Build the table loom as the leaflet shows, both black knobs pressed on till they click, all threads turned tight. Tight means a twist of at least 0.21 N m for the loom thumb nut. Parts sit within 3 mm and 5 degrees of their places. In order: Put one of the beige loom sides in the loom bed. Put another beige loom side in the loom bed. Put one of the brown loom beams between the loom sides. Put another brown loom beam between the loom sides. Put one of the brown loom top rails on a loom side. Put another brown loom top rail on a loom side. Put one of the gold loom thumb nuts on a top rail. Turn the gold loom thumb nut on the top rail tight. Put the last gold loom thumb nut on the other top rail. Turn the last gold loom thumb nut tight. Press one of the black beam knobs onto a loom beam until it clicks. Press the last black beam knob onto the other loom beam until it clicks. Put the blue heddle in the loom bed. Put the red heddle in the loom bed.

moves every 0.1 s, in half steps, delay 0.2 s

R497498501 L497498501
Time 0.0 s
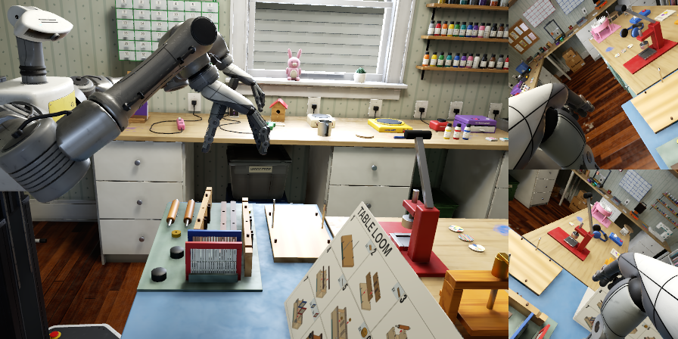C520 R492563465500600500599500510104t509490633i525612635m507613635r489613631e420552401 L494567597500600500401500490104t509510633i525388635m506387635r489387631e421552663

hold
Lr500511501
Lr499545493
Li501500500r499563468
Lr500552443
Lr500523451
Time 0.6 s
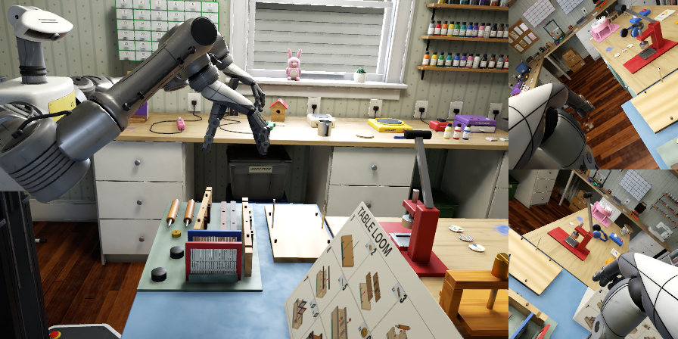C520 R492563465500600500599500510104t509490633i525612635m507613635r489613631e420552401 L494567597500600500401500490104t509510633i525388635m506387635r488434621e421552663

Lr501504474
hold
Lt500498501i500501500r501500498
L496494502t501494501i500504501m500504500
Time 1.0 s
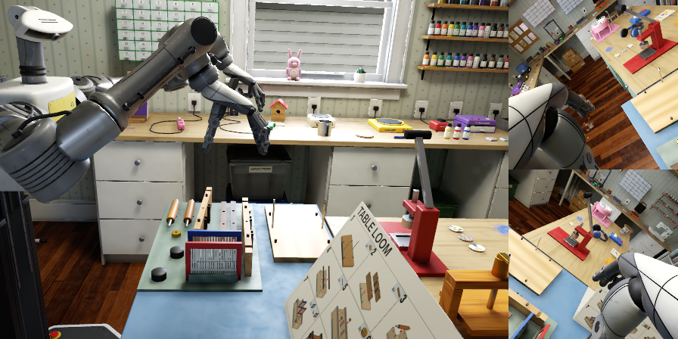C520 R492563465500600500599500510104t509490633i525612635m507613635r489613631e420552401 L494567597500600500401500490104t509510633i526388635m506387635r489457572e421552663

L496486502t501491501i500507501m500507500
L497486501t502490500i500510500m500510500
L497492501i500510500m500510500
Li500509499m500511500
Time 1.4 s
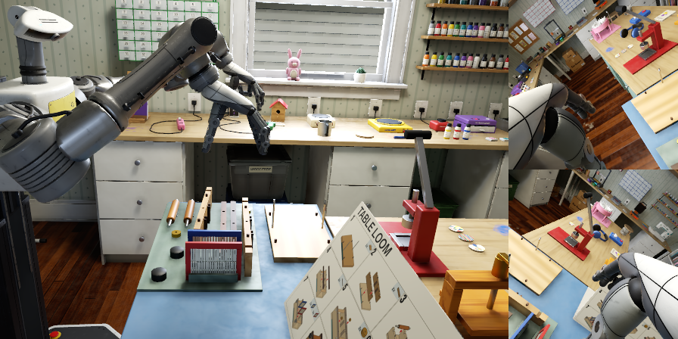C520 R492563465500600500599500510104t509490633i525612635m507613635r489613631e420552401 L494566597500600500401500490090t510501635i526396636m506395635r489457572e422551663

Lt500498499i500509500m500511500
Lt501495500i500510500m500511500
Lt501491500i500511500m500511500
Lt502490500i500511500m500511500
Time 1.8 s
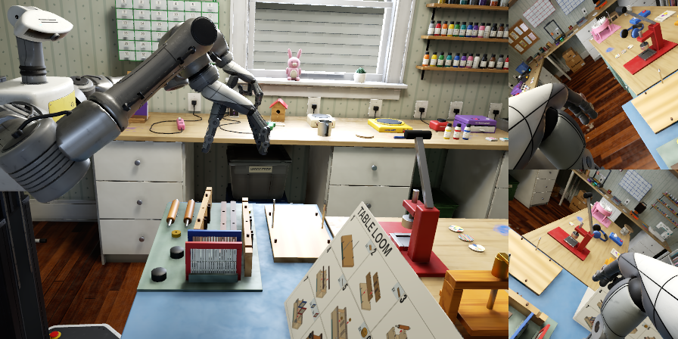C520 R492563465500600500599500510104t509490633i525612635m507613635r489613631e420552401 L494565597500600500401500490071t511496634i526409636m506409635r489457572e422551663

L496496502t502489500i500511500m500511500
Lt502489500i500511500m500510500
L496498502t502490500i500505500m500505500
Lt502490500i500505500m500505500
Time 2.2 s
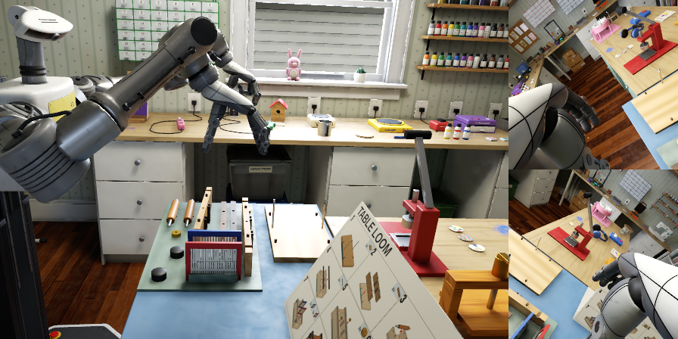C520 R492563465500600500599500510104t509490633i525612635m507613635r489613631e420552401 L494565598500600500401500490043t513482634i526423636m506423635r489457572e421551663

Lt500501500i500502500m500501500
Lt500490498i499509498m500508498r500500498
R496494502 L496494502t500499500i500501500m500501500r500500499
R496486502e505490503 L496486502t501497500r500500501e501490498
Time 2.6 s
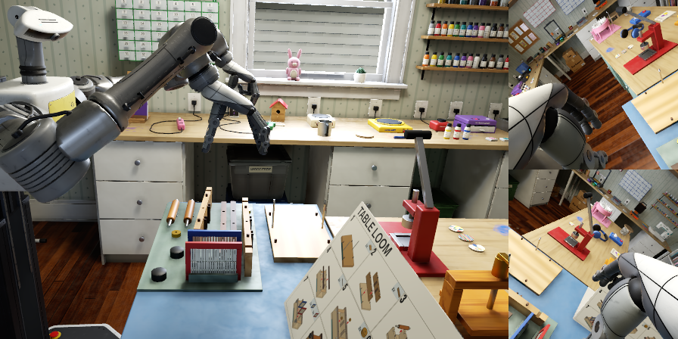C520 R492563465500600500599500510104t509490633i525612635m507613635r489613631e420552401 L494565598500600500401500490031t514475634i525429635m506428635r489457571e421551663

R497472501e505476503 L497472501t500496500i500500501m500501500r500500501e503476499
R497458501e505462503 L497460501t501482496i499508498m500508497r500499498e504462498
R496450502e505454503 L497450501t500500501i500499500m500499500r500499500e504456498
R496442502e507452504 L496442502t499505501r500500501e503452495
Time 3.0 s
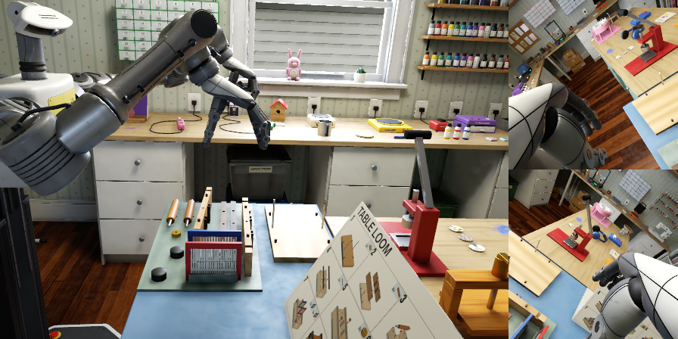C520 R492558465500600500599500510104t509490633i525612635m507613635r489613631e420547401 L494560598500600500401500490018t516466633i525432635m506432634r489456571e421545663

R497448501e508458505 L496448502e502456497
R497452501e507460504 L497454501e502458497
R499458502e505462503 L497460501e504462498
R497458501e503462502 L497460501e503462499
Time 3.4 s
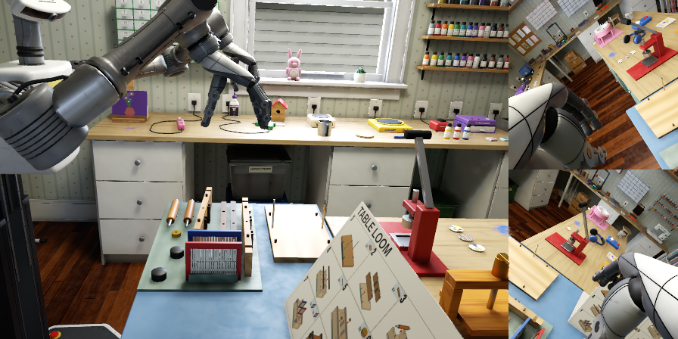C520 R492547465500600500599500510104t509490633i525612635m507613635r489613631e421537401 L493549598500600500401500490027t515471634i526428635m506428635r489456572e422535663

R496456502e503460502 L496456502e503460499
R496452502e505456503 L496452502e502456497
R496456502e505460503 L496456502e502462497
R497462501e505466503 L497462501e504466498
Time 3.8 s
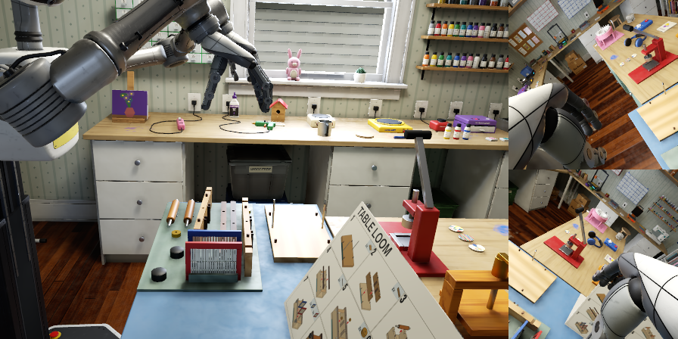C520 R492537465500600500599500510104t509490633i525612635m507613635r489613631e421528401 L493539598500600500401500490027t515471634i526428636m506428635r489456572e421526663

R497460501e505464503 L499462502e504464498
R497462501e503462502 L499464502e503464499
R496474502e502470501 L496474502e502472501
R496488502 L494486501
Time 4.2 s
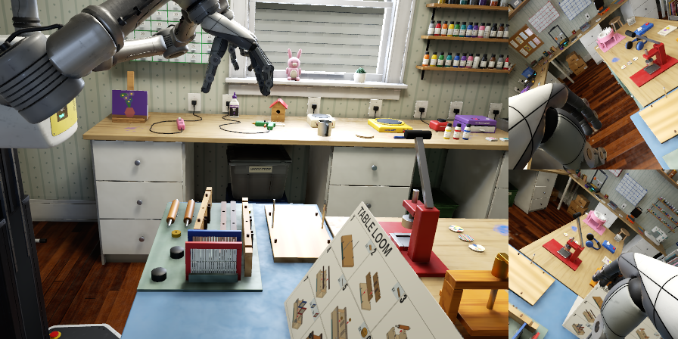C520 R492529465500600500599500510104t509490633i525612635m507613635r489613631e421519401 L494531598499600500401499490027t515471634i526428636m506428635r489456572e422518663

hold
hold
hold
hold
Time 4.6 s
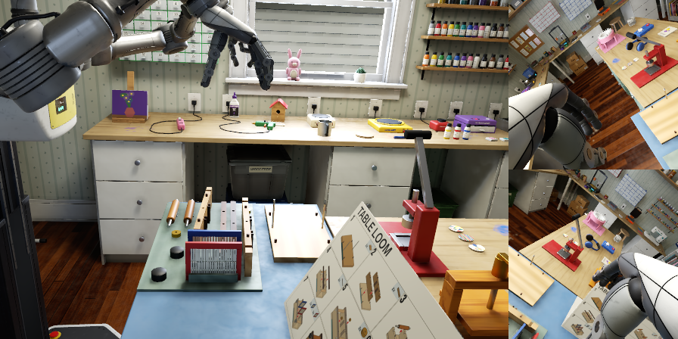C520 R492528465500600500599500510104t509490633i525612635m507613635r489613631e420517401 L493530598500600500401500490027t515471634i526428636m506428635r489456572e421516663

hold
B500501494
B501504483
B502507470
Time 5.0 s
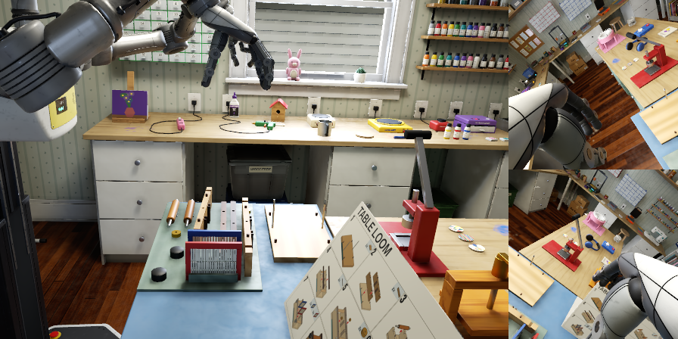C520 R492528464500600500600500510104t509490633i525612635m507613635r489613631e419517400 L494530597500600500400500490027t515471634i526428636m506428635r489456572e422516663

B503510458
B504512446
B505514438
L497498501 B506516431
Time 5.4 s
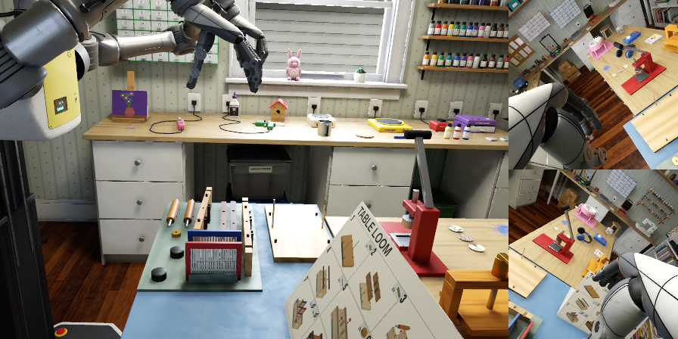C520 R483528450500600500600500498104t509490633i525612635m507613635r489613631e404517395 L501530582500600500400500503027t515471634i526428636m506428635r489456572e438516656

B506517426
B506517424
B506517425
B506516427
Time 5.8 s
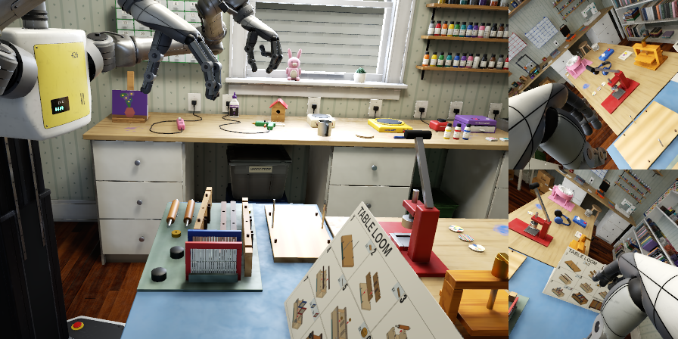C520 R463528428500600500597500476104t509490633i525612635m507613635r489613631e374517392 L509530552499600500403499524027t515471634i526428636m506428635r489456572e464516638

B505515432
B504513440
B504511450
R498496503 B503509461
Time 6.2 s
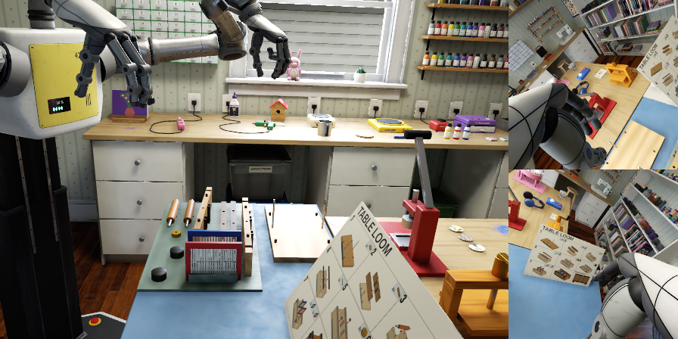C520 R441528411500600500590500457104t509490633i525612635m507613635r489613631e346517394 L511530524500600500410499543027t515471634i526428636m506428635r489456572e484516617

B502506474
B501503487
hold
hold
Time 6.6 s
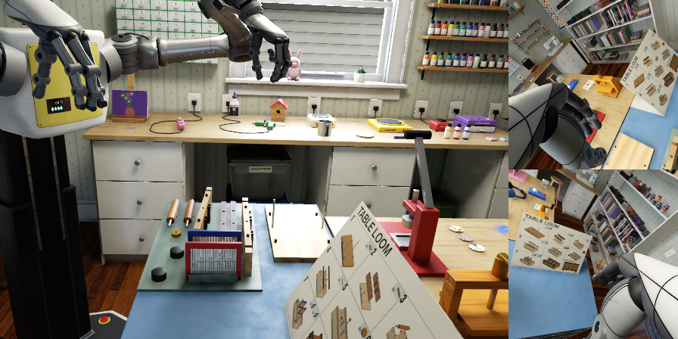C520 R430528405500600500586500449104t509490633i525612635m507613635r489613631e335517396 L510530512500600500414500551027t515471634i526428636m506428635r489456572e491516607

hold
L501506503500498500500
L507530500502494501500
L518568495502486501500e506548483
L524610492502478501500e508582476
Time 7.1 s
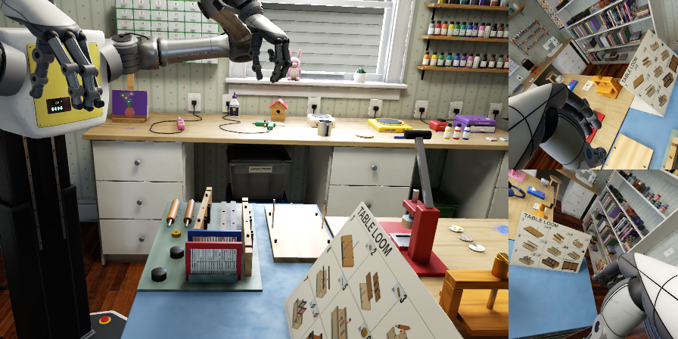C520 R430528405500600500586500449104t509490633i525612635m507613635r489613631e335517396 L511531512500600500413499550027t515471634i526428636m506428635r489456572e491517607

L524648492503472502500e504608472
L517678496503468502500e494632475
L501696503503464499500e483646475
L480700509501464498500e468654483
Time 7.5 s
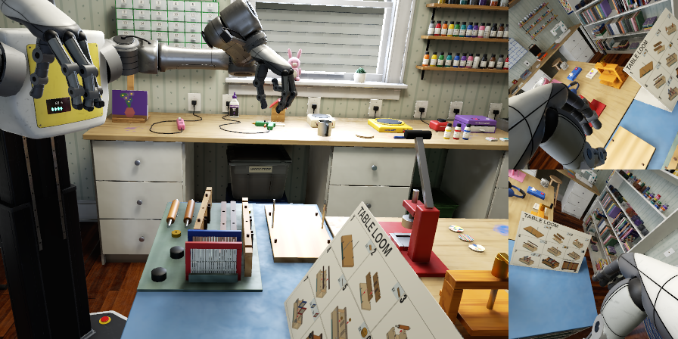C520 R431528405500600500586500449104t509490633i525612635m507613635r489613631e335517396 L516557510497600502406497534027t515471634i526428636m506428635r489456572e491539602

L462692512499468497500e455650489
L450672516499470494500e447638495
L444646517497474493500e443618497
L446614515498480496500e449594499
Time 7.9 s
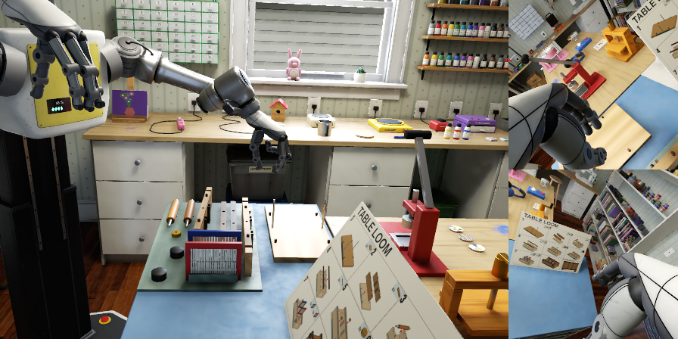C520 R431528405500600500586500449104t509490633i525612635m507613635r489613631e335517396 L511599511497600502401497509027t515471634i526428636m506428635r489456572e483570600

L458576511497486498500e461564499
L476540508498492499500
hold
L498502503
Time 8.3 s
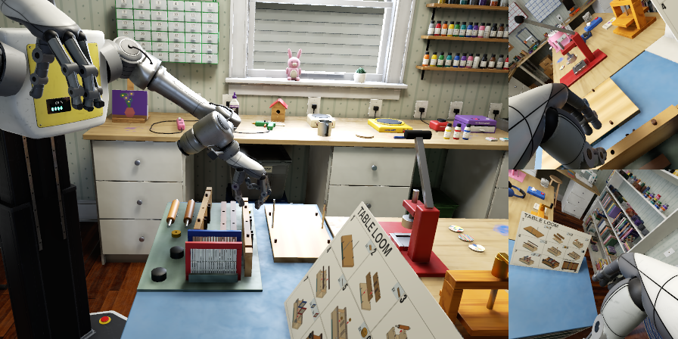C520 R430528405500600500586500449104t509490633i525612635m507613635r489613631e335517396 L501621513500600500400500496027t515471634i526428636m506428635r489456572e474584601

hold
hold
L498516503
L498536503
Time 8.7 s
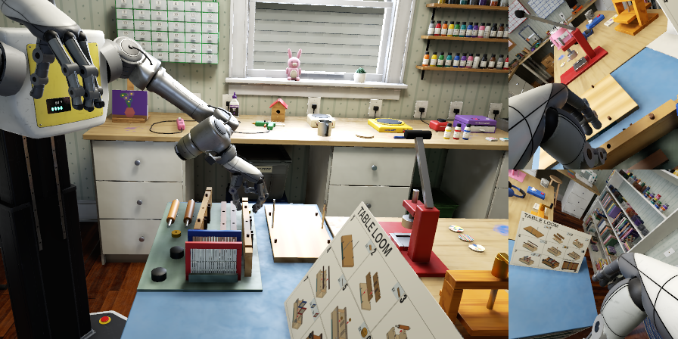C520 R430528405500600500586500449104t509490633i525612635m507613635r489613631e335517396 L501622513500600500400500495027t515471634i526428636m506428635r489456572e474585601

L499544502
L501542503
L498538503
L498534503
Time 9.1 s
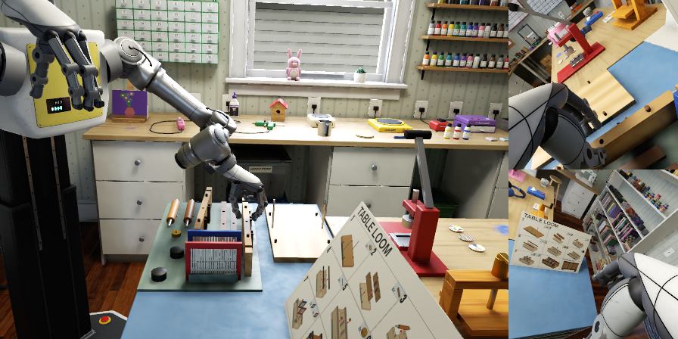C520 R430528405500600500586500449104t509490633i525612635m507613635r489613631e335517396 L501630513499600500400499495027t515471634i526428636m506428635r489456572e472588601

L499526502
L499518502
L499510502
hold
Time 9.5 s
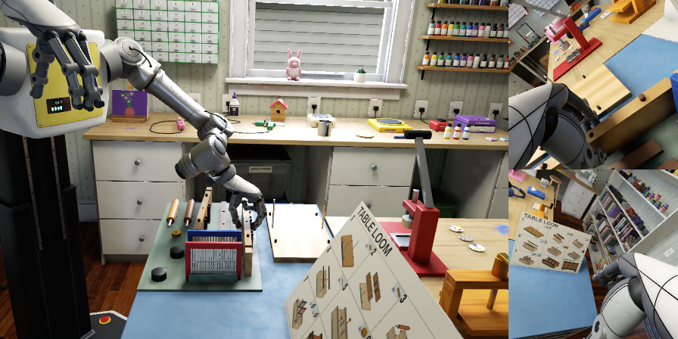C520 R430528405500600500586500449104t509490633i525612635m507613635r489613631e335517396 L501636513499600500400499495027t515471634i526428636m506428635r489456572e470590601

L500498504
hold
Lt500499500i500502500m500501500
Lt501496500i500505500m500504500
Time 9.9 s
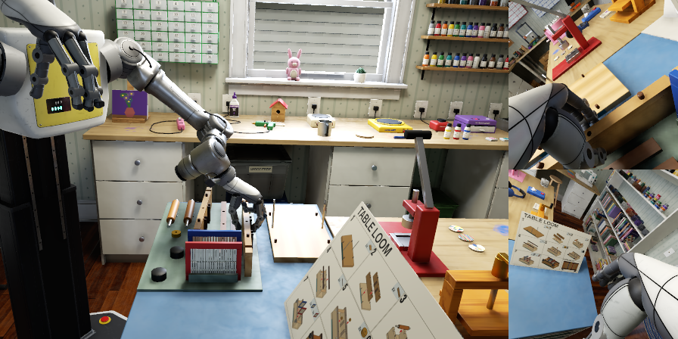C520 R430528405500600500586500449104t509490633i525612635m507613635r489613631e335517396 L501637514500600500400500495027t515471634i526428636m506428635r489456572e469591602

Li500505500
Lt501496500i500506500m500504500
Lt500497500i500506499m500504500
Lt500497500i500501499m500504500
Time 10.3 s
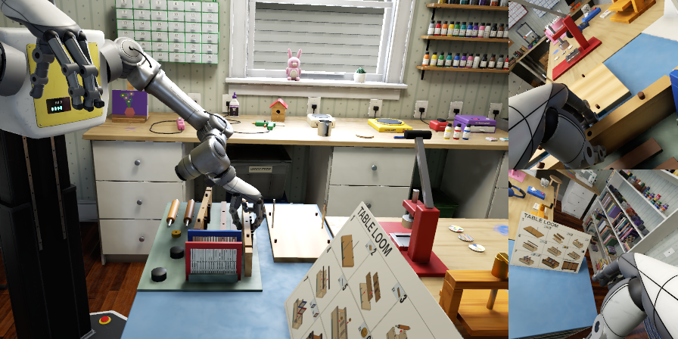C520 R430528405500600500586500449104t509490633i525612635m507613635r489613631e335517396 L501637514500600500400500495019t516467634i526433636m506432635r489456572e469591602

Lt500502500m500505500
Li500499500m500502500
Lt501490498i499506499m500504498r500500498
Lt502478494i498511497m500508496r500500497
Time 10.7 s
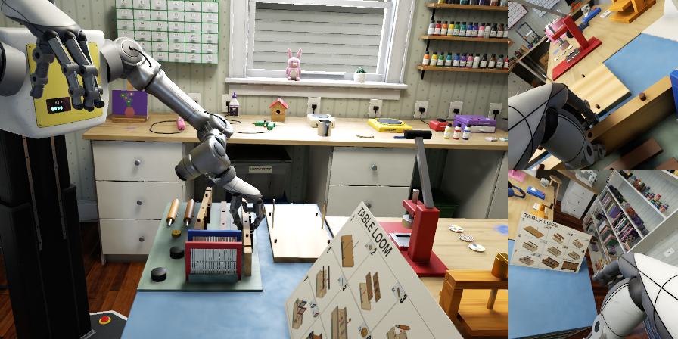C520 R430528405500600500586500449104t509490633i525612635m507613635r489613631e335517396 L501637514500600500400500495017t516468634i526434635m506435636r489456572e469591602

Lt503472489i498514495m500512493r500500497
Lt502474490m499513493r500500497
Lt502474490i497515495m499514493r500500497
Lt502475491r500500497
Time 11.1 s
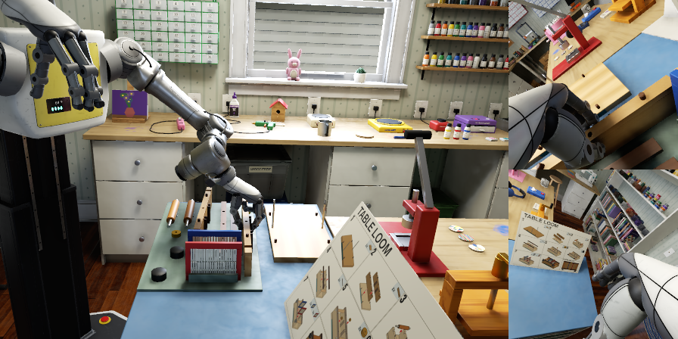C520 R430528405500600500586500449104t509490633i525612635m507613635r489613631e335517396 L501637514500600500400500495012t516464634i526436635m507435635r489456568e469591602

Lt502474490r500500497
L499494502t502474490r500499497e507492497
L499474502t502474490r500499497e512486496
L501448503t502474490m499513494r500499497e517480496
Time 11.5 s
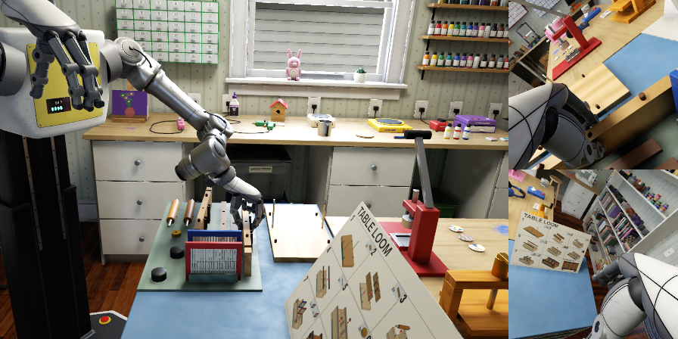C520 R430528405500600500586500449104t509490633i525612635m507613635r489613631e335517396 L501637513500600500400500495012t516465634i525436635m507436635r489456564e470590602

L503424507t502474490e521474497
L510408514t502474490r500499498e524466499
L524408529t502474490r500498499e526460514
L540414542t502474490e525456528
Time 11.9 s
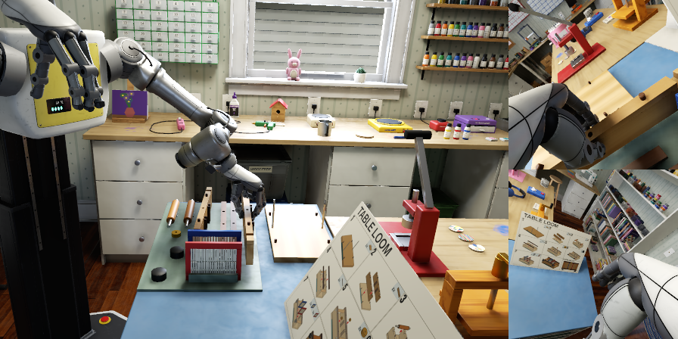C520 R430528405500600500586500449104t509490633i525612635m507613635r489613631e335517396 L502623515500600500400500495012t516465634i525436636m507436635r489455561e474585602

L552428556t502474490e521454542
L558440562t502474490e519454549
L558452562t502474490e513458551
L554466557t502474490e507466545
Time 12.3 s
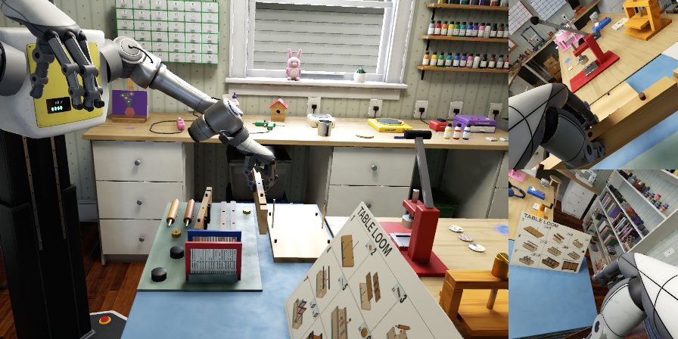C520 R431528405500600500586500449104t509490633i525612635m507613635r489613631e335517396 L512608525500600500400500495012t516465634i525436636m507436635r489453560e478576611

L538492541t501474490e500484531
L518514523t501474490e495500516
L505514510t501474490e497504505
Lt501474490
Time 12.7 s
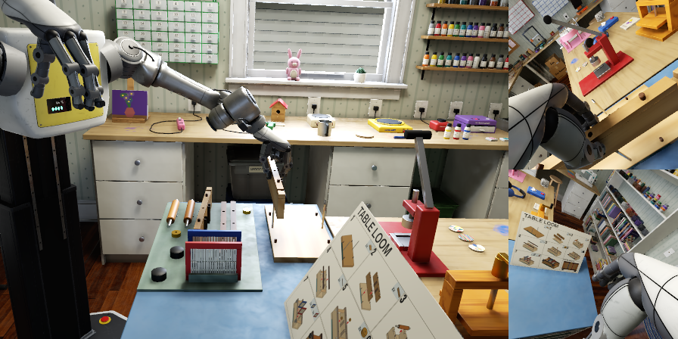C520 R431528406500600500586500449104t509490633i525612635m507613635r489613631e335517396 L521606534499600500400499495012t516465634i525436636m507436635r489453560e478572619

L499498502t501474490
Lt501474490
Lt501474490
Lt501474490
L497496501t501474490
Lt501474490
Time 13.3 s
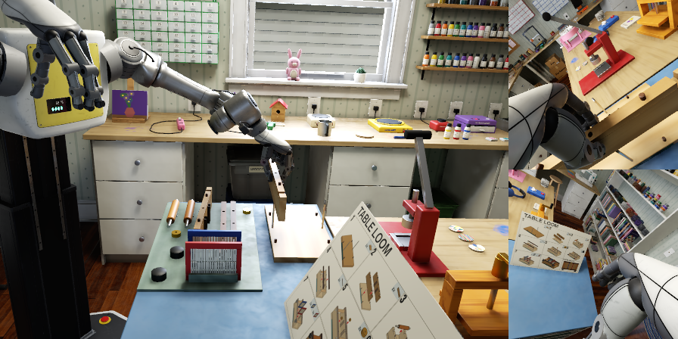C520 R431528406500600500586500449104t509490633i525612635m507613635r489613631e335517396 L521607534500600500400500495012t516465634i525436636m507436635r489453560e478572620

L498496499t501474489
Lt501474490
Lt501474490
Lt501474490
L498498503498500499500t500474490m499512495
L498502503496502500500t500474490
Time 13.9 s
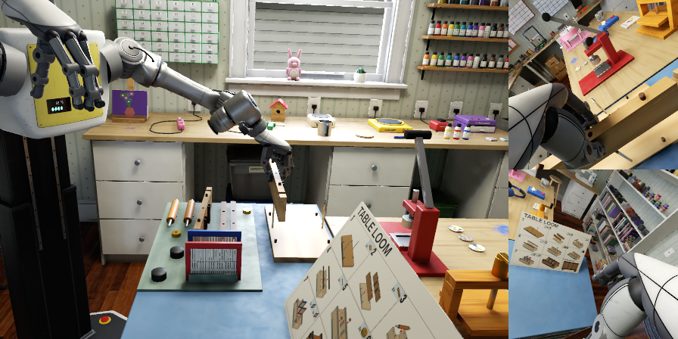C520 R431528405500600500586500449104t509490633i525612635m507613635r489613631e335517396 L521607534500600500400500495012t516464634i525436636m507436635r489453560e478572619

L496506502t500474490
L498508503497500501500t500474490
L499508502t500474490i499515494
L499508502t500474490
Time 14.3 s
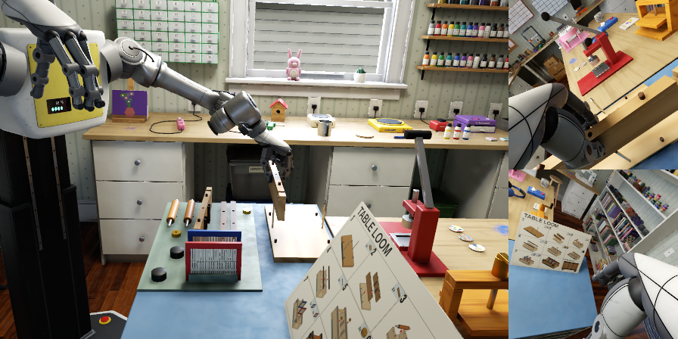C520 R431528406500600500586500449104t509490633i525612635m507613635r489613631e335517396 L521608534500600498400500496012t516464634i525436636m507436635r489453560e477573621

L497508501t500474490i498514494
L497508501t500474490i497513495m499513494
L499506502t500474490
L498510503t500474490
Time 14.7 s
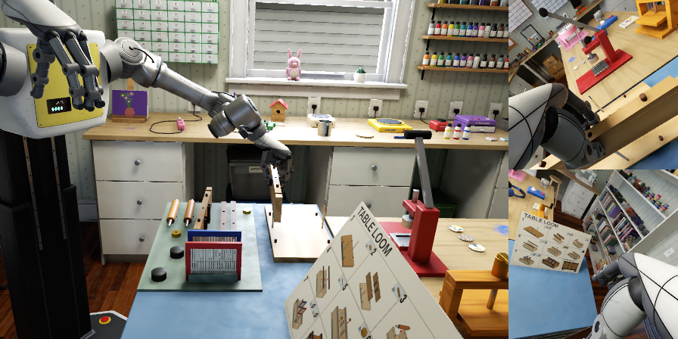C520 R431528405500600500586500449104t509490633i525612635m507613635r489613631e335517396 L521610533499600498400499496012t516465634i527437635m507436635r489453560e477574620

L498512503t500474490
L501498503500500500500t500474490
L499496502t500474490
L499498502t500474490
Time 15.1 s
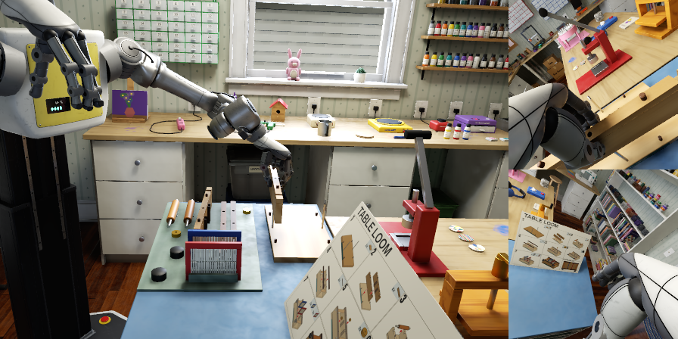C520 R430528405500600500586500449104t509490633i525612635m507613635r489613631e335517396 L521611533500600497400500496012t516465634i527437635m507436635r489453560e477574620

Lt500474490
Lt500474490
Lt500474490
Lt500474490
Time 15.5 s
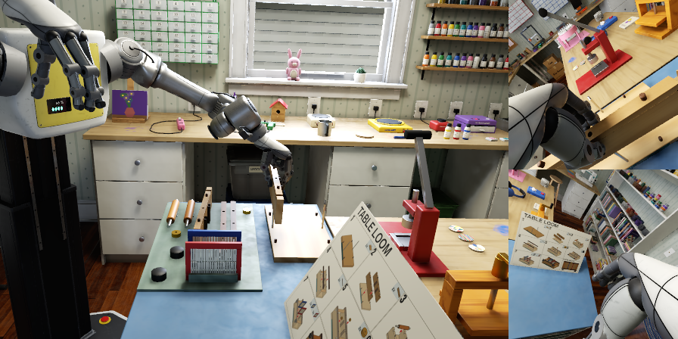C520 R431528405500600500586500449104t509490633i525612635m507613635r489613631e335517396 L521610533500600497400500496012t516465634i527437635m507436635r489453560e477574620

L498488503503498499500t500474490
L496480502504496498500t500474490
L497478501505496496500t500474490
L496482502504496498500t501474490
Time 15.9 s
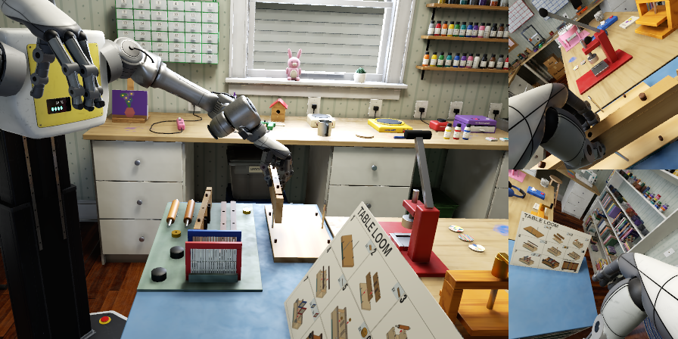C520 R431528406500600500586500449104t509490633i525612635m507613635r489613631e335517396 L521609534500600499400500495012t516465634i527436635m507436635r489453560e477574620

L498488503501496498500t501474490
Lt501474490
Lt501474490
L499496502t501474490
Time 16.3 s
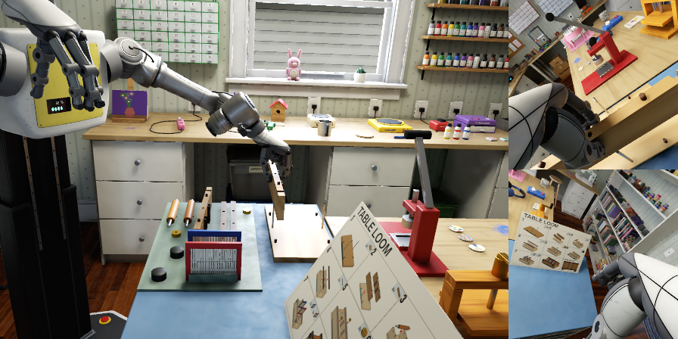C520 R430528405500600500586500449104t509490633i525612635m507613635r489613631e335517396 L521607534502600500400502492012t516465634i527436635m507436635r489453560e478573618

Lt501474490
L499500502502500501500t501474490
L499506502t501474490
L499508502502500501500t501474490
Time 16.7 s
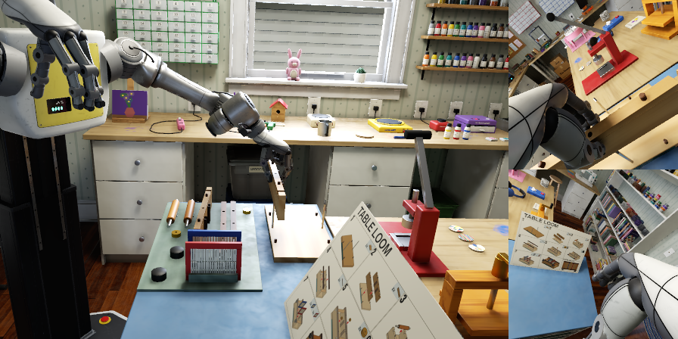C520 R431528406500600500586500449104t509490633i525612635m507613635r489613631e335517396 L521607534502600501400502492012t516465634i527436635m507436635r489453560e478573618

L499506502t501474490
L499506502t501474490
L498508503t501474490
L498508503t501474490
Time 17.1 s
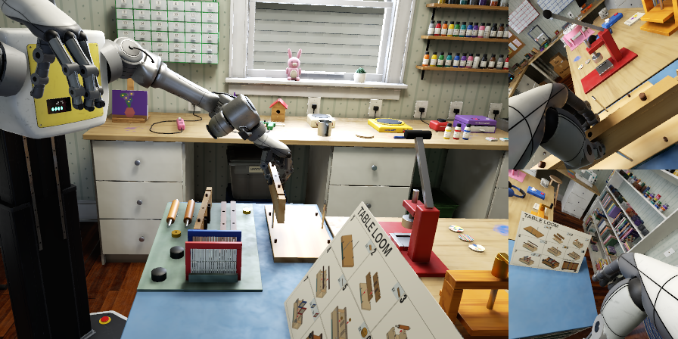C520 R431528405500600500586500449104t509490633i525612635m507613635r489613631e335517396 L521609534501600502400501492012t516465634i527436635m507436635r489453560e478574618

L499506502t501474490
L497506501t501474490
L497506501t501474490
Lt501474490
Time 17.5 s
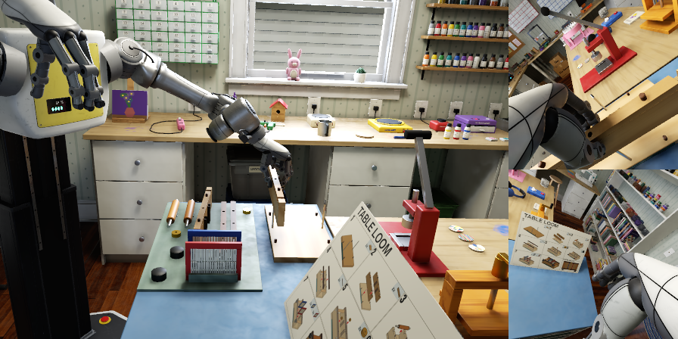C520 R431528406500600500586500449104t509490633i525612635m507613635r489613631e335517396 L521612534501600502400501492012t516465634i527436635m507436635r489453560e477575618

L498500503t501474490
Lt501474490
Lt501474490
Lt501474490
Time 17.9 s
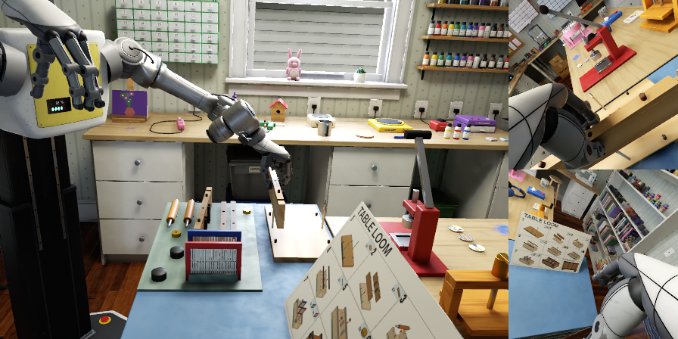C520 R431528406500600500586500449104t509490633i525612635m507613635r489613631e335517396 L521613534501600502400501492012t516465634i527436635m507436635r489453560e477576618

Lt501474490
L497506501t501474490
L499524502t501474490
L499540502t501474490
L499546502t501474490e491514499
L498548503t501474490e491514499
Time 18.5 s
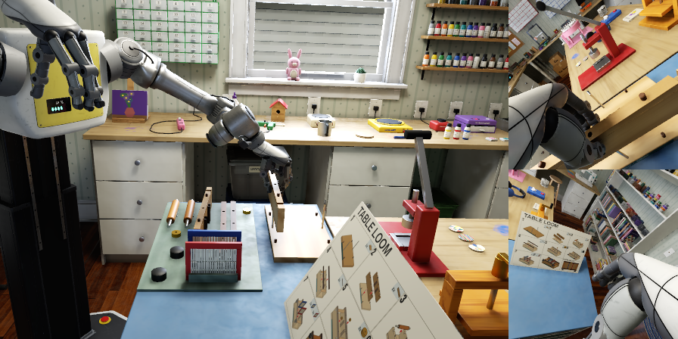C520 R431528405500600500586500449104t509490633i525612635m507613635r489613631e335517396 L521618534501600502400501492012t516465634i527436635m507436635r489453560e475578618

L498546503t501474490e489518498
L497536501t502474490i497514494e490516496
L499524502t502474490
L498514503t502474490
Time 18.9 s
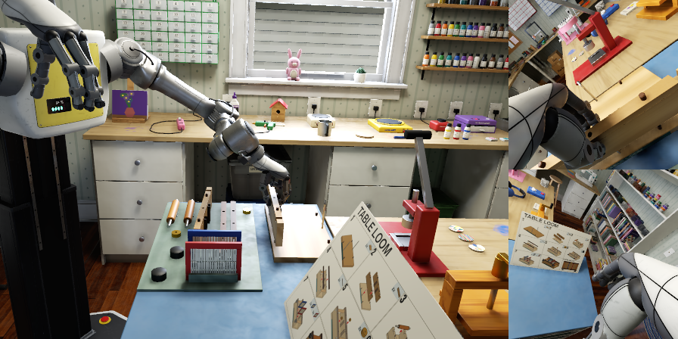C520 R431528406500600500586500449104t509490633i525612635m507613635r489613631e335517396 L521628534501600502400501492012t516465634i527436635m507436635r489453560e473581618

Lt502474490
Lt502474490
Lt502474490
Lt502474490
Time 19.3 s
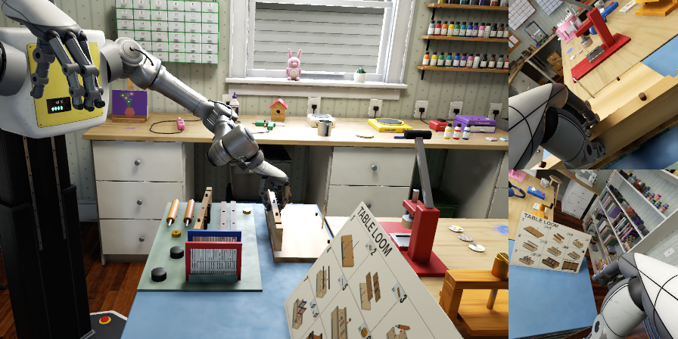C520 R431528406500600500586500449104t509490633i525612635m507613635r489613631e335517396 L521630534501600502400501492012t516465634i527437635m507436635r489453560e472582618

Lt502474490
Lt502474490
Lt502474490
Lt502474490
Lt502474490
Lt502474490
Lt502474490
L499496502t502474490
L499500502t502474490
L499504502502500501500t502474490
L499508502t502474490
L500506500t502474490
L499506502t502474490
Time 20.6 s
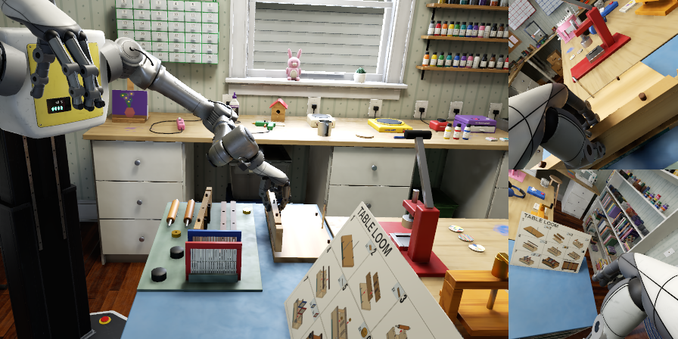C520 R431528406500600500586500449104t509490633i525612635m507613635r489613631e335517396 L521631534501600503400501492012t516465634i527437635m507436635r489453560e472583617

L498506503t502474490
L498506503t502474490
L499506502t503474490
L499506502t503474490
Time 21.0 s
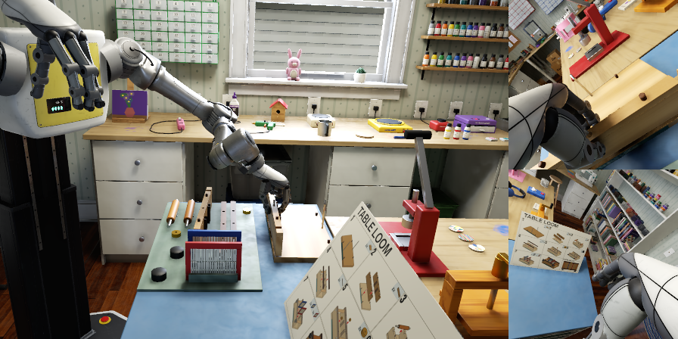C520 R431528405500600500586500449104t509490633i525612635m507613635r489613631e335517396 L521634534500600503400501492012t516465634i527437635m507436635r489453560e472584617

L499506502t503474490
Lt503474490
Lt503474490
Lt503474490
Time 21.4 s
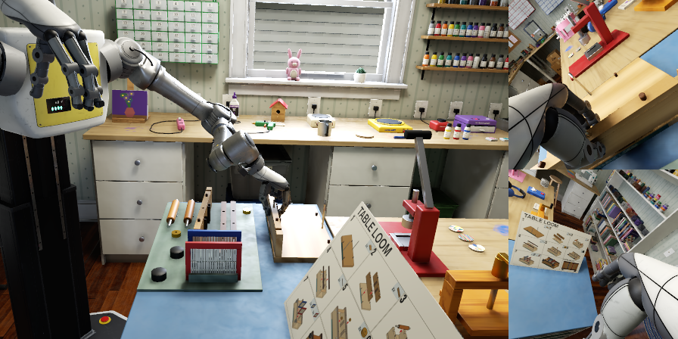C520 R430528406500600500586500449104t509490633i525612635m507613635r489613631e335517396 L521635534501600503400501492012t516465634i527437635m507436635r489453560e471584617

Lt503474490
L499506502t502480493i497510497m499509496
Lt501493498i499503499m499503499
L499504502t500501500i501500500m500499500
Li501499500
L496500502i500499500m500499500
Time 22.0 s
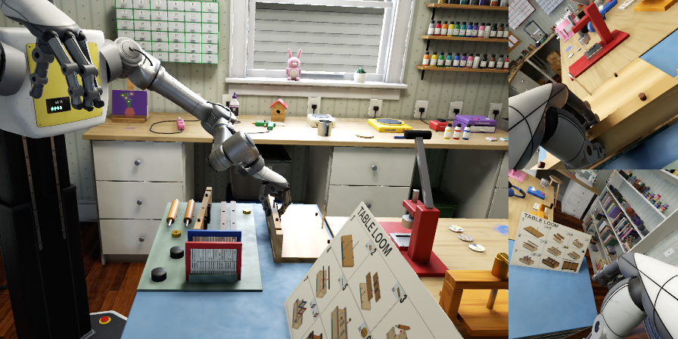C520 R430528405500600500586500449104t509490633i525612635m507613635r489613631e335517396 L522635534501600503400501492014t516467634i527436635m507436635r489453560e471584617

L496496502t500500499i500499500m500499500
L496490502t500502500i500497500m500497500
L499468502t499505500i500493500m500493500r500501503
L497446501500502500500t499504500i499494500m500494500r500501506e517476499
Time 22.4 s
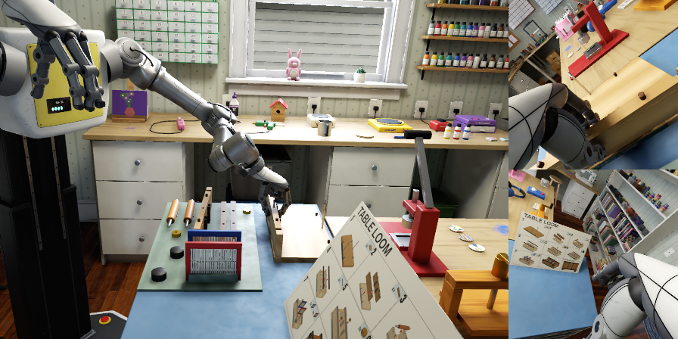C520 R431528405500600500586500449104t509490633i525612635m507613635r489613631e335517396 L521634534501600503400501492018t516468634i527434635m507433635r489453560e471584617

L489434503500520500500t500502500r500501506e519462519
L479436503502540501500i499499500r500501506e515456540
L472450504500552500500r500502504e509456550
L467470503500556500500r500502504
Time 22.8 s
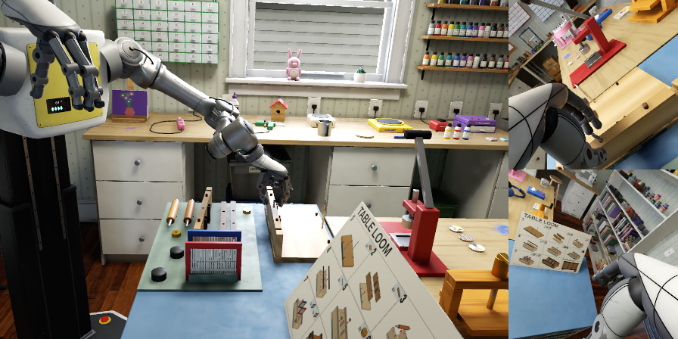C520 R431528405500600500586500449104t509490633i525612635m507613635r489613631e335517396 L519622534501600503400501507028t515471634i526428635m507427635r489455567e474577622

L466482502499558502500
L464488501499558502500
L464492501499558502500
L464496501499556502500
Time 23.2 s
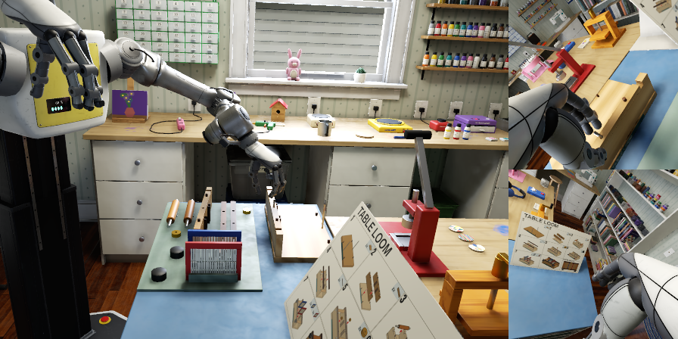C520 R430528406500600500586500449104t509490633i525612635m507613635r489613631e335517396 L512617534503600503412501547028t515471634i526428635m507427635r489457571e474569633

L466498502498556503500
L465498504498558503500
L466500502499558502500e506450525
L464502501499558502500
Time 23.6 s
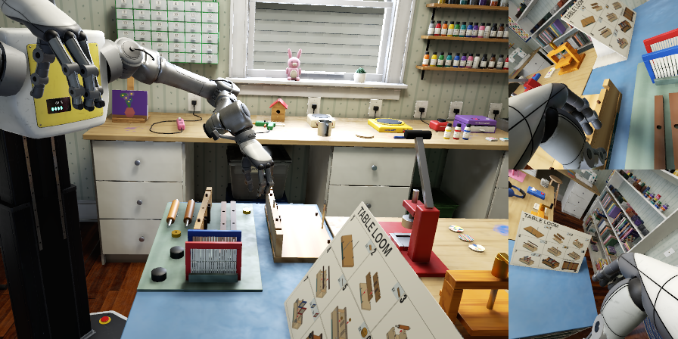C520 R431528406500600500586500449104t509490633i525612635m507613635r489613631e335517396 L505617534502600502439500579028t515471634i526428635m507427635r489457571e473561641

L464502501499556502500
L466500502498556503500
L466500502498558503500
L464502501499558502500
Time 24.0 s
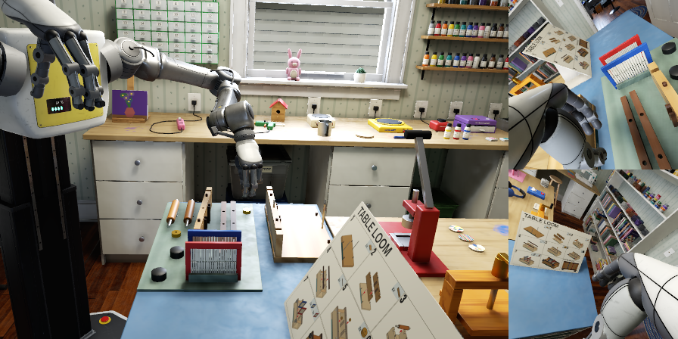C520 R431528406500600500586500449104t509490633i525612635m507613635r489613631e335517396 L498617533503600501472500596028t515471634i526428635m507427635r489457571e475554643

L465502499499556502500
L467502500501556503500
L466502502501558503500
L464502501501558503500
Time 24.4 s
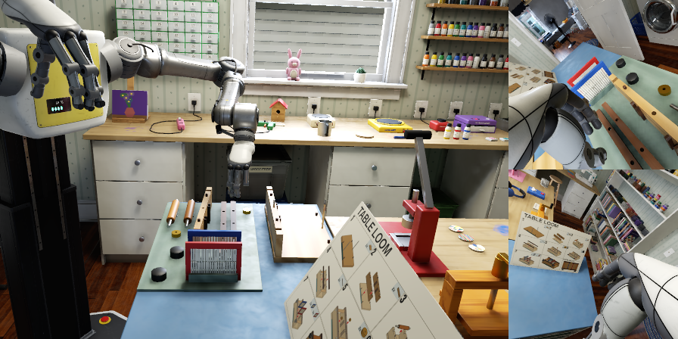C520 R431528406500600500586500449104t509490633i525612635m507613635r489613631e335517396 L490618533502600499519500598028t515471634i526428635m507427635r489457571e479542641

L465502499502558501500
L465500499502558501500
L465500499502556501500
L465502499502556501500
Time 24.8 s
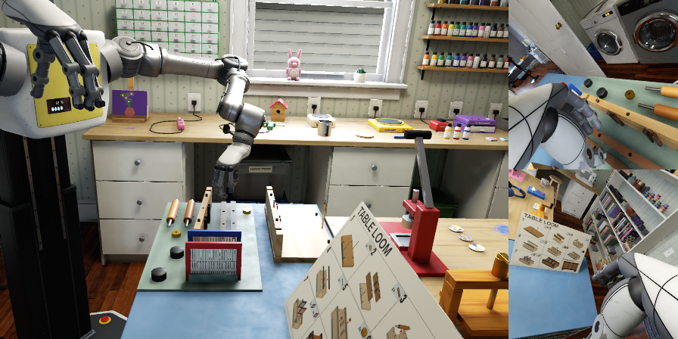C520 R431528406500600500586500449104t509490633i525612635m507613635r489613631e335517396 L483619533501600499558500581028t515471634i526428635m507427635r489457571e482542634

L464504501502558501500
L465504499502558501500
L465504499502558501500
L465508499502558501500
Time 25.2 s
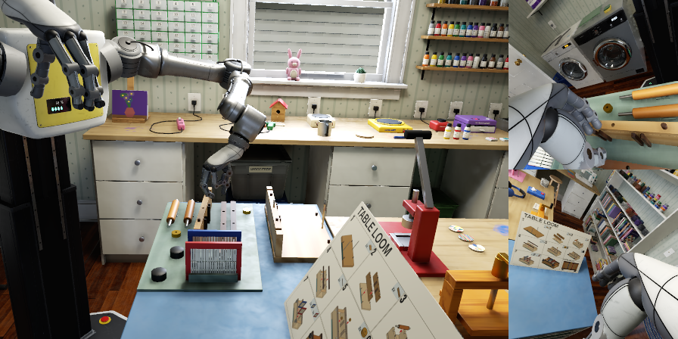C520 R431528406500600500586500449104t509490633i525612635m507613635r489613631e335517396 L476619533501600499587500550028t515471634i526428635m507427635r489457571e485545626

L465514499502556501500e515514439
L469520500502550501500
L476526501502540501500
L485526502503528499500
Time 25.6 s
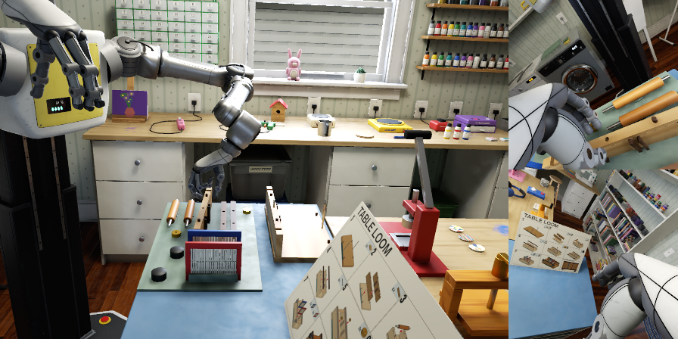C520 R431528405500600500586500449104t509490633i525612635m507613635r489613631e335517396 L469623533500600499599500512028t515471634i526428635m507427635r489457571e488548616

L492516502
L496506502500504500500
hold
hold
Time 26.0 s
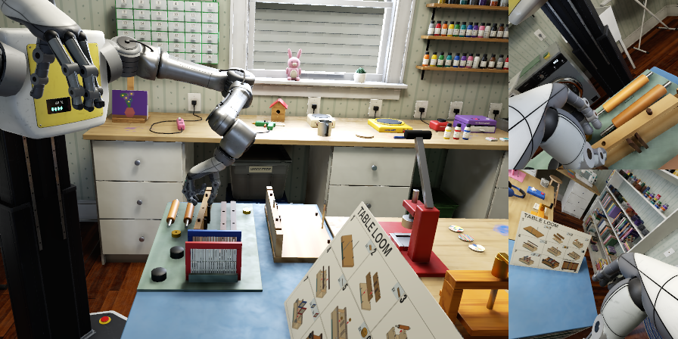C520 R431528405500600500586500449104t509490633i525612635m507613635r489613631e335517396 L467626533500600500600500499028t515471634i526428635m507427635r489457571e488550612

L499514502
L501532503
L501538503
L499536502
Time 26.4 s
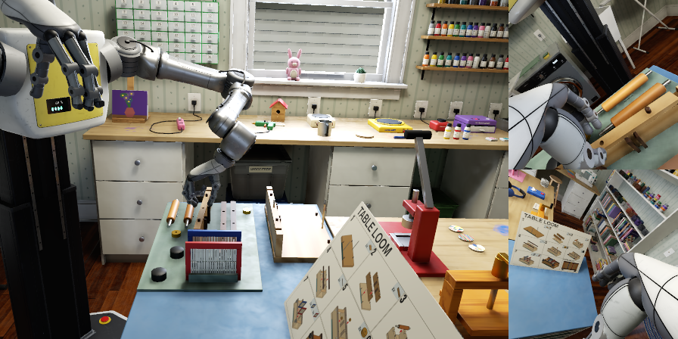C520 R430528405500600500586500449104t509490633i525612635m507613635r489613631e335517396 L467630533500600500600500499028t515471634i526428635m507427635r489457571e488553611

L499528502
L499520502
hold
L498502503
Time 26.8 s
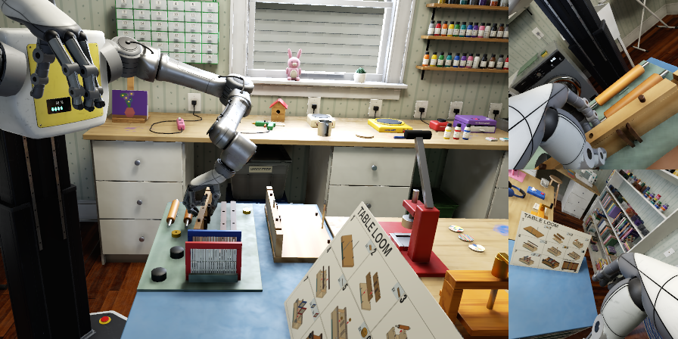C520 R431528405500600500586500449104t509490633i525612635m507613635r489613631e335517396 L467637533500600500600500499028t515471634i526428635m507427635r489457571e487557610

hold
hold
Lt500499500i500501500m500502500
Lt501496500i500505500m500506500
hold
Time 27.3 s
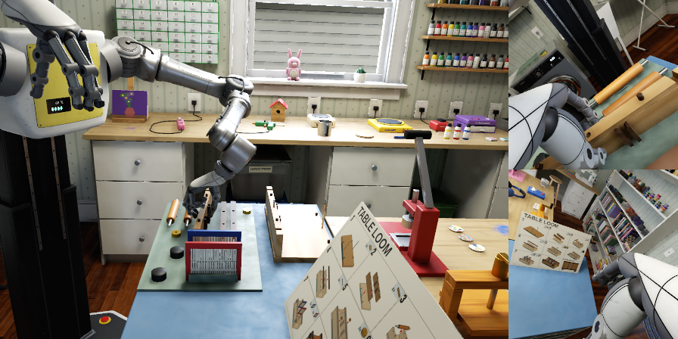C520 R430528405500600500586500449104t509490633i525612635m507613635r489613631e335517396 L467637533500600500600500499027t515471634i526428635m507428635r489457571e487557610

Lt501496501i500505500m500506500
Li500505500m500506500
Lt501496500i500505500m500506500
Li499500500m499500499
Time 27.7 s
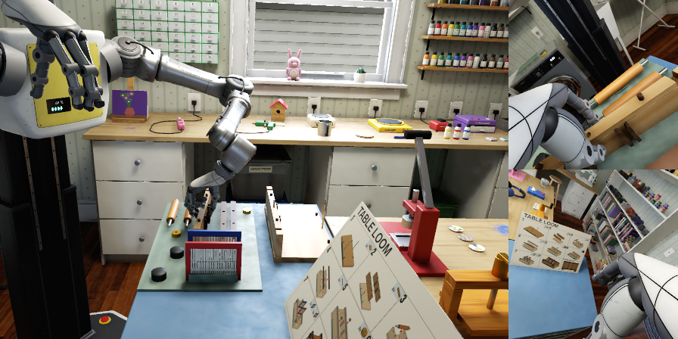C520 R430528405500600500586500449104t509490633i525612635m507613635r489613631e335517396 L467637533500600500600500499016t516467635i526434636m507434636r489457571e487557610

Lt501488496i499504498m499505497r500500499
Lt502478492i498509496m499511494r500500497
Lt503472489i498515495m499516493
Lt503473490r500500497
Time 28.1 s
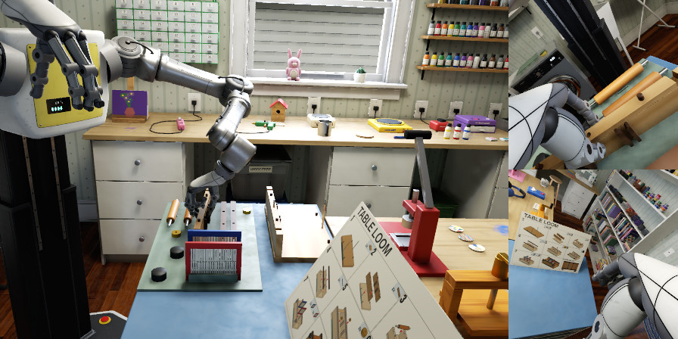C520 R431528405500600500586500449104t509490633i525612635m507613635r489613631e335517396 L467637533500600500600500499013t516464634i526435635m507435635r489457570e487557610

Lt502474490r500500497
L499498502t502473489i497513495m499514493r500500497
Lt502473489r500500497
Lt502473489r500499497
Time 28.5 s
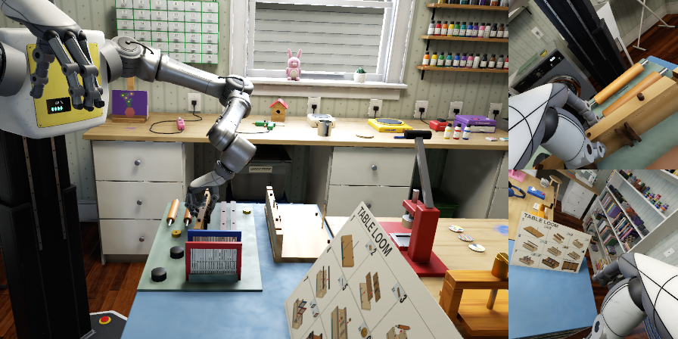C520 R430528405500600500586500449104t509490633i525612635m507613635r489613631e335517396 L467637533500600500600500499012t516465634i526436635m507436635r489457566e487557610

L499494502t502473489r500499497
L502470501500496500500t502473489r500499497
L506444501500490500500t502473489r500499498
L517434503500478500500t502473489e507458523
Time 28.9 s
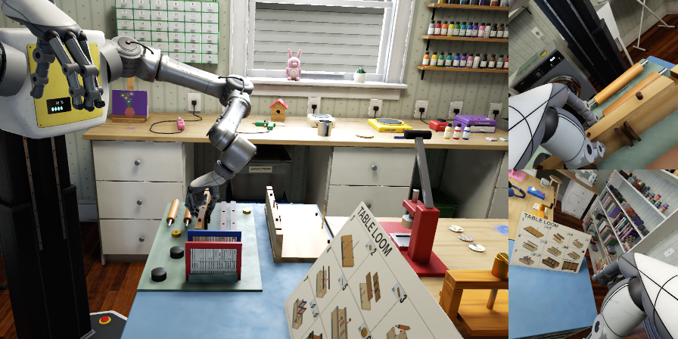C520 R431528405500600500586500449104t509490633i525612635m507613635r489613631e335517396 L467635533500600500600500500012t516464634i525436635m506436635r489456562e487556611

L527438505500468500500t502473489r500498499e504458528
L536446503500462500500t501474489e500466531
L538458503500460500500t501474489e497474531
L538466503500460500500t501474490e495480530
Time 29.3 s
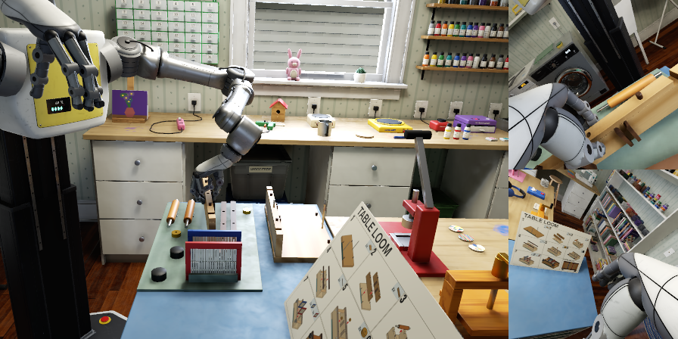C520 R430528406500600500586500449104t509490633i525612635m507613635r489613631e335517396 L473622533500600500598500521012t516464634i525436635m506436635r489454561e487547617

L538468503498462499500t501474490e496480526
L538468503498462499500t501474490e495480527
L540468504500460500500t501473490e494482525
L537468504500460500500t501473490e494480525
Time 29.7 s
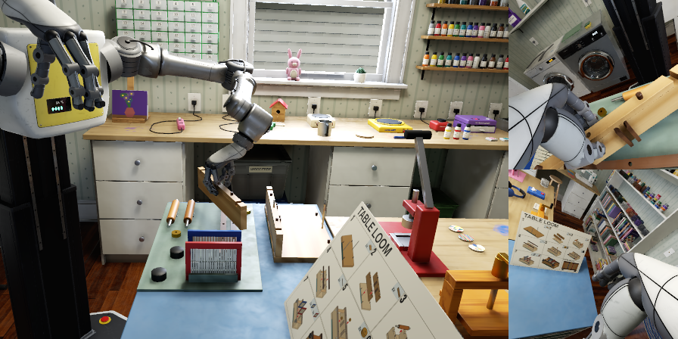C520 R431528406500600500586500449104t509490633i525612635m507613635r489613631e335517396 L482615533500600500587500549012t516464634i525436635m506436635r489453560e486542624

L537470502498462499500t500473490e494482520
L538470503498462499500t500473490e493482522
L538470503498460499500t500473490e493478522
L537472504500460500500t500473490
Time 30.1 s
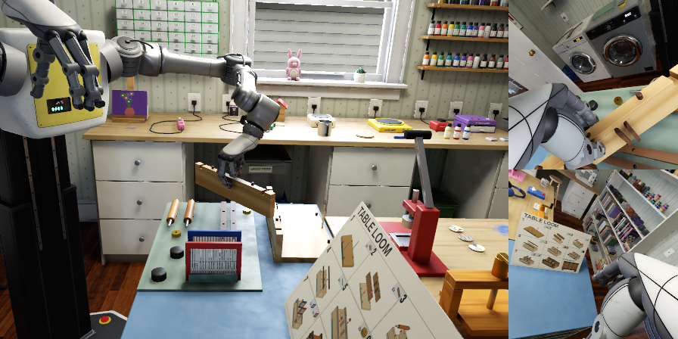C520 R431528406500600500586500449104t509490633i525612635m507613635r489613631e335517396 L489610533500600500572500569012t516464634i525436635m506436635r489453560e485539629

L538472503500462500500t500473490m500513494
L537472502498462499500t500473489
L538474503498460499500t500473489
L536476503498462499500t499473489
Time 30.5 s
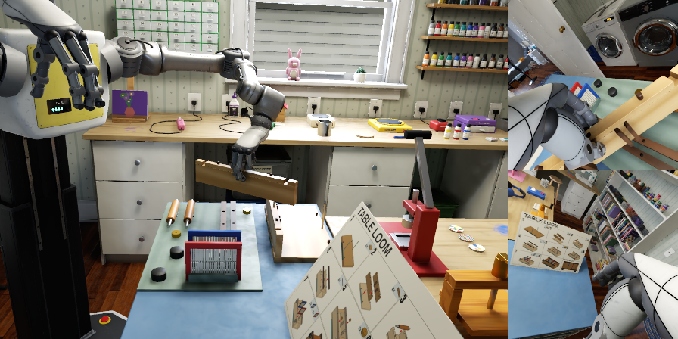C520 R431528406500600500586500449104t509490633i525612635m507613635r489613631e335518396 L498605534499600500548500588012t516464634i525436635m507436635r489453560e483534633

L537478504501462498500t499474489
L537480502501460498500t499474489
L537482502498460499500t499474489
L537484502498462499500t499474490e499488502
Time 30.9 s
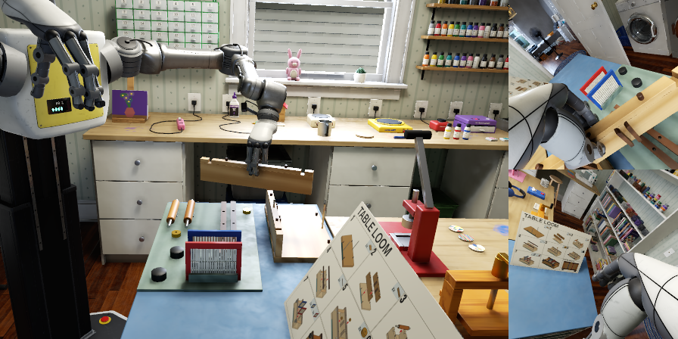C520 R431528406500600500586500449104t509490633i525612635m507613635r489613631e335518396 L508600534499600501517500599012t516464634i525436635m508436636r489453560e482530637

L537488502499462497500t499474490
L537490502499460497500t499474490
L536496503500462500500t499474490
L538498503500462500500t499474490
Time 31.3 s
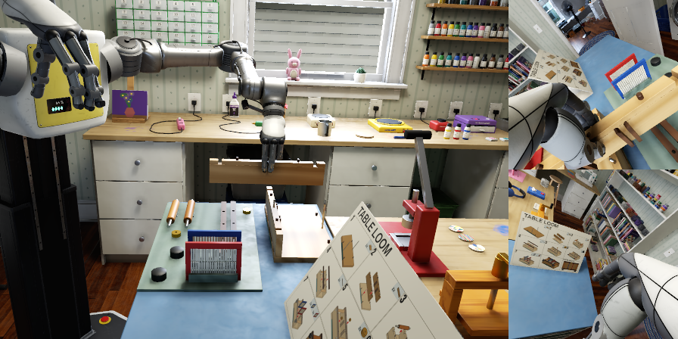C520 R431528406500600500586500449104t509490633i525612635m507613635r489613631e335517396 L516598534499600500487500599012t516464634i525436635m508436636r489453560e481528639

L538500503501460498500t499474490
L537502502499460497500t499474490
L537504502499462497500t499474490
L537506502501462498500t498474490m498514493
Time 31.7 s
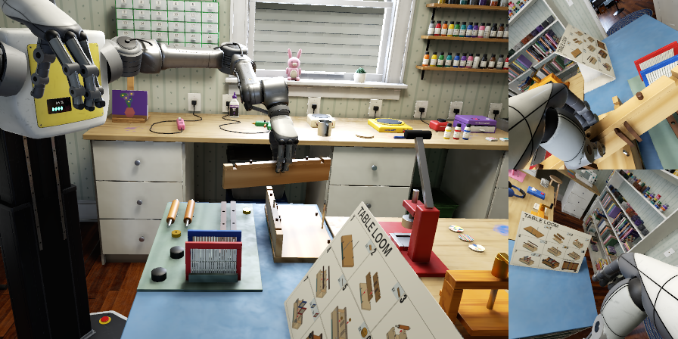C520 R431528406500600500586500449104t509490633i525612635m507613635r489613631e335517396 L525598535499600500459500591012t516464634i525436635m508436636r489453560e481531638

L537508502501460498500t498474490
L537508502499460497500t498474490
L538510503499460497500t498474490
L538510503501460498500t498474490
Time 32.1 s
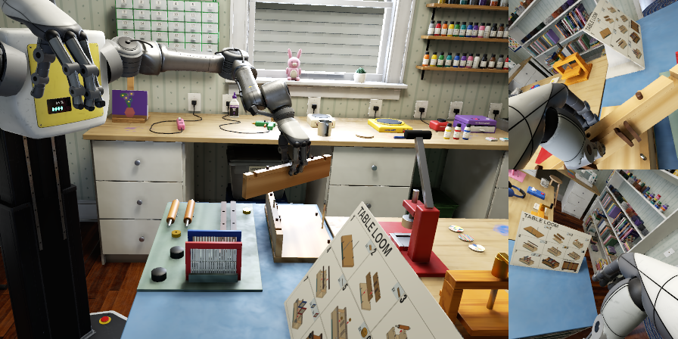C520 R431528406500600500586500449104t509490633i525612635m507613635r489613631e335517396 L534600535499600500434500575012t516464634i525436635m506436635r489453560e482536636

L537510502501462498500t498474490
L537510502501462498500t498474490
L537508502501460498500t498474490e513522461
L537508502500460500500t497474490e514514459
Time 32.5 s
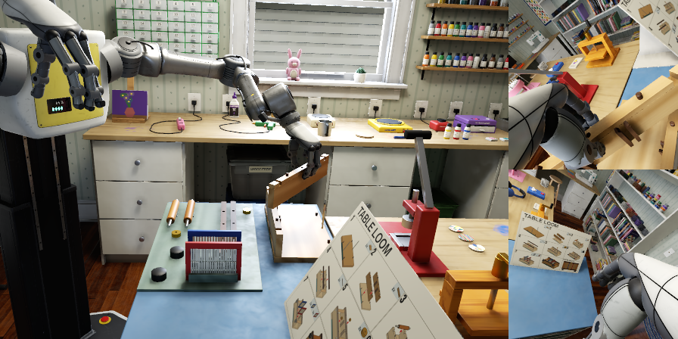C520 R431528406500600500586500449104t509490633i525612635m507613635r489613631e335517396 L543603535500600500415500553012t516464634i525436635m506436635r489453560e484542630

L537506502501460498500t497474490e512518458
L538502503501462498500t497474490e513522454
L537500502501462498500t497474490e513520449
L534500502501462498500t497474490e513514449
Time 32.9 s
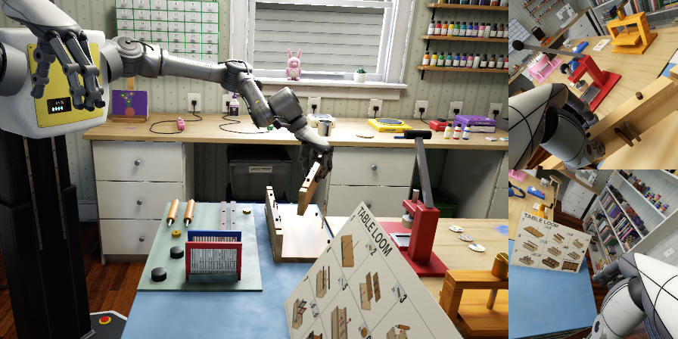C520 R431528406500600500586500449104t509490633i525612635m507613635r489613631e335517396 L551605535499600499403500526012t516464634i525436635m506436635r489453560e486545623

L534500502501464498500t497474490
L527502503501470498500t496474490
L518504502501478498500t496474490
L509502501503488499500t496474490
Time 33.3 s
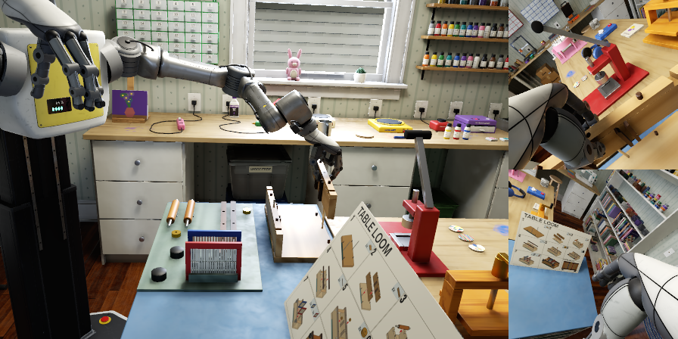C520 R431528406500600500586500449104t509490633i525612635m507613635r489613631e335517396 L559606535500600499400500500012t516464634i525436635m506436635r489453560e488548615

L502498501t496474490
L496496502500500500500t496474490
L496498502t496474490
Lt496474490
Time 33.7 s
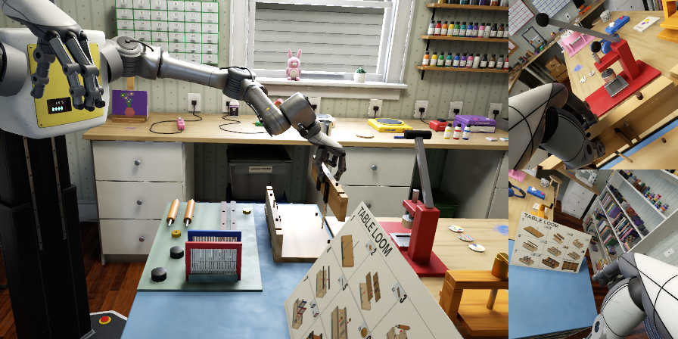C520 R431528406500600500586500449104t509490633i525612635m507613635r489613631e335517396 L560607535500600500400500495012t516464634i525436635m506436635r489453560e488548612

L497502501499504497500t495474490
L496504500499506497500t495474490
L494506501499504497500t495474490m500513494
L496506502498502499500t495474490i499513495
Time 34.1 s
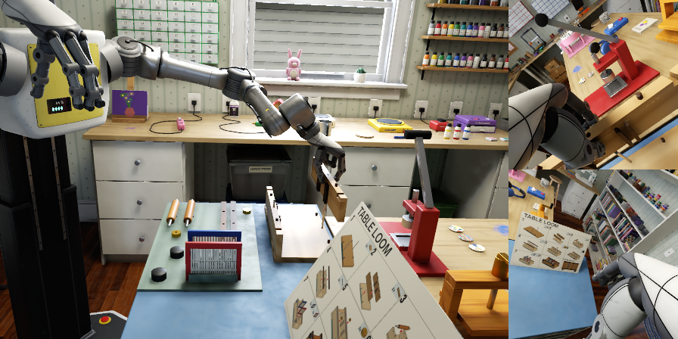C520 R431528406500600500586500449104t509490633i525612635m507613635r489613631e335517396 L560608535501600500400501497012t516464634i525436635m506436635r489453560e488549613

L496508502t495474490
L499508502t495474490
L499508502t495474489
L497506501t495474489i497512495
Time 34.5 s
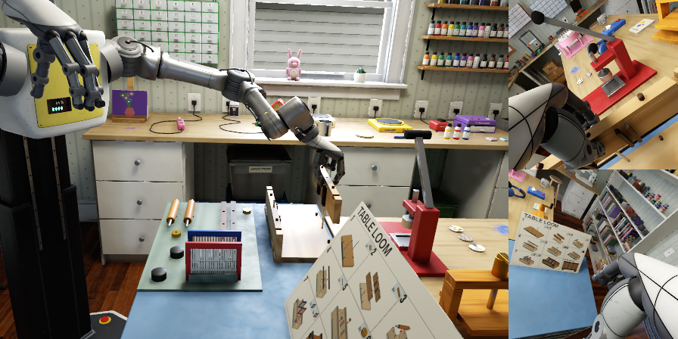C520 R431528406500600500586500449104t509490633i525612635m507613635r489613631e335517396 L560610535501600499400501498012t516465634i526436635m507436636r489453560e488550613

L497506501t495474489
L496506502t495474490
L496502502t494474490
Lt494475490
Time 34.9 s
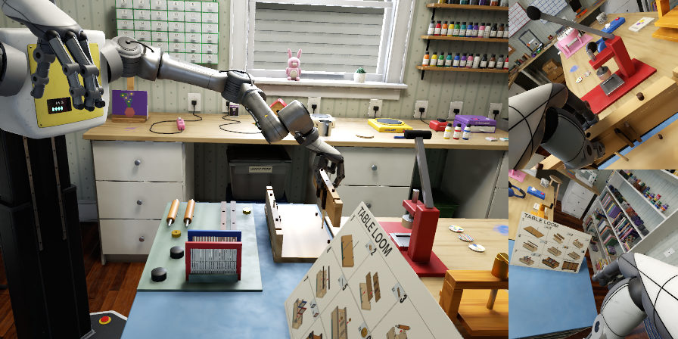C520 R431528406500600500586500449104t509490633i525612635m507613635r489613631e335517396 L560613535501600499400501498012t516464634i526436635m507436636r489453560e487552613

Lt494474490
Lt494474490
L497498501t494474490
L499514502t494474490
L499534502t494474490
L496546502t494474490e498522485
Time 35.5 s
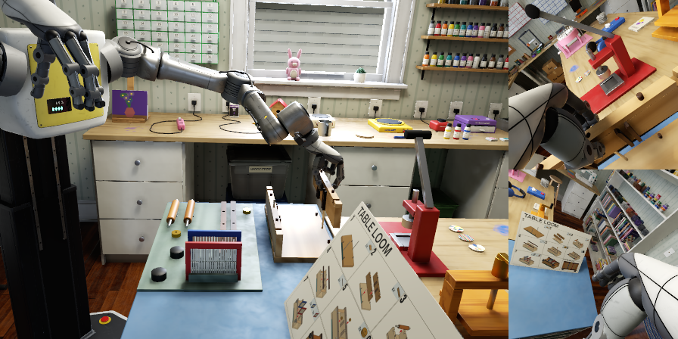C520 R431528406500600500586500449104t509490633i525612635m507613635r489613631e335517396 L560613535501600499400501498012t516465634i526436635m507436636r489453560e487552613

L497550501t494474490e496524483
L499546502t494474490e495526482
L496540502t494474490e495524485
L496530502t494474490
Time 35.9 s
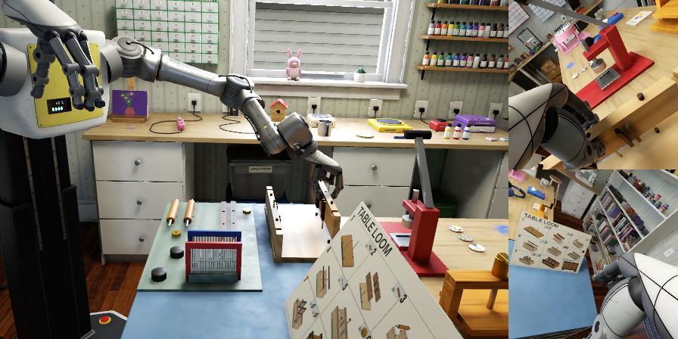C520 R431528406500600500586500449104t509490633i525612635m507613635r489613631e335517396 L560624535501600499400501498012t516465634i526436635m507436636r489453560e486558611

L496520502t494474490
L496508502t494474490
Lt494475490
Lt493475490
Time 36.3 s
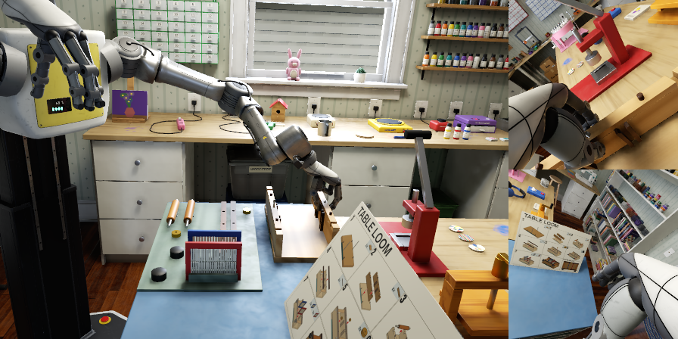C520 R431528406500600500586500449104t509490633i525612635m507613635r489613631e335517396 L560630535501600499400501498012t516465634i526436635m507436636r489453560e485561610

Lt493475490
L497496501t493475490
L497498501503498499500t493475490
L497500501504494500500t493475490
L497504501t493475490
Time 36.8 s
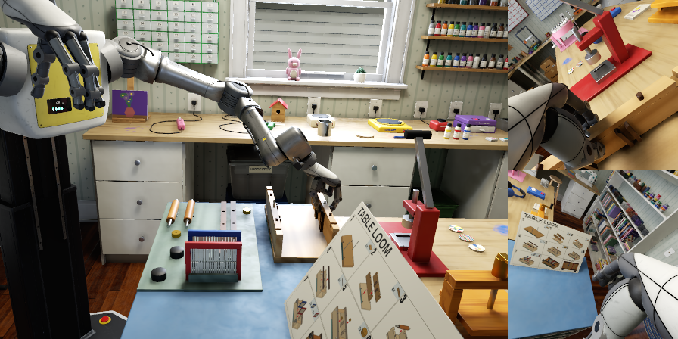C520 R431528406500600500586500449104t509490633i525612635m507613635r489613631e335517396 L560631535501600500400501498012t516465634i526436635m507436636r489453560e485561609

L497506501t493475490
L498508503t493475490
L498508503t493475490
L497506501501500498500t493475490
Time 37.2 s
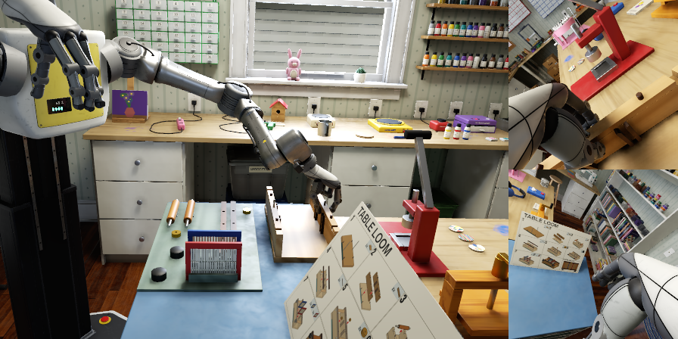C520 R431528406500600500586500449104t509490633i525612635m507613635r489613631e335517396 L560633535501600501400501495012t516465634i526436635m507436636r489453560e485562608

L497504501t493475490
L497506501t493475490
L497506501t493475490
Lt493475490
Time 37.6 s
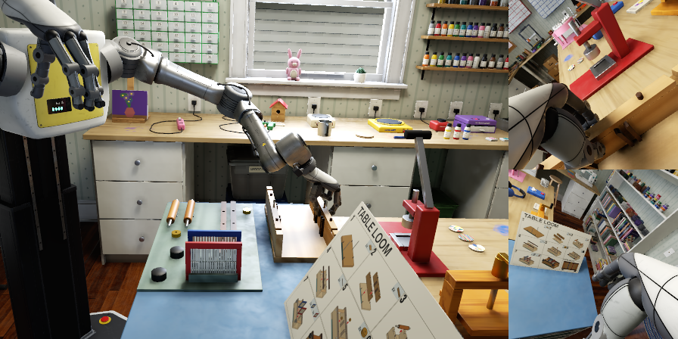C520 R431528406500600500586500449104t509490633i525612635m507613635r489613631e335517396 L560635535502600502400502495012t516465634i526436635m507436635r489453560e485563607

Lt493475490
Lt492475490m499514493
Lt492475490
L496504502t495481493i499509497m499510495
Lt498493498i500503499m499503499
L497502501t500501500i500499500m499500500
Lm500499500
L496500502i499499500
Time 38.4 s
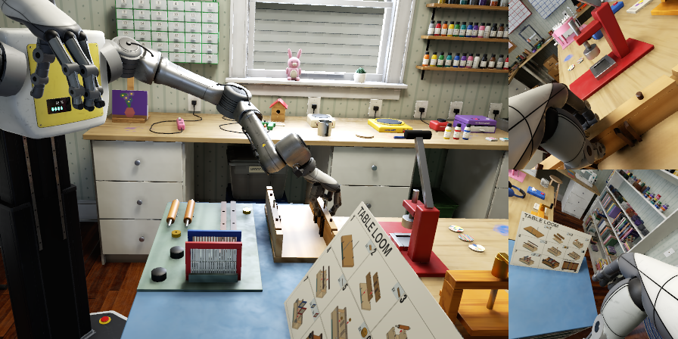C520 R430528406500600500586500449104t509490633i525612635m507613635r489613631e335517396 L560635535502600502400502495014t516466634i526436635m507436635r489453560e485563607

L498496503t500501500m500499500
L498490503t500503500i500497500m500497500
L496468502t499507500i500493500m500491500r500501503
L496442502i500492500r500501506
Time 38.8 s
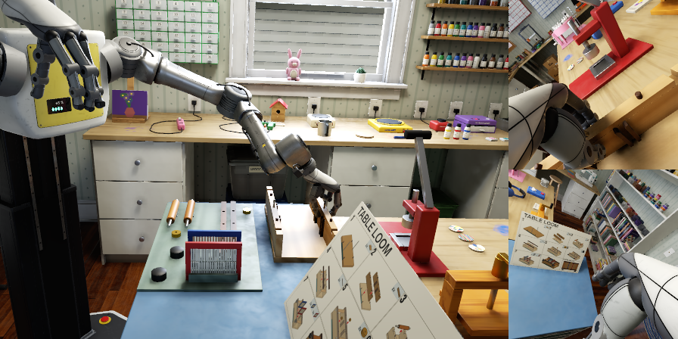C520 R431528405500600500586500449104t509490633i525612635m507613635r489613631e335517396 L560635535501600502400502495017t516467634i525434635m507434636r489453560e485563607

L493418503r500501506e512458510
L485408505t500501500r500501506e513450517
L453426511r500502505e505462534
L418456517499500502500e494478551
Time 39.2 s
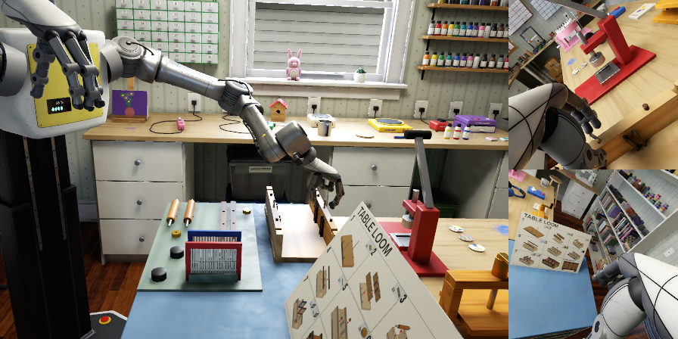C520 R431528406500600500586500449104t509490633i525612635m507613635r489613631e335517396 L559622535502600501400502495032t515474634i525426635m507425636r489455567e487555611

L399488522r500501502
L394508523
L392522522
L392526522e484514533
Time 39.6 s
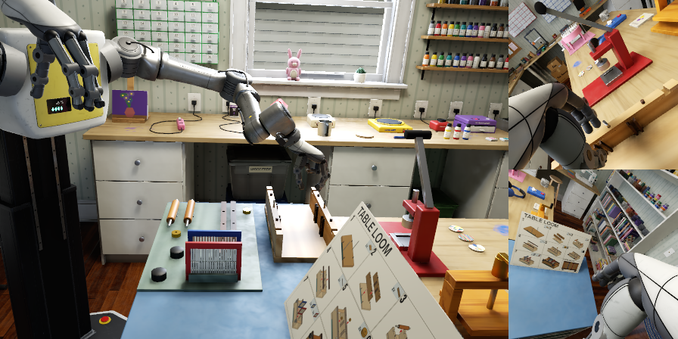C520 R430528406500600500586500449104t509490633i525612635m507613635r489613631e335517396 L542614539502600501400503495032t515474634i525425635m507425636r489457571e484553623

L392526522
L392524522
L392524522500500504500
L392524522
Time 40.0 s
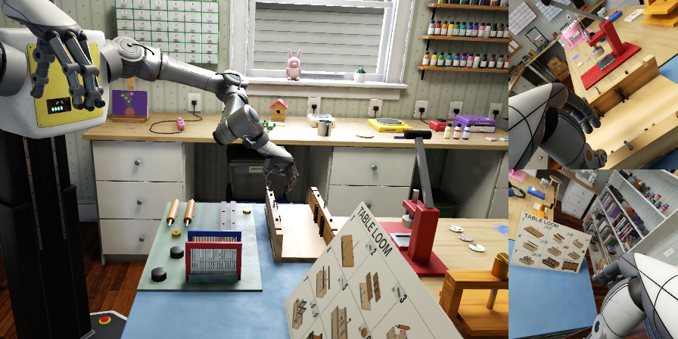C520 R431528406500600500586500449104t509490633i525612635m507613635r489613631e335517396 L519619543502600501400502495032t515474634i525425635m507425636r489457571e480557631

L392526522e484528511
L390526521e483532508
L390526521e481540504
L392526522e477546502
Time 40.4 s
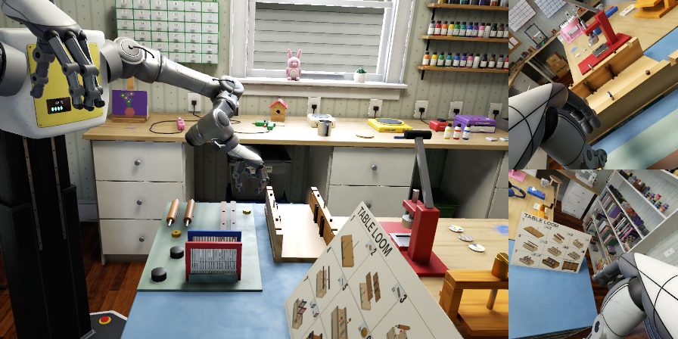C520 R430528406500600500586500449104t509490633i525612635m507613635r489613631e335517396 L497624547501600500400501495032t515474634i525425635m507425636r489457571e476564635

L393524520e477550500
L393524520e473556495
L396526520e461570494
L401526518501500503500e416608509
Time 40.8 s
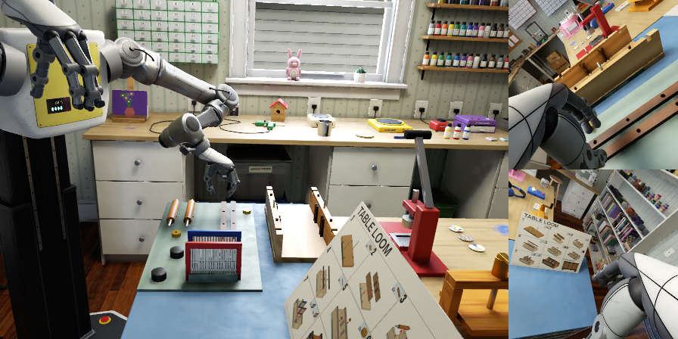C520 R430528406500600500586500449104t509490633i525612635m507613635r489613631e335517396 L474629552501600500400501496032t515474634i525425635m507425636r489457571e470574636

L421526517e412600513
L444526514
L472518506
L492506502
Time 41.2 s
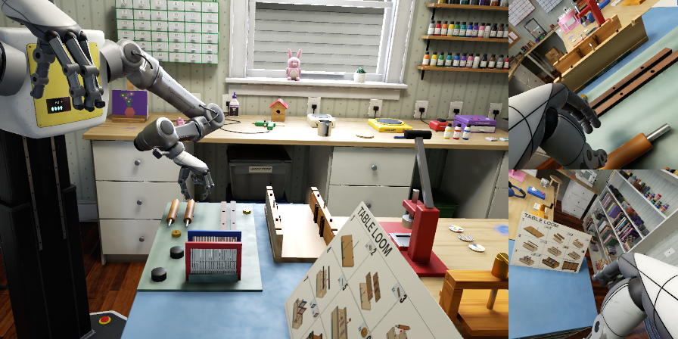C520 R430528406500600500586500449104t509490633i525612635m507613635r489613631e335517396 L455634555500600500400500496032t515474634i525425635m507425636r489457571e456592638

hold
hold
hold
hold
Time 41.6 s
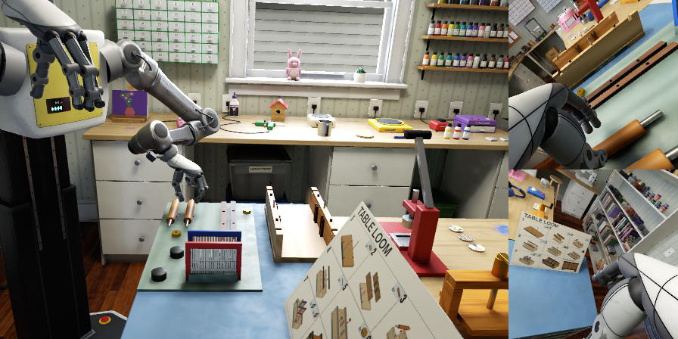C520 R431528405500600500586500449104t509490633i525612635m507613635r489613631e335517396 L454635555500600500400500496032t515474634i525425635m507425636r489457571e455592637

L498500503
L498502503
hold
hold
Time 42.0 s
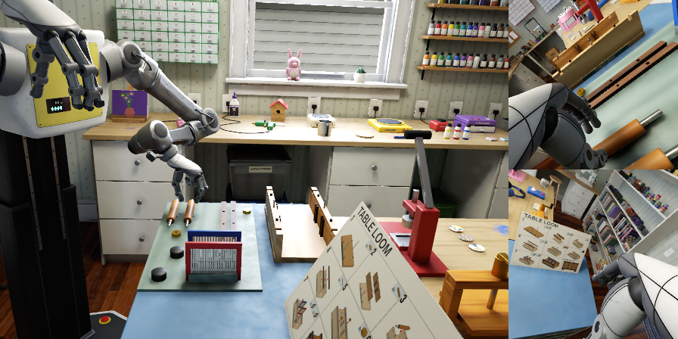C520 R430528406500600500586500449104t509490633i525612635m507613635r489613631e335517396 L453635556500600500400500496032t515474634i525425635m507425636r489457571e455592638

hold
L499516502
L499534502500498500500
L499538502
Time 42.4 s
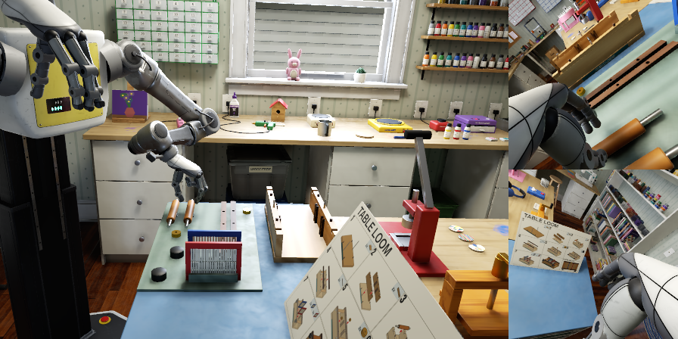C520 R430528405500600500586500449104t509490633i525612635m507613635r489613631e335517396 L453637556500600501400500496032t515474634i525425635m507425636r489457571e454593638

L499534502
L499528502e499500502
L499520502e502498501
L499510502e502500501
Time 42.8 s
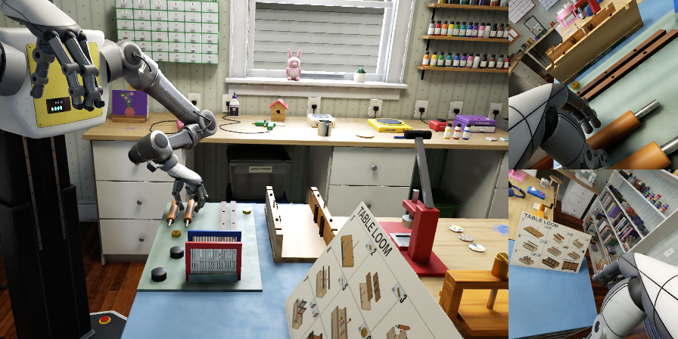C520 R430528405500600500586500449104t509490633i525612635m507613635r489613631e335517396 L453645555500600501400500495032t515474634i525425635m507425636r489457571e452594638

L499502502
hold
hold
hold
hold
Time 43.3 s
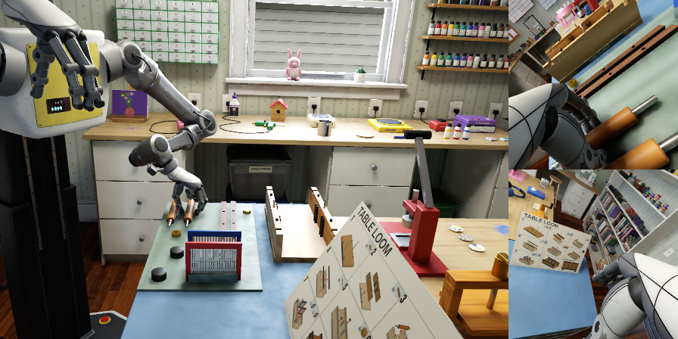C520 R430528405500600500586500449104t509490633i525612635m507613635r489613631e335517396 L453646555500600501400500495032t515474634i525425635m507425636r489457571e452594638

hold
L500498500
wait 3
Lt500498500i500502500m499505499
Lt501496500i500504500m499506499
Lm500506500
Lt500497500i500504500m500504500
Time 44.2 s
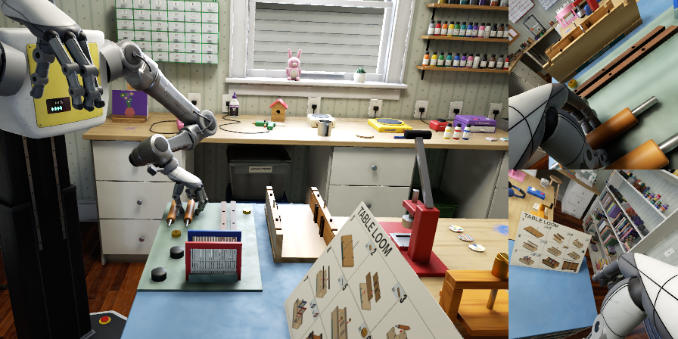C520 R430528405500600500586500449104t509490633i525612635m507613635r489613631e335517396 L454646555500600501400500495029t515473634i525426635m507428635r489457571e452594638

Lt500497500i500504500m500499500
Lt500502500i500504500
Lt500497500i500501500m500504499
Lt501490498i499504499m500508498r500500497
Lt501484496i499507498m500510497
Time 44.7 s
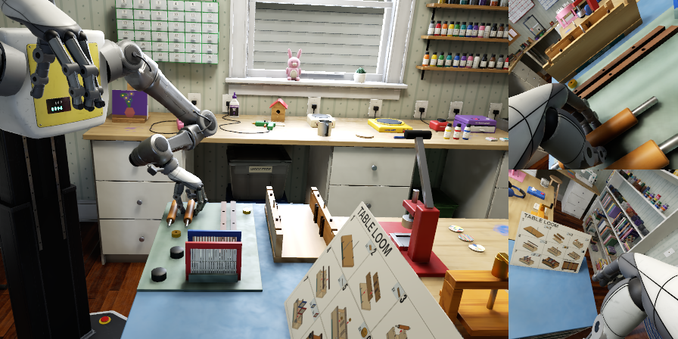C520 R431528406500600500586500449104t509490633i525612635m507613635r489613631e335517396 L454646555500600500400500495024t515470634i526430636m507429635r489457571e452594638

Lt501485495i499508497r500500497
Lt501484495i499509497m499510496r500500497
Lt501484495r500500497
Lt501484496r500500497
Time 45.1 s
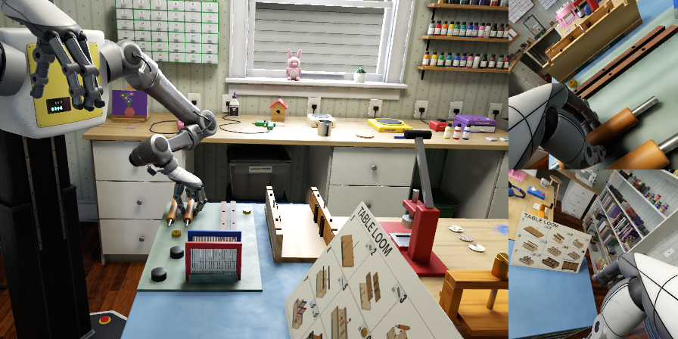C520 R431528406500600500586500449104t509490633i525612635m507613635r489613631e335517396 L454646555500600501400500495021t516468634i525431635m507431635r489457567e452594638

Lt501484496i499508498r500499497
Lt501484496r500499497
L502486501498502499500t501484496r500499497
L506462499498504499500t501484496
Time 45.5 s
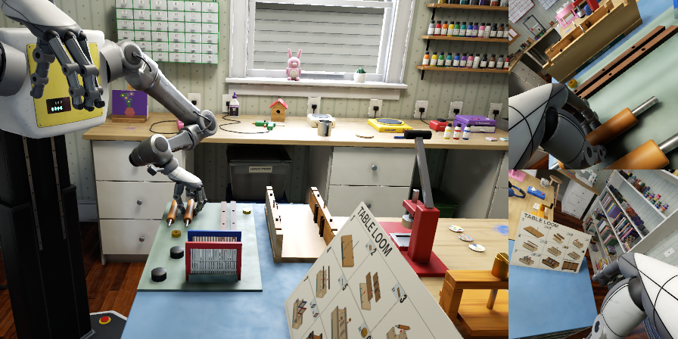C520 R431528406500600500586500449104t509490633i525612635m507613635r489613631e335517396 L454646555500600501400500495021t515468634i526431635m507431635r489456563e452594638

L521448489500512500500t501483495r500499498
L543448473500524500500t501483495e552450492
L562452461500532500500t501483495m500509497r500498499e564434493
L569454458500536500500t501483495e559428497
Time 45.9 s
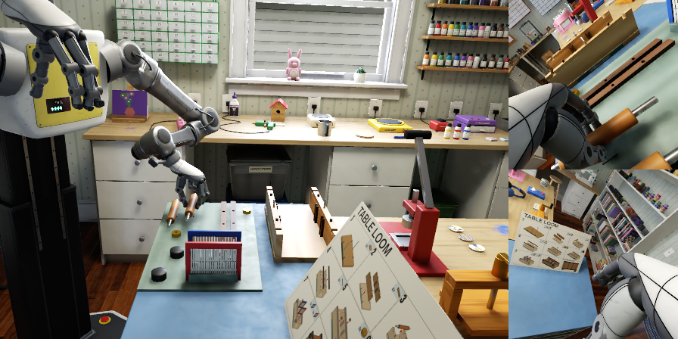C520 R430528406500600500586500449104t509490633i525612635m507613635r489613631e335517396 L459637552500600500400500505021t515469634i525432635m507432635r489455561e458588638

L570454456500536500500t501483495e553428498
L571452457499536502500t501483495i499507498e548424499
L570450459497536501500t501483495e542424500
L571450457498536499500t501483495
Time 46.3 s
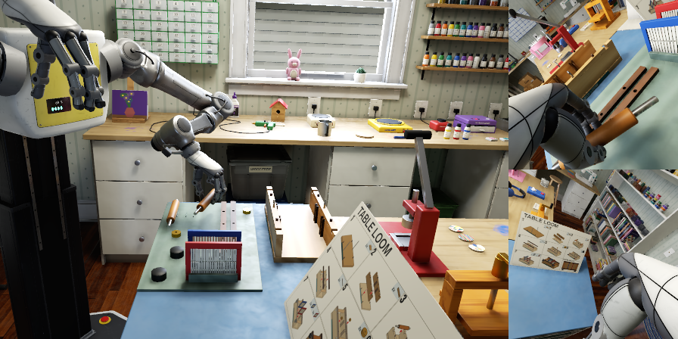C520 R431528405500600500586500449104t509490633i525612635m507613635r489613631e335517396 L474628542500600501405499531021t515469634i526432635m507432635r489453560e470573637

L570454456498538499500t501483495
L571458457498538499500t501483495
L571466457498536499500t501483495m499510496
L571476457497536501500t501483495e523456479
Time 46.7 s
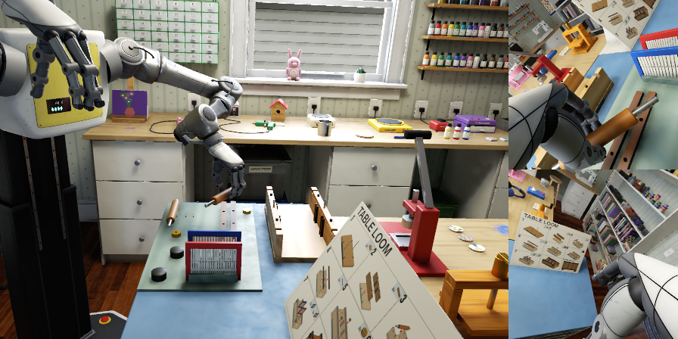C520 R431528406500600500586500449104t509490633i525612635m507613635r489613631e335517396 L489618533500600501417499556021t515469634i526432635m507432636r489453560e477559635

L571486457497536501500t501483495e523460474
L571496457498536499500t501483495e523468467
L573506456498536499500t501483495
L573512456498536499500t501483495
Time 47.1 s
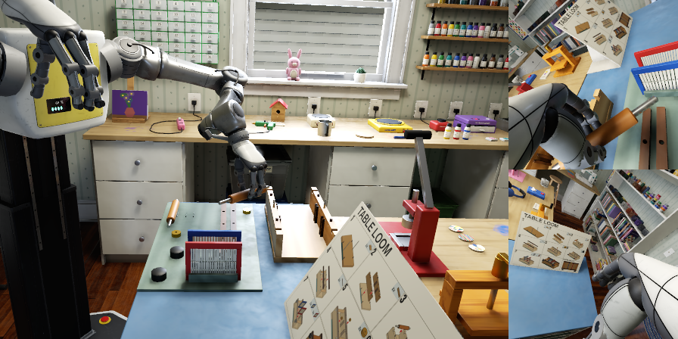C520 R431528406500600500586500449104t509490633i525612635m507613635r489613631e335517396 L505616523500600501435499576021t515469634i526432635m507432635r489453560e482550630

L571518457498536499500t501483495
L570524456497536501500t501483495
L571524457498536499500t500483495
L573520459498536499500t500483495
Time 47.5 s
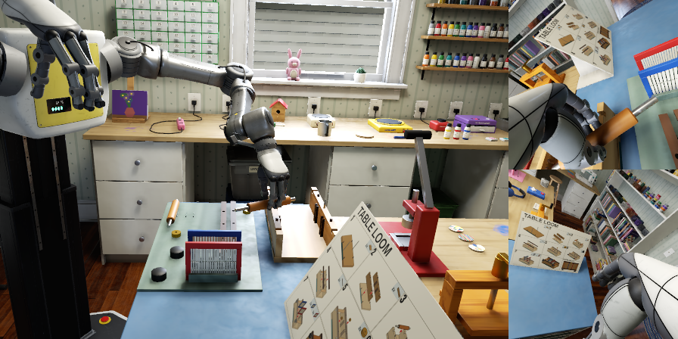C520 R431528406500600500586500449104t509490633i525612635m507613635r489613631e335517396 L520620513499600501458499591021t515469634i526432635m507432635r489453560e487546619

L571514457498536499500t500483495
L568508460499534497500t500483495
L557506465499528497500t500483495
L540508473499522497500t500483494
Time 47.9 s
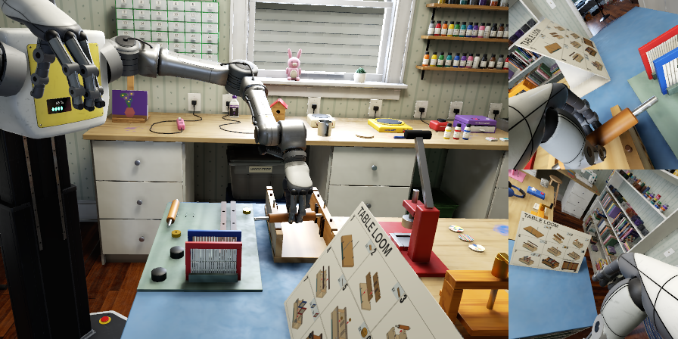C520 R431528405500600500586500449104t509490633i525612635m507613635r489613631e335517396 L536624504500600501484499599021t515469634i526432635m507432635r489453560e491544600

L523506486499514497500t500483494
Lt500483495
L499498502t500483495
L498496503t500483495
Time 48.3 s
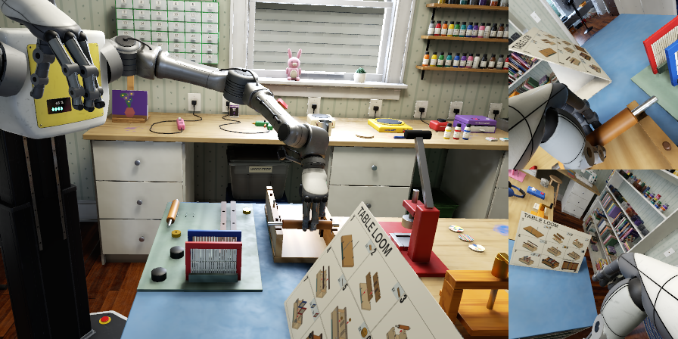C520 R431528405500600500586500449104t509490633i525612635m507613635r489613631e335517396 L542626499500600500495500600021t515469634i526432635m507432635r489453560e490548590

L499496502500500500500t500483495
L499498502t500483495
Lt500483495
L498500503t500483495
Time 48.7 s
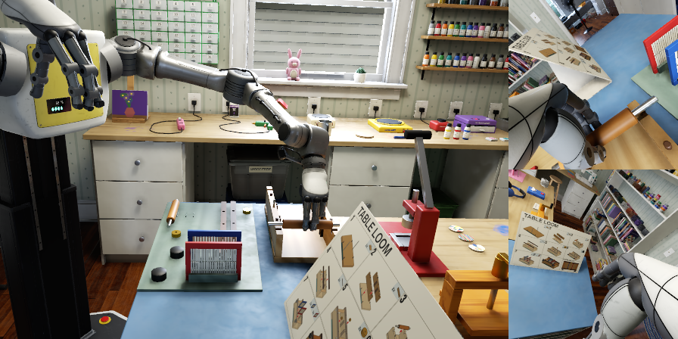C520 R430528405500600500586500449104t509490633i525612635m507613635r489613631e335517396 L542626499500600500495500600021t515469634i526432635m507432635r489453560e490548589

L500502504500502500500t500483495i499506498
L500506504t500483495
L498508503t500483495
L497510501t500483495
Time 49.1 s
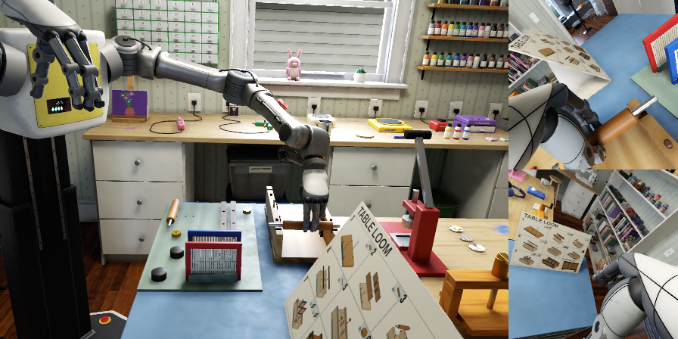C520 R430528405500600500586500449104t509490633i525612635m507613635r489613631e335517396 L543627499500600500496500600021t515469634i525432635m507432635r489453560e490549589

L499510502t500483495
L498508503t500483495
L498508503t500483495
L498508503t500483495
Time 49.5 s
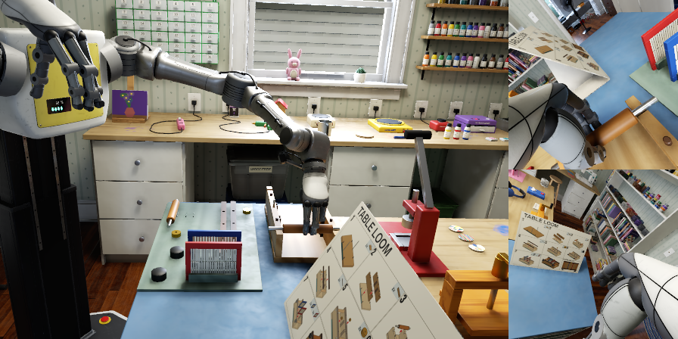C520 R430528405500600500586500449104t509490633i525612635m507613635r489613631e335517396 L543629499500600500496500600021t515469634i525432635m507432635r489453560e490550588

L498508503t500483495
L498504503t499483495
Lt499483495
Lt499483495
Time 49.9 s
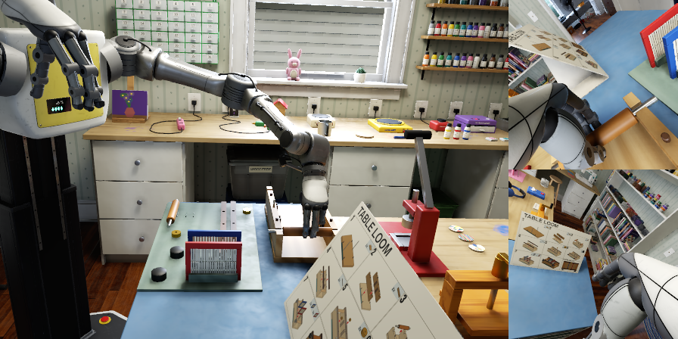C520 R430528405500600500586500449104t509490633i525612635m507613635r489613631e335517396 L543631499500600500496500600021t515469634i525432635m507432635r489453560e489552587

Lt499483495
Lt499483495
L497500501t499483495
Lt499483495e490534494
Lt499483495e482560496
Lt499483495e478562493
Lt499483495e478558486
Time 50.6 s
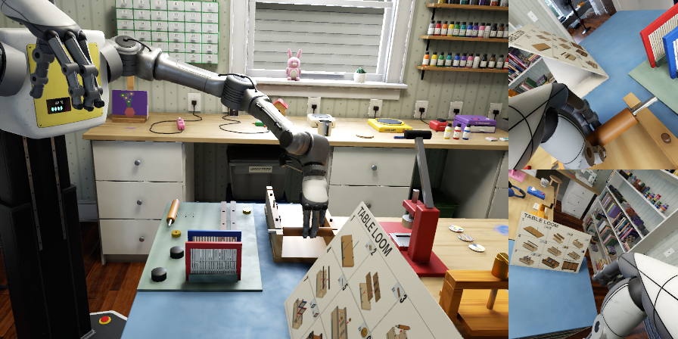C520 R430528405500600500586500449104t509490633i525612635m507613635r489613631e335517396 L543631499500600500496500600021t515469634i525432635m507432635r489453560e488558588

L498500503t499483495e476556482
Lt499483495e474554477
Lt499483495e472552469
Lt499483495e471548463
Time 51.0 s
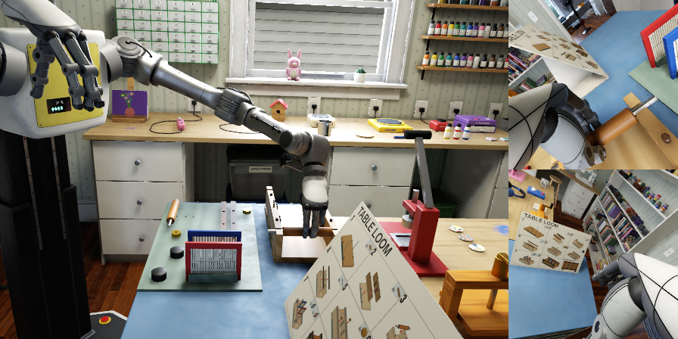C520 R430528405500600500586500449104t509490633i525612635m507613635r489613631e335517396 L543631499500600500496500600021t515469634i525432635m507432635r489453560e483569586

Lt499483495e470544458
Lt499490498i500503500m500506498e475532461
Lt500498500i500501500m500501500
L498498503t500501500i500499500m500499500
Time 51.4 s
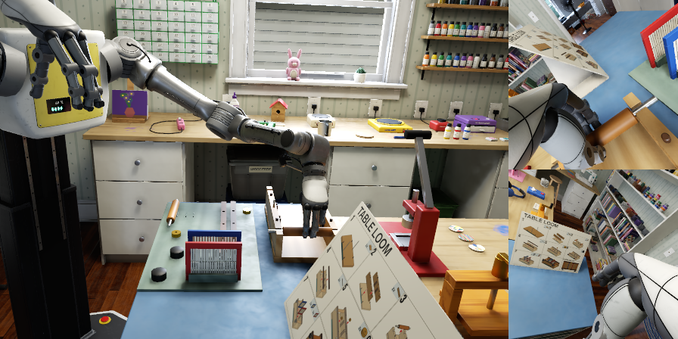C520 R430528405500600500586500449104t509490633i525612635m507613635r489613631e335517396 L542631499500600500496500600021t515469634i525432635m507432635r489453560e477579580

hold
L501496503i500499500m500499500
L499494502t500501500i500499500
L498482503t499504500i500496500m500496500
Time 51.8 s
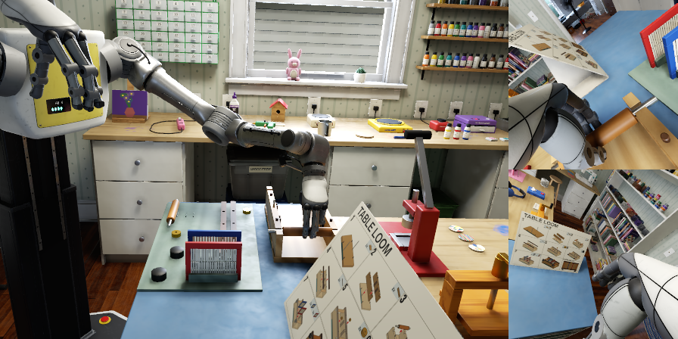C520 R430528405500600500586500449104t509490633i525612635m507613635r489613631e335517396 L542631499500600500496500600024t515471634i526430635m507430636r489453560e477579580

L496460502t499506500i500495500m500494500r500502504
L489440507500494500500t499503500r500501505
L464432520500484500500r500501506
L439444533500474500500i500499500r500501506
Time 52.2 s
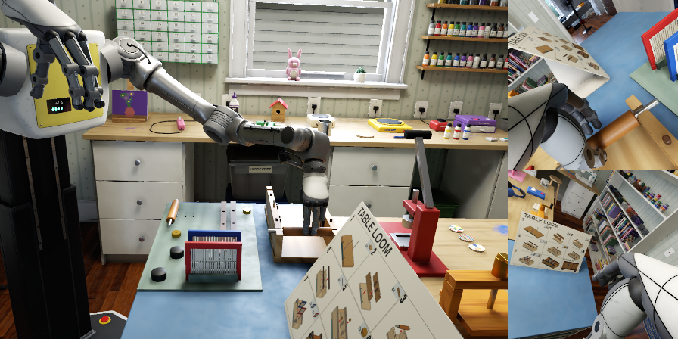C520 R431528405500600500586500449104t509490633i525612635m507613635r489613631e335517396 L542626499500600500496500600033t514475634i526426635m507425636r489454562e478579583

L419472543500464500500r500501505e458564568
L406498548499460502500r500501504
L403514550499458502500r500501502
L404520548501458503500
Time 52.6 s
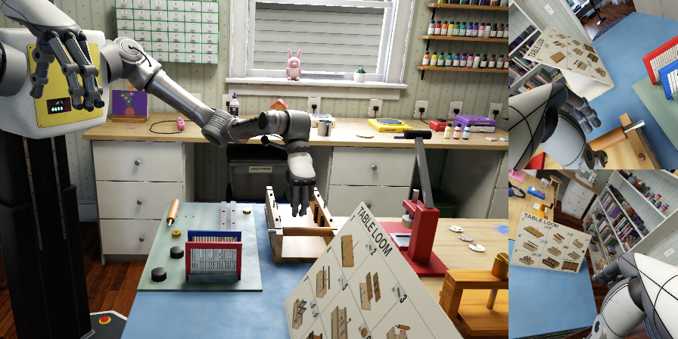C520 R430528406500600500586500449104t509490633i525612635m507613635r489613631e335517396 L529616506501600500474500597035t514475634i526424635m507424636r489456570e469592599

L405524547501458503500
L404524548502458501500
L401524549502458501500
L401522549501458503500e409558514
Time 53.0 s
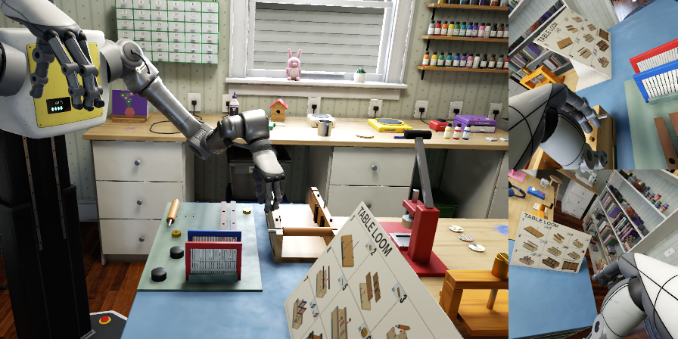C520 R430528405500600500586500449104t509490633i525612635m507613635r489613631e335517396 L508620516501600500445501584035t514475634i526424635m507424636r489457571e452606609

L404522548501460503500
L405524547502458501500
L404524548502458501500
L404522548502458501500
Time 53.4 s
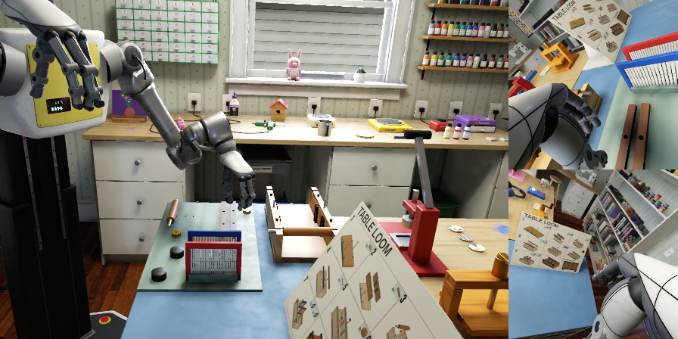C520 R430528405500600500586500449104t509490633i525612635m507613635r489613631e335517396 L488625527501600499422501563035t514475634i526424635m507424636r489457571e431618613

L404522548503458502500
L402524547503458502500
L402524547502460501500e379518497
L405524547502460501500e380510500
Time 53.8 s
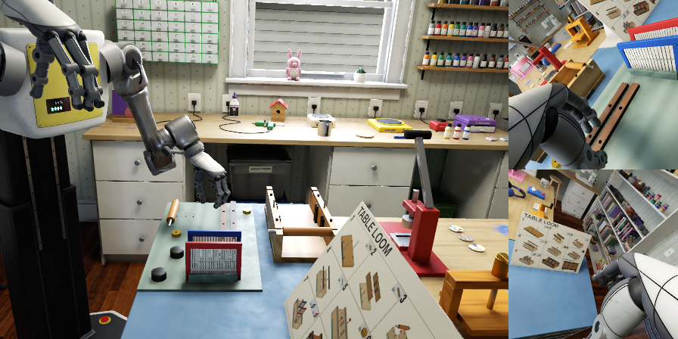C520 R430528405500600500586500449104t509490633i525612635m507613635r489613631e335517396 L467629537501600499406501535035t514475634i526424635m507424636r489457571e408624615

L408524546502460501500e402500514
L418524541502464501500e418494517
L438526532502474501500
L461522521502484504500
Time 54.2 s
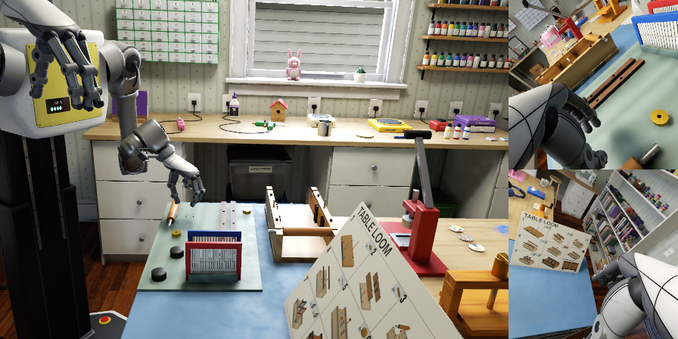C520 R430528405500600500586500449104t509490633i525612635m507613635r489613631e335517396 L447634546501600499400501506035t514475634i526424635m507424636r489457571e385625618

L482514510
L493504503502498501500
L499500502
hold
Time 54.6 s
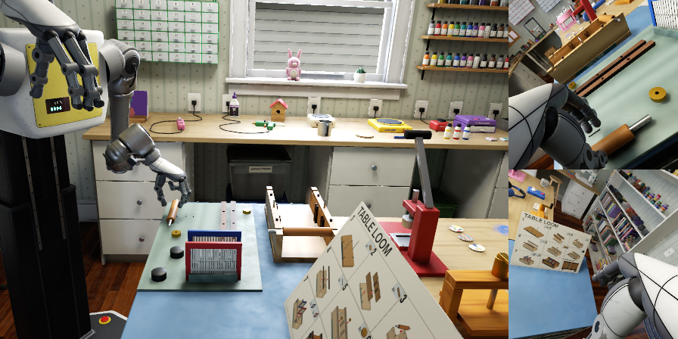C520 R430528405500600500586500449104t509490633i525612635m507613635r489613631e335518396 L440638550500600500400500495035t514475634i526424635m507424636r489457571e378624619

hold
L499514502
L499526502
L501532503
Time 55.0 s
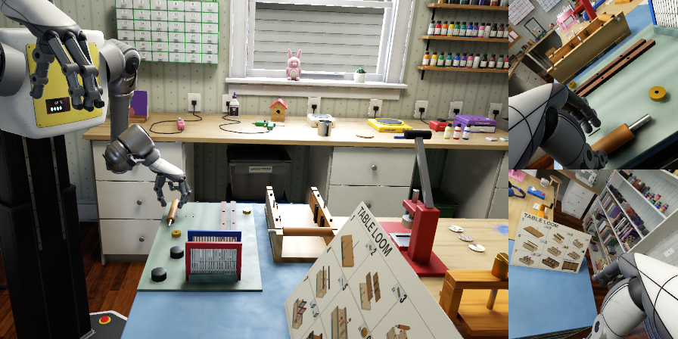C520 R430528405500600500586500449104t509490633i525612635m507613635r489613631e335517396 L440639550500600500400500495035t514475634i526424635m507424636r489457571e378624619

L501530503
L499522502
L499514502
L498508503
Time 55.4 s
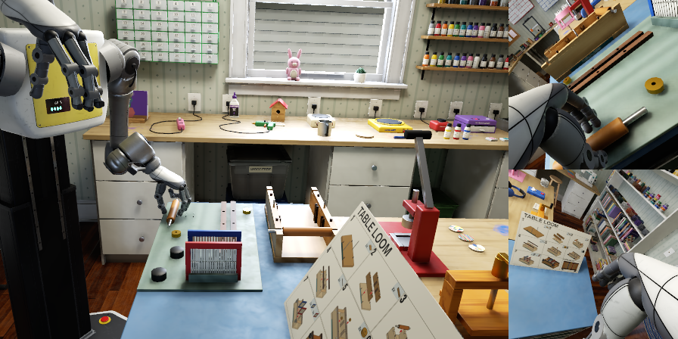C520 R430528405500600500586500449104t509490633i525612635m507613635r489613631e335518396 L441645549500600501400500495035t514475634i526424635m507424636r489457571e377623622

hold
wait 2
Lt501497500i500503500m500505499
Lt501495500i500505500m500506499
Li500505500m500506500
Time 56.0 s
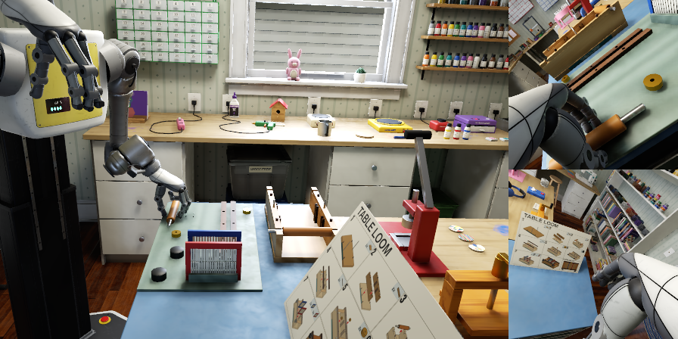C520 R430528405500600500586500449104t509490633i525612635m507613635r489613631e335518396 L440646550500600500400500495035t514475634i526424635m507424636r489457571e376623622

Lt501496500i500505500m500505500
Lt501496500i500505500m500499500
Li500501500
Lt500497499i499502499m500504499
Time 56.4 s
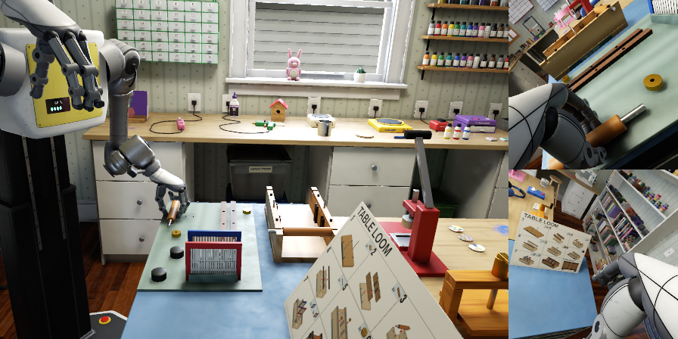C520 R430528405500600500586500449104t509490633i525612635m507613635r489613631e335518396 L441646550500600500400500495024t515470634i526430636m507430636r489457571e376623622

Lt501491497i499506498m500508498r500500498
Lt501485495i499509497m499510497r500500497
Lt501484496r500500497
Lt501484496i499509498r500500497
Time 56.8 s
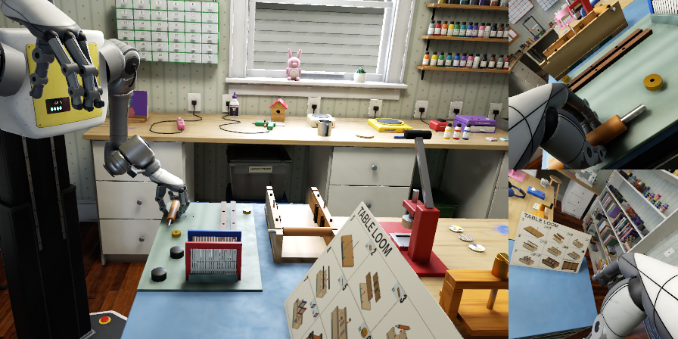C520 R430528405500600500586500449104t509490633i525612635m507613635r489613631e335518396 L440646550500600500400500495021t516468634i526431635m507431635r489456569e376623622

Lt501484496r500500497
Lt501485496r500500497
Lt501485495r500499497
Lt501485495r500499497
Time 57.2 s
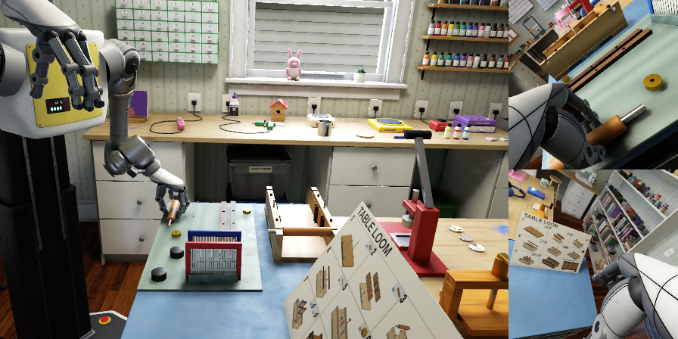C520 R430528405500600500586500449104t509490633i525612635m507613635r489613631e335517396 L440646550500600500400500495021t516468634i526431636m506431635r489456565e376623622

L503486502t501485495r500499497e513502499
L507460504500504500500t501485496e524504492
L525446509500514500500t501484496m500508497r500499498e543506496
L551450513500526500500t501484495e568504512
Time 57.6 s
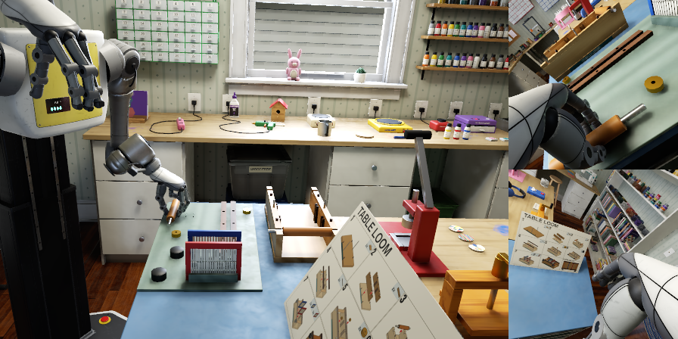C520 R430528405500600500586500449104t509490633i525612635m507613635r489613631e335517396 L441642550500600500400500496021t515468634i526431636m506431635r489455562e379623622

L572460517500534500500t501484495r499498499e588498529
L577470520500536500500t501484495e589488542
L577476520500536500500t501484495e588478548
L577476520498538499500t500484495e588472552
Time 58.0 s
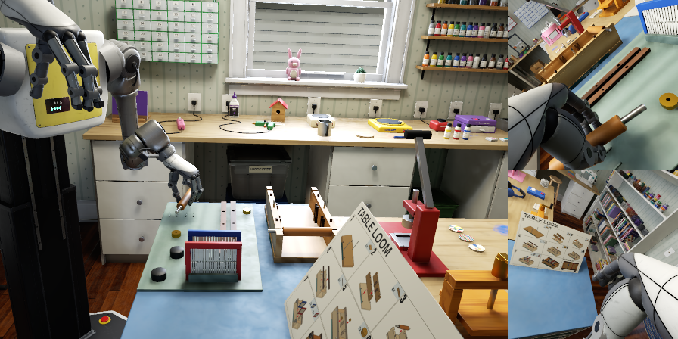C520 R431528405500600500586500449104t509490633i525612635m507613635r489613631e335517396 L455634552500600501402500519021t515468634i526432635m507431635r489453560e395622628

L575476519498538499500t500484495e585466556
L575476519498538499500t500484495e584458555
L578478518498536499500t500484495e580450553
L580478519498536499500t500484495e577444551
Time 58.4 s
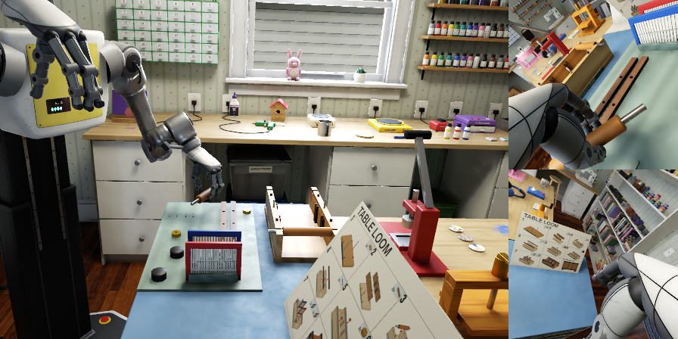C520 R430528405500600500586500449104t509490633i525612635m507613635r489613631e335518396 L472629556500600501411499546021t515468634i526432635m507431635r488453560e414615639

L579478521498538499500t500484495e574440548
L579478521498538499500t500484495
L577478520500536500500t500484495
L577478520500536500500t500484495
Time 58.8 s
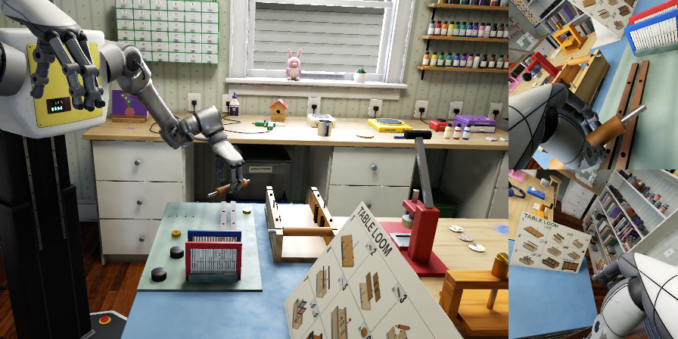C520 R431528406500600500586500449104t509490633i525612635m507613635r489613631e335518396 L489625560500600501428499569021t515468634i526432635m507431635r488453560e430602650

L577478520498538499500t500484495
L578478518498538499500t500484495
L579478521498536499500t500484495
L579478521498536499500t500484496
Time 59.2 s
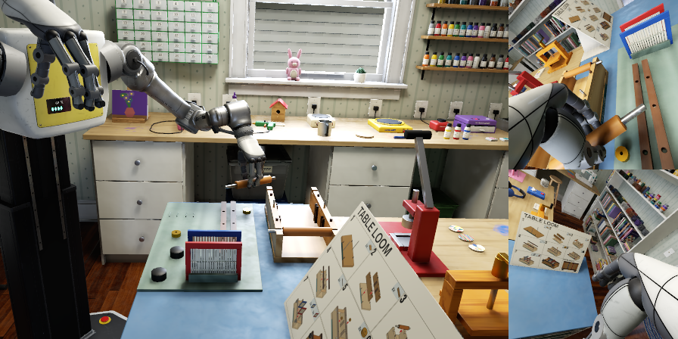C520 R431528406500600500586500449104t509490633i525612635m507613635r489613631e335517396 L506620563500600501451499587021t515468634i526432635m507431635r488453560e444587655

L577482520498536499500t500484496
L578488518500536500500t500484495e558464468
L574500518500536500500t500484495
L564520514498532499500t500484495
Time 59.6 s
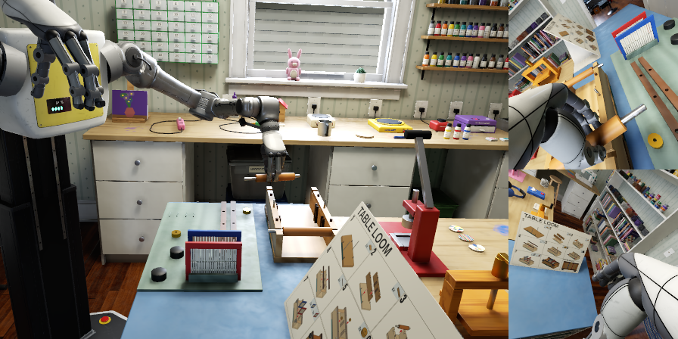C520 R431528406500600500586500449104t509490633i525612635m507613635r489613631e335517396 L523617567500600501476499597021t515468634i526432635m507431635r488453560e457576652

L547534511498524499500t500484495
L524536508501514498500t500484495
L507528504501506498500t500484495
Lt500484495
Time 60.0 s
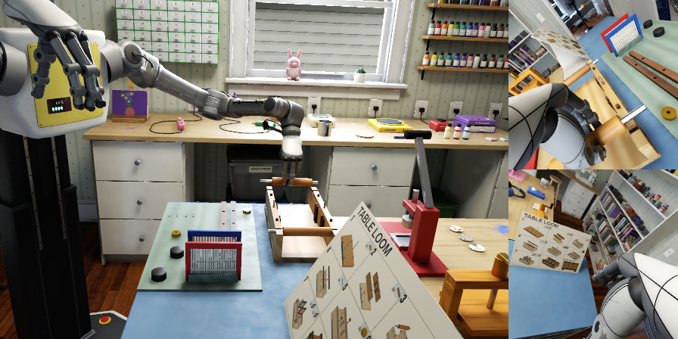C520 R431528406500600500586500449104t509490633i525612635m507613635r489613631e335517396 L534624569500600500495500600021t515468634i526432635m507431635r488453560e464576644

L497500501t500484495
Lt500484495
L497498501501500498500t500484495
Lt500484495
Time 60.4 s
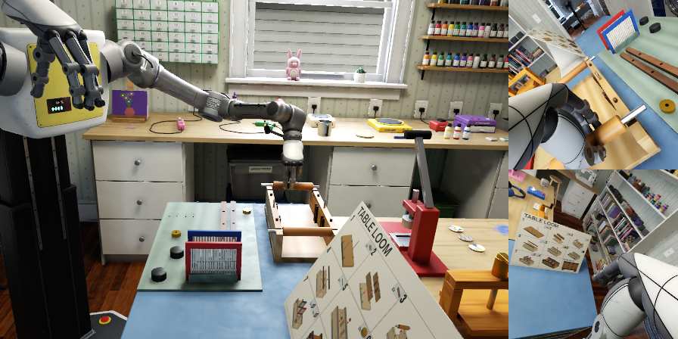C520 R430528406500600500586500449104t509490633i525612635m507613635r489613631e335517396 L534626569500600500496500600021t515468634i526432635m507431635r488453560e464576644

Lt500484495
Lt500484495
Lt500484496
L497496501t500484496
Lt500484495
Lt500484495
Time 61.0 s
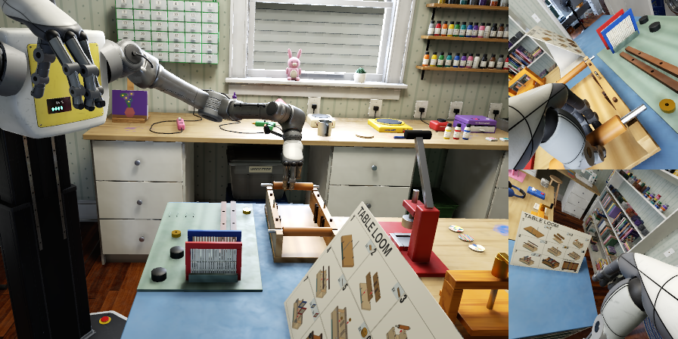C520 R431528406500600500586500449104t509490633i525612635m507613635r489613631e335517396 L534626569501600500496500600021t515469634i526432635m507431635r488453560e464576644

Lt500484495
Lt499484495
L497498501t499484495
L497502501498498499500t499484495
L497506501499496497500t499484495
L497508501t499484495
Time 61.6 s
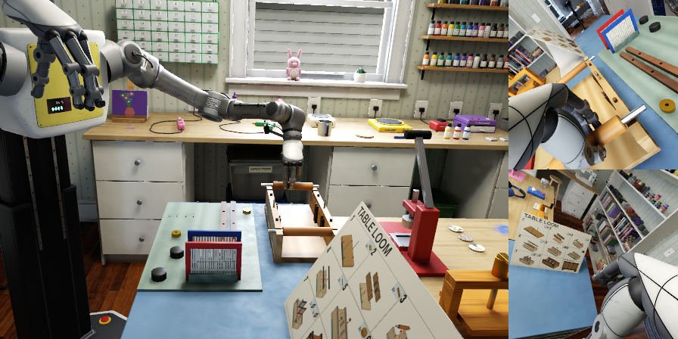C520 R431528406500600500586500449104t509490633i525612635m507613635r489613631e335517396 L534626569501600500495500600021t515468634i526432635m507431635r488453560e463577644

L497508501t499484495
L498510499t499484495
L497510501t499484496
L497510501t499484496
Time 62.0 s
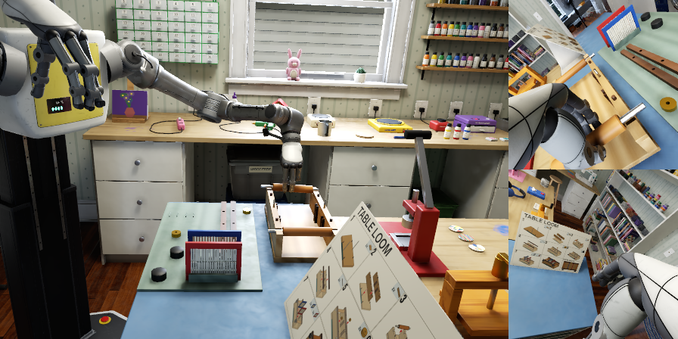C520 R431528406500600500586500449104t509490633i525612635m507613635r489613631e335517396 L534628569502600500494500600021t515468634i526432635m507431635r488453560e463578644

L497508501t499484496
L497508501t499484495
L497508501t499484495
L497506501t499484495
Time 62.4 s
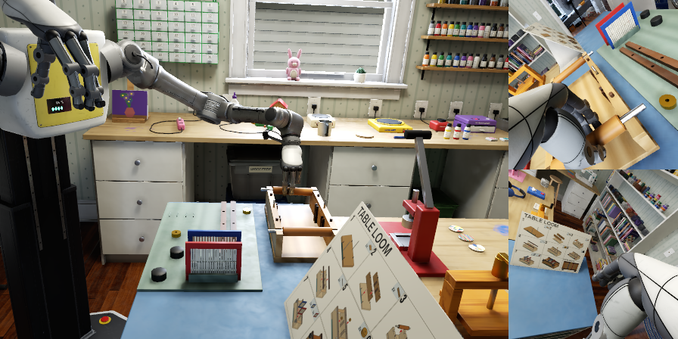C520 R431528406500600500586500449104t509490633i525612635m507613635r489613631e335517396 L534631569502600500494500600021t515468634i526432636m507431635r488453560e462579644

Lt499484495
Lt499484495
Lt499484495
Lt499487497i499506498m500506498
Lt500495499i500502499m500502499
L499500502t500501500i500499500m500499500
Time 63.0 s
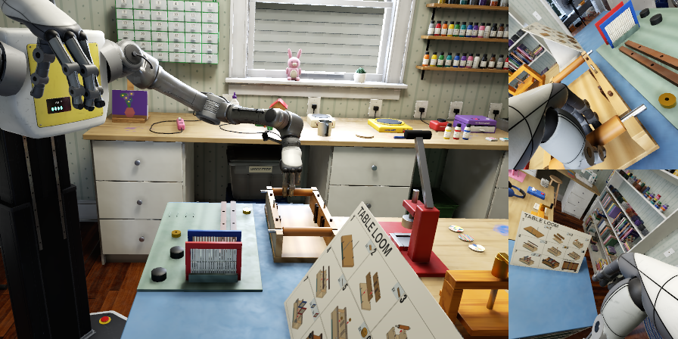C520 R431528406500600500586500449104t509490633i525612635m507613635r489613631e335517396 L534631569502600500494500600021t515469634i526432636m507432635r488453560e462579643

L499498502
L497496501i500499500m500499500
Lt500501500i500499500m500499500
L497492501t500502500i500498500m500498500
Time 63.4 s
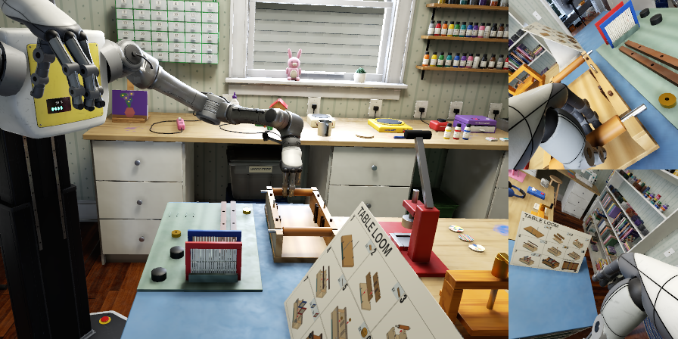C520 R431528406500600500586500449104t509490633i525612635m507613635r489613631e335517396 L534631569502600500494500600024t515470634i526430636m507430635r488453560e462579643

L497472501
L496452500500496500500t500501500i500498500r500501502
L481448488500480500500m500499500r501503506
L463456477500462500500t500499500r501503507
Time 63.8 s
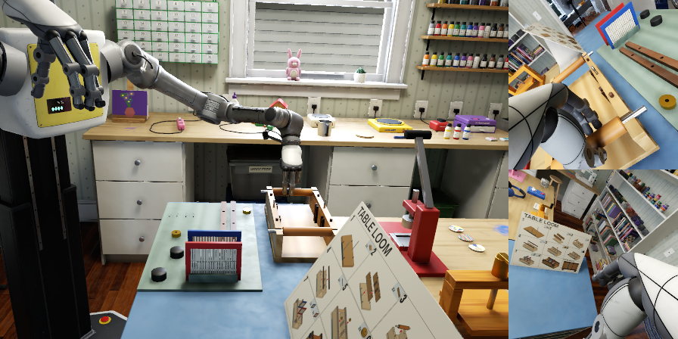C520 R431528406500600500586500449104t509490633i525612635m507613635r489613631e335517396 L534627569502600500494500600028t515472634i526428636m507428635r488453560e463577645

L449476468500452500500r500502507
L447492464500448500500r500501505
L446502462499448502500r500500503
L447506460497448501500e464566475
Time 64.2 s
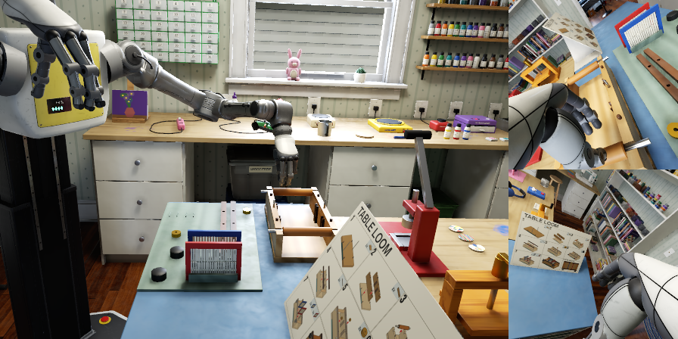C520 R430528406500600500586500449104t509490633i525612635m507613635r489613631e335517396 L526620564502600501466499594028t515471634i526427636m507427635r489457569e456580649

L446506462498448499500r500500501
L446506462500448500500
L446504462500448500500
L445506463500446500500
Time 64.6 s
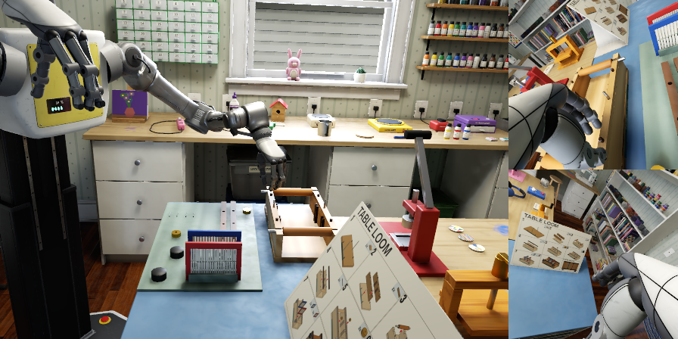C520 R431528406500600500586500449104t509490633i525612635m507613635r489613631e335517396 L515621555501600500432500573028t515471634i526427636m507427635r489457571e449594643

L447508464502448501500
L448512463502448501500
L448518463502448501500
L448526463502448501500
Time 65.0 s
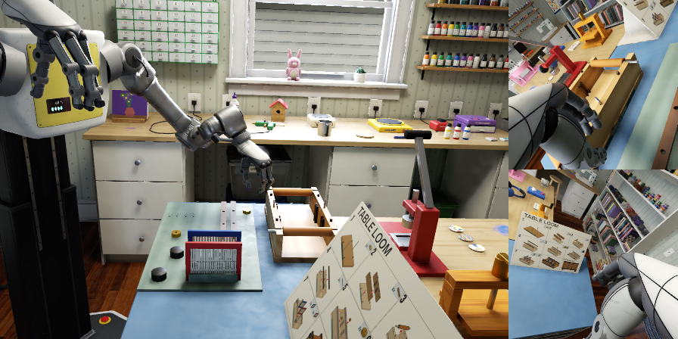C520 R430528406500600500586500449104t509490633i525612635m507613635r489613631e335517396 L504622547500600500409500541028t515471634i526427636m507427635r489457571e442607629

L452538468502452501500
L460548473502460501500
L473548483502472501500
L487542494502486501500
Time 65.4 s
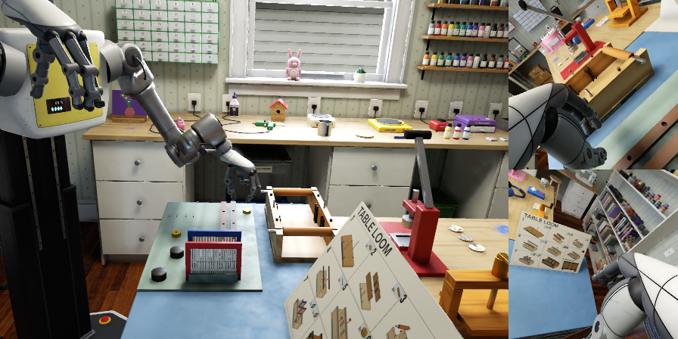C520 R430528405500600500586500449104t509490633i525612635m507613635r489613631e335517396 L494629540500600499400500505028t515471634i526427636m507427635r489457571e434617613

L494526501
L498510503500498500500
hold
hold
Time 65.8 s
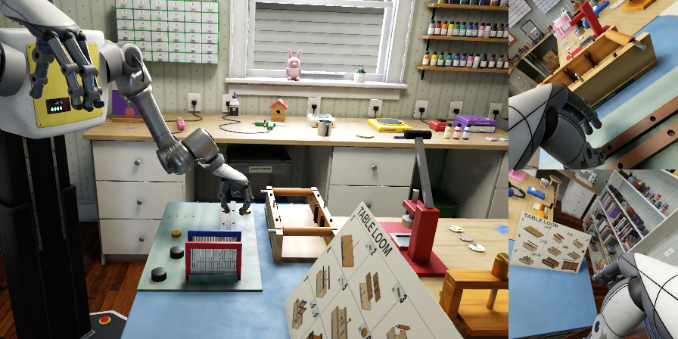C520 R430528405500600500586500449104t509490633i525612635m507613635r489613631e335517396 L491636538500600500400500495028t515471634i526427636m507427635r489457571e430619611

hold
hold
L501498503
L502500504
hold
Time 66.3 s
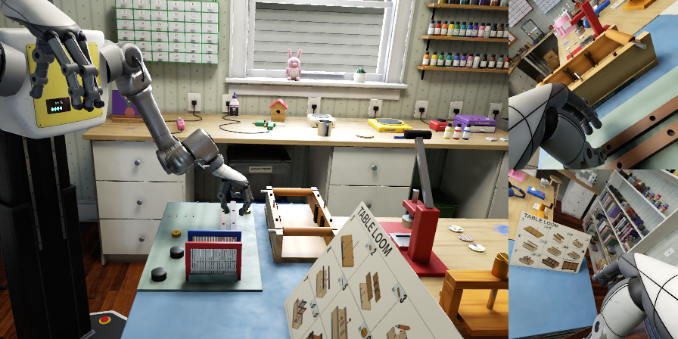C520 R430528405500600500586500449104t509490633i525612635m507613635r489613631e335517396 L491636538500600500400500495028t515471634i526427636m507427635r489457571e430619611

hold
hold
L502518504
L505536503
L503536502e496500510
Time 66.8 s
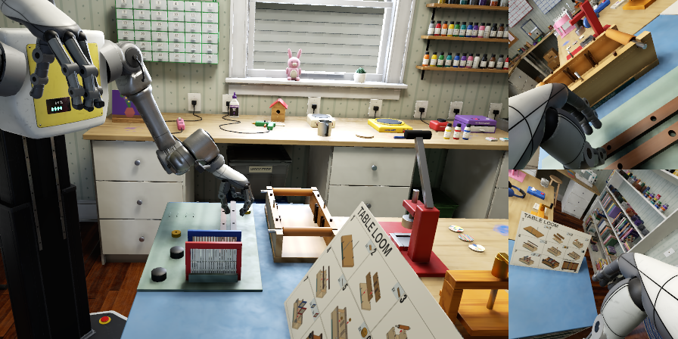C520 R430528405500600500586500449104t509490633i525612635m507613635r489613631e335517396 L491637538500600500400500495028t515471634i526427636m507427635r489457571e430619611

L501528503
L501520503
L499514502
L493508503
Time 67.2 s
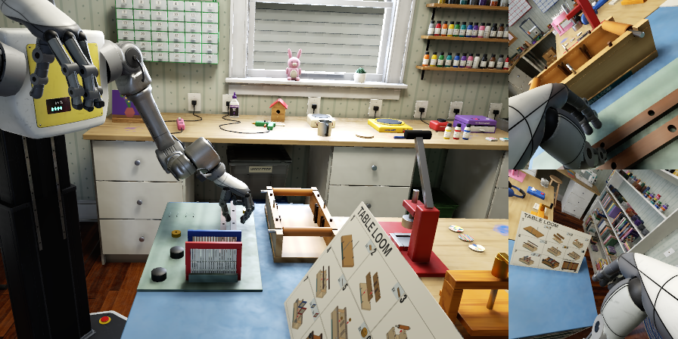C520 R430528405500600500586500449104t509490633i525612635m507613635r489613631e335517396 L492644538500600500400500495028t515471634i526427636m507427635r489457571e429619613

L489502503t500501500
L489500503
L492498502
hold
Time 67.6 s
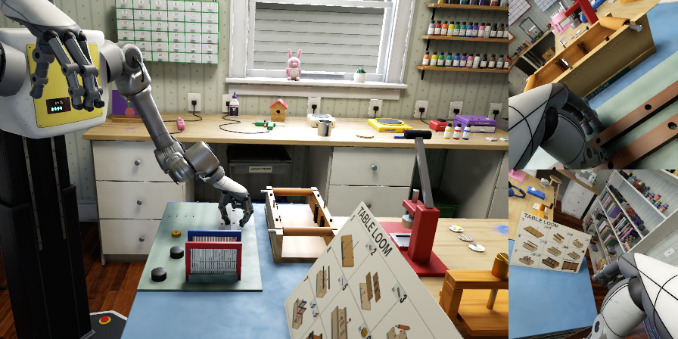C520 R430528405500600500586500449104t509490633i525612635m507613635r489613631e335517396 L491646538500600500400500495028t515471634i526427636m507427635r489457571e427620613

L501500503
L503504502
L506506501
hold
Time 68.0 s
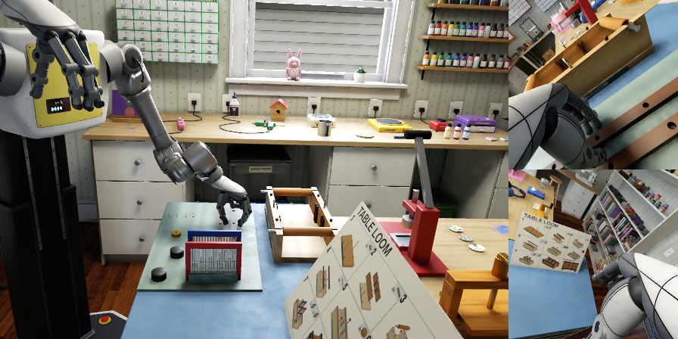C520 R430528405500600500586500449104t509490633i525612635m507613635r489613631e335517396 L490646538500600500400500495028t515472634i526427636m507427635r489457571e427620613

hold
hold
Lt500497500i500504500m500504500
Lt501496500i500505500m500505500
Lt501496500i500506500m500505500
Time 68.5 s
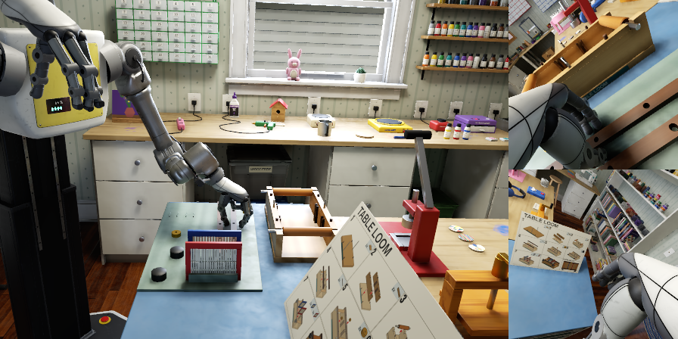C520 R430528405500600500586500449104t509490633i525612635m507613635r489613631e335517396 L491647538500600500400500495027t515471634i526428636m507428635r489457571e427620613

Lt501496500i500506500m500505500
Li500506500m500505500
Lt501497500i499506500m500505500
Lt500499500i499502500m500501500
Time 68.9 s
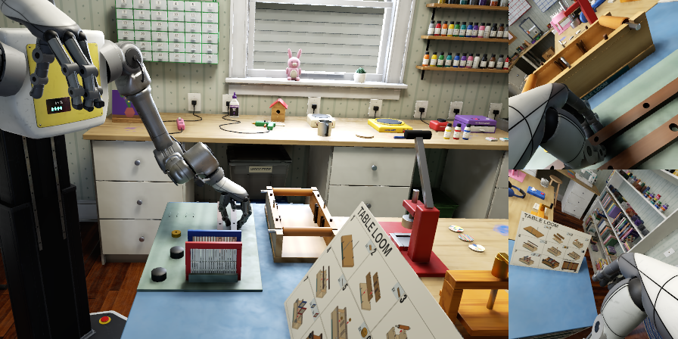C520 R430528405500600500586500449104t509490633i525612635m507613635r489613631e335517396 L491647538500600500400500495016t516467634i526435636m507435636r489457571e427620613

Lt501494498i499503498m500502498r500500499
Lt501488496i499505497m500504497r500500497
Lt501485495i499507497m499506497
Lt501486496r500500497
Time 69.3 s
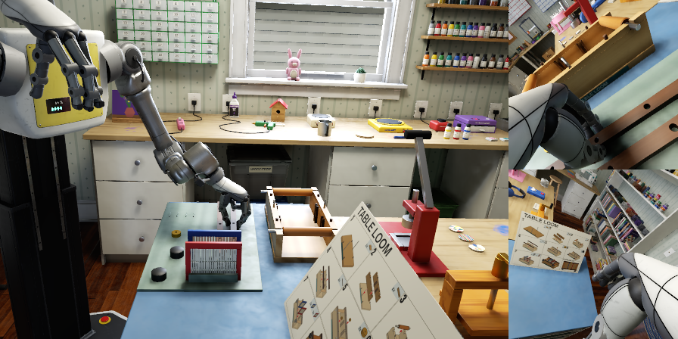C520 R430528405500600500586500449104t509490633i525612635m507613635r489613631e335517396 L491647538500600500400500495014t516466634i526436635m507436635r489457570e427620613

Lt501487497r500500497
Lt501487497r500500497
Lt501487497m500506498r500500497
Lt501487496r500499497
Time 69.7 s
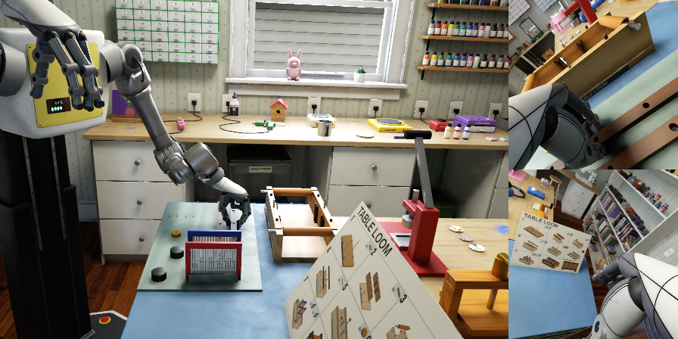C520 R430528405500600500586500449104t509490633i525612635m507613635r489613631e335517396 L491647538500600500400500495013t516466634i526436635m506436635r489457566e427620613

L501484503t500487496r500499497
L503460502t500487496r500499497
L518436502t500487496r500499498
L537422502t500487496e553480479
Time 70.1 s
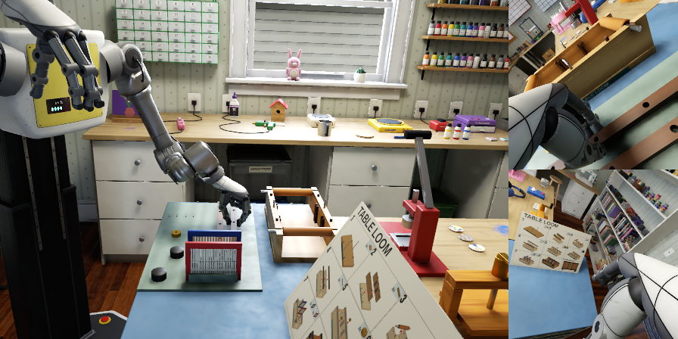C520 R430528405500600500586500449104t509490633i525612635m507613635r489613631e335517396 L492643538500600500400500495013t516465634i526436635m507436635r489456562e428619612

L554418501t500487496r500498499e568472474
L566420501t500487496e570468471
L571422500t500487496e571464469
L575426500t500487496
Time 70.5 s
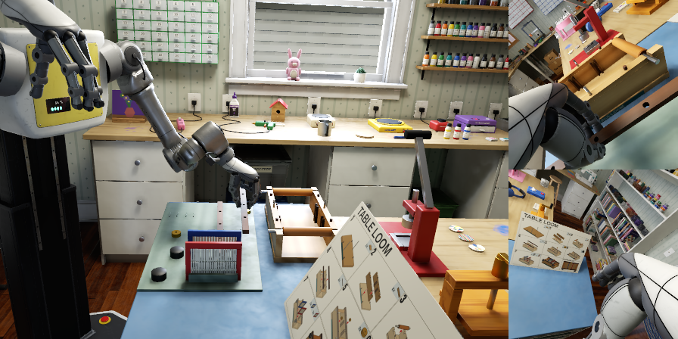C520 R430528405500600500586500449104t509490633i525612635m507613635r489613631e335517396 L502626538500600500400500495013t516465634i526436635m507436635r489454561e441614607

L580432501t500487496
L585438499t500487496
L590456500t500487496
L597480499t500487496
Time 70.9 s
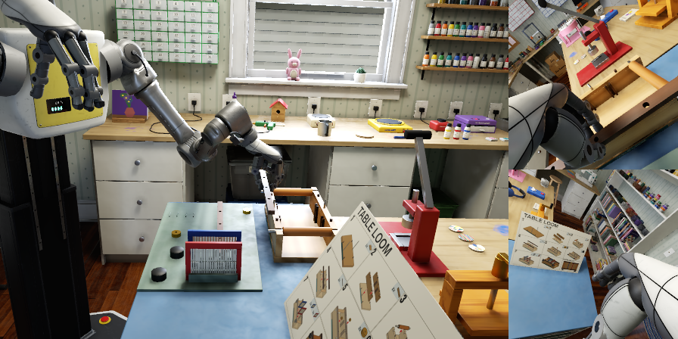C520 R430528405500600500586500449104t509490633i525612635m507613635r489613631e335517396 L520612537499600500400499495013t516465634i526436635m507436635r489453560e455605601

L600504499t500487496
L599524501t500487496e536464487
L596534501t500487496e532466487
L591532502t499487496e530468479
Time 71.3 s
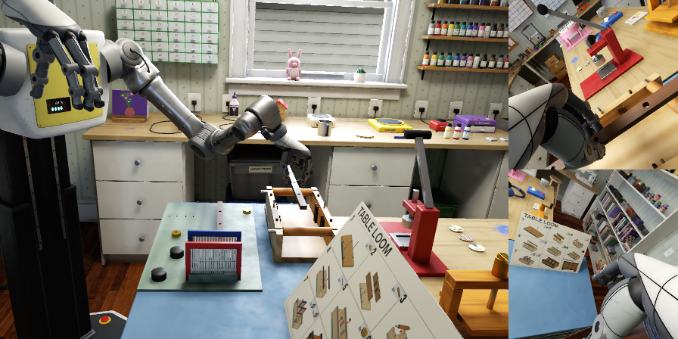C520 R431528405500600500586500449104t509490633i525612635m507613635r489613631e335517396 L541612536498600500400498495013t516465634i526436635m507436635r489453560e465597597

L577524501t499487496e527470476
L558518501t499487496
L537512502t499487496
Lt499487496
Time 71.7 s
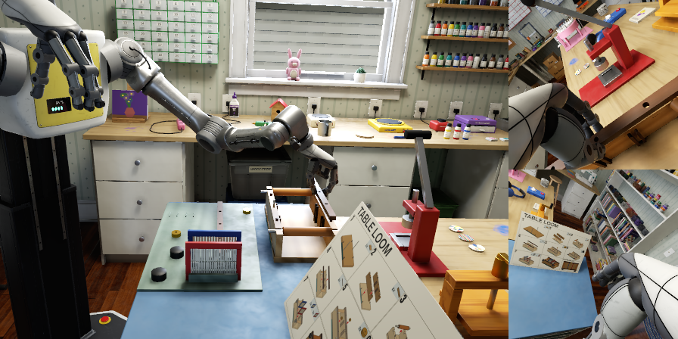C520 R431528405500600500586500449104t509490633i525612635m507613635r489613631e335517396 L559617536498600500400498495013t516465634i526436635m507436635r489453560e470590593

Lt499487496
Lt499487496
Lt499487496
Lt499487496
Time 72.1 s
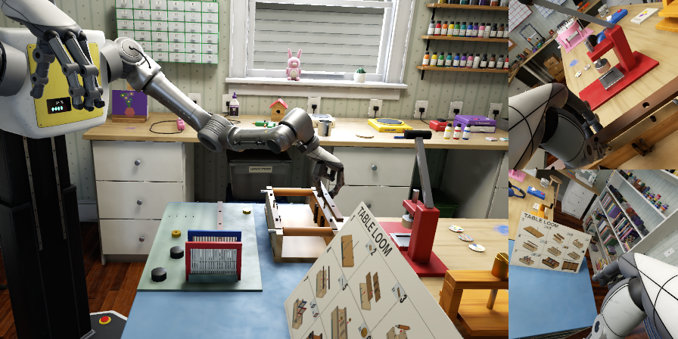C520 R430528406500600500586500449104t509490633i525612635m507613635r489613631e335517396 L560618536500600500400500495013t516465634i526436635m507436635r489453560e471589592

Lt499487496
L499500502t499487496
Lt499487496
Lt499487496
Lt499487496
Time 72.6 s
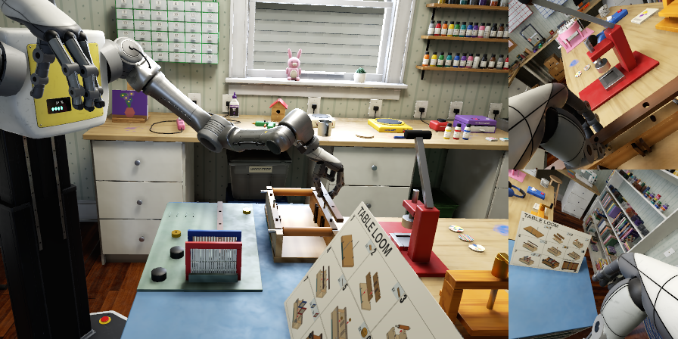C520 R430528405500600500586500449104t509490633i525612635m507613635r489613631e335517396 L561619536500600500400500495013t516465634i526436635m507436635r489453560e471590592

Lt499487496
Lt499487496
L497502501502500501500t498487496
L497506501503500502500t498487496
L497508501503500502500t498487496
L498508503t498487496
L498508503t498487496
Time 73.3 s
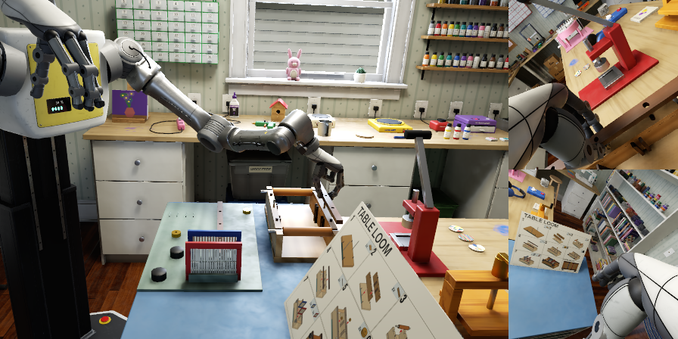C520 R430528405500600500586500449104t509490633i525612635m507613635r489613631e335517396 L560620535499600502400499495013t516465634i526436635m507436635r489453560e471589591

L498508503t498487496
L499508502t498487496
L499508502t498487496
L499508502t498487496
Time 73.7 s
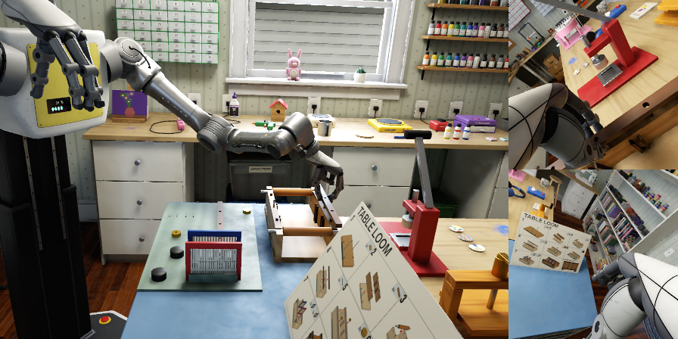C520 R430528406500600500586500449104t509490633i525612635m507613635r489613631e335517396 L560622536498600502400499495013t516465634i526436635m507436635r489453560e470590591

L498506503t498487496
L498502503t498487496
Lt498487496
Lt498487496
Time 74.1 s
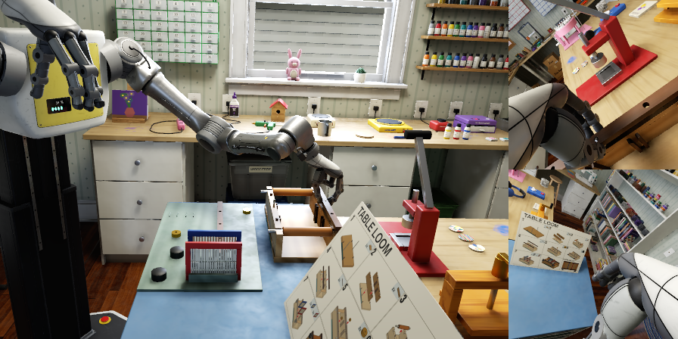C520 R431528405500600500586500449104t509490633i525612635m507613635r489613631e335517396 L560624536498600502400499495013t516465634i526436635m507436635r489453560e470590591

Lt498487496
Lt498487495i499506498
Lt498487495
Lt498487496
Lt497487496
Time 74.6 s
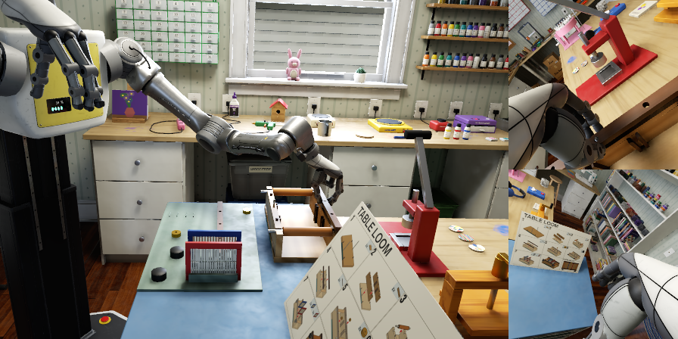C520 R430528405500600500586500449104t509490633i525612635m507613635r489613631e335517396 L560624536499600502400499495013t516465633i526436635m507436635r489453560e470590591

L498496503t497487496
Lt497487496
Lt497487496
L499498502t497487496
L499500502t497487496
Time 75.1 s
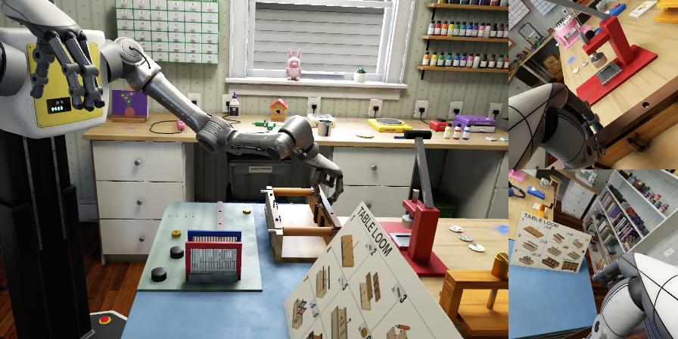C520 R430528405500600500586500449104t509490633i525612635m507613635r489613631e335517396 L560624536499600502400499495013t516466633i526436635m507436635r489453560e470590592

L497502501499500497500t497487496
L496506502500500496500t497487496
L498506503t497487496
L499506502t497487496m500506497
L499508502t497487496
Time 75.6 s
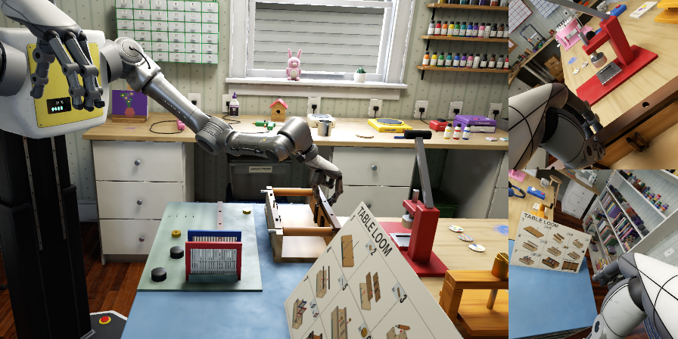C520 R430528405500600500586500449104t509490633i525612635m507613635r489613631e335517396 L560625536500600502400501495013t516465633i526436635m507436635r489453560e469591592

L499508502t497487496
L498506503t497487496
L498504503t497487496
Lt497487496
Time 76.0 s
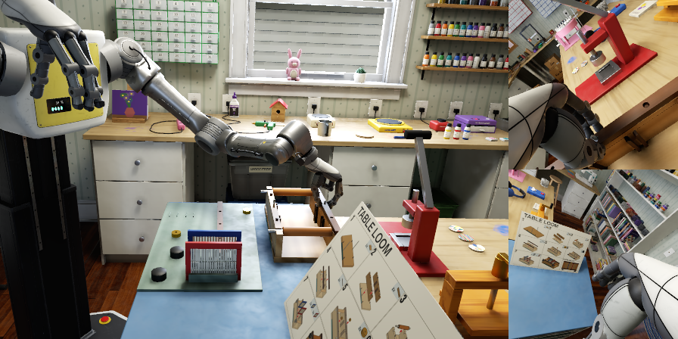C520 R431528405500600500586500449104t509490633i525612635m507613635r489613631e335517396 L560627536500600502400501495013t516466633i526436635m507436635r489453560e469592592

Lt497487496
Lt497487496
Lt497487496
Lt498494498i499503499m500503499
Lt500499500i500500501m500500501
L499498502t500501500i500499500m500499500
hold
L498496503t500501500i500499499m500499499
L498494503t500501500i500499500m500499500
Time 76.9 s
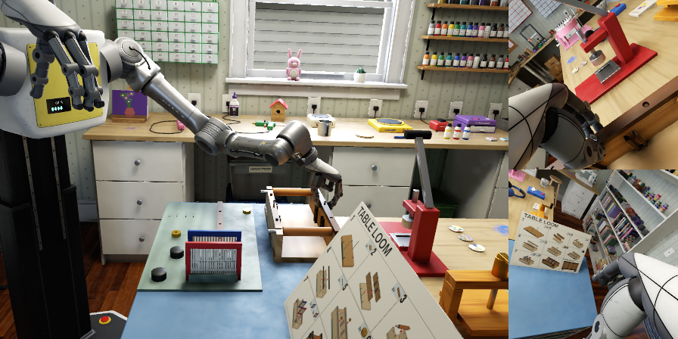C520 R430528405500600500586500449104t509490633i525612635m507613635r489613631e335517396 L560627535500600502400501495016t516467634i526435636m507435635r489453560e469592592

L498480503t499504500i500496500m500496500
L493458503
L473450502t500502500i500495500m500495500r500502504
L438458501r500501506
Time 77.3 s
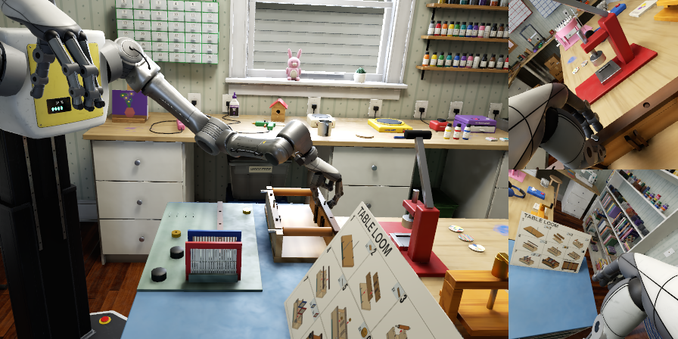C520 R431528405500600500586500449104t509490633i525612635m507613635r489613631e335517396 L560624536500600502400501495022t515470634i526432635m507432635r489453560e469591592

L411474503r500501506
L399488503499500502500r500501506e464538527
L396498503r500502505e462538523
L395500502e459538517
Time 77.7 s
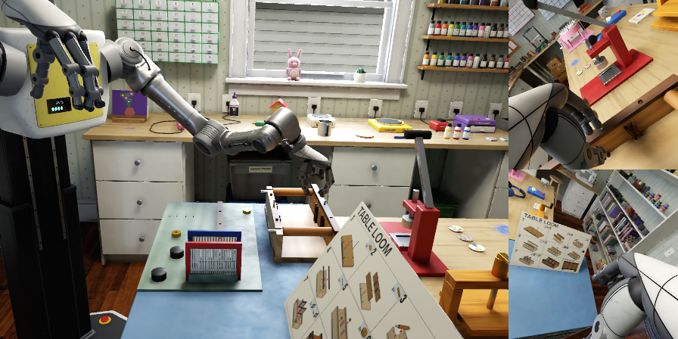C520 R430528405500600500586500449104t509490633i525612635m507613635r489613631e335517396 L546617536501600502400502495027t515471634i526428635m507428635r489455567e463598598

L396500501e458536511
L396500501e457534508
L393500501498500503500e455534505
L395500502e456532503
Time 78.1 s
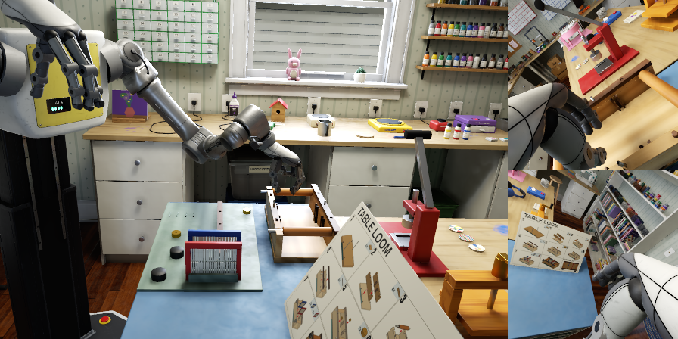C520 R430528405500600500586500449104t509490633i525612635m507613635r489613631e335517396 L524616536502600501400502495027t515471634i526428635m507428635r489457571e454606602

L393502501e455530500
L395506502
L399518503
L405538502
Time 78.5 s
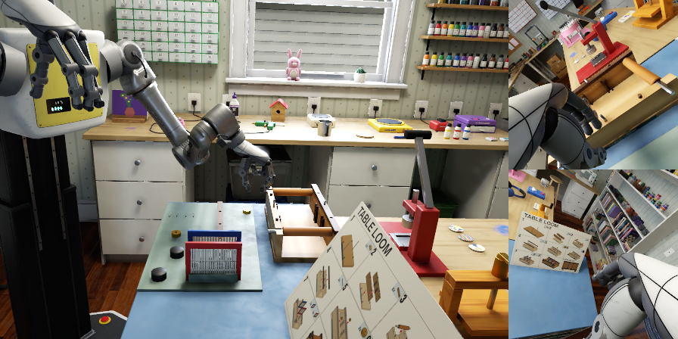C520 R430528405500600500586500449104t509490633i525612635m507613635r489613631e335517396 L501616536501600500400501495027t515471634i526428635m507428635r489457571e443613603

L426556501
L458572502e455518526
L483572504e470510526
L496556502499500502500e479506518
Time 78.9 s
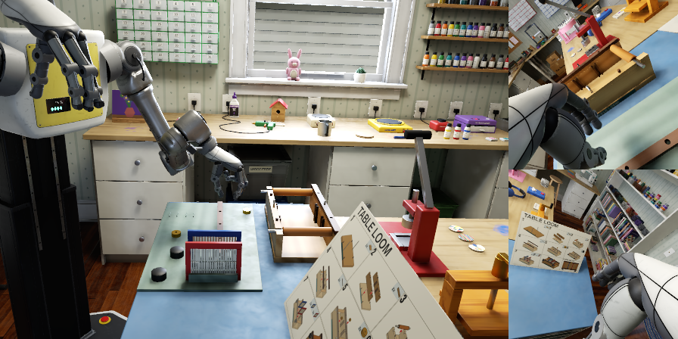C520 R430528405500600500586500449104t509490633i525612635m507613635r489613631e335517396 L484625536501600500400501495027t515471634i526428635m507428635r489457571e431619608

L499534502e487502509
hold
L498502503
hold
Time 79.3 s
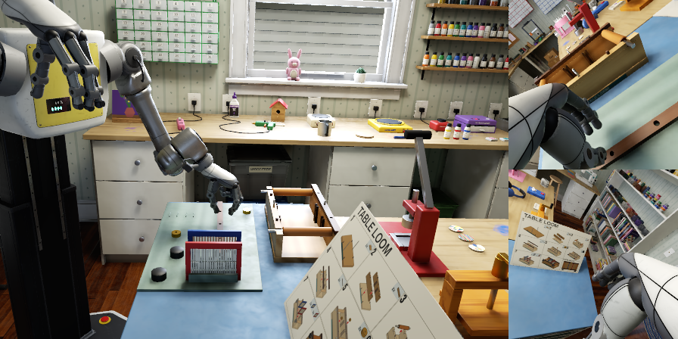C520 R431528405500600500586500449104t509490633i525612635m507613635r489613631e335517396 L483636536500600500400500494027t515471634i526428635m507428635r489457571e427620610

hold
L490516501500498500500
L483532501
L485536502500498500500
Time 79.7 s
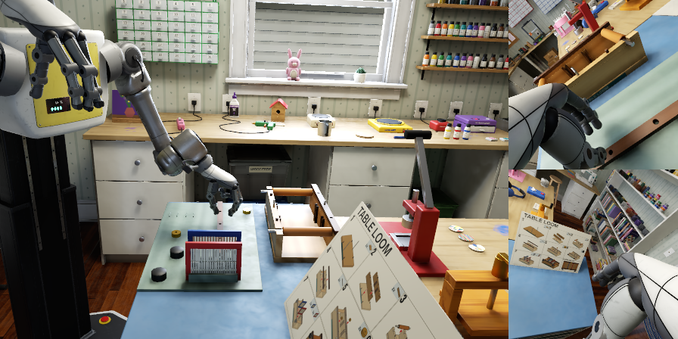C520 R430528405500600500586500449104t509490633i525612635m507613635r489613631e335517396 L483636536500600500400500494027t515471634i526428635m507428635r489457571e426620611

L492534502
L496528502
L499520502
L501510503
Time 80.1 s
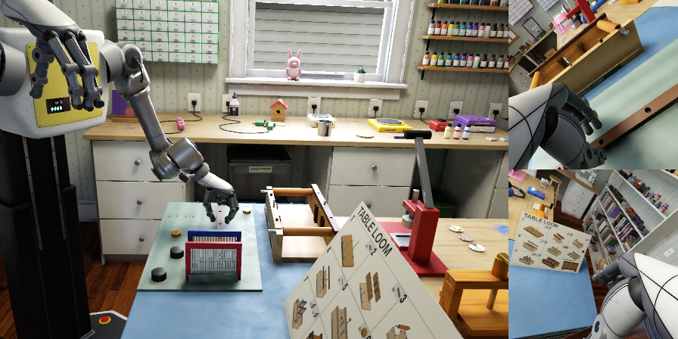C520 R430528405500600500586500449104t509490633i525612635m507613635r489613631e335517396 L480644536500600501400500493027t515471634i526428635m507428635r489457571e422621612

hold
hold
hold
Lt500498500i499504500m500503500
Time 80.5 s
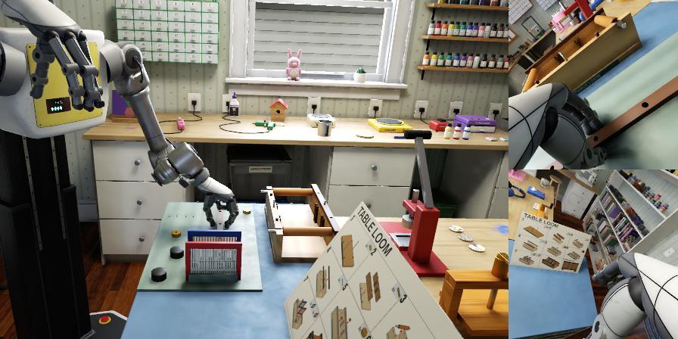C520 R430528405500600500586500449104t509490633i525612635m507613635r489613631e335517396 L480646536500600500400500493027t515471634i526428635m507428635r489457571e422621612

L499500502t500497500i499505500m500505500
Lt500497501i500505500
Lt500497501i500505500m500505500
Lt501497500i500505500m500505500
Lt501494500i500506500m500505500
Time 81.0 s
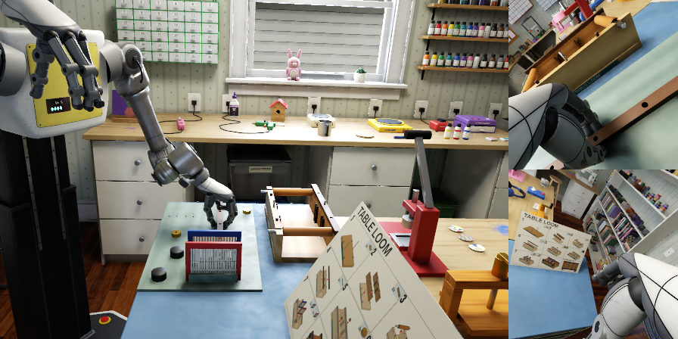C520 R430528405500600500586500449104t509490633i525612635m507613635r489613631e335517396 L480647536500600500400500493018t515468635i526434636m507433635r489457571e422621612

Lt500498500i500501500m499500500
Lt501493498i499503499m499502499
Lt501487496i499505498m499504498r500500497
Lt502484495i499508497m500507497
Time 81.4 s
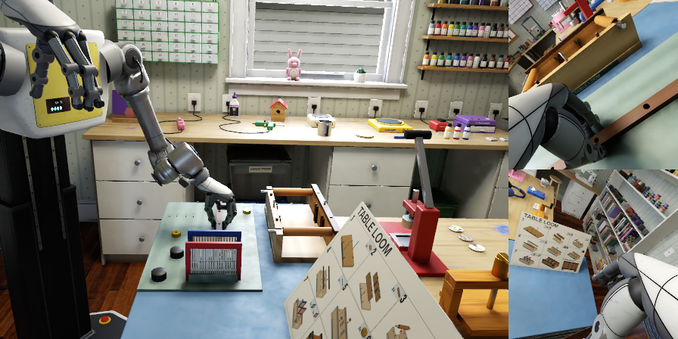C520 R430528405500600500586500449104t509490633i525612635m507613635r489613631e335517396 L480646536500600500400500493015t516467635i526436636m507435635r489457571e422621612

Lt501485496r500500497
Lt501485496i498509497m500508497r500500497
Lt501485495r500500497
Lt501485495r500500497
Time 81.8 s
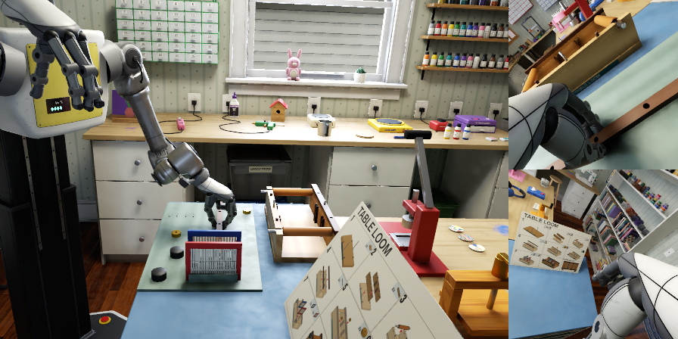C520 R430528405500600500586500449104t509490633i525612635m507613635r489613631e335517396 L480647536500600500400500493013t516466634i526436636m507436635r489457567e422621612

Lt501485495r500499497
L501484503t501485495i499508497r500499497
L505458503t501485496r500499497e522494490
L523438500t501485496r500499498e541488483
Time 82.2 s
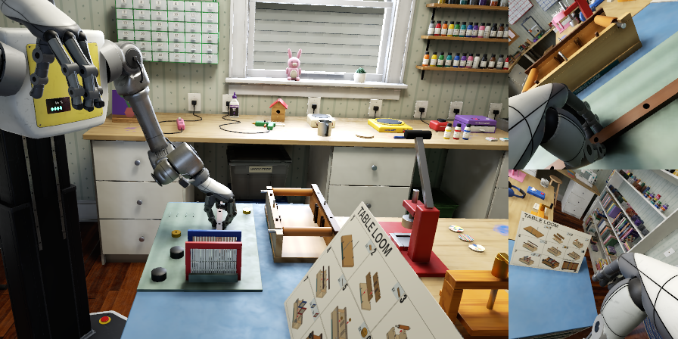C520 R430528405500600500586500449104t509490633i525612635m507613635r489613631e335517396 L480646536500600500400500493013t516466634i525437636m507436635r489456563e422621612

L552430500t501485496e559482473
L575430497t501484495m499506497r500498499e571476469
L588436496500502500500t501484495
L592438496t501484495
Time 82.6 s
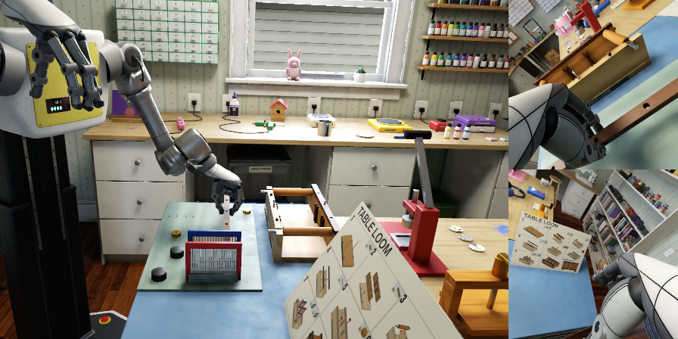C520 R430528405500600500586500449104t509490633i525612635m507613635r489613631e335517396 L490632535500600500400500493013t516466634i526437635m507436635r489454561e433618608

L591438498500502500500t501484495m500507497
L588442499t501485495
L586448498499502497500t501485495
L569470499t501485495e550466489
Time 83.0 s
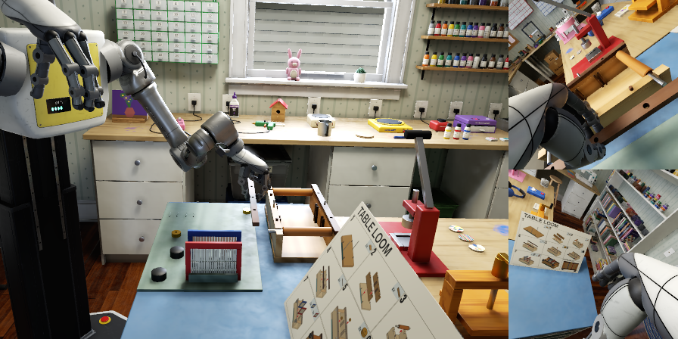C520 R430528405500600500586500449104t509490633i525612635m507613635r489613631e335517396 L510619534499600501400499494013t516466634i526437635m507436635r489453560e448610601

L545502500t500485496
L522518502t500485496
L508510503t500485496
Lt500484495
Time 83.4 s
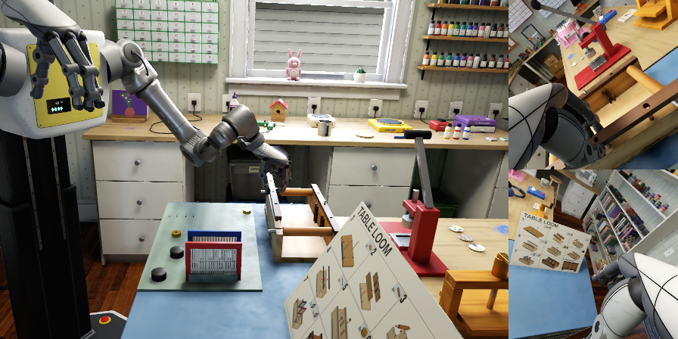C520 R431528405500600500586500449104t509490633i525612635m507613635r489613631e335517396 L521618533500600501400500495013t516466634i526437635m507436635r489453560e454606600

Lt500484495
Lt500484495
Lt500485495
Lt500485495
L498500503t500485495
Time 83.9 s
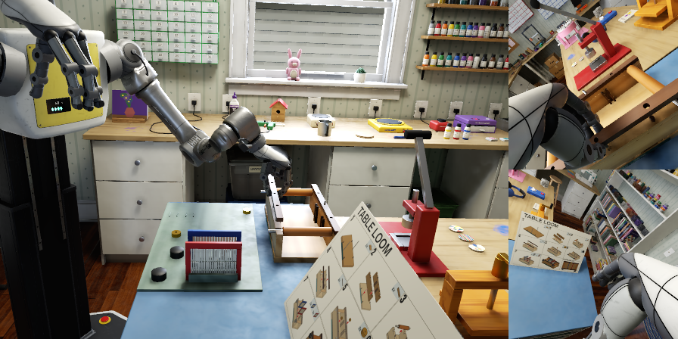C520 R430528405500600500586500449104t509490633i525612635m507613635r489613631e335517396 L522618533500600500400500495013t516466634i526437635m507436635r489453560e454606600

Lt500485496
Lt500485496
Lt500485496
Lt500484495
Lt500484495
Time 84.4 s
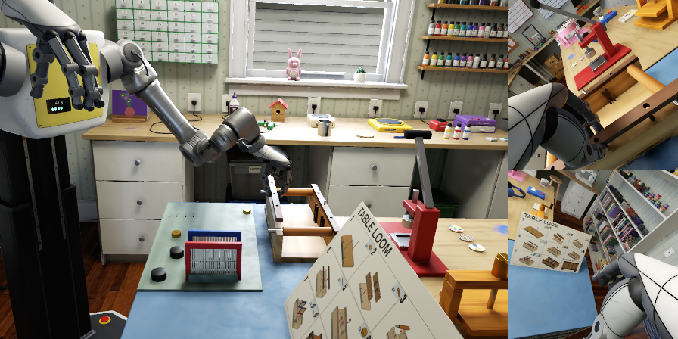C520 R430528405500600500586500449104t509490633i525612635m507613635r489613631e335517396 L521618533500600500400500495013t516466634i526437635m507436635r489453560e454606600

L501502503502500501500t500484495
L501506503503498502500t500485496
L501508503t500485496
L499508502t500485495
L499508502t500484495
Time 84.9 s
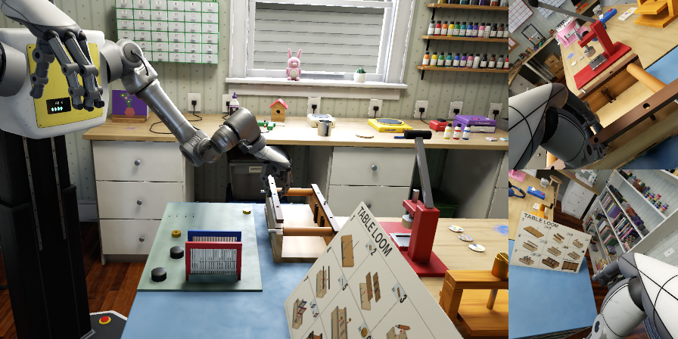C520 R430528405500600500586500449104t509490633i525612635m507613635r489613631e335517396 L522619533499600502400499494013t516466634i526437635m507436635r489453560e454606600

L499508502t500484495
L498508503t500485496
L498510503t500485496
L499510502t500485496
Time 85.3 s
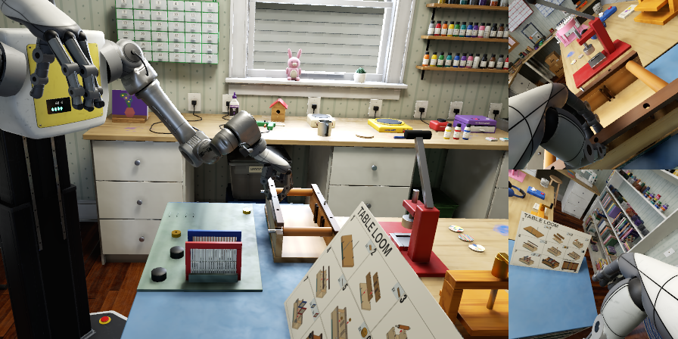C520 R430528405500600500586500449104t509490633i525612635m507613635r489613631e335517396 L522622533499600502400499494013t516466634i526437635m507436635r489453560e453607600

L499508502t500484495
Lt500484495
Lt500484495
Lt500485495
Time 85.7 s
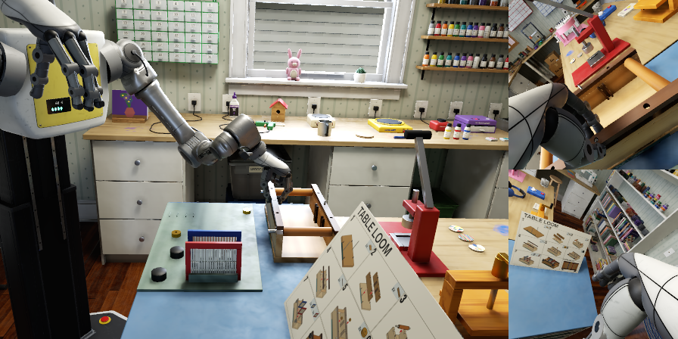C520 R430528405500600500586500449104t509490633i525612635m507613635r489613631e335517396 L522624533499600502400499494013t516466634i526437635m507436635r489453560e453607600

Lt500485495
Lt499485495
L501504503t499485496
L501508503t499485496
L498510503t499485496
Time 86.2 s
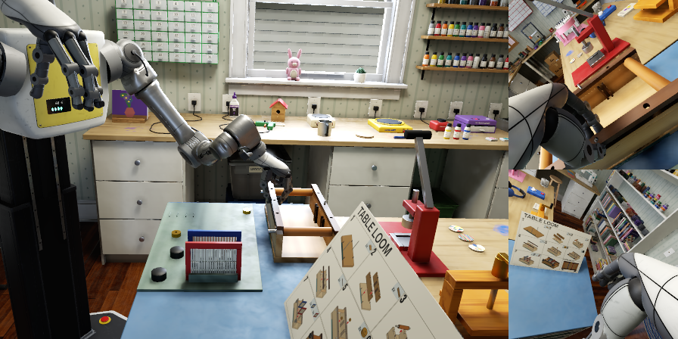C520 R430528405500600500586500449104t509490633i525612635m507613635r489613631e335517396 L522624533499600502400499494013t516466634i526437635m507436635r489453560e453607600

L498510503t499484495
L499510502t499484495
L499508502t499484495
Lt499485495
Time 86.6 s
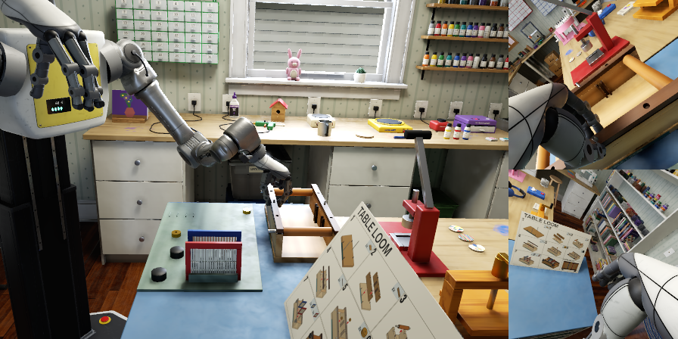C520 R430528405500600500586500449104t509490633i525612635m507613635r489613631e335517396 L522626533499600502400499494013t516466634i526437635m507436635r489453560e452608601

Lt499485495
Lt499485495
Lt499485496
Lt499488497i499506498m500505498
Lt500495499i499502499m500502499
Lt500500499i500499500m500499500
L498500503t500501500
L498498503i500499500m500499500
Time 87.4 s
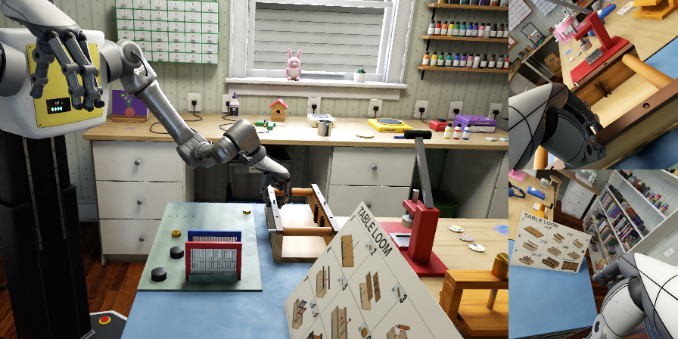C520 R430528405500600500586500449104t509490633i525612635m507613635r489613631e335517396 L522627533499600502400500494015t516467634i526436635m507436635r489453560e451608601

L499494502t500501500i500499500m500499500
L501492503t500502500i500497500m500497500
L498474503t499506500i500493500m500493500r500501503
L492452502t499508500i500490500m500490500r500502506
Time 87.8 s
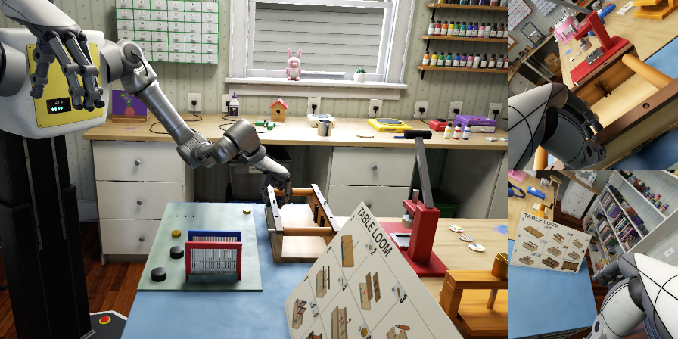C520 R430528405500600500586500449104t509490633i525612635m507613635r489613631e335517396 L522626533499600502400499494019t515469634i526434635m507434635r489453560e452608601

L470446495500506500500t499505500r500503507
L441452489499514502500t500501500r500502507e500498500
L417476486499518502500e483510508
L405504485500520500500r500500503
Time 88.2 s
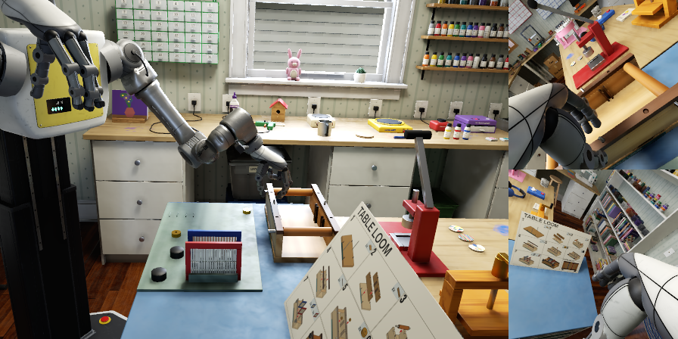C520 R431528405500600500586500449104t509490633i525612635m507613635r489613631e335517396 L515616532499600501400499499035t514475634i526424635m507424635r489457568e453607600

L404522484500522500500
L404528484499522502500
L404532484499520502500
L403532482499520502500
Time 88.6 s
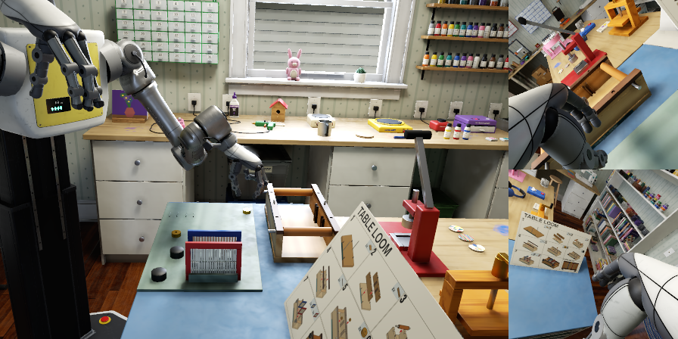C520 R430528405500600500586500449104t509490633i525612635m507613635r489613631e335517396 L495619528500600501401500514034t514475634i526424635m507424635r489457571e444613603

L403532482499522502500e460520515
L404530484499522502500e463516517
L405530485499520502500e460516515
L404532484499520502500
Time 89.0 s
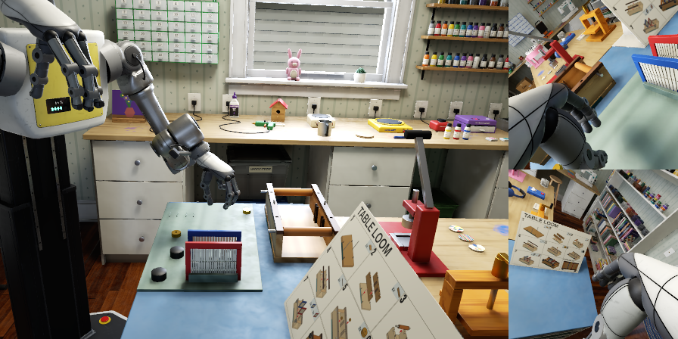C520 R430528405500600500586500449104t509490633i525612635m507613635r489613631e335517396 L474626524501600501404501530034t514475634i526424635m507424635r489457571e434618607

L408532485499520502500
L415528485499520502500
L434528489499516502500
L454528495499510502500
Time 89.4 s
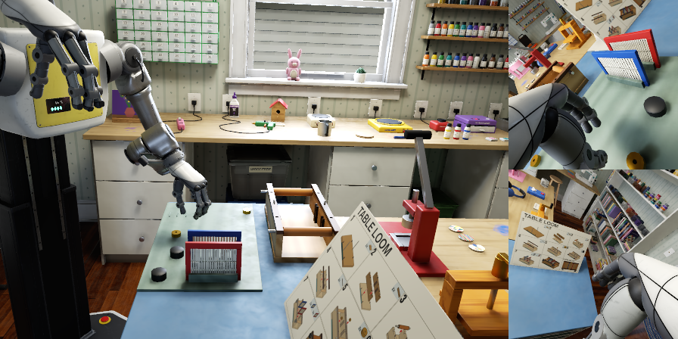C520 R430528405500600500586500449104t509490633i525612635m507613635r489613631e335517396 L455632520501600500410501543034t514475634i526424635m507424635r489457571e425621610

L478516498
L492506502
hold
L501498503
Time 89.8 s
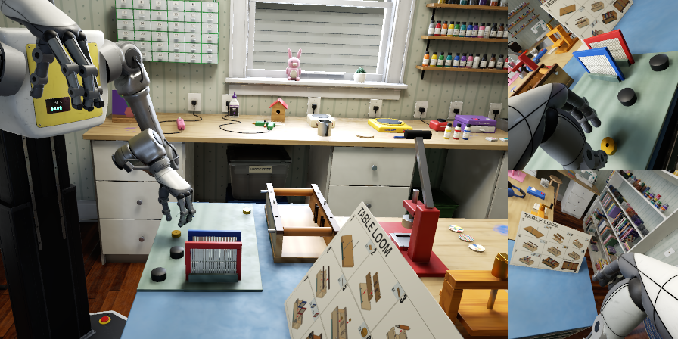C520 R430528405500600500586500449104t509490633i525612635m507613635r489613631e335517396 L449636519500600500412500547034t514475634i526424635m507424635r489457571e421622611

hold
hold
L499516502e506498506
L501532503
L501538503
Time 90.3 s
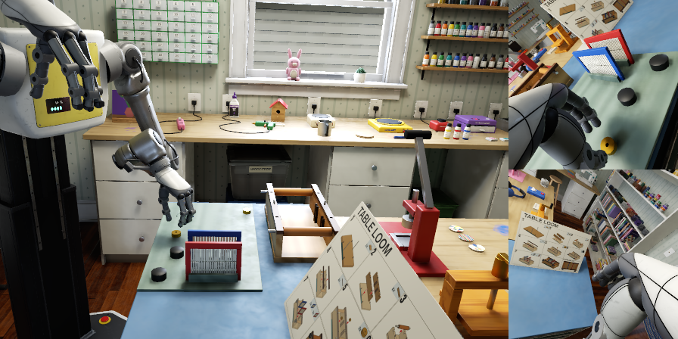C520 R430528405500600500586500449104t509490633i525612635m507613635r489613631e335517396 L449637519500600500412500547034t514475634i526424635m507424635r489457571e421622612

L501536503
L499528502
L498518503
L498510503
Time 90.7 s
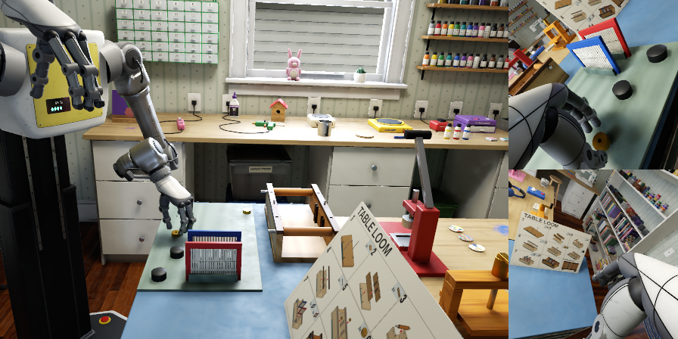C520 R430528405500600500586500449104t509490633i525612635m507613635r489613631e335517396 L449644519500600500412500547034t514475634i526424635m507424635r489457571e420622614

hold
hold
Lt500498500i500502500m500501500
Lt501495500i500505500m500505500
hold
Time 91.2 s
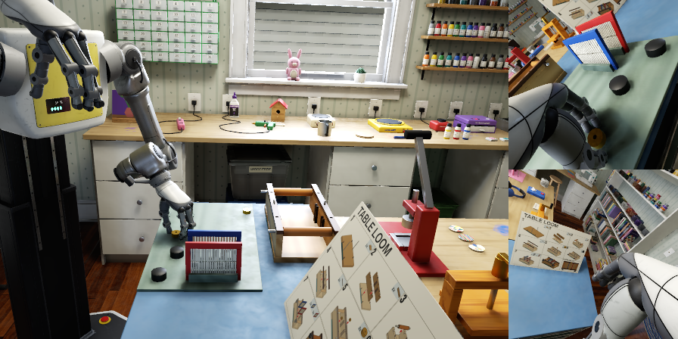C520 R430528405500600500586500449104t509490633i525612635m507613635r489613631e335517396 L449647519500600500412500547034t514475634i526424635m507424635r489457571e419622615

Lt501494500i500505500m500505500
Lt501495500i500505500m500505500
Lt501495500i500505500m500505500
Lt500499500i500505500m499500500
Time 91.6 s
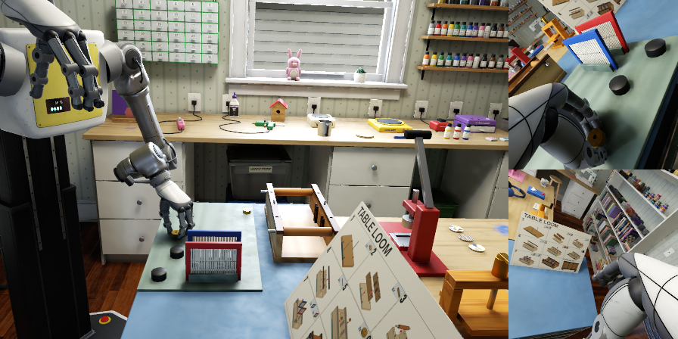C520 R430528405500600500586500449104t509490633i525612635m507613635r489613631e335517396 L449647519500600500412500547024t515470635i526430635m507429635r489457571e419622615

Lt501491498i499503499m499503499
Lt502482494i498507497m499507496r500500497
Lt503475491i498510496m500511495
Lt502480494i498509497m500508497r500500497
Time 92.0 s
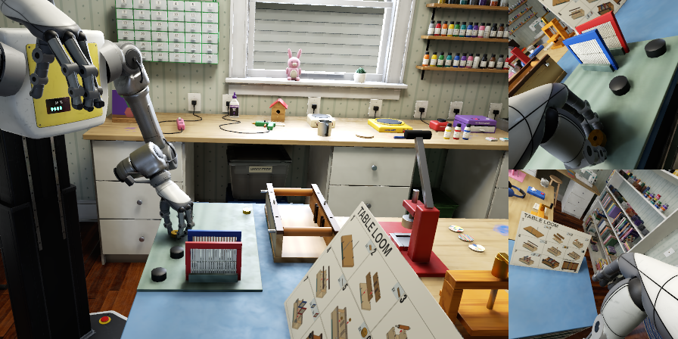C520 R430528405500600500586500449104t509490633i525612635m507613635r489613631e335517396 L449646519500600500412500547022t515470635i526433636m506431635r489457571e419622615

Lt501485496i499508498m500507498r500500497
Lt501486496r500500497
Lt501485495r500500497
Lt501485495r500499497
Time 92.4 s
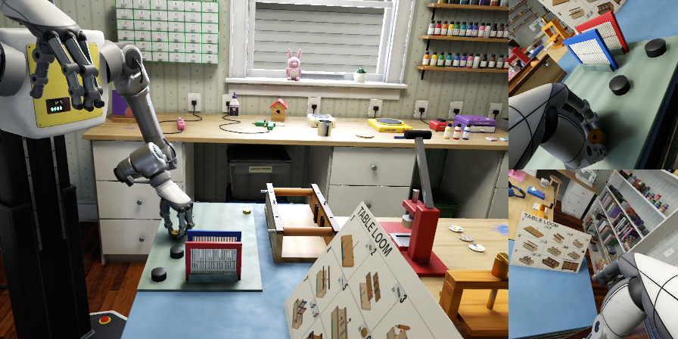C520 R430528405500600500586500449104t509490633i525612635m507613635r489613631e335517396 L449647519500600500412500547019t516467634i526432635m506431635r489456566e419622615

L501496503t501485496r500499497
L511478505500496500500t501485496r500499497
L525460506500492500500t501485496r500499498
L553454510500482500500t501484495i498508497m500508497e530496471
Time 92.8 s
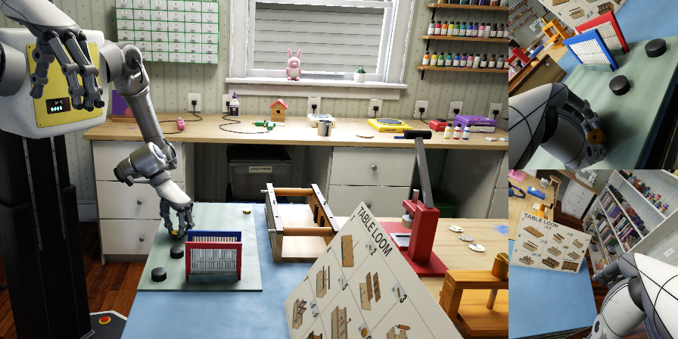C520 R430528405500600500586500449104t509490633i525612635m507613635r489613631e335517396 L449646519500600500412500547019t516467634i526432636m506431635r489456563e419622615

L577456513500472500500t501484495r500498499e537494467
L588452515500470500500t501483495i498509497
L589448516500468500500t501481494i498510497m500509496
L589444516501468498500t501478493i498511497m500511496
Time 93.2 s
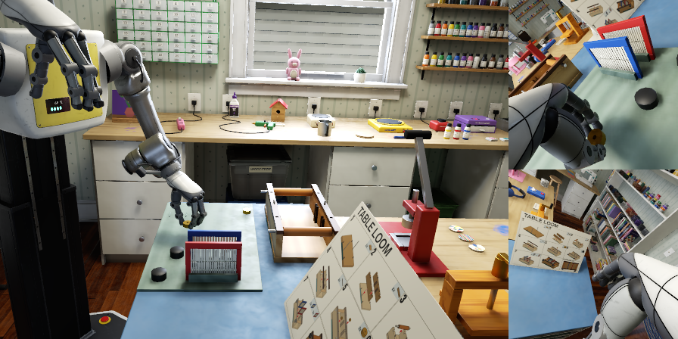C520 R430528405500600500586500449104t509490633i525612635m507613635r489613631e335517396 L462637521500600500406500533019t516467634i526432635m506431635r489454561e426621609

L588442515501470498500t501478493
L586444516501470498500t501479493i498511496e555476454
L588446517501468498500t501479493e558472456
L591450517501468498500t501479493e555470457
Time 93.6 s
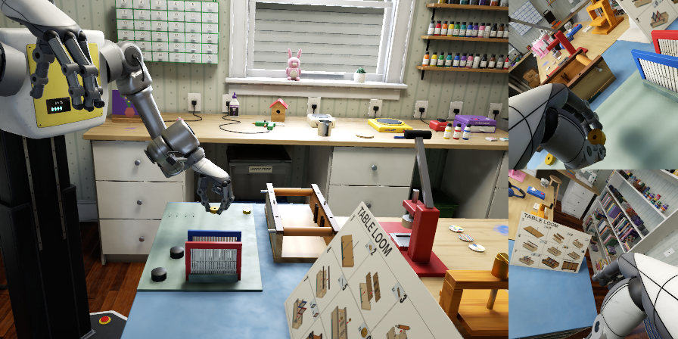C520 R430528405500600500586500449104t509490633i525612635m507613635r489613631e335517396 L481625524499600500401499510019t516467634i526433636m507431635r489453560e436617599

L594458516501466498500t501479493e555468457
L598466517501464498500t501479493
L598476517501466498500t501479493
L600490518499466497500t501479493
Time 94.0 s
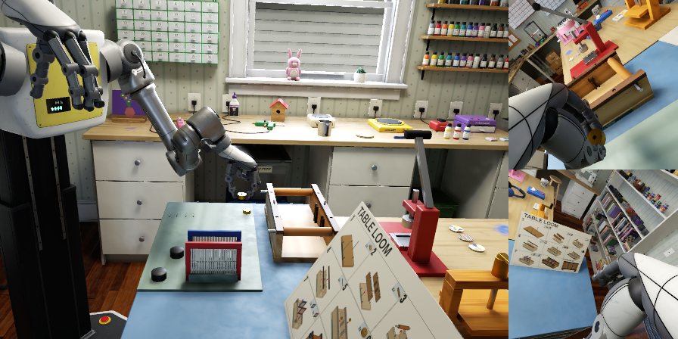C520 R430528405500600500586500449104t509490633i525612635m507613635r489613631e335517396 L502616527499600500401499486019t516467634i526433635m507432635r489453560e447611590

L602502519499464497500t501479493
L603510520501464498500t501479493
L602514519502464497500t501479493e545456469
L602516519500464496500t501479493
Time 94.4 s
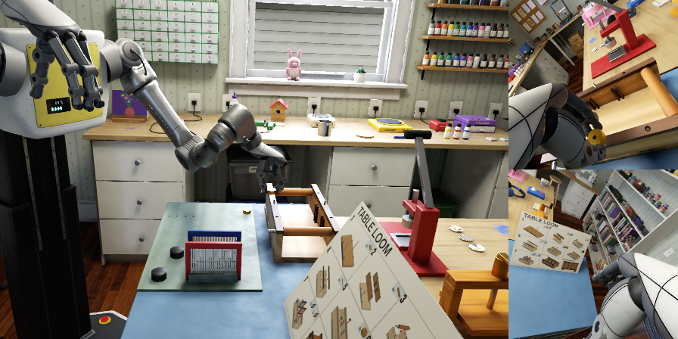C520 R430528405500600500586500449104t509490633i525612635m507613635r489613631e335517396 L523614530499600500408499460019t516467634i526433635m507432635r489453560e456603582

L602514519499464497500t500479493m499510495
L597508518499466497500t500479493
L591502517500468496500t500479493
L573504515500474496500t500479493m500510496
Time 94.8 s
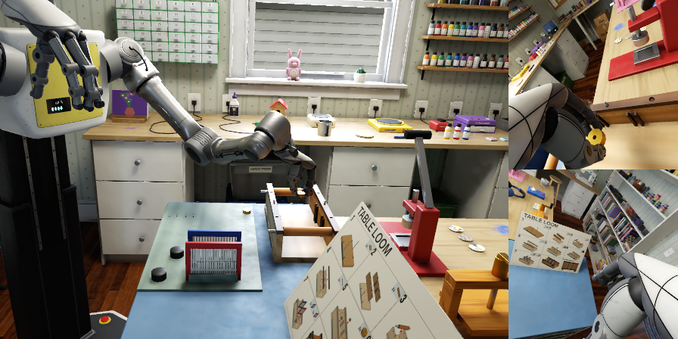C520 R431528405500600500586500449104t509490633i525612635m507613635r489613631e335517396 L545618533498600500422499437019t516467634i526433635m506432635r489453560e466592574

L550506510500482496500t500479493
L525504509t500479493
L506500506499498497500t500479493
L500498504t500479493
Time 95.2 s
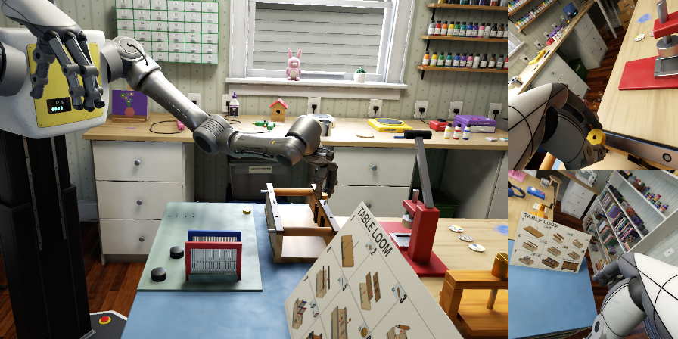C520 R431528405500600500586500449104t509490633i525612635m507613635r489613631e335517396 L560619535499600501434500425018t516467634i526433635m506432635r489453560e471582567

Lt500479493
Lt500479493
L498502503t500479493
L498506503498500499500t500479493
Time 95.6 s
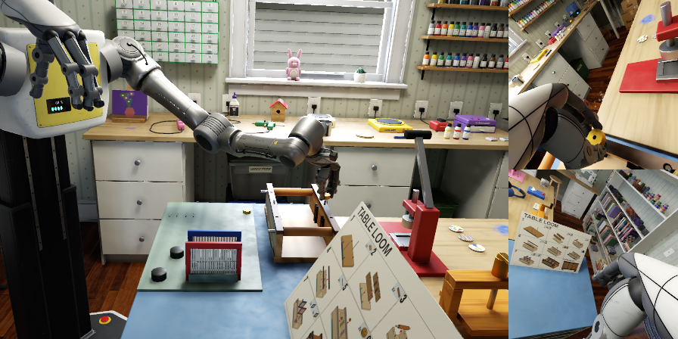C520 R430528405500600500586500449104t509490633i525612635m507613635r489613631e335517396 L560619535500600500434500425019t516467634i526433635m506432635r489453560e471582567

L498506503t499479493
L498506503t499479493
L498506503t499479493
L498504503t499479493
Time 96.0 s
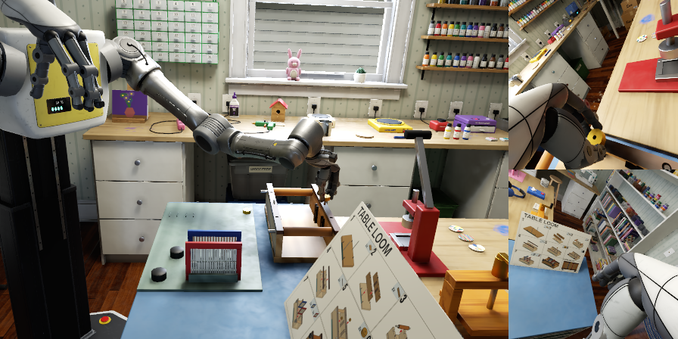C520 R430528405500600500586500449104t509490633i525612635m507613635r489613631e335517396 L560621535500600500434500425019t516467634i526433635m506432635r489453560e471583568

Lt499479493
Lt499479493
Lt499479493
Lt499479493
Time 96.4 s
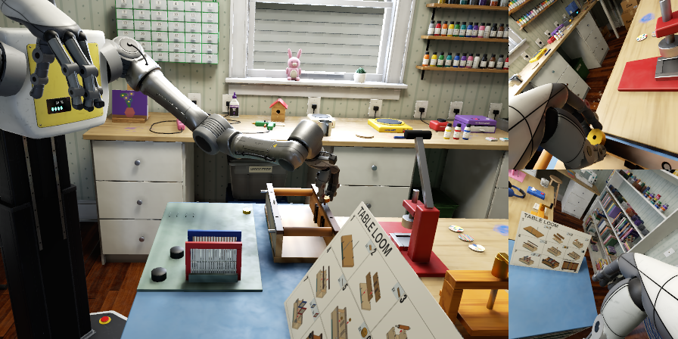C520 R430528405500600500586500449104t509490633i525612635m507613635r489613631e335517396 L560622535500600500434500425019t516467634i526433635m506432635r489453560e471584568

Lt499479493
Lt499479493
L498500503t498480493i499510497m500509496
L498502503t498481494i499509497m500509497
L499504502t498482494m500508497
L499506502t498483494i498508497
L498506503500502500500t497483495
L498502503500514500500t497484495i498508498
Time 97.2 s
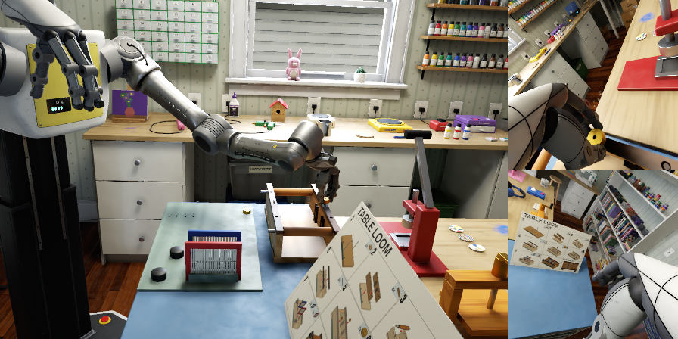C520 R430528405500600500586500449104t509490633i525612635m507613635r489613631e335517396 L560623535500600500434500425019t516467634i526433635m506432635r489453560e470584567

L498500503500530500500t497484495m500507497
L498500503500548500500t497484495e498524553
L498500503499564502500t497484495
L498500503499570502500t497484495
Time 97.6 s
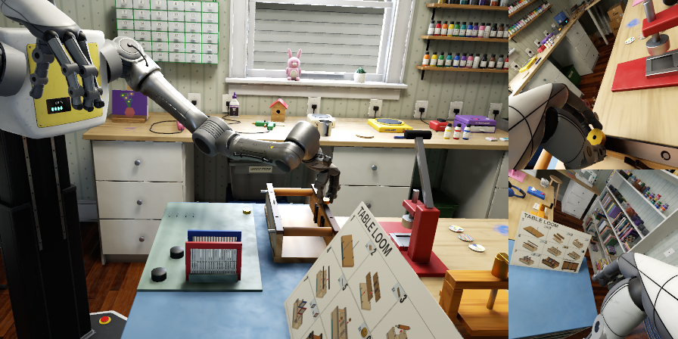C520 R430528405500600500586500449104t509490633i525612635m507613635r489613631e335517396 L560623535500600500420500440019t516467634i526433635m506432635r489453560e470588574

L498500503497570501500t497484495
L498500503497570501500t497484495
L498500503500570500500t497484495
L498500503500570500500t497484495
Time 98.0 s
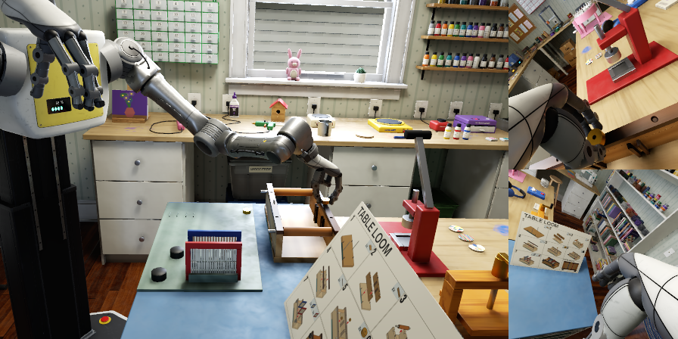C520 R430528406500600500586500449104t509490633i525612635m507613635r489613631e335517396 L560623535500600500401500489019t516467634i526433635m506431635r489453560e469592589

L500500504497570501500t497484495e512482560
L500500504496570502500t496485495
L500500504499570502500t496484495
L498500503499570502500t496484495
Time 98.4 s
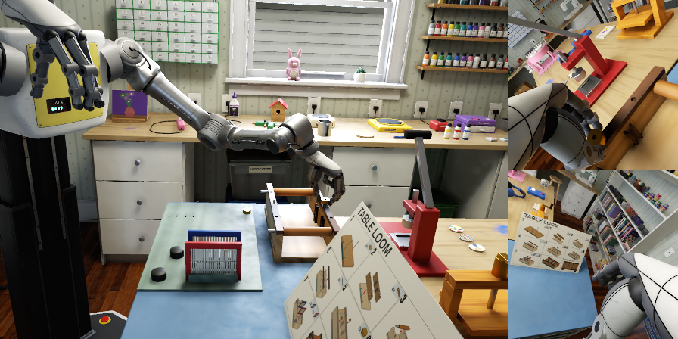C520 R430528405500600500586500449104t509490633i525612635m507613635r489613631e335517396 L560623535500600501406500534019t516467634i526433635m506432635r489453560e470590599

L498500503497570501500t496484495
L500500504497570501500t496485495
L500500504499570502500t496484495
L500500504499570502500t496485495
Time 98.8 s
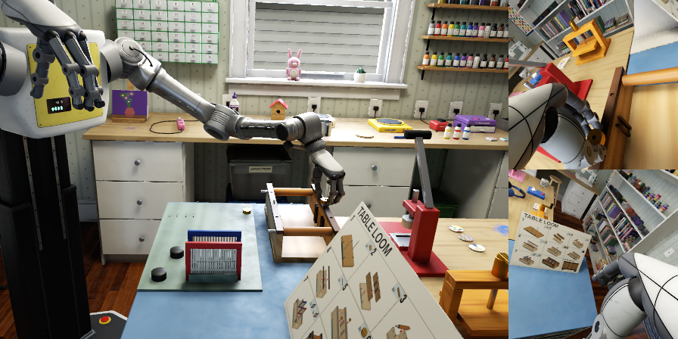C520 R430528406500600500586500449104t509490633i525612635m507613635r489613631e335517396 L560623535500600501441500581019t516467634i526433635m506432635r489453560e476581608

L500500504501570503500t496484495
L500500504501568503500t496485495
L500500504499568502500t496485495
L500500504499556502500t496485495m501507498
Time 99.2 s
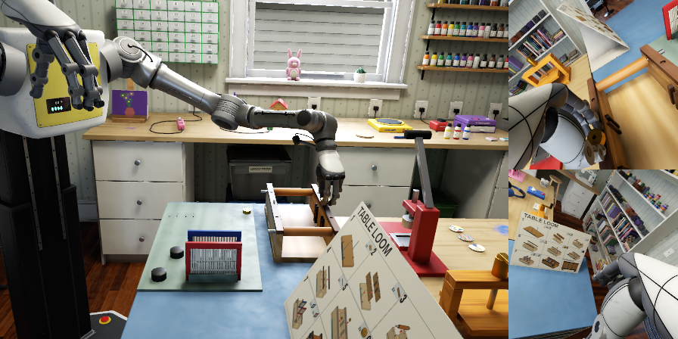C520 R430528405500600500586500449104t509490633i525612635m507613635r489613631e335517396 L560623536500600501488499599019t516467634i526433635m506432635r489453560e483570601

L498500503502540501500t496485495
L498498503502522501500t495485496
Lt495485496
Lt495485496m499507498
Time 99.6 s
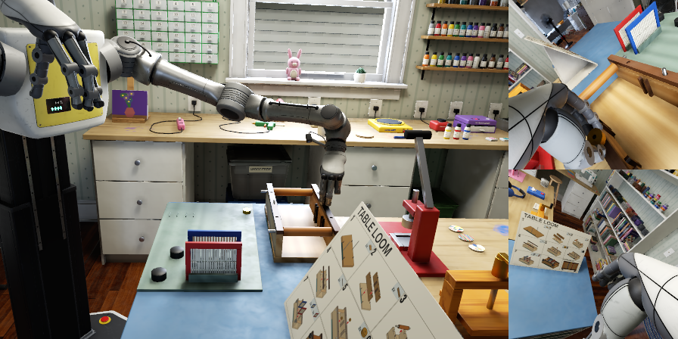C520 R430528405500600500586500449104t509490633i525612635m507613635r489613631e335517396 L560623535500600500520500598019t516467634i526433635m507431635r489453560e487558585

Lt495485496
Lt496489497i499506498m500505498
Lt499496499i500502499m500502499
L496498502t500501500i499500500m501500500
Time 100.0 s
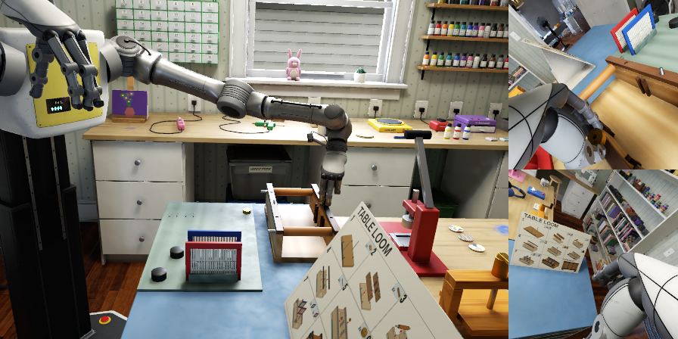C520 R430528405500600500586500449104t509490633i525612635m507613635r489613631e335517396 L560623536500600500520500598020t516467634i526432635m507431635r489453560e487558584

L495496504i499500500m500499500
L495494504t500501500i500499500
L495484504500496500500t500501500m500499500
L495474504498492499500t500503500i500498500m500497500
L495476504498478499500t499505500i499494500m500495500r500501503
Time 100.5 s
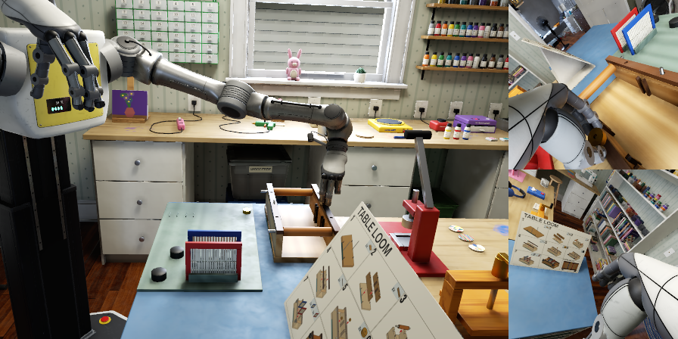C520 R431528405500600500586500449104t509490633i525612635m507613635r489613631e335517396 L561623535500600501520499598024t515469634i526430636m507429635r489453560e487559587

L493486503500460500500t499504500r500503506
L495494504500434500500i499497500r500503507
L496498502498412499500r500502507
L494498501497402498500
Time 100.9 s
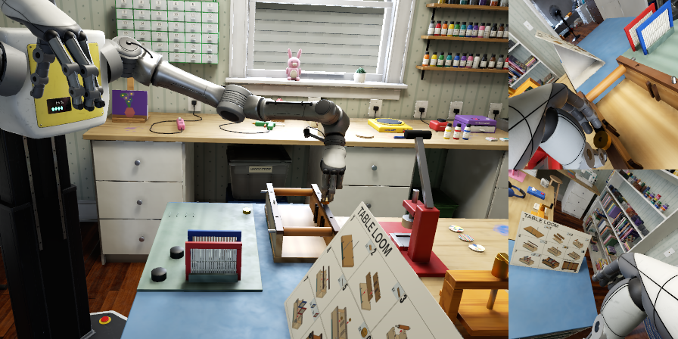C520 R430528406500600500586500449104t509490633i525612635m507613635r489613631e335517396 L560619536500600501497499600033t515474634i526424636m507425635r489456565e483568601

L494498499497400498500r500500503
L495500497498400499500e464562489
L498500496498400499500
L499500497501398498500
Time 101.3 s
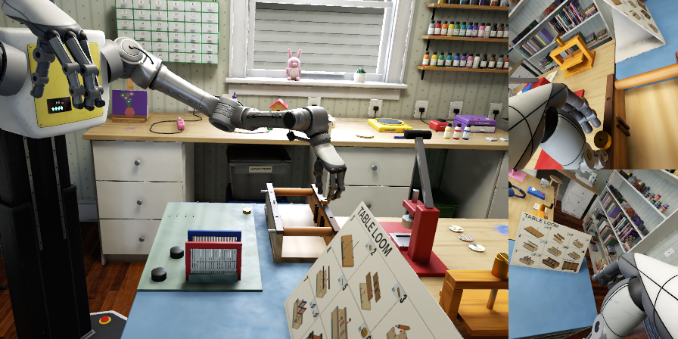C520 R430528406500600500586500449104t509490633i525612635m507613635r489613631e335517396 L560619536499600500432499573034t514474634i525424636m507425635r489457571e475581609

L498500499501398498500
L498500499501400498500
L497500501503400499500
L498500499504400500500
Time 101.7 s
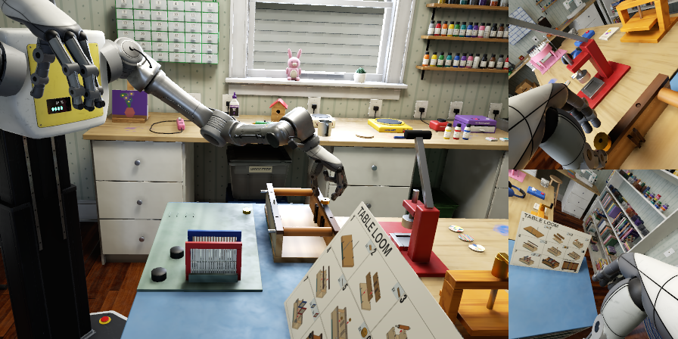C520 R431528405500600500586500449104t509490633i525612635m507613635r489613631e335517396 L560619536499600498400500507034t514474634i525424636m507425635r489457571e471589595

L498500499504402500500e509466388
L497506498504420500500
L497512501504442500500
L496518502503468499500
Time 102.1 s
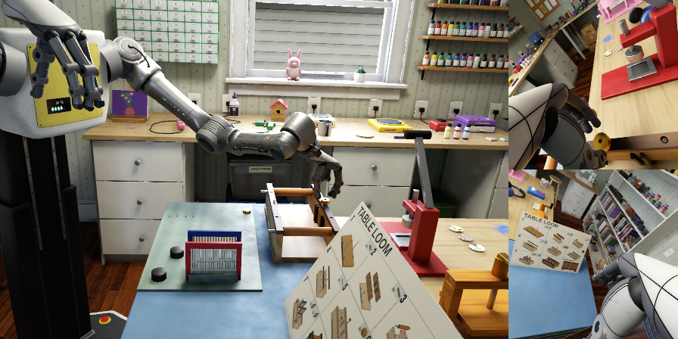C520 R431528405500600500586500449104t509490633i525612635m507613635r489613631e335517396 L560619535500600498420499440034t514474634i525424636m507424635r489457571e472585575

L497520505
L497514505
L498504503502500501500
hold
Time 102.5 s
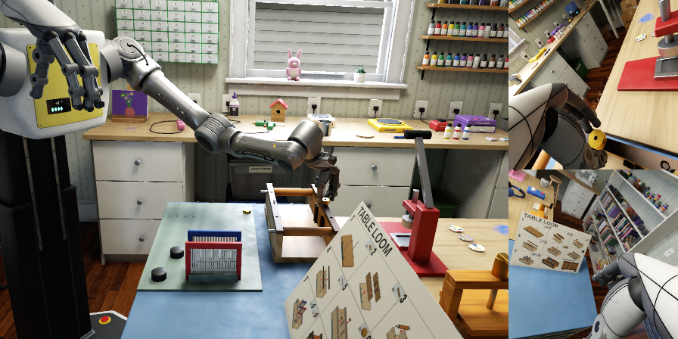C520 R430528405500600500586500449104t509490633i525612635m507613635r489613631e335517396 L560623535500600500434500425034t514474634i525424636m507424635r489457571e472584570

hold
Lt500498500i500503500m500502500
Lt501495500i500506500m500505500
Li500506500
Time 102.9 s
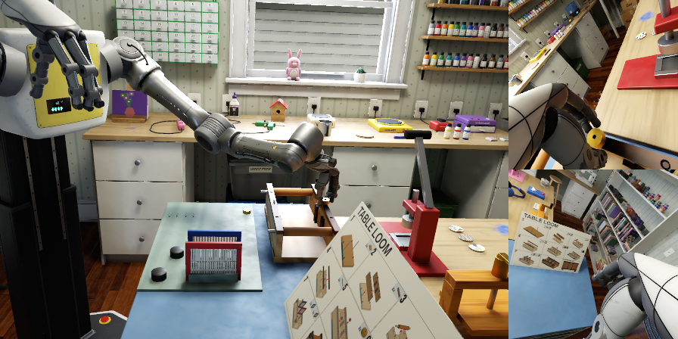C520 R430528405500600500586500449104t509490633i525612635m507613635r489613631e335517396 L560623535500600500434500425034t514474634i525424636m507424635r489457571e472583569

L498498503500502500500t501496500i500506500m500505500
Lt501496500i500502499m500505500
L499498502500504500500i500501499m500505500
L499498502498514499500t500498499i500504499m500501499
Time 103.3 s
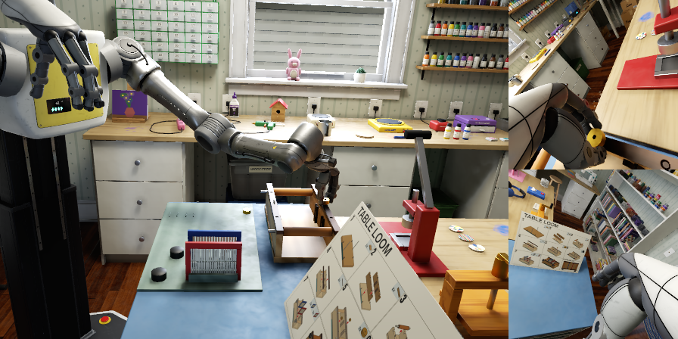C520 R430528405500600500586500449104t509490633i525612635m507613635r489613631e335517396 L560623535500600500433500425023t515469634i526430636m507430635r489457571e472583569

L496498502498528499500t501492498i499508499m499503498r500500498
L498500503500546500500t501489496i499509498m499505497r500500497
L498500503500562500500t501489497r500500497
L498498503499568502500t501488497m500506498r500500497e498516574
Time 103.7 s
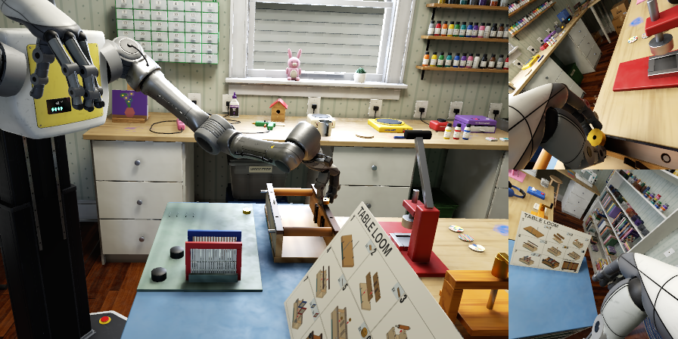C520 R431528405500600500586500449104t509490633i525612635m507613635r489613631e335517396 L560623535500600500423500436020t516467634i526431636m507431635r489457570e471587576

L498498503499570502500t501487497i498508498r500500497
L498498503497570501500t501485495i498509497m500507497r500500497
L498498503497570501500t501485495r500499497
L498498503498570499500t500486496i499510497r500499497
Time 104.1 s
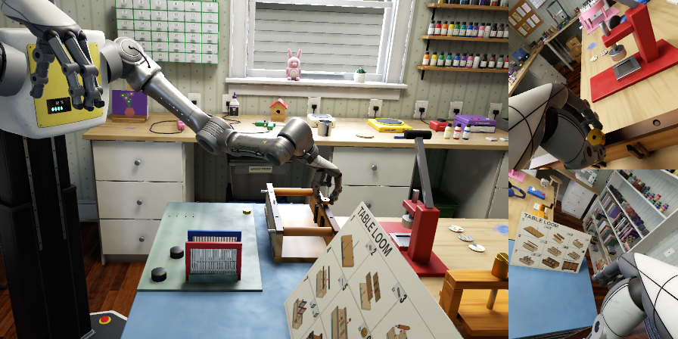C520 R430528406500600500586500449104t509490633i525612635m507613635r489613631e335517396 L560623535500600501402500482019t516467634i526432636m506432635r489456566e470590592

L498498503498570499500t500486496r500499497
L498498503499570502500t500486496
L498498503499570502500t500486496r500499498
L499498502497570501500t500486496
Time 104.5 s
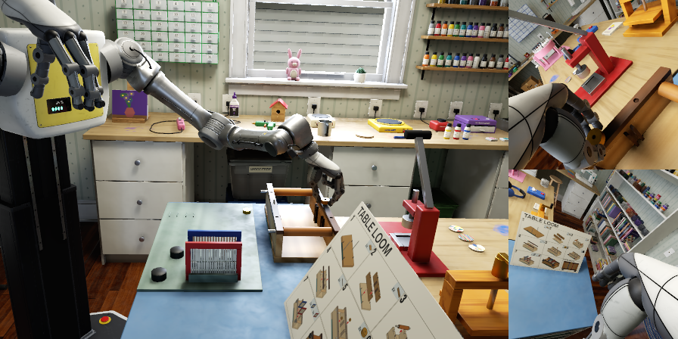C520 R431528406500600500586500449104t509490633i525612635m507613635r489613631e335517396 L560623535501600501406500534018t516467633i526432635m506432635r489455562e472588604

L499496502497570501500t500486496r500498499
L498496503499570502500t500486496
L500498504499570502500t500485496
L501498503499570502500t500486496
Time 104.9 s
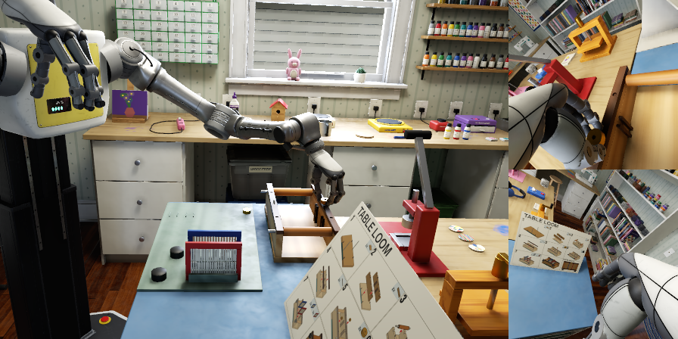C520 R431528406500600500586500449104t509490633i525612635m507613635r489613631e335517396 L560623535501600501436500576018t516467634i526433635m506432634r489454560e476579610

L499498502499568502500t500486496
L499498502499568502500t500485496m501506498
L501498503501568503500t500485495
L499498502501556503500t500485495
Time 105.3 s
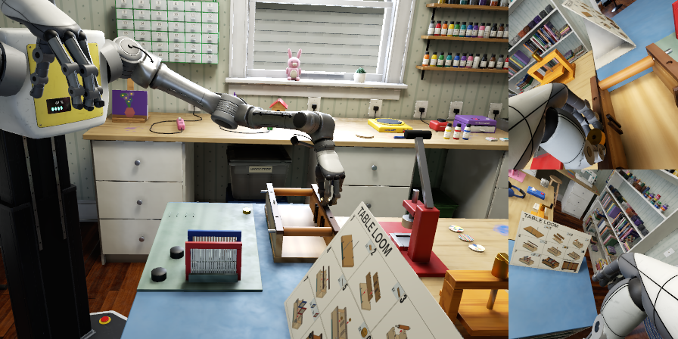C520 R430528406500600500586500449104t509490633i525612635m507613635r489613631e335517396 L560624536501600500482500598018t516467634i526433635m506432634r489453560e483569602

L497496501500540500500t500486496i497509497
L496496502500522500500t500486496
Lt500485496
Lt500486496
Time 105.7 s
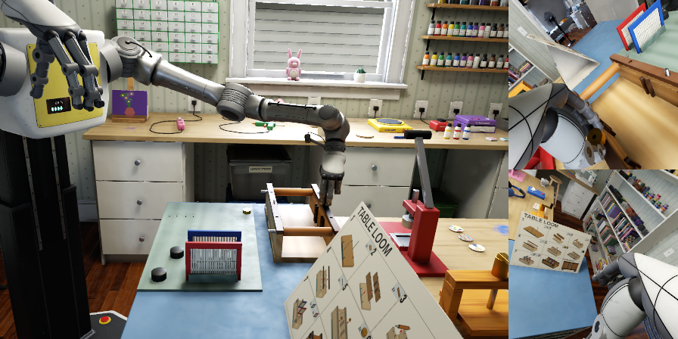C520 R430528405500600500586500449104t509490633i525612635m507613635r489613631e335517396 L560623535501600500519500598019t516467634i526432635m507432635r489453560e487559587

Lt500485496
Lt500489497i499507498m500505498
L496496502t500496499i500503499m500502499
L496494502t500501500i500499500m500499500
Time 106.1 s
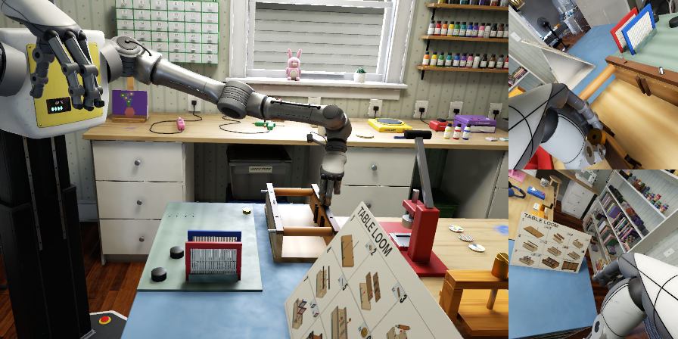C520 R430528406500600500586500449104t509490633i525612635m507613635r489613631e335517396 L560623536500600500520500598019t516467634i526432636m507432635r489453560e487559587

hold
L496492502t500501500i499499500m500499500
L496482502500496500500m500499500
L495474504500492500500t500503500i499498500m500497500
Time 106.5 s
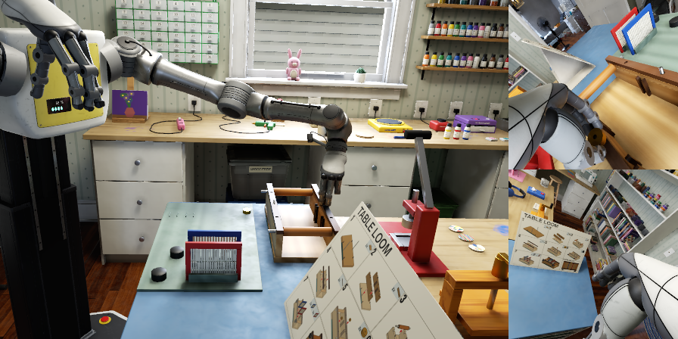C520 R431528405500600500586500449104t509490633i525612635m507613635r489613631e335517396 L560623535500600500520500598022t515469634i527430636m507430635r489453560e487558587

L495478504500478500500t499505500i500494499m500495500r500501503
L495486504500460500500t499504500r500503506
L495494504500434500500i500497500r500503507
L495498504498412499500r500502507
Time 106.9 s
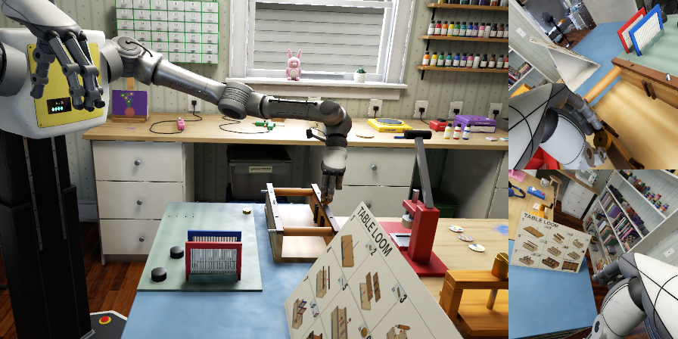C520 R431528405500600500586500449104t509490633i525612635m507613635r489613631e335517396 L561619536500600501508499600030t515473634i526426635m507426635r489454562e486564597

L494500501498402499500
L494500499497400498500i500501500r500500503
L497500498497400498500
L497500498498400499500
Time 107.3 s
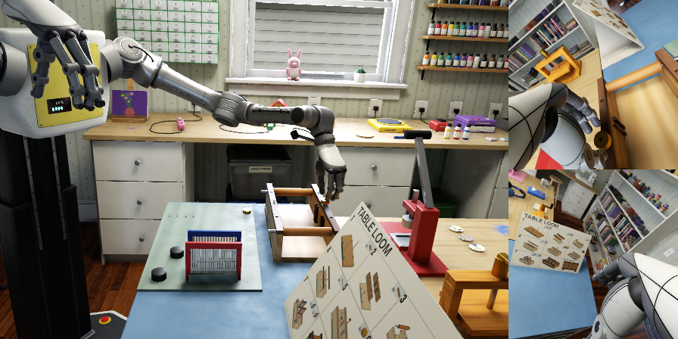C520 R430528406500600500586500449104t509490633i525612635m507613635r489613631e335517396 L560619536499600501446498584033t515474634i526424636m507425635r489457570e478576612

L498500499501398498500
L498500499501398498500
L498500499501400498500
L498498499503400499500
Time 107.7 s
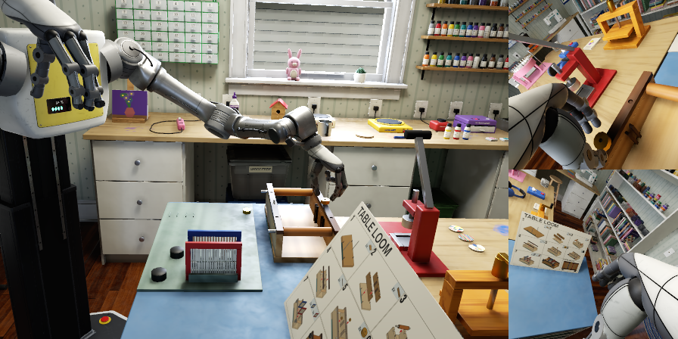C520 R431528406500600500586500449104t509490633i525612635m507613635r489613631e335517396 L560619536499600499403499525033t515474634i526425636m507425635r489456571e473585603

L498498499504400500500
L498500499504402500500
L497506498504420500500
L496514500504442500500
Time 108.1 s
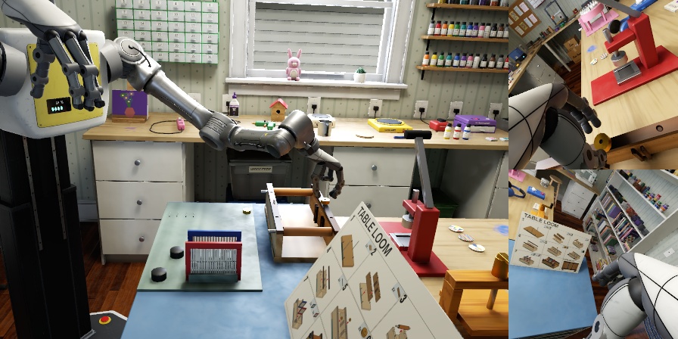C520 R431528405500600500586500449104t509490633i525612635m507613635r489613631e335517396 L560619535499600498412499453033t515474634i526425636m507425635r489456571e473585581

L495520504504468500500
L497520505
L498512503
L498504503500500500500
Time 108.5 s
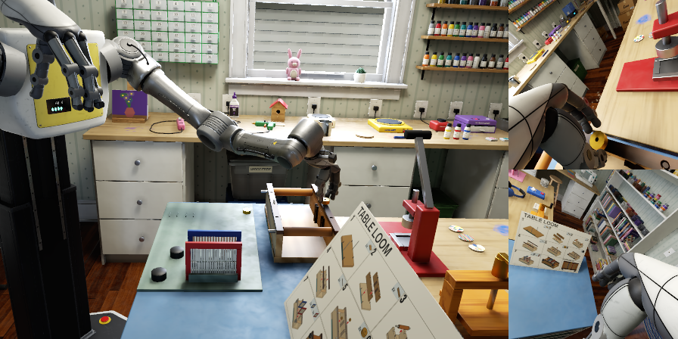C520 R430528405500600500586500449104t509490633i525612635m507613635r489613631e335517396 L560622535500600500434500425033t515474634i526425636m507425635r489456571e473582571

hold
hold
Lt500499500i500502500m500501500
Lt501496500i500505500m500504500e504492500
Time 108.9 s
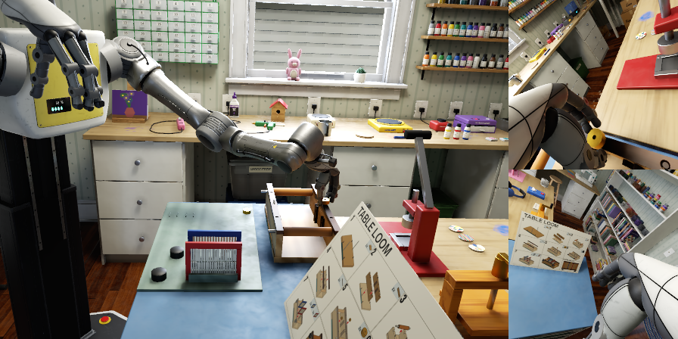C520 R430528405500600500586500449104t509490633i525612635m507613635r489613631e335517396 L560623535500600500434500425033t515474634i526425636m507425635r489456571e473582571

L498498503500502500500i500505500
Li500506500m500504501
Lt500497501i500506500m500504501
L499498502500502500500i500501500m500505500
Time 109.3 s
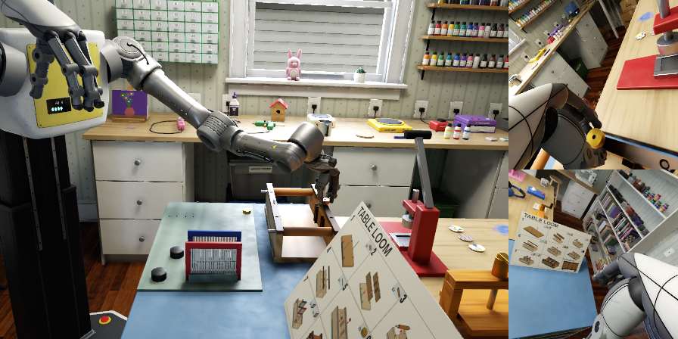C520 R430528405500600500586500449104t509490633i525612635m507613635r489613631e335517396 L560623535500600500433500426025t515470634i526430636m507429635r489456571e473582572

L499498502500514500500t500499500m500506499
L496498502500528500500t500496499i499505499m500503499
L498498503498546499500t501490497i499509498m500505498r500500498
L498498503498562499500t501487496i499510497m499506497r500500497
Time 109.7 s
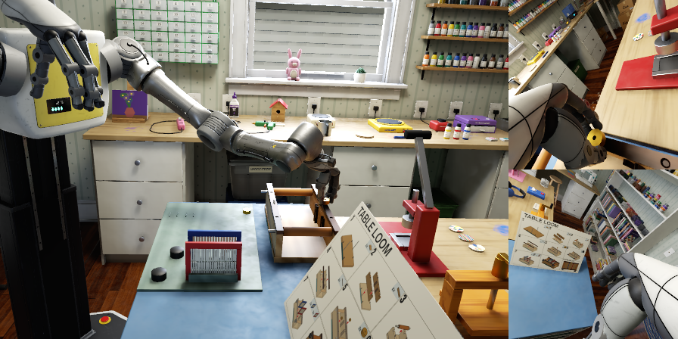C520 R431528405500600500586500449104t509490633i525612635m507613635r489613631e335517396 L560623535500600501428500430022t515469635i526431636m507432636r489456571e473584575

L496498502500570500500t501488496r500500497
L497498501499570502500t501487496r500500497
L499498502497570501500t501486496i498510497m500506497r500500497e503498570
L498498503497570501500t501485496m501507497r500500497
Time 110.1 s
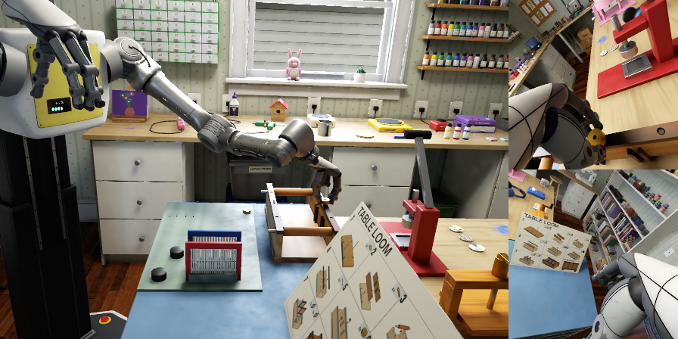C520 R431528406500600500586500449104t509490633i525612635m507613635r489613631e335517396 L560623535500600501405500470019t516467634i527432636m506433635r489456568e472588590

L498496503497570501500t501484495i497510497r500499497
L498496503497568501500t501485495r500499497
L498498503498570499500t501485496m500508497r500499497
L498498503498570499500t501485496
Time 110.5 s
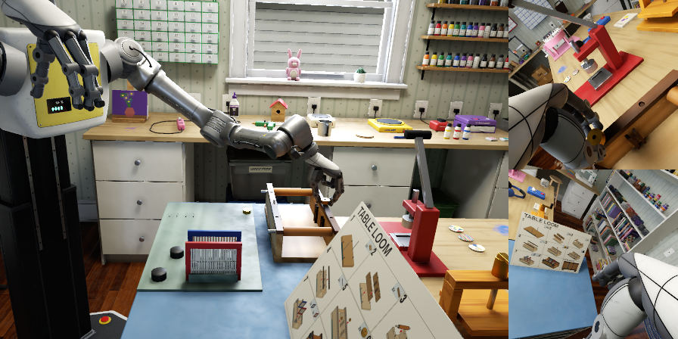C520 R431528406500600500586500449104t509490633i525612635m507613635r489613631e335517396 L560623535500600501402500521018t516467634i526433636m507433635r489456564e473586604

L498496503499570502500t501485496r500499498
L500496504499568502500t500485496
L500498504499568502500t500485496i498511497r500498499
L500498504499570502500t500485495
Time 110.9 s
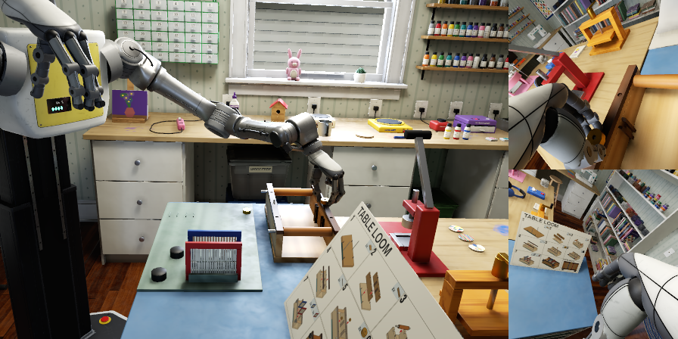C520 R431528406500600500586500449104t509490633i525612635m507613635r489613631e335517396 L560623535500600501426500567018t516467634i526432636m507433635r489455561e476579612

L500498504499570502500t500485495
L500498504499570502500t500485495
L500498504501570503500t500485495
L501498503501566503500t500485496
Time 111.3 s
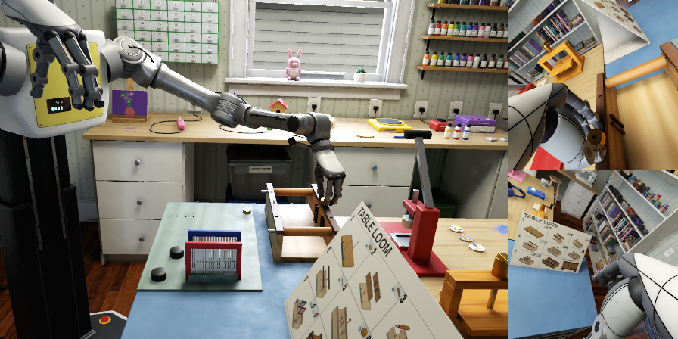C520 R430528406500600500586500449104t509490633i525612635m507613635r489613631e335517396 L560624536501600500470500595018t516467634i526432636m507433635r489453560e482569607

L501498503500554500500t500485496
L498496503500540500500t500485495m500507497
L498496503502522501500t500485495
Lt500485495
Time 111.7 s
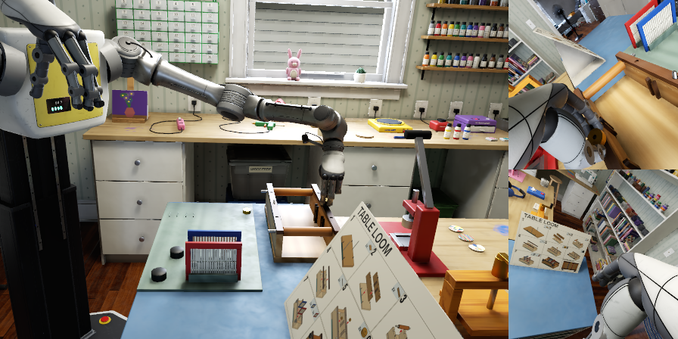C520 R430528405500600500586500449104t509490633i525612635m507613635r489613631e335517396 L560623535501600499514501599018t516467634i527432636m507433635r489453560e487559590

Lt500485495
Lt500485495
Lt500489497i498508497m500505498
Lt500496499i499503499m500502499
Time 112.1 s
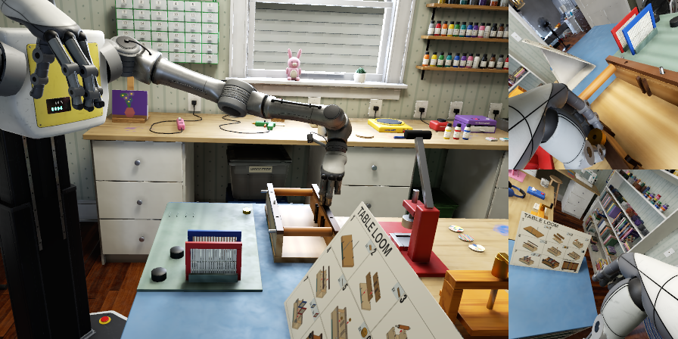C520 R430528405500600500586500449104t509490633i525612635m507613635r489613631e335517396 L560623535500600500520500598018t516467634i527432636m507433635r489453560e488557586

L495494504t500501500i500499500m500499500
hold
L495492504t500501500m500499500
L495482504500498500500i499500500
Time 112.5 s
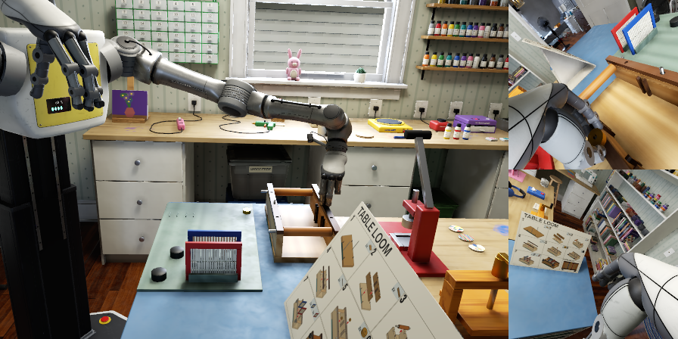C520 R431528405500600500586500449104t509490633i525612635m507613635r489613631e335517396 L561623535500600500520500598022t515469634i527430636m507431635r489453560e488557587

L495476504500492500500t500503500i499498500m500497500
L495480504500478500500t499505500i499493499m500494500r500501503
L495486504500460500500m500494500r500503507
L495494504500434500500i500497499r500503507
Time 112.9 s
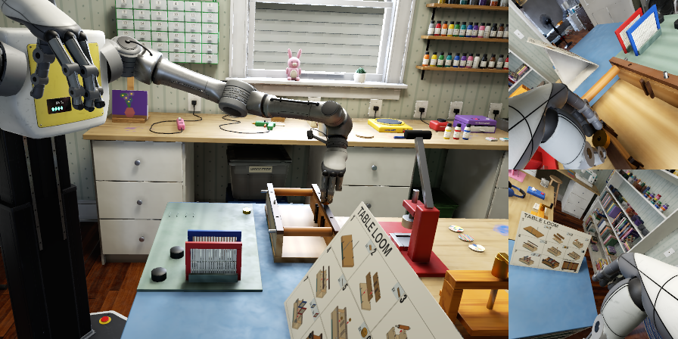C520 R431528405500600500586500449104t509490633i525612635m507613635r489613631e335517396 L561620536500600501512499599028t515472634i526427636m507428635r489453561e487560594

L495498504498412499500r500502506
L494498501497402498500i500501500r500501504
L494498499497400498500r500500503
L495498497498400499500
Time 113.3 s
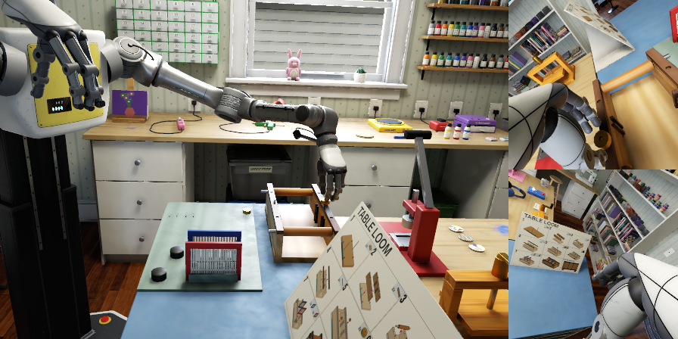C520 R431528406500600500586500449104t509490633i525612635m507613635r489613631e335517396 L560619536500600502455498589034t515474634i526424635m507425635r489457569e481570612

L496500495498400499500
L499500497499398497500
L498500499501398498500
L498500499501400498500
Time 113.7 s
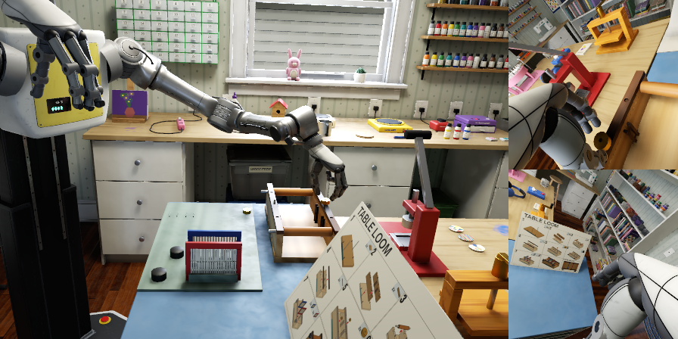C520 R431528406500600500586500449104t509490633i525612635m507613635r489613631e335517396 L560619536499600499406499534034t515474634i526424635m507425635r489456571e476580609

L498500499503400499500
L498500499503398499500e506492386
L498500499504402500500
L497506501504422500500
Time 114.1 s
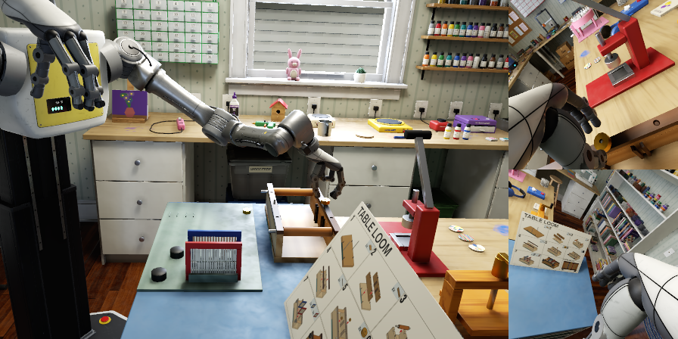C520 R431528406500600500586500449104t509490633i525612635m507613635r489613631e335517396 L560619535500600498408499461034t515474634i526424635m507425635r489456571e475584590

L496512500504442500500
L496518502503468499500
L497520505
L497514505502498501500
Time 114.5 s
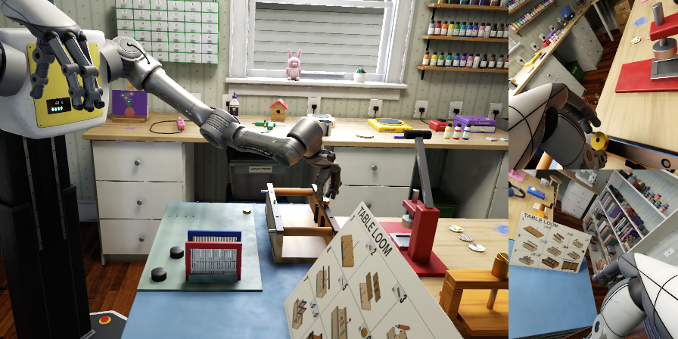C520 R430528405500600500586500449104t509490633i525612635m507613635r489613631e335517396 L560621535500600499433500425034t515474634i526424635m507425635r489456571e475580574

hold
hold
hold
Lt500498500i500503500m500504500
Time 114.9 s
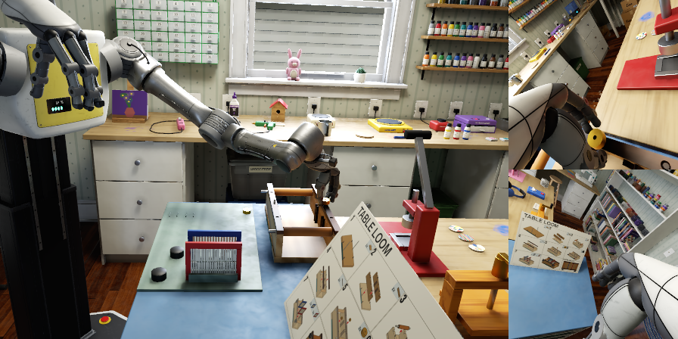C520 R430528405500600500586500449104t509490633i525612635m507613635r489613631e335517396 L560623535500600500434500425034t515474634i526424635m507425635r489456571e474580573

L498500503500502500500t501496500i500504500m500505500
Li500504500m500505500
Lt500497500i500504500m500505500
Lt500498501i500504500m500505500
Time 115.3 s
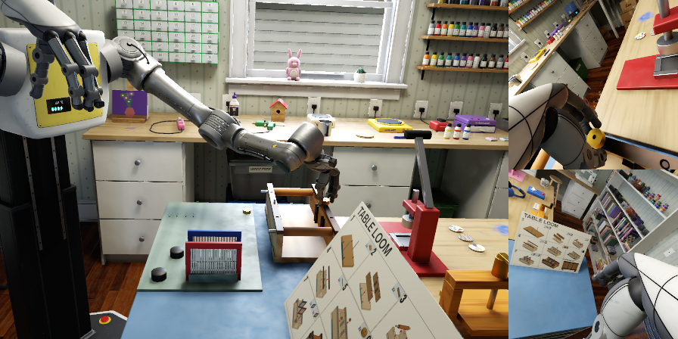C520 R430528405500600500586500449104t509490633i525612635m507613635r489613631e335517396 L560624535500600500433500425026t515471634i526428635m507429635r489456571e474581573

L499498502500504500500t500497501i500505500m500505500
L499498502500514500500t501496500i500505500m500500499
L497498501498528499500t500496499i499501500m500503499
L496498502498546499500t501490497i499504498m500506497r500500498
L498498503500562500500t501489496i499506497m500508497r500500497e500514571
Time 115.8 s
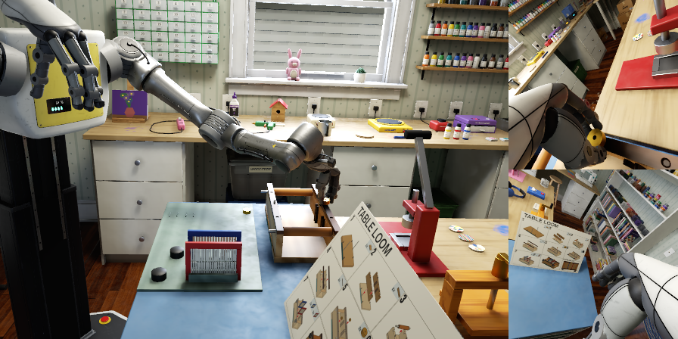C520 R430528405500600500586500449104t509490633i525612635m507613635r489613631e335517396 L560623535500600500428500430021t515469635i526432636m507432636r489456571e474582577

L498498503500568500500t501490497r500500497
L498498503497570501500t500489497i499507498r500500497
L499496502497570501500t500489497r500500497
L499496502497570501500t501487496i498508498m500508497r500500497
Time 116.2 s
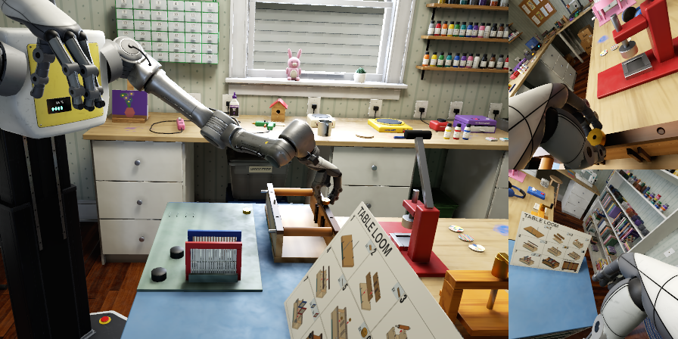C520 R431528406500600500586500449104t509490633i525612635m507613635r489613631e335517396 L560624535500600501405500469019t516468634i526431635m507433635r489456568e474585594

L499496502497570501500t501485496r500499497
L499496502498570499500t501485496r500499497e511476554
L499496502498570499500t501485496r500499497
L499496502499570502500t501485496
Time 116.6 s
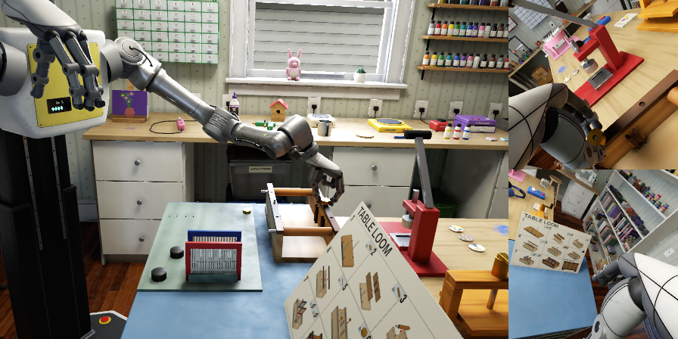C520 R431528406500600500586500449104t509490633i525612635m507613635r489613631e335517396 L560624535500600501402500521019t516468634i525432635m507433635r489456564e475583607

L499496502499568502500t501485496r500499498
L499496502497568501500t501485496
L498496503497570501500t501485495r500499499
L498498503499570502500t500485495m499508497
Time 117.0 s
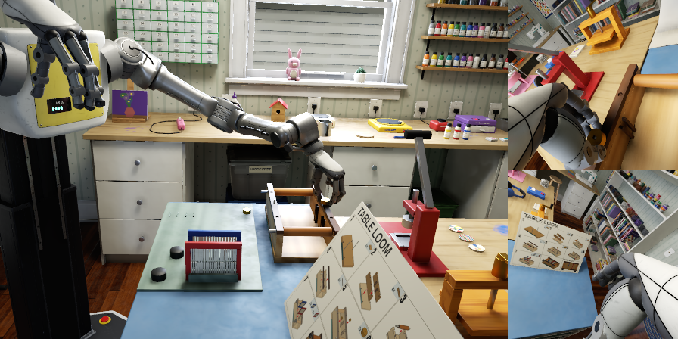C520 R431528406500600500586500449104t509490633i525612635m507613635r489613631e335517396 L560624535500600501426500567019t516468634i525432635m507433635r489454561e478575614

L499498502499568502500t500485496
L499496502499568502500t500485496
L499498502501570503500t500485496
L501498503501568503500t500485495
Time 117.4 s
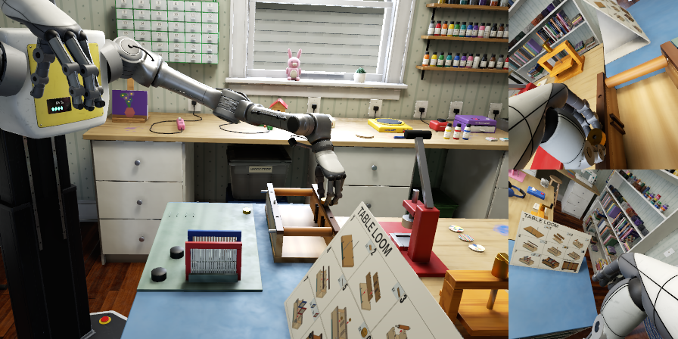C520 R430528406500600500586500449104t509490633i525612635m507613635r489613631e335517396 L560624535501600500469500595019t516467634i525431635m506433635r489454560e483567608

L499496502499556502500t500485495
L496496502500540500500t500486496i499509498
L496496502502520501500t500486496
Lt499486496i499509497m500506498
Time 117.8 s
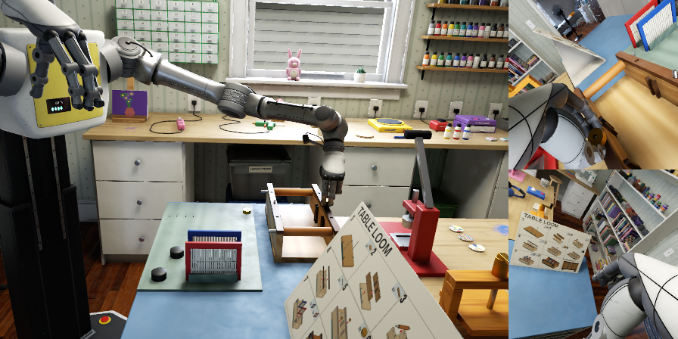C520 R430528405500600500586500449104t509490633i525612635m507613635r489613631e335517396 L561624535500600499514501599018t516467634i525431635m506434635r489454560e488558590

Lt499486496
Lt499486496
Lt499489497i499507498m500504498
L493496503t500496499i499502499m500501499
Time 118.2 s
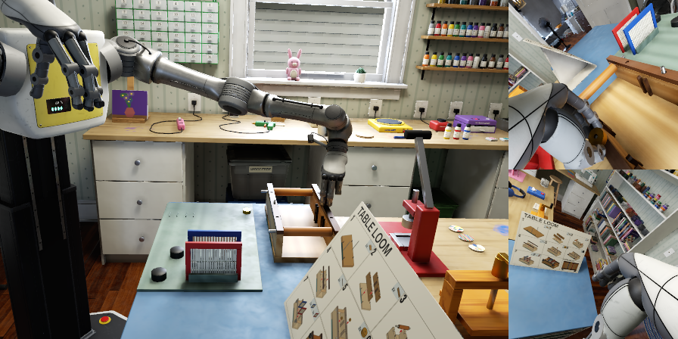C520 R430528405500600500586500449104t509490633i525612635m507613635r489613631e335517396 L561624535500600499520501598018t516467634i526431635m506435635r489454560e488555585

L493494503t500501500i499500500m500499500
Li500499500
L493492503t500501500m500499500
L492482505t500501500i500499500m500499500
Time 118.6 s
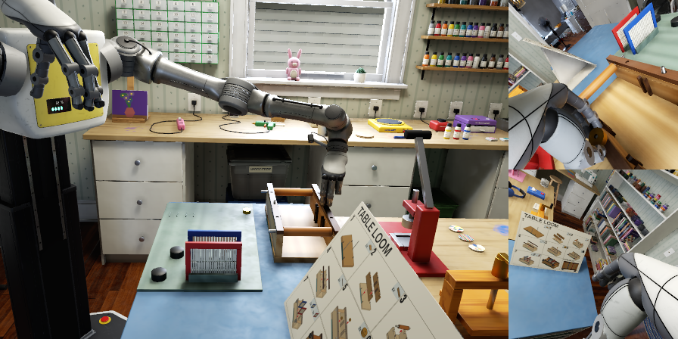C520 R431528405500600500586500449104t509490633i525612635m507613635r489613631e335517396 L561623535500600500520500598021t515469634i526430635m506433635r489454560e488556586

L492476505500494500500t500503500i500497500m500497500
L492480505500478500500t499505500i500495500m500493500r500501503
L492486505500460500500i500496500m500493500r500502506
L494494506500432500500t500502500r500503507
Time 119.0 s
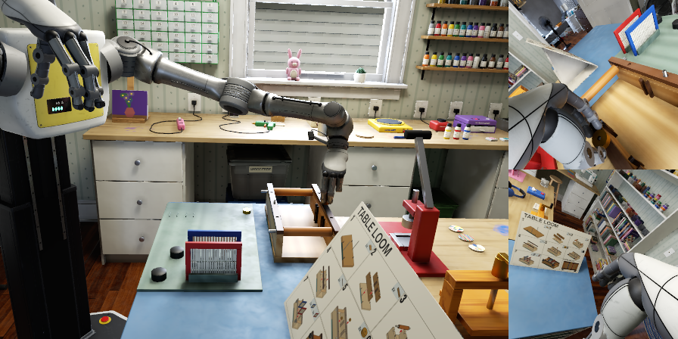C520 R431528405500600500586500449104t509490633i525612635m507613635r489613631e335517396 L561620535500600500516500599025t515471634i526427635m506431635r489454560e488558594

L495498504498410499500r500501506
L494498501497402498500r500500505
L495498497497402498500r500500503
L496500495498400499500r500500502
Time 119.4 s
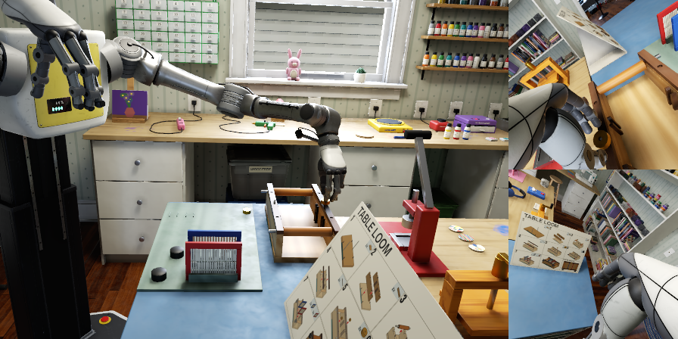C520 R431528406500600500586500449104t509490633i525612635m507613635r489613631e335517396 L560619536500600502463498593033t515474634i526424635m506425635r489456569e482567614

L498500496499398497500
L498500499499400497500
L498500499499400497500
L498498499501400498500
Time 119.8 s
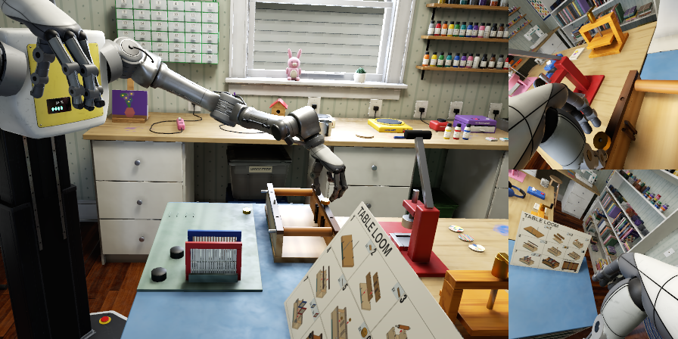C520 R431528406500600500586500449104t509490633i525612635m507613635r489613631e335517396 L560619536499600500414499551033t515474634i526424635m506425635r489456571e478574614

L498498499503400499500
L500498500503398499500e504498384
L498500499503402499500
L498506499504420500500
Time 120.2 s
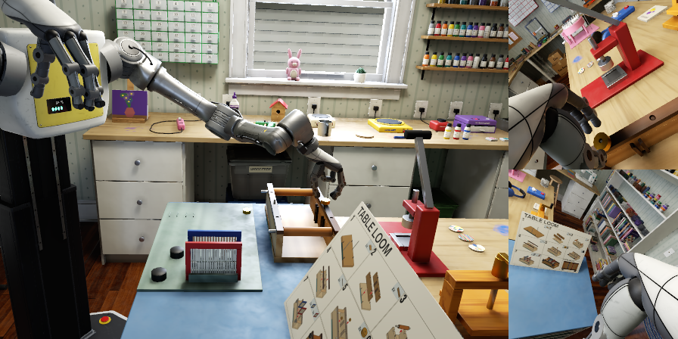C520 R431528406500600500586500449104t509490633i525612635m507613635r489613631e335517396 L560619535500600498404499471033t515474634i526424635m506425635r489456571e477581592

L497512501504442500500
L496518502504468500500
L495520504
L497514505
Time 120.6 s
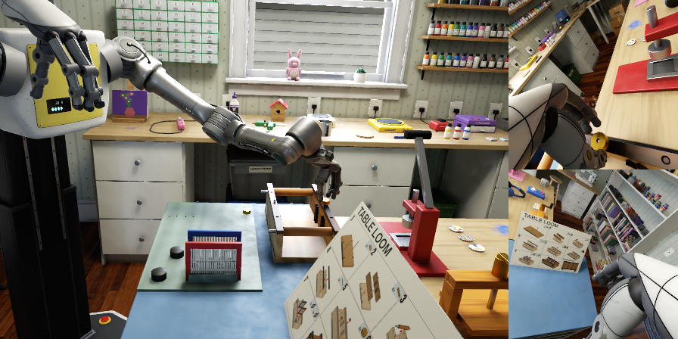C520 R431528405500600500586500449104t509490633i525612635m507613635r489613631e335517396 L560621535500600499432499426033t515474634i526424635m506425635r489456571e476579576

L498504503500500500500
hold
hold
Li500502500m500501500
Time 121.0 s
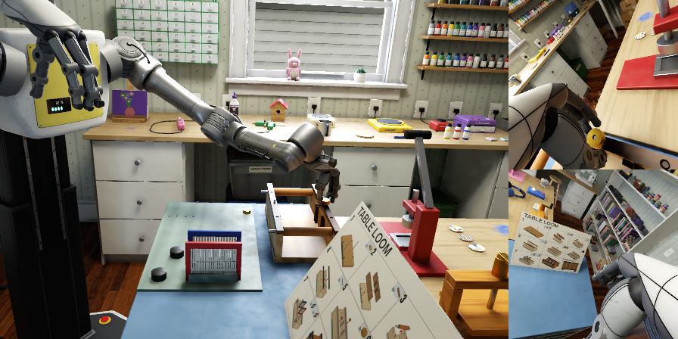C520 R430528405500600500586500449104t509490633i525612635m507613635r489613631e335517396 L560624535500600500434500425033t515474634i526424635m506425635r489456571e476579575

Lt501496500i500505500m500504500
hold
Li500505500m500504500
L498498503500502500500t500497500i500505500m500504500
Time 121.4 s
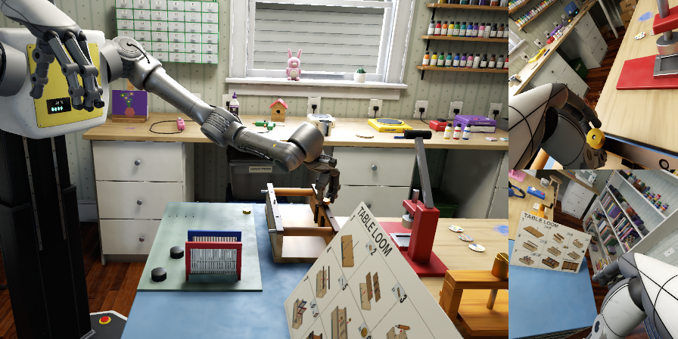C520 R430528405500600500586500449104t509490633i525612635m507613635r489613631e335517396 L560624535500600500434500425026t515471634i526428635m506428635r489456571e476579575

L498498503500504500500i500505500m500504500
L498498503500514500500t500497501i499501500m501500500
L498500503500528500500t500496499i499503499m500502499
L498500503500546500500t501489497i499506498m500505498r500500497e501510555
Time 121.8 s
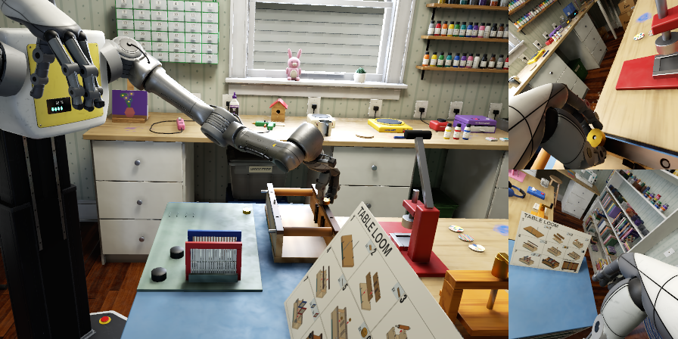C520 R431528405500600500586500449104t509490633i525612635m507613635r489613631e335517396 L560623535500600500430500429022t515469634i526431636m507431635r489456571e476580577

L498498503498562499500t501485495i499510497m500508497
L498498503497568501500t501485495r500500497
L498498503499570502500t501485496i498511497m500508498r500500497
L499498502500570500500t501485496r500500497
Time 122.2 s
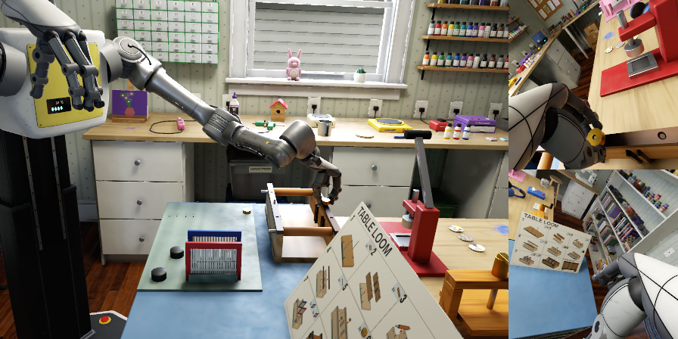C520 R430528406500600500586500449104t509490633i525612635m507613635r489613631e335517396 L560624535500600501407500463019t516467634i526432636m507432635r489456568e476583592

L499498502497570501500t501485496r500500497e504486566
L497496501497570501500t501484495r500499497
L496498502497570501500t501484495m499506497r500499497
L498498503497572501500t501484495r500499497
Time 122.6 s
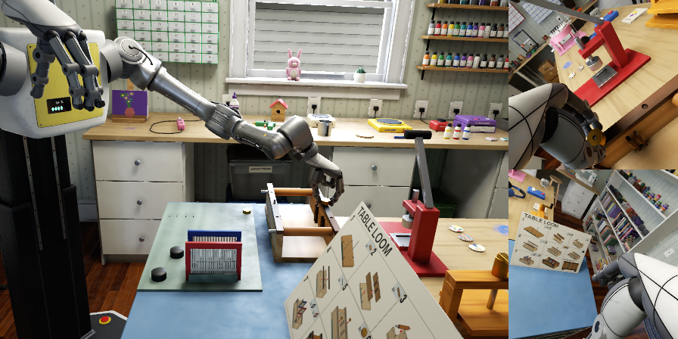C520 R431528406500600500586500449104t509490633i525612635m507613635r489613631e335517396 L560624535500600501401500514019t516468634i526432636m507433635r489456564e476580606

L499498502497570501500t501484495
L499496502499570502500t501484496r500499498
L497498501499570502500t501485496
L496498500497570501500t500485496r500499499
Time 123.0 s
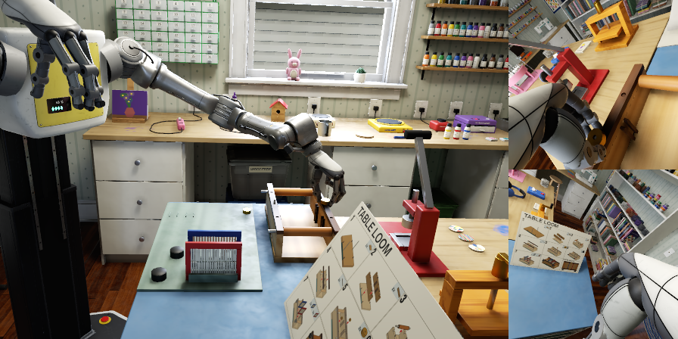C520 R431528406500600500586500449104t509490633i525612635m507613635r489613631e335517396 L561624536500600501421500562019t516467634i525430636m506434634r489455561e478574615

L494498501499570502500t500485496i500514496m500502500
L494498499501572503500t501486496i500514496m500502500
L494496499501572503500t501487496i499516496m500503499
L494496499499572502500t500489497i499516496m500504499
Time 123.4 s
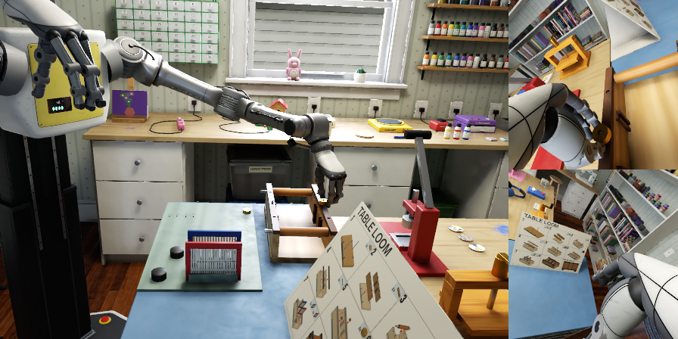C520 R431528406500600500586500449104t509490633i525612635m507613635r489613631e335517396 L561624536501600501462499593012t517461633i525429637m506438633r489454560e483566612

L493496500499570502500t500491497
L492494502501556503500t500493498m500502500
L492494502501540503500t499494498i499510497m500502500
L491494504502522501500t499498500i499507498
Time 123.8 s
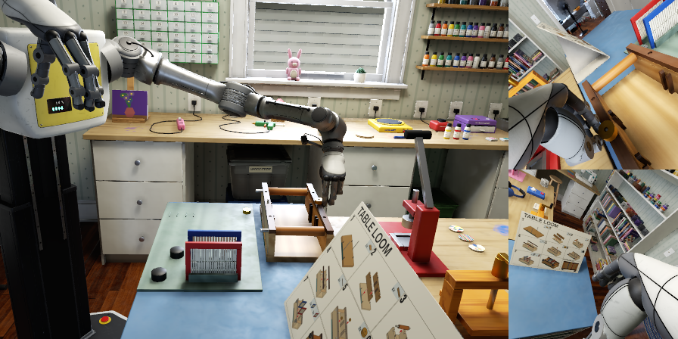C520 R431528405500600500586500449104t509490633i525612635m507613635r489613631e334517396 L561624535501600500510500599000t519452630i525439635m506442632r489454560e487559595

Lt499498499i499508498
Lt499497499
Lt499495498i499509497m500503499
Lt499495498
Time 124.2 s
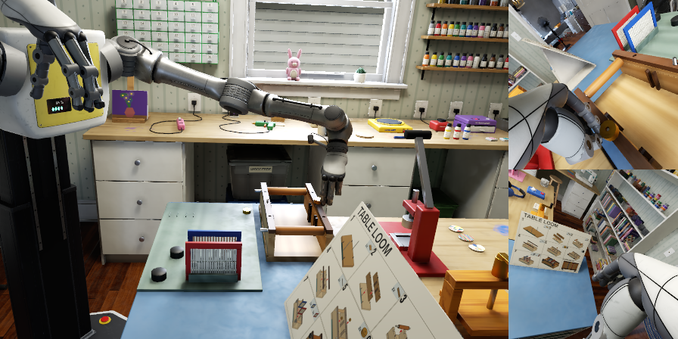C520 R431528405500600500586500449104t509490633i525612635m507613635r489613631e334517396 L561624535500600500520500598000t519451630i525440635m506443633r489454560e488555587

Lt499495498m500503499
L492496502500500500500t499495498
Lt499495498
Lt499495498m500503499
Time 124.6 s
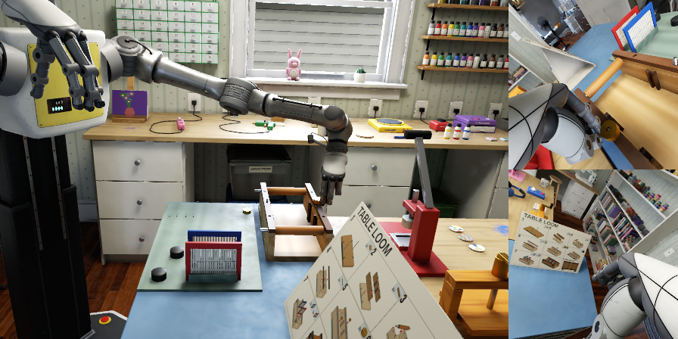C520 R431528405500600500586500449104t509490633i525612635m507613635r489613631e334517396 L561624535500600500520500598000t519451630i526441635m506444632r489454560e488555586

Lt499495498
Lt499494498i498508497
L492492505t499500501i499505499m500499501r499499498
L492482505t498507503i499502500m500496502r499499499
L491472506r500500502
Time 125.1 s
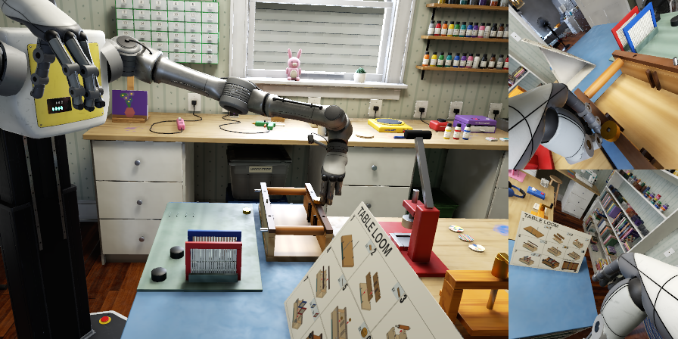C520 R431528405500600500586500449104t509490633i525612635m507613635r489613631e334517396 L561624535500600500520500598000t518452631i526441635m506445633r489453560e488555586

L493464507r501502504
L494464506t500498499i500504498m500501499r501502505
Lt500495498i500504498m500503499r500501503
L496492500t499503501i501498501m501498501r500501504
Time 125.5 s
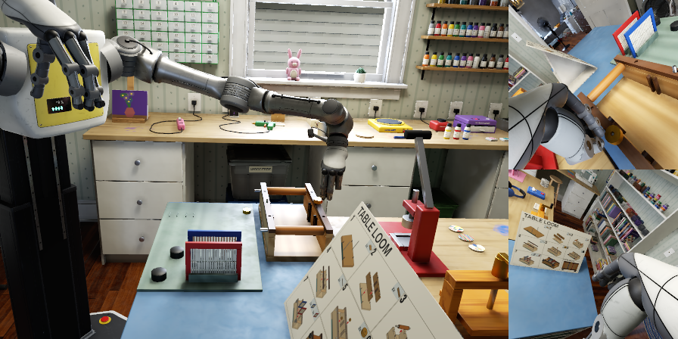C520 R430528406500600500586500449104t509490633i525612635m507613635r489613631e334517396 L561618535500600500520500598000t517458633i525443635m506441634r489454562e489555591

Lt500501502i500501501m501500502r500502507
Lm500502502
Lt501497500
Lt500496499i500502500m500502499
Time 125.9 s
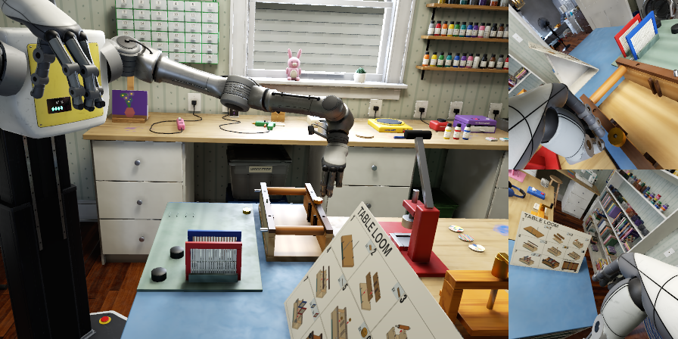C520 R431528405500600500586500449104t509490633i525612635m507613635r489613631e335517396 L561617535500600500520500598000t517458635i525444635m507443636r489457570e489554591

L491496504t501490496i499505498m500504497r500499498
Lt502484494i498508497m499506496r500500497
L493496503t501487495i498507497r500500497
Lt500497499i499503499m500500501r500500497
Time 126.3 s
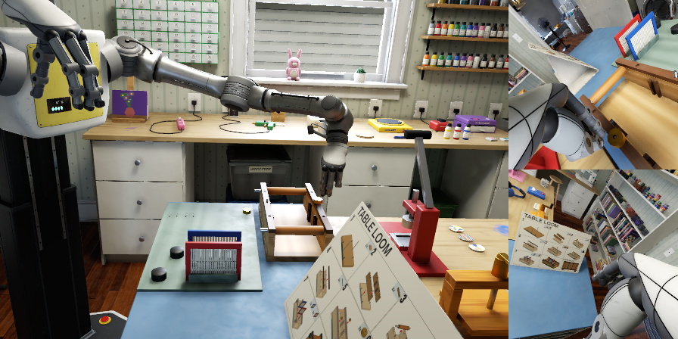C520 R430528406500600500586500449104t509490633i525612635m507613635r489613631e334517396 L560617535500600500520500598000t518454633i526445635m507446634r489456569e489555593

Lt500499500i499503499r500500497
Li500502499r500500497
L496494502500488500500t500500499i500500499m500498500r500500499
L496488502500468500500t499507500i501492501m500490501r500500502
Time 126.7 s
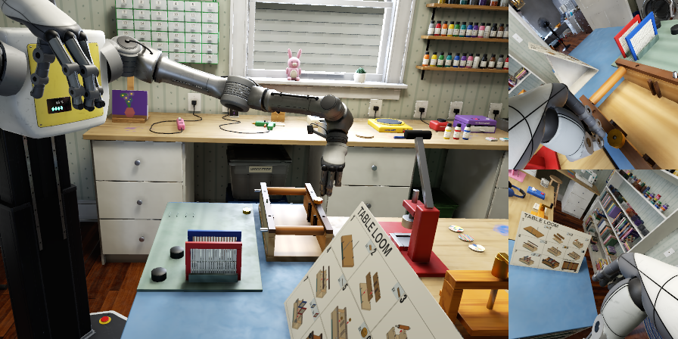C520 R431528406500600500586500449104t509490633i525612635m507613635r489613631e335517396 L560616535500600500520500598000t518455634i526445635m507446635r489457565e489555593

L497486505500444500500t497516501i501484501m500485501r500500505
L497492505500420500500t497517501i500483501m500482501r500500506
L495498504498404499500t498512500i499488499m500488500
L496498500497400498500i499494499
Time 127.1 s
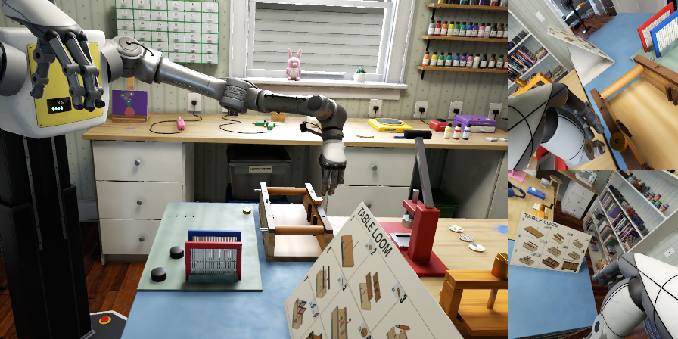C520 R431528406500600500586500449104t509490633i525612635m507613635r489613631e334517396 L560615536500600502481498598022t515469635i527431636m507431636r489457570e486560609

L495498497497400498500
L495500497498400499500
L497500498499400497500
L498498499499400497500
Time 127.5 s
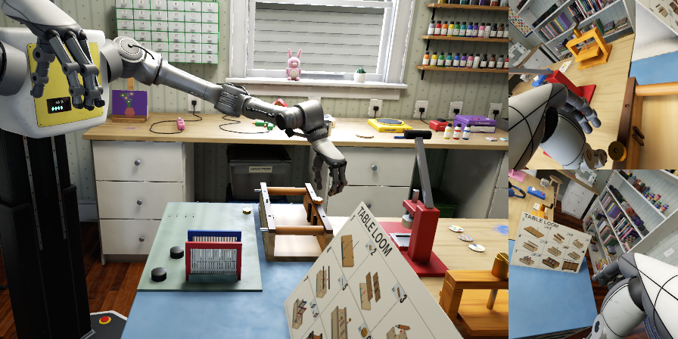C520 R430528406500600500586500449104t509490633i525612635m507613635r489613631e335517396 L559615536498600500419499559033t515474634i526425635m507425636r489457571e481568617

L498498499501400498500e498532423
L498498499503398499500
L498500499503398499500
L498500499503400499500
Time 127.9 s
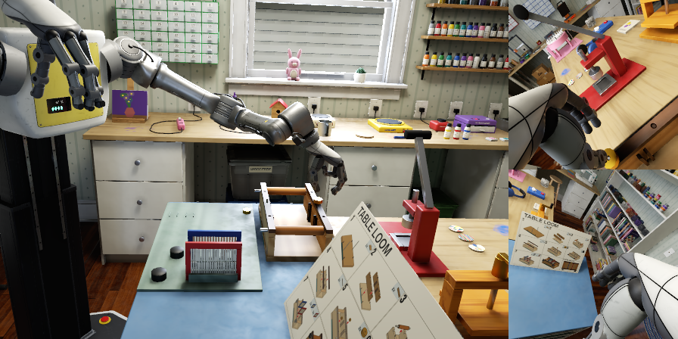C520 R431528406500600500586500449104t509490633i525612635m507613635r489613631e335517396 L560614535499600499401499489033t515474634i526425635m507425636r489457571e480575604

L497498501506410499500e502488388
L496496502506430499500
L496496502503456499500
L496498502502480501500
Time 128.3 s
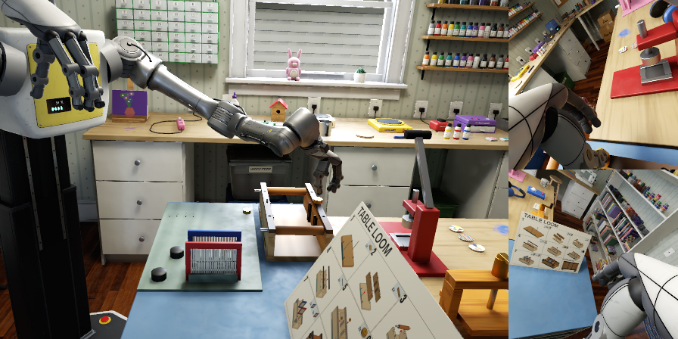C520 R431528405500600500586500449104t509490633i525612635m507613635r489613631e335517396 L560615535500600499428499431033t515474634i526425635m507425636r489457571e480575583

hold
hold
hold
hold
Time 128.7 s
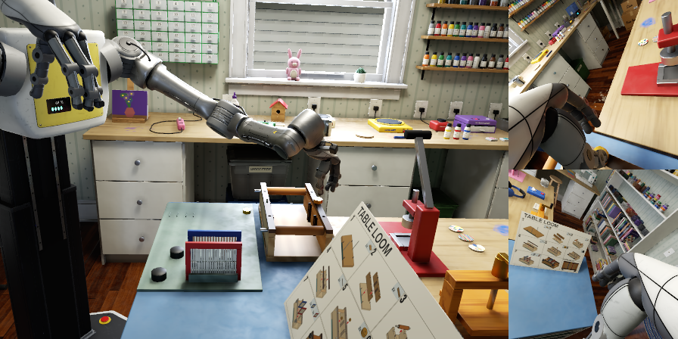C520 R430528406500600500586500449104t509490633i525612635m507613635r489613631e335517396 L560614535500600500434500425033t515474634i526425635m507425636r489457571e480574579

hold
L501500503
L502500504
hold
L499498502
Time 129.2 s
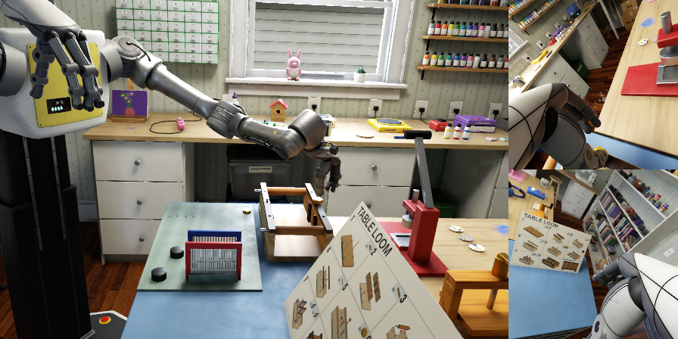C520 R430528405500600500586500449104t509490633i525612635m507613635r489613631e335517396 L560615535500600500434500425033t515474634i526425635m507425636r489457571e480574579

hold
L496498502
L481512507
L464528513
L468538513
L484538507
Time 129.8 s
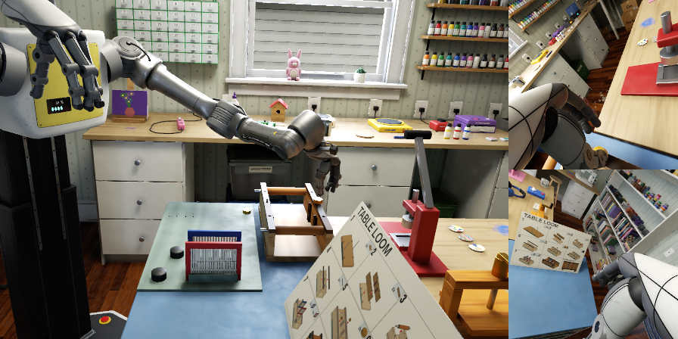C520 R430528405500600500586500449104t509490633i525612635m507613635r489613631e335517396 L558617535500600500434500425033t515474634i526425635m507425636r489457571e478577582

L494526501
hold
L498500503
hold
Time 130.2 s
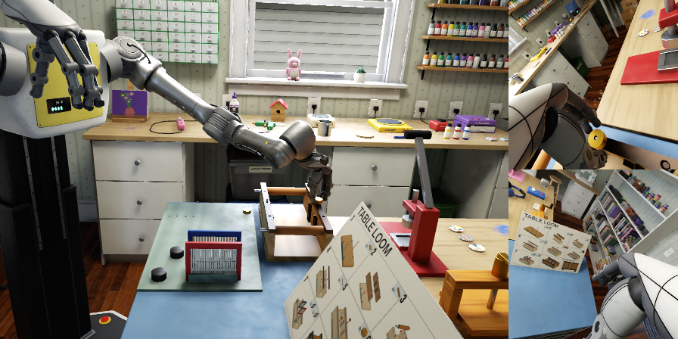C520 R430528405500600500586500449104t509490633i525612635m507613635r489613631e335517396 L555623536500600500434500425033t515474634i526425635m507425636r489457571e476580582

hold
hold
Lt500497500i500502500m500503500
Lt501495500i500504500m500506500
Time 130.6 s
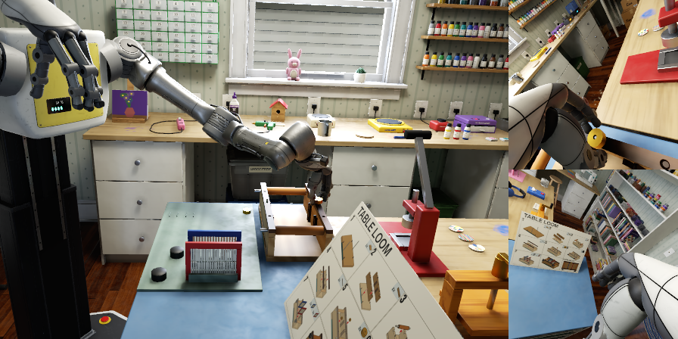C520 R430528406500600500586500449104t509490633i525612635m507613635r489613631e335517396 L555623536500600500434500425033t515474634i526425635m507425636r489457571e476580583

L499500502t501495500i500504500
L499500502500502500500t501496500i500504500m500506500
Lt501497500i500504500m500506499
L498498503500504500500t501497500i500504500m500501499
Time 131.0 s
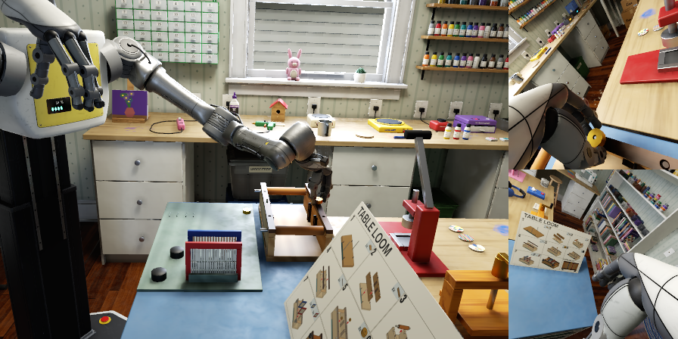C520 R430528405500600500586500449104t509490633i525612635m507613635r489613631e335517396 L555624536500600500433500425023t515469634i526429635m507431636r489457571e476580582

L498498503500514500500t500499500i499500500m500502499
L498498503500526500500t500493498i499503499m500505498r500500499e503498530
L498498503498544499500t501488496i499505498m500507497r500500497
L498498503498560499500t501489497i499506498m500507498
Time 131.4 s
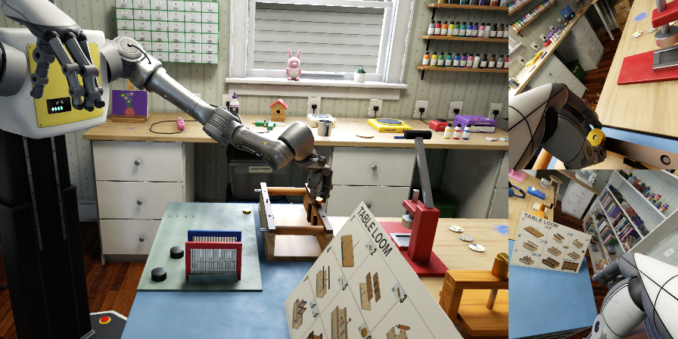C520 R431528405500600500586500449104t509490633i525612635m507613635r489613631e335517396 L555624536500600501426500433021t515468634i525430636m507432635r489457571e477581587

L498496503500566500500t501489497r500500497
L499496502500566500500t501488497i499507499m500507498r500500497
L499496502497568501500t501486496i499508498m500508497r500500497e504486569
L496496502497568501500t501484496i499508498m500509497r500500497
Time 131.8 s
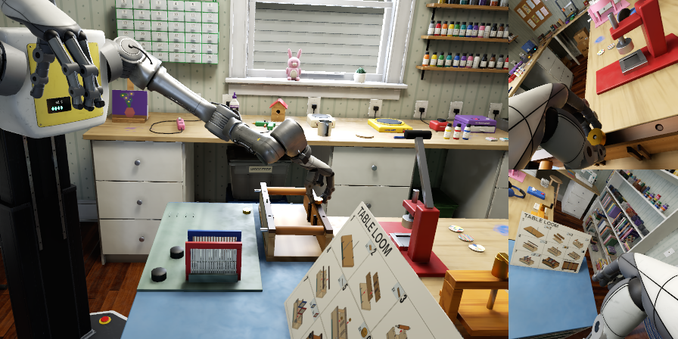C520 R431528406500600500586500449104t509490633i525612635m507613635r489613631e334517396 L555624537500600501404500473020t516467634i525431635m507433636r489457567e476581601

L496498502497566501500t501484495r500499497
L498496503497566501500t501485495i499509497r500499497
L498496503497568501500t501485495m499509496r500499497
L497498501497568501500t501485495e510462537
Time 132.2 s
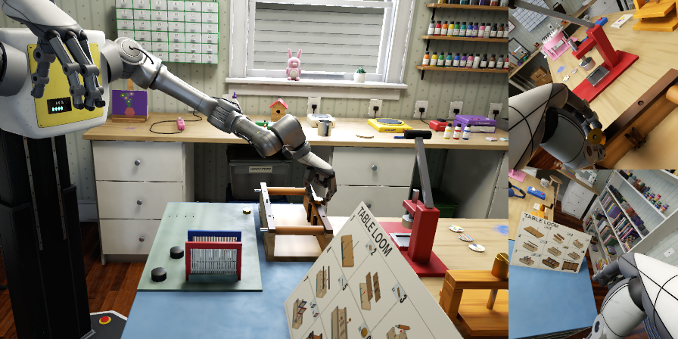C520 R431528406500600500586500449104t509490633i525612635m507613635r489613631e335517396 L555624537500600501403500523019t516467634i526431635m507432636r489456563e477577615

L496496502499566502500t501485495r500499498
L498496503499566502500t501485496i499508498
L498496503497568501500t500485496r499498499
L498496503499568502500t500485496
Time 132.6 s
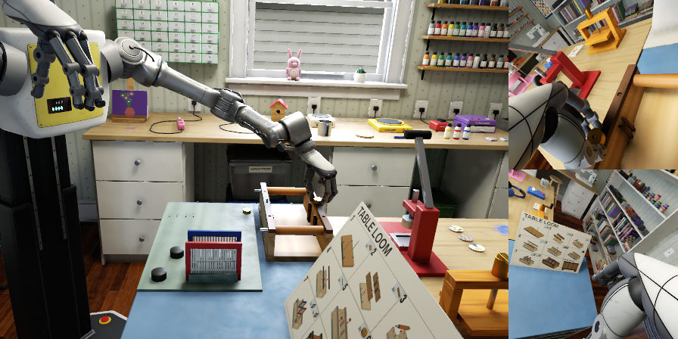C520 R431528406500600500586500449104t509490633i525612635m507613635r489613631e335517396 L555624537500600501426499567018t516466634i526431635m506433635r489455561e479568622

L498498503500566500500t500486496
L498498503500566500500t500486496
L498498503499568502500t500486496
L498498503501566503500t500486496
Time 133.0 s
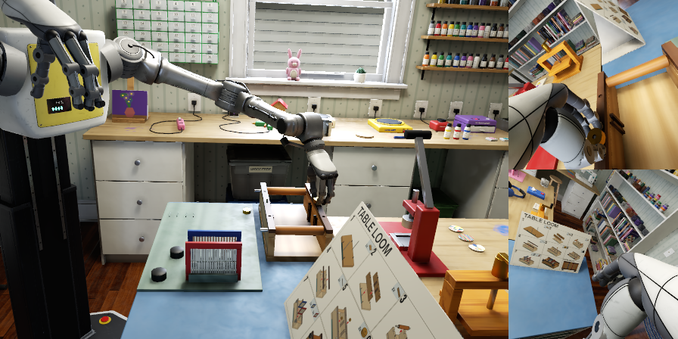C520 R430528406500600500586500449104t509490633i525612635m507613635r489613631e335517396 L555624537501600501467500594018t516466634i526431635m506432635r488453560e483561619

L499496502501554503500t500486496
L497496501499538502500t500486495
L496496502500520500500t500486496
Lt499488496i498507498m501508497
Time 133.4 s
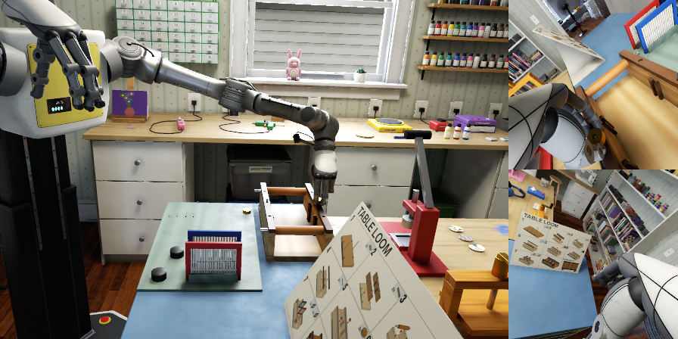C520 R431528405500600500586500449104t509490633i525612635m507613635r489613631e335517396 L555624537500600500506500600018t516466634i526431635m506433635r488453560e486559608

Lt499491497i498505498m501507497
Lt499489497i498506498
Lt499491498i499505499m500506498
Lt500497499i500502499m500502499
L496494502t500500499i501500500m499500500
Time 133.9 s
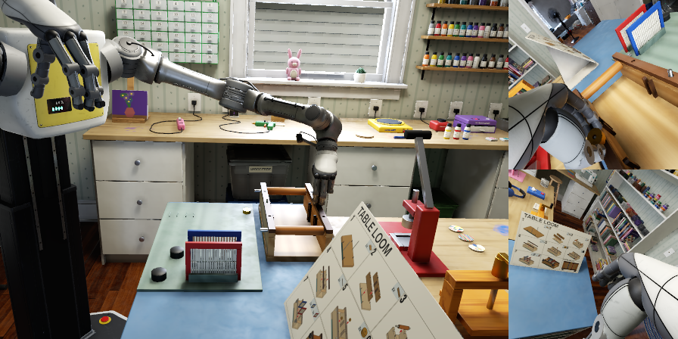C520 R431528405500600500586500449104t509490633i525612635m507613635r489613631e334517396 L555624537500600500510500600019t516467634i526431635m506432636r488453560e486559607

L496494502t500501500i500499500m500499500
L496492502
L497482501500498500500t500501500i499499500m501499500
L499476502500492500500t500503500i500497500m500498499
L499478502500476500500t499505500i500494500m500494499r500501503
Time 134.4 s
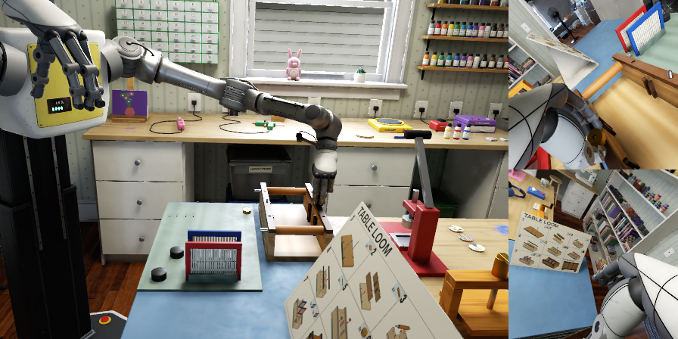C520 R431528406500600500586500449104t509490633i525612635m507613635r489613631e335517396 L555622537500600500509500600023t515468634i526429635m506429636r488453560e487558607

L498488503500456500500i500496500r501503507
L498494503500434500500m501497500r501503507
L496498502500416500500r500502507e478522554
L494498499498406499500t500501500e466562531
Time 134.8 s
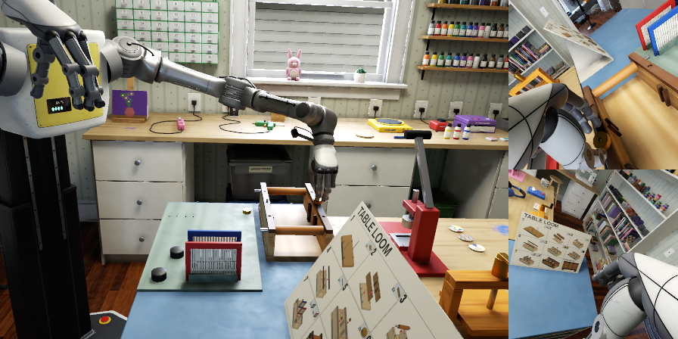C520 R431528406500600500586500449104t509490633i525612635m507613635r489613631e335517396 L555619537499600501478499597033t515473634i526424635m506424635r489456566e485558617

L495498497498398496500r500500503e464582505
L497500498499392497500
L497500498499388497500
L499500497499386497500
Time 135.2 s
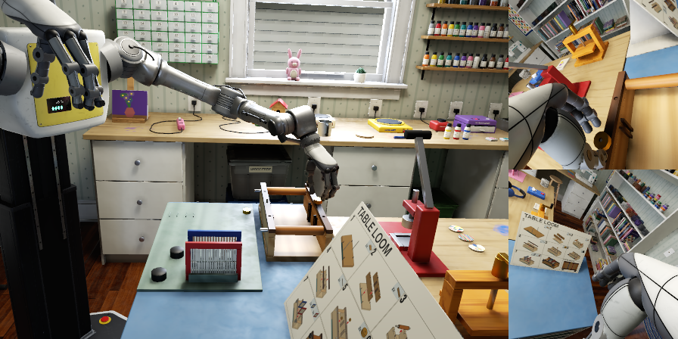C520 R430528406500600500586500449104t509490633i525612635m507613635r489613631e335517396 L555619537499600500418499557033t515474634i526424635m507424635r489457571e478571620

L498500499501386498500
L498498499503388499500
L498498499504388498500
L496504500506400499500e505496376
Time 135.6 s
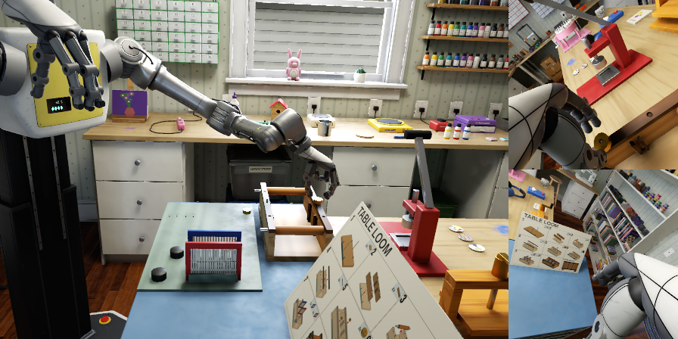C520 R431528406500600500586500449104t509490633i525612635m507613635r489613631e335517396 L555619537499600498403499477033t515474634i526424635m507424635r489457571e476581603

L496510500504422500500
L497514501504450500500
L496520502503478499500
L498518503
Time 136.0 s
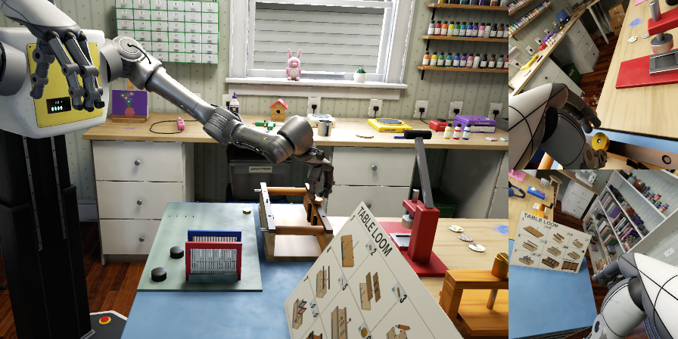C520 R431528405500600500586500449104t509490633i525612635m507613635r489613631e335517396 L555621536500600499432499427033t515474634i526424635m507424635r489457571e476581583

hold
L498500503
hold
hold
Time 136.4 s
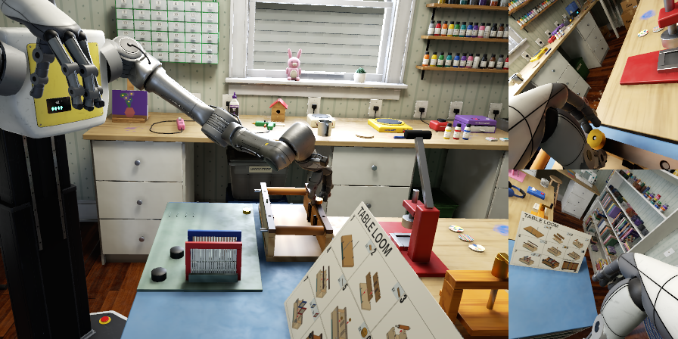C520 R430528406500600500586500449104t509490633i525612635m507613635r489613631e334517396 L555624536500600500434500425033t515474634i526424635m507424635r489457571e476581582

Lt500498500i500504500m500503500
Lt501496500i500505500m500505500
Li500505500m500505500
Lt500497500i500505500m500505500
Lt500497501i500505500m500505500
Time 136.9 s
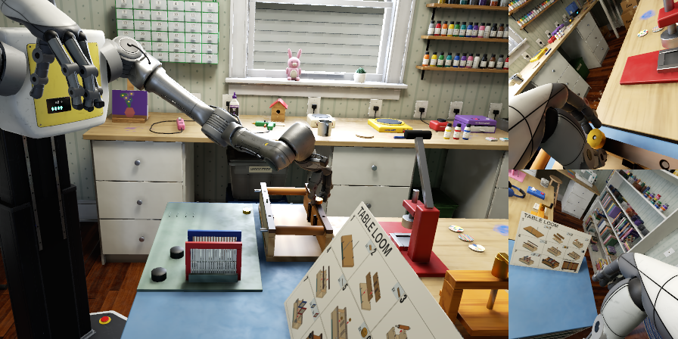C520 R430528405500600500586500449104t509490633i525612635m507613635r489613631e335517396 L555624536500600500433500425027t515471634i526428635m507428635r489457571e476581582

L499498502500504500500i500503500m500505500
L497498501499514502500t500501500m500501500
L496500502499526502500t500494498i499504499m500503498r500500499
L498500503500544500500t501488496i498507498m499506497r500500497
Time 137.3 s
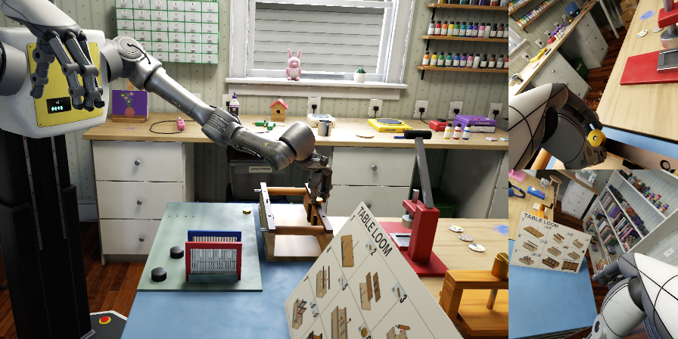C520 R431528405500600500586500449104t509490633i525612635m507613635r489613631e335517396 L555623536500600500432500427022t515469635i526431636m507432636r489457571e476581583

L498500503500560500500t501486496i498509497m499507497e502504568
L498498503498566499500t501486496r500500497
L498498503497568501500t501486496i499509497m500507497r500500497
L498498503499568502500t501486496r500500497
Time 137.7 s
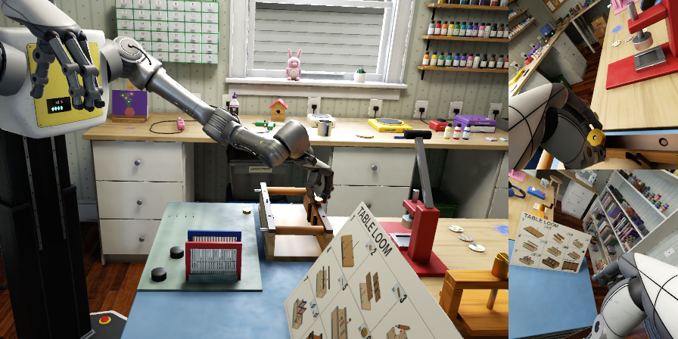C520 R430528405500600500586500449104t509490633i525612635m507613635r489613631e335517396 L555624536500600501410500456019t516467634i526432636m506433635r489456568e476583597

L498498503500568500500t500486496r500500497e503482563
L498498503498568499500t500486496r500499497
L498498503497566501500t500486496r500499497
L498498503497566501500t500486496r500499497
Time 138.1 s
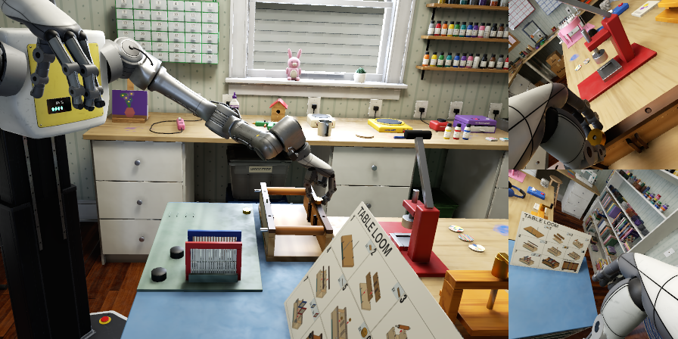C520 R431528406500600500586500449104t509490633i525612635m507613635r489613631e335517396 L555624537500600501400500505018t516467634i526432635m506433635r489456564e476580611

L498498503497568501500t500486496r500499498
L499498502497568501500t500486496
L499498502499566502500t500486496r500498499
L498498503499566502500t500486496
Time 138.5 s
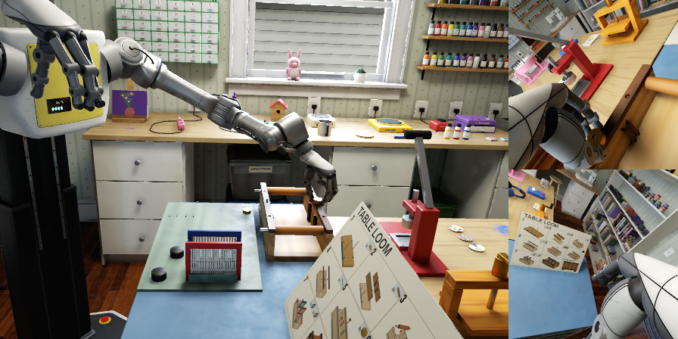C520 R431528406500600500586500449104t509490633i525612635m507613635r489613631e335517396 L555624537500600501415500552018t516467634i526432635m506433635r489455561e477573620

L498498503499568502500t500486496
L498498503500566500500t499486496
L500498504500566500500t499486496
L500498504499568502500t499486496
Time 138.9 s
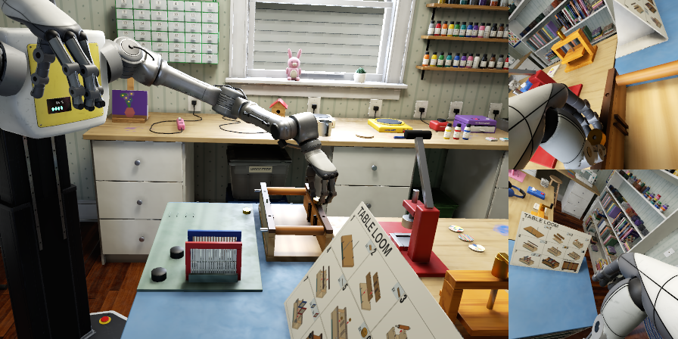C520 R431528406500600500586500449104t509490633i525612635m507613635r489613631e335517396 L555624537500600501450499587018t516467634i526433635m506433635r489453560e481565620

L498498503499566502500t499486496
L499498502499554502500t499486496
L499498502501538503500t499486496
L498498503502520501500t499486496
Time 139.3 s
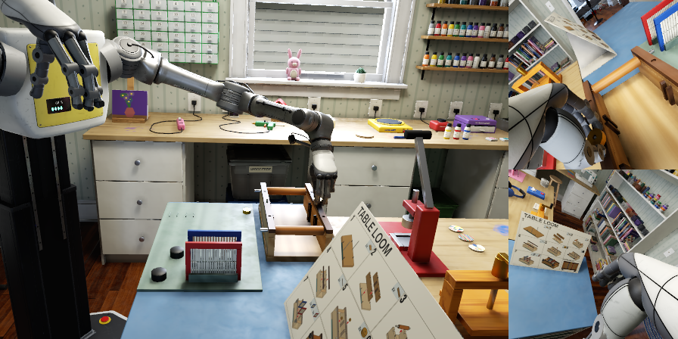C520 R431528405500600500586500449104t509490633i525612635m507613635r489613631e335517396 L555624537501600500496500600018t516467634i526432635m506433635r489453560e485561610

Lt499486496
Lt499486496
L498498503500500500500t499486496
Lt498486496
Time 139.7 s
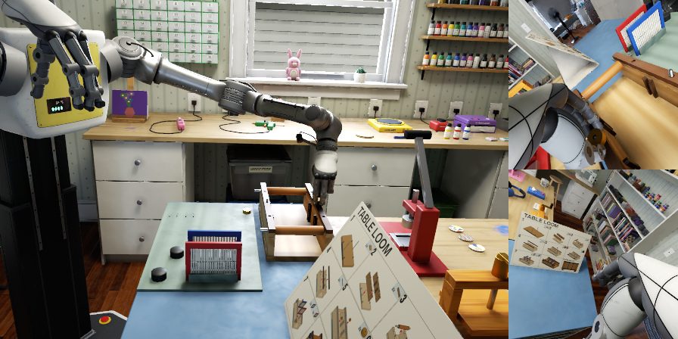C520 R430528405500600500586500449104t509490633i525612635m507613635r489613631e335517396 L555624537500600500509500600018t516467634i526432635m506433635r489453560e486560606

Lt498486496
Lt499490497i498507498m500505498
L498496503t499496499i499502499m500502499
Lt500501500i500499500m500499500
L498494503
L497492501t500501500
L497482501500498500500t500501500i500500499m500499500
L498474503500492500500t500503500i500498500m500497500
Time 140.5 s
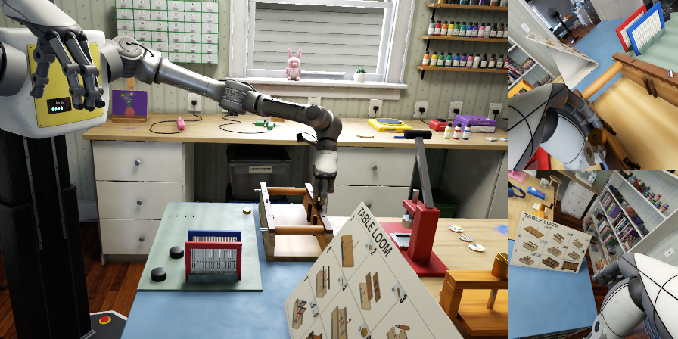C520 R431528406500600500586500449104t509490633i525612635m507613635r489613631e335517396 L555623537500600500509500600022t515469634i527430636m506431635r489453560e486560606

L498478503500476500500t499505500i500494500m500494500r500501503
L496488502500456500500t499504500i499495500r500503506
L498496503500432500500i499497500r500503507
L494498501500414500500m501499500r500502507e473538551
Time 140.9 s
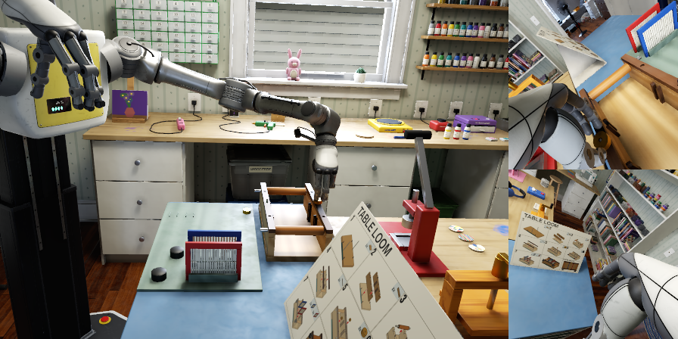C520 R431528406500600500586500449104t509490633i525612635m507613635r489613631e335517396 L555619537500600501491499600032t515473634i526425635m506426635r489455563e485560613

L494498499498402499500e463568529
L495498497498396496500r500500503
L497498498499392497500
L498500496499390497500r500500501
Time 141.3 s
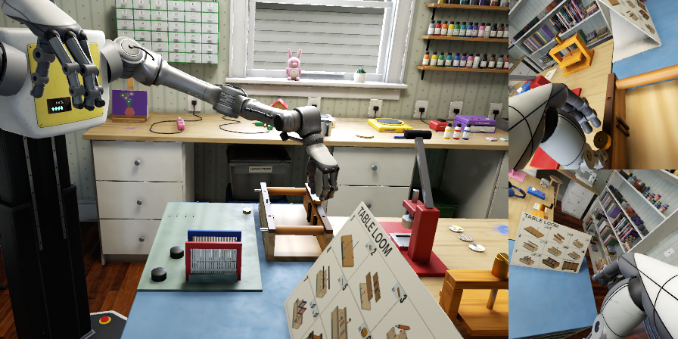C520 R430528406500600500586500449104t509490633i525612635m507613635r489613631e335517396 L555619537498600501436498577033t515474634i526425635m507425635r489457570e480567621

L499500497499388497500
L498500499501386498500
L498498499503388499500
L497500498504388500500
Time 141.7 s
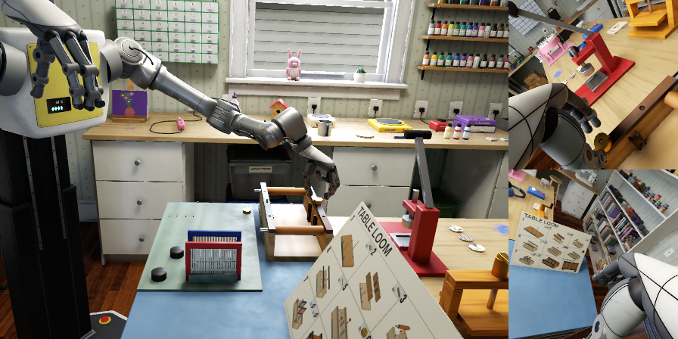C520 R431528406500600500586500449104t509490633i525612635m507613635r489613631e335517396 L555619537499600498400499495033t515474634i526425635m507425635r489457571e476581607

L497504498504402500500
L496510500504424500500
L494516501504454500500
L496520502504480500500
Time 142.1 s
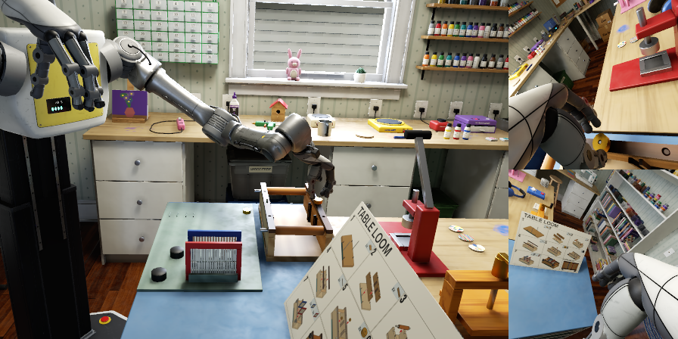C520 R431528405500600500586500449104t509490633i525612635m507613635r489613631e335517396 L555620536500600498428499431033t515474634i526425635m507425635r489457571e475582584

L498518503
hold
hold
Lt500501500
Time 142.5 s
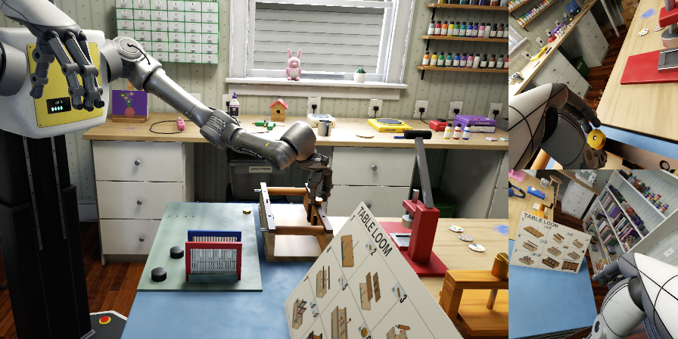C520 R430528406500600500586500449104t509490633i525612635m507613635r489613631e335517396 L555624536500600500434500425033t515474634i526425635m507425635r489457571e475582580

Lt500497500i500503500m500504500
Lt501496500i500505500m500505500
L498498503498502499500m500505500
Lt500497500i500505500m500505500
Lt500497500i500505500m500505500
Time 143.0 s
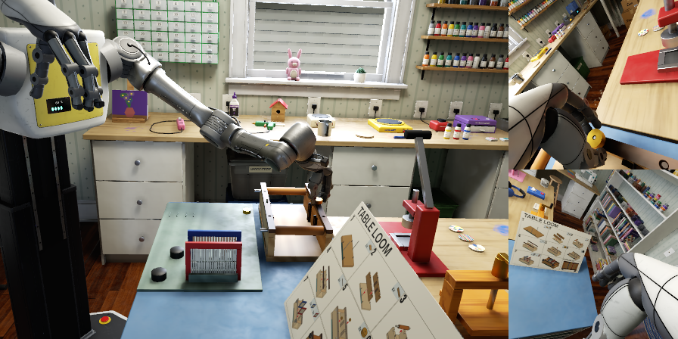C520 R430528405500600500586500449104t509490633i525612635m507613635r489613631e335517396 L555624536500600500434500425026t515471634i526428635m507429635r489457571e475582580

L498500503500502500500i500505500m499500500
L499500502500514500500t500499500i500502499m500502499
L497500501500528500500t500492498i499504498m500505498r500500498
L498498503500544500500t501489497i499505498m500507498r500500497e503504552
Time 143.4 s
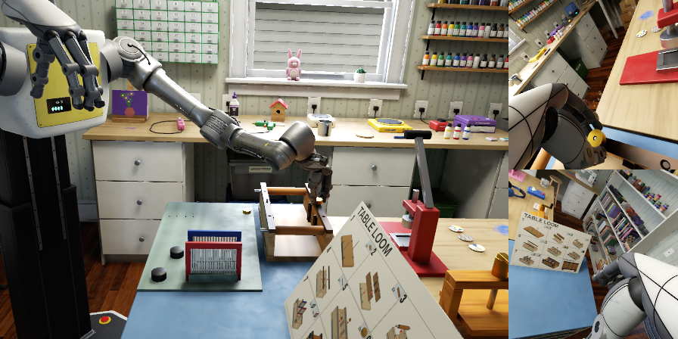C520 R430528405500600500586500449104t509490633i525612635m507613635r489613631e335517396 L555624536500600500430500428022t515469634i526432636m507431635r489457571e474583582

L498498503500558500500t501490498r500500497
L498498503499566502500t500490497i499506498r500500497
L498498503499568502500t501488496m500507497r500500497
L498498503498568499500t501486496i498507498r500500497
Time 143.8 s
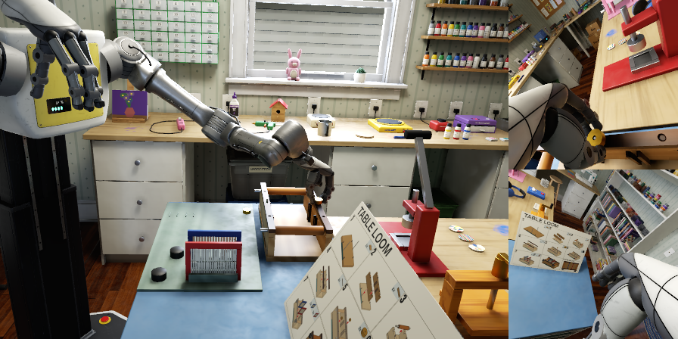C520 R430528406500600500586500449104t509490633i525612635m507613635r489613631e335517396 L555624536500600501408500461020t516468634i526432635m507432635r489457568e475584595

L498498503498568499500t501486496i498507498m500508497r500499497e502484568
L498496503497566501500t501486496r500499497
L498496503497566501500t500486496r500499497
L498498503497566501500t500486496i499508498r500499497
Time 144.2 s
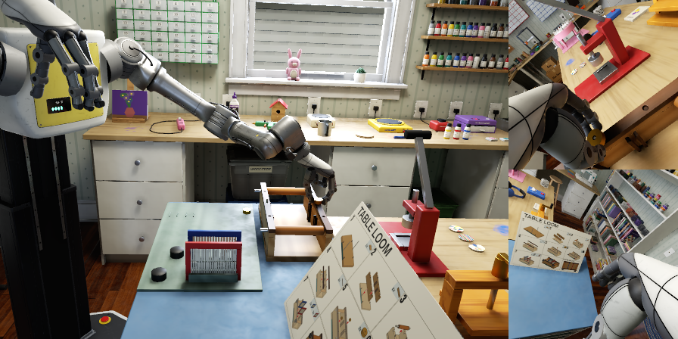C520 R430528406500600500586500449104t509490633i525612635m507613635r489613631e335517396 L555624536500600501401500511019t516467633i525432635m507432635r489456564e475582610

L498498503499568502500t500486496
L500496504499568502500t500486496r500499499
L500498504497568501500t500486496r500498499
L498498503497568501500t500486496
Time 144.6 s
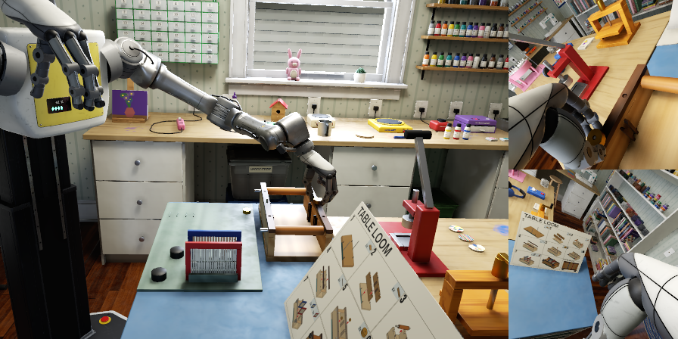C520 R431528406500600500586500449104t509490633i525612635m507613635r489613631e335517396 L555624537500600501418499557019t516467633i526432635m507432635r489455561e476575619

L500498504499566502500t500486496
L500498504499566502500t500486496
L500498504499566502500t500486496
L501498503500566500500t500486496
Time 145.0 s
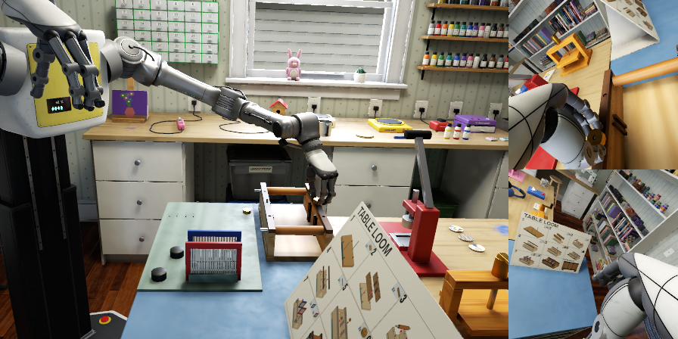C520 R430528406500600500586500449104t509490633i525612635m507613635r489613631e335517396 L555624537500600500456500590019t516467633i526432635m507432635r489453560e481567620

L501498503500566500500t500487496
L501498503501554503500t500486496
L499498502501538503500t500486496
L499498502500522500500t499486496
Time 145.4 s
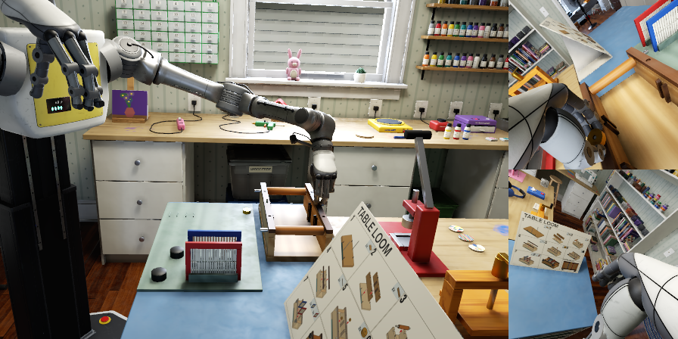C520 R430528405500600500586500449104t509490633i525612635m507613635r489613631e335517396 L555624537500600500500500600019t516467633i526432635m507432635r489453560e485562609

Lt499486496
Lt499486496
Lt499486496
Lt499490497i499506498m500506497
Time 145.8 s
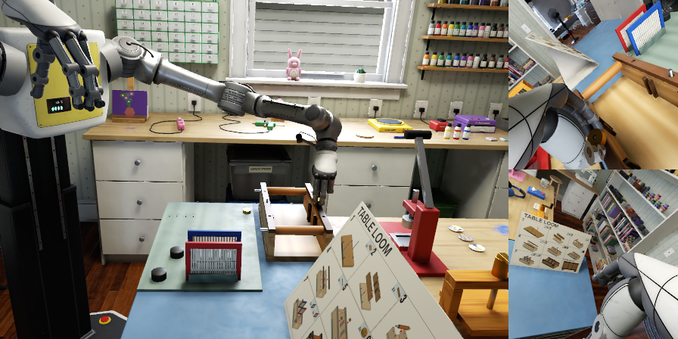C520 R430528406500600500586500449104t509490633i525612635m507613635r489613631e335517396 L555624537500600500510500600019t516467633i526432635m507432635r489453560e486561606

L498496503t500497499i500502499m500502499
Lt500501500i500499500m500499500
L499494502
L499490502t500501500i500499500m500499500
L498482503500498500500
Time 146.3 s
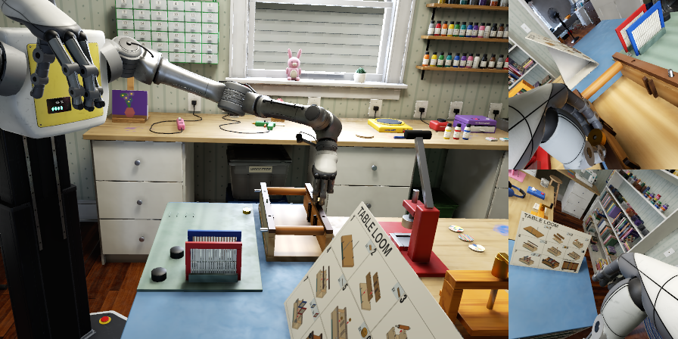C520 R431528405500600500586500449104t509490633i525612635m507613635r489613631e335517396 L555624537500600500510500600022t515469634i526431635m507431635r489453560e486561606

L495476504500492500500t500503500i500498500m500497500
L497480505500476500500t499504500i499495500m500494500r500502503
L498488503500456500500m500495500r500501505
L498494503500430500500r500501506
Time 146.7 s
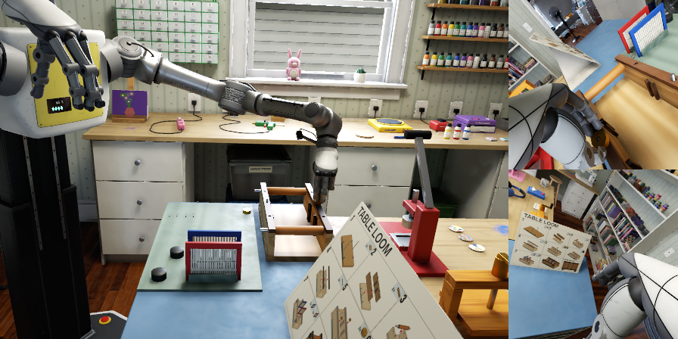C520 R431528405500600500586500449104t509490633i525612635m507613635r489613631e335517396 L555620537500600500505500600026t515471634i526429635m507429635r489453560e485561610

L496498500500410500500r500501506e469548546
L494498499498398499500t500501501r500501505e458578521
L495498497498390499500r500502504
L497498498499388497500r500501503
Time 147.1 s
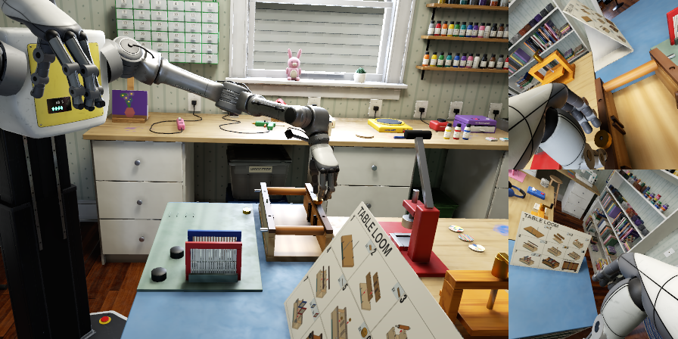C520 R430528406500600500586500449104t509490633i525612635m507613635r489613631e335517396 L555619537499600501451498587032t515473634i525424635m507425635r489455568e479570620

L498500496500388496500
L499500497502386497500
L498500499501388498500
L497500501503388499500
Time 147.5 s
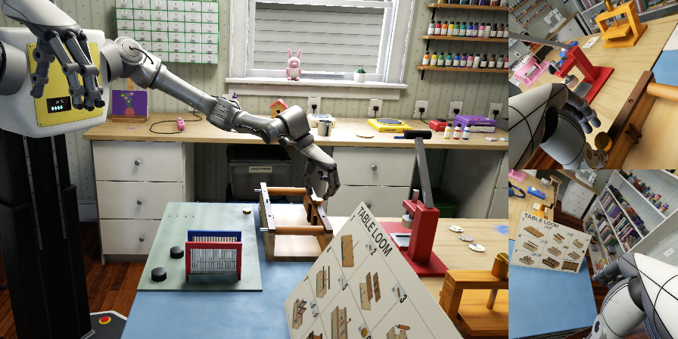C520 R431528406500600500586500449104t509490633i525612635m507613635r489613631e335517396 L555619537499600499403499522033t514474634i525424635m507425635r489456571e475582610

L497500501503388499500
L497504498504404500500
L495510497504430500500
L496516500504460500500
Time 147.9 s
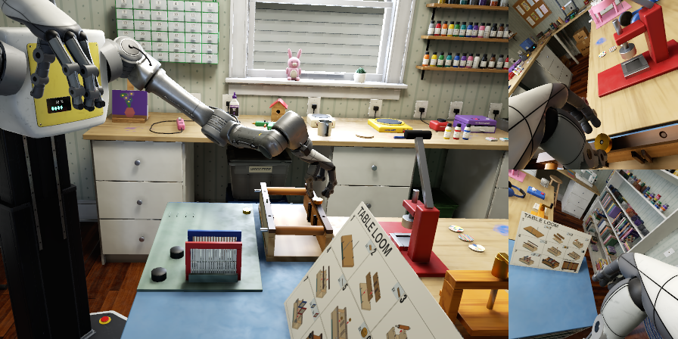C520 R431528405500600500586500449104t509490633i525612635m507613635r489613631e335517396 L555619537500600498417499444033t515474635i525424635m507425635r489456571e474584586

L495522504
L497516505
hold
hold
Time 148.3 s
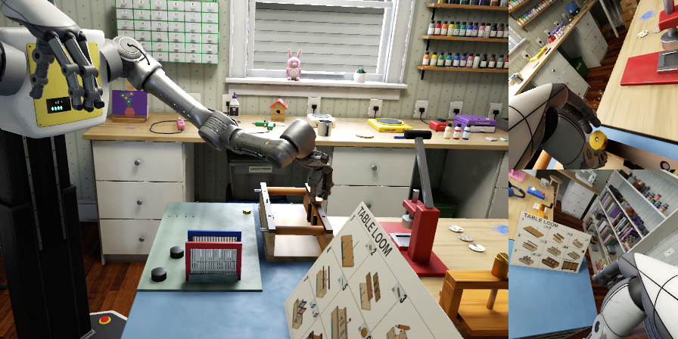C520 R430528405500600500586500449104t509490633i525612635m507613635r489613631e334517396 L555623536500600500434500425033t515474635i525424635m507425635r489456571e473584579

L499500502500498500500
hold
hold
L498498503500502500500t500498500i500501500m500501500
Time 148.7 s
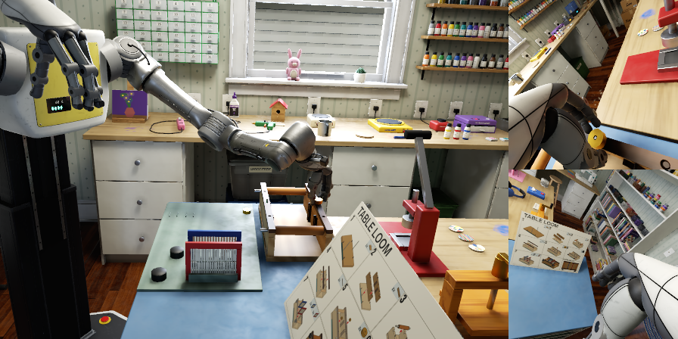C520 R430528405500600500586500449104t509490633i525612635m507613635r489613631e334517396 L555624536500600500434500425033t515474635i525424635m507425635r489456571e473584578

Lt501494500i500504500m500505500e506494501
Li500505500
Lt501495500i500505500m500505500
Lt500498500i500505500m500505500
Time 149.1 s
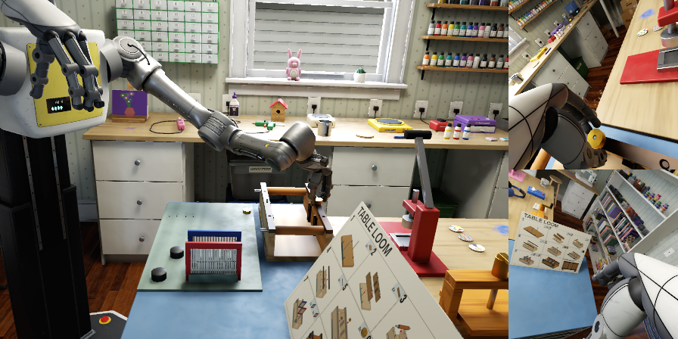C520 R430528405500600500586500449104t509490633i525612635m507613635r489613631e335517396 L555624536500600500434500425027t515470635i525427635m507428635r489456571e474583579

L499498502500504500500t500500499i500505500m500505500
L498498503500514500500t500497499i500501499m500501499
L498498503498528499500t502482495i499507498m500507497r500500498
L498498503498546499500t504467488i498515495m499513494r500500497
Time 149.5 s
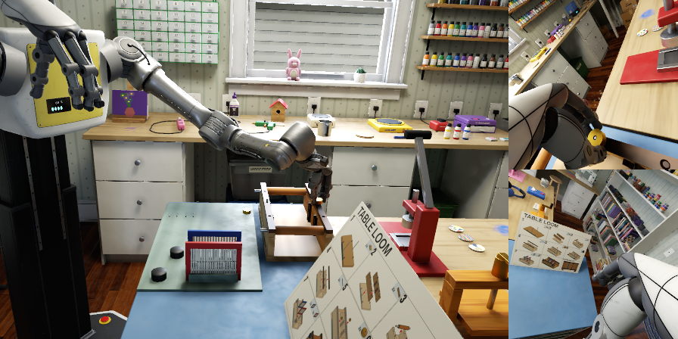C520 R430528405500600500586500449104t509490633i525612635m507613635r489613631e335517396 L555624536500600500432500427022t515469634i526431636m507432636r489456571e474584581

L498498503500562500500t505459481i497521492m499519491r500500497
L500498504500570500500t505460481r500500497
L501498506498570499500t505461481i496521492m500519491r500500497e503496575
L501498503497570501500t505461481r500500497
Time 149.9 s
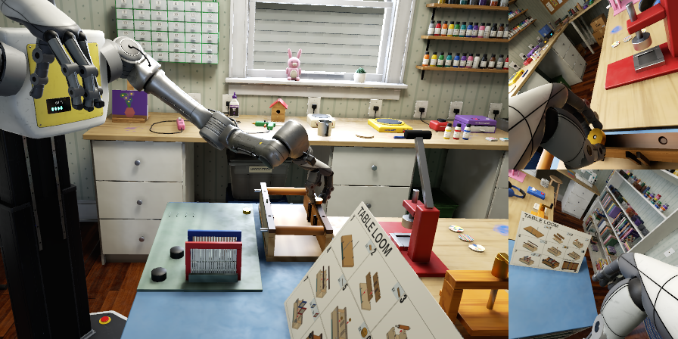C520 R430528405500600500586500449104t509490633i525612635m507613635r489613631e335517396 L554624536500600501410500457017t516465634i527432635m506433635r489456568e473587594

L501498503499570502500t505461481r500500497
L501498503497570501500t505461481r500499497
L501498503497570501500t505461481r500499497
L501496503498570499500t505460481r500499497e511466550
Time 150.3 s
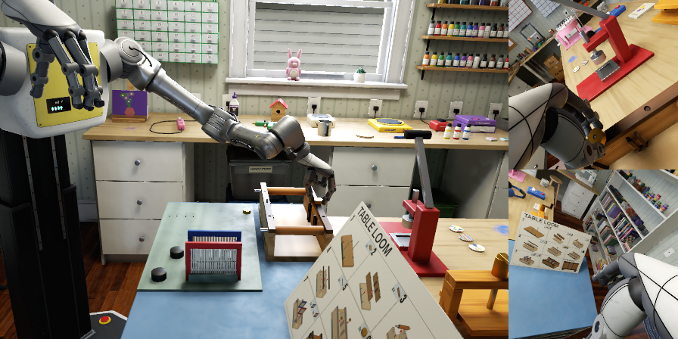C520 R430528406500600500586500449104t509490633i525612635m507613635r489613631e335517396 L554624537500600501400500507017t516466634i527432635m508433635r489456564e473584609

L501498503498570499500t505461481r500499498
L499498502499572502500t505461481
L500496500499570502500t505461481r500498499
L500498500497570501500t505461481
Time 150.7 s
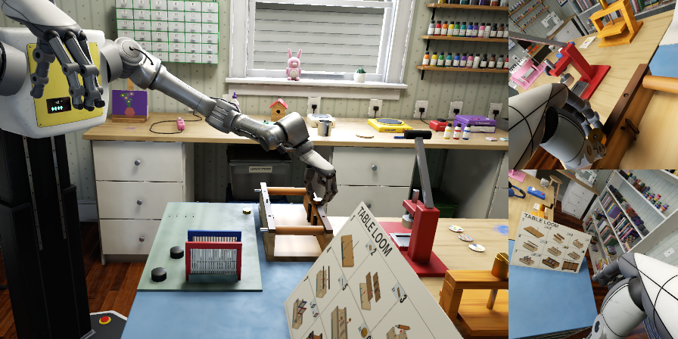C520 R430528406500600500586500449104t509490633i525612635m507613635r489613631e335517396 L555624537500600501414500551017t516465634i527432635m508433635r489455561e475579617

L498498499497570501500t505460481
L497498498499558502500t505460480
L494498499500540500500t505461481i495524491m498513493
L493498500500522500500t505462481i495524490m498511494
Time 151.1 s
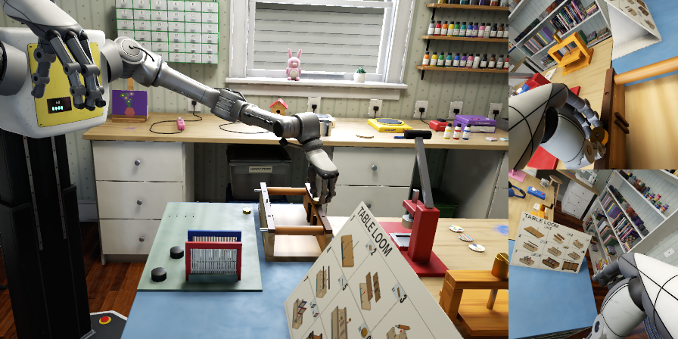C520 R431528406500600500586500449104t509490633i525612635m507613635r489613631e335517396 L556624537500600500455500589014t516465634i527431636m508438633r489453560e480568618

Lt505462481m499509495
Lt505462481i496526489m500507496
L494498499t504463481
L497498501500500500500t504463482
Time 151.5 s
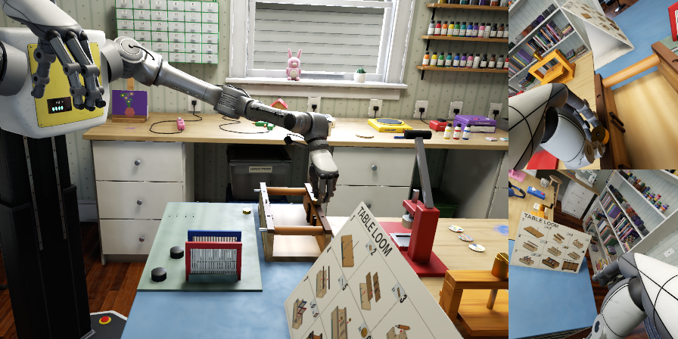C520 R431528406500600500586500449104t509490633i525612635m507613635r489613631e335517396 L556624537500600499467501595012t516464633i525429636m506441632r489453560e481567617

Lt504463482m500507497
Lt504463482
Lt504463482m501506497
L497498501500500500500t504463482
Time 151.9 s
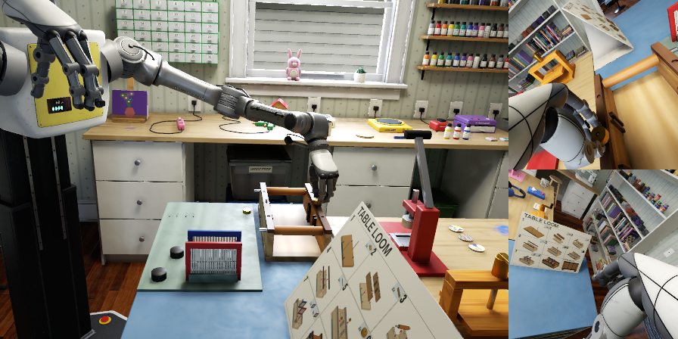C520 R431528406500600500586500449104t509490633i525612635m507613635r489613631e335517396 L556624537500600499468501595013t516464633i524429636m505441632r489453560e481567617

Lt503463482
Lt503463482m500506497
Lt503463482
Lt503464483i498525490m500505497
Lt501482494i499513496m500503499
Lt500501500i499500500m501500500
Li499499500m500499500
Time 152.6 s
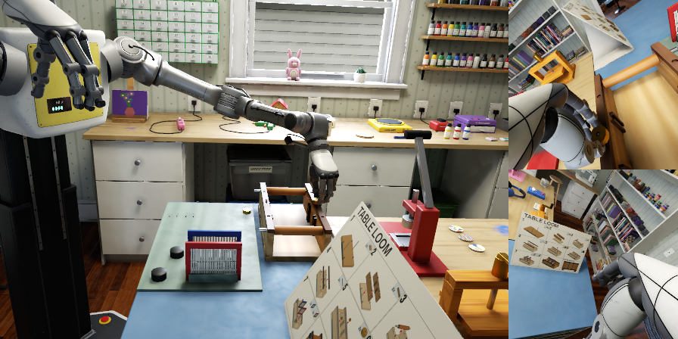C520 R431528406500600500586500449104t509490633i525612635m507613635r489613631e335517396 L556624537501600499468502595013t516464633i526429636m506440633r489453560e481567617

hold
Lt500500499i499499500m500499500
Lt500501500i499499500m500498500
Lt499505500i499495500m500493501r500501501
Lt499507500i501494499m501487501r500502505
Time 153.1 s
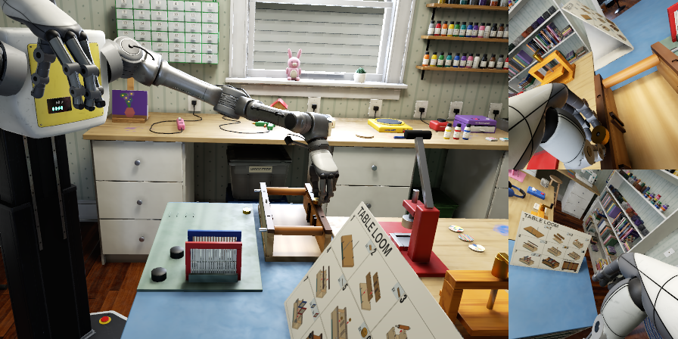C520 R431528406500600500586500449104t509490633i525612635m507613635r489613631e335517396 L556624537501600499468501595017t516467633i524427636m506439633r489453560e481567617

Lt499505500i502494499m501485502r500503507
Li502498500m501490502r500503507
Li501502500m500498501r500501506
Lt500500501i500504501m500502501
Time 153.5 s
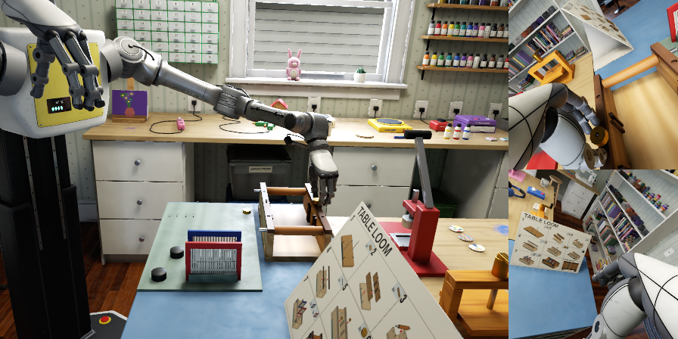C520 R430528406500600500586500449104t509490633i525612635m507613635r489613631e335517396 L555624537500600499468501595034t515473634i526420635m507424635r489456567e481567617

Li500504500
Li500503500r500500501
Lt500501500
L497498501t500502500i500499500m500499500
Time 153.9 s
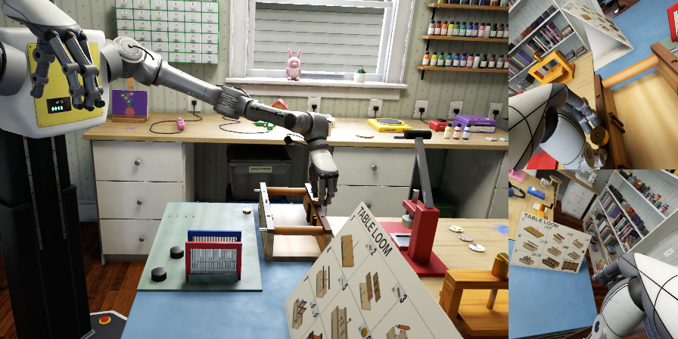C520 R430528406500600500586500449104t509490633i525612635m507613635r489613631e335517396 L555624537500600499468501595031t515472634i526425635m507426636r489456571e481567617

L496496500502500501500i500499500
hold
L496494500
L496488500500498500500
L493480500500496500500
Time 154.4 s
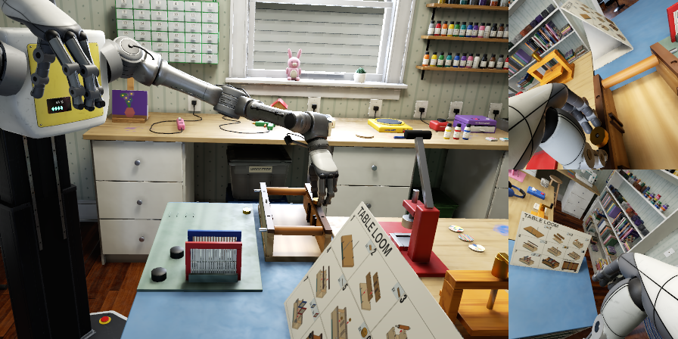C520 R431528406500600500586500449104t509490633i525612635m507613635r489613631e335517396 L555623537500600500468500595033t515474634i526425635m507425636r489456571e481567617

L493478500500484500500
L497484501500466500500
L497492501500442500500
L496498500500418500500
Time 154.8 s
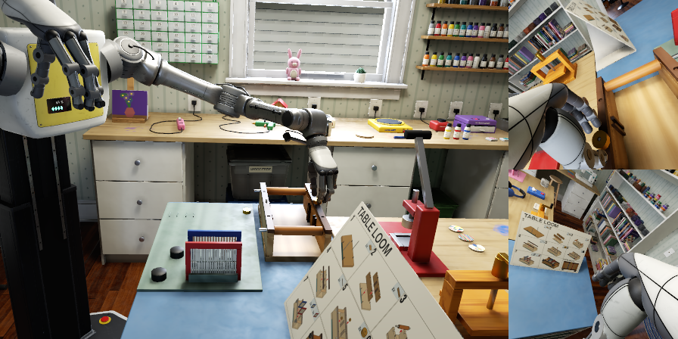C520 R431528406500600500586500449104t509490633i525612635m507613635r489613631e335517396 L554620537500600500459500591033t514474634i526425635m507425636r489456571e481566620

L496502500499414497500
L497510498499430497500
L497516501501454498500
L499522502501480498500
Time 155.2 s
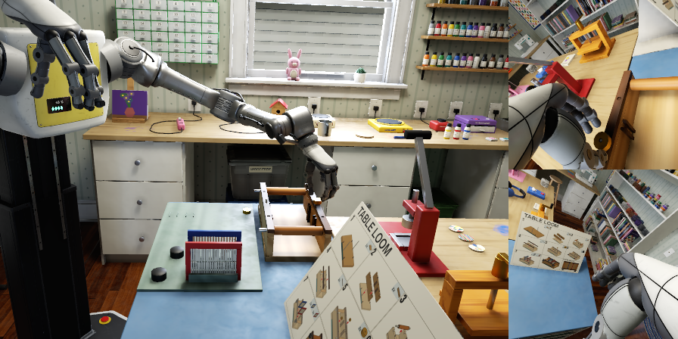C520 R430528406500600500586500449104t509490633i525612635m507613635r489613631e335517396 L554620537500600500417500555033t514474634i526425635m507425636r489456571e477575619

L499520502
hold
L496500502500500500500
hold
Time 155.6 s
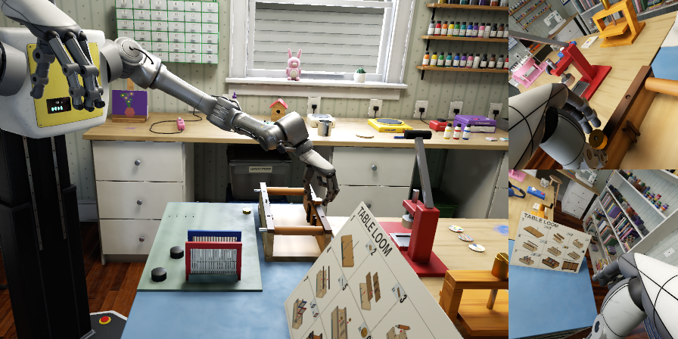C520 R431528405500600500586500449104t509490633i525612635m507613635r489613631e335517396 L554624536500600500410500543033t514474634i526425635m507425636r489456571e475578617

hold
hold
Lt500497500i500502500m500502500
Lt501494500i500505500m500506500
Li500505500
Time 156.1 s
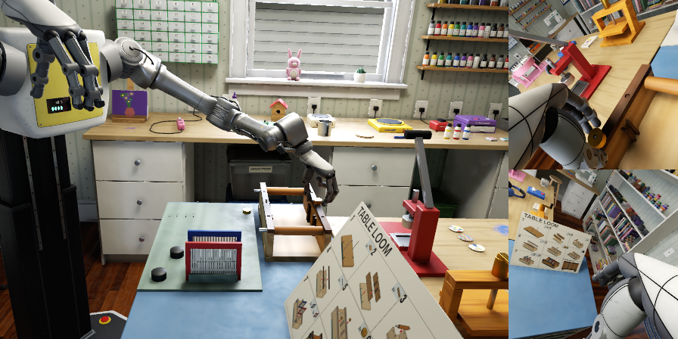C520 R431528406500600500586500449104t509490633i525612635m507613635r489613631e335517396 L554624536500600500410500543033t514474634i526425635m507425636r489456571e475578617

L499498502500502500500t501495500i500505500m500506500
Lt501496500i500505500m500506500
L499498502500504500500t500501500i500506500m500506500
L497498501500512500500t501492498i499504499m500504498
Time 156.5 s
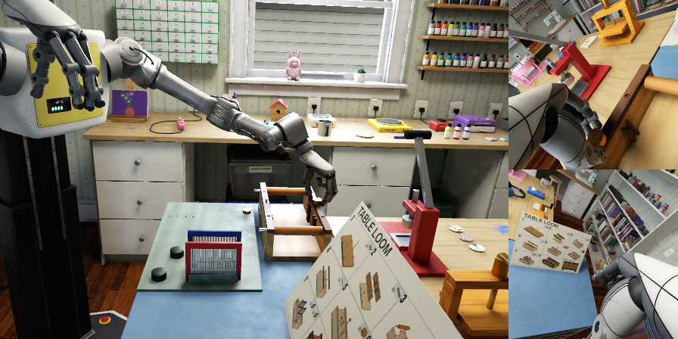C520 R431528406500600500586500449104t509490633i525612635m507613635r489613631e335517396 L554624536500600500410500544022t515469635i526430636m507431636r489456571e475578617

L497500501500526500500t503475491i498511496m499510494r500500497
L496500502500544500500t505461483i497518493m499516491
L496498502500556500500t505459481i497521492m499517491r500500497
L497498501500550500500t505460481i497525490r500500497
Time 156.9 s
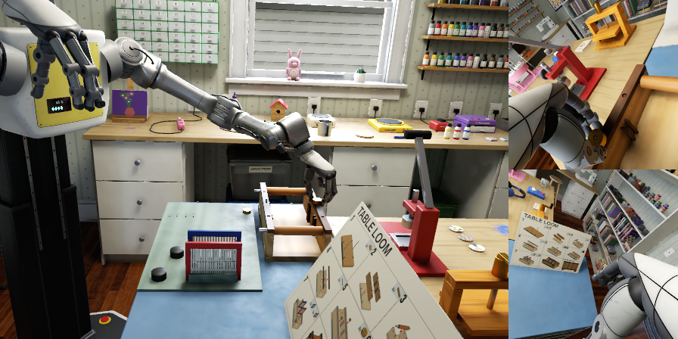C520 R431528406500600500586500449104t509490633i525612635m507613635r489613631e335517396 L554624537500600500417500556019t516467634i525430636m506434635r489456569e476575620

L497498498499538502500t504462482i497527489r500500497
L495496497499522502500t504465483i497528489m500510496r500500497
Lt502472487m500503500r500499497
L495496497t502471487i497529489r500499497
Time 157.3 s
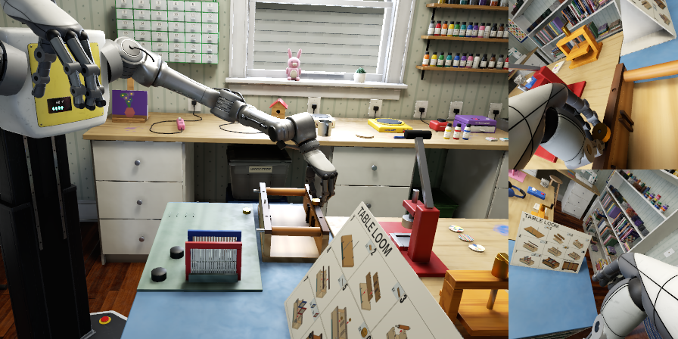C520 R431528406500600500586500449104t509490633i525612635m507613635r489613631e335517396 L555624537500600500438500578005t517460632i525428636m506449627r489456566e478570621

Lt502469485i496530488m500503499r500499497
L496496502500500500500t503467484i495531488m500504498
Lt502468485i493532488r500499498
Lt503470484i491524491m499506498
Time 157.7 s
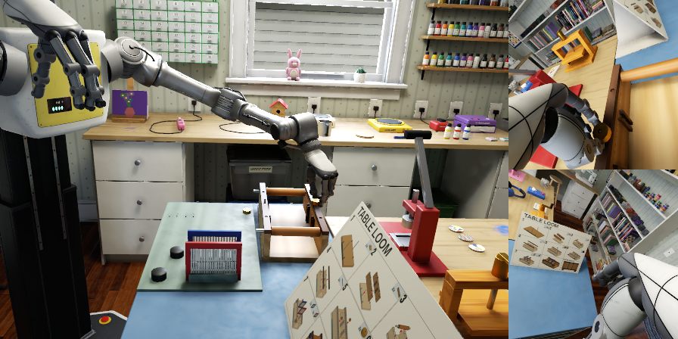C520 R431528406500600500586500449104t509490633i525612635m507613635r489613631e335517396 L555624537500600500440500580002t517458632i530429636m506451628r489455562e479570621

L494496501t502478488i493513495r500498499
Lt502478487i493514494m498507498
Lt502477487i494517493
Lt502476487i494518492
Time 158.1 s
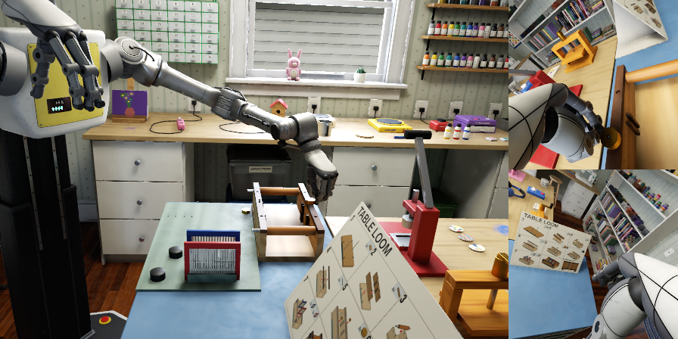C520 R430528406500600500586500449104t509490633i525612635m507613635r489613631e334517396 L555624537501600500440500580000t520446628i527441634m507451628r489453560e479570621

Lt505477486m498506498
Lt505480487i498518492m498505498r500501500
Lt502494494i501509496m499497501r500502503
Lt497516502i501493500m500483505r500501505
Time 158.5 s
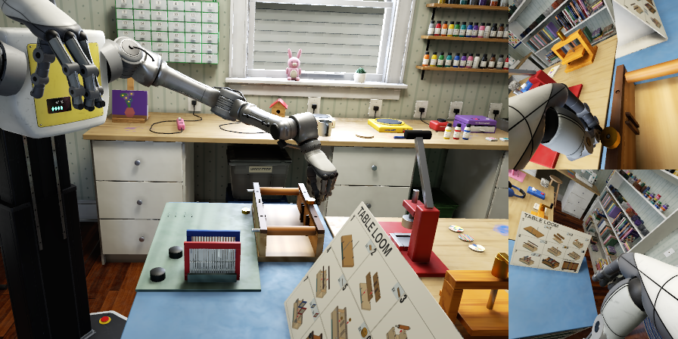C520 R431528406500600500586500449104t509490633i525612635m507613635r489613631e335517396 L555624537500600500440500580000t520446629i523439636m507453629r489453560e479570621

Lt495529504i500484502m499473507r500503508
Lt495529505i502484502m499477506r500503508
Lt495527505i500490501m499487503r500501506
Lt498512503i499497500m500496501
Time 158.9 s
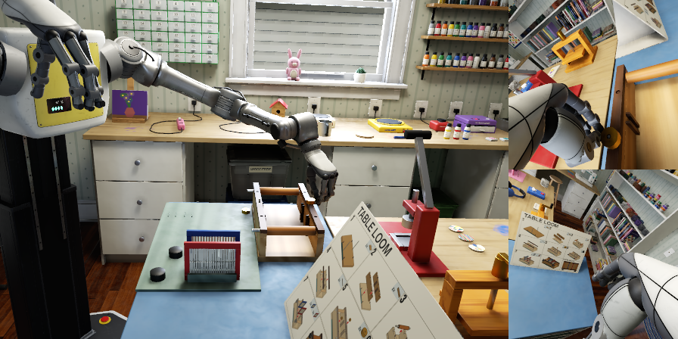C520 R431528406500600500586500449104t509490633i525612635m507613635r489613631e335517396 L555623537501600500440500580010t518458629i527430636m506433635r489456567e479569621

Lt500501501
Lt501497501i499501500
Lt501496500
Lt500497500i499501499
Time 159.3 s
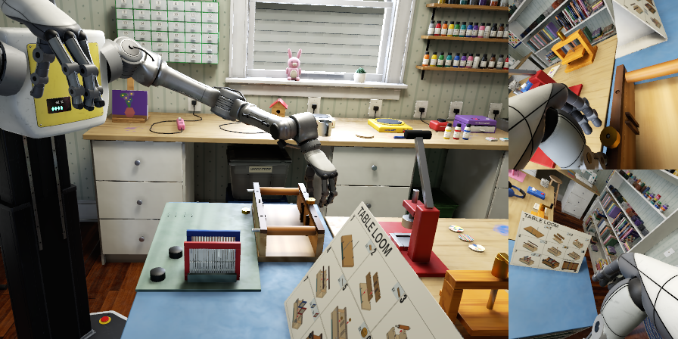C520 R430528406500600500586500449104t509490633i525612635m507613635r489613631e335517396 L555624537500600500440500580036t514477634i527424636m506425636r489456571e479570621

Lt501497500
Lt501497500m501501499
L497498501i500499500m501499500
L497498498m501499500
L497496498t500500501
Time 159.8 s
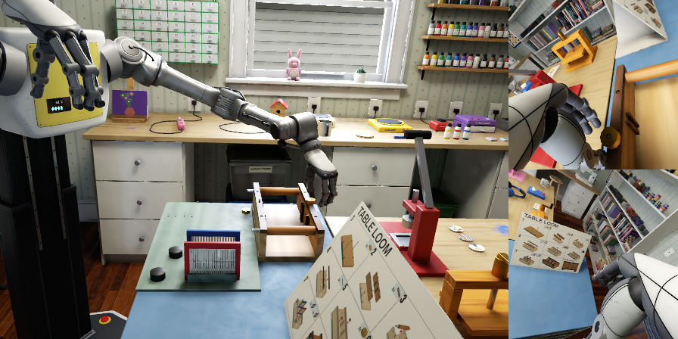C520 R431528406500600500586500449104t509490633i525612635m507613635r489613631e335517396 L555624537500600500440500580031t515473634i526425635m507426635r489456571e479569621

Lt500501501
L490492501t500502500
L471482501500498500500
L462474500500494500500
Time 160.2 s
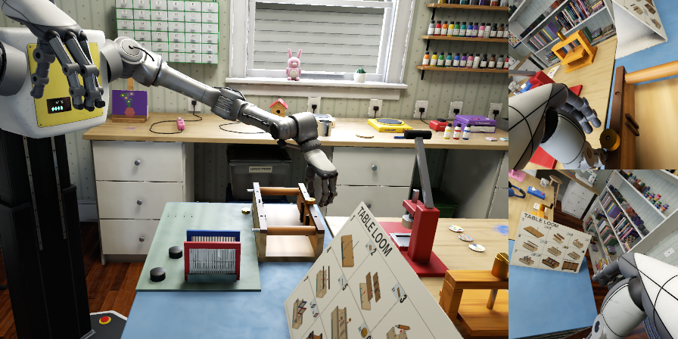C520 R431528406500600500586500449104t509490633i525612635m507613635r489613631e335517396 L554623536500600500440500580032t515473635i526425636m507425636r489456571e479569622

L476478501499484502500
L492488502499472502500
L498496499500454500500
L498500499500446500500
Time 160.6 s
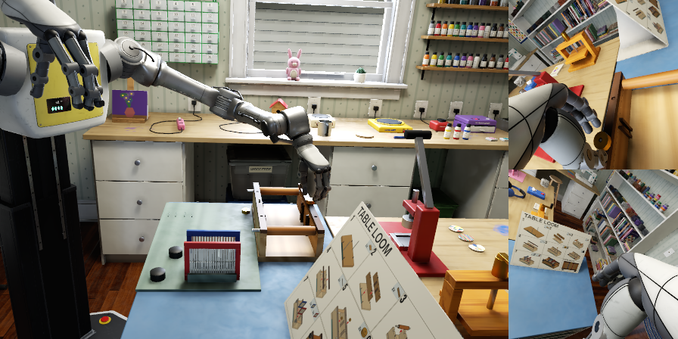C520 R430528406500600500586500449104t509490633i525612635m507613635r489613631e335517396 L549619536500600500431500572033t514474634i526425636m507425636r489456571e477571625

L496508500500452500500
L497514501501466498500
L499520502501484498500
L498520503
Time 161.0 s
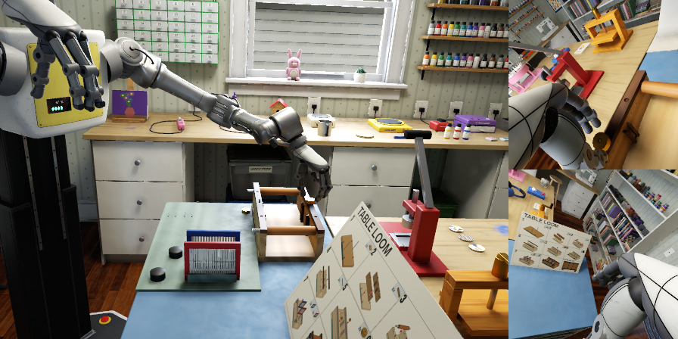C520 R431528405500600500586500449104t509490633i525612635m507613635r489613631e335517396 L549621536500600499411500545033t514474634i526425636m507425636r489456571e475577621

L498512503
L499502502500500500500
hold
hold
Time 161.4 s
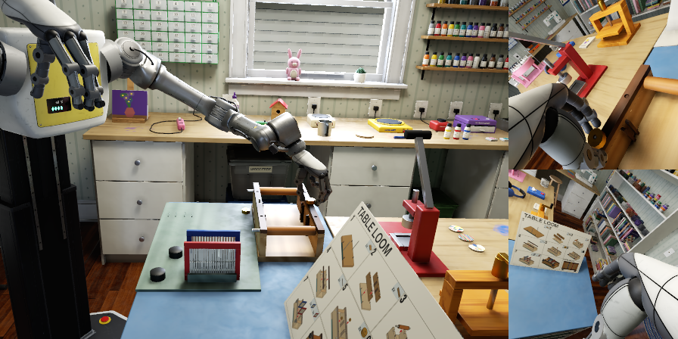C520 R431528406500600500586500449104t509490633i525612635m507613635r489613631e335517396 L549624536500600500410500543033t514474634i526425636m507425636r489456571e474579620

Lt500497500i500503500m500503500
Lt501495500i500506500m500506500
Lm500506500
Lt501496500i500506500m500506500
L499498502500502500500t501496500i500506500m500506500
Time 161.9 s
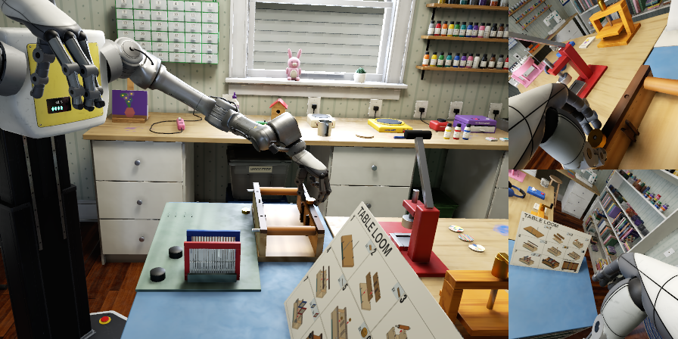C520 R431528406500600500586500449104t509490633i525612635m507613635r489613631e335517396 L549624536500600500410500543026t515471634i526429636m507429636r489456571e474579620

L499498502500504500500t500500499i500501500m500502499
L496498502500512500500t501485495i499508497m499508496r500500498
L496498502500526500500t503470488i497515494m499514492r500500497
L496498502500544500500t505461482i497521491m499519490r500500497
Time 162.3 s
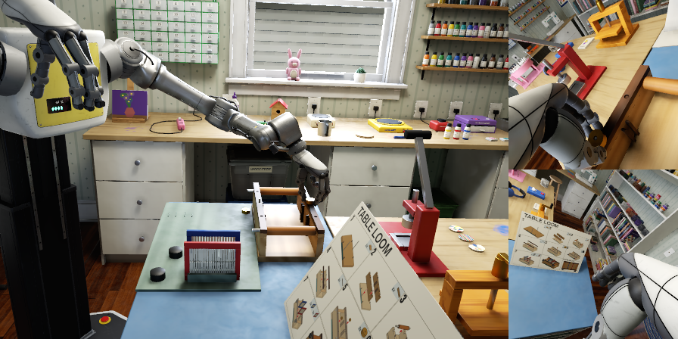C520 R431528405500600500586500449104t509490633i525612635m507613635r489613631e335517396 L549624536500600500412500547020t515469634i526432636m507433636r489456571e474578621

L498498503500556500500t504462483r500500497
L499498502500552500500t504463483i497522491r500500497
L497496501499538502500t504464483i495521492r500500497
L497496498499520502500t504463483r500500497
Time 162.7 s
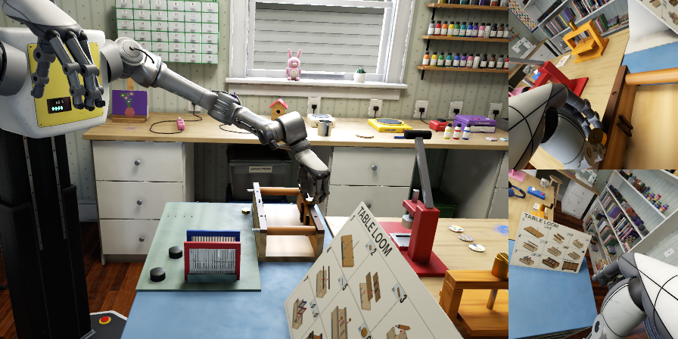C520 R431528406500600500586500449104t509490633i525612635m507613635r489613631e335517396 L549624537500600500433500574016t516466633i528432635m507435634r489456567e476572624

L497496498500508500500t504463483r500499497
Lt504463483i495522491m499516492r500499497
Lt504463483r500499497
L497496501500500500500t504463483r500499498
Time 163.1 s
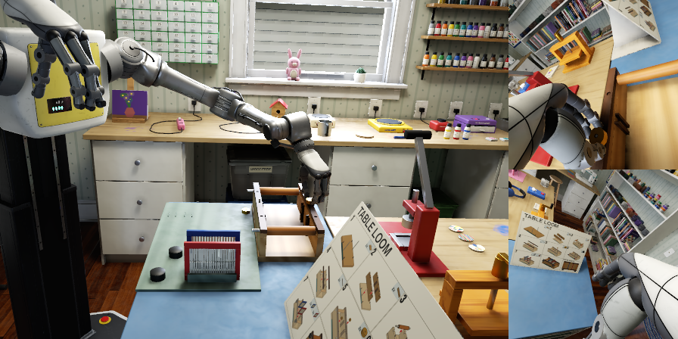C520 R431528406500600500586500449104t509490633i525612635m507613635r489613631e335517396 L549624537500600500440500580017t516466633i527431635m506436634r489455563e477570624

Lt504463483i496523491
Lt504463483r500498499
Lt504463483
Lt503468487i497520493m501513494r500499500
Lt501486496i499509498m501506498r500501500
Lt500501500i499500500m499500500
Li499499500m499500500r500501500
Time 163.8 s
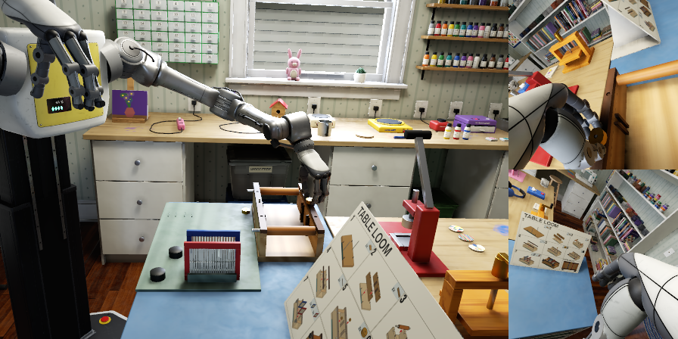C520 R431528406500600500586500449104t509490633i525612635m507613635r489613631e335517396 L549624537500600500440500580017t516466633i526431636m506436635r489453560e477570624

Lm500499500
L497498501t500500499i500500499m500499499
Lt500501499i500498499m500498499
Lt499504500i500495500m500493500r500501502
Lm501492500r500501506
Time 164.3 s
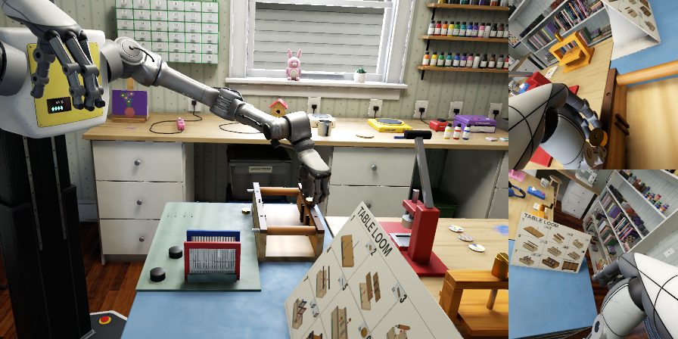C520 R431528406500600500586500449104t509490633i525612635m507613635r489613631e335517396 L549624536500600500440500580022t515470633i526429635m505433634r489454560e477570624

Li500499500m502494501r500501507
Lt500500501m502498501r500501506
Lr500501505
hold
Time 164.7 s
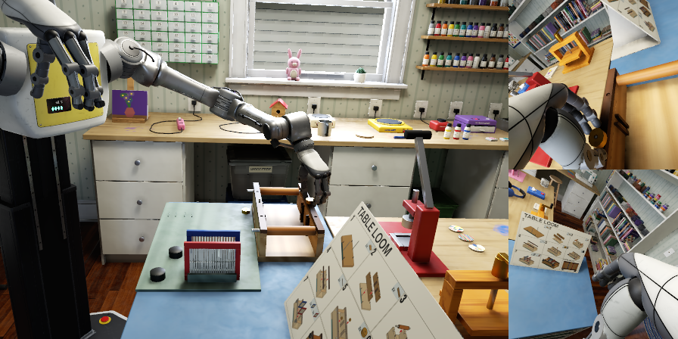C520 R430528406500600500586500449104t509490633i525612635m507613635r489613631e335517396 L549624536500600500440500580031t515473634i526425635m506426635r489456568e477570624

Lm500501500r500500502
L497498501t501496500i500504500m500505500
L496498500t501495500m500505500
L496498500500502500500i500505500m500506500
Lt500501500i500505500m500506500
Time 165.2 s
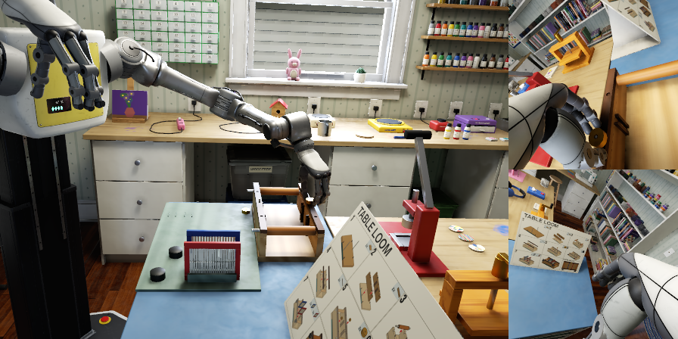C520 R431528406500600500586500449104t509490633i525612635m507613635r489613631e335517396 L549624536500600500440500580026t515470634i526428635m507429636r489456571e477570624

Li500505500m500501499
Lt500495499i500501500m500503499
Lt502485496i499503498m500506497r500500498
Lt502478493i498507497m499510496r500500497
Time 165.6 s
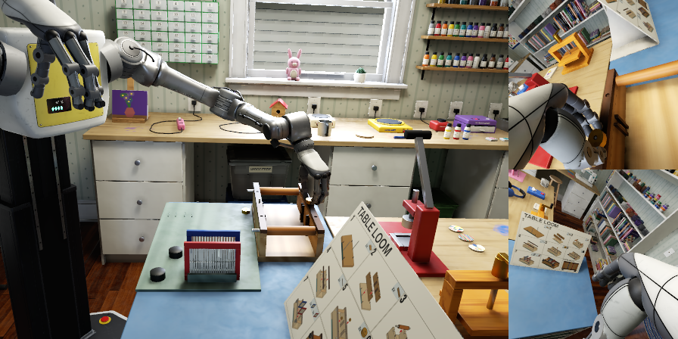C520 R431528405500600500586500449104t509490633i525612635m507613635r489613631e335517396 L549624536500600500441500580022t515470634i526432636m507431636r489456571e477570624

Lt502480494i498508497r500500497
Lt502481495m499511496r500500497
Lt501484495m500510496r500500497
L499498502t501485496i499507499m500509497r500500497
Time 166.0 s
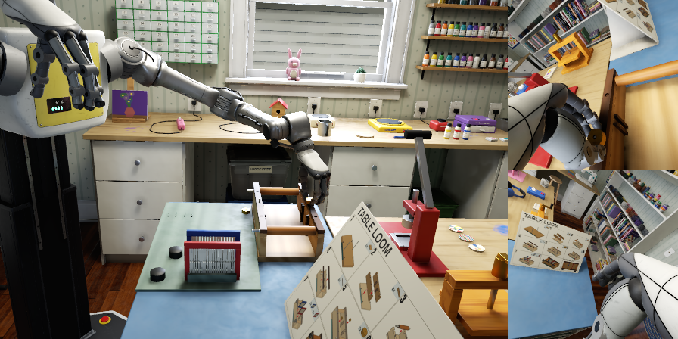C520 R431528406500600500586500449104t509490633i525612635m507613635r489613631e335517396 L549624536500600500441500580019t516467634i525432635m506432636r489456567e477570624

Lt501485495i499507498r500500497
L499498502t501485495r500499497
L503498502t501485496r500499497
L508498505t501485496
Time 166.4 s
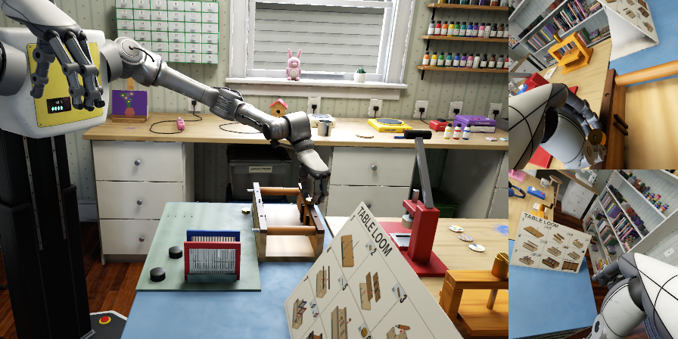C520 R430528406500600500586500449104t509490633i525612635m507613635r489613631e335517396 L549624536500600500441500580020t516468634i525432635m506432636r489456563e477570624

L514498508t501482495m500509496r500499498
L521498511t501479493i499508498m500509496
L526498511t502477492i499509497m500510495r499498499
L528498513t501477492
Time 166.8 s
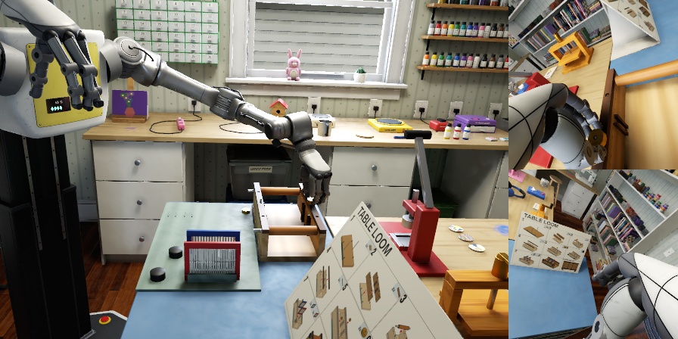C520 R430528405500600500586500449104t509490633i525612635m507613635r489613631e335517396 L551624537500600500441500581020t515468634i525432635m507433635r489454561e478569623

L525498513t501477493
L525498513t501478493
L521498511t501478493
L516498508t501478493
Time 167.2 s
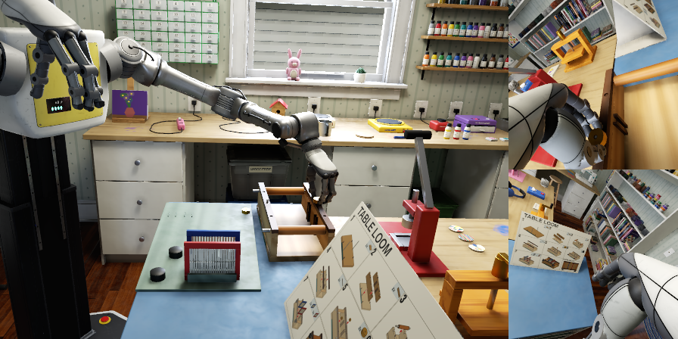C520 R430528405500600500586500449104t509490633i525612635m507613635r489613631e335517396 L556624538499600500441500581019t516468634i526432635m507433635r488453560e479568622

L510498506t501478493
Lt501478493m499510496
Lt501478493
Lt501478493i498510497
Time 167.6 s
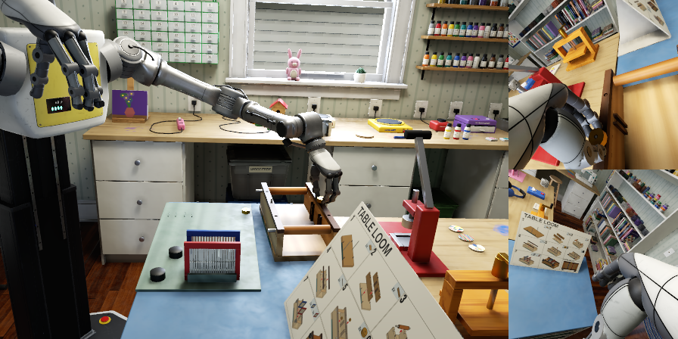C520 R430528405500600500586500449104t509490633i525612635m507613635r489613631e335517396 L558624539500600500441500581019t516467634i526432635m506433635r488453560e480568620

Lt501481494i498508497m500508497
L502496504t500492498i499504499m500503499
Lt500501500i500499500m500499500
L501494503
Lt500501500m500499500
L499494502t500501500i500500499m500498500
L497492501t500502500i500498500m500497500
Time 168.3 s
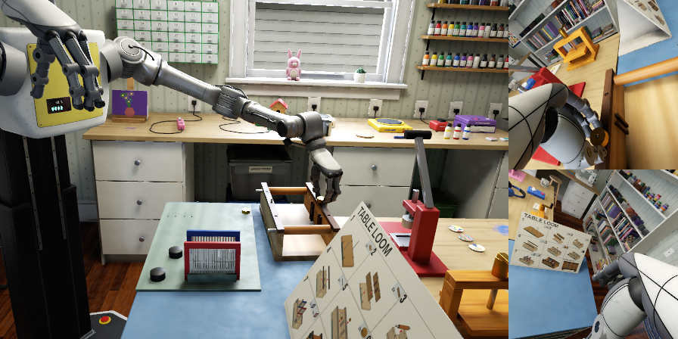C520 R431528406500600500586500449104t509490633i525612635m507613635r489613631e335517396 L559623540500600500441500580022t515469634i527430635m506433635r488453560e480567620

L491476504500502500500t499505500i500494500m500493500r500501502
L480458509500506500500i499494500m500493500r501503506
L451462521500518500500i499497500r501503507
L419480532500530500500r500502507
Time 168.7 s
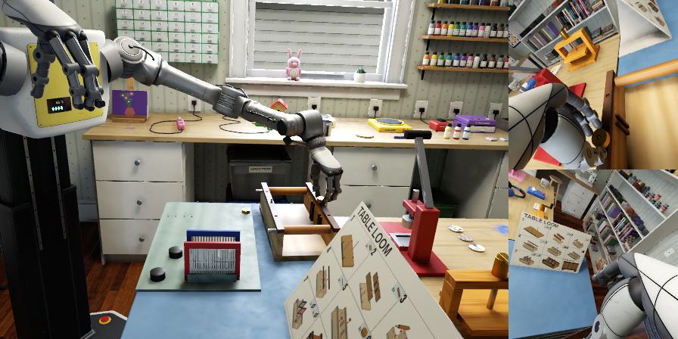C520 R431528406500600500586500449104t509490633i525612635m507613635r489613631e335517396 L558620540500600500442500581030t515473634i527425635m507427635r489454561e480565623

L399492541499536502500r500501505
L392498544499540502500r500500503
L395500543499540502500
L394500542501540503500r500500501
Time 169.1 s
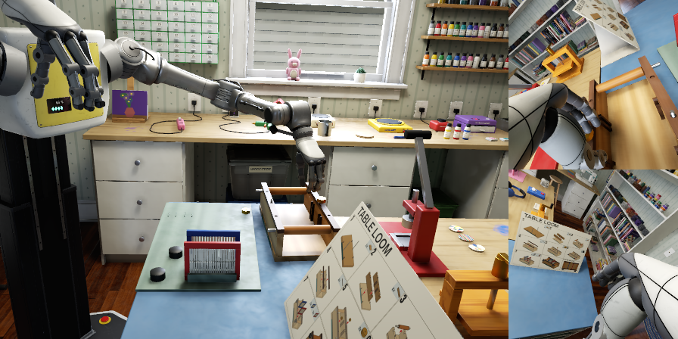C520 R430528406500600500586500449104t509490633i525612635m507613635r489613631e335517396 L541616547501600500460500592034t514474634i526424635m506424635r489457570e474562640

L395502540501540503500
L394506542500540504500
L399518541500540504500e472476544
L403534538501538503500e476482535
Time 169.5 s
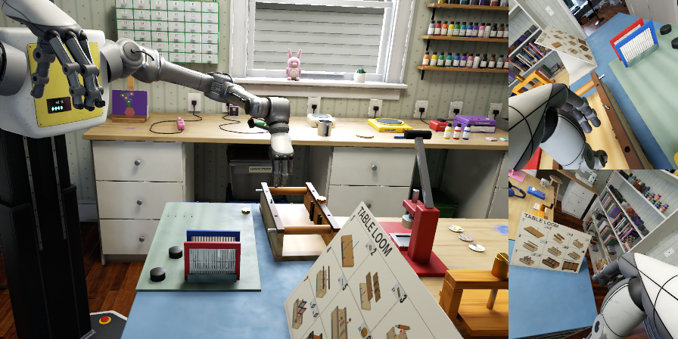C520 R431528406500600500586500449104t509490633i525612635m507613635r489613631e335517396 L518616555502600500489500599034t514474634i526424635m506424635r489457571e466556654

L430560529501528503500e480512516
L459578517501516503500
L481574507501508503500
L492556502
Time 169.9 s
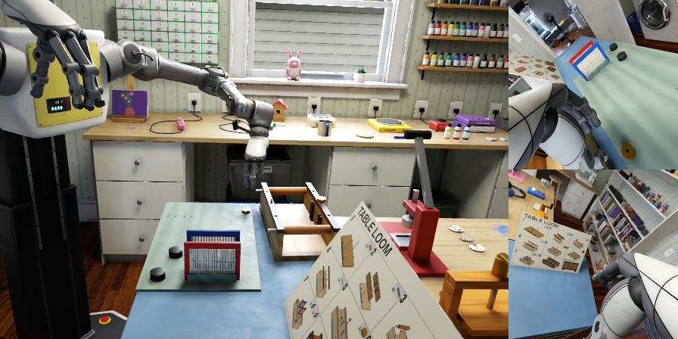C520 R430528406500600500586500449104t509490633i525612635m507613635r489613631e335517396 L501626562501600500513500599034t514474634i526424635m506424635r489457571e461557659

L497528501
hold
L496500502
hold
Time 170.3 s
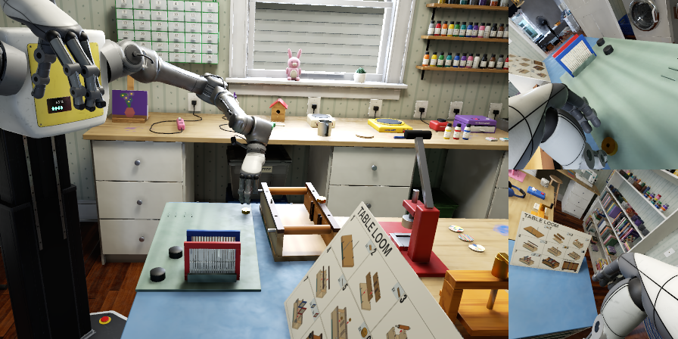C520 R431528406500600500586500449104t509490633i525612635m507613635r489613631e335517396 L500636563500600500515500599034t514474634i526424635m506424635r489457571e460562658

hold
L498512499
L498530499
L497536501
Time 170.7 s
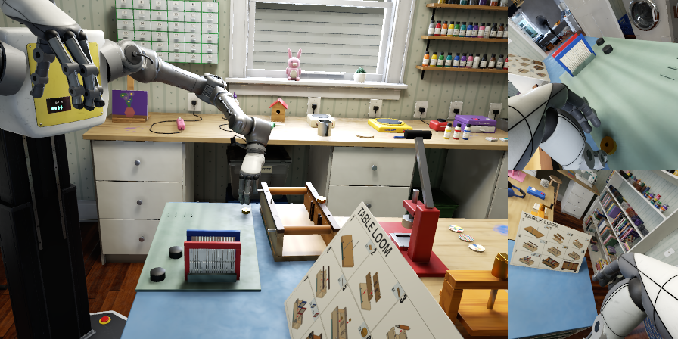C520 R431528406500600500586500449104t509490633i525612635m507613635r489613631e335517396 L500636563500600500515500599034t514474634i526424635m506424635r489457571e460563658

L499534502
L497528501
L497522501
L497512501
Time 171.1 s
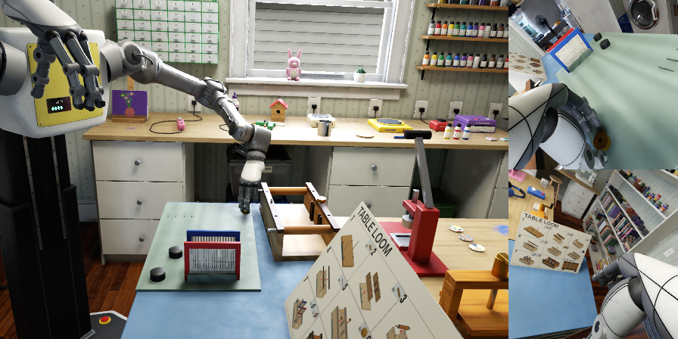C520 R431528406500600500586500449104t509490633i525612635m507613635r489613631e335517396 L500644563500600500515500599034t514474634i526424635m506424635r489457571e459567656

hold
hold
hold
hold
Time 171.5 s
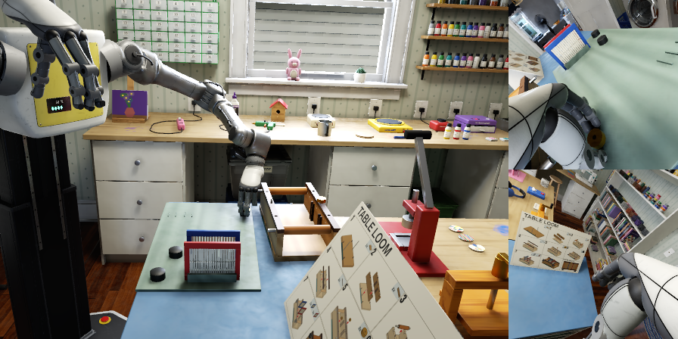C520 R431528406500600500586500449104t509490633i525612635m507613635r489613631e335517396 L500647563500600500515500599034t514474634i526424635m506424635r489457571e459568655

Lt500497500i500502500m500502500
Lt501495500i500504500m500504500
hold
Lt501496500i500504500m500504500
Lt501497500i500504500m500504500
Lt501497500i500504500m500504500
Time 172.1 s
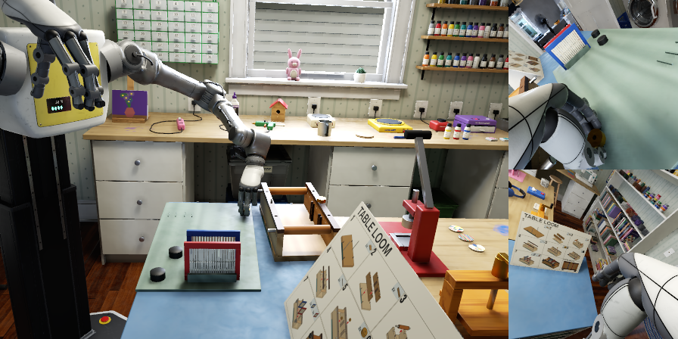C520 R431528406500600500586500449104t509490633i525612635m507613635r489613631e335517396 L500647563500600500515500599025t515470634i526428635m506428635r489457571e459568655

Lt500501500i500502500m500504500
Lt500498500i500501500m500501500
Lt501488497i499504499m500504498r500500498
Lt502479494i499508498m500507497r500500497
Lt502478492i498510497m500509496r500500497
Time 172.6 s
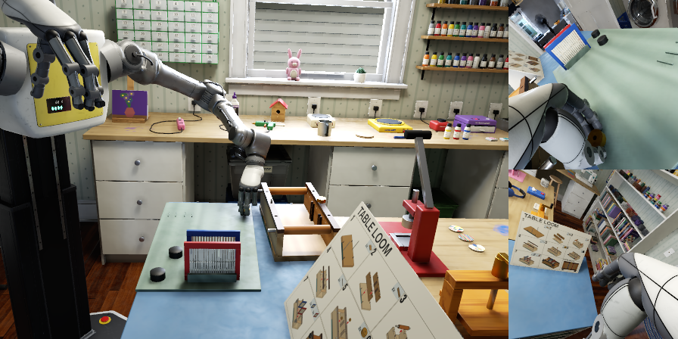C520 R431528406500600500586500449104t509490633i525612635m507613635r489613631e335517396 L500647563500600500515500599021t515468634i526431635m506431635r489457571e459568655

Lt502478493i498512496m500511496r500500497
Lt502479493i498513496r500500497
Lt502480493r500500497
Lt502479493r500499497
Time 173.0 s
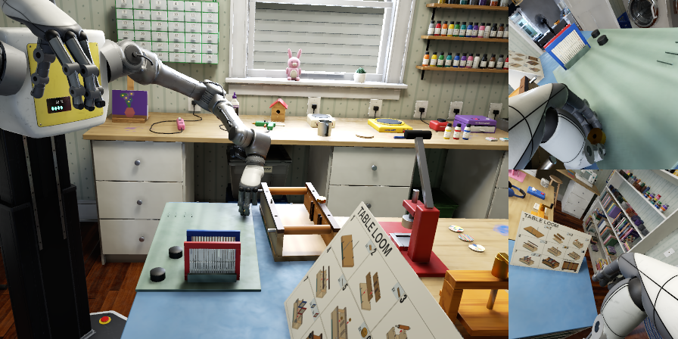C520 R431528406500600500586500449104t509490633i525612635m507613635r489613631e335517396 L500647563500600500515500599019t516466634i525431635m507432635r489457567e459568655

L499488502t502479493r500499497
L499462502t502479493m499510496r500499497
L497436501500498500500t502479493r500499497
L499414502500494500500t502479493
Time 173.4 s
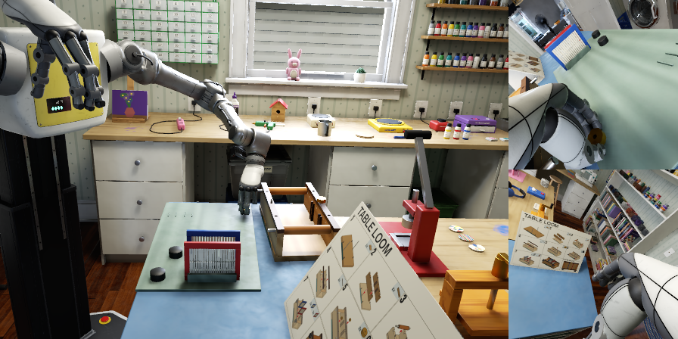C520 R431528406500600500586500449104t509490633i525612635m507613635r489613631e335517396 L500643563500600500515500599018t516466634i526431635m507432635r489456563e459566656

L501412498500486500500t502479493r500499499
L503434492499474502500t501479493r500498499
L505458489499466502500t501479493
L507472488500462500500t501479493
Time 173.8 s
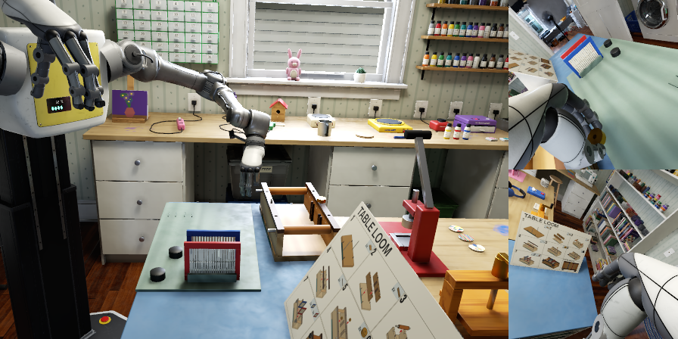C520 R430528406500600500586500449104t509490633i525612635m507613635r489613631e335517396 L500627562500600500504500600018t516466634i526431635m506432635r489454560e460557660

L508478486500460500500t501479493
L507484485498462499500t501479493
L507488485498462499500t501479493
L508488486501462498500t501479493
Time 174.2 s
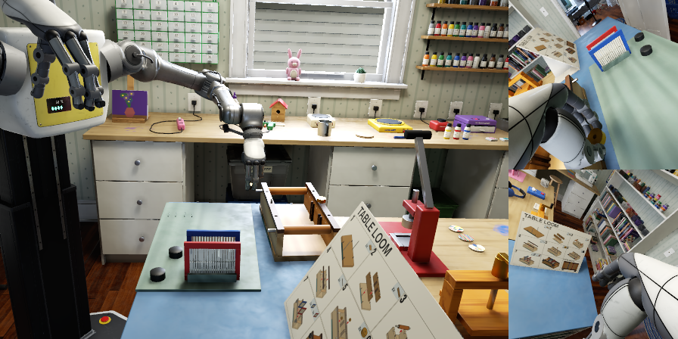C520 R431528406500600500586500449104t509490633i525612635m507613635r489613631e335517396 L503622559500600500475500597018t516466634i526431635m506432635r489453560e458560661

L508490486501462498500t501479493
L507492485500462500500t501479493
L507492485500462500500t501479493
L508494486501462498500t501479493
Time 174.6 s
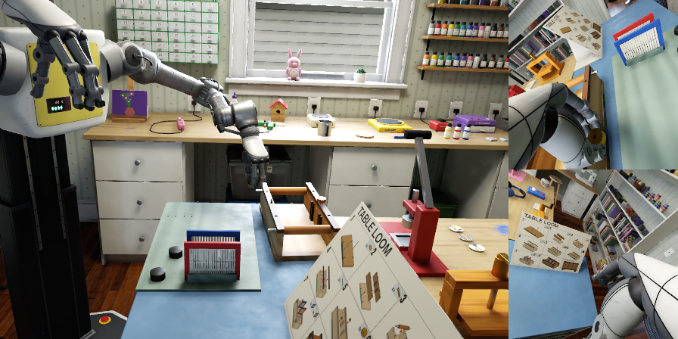C520 R431528406500600500586500449104t509490633i525612635m507613635r489613631e335517396 L505620556499600500448500586018t516466634i526431635m506432635r489453560e456568658

L507494485501462498500t501479493
L507494485501462498500t501479493
L508496484501462498500t501479493
L508498484500462500500t501479493
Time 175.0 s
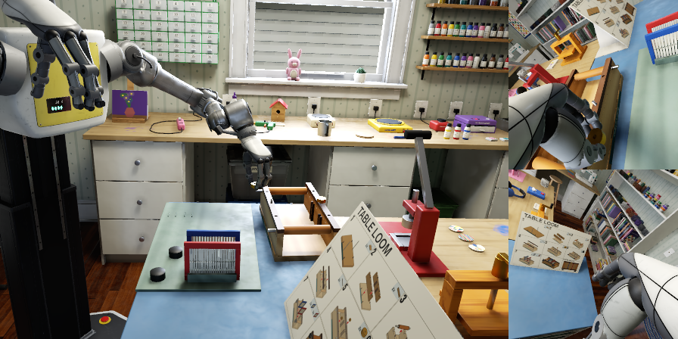C520 R431528406500600500586500449104t509490633i525612635m507613635r489613631e335517396 L507619552500600500426500567018t516466634i526431635m506432635r489453560e456578652

L508498486500462500500t501479493
L508496486501462498500t501479493
L507496485501462498500t501479493
L507498485503462499500t500479493
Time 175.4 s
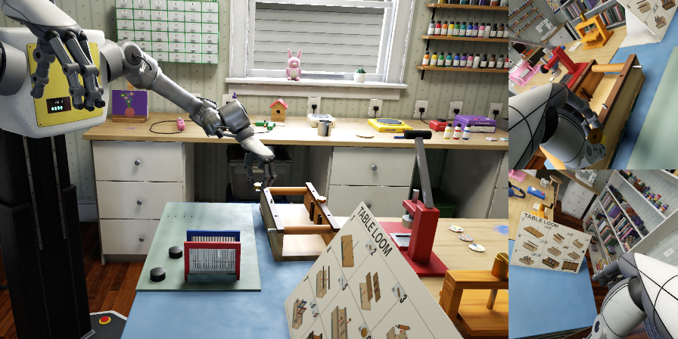C520 R431528406500600500586500449104t509490633i525612635m507613635r489613631e335517396 L509618550500600499412500547018t516466634i526431635m506432635r489453560e456584645

L507498485502462501500t500479493
L507498485502462501500t500479493
L508498486503462499500t500479493
L508498486503462499500t500479493
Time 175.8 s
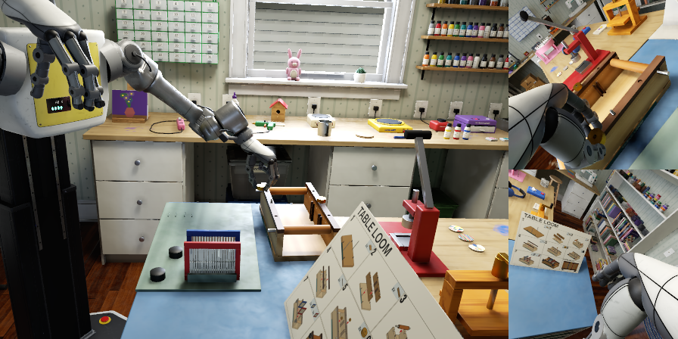C520 R431528406500600500586500449104t509490633i525612635m507613635r489613631e335517396 L511618546500600499401500516018t516466634i526431635m506432635r489453560e458593631

L508498486502462501500t500479493
L507498485502462501500t500479493e515512439
L507498485501462498500t500479493
L508498486501464498500t500479493
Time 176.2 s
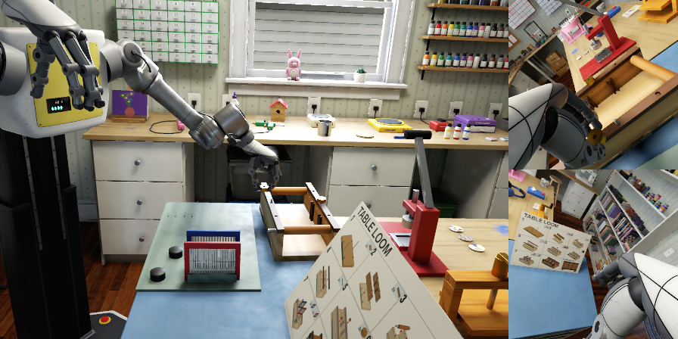C520 R430528405500600500586500449104t509490633i525612635m507613635r489613631e335517396 L513618543499600500401499487018t516466634i526431635m506432635r489453560e460597619

L508498486502464501500t500479493
L507496481500468500500t500479493e549456471
L507498485500470500500t500480493e586398509
L509498494502468501500t500480493e592376511
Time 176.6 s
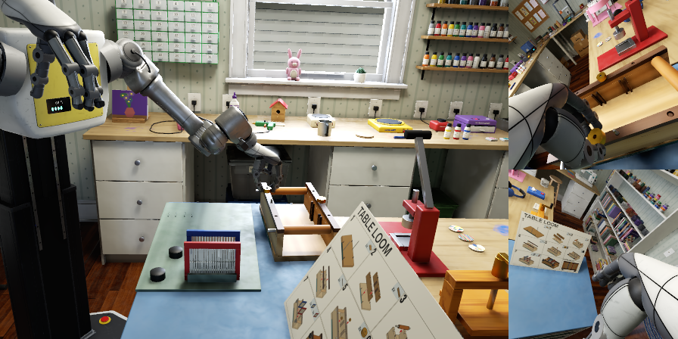C520 R430528405500600500586500449104t509490633i525612635m507613635r489613631e335517396 L515617538500600499408500461018t516466634i526431635m506432635r489453560e464595609

L509498496501464503500t500479493e577384489
L510498492499464502500t500479493e561402474
L509498489499464502500t500479493e546420465
L507500493501468503500t500480493e530446464
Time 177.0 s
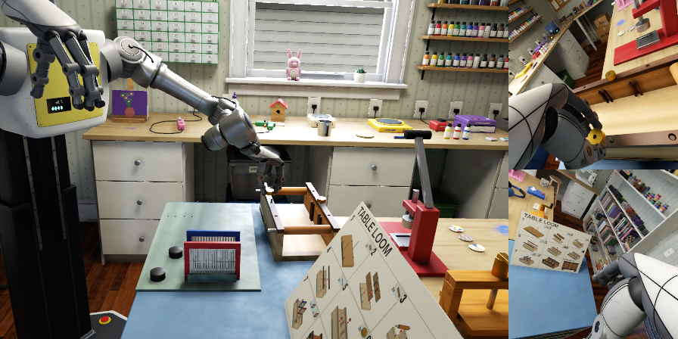C520 R431528406500600500586500449104t509490633i525612635m507613635r489613631e335517396 L518618536501600500421501439018t516466634i526431635m506432635r489453560e481572608

L505502496501476503500t500480493e517468468
L501504498499486502500t499480493
Lt499479493
L499498502t499479493
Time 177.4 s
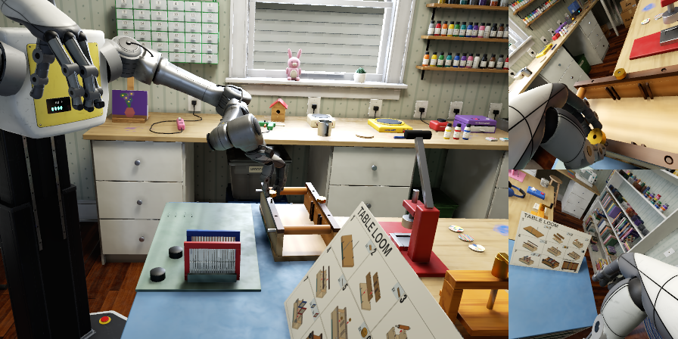C520 R431528405500600500586500449104t509490633i525612635m507613635r489613631e335517396 L519619534500600500434500425018t516466634i526431635m506432635r489453560e485564602

Lt499479493
Lt499480493e503492495
L499500502t499480493
L498504503498500499500t499480493e504490498
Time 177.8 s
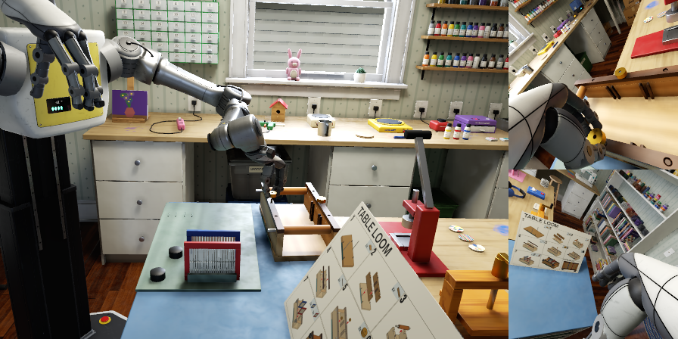C520 R430528405500600500586500449104t509490633i525612635m507613635r489613631e335517396 L519619534500600500434500425018t516466634i526431635m506432635r489453560e485564602

L496508502t499480493e506488494
L498506503t499479493e506486494
L498504503t499479493e506486494
L499504502t499480493e506486494
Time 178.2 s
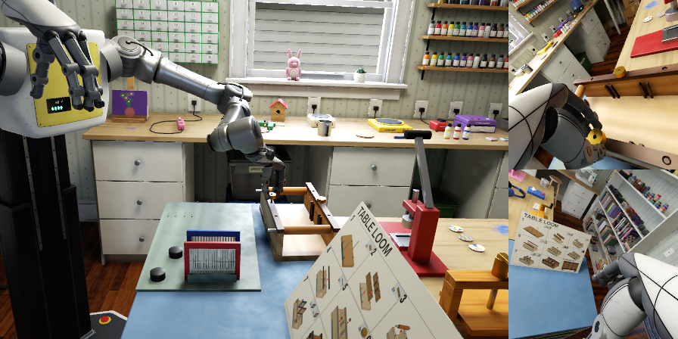C520 R430528405500600500586500449104t509490633i525612635m507613635r489613631e335517396 L519620534500600500434500425018t516466634i526431635m506432635r489453560e486561602

L499502502t499480493e504492493
Lt499480493e501498494
Lt499480493
Lt499480493
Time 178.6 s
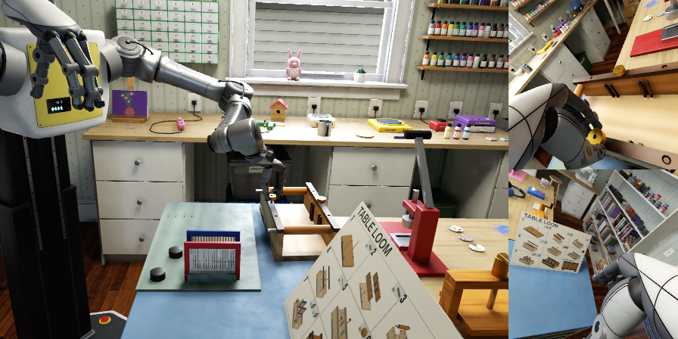C520 R431528405500600500586500449104t509490633i525612635m507613635r489613631e335517396 L519621534500600499434500425018t516466634i526431635m506432635r489453560e487560602

Lt499480493
Lt499480493
Lt498480493m500509496
L498502503t498482494i499511496
L498506503t498483495i499511497m500508497e503492495
L499508502t498483495i499510497e505486492
L499506502t498483495e505486492
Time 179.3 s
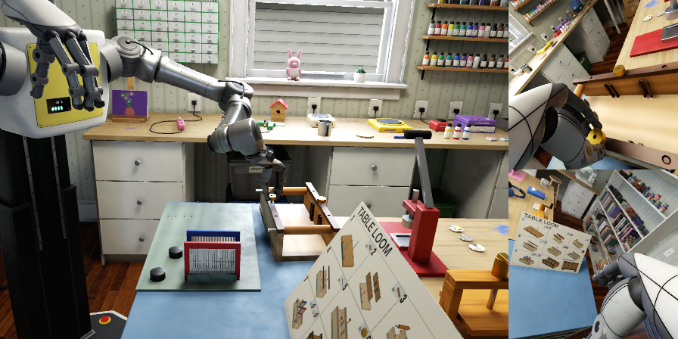C520 R430528405500600500586500449104t509490633i525612635m507613635r489613631e335517396 L519621534500600499434500425018t516466634i526431635m507432635r489453560e487560602

L497504501500510500500t498484495i498509497m500507497e504486500
L497502501500526500500t498484495
L498502503500544500500t498484495
L498500503500560500500t498485495
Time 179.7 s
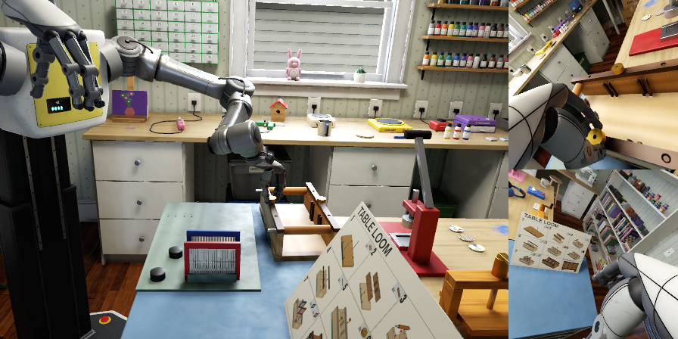C520 R430528406500600500586500449104t509490633i525612635m507613635r489613631e335517396 L519623534500600500430500429019t516467634i526431635m507432635r489453560e488556604

L498500503500568500500t498484495
L498502503497570501500t498485495
L498500503497570501500t498485495
L498500503500570500500t498484496
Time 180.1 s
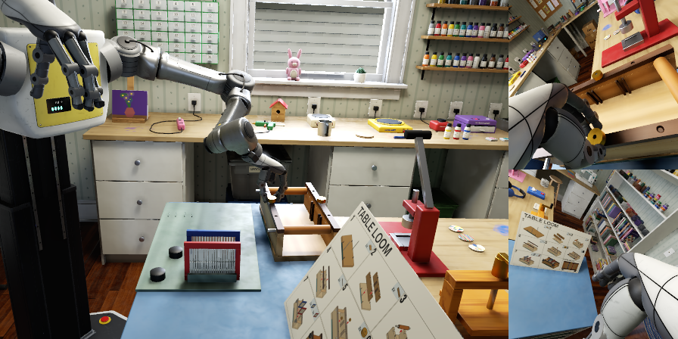C520 R430528406500600500586500449104t509490633i525612635m507613635r489613631e335517396 L519623535500600500406500466019t516467634i526431635m507432635r489453560e487551615

L499500502500572500500t498485496
L498500503497570501500t498484496
L498500503497570501500t498484495e489470545
L498500503497572501500t498484495
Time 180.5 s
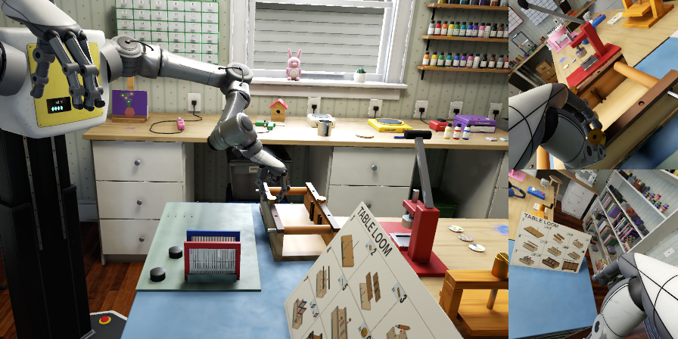C520 R431528406500600500586500449104t509490633i525612635m507613635r489613631e335517396 L519623535500600500402500517019t516467634i526431635m507432635r489453560e485546627

L498500503497572501500t498484495
L498500503499570502500t498484495
L499500502500566500500t498485495
L499502502500564500500t498485495e509452489
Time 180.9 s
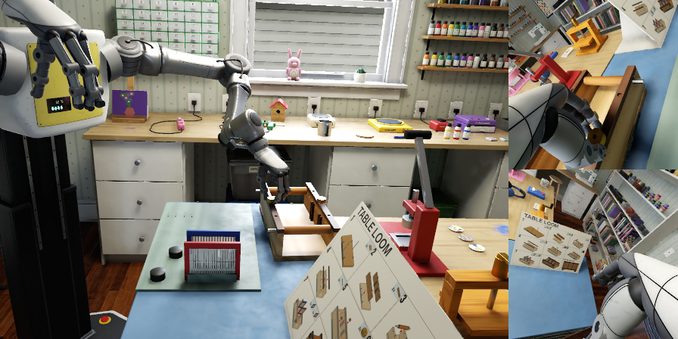C520 R431528406500600500586500449104t509490633i525612635m507613635r489613631e335517396 L519623535500600500424500565019t516467634i526431635m507432635r489453560e483538633

L498502503499558502500t498484495
L498500503499550502500t498484496
L497500501499538502500t498485496e518436452
L497502501500530500500t498485496
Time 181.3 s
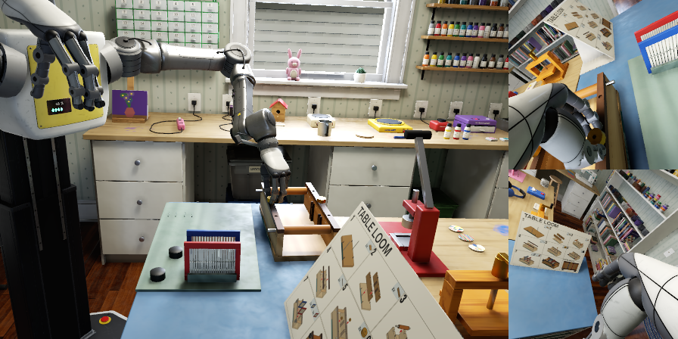C520 R430528406500600500586500449104t509490633i525612635m507613635r489613631e335518396 L519623535500600500456500590019t516467634i526431635m507432635r489453560e484530632

L496502502500524500500t498484495m500506498
L496502502500522500500t498484495
L496504500502518501500t498484495
L496502500502516501500t498484495e510434393
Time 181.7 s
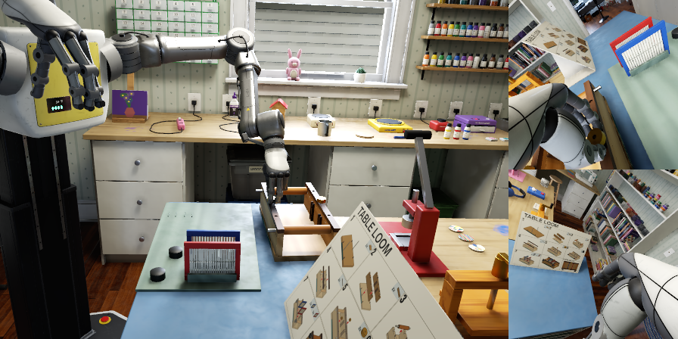C520 R430528406500600500586500449104t509490633i525612635m507613635r489613631e335517396 L519623535499600499481501598019t516467634i526431635m507432635r489453560e488513619

L499500502503518499500t498484495e505458416
L499500502503520499500t498484495e505488451
L499500502500524500500t498484495e504510482
L499500502499530502500t498484495e507522485
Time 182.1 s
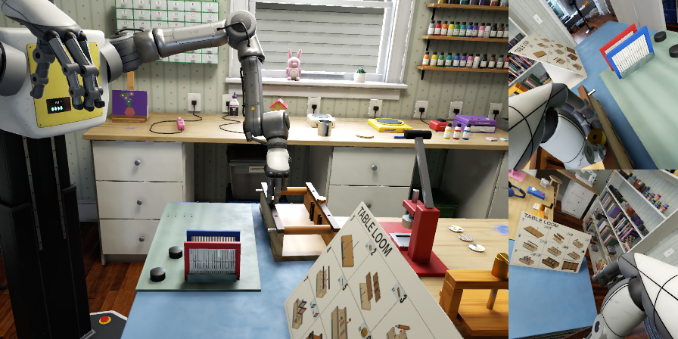C520 R430528405500600500586500449104t509490633i525612635m507613635r489613631e335517396 L519623535500600500493500600019t516467634i526431635m507432635r489453560e489504606

L499500502500540500500t498484495e508526479
L497500501502548501500t498484495e509528470
L497500501502558501500t498484495e510536466
L497500501502566501500t498484495e511546464
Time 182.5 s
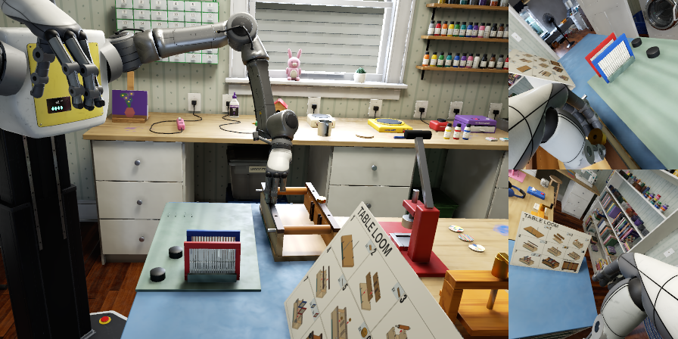C520 R431528406500600500586500449104t509490633i525612635m507613635r489613631e335517396 L520623535500600500521500598019t516467634i526431635m507432635r489453560e490508602

L499500502501568503500t498484495e510556466
L499500502501570503500t498484495e508562460
L497500501500570500500t498484495e507562459
Re507500500 L497500501500570500500t498484495e503566457
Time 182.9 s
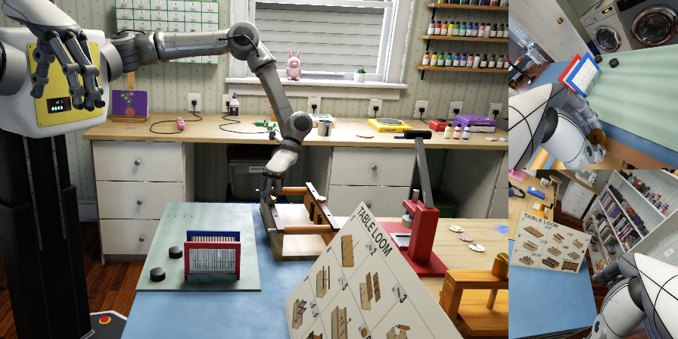C520 R431528405500600500586500449104t509490633i525612635m507613635r489613631e335517396 L520623535500600500564500577019t516467634i526431635m507432635r489453560e492517596

Re507500500 L497502501502570501500t498484495e501568453
L497502501503568499500t498484495e500564448
L499502502503568499500t498484495e495556445
L499502502503568499500t498484495
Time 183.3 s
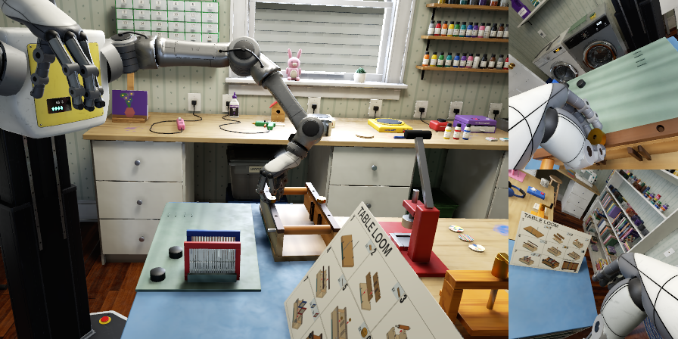C520 R431528406500600500586500449104t509490633i525612635m507613635r489613631e334517396 L519623535500600500594500534019t516467634i526431635m507432635r489453560e492528588

L499500502503560499500t498484495
L499500502503546499500t498484495
L499500502501526498500t498484495
L498500503500510500500t498484496
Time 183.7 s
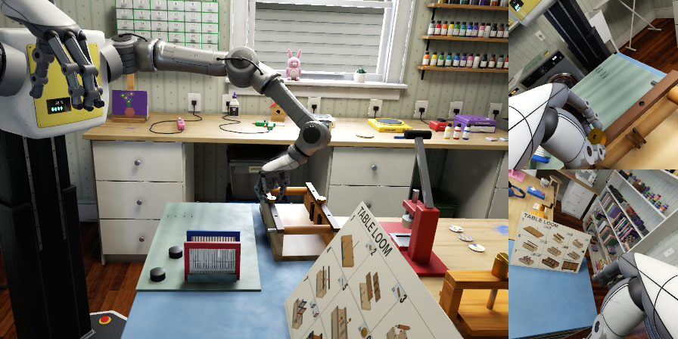C520 R430528405500600500586500449104t509490633i525612635m507613635r489613631e334517396 L519623534500600500599500488019t516467634i526431635m507432635r489453560e491532578

L498500503500502500500t498484496
Lt498484495
Lt499486496i499508498
Lt499494498i499504499m500503499
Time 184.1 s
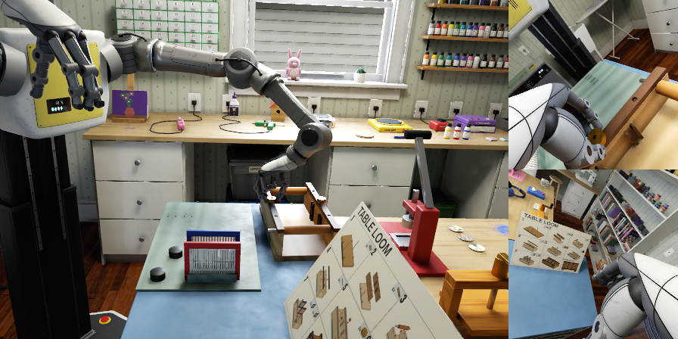C520 R430528405500600500586500449104t509490633i525612635m507613635r489613631e334517396 L519623534500600501598500480019t516467634i526431635m507432635r489453560e491532577

Lt500501500i499500500m500499500
L498498503i500499500
L499496502m500499500
L499488502t500501500i500499500m500499500
L498476503498496499500t500502500i500498500m500498500
L497476505498480499500t499506500i500495500m500495500r500501502
L497482505500462500500t499505500i500495500m500495500r500502505
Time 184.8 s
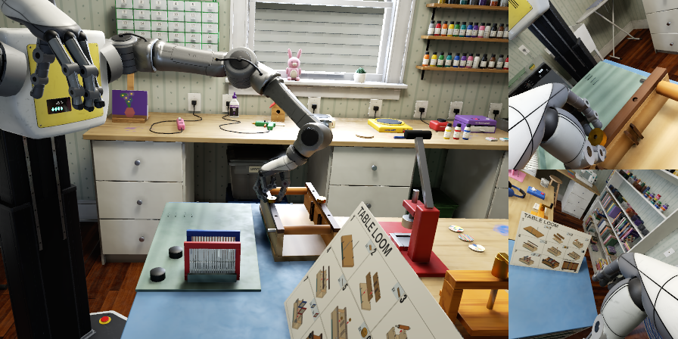C520 R431528405500600500586500449104t509490633i525612635m507613635r489613631e334517396 L520622534500600501598500481023t515469634i526429635m507430635r489453560e491530578

L497492505499434502500i500498500r500501506
L498496503497408501500r500501506
L500498504498392499500r500501505
L499498506498388499500i499500500r500502504
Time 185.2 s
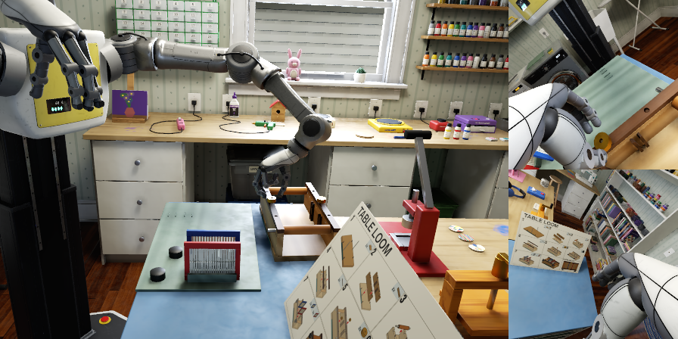C520 R430528405500600500586500449104t509490633i525612635m507613635r489613631e334517396 L519619534500600501598500518033t515474634i526424635m507425635r489455565e493528591

L497496505497386501500r500501503
L496496502496386500500
L496498502496386500500
L496498502497388498500
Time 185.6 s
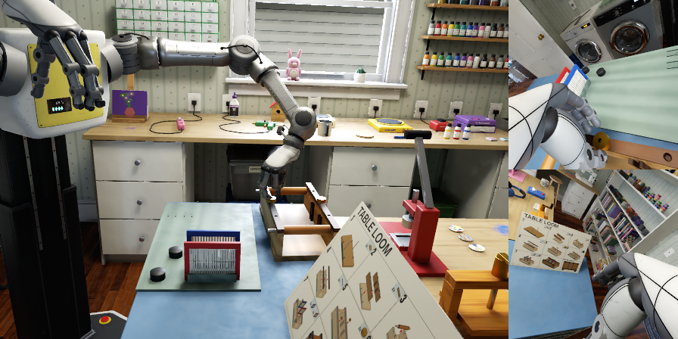C520 R431528406500600500586500449104t509490633i525612635m507613635r489613631e334517396 L519619535500600502562499579033t514474634i525425635m507425635r489456570e491523608

L497498501498388499500
L497496498498388499500
L495496497497388498500e503442454
L497496498498388496500e506468457
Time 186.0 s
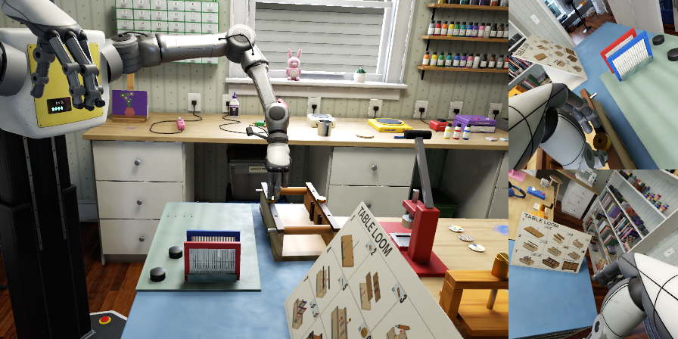C520 R431528406500600500586500449104t509490633i525612635m507613635r489613631e335517396 L519619535499600501472499596033t514474634i525425635m507425635r489456571e488510619

L498500503502388497500e511512467
L497502508504388498500e515550472
L496502507504390500500e518552452
L495502504504388500500e518536422
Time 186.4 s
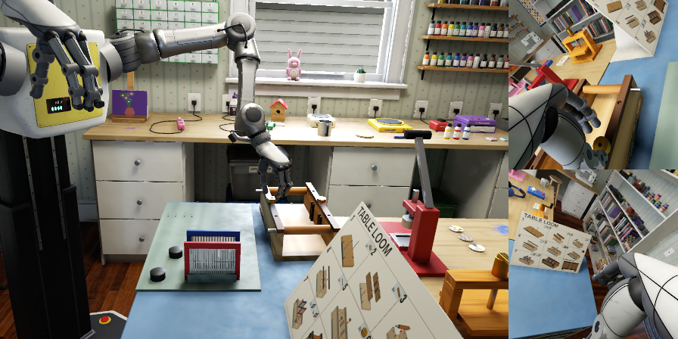C520 R430528405500600500586500449104t509490633i525612635m507613635r489613631e335517396 L519618534499600498410500543033t514474634i525425635m507425635r489456571e489511613

L496502500504388498500e515522396
L495500497504390498500
L495502497504404500500
L496510500504428500500e502524433
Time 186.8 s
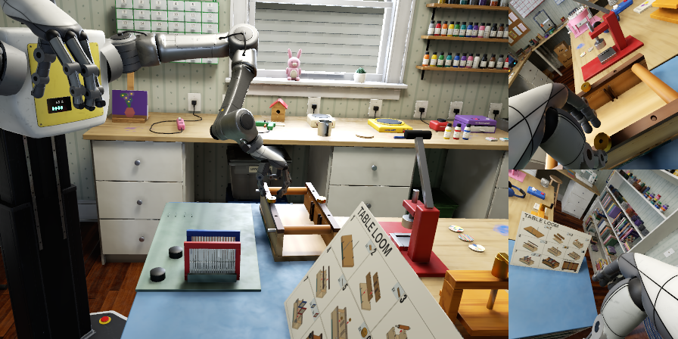C520 R431528406500600500586500449104t509490633i525612635m507613635r489613631e335517396 L519619535500600498407499462033t514474634i525425635m507425635r489456571e492517597

L499516502503458499500
L499520502503482499500
L498516503
hold
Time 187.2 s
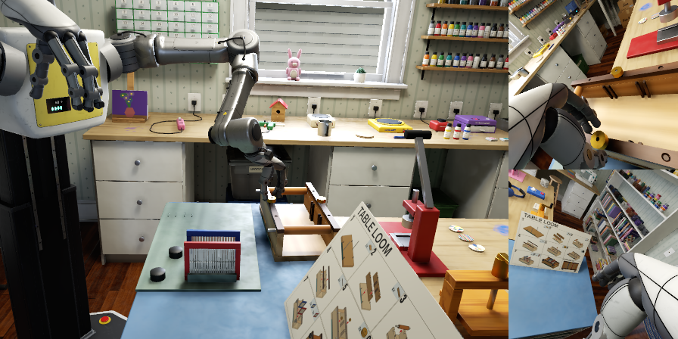C520 R430528405500600500586500449104t509490633i525612635m507613635r489613631e334517396 L519621534500600499434500425033t514474634i525425635m507425635r489456571e492521588

L499500502
hold
Lt500499500
Lt501495500i500504500m500504500
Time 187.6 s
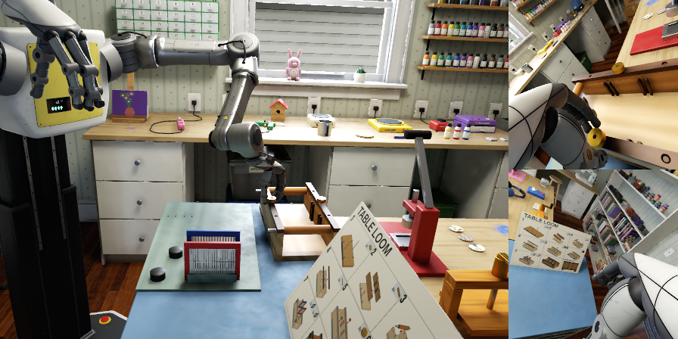C520 R430528405500600500586500449104t509490633i525612635m507613635r489613631e334517396 L519623534500600500434500425033t514474634i525425635m507425635r489456571e492522587

L501498503500502500500i500505500m500505500
Lt501495500i500505500
Lt501496500i500505500m500505500
Lt501496500i500505500m500505500
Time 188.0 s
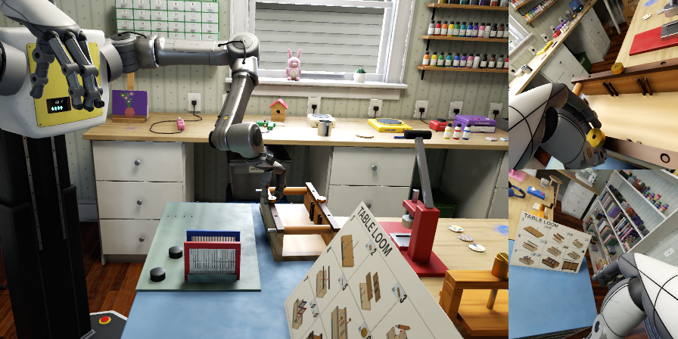C520 R430528405500600500586500449104t509490633i525612635m507613635r489613631e334517396 L519623534500600501433500425024t515469634i525429635m507429635r489456571e492522587

L498500503498502499500t500499500i500501500m500501500
L496500502498510499500t501492498i500503499m499503499r500500499
L497500501500524500500t501486496i499506498m499505497r500500497
L499500502500542500500t502483494i499508497m499508496
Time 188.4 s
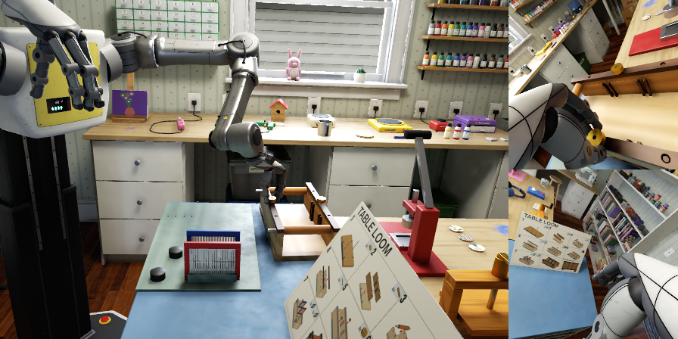C520 R430528405500600500586500449104t509490633i525612635m507613635r489613631e334517396 L519623534500600500431500427022t515468635i526431636m507430636r489456571e492522588

L500498504500558500500t501484495i499509497r500500497e500488538
L500498504500566500500t501483495i499509497m500509497r500500497
L500498504500570500500t501483495r500500497e498486553
L500498504497570501500t501483495r500500497
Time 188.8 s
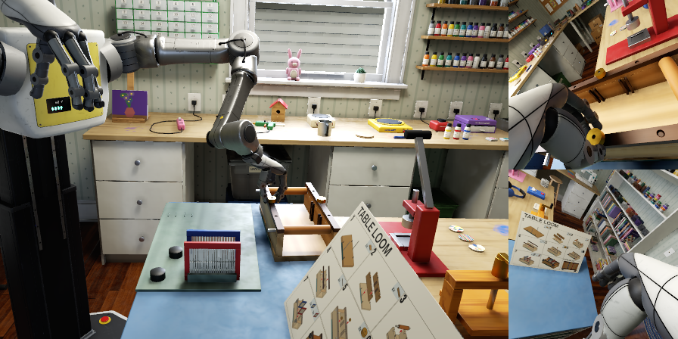C520 R430528405500600500586500449104t509490633i525612635m507613635r489613631e334517396 L519623534500600501409500460019t516467634i526432635m506431635r489456567e492520596

L498498503497570501500t501483495m500508497r500499497e494488555
L500498504497570501500t501483495r500499497
L501498503498570499500t501483495r500499497
L501496503498570499500t501483495r500499498e490494550
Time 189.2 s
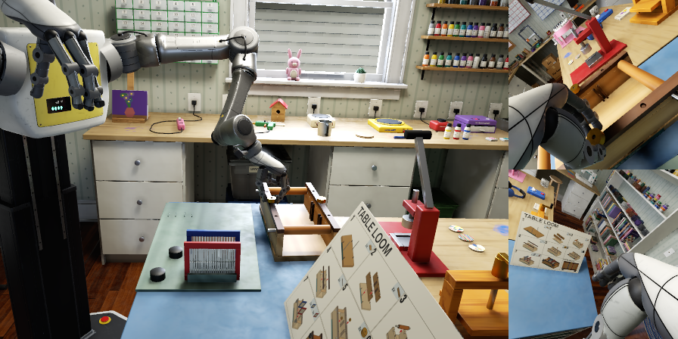C520 R431528406500600500586500449104t509490633i525612635m507613635r489613631e334517396 L519623535500600501401500511019t516467634i526432635m506431635r489455563e491517607

L501498503499570502500t501483495
L501498503499570502500t501483495r500498499
L501496503497570501500t501483495
L501498503497570501500t501483495
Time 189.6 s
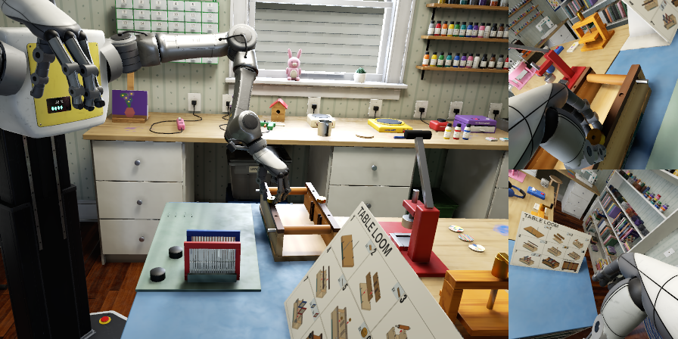C520 R431528406500600500586500449104t509490633i525612635m507613635r489613631e334517396 L519623535500600501419499559019t516467634i526432635m506431635r489454561e489516617

L501498503497570501500t501483495
L501496503497570501500t501483495
L502498501499570502500t501483495
L502498501500570500500t501483495
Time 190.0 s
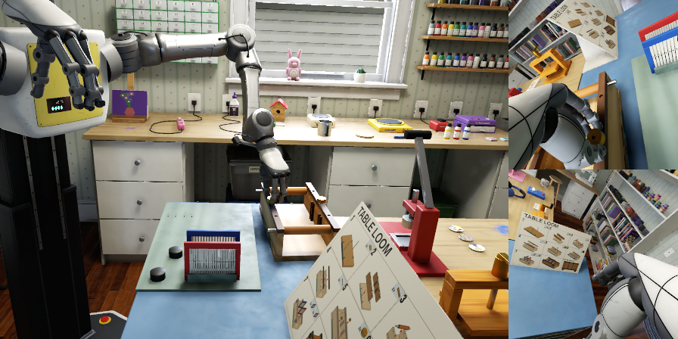C520 R431528406500600500586500449104t509490633i525612635m507613635r489613631e334517396 L519623535500600500460500592019t516467634i526432635m506431635r489453560e488516621

L500496500500570500500t501483495e509516475
L500498500499570502500t501482495i498508498
L502498501499568502500t501482495
L500498500500570500500t501482495
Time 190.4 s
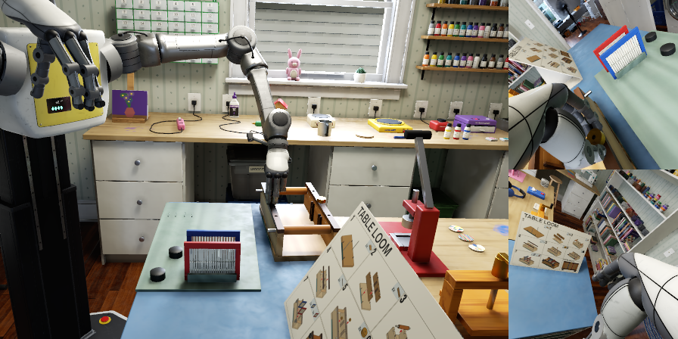C520 R431528406500600500586500449104t509490633i525612635m507613635r489613631e334517396 L519623535500600500511500599019t516467634i526432635m506432635r489453560e489518617

L500498500500570500500t501483495
L501498498502570501500t500483494
L501498498502570501500t500483494
L499498497502570501500t500483494
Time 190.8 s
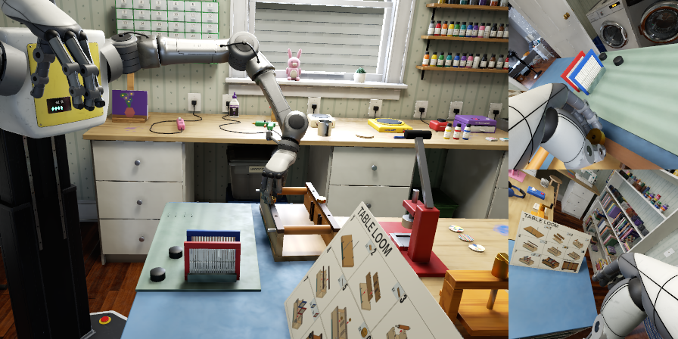C520 R431528406500600500586500449104t509490633i525612635m507613635r489613631e334517396 L519623535500600500559500581019t516467634i525432635m506431635r489453560e491523607

L498498499500570500500t500483495
L498498499500568500500t500483495
L499496497502570501500t500483495e496542427
L499496497503570499500t500483495
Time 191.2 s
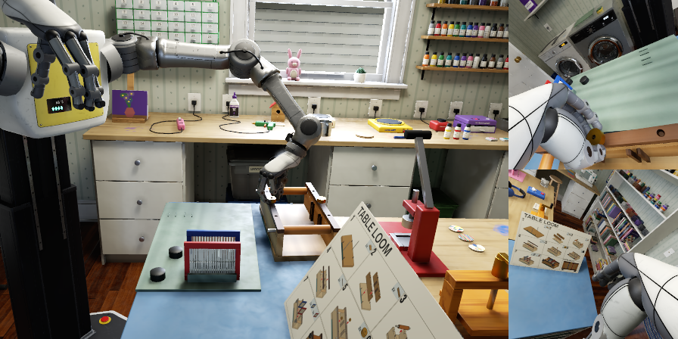C520 R431528406500600500586500449104t509490633i525612635m507613635r489613631e334517396 L519623535500600499589500546019t516467634i525432635m506431635r489453560e493527596

L498498499501570498500t500483495i499509497
L498498499501560498500t500483495
L498498499503544499500t500483495
L498496499502526501500t500483495
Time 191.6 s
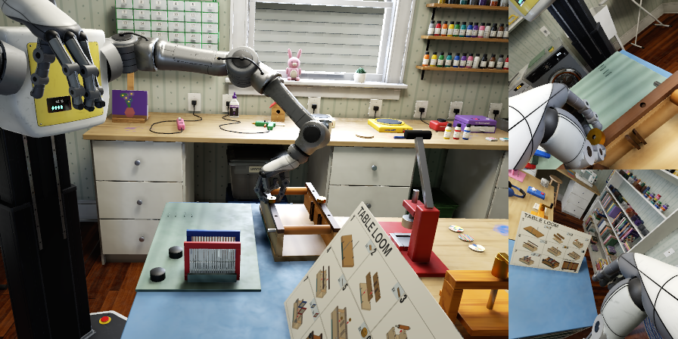C520 R430528405500600500586500449104t509490633i525612635m507613635r489613631e334516396 L520623535500600499600500492019t516467634i526432635m506431635r489453560e492532581

L497496501500512500500t500483495
Lt500483495
Lt500483495
Lt500483495
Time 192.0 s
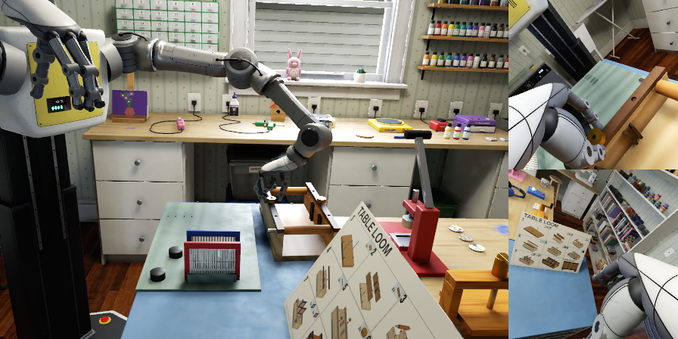C520 R431528406500600500586500449104t509490633i525612635m507613635r489613631e334516396 L520623535500600500598500480019t516467634i526432635m506431635r489453560e491532578

Lt499483495
Lt500489497i499506498m500505498
Lt500497500i500501500m500501500
L497494501t500501500i500499500m500499500
hold
L497492501t500501500i500499500m500499500
L498482503500496500500t500501500m500499500
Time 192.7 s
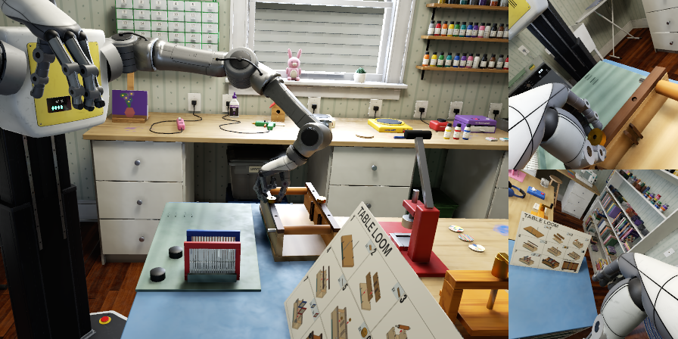C520 R430528406500600500586500449104t509490633i525612635m507613635r489613631e334516396 L520623534500600500598500480023t515469634i526430635m506430635r489453560e491532578

L498476503500490500500t500503500i500497500m500496500
L498480503500472500500t499504500i499495500m500495500r500502504
L498490503500450500500r500503507
L499496506500420500500i500498500r500503507
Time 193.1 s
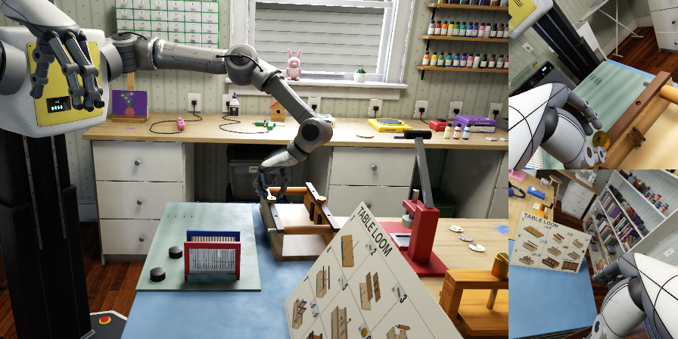C520 R430528405500600500586500449104t509490633i525612635m507613635r489613631e334516396 L520619534500600500600500490029t515472634i526427636m507426635r489453561e492529581

L499498506500398500500t500501500r500501506
L497498508497388501500r500501504
Re507504500 L496498507496386500500r500500503e491472608
L497498505496386500500
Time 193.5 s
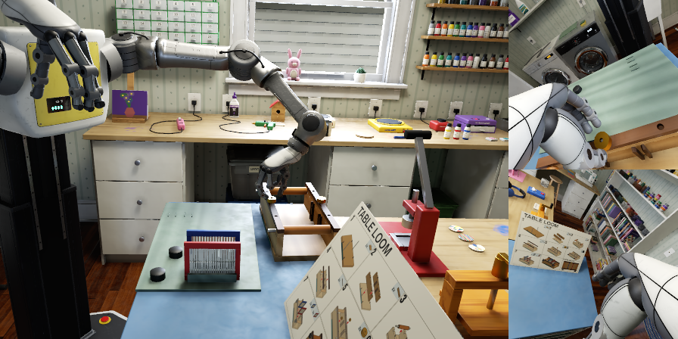C520 R431528405500600500586500449104t509490633i525612635m507613635r489613631e334517396 L520619534500600501583499556033t515474634i526425636m507425635r489456570e492526600

L496496502497388501500
L496496502498388499500
L497498501498388499500
L496498500497388498500
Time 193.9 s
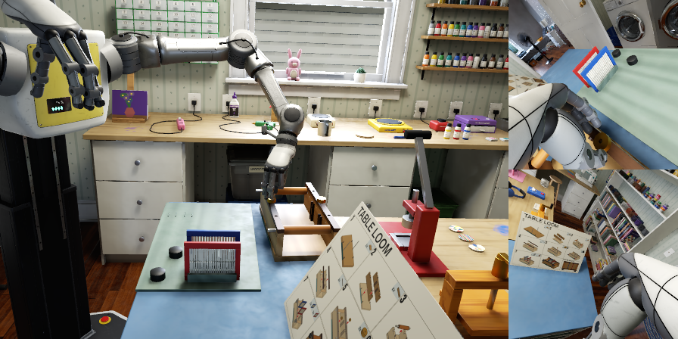C520 R430528406500600500586500449104t509490633i525612635m507613635r489613631e334517396 L519619535500600502514499599033t515474634i526425636m507425635r489456571e489518618

L496498500497388498500
L497496498497388498500e504460460
L499498502499386497500e509496463
L496502507503388499500e513534468
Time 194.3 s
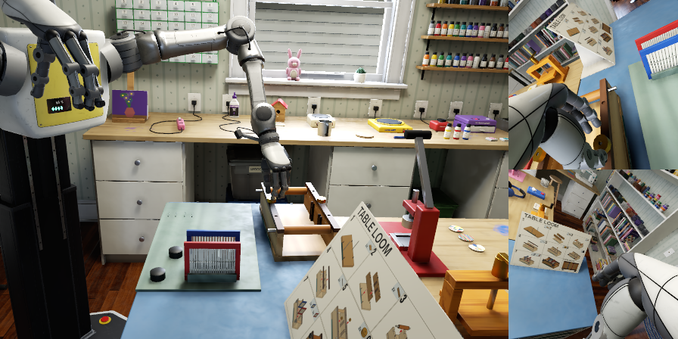C520 R430528406500600500586500449104t509490633i525612635m507613635r489613631e334517396 L519618534499600498436501577033t515474634i526425636m507425635r489456571e488507616

L495502508504388500500e517540454
L494502506504388500500e518528422
L497502501504388498500e517518402
L497502498506388499500
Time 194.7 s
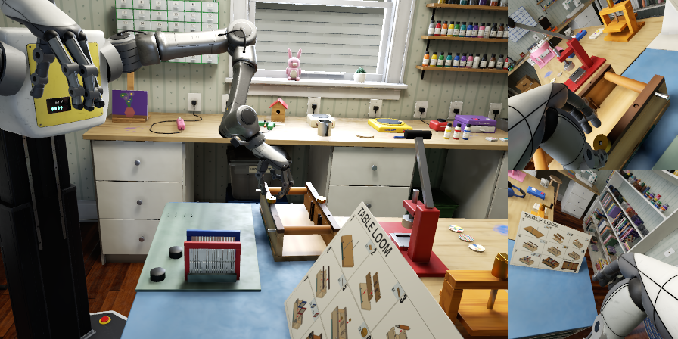C520 R431528406500600500586500449104t509490633i525612635m507613635r489613631e334516396 L519618535499600498400499503033t515474634i526425636m507425635r489456571e490513607

L496500500506394499500e507520403
L494506501504416500500
L496514502503442499500
L498520503503470499500
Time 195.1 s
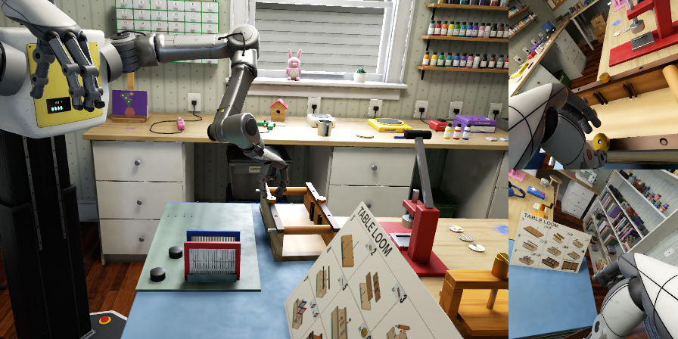C520 R431528405500600500586500449104t509490633i525612635m507613635r489613631e334516396 L519619534500600499425499434033t515474634i526425636m507425635r489456571e492517591

L498520503
L499512502
hold
hold
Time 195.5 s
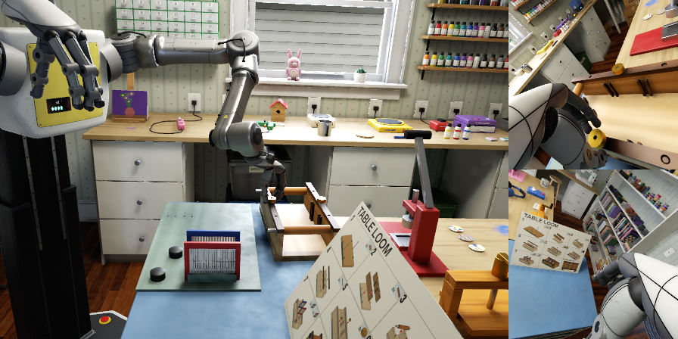C520 R431528406500600500586500449104t509490633i525612635m507613635r489613631e334516396 L519623534500600500434500425033t515474634i526425636m507425635r489456571e492521587

hold
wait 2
L500498504
hold
L500498504
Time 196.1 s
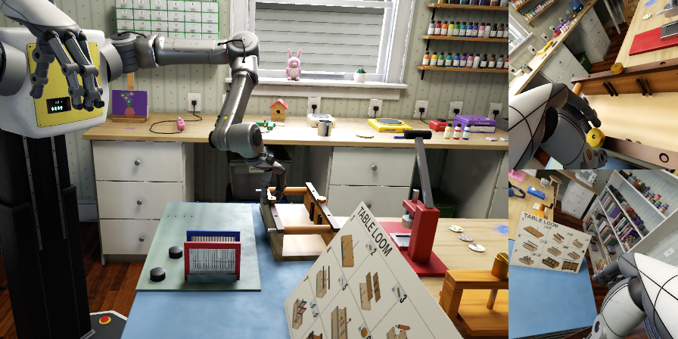C520 R430528405500600500586500449104t509490633i525612635m507613635r489613631e334517396 L519623534500600500434500425033t515474634i526425636m507425635r489456571e492521587

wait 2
Lt500499500i500501500m500501500
Lt501496500i500505500m500504500
Lt501495500i500506500m500505500
L498500503500502500500t501495500i500506500m500505500
Lt501496500i500506500m500505500
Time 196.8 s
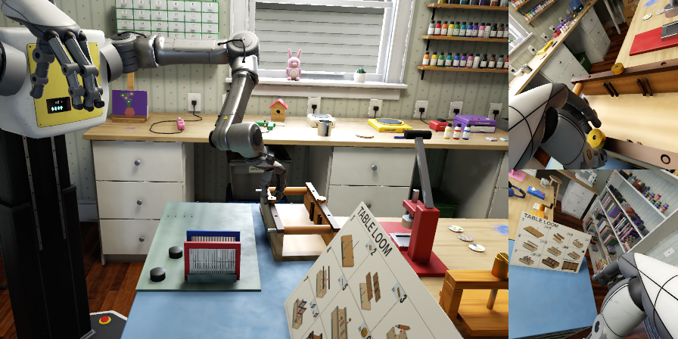C520 R430528405500600500586500449104t509490633i525612635m507613635r489613631e334517396 L519623534500600500434500425028t515471634i526428636m507427635r489456571e492521587

L499498502500504500500t500499500i500506500m501500500
L499498502500514500500t500495499i499503499m500502499e499494497
L496498502500528500500t501488496i498505497m500505497r500500497
L496498502500546500500t501485495i498506497m499507497
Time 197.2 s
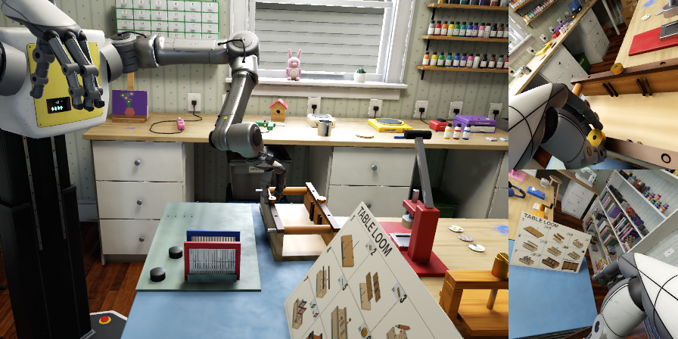C520 R431528405500600500586500449104t509490633i525612635m507613635r489613631e334517396 L519623534500600500431500427022t515469635i526433636m507430636r489456571e492520587

L498498503498562499500t501489497m500506498r500500497
L499496506497568501500t501488497i499508498m500507498r500500497e499486551
L499496506497570501500t501487496r500500497
L498498503498570499500t501485495i499509497m500508497r500500497
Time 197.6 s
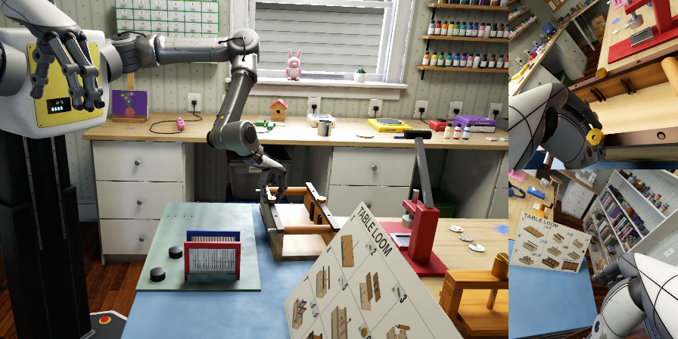C520 R430528405500600500586500449104t509490633i525612635m507613635r489613631e334517396 L519623534500600501410500457020t516467634i525432635m507430635r489456568e492517595

L497498505500570500500t501485495r500499497
L497498505499570502500t501485496i499508498r500499497e491508570
L499496506497572501500t501486496r500499497
L499496506497572501500t501486496m499508497
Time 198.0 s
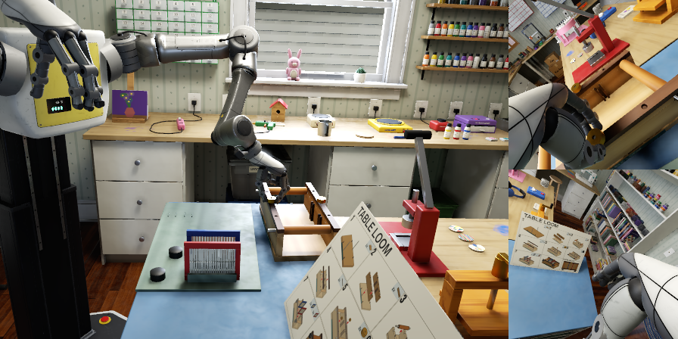C520 R431528405500600500586500449104t509490633i525612635m507613635r489613631e334516396 L519623535500600501400500508019t516466633i526432635m507430635r489456564e491517608

L499498506497570501500t501486496r500499498
L500496504497570501500t501486496e489494536
L500496504498570499500t501486496r500499499
L500498504498570499500t500486496
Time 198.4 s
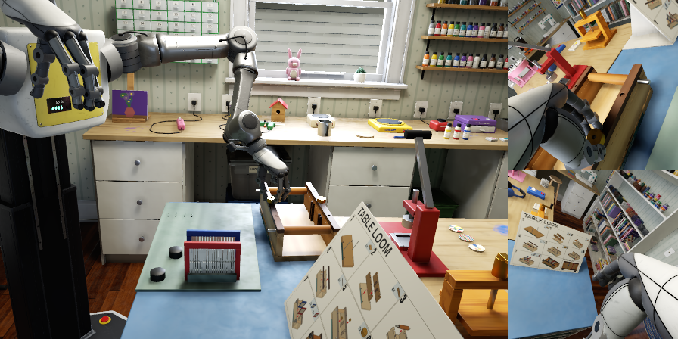C520 R431528406500600500586500449104t509490633i525612635m507613635r489613631e334517396 L519623535500600501418500557019t516466634i526432636m506430635r489454561e488517619

L501498506499570502500t500486496
L501496506499570502500t500486496
L500496504499570502500t500486496
L500498504499570502500t500486496e509510475
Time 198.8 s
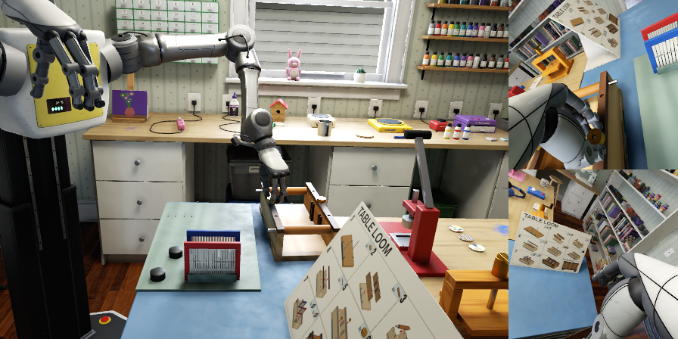C520 R431528406500600500586500449104t509490633i525612635m507613635r489613631e334517396 L519623535500600501457500590019t516466634i526432636m506430635r489454560e488516621

L502498504500570500500t500486496
L502496504500570500500t500486496
L501498503500570500500t500486496i498508497
L501498503502570501500t500486496
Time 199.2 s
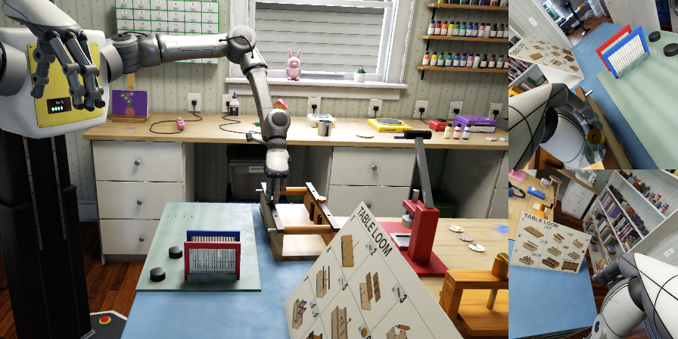C520 R431528406500600500586500449104t509490633i525612635m507613635r489613631e334517396 L519623535501600500508500600019t516466634i526432636m506430635r489454560e489518616

L502496504502570501500t500486496
L501496503500570500500t500486496e512538439
L501498503500570500500t500487496
L502496501502570501500t500486496
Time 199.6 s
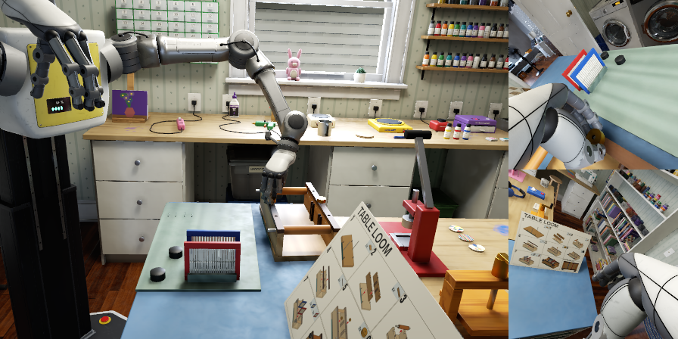C520 R431528405500600500586500449104t509490633i525612635m507613635r489613631e334517396 L519623535500600500557500582019t516466634i526432635m506430635r489454560e492523606

Re506502499 L502496501502570501500t500487496e505542428
L502498501503570499500t499486496
L499498502503570499500t499487496
L499496502501570498500t499487496
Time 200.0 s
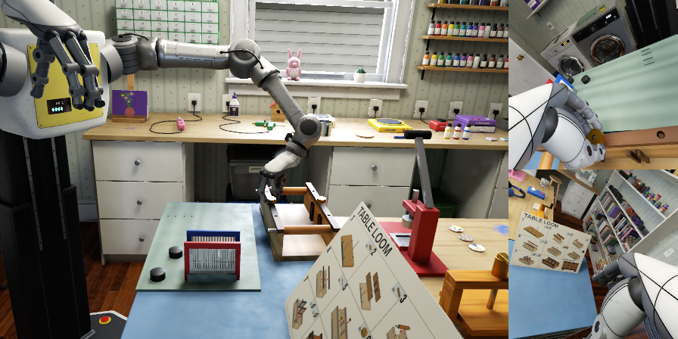C520 R431528405500600500586500449104t509490633i525612635m507613635r489613631e334517396 L520623535500600499590501543019t516466634i525432635m506430635r489454560e493529593

L500496500500566500500t499486496e494530435
L499496502502556501500t499486496
L499496502503540499500t499486496
L499496502501522498500t499486496
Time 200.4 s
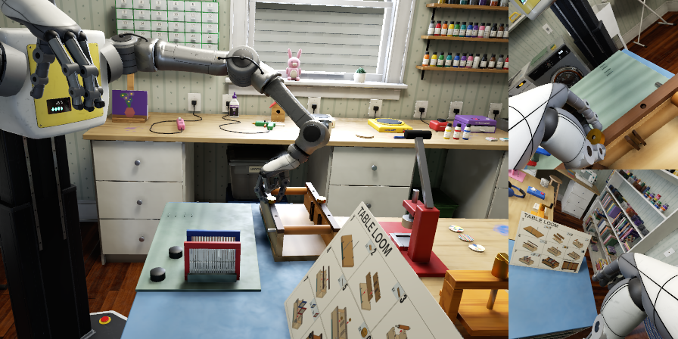C520 R431528405500600500586500449104t509490633i525612635m507613635r489613631e334517396 L520623535500600499600500494019t516466634i525432635m506430635r489454560e492533581

Lt499486496
Lt499486496
Lt499486496
Lt499490497i499506499m500506498
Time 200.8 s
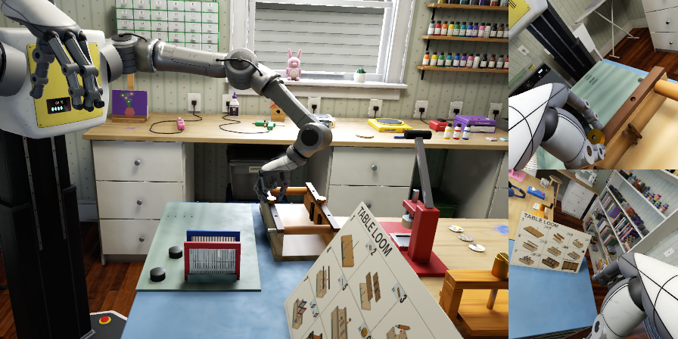C520 R430528405500600500586500449104t509490633i525612635m507613635r489613631e334517396 L520623535500600500598500480019t516466634i525432635m506430635r489454560e491533579

Lt500497499i500502499m500502499
Lt500501500i500500499m500499500
L498494503i500499500
L498492503t500501500
L497484501500498500500t500501500i500499500m500499500
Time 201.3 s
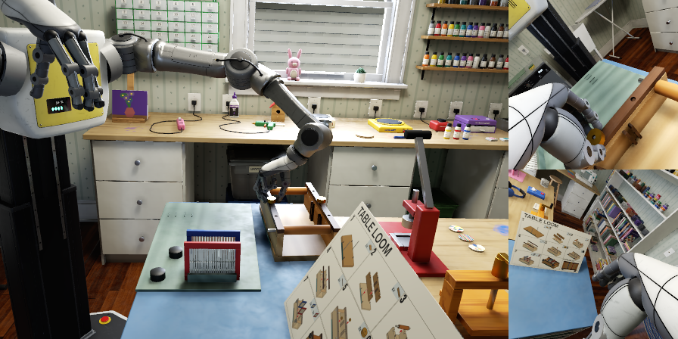C520 R430528405500600500586500449104t509490633i525612635m507613635r489613631e334517396 L520623535500600500598500480022t516468634i526430635m506429635r489454560e491533579

L496478500500492500500t500503500i500497500m500497500
L494480501500476500500t499505500i500495500m500495500r500501503
L495488504500454500500m500497500r500502506
L499494506500426500500r500503507
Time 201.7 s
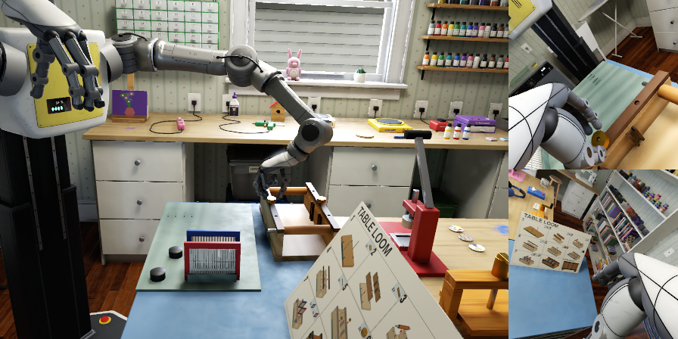C520 R430528405500600500586500449104t509490633i525612635m507613635r489613631e334517396 L519619534500600500599500488028t515471634i526427635m506425636r489454561e492530581

L499498506500402500500r500501506
L499498506497390501500t500501500m501501500r500500505
L497498505496386500500e492476611
Re510506499 L497498505497386501500r500500502
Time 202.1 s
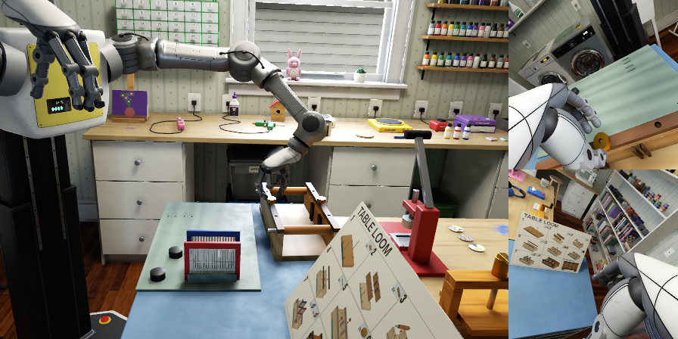C520 R431528405500600500586500449104t509490633i525612635m507613635r489613631e334517396 L520619535500600501585499552032t515473634i526425636m506424636r489456569e492527599

L498496503497386501500
L496498502497388498500
L497496501497388498500
L494498501497388498500
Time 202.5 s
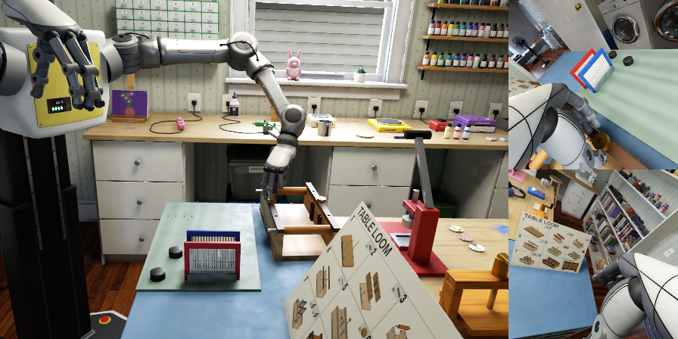C520 R430528406500600500586500449104t509490633i525612635m507613635r489613631e334517396 L519619535500600501518499598033t515474634i526425636m507425636r489456571e489520619

L496496500498388499500
L497496498498388499500e505442444
L499496497499386497500e509480449
L497502505502386497500e512522465
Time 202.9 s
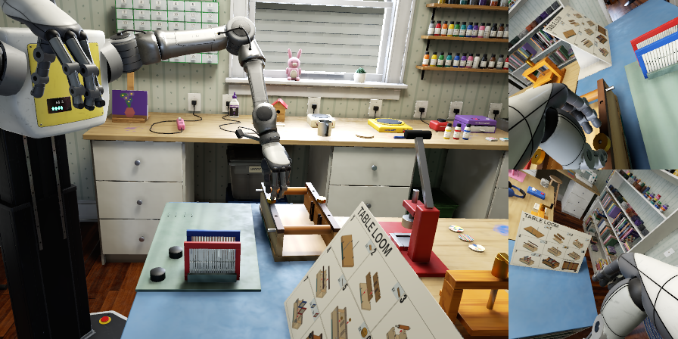C520 R431528406500600500586500449104t509490633i525612635m507613635r489613631e335517396 L519618534499600499448500585033t515474634i526425636m507425636r489456571e488510618

L496504510504388498500e516552470
L495502508504388500500
L495502504504388500500
L496502500506388499500e513518400
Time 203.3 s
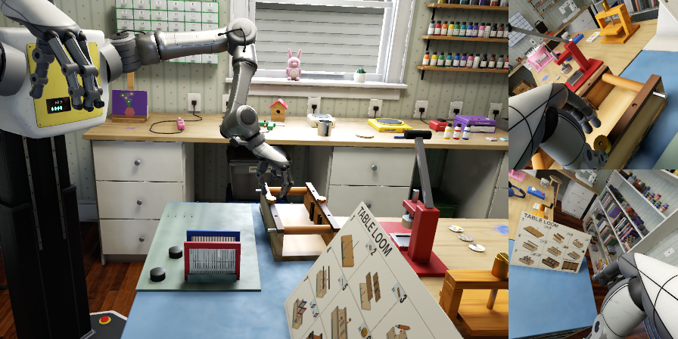C520 R431528406500600500586500449104t509490633i525612635m507613635r489613631e335517396 L519618535499600498400499507033t515474634i526425636m507425636r489456571e490513609

L497502498506392499500
L495504497504412498500
L494512501503438499500e502524437
L497520505503466499500
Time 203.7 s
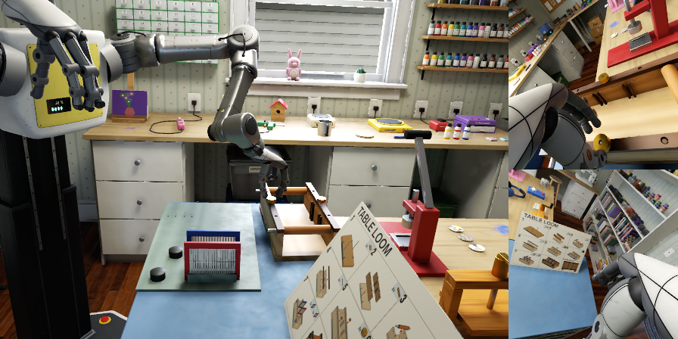C520 R431528405500600500586500449104t509490633i525612635m507613635r489613631e335517396 L519619534500600499423499436033t515474634i526425636m507425636r489456571e492518592

L500520504503488499500
L500512504
L499504502
hold
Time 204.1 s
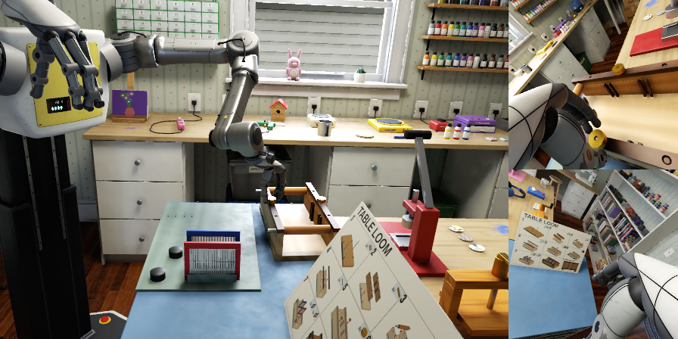C520 R430528406500600500586500449104t509490633i525612635m507613635r489613631e334517396 L519623535500600500434500425033t515474634i526425636m507425636r489456571e492521587

hold
Lt500499500i500502500m500502500
Lt501496500i500506500m500505500
Lm500506500
L498498503500502500500t501496501i500506500m500506500
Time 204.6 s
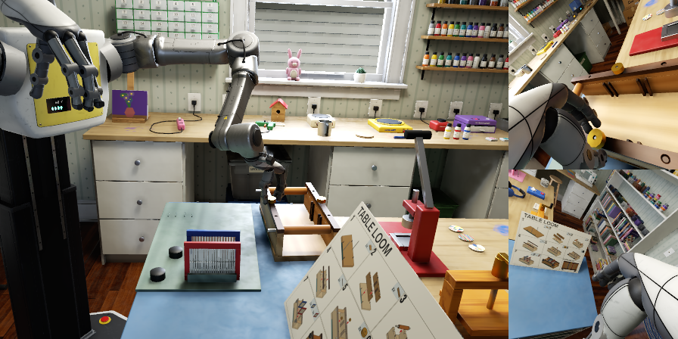C520 R430528405500600500586500449104t509490633i525612635m507613635r489613631e334517396 L519623534500600500434500425031t515473634i526426636m507426636r489456571e492521587

Lt500497501i500506500m500501500
L499498502499504502500t501496500i500501499
L497500501499514502500i499503499m500504499
L497500501500528500500t501491497i499505498m499507497r500500498
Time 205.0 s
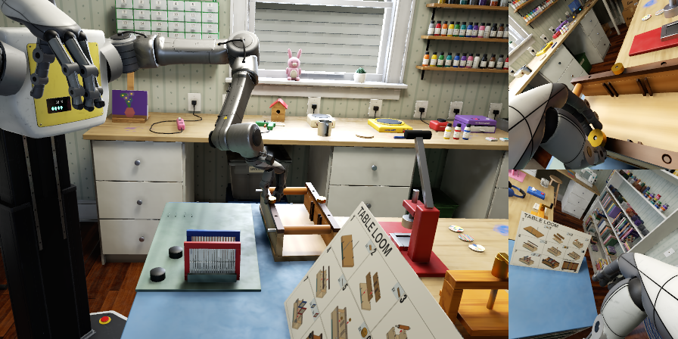C520 R431528405500600500586500449104t509490633i525612635m507613635r489613631e334517396 L519623535500600500433500426022t515469635i526432636m507430636r489456571e492521587

L498498503498546499500t501486496i498509498m499510497r500500497
L498498503498562499500t501485495i498510497m499510496r500500497e500488542
L498498503500568500500t501487496i499508498m500509497r500500497
L498498503500570500500t501485495i499508497m500509496r500500497
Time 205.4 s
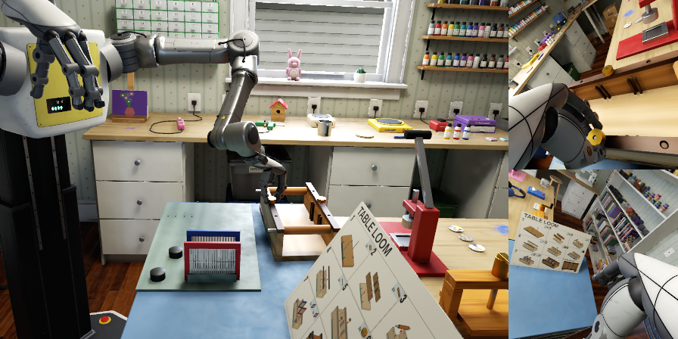C520 R431528405500600500586500449104t509490633i525612635m507613635r489613631e335517396 L519623535500600500416500446019t516467634i526432635m506432636r489456569e492519593

L498498503497570501500t501485495i499509497r500500497e495490556
L498498503497570501500t501485495r500499497
L498496503497570501500t500485496i498508498r500499497
L498496503497570501500t500485496r500499497e489508566
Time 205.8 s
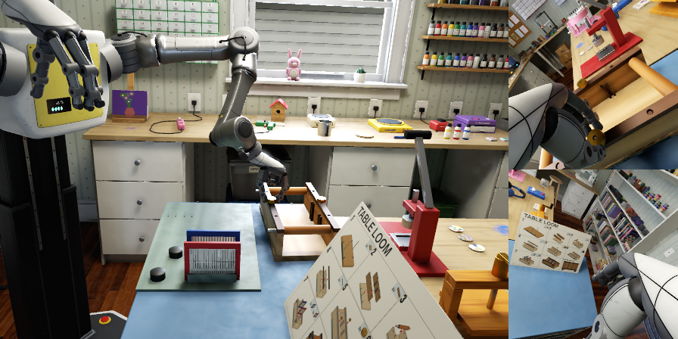C520 R431528406500600500586500449104t509490633i525612635m507613635r489613631e334517396 L519623535500600501400500495019t516467634i526433635m506432635r489456565e491517605

L498496503498570499500t500485496r500499497
L498498503498570499500t500485495
L500498504499570502500t500485495r500499499
L500496504499570502500t500485495
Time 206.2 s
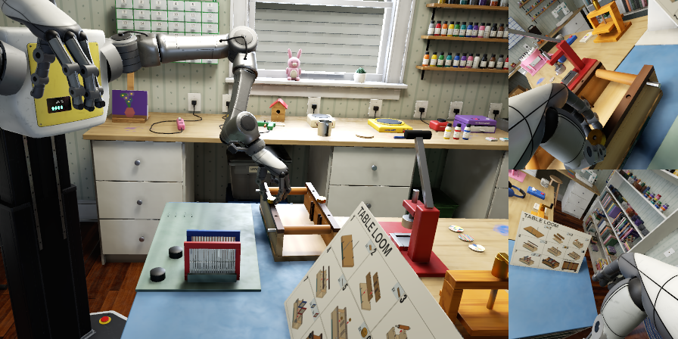C520 R431528406500600500586500449104t509490633i525612635m507613635r489613631e334517396 L519623535501600501411500546019t516467634i526433635m506432635r489455561e489517617

L500496504497570501500t500485495
L500498504497570501500t500485495
L501498503499570502500t500485496
L501496503500570500500t499485496
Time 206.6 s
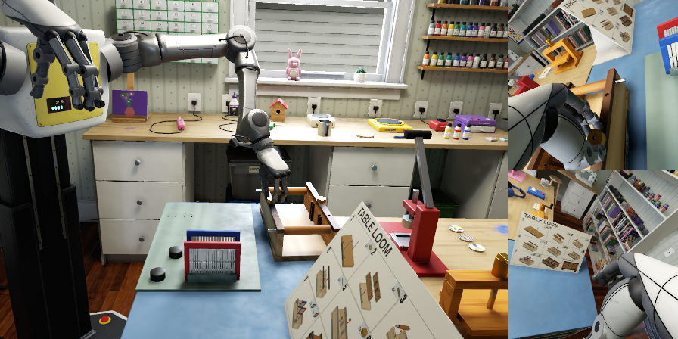C520 R431528405500600500586500449104t509490633i525612635m507613635r489613631e334517396 L519623535500600500446500584019t516467634i526433636m506432635r489454560e487517622

L501496503500570500500t499485496e509506470
L501498503499570502500t499485495
L501498503501570503500t499484495
L501496503500570500500t499485495
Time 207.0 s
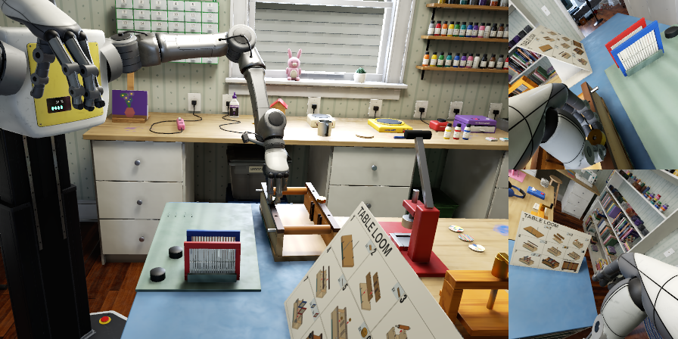C520 R431528405500600500586500449104t509490633i525612635m507613635r489613631e335517396 L519623535501600500496500600019t516467634i526433636m506432635r489454560e489517618

L501498503500570500500t499485495
L502498501502568501500t499485495
L502496501502570501500t499485496
L502496501500570500500t498485496e509544440
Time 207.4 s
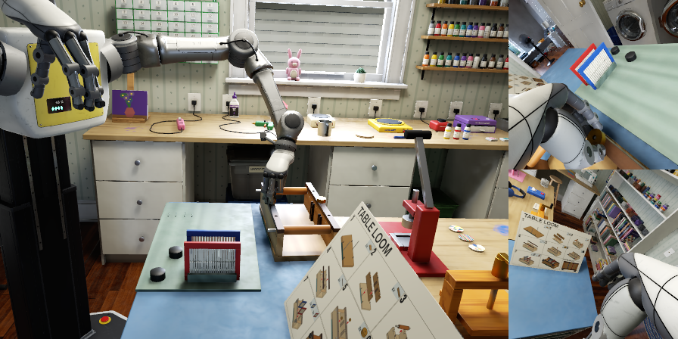C520 R431528406500600500586500449104t509490633i525612635m507613635r489613631e334517396 L519623535500600499546500589019t516467634i526433636m506432635r489454560e491521608

L502498501500570500500t498485496
L501498503503568499500t498485495
L500498500503570499500t498485495
L500498500503570499500t498485496
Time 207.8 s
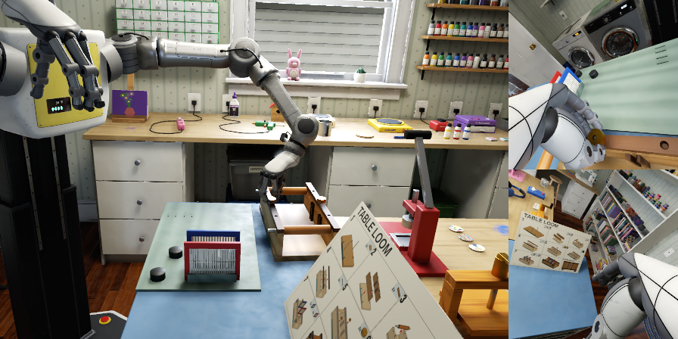C520 R431528406500600500586500449104t509490633i525612635m507613635r489613631e334517396 L519623535500600499584501554019t516467634i526433636m506432635r489454560e493528596

L500496500501570498500t498485496e496534431
L500496500501566498500t498485496
L499498502500554500500t498485495
L500498500502540501500t497485495
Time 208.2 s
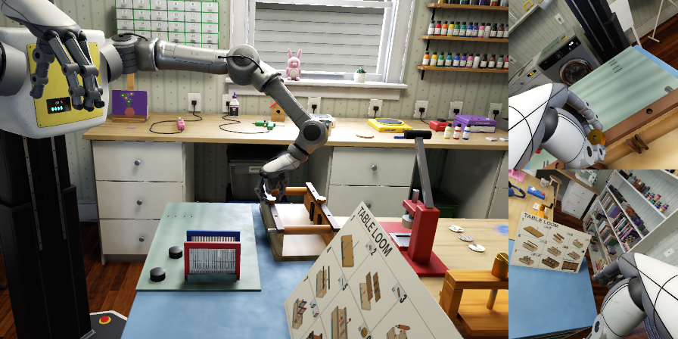C520 R431528405500600500586500449104t509490633i525612635m507613635r489613631e335517396 L519623535500600499600500505019t516467634i526433636m506432635r489454560e492532583

L500496500503522499500t497485495
L499496502t497485495
Lt497485495
Lt497485495
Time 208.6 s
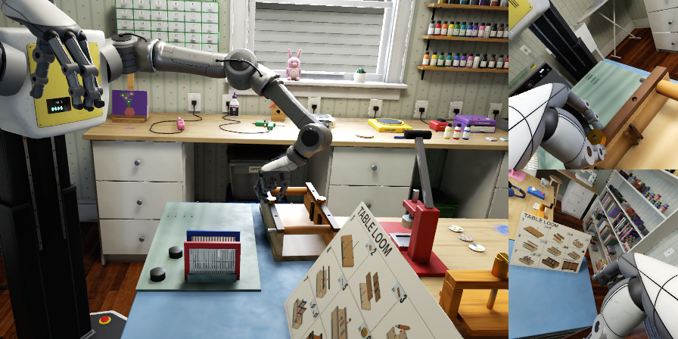C520 R430528405500600500586500449104t509490633i525612635m507613635r489613631e335517396 L519623535500600500598501480019t516467634i526433636m506432635r489454560e491533578

Lt497489497i499507498m500507498
Lt499496499i500502499m500502499
L499494502t500501500i500499500m500499500
hold
L499492502t500501500i499500500
L498484503498498499500t500501500i499500500m500500499
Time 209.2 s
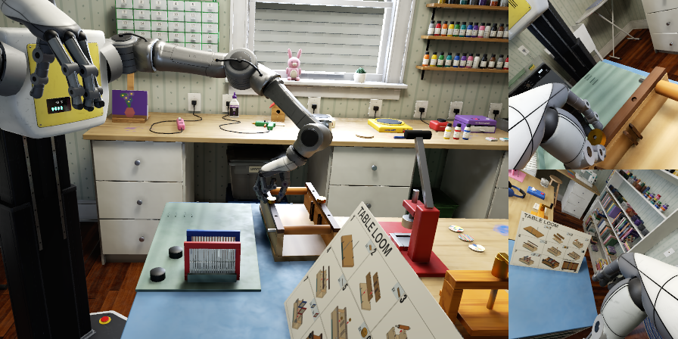C520 R430528405500600500586500449104t509490633i525612635m507613635r489613631e334517396 L520623535500600501598500480022t515468634i526431636m506430636r489454560e491533578

L498476503498492499500t500503500i500498500m500498500
L498478503500476500500t499505500i500494499m500495499r500501503
L498488503500456500500r500501506
L497496505499426502500i500497500r500501506
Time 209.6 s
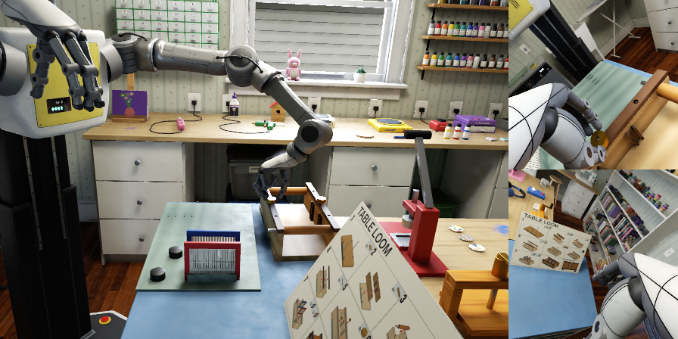C520 R430528405500600500586500449104t509490633i525612635m507613635r489613631e334517396 L520620534500600500599500485026t515470634i526429636m506428635r489454561e492530581

L497498505499400502500r500501506
L499498506497388501500r500501505
L497498505498388499500m501500501e492474606
L495498504498388499500
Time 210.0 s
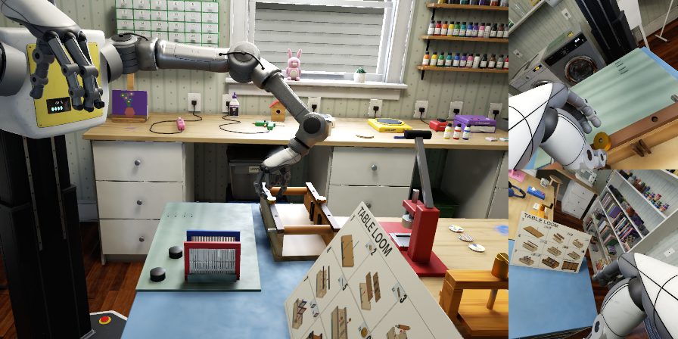C520 R431528405500600500586500449104t509490633i525612635m507613635r489613631e334517396 L520619534500600501590499543033t515474634i526425636m506424635r489456568e492527599

L496496502496388500500
L496496502496386500500
L496498502497386498500
L496498500497388498500
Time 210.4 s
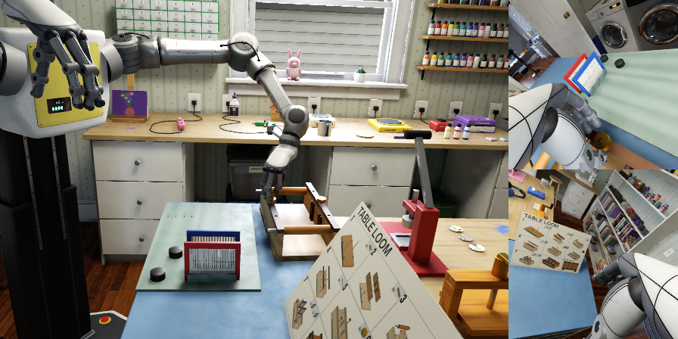C520 R430528406500600500586500449104t509490633i525612635m507613635r489613631e334517396 L520619535500600501529499596033t515474634i526425636m507424636r489456571e489519618

L497496498498388499500
L497496498498388499500e504444453
L498496499499388497500e508486458
L497502505502388497500e512526470
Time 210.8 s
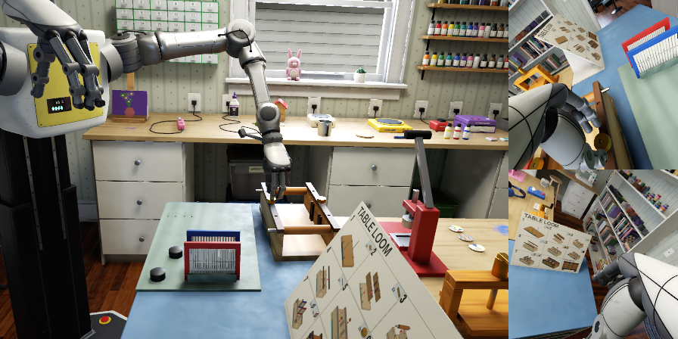C520 R431528406500600500586500449104t509490633i525612635m507613635r489613631e335517396 L520618534499600499448500585033t515474634i526425636m507424636r489456571e488507616

L496502507504388498500e516554470
L493502507504388500500
L493502503504388500500
L496502500504388498500e514522398
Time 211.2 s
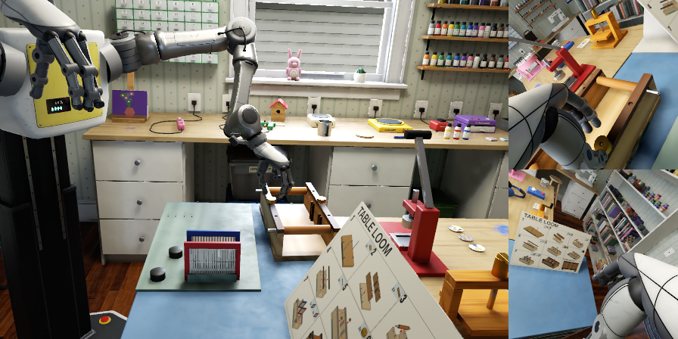C520 R430528406500600500586500449104t509490633i525612635m507613635r489613631e335517396 L520618535499600498402499518033t515474634i526425636m507424636r489456571e490514610

L497502498504392498500
L495504497504410500500
L494512501504436500500e502526437
L496520502503466499500e500522458
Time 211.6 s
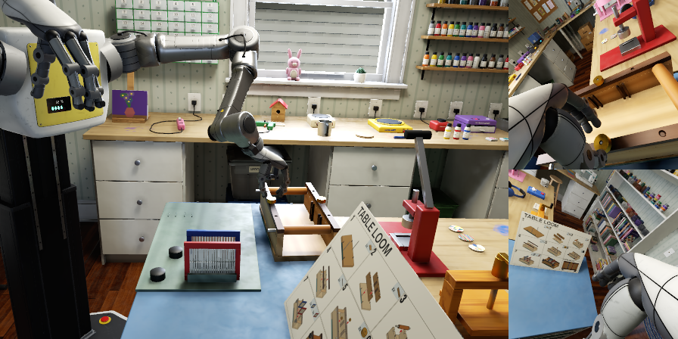C520 R431528405500600500586500449104t509490633i525612635m507613635r489613631e335517396 L519619534500600498419499442033t515474634i526425636m507424636r489456571e492519593

L498520503e500516474
L500512504e500512488
L499504502500500500500
hold
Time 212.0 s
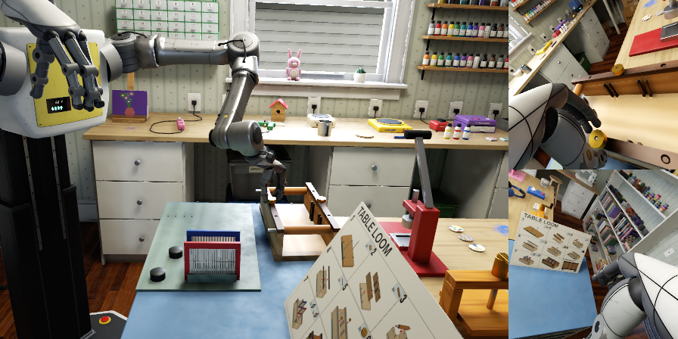C520 R430528405500600500586500449104t509490633i525612635m507613635r489613631e334517396 L519623535500600500434500425033t515474634i526425636m507424636r489456571e492522588

hold
Li500503500m500503500
Lt501496501i500506500m500506500
Li500506500m500506500
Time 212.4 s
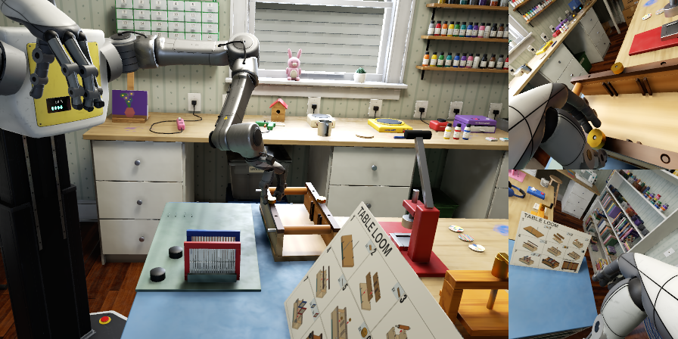C520 R430528405500600500586500449104t509490633i525612635m507613635r489613631e334517396 L519623534500600500434500425033t515474634i526425636m507424636r489456571e492522588

Lt501496500i500506499m500506499
L499498502500502500500t501494500i500502500m500506500
L499498502500504500500t501494500m500501500
L497498501500514500500t500497499i499503499m500502499
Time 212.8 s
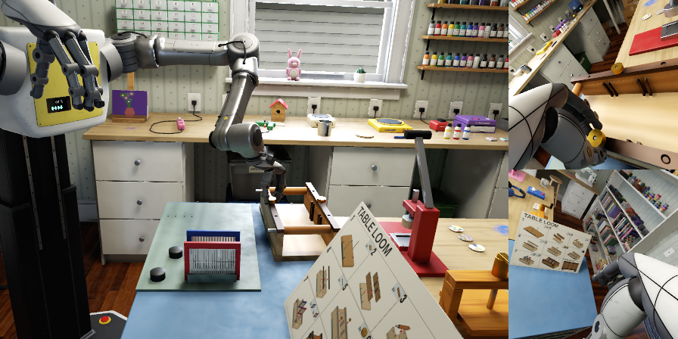C520 R431528406500600500586500449104t509490633i525612635m507613635r489613631e334517396 L519623535500600500433500426022t515469635i526431636m507431636r489456571e492522588

L496498502500528500500t501491497i499506498m499505497r500500499
L498498503500546500500t501486495i498510497m499509496r500500497
L498498503500560500500t501485495i498511497m499510496e499488535
L498498503498566499500t501484495r500500497
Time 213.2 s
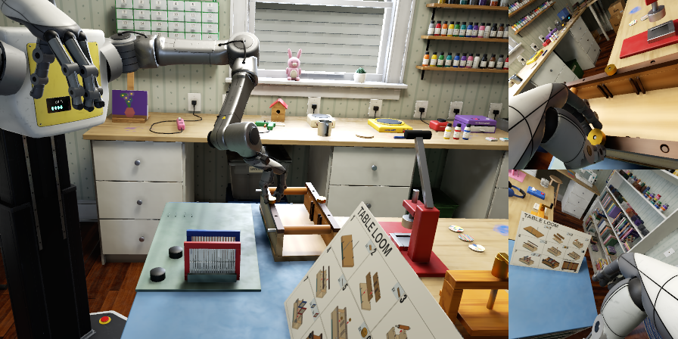C520 R431528405500600500586500449104t509490633i525612635m507613635r489613631e334517396 L519623534500600501419500441019t516467634i526432635m506431635r489456570e492521592

L498496503498568499500t501484495r500500497
L498496503499568502500t501485495r500500497e495492553
L498498503499568502500t500485495r500500497
L498496503497568501500t500485495r500499497e491492551
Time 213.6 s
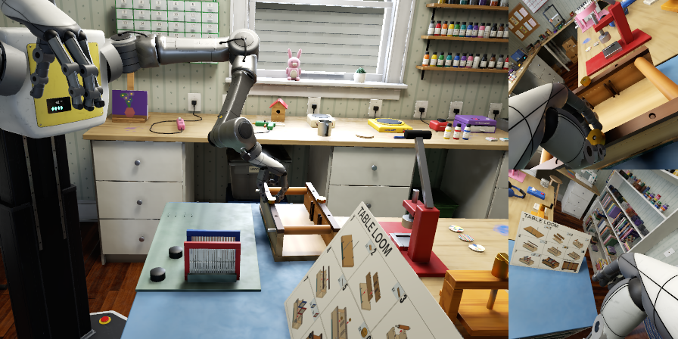C520 R431528406500600500586500449104t509490633i525612635m507613635r489613631e334517396 L519623534500600501401500487018t516467634i526432635m506432635r489456565e492519602

L498496503497568501500t500485495r500499497
L498496503497568501500t500485495r500499497
L498496503497568501500t500485496r500499498e490494543
L498496503498568499500t500485496
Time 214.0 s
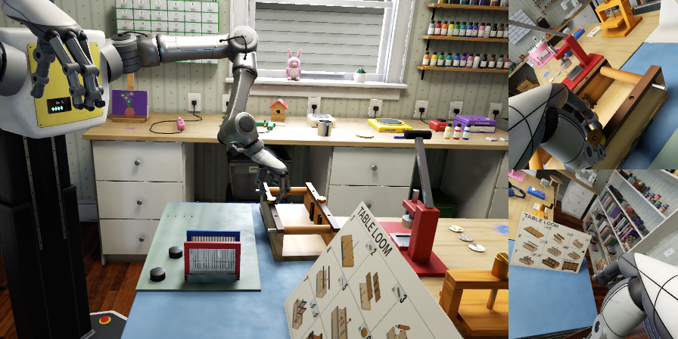C520 R431528406500600500586500449104t509490633i525612635m507613635r489613631e335517396 L519623535500600501407500537019t516467634i526432635m506432635r489455562e490517614

L498496503500568500500t500485496m501509497r500499499
L500498504499568502500t499484495
L500498504499568502500t499485495
L498496503499568502500t499484495
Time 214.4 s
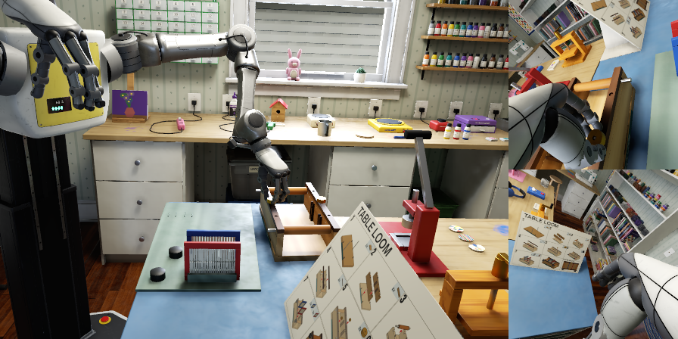C520 R431528406500600500586500449104t509490633i525612635m507613635r489613631e334517396 L519623535500600501437500578019t516467634i526433635m507432635r489454560e488516620

L498498503499568502500t499485495
L498498503499568502500t499485495
L498496503499568502500t499485495e510518473
L500498504499568502500t499485495m500509496
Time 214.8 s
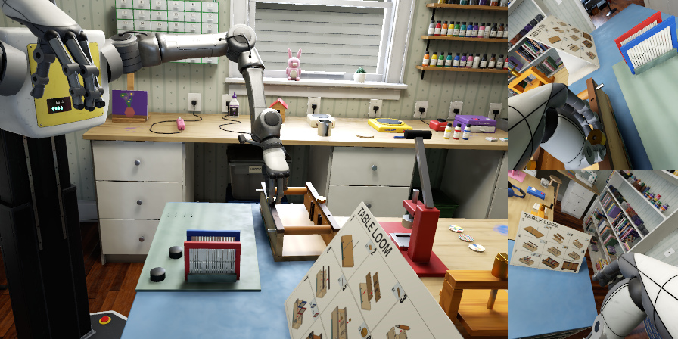C520 R431528406500600500586500449104t509490633i525612635m507613635r489613631e334517396 L519623535501600500483500599019t516467634i526432635m507432636r489454560e488516620

L500498504500568500500t499485495
L499496502500566500500t499485496
L499498502502566501500t498485496
L499498502502566501500t498485495
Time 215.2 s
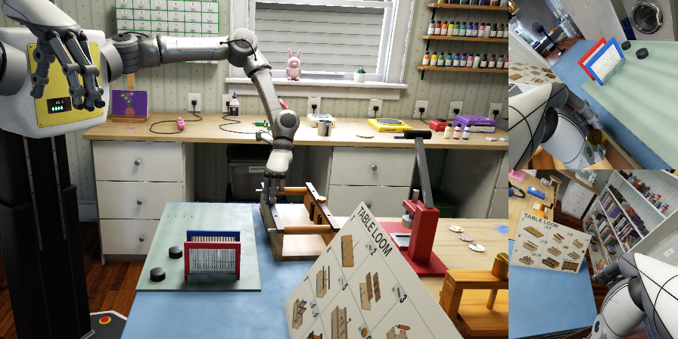C520 R431528405500600500586500449104t509490633i525612635m507613635r489613631e334517396 L519623535501600499534500594019t516467634i526432635m507432635r489454560e490520613

L499496502502566501500t498485495
L499496502502554501500t498485495e509532449
L499498502500538500500t498485495
L500496504500520500500t498485495
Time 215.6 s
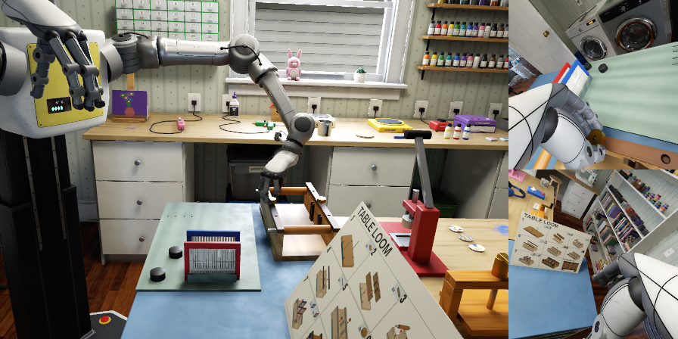C520 R431528405500600500586500449104t509490633i525612635m507613635r489613631e334517396 L519623535500600500573500569019t516467634i526432635m507432635r489454560e492525602

Lt498485495
Lt498485496
Lt498485496
L499496502t498489497i499507498m500507497
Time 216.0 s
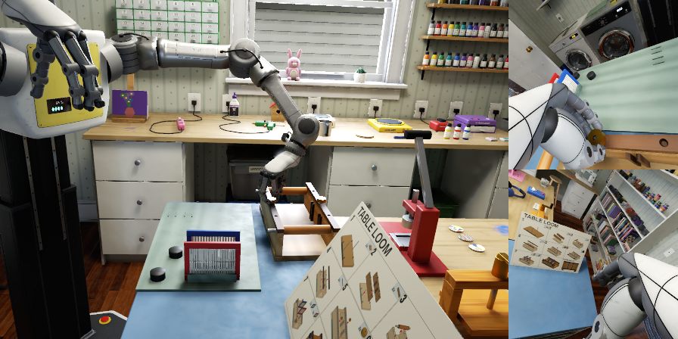C520 R430528405500600500586500449104t509490633i525612635m507613635r489613631e334517396 L519623535500600500579500562019t516467634i526432635m507432635r489454560e492527600

Lt499496499i500502499m500502499
Lt500500499i500499500m500499500
L499494502t500501500
L499492502i499500500
L498484503500498500500t500501500i499500500m500499500
L498478503500492500500t500503500i500498500m500497500
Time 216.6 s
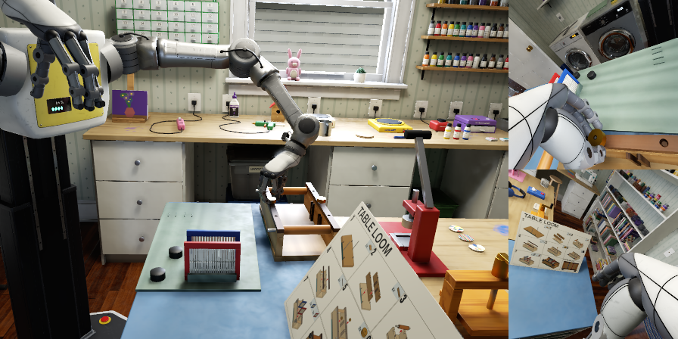C520 R431528406500600500586500449104t509490633i525612635m507613635r489613631e335517396 L519623535500600500578500562023t515469634i526430636m507430636r489454560e492526600

L499480502500478500500t499505500i500494499m500494499r500501503
L497488501500458500500r500501506
L496494502500432500500i500497500m500498500r500501507
L498496503498408499500r500501506
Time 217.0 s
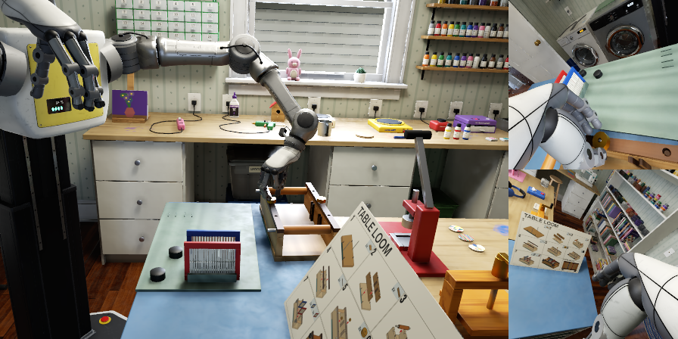C520 R431528405500600500586500449104t509490633i525612635m507613635r489613631e335517396 L520619535500600500567500575032t515473634i526425635m507424635r489455563e492522605

L498498503498398499500r500501505
L496498502498396499500r500501504
L494496501498396499500r500501502
L496496500498398499500
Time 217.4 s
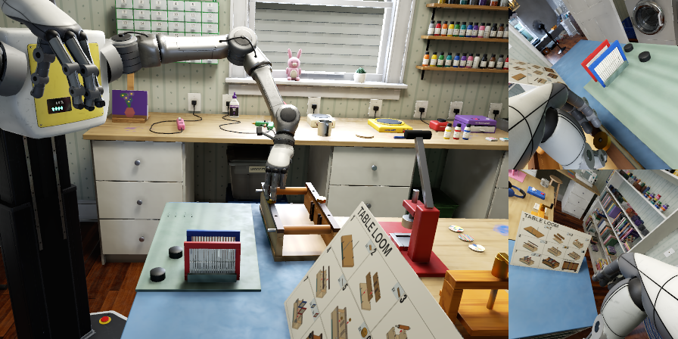C520 R430528406500600500586500449104t509490633i525612635m507613635r489613631e335517396 L519619535499600501501499600033t515474634i526425635m507425635r489456570e488516619

L497498498498396499500e501472484
L497498498499396497500e506500480
L496500502502398497500e508530486
L494502506503396499500
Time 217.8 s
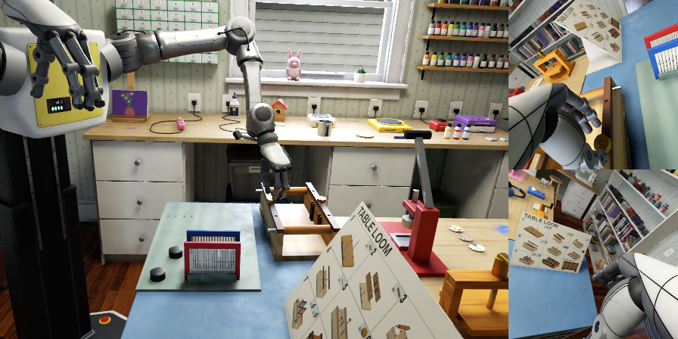C520 R431528405500600500586500449104t509490633i525612635m507613635r489613631e335517396 L519619534499600499431500572033t515474634i526425635m507425635r489457571e488510619

L495502504503396499500
L497500501504400498500e519516420
L496506500504418498500
L496512500504442498500
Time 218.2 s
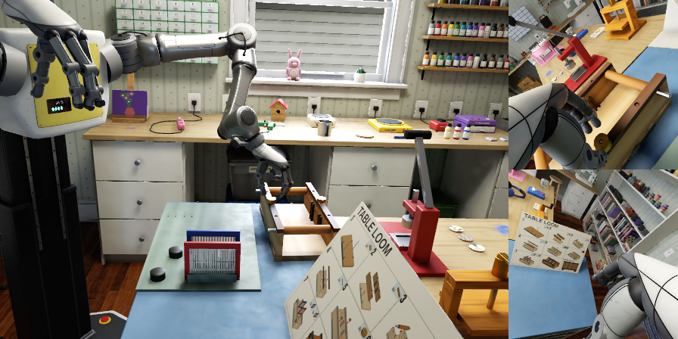C520 R431528406500600500586500449104t509490633i525612635m507613635r489613631e335517396 L519619535499600499400499504033t515474634i526425635m507425635r489457571e490516610

L496520502503468499500e507516455
L498522503e504514474
L497514501
hold
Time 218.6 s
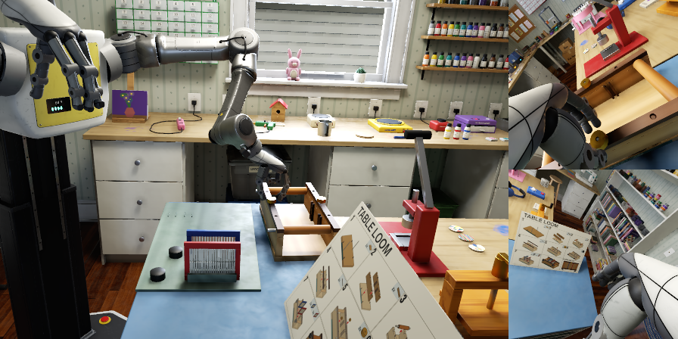C520 R430528405500600500586500449104t509490633i525612635m507613635r489613631e335517396 L519623535500600500403500477033t515474634i526425635m507425635r489457571e492519601

hold
hold
hold
hold
Le499536516
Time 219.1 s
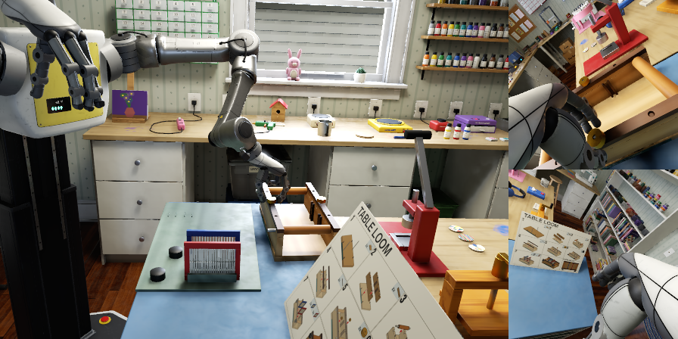C520 R430528405500600500586500449104t509490633i525612635m507613635r489613631e335517396 L519624535500600500403500477033t515474634i526425635m507425635r489457571e492520601

Le497568538
Le493588550
Le489590545
Le485590535
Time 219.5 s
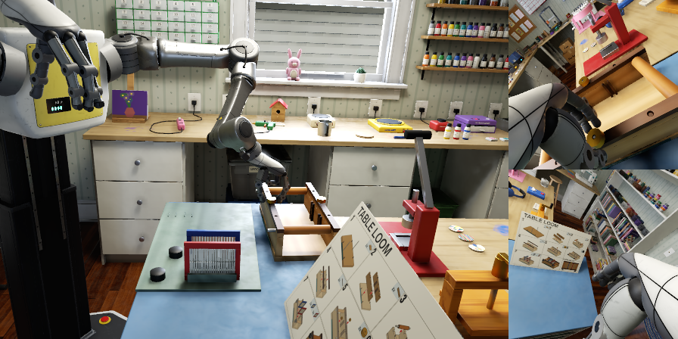C520 R430528405500600500586500449104t509490633i525612635m507613635r489613631e335517396 L519624534500600500403500477033t515474634i526425635m507425635r489457571e491531608

Le481590531
Le476594523
Le472596518
L499500502e468598510
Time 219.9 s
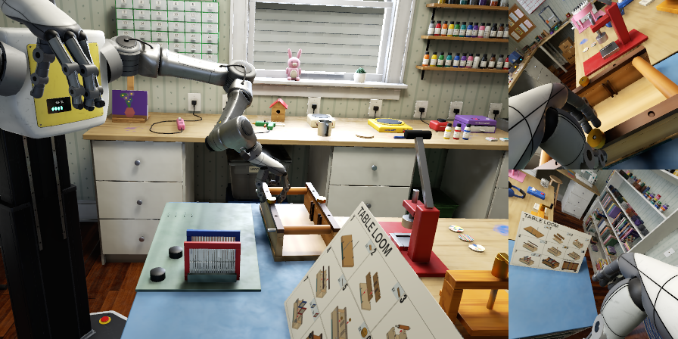C520 R431528406500600500586500449104t509490633i525612635m507613635r489613631e335517396 L519624535499600500403499477033t515474634i526425635m507425635r489457571e489545614

Le464598505
Le459598498
Le454598487
Le449598480
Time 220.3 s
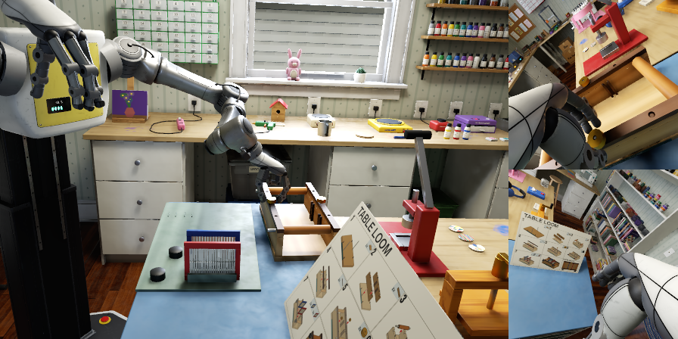C520 R431528406500600500586500449104t509490633i525612635m507613635r489613631e335517396 L519624535499600500403499477033t515474634i526425635m507425635r489457571e480570618

L499500502e446594473
L498500503499498497500e458570473
Le479532485
hold
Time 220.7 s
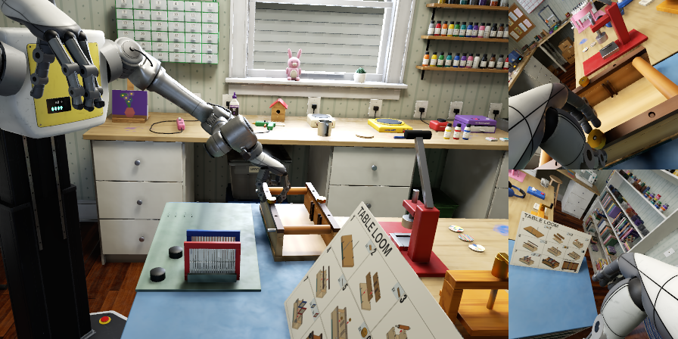C520 R430528405500600500586500449104t509490633i525612635m507613635r489613631e335517396 L519624535499600500403499477033t515474634i526425635m507425635r489457571e469588614

hold
hold
Li500502500m500502500
L499498502500502500500t501496500i500505500m500505500
Li500505500m500505500
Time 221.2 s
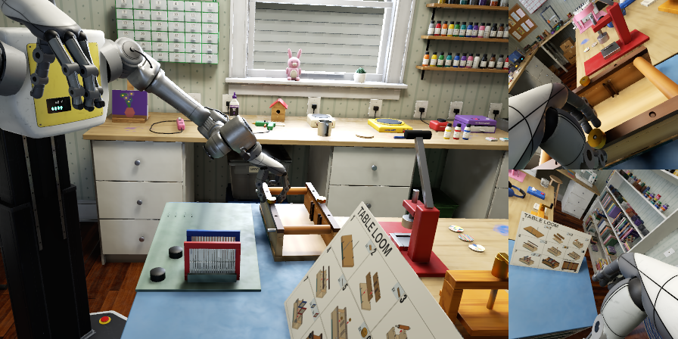C520 R431528405500600500586500449104t509490633i525612635m507613635r489613631e335517396 L519624535500600500403500476033t515474634i526425635m507425635r489457571e469589613

Li500506500m500505500
Lt500497501i500505500m500505500
L499498502500502500500i500506500m500505500
L499498502500512500500t500500499i500502500m500501500
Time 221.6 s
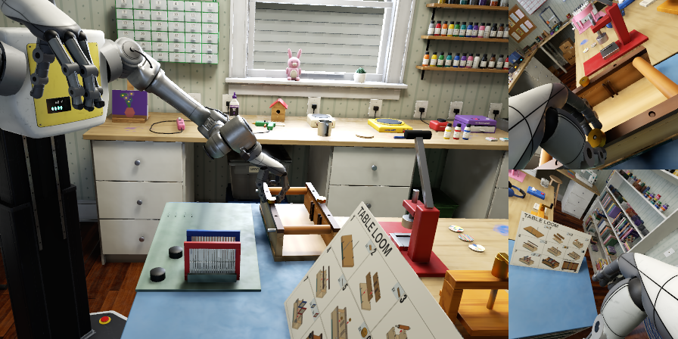C520 R430528405500600500586500449104t509490633i525612635m507613635r489613631e335517396 L519624535500600500403500477023t515470634i526431636m507431636r489457571e469589614

L497498501500526500500t501485495i498508497m500507496r500500499
L496500502500542500500t503469488i497515494m499514493r500500497
L498498503500554500500t505460482i496521491m499519490
L498498503500560500500t504466485i497520492m499516492r500500497
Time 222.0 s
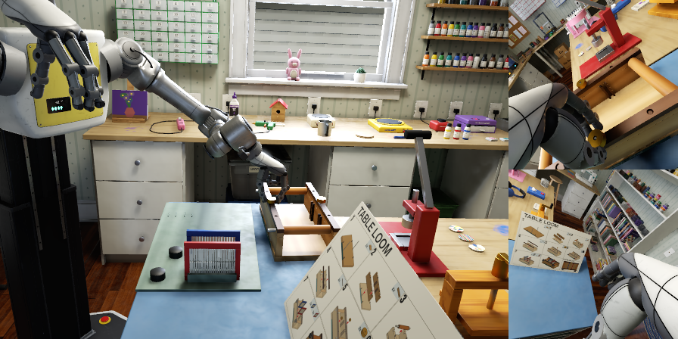C520 R431528405500600500586500449104t509490633i525612635m507613635r489613631e335517396 L519624535500600501400500491019t516468634i526432636m507433635r489457570e469587619

L498498503497562501500t504463483i497522491m500517491r500500497
L498496503497562501500t504463483m500517492r500500497e507456554
L498496503499562502500t504464483r500500497
L497498501499562502500t504464483r500499497
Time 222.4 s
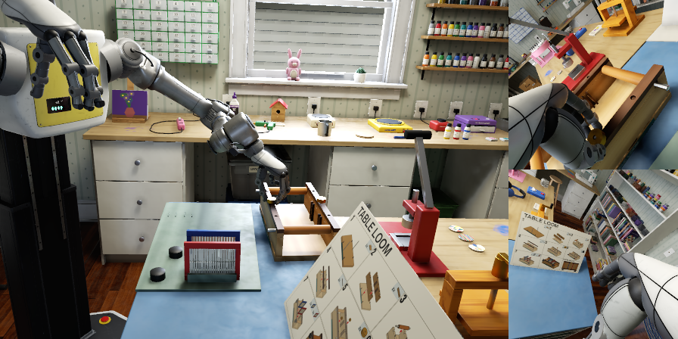C520 R430528406500600500586500449104t509490633i525612635m507613635r489613631e335517396 L519624535500600501406500534017t516467633i526432636m507434634r489457566e470579631

L494498499497560501500t504464483i497525490m499514493r500499497
L494498499497550501500t503464483
L493496496499538502500t503465484i495531488m499508497r500499498
L495496497499520502500t501473489i494529489m500503500
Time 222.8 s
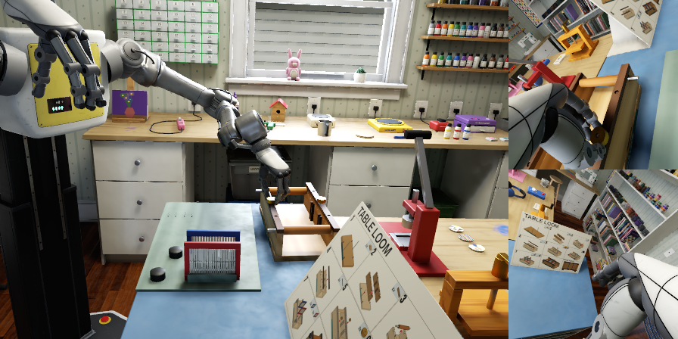C520 R431528406500600500586500449104t509490633i525612635m507613635r489613631e335517396 L519624536500600500429500571007t517461632i527430636m506447629r489456562e471570638

L494496499499508502500t503469485i494526490m500504499r500499499
Lt501484491i494513494r499498499
Lt501483491i492514494m499507497
Lt497516508i498496502m501491507r500503511
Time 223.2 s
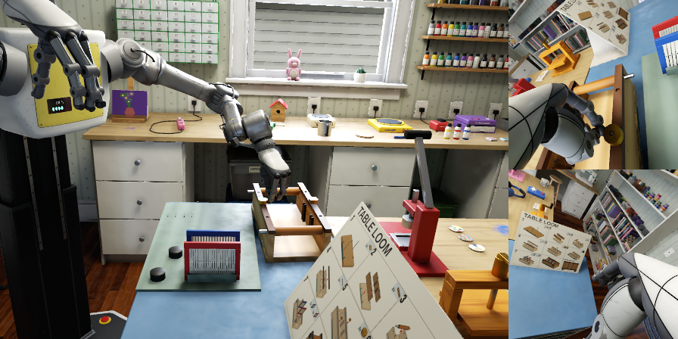C520 R431528405500600500586500449104t509490633i525612635m507613635r489613631e335517396 L519624535500600500439500579000t520443626i529443633m506451628r489454561e472567639

Lt497513508m500493507
Lt497511507
Lt497513504m501487504
Lt497515502i499497500m501485503
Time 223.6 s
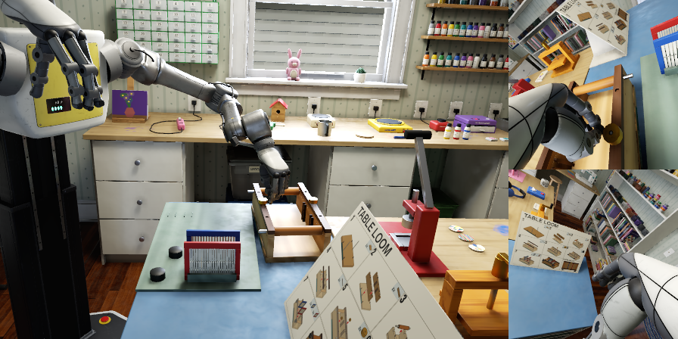C520 R430528406500600500586500449104t509490633i525612635m507613635r489613631e335517396 L519624535500600500439500579000t519450632i526438636m506450632r489457570e472567639

Lt497517502i500493500m501484502
Lt498513501i500490500m500488501
Lt499509500i500492500m500491500
hold
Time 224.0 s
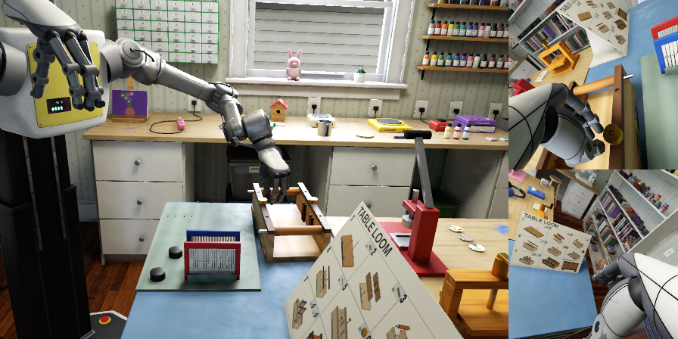C520 R430528406500600500586500449104t509490633i525612635m507613635r489613631e335517396 L519624535500600500439500579016t516466634i526433636m507433635r489457571e472567639

hold
hold
hold
hold
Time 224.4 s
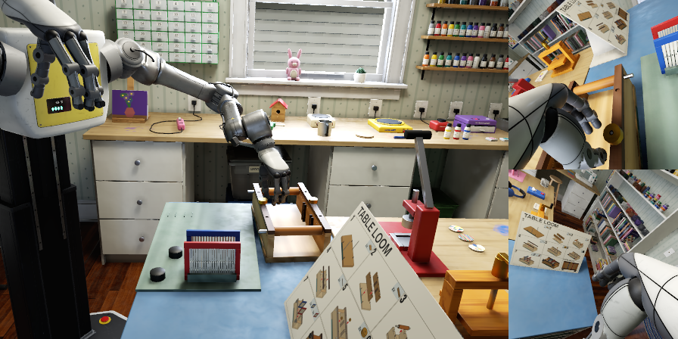C520 R431528406500600500586500449104t509490633i525612635m507613635r489613631e335517396 L519624535500600500439500579030t515472634i526427636m507426635r489457571e472567639

hold
hold
L497498501
L497498498
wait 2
L496476502500498500500
L496458502500492500500t500502500i500498500m500498500
L493466500500470500500
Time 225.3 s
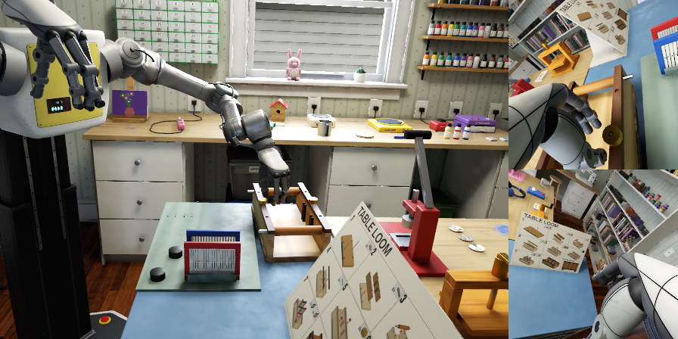C520 R431528406500600500586500449104t509490633i525612635m507613635r489613631e335517396 L519623535500600500439500579030t515472634i526427636m507426635r489457571e472567639

L488484497500446500500
L484496495500436500500
L484500495501432498500
L484502495501430498500
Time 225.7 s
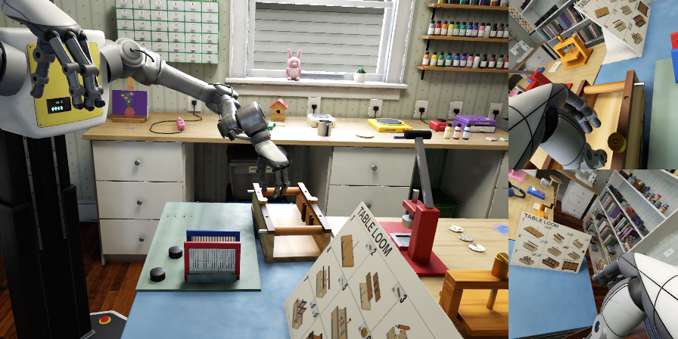C520 R430528406500600500586500449104t509490633i525612635m507613635r489613631e335517396 L517617534499600499420500559033t515474634i526425636m507424635r489457571e472572635

L484502495500430500500e501548427
L484500495502430501500e501542423
L484502495503434499500e499540419
L486514496503446499500e495534433
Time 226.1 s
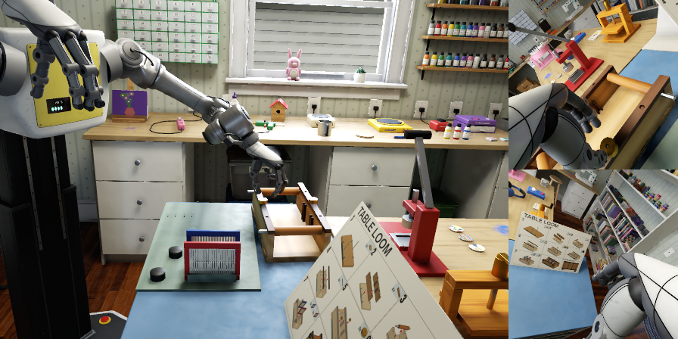C520 R431528406500600500586500449104t509490633i525612635m507613635r489613631e335517396 L514618533500600498401500512033t515474634i526425636m507424635r489457571e471583622

L489526498503462499500
L494526501503482499500
L496524502
L498514503
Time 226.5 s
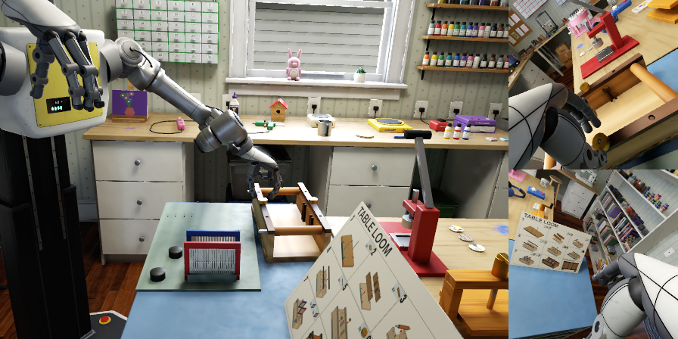C520 R430528405500600500586500449104t509490633i525612635m507613635r489613631e335517396 L512621532500600499403500477033t515474634i526425636m507424635r489457571e469589612

L499504502500500500500
hold
L499498502
Lt500498500i500502500m500502500
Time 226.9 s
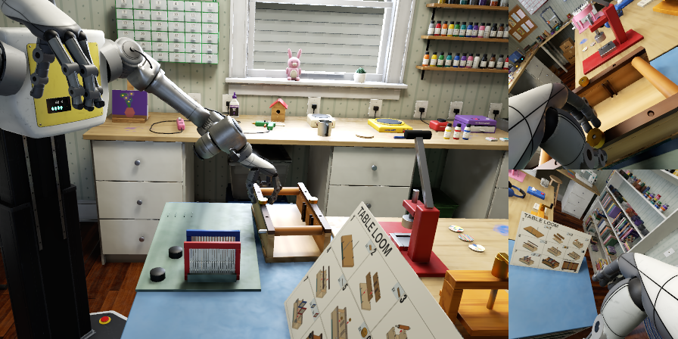C520 R430528406500600500586500449104t509490633i525612635m507613635r489613631e335517396 L512624532500600500403500477033t515474634i526425636m507424635r489457571e468590612

Lt501495500i500506500m500505500
hold
Lt501496500i500506500m500505500
Lt501496500m499500500
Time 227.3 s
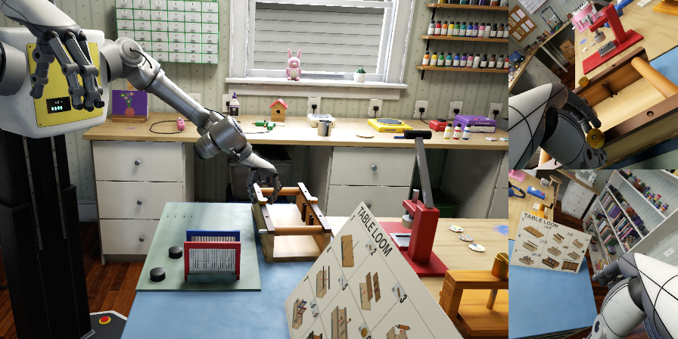C520 R430528405500600500586500449104t509490633i525612635m507613635r489613631e335517396 L512624532500600500403500477027t515471634i526428636m507427635r489457571e468590612

Li500501499
Lt500501500i500503499m500502499
Lt500494498i499506498m500506498r500499499
Lt501486496i498510498m500509497r500500497
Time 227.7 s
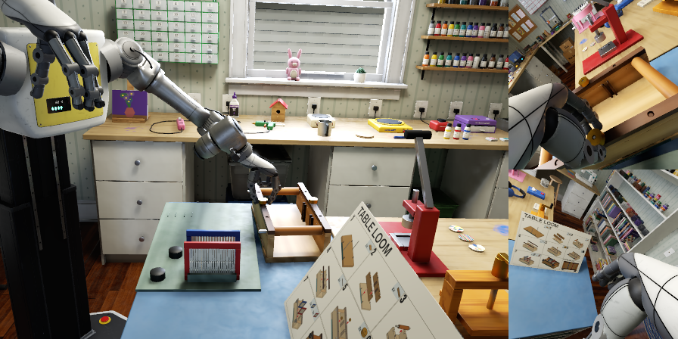C520 R430528405500600500586500449104t509490633i525612635m507613635r489613631e335517396 L512624532500600500403500477021t516468634i526431635m507429635r489457571e468590612

Lt502481494i498512497m500511496r500500497
L498498503t501482495r500500497
Lt501489497i499507498m500506498r500500497
Lt500489497r500500497
Lt501487496i498508498m499507498r500500497
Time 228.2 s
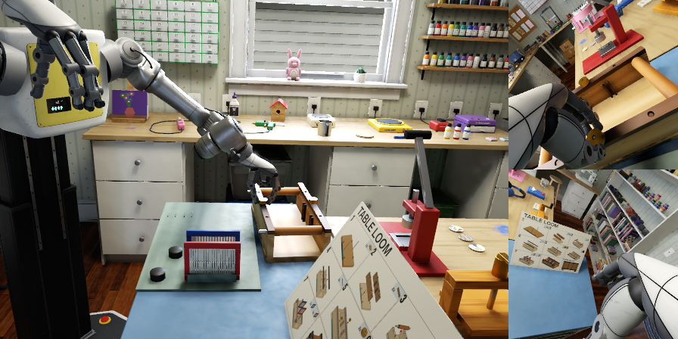C520 R431528405500600500586500449104t509490633i525612635m507613635r489613631e335517396 L512624532500600500403500477019t516466634i526433636m507430635r489457567e468590612

Lt500489497r500499497
L501498506t500489497r500499497
L504498509500502500500t501487496i498509497m500507497r500499497
L508498514500504500500t501484495i498509497m500507497
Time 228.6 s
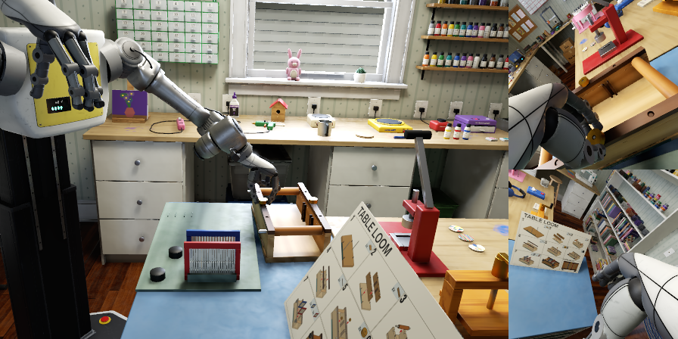C520 R430528405500600500586500449104t509490633i525612635m507613635r489613631e335517396 L512624532500600500403500477019t516467634i526433636m506431635r489456563e468590612

L512498519500504500500t501481494i498510497m500507497r500499498
L517498522500506500500t501480494i499509497r500498499
L518498521500506500500t501480494
L518498521500504500500t501481494m500506498
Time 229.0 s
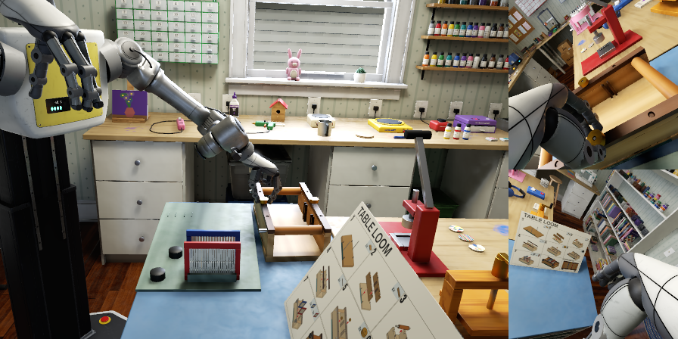C520 R430528405500600500586500449104t509490633i525612635m507613635r489613631e335517396 L514624534500600500402500481019t516468634i526434635m506432635r489454561e468588616

L516498520500504500500t501480493i498508497
L513498517499504497500t501480494
L510498514499504497500t501480494
Lt501480494
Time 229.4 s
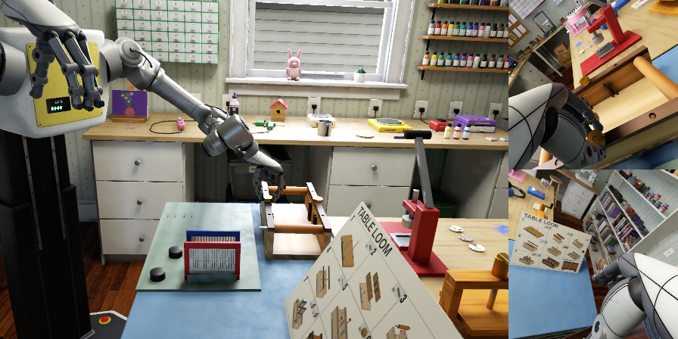C520 R430528405500600500586500449104t509490633i525612635m507613635r489613631e335517396 L517624538500600500401500484018t516468634i526434635m506432635r489453560e468587619

L503498507500500500500t501480493
Lt501480493
Lt501481493
Lt501481494
R500498507501500498500 Lt501481494
R503500514506500499500 Lt501481494
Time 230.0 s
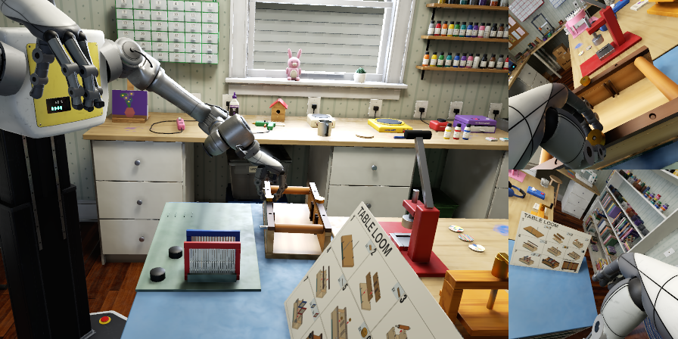C520 R430528405500600500586500449104t509490633i525612635m507613635r489613631e335517396 L518624538500600500401500485018t516467634i526434635m506432635r489453560e468587620

R508502524514500497500e507502500 Lt501481494
R514504535520500494500e507504500 Lt501481494
R516506543529502492500e507506500 Lt501481494
R521506553536504492500e508512498 Lt501481494
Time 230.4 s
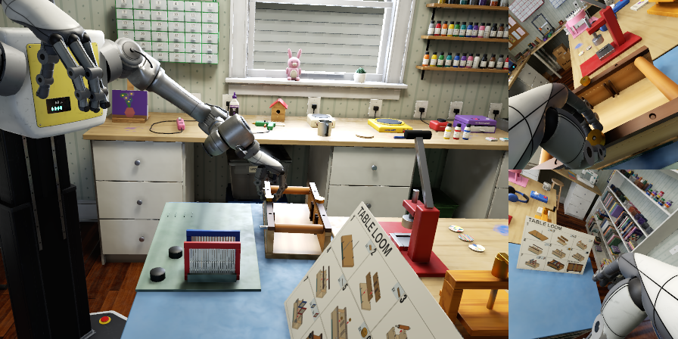C520 R432529410502600509586503449104t509490633i525612635m507613635r489613631e335517396 L518624538500600500401500485018t516467634i526434635m506432635r489453560e469587620

R523504562544506490500e510512499 Lt501481494
R526498568553508491500e510512499 Lt500481494
R528490572562510492500e510512499 Lt500481494
R530480576571514492500e510512499 Lt500481494
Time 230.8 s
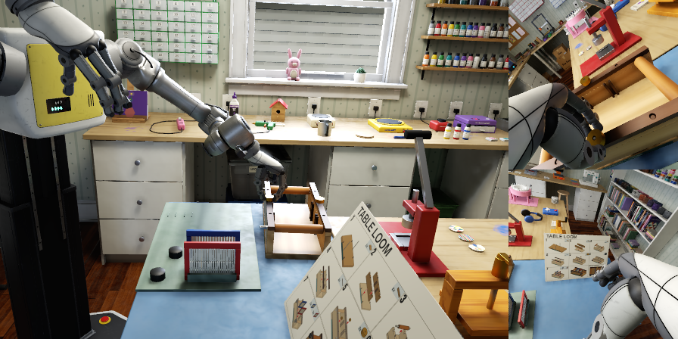C520 R438530423510591540585514448104t509490633i525612635m506613635r489613631e336519396 L518624538500600500401500485018t516467634i526434635m506432635r489453560e469587620

R532470574580520496500e510516499 Lt500481494
R535458564589524501500e514518500 Lt500481494
R541448552597528507500e513522499 Lt500481494
R546440531605534514500e508520498 Lt500481494
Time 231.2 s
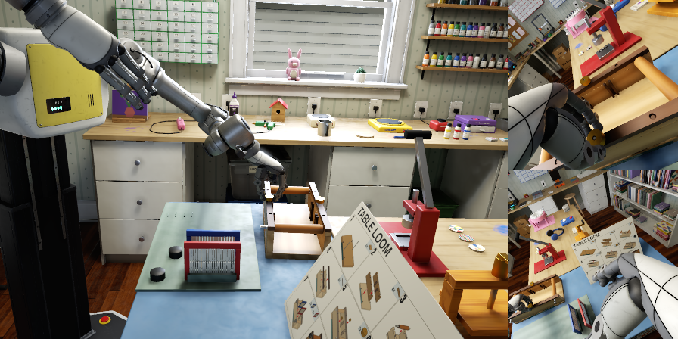C520 R445522440520555581578541453104t509490633i525612635m506613635r489613631e338522396 L518624538500600500401500485018t516467634i526434635m506432635r489453560e469587620

R552438507612538521500e510520499 Lt500481494
R559438478620542528500e508524498 Lt500481494
R569452446624546533500e510526499 Lt500481494
R586480427629548536500e522534499 Lt500481494
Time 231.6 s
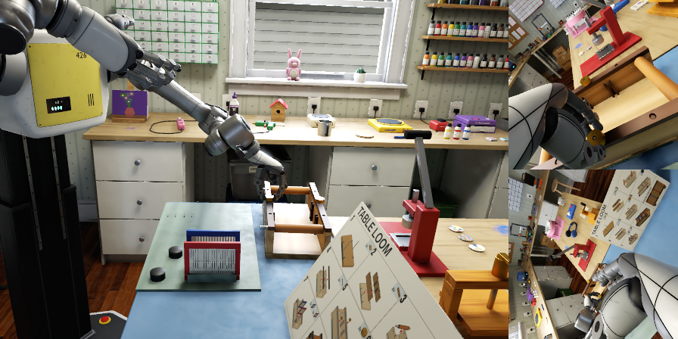C520 R458506442542486590559579485104t509490633i525612635m506613635r489613631e340525396 L518624538500600500401500485018t516468634i526434635m506432635r489453560e468587620

R612526438620544530500e549558505 Lt500481494
R631580495592536520500e584584513 Lt500481494
R632614564555528511500e606602526 Lt500481494
R620628613532524509500e614606541 L502498504t500481494
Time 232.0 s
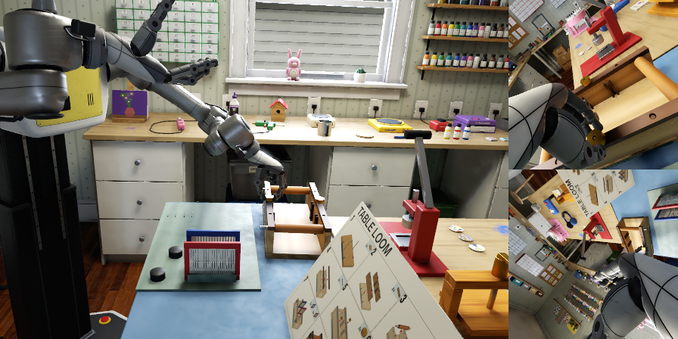C520 R482509429570441540544580540104t509490633i525612635m506613635r489613631e350536397 L518624538500600500401500485018t516467634i526434635m506432635r489453560e468586620

R601630641520522513500 Lt500481494
R581638657513520520500 Lt500481494
R565632664510518525500e603596581 Lt500480494
R551600638516520531500e589582584 Lt500480494
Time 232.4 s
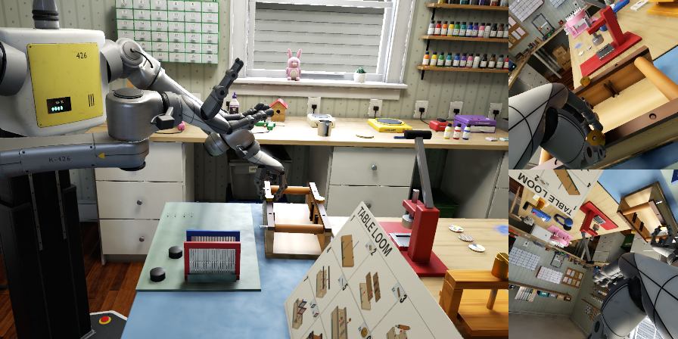C520 R506538455580443518544577547104t509490633i525612635m506613635r489613631e373558408 L518624538500600500401500485018t516468634i526434635m506432635r489453560e469587620

R539552574528528541500e572550569 Lt500480494
R529504499543532548500e555514544 Lt500480494m500505498
R516496463554528553500e540490523 Lt500480494
R509520470563520558500e532480513 Lt500480494
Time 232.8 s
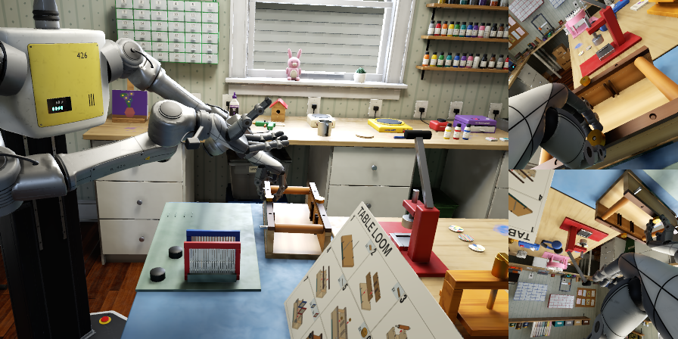C520 R516552470594466492532576556104t509490633i525612635m506613635r489613631e387571422 L518624538500600500401500485019t516468634i526434635m506432635r489453560e469587620

R507558497576516564500e530478512 Lt500480494
R507590523586516566500e530476512 Lt500480494
R503604537590522568500e529476511 Lt500480494
R496604540587526569500e527476510 Lt500480494
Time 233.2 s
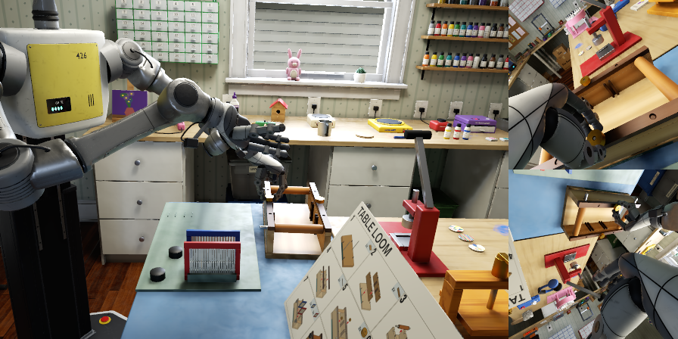C520 R518566467595520476512546588104t509490633i525612635m506613635r489613631e393567424 L518624538500600500401500485019t516468634i526434635m506432635r489453560e469587620

R491590541582528565500e525474509 Lt499480494
R487572536575530561500e522476507 Lt499480494
R483558534567532559500e521478508 Lt499480494
R484546530560530554500e519478507 Lt499480494
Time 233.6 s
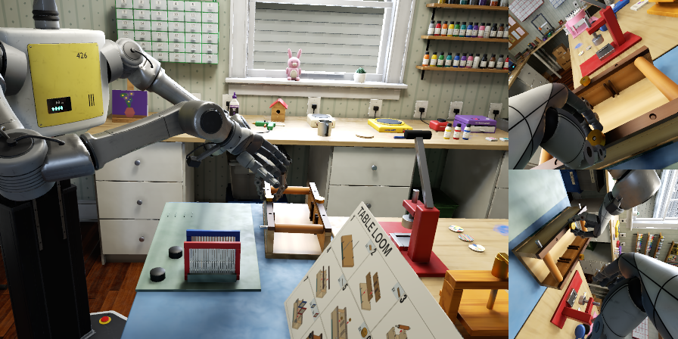C520 R516588476567573488523494597104t509490633i525612635m506613635r489613631e398562426 L518624538500600500401500485019t516468634i526434635m506432635r489453560e469587620

R486534526553528547500e519480507 Lt499480494
R487524525546526543500e515490510 Lt499480493
R489516521539522539500e515488510 Lt499480493
R491512518532520532500e514490508 Lt499480493
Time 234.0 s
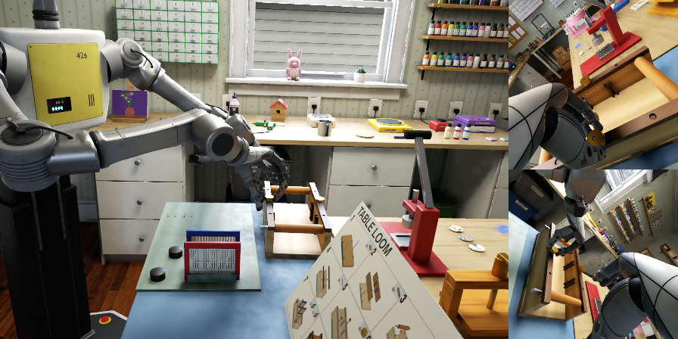C520 R512597483535593512550471581104t509490633i525612635m506613635r489613631e401559427 L518624538500600500401500485019t516468634i526434635m506432635r489453560e469587620

R494506513525516525500e507494507 Lt499480494
R496502510519512519500e509496508 Lt499480494
R496500507511508512500e507498507 Lt499480494
R497500505507504504500e504500505 Lt499480494
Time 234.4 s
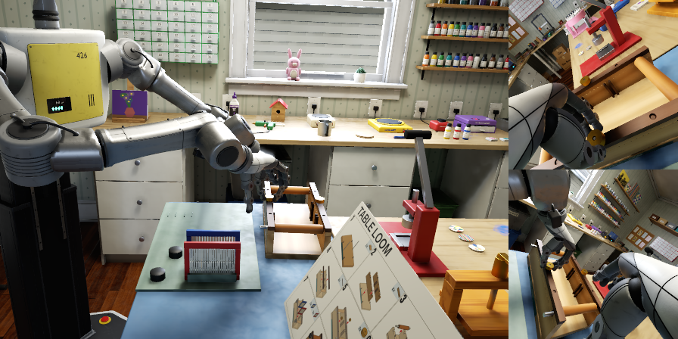C520 R510599487518594528566467568104t509490633i525612635m506613635r489613631e402557428 L518624538500600500401500485019t516468634i526434635m506432635r489453560e469587620

Lt499480493
R497498501500500500500 Lt499480493
Lt499480493
Lt499480494
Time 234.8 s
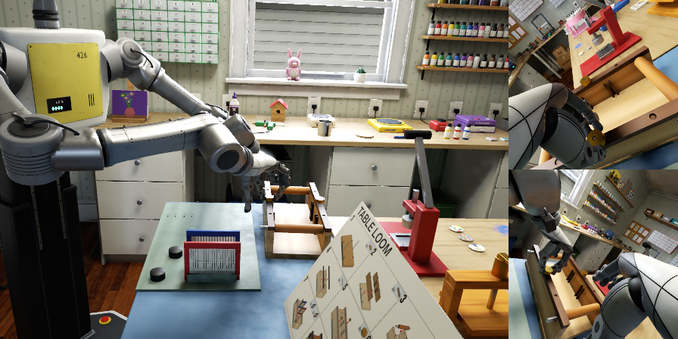C520 R510600488517594530568467566104t509490633i525612635m506613635r489613631e402557428 L518624538500600500401500485018t516468634i526434635m506432635r489453560e468587620

Lt499480494
Lt499480494
R494498501 Lt499480493
Lt499480493
Lt499480493
Lt499480494
Lt499480494
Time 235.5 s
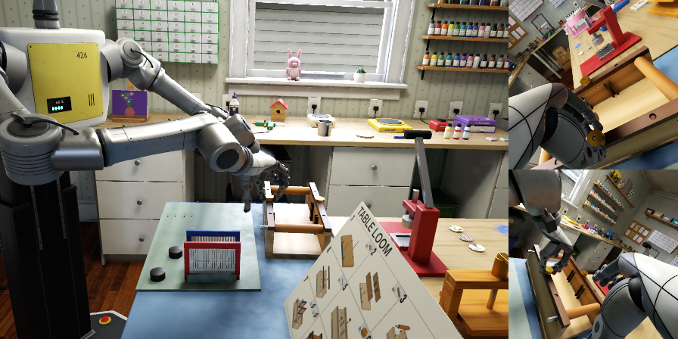C520 R510600488517594530568467566104t509490633i525612635m506613635r489613631e402557428 L518624538500600500401500485019t516468634i526434635m506432635r489453560e468587620

Lt499480494
Rt501509502i500505498m500502500 Lt499480493
Rt505535505i501516493m500511498r499506498 Lt498480493
Rt512571497i503530482m499533490r498513496 Lt498480493
Rt518595473i504535474m498545480r495531485 Lt498480493
Rt516576466m498531484r494529484 Lt498480494
Rm499515488r495525481 Lt498480494
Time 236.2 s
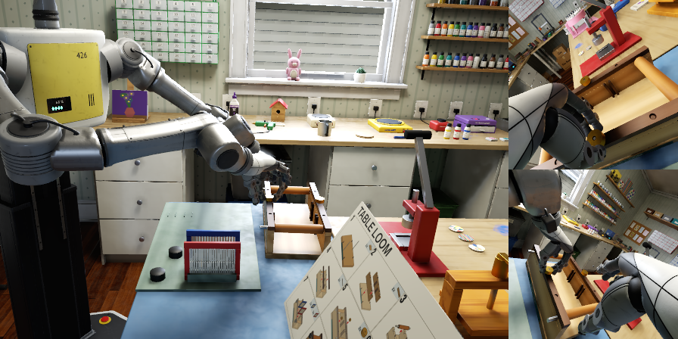C520 R510600488517594530568467566068t520559632i527640620m506647626r486630626e402557428 L518624538500600500401500485018t516468634i526434635m506432635r489453560e468587620

Ri500504495m500508492r498509492 Lt498480494
Rt501505495i498497503m500502498r499502498 Lt498480493
Rt499493499i491468523m499468519r500480514 Lt498480493
Rt496476496i490433529m500411515r503432519 Lt498480493
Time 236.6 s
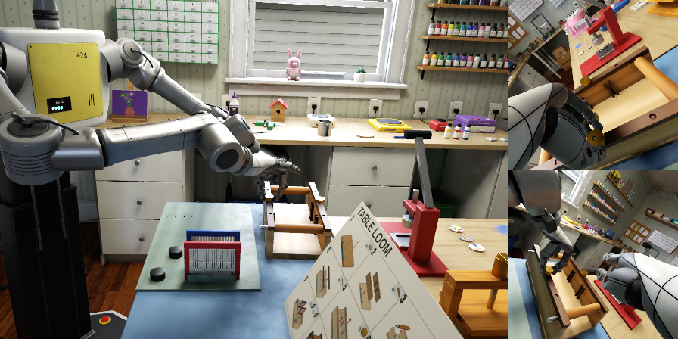C520 R510599488517594530568467566040t530601605i528651610m505664612r482652610e402557428 L518624538500600500401500485019t516468634i526434635m506432635r489453560e468587620

Rt494455488i493420519m502393472r507400485 Lt498480494
Rt494456483i499435503m503427447r507419449 Lt498480494
Ri501466497m502474457r505463449 Lt498480494
Rt500493491r501494475 Lt498480493
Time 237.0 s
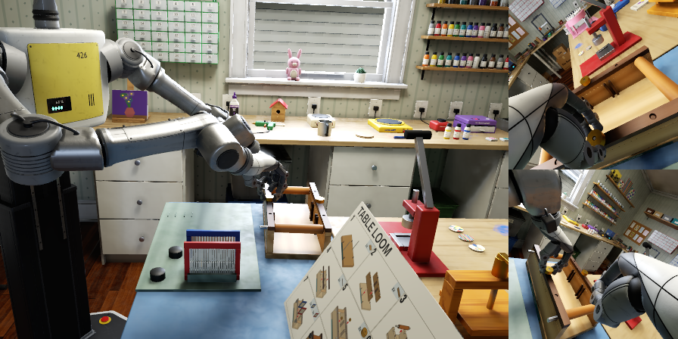C520 R510600488517594530568467566000t523558598i517570639m506551597r488549600e402557428 L518624538500600500401500485019t516468634i526434635m506432635r489453560e468587620

R497498501t500498498i500496499m500499496r500499493 Lt498480493
Rt500498498i500498499r500501495 Lt498480493
R504508517t500498498i500498499 Lt498480494
R512520538t500499498i500498499 Lt498480494
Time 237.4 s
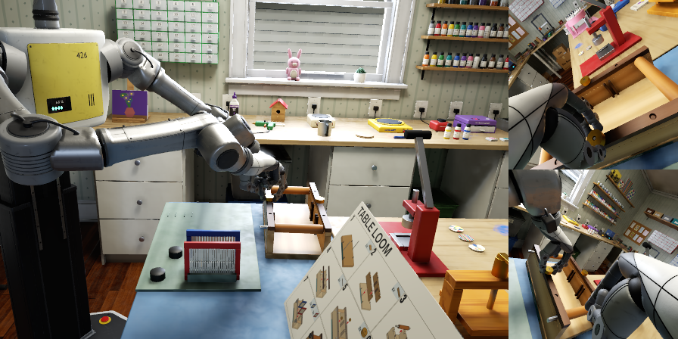C520 R510599487517594530568467566000t522549589i518554635m507547581r489543573e402557428 L518624538500600500401500485018t516468634i526434635m506432635r489453560e468587620

R518532561i500498499 Lt498480494
R524540574i500497499 Lt498480493
R526552575 Lt498480493
R523560569 Lt498480493
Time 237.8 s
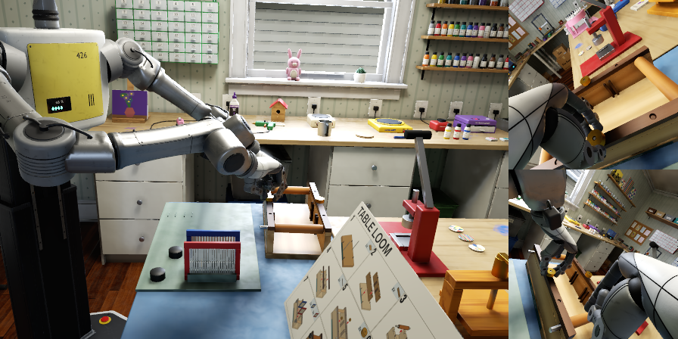C520 R514606499516594530568467566000t522548587i519551634m507547580r489544571e408561436 L518624538500600500401500485019t516468634i526434635m506432635r489453560e468587620

R514566546 Lt498480494
R504562519i500501500 Lt498480494
R498550503 Lt497481494
R496534500i500500501 Lt498480494
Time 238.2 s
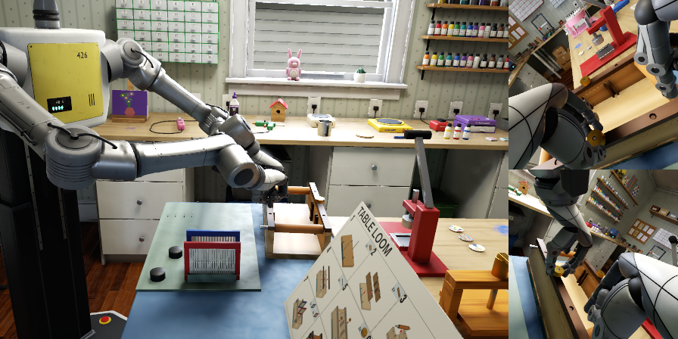C520 R518618509516594530568467566000t522548587i519549633m507547580r489544571e412566446 L518624538500600500401500485019t516468634i526434635m506432635r489453560e468587620

R496522500i500499500e505506510 Lt497480494
R497518498 Lt497480494
R497526498i500500501 Lt497480493
R497534498 Lt497481493
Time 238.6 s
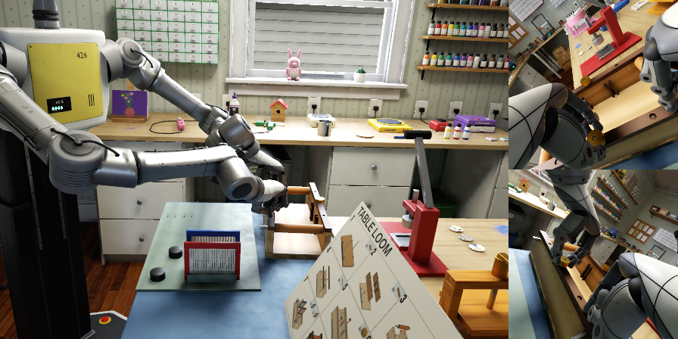C520 R518624509517594530568466566000t522548587i519549633m507547580r489544571e412569449 L518624538500600500401500485018t516467634i526434635m506432635r489453560e469587620

R497536498i500502501 Lt497481494i498510497
R497536498i499503501 Lt497482494
Ri499503501 Lt497482495
Ri499503501 Lt497482494
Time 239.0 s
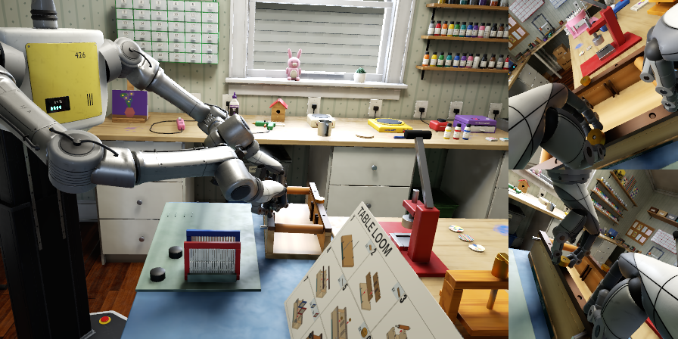C520 R518625509518593531567465565000t522547587i519549634m507547580r489544571e412570450 L517624538500600500401500485018t516467633i526433635m506431635r489453560e469587620

Ri499504501 Lt497480493i497511496m500507497
Lt499468486i496517493m500513494
Lt501462482i496521492m500516493
Ri499503501 Lt501461482i496522492m500517493
L503498502500502500500t501462482m499517493
Lt501462482i496522491
Ri499504501 L503498502500502500500t501461482
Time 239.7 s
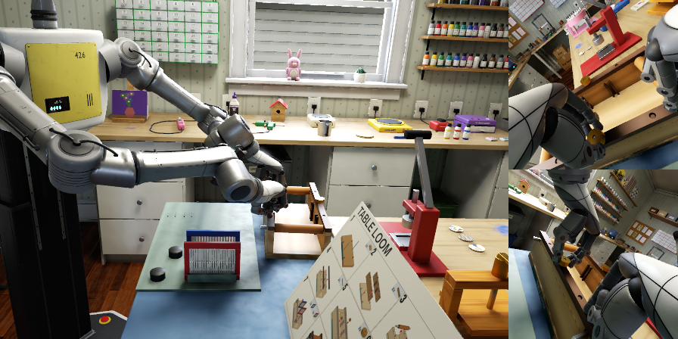C520 R518625509518593531567465565000t522547587i519549633m507547580r489544571e412570450 L517624538500600500401500486017t516466634i526433636m507432635r489453560e469587620

L503498502500518500500t501462482
L503498502500538500500t501462481i494520491e505472541
L503498502500548500500t501462481
L503498502500548500500t501462481
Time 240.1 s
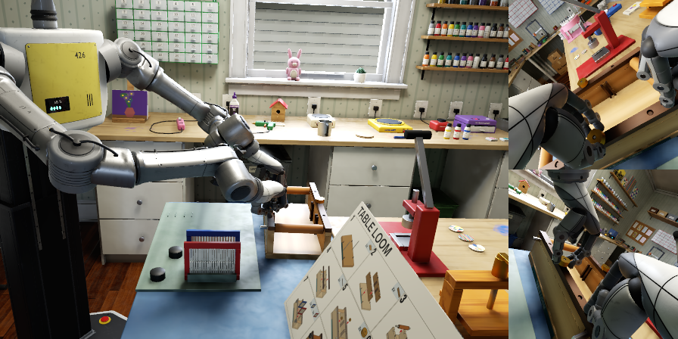C520 R518625509518593531567465565000t522547587i519549633m507547580r489544571e412570450 L517624538500600500400500500016t516466633i527434635m506432635r489453560e469584624

Ri499505502 L503498502499534502500t500462482i497522491m501517492
Lt500462482
Ri499506502 Lt500463482
Ri498508502 Lt500462482
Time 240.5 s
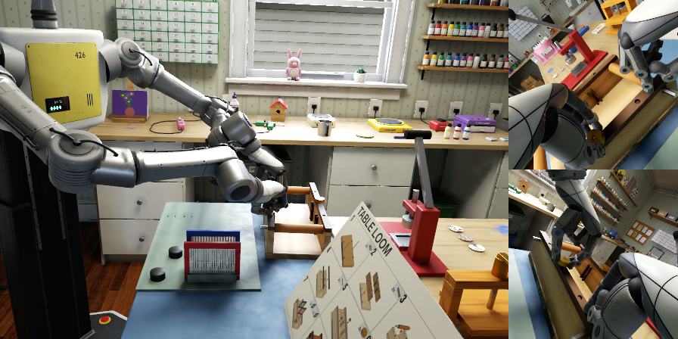C520 R518625509518593531567465565000t522547587i519549634m507547580r489544571e412570450 L517624538500600500403500522017t516465633i527434635m506431635r489453560e469580630

L503498499500502500500t500462482
Ri498509503 Lt500462482
Ri498507502 Lt499476491i496513495m500511495
Ri498508502 Lt500496499i499502499m500502499
Ri498510503 Lt500501500i501500500m500499500
Ri498508502 Li501500500
Ri498510503 Lt500500499i500499500
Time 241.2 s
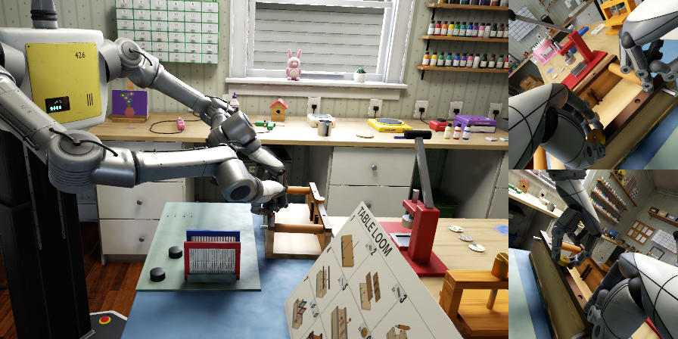C520 R517625509518593531567465565000t522547587i519549634m507547580r489544571e412570450 L517624538500600500403500522019t516467634i527433635m506430636r489453560e469580630

Lm500500499
Ri498511503 Lt500503500i500496500m500497500
Ri498510503 Lt499505500i499493499m500494499r500502504
Li498494500m500495500r500503507
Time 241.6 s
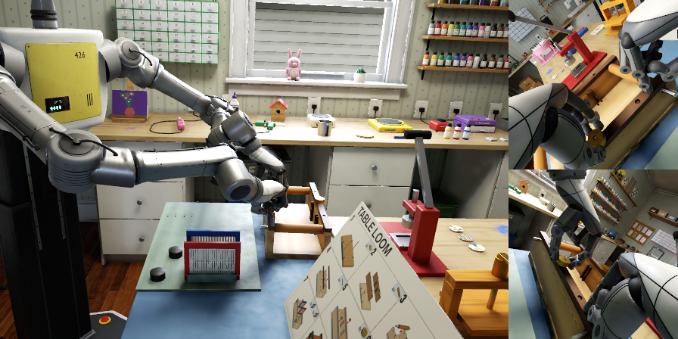C520 R517625509518593531567465565000t523548587i519550634m507547580r489544571e412570450 L517623538500600500403500523022t515469633i528432636m506429635r489453560e469580630

Lt500502501i498498500m500499500r500503507
Lm500502500r500501506
Ri498511503 Lr500500504
hold
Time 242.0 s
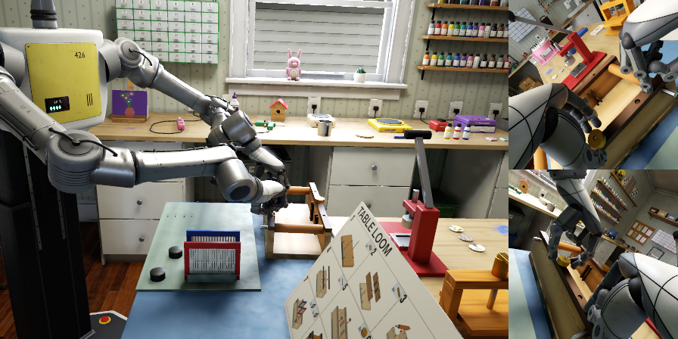C520 R517625509518593531567465565000t523548587i519551634m507547580r489544571e412570450 L517623538500600500403500523032t515473634i526426635m506425635r489457568e469580630

hold
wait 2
L506504499
Ri498512503 L507506500
hold
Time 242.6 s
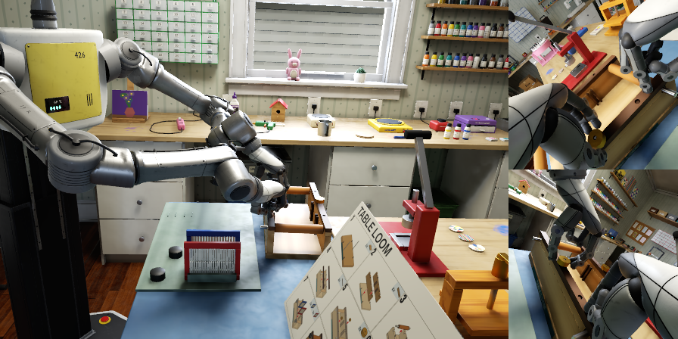C520 R517625509518593531567465565000t523548587i519551634m507547580r489544571e412570450 L517623538500600500403500523031t515473634i526426635m506426635r489456571e469580630

L504504500
hold
Ri497513503 L503502499
Lt500502500i500497500m501497500
L503498499t499506499i500493500m501494500
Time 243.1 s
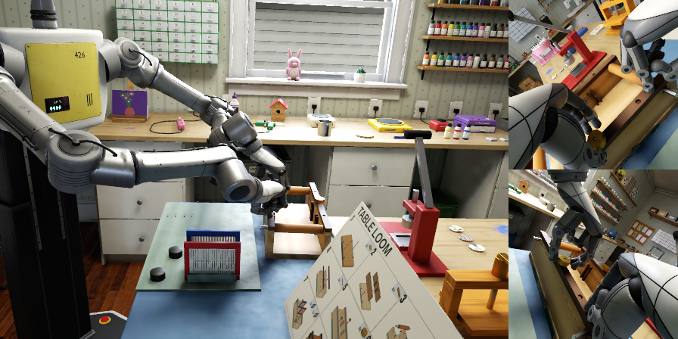C520 R517625509518593531567465565000t523548587i519551634m507547580r489544571e412570449 L518624538500600500403500523031t515473634i526426635m506426635r489456571e469580630

Ri497514503 L503486499t499507499i500492500m500492500
L500464500t499506500
L484456495500504500500
Ri497515503 L451470481500512500500e507490500
L420492469502520501500
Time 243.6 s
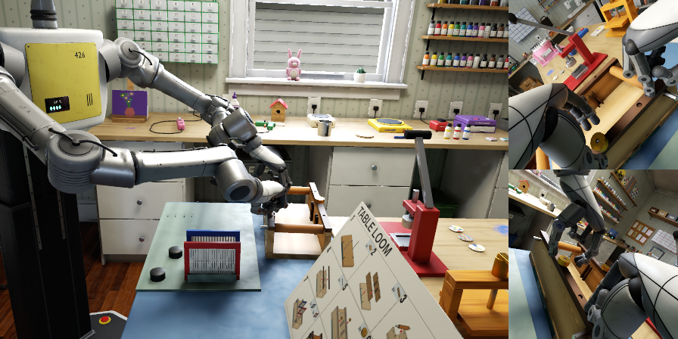C520 R517625509518593531567465565000t522548587i519551634m507547580r489544571e412570449 L517618538500600500403500523046t514480634i526418635m507418635r489456571e470578630

Ri497516504 L409514464502522501500
L406526462499522502500
Ri497515503 L404530461499522502500
L406532462501522503500e484534476
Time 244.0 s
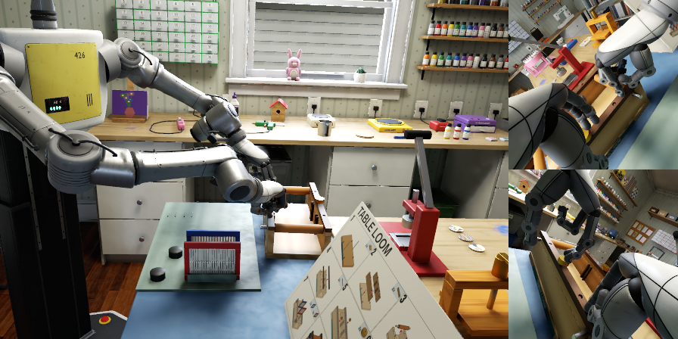C520 R517625509518593531567465565000t522548587i519551634m507547580r489544571e412570449 L502617533501600500406501535047t513481634i526418635m507418635r489456571e470580629

Ri497513503 L407530460501522503500e486532473
L407530456499522502500e486534465
L410530451499522502500
L417530444501522503500
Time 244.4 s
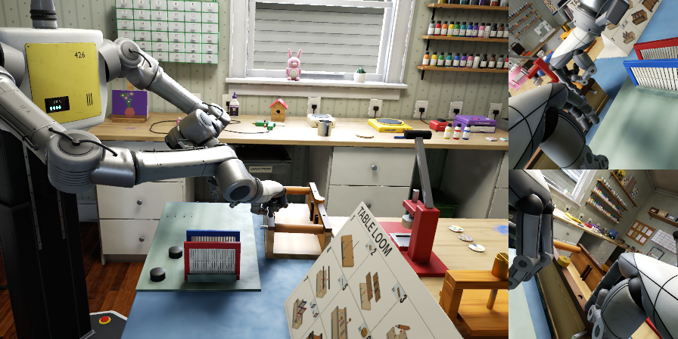C520 R517625509518593531567465565000t523548587i519552634m507547580r489544571e412570450 L479624523501600500414501552047t513481634i526418635m507418635r489456571e465590622

Ri497512503 L427530433502522501500
L437528423500522500500
L453526416499522502500e497516425
L467526420499520502500e501508430
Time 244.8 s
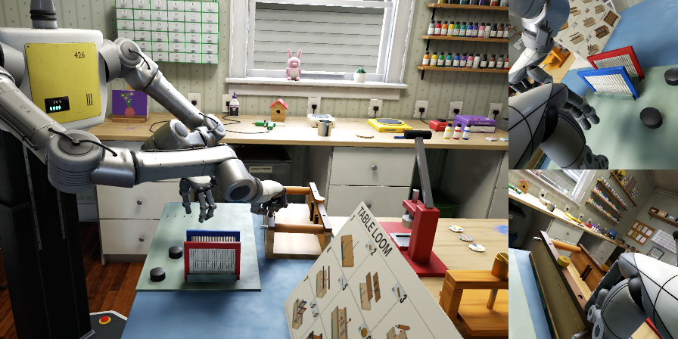C520 R517625509518593531567465565000t523548587i519553634m507547580r489544571e412570450 L461630509501600501424500565047t513481634i526418635m507418635r489456571e462598608

Ri498511504 L481526436499514502500e500506448
L489522460499508502500
Ri498511503 L498512485497504501500
Ri498510503 L504504498497502501500
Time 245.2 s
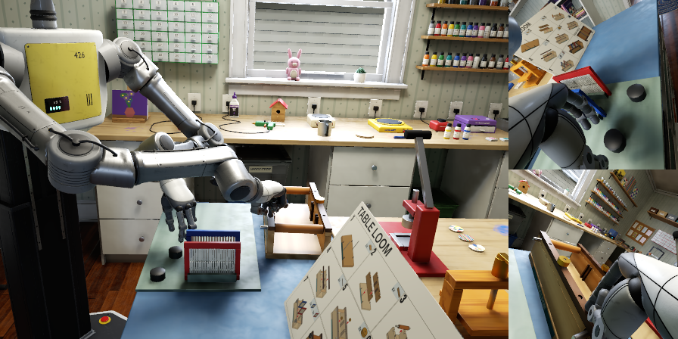C520 R517625509518593531567465565000t523548587i519552634m507547580r489544571e412570450 L453635494500600501433500574047t513481634i526418635m507418635r489456571e462599596

Ri498511503 L505500503
hold
Ri498511503 L503508502
Ri498509502 L503524502
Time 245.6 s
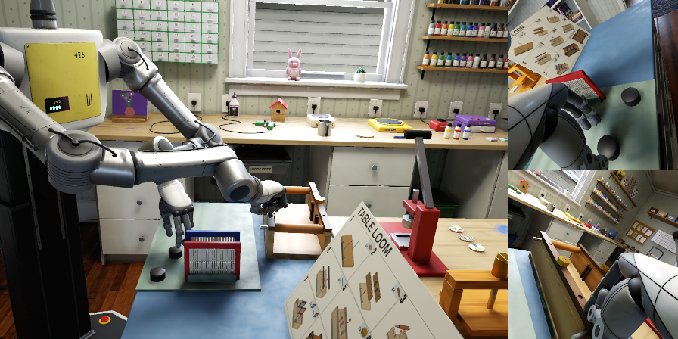C520 R517625509518593531567465565000t523548587i519552634m507547580r489544571e412570450 L453636493500600500434500575047t513481634i526418635m507418635r489456571e462599596

L503538502
L505540503
Ri498507502 L504536500
Ri498506502 L503528499
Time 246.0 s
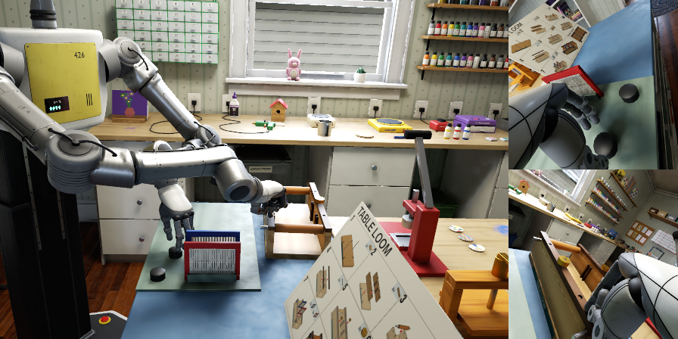C520 R517625509518593531567465565000t523548587i519552634m507547580r489544571e412570450 L453642493500600500434500575047t513481634i526418635m507418635r489456571e459601598

Ri499505502 L502520501
hold
Ri499502501
Ri499502501
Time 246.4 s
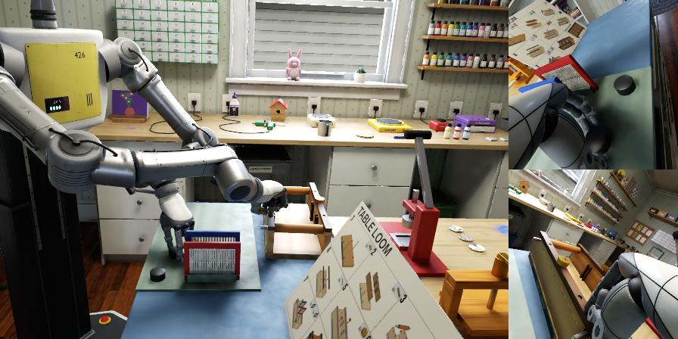C520 R517625509518593531567465565000t523548587i519551634m507547580r489544571e412570450 L453647493500600500434500575047t513481634i526418635m507418635r489456571e458603598

Ri499501500
Ri500499500 Lt501495500i500503500m500502500
Ri500498500 Lt501493500i500505500m500504500
Lm500504500
Ri500499499 Lt501495500i500505500m500504500
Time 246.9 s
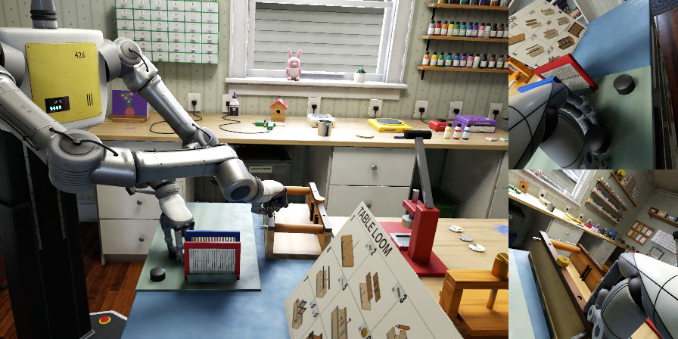C520 R518625509518593531567465565000t523548587i519549634m507547580r489544571e412570450 L453647493500600500434500575042t514478634i526421635m507419635r489456571e458603598

Lt501496500i500505500m500504500
Ri500500499 Lt501496500i500505500m500504500
Lt501495500i500505500m500504500
Ri500501500 Lt500500499i500499500m500504501
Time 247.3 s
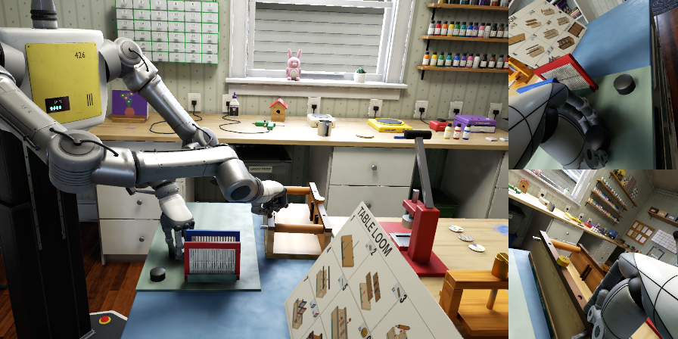C520 R518625509518593531567465565000t522547587i519548633m507547580r489544571e412570450 L453647493500600500434500575033t514474634i526426636m506425635r489456571e458603598

Li500499500m500504501
Ri499502500 Lt501494499i499504499m500501499
Lt502477494i498513497m500508496r500500498
Ri499503501 Lt504463487i498519494m500515493r500500497
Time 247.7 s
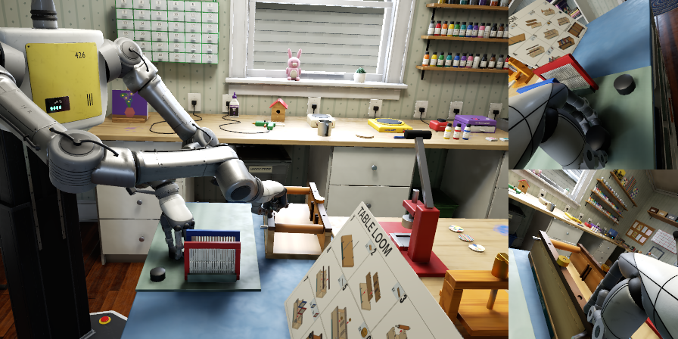C520 R518625509518593531567465565000t522547587i519548633m507547580r489544571e412570450 L453647493500600500434500575031t515474634i526426636m506427636r489456571e458603598

Lt504463486i498520494m500516493r500500497
Ri499504501 Lt504464486m499516493r500500497
Ri499504501 Lt504464486i496521493r500500497
Lt504463485m499517493r500500497
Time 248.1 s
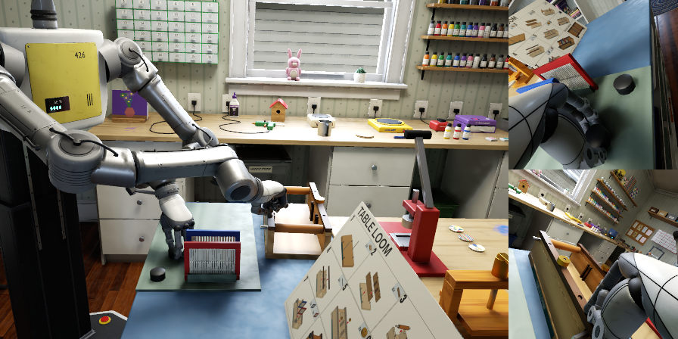C520 R518625509518593531567465565000t522547587i519549633m507547580r489544571e412570450 L453647493500600500434500575027t515471634i527427636m507428635r489456567e458603598

Ri499504501 Lt504463485i496522493r500499497
L504496500t504462484i497523492r500499497
Ri499505502 L506480501505504496500t504462484r500499497
L507470504513510491500t504462484e529474480
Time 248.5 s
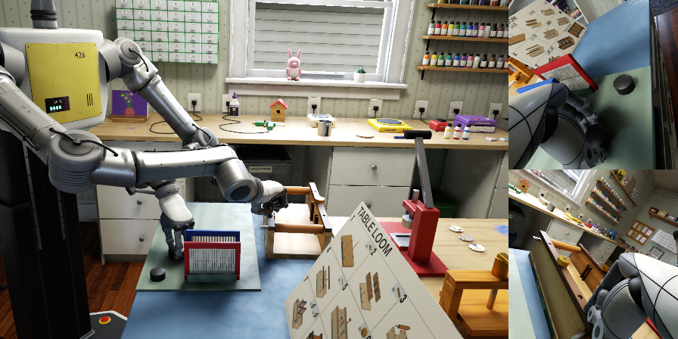C520 R518625509518593531567465565000t522547587i519549633m507547580r489544571e412570450 L453646493500600500434500575026t515470634i526427636m506429634r489456563e458603598

L506474509520516487500t504461483m499518492r500499498e535468475
Ri499505502 L507482511522520483500t504461483e532468471
Ri499506502 L502486515524522480500t504461483r500498499
L498488518524520480500t504461484
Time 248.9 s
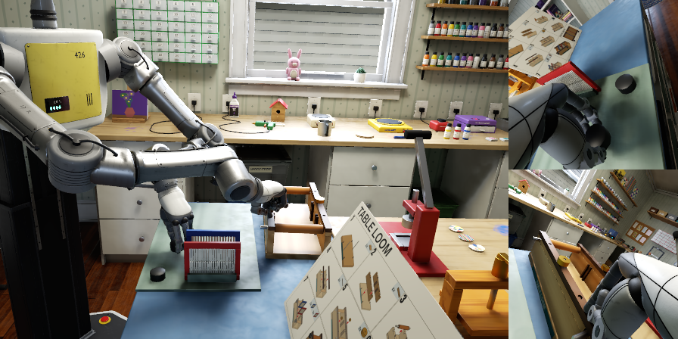C520 R517625509518593531567465565000t522547587i519550634m507547580r489544571e412570450 L455641495511599511442497582026t515470634i527427636m506429634r489454561e464597594

Ri498506502 L493490519524520480500t504461484
L490492520525522478500t504461484
L491492522524522477500t504461483
L493492522522522476500t504461483
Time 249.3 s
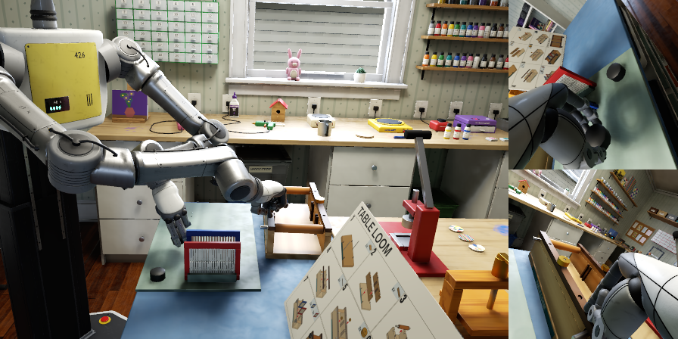C520 R517625509518593531567465565000t523548587i519551634m507547580r489544571e412570450 L454638500530592526455490589026t515470634i527427636m506429634r489453560e468593588

Ri498506502 L494494520521522478500t504461483
L500494519521520478500t504461484i496524492m500517493e514478474
Ri498507502 L505496518520520475500t504461484
L512496515520522475500t504461483
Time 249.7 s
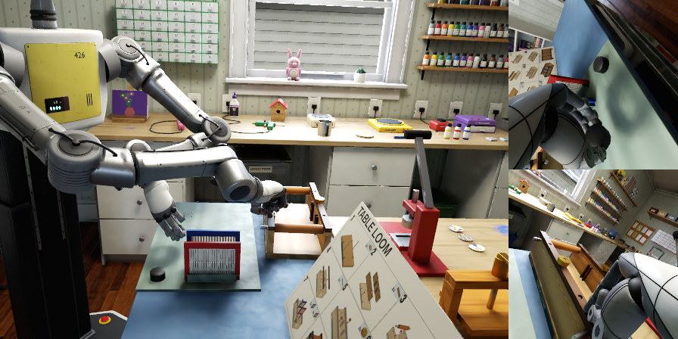C520 R517625509518593531567465565000t523548587i519551634m507547580r489544571e412570450 L453636504550580532467483593026t515470634i527427636m506429634r489453560e471589583

Ri498506502 L520496510519522474500t504461483
Ri498507502 L526498507519520474500t504461483
L533498504516520475500t504461483i496524491
L539500501516522475500t503461483
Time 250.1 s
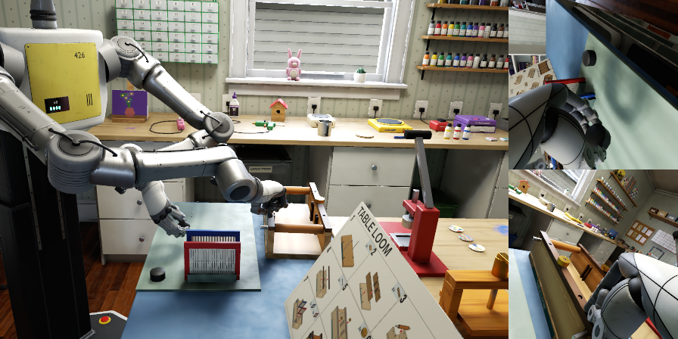C520 R517625509518593531567465565000t523548587i519551634m507547580r489544571e412570450 L457634507570563533478475594026t515470634i527427636m506429635r489453560e474584579

L548502499515522472500t503461483e520464487
L550502499515520472500t503461483e520462487
L554502496513520472500t503461483
Ri498508502 L554502496513522472500t503461483
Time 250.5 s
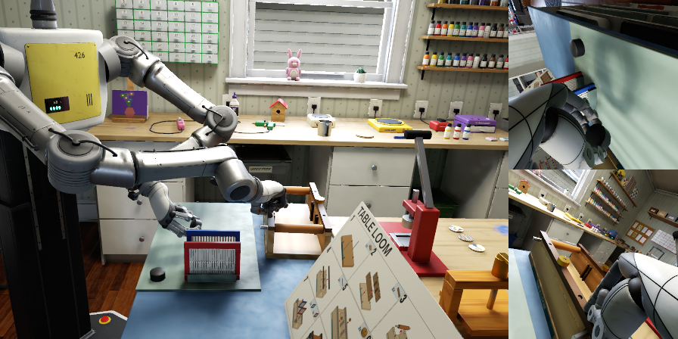C520 R517625509518593531567465565000t523548587i519551634m507547580r489544571e412570450 L467633506586543526487467594026t515470634i527427636m506429635r489453560e478577576

L553504495513522472500t503461483
L550504496511522471500t503461483
Ri498509503 L546504498509522470500t503461483
L547504501508522472500t503461483e510476495
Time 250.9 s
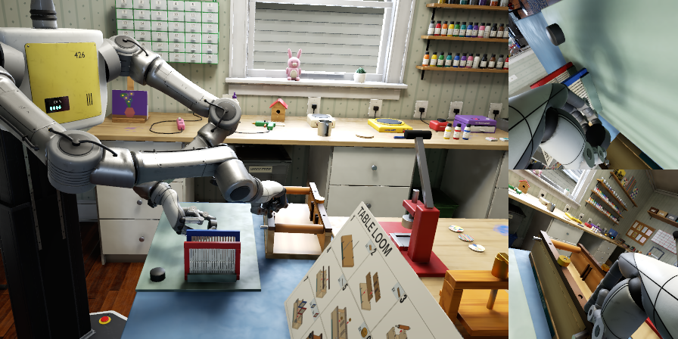C520 R517625509518593531567465565000t522548587i519551634m507547580r489544571e412570450 L478633504597521514495461592026t515470634i527427636m506429635r489453560e480571575

L550506503507518474500t503461483e513474499
L560504502506514480500t503461483e512474503
Ri498510503 L577504501t503462483e515472514
L583502500t503462483e517468518
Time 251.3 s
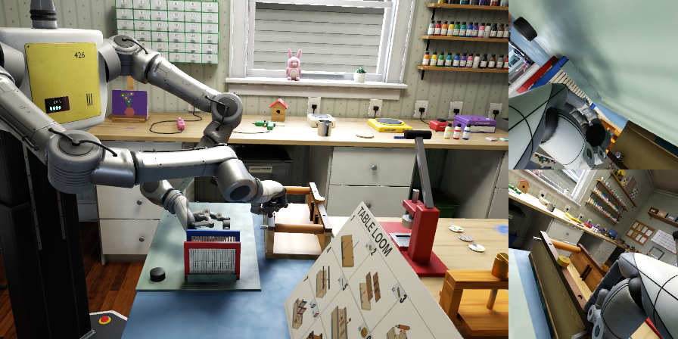C520 R517625509518593531567465565000t523548587i519551634m507547580r489544571e412570450 L489633504600501501499457590026t515470634i527427636m506429635r489453560e483566575

L567502502t503462483e514474516
Ri498508502 L546500503t503462484
Ri498507502 L522500502t503462484
Ri498506502 L508502503500502500500t503462484
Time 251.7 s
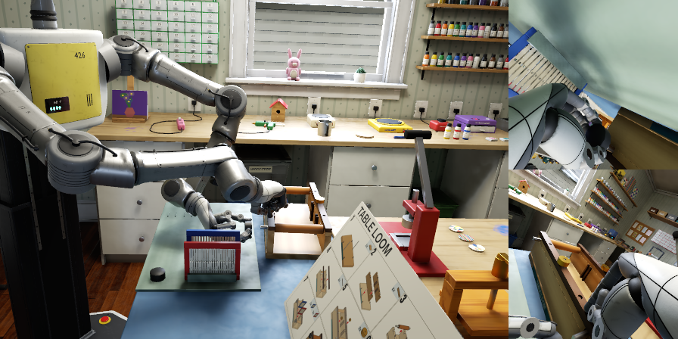C520 R517625509518593531567465565000t523548587i519551634m507547580r489544571e412570449 L503633503600500501499456590026t515470634i527427636m506429635r489453560e485561578

Lt503462484
Lt503462484
L504502500t503462484i496525491
L509500501500504504500t503462484
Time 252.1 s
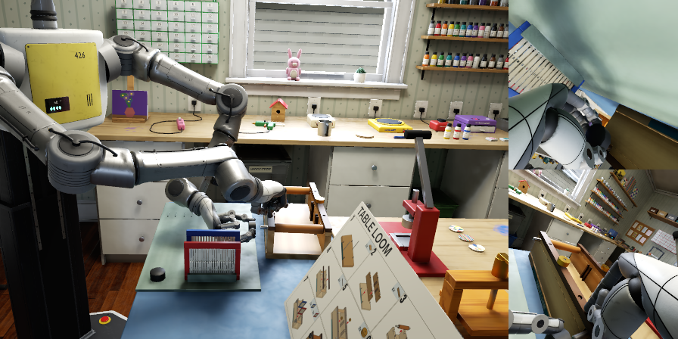C520 R517625509518593531567465565000t523548587i519551634m507547580r489544571e412570449 L503633504600499500500456590026t515470634i527427636m506429635r489453560e486561579

Ri498507502 L512498503500506507500t503462484
L512496503500506507500t503462484
L511498502500504504500t502462484
L506500501t502462484
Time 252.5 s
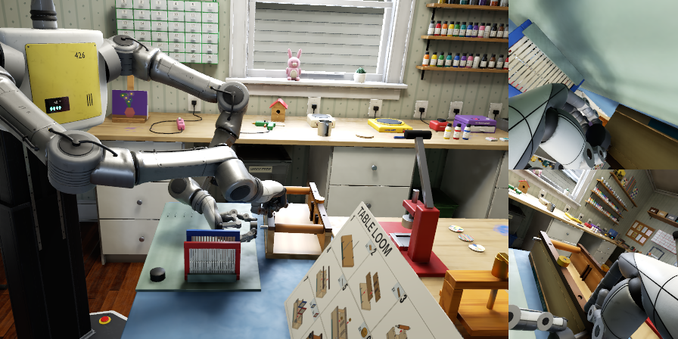C520 R517625509518593531567465565000t523548587i519551634m507547580r489544571e412570449 L505632504600503497504456590026t515470634i527427636m506429635r489453560e487558581

Lt502462484
Ri498506502 Lt502462484
Lt502462484
L504502500t502462484
Ri498507502 L507500500501500503500t502462484
Ri498508502 L509500501t502462484
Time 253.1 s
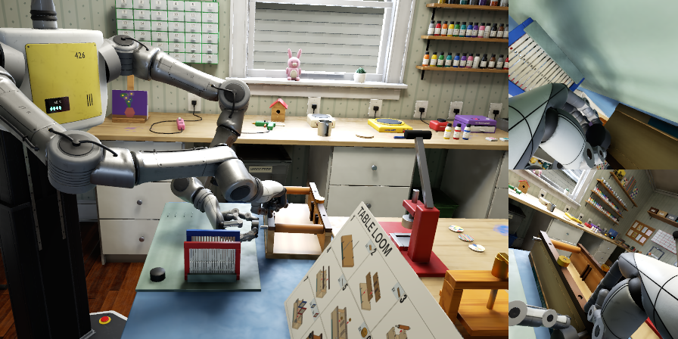C520 R517625509518593531567465565000t523548587i519550634m507547580r489544571e412570449 L506632504600504496505457590026t515470634i527427636m506429635r489453560e487557581

L509502501t502462484
L509502501499500502500t502462484
Ri498509502 L509502501t502462484
Ri498508502 L509502501t502462484
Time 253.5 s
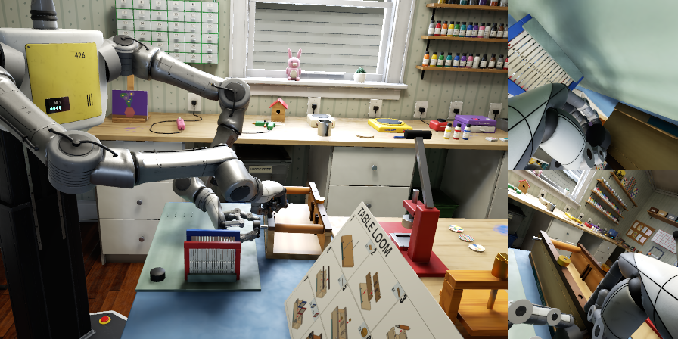C520 R517625509518593531567465565000t522548587i519550634m507547580r489544571e412570449 L507632504600505496506457590026t515470634i527427636m506429635r489453560e488556582

L506502501t502462484
Lt502462484
Lt502462484
Lt502462484
L504502500t502462484
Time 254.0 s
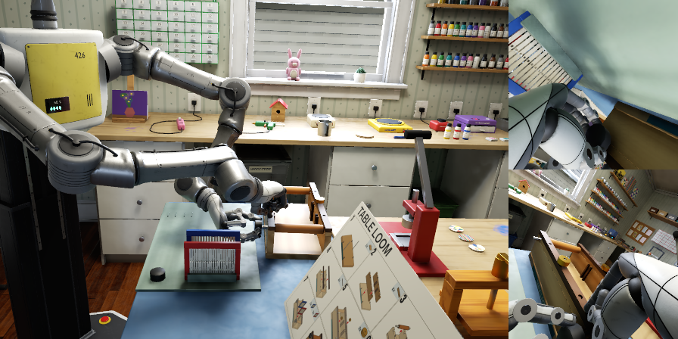C520 R517625509518593531567465565000t522547587i519550634m507547580r489544571e412570449 L508632504600505496506457590026t515470634i527427636m506429635r489453560e488556582

L509502501t502462484
L512502500t502462484
Ri498509503 L513502501t502462484
L513502501t502462484i495525490
Ri498510503 L513502501t502462484
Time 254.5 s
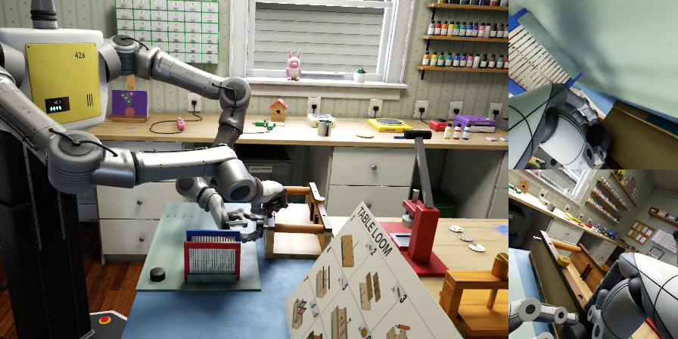C520 R517625509518593531567465565000t522547587i519550634m507547580r489544571e412570449 L509632504600505496506457590026t515470634i527427636m506429635r489453560e488556583

Ri498511503 L513502501t502462484
L516502501t502462485e501492494
L521502501t502462485
R501536503 L523502500t502462484i497525491
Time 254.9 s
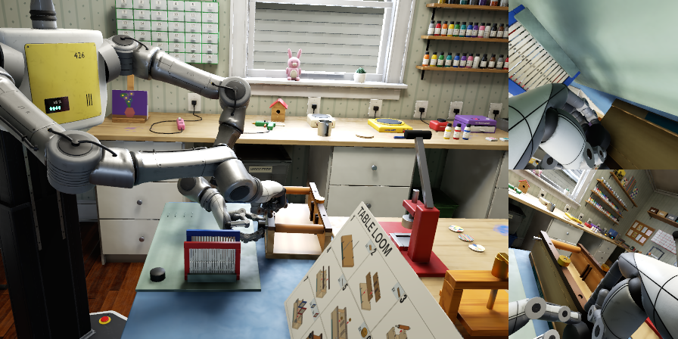C520 R517625509518593531567465565000t523548587i518553635m507547580r489544571e412570449 L510632504600505496506457590026t515470634i525427635m506429634r489453560e488555582

R500536504i498508502 L527502503t502461484
R500536504 L528500504t502461484m501516493
R497536505 L529502502t502461484
R495534508 L529502502t501461484
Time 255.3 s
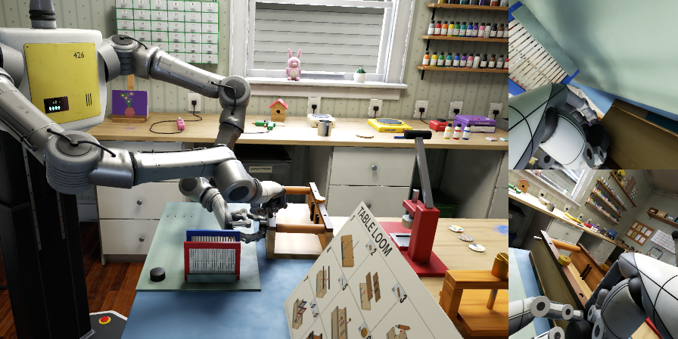C520 R517625508519593531567465565000t523548587i518557636m507547580r489544571e412571449 L512632503600505496506457590026t515471634i526427635m506429634r489453560e488554582

Ri499503501 L527502503t505459482i497521493m499516493
Ri499501500 Lt505459482
Ri500498500 Lt505459482
Ri500497499 L521502504t505459482
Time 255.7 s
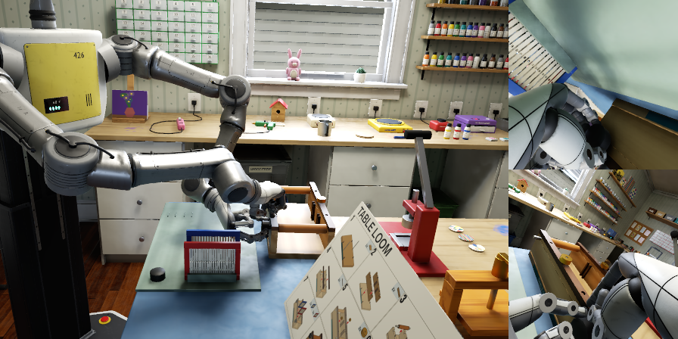C520 R517625508519593531567465565000t523548587i517562637m507547580r489544571e411571449 L513632503600505496506457590026t515471634i526428635m507430634r489453560e488554583

R496532510i500495499 Lt505459483
Ri501493498 Lt503474492i498513497m499510496
Ri501490498 L517502503t500496499i500502499m500502499
L515502502t500501500i500499500m501500500
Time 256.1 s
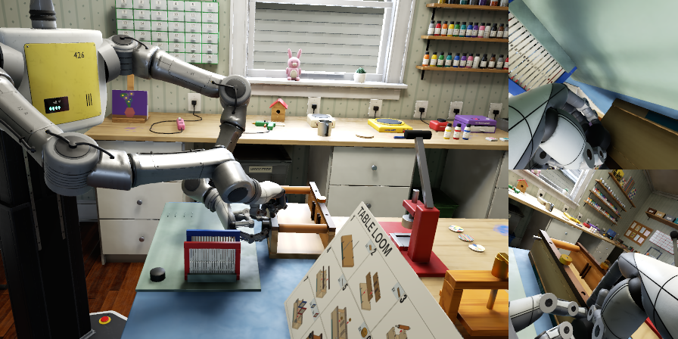C520 R517625508520593531567464565000t523548587i517563637m507547580r489544571e411571449 L513632503600505496506457590026t515471634i526428635m507430634r489453560e488554583

Ri501490497 L512502503m501500500
R495526508i501490497 L507502504t500499500i500499500m500499500
R495510508i502489497 L504502505t500501500m500499500
R496490507i502488496 L502502504t499504500i500496500m500496500
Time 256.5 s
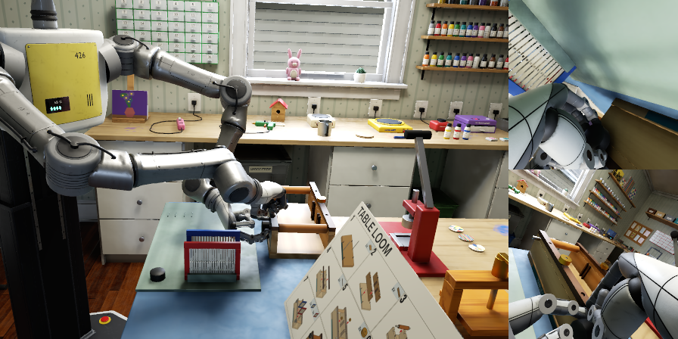C520 R517625508519593531567464565000t523548587i517558636m507547580r489544571e411571449 L513632503600505496506457590030t515473634i526426635m507428634r489453560e488554583

R498468503i502488496 L500500504t499508500i499493500m500491500r500502504
R500450500i501492497 L489498503t498509500i499493500m500489500r500501505
R499446502i500499500 L471496501500500500500t498509501i499497500m500494501r500501506
R497458501i499503501 L456498498t499503501m500499501r500501506
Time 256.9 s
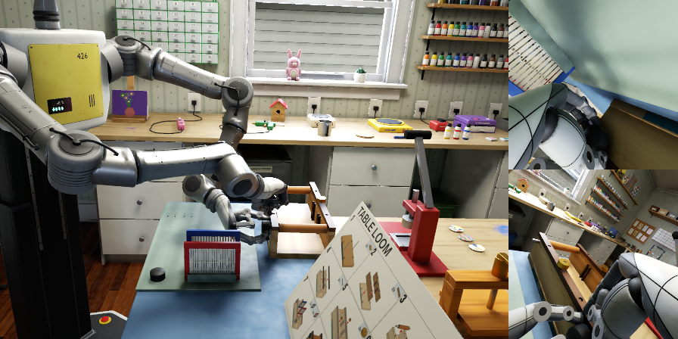C520 R518620509517594530568467566000t522548587i520546633m507547580r489544571e412567446 L513632504600506496506457590044t514479633i526419635m507419634r489455563e488555583

R496478500 L452500498t500499500e495510482
L459500498t501497500m500502500r500502504e495508485
Ri500502501 L478498498m500501500
hold
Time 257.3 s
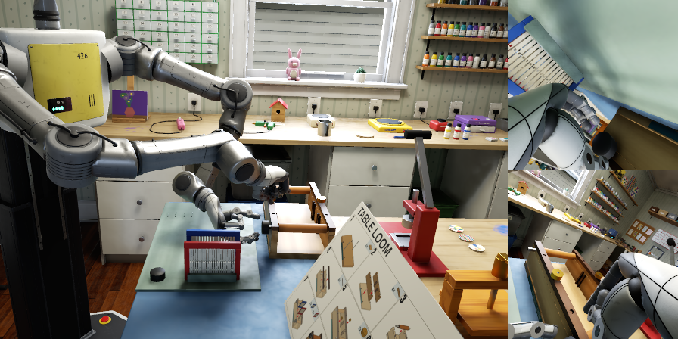C520 R518614509517594530568467566000t522547587i519548633m507547580r489544571e412565445 L504632504600506496506457590047t513481634i525419635m507418635r489456570e487556581

Ri500502501
Ri499502501
hold
hold
L494498499
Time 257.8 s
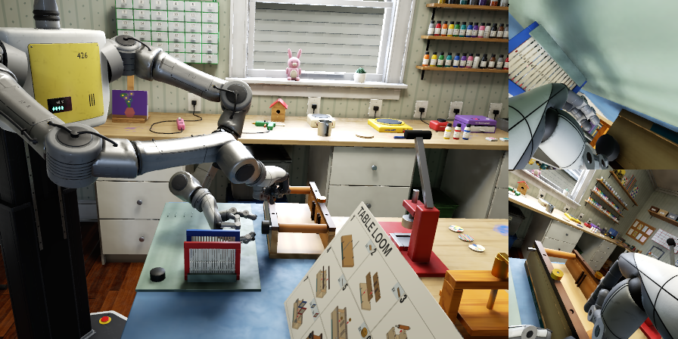C520 R518614509517594530568467566000t522548587i519551634m507547580r489544571e412565445 L504632504600506496506457590045t514480634i525419635m507419635r489457571e487557581

L492496497
R496498500 L494496499
hold
hold
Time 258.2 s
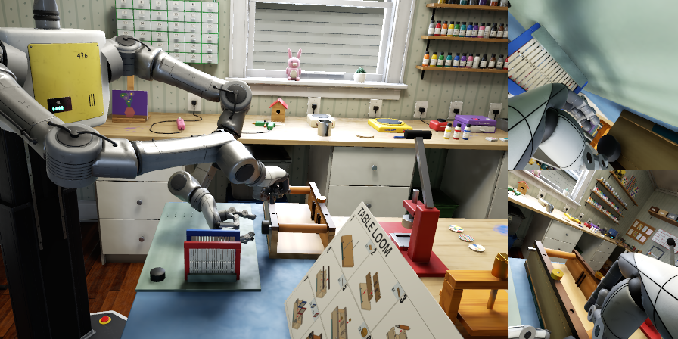C520 R518614509517594530568467566000t523548587i518552635m507547580r489544571e412565445 L503632503600506496506457590045t514480634i525419635m507419635r489457571e487557580

L491474499500498504500i500499500m500499500
L480450497498494511500
L457444494495484523500e508472498
L434448489492476535500e504480486
L418464484489474540500
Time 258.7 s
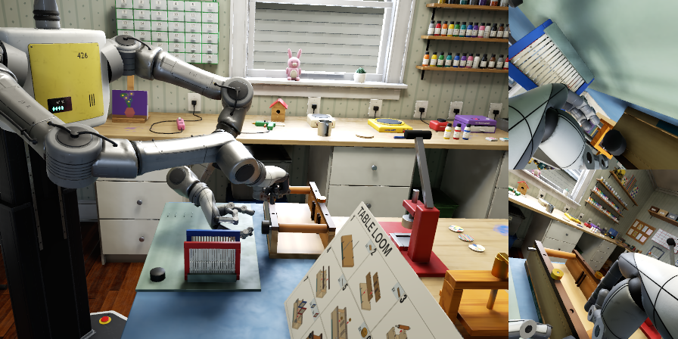C520 R518614509517594530568467566000t523548587i518552635m507547580r489544571e412565445 L500626503599512500505458591046t514480634i525418635m507418635r489457571e489552581

L416480483488472542500
L415490485487470544500
L417496486485470543500e487534480
L417498486483472542500e486534482
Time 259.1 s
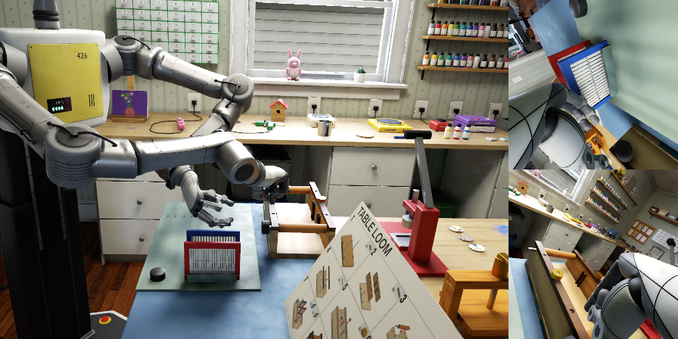C520 R518614509517594530568467566000t523548587i518552635m507547580r489544571e412565445 L483620501589542516499466594046t514480634i525418635m507418635r489457571e487555578

L419498487482472540500
L420498481480472539500
L423500476478472538500
L431500464477470540500
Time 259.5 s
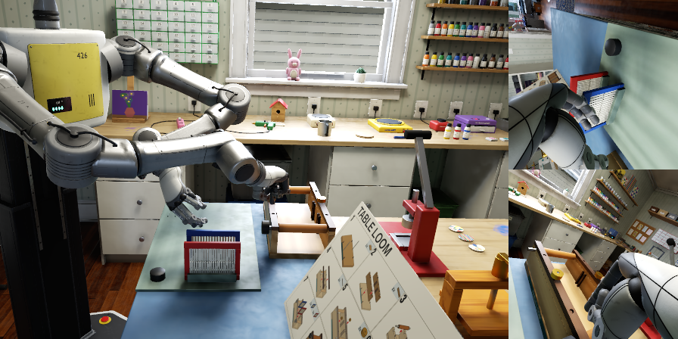C520 R518614509517594530568467566000t523548587i518552635m507547580r489544571e412565445 L465621498567570526487476596046t514480634i525418635m507418635r489457571e483564575

L437500454476472539500e473546483
L456500439475472536500e474540481
L474504429473472535500e472540485
L488508422470472536500e472540492
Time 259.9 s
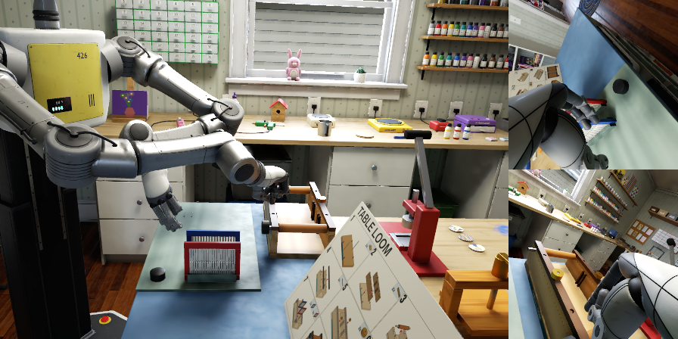C520 R518614509517594530568467566000t523548587i518552635m507547580r489544571e412565445 L450622489537590523472487595046t514480634i525418635m507418635r489457571e477575571

L498516423470474533500e472542496
L503536436473476528500e469548504
L502552452477480521500e468550510
L501552472484488511500e474538512
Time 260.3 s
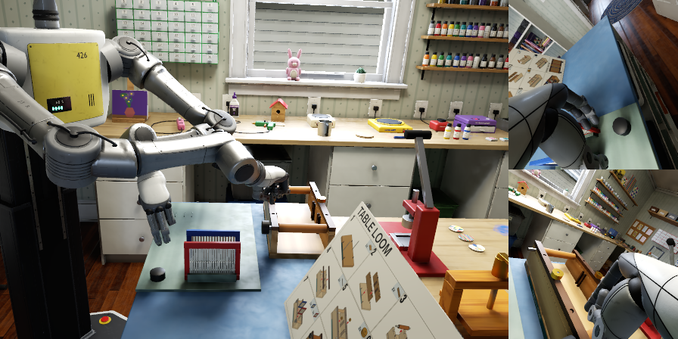C520 R518614509517594530568467566000t523548587i518552635m507547580r489544571e412565445 L447626472509599510454495589046t514480634i525418635m507418635r489457571e471584569

L502540489490496505500
L500522500
L499508502498500499500
hold
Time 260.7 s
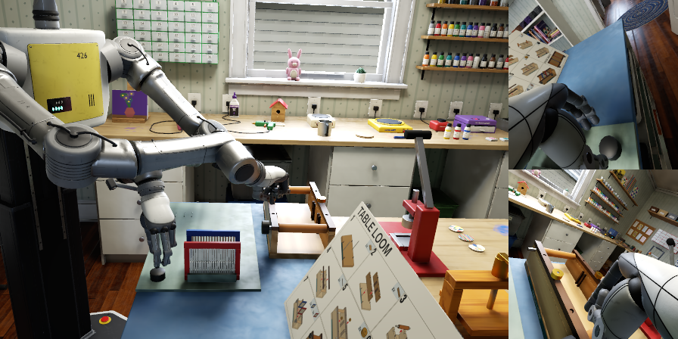C520 R518614509517594530568467566000t523548587i518552635m507547580r489544571e412565445 L447636466499600501448499585046t514480634i525418635m507418635r489457571e467590571

hold
hold
hold
L498498503
L500498504
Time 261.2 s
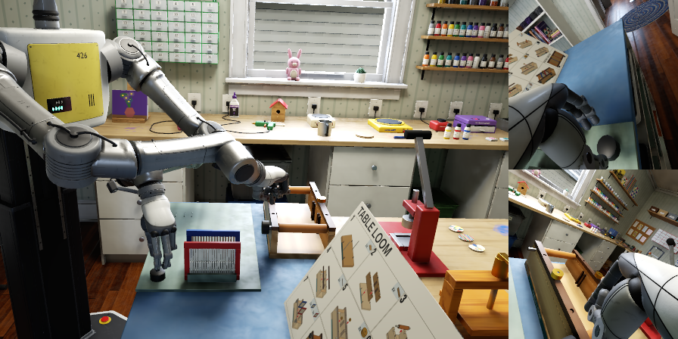C520 R518614509517594530568467566000t523548587i518552635m507547580r489544571e412565445 L447636466500600500448500585046t514480634i525418635m507418635r489457571e466590571

hold
hold
hold
L497516501
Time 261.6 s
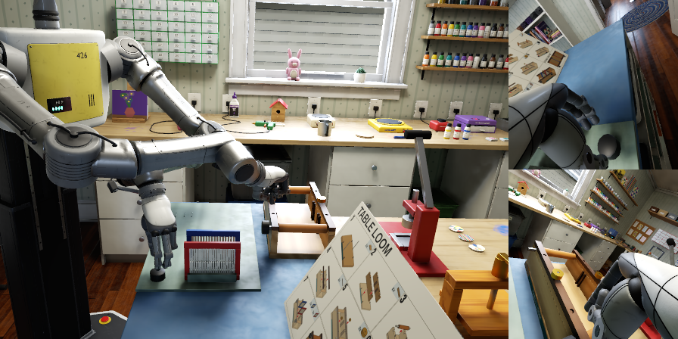C520 R518614509517594530568467566000t523548587i518552635m507547580r489544571e412565445 L447636467500600500448500585046t514480634i525418635m507418635r489457571e467590571

L499532502
L499538502
L499536502
L499528502
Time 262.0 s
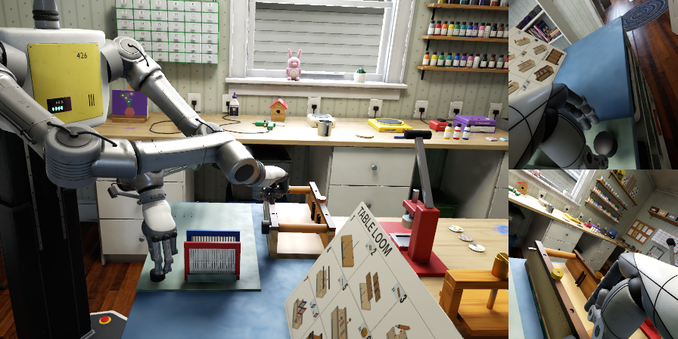C520 R518614509517594530568467566000t523548587i518552635m507547580r489544571e412565445 L447642467500600501448499585046t514480634i525418635m507418635r489457571e465592572

L497518501
L497510501
hold
hold
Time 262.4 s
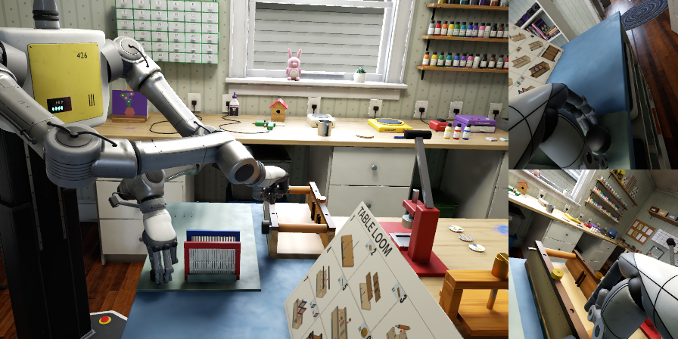C520 R518614509517594530568467566000t523548587i518552635m507547580r489544571e412565445 L447647467500600501448499585046t514480634i525418635m507418635r489457571e463594572

L499498502
Lt500498500i500501500m500502500
Lt501495500i500505500m500505500
Lm500505500
Lt501496500i500504500m500505500
Lt501496500i500504500m500505500
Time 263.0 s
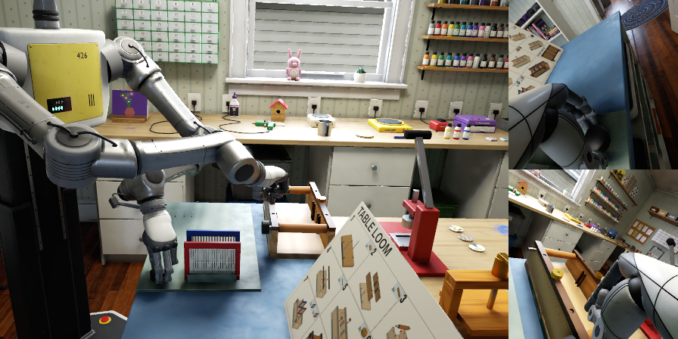C520 R518614509517594530568467566000t523548587i518552635m507547580r489544571e412565445 L447647467500600500448500585038t514476634i525422635m507422635r489457571e463595573

Li500504500m500505500
Lt501496500i500504500m500505500
Lt500493499m500503499
Lt502477494i499510498m499510496r500499498
Lt504463485i498517494m499517492r500500497
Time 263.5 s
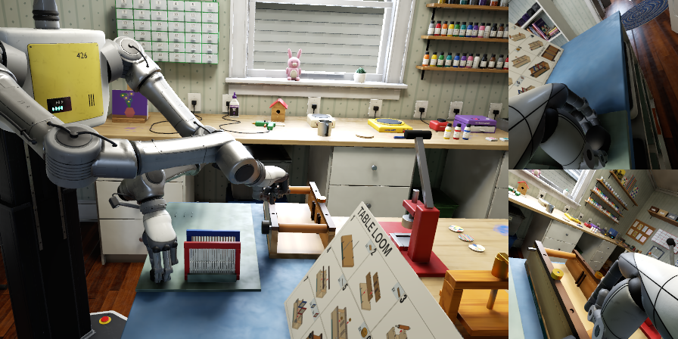C520 R518614509517594530568467566000t523548587i518552635m507547580r489544571e412565445 L447647467500600500448500585032t514474634i526426636m507427636r489457571e463594573

Lt505460483i498519493m499519491r500500497
Lt504460483i497522493m500521491r500500497
Lt504461484r500500497
Lt504461483r500500497
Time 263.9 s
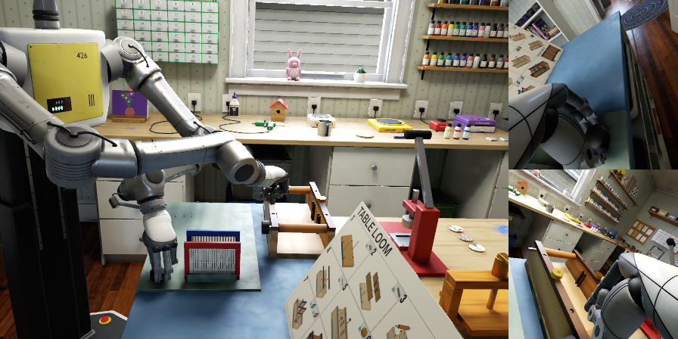C520 R518614509517594530568467566000t523548587i518552635m507547580r489544571e412565445 L447647467500600500448500585028t515470633i526426635m506427635r489457568e463595573

Lt504461483r500499497
L499496502t504461483r500499497
L497480512502502497500t504461483r500499497
L497464527507506493500t504461483e524476503
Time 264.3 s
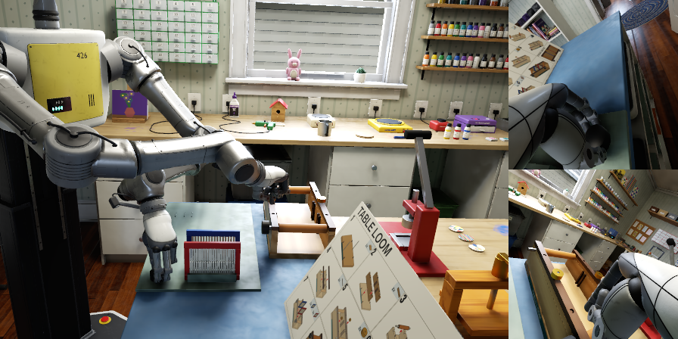C520 R518614509517594530568467566000t523548587i518552635m507547580r489544571e412565445 L447647467500600500448500585028t515471634i526426635m507427635r489456564e463594573

L496468552514510485500t504461483r500499498e530470512
L497482573520516479500t504461483e530472524
L498490586522518476500t504461483r500498499e529474530
L504492588523518474500t504461483e529472530
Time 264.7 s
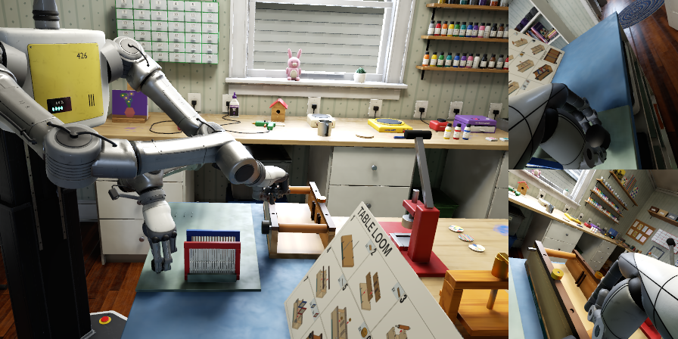C520 R518614509517594530568467566000t523548587i518552635m507547580r489544571e412565445 L447641475508599507453498588028t515471634i526426635m507427635r489455561e468590576

L511494587524518473500t504461483e528472531
L515494585523518474500t504461483e526470533
L520494585523518474500t504461483e525468535
L526494582523518472500t504461483e524468536
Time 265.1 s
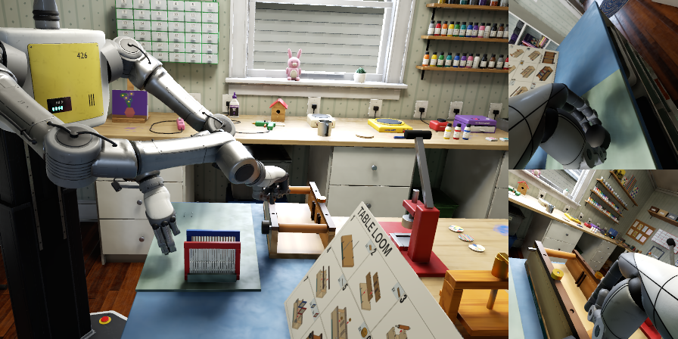C520 R518614509517594530568467566000t523548587i518552635m507547580r489544571e412565445 L450639494529594519464492593028t515471634i526426635m507427635r489453560e474584584

L533494582521518471500t504461483e525466539
L537496580520518472500t504461483e524464541
L542496576520518472500t504461483e521464542
R495498504 L546494574521516471500t504461483e520462543
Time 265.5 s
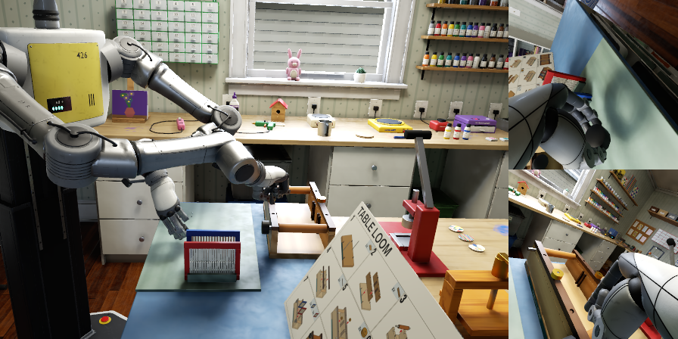C520 R518614509517594530568467566000t523548587i518552635m507547580r489544571e412565445 L457638512550583526475485596028t515471634i526426635m507427635r489453560e479577593

R496496526 L548496575519516469500t504461483e516462546
R497496550 L549496573518518471500t504461483e514462549
R497494576e523496535 L549496573518518471500t505461483e512462552
R497492592500498500500 L548496575516518470500t505461483e509462550
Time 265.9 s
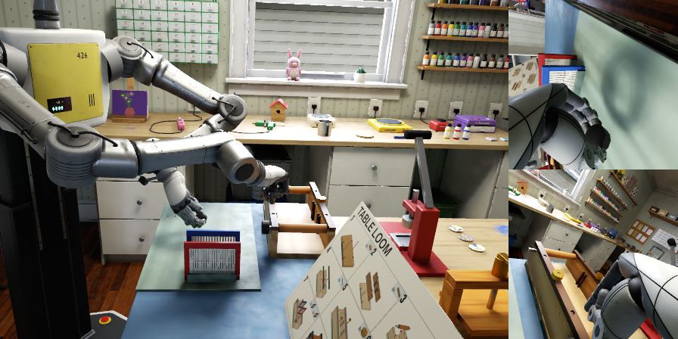C520 R518614511517594530568467566000t523548587i518552635m507547580r489544571e413565446 L467637526568568529482478596028t515471634i526426635m507427635r489453560e482572601

R496494601 L548496575515516469500t505461483e507462554
R497494602 L549496573515516469500t505461483e502466553
R497492602 L549498573515518469500t505461483e499464554
R495492603501498498500 L549498573512518470500t505461483e490472565
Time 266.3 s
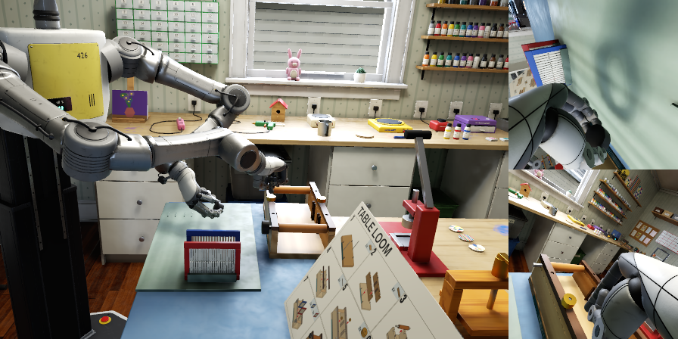C520 R518614533516594530567468567000t523548587i518552635m507547580r489544571e419565458 L480635544586545524490469594028t515471634i526426635m507427635r489453560e484562616

R495492603 L549496573512518470500t505461483e482478574
R497496599e522492575 L549496576513516468500t505461483e477482578
R496506585e524476567 L549496573510516469500t505461483e476482572
R496520563e520474555 L547496565509516470500t505461483
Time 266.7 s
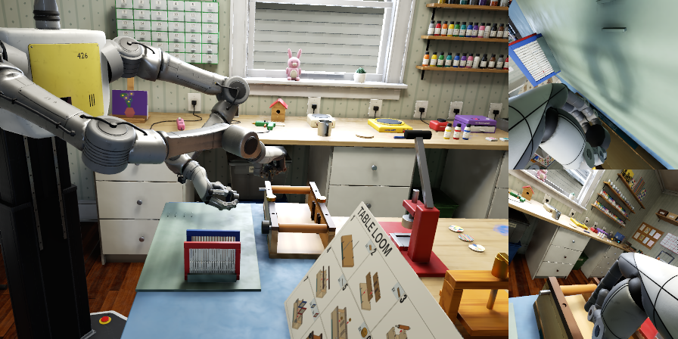C520 R518613555516594530566467567000t523548587i518552635m507547580r489544571e424565473 L492634560596522515495462592028t515471634i526426635m507427635r489453560e480557631

R495528535e514480537 L543498548508514476500t505461483
R496530510e508486524 L533498530505510484500t505461483e491488525
R496518495e504494512 L518498513504504490500t505461483e491498518
R495504497e502496508 Lt505461483
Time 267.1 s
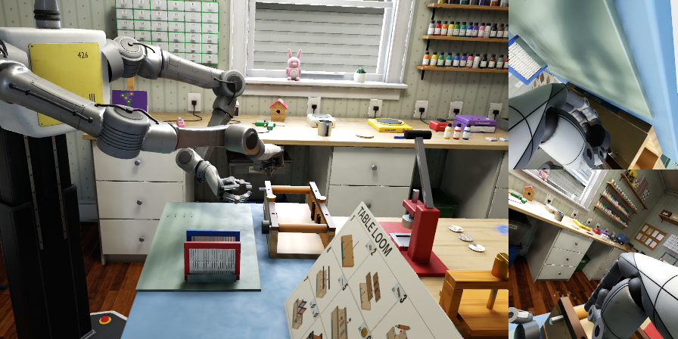C520 R518618567516594530566467567000t523548587i518552635m507547580r489544571e426560481 L502633572600503505497457590028t515471634i526426635m507427635r489453560e477553640

Re504500509 Lt505461483
Lt505461483
Lt505461483
Lt505461483
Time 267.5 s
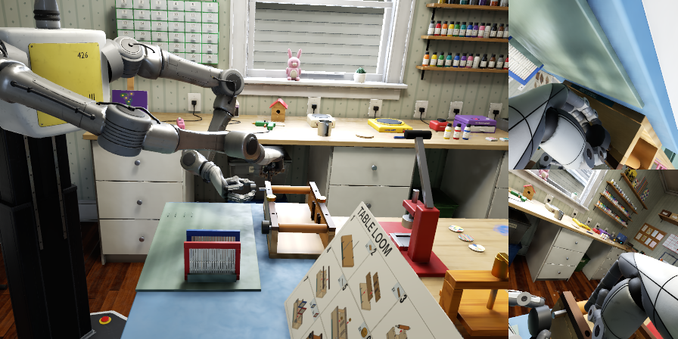C520 R519620566516594530566467567000t523548587i518552635m507547580r489544571e427560481 L504633573600500504496456590028t515471634i526426635m507427635r489453560e476553641

Lt505461483
R494494499 L497496498t505461483i496522492
Lt505461483
L497498498t505461483
R494498499 L497498498t505461483
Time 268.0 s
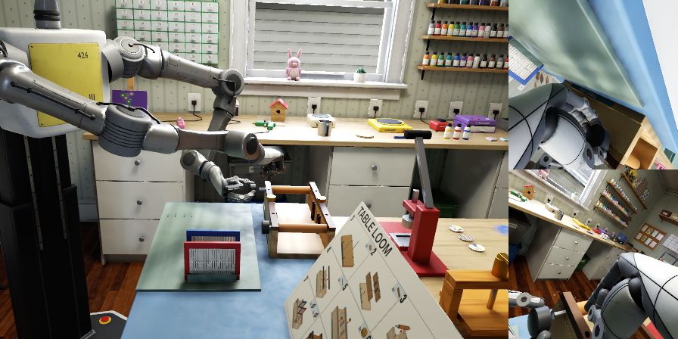C520 R519619566516594530566467567000t523548587i518552635m507547580r489544571e427560481 L504632573600500504496456590028t515471634i525426635m507427635r489453560e476553641

Lt505461483
Lt505461483
R494504499 L503496499499502502500t505461483
R494520499e506488513 L509496501500506504500t505461483
R494526501e507488519 L509496501501506503500t505461483
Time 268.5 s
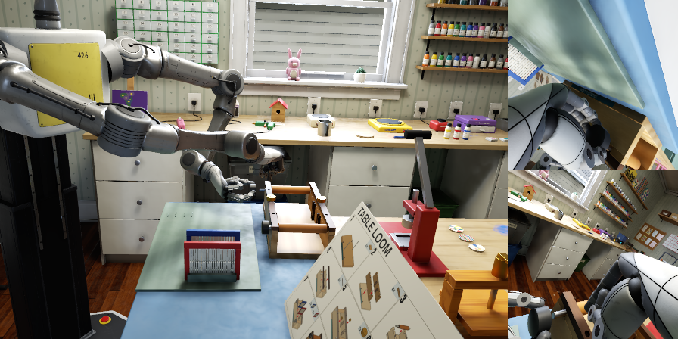C520 R519620566516594530566467567000t523548587i518552635m507547580r489544571e426561481 L504632573600500503497457590028t515471634i525426635m507427635r489453560e476552641

R496522500e503498518 L504498500t505461483
R494518499e500502514 L500498500t505461483
R492516497i500499500e500506514 Lt505461483
R492522497i500499500e499508516 Lt505461483
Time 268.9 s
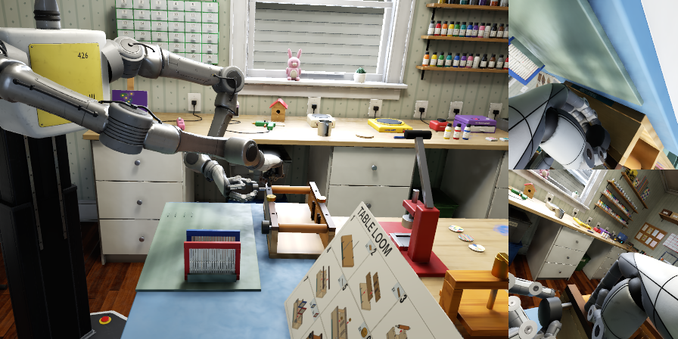C520 R519625567516594531566466567000t523548587i519552634m507547580r489544571e427560483 L506632573600502501500456590028t515471634i525426635m507427635r489453560e477550642

R494530499e497512520 Lt505461483
R496532500e497514520 Lt505461483
R496534500e497514517 Lt505461483
Re498514515 Lt505461483
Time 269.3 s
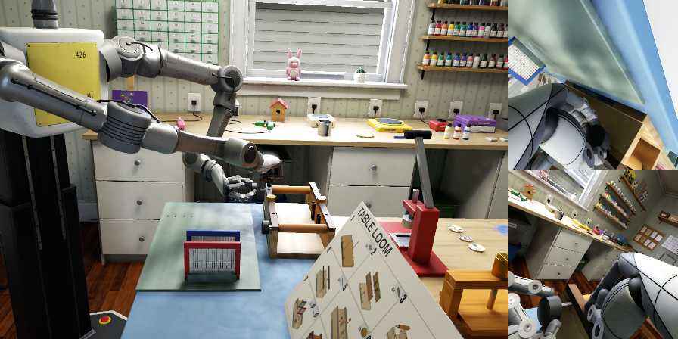C520 R518625566518593532566465567000t523548587i518553635m507547580r489544571e427560484 L505632573600501501500456590028t515471634i525426635m507427635r489453560e477550641

R494534499495500504500 Lt505461483
Lt505461483
Ri500498499 Lt504461483
Lt504461483
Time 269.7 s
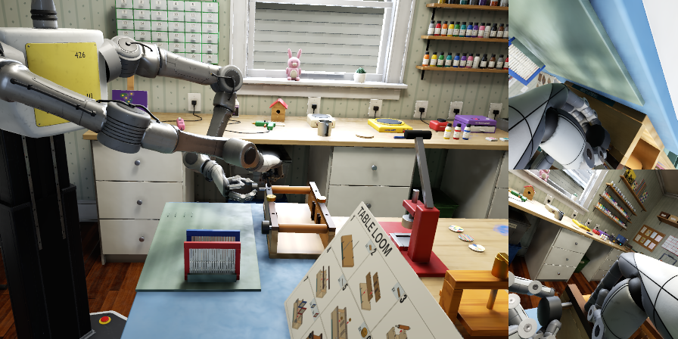C520 R519625566518593532566465567000t523548587i518553635m507547580r489544571e427560484 L505632573600501501500456590028t515471634i525426635m507427635r489453560e477550641

Lt504461483
Ri501496499 L504500500t504461483
Ri501497499 Lt504461483
Ri501496499 Lt504461483
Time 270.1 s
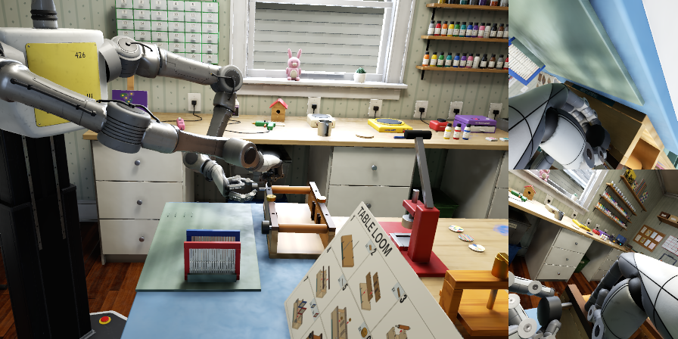C520 R519625566518593532566465567000t523548587i518553635m507547580r489544571e427560484 L505632573600501501500456590028t515471634i525426635m507427635r489453560e477550641

Ri500497499 L502500501t504461483
Lt504461483
Lt504461483
L503500499499500502500t504461483
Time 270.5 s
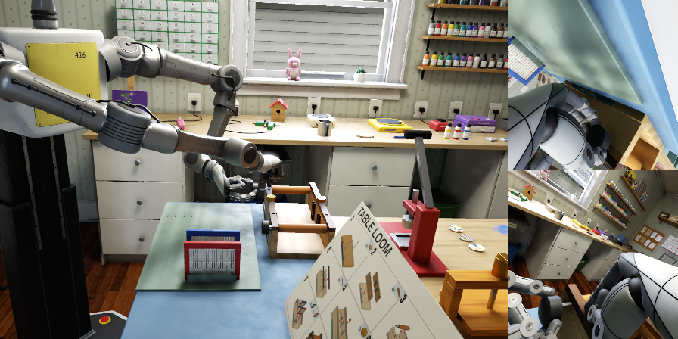C520 R519625566518593532566465567000t523548587i519552635m507547580r489544571e427560484 L506632573600501501500456590028t515471634i525426635m507427635r489453560e477550642

L507500500t504461483
L509500501501500503500t504461483
Ri500498499 L509500501t504461483
L507500500t504461483
L507500500t504461483
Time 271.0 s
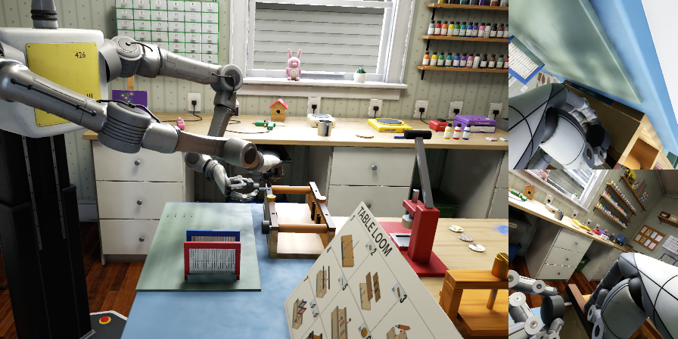C520 R519625566517593532566465567000t523548587i519552635m507547580r489544571e427560484 L507632574600503501500456590028t515471634i525426635m507427635r489453560e477549642

Ri500498499 L506500499t504461483
L503500499t504461483
Lt504461483
Lt504461483
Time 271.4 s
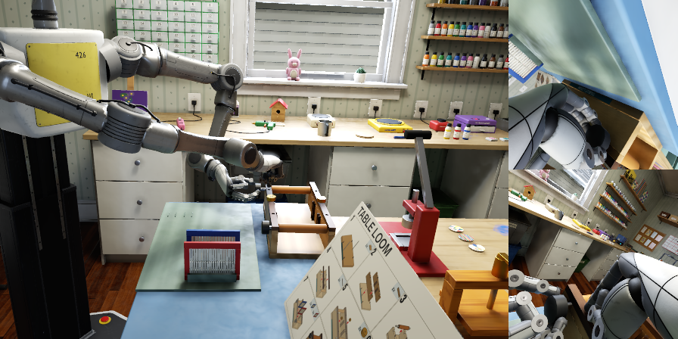C520 R519625567517593532566465567000t522548587i519551634m507547580r489544571e427560484 L508632573600503501501456590028t515471634i525426635m507427635r489453560e477549642

Lt504461483
L504500500t504461483
L509500501t504461483
Ri500499500 L512500500t504461483
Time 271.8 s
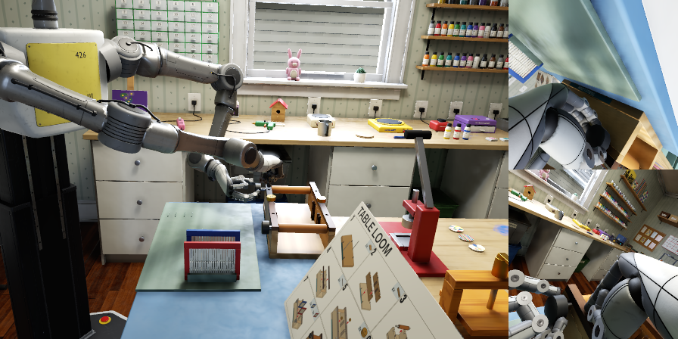C520 R519625567517593532566465567000t522548587i519551634m507547580r489544571e427560484 L508632574600503501501456590028t515471634i525426635m507427635r489453560e477549642

L512500500t504461483
L510500499t504461483
Ri500501500 L512500500t504461483
Ri500499500 L514500500t504461483
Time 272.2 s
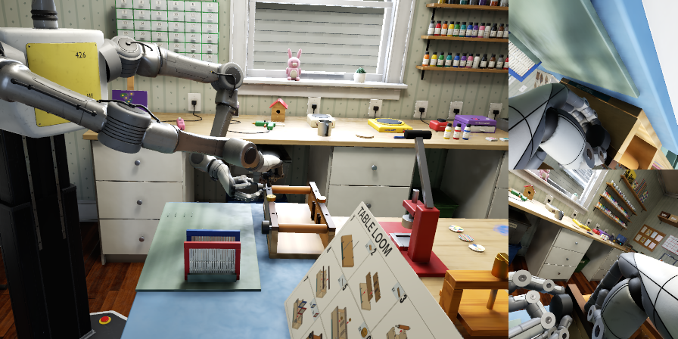C520 R519625566517593532566465567000t522548587i518552635m507547580r489544571e427560484 L510632574600503501501456590028t515471634i525426635m507427635r489453560e477548642

L516500501t504461484
L521500501t504461484
R494534501 L525500502499500502500t504461484i498521493
R493534503i501496498 L528500501t504460483
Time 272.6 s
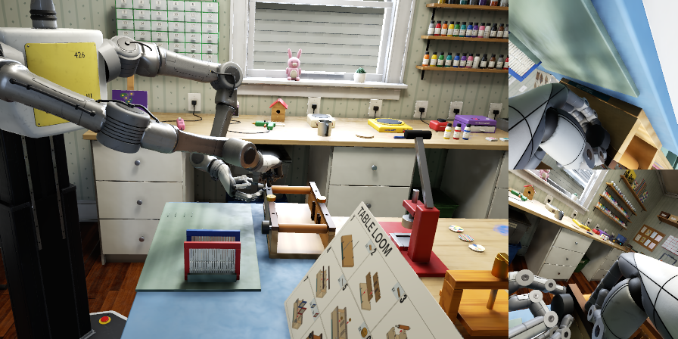C520 R518625566518593532566465567000t523548587i518554635m507547580r489544571e427560484 L511632573600503501501456590028t515471634i525427635m507427635r489453560e477548642

R492534502i501495498 L529500502500500500500t505460483
Ri501495498 L532500501t505460483
R492534505i501491497 L535500501t505460483i496519494
Ri502489496 L532500501t505460483
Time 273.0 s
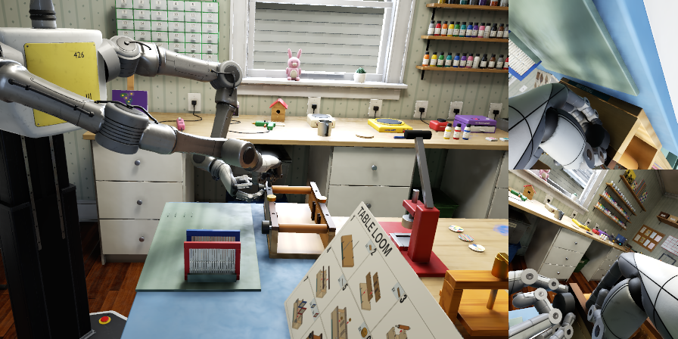C520 R518625566518593531566465567000t523548587i517559636m507547580r489544571e427561483 L512632574600504500502457590028t515472634i527428635m507428634r489453560e477547642

Ri503484495 Lt505459483
Ri503485495 Lt505459483
Ri503482494 Lt505459483
Ri503483494 Lt504466488i497515496m499516495
Ri503483494 L524500499t501487497i499506499m499506499
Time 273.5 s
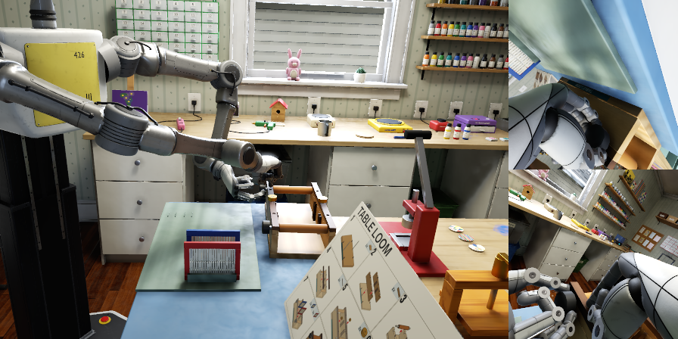C520 R518625566519593532566464566000t523548587i517560637m507547580r489544571e426561483 L513632574600504500502457590028t515472634i526428635m507428634r489453560e477547642

Ri503482494 L522500499t500501500i500499500m500501500
Ri503481493 L519498500m501499500
R488530504i503481493 L512498500i500499500m501499500
R488516504 L509498501t500501500i500499500m500499500e505492496
R491498504 L507498500t500502500i500497500m500498500
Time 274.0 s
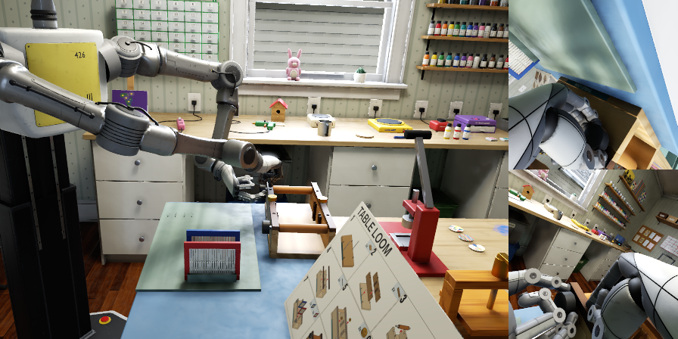C520 R519625566519593532566464566000t523548587i517558636m507547580r489544571e427561483 L513632574600504501501456590031t515474634i527427635m507427634r489453560e477547642

R493476503i503481493 L503498499t499508500i500493500m500493500r500501503
R496454500i503487494 L497498501t498509501i499492500m500492500r500501505
R496444500i500501501e512458489 L478496498i499495500m499495500r500501506
R494452499i499507503e513450491 L459496498t499506501i499499500r500501506
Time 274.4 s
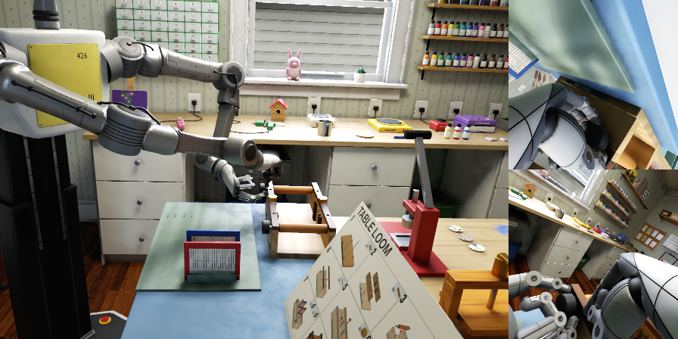C520 R518622567516594530566467567000t522547587i520543631m507547580r489544571e427559481 L514633574600504501501457590039t514477633i527421635m508421635r489454562e477547642

R494472499i499507503e510464499 L449498499500502500500t500499500r500502505
R493488500i499504502e507486507 L451498500m500500501r500502504
Ri499503501 L468498499t501497500
L487500499
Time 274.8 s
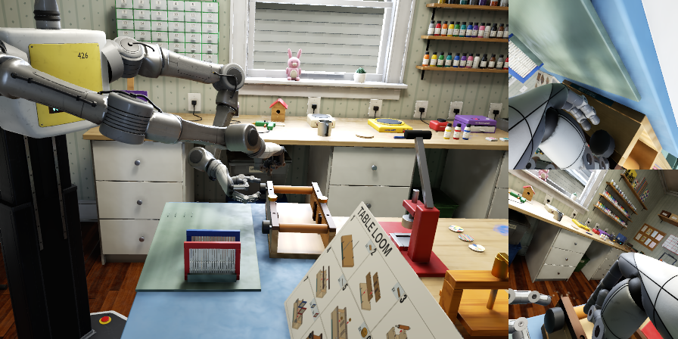C520 R519614566516594530566467567000t522547587i519549634m507547580r489544571e429552479 L506632574600504500502457590048t513483634i525419635m507418635r489456570e476549643

hold
hold
hold
hold
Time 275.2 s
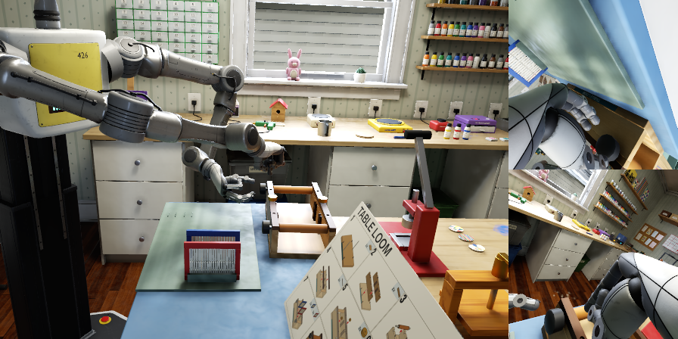C520 R519614566516594530566467567000t522548587i519551634m507547580r489544571e429552479 L503632574600504500502457590046t514480634i525419635m507418636r489457571e476550643

L496498500
R493500500 L492498497
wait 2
R494470499 Li500499501m500501500
R492444490 Lt501496500i500503501m500505500
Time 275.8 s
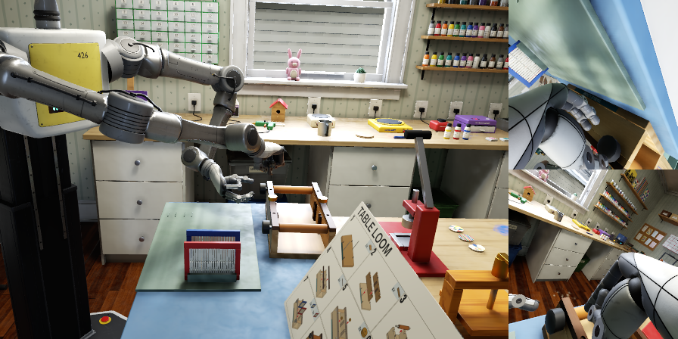C520 R518614566516594530566467567000t522548587i519551634m507547580r489544571e429553479 L503632573600504500502457590046t514480634i525419635m507418636r489457571e476550643

R483444456 Lt501493500i500507500m500508500
R473460422 Lt502490500i500510500m500510500
R468476397 Lt502489500i500510500m500506500
R466488389e472472405 Lt501497500i500505500m500506500
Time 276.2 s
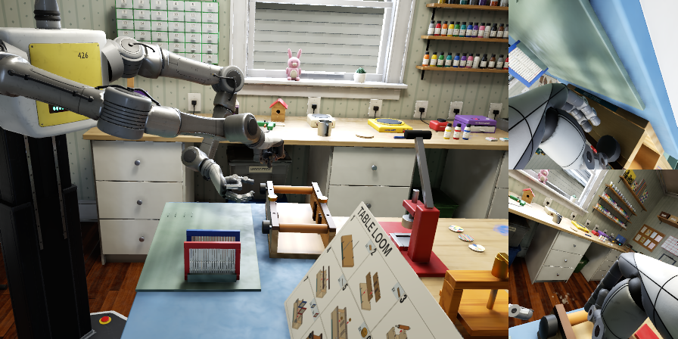C520 R517605561517594530566467567000t523548587i519552634m507547580r489544571e427548467 L503633574600504500502457590035t514475634i526423636m507424636r489457571e476550642

R466494389e469464410 Lt500497500i500505500m500504500
R466492392 Li500503499m500502499
R466492392 Lt501487497i499508498m500505498r500500498
R465492391 L497496498499500502500t500499500i500501500m500501500r500500501
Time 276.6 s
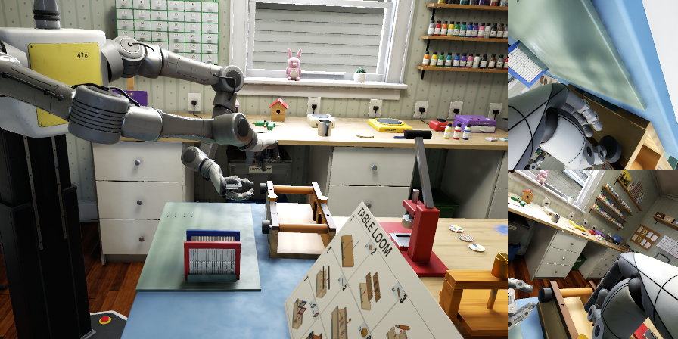C520 R511602537517594530566467567000t523548587i519552634m507547580r489544571e420543446 L503632573600504500502457590020t515468634i526432636m507432636r489457571e476550643

R465494391 L490482475497496512500t500497499i500501500m500502500r500500501
R465492391e458460438 L485468448495492523500t499504502i501497501m500498501
R466490389e451478439 L480464419492490535500e523476467
R465492391 L476468400490488546500e531476451
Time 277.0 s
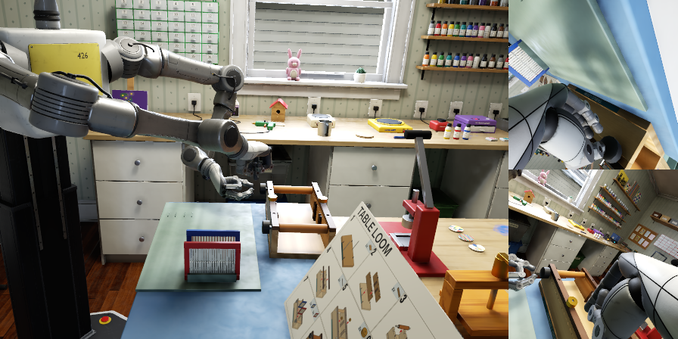C520 R505601514517594530566467567000t523548587i519552634m507547580r489544571e411534430 L502631570599511502503458591013t516463633i525435635m507434635r489457571e477548642

R466492389499500502500 L474468391488486549500t500501500i500499500e532480442
R466494389 L473470393488486549500e533478440
R467490390 L474470391487488551500e531474435
R467492390 L474470391487488551500e529472431
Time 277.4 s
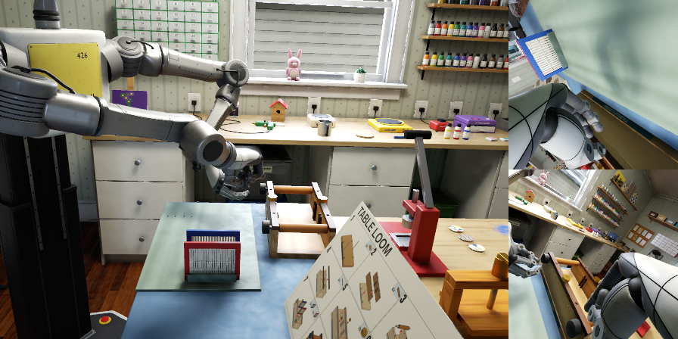C520 R498599490517594530566467567000t523548587i519552634m507547580r489544571e397536417 L497625549590543509506467594017t516466635i526433635m507433635r489457571e484543630

R467492390 L475470392487486551500e527470427
R467492390 L475472392487486551500e524468428
R467492390502502501500 L476472395485486550500e518474433
R469490388 L478472396485486550500e515472431
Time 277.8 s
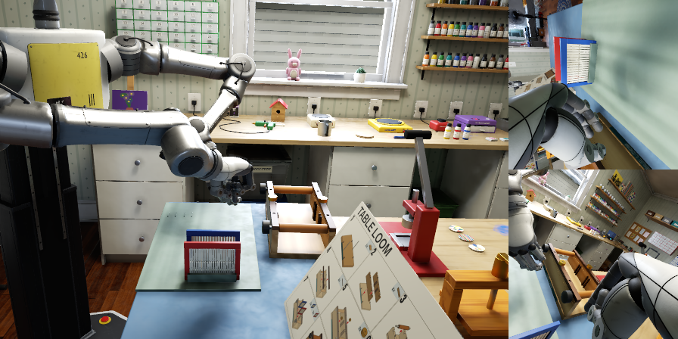C520 R492597467517594530566467567000t523548587i519552634m507547580r489544571e384540409 L491621526567573512507478597017t516466634i526433635m507433635r489457571e490537615

R467492390 L479474397485486550500
R470492394 L479476397485486550500
R472492398 L480478400484486549500
R474492406e490500496 L483480407484488544500
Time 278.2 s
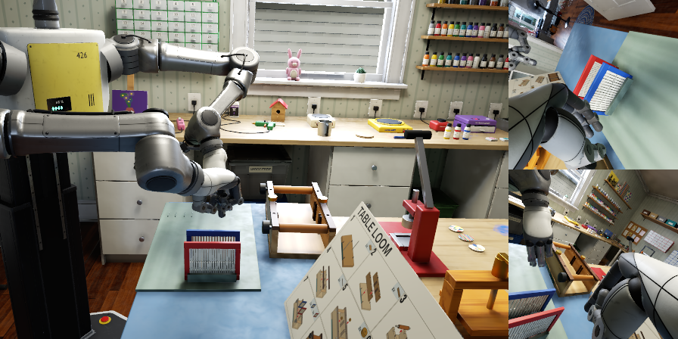C520 R486595443517594530567466566000t523548587i519552634m507547580r489544571e375543405 L485617502534594509502490599017t516466634i526433635m507433635r489457571e492532600

R478496430 L487490426487490536500
R485494453 L491500450491492525500
R490496478 L495504478494496513500
R498496496
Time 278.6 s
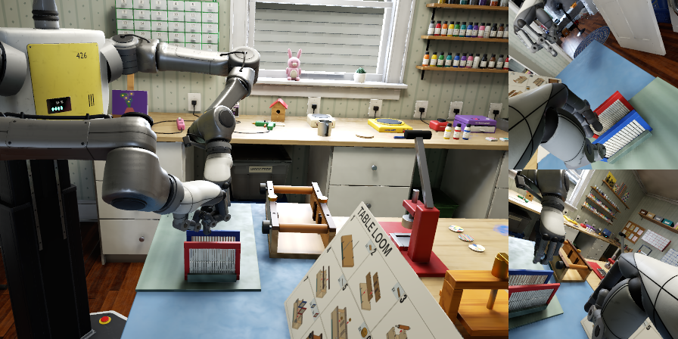C520 R481595424517594531567466566000t523548587i519552634m507547580r489544571e372543404 L480614483504600502496498600017t516466634i526433635m507433635r489457571e492533590

hold
L500500504
hold
L499500502500500500500
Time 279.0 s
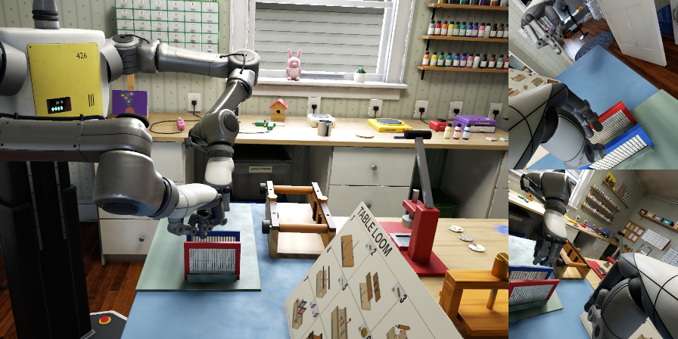C520 R480594422517594530567467566000t523548587i519552634m507547580r489544571e372543404 L480614481500600500495500600017t516466634i526433635m507433635r489457571e492534589

R499498502
R502498504
hold
hold
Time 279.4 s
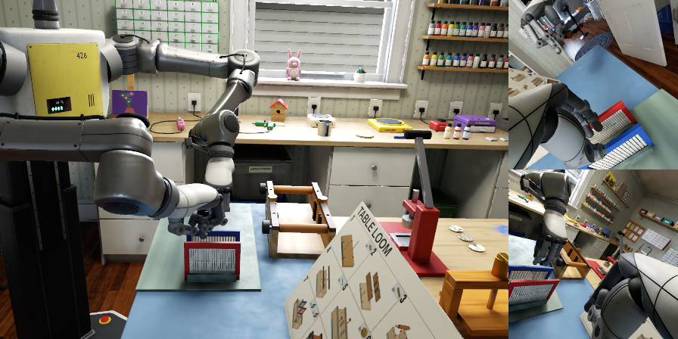C520 R480594422517594530567467566000t523548587i519552634m507547580r489544571e373543404 L480615481500600500495500600017t516466634i526433635m507433635r489457571e492534589

hold
L498516503
L498534503
L498540503
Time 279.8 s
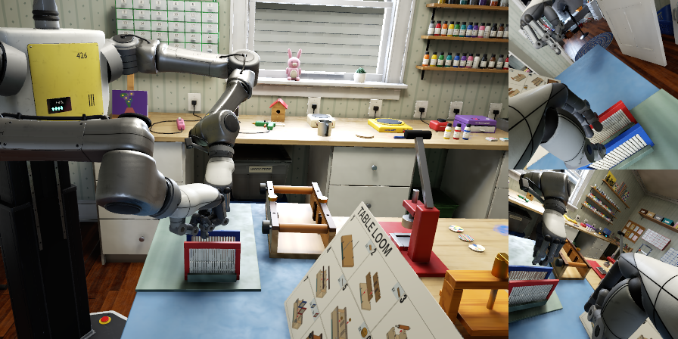C520 R481594422517594530567467566000t523548587i519552634m507547580r489544571e373543404 L480615481500600500495500600017t516466634i526433635m507433635r489457571e492535589

L499534502
L499526502
L498520503e498512492
L498510503
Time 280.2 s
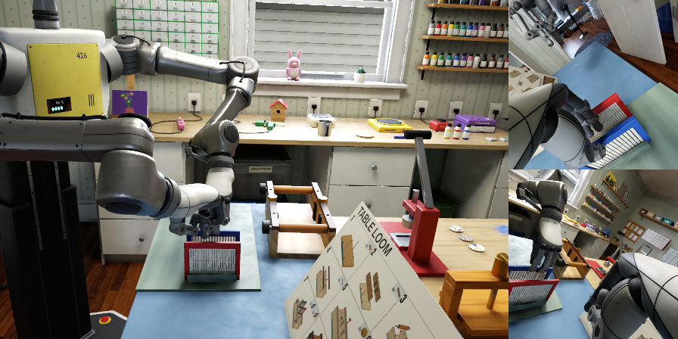C520 R481594422517594530567467566000t523548587i519552634m507547580r489544571e373543404 L480623481500600500495500600017t516466634i526433635m507433635r489457571e491541589

hold
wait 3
L500498504
hold
L500498504
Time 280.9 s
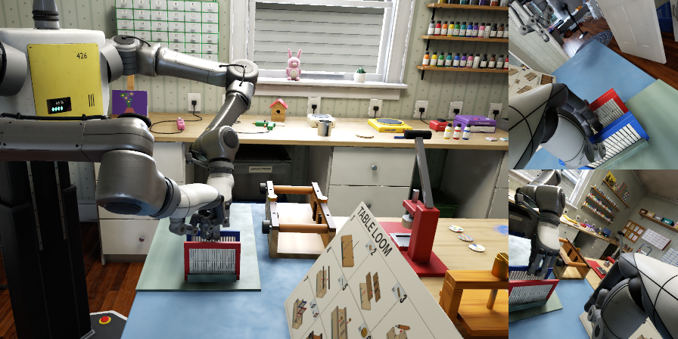C520 R481594422517594530567467566000t523548587i519552634m507547580r489544571e373543404 L480625482500600500495500600017t516466634i526433635m507433635r489457571e491542589

hold
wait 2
Lt501496500i500503500m500504500
Lt501494500i500505500m500505500
Li500505500m500505500
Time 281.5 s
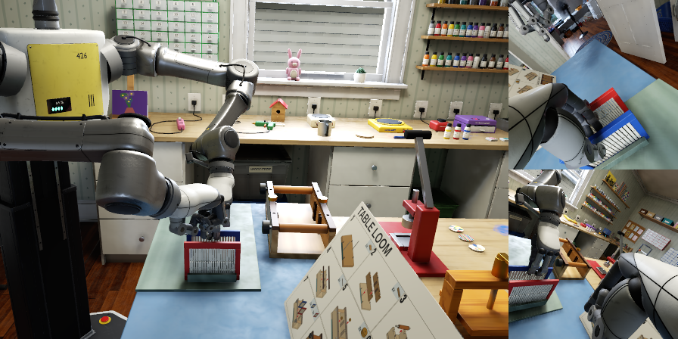C520 R481594422517594530567467566000t523548587i519552634m507547580r489544571e373543404 L480625482500600500495500600016t516465634i526433635m507433635r489457571e491542589

Lt501495500i500505500m500505500
Lt501495500i500505500m500505500
Lt500499500i500502500m500501500
Lt501491496i499504498m500504497r500500499
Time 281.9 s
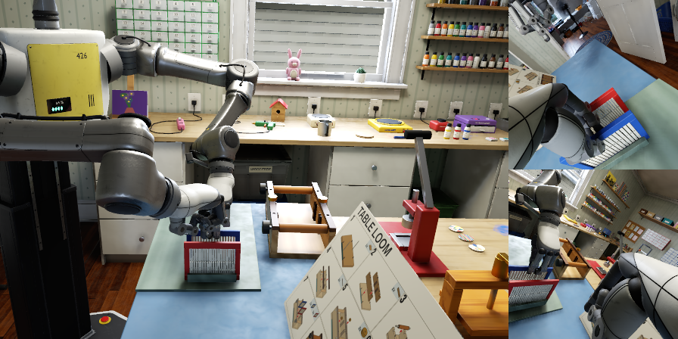C520 R481594422517594530567467566000t523548587i519552634m507547580r489544571e373543404 L480625482500600500495500600005t517461635i526439636m507439636r489457571e491542589

Lt502482493i498507497m499507496r500500497
Lt503476490i497510495m499510494
Lt502478491m499510495r500500497
Lt502478491i498511496r500500497
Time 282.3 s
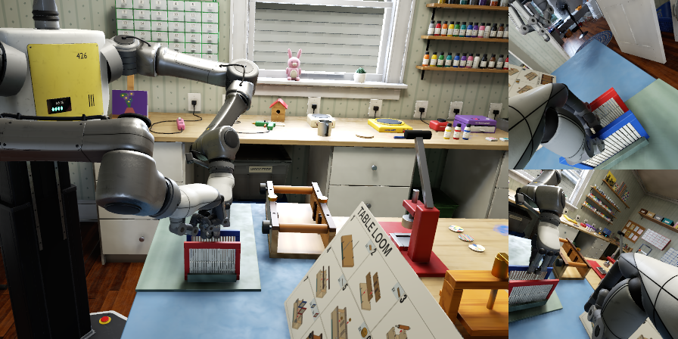C520 R481594422517594530567467566000t523548587i519552634m507547580r489544571e373543404 L480625482500600500495500600003t517459634i526440635m506440635r489457569e491542589

Lt502478491r500500497
Lt502479491r500500497
Lt502478492r500499497
Lt502478492r500499497
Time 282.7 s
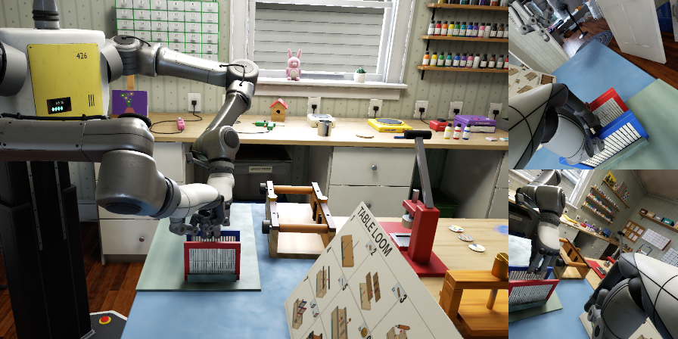C520 R481594422517594530567467566000t523548587i519552634m507547580r489544571e373543404 L480625482500600500495500600003t517459634i526440635m506440635r489457565e491542589

L499484502t502478491r500499497
L499458502t502478491
L500430504t502479491r500499498
L504408509t501479491
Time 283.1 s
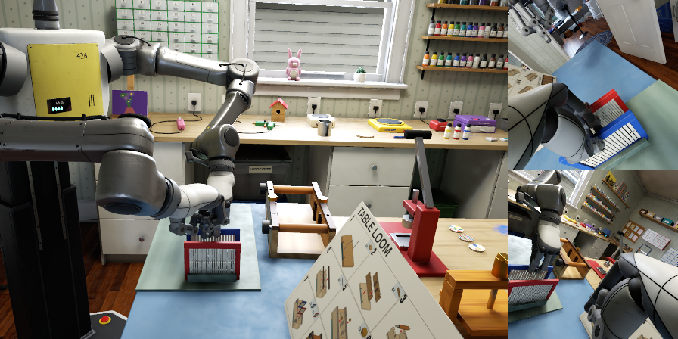C520 R481594422517594530567467566000t523548587i519552634m507547580r489544571e373543404 L480621482500600500495500600003t517458634i526440635m506440635r489455562e492539589

L516404524500498500500t501479491r500498499
L539418548500496500500t501479491e500416542
L556440568500494500500t501479491
L566460579502492501500t501479491
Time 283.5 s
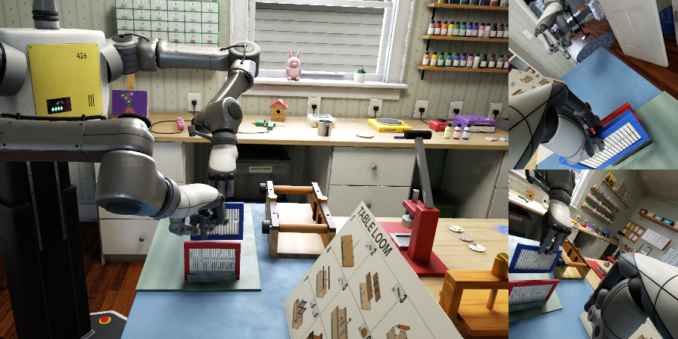C520 R481594422517594530567467566000t523548587i519552634m507547580r489544571e373543404 L483605485500600500493500600003t517458634i526439635m506440635r489454560e493527593

L569478586502492501500t501479491
L570480584500494500500t501479491
L568480583500494500500t501479491
L568480583502492501500t501479492e481460545
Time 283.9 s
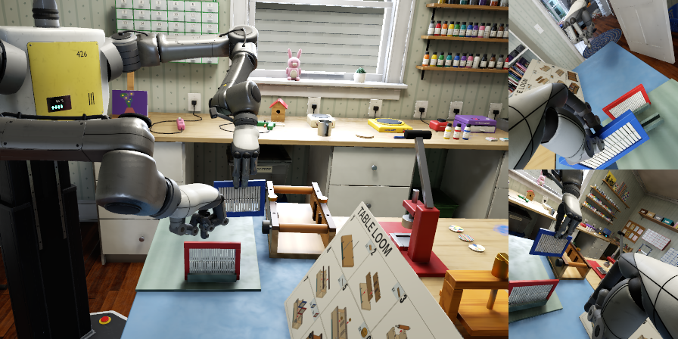C520 R481594423517594530567467566000t523548587i519552634m507547580r489544571e373542404 L500597504500600500488501599003t517458634i526439635m506440635r489453560e490513612

L568480583502492501500t501479492e480464544
L568480583501492498500t501479492e481472538
L568482583501492498500t501479491
L569480581502492501500t501479491
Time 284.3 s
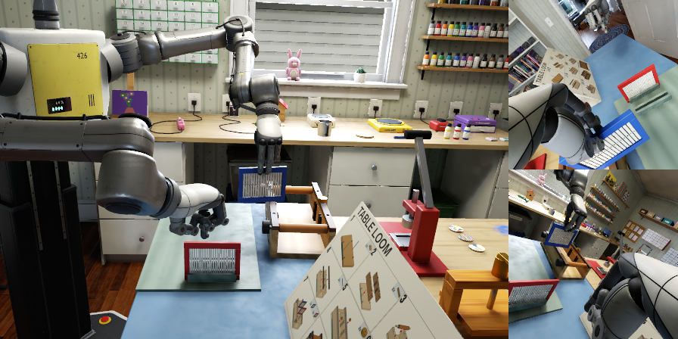C520 R481594423517594530567467566000t523548587i519552634m507547580r489544571e373543404 L515593522500600499482501598003t517458634i526440635m506440635r489453560e485506624

L568484583502494501500t501479491
L568490583503494499500t501479492
L564504578503494499500t501479492i497512495
L555526567500494500500t500479492e502524508
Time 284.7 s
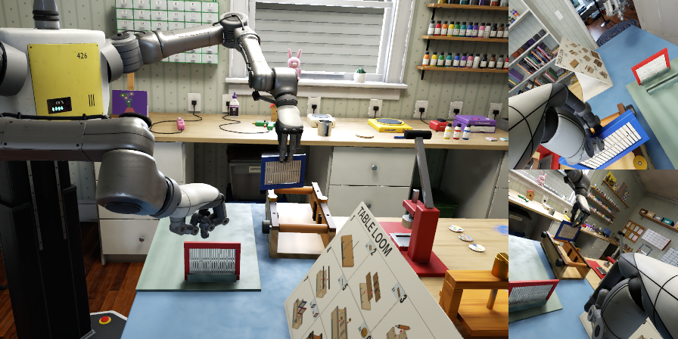C520 R481594423517594530567467566000t523548587i519552634m507547580r489544571e373543404 L530590540500600500477500597003t517458634i526439635m506440635r489453560e481506633

L537542547500494500500t500479491
L518542523t500479492
L506530506t500479492m500509496
Lt500479492
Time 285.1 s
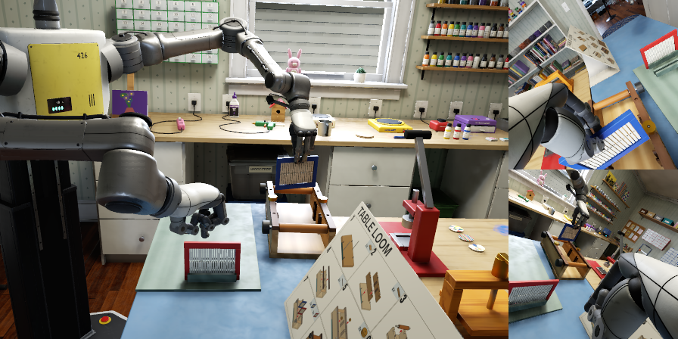C520 R481594423517594530567467566000t523548587i519552634m507547580r489544571e373543404 L540598550499600499473500596003t517458634i525440635m506440635r489453560e481510635

Lt500479492
L494496501501500498500t500479491
Lt500479491
Lt500479491
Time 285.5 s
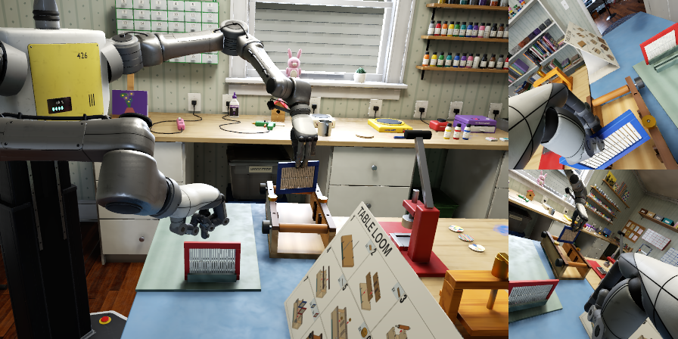C520 R481594423517594530567467566000t523548587i519552634m507547580r489544571e373543404 L540600550500600500473500596003t517458634i525440635m507440635r489453560e481511635

L497506501498500499500t500479492
L498520503497502498500t500479492
L497528505495504497500t500479492
L498526503497508498500t500479492
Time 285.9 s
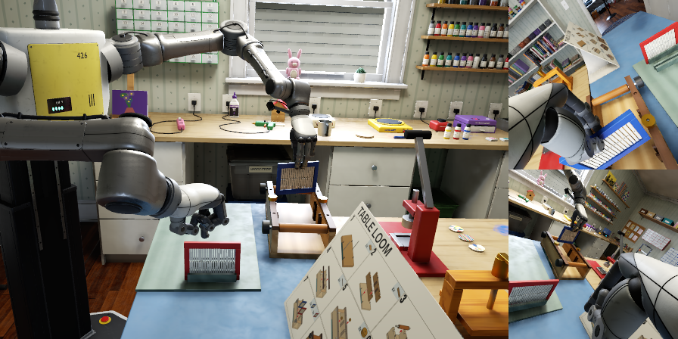C520 R481594423517594530567467566000t523548587i519552634m507547580r489544571e373543404 L540602551500600499474501597003t517458634i525440635m507440635r489453560e482513635

L496518502498516499500t500479492
L496508500500524500500t500479492
L498500499500528500500t500479491
L498496499500524500500t500479491
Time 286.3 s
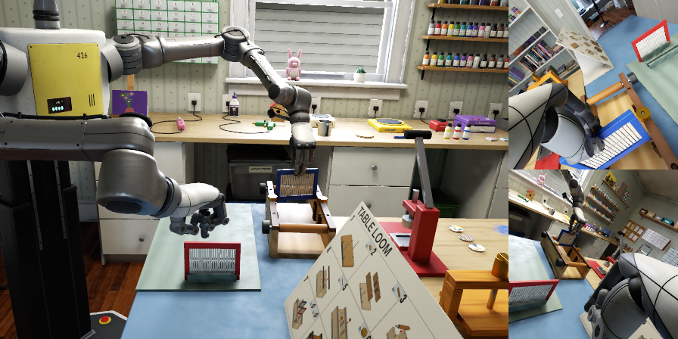C520 R481594423517594530567467566000t523548587i519552634m507547580r489544571e373543404 L540606551501600497485503599003t517458634i525440635m507440635r489453560e482518635

L497496501500516500500t500479491
L496498500500510500500t499479492
L496498500500506500500t499479492
Lt499479492
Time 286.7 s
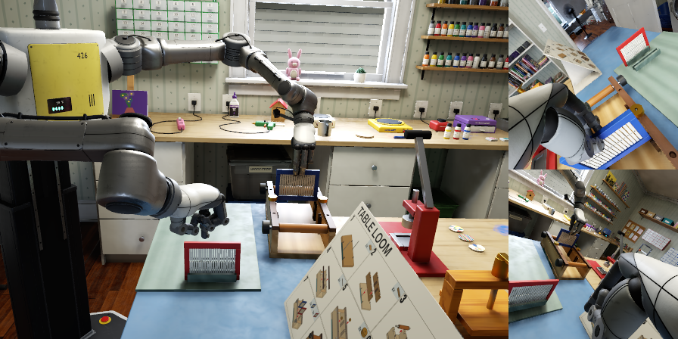C520 R481594423517594530567467566000t523548587i519552634m507547580r489544571e373543404 L540606551501600497499503600003t517458634i525440635m507440635r489453560e483522634

L497496501t499479492i498511496
Lt499479492
Lt499479492
Lt499479491
Lt499479491
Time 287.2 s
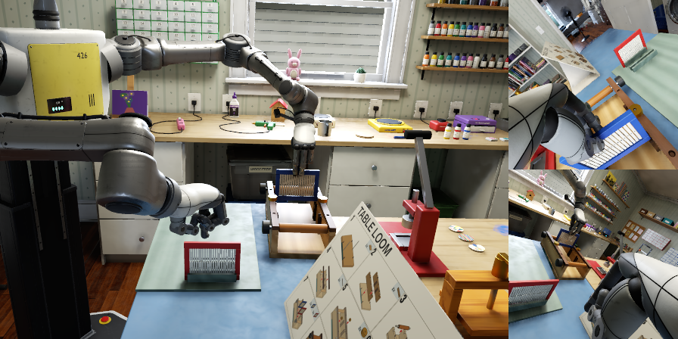C520 R481594423517594530567467566000t523548587i519552634m507547580r489544571e373543404 L540606551501600497500503600003t517458634i526440635m507440635r489453560e483522633

L497496498t499479491
Lt499480492m499510495
Lt499480492
Lt499480492
Lt499480492
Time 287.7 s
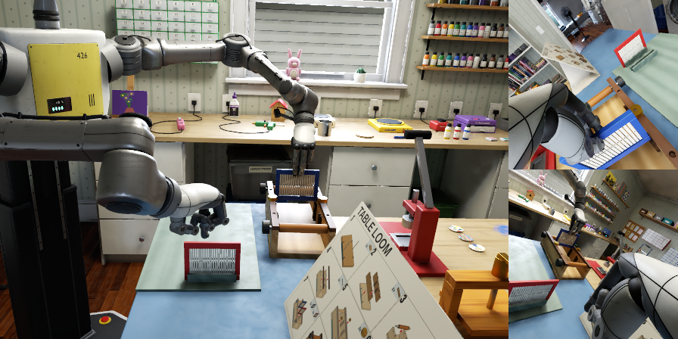C520 R481594423517594530567467566000t523548587i519552634m507547580r489544571e373543404 L540606551501600497500503600003t517458634i526440635m507440635r489453560e483522633

Lt499480492
L497498501t499480492
L497502501499500502500t499480492
L498506499t499480492e507508485
L498508499t499480492e507506485
L497506501t499480492
L497506501t499480492
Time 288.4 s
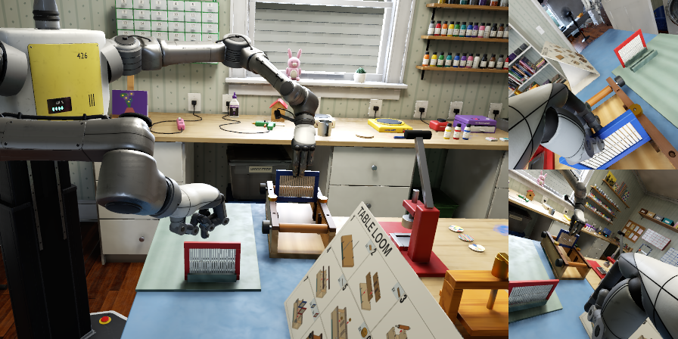C520 R481594423517594530567467566000t523548587i519552634m507547580r489544571e373543404 L540608551500600496500504600003t517458634i526440635m507440635r489453560e484522632

L496504500t499480492
Lt499480492
Lt499480492
L497498501t499480492i497511495
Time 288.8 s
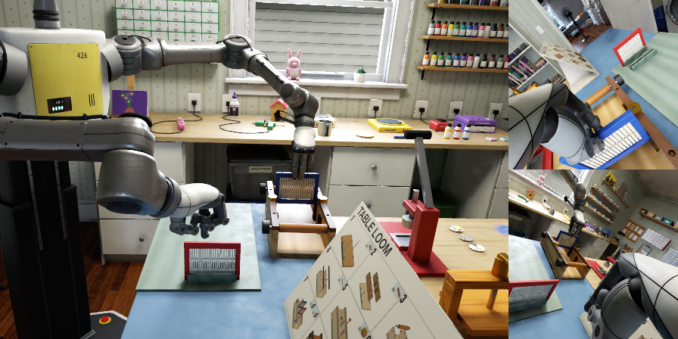C520 R481594423517594530567467566000t523548587i519552634m507547580r489544571e373543404 L540609551500600496500504600003t517458634i526440635m507440635r489453560e484523632

Lt499480492
Lt499480492
L497502501t499480492
L497520501t499480492
L497538501t499480492
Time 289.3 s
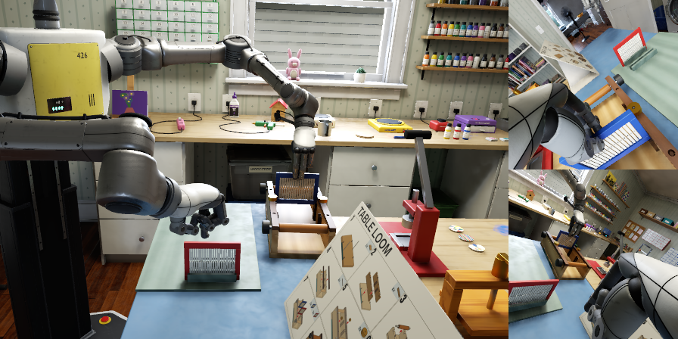C520 R481594423517594530567467566000t523548587i519552634m507547580r489544571e373543404 L540609551500600496500504600003t517458634i525440635m507440635r489453560e484523632

L498546499t498480492
L497544501t498480492
L496536500t498480492
L496524500t498480492e504516486
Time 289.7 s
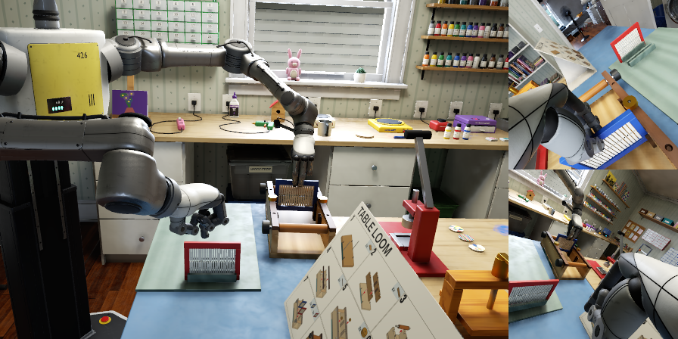C520 R481594423517594530567467566000t523548587i519552634m507547580r489544571e373543404 L540618551500600496500504600003t517458634i525440635m507440635r489453560e485529630

L497510501t498480492e506508487
Lt498480492e505506489
Lt498480492
Lt498480492
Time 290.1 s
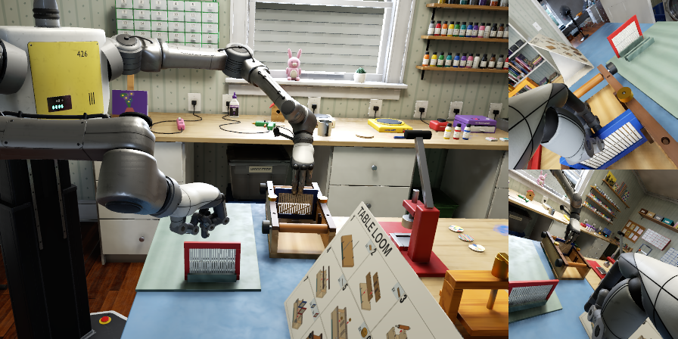C520 R481595423517594530567467566000t523548587i519552634m507547580r489544571e373543404 L540623551500600496500504600002t517458634i525440635m507440635r489453560e485531629

Lt498480492
Lt498481493m499509496
Lt499491497i499505498m499504498
L497496501t500500499i500499500m501500500
L497494501t500501500m500499500
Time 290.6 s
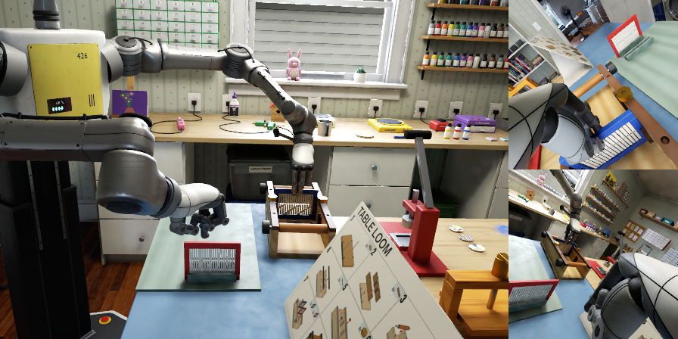C520 R481594423517594530567467566000t523548587i519552634m507547580r489544571e373543404 L540623551500600496500504600003t517459634i525439635m507440635r489453560e485531629

hold
L497494501i500499500m500499500
L496492500t500501500i500498500m500498500
L494480494t499504500i500495500m500495500r500501501
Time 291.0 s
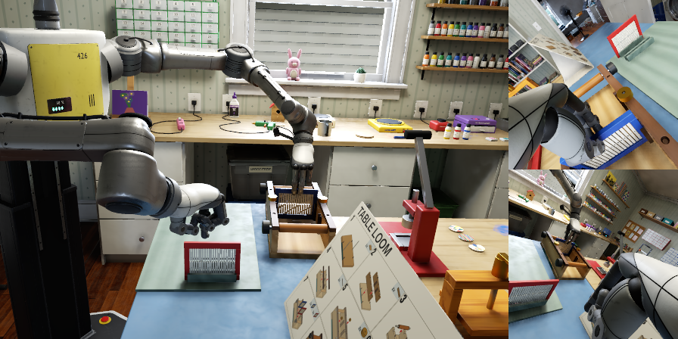C520 R481594423517594530567467566000t523548587i519552634m507547580r489544571e373543404 L540622551500600496500504600007t517461634i525438635m507438635r489453560e485531629

L489460488t499505500r500502505
L472458466r500503507
L452472437r500502507e509472475
L438488414500498500500r500501506e516470456
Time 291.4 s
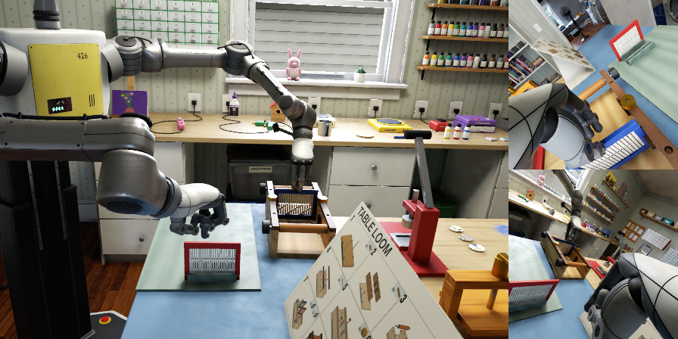C520 R481594423517594530567467566000t523548587i519552634m507547580r489544571e373543404 L537616547500600496500504600016t516465634i525433635m507433635r489455565e485526630

L434492406
L432494408502498501500
L432494408r500500501e519468425
L431496410501498498500e516458414
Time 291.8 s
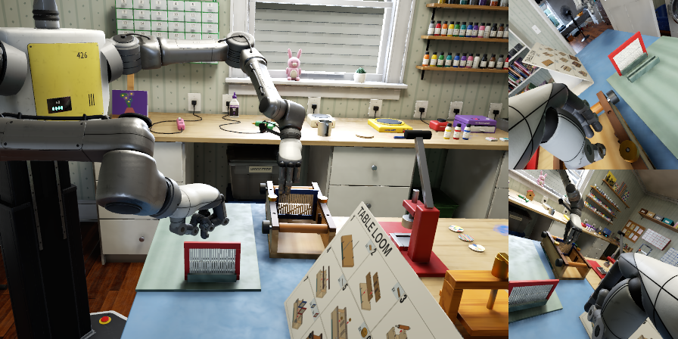C520 R481594422517594530567467566000t523548587i519552634m507547580r489544571e373543404 L524614528499600497498503600017t516466634i525433635m507433635r489456571e488519620

L433496411e513466411
L431494410500498500500e511494426
L431496410e511532445
L431496410e510550454
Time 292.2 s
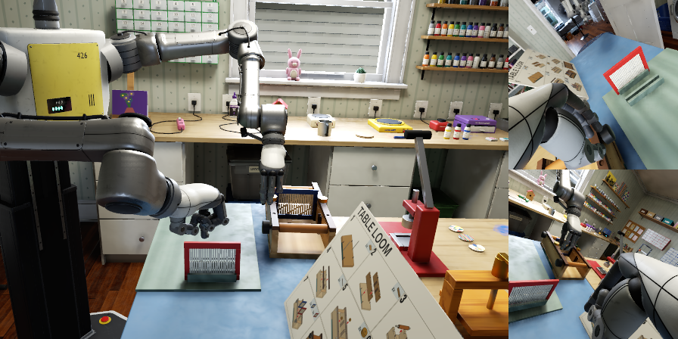C520 R481594422517594530567467566000t523548587i519552634m507547580r489544571e373543404 L511614509500600499497501600017t516466634i525433635m507433635r489457571e491512604

L432498413498498499500e508554446
L435496412500496500500e505546439
Re511504505 L434494409e501544430
L435496412500498500500e498536423
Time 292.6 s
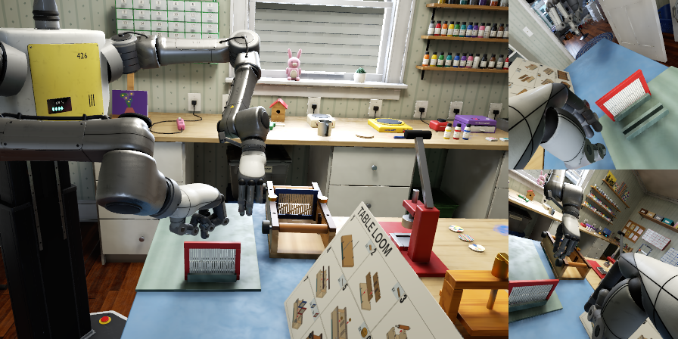C520 R481594423517594530567467566000t523548587i519552634m507547580r489544571e373543404 L496613489500600500496500600017t516466634i525433635m507433635r489457571e492522593

L437496416e495534421
L447502429498498499500e491530431
L461510450
L478506472
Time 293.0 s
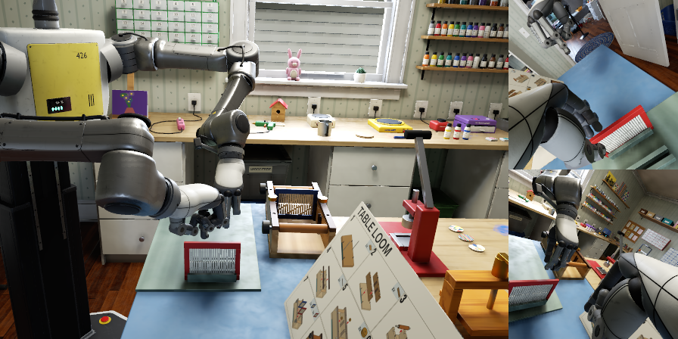C520 R481595422517594530567467566000t523548587i519552634m507547580r489544571e373543404 L483613471500600501495499600017t516466634i525433635m507433635r489457571e491529578

L488504493
hold
L500498504500500500500
hold
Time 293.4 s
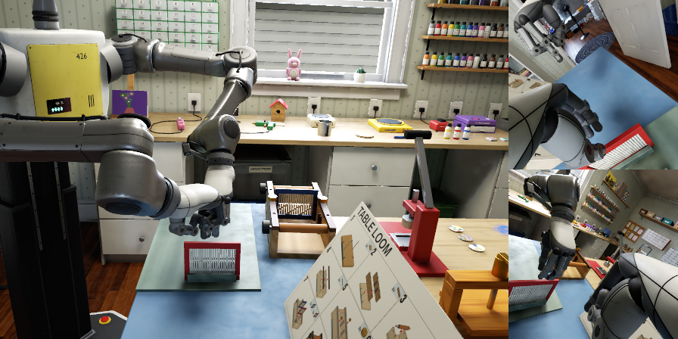C520 R481594422517594530567467566000t523548587i519552634m507547580r489544571e373543404 L480614466500600500494500600017t516466634i525433635m507433635r489457571e491531574

hold
hold
hold
hold
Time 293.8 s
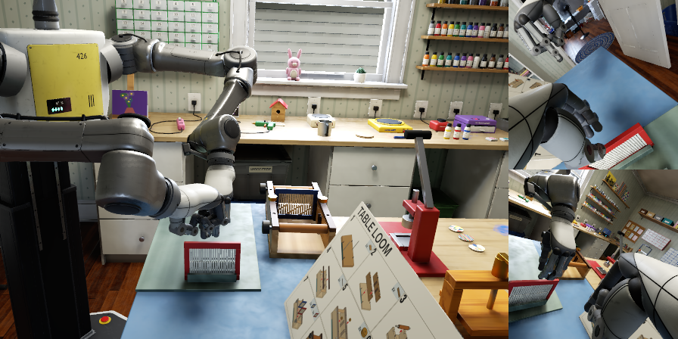C520 R481594422517594530567467566000t523548587i519552634m507547580r489544571e373543404 L481614466500600500494500600017t516466634i525433635m507433635r489457571e491531574

L499500506
hold
L500498504
hold
hold
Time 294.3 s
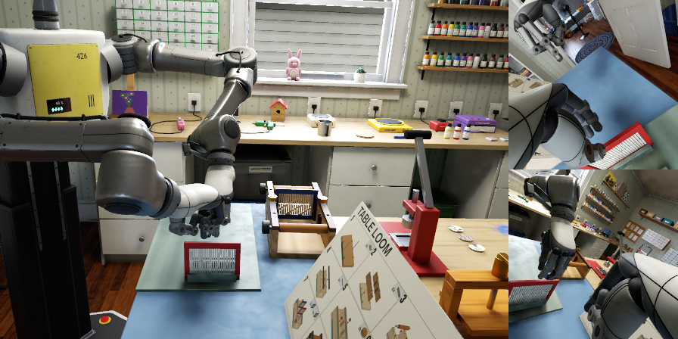C520 R481594422517594530567467566000t523548587i519552634m507547580r489544571e373543404 L481615467500600500494500600017t516466634i525433635m507433635r489457571e491531574

L499516502
L501532503
L500538504
L500536504
L498528503
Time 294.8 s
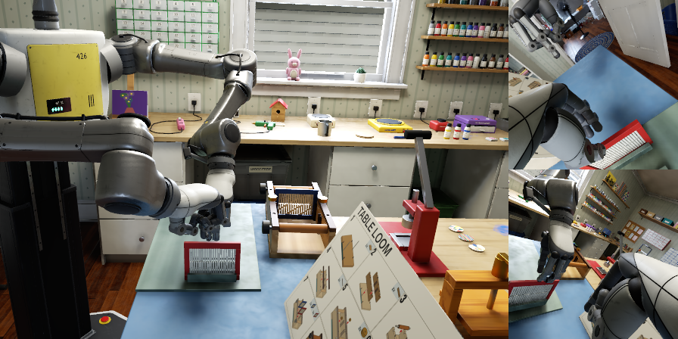C520 R481594422517594530567467566000t523548587i519552634m507547580r489544571e373543404 L481618467500600500494500600017t516466634i525433635m507433635r489457571e490534574

L496518502
L499508502
L498502503
hold
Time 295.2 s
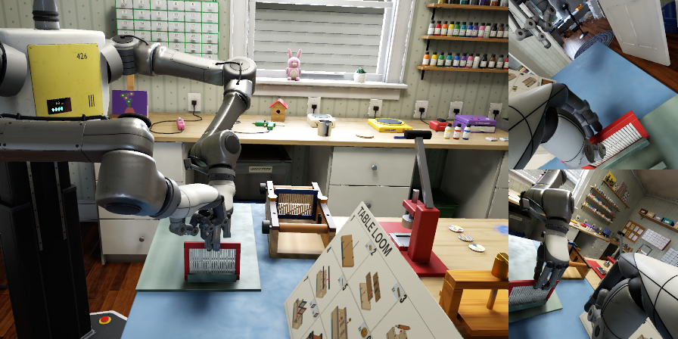C520 R481594422517594530567467566000t523548587i519552634m507547580r489544571e373543404 L481624467500600500494500600017t516466634i525433635m507433635r489457571e490539574

hold
Lt500498500i500501500m500502500
Lt501495500i500504500m500505500
Lm500505500
Lt501496500i500505500m500505500
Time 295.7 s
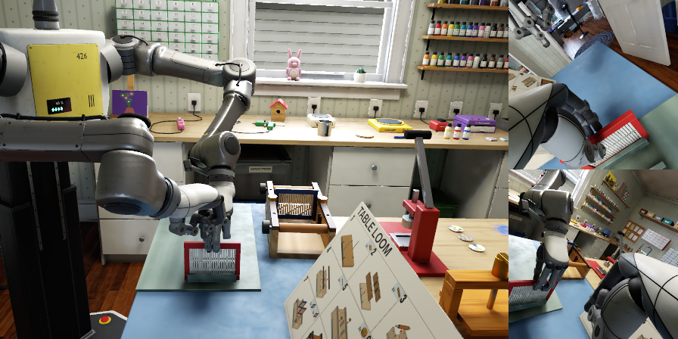C520 R481594422517594530567467566000t523548587i519552634m507547580r489544571e373543404 L481625467500600500494500600015t516465634i525433635m507434635r489457571e490540574

Lt501496500i500505500m500505500
Lt501496500i500505500m500503500
Lt500501500i500505500m500500499
Lt501491497i499503498m499505497r500500499
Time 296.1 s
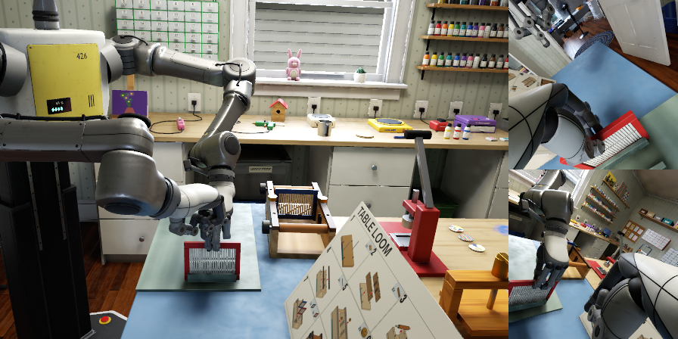C520 R481594422517594530567467566000t523548587i519552634m507547580r489544571e373543404 L481625467500600500494500600006t517461635i525439635m507439636r489457571e490540574

Lt502482494i499506497m499509496r500500497
Lt503475490i498509496m499511495
Lt502477491i498510496r500500497
Lt502478491i498511496m499512495r500500497
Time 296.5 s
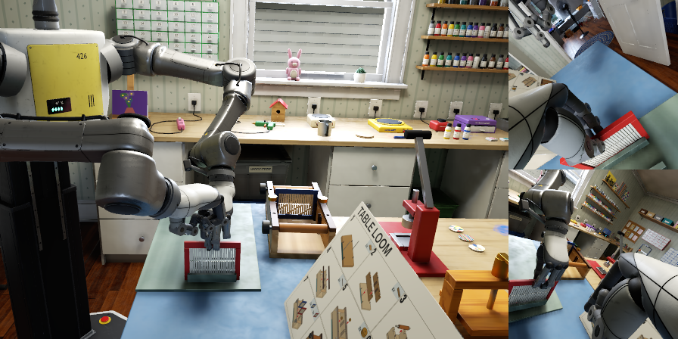C520 R481594422517594530567467566000t523548587i519552634m507547580r489544571e373543404 L481625467500600500494500600003t517460634i526440635m507440635r489456569e490540574

Lt502478491r500500497
Lt502478491r500500497
Lt502478491r500499497
L498494503t502477491r500499497
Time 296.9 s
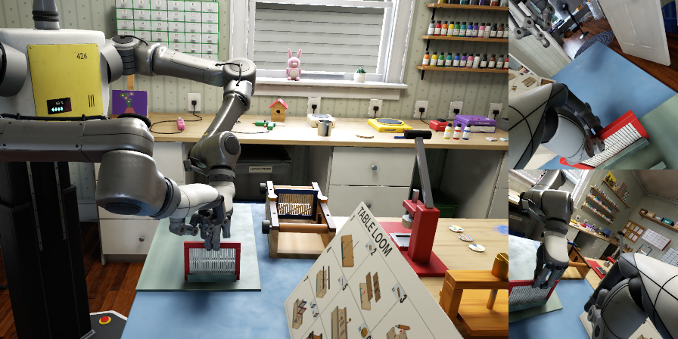C520 R481594422517594530567467566000t523548587i519552634m507547580r489544571e373543404 L481625467500600500494500600002t517459634i526441635m507441635r489456565e490540574

L498474503t502477491m499511494r500499497
L503450507t502477491r500499498
L524440527500498500500t502477491i497510496e508440521
L544442551500494500500t502477491r500498499e509434541
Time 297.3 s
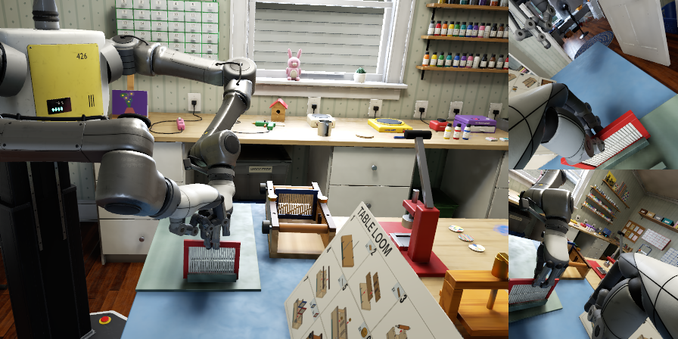C520 R481594422517594530567467566000t523548587i519552634m507547580r489544571e373543404 L481622467500600500494500600003t517459634i526441635m507441635r489455562e490536575

L555442563500494500500t502477491e508434552
L560440566500494500500t502477491
L558438565502494501500t502477491
L557434564502494501500t502477491
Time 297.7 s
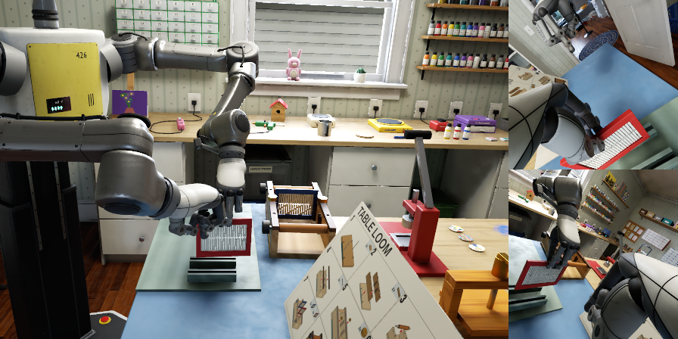C520 R481595422517594530567467566000t523548587i519552634m507547580r489544571e373543404 L491609477500600499491501600002t517459634i525440635m507441635r489453560e492523586

L557438564502494501500t502477491
L558444565500494500500t502477491
L564456571501494498500t502478491e490452543
L568472576503492499500t502478491e490464539
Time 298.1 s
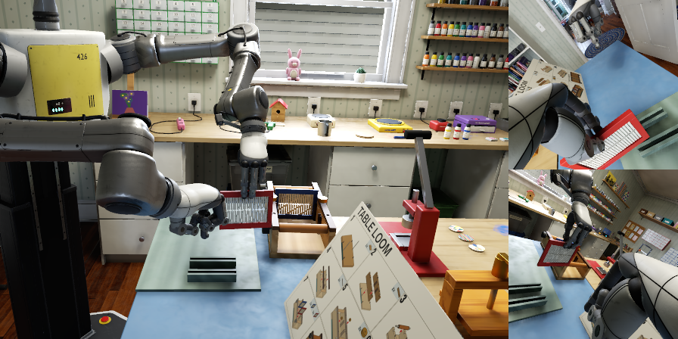C520 R481594422517594530567467566000t523548587i519552634m507547580r489544571e373543404 L504596490500600500486500599002t517459634i525440635m507441635r489453560e491510599

L568492576502492501500t502478491e493486538
L569510574500492500500t502478491e496504533
L571522575501492498500t502478491
L568526573503492499500t501478491
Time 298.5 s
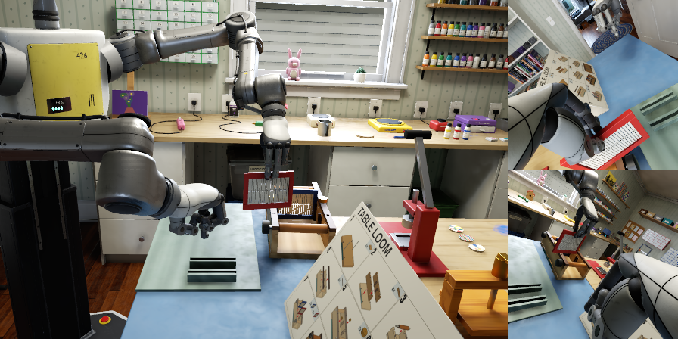C520 R481594423517594530567467566000t523548587i519552634m507547580r489544571e373543404 L519592506500600499481500598002t517459634i525440635m507441635r489453560e489505609

L564522571502492501500t501478491
L559514568500494500500t501478491
L546512555501496498500t501478491
L532510539501496498500t501478491
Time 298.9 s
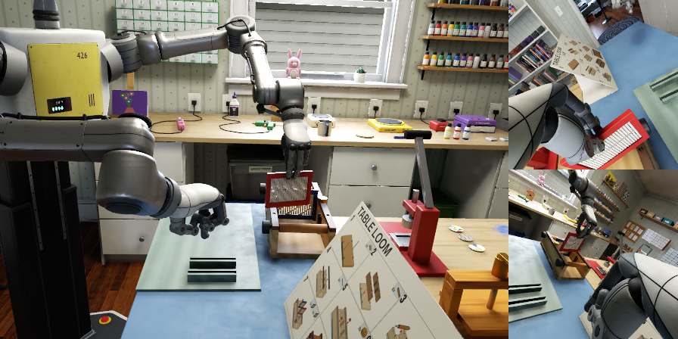C520 R481594423517594530567467566000t523548587i519552634m507547580r489544571e373543404 L534597522499600500475500597002t517459634i525440635m507441635r489453560e488510617

L516504520t501478491
Lt501478491
Lt501478491
Lt501478491
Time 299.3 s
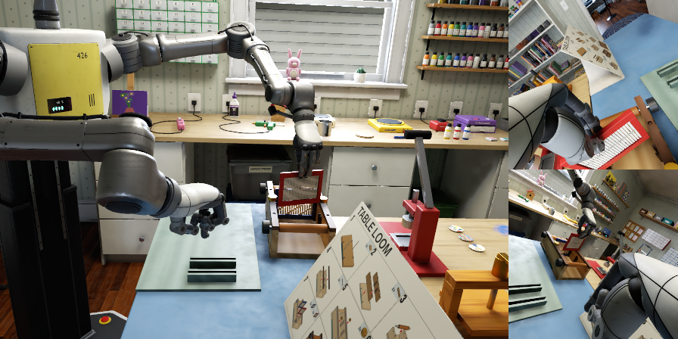C520 R481594423517594530567467566000t523548587i519552634m507547580r489544571e373543404 L540599529500600500473500596002t517459634i525440635m507441635r489453560e488512619

Lt501478491
Lt501478491
L496498500t501478491
L495498497t501478491
Lt501478491
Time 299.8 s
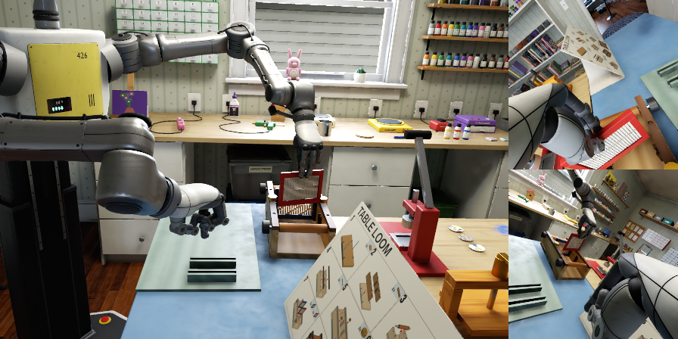C520 R481594423517594530567467566000t523548587i519552634m507547580r489544571e373543404 L540599528500600500473500596002t517459634i525440635m507441635r489453560e488512619

Lt500478491
Lt500478491
Lt500478491
L497500501500502500500t500478491
L497506501498508499500t500478491
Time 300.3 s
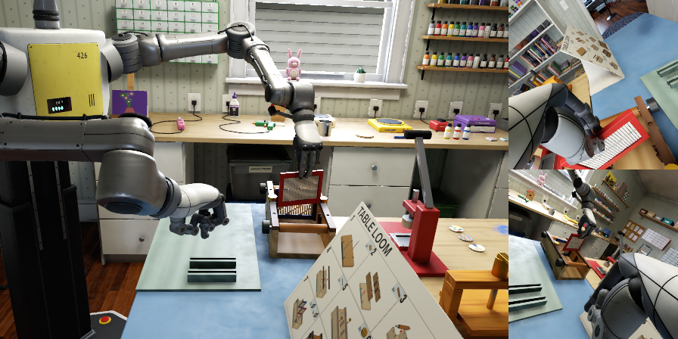C520 R481594423517594530567467566000t523548587i519552634m507547580r489544571e373543404 L540600528500600500473500596002t517459634i525440635m507441635r489453560e488512618

L496518502497510498500t500478491e506522490
L498530503t500478491e507522485
L499528502500506500500t500478491
L497514501500514500500t500478491
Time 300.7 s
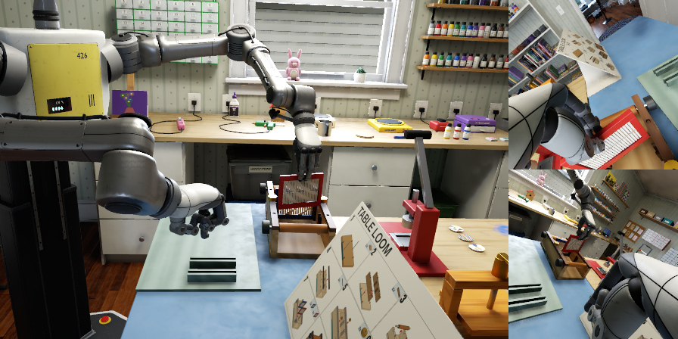C520 R481594423517594530567467566000t523548587i519552634m507547580r489544571e373543404 L540604528501600499478501598002t517459634i525440635m507441635r489453560e488515618

L496502500500522500500t500478491
L494500501500526500500t500478491
L496498500500524500500t500478491
L497496501500518500500t500478491
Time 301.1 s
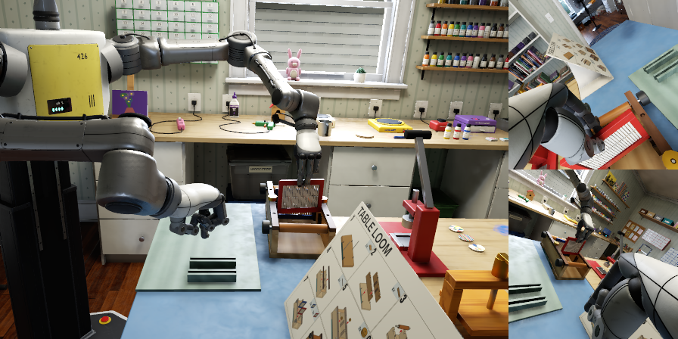C520 R481594423517594530567467566000t523548587i519552634m507547580r489544571e373543404 L540606528500600499493501600002t517459634i525440635m507441635r489453560e489521617

L497498501500512500500t500478491
L497498501500508500500t500478491
L497498501500506500500t499478491
Lt499478491
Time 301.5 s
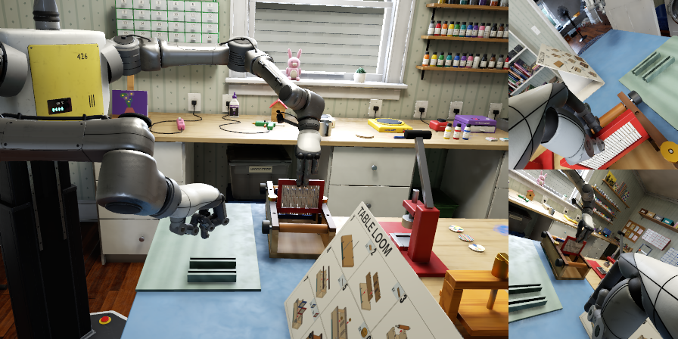C520 R481594423517594530567467566000t523548587i519552634m507547580r489544571e373543404 L540606528500600499503501600002t517459634i525440635m507441635r489453560e490524616

Lt499478491
Lt499478491
Lt499478492
L497500501t499478492
L497504501t499478491
L496506502t499478491
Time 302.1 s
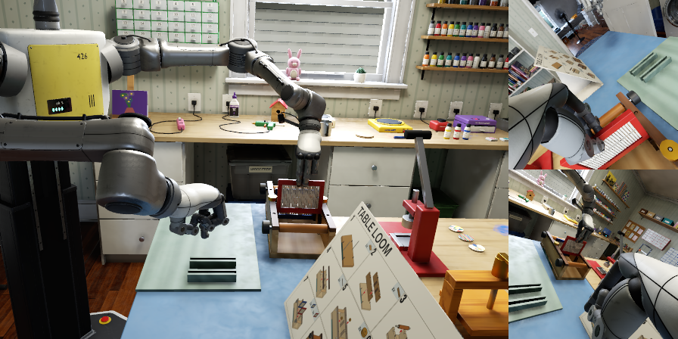C520 R481594423517594530567467566000t523548587i519552634m507547580r489544571e373543404 L540606528500600499504501600003t517459634i525440635m507441635r489453560e490525616

L496506502t499478491
L497504501t499478491
L497504501t499478491
L497504501t499478491
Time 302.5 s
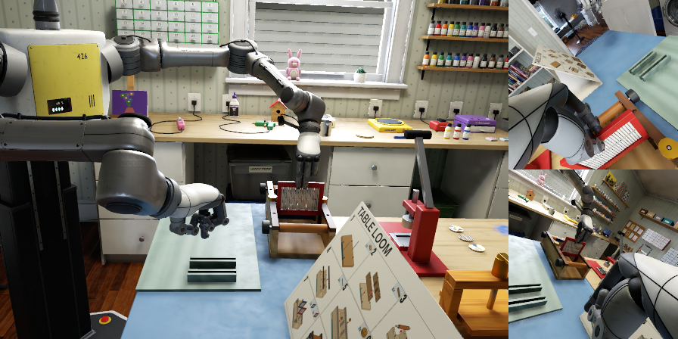C520 R481594423517594530567467566000t523548587i519552634m507547580r489544571e373543404 L540608528500600499504501600002t517459634i525440635m507441635r489453560e490526616

Lt499478491
Lt499478491
Lt499478491
Lt498478491
L497508501t498478491
L497528501t498478491
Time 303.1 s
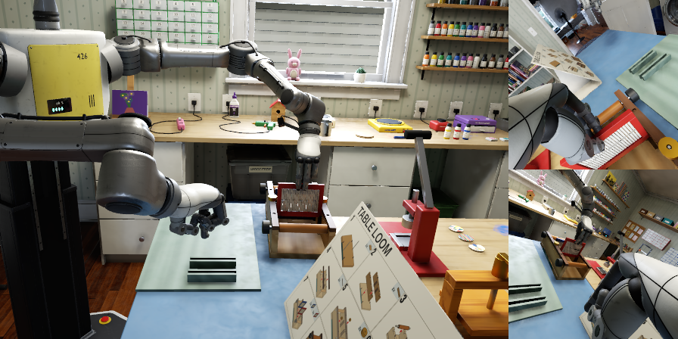C520 R481594423517594530567467566000t523548587i519552634m507547580r489544571e373543404 L540609528500600499504501600002t517459634i525440635m507441635r489453560e490526616

L497544501t498478491e505526477
L497548501500500500500t498478491
L497542501t498478491
L496532502t498478491
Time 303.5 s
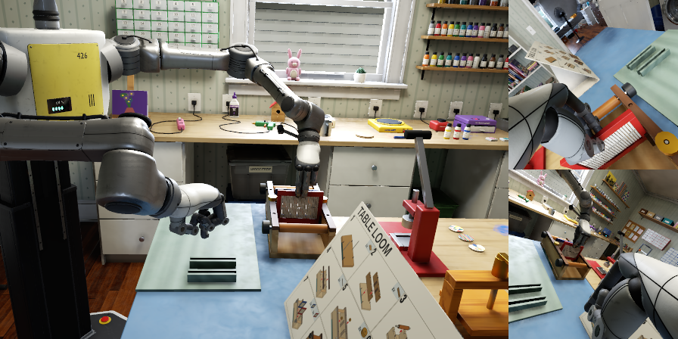C520 R481594423517594530567467566000t523548587i519552634m507547580r489544571e373543404 L540617528500600499504501600002t517459634i525440635m507441635r489453560e490531613

L496518502t498478491
Lt498478491
Lt498478491
Lt498478491
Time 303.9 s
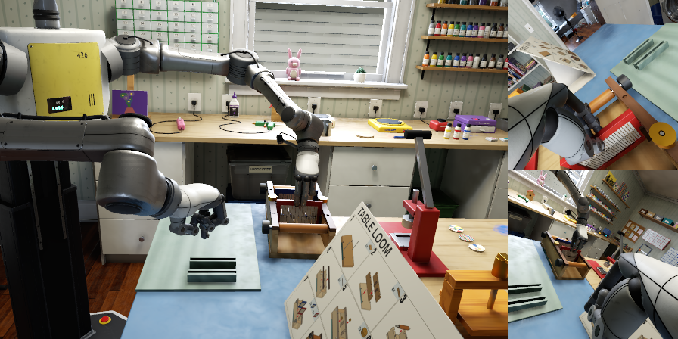C520 R481594423517594530567467566000t523548587i519552634m507547580r489544571e373543404 L540622528500600498504502600002t517459634i525440635m507441635r489453560e490534613

Lt498478491
Lt499489496i499505498m500505497
L497496501t500499500i500501500m500501500
Lt500501500i500499500m500499500
L497494501
Li500499500m500499500
L497494501t500500499i500499500m500499500
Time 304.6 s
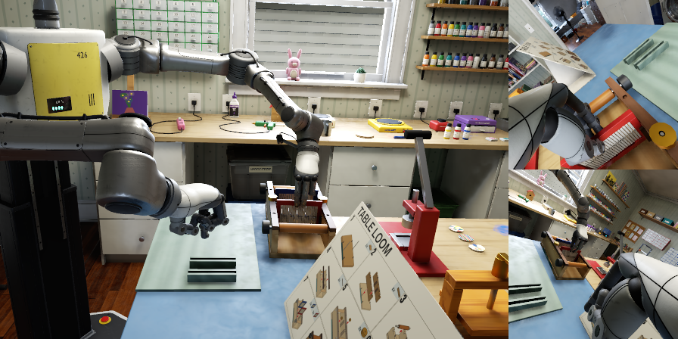C520 R481594423517594530567467566000t523548587i519552634m507547580r489544571e373543404 L540622528500600499504501600006t516462635i525439636m507440635r489453560e490534613

L497478501t499504500i500495500m500495500
L497454501t499509500i500492500m500491500r500502505
L494430510t498510500i500490500m500489500
L487414525t498510500i500489500m500489500r500501506e495450527
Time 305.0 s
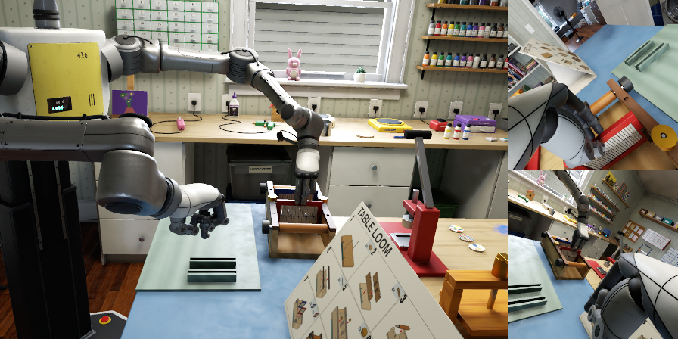C520 R481594423517594530567467566000t523548587i519552634m507547580r489544571e373543404 L540618528500600499504501600015t516466634i525434636m507434635r489454561e490531614

L478410543t498510500i500489500m500489500r500501506e487440544
L468420563t498510500i500489500m500489500r500501505
L468434570t499509500i500491500m500491500
L472448560r500501502
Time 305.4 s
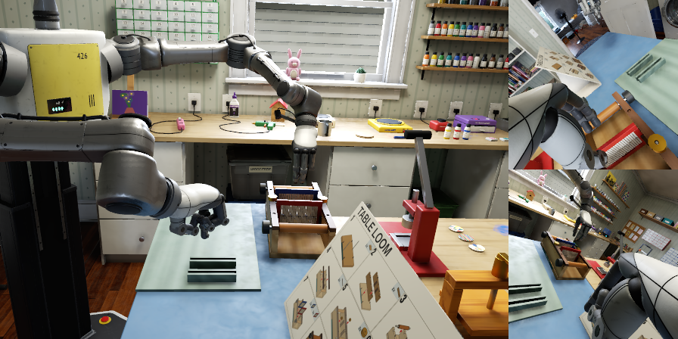C520 R481594422517594530567467566000t523548587i519552634m507547580r489544571e373543404 L536600537501600498504502600042t514479634i525420636m507420635r489456570e486518626

L480466539
L489484517m500499500
hold
L498500499
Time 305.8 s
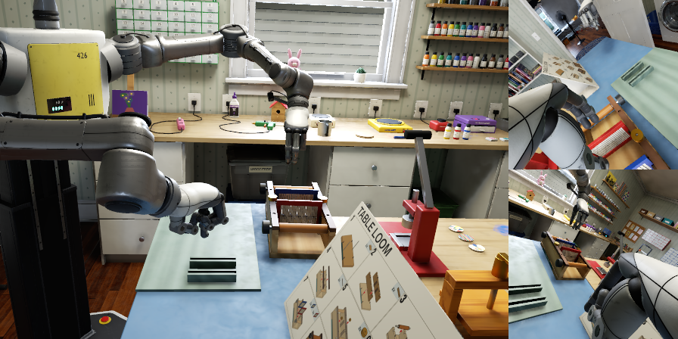C520 R481594423517594530567467566000t523548587i519552634m507547580r489544571e373543404 L532592546500600498504502600053t513484634i525415636m507415635r489457571e482514635

hold
Rt500500502i500503501
Rt498499519i499518504m499501512r500499505
Rt493481541i500540504m499510533r499501526
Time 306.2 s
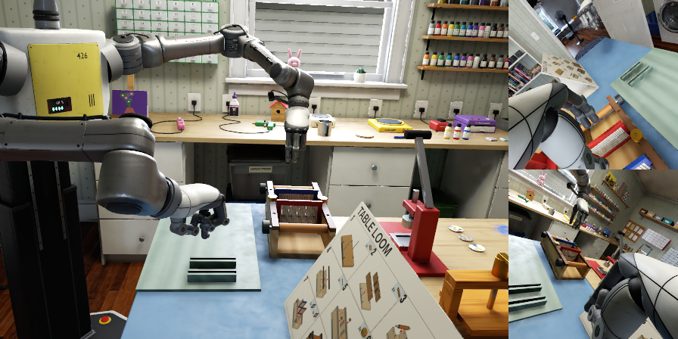C520 R481594423517594530567467566000t522548587i519552635m507547580r489544571e373543404 L532593546500600499504501600054t513484634i525415636m507414635r489457571e482514635

Rt489457543i502551500m499540549r498529553
Rt489447525i506542497m501556540r498559552
Rm501546519r500558530
Rt497483498i504511497m501526502r501539506
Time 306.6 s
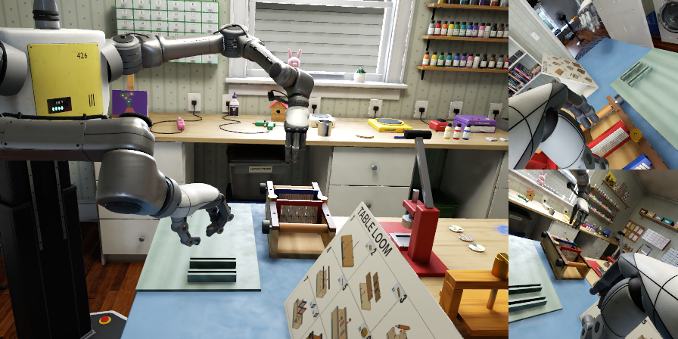C520 R481594423517594530567467566067t512509635i521602638m506583632r487571626e373543404 L532593546500600499504501600054t513484634i525415636m507414635r489457571e482514635

Rt499493499i502504499m500514500r501519498
Rm500508500
hold
hold
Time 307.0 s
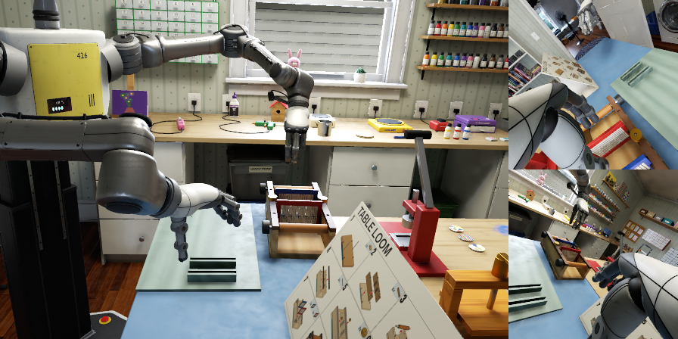C520 R481594423517594530567467566104t509490633i525612635m506612636r488612631e373543404 L532593546500600499504501600054t513484634i525415636m507414635r489457571e482514635

hold
hold
hold
hold
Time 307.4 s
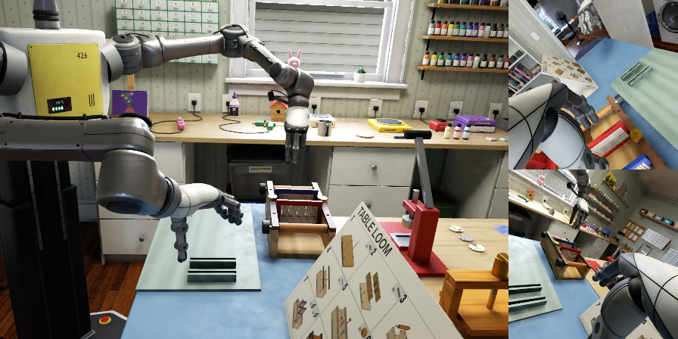C520 R481594423517594530567467566104t509490633i525612635m506612635r488613631e373543404 L532593546500600499504501600054t513484634i525415636m507414635r489457571e482514635

hold
hold
hold
hold
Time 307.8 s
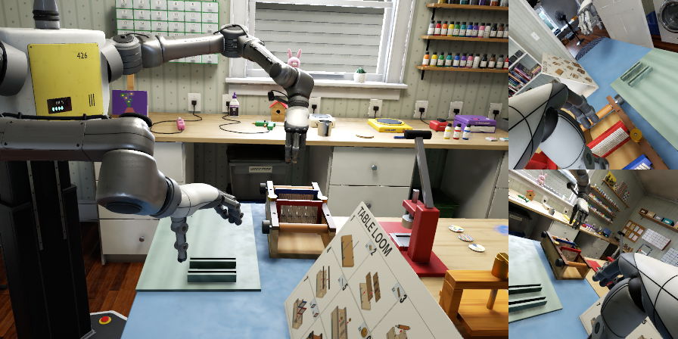C520 R481594423517594530567467566104t509490633i525612635m506612635r488613631e373543404 L532593546500600499504501600054t513484634i525415636m507414635r489457571e482514635

done
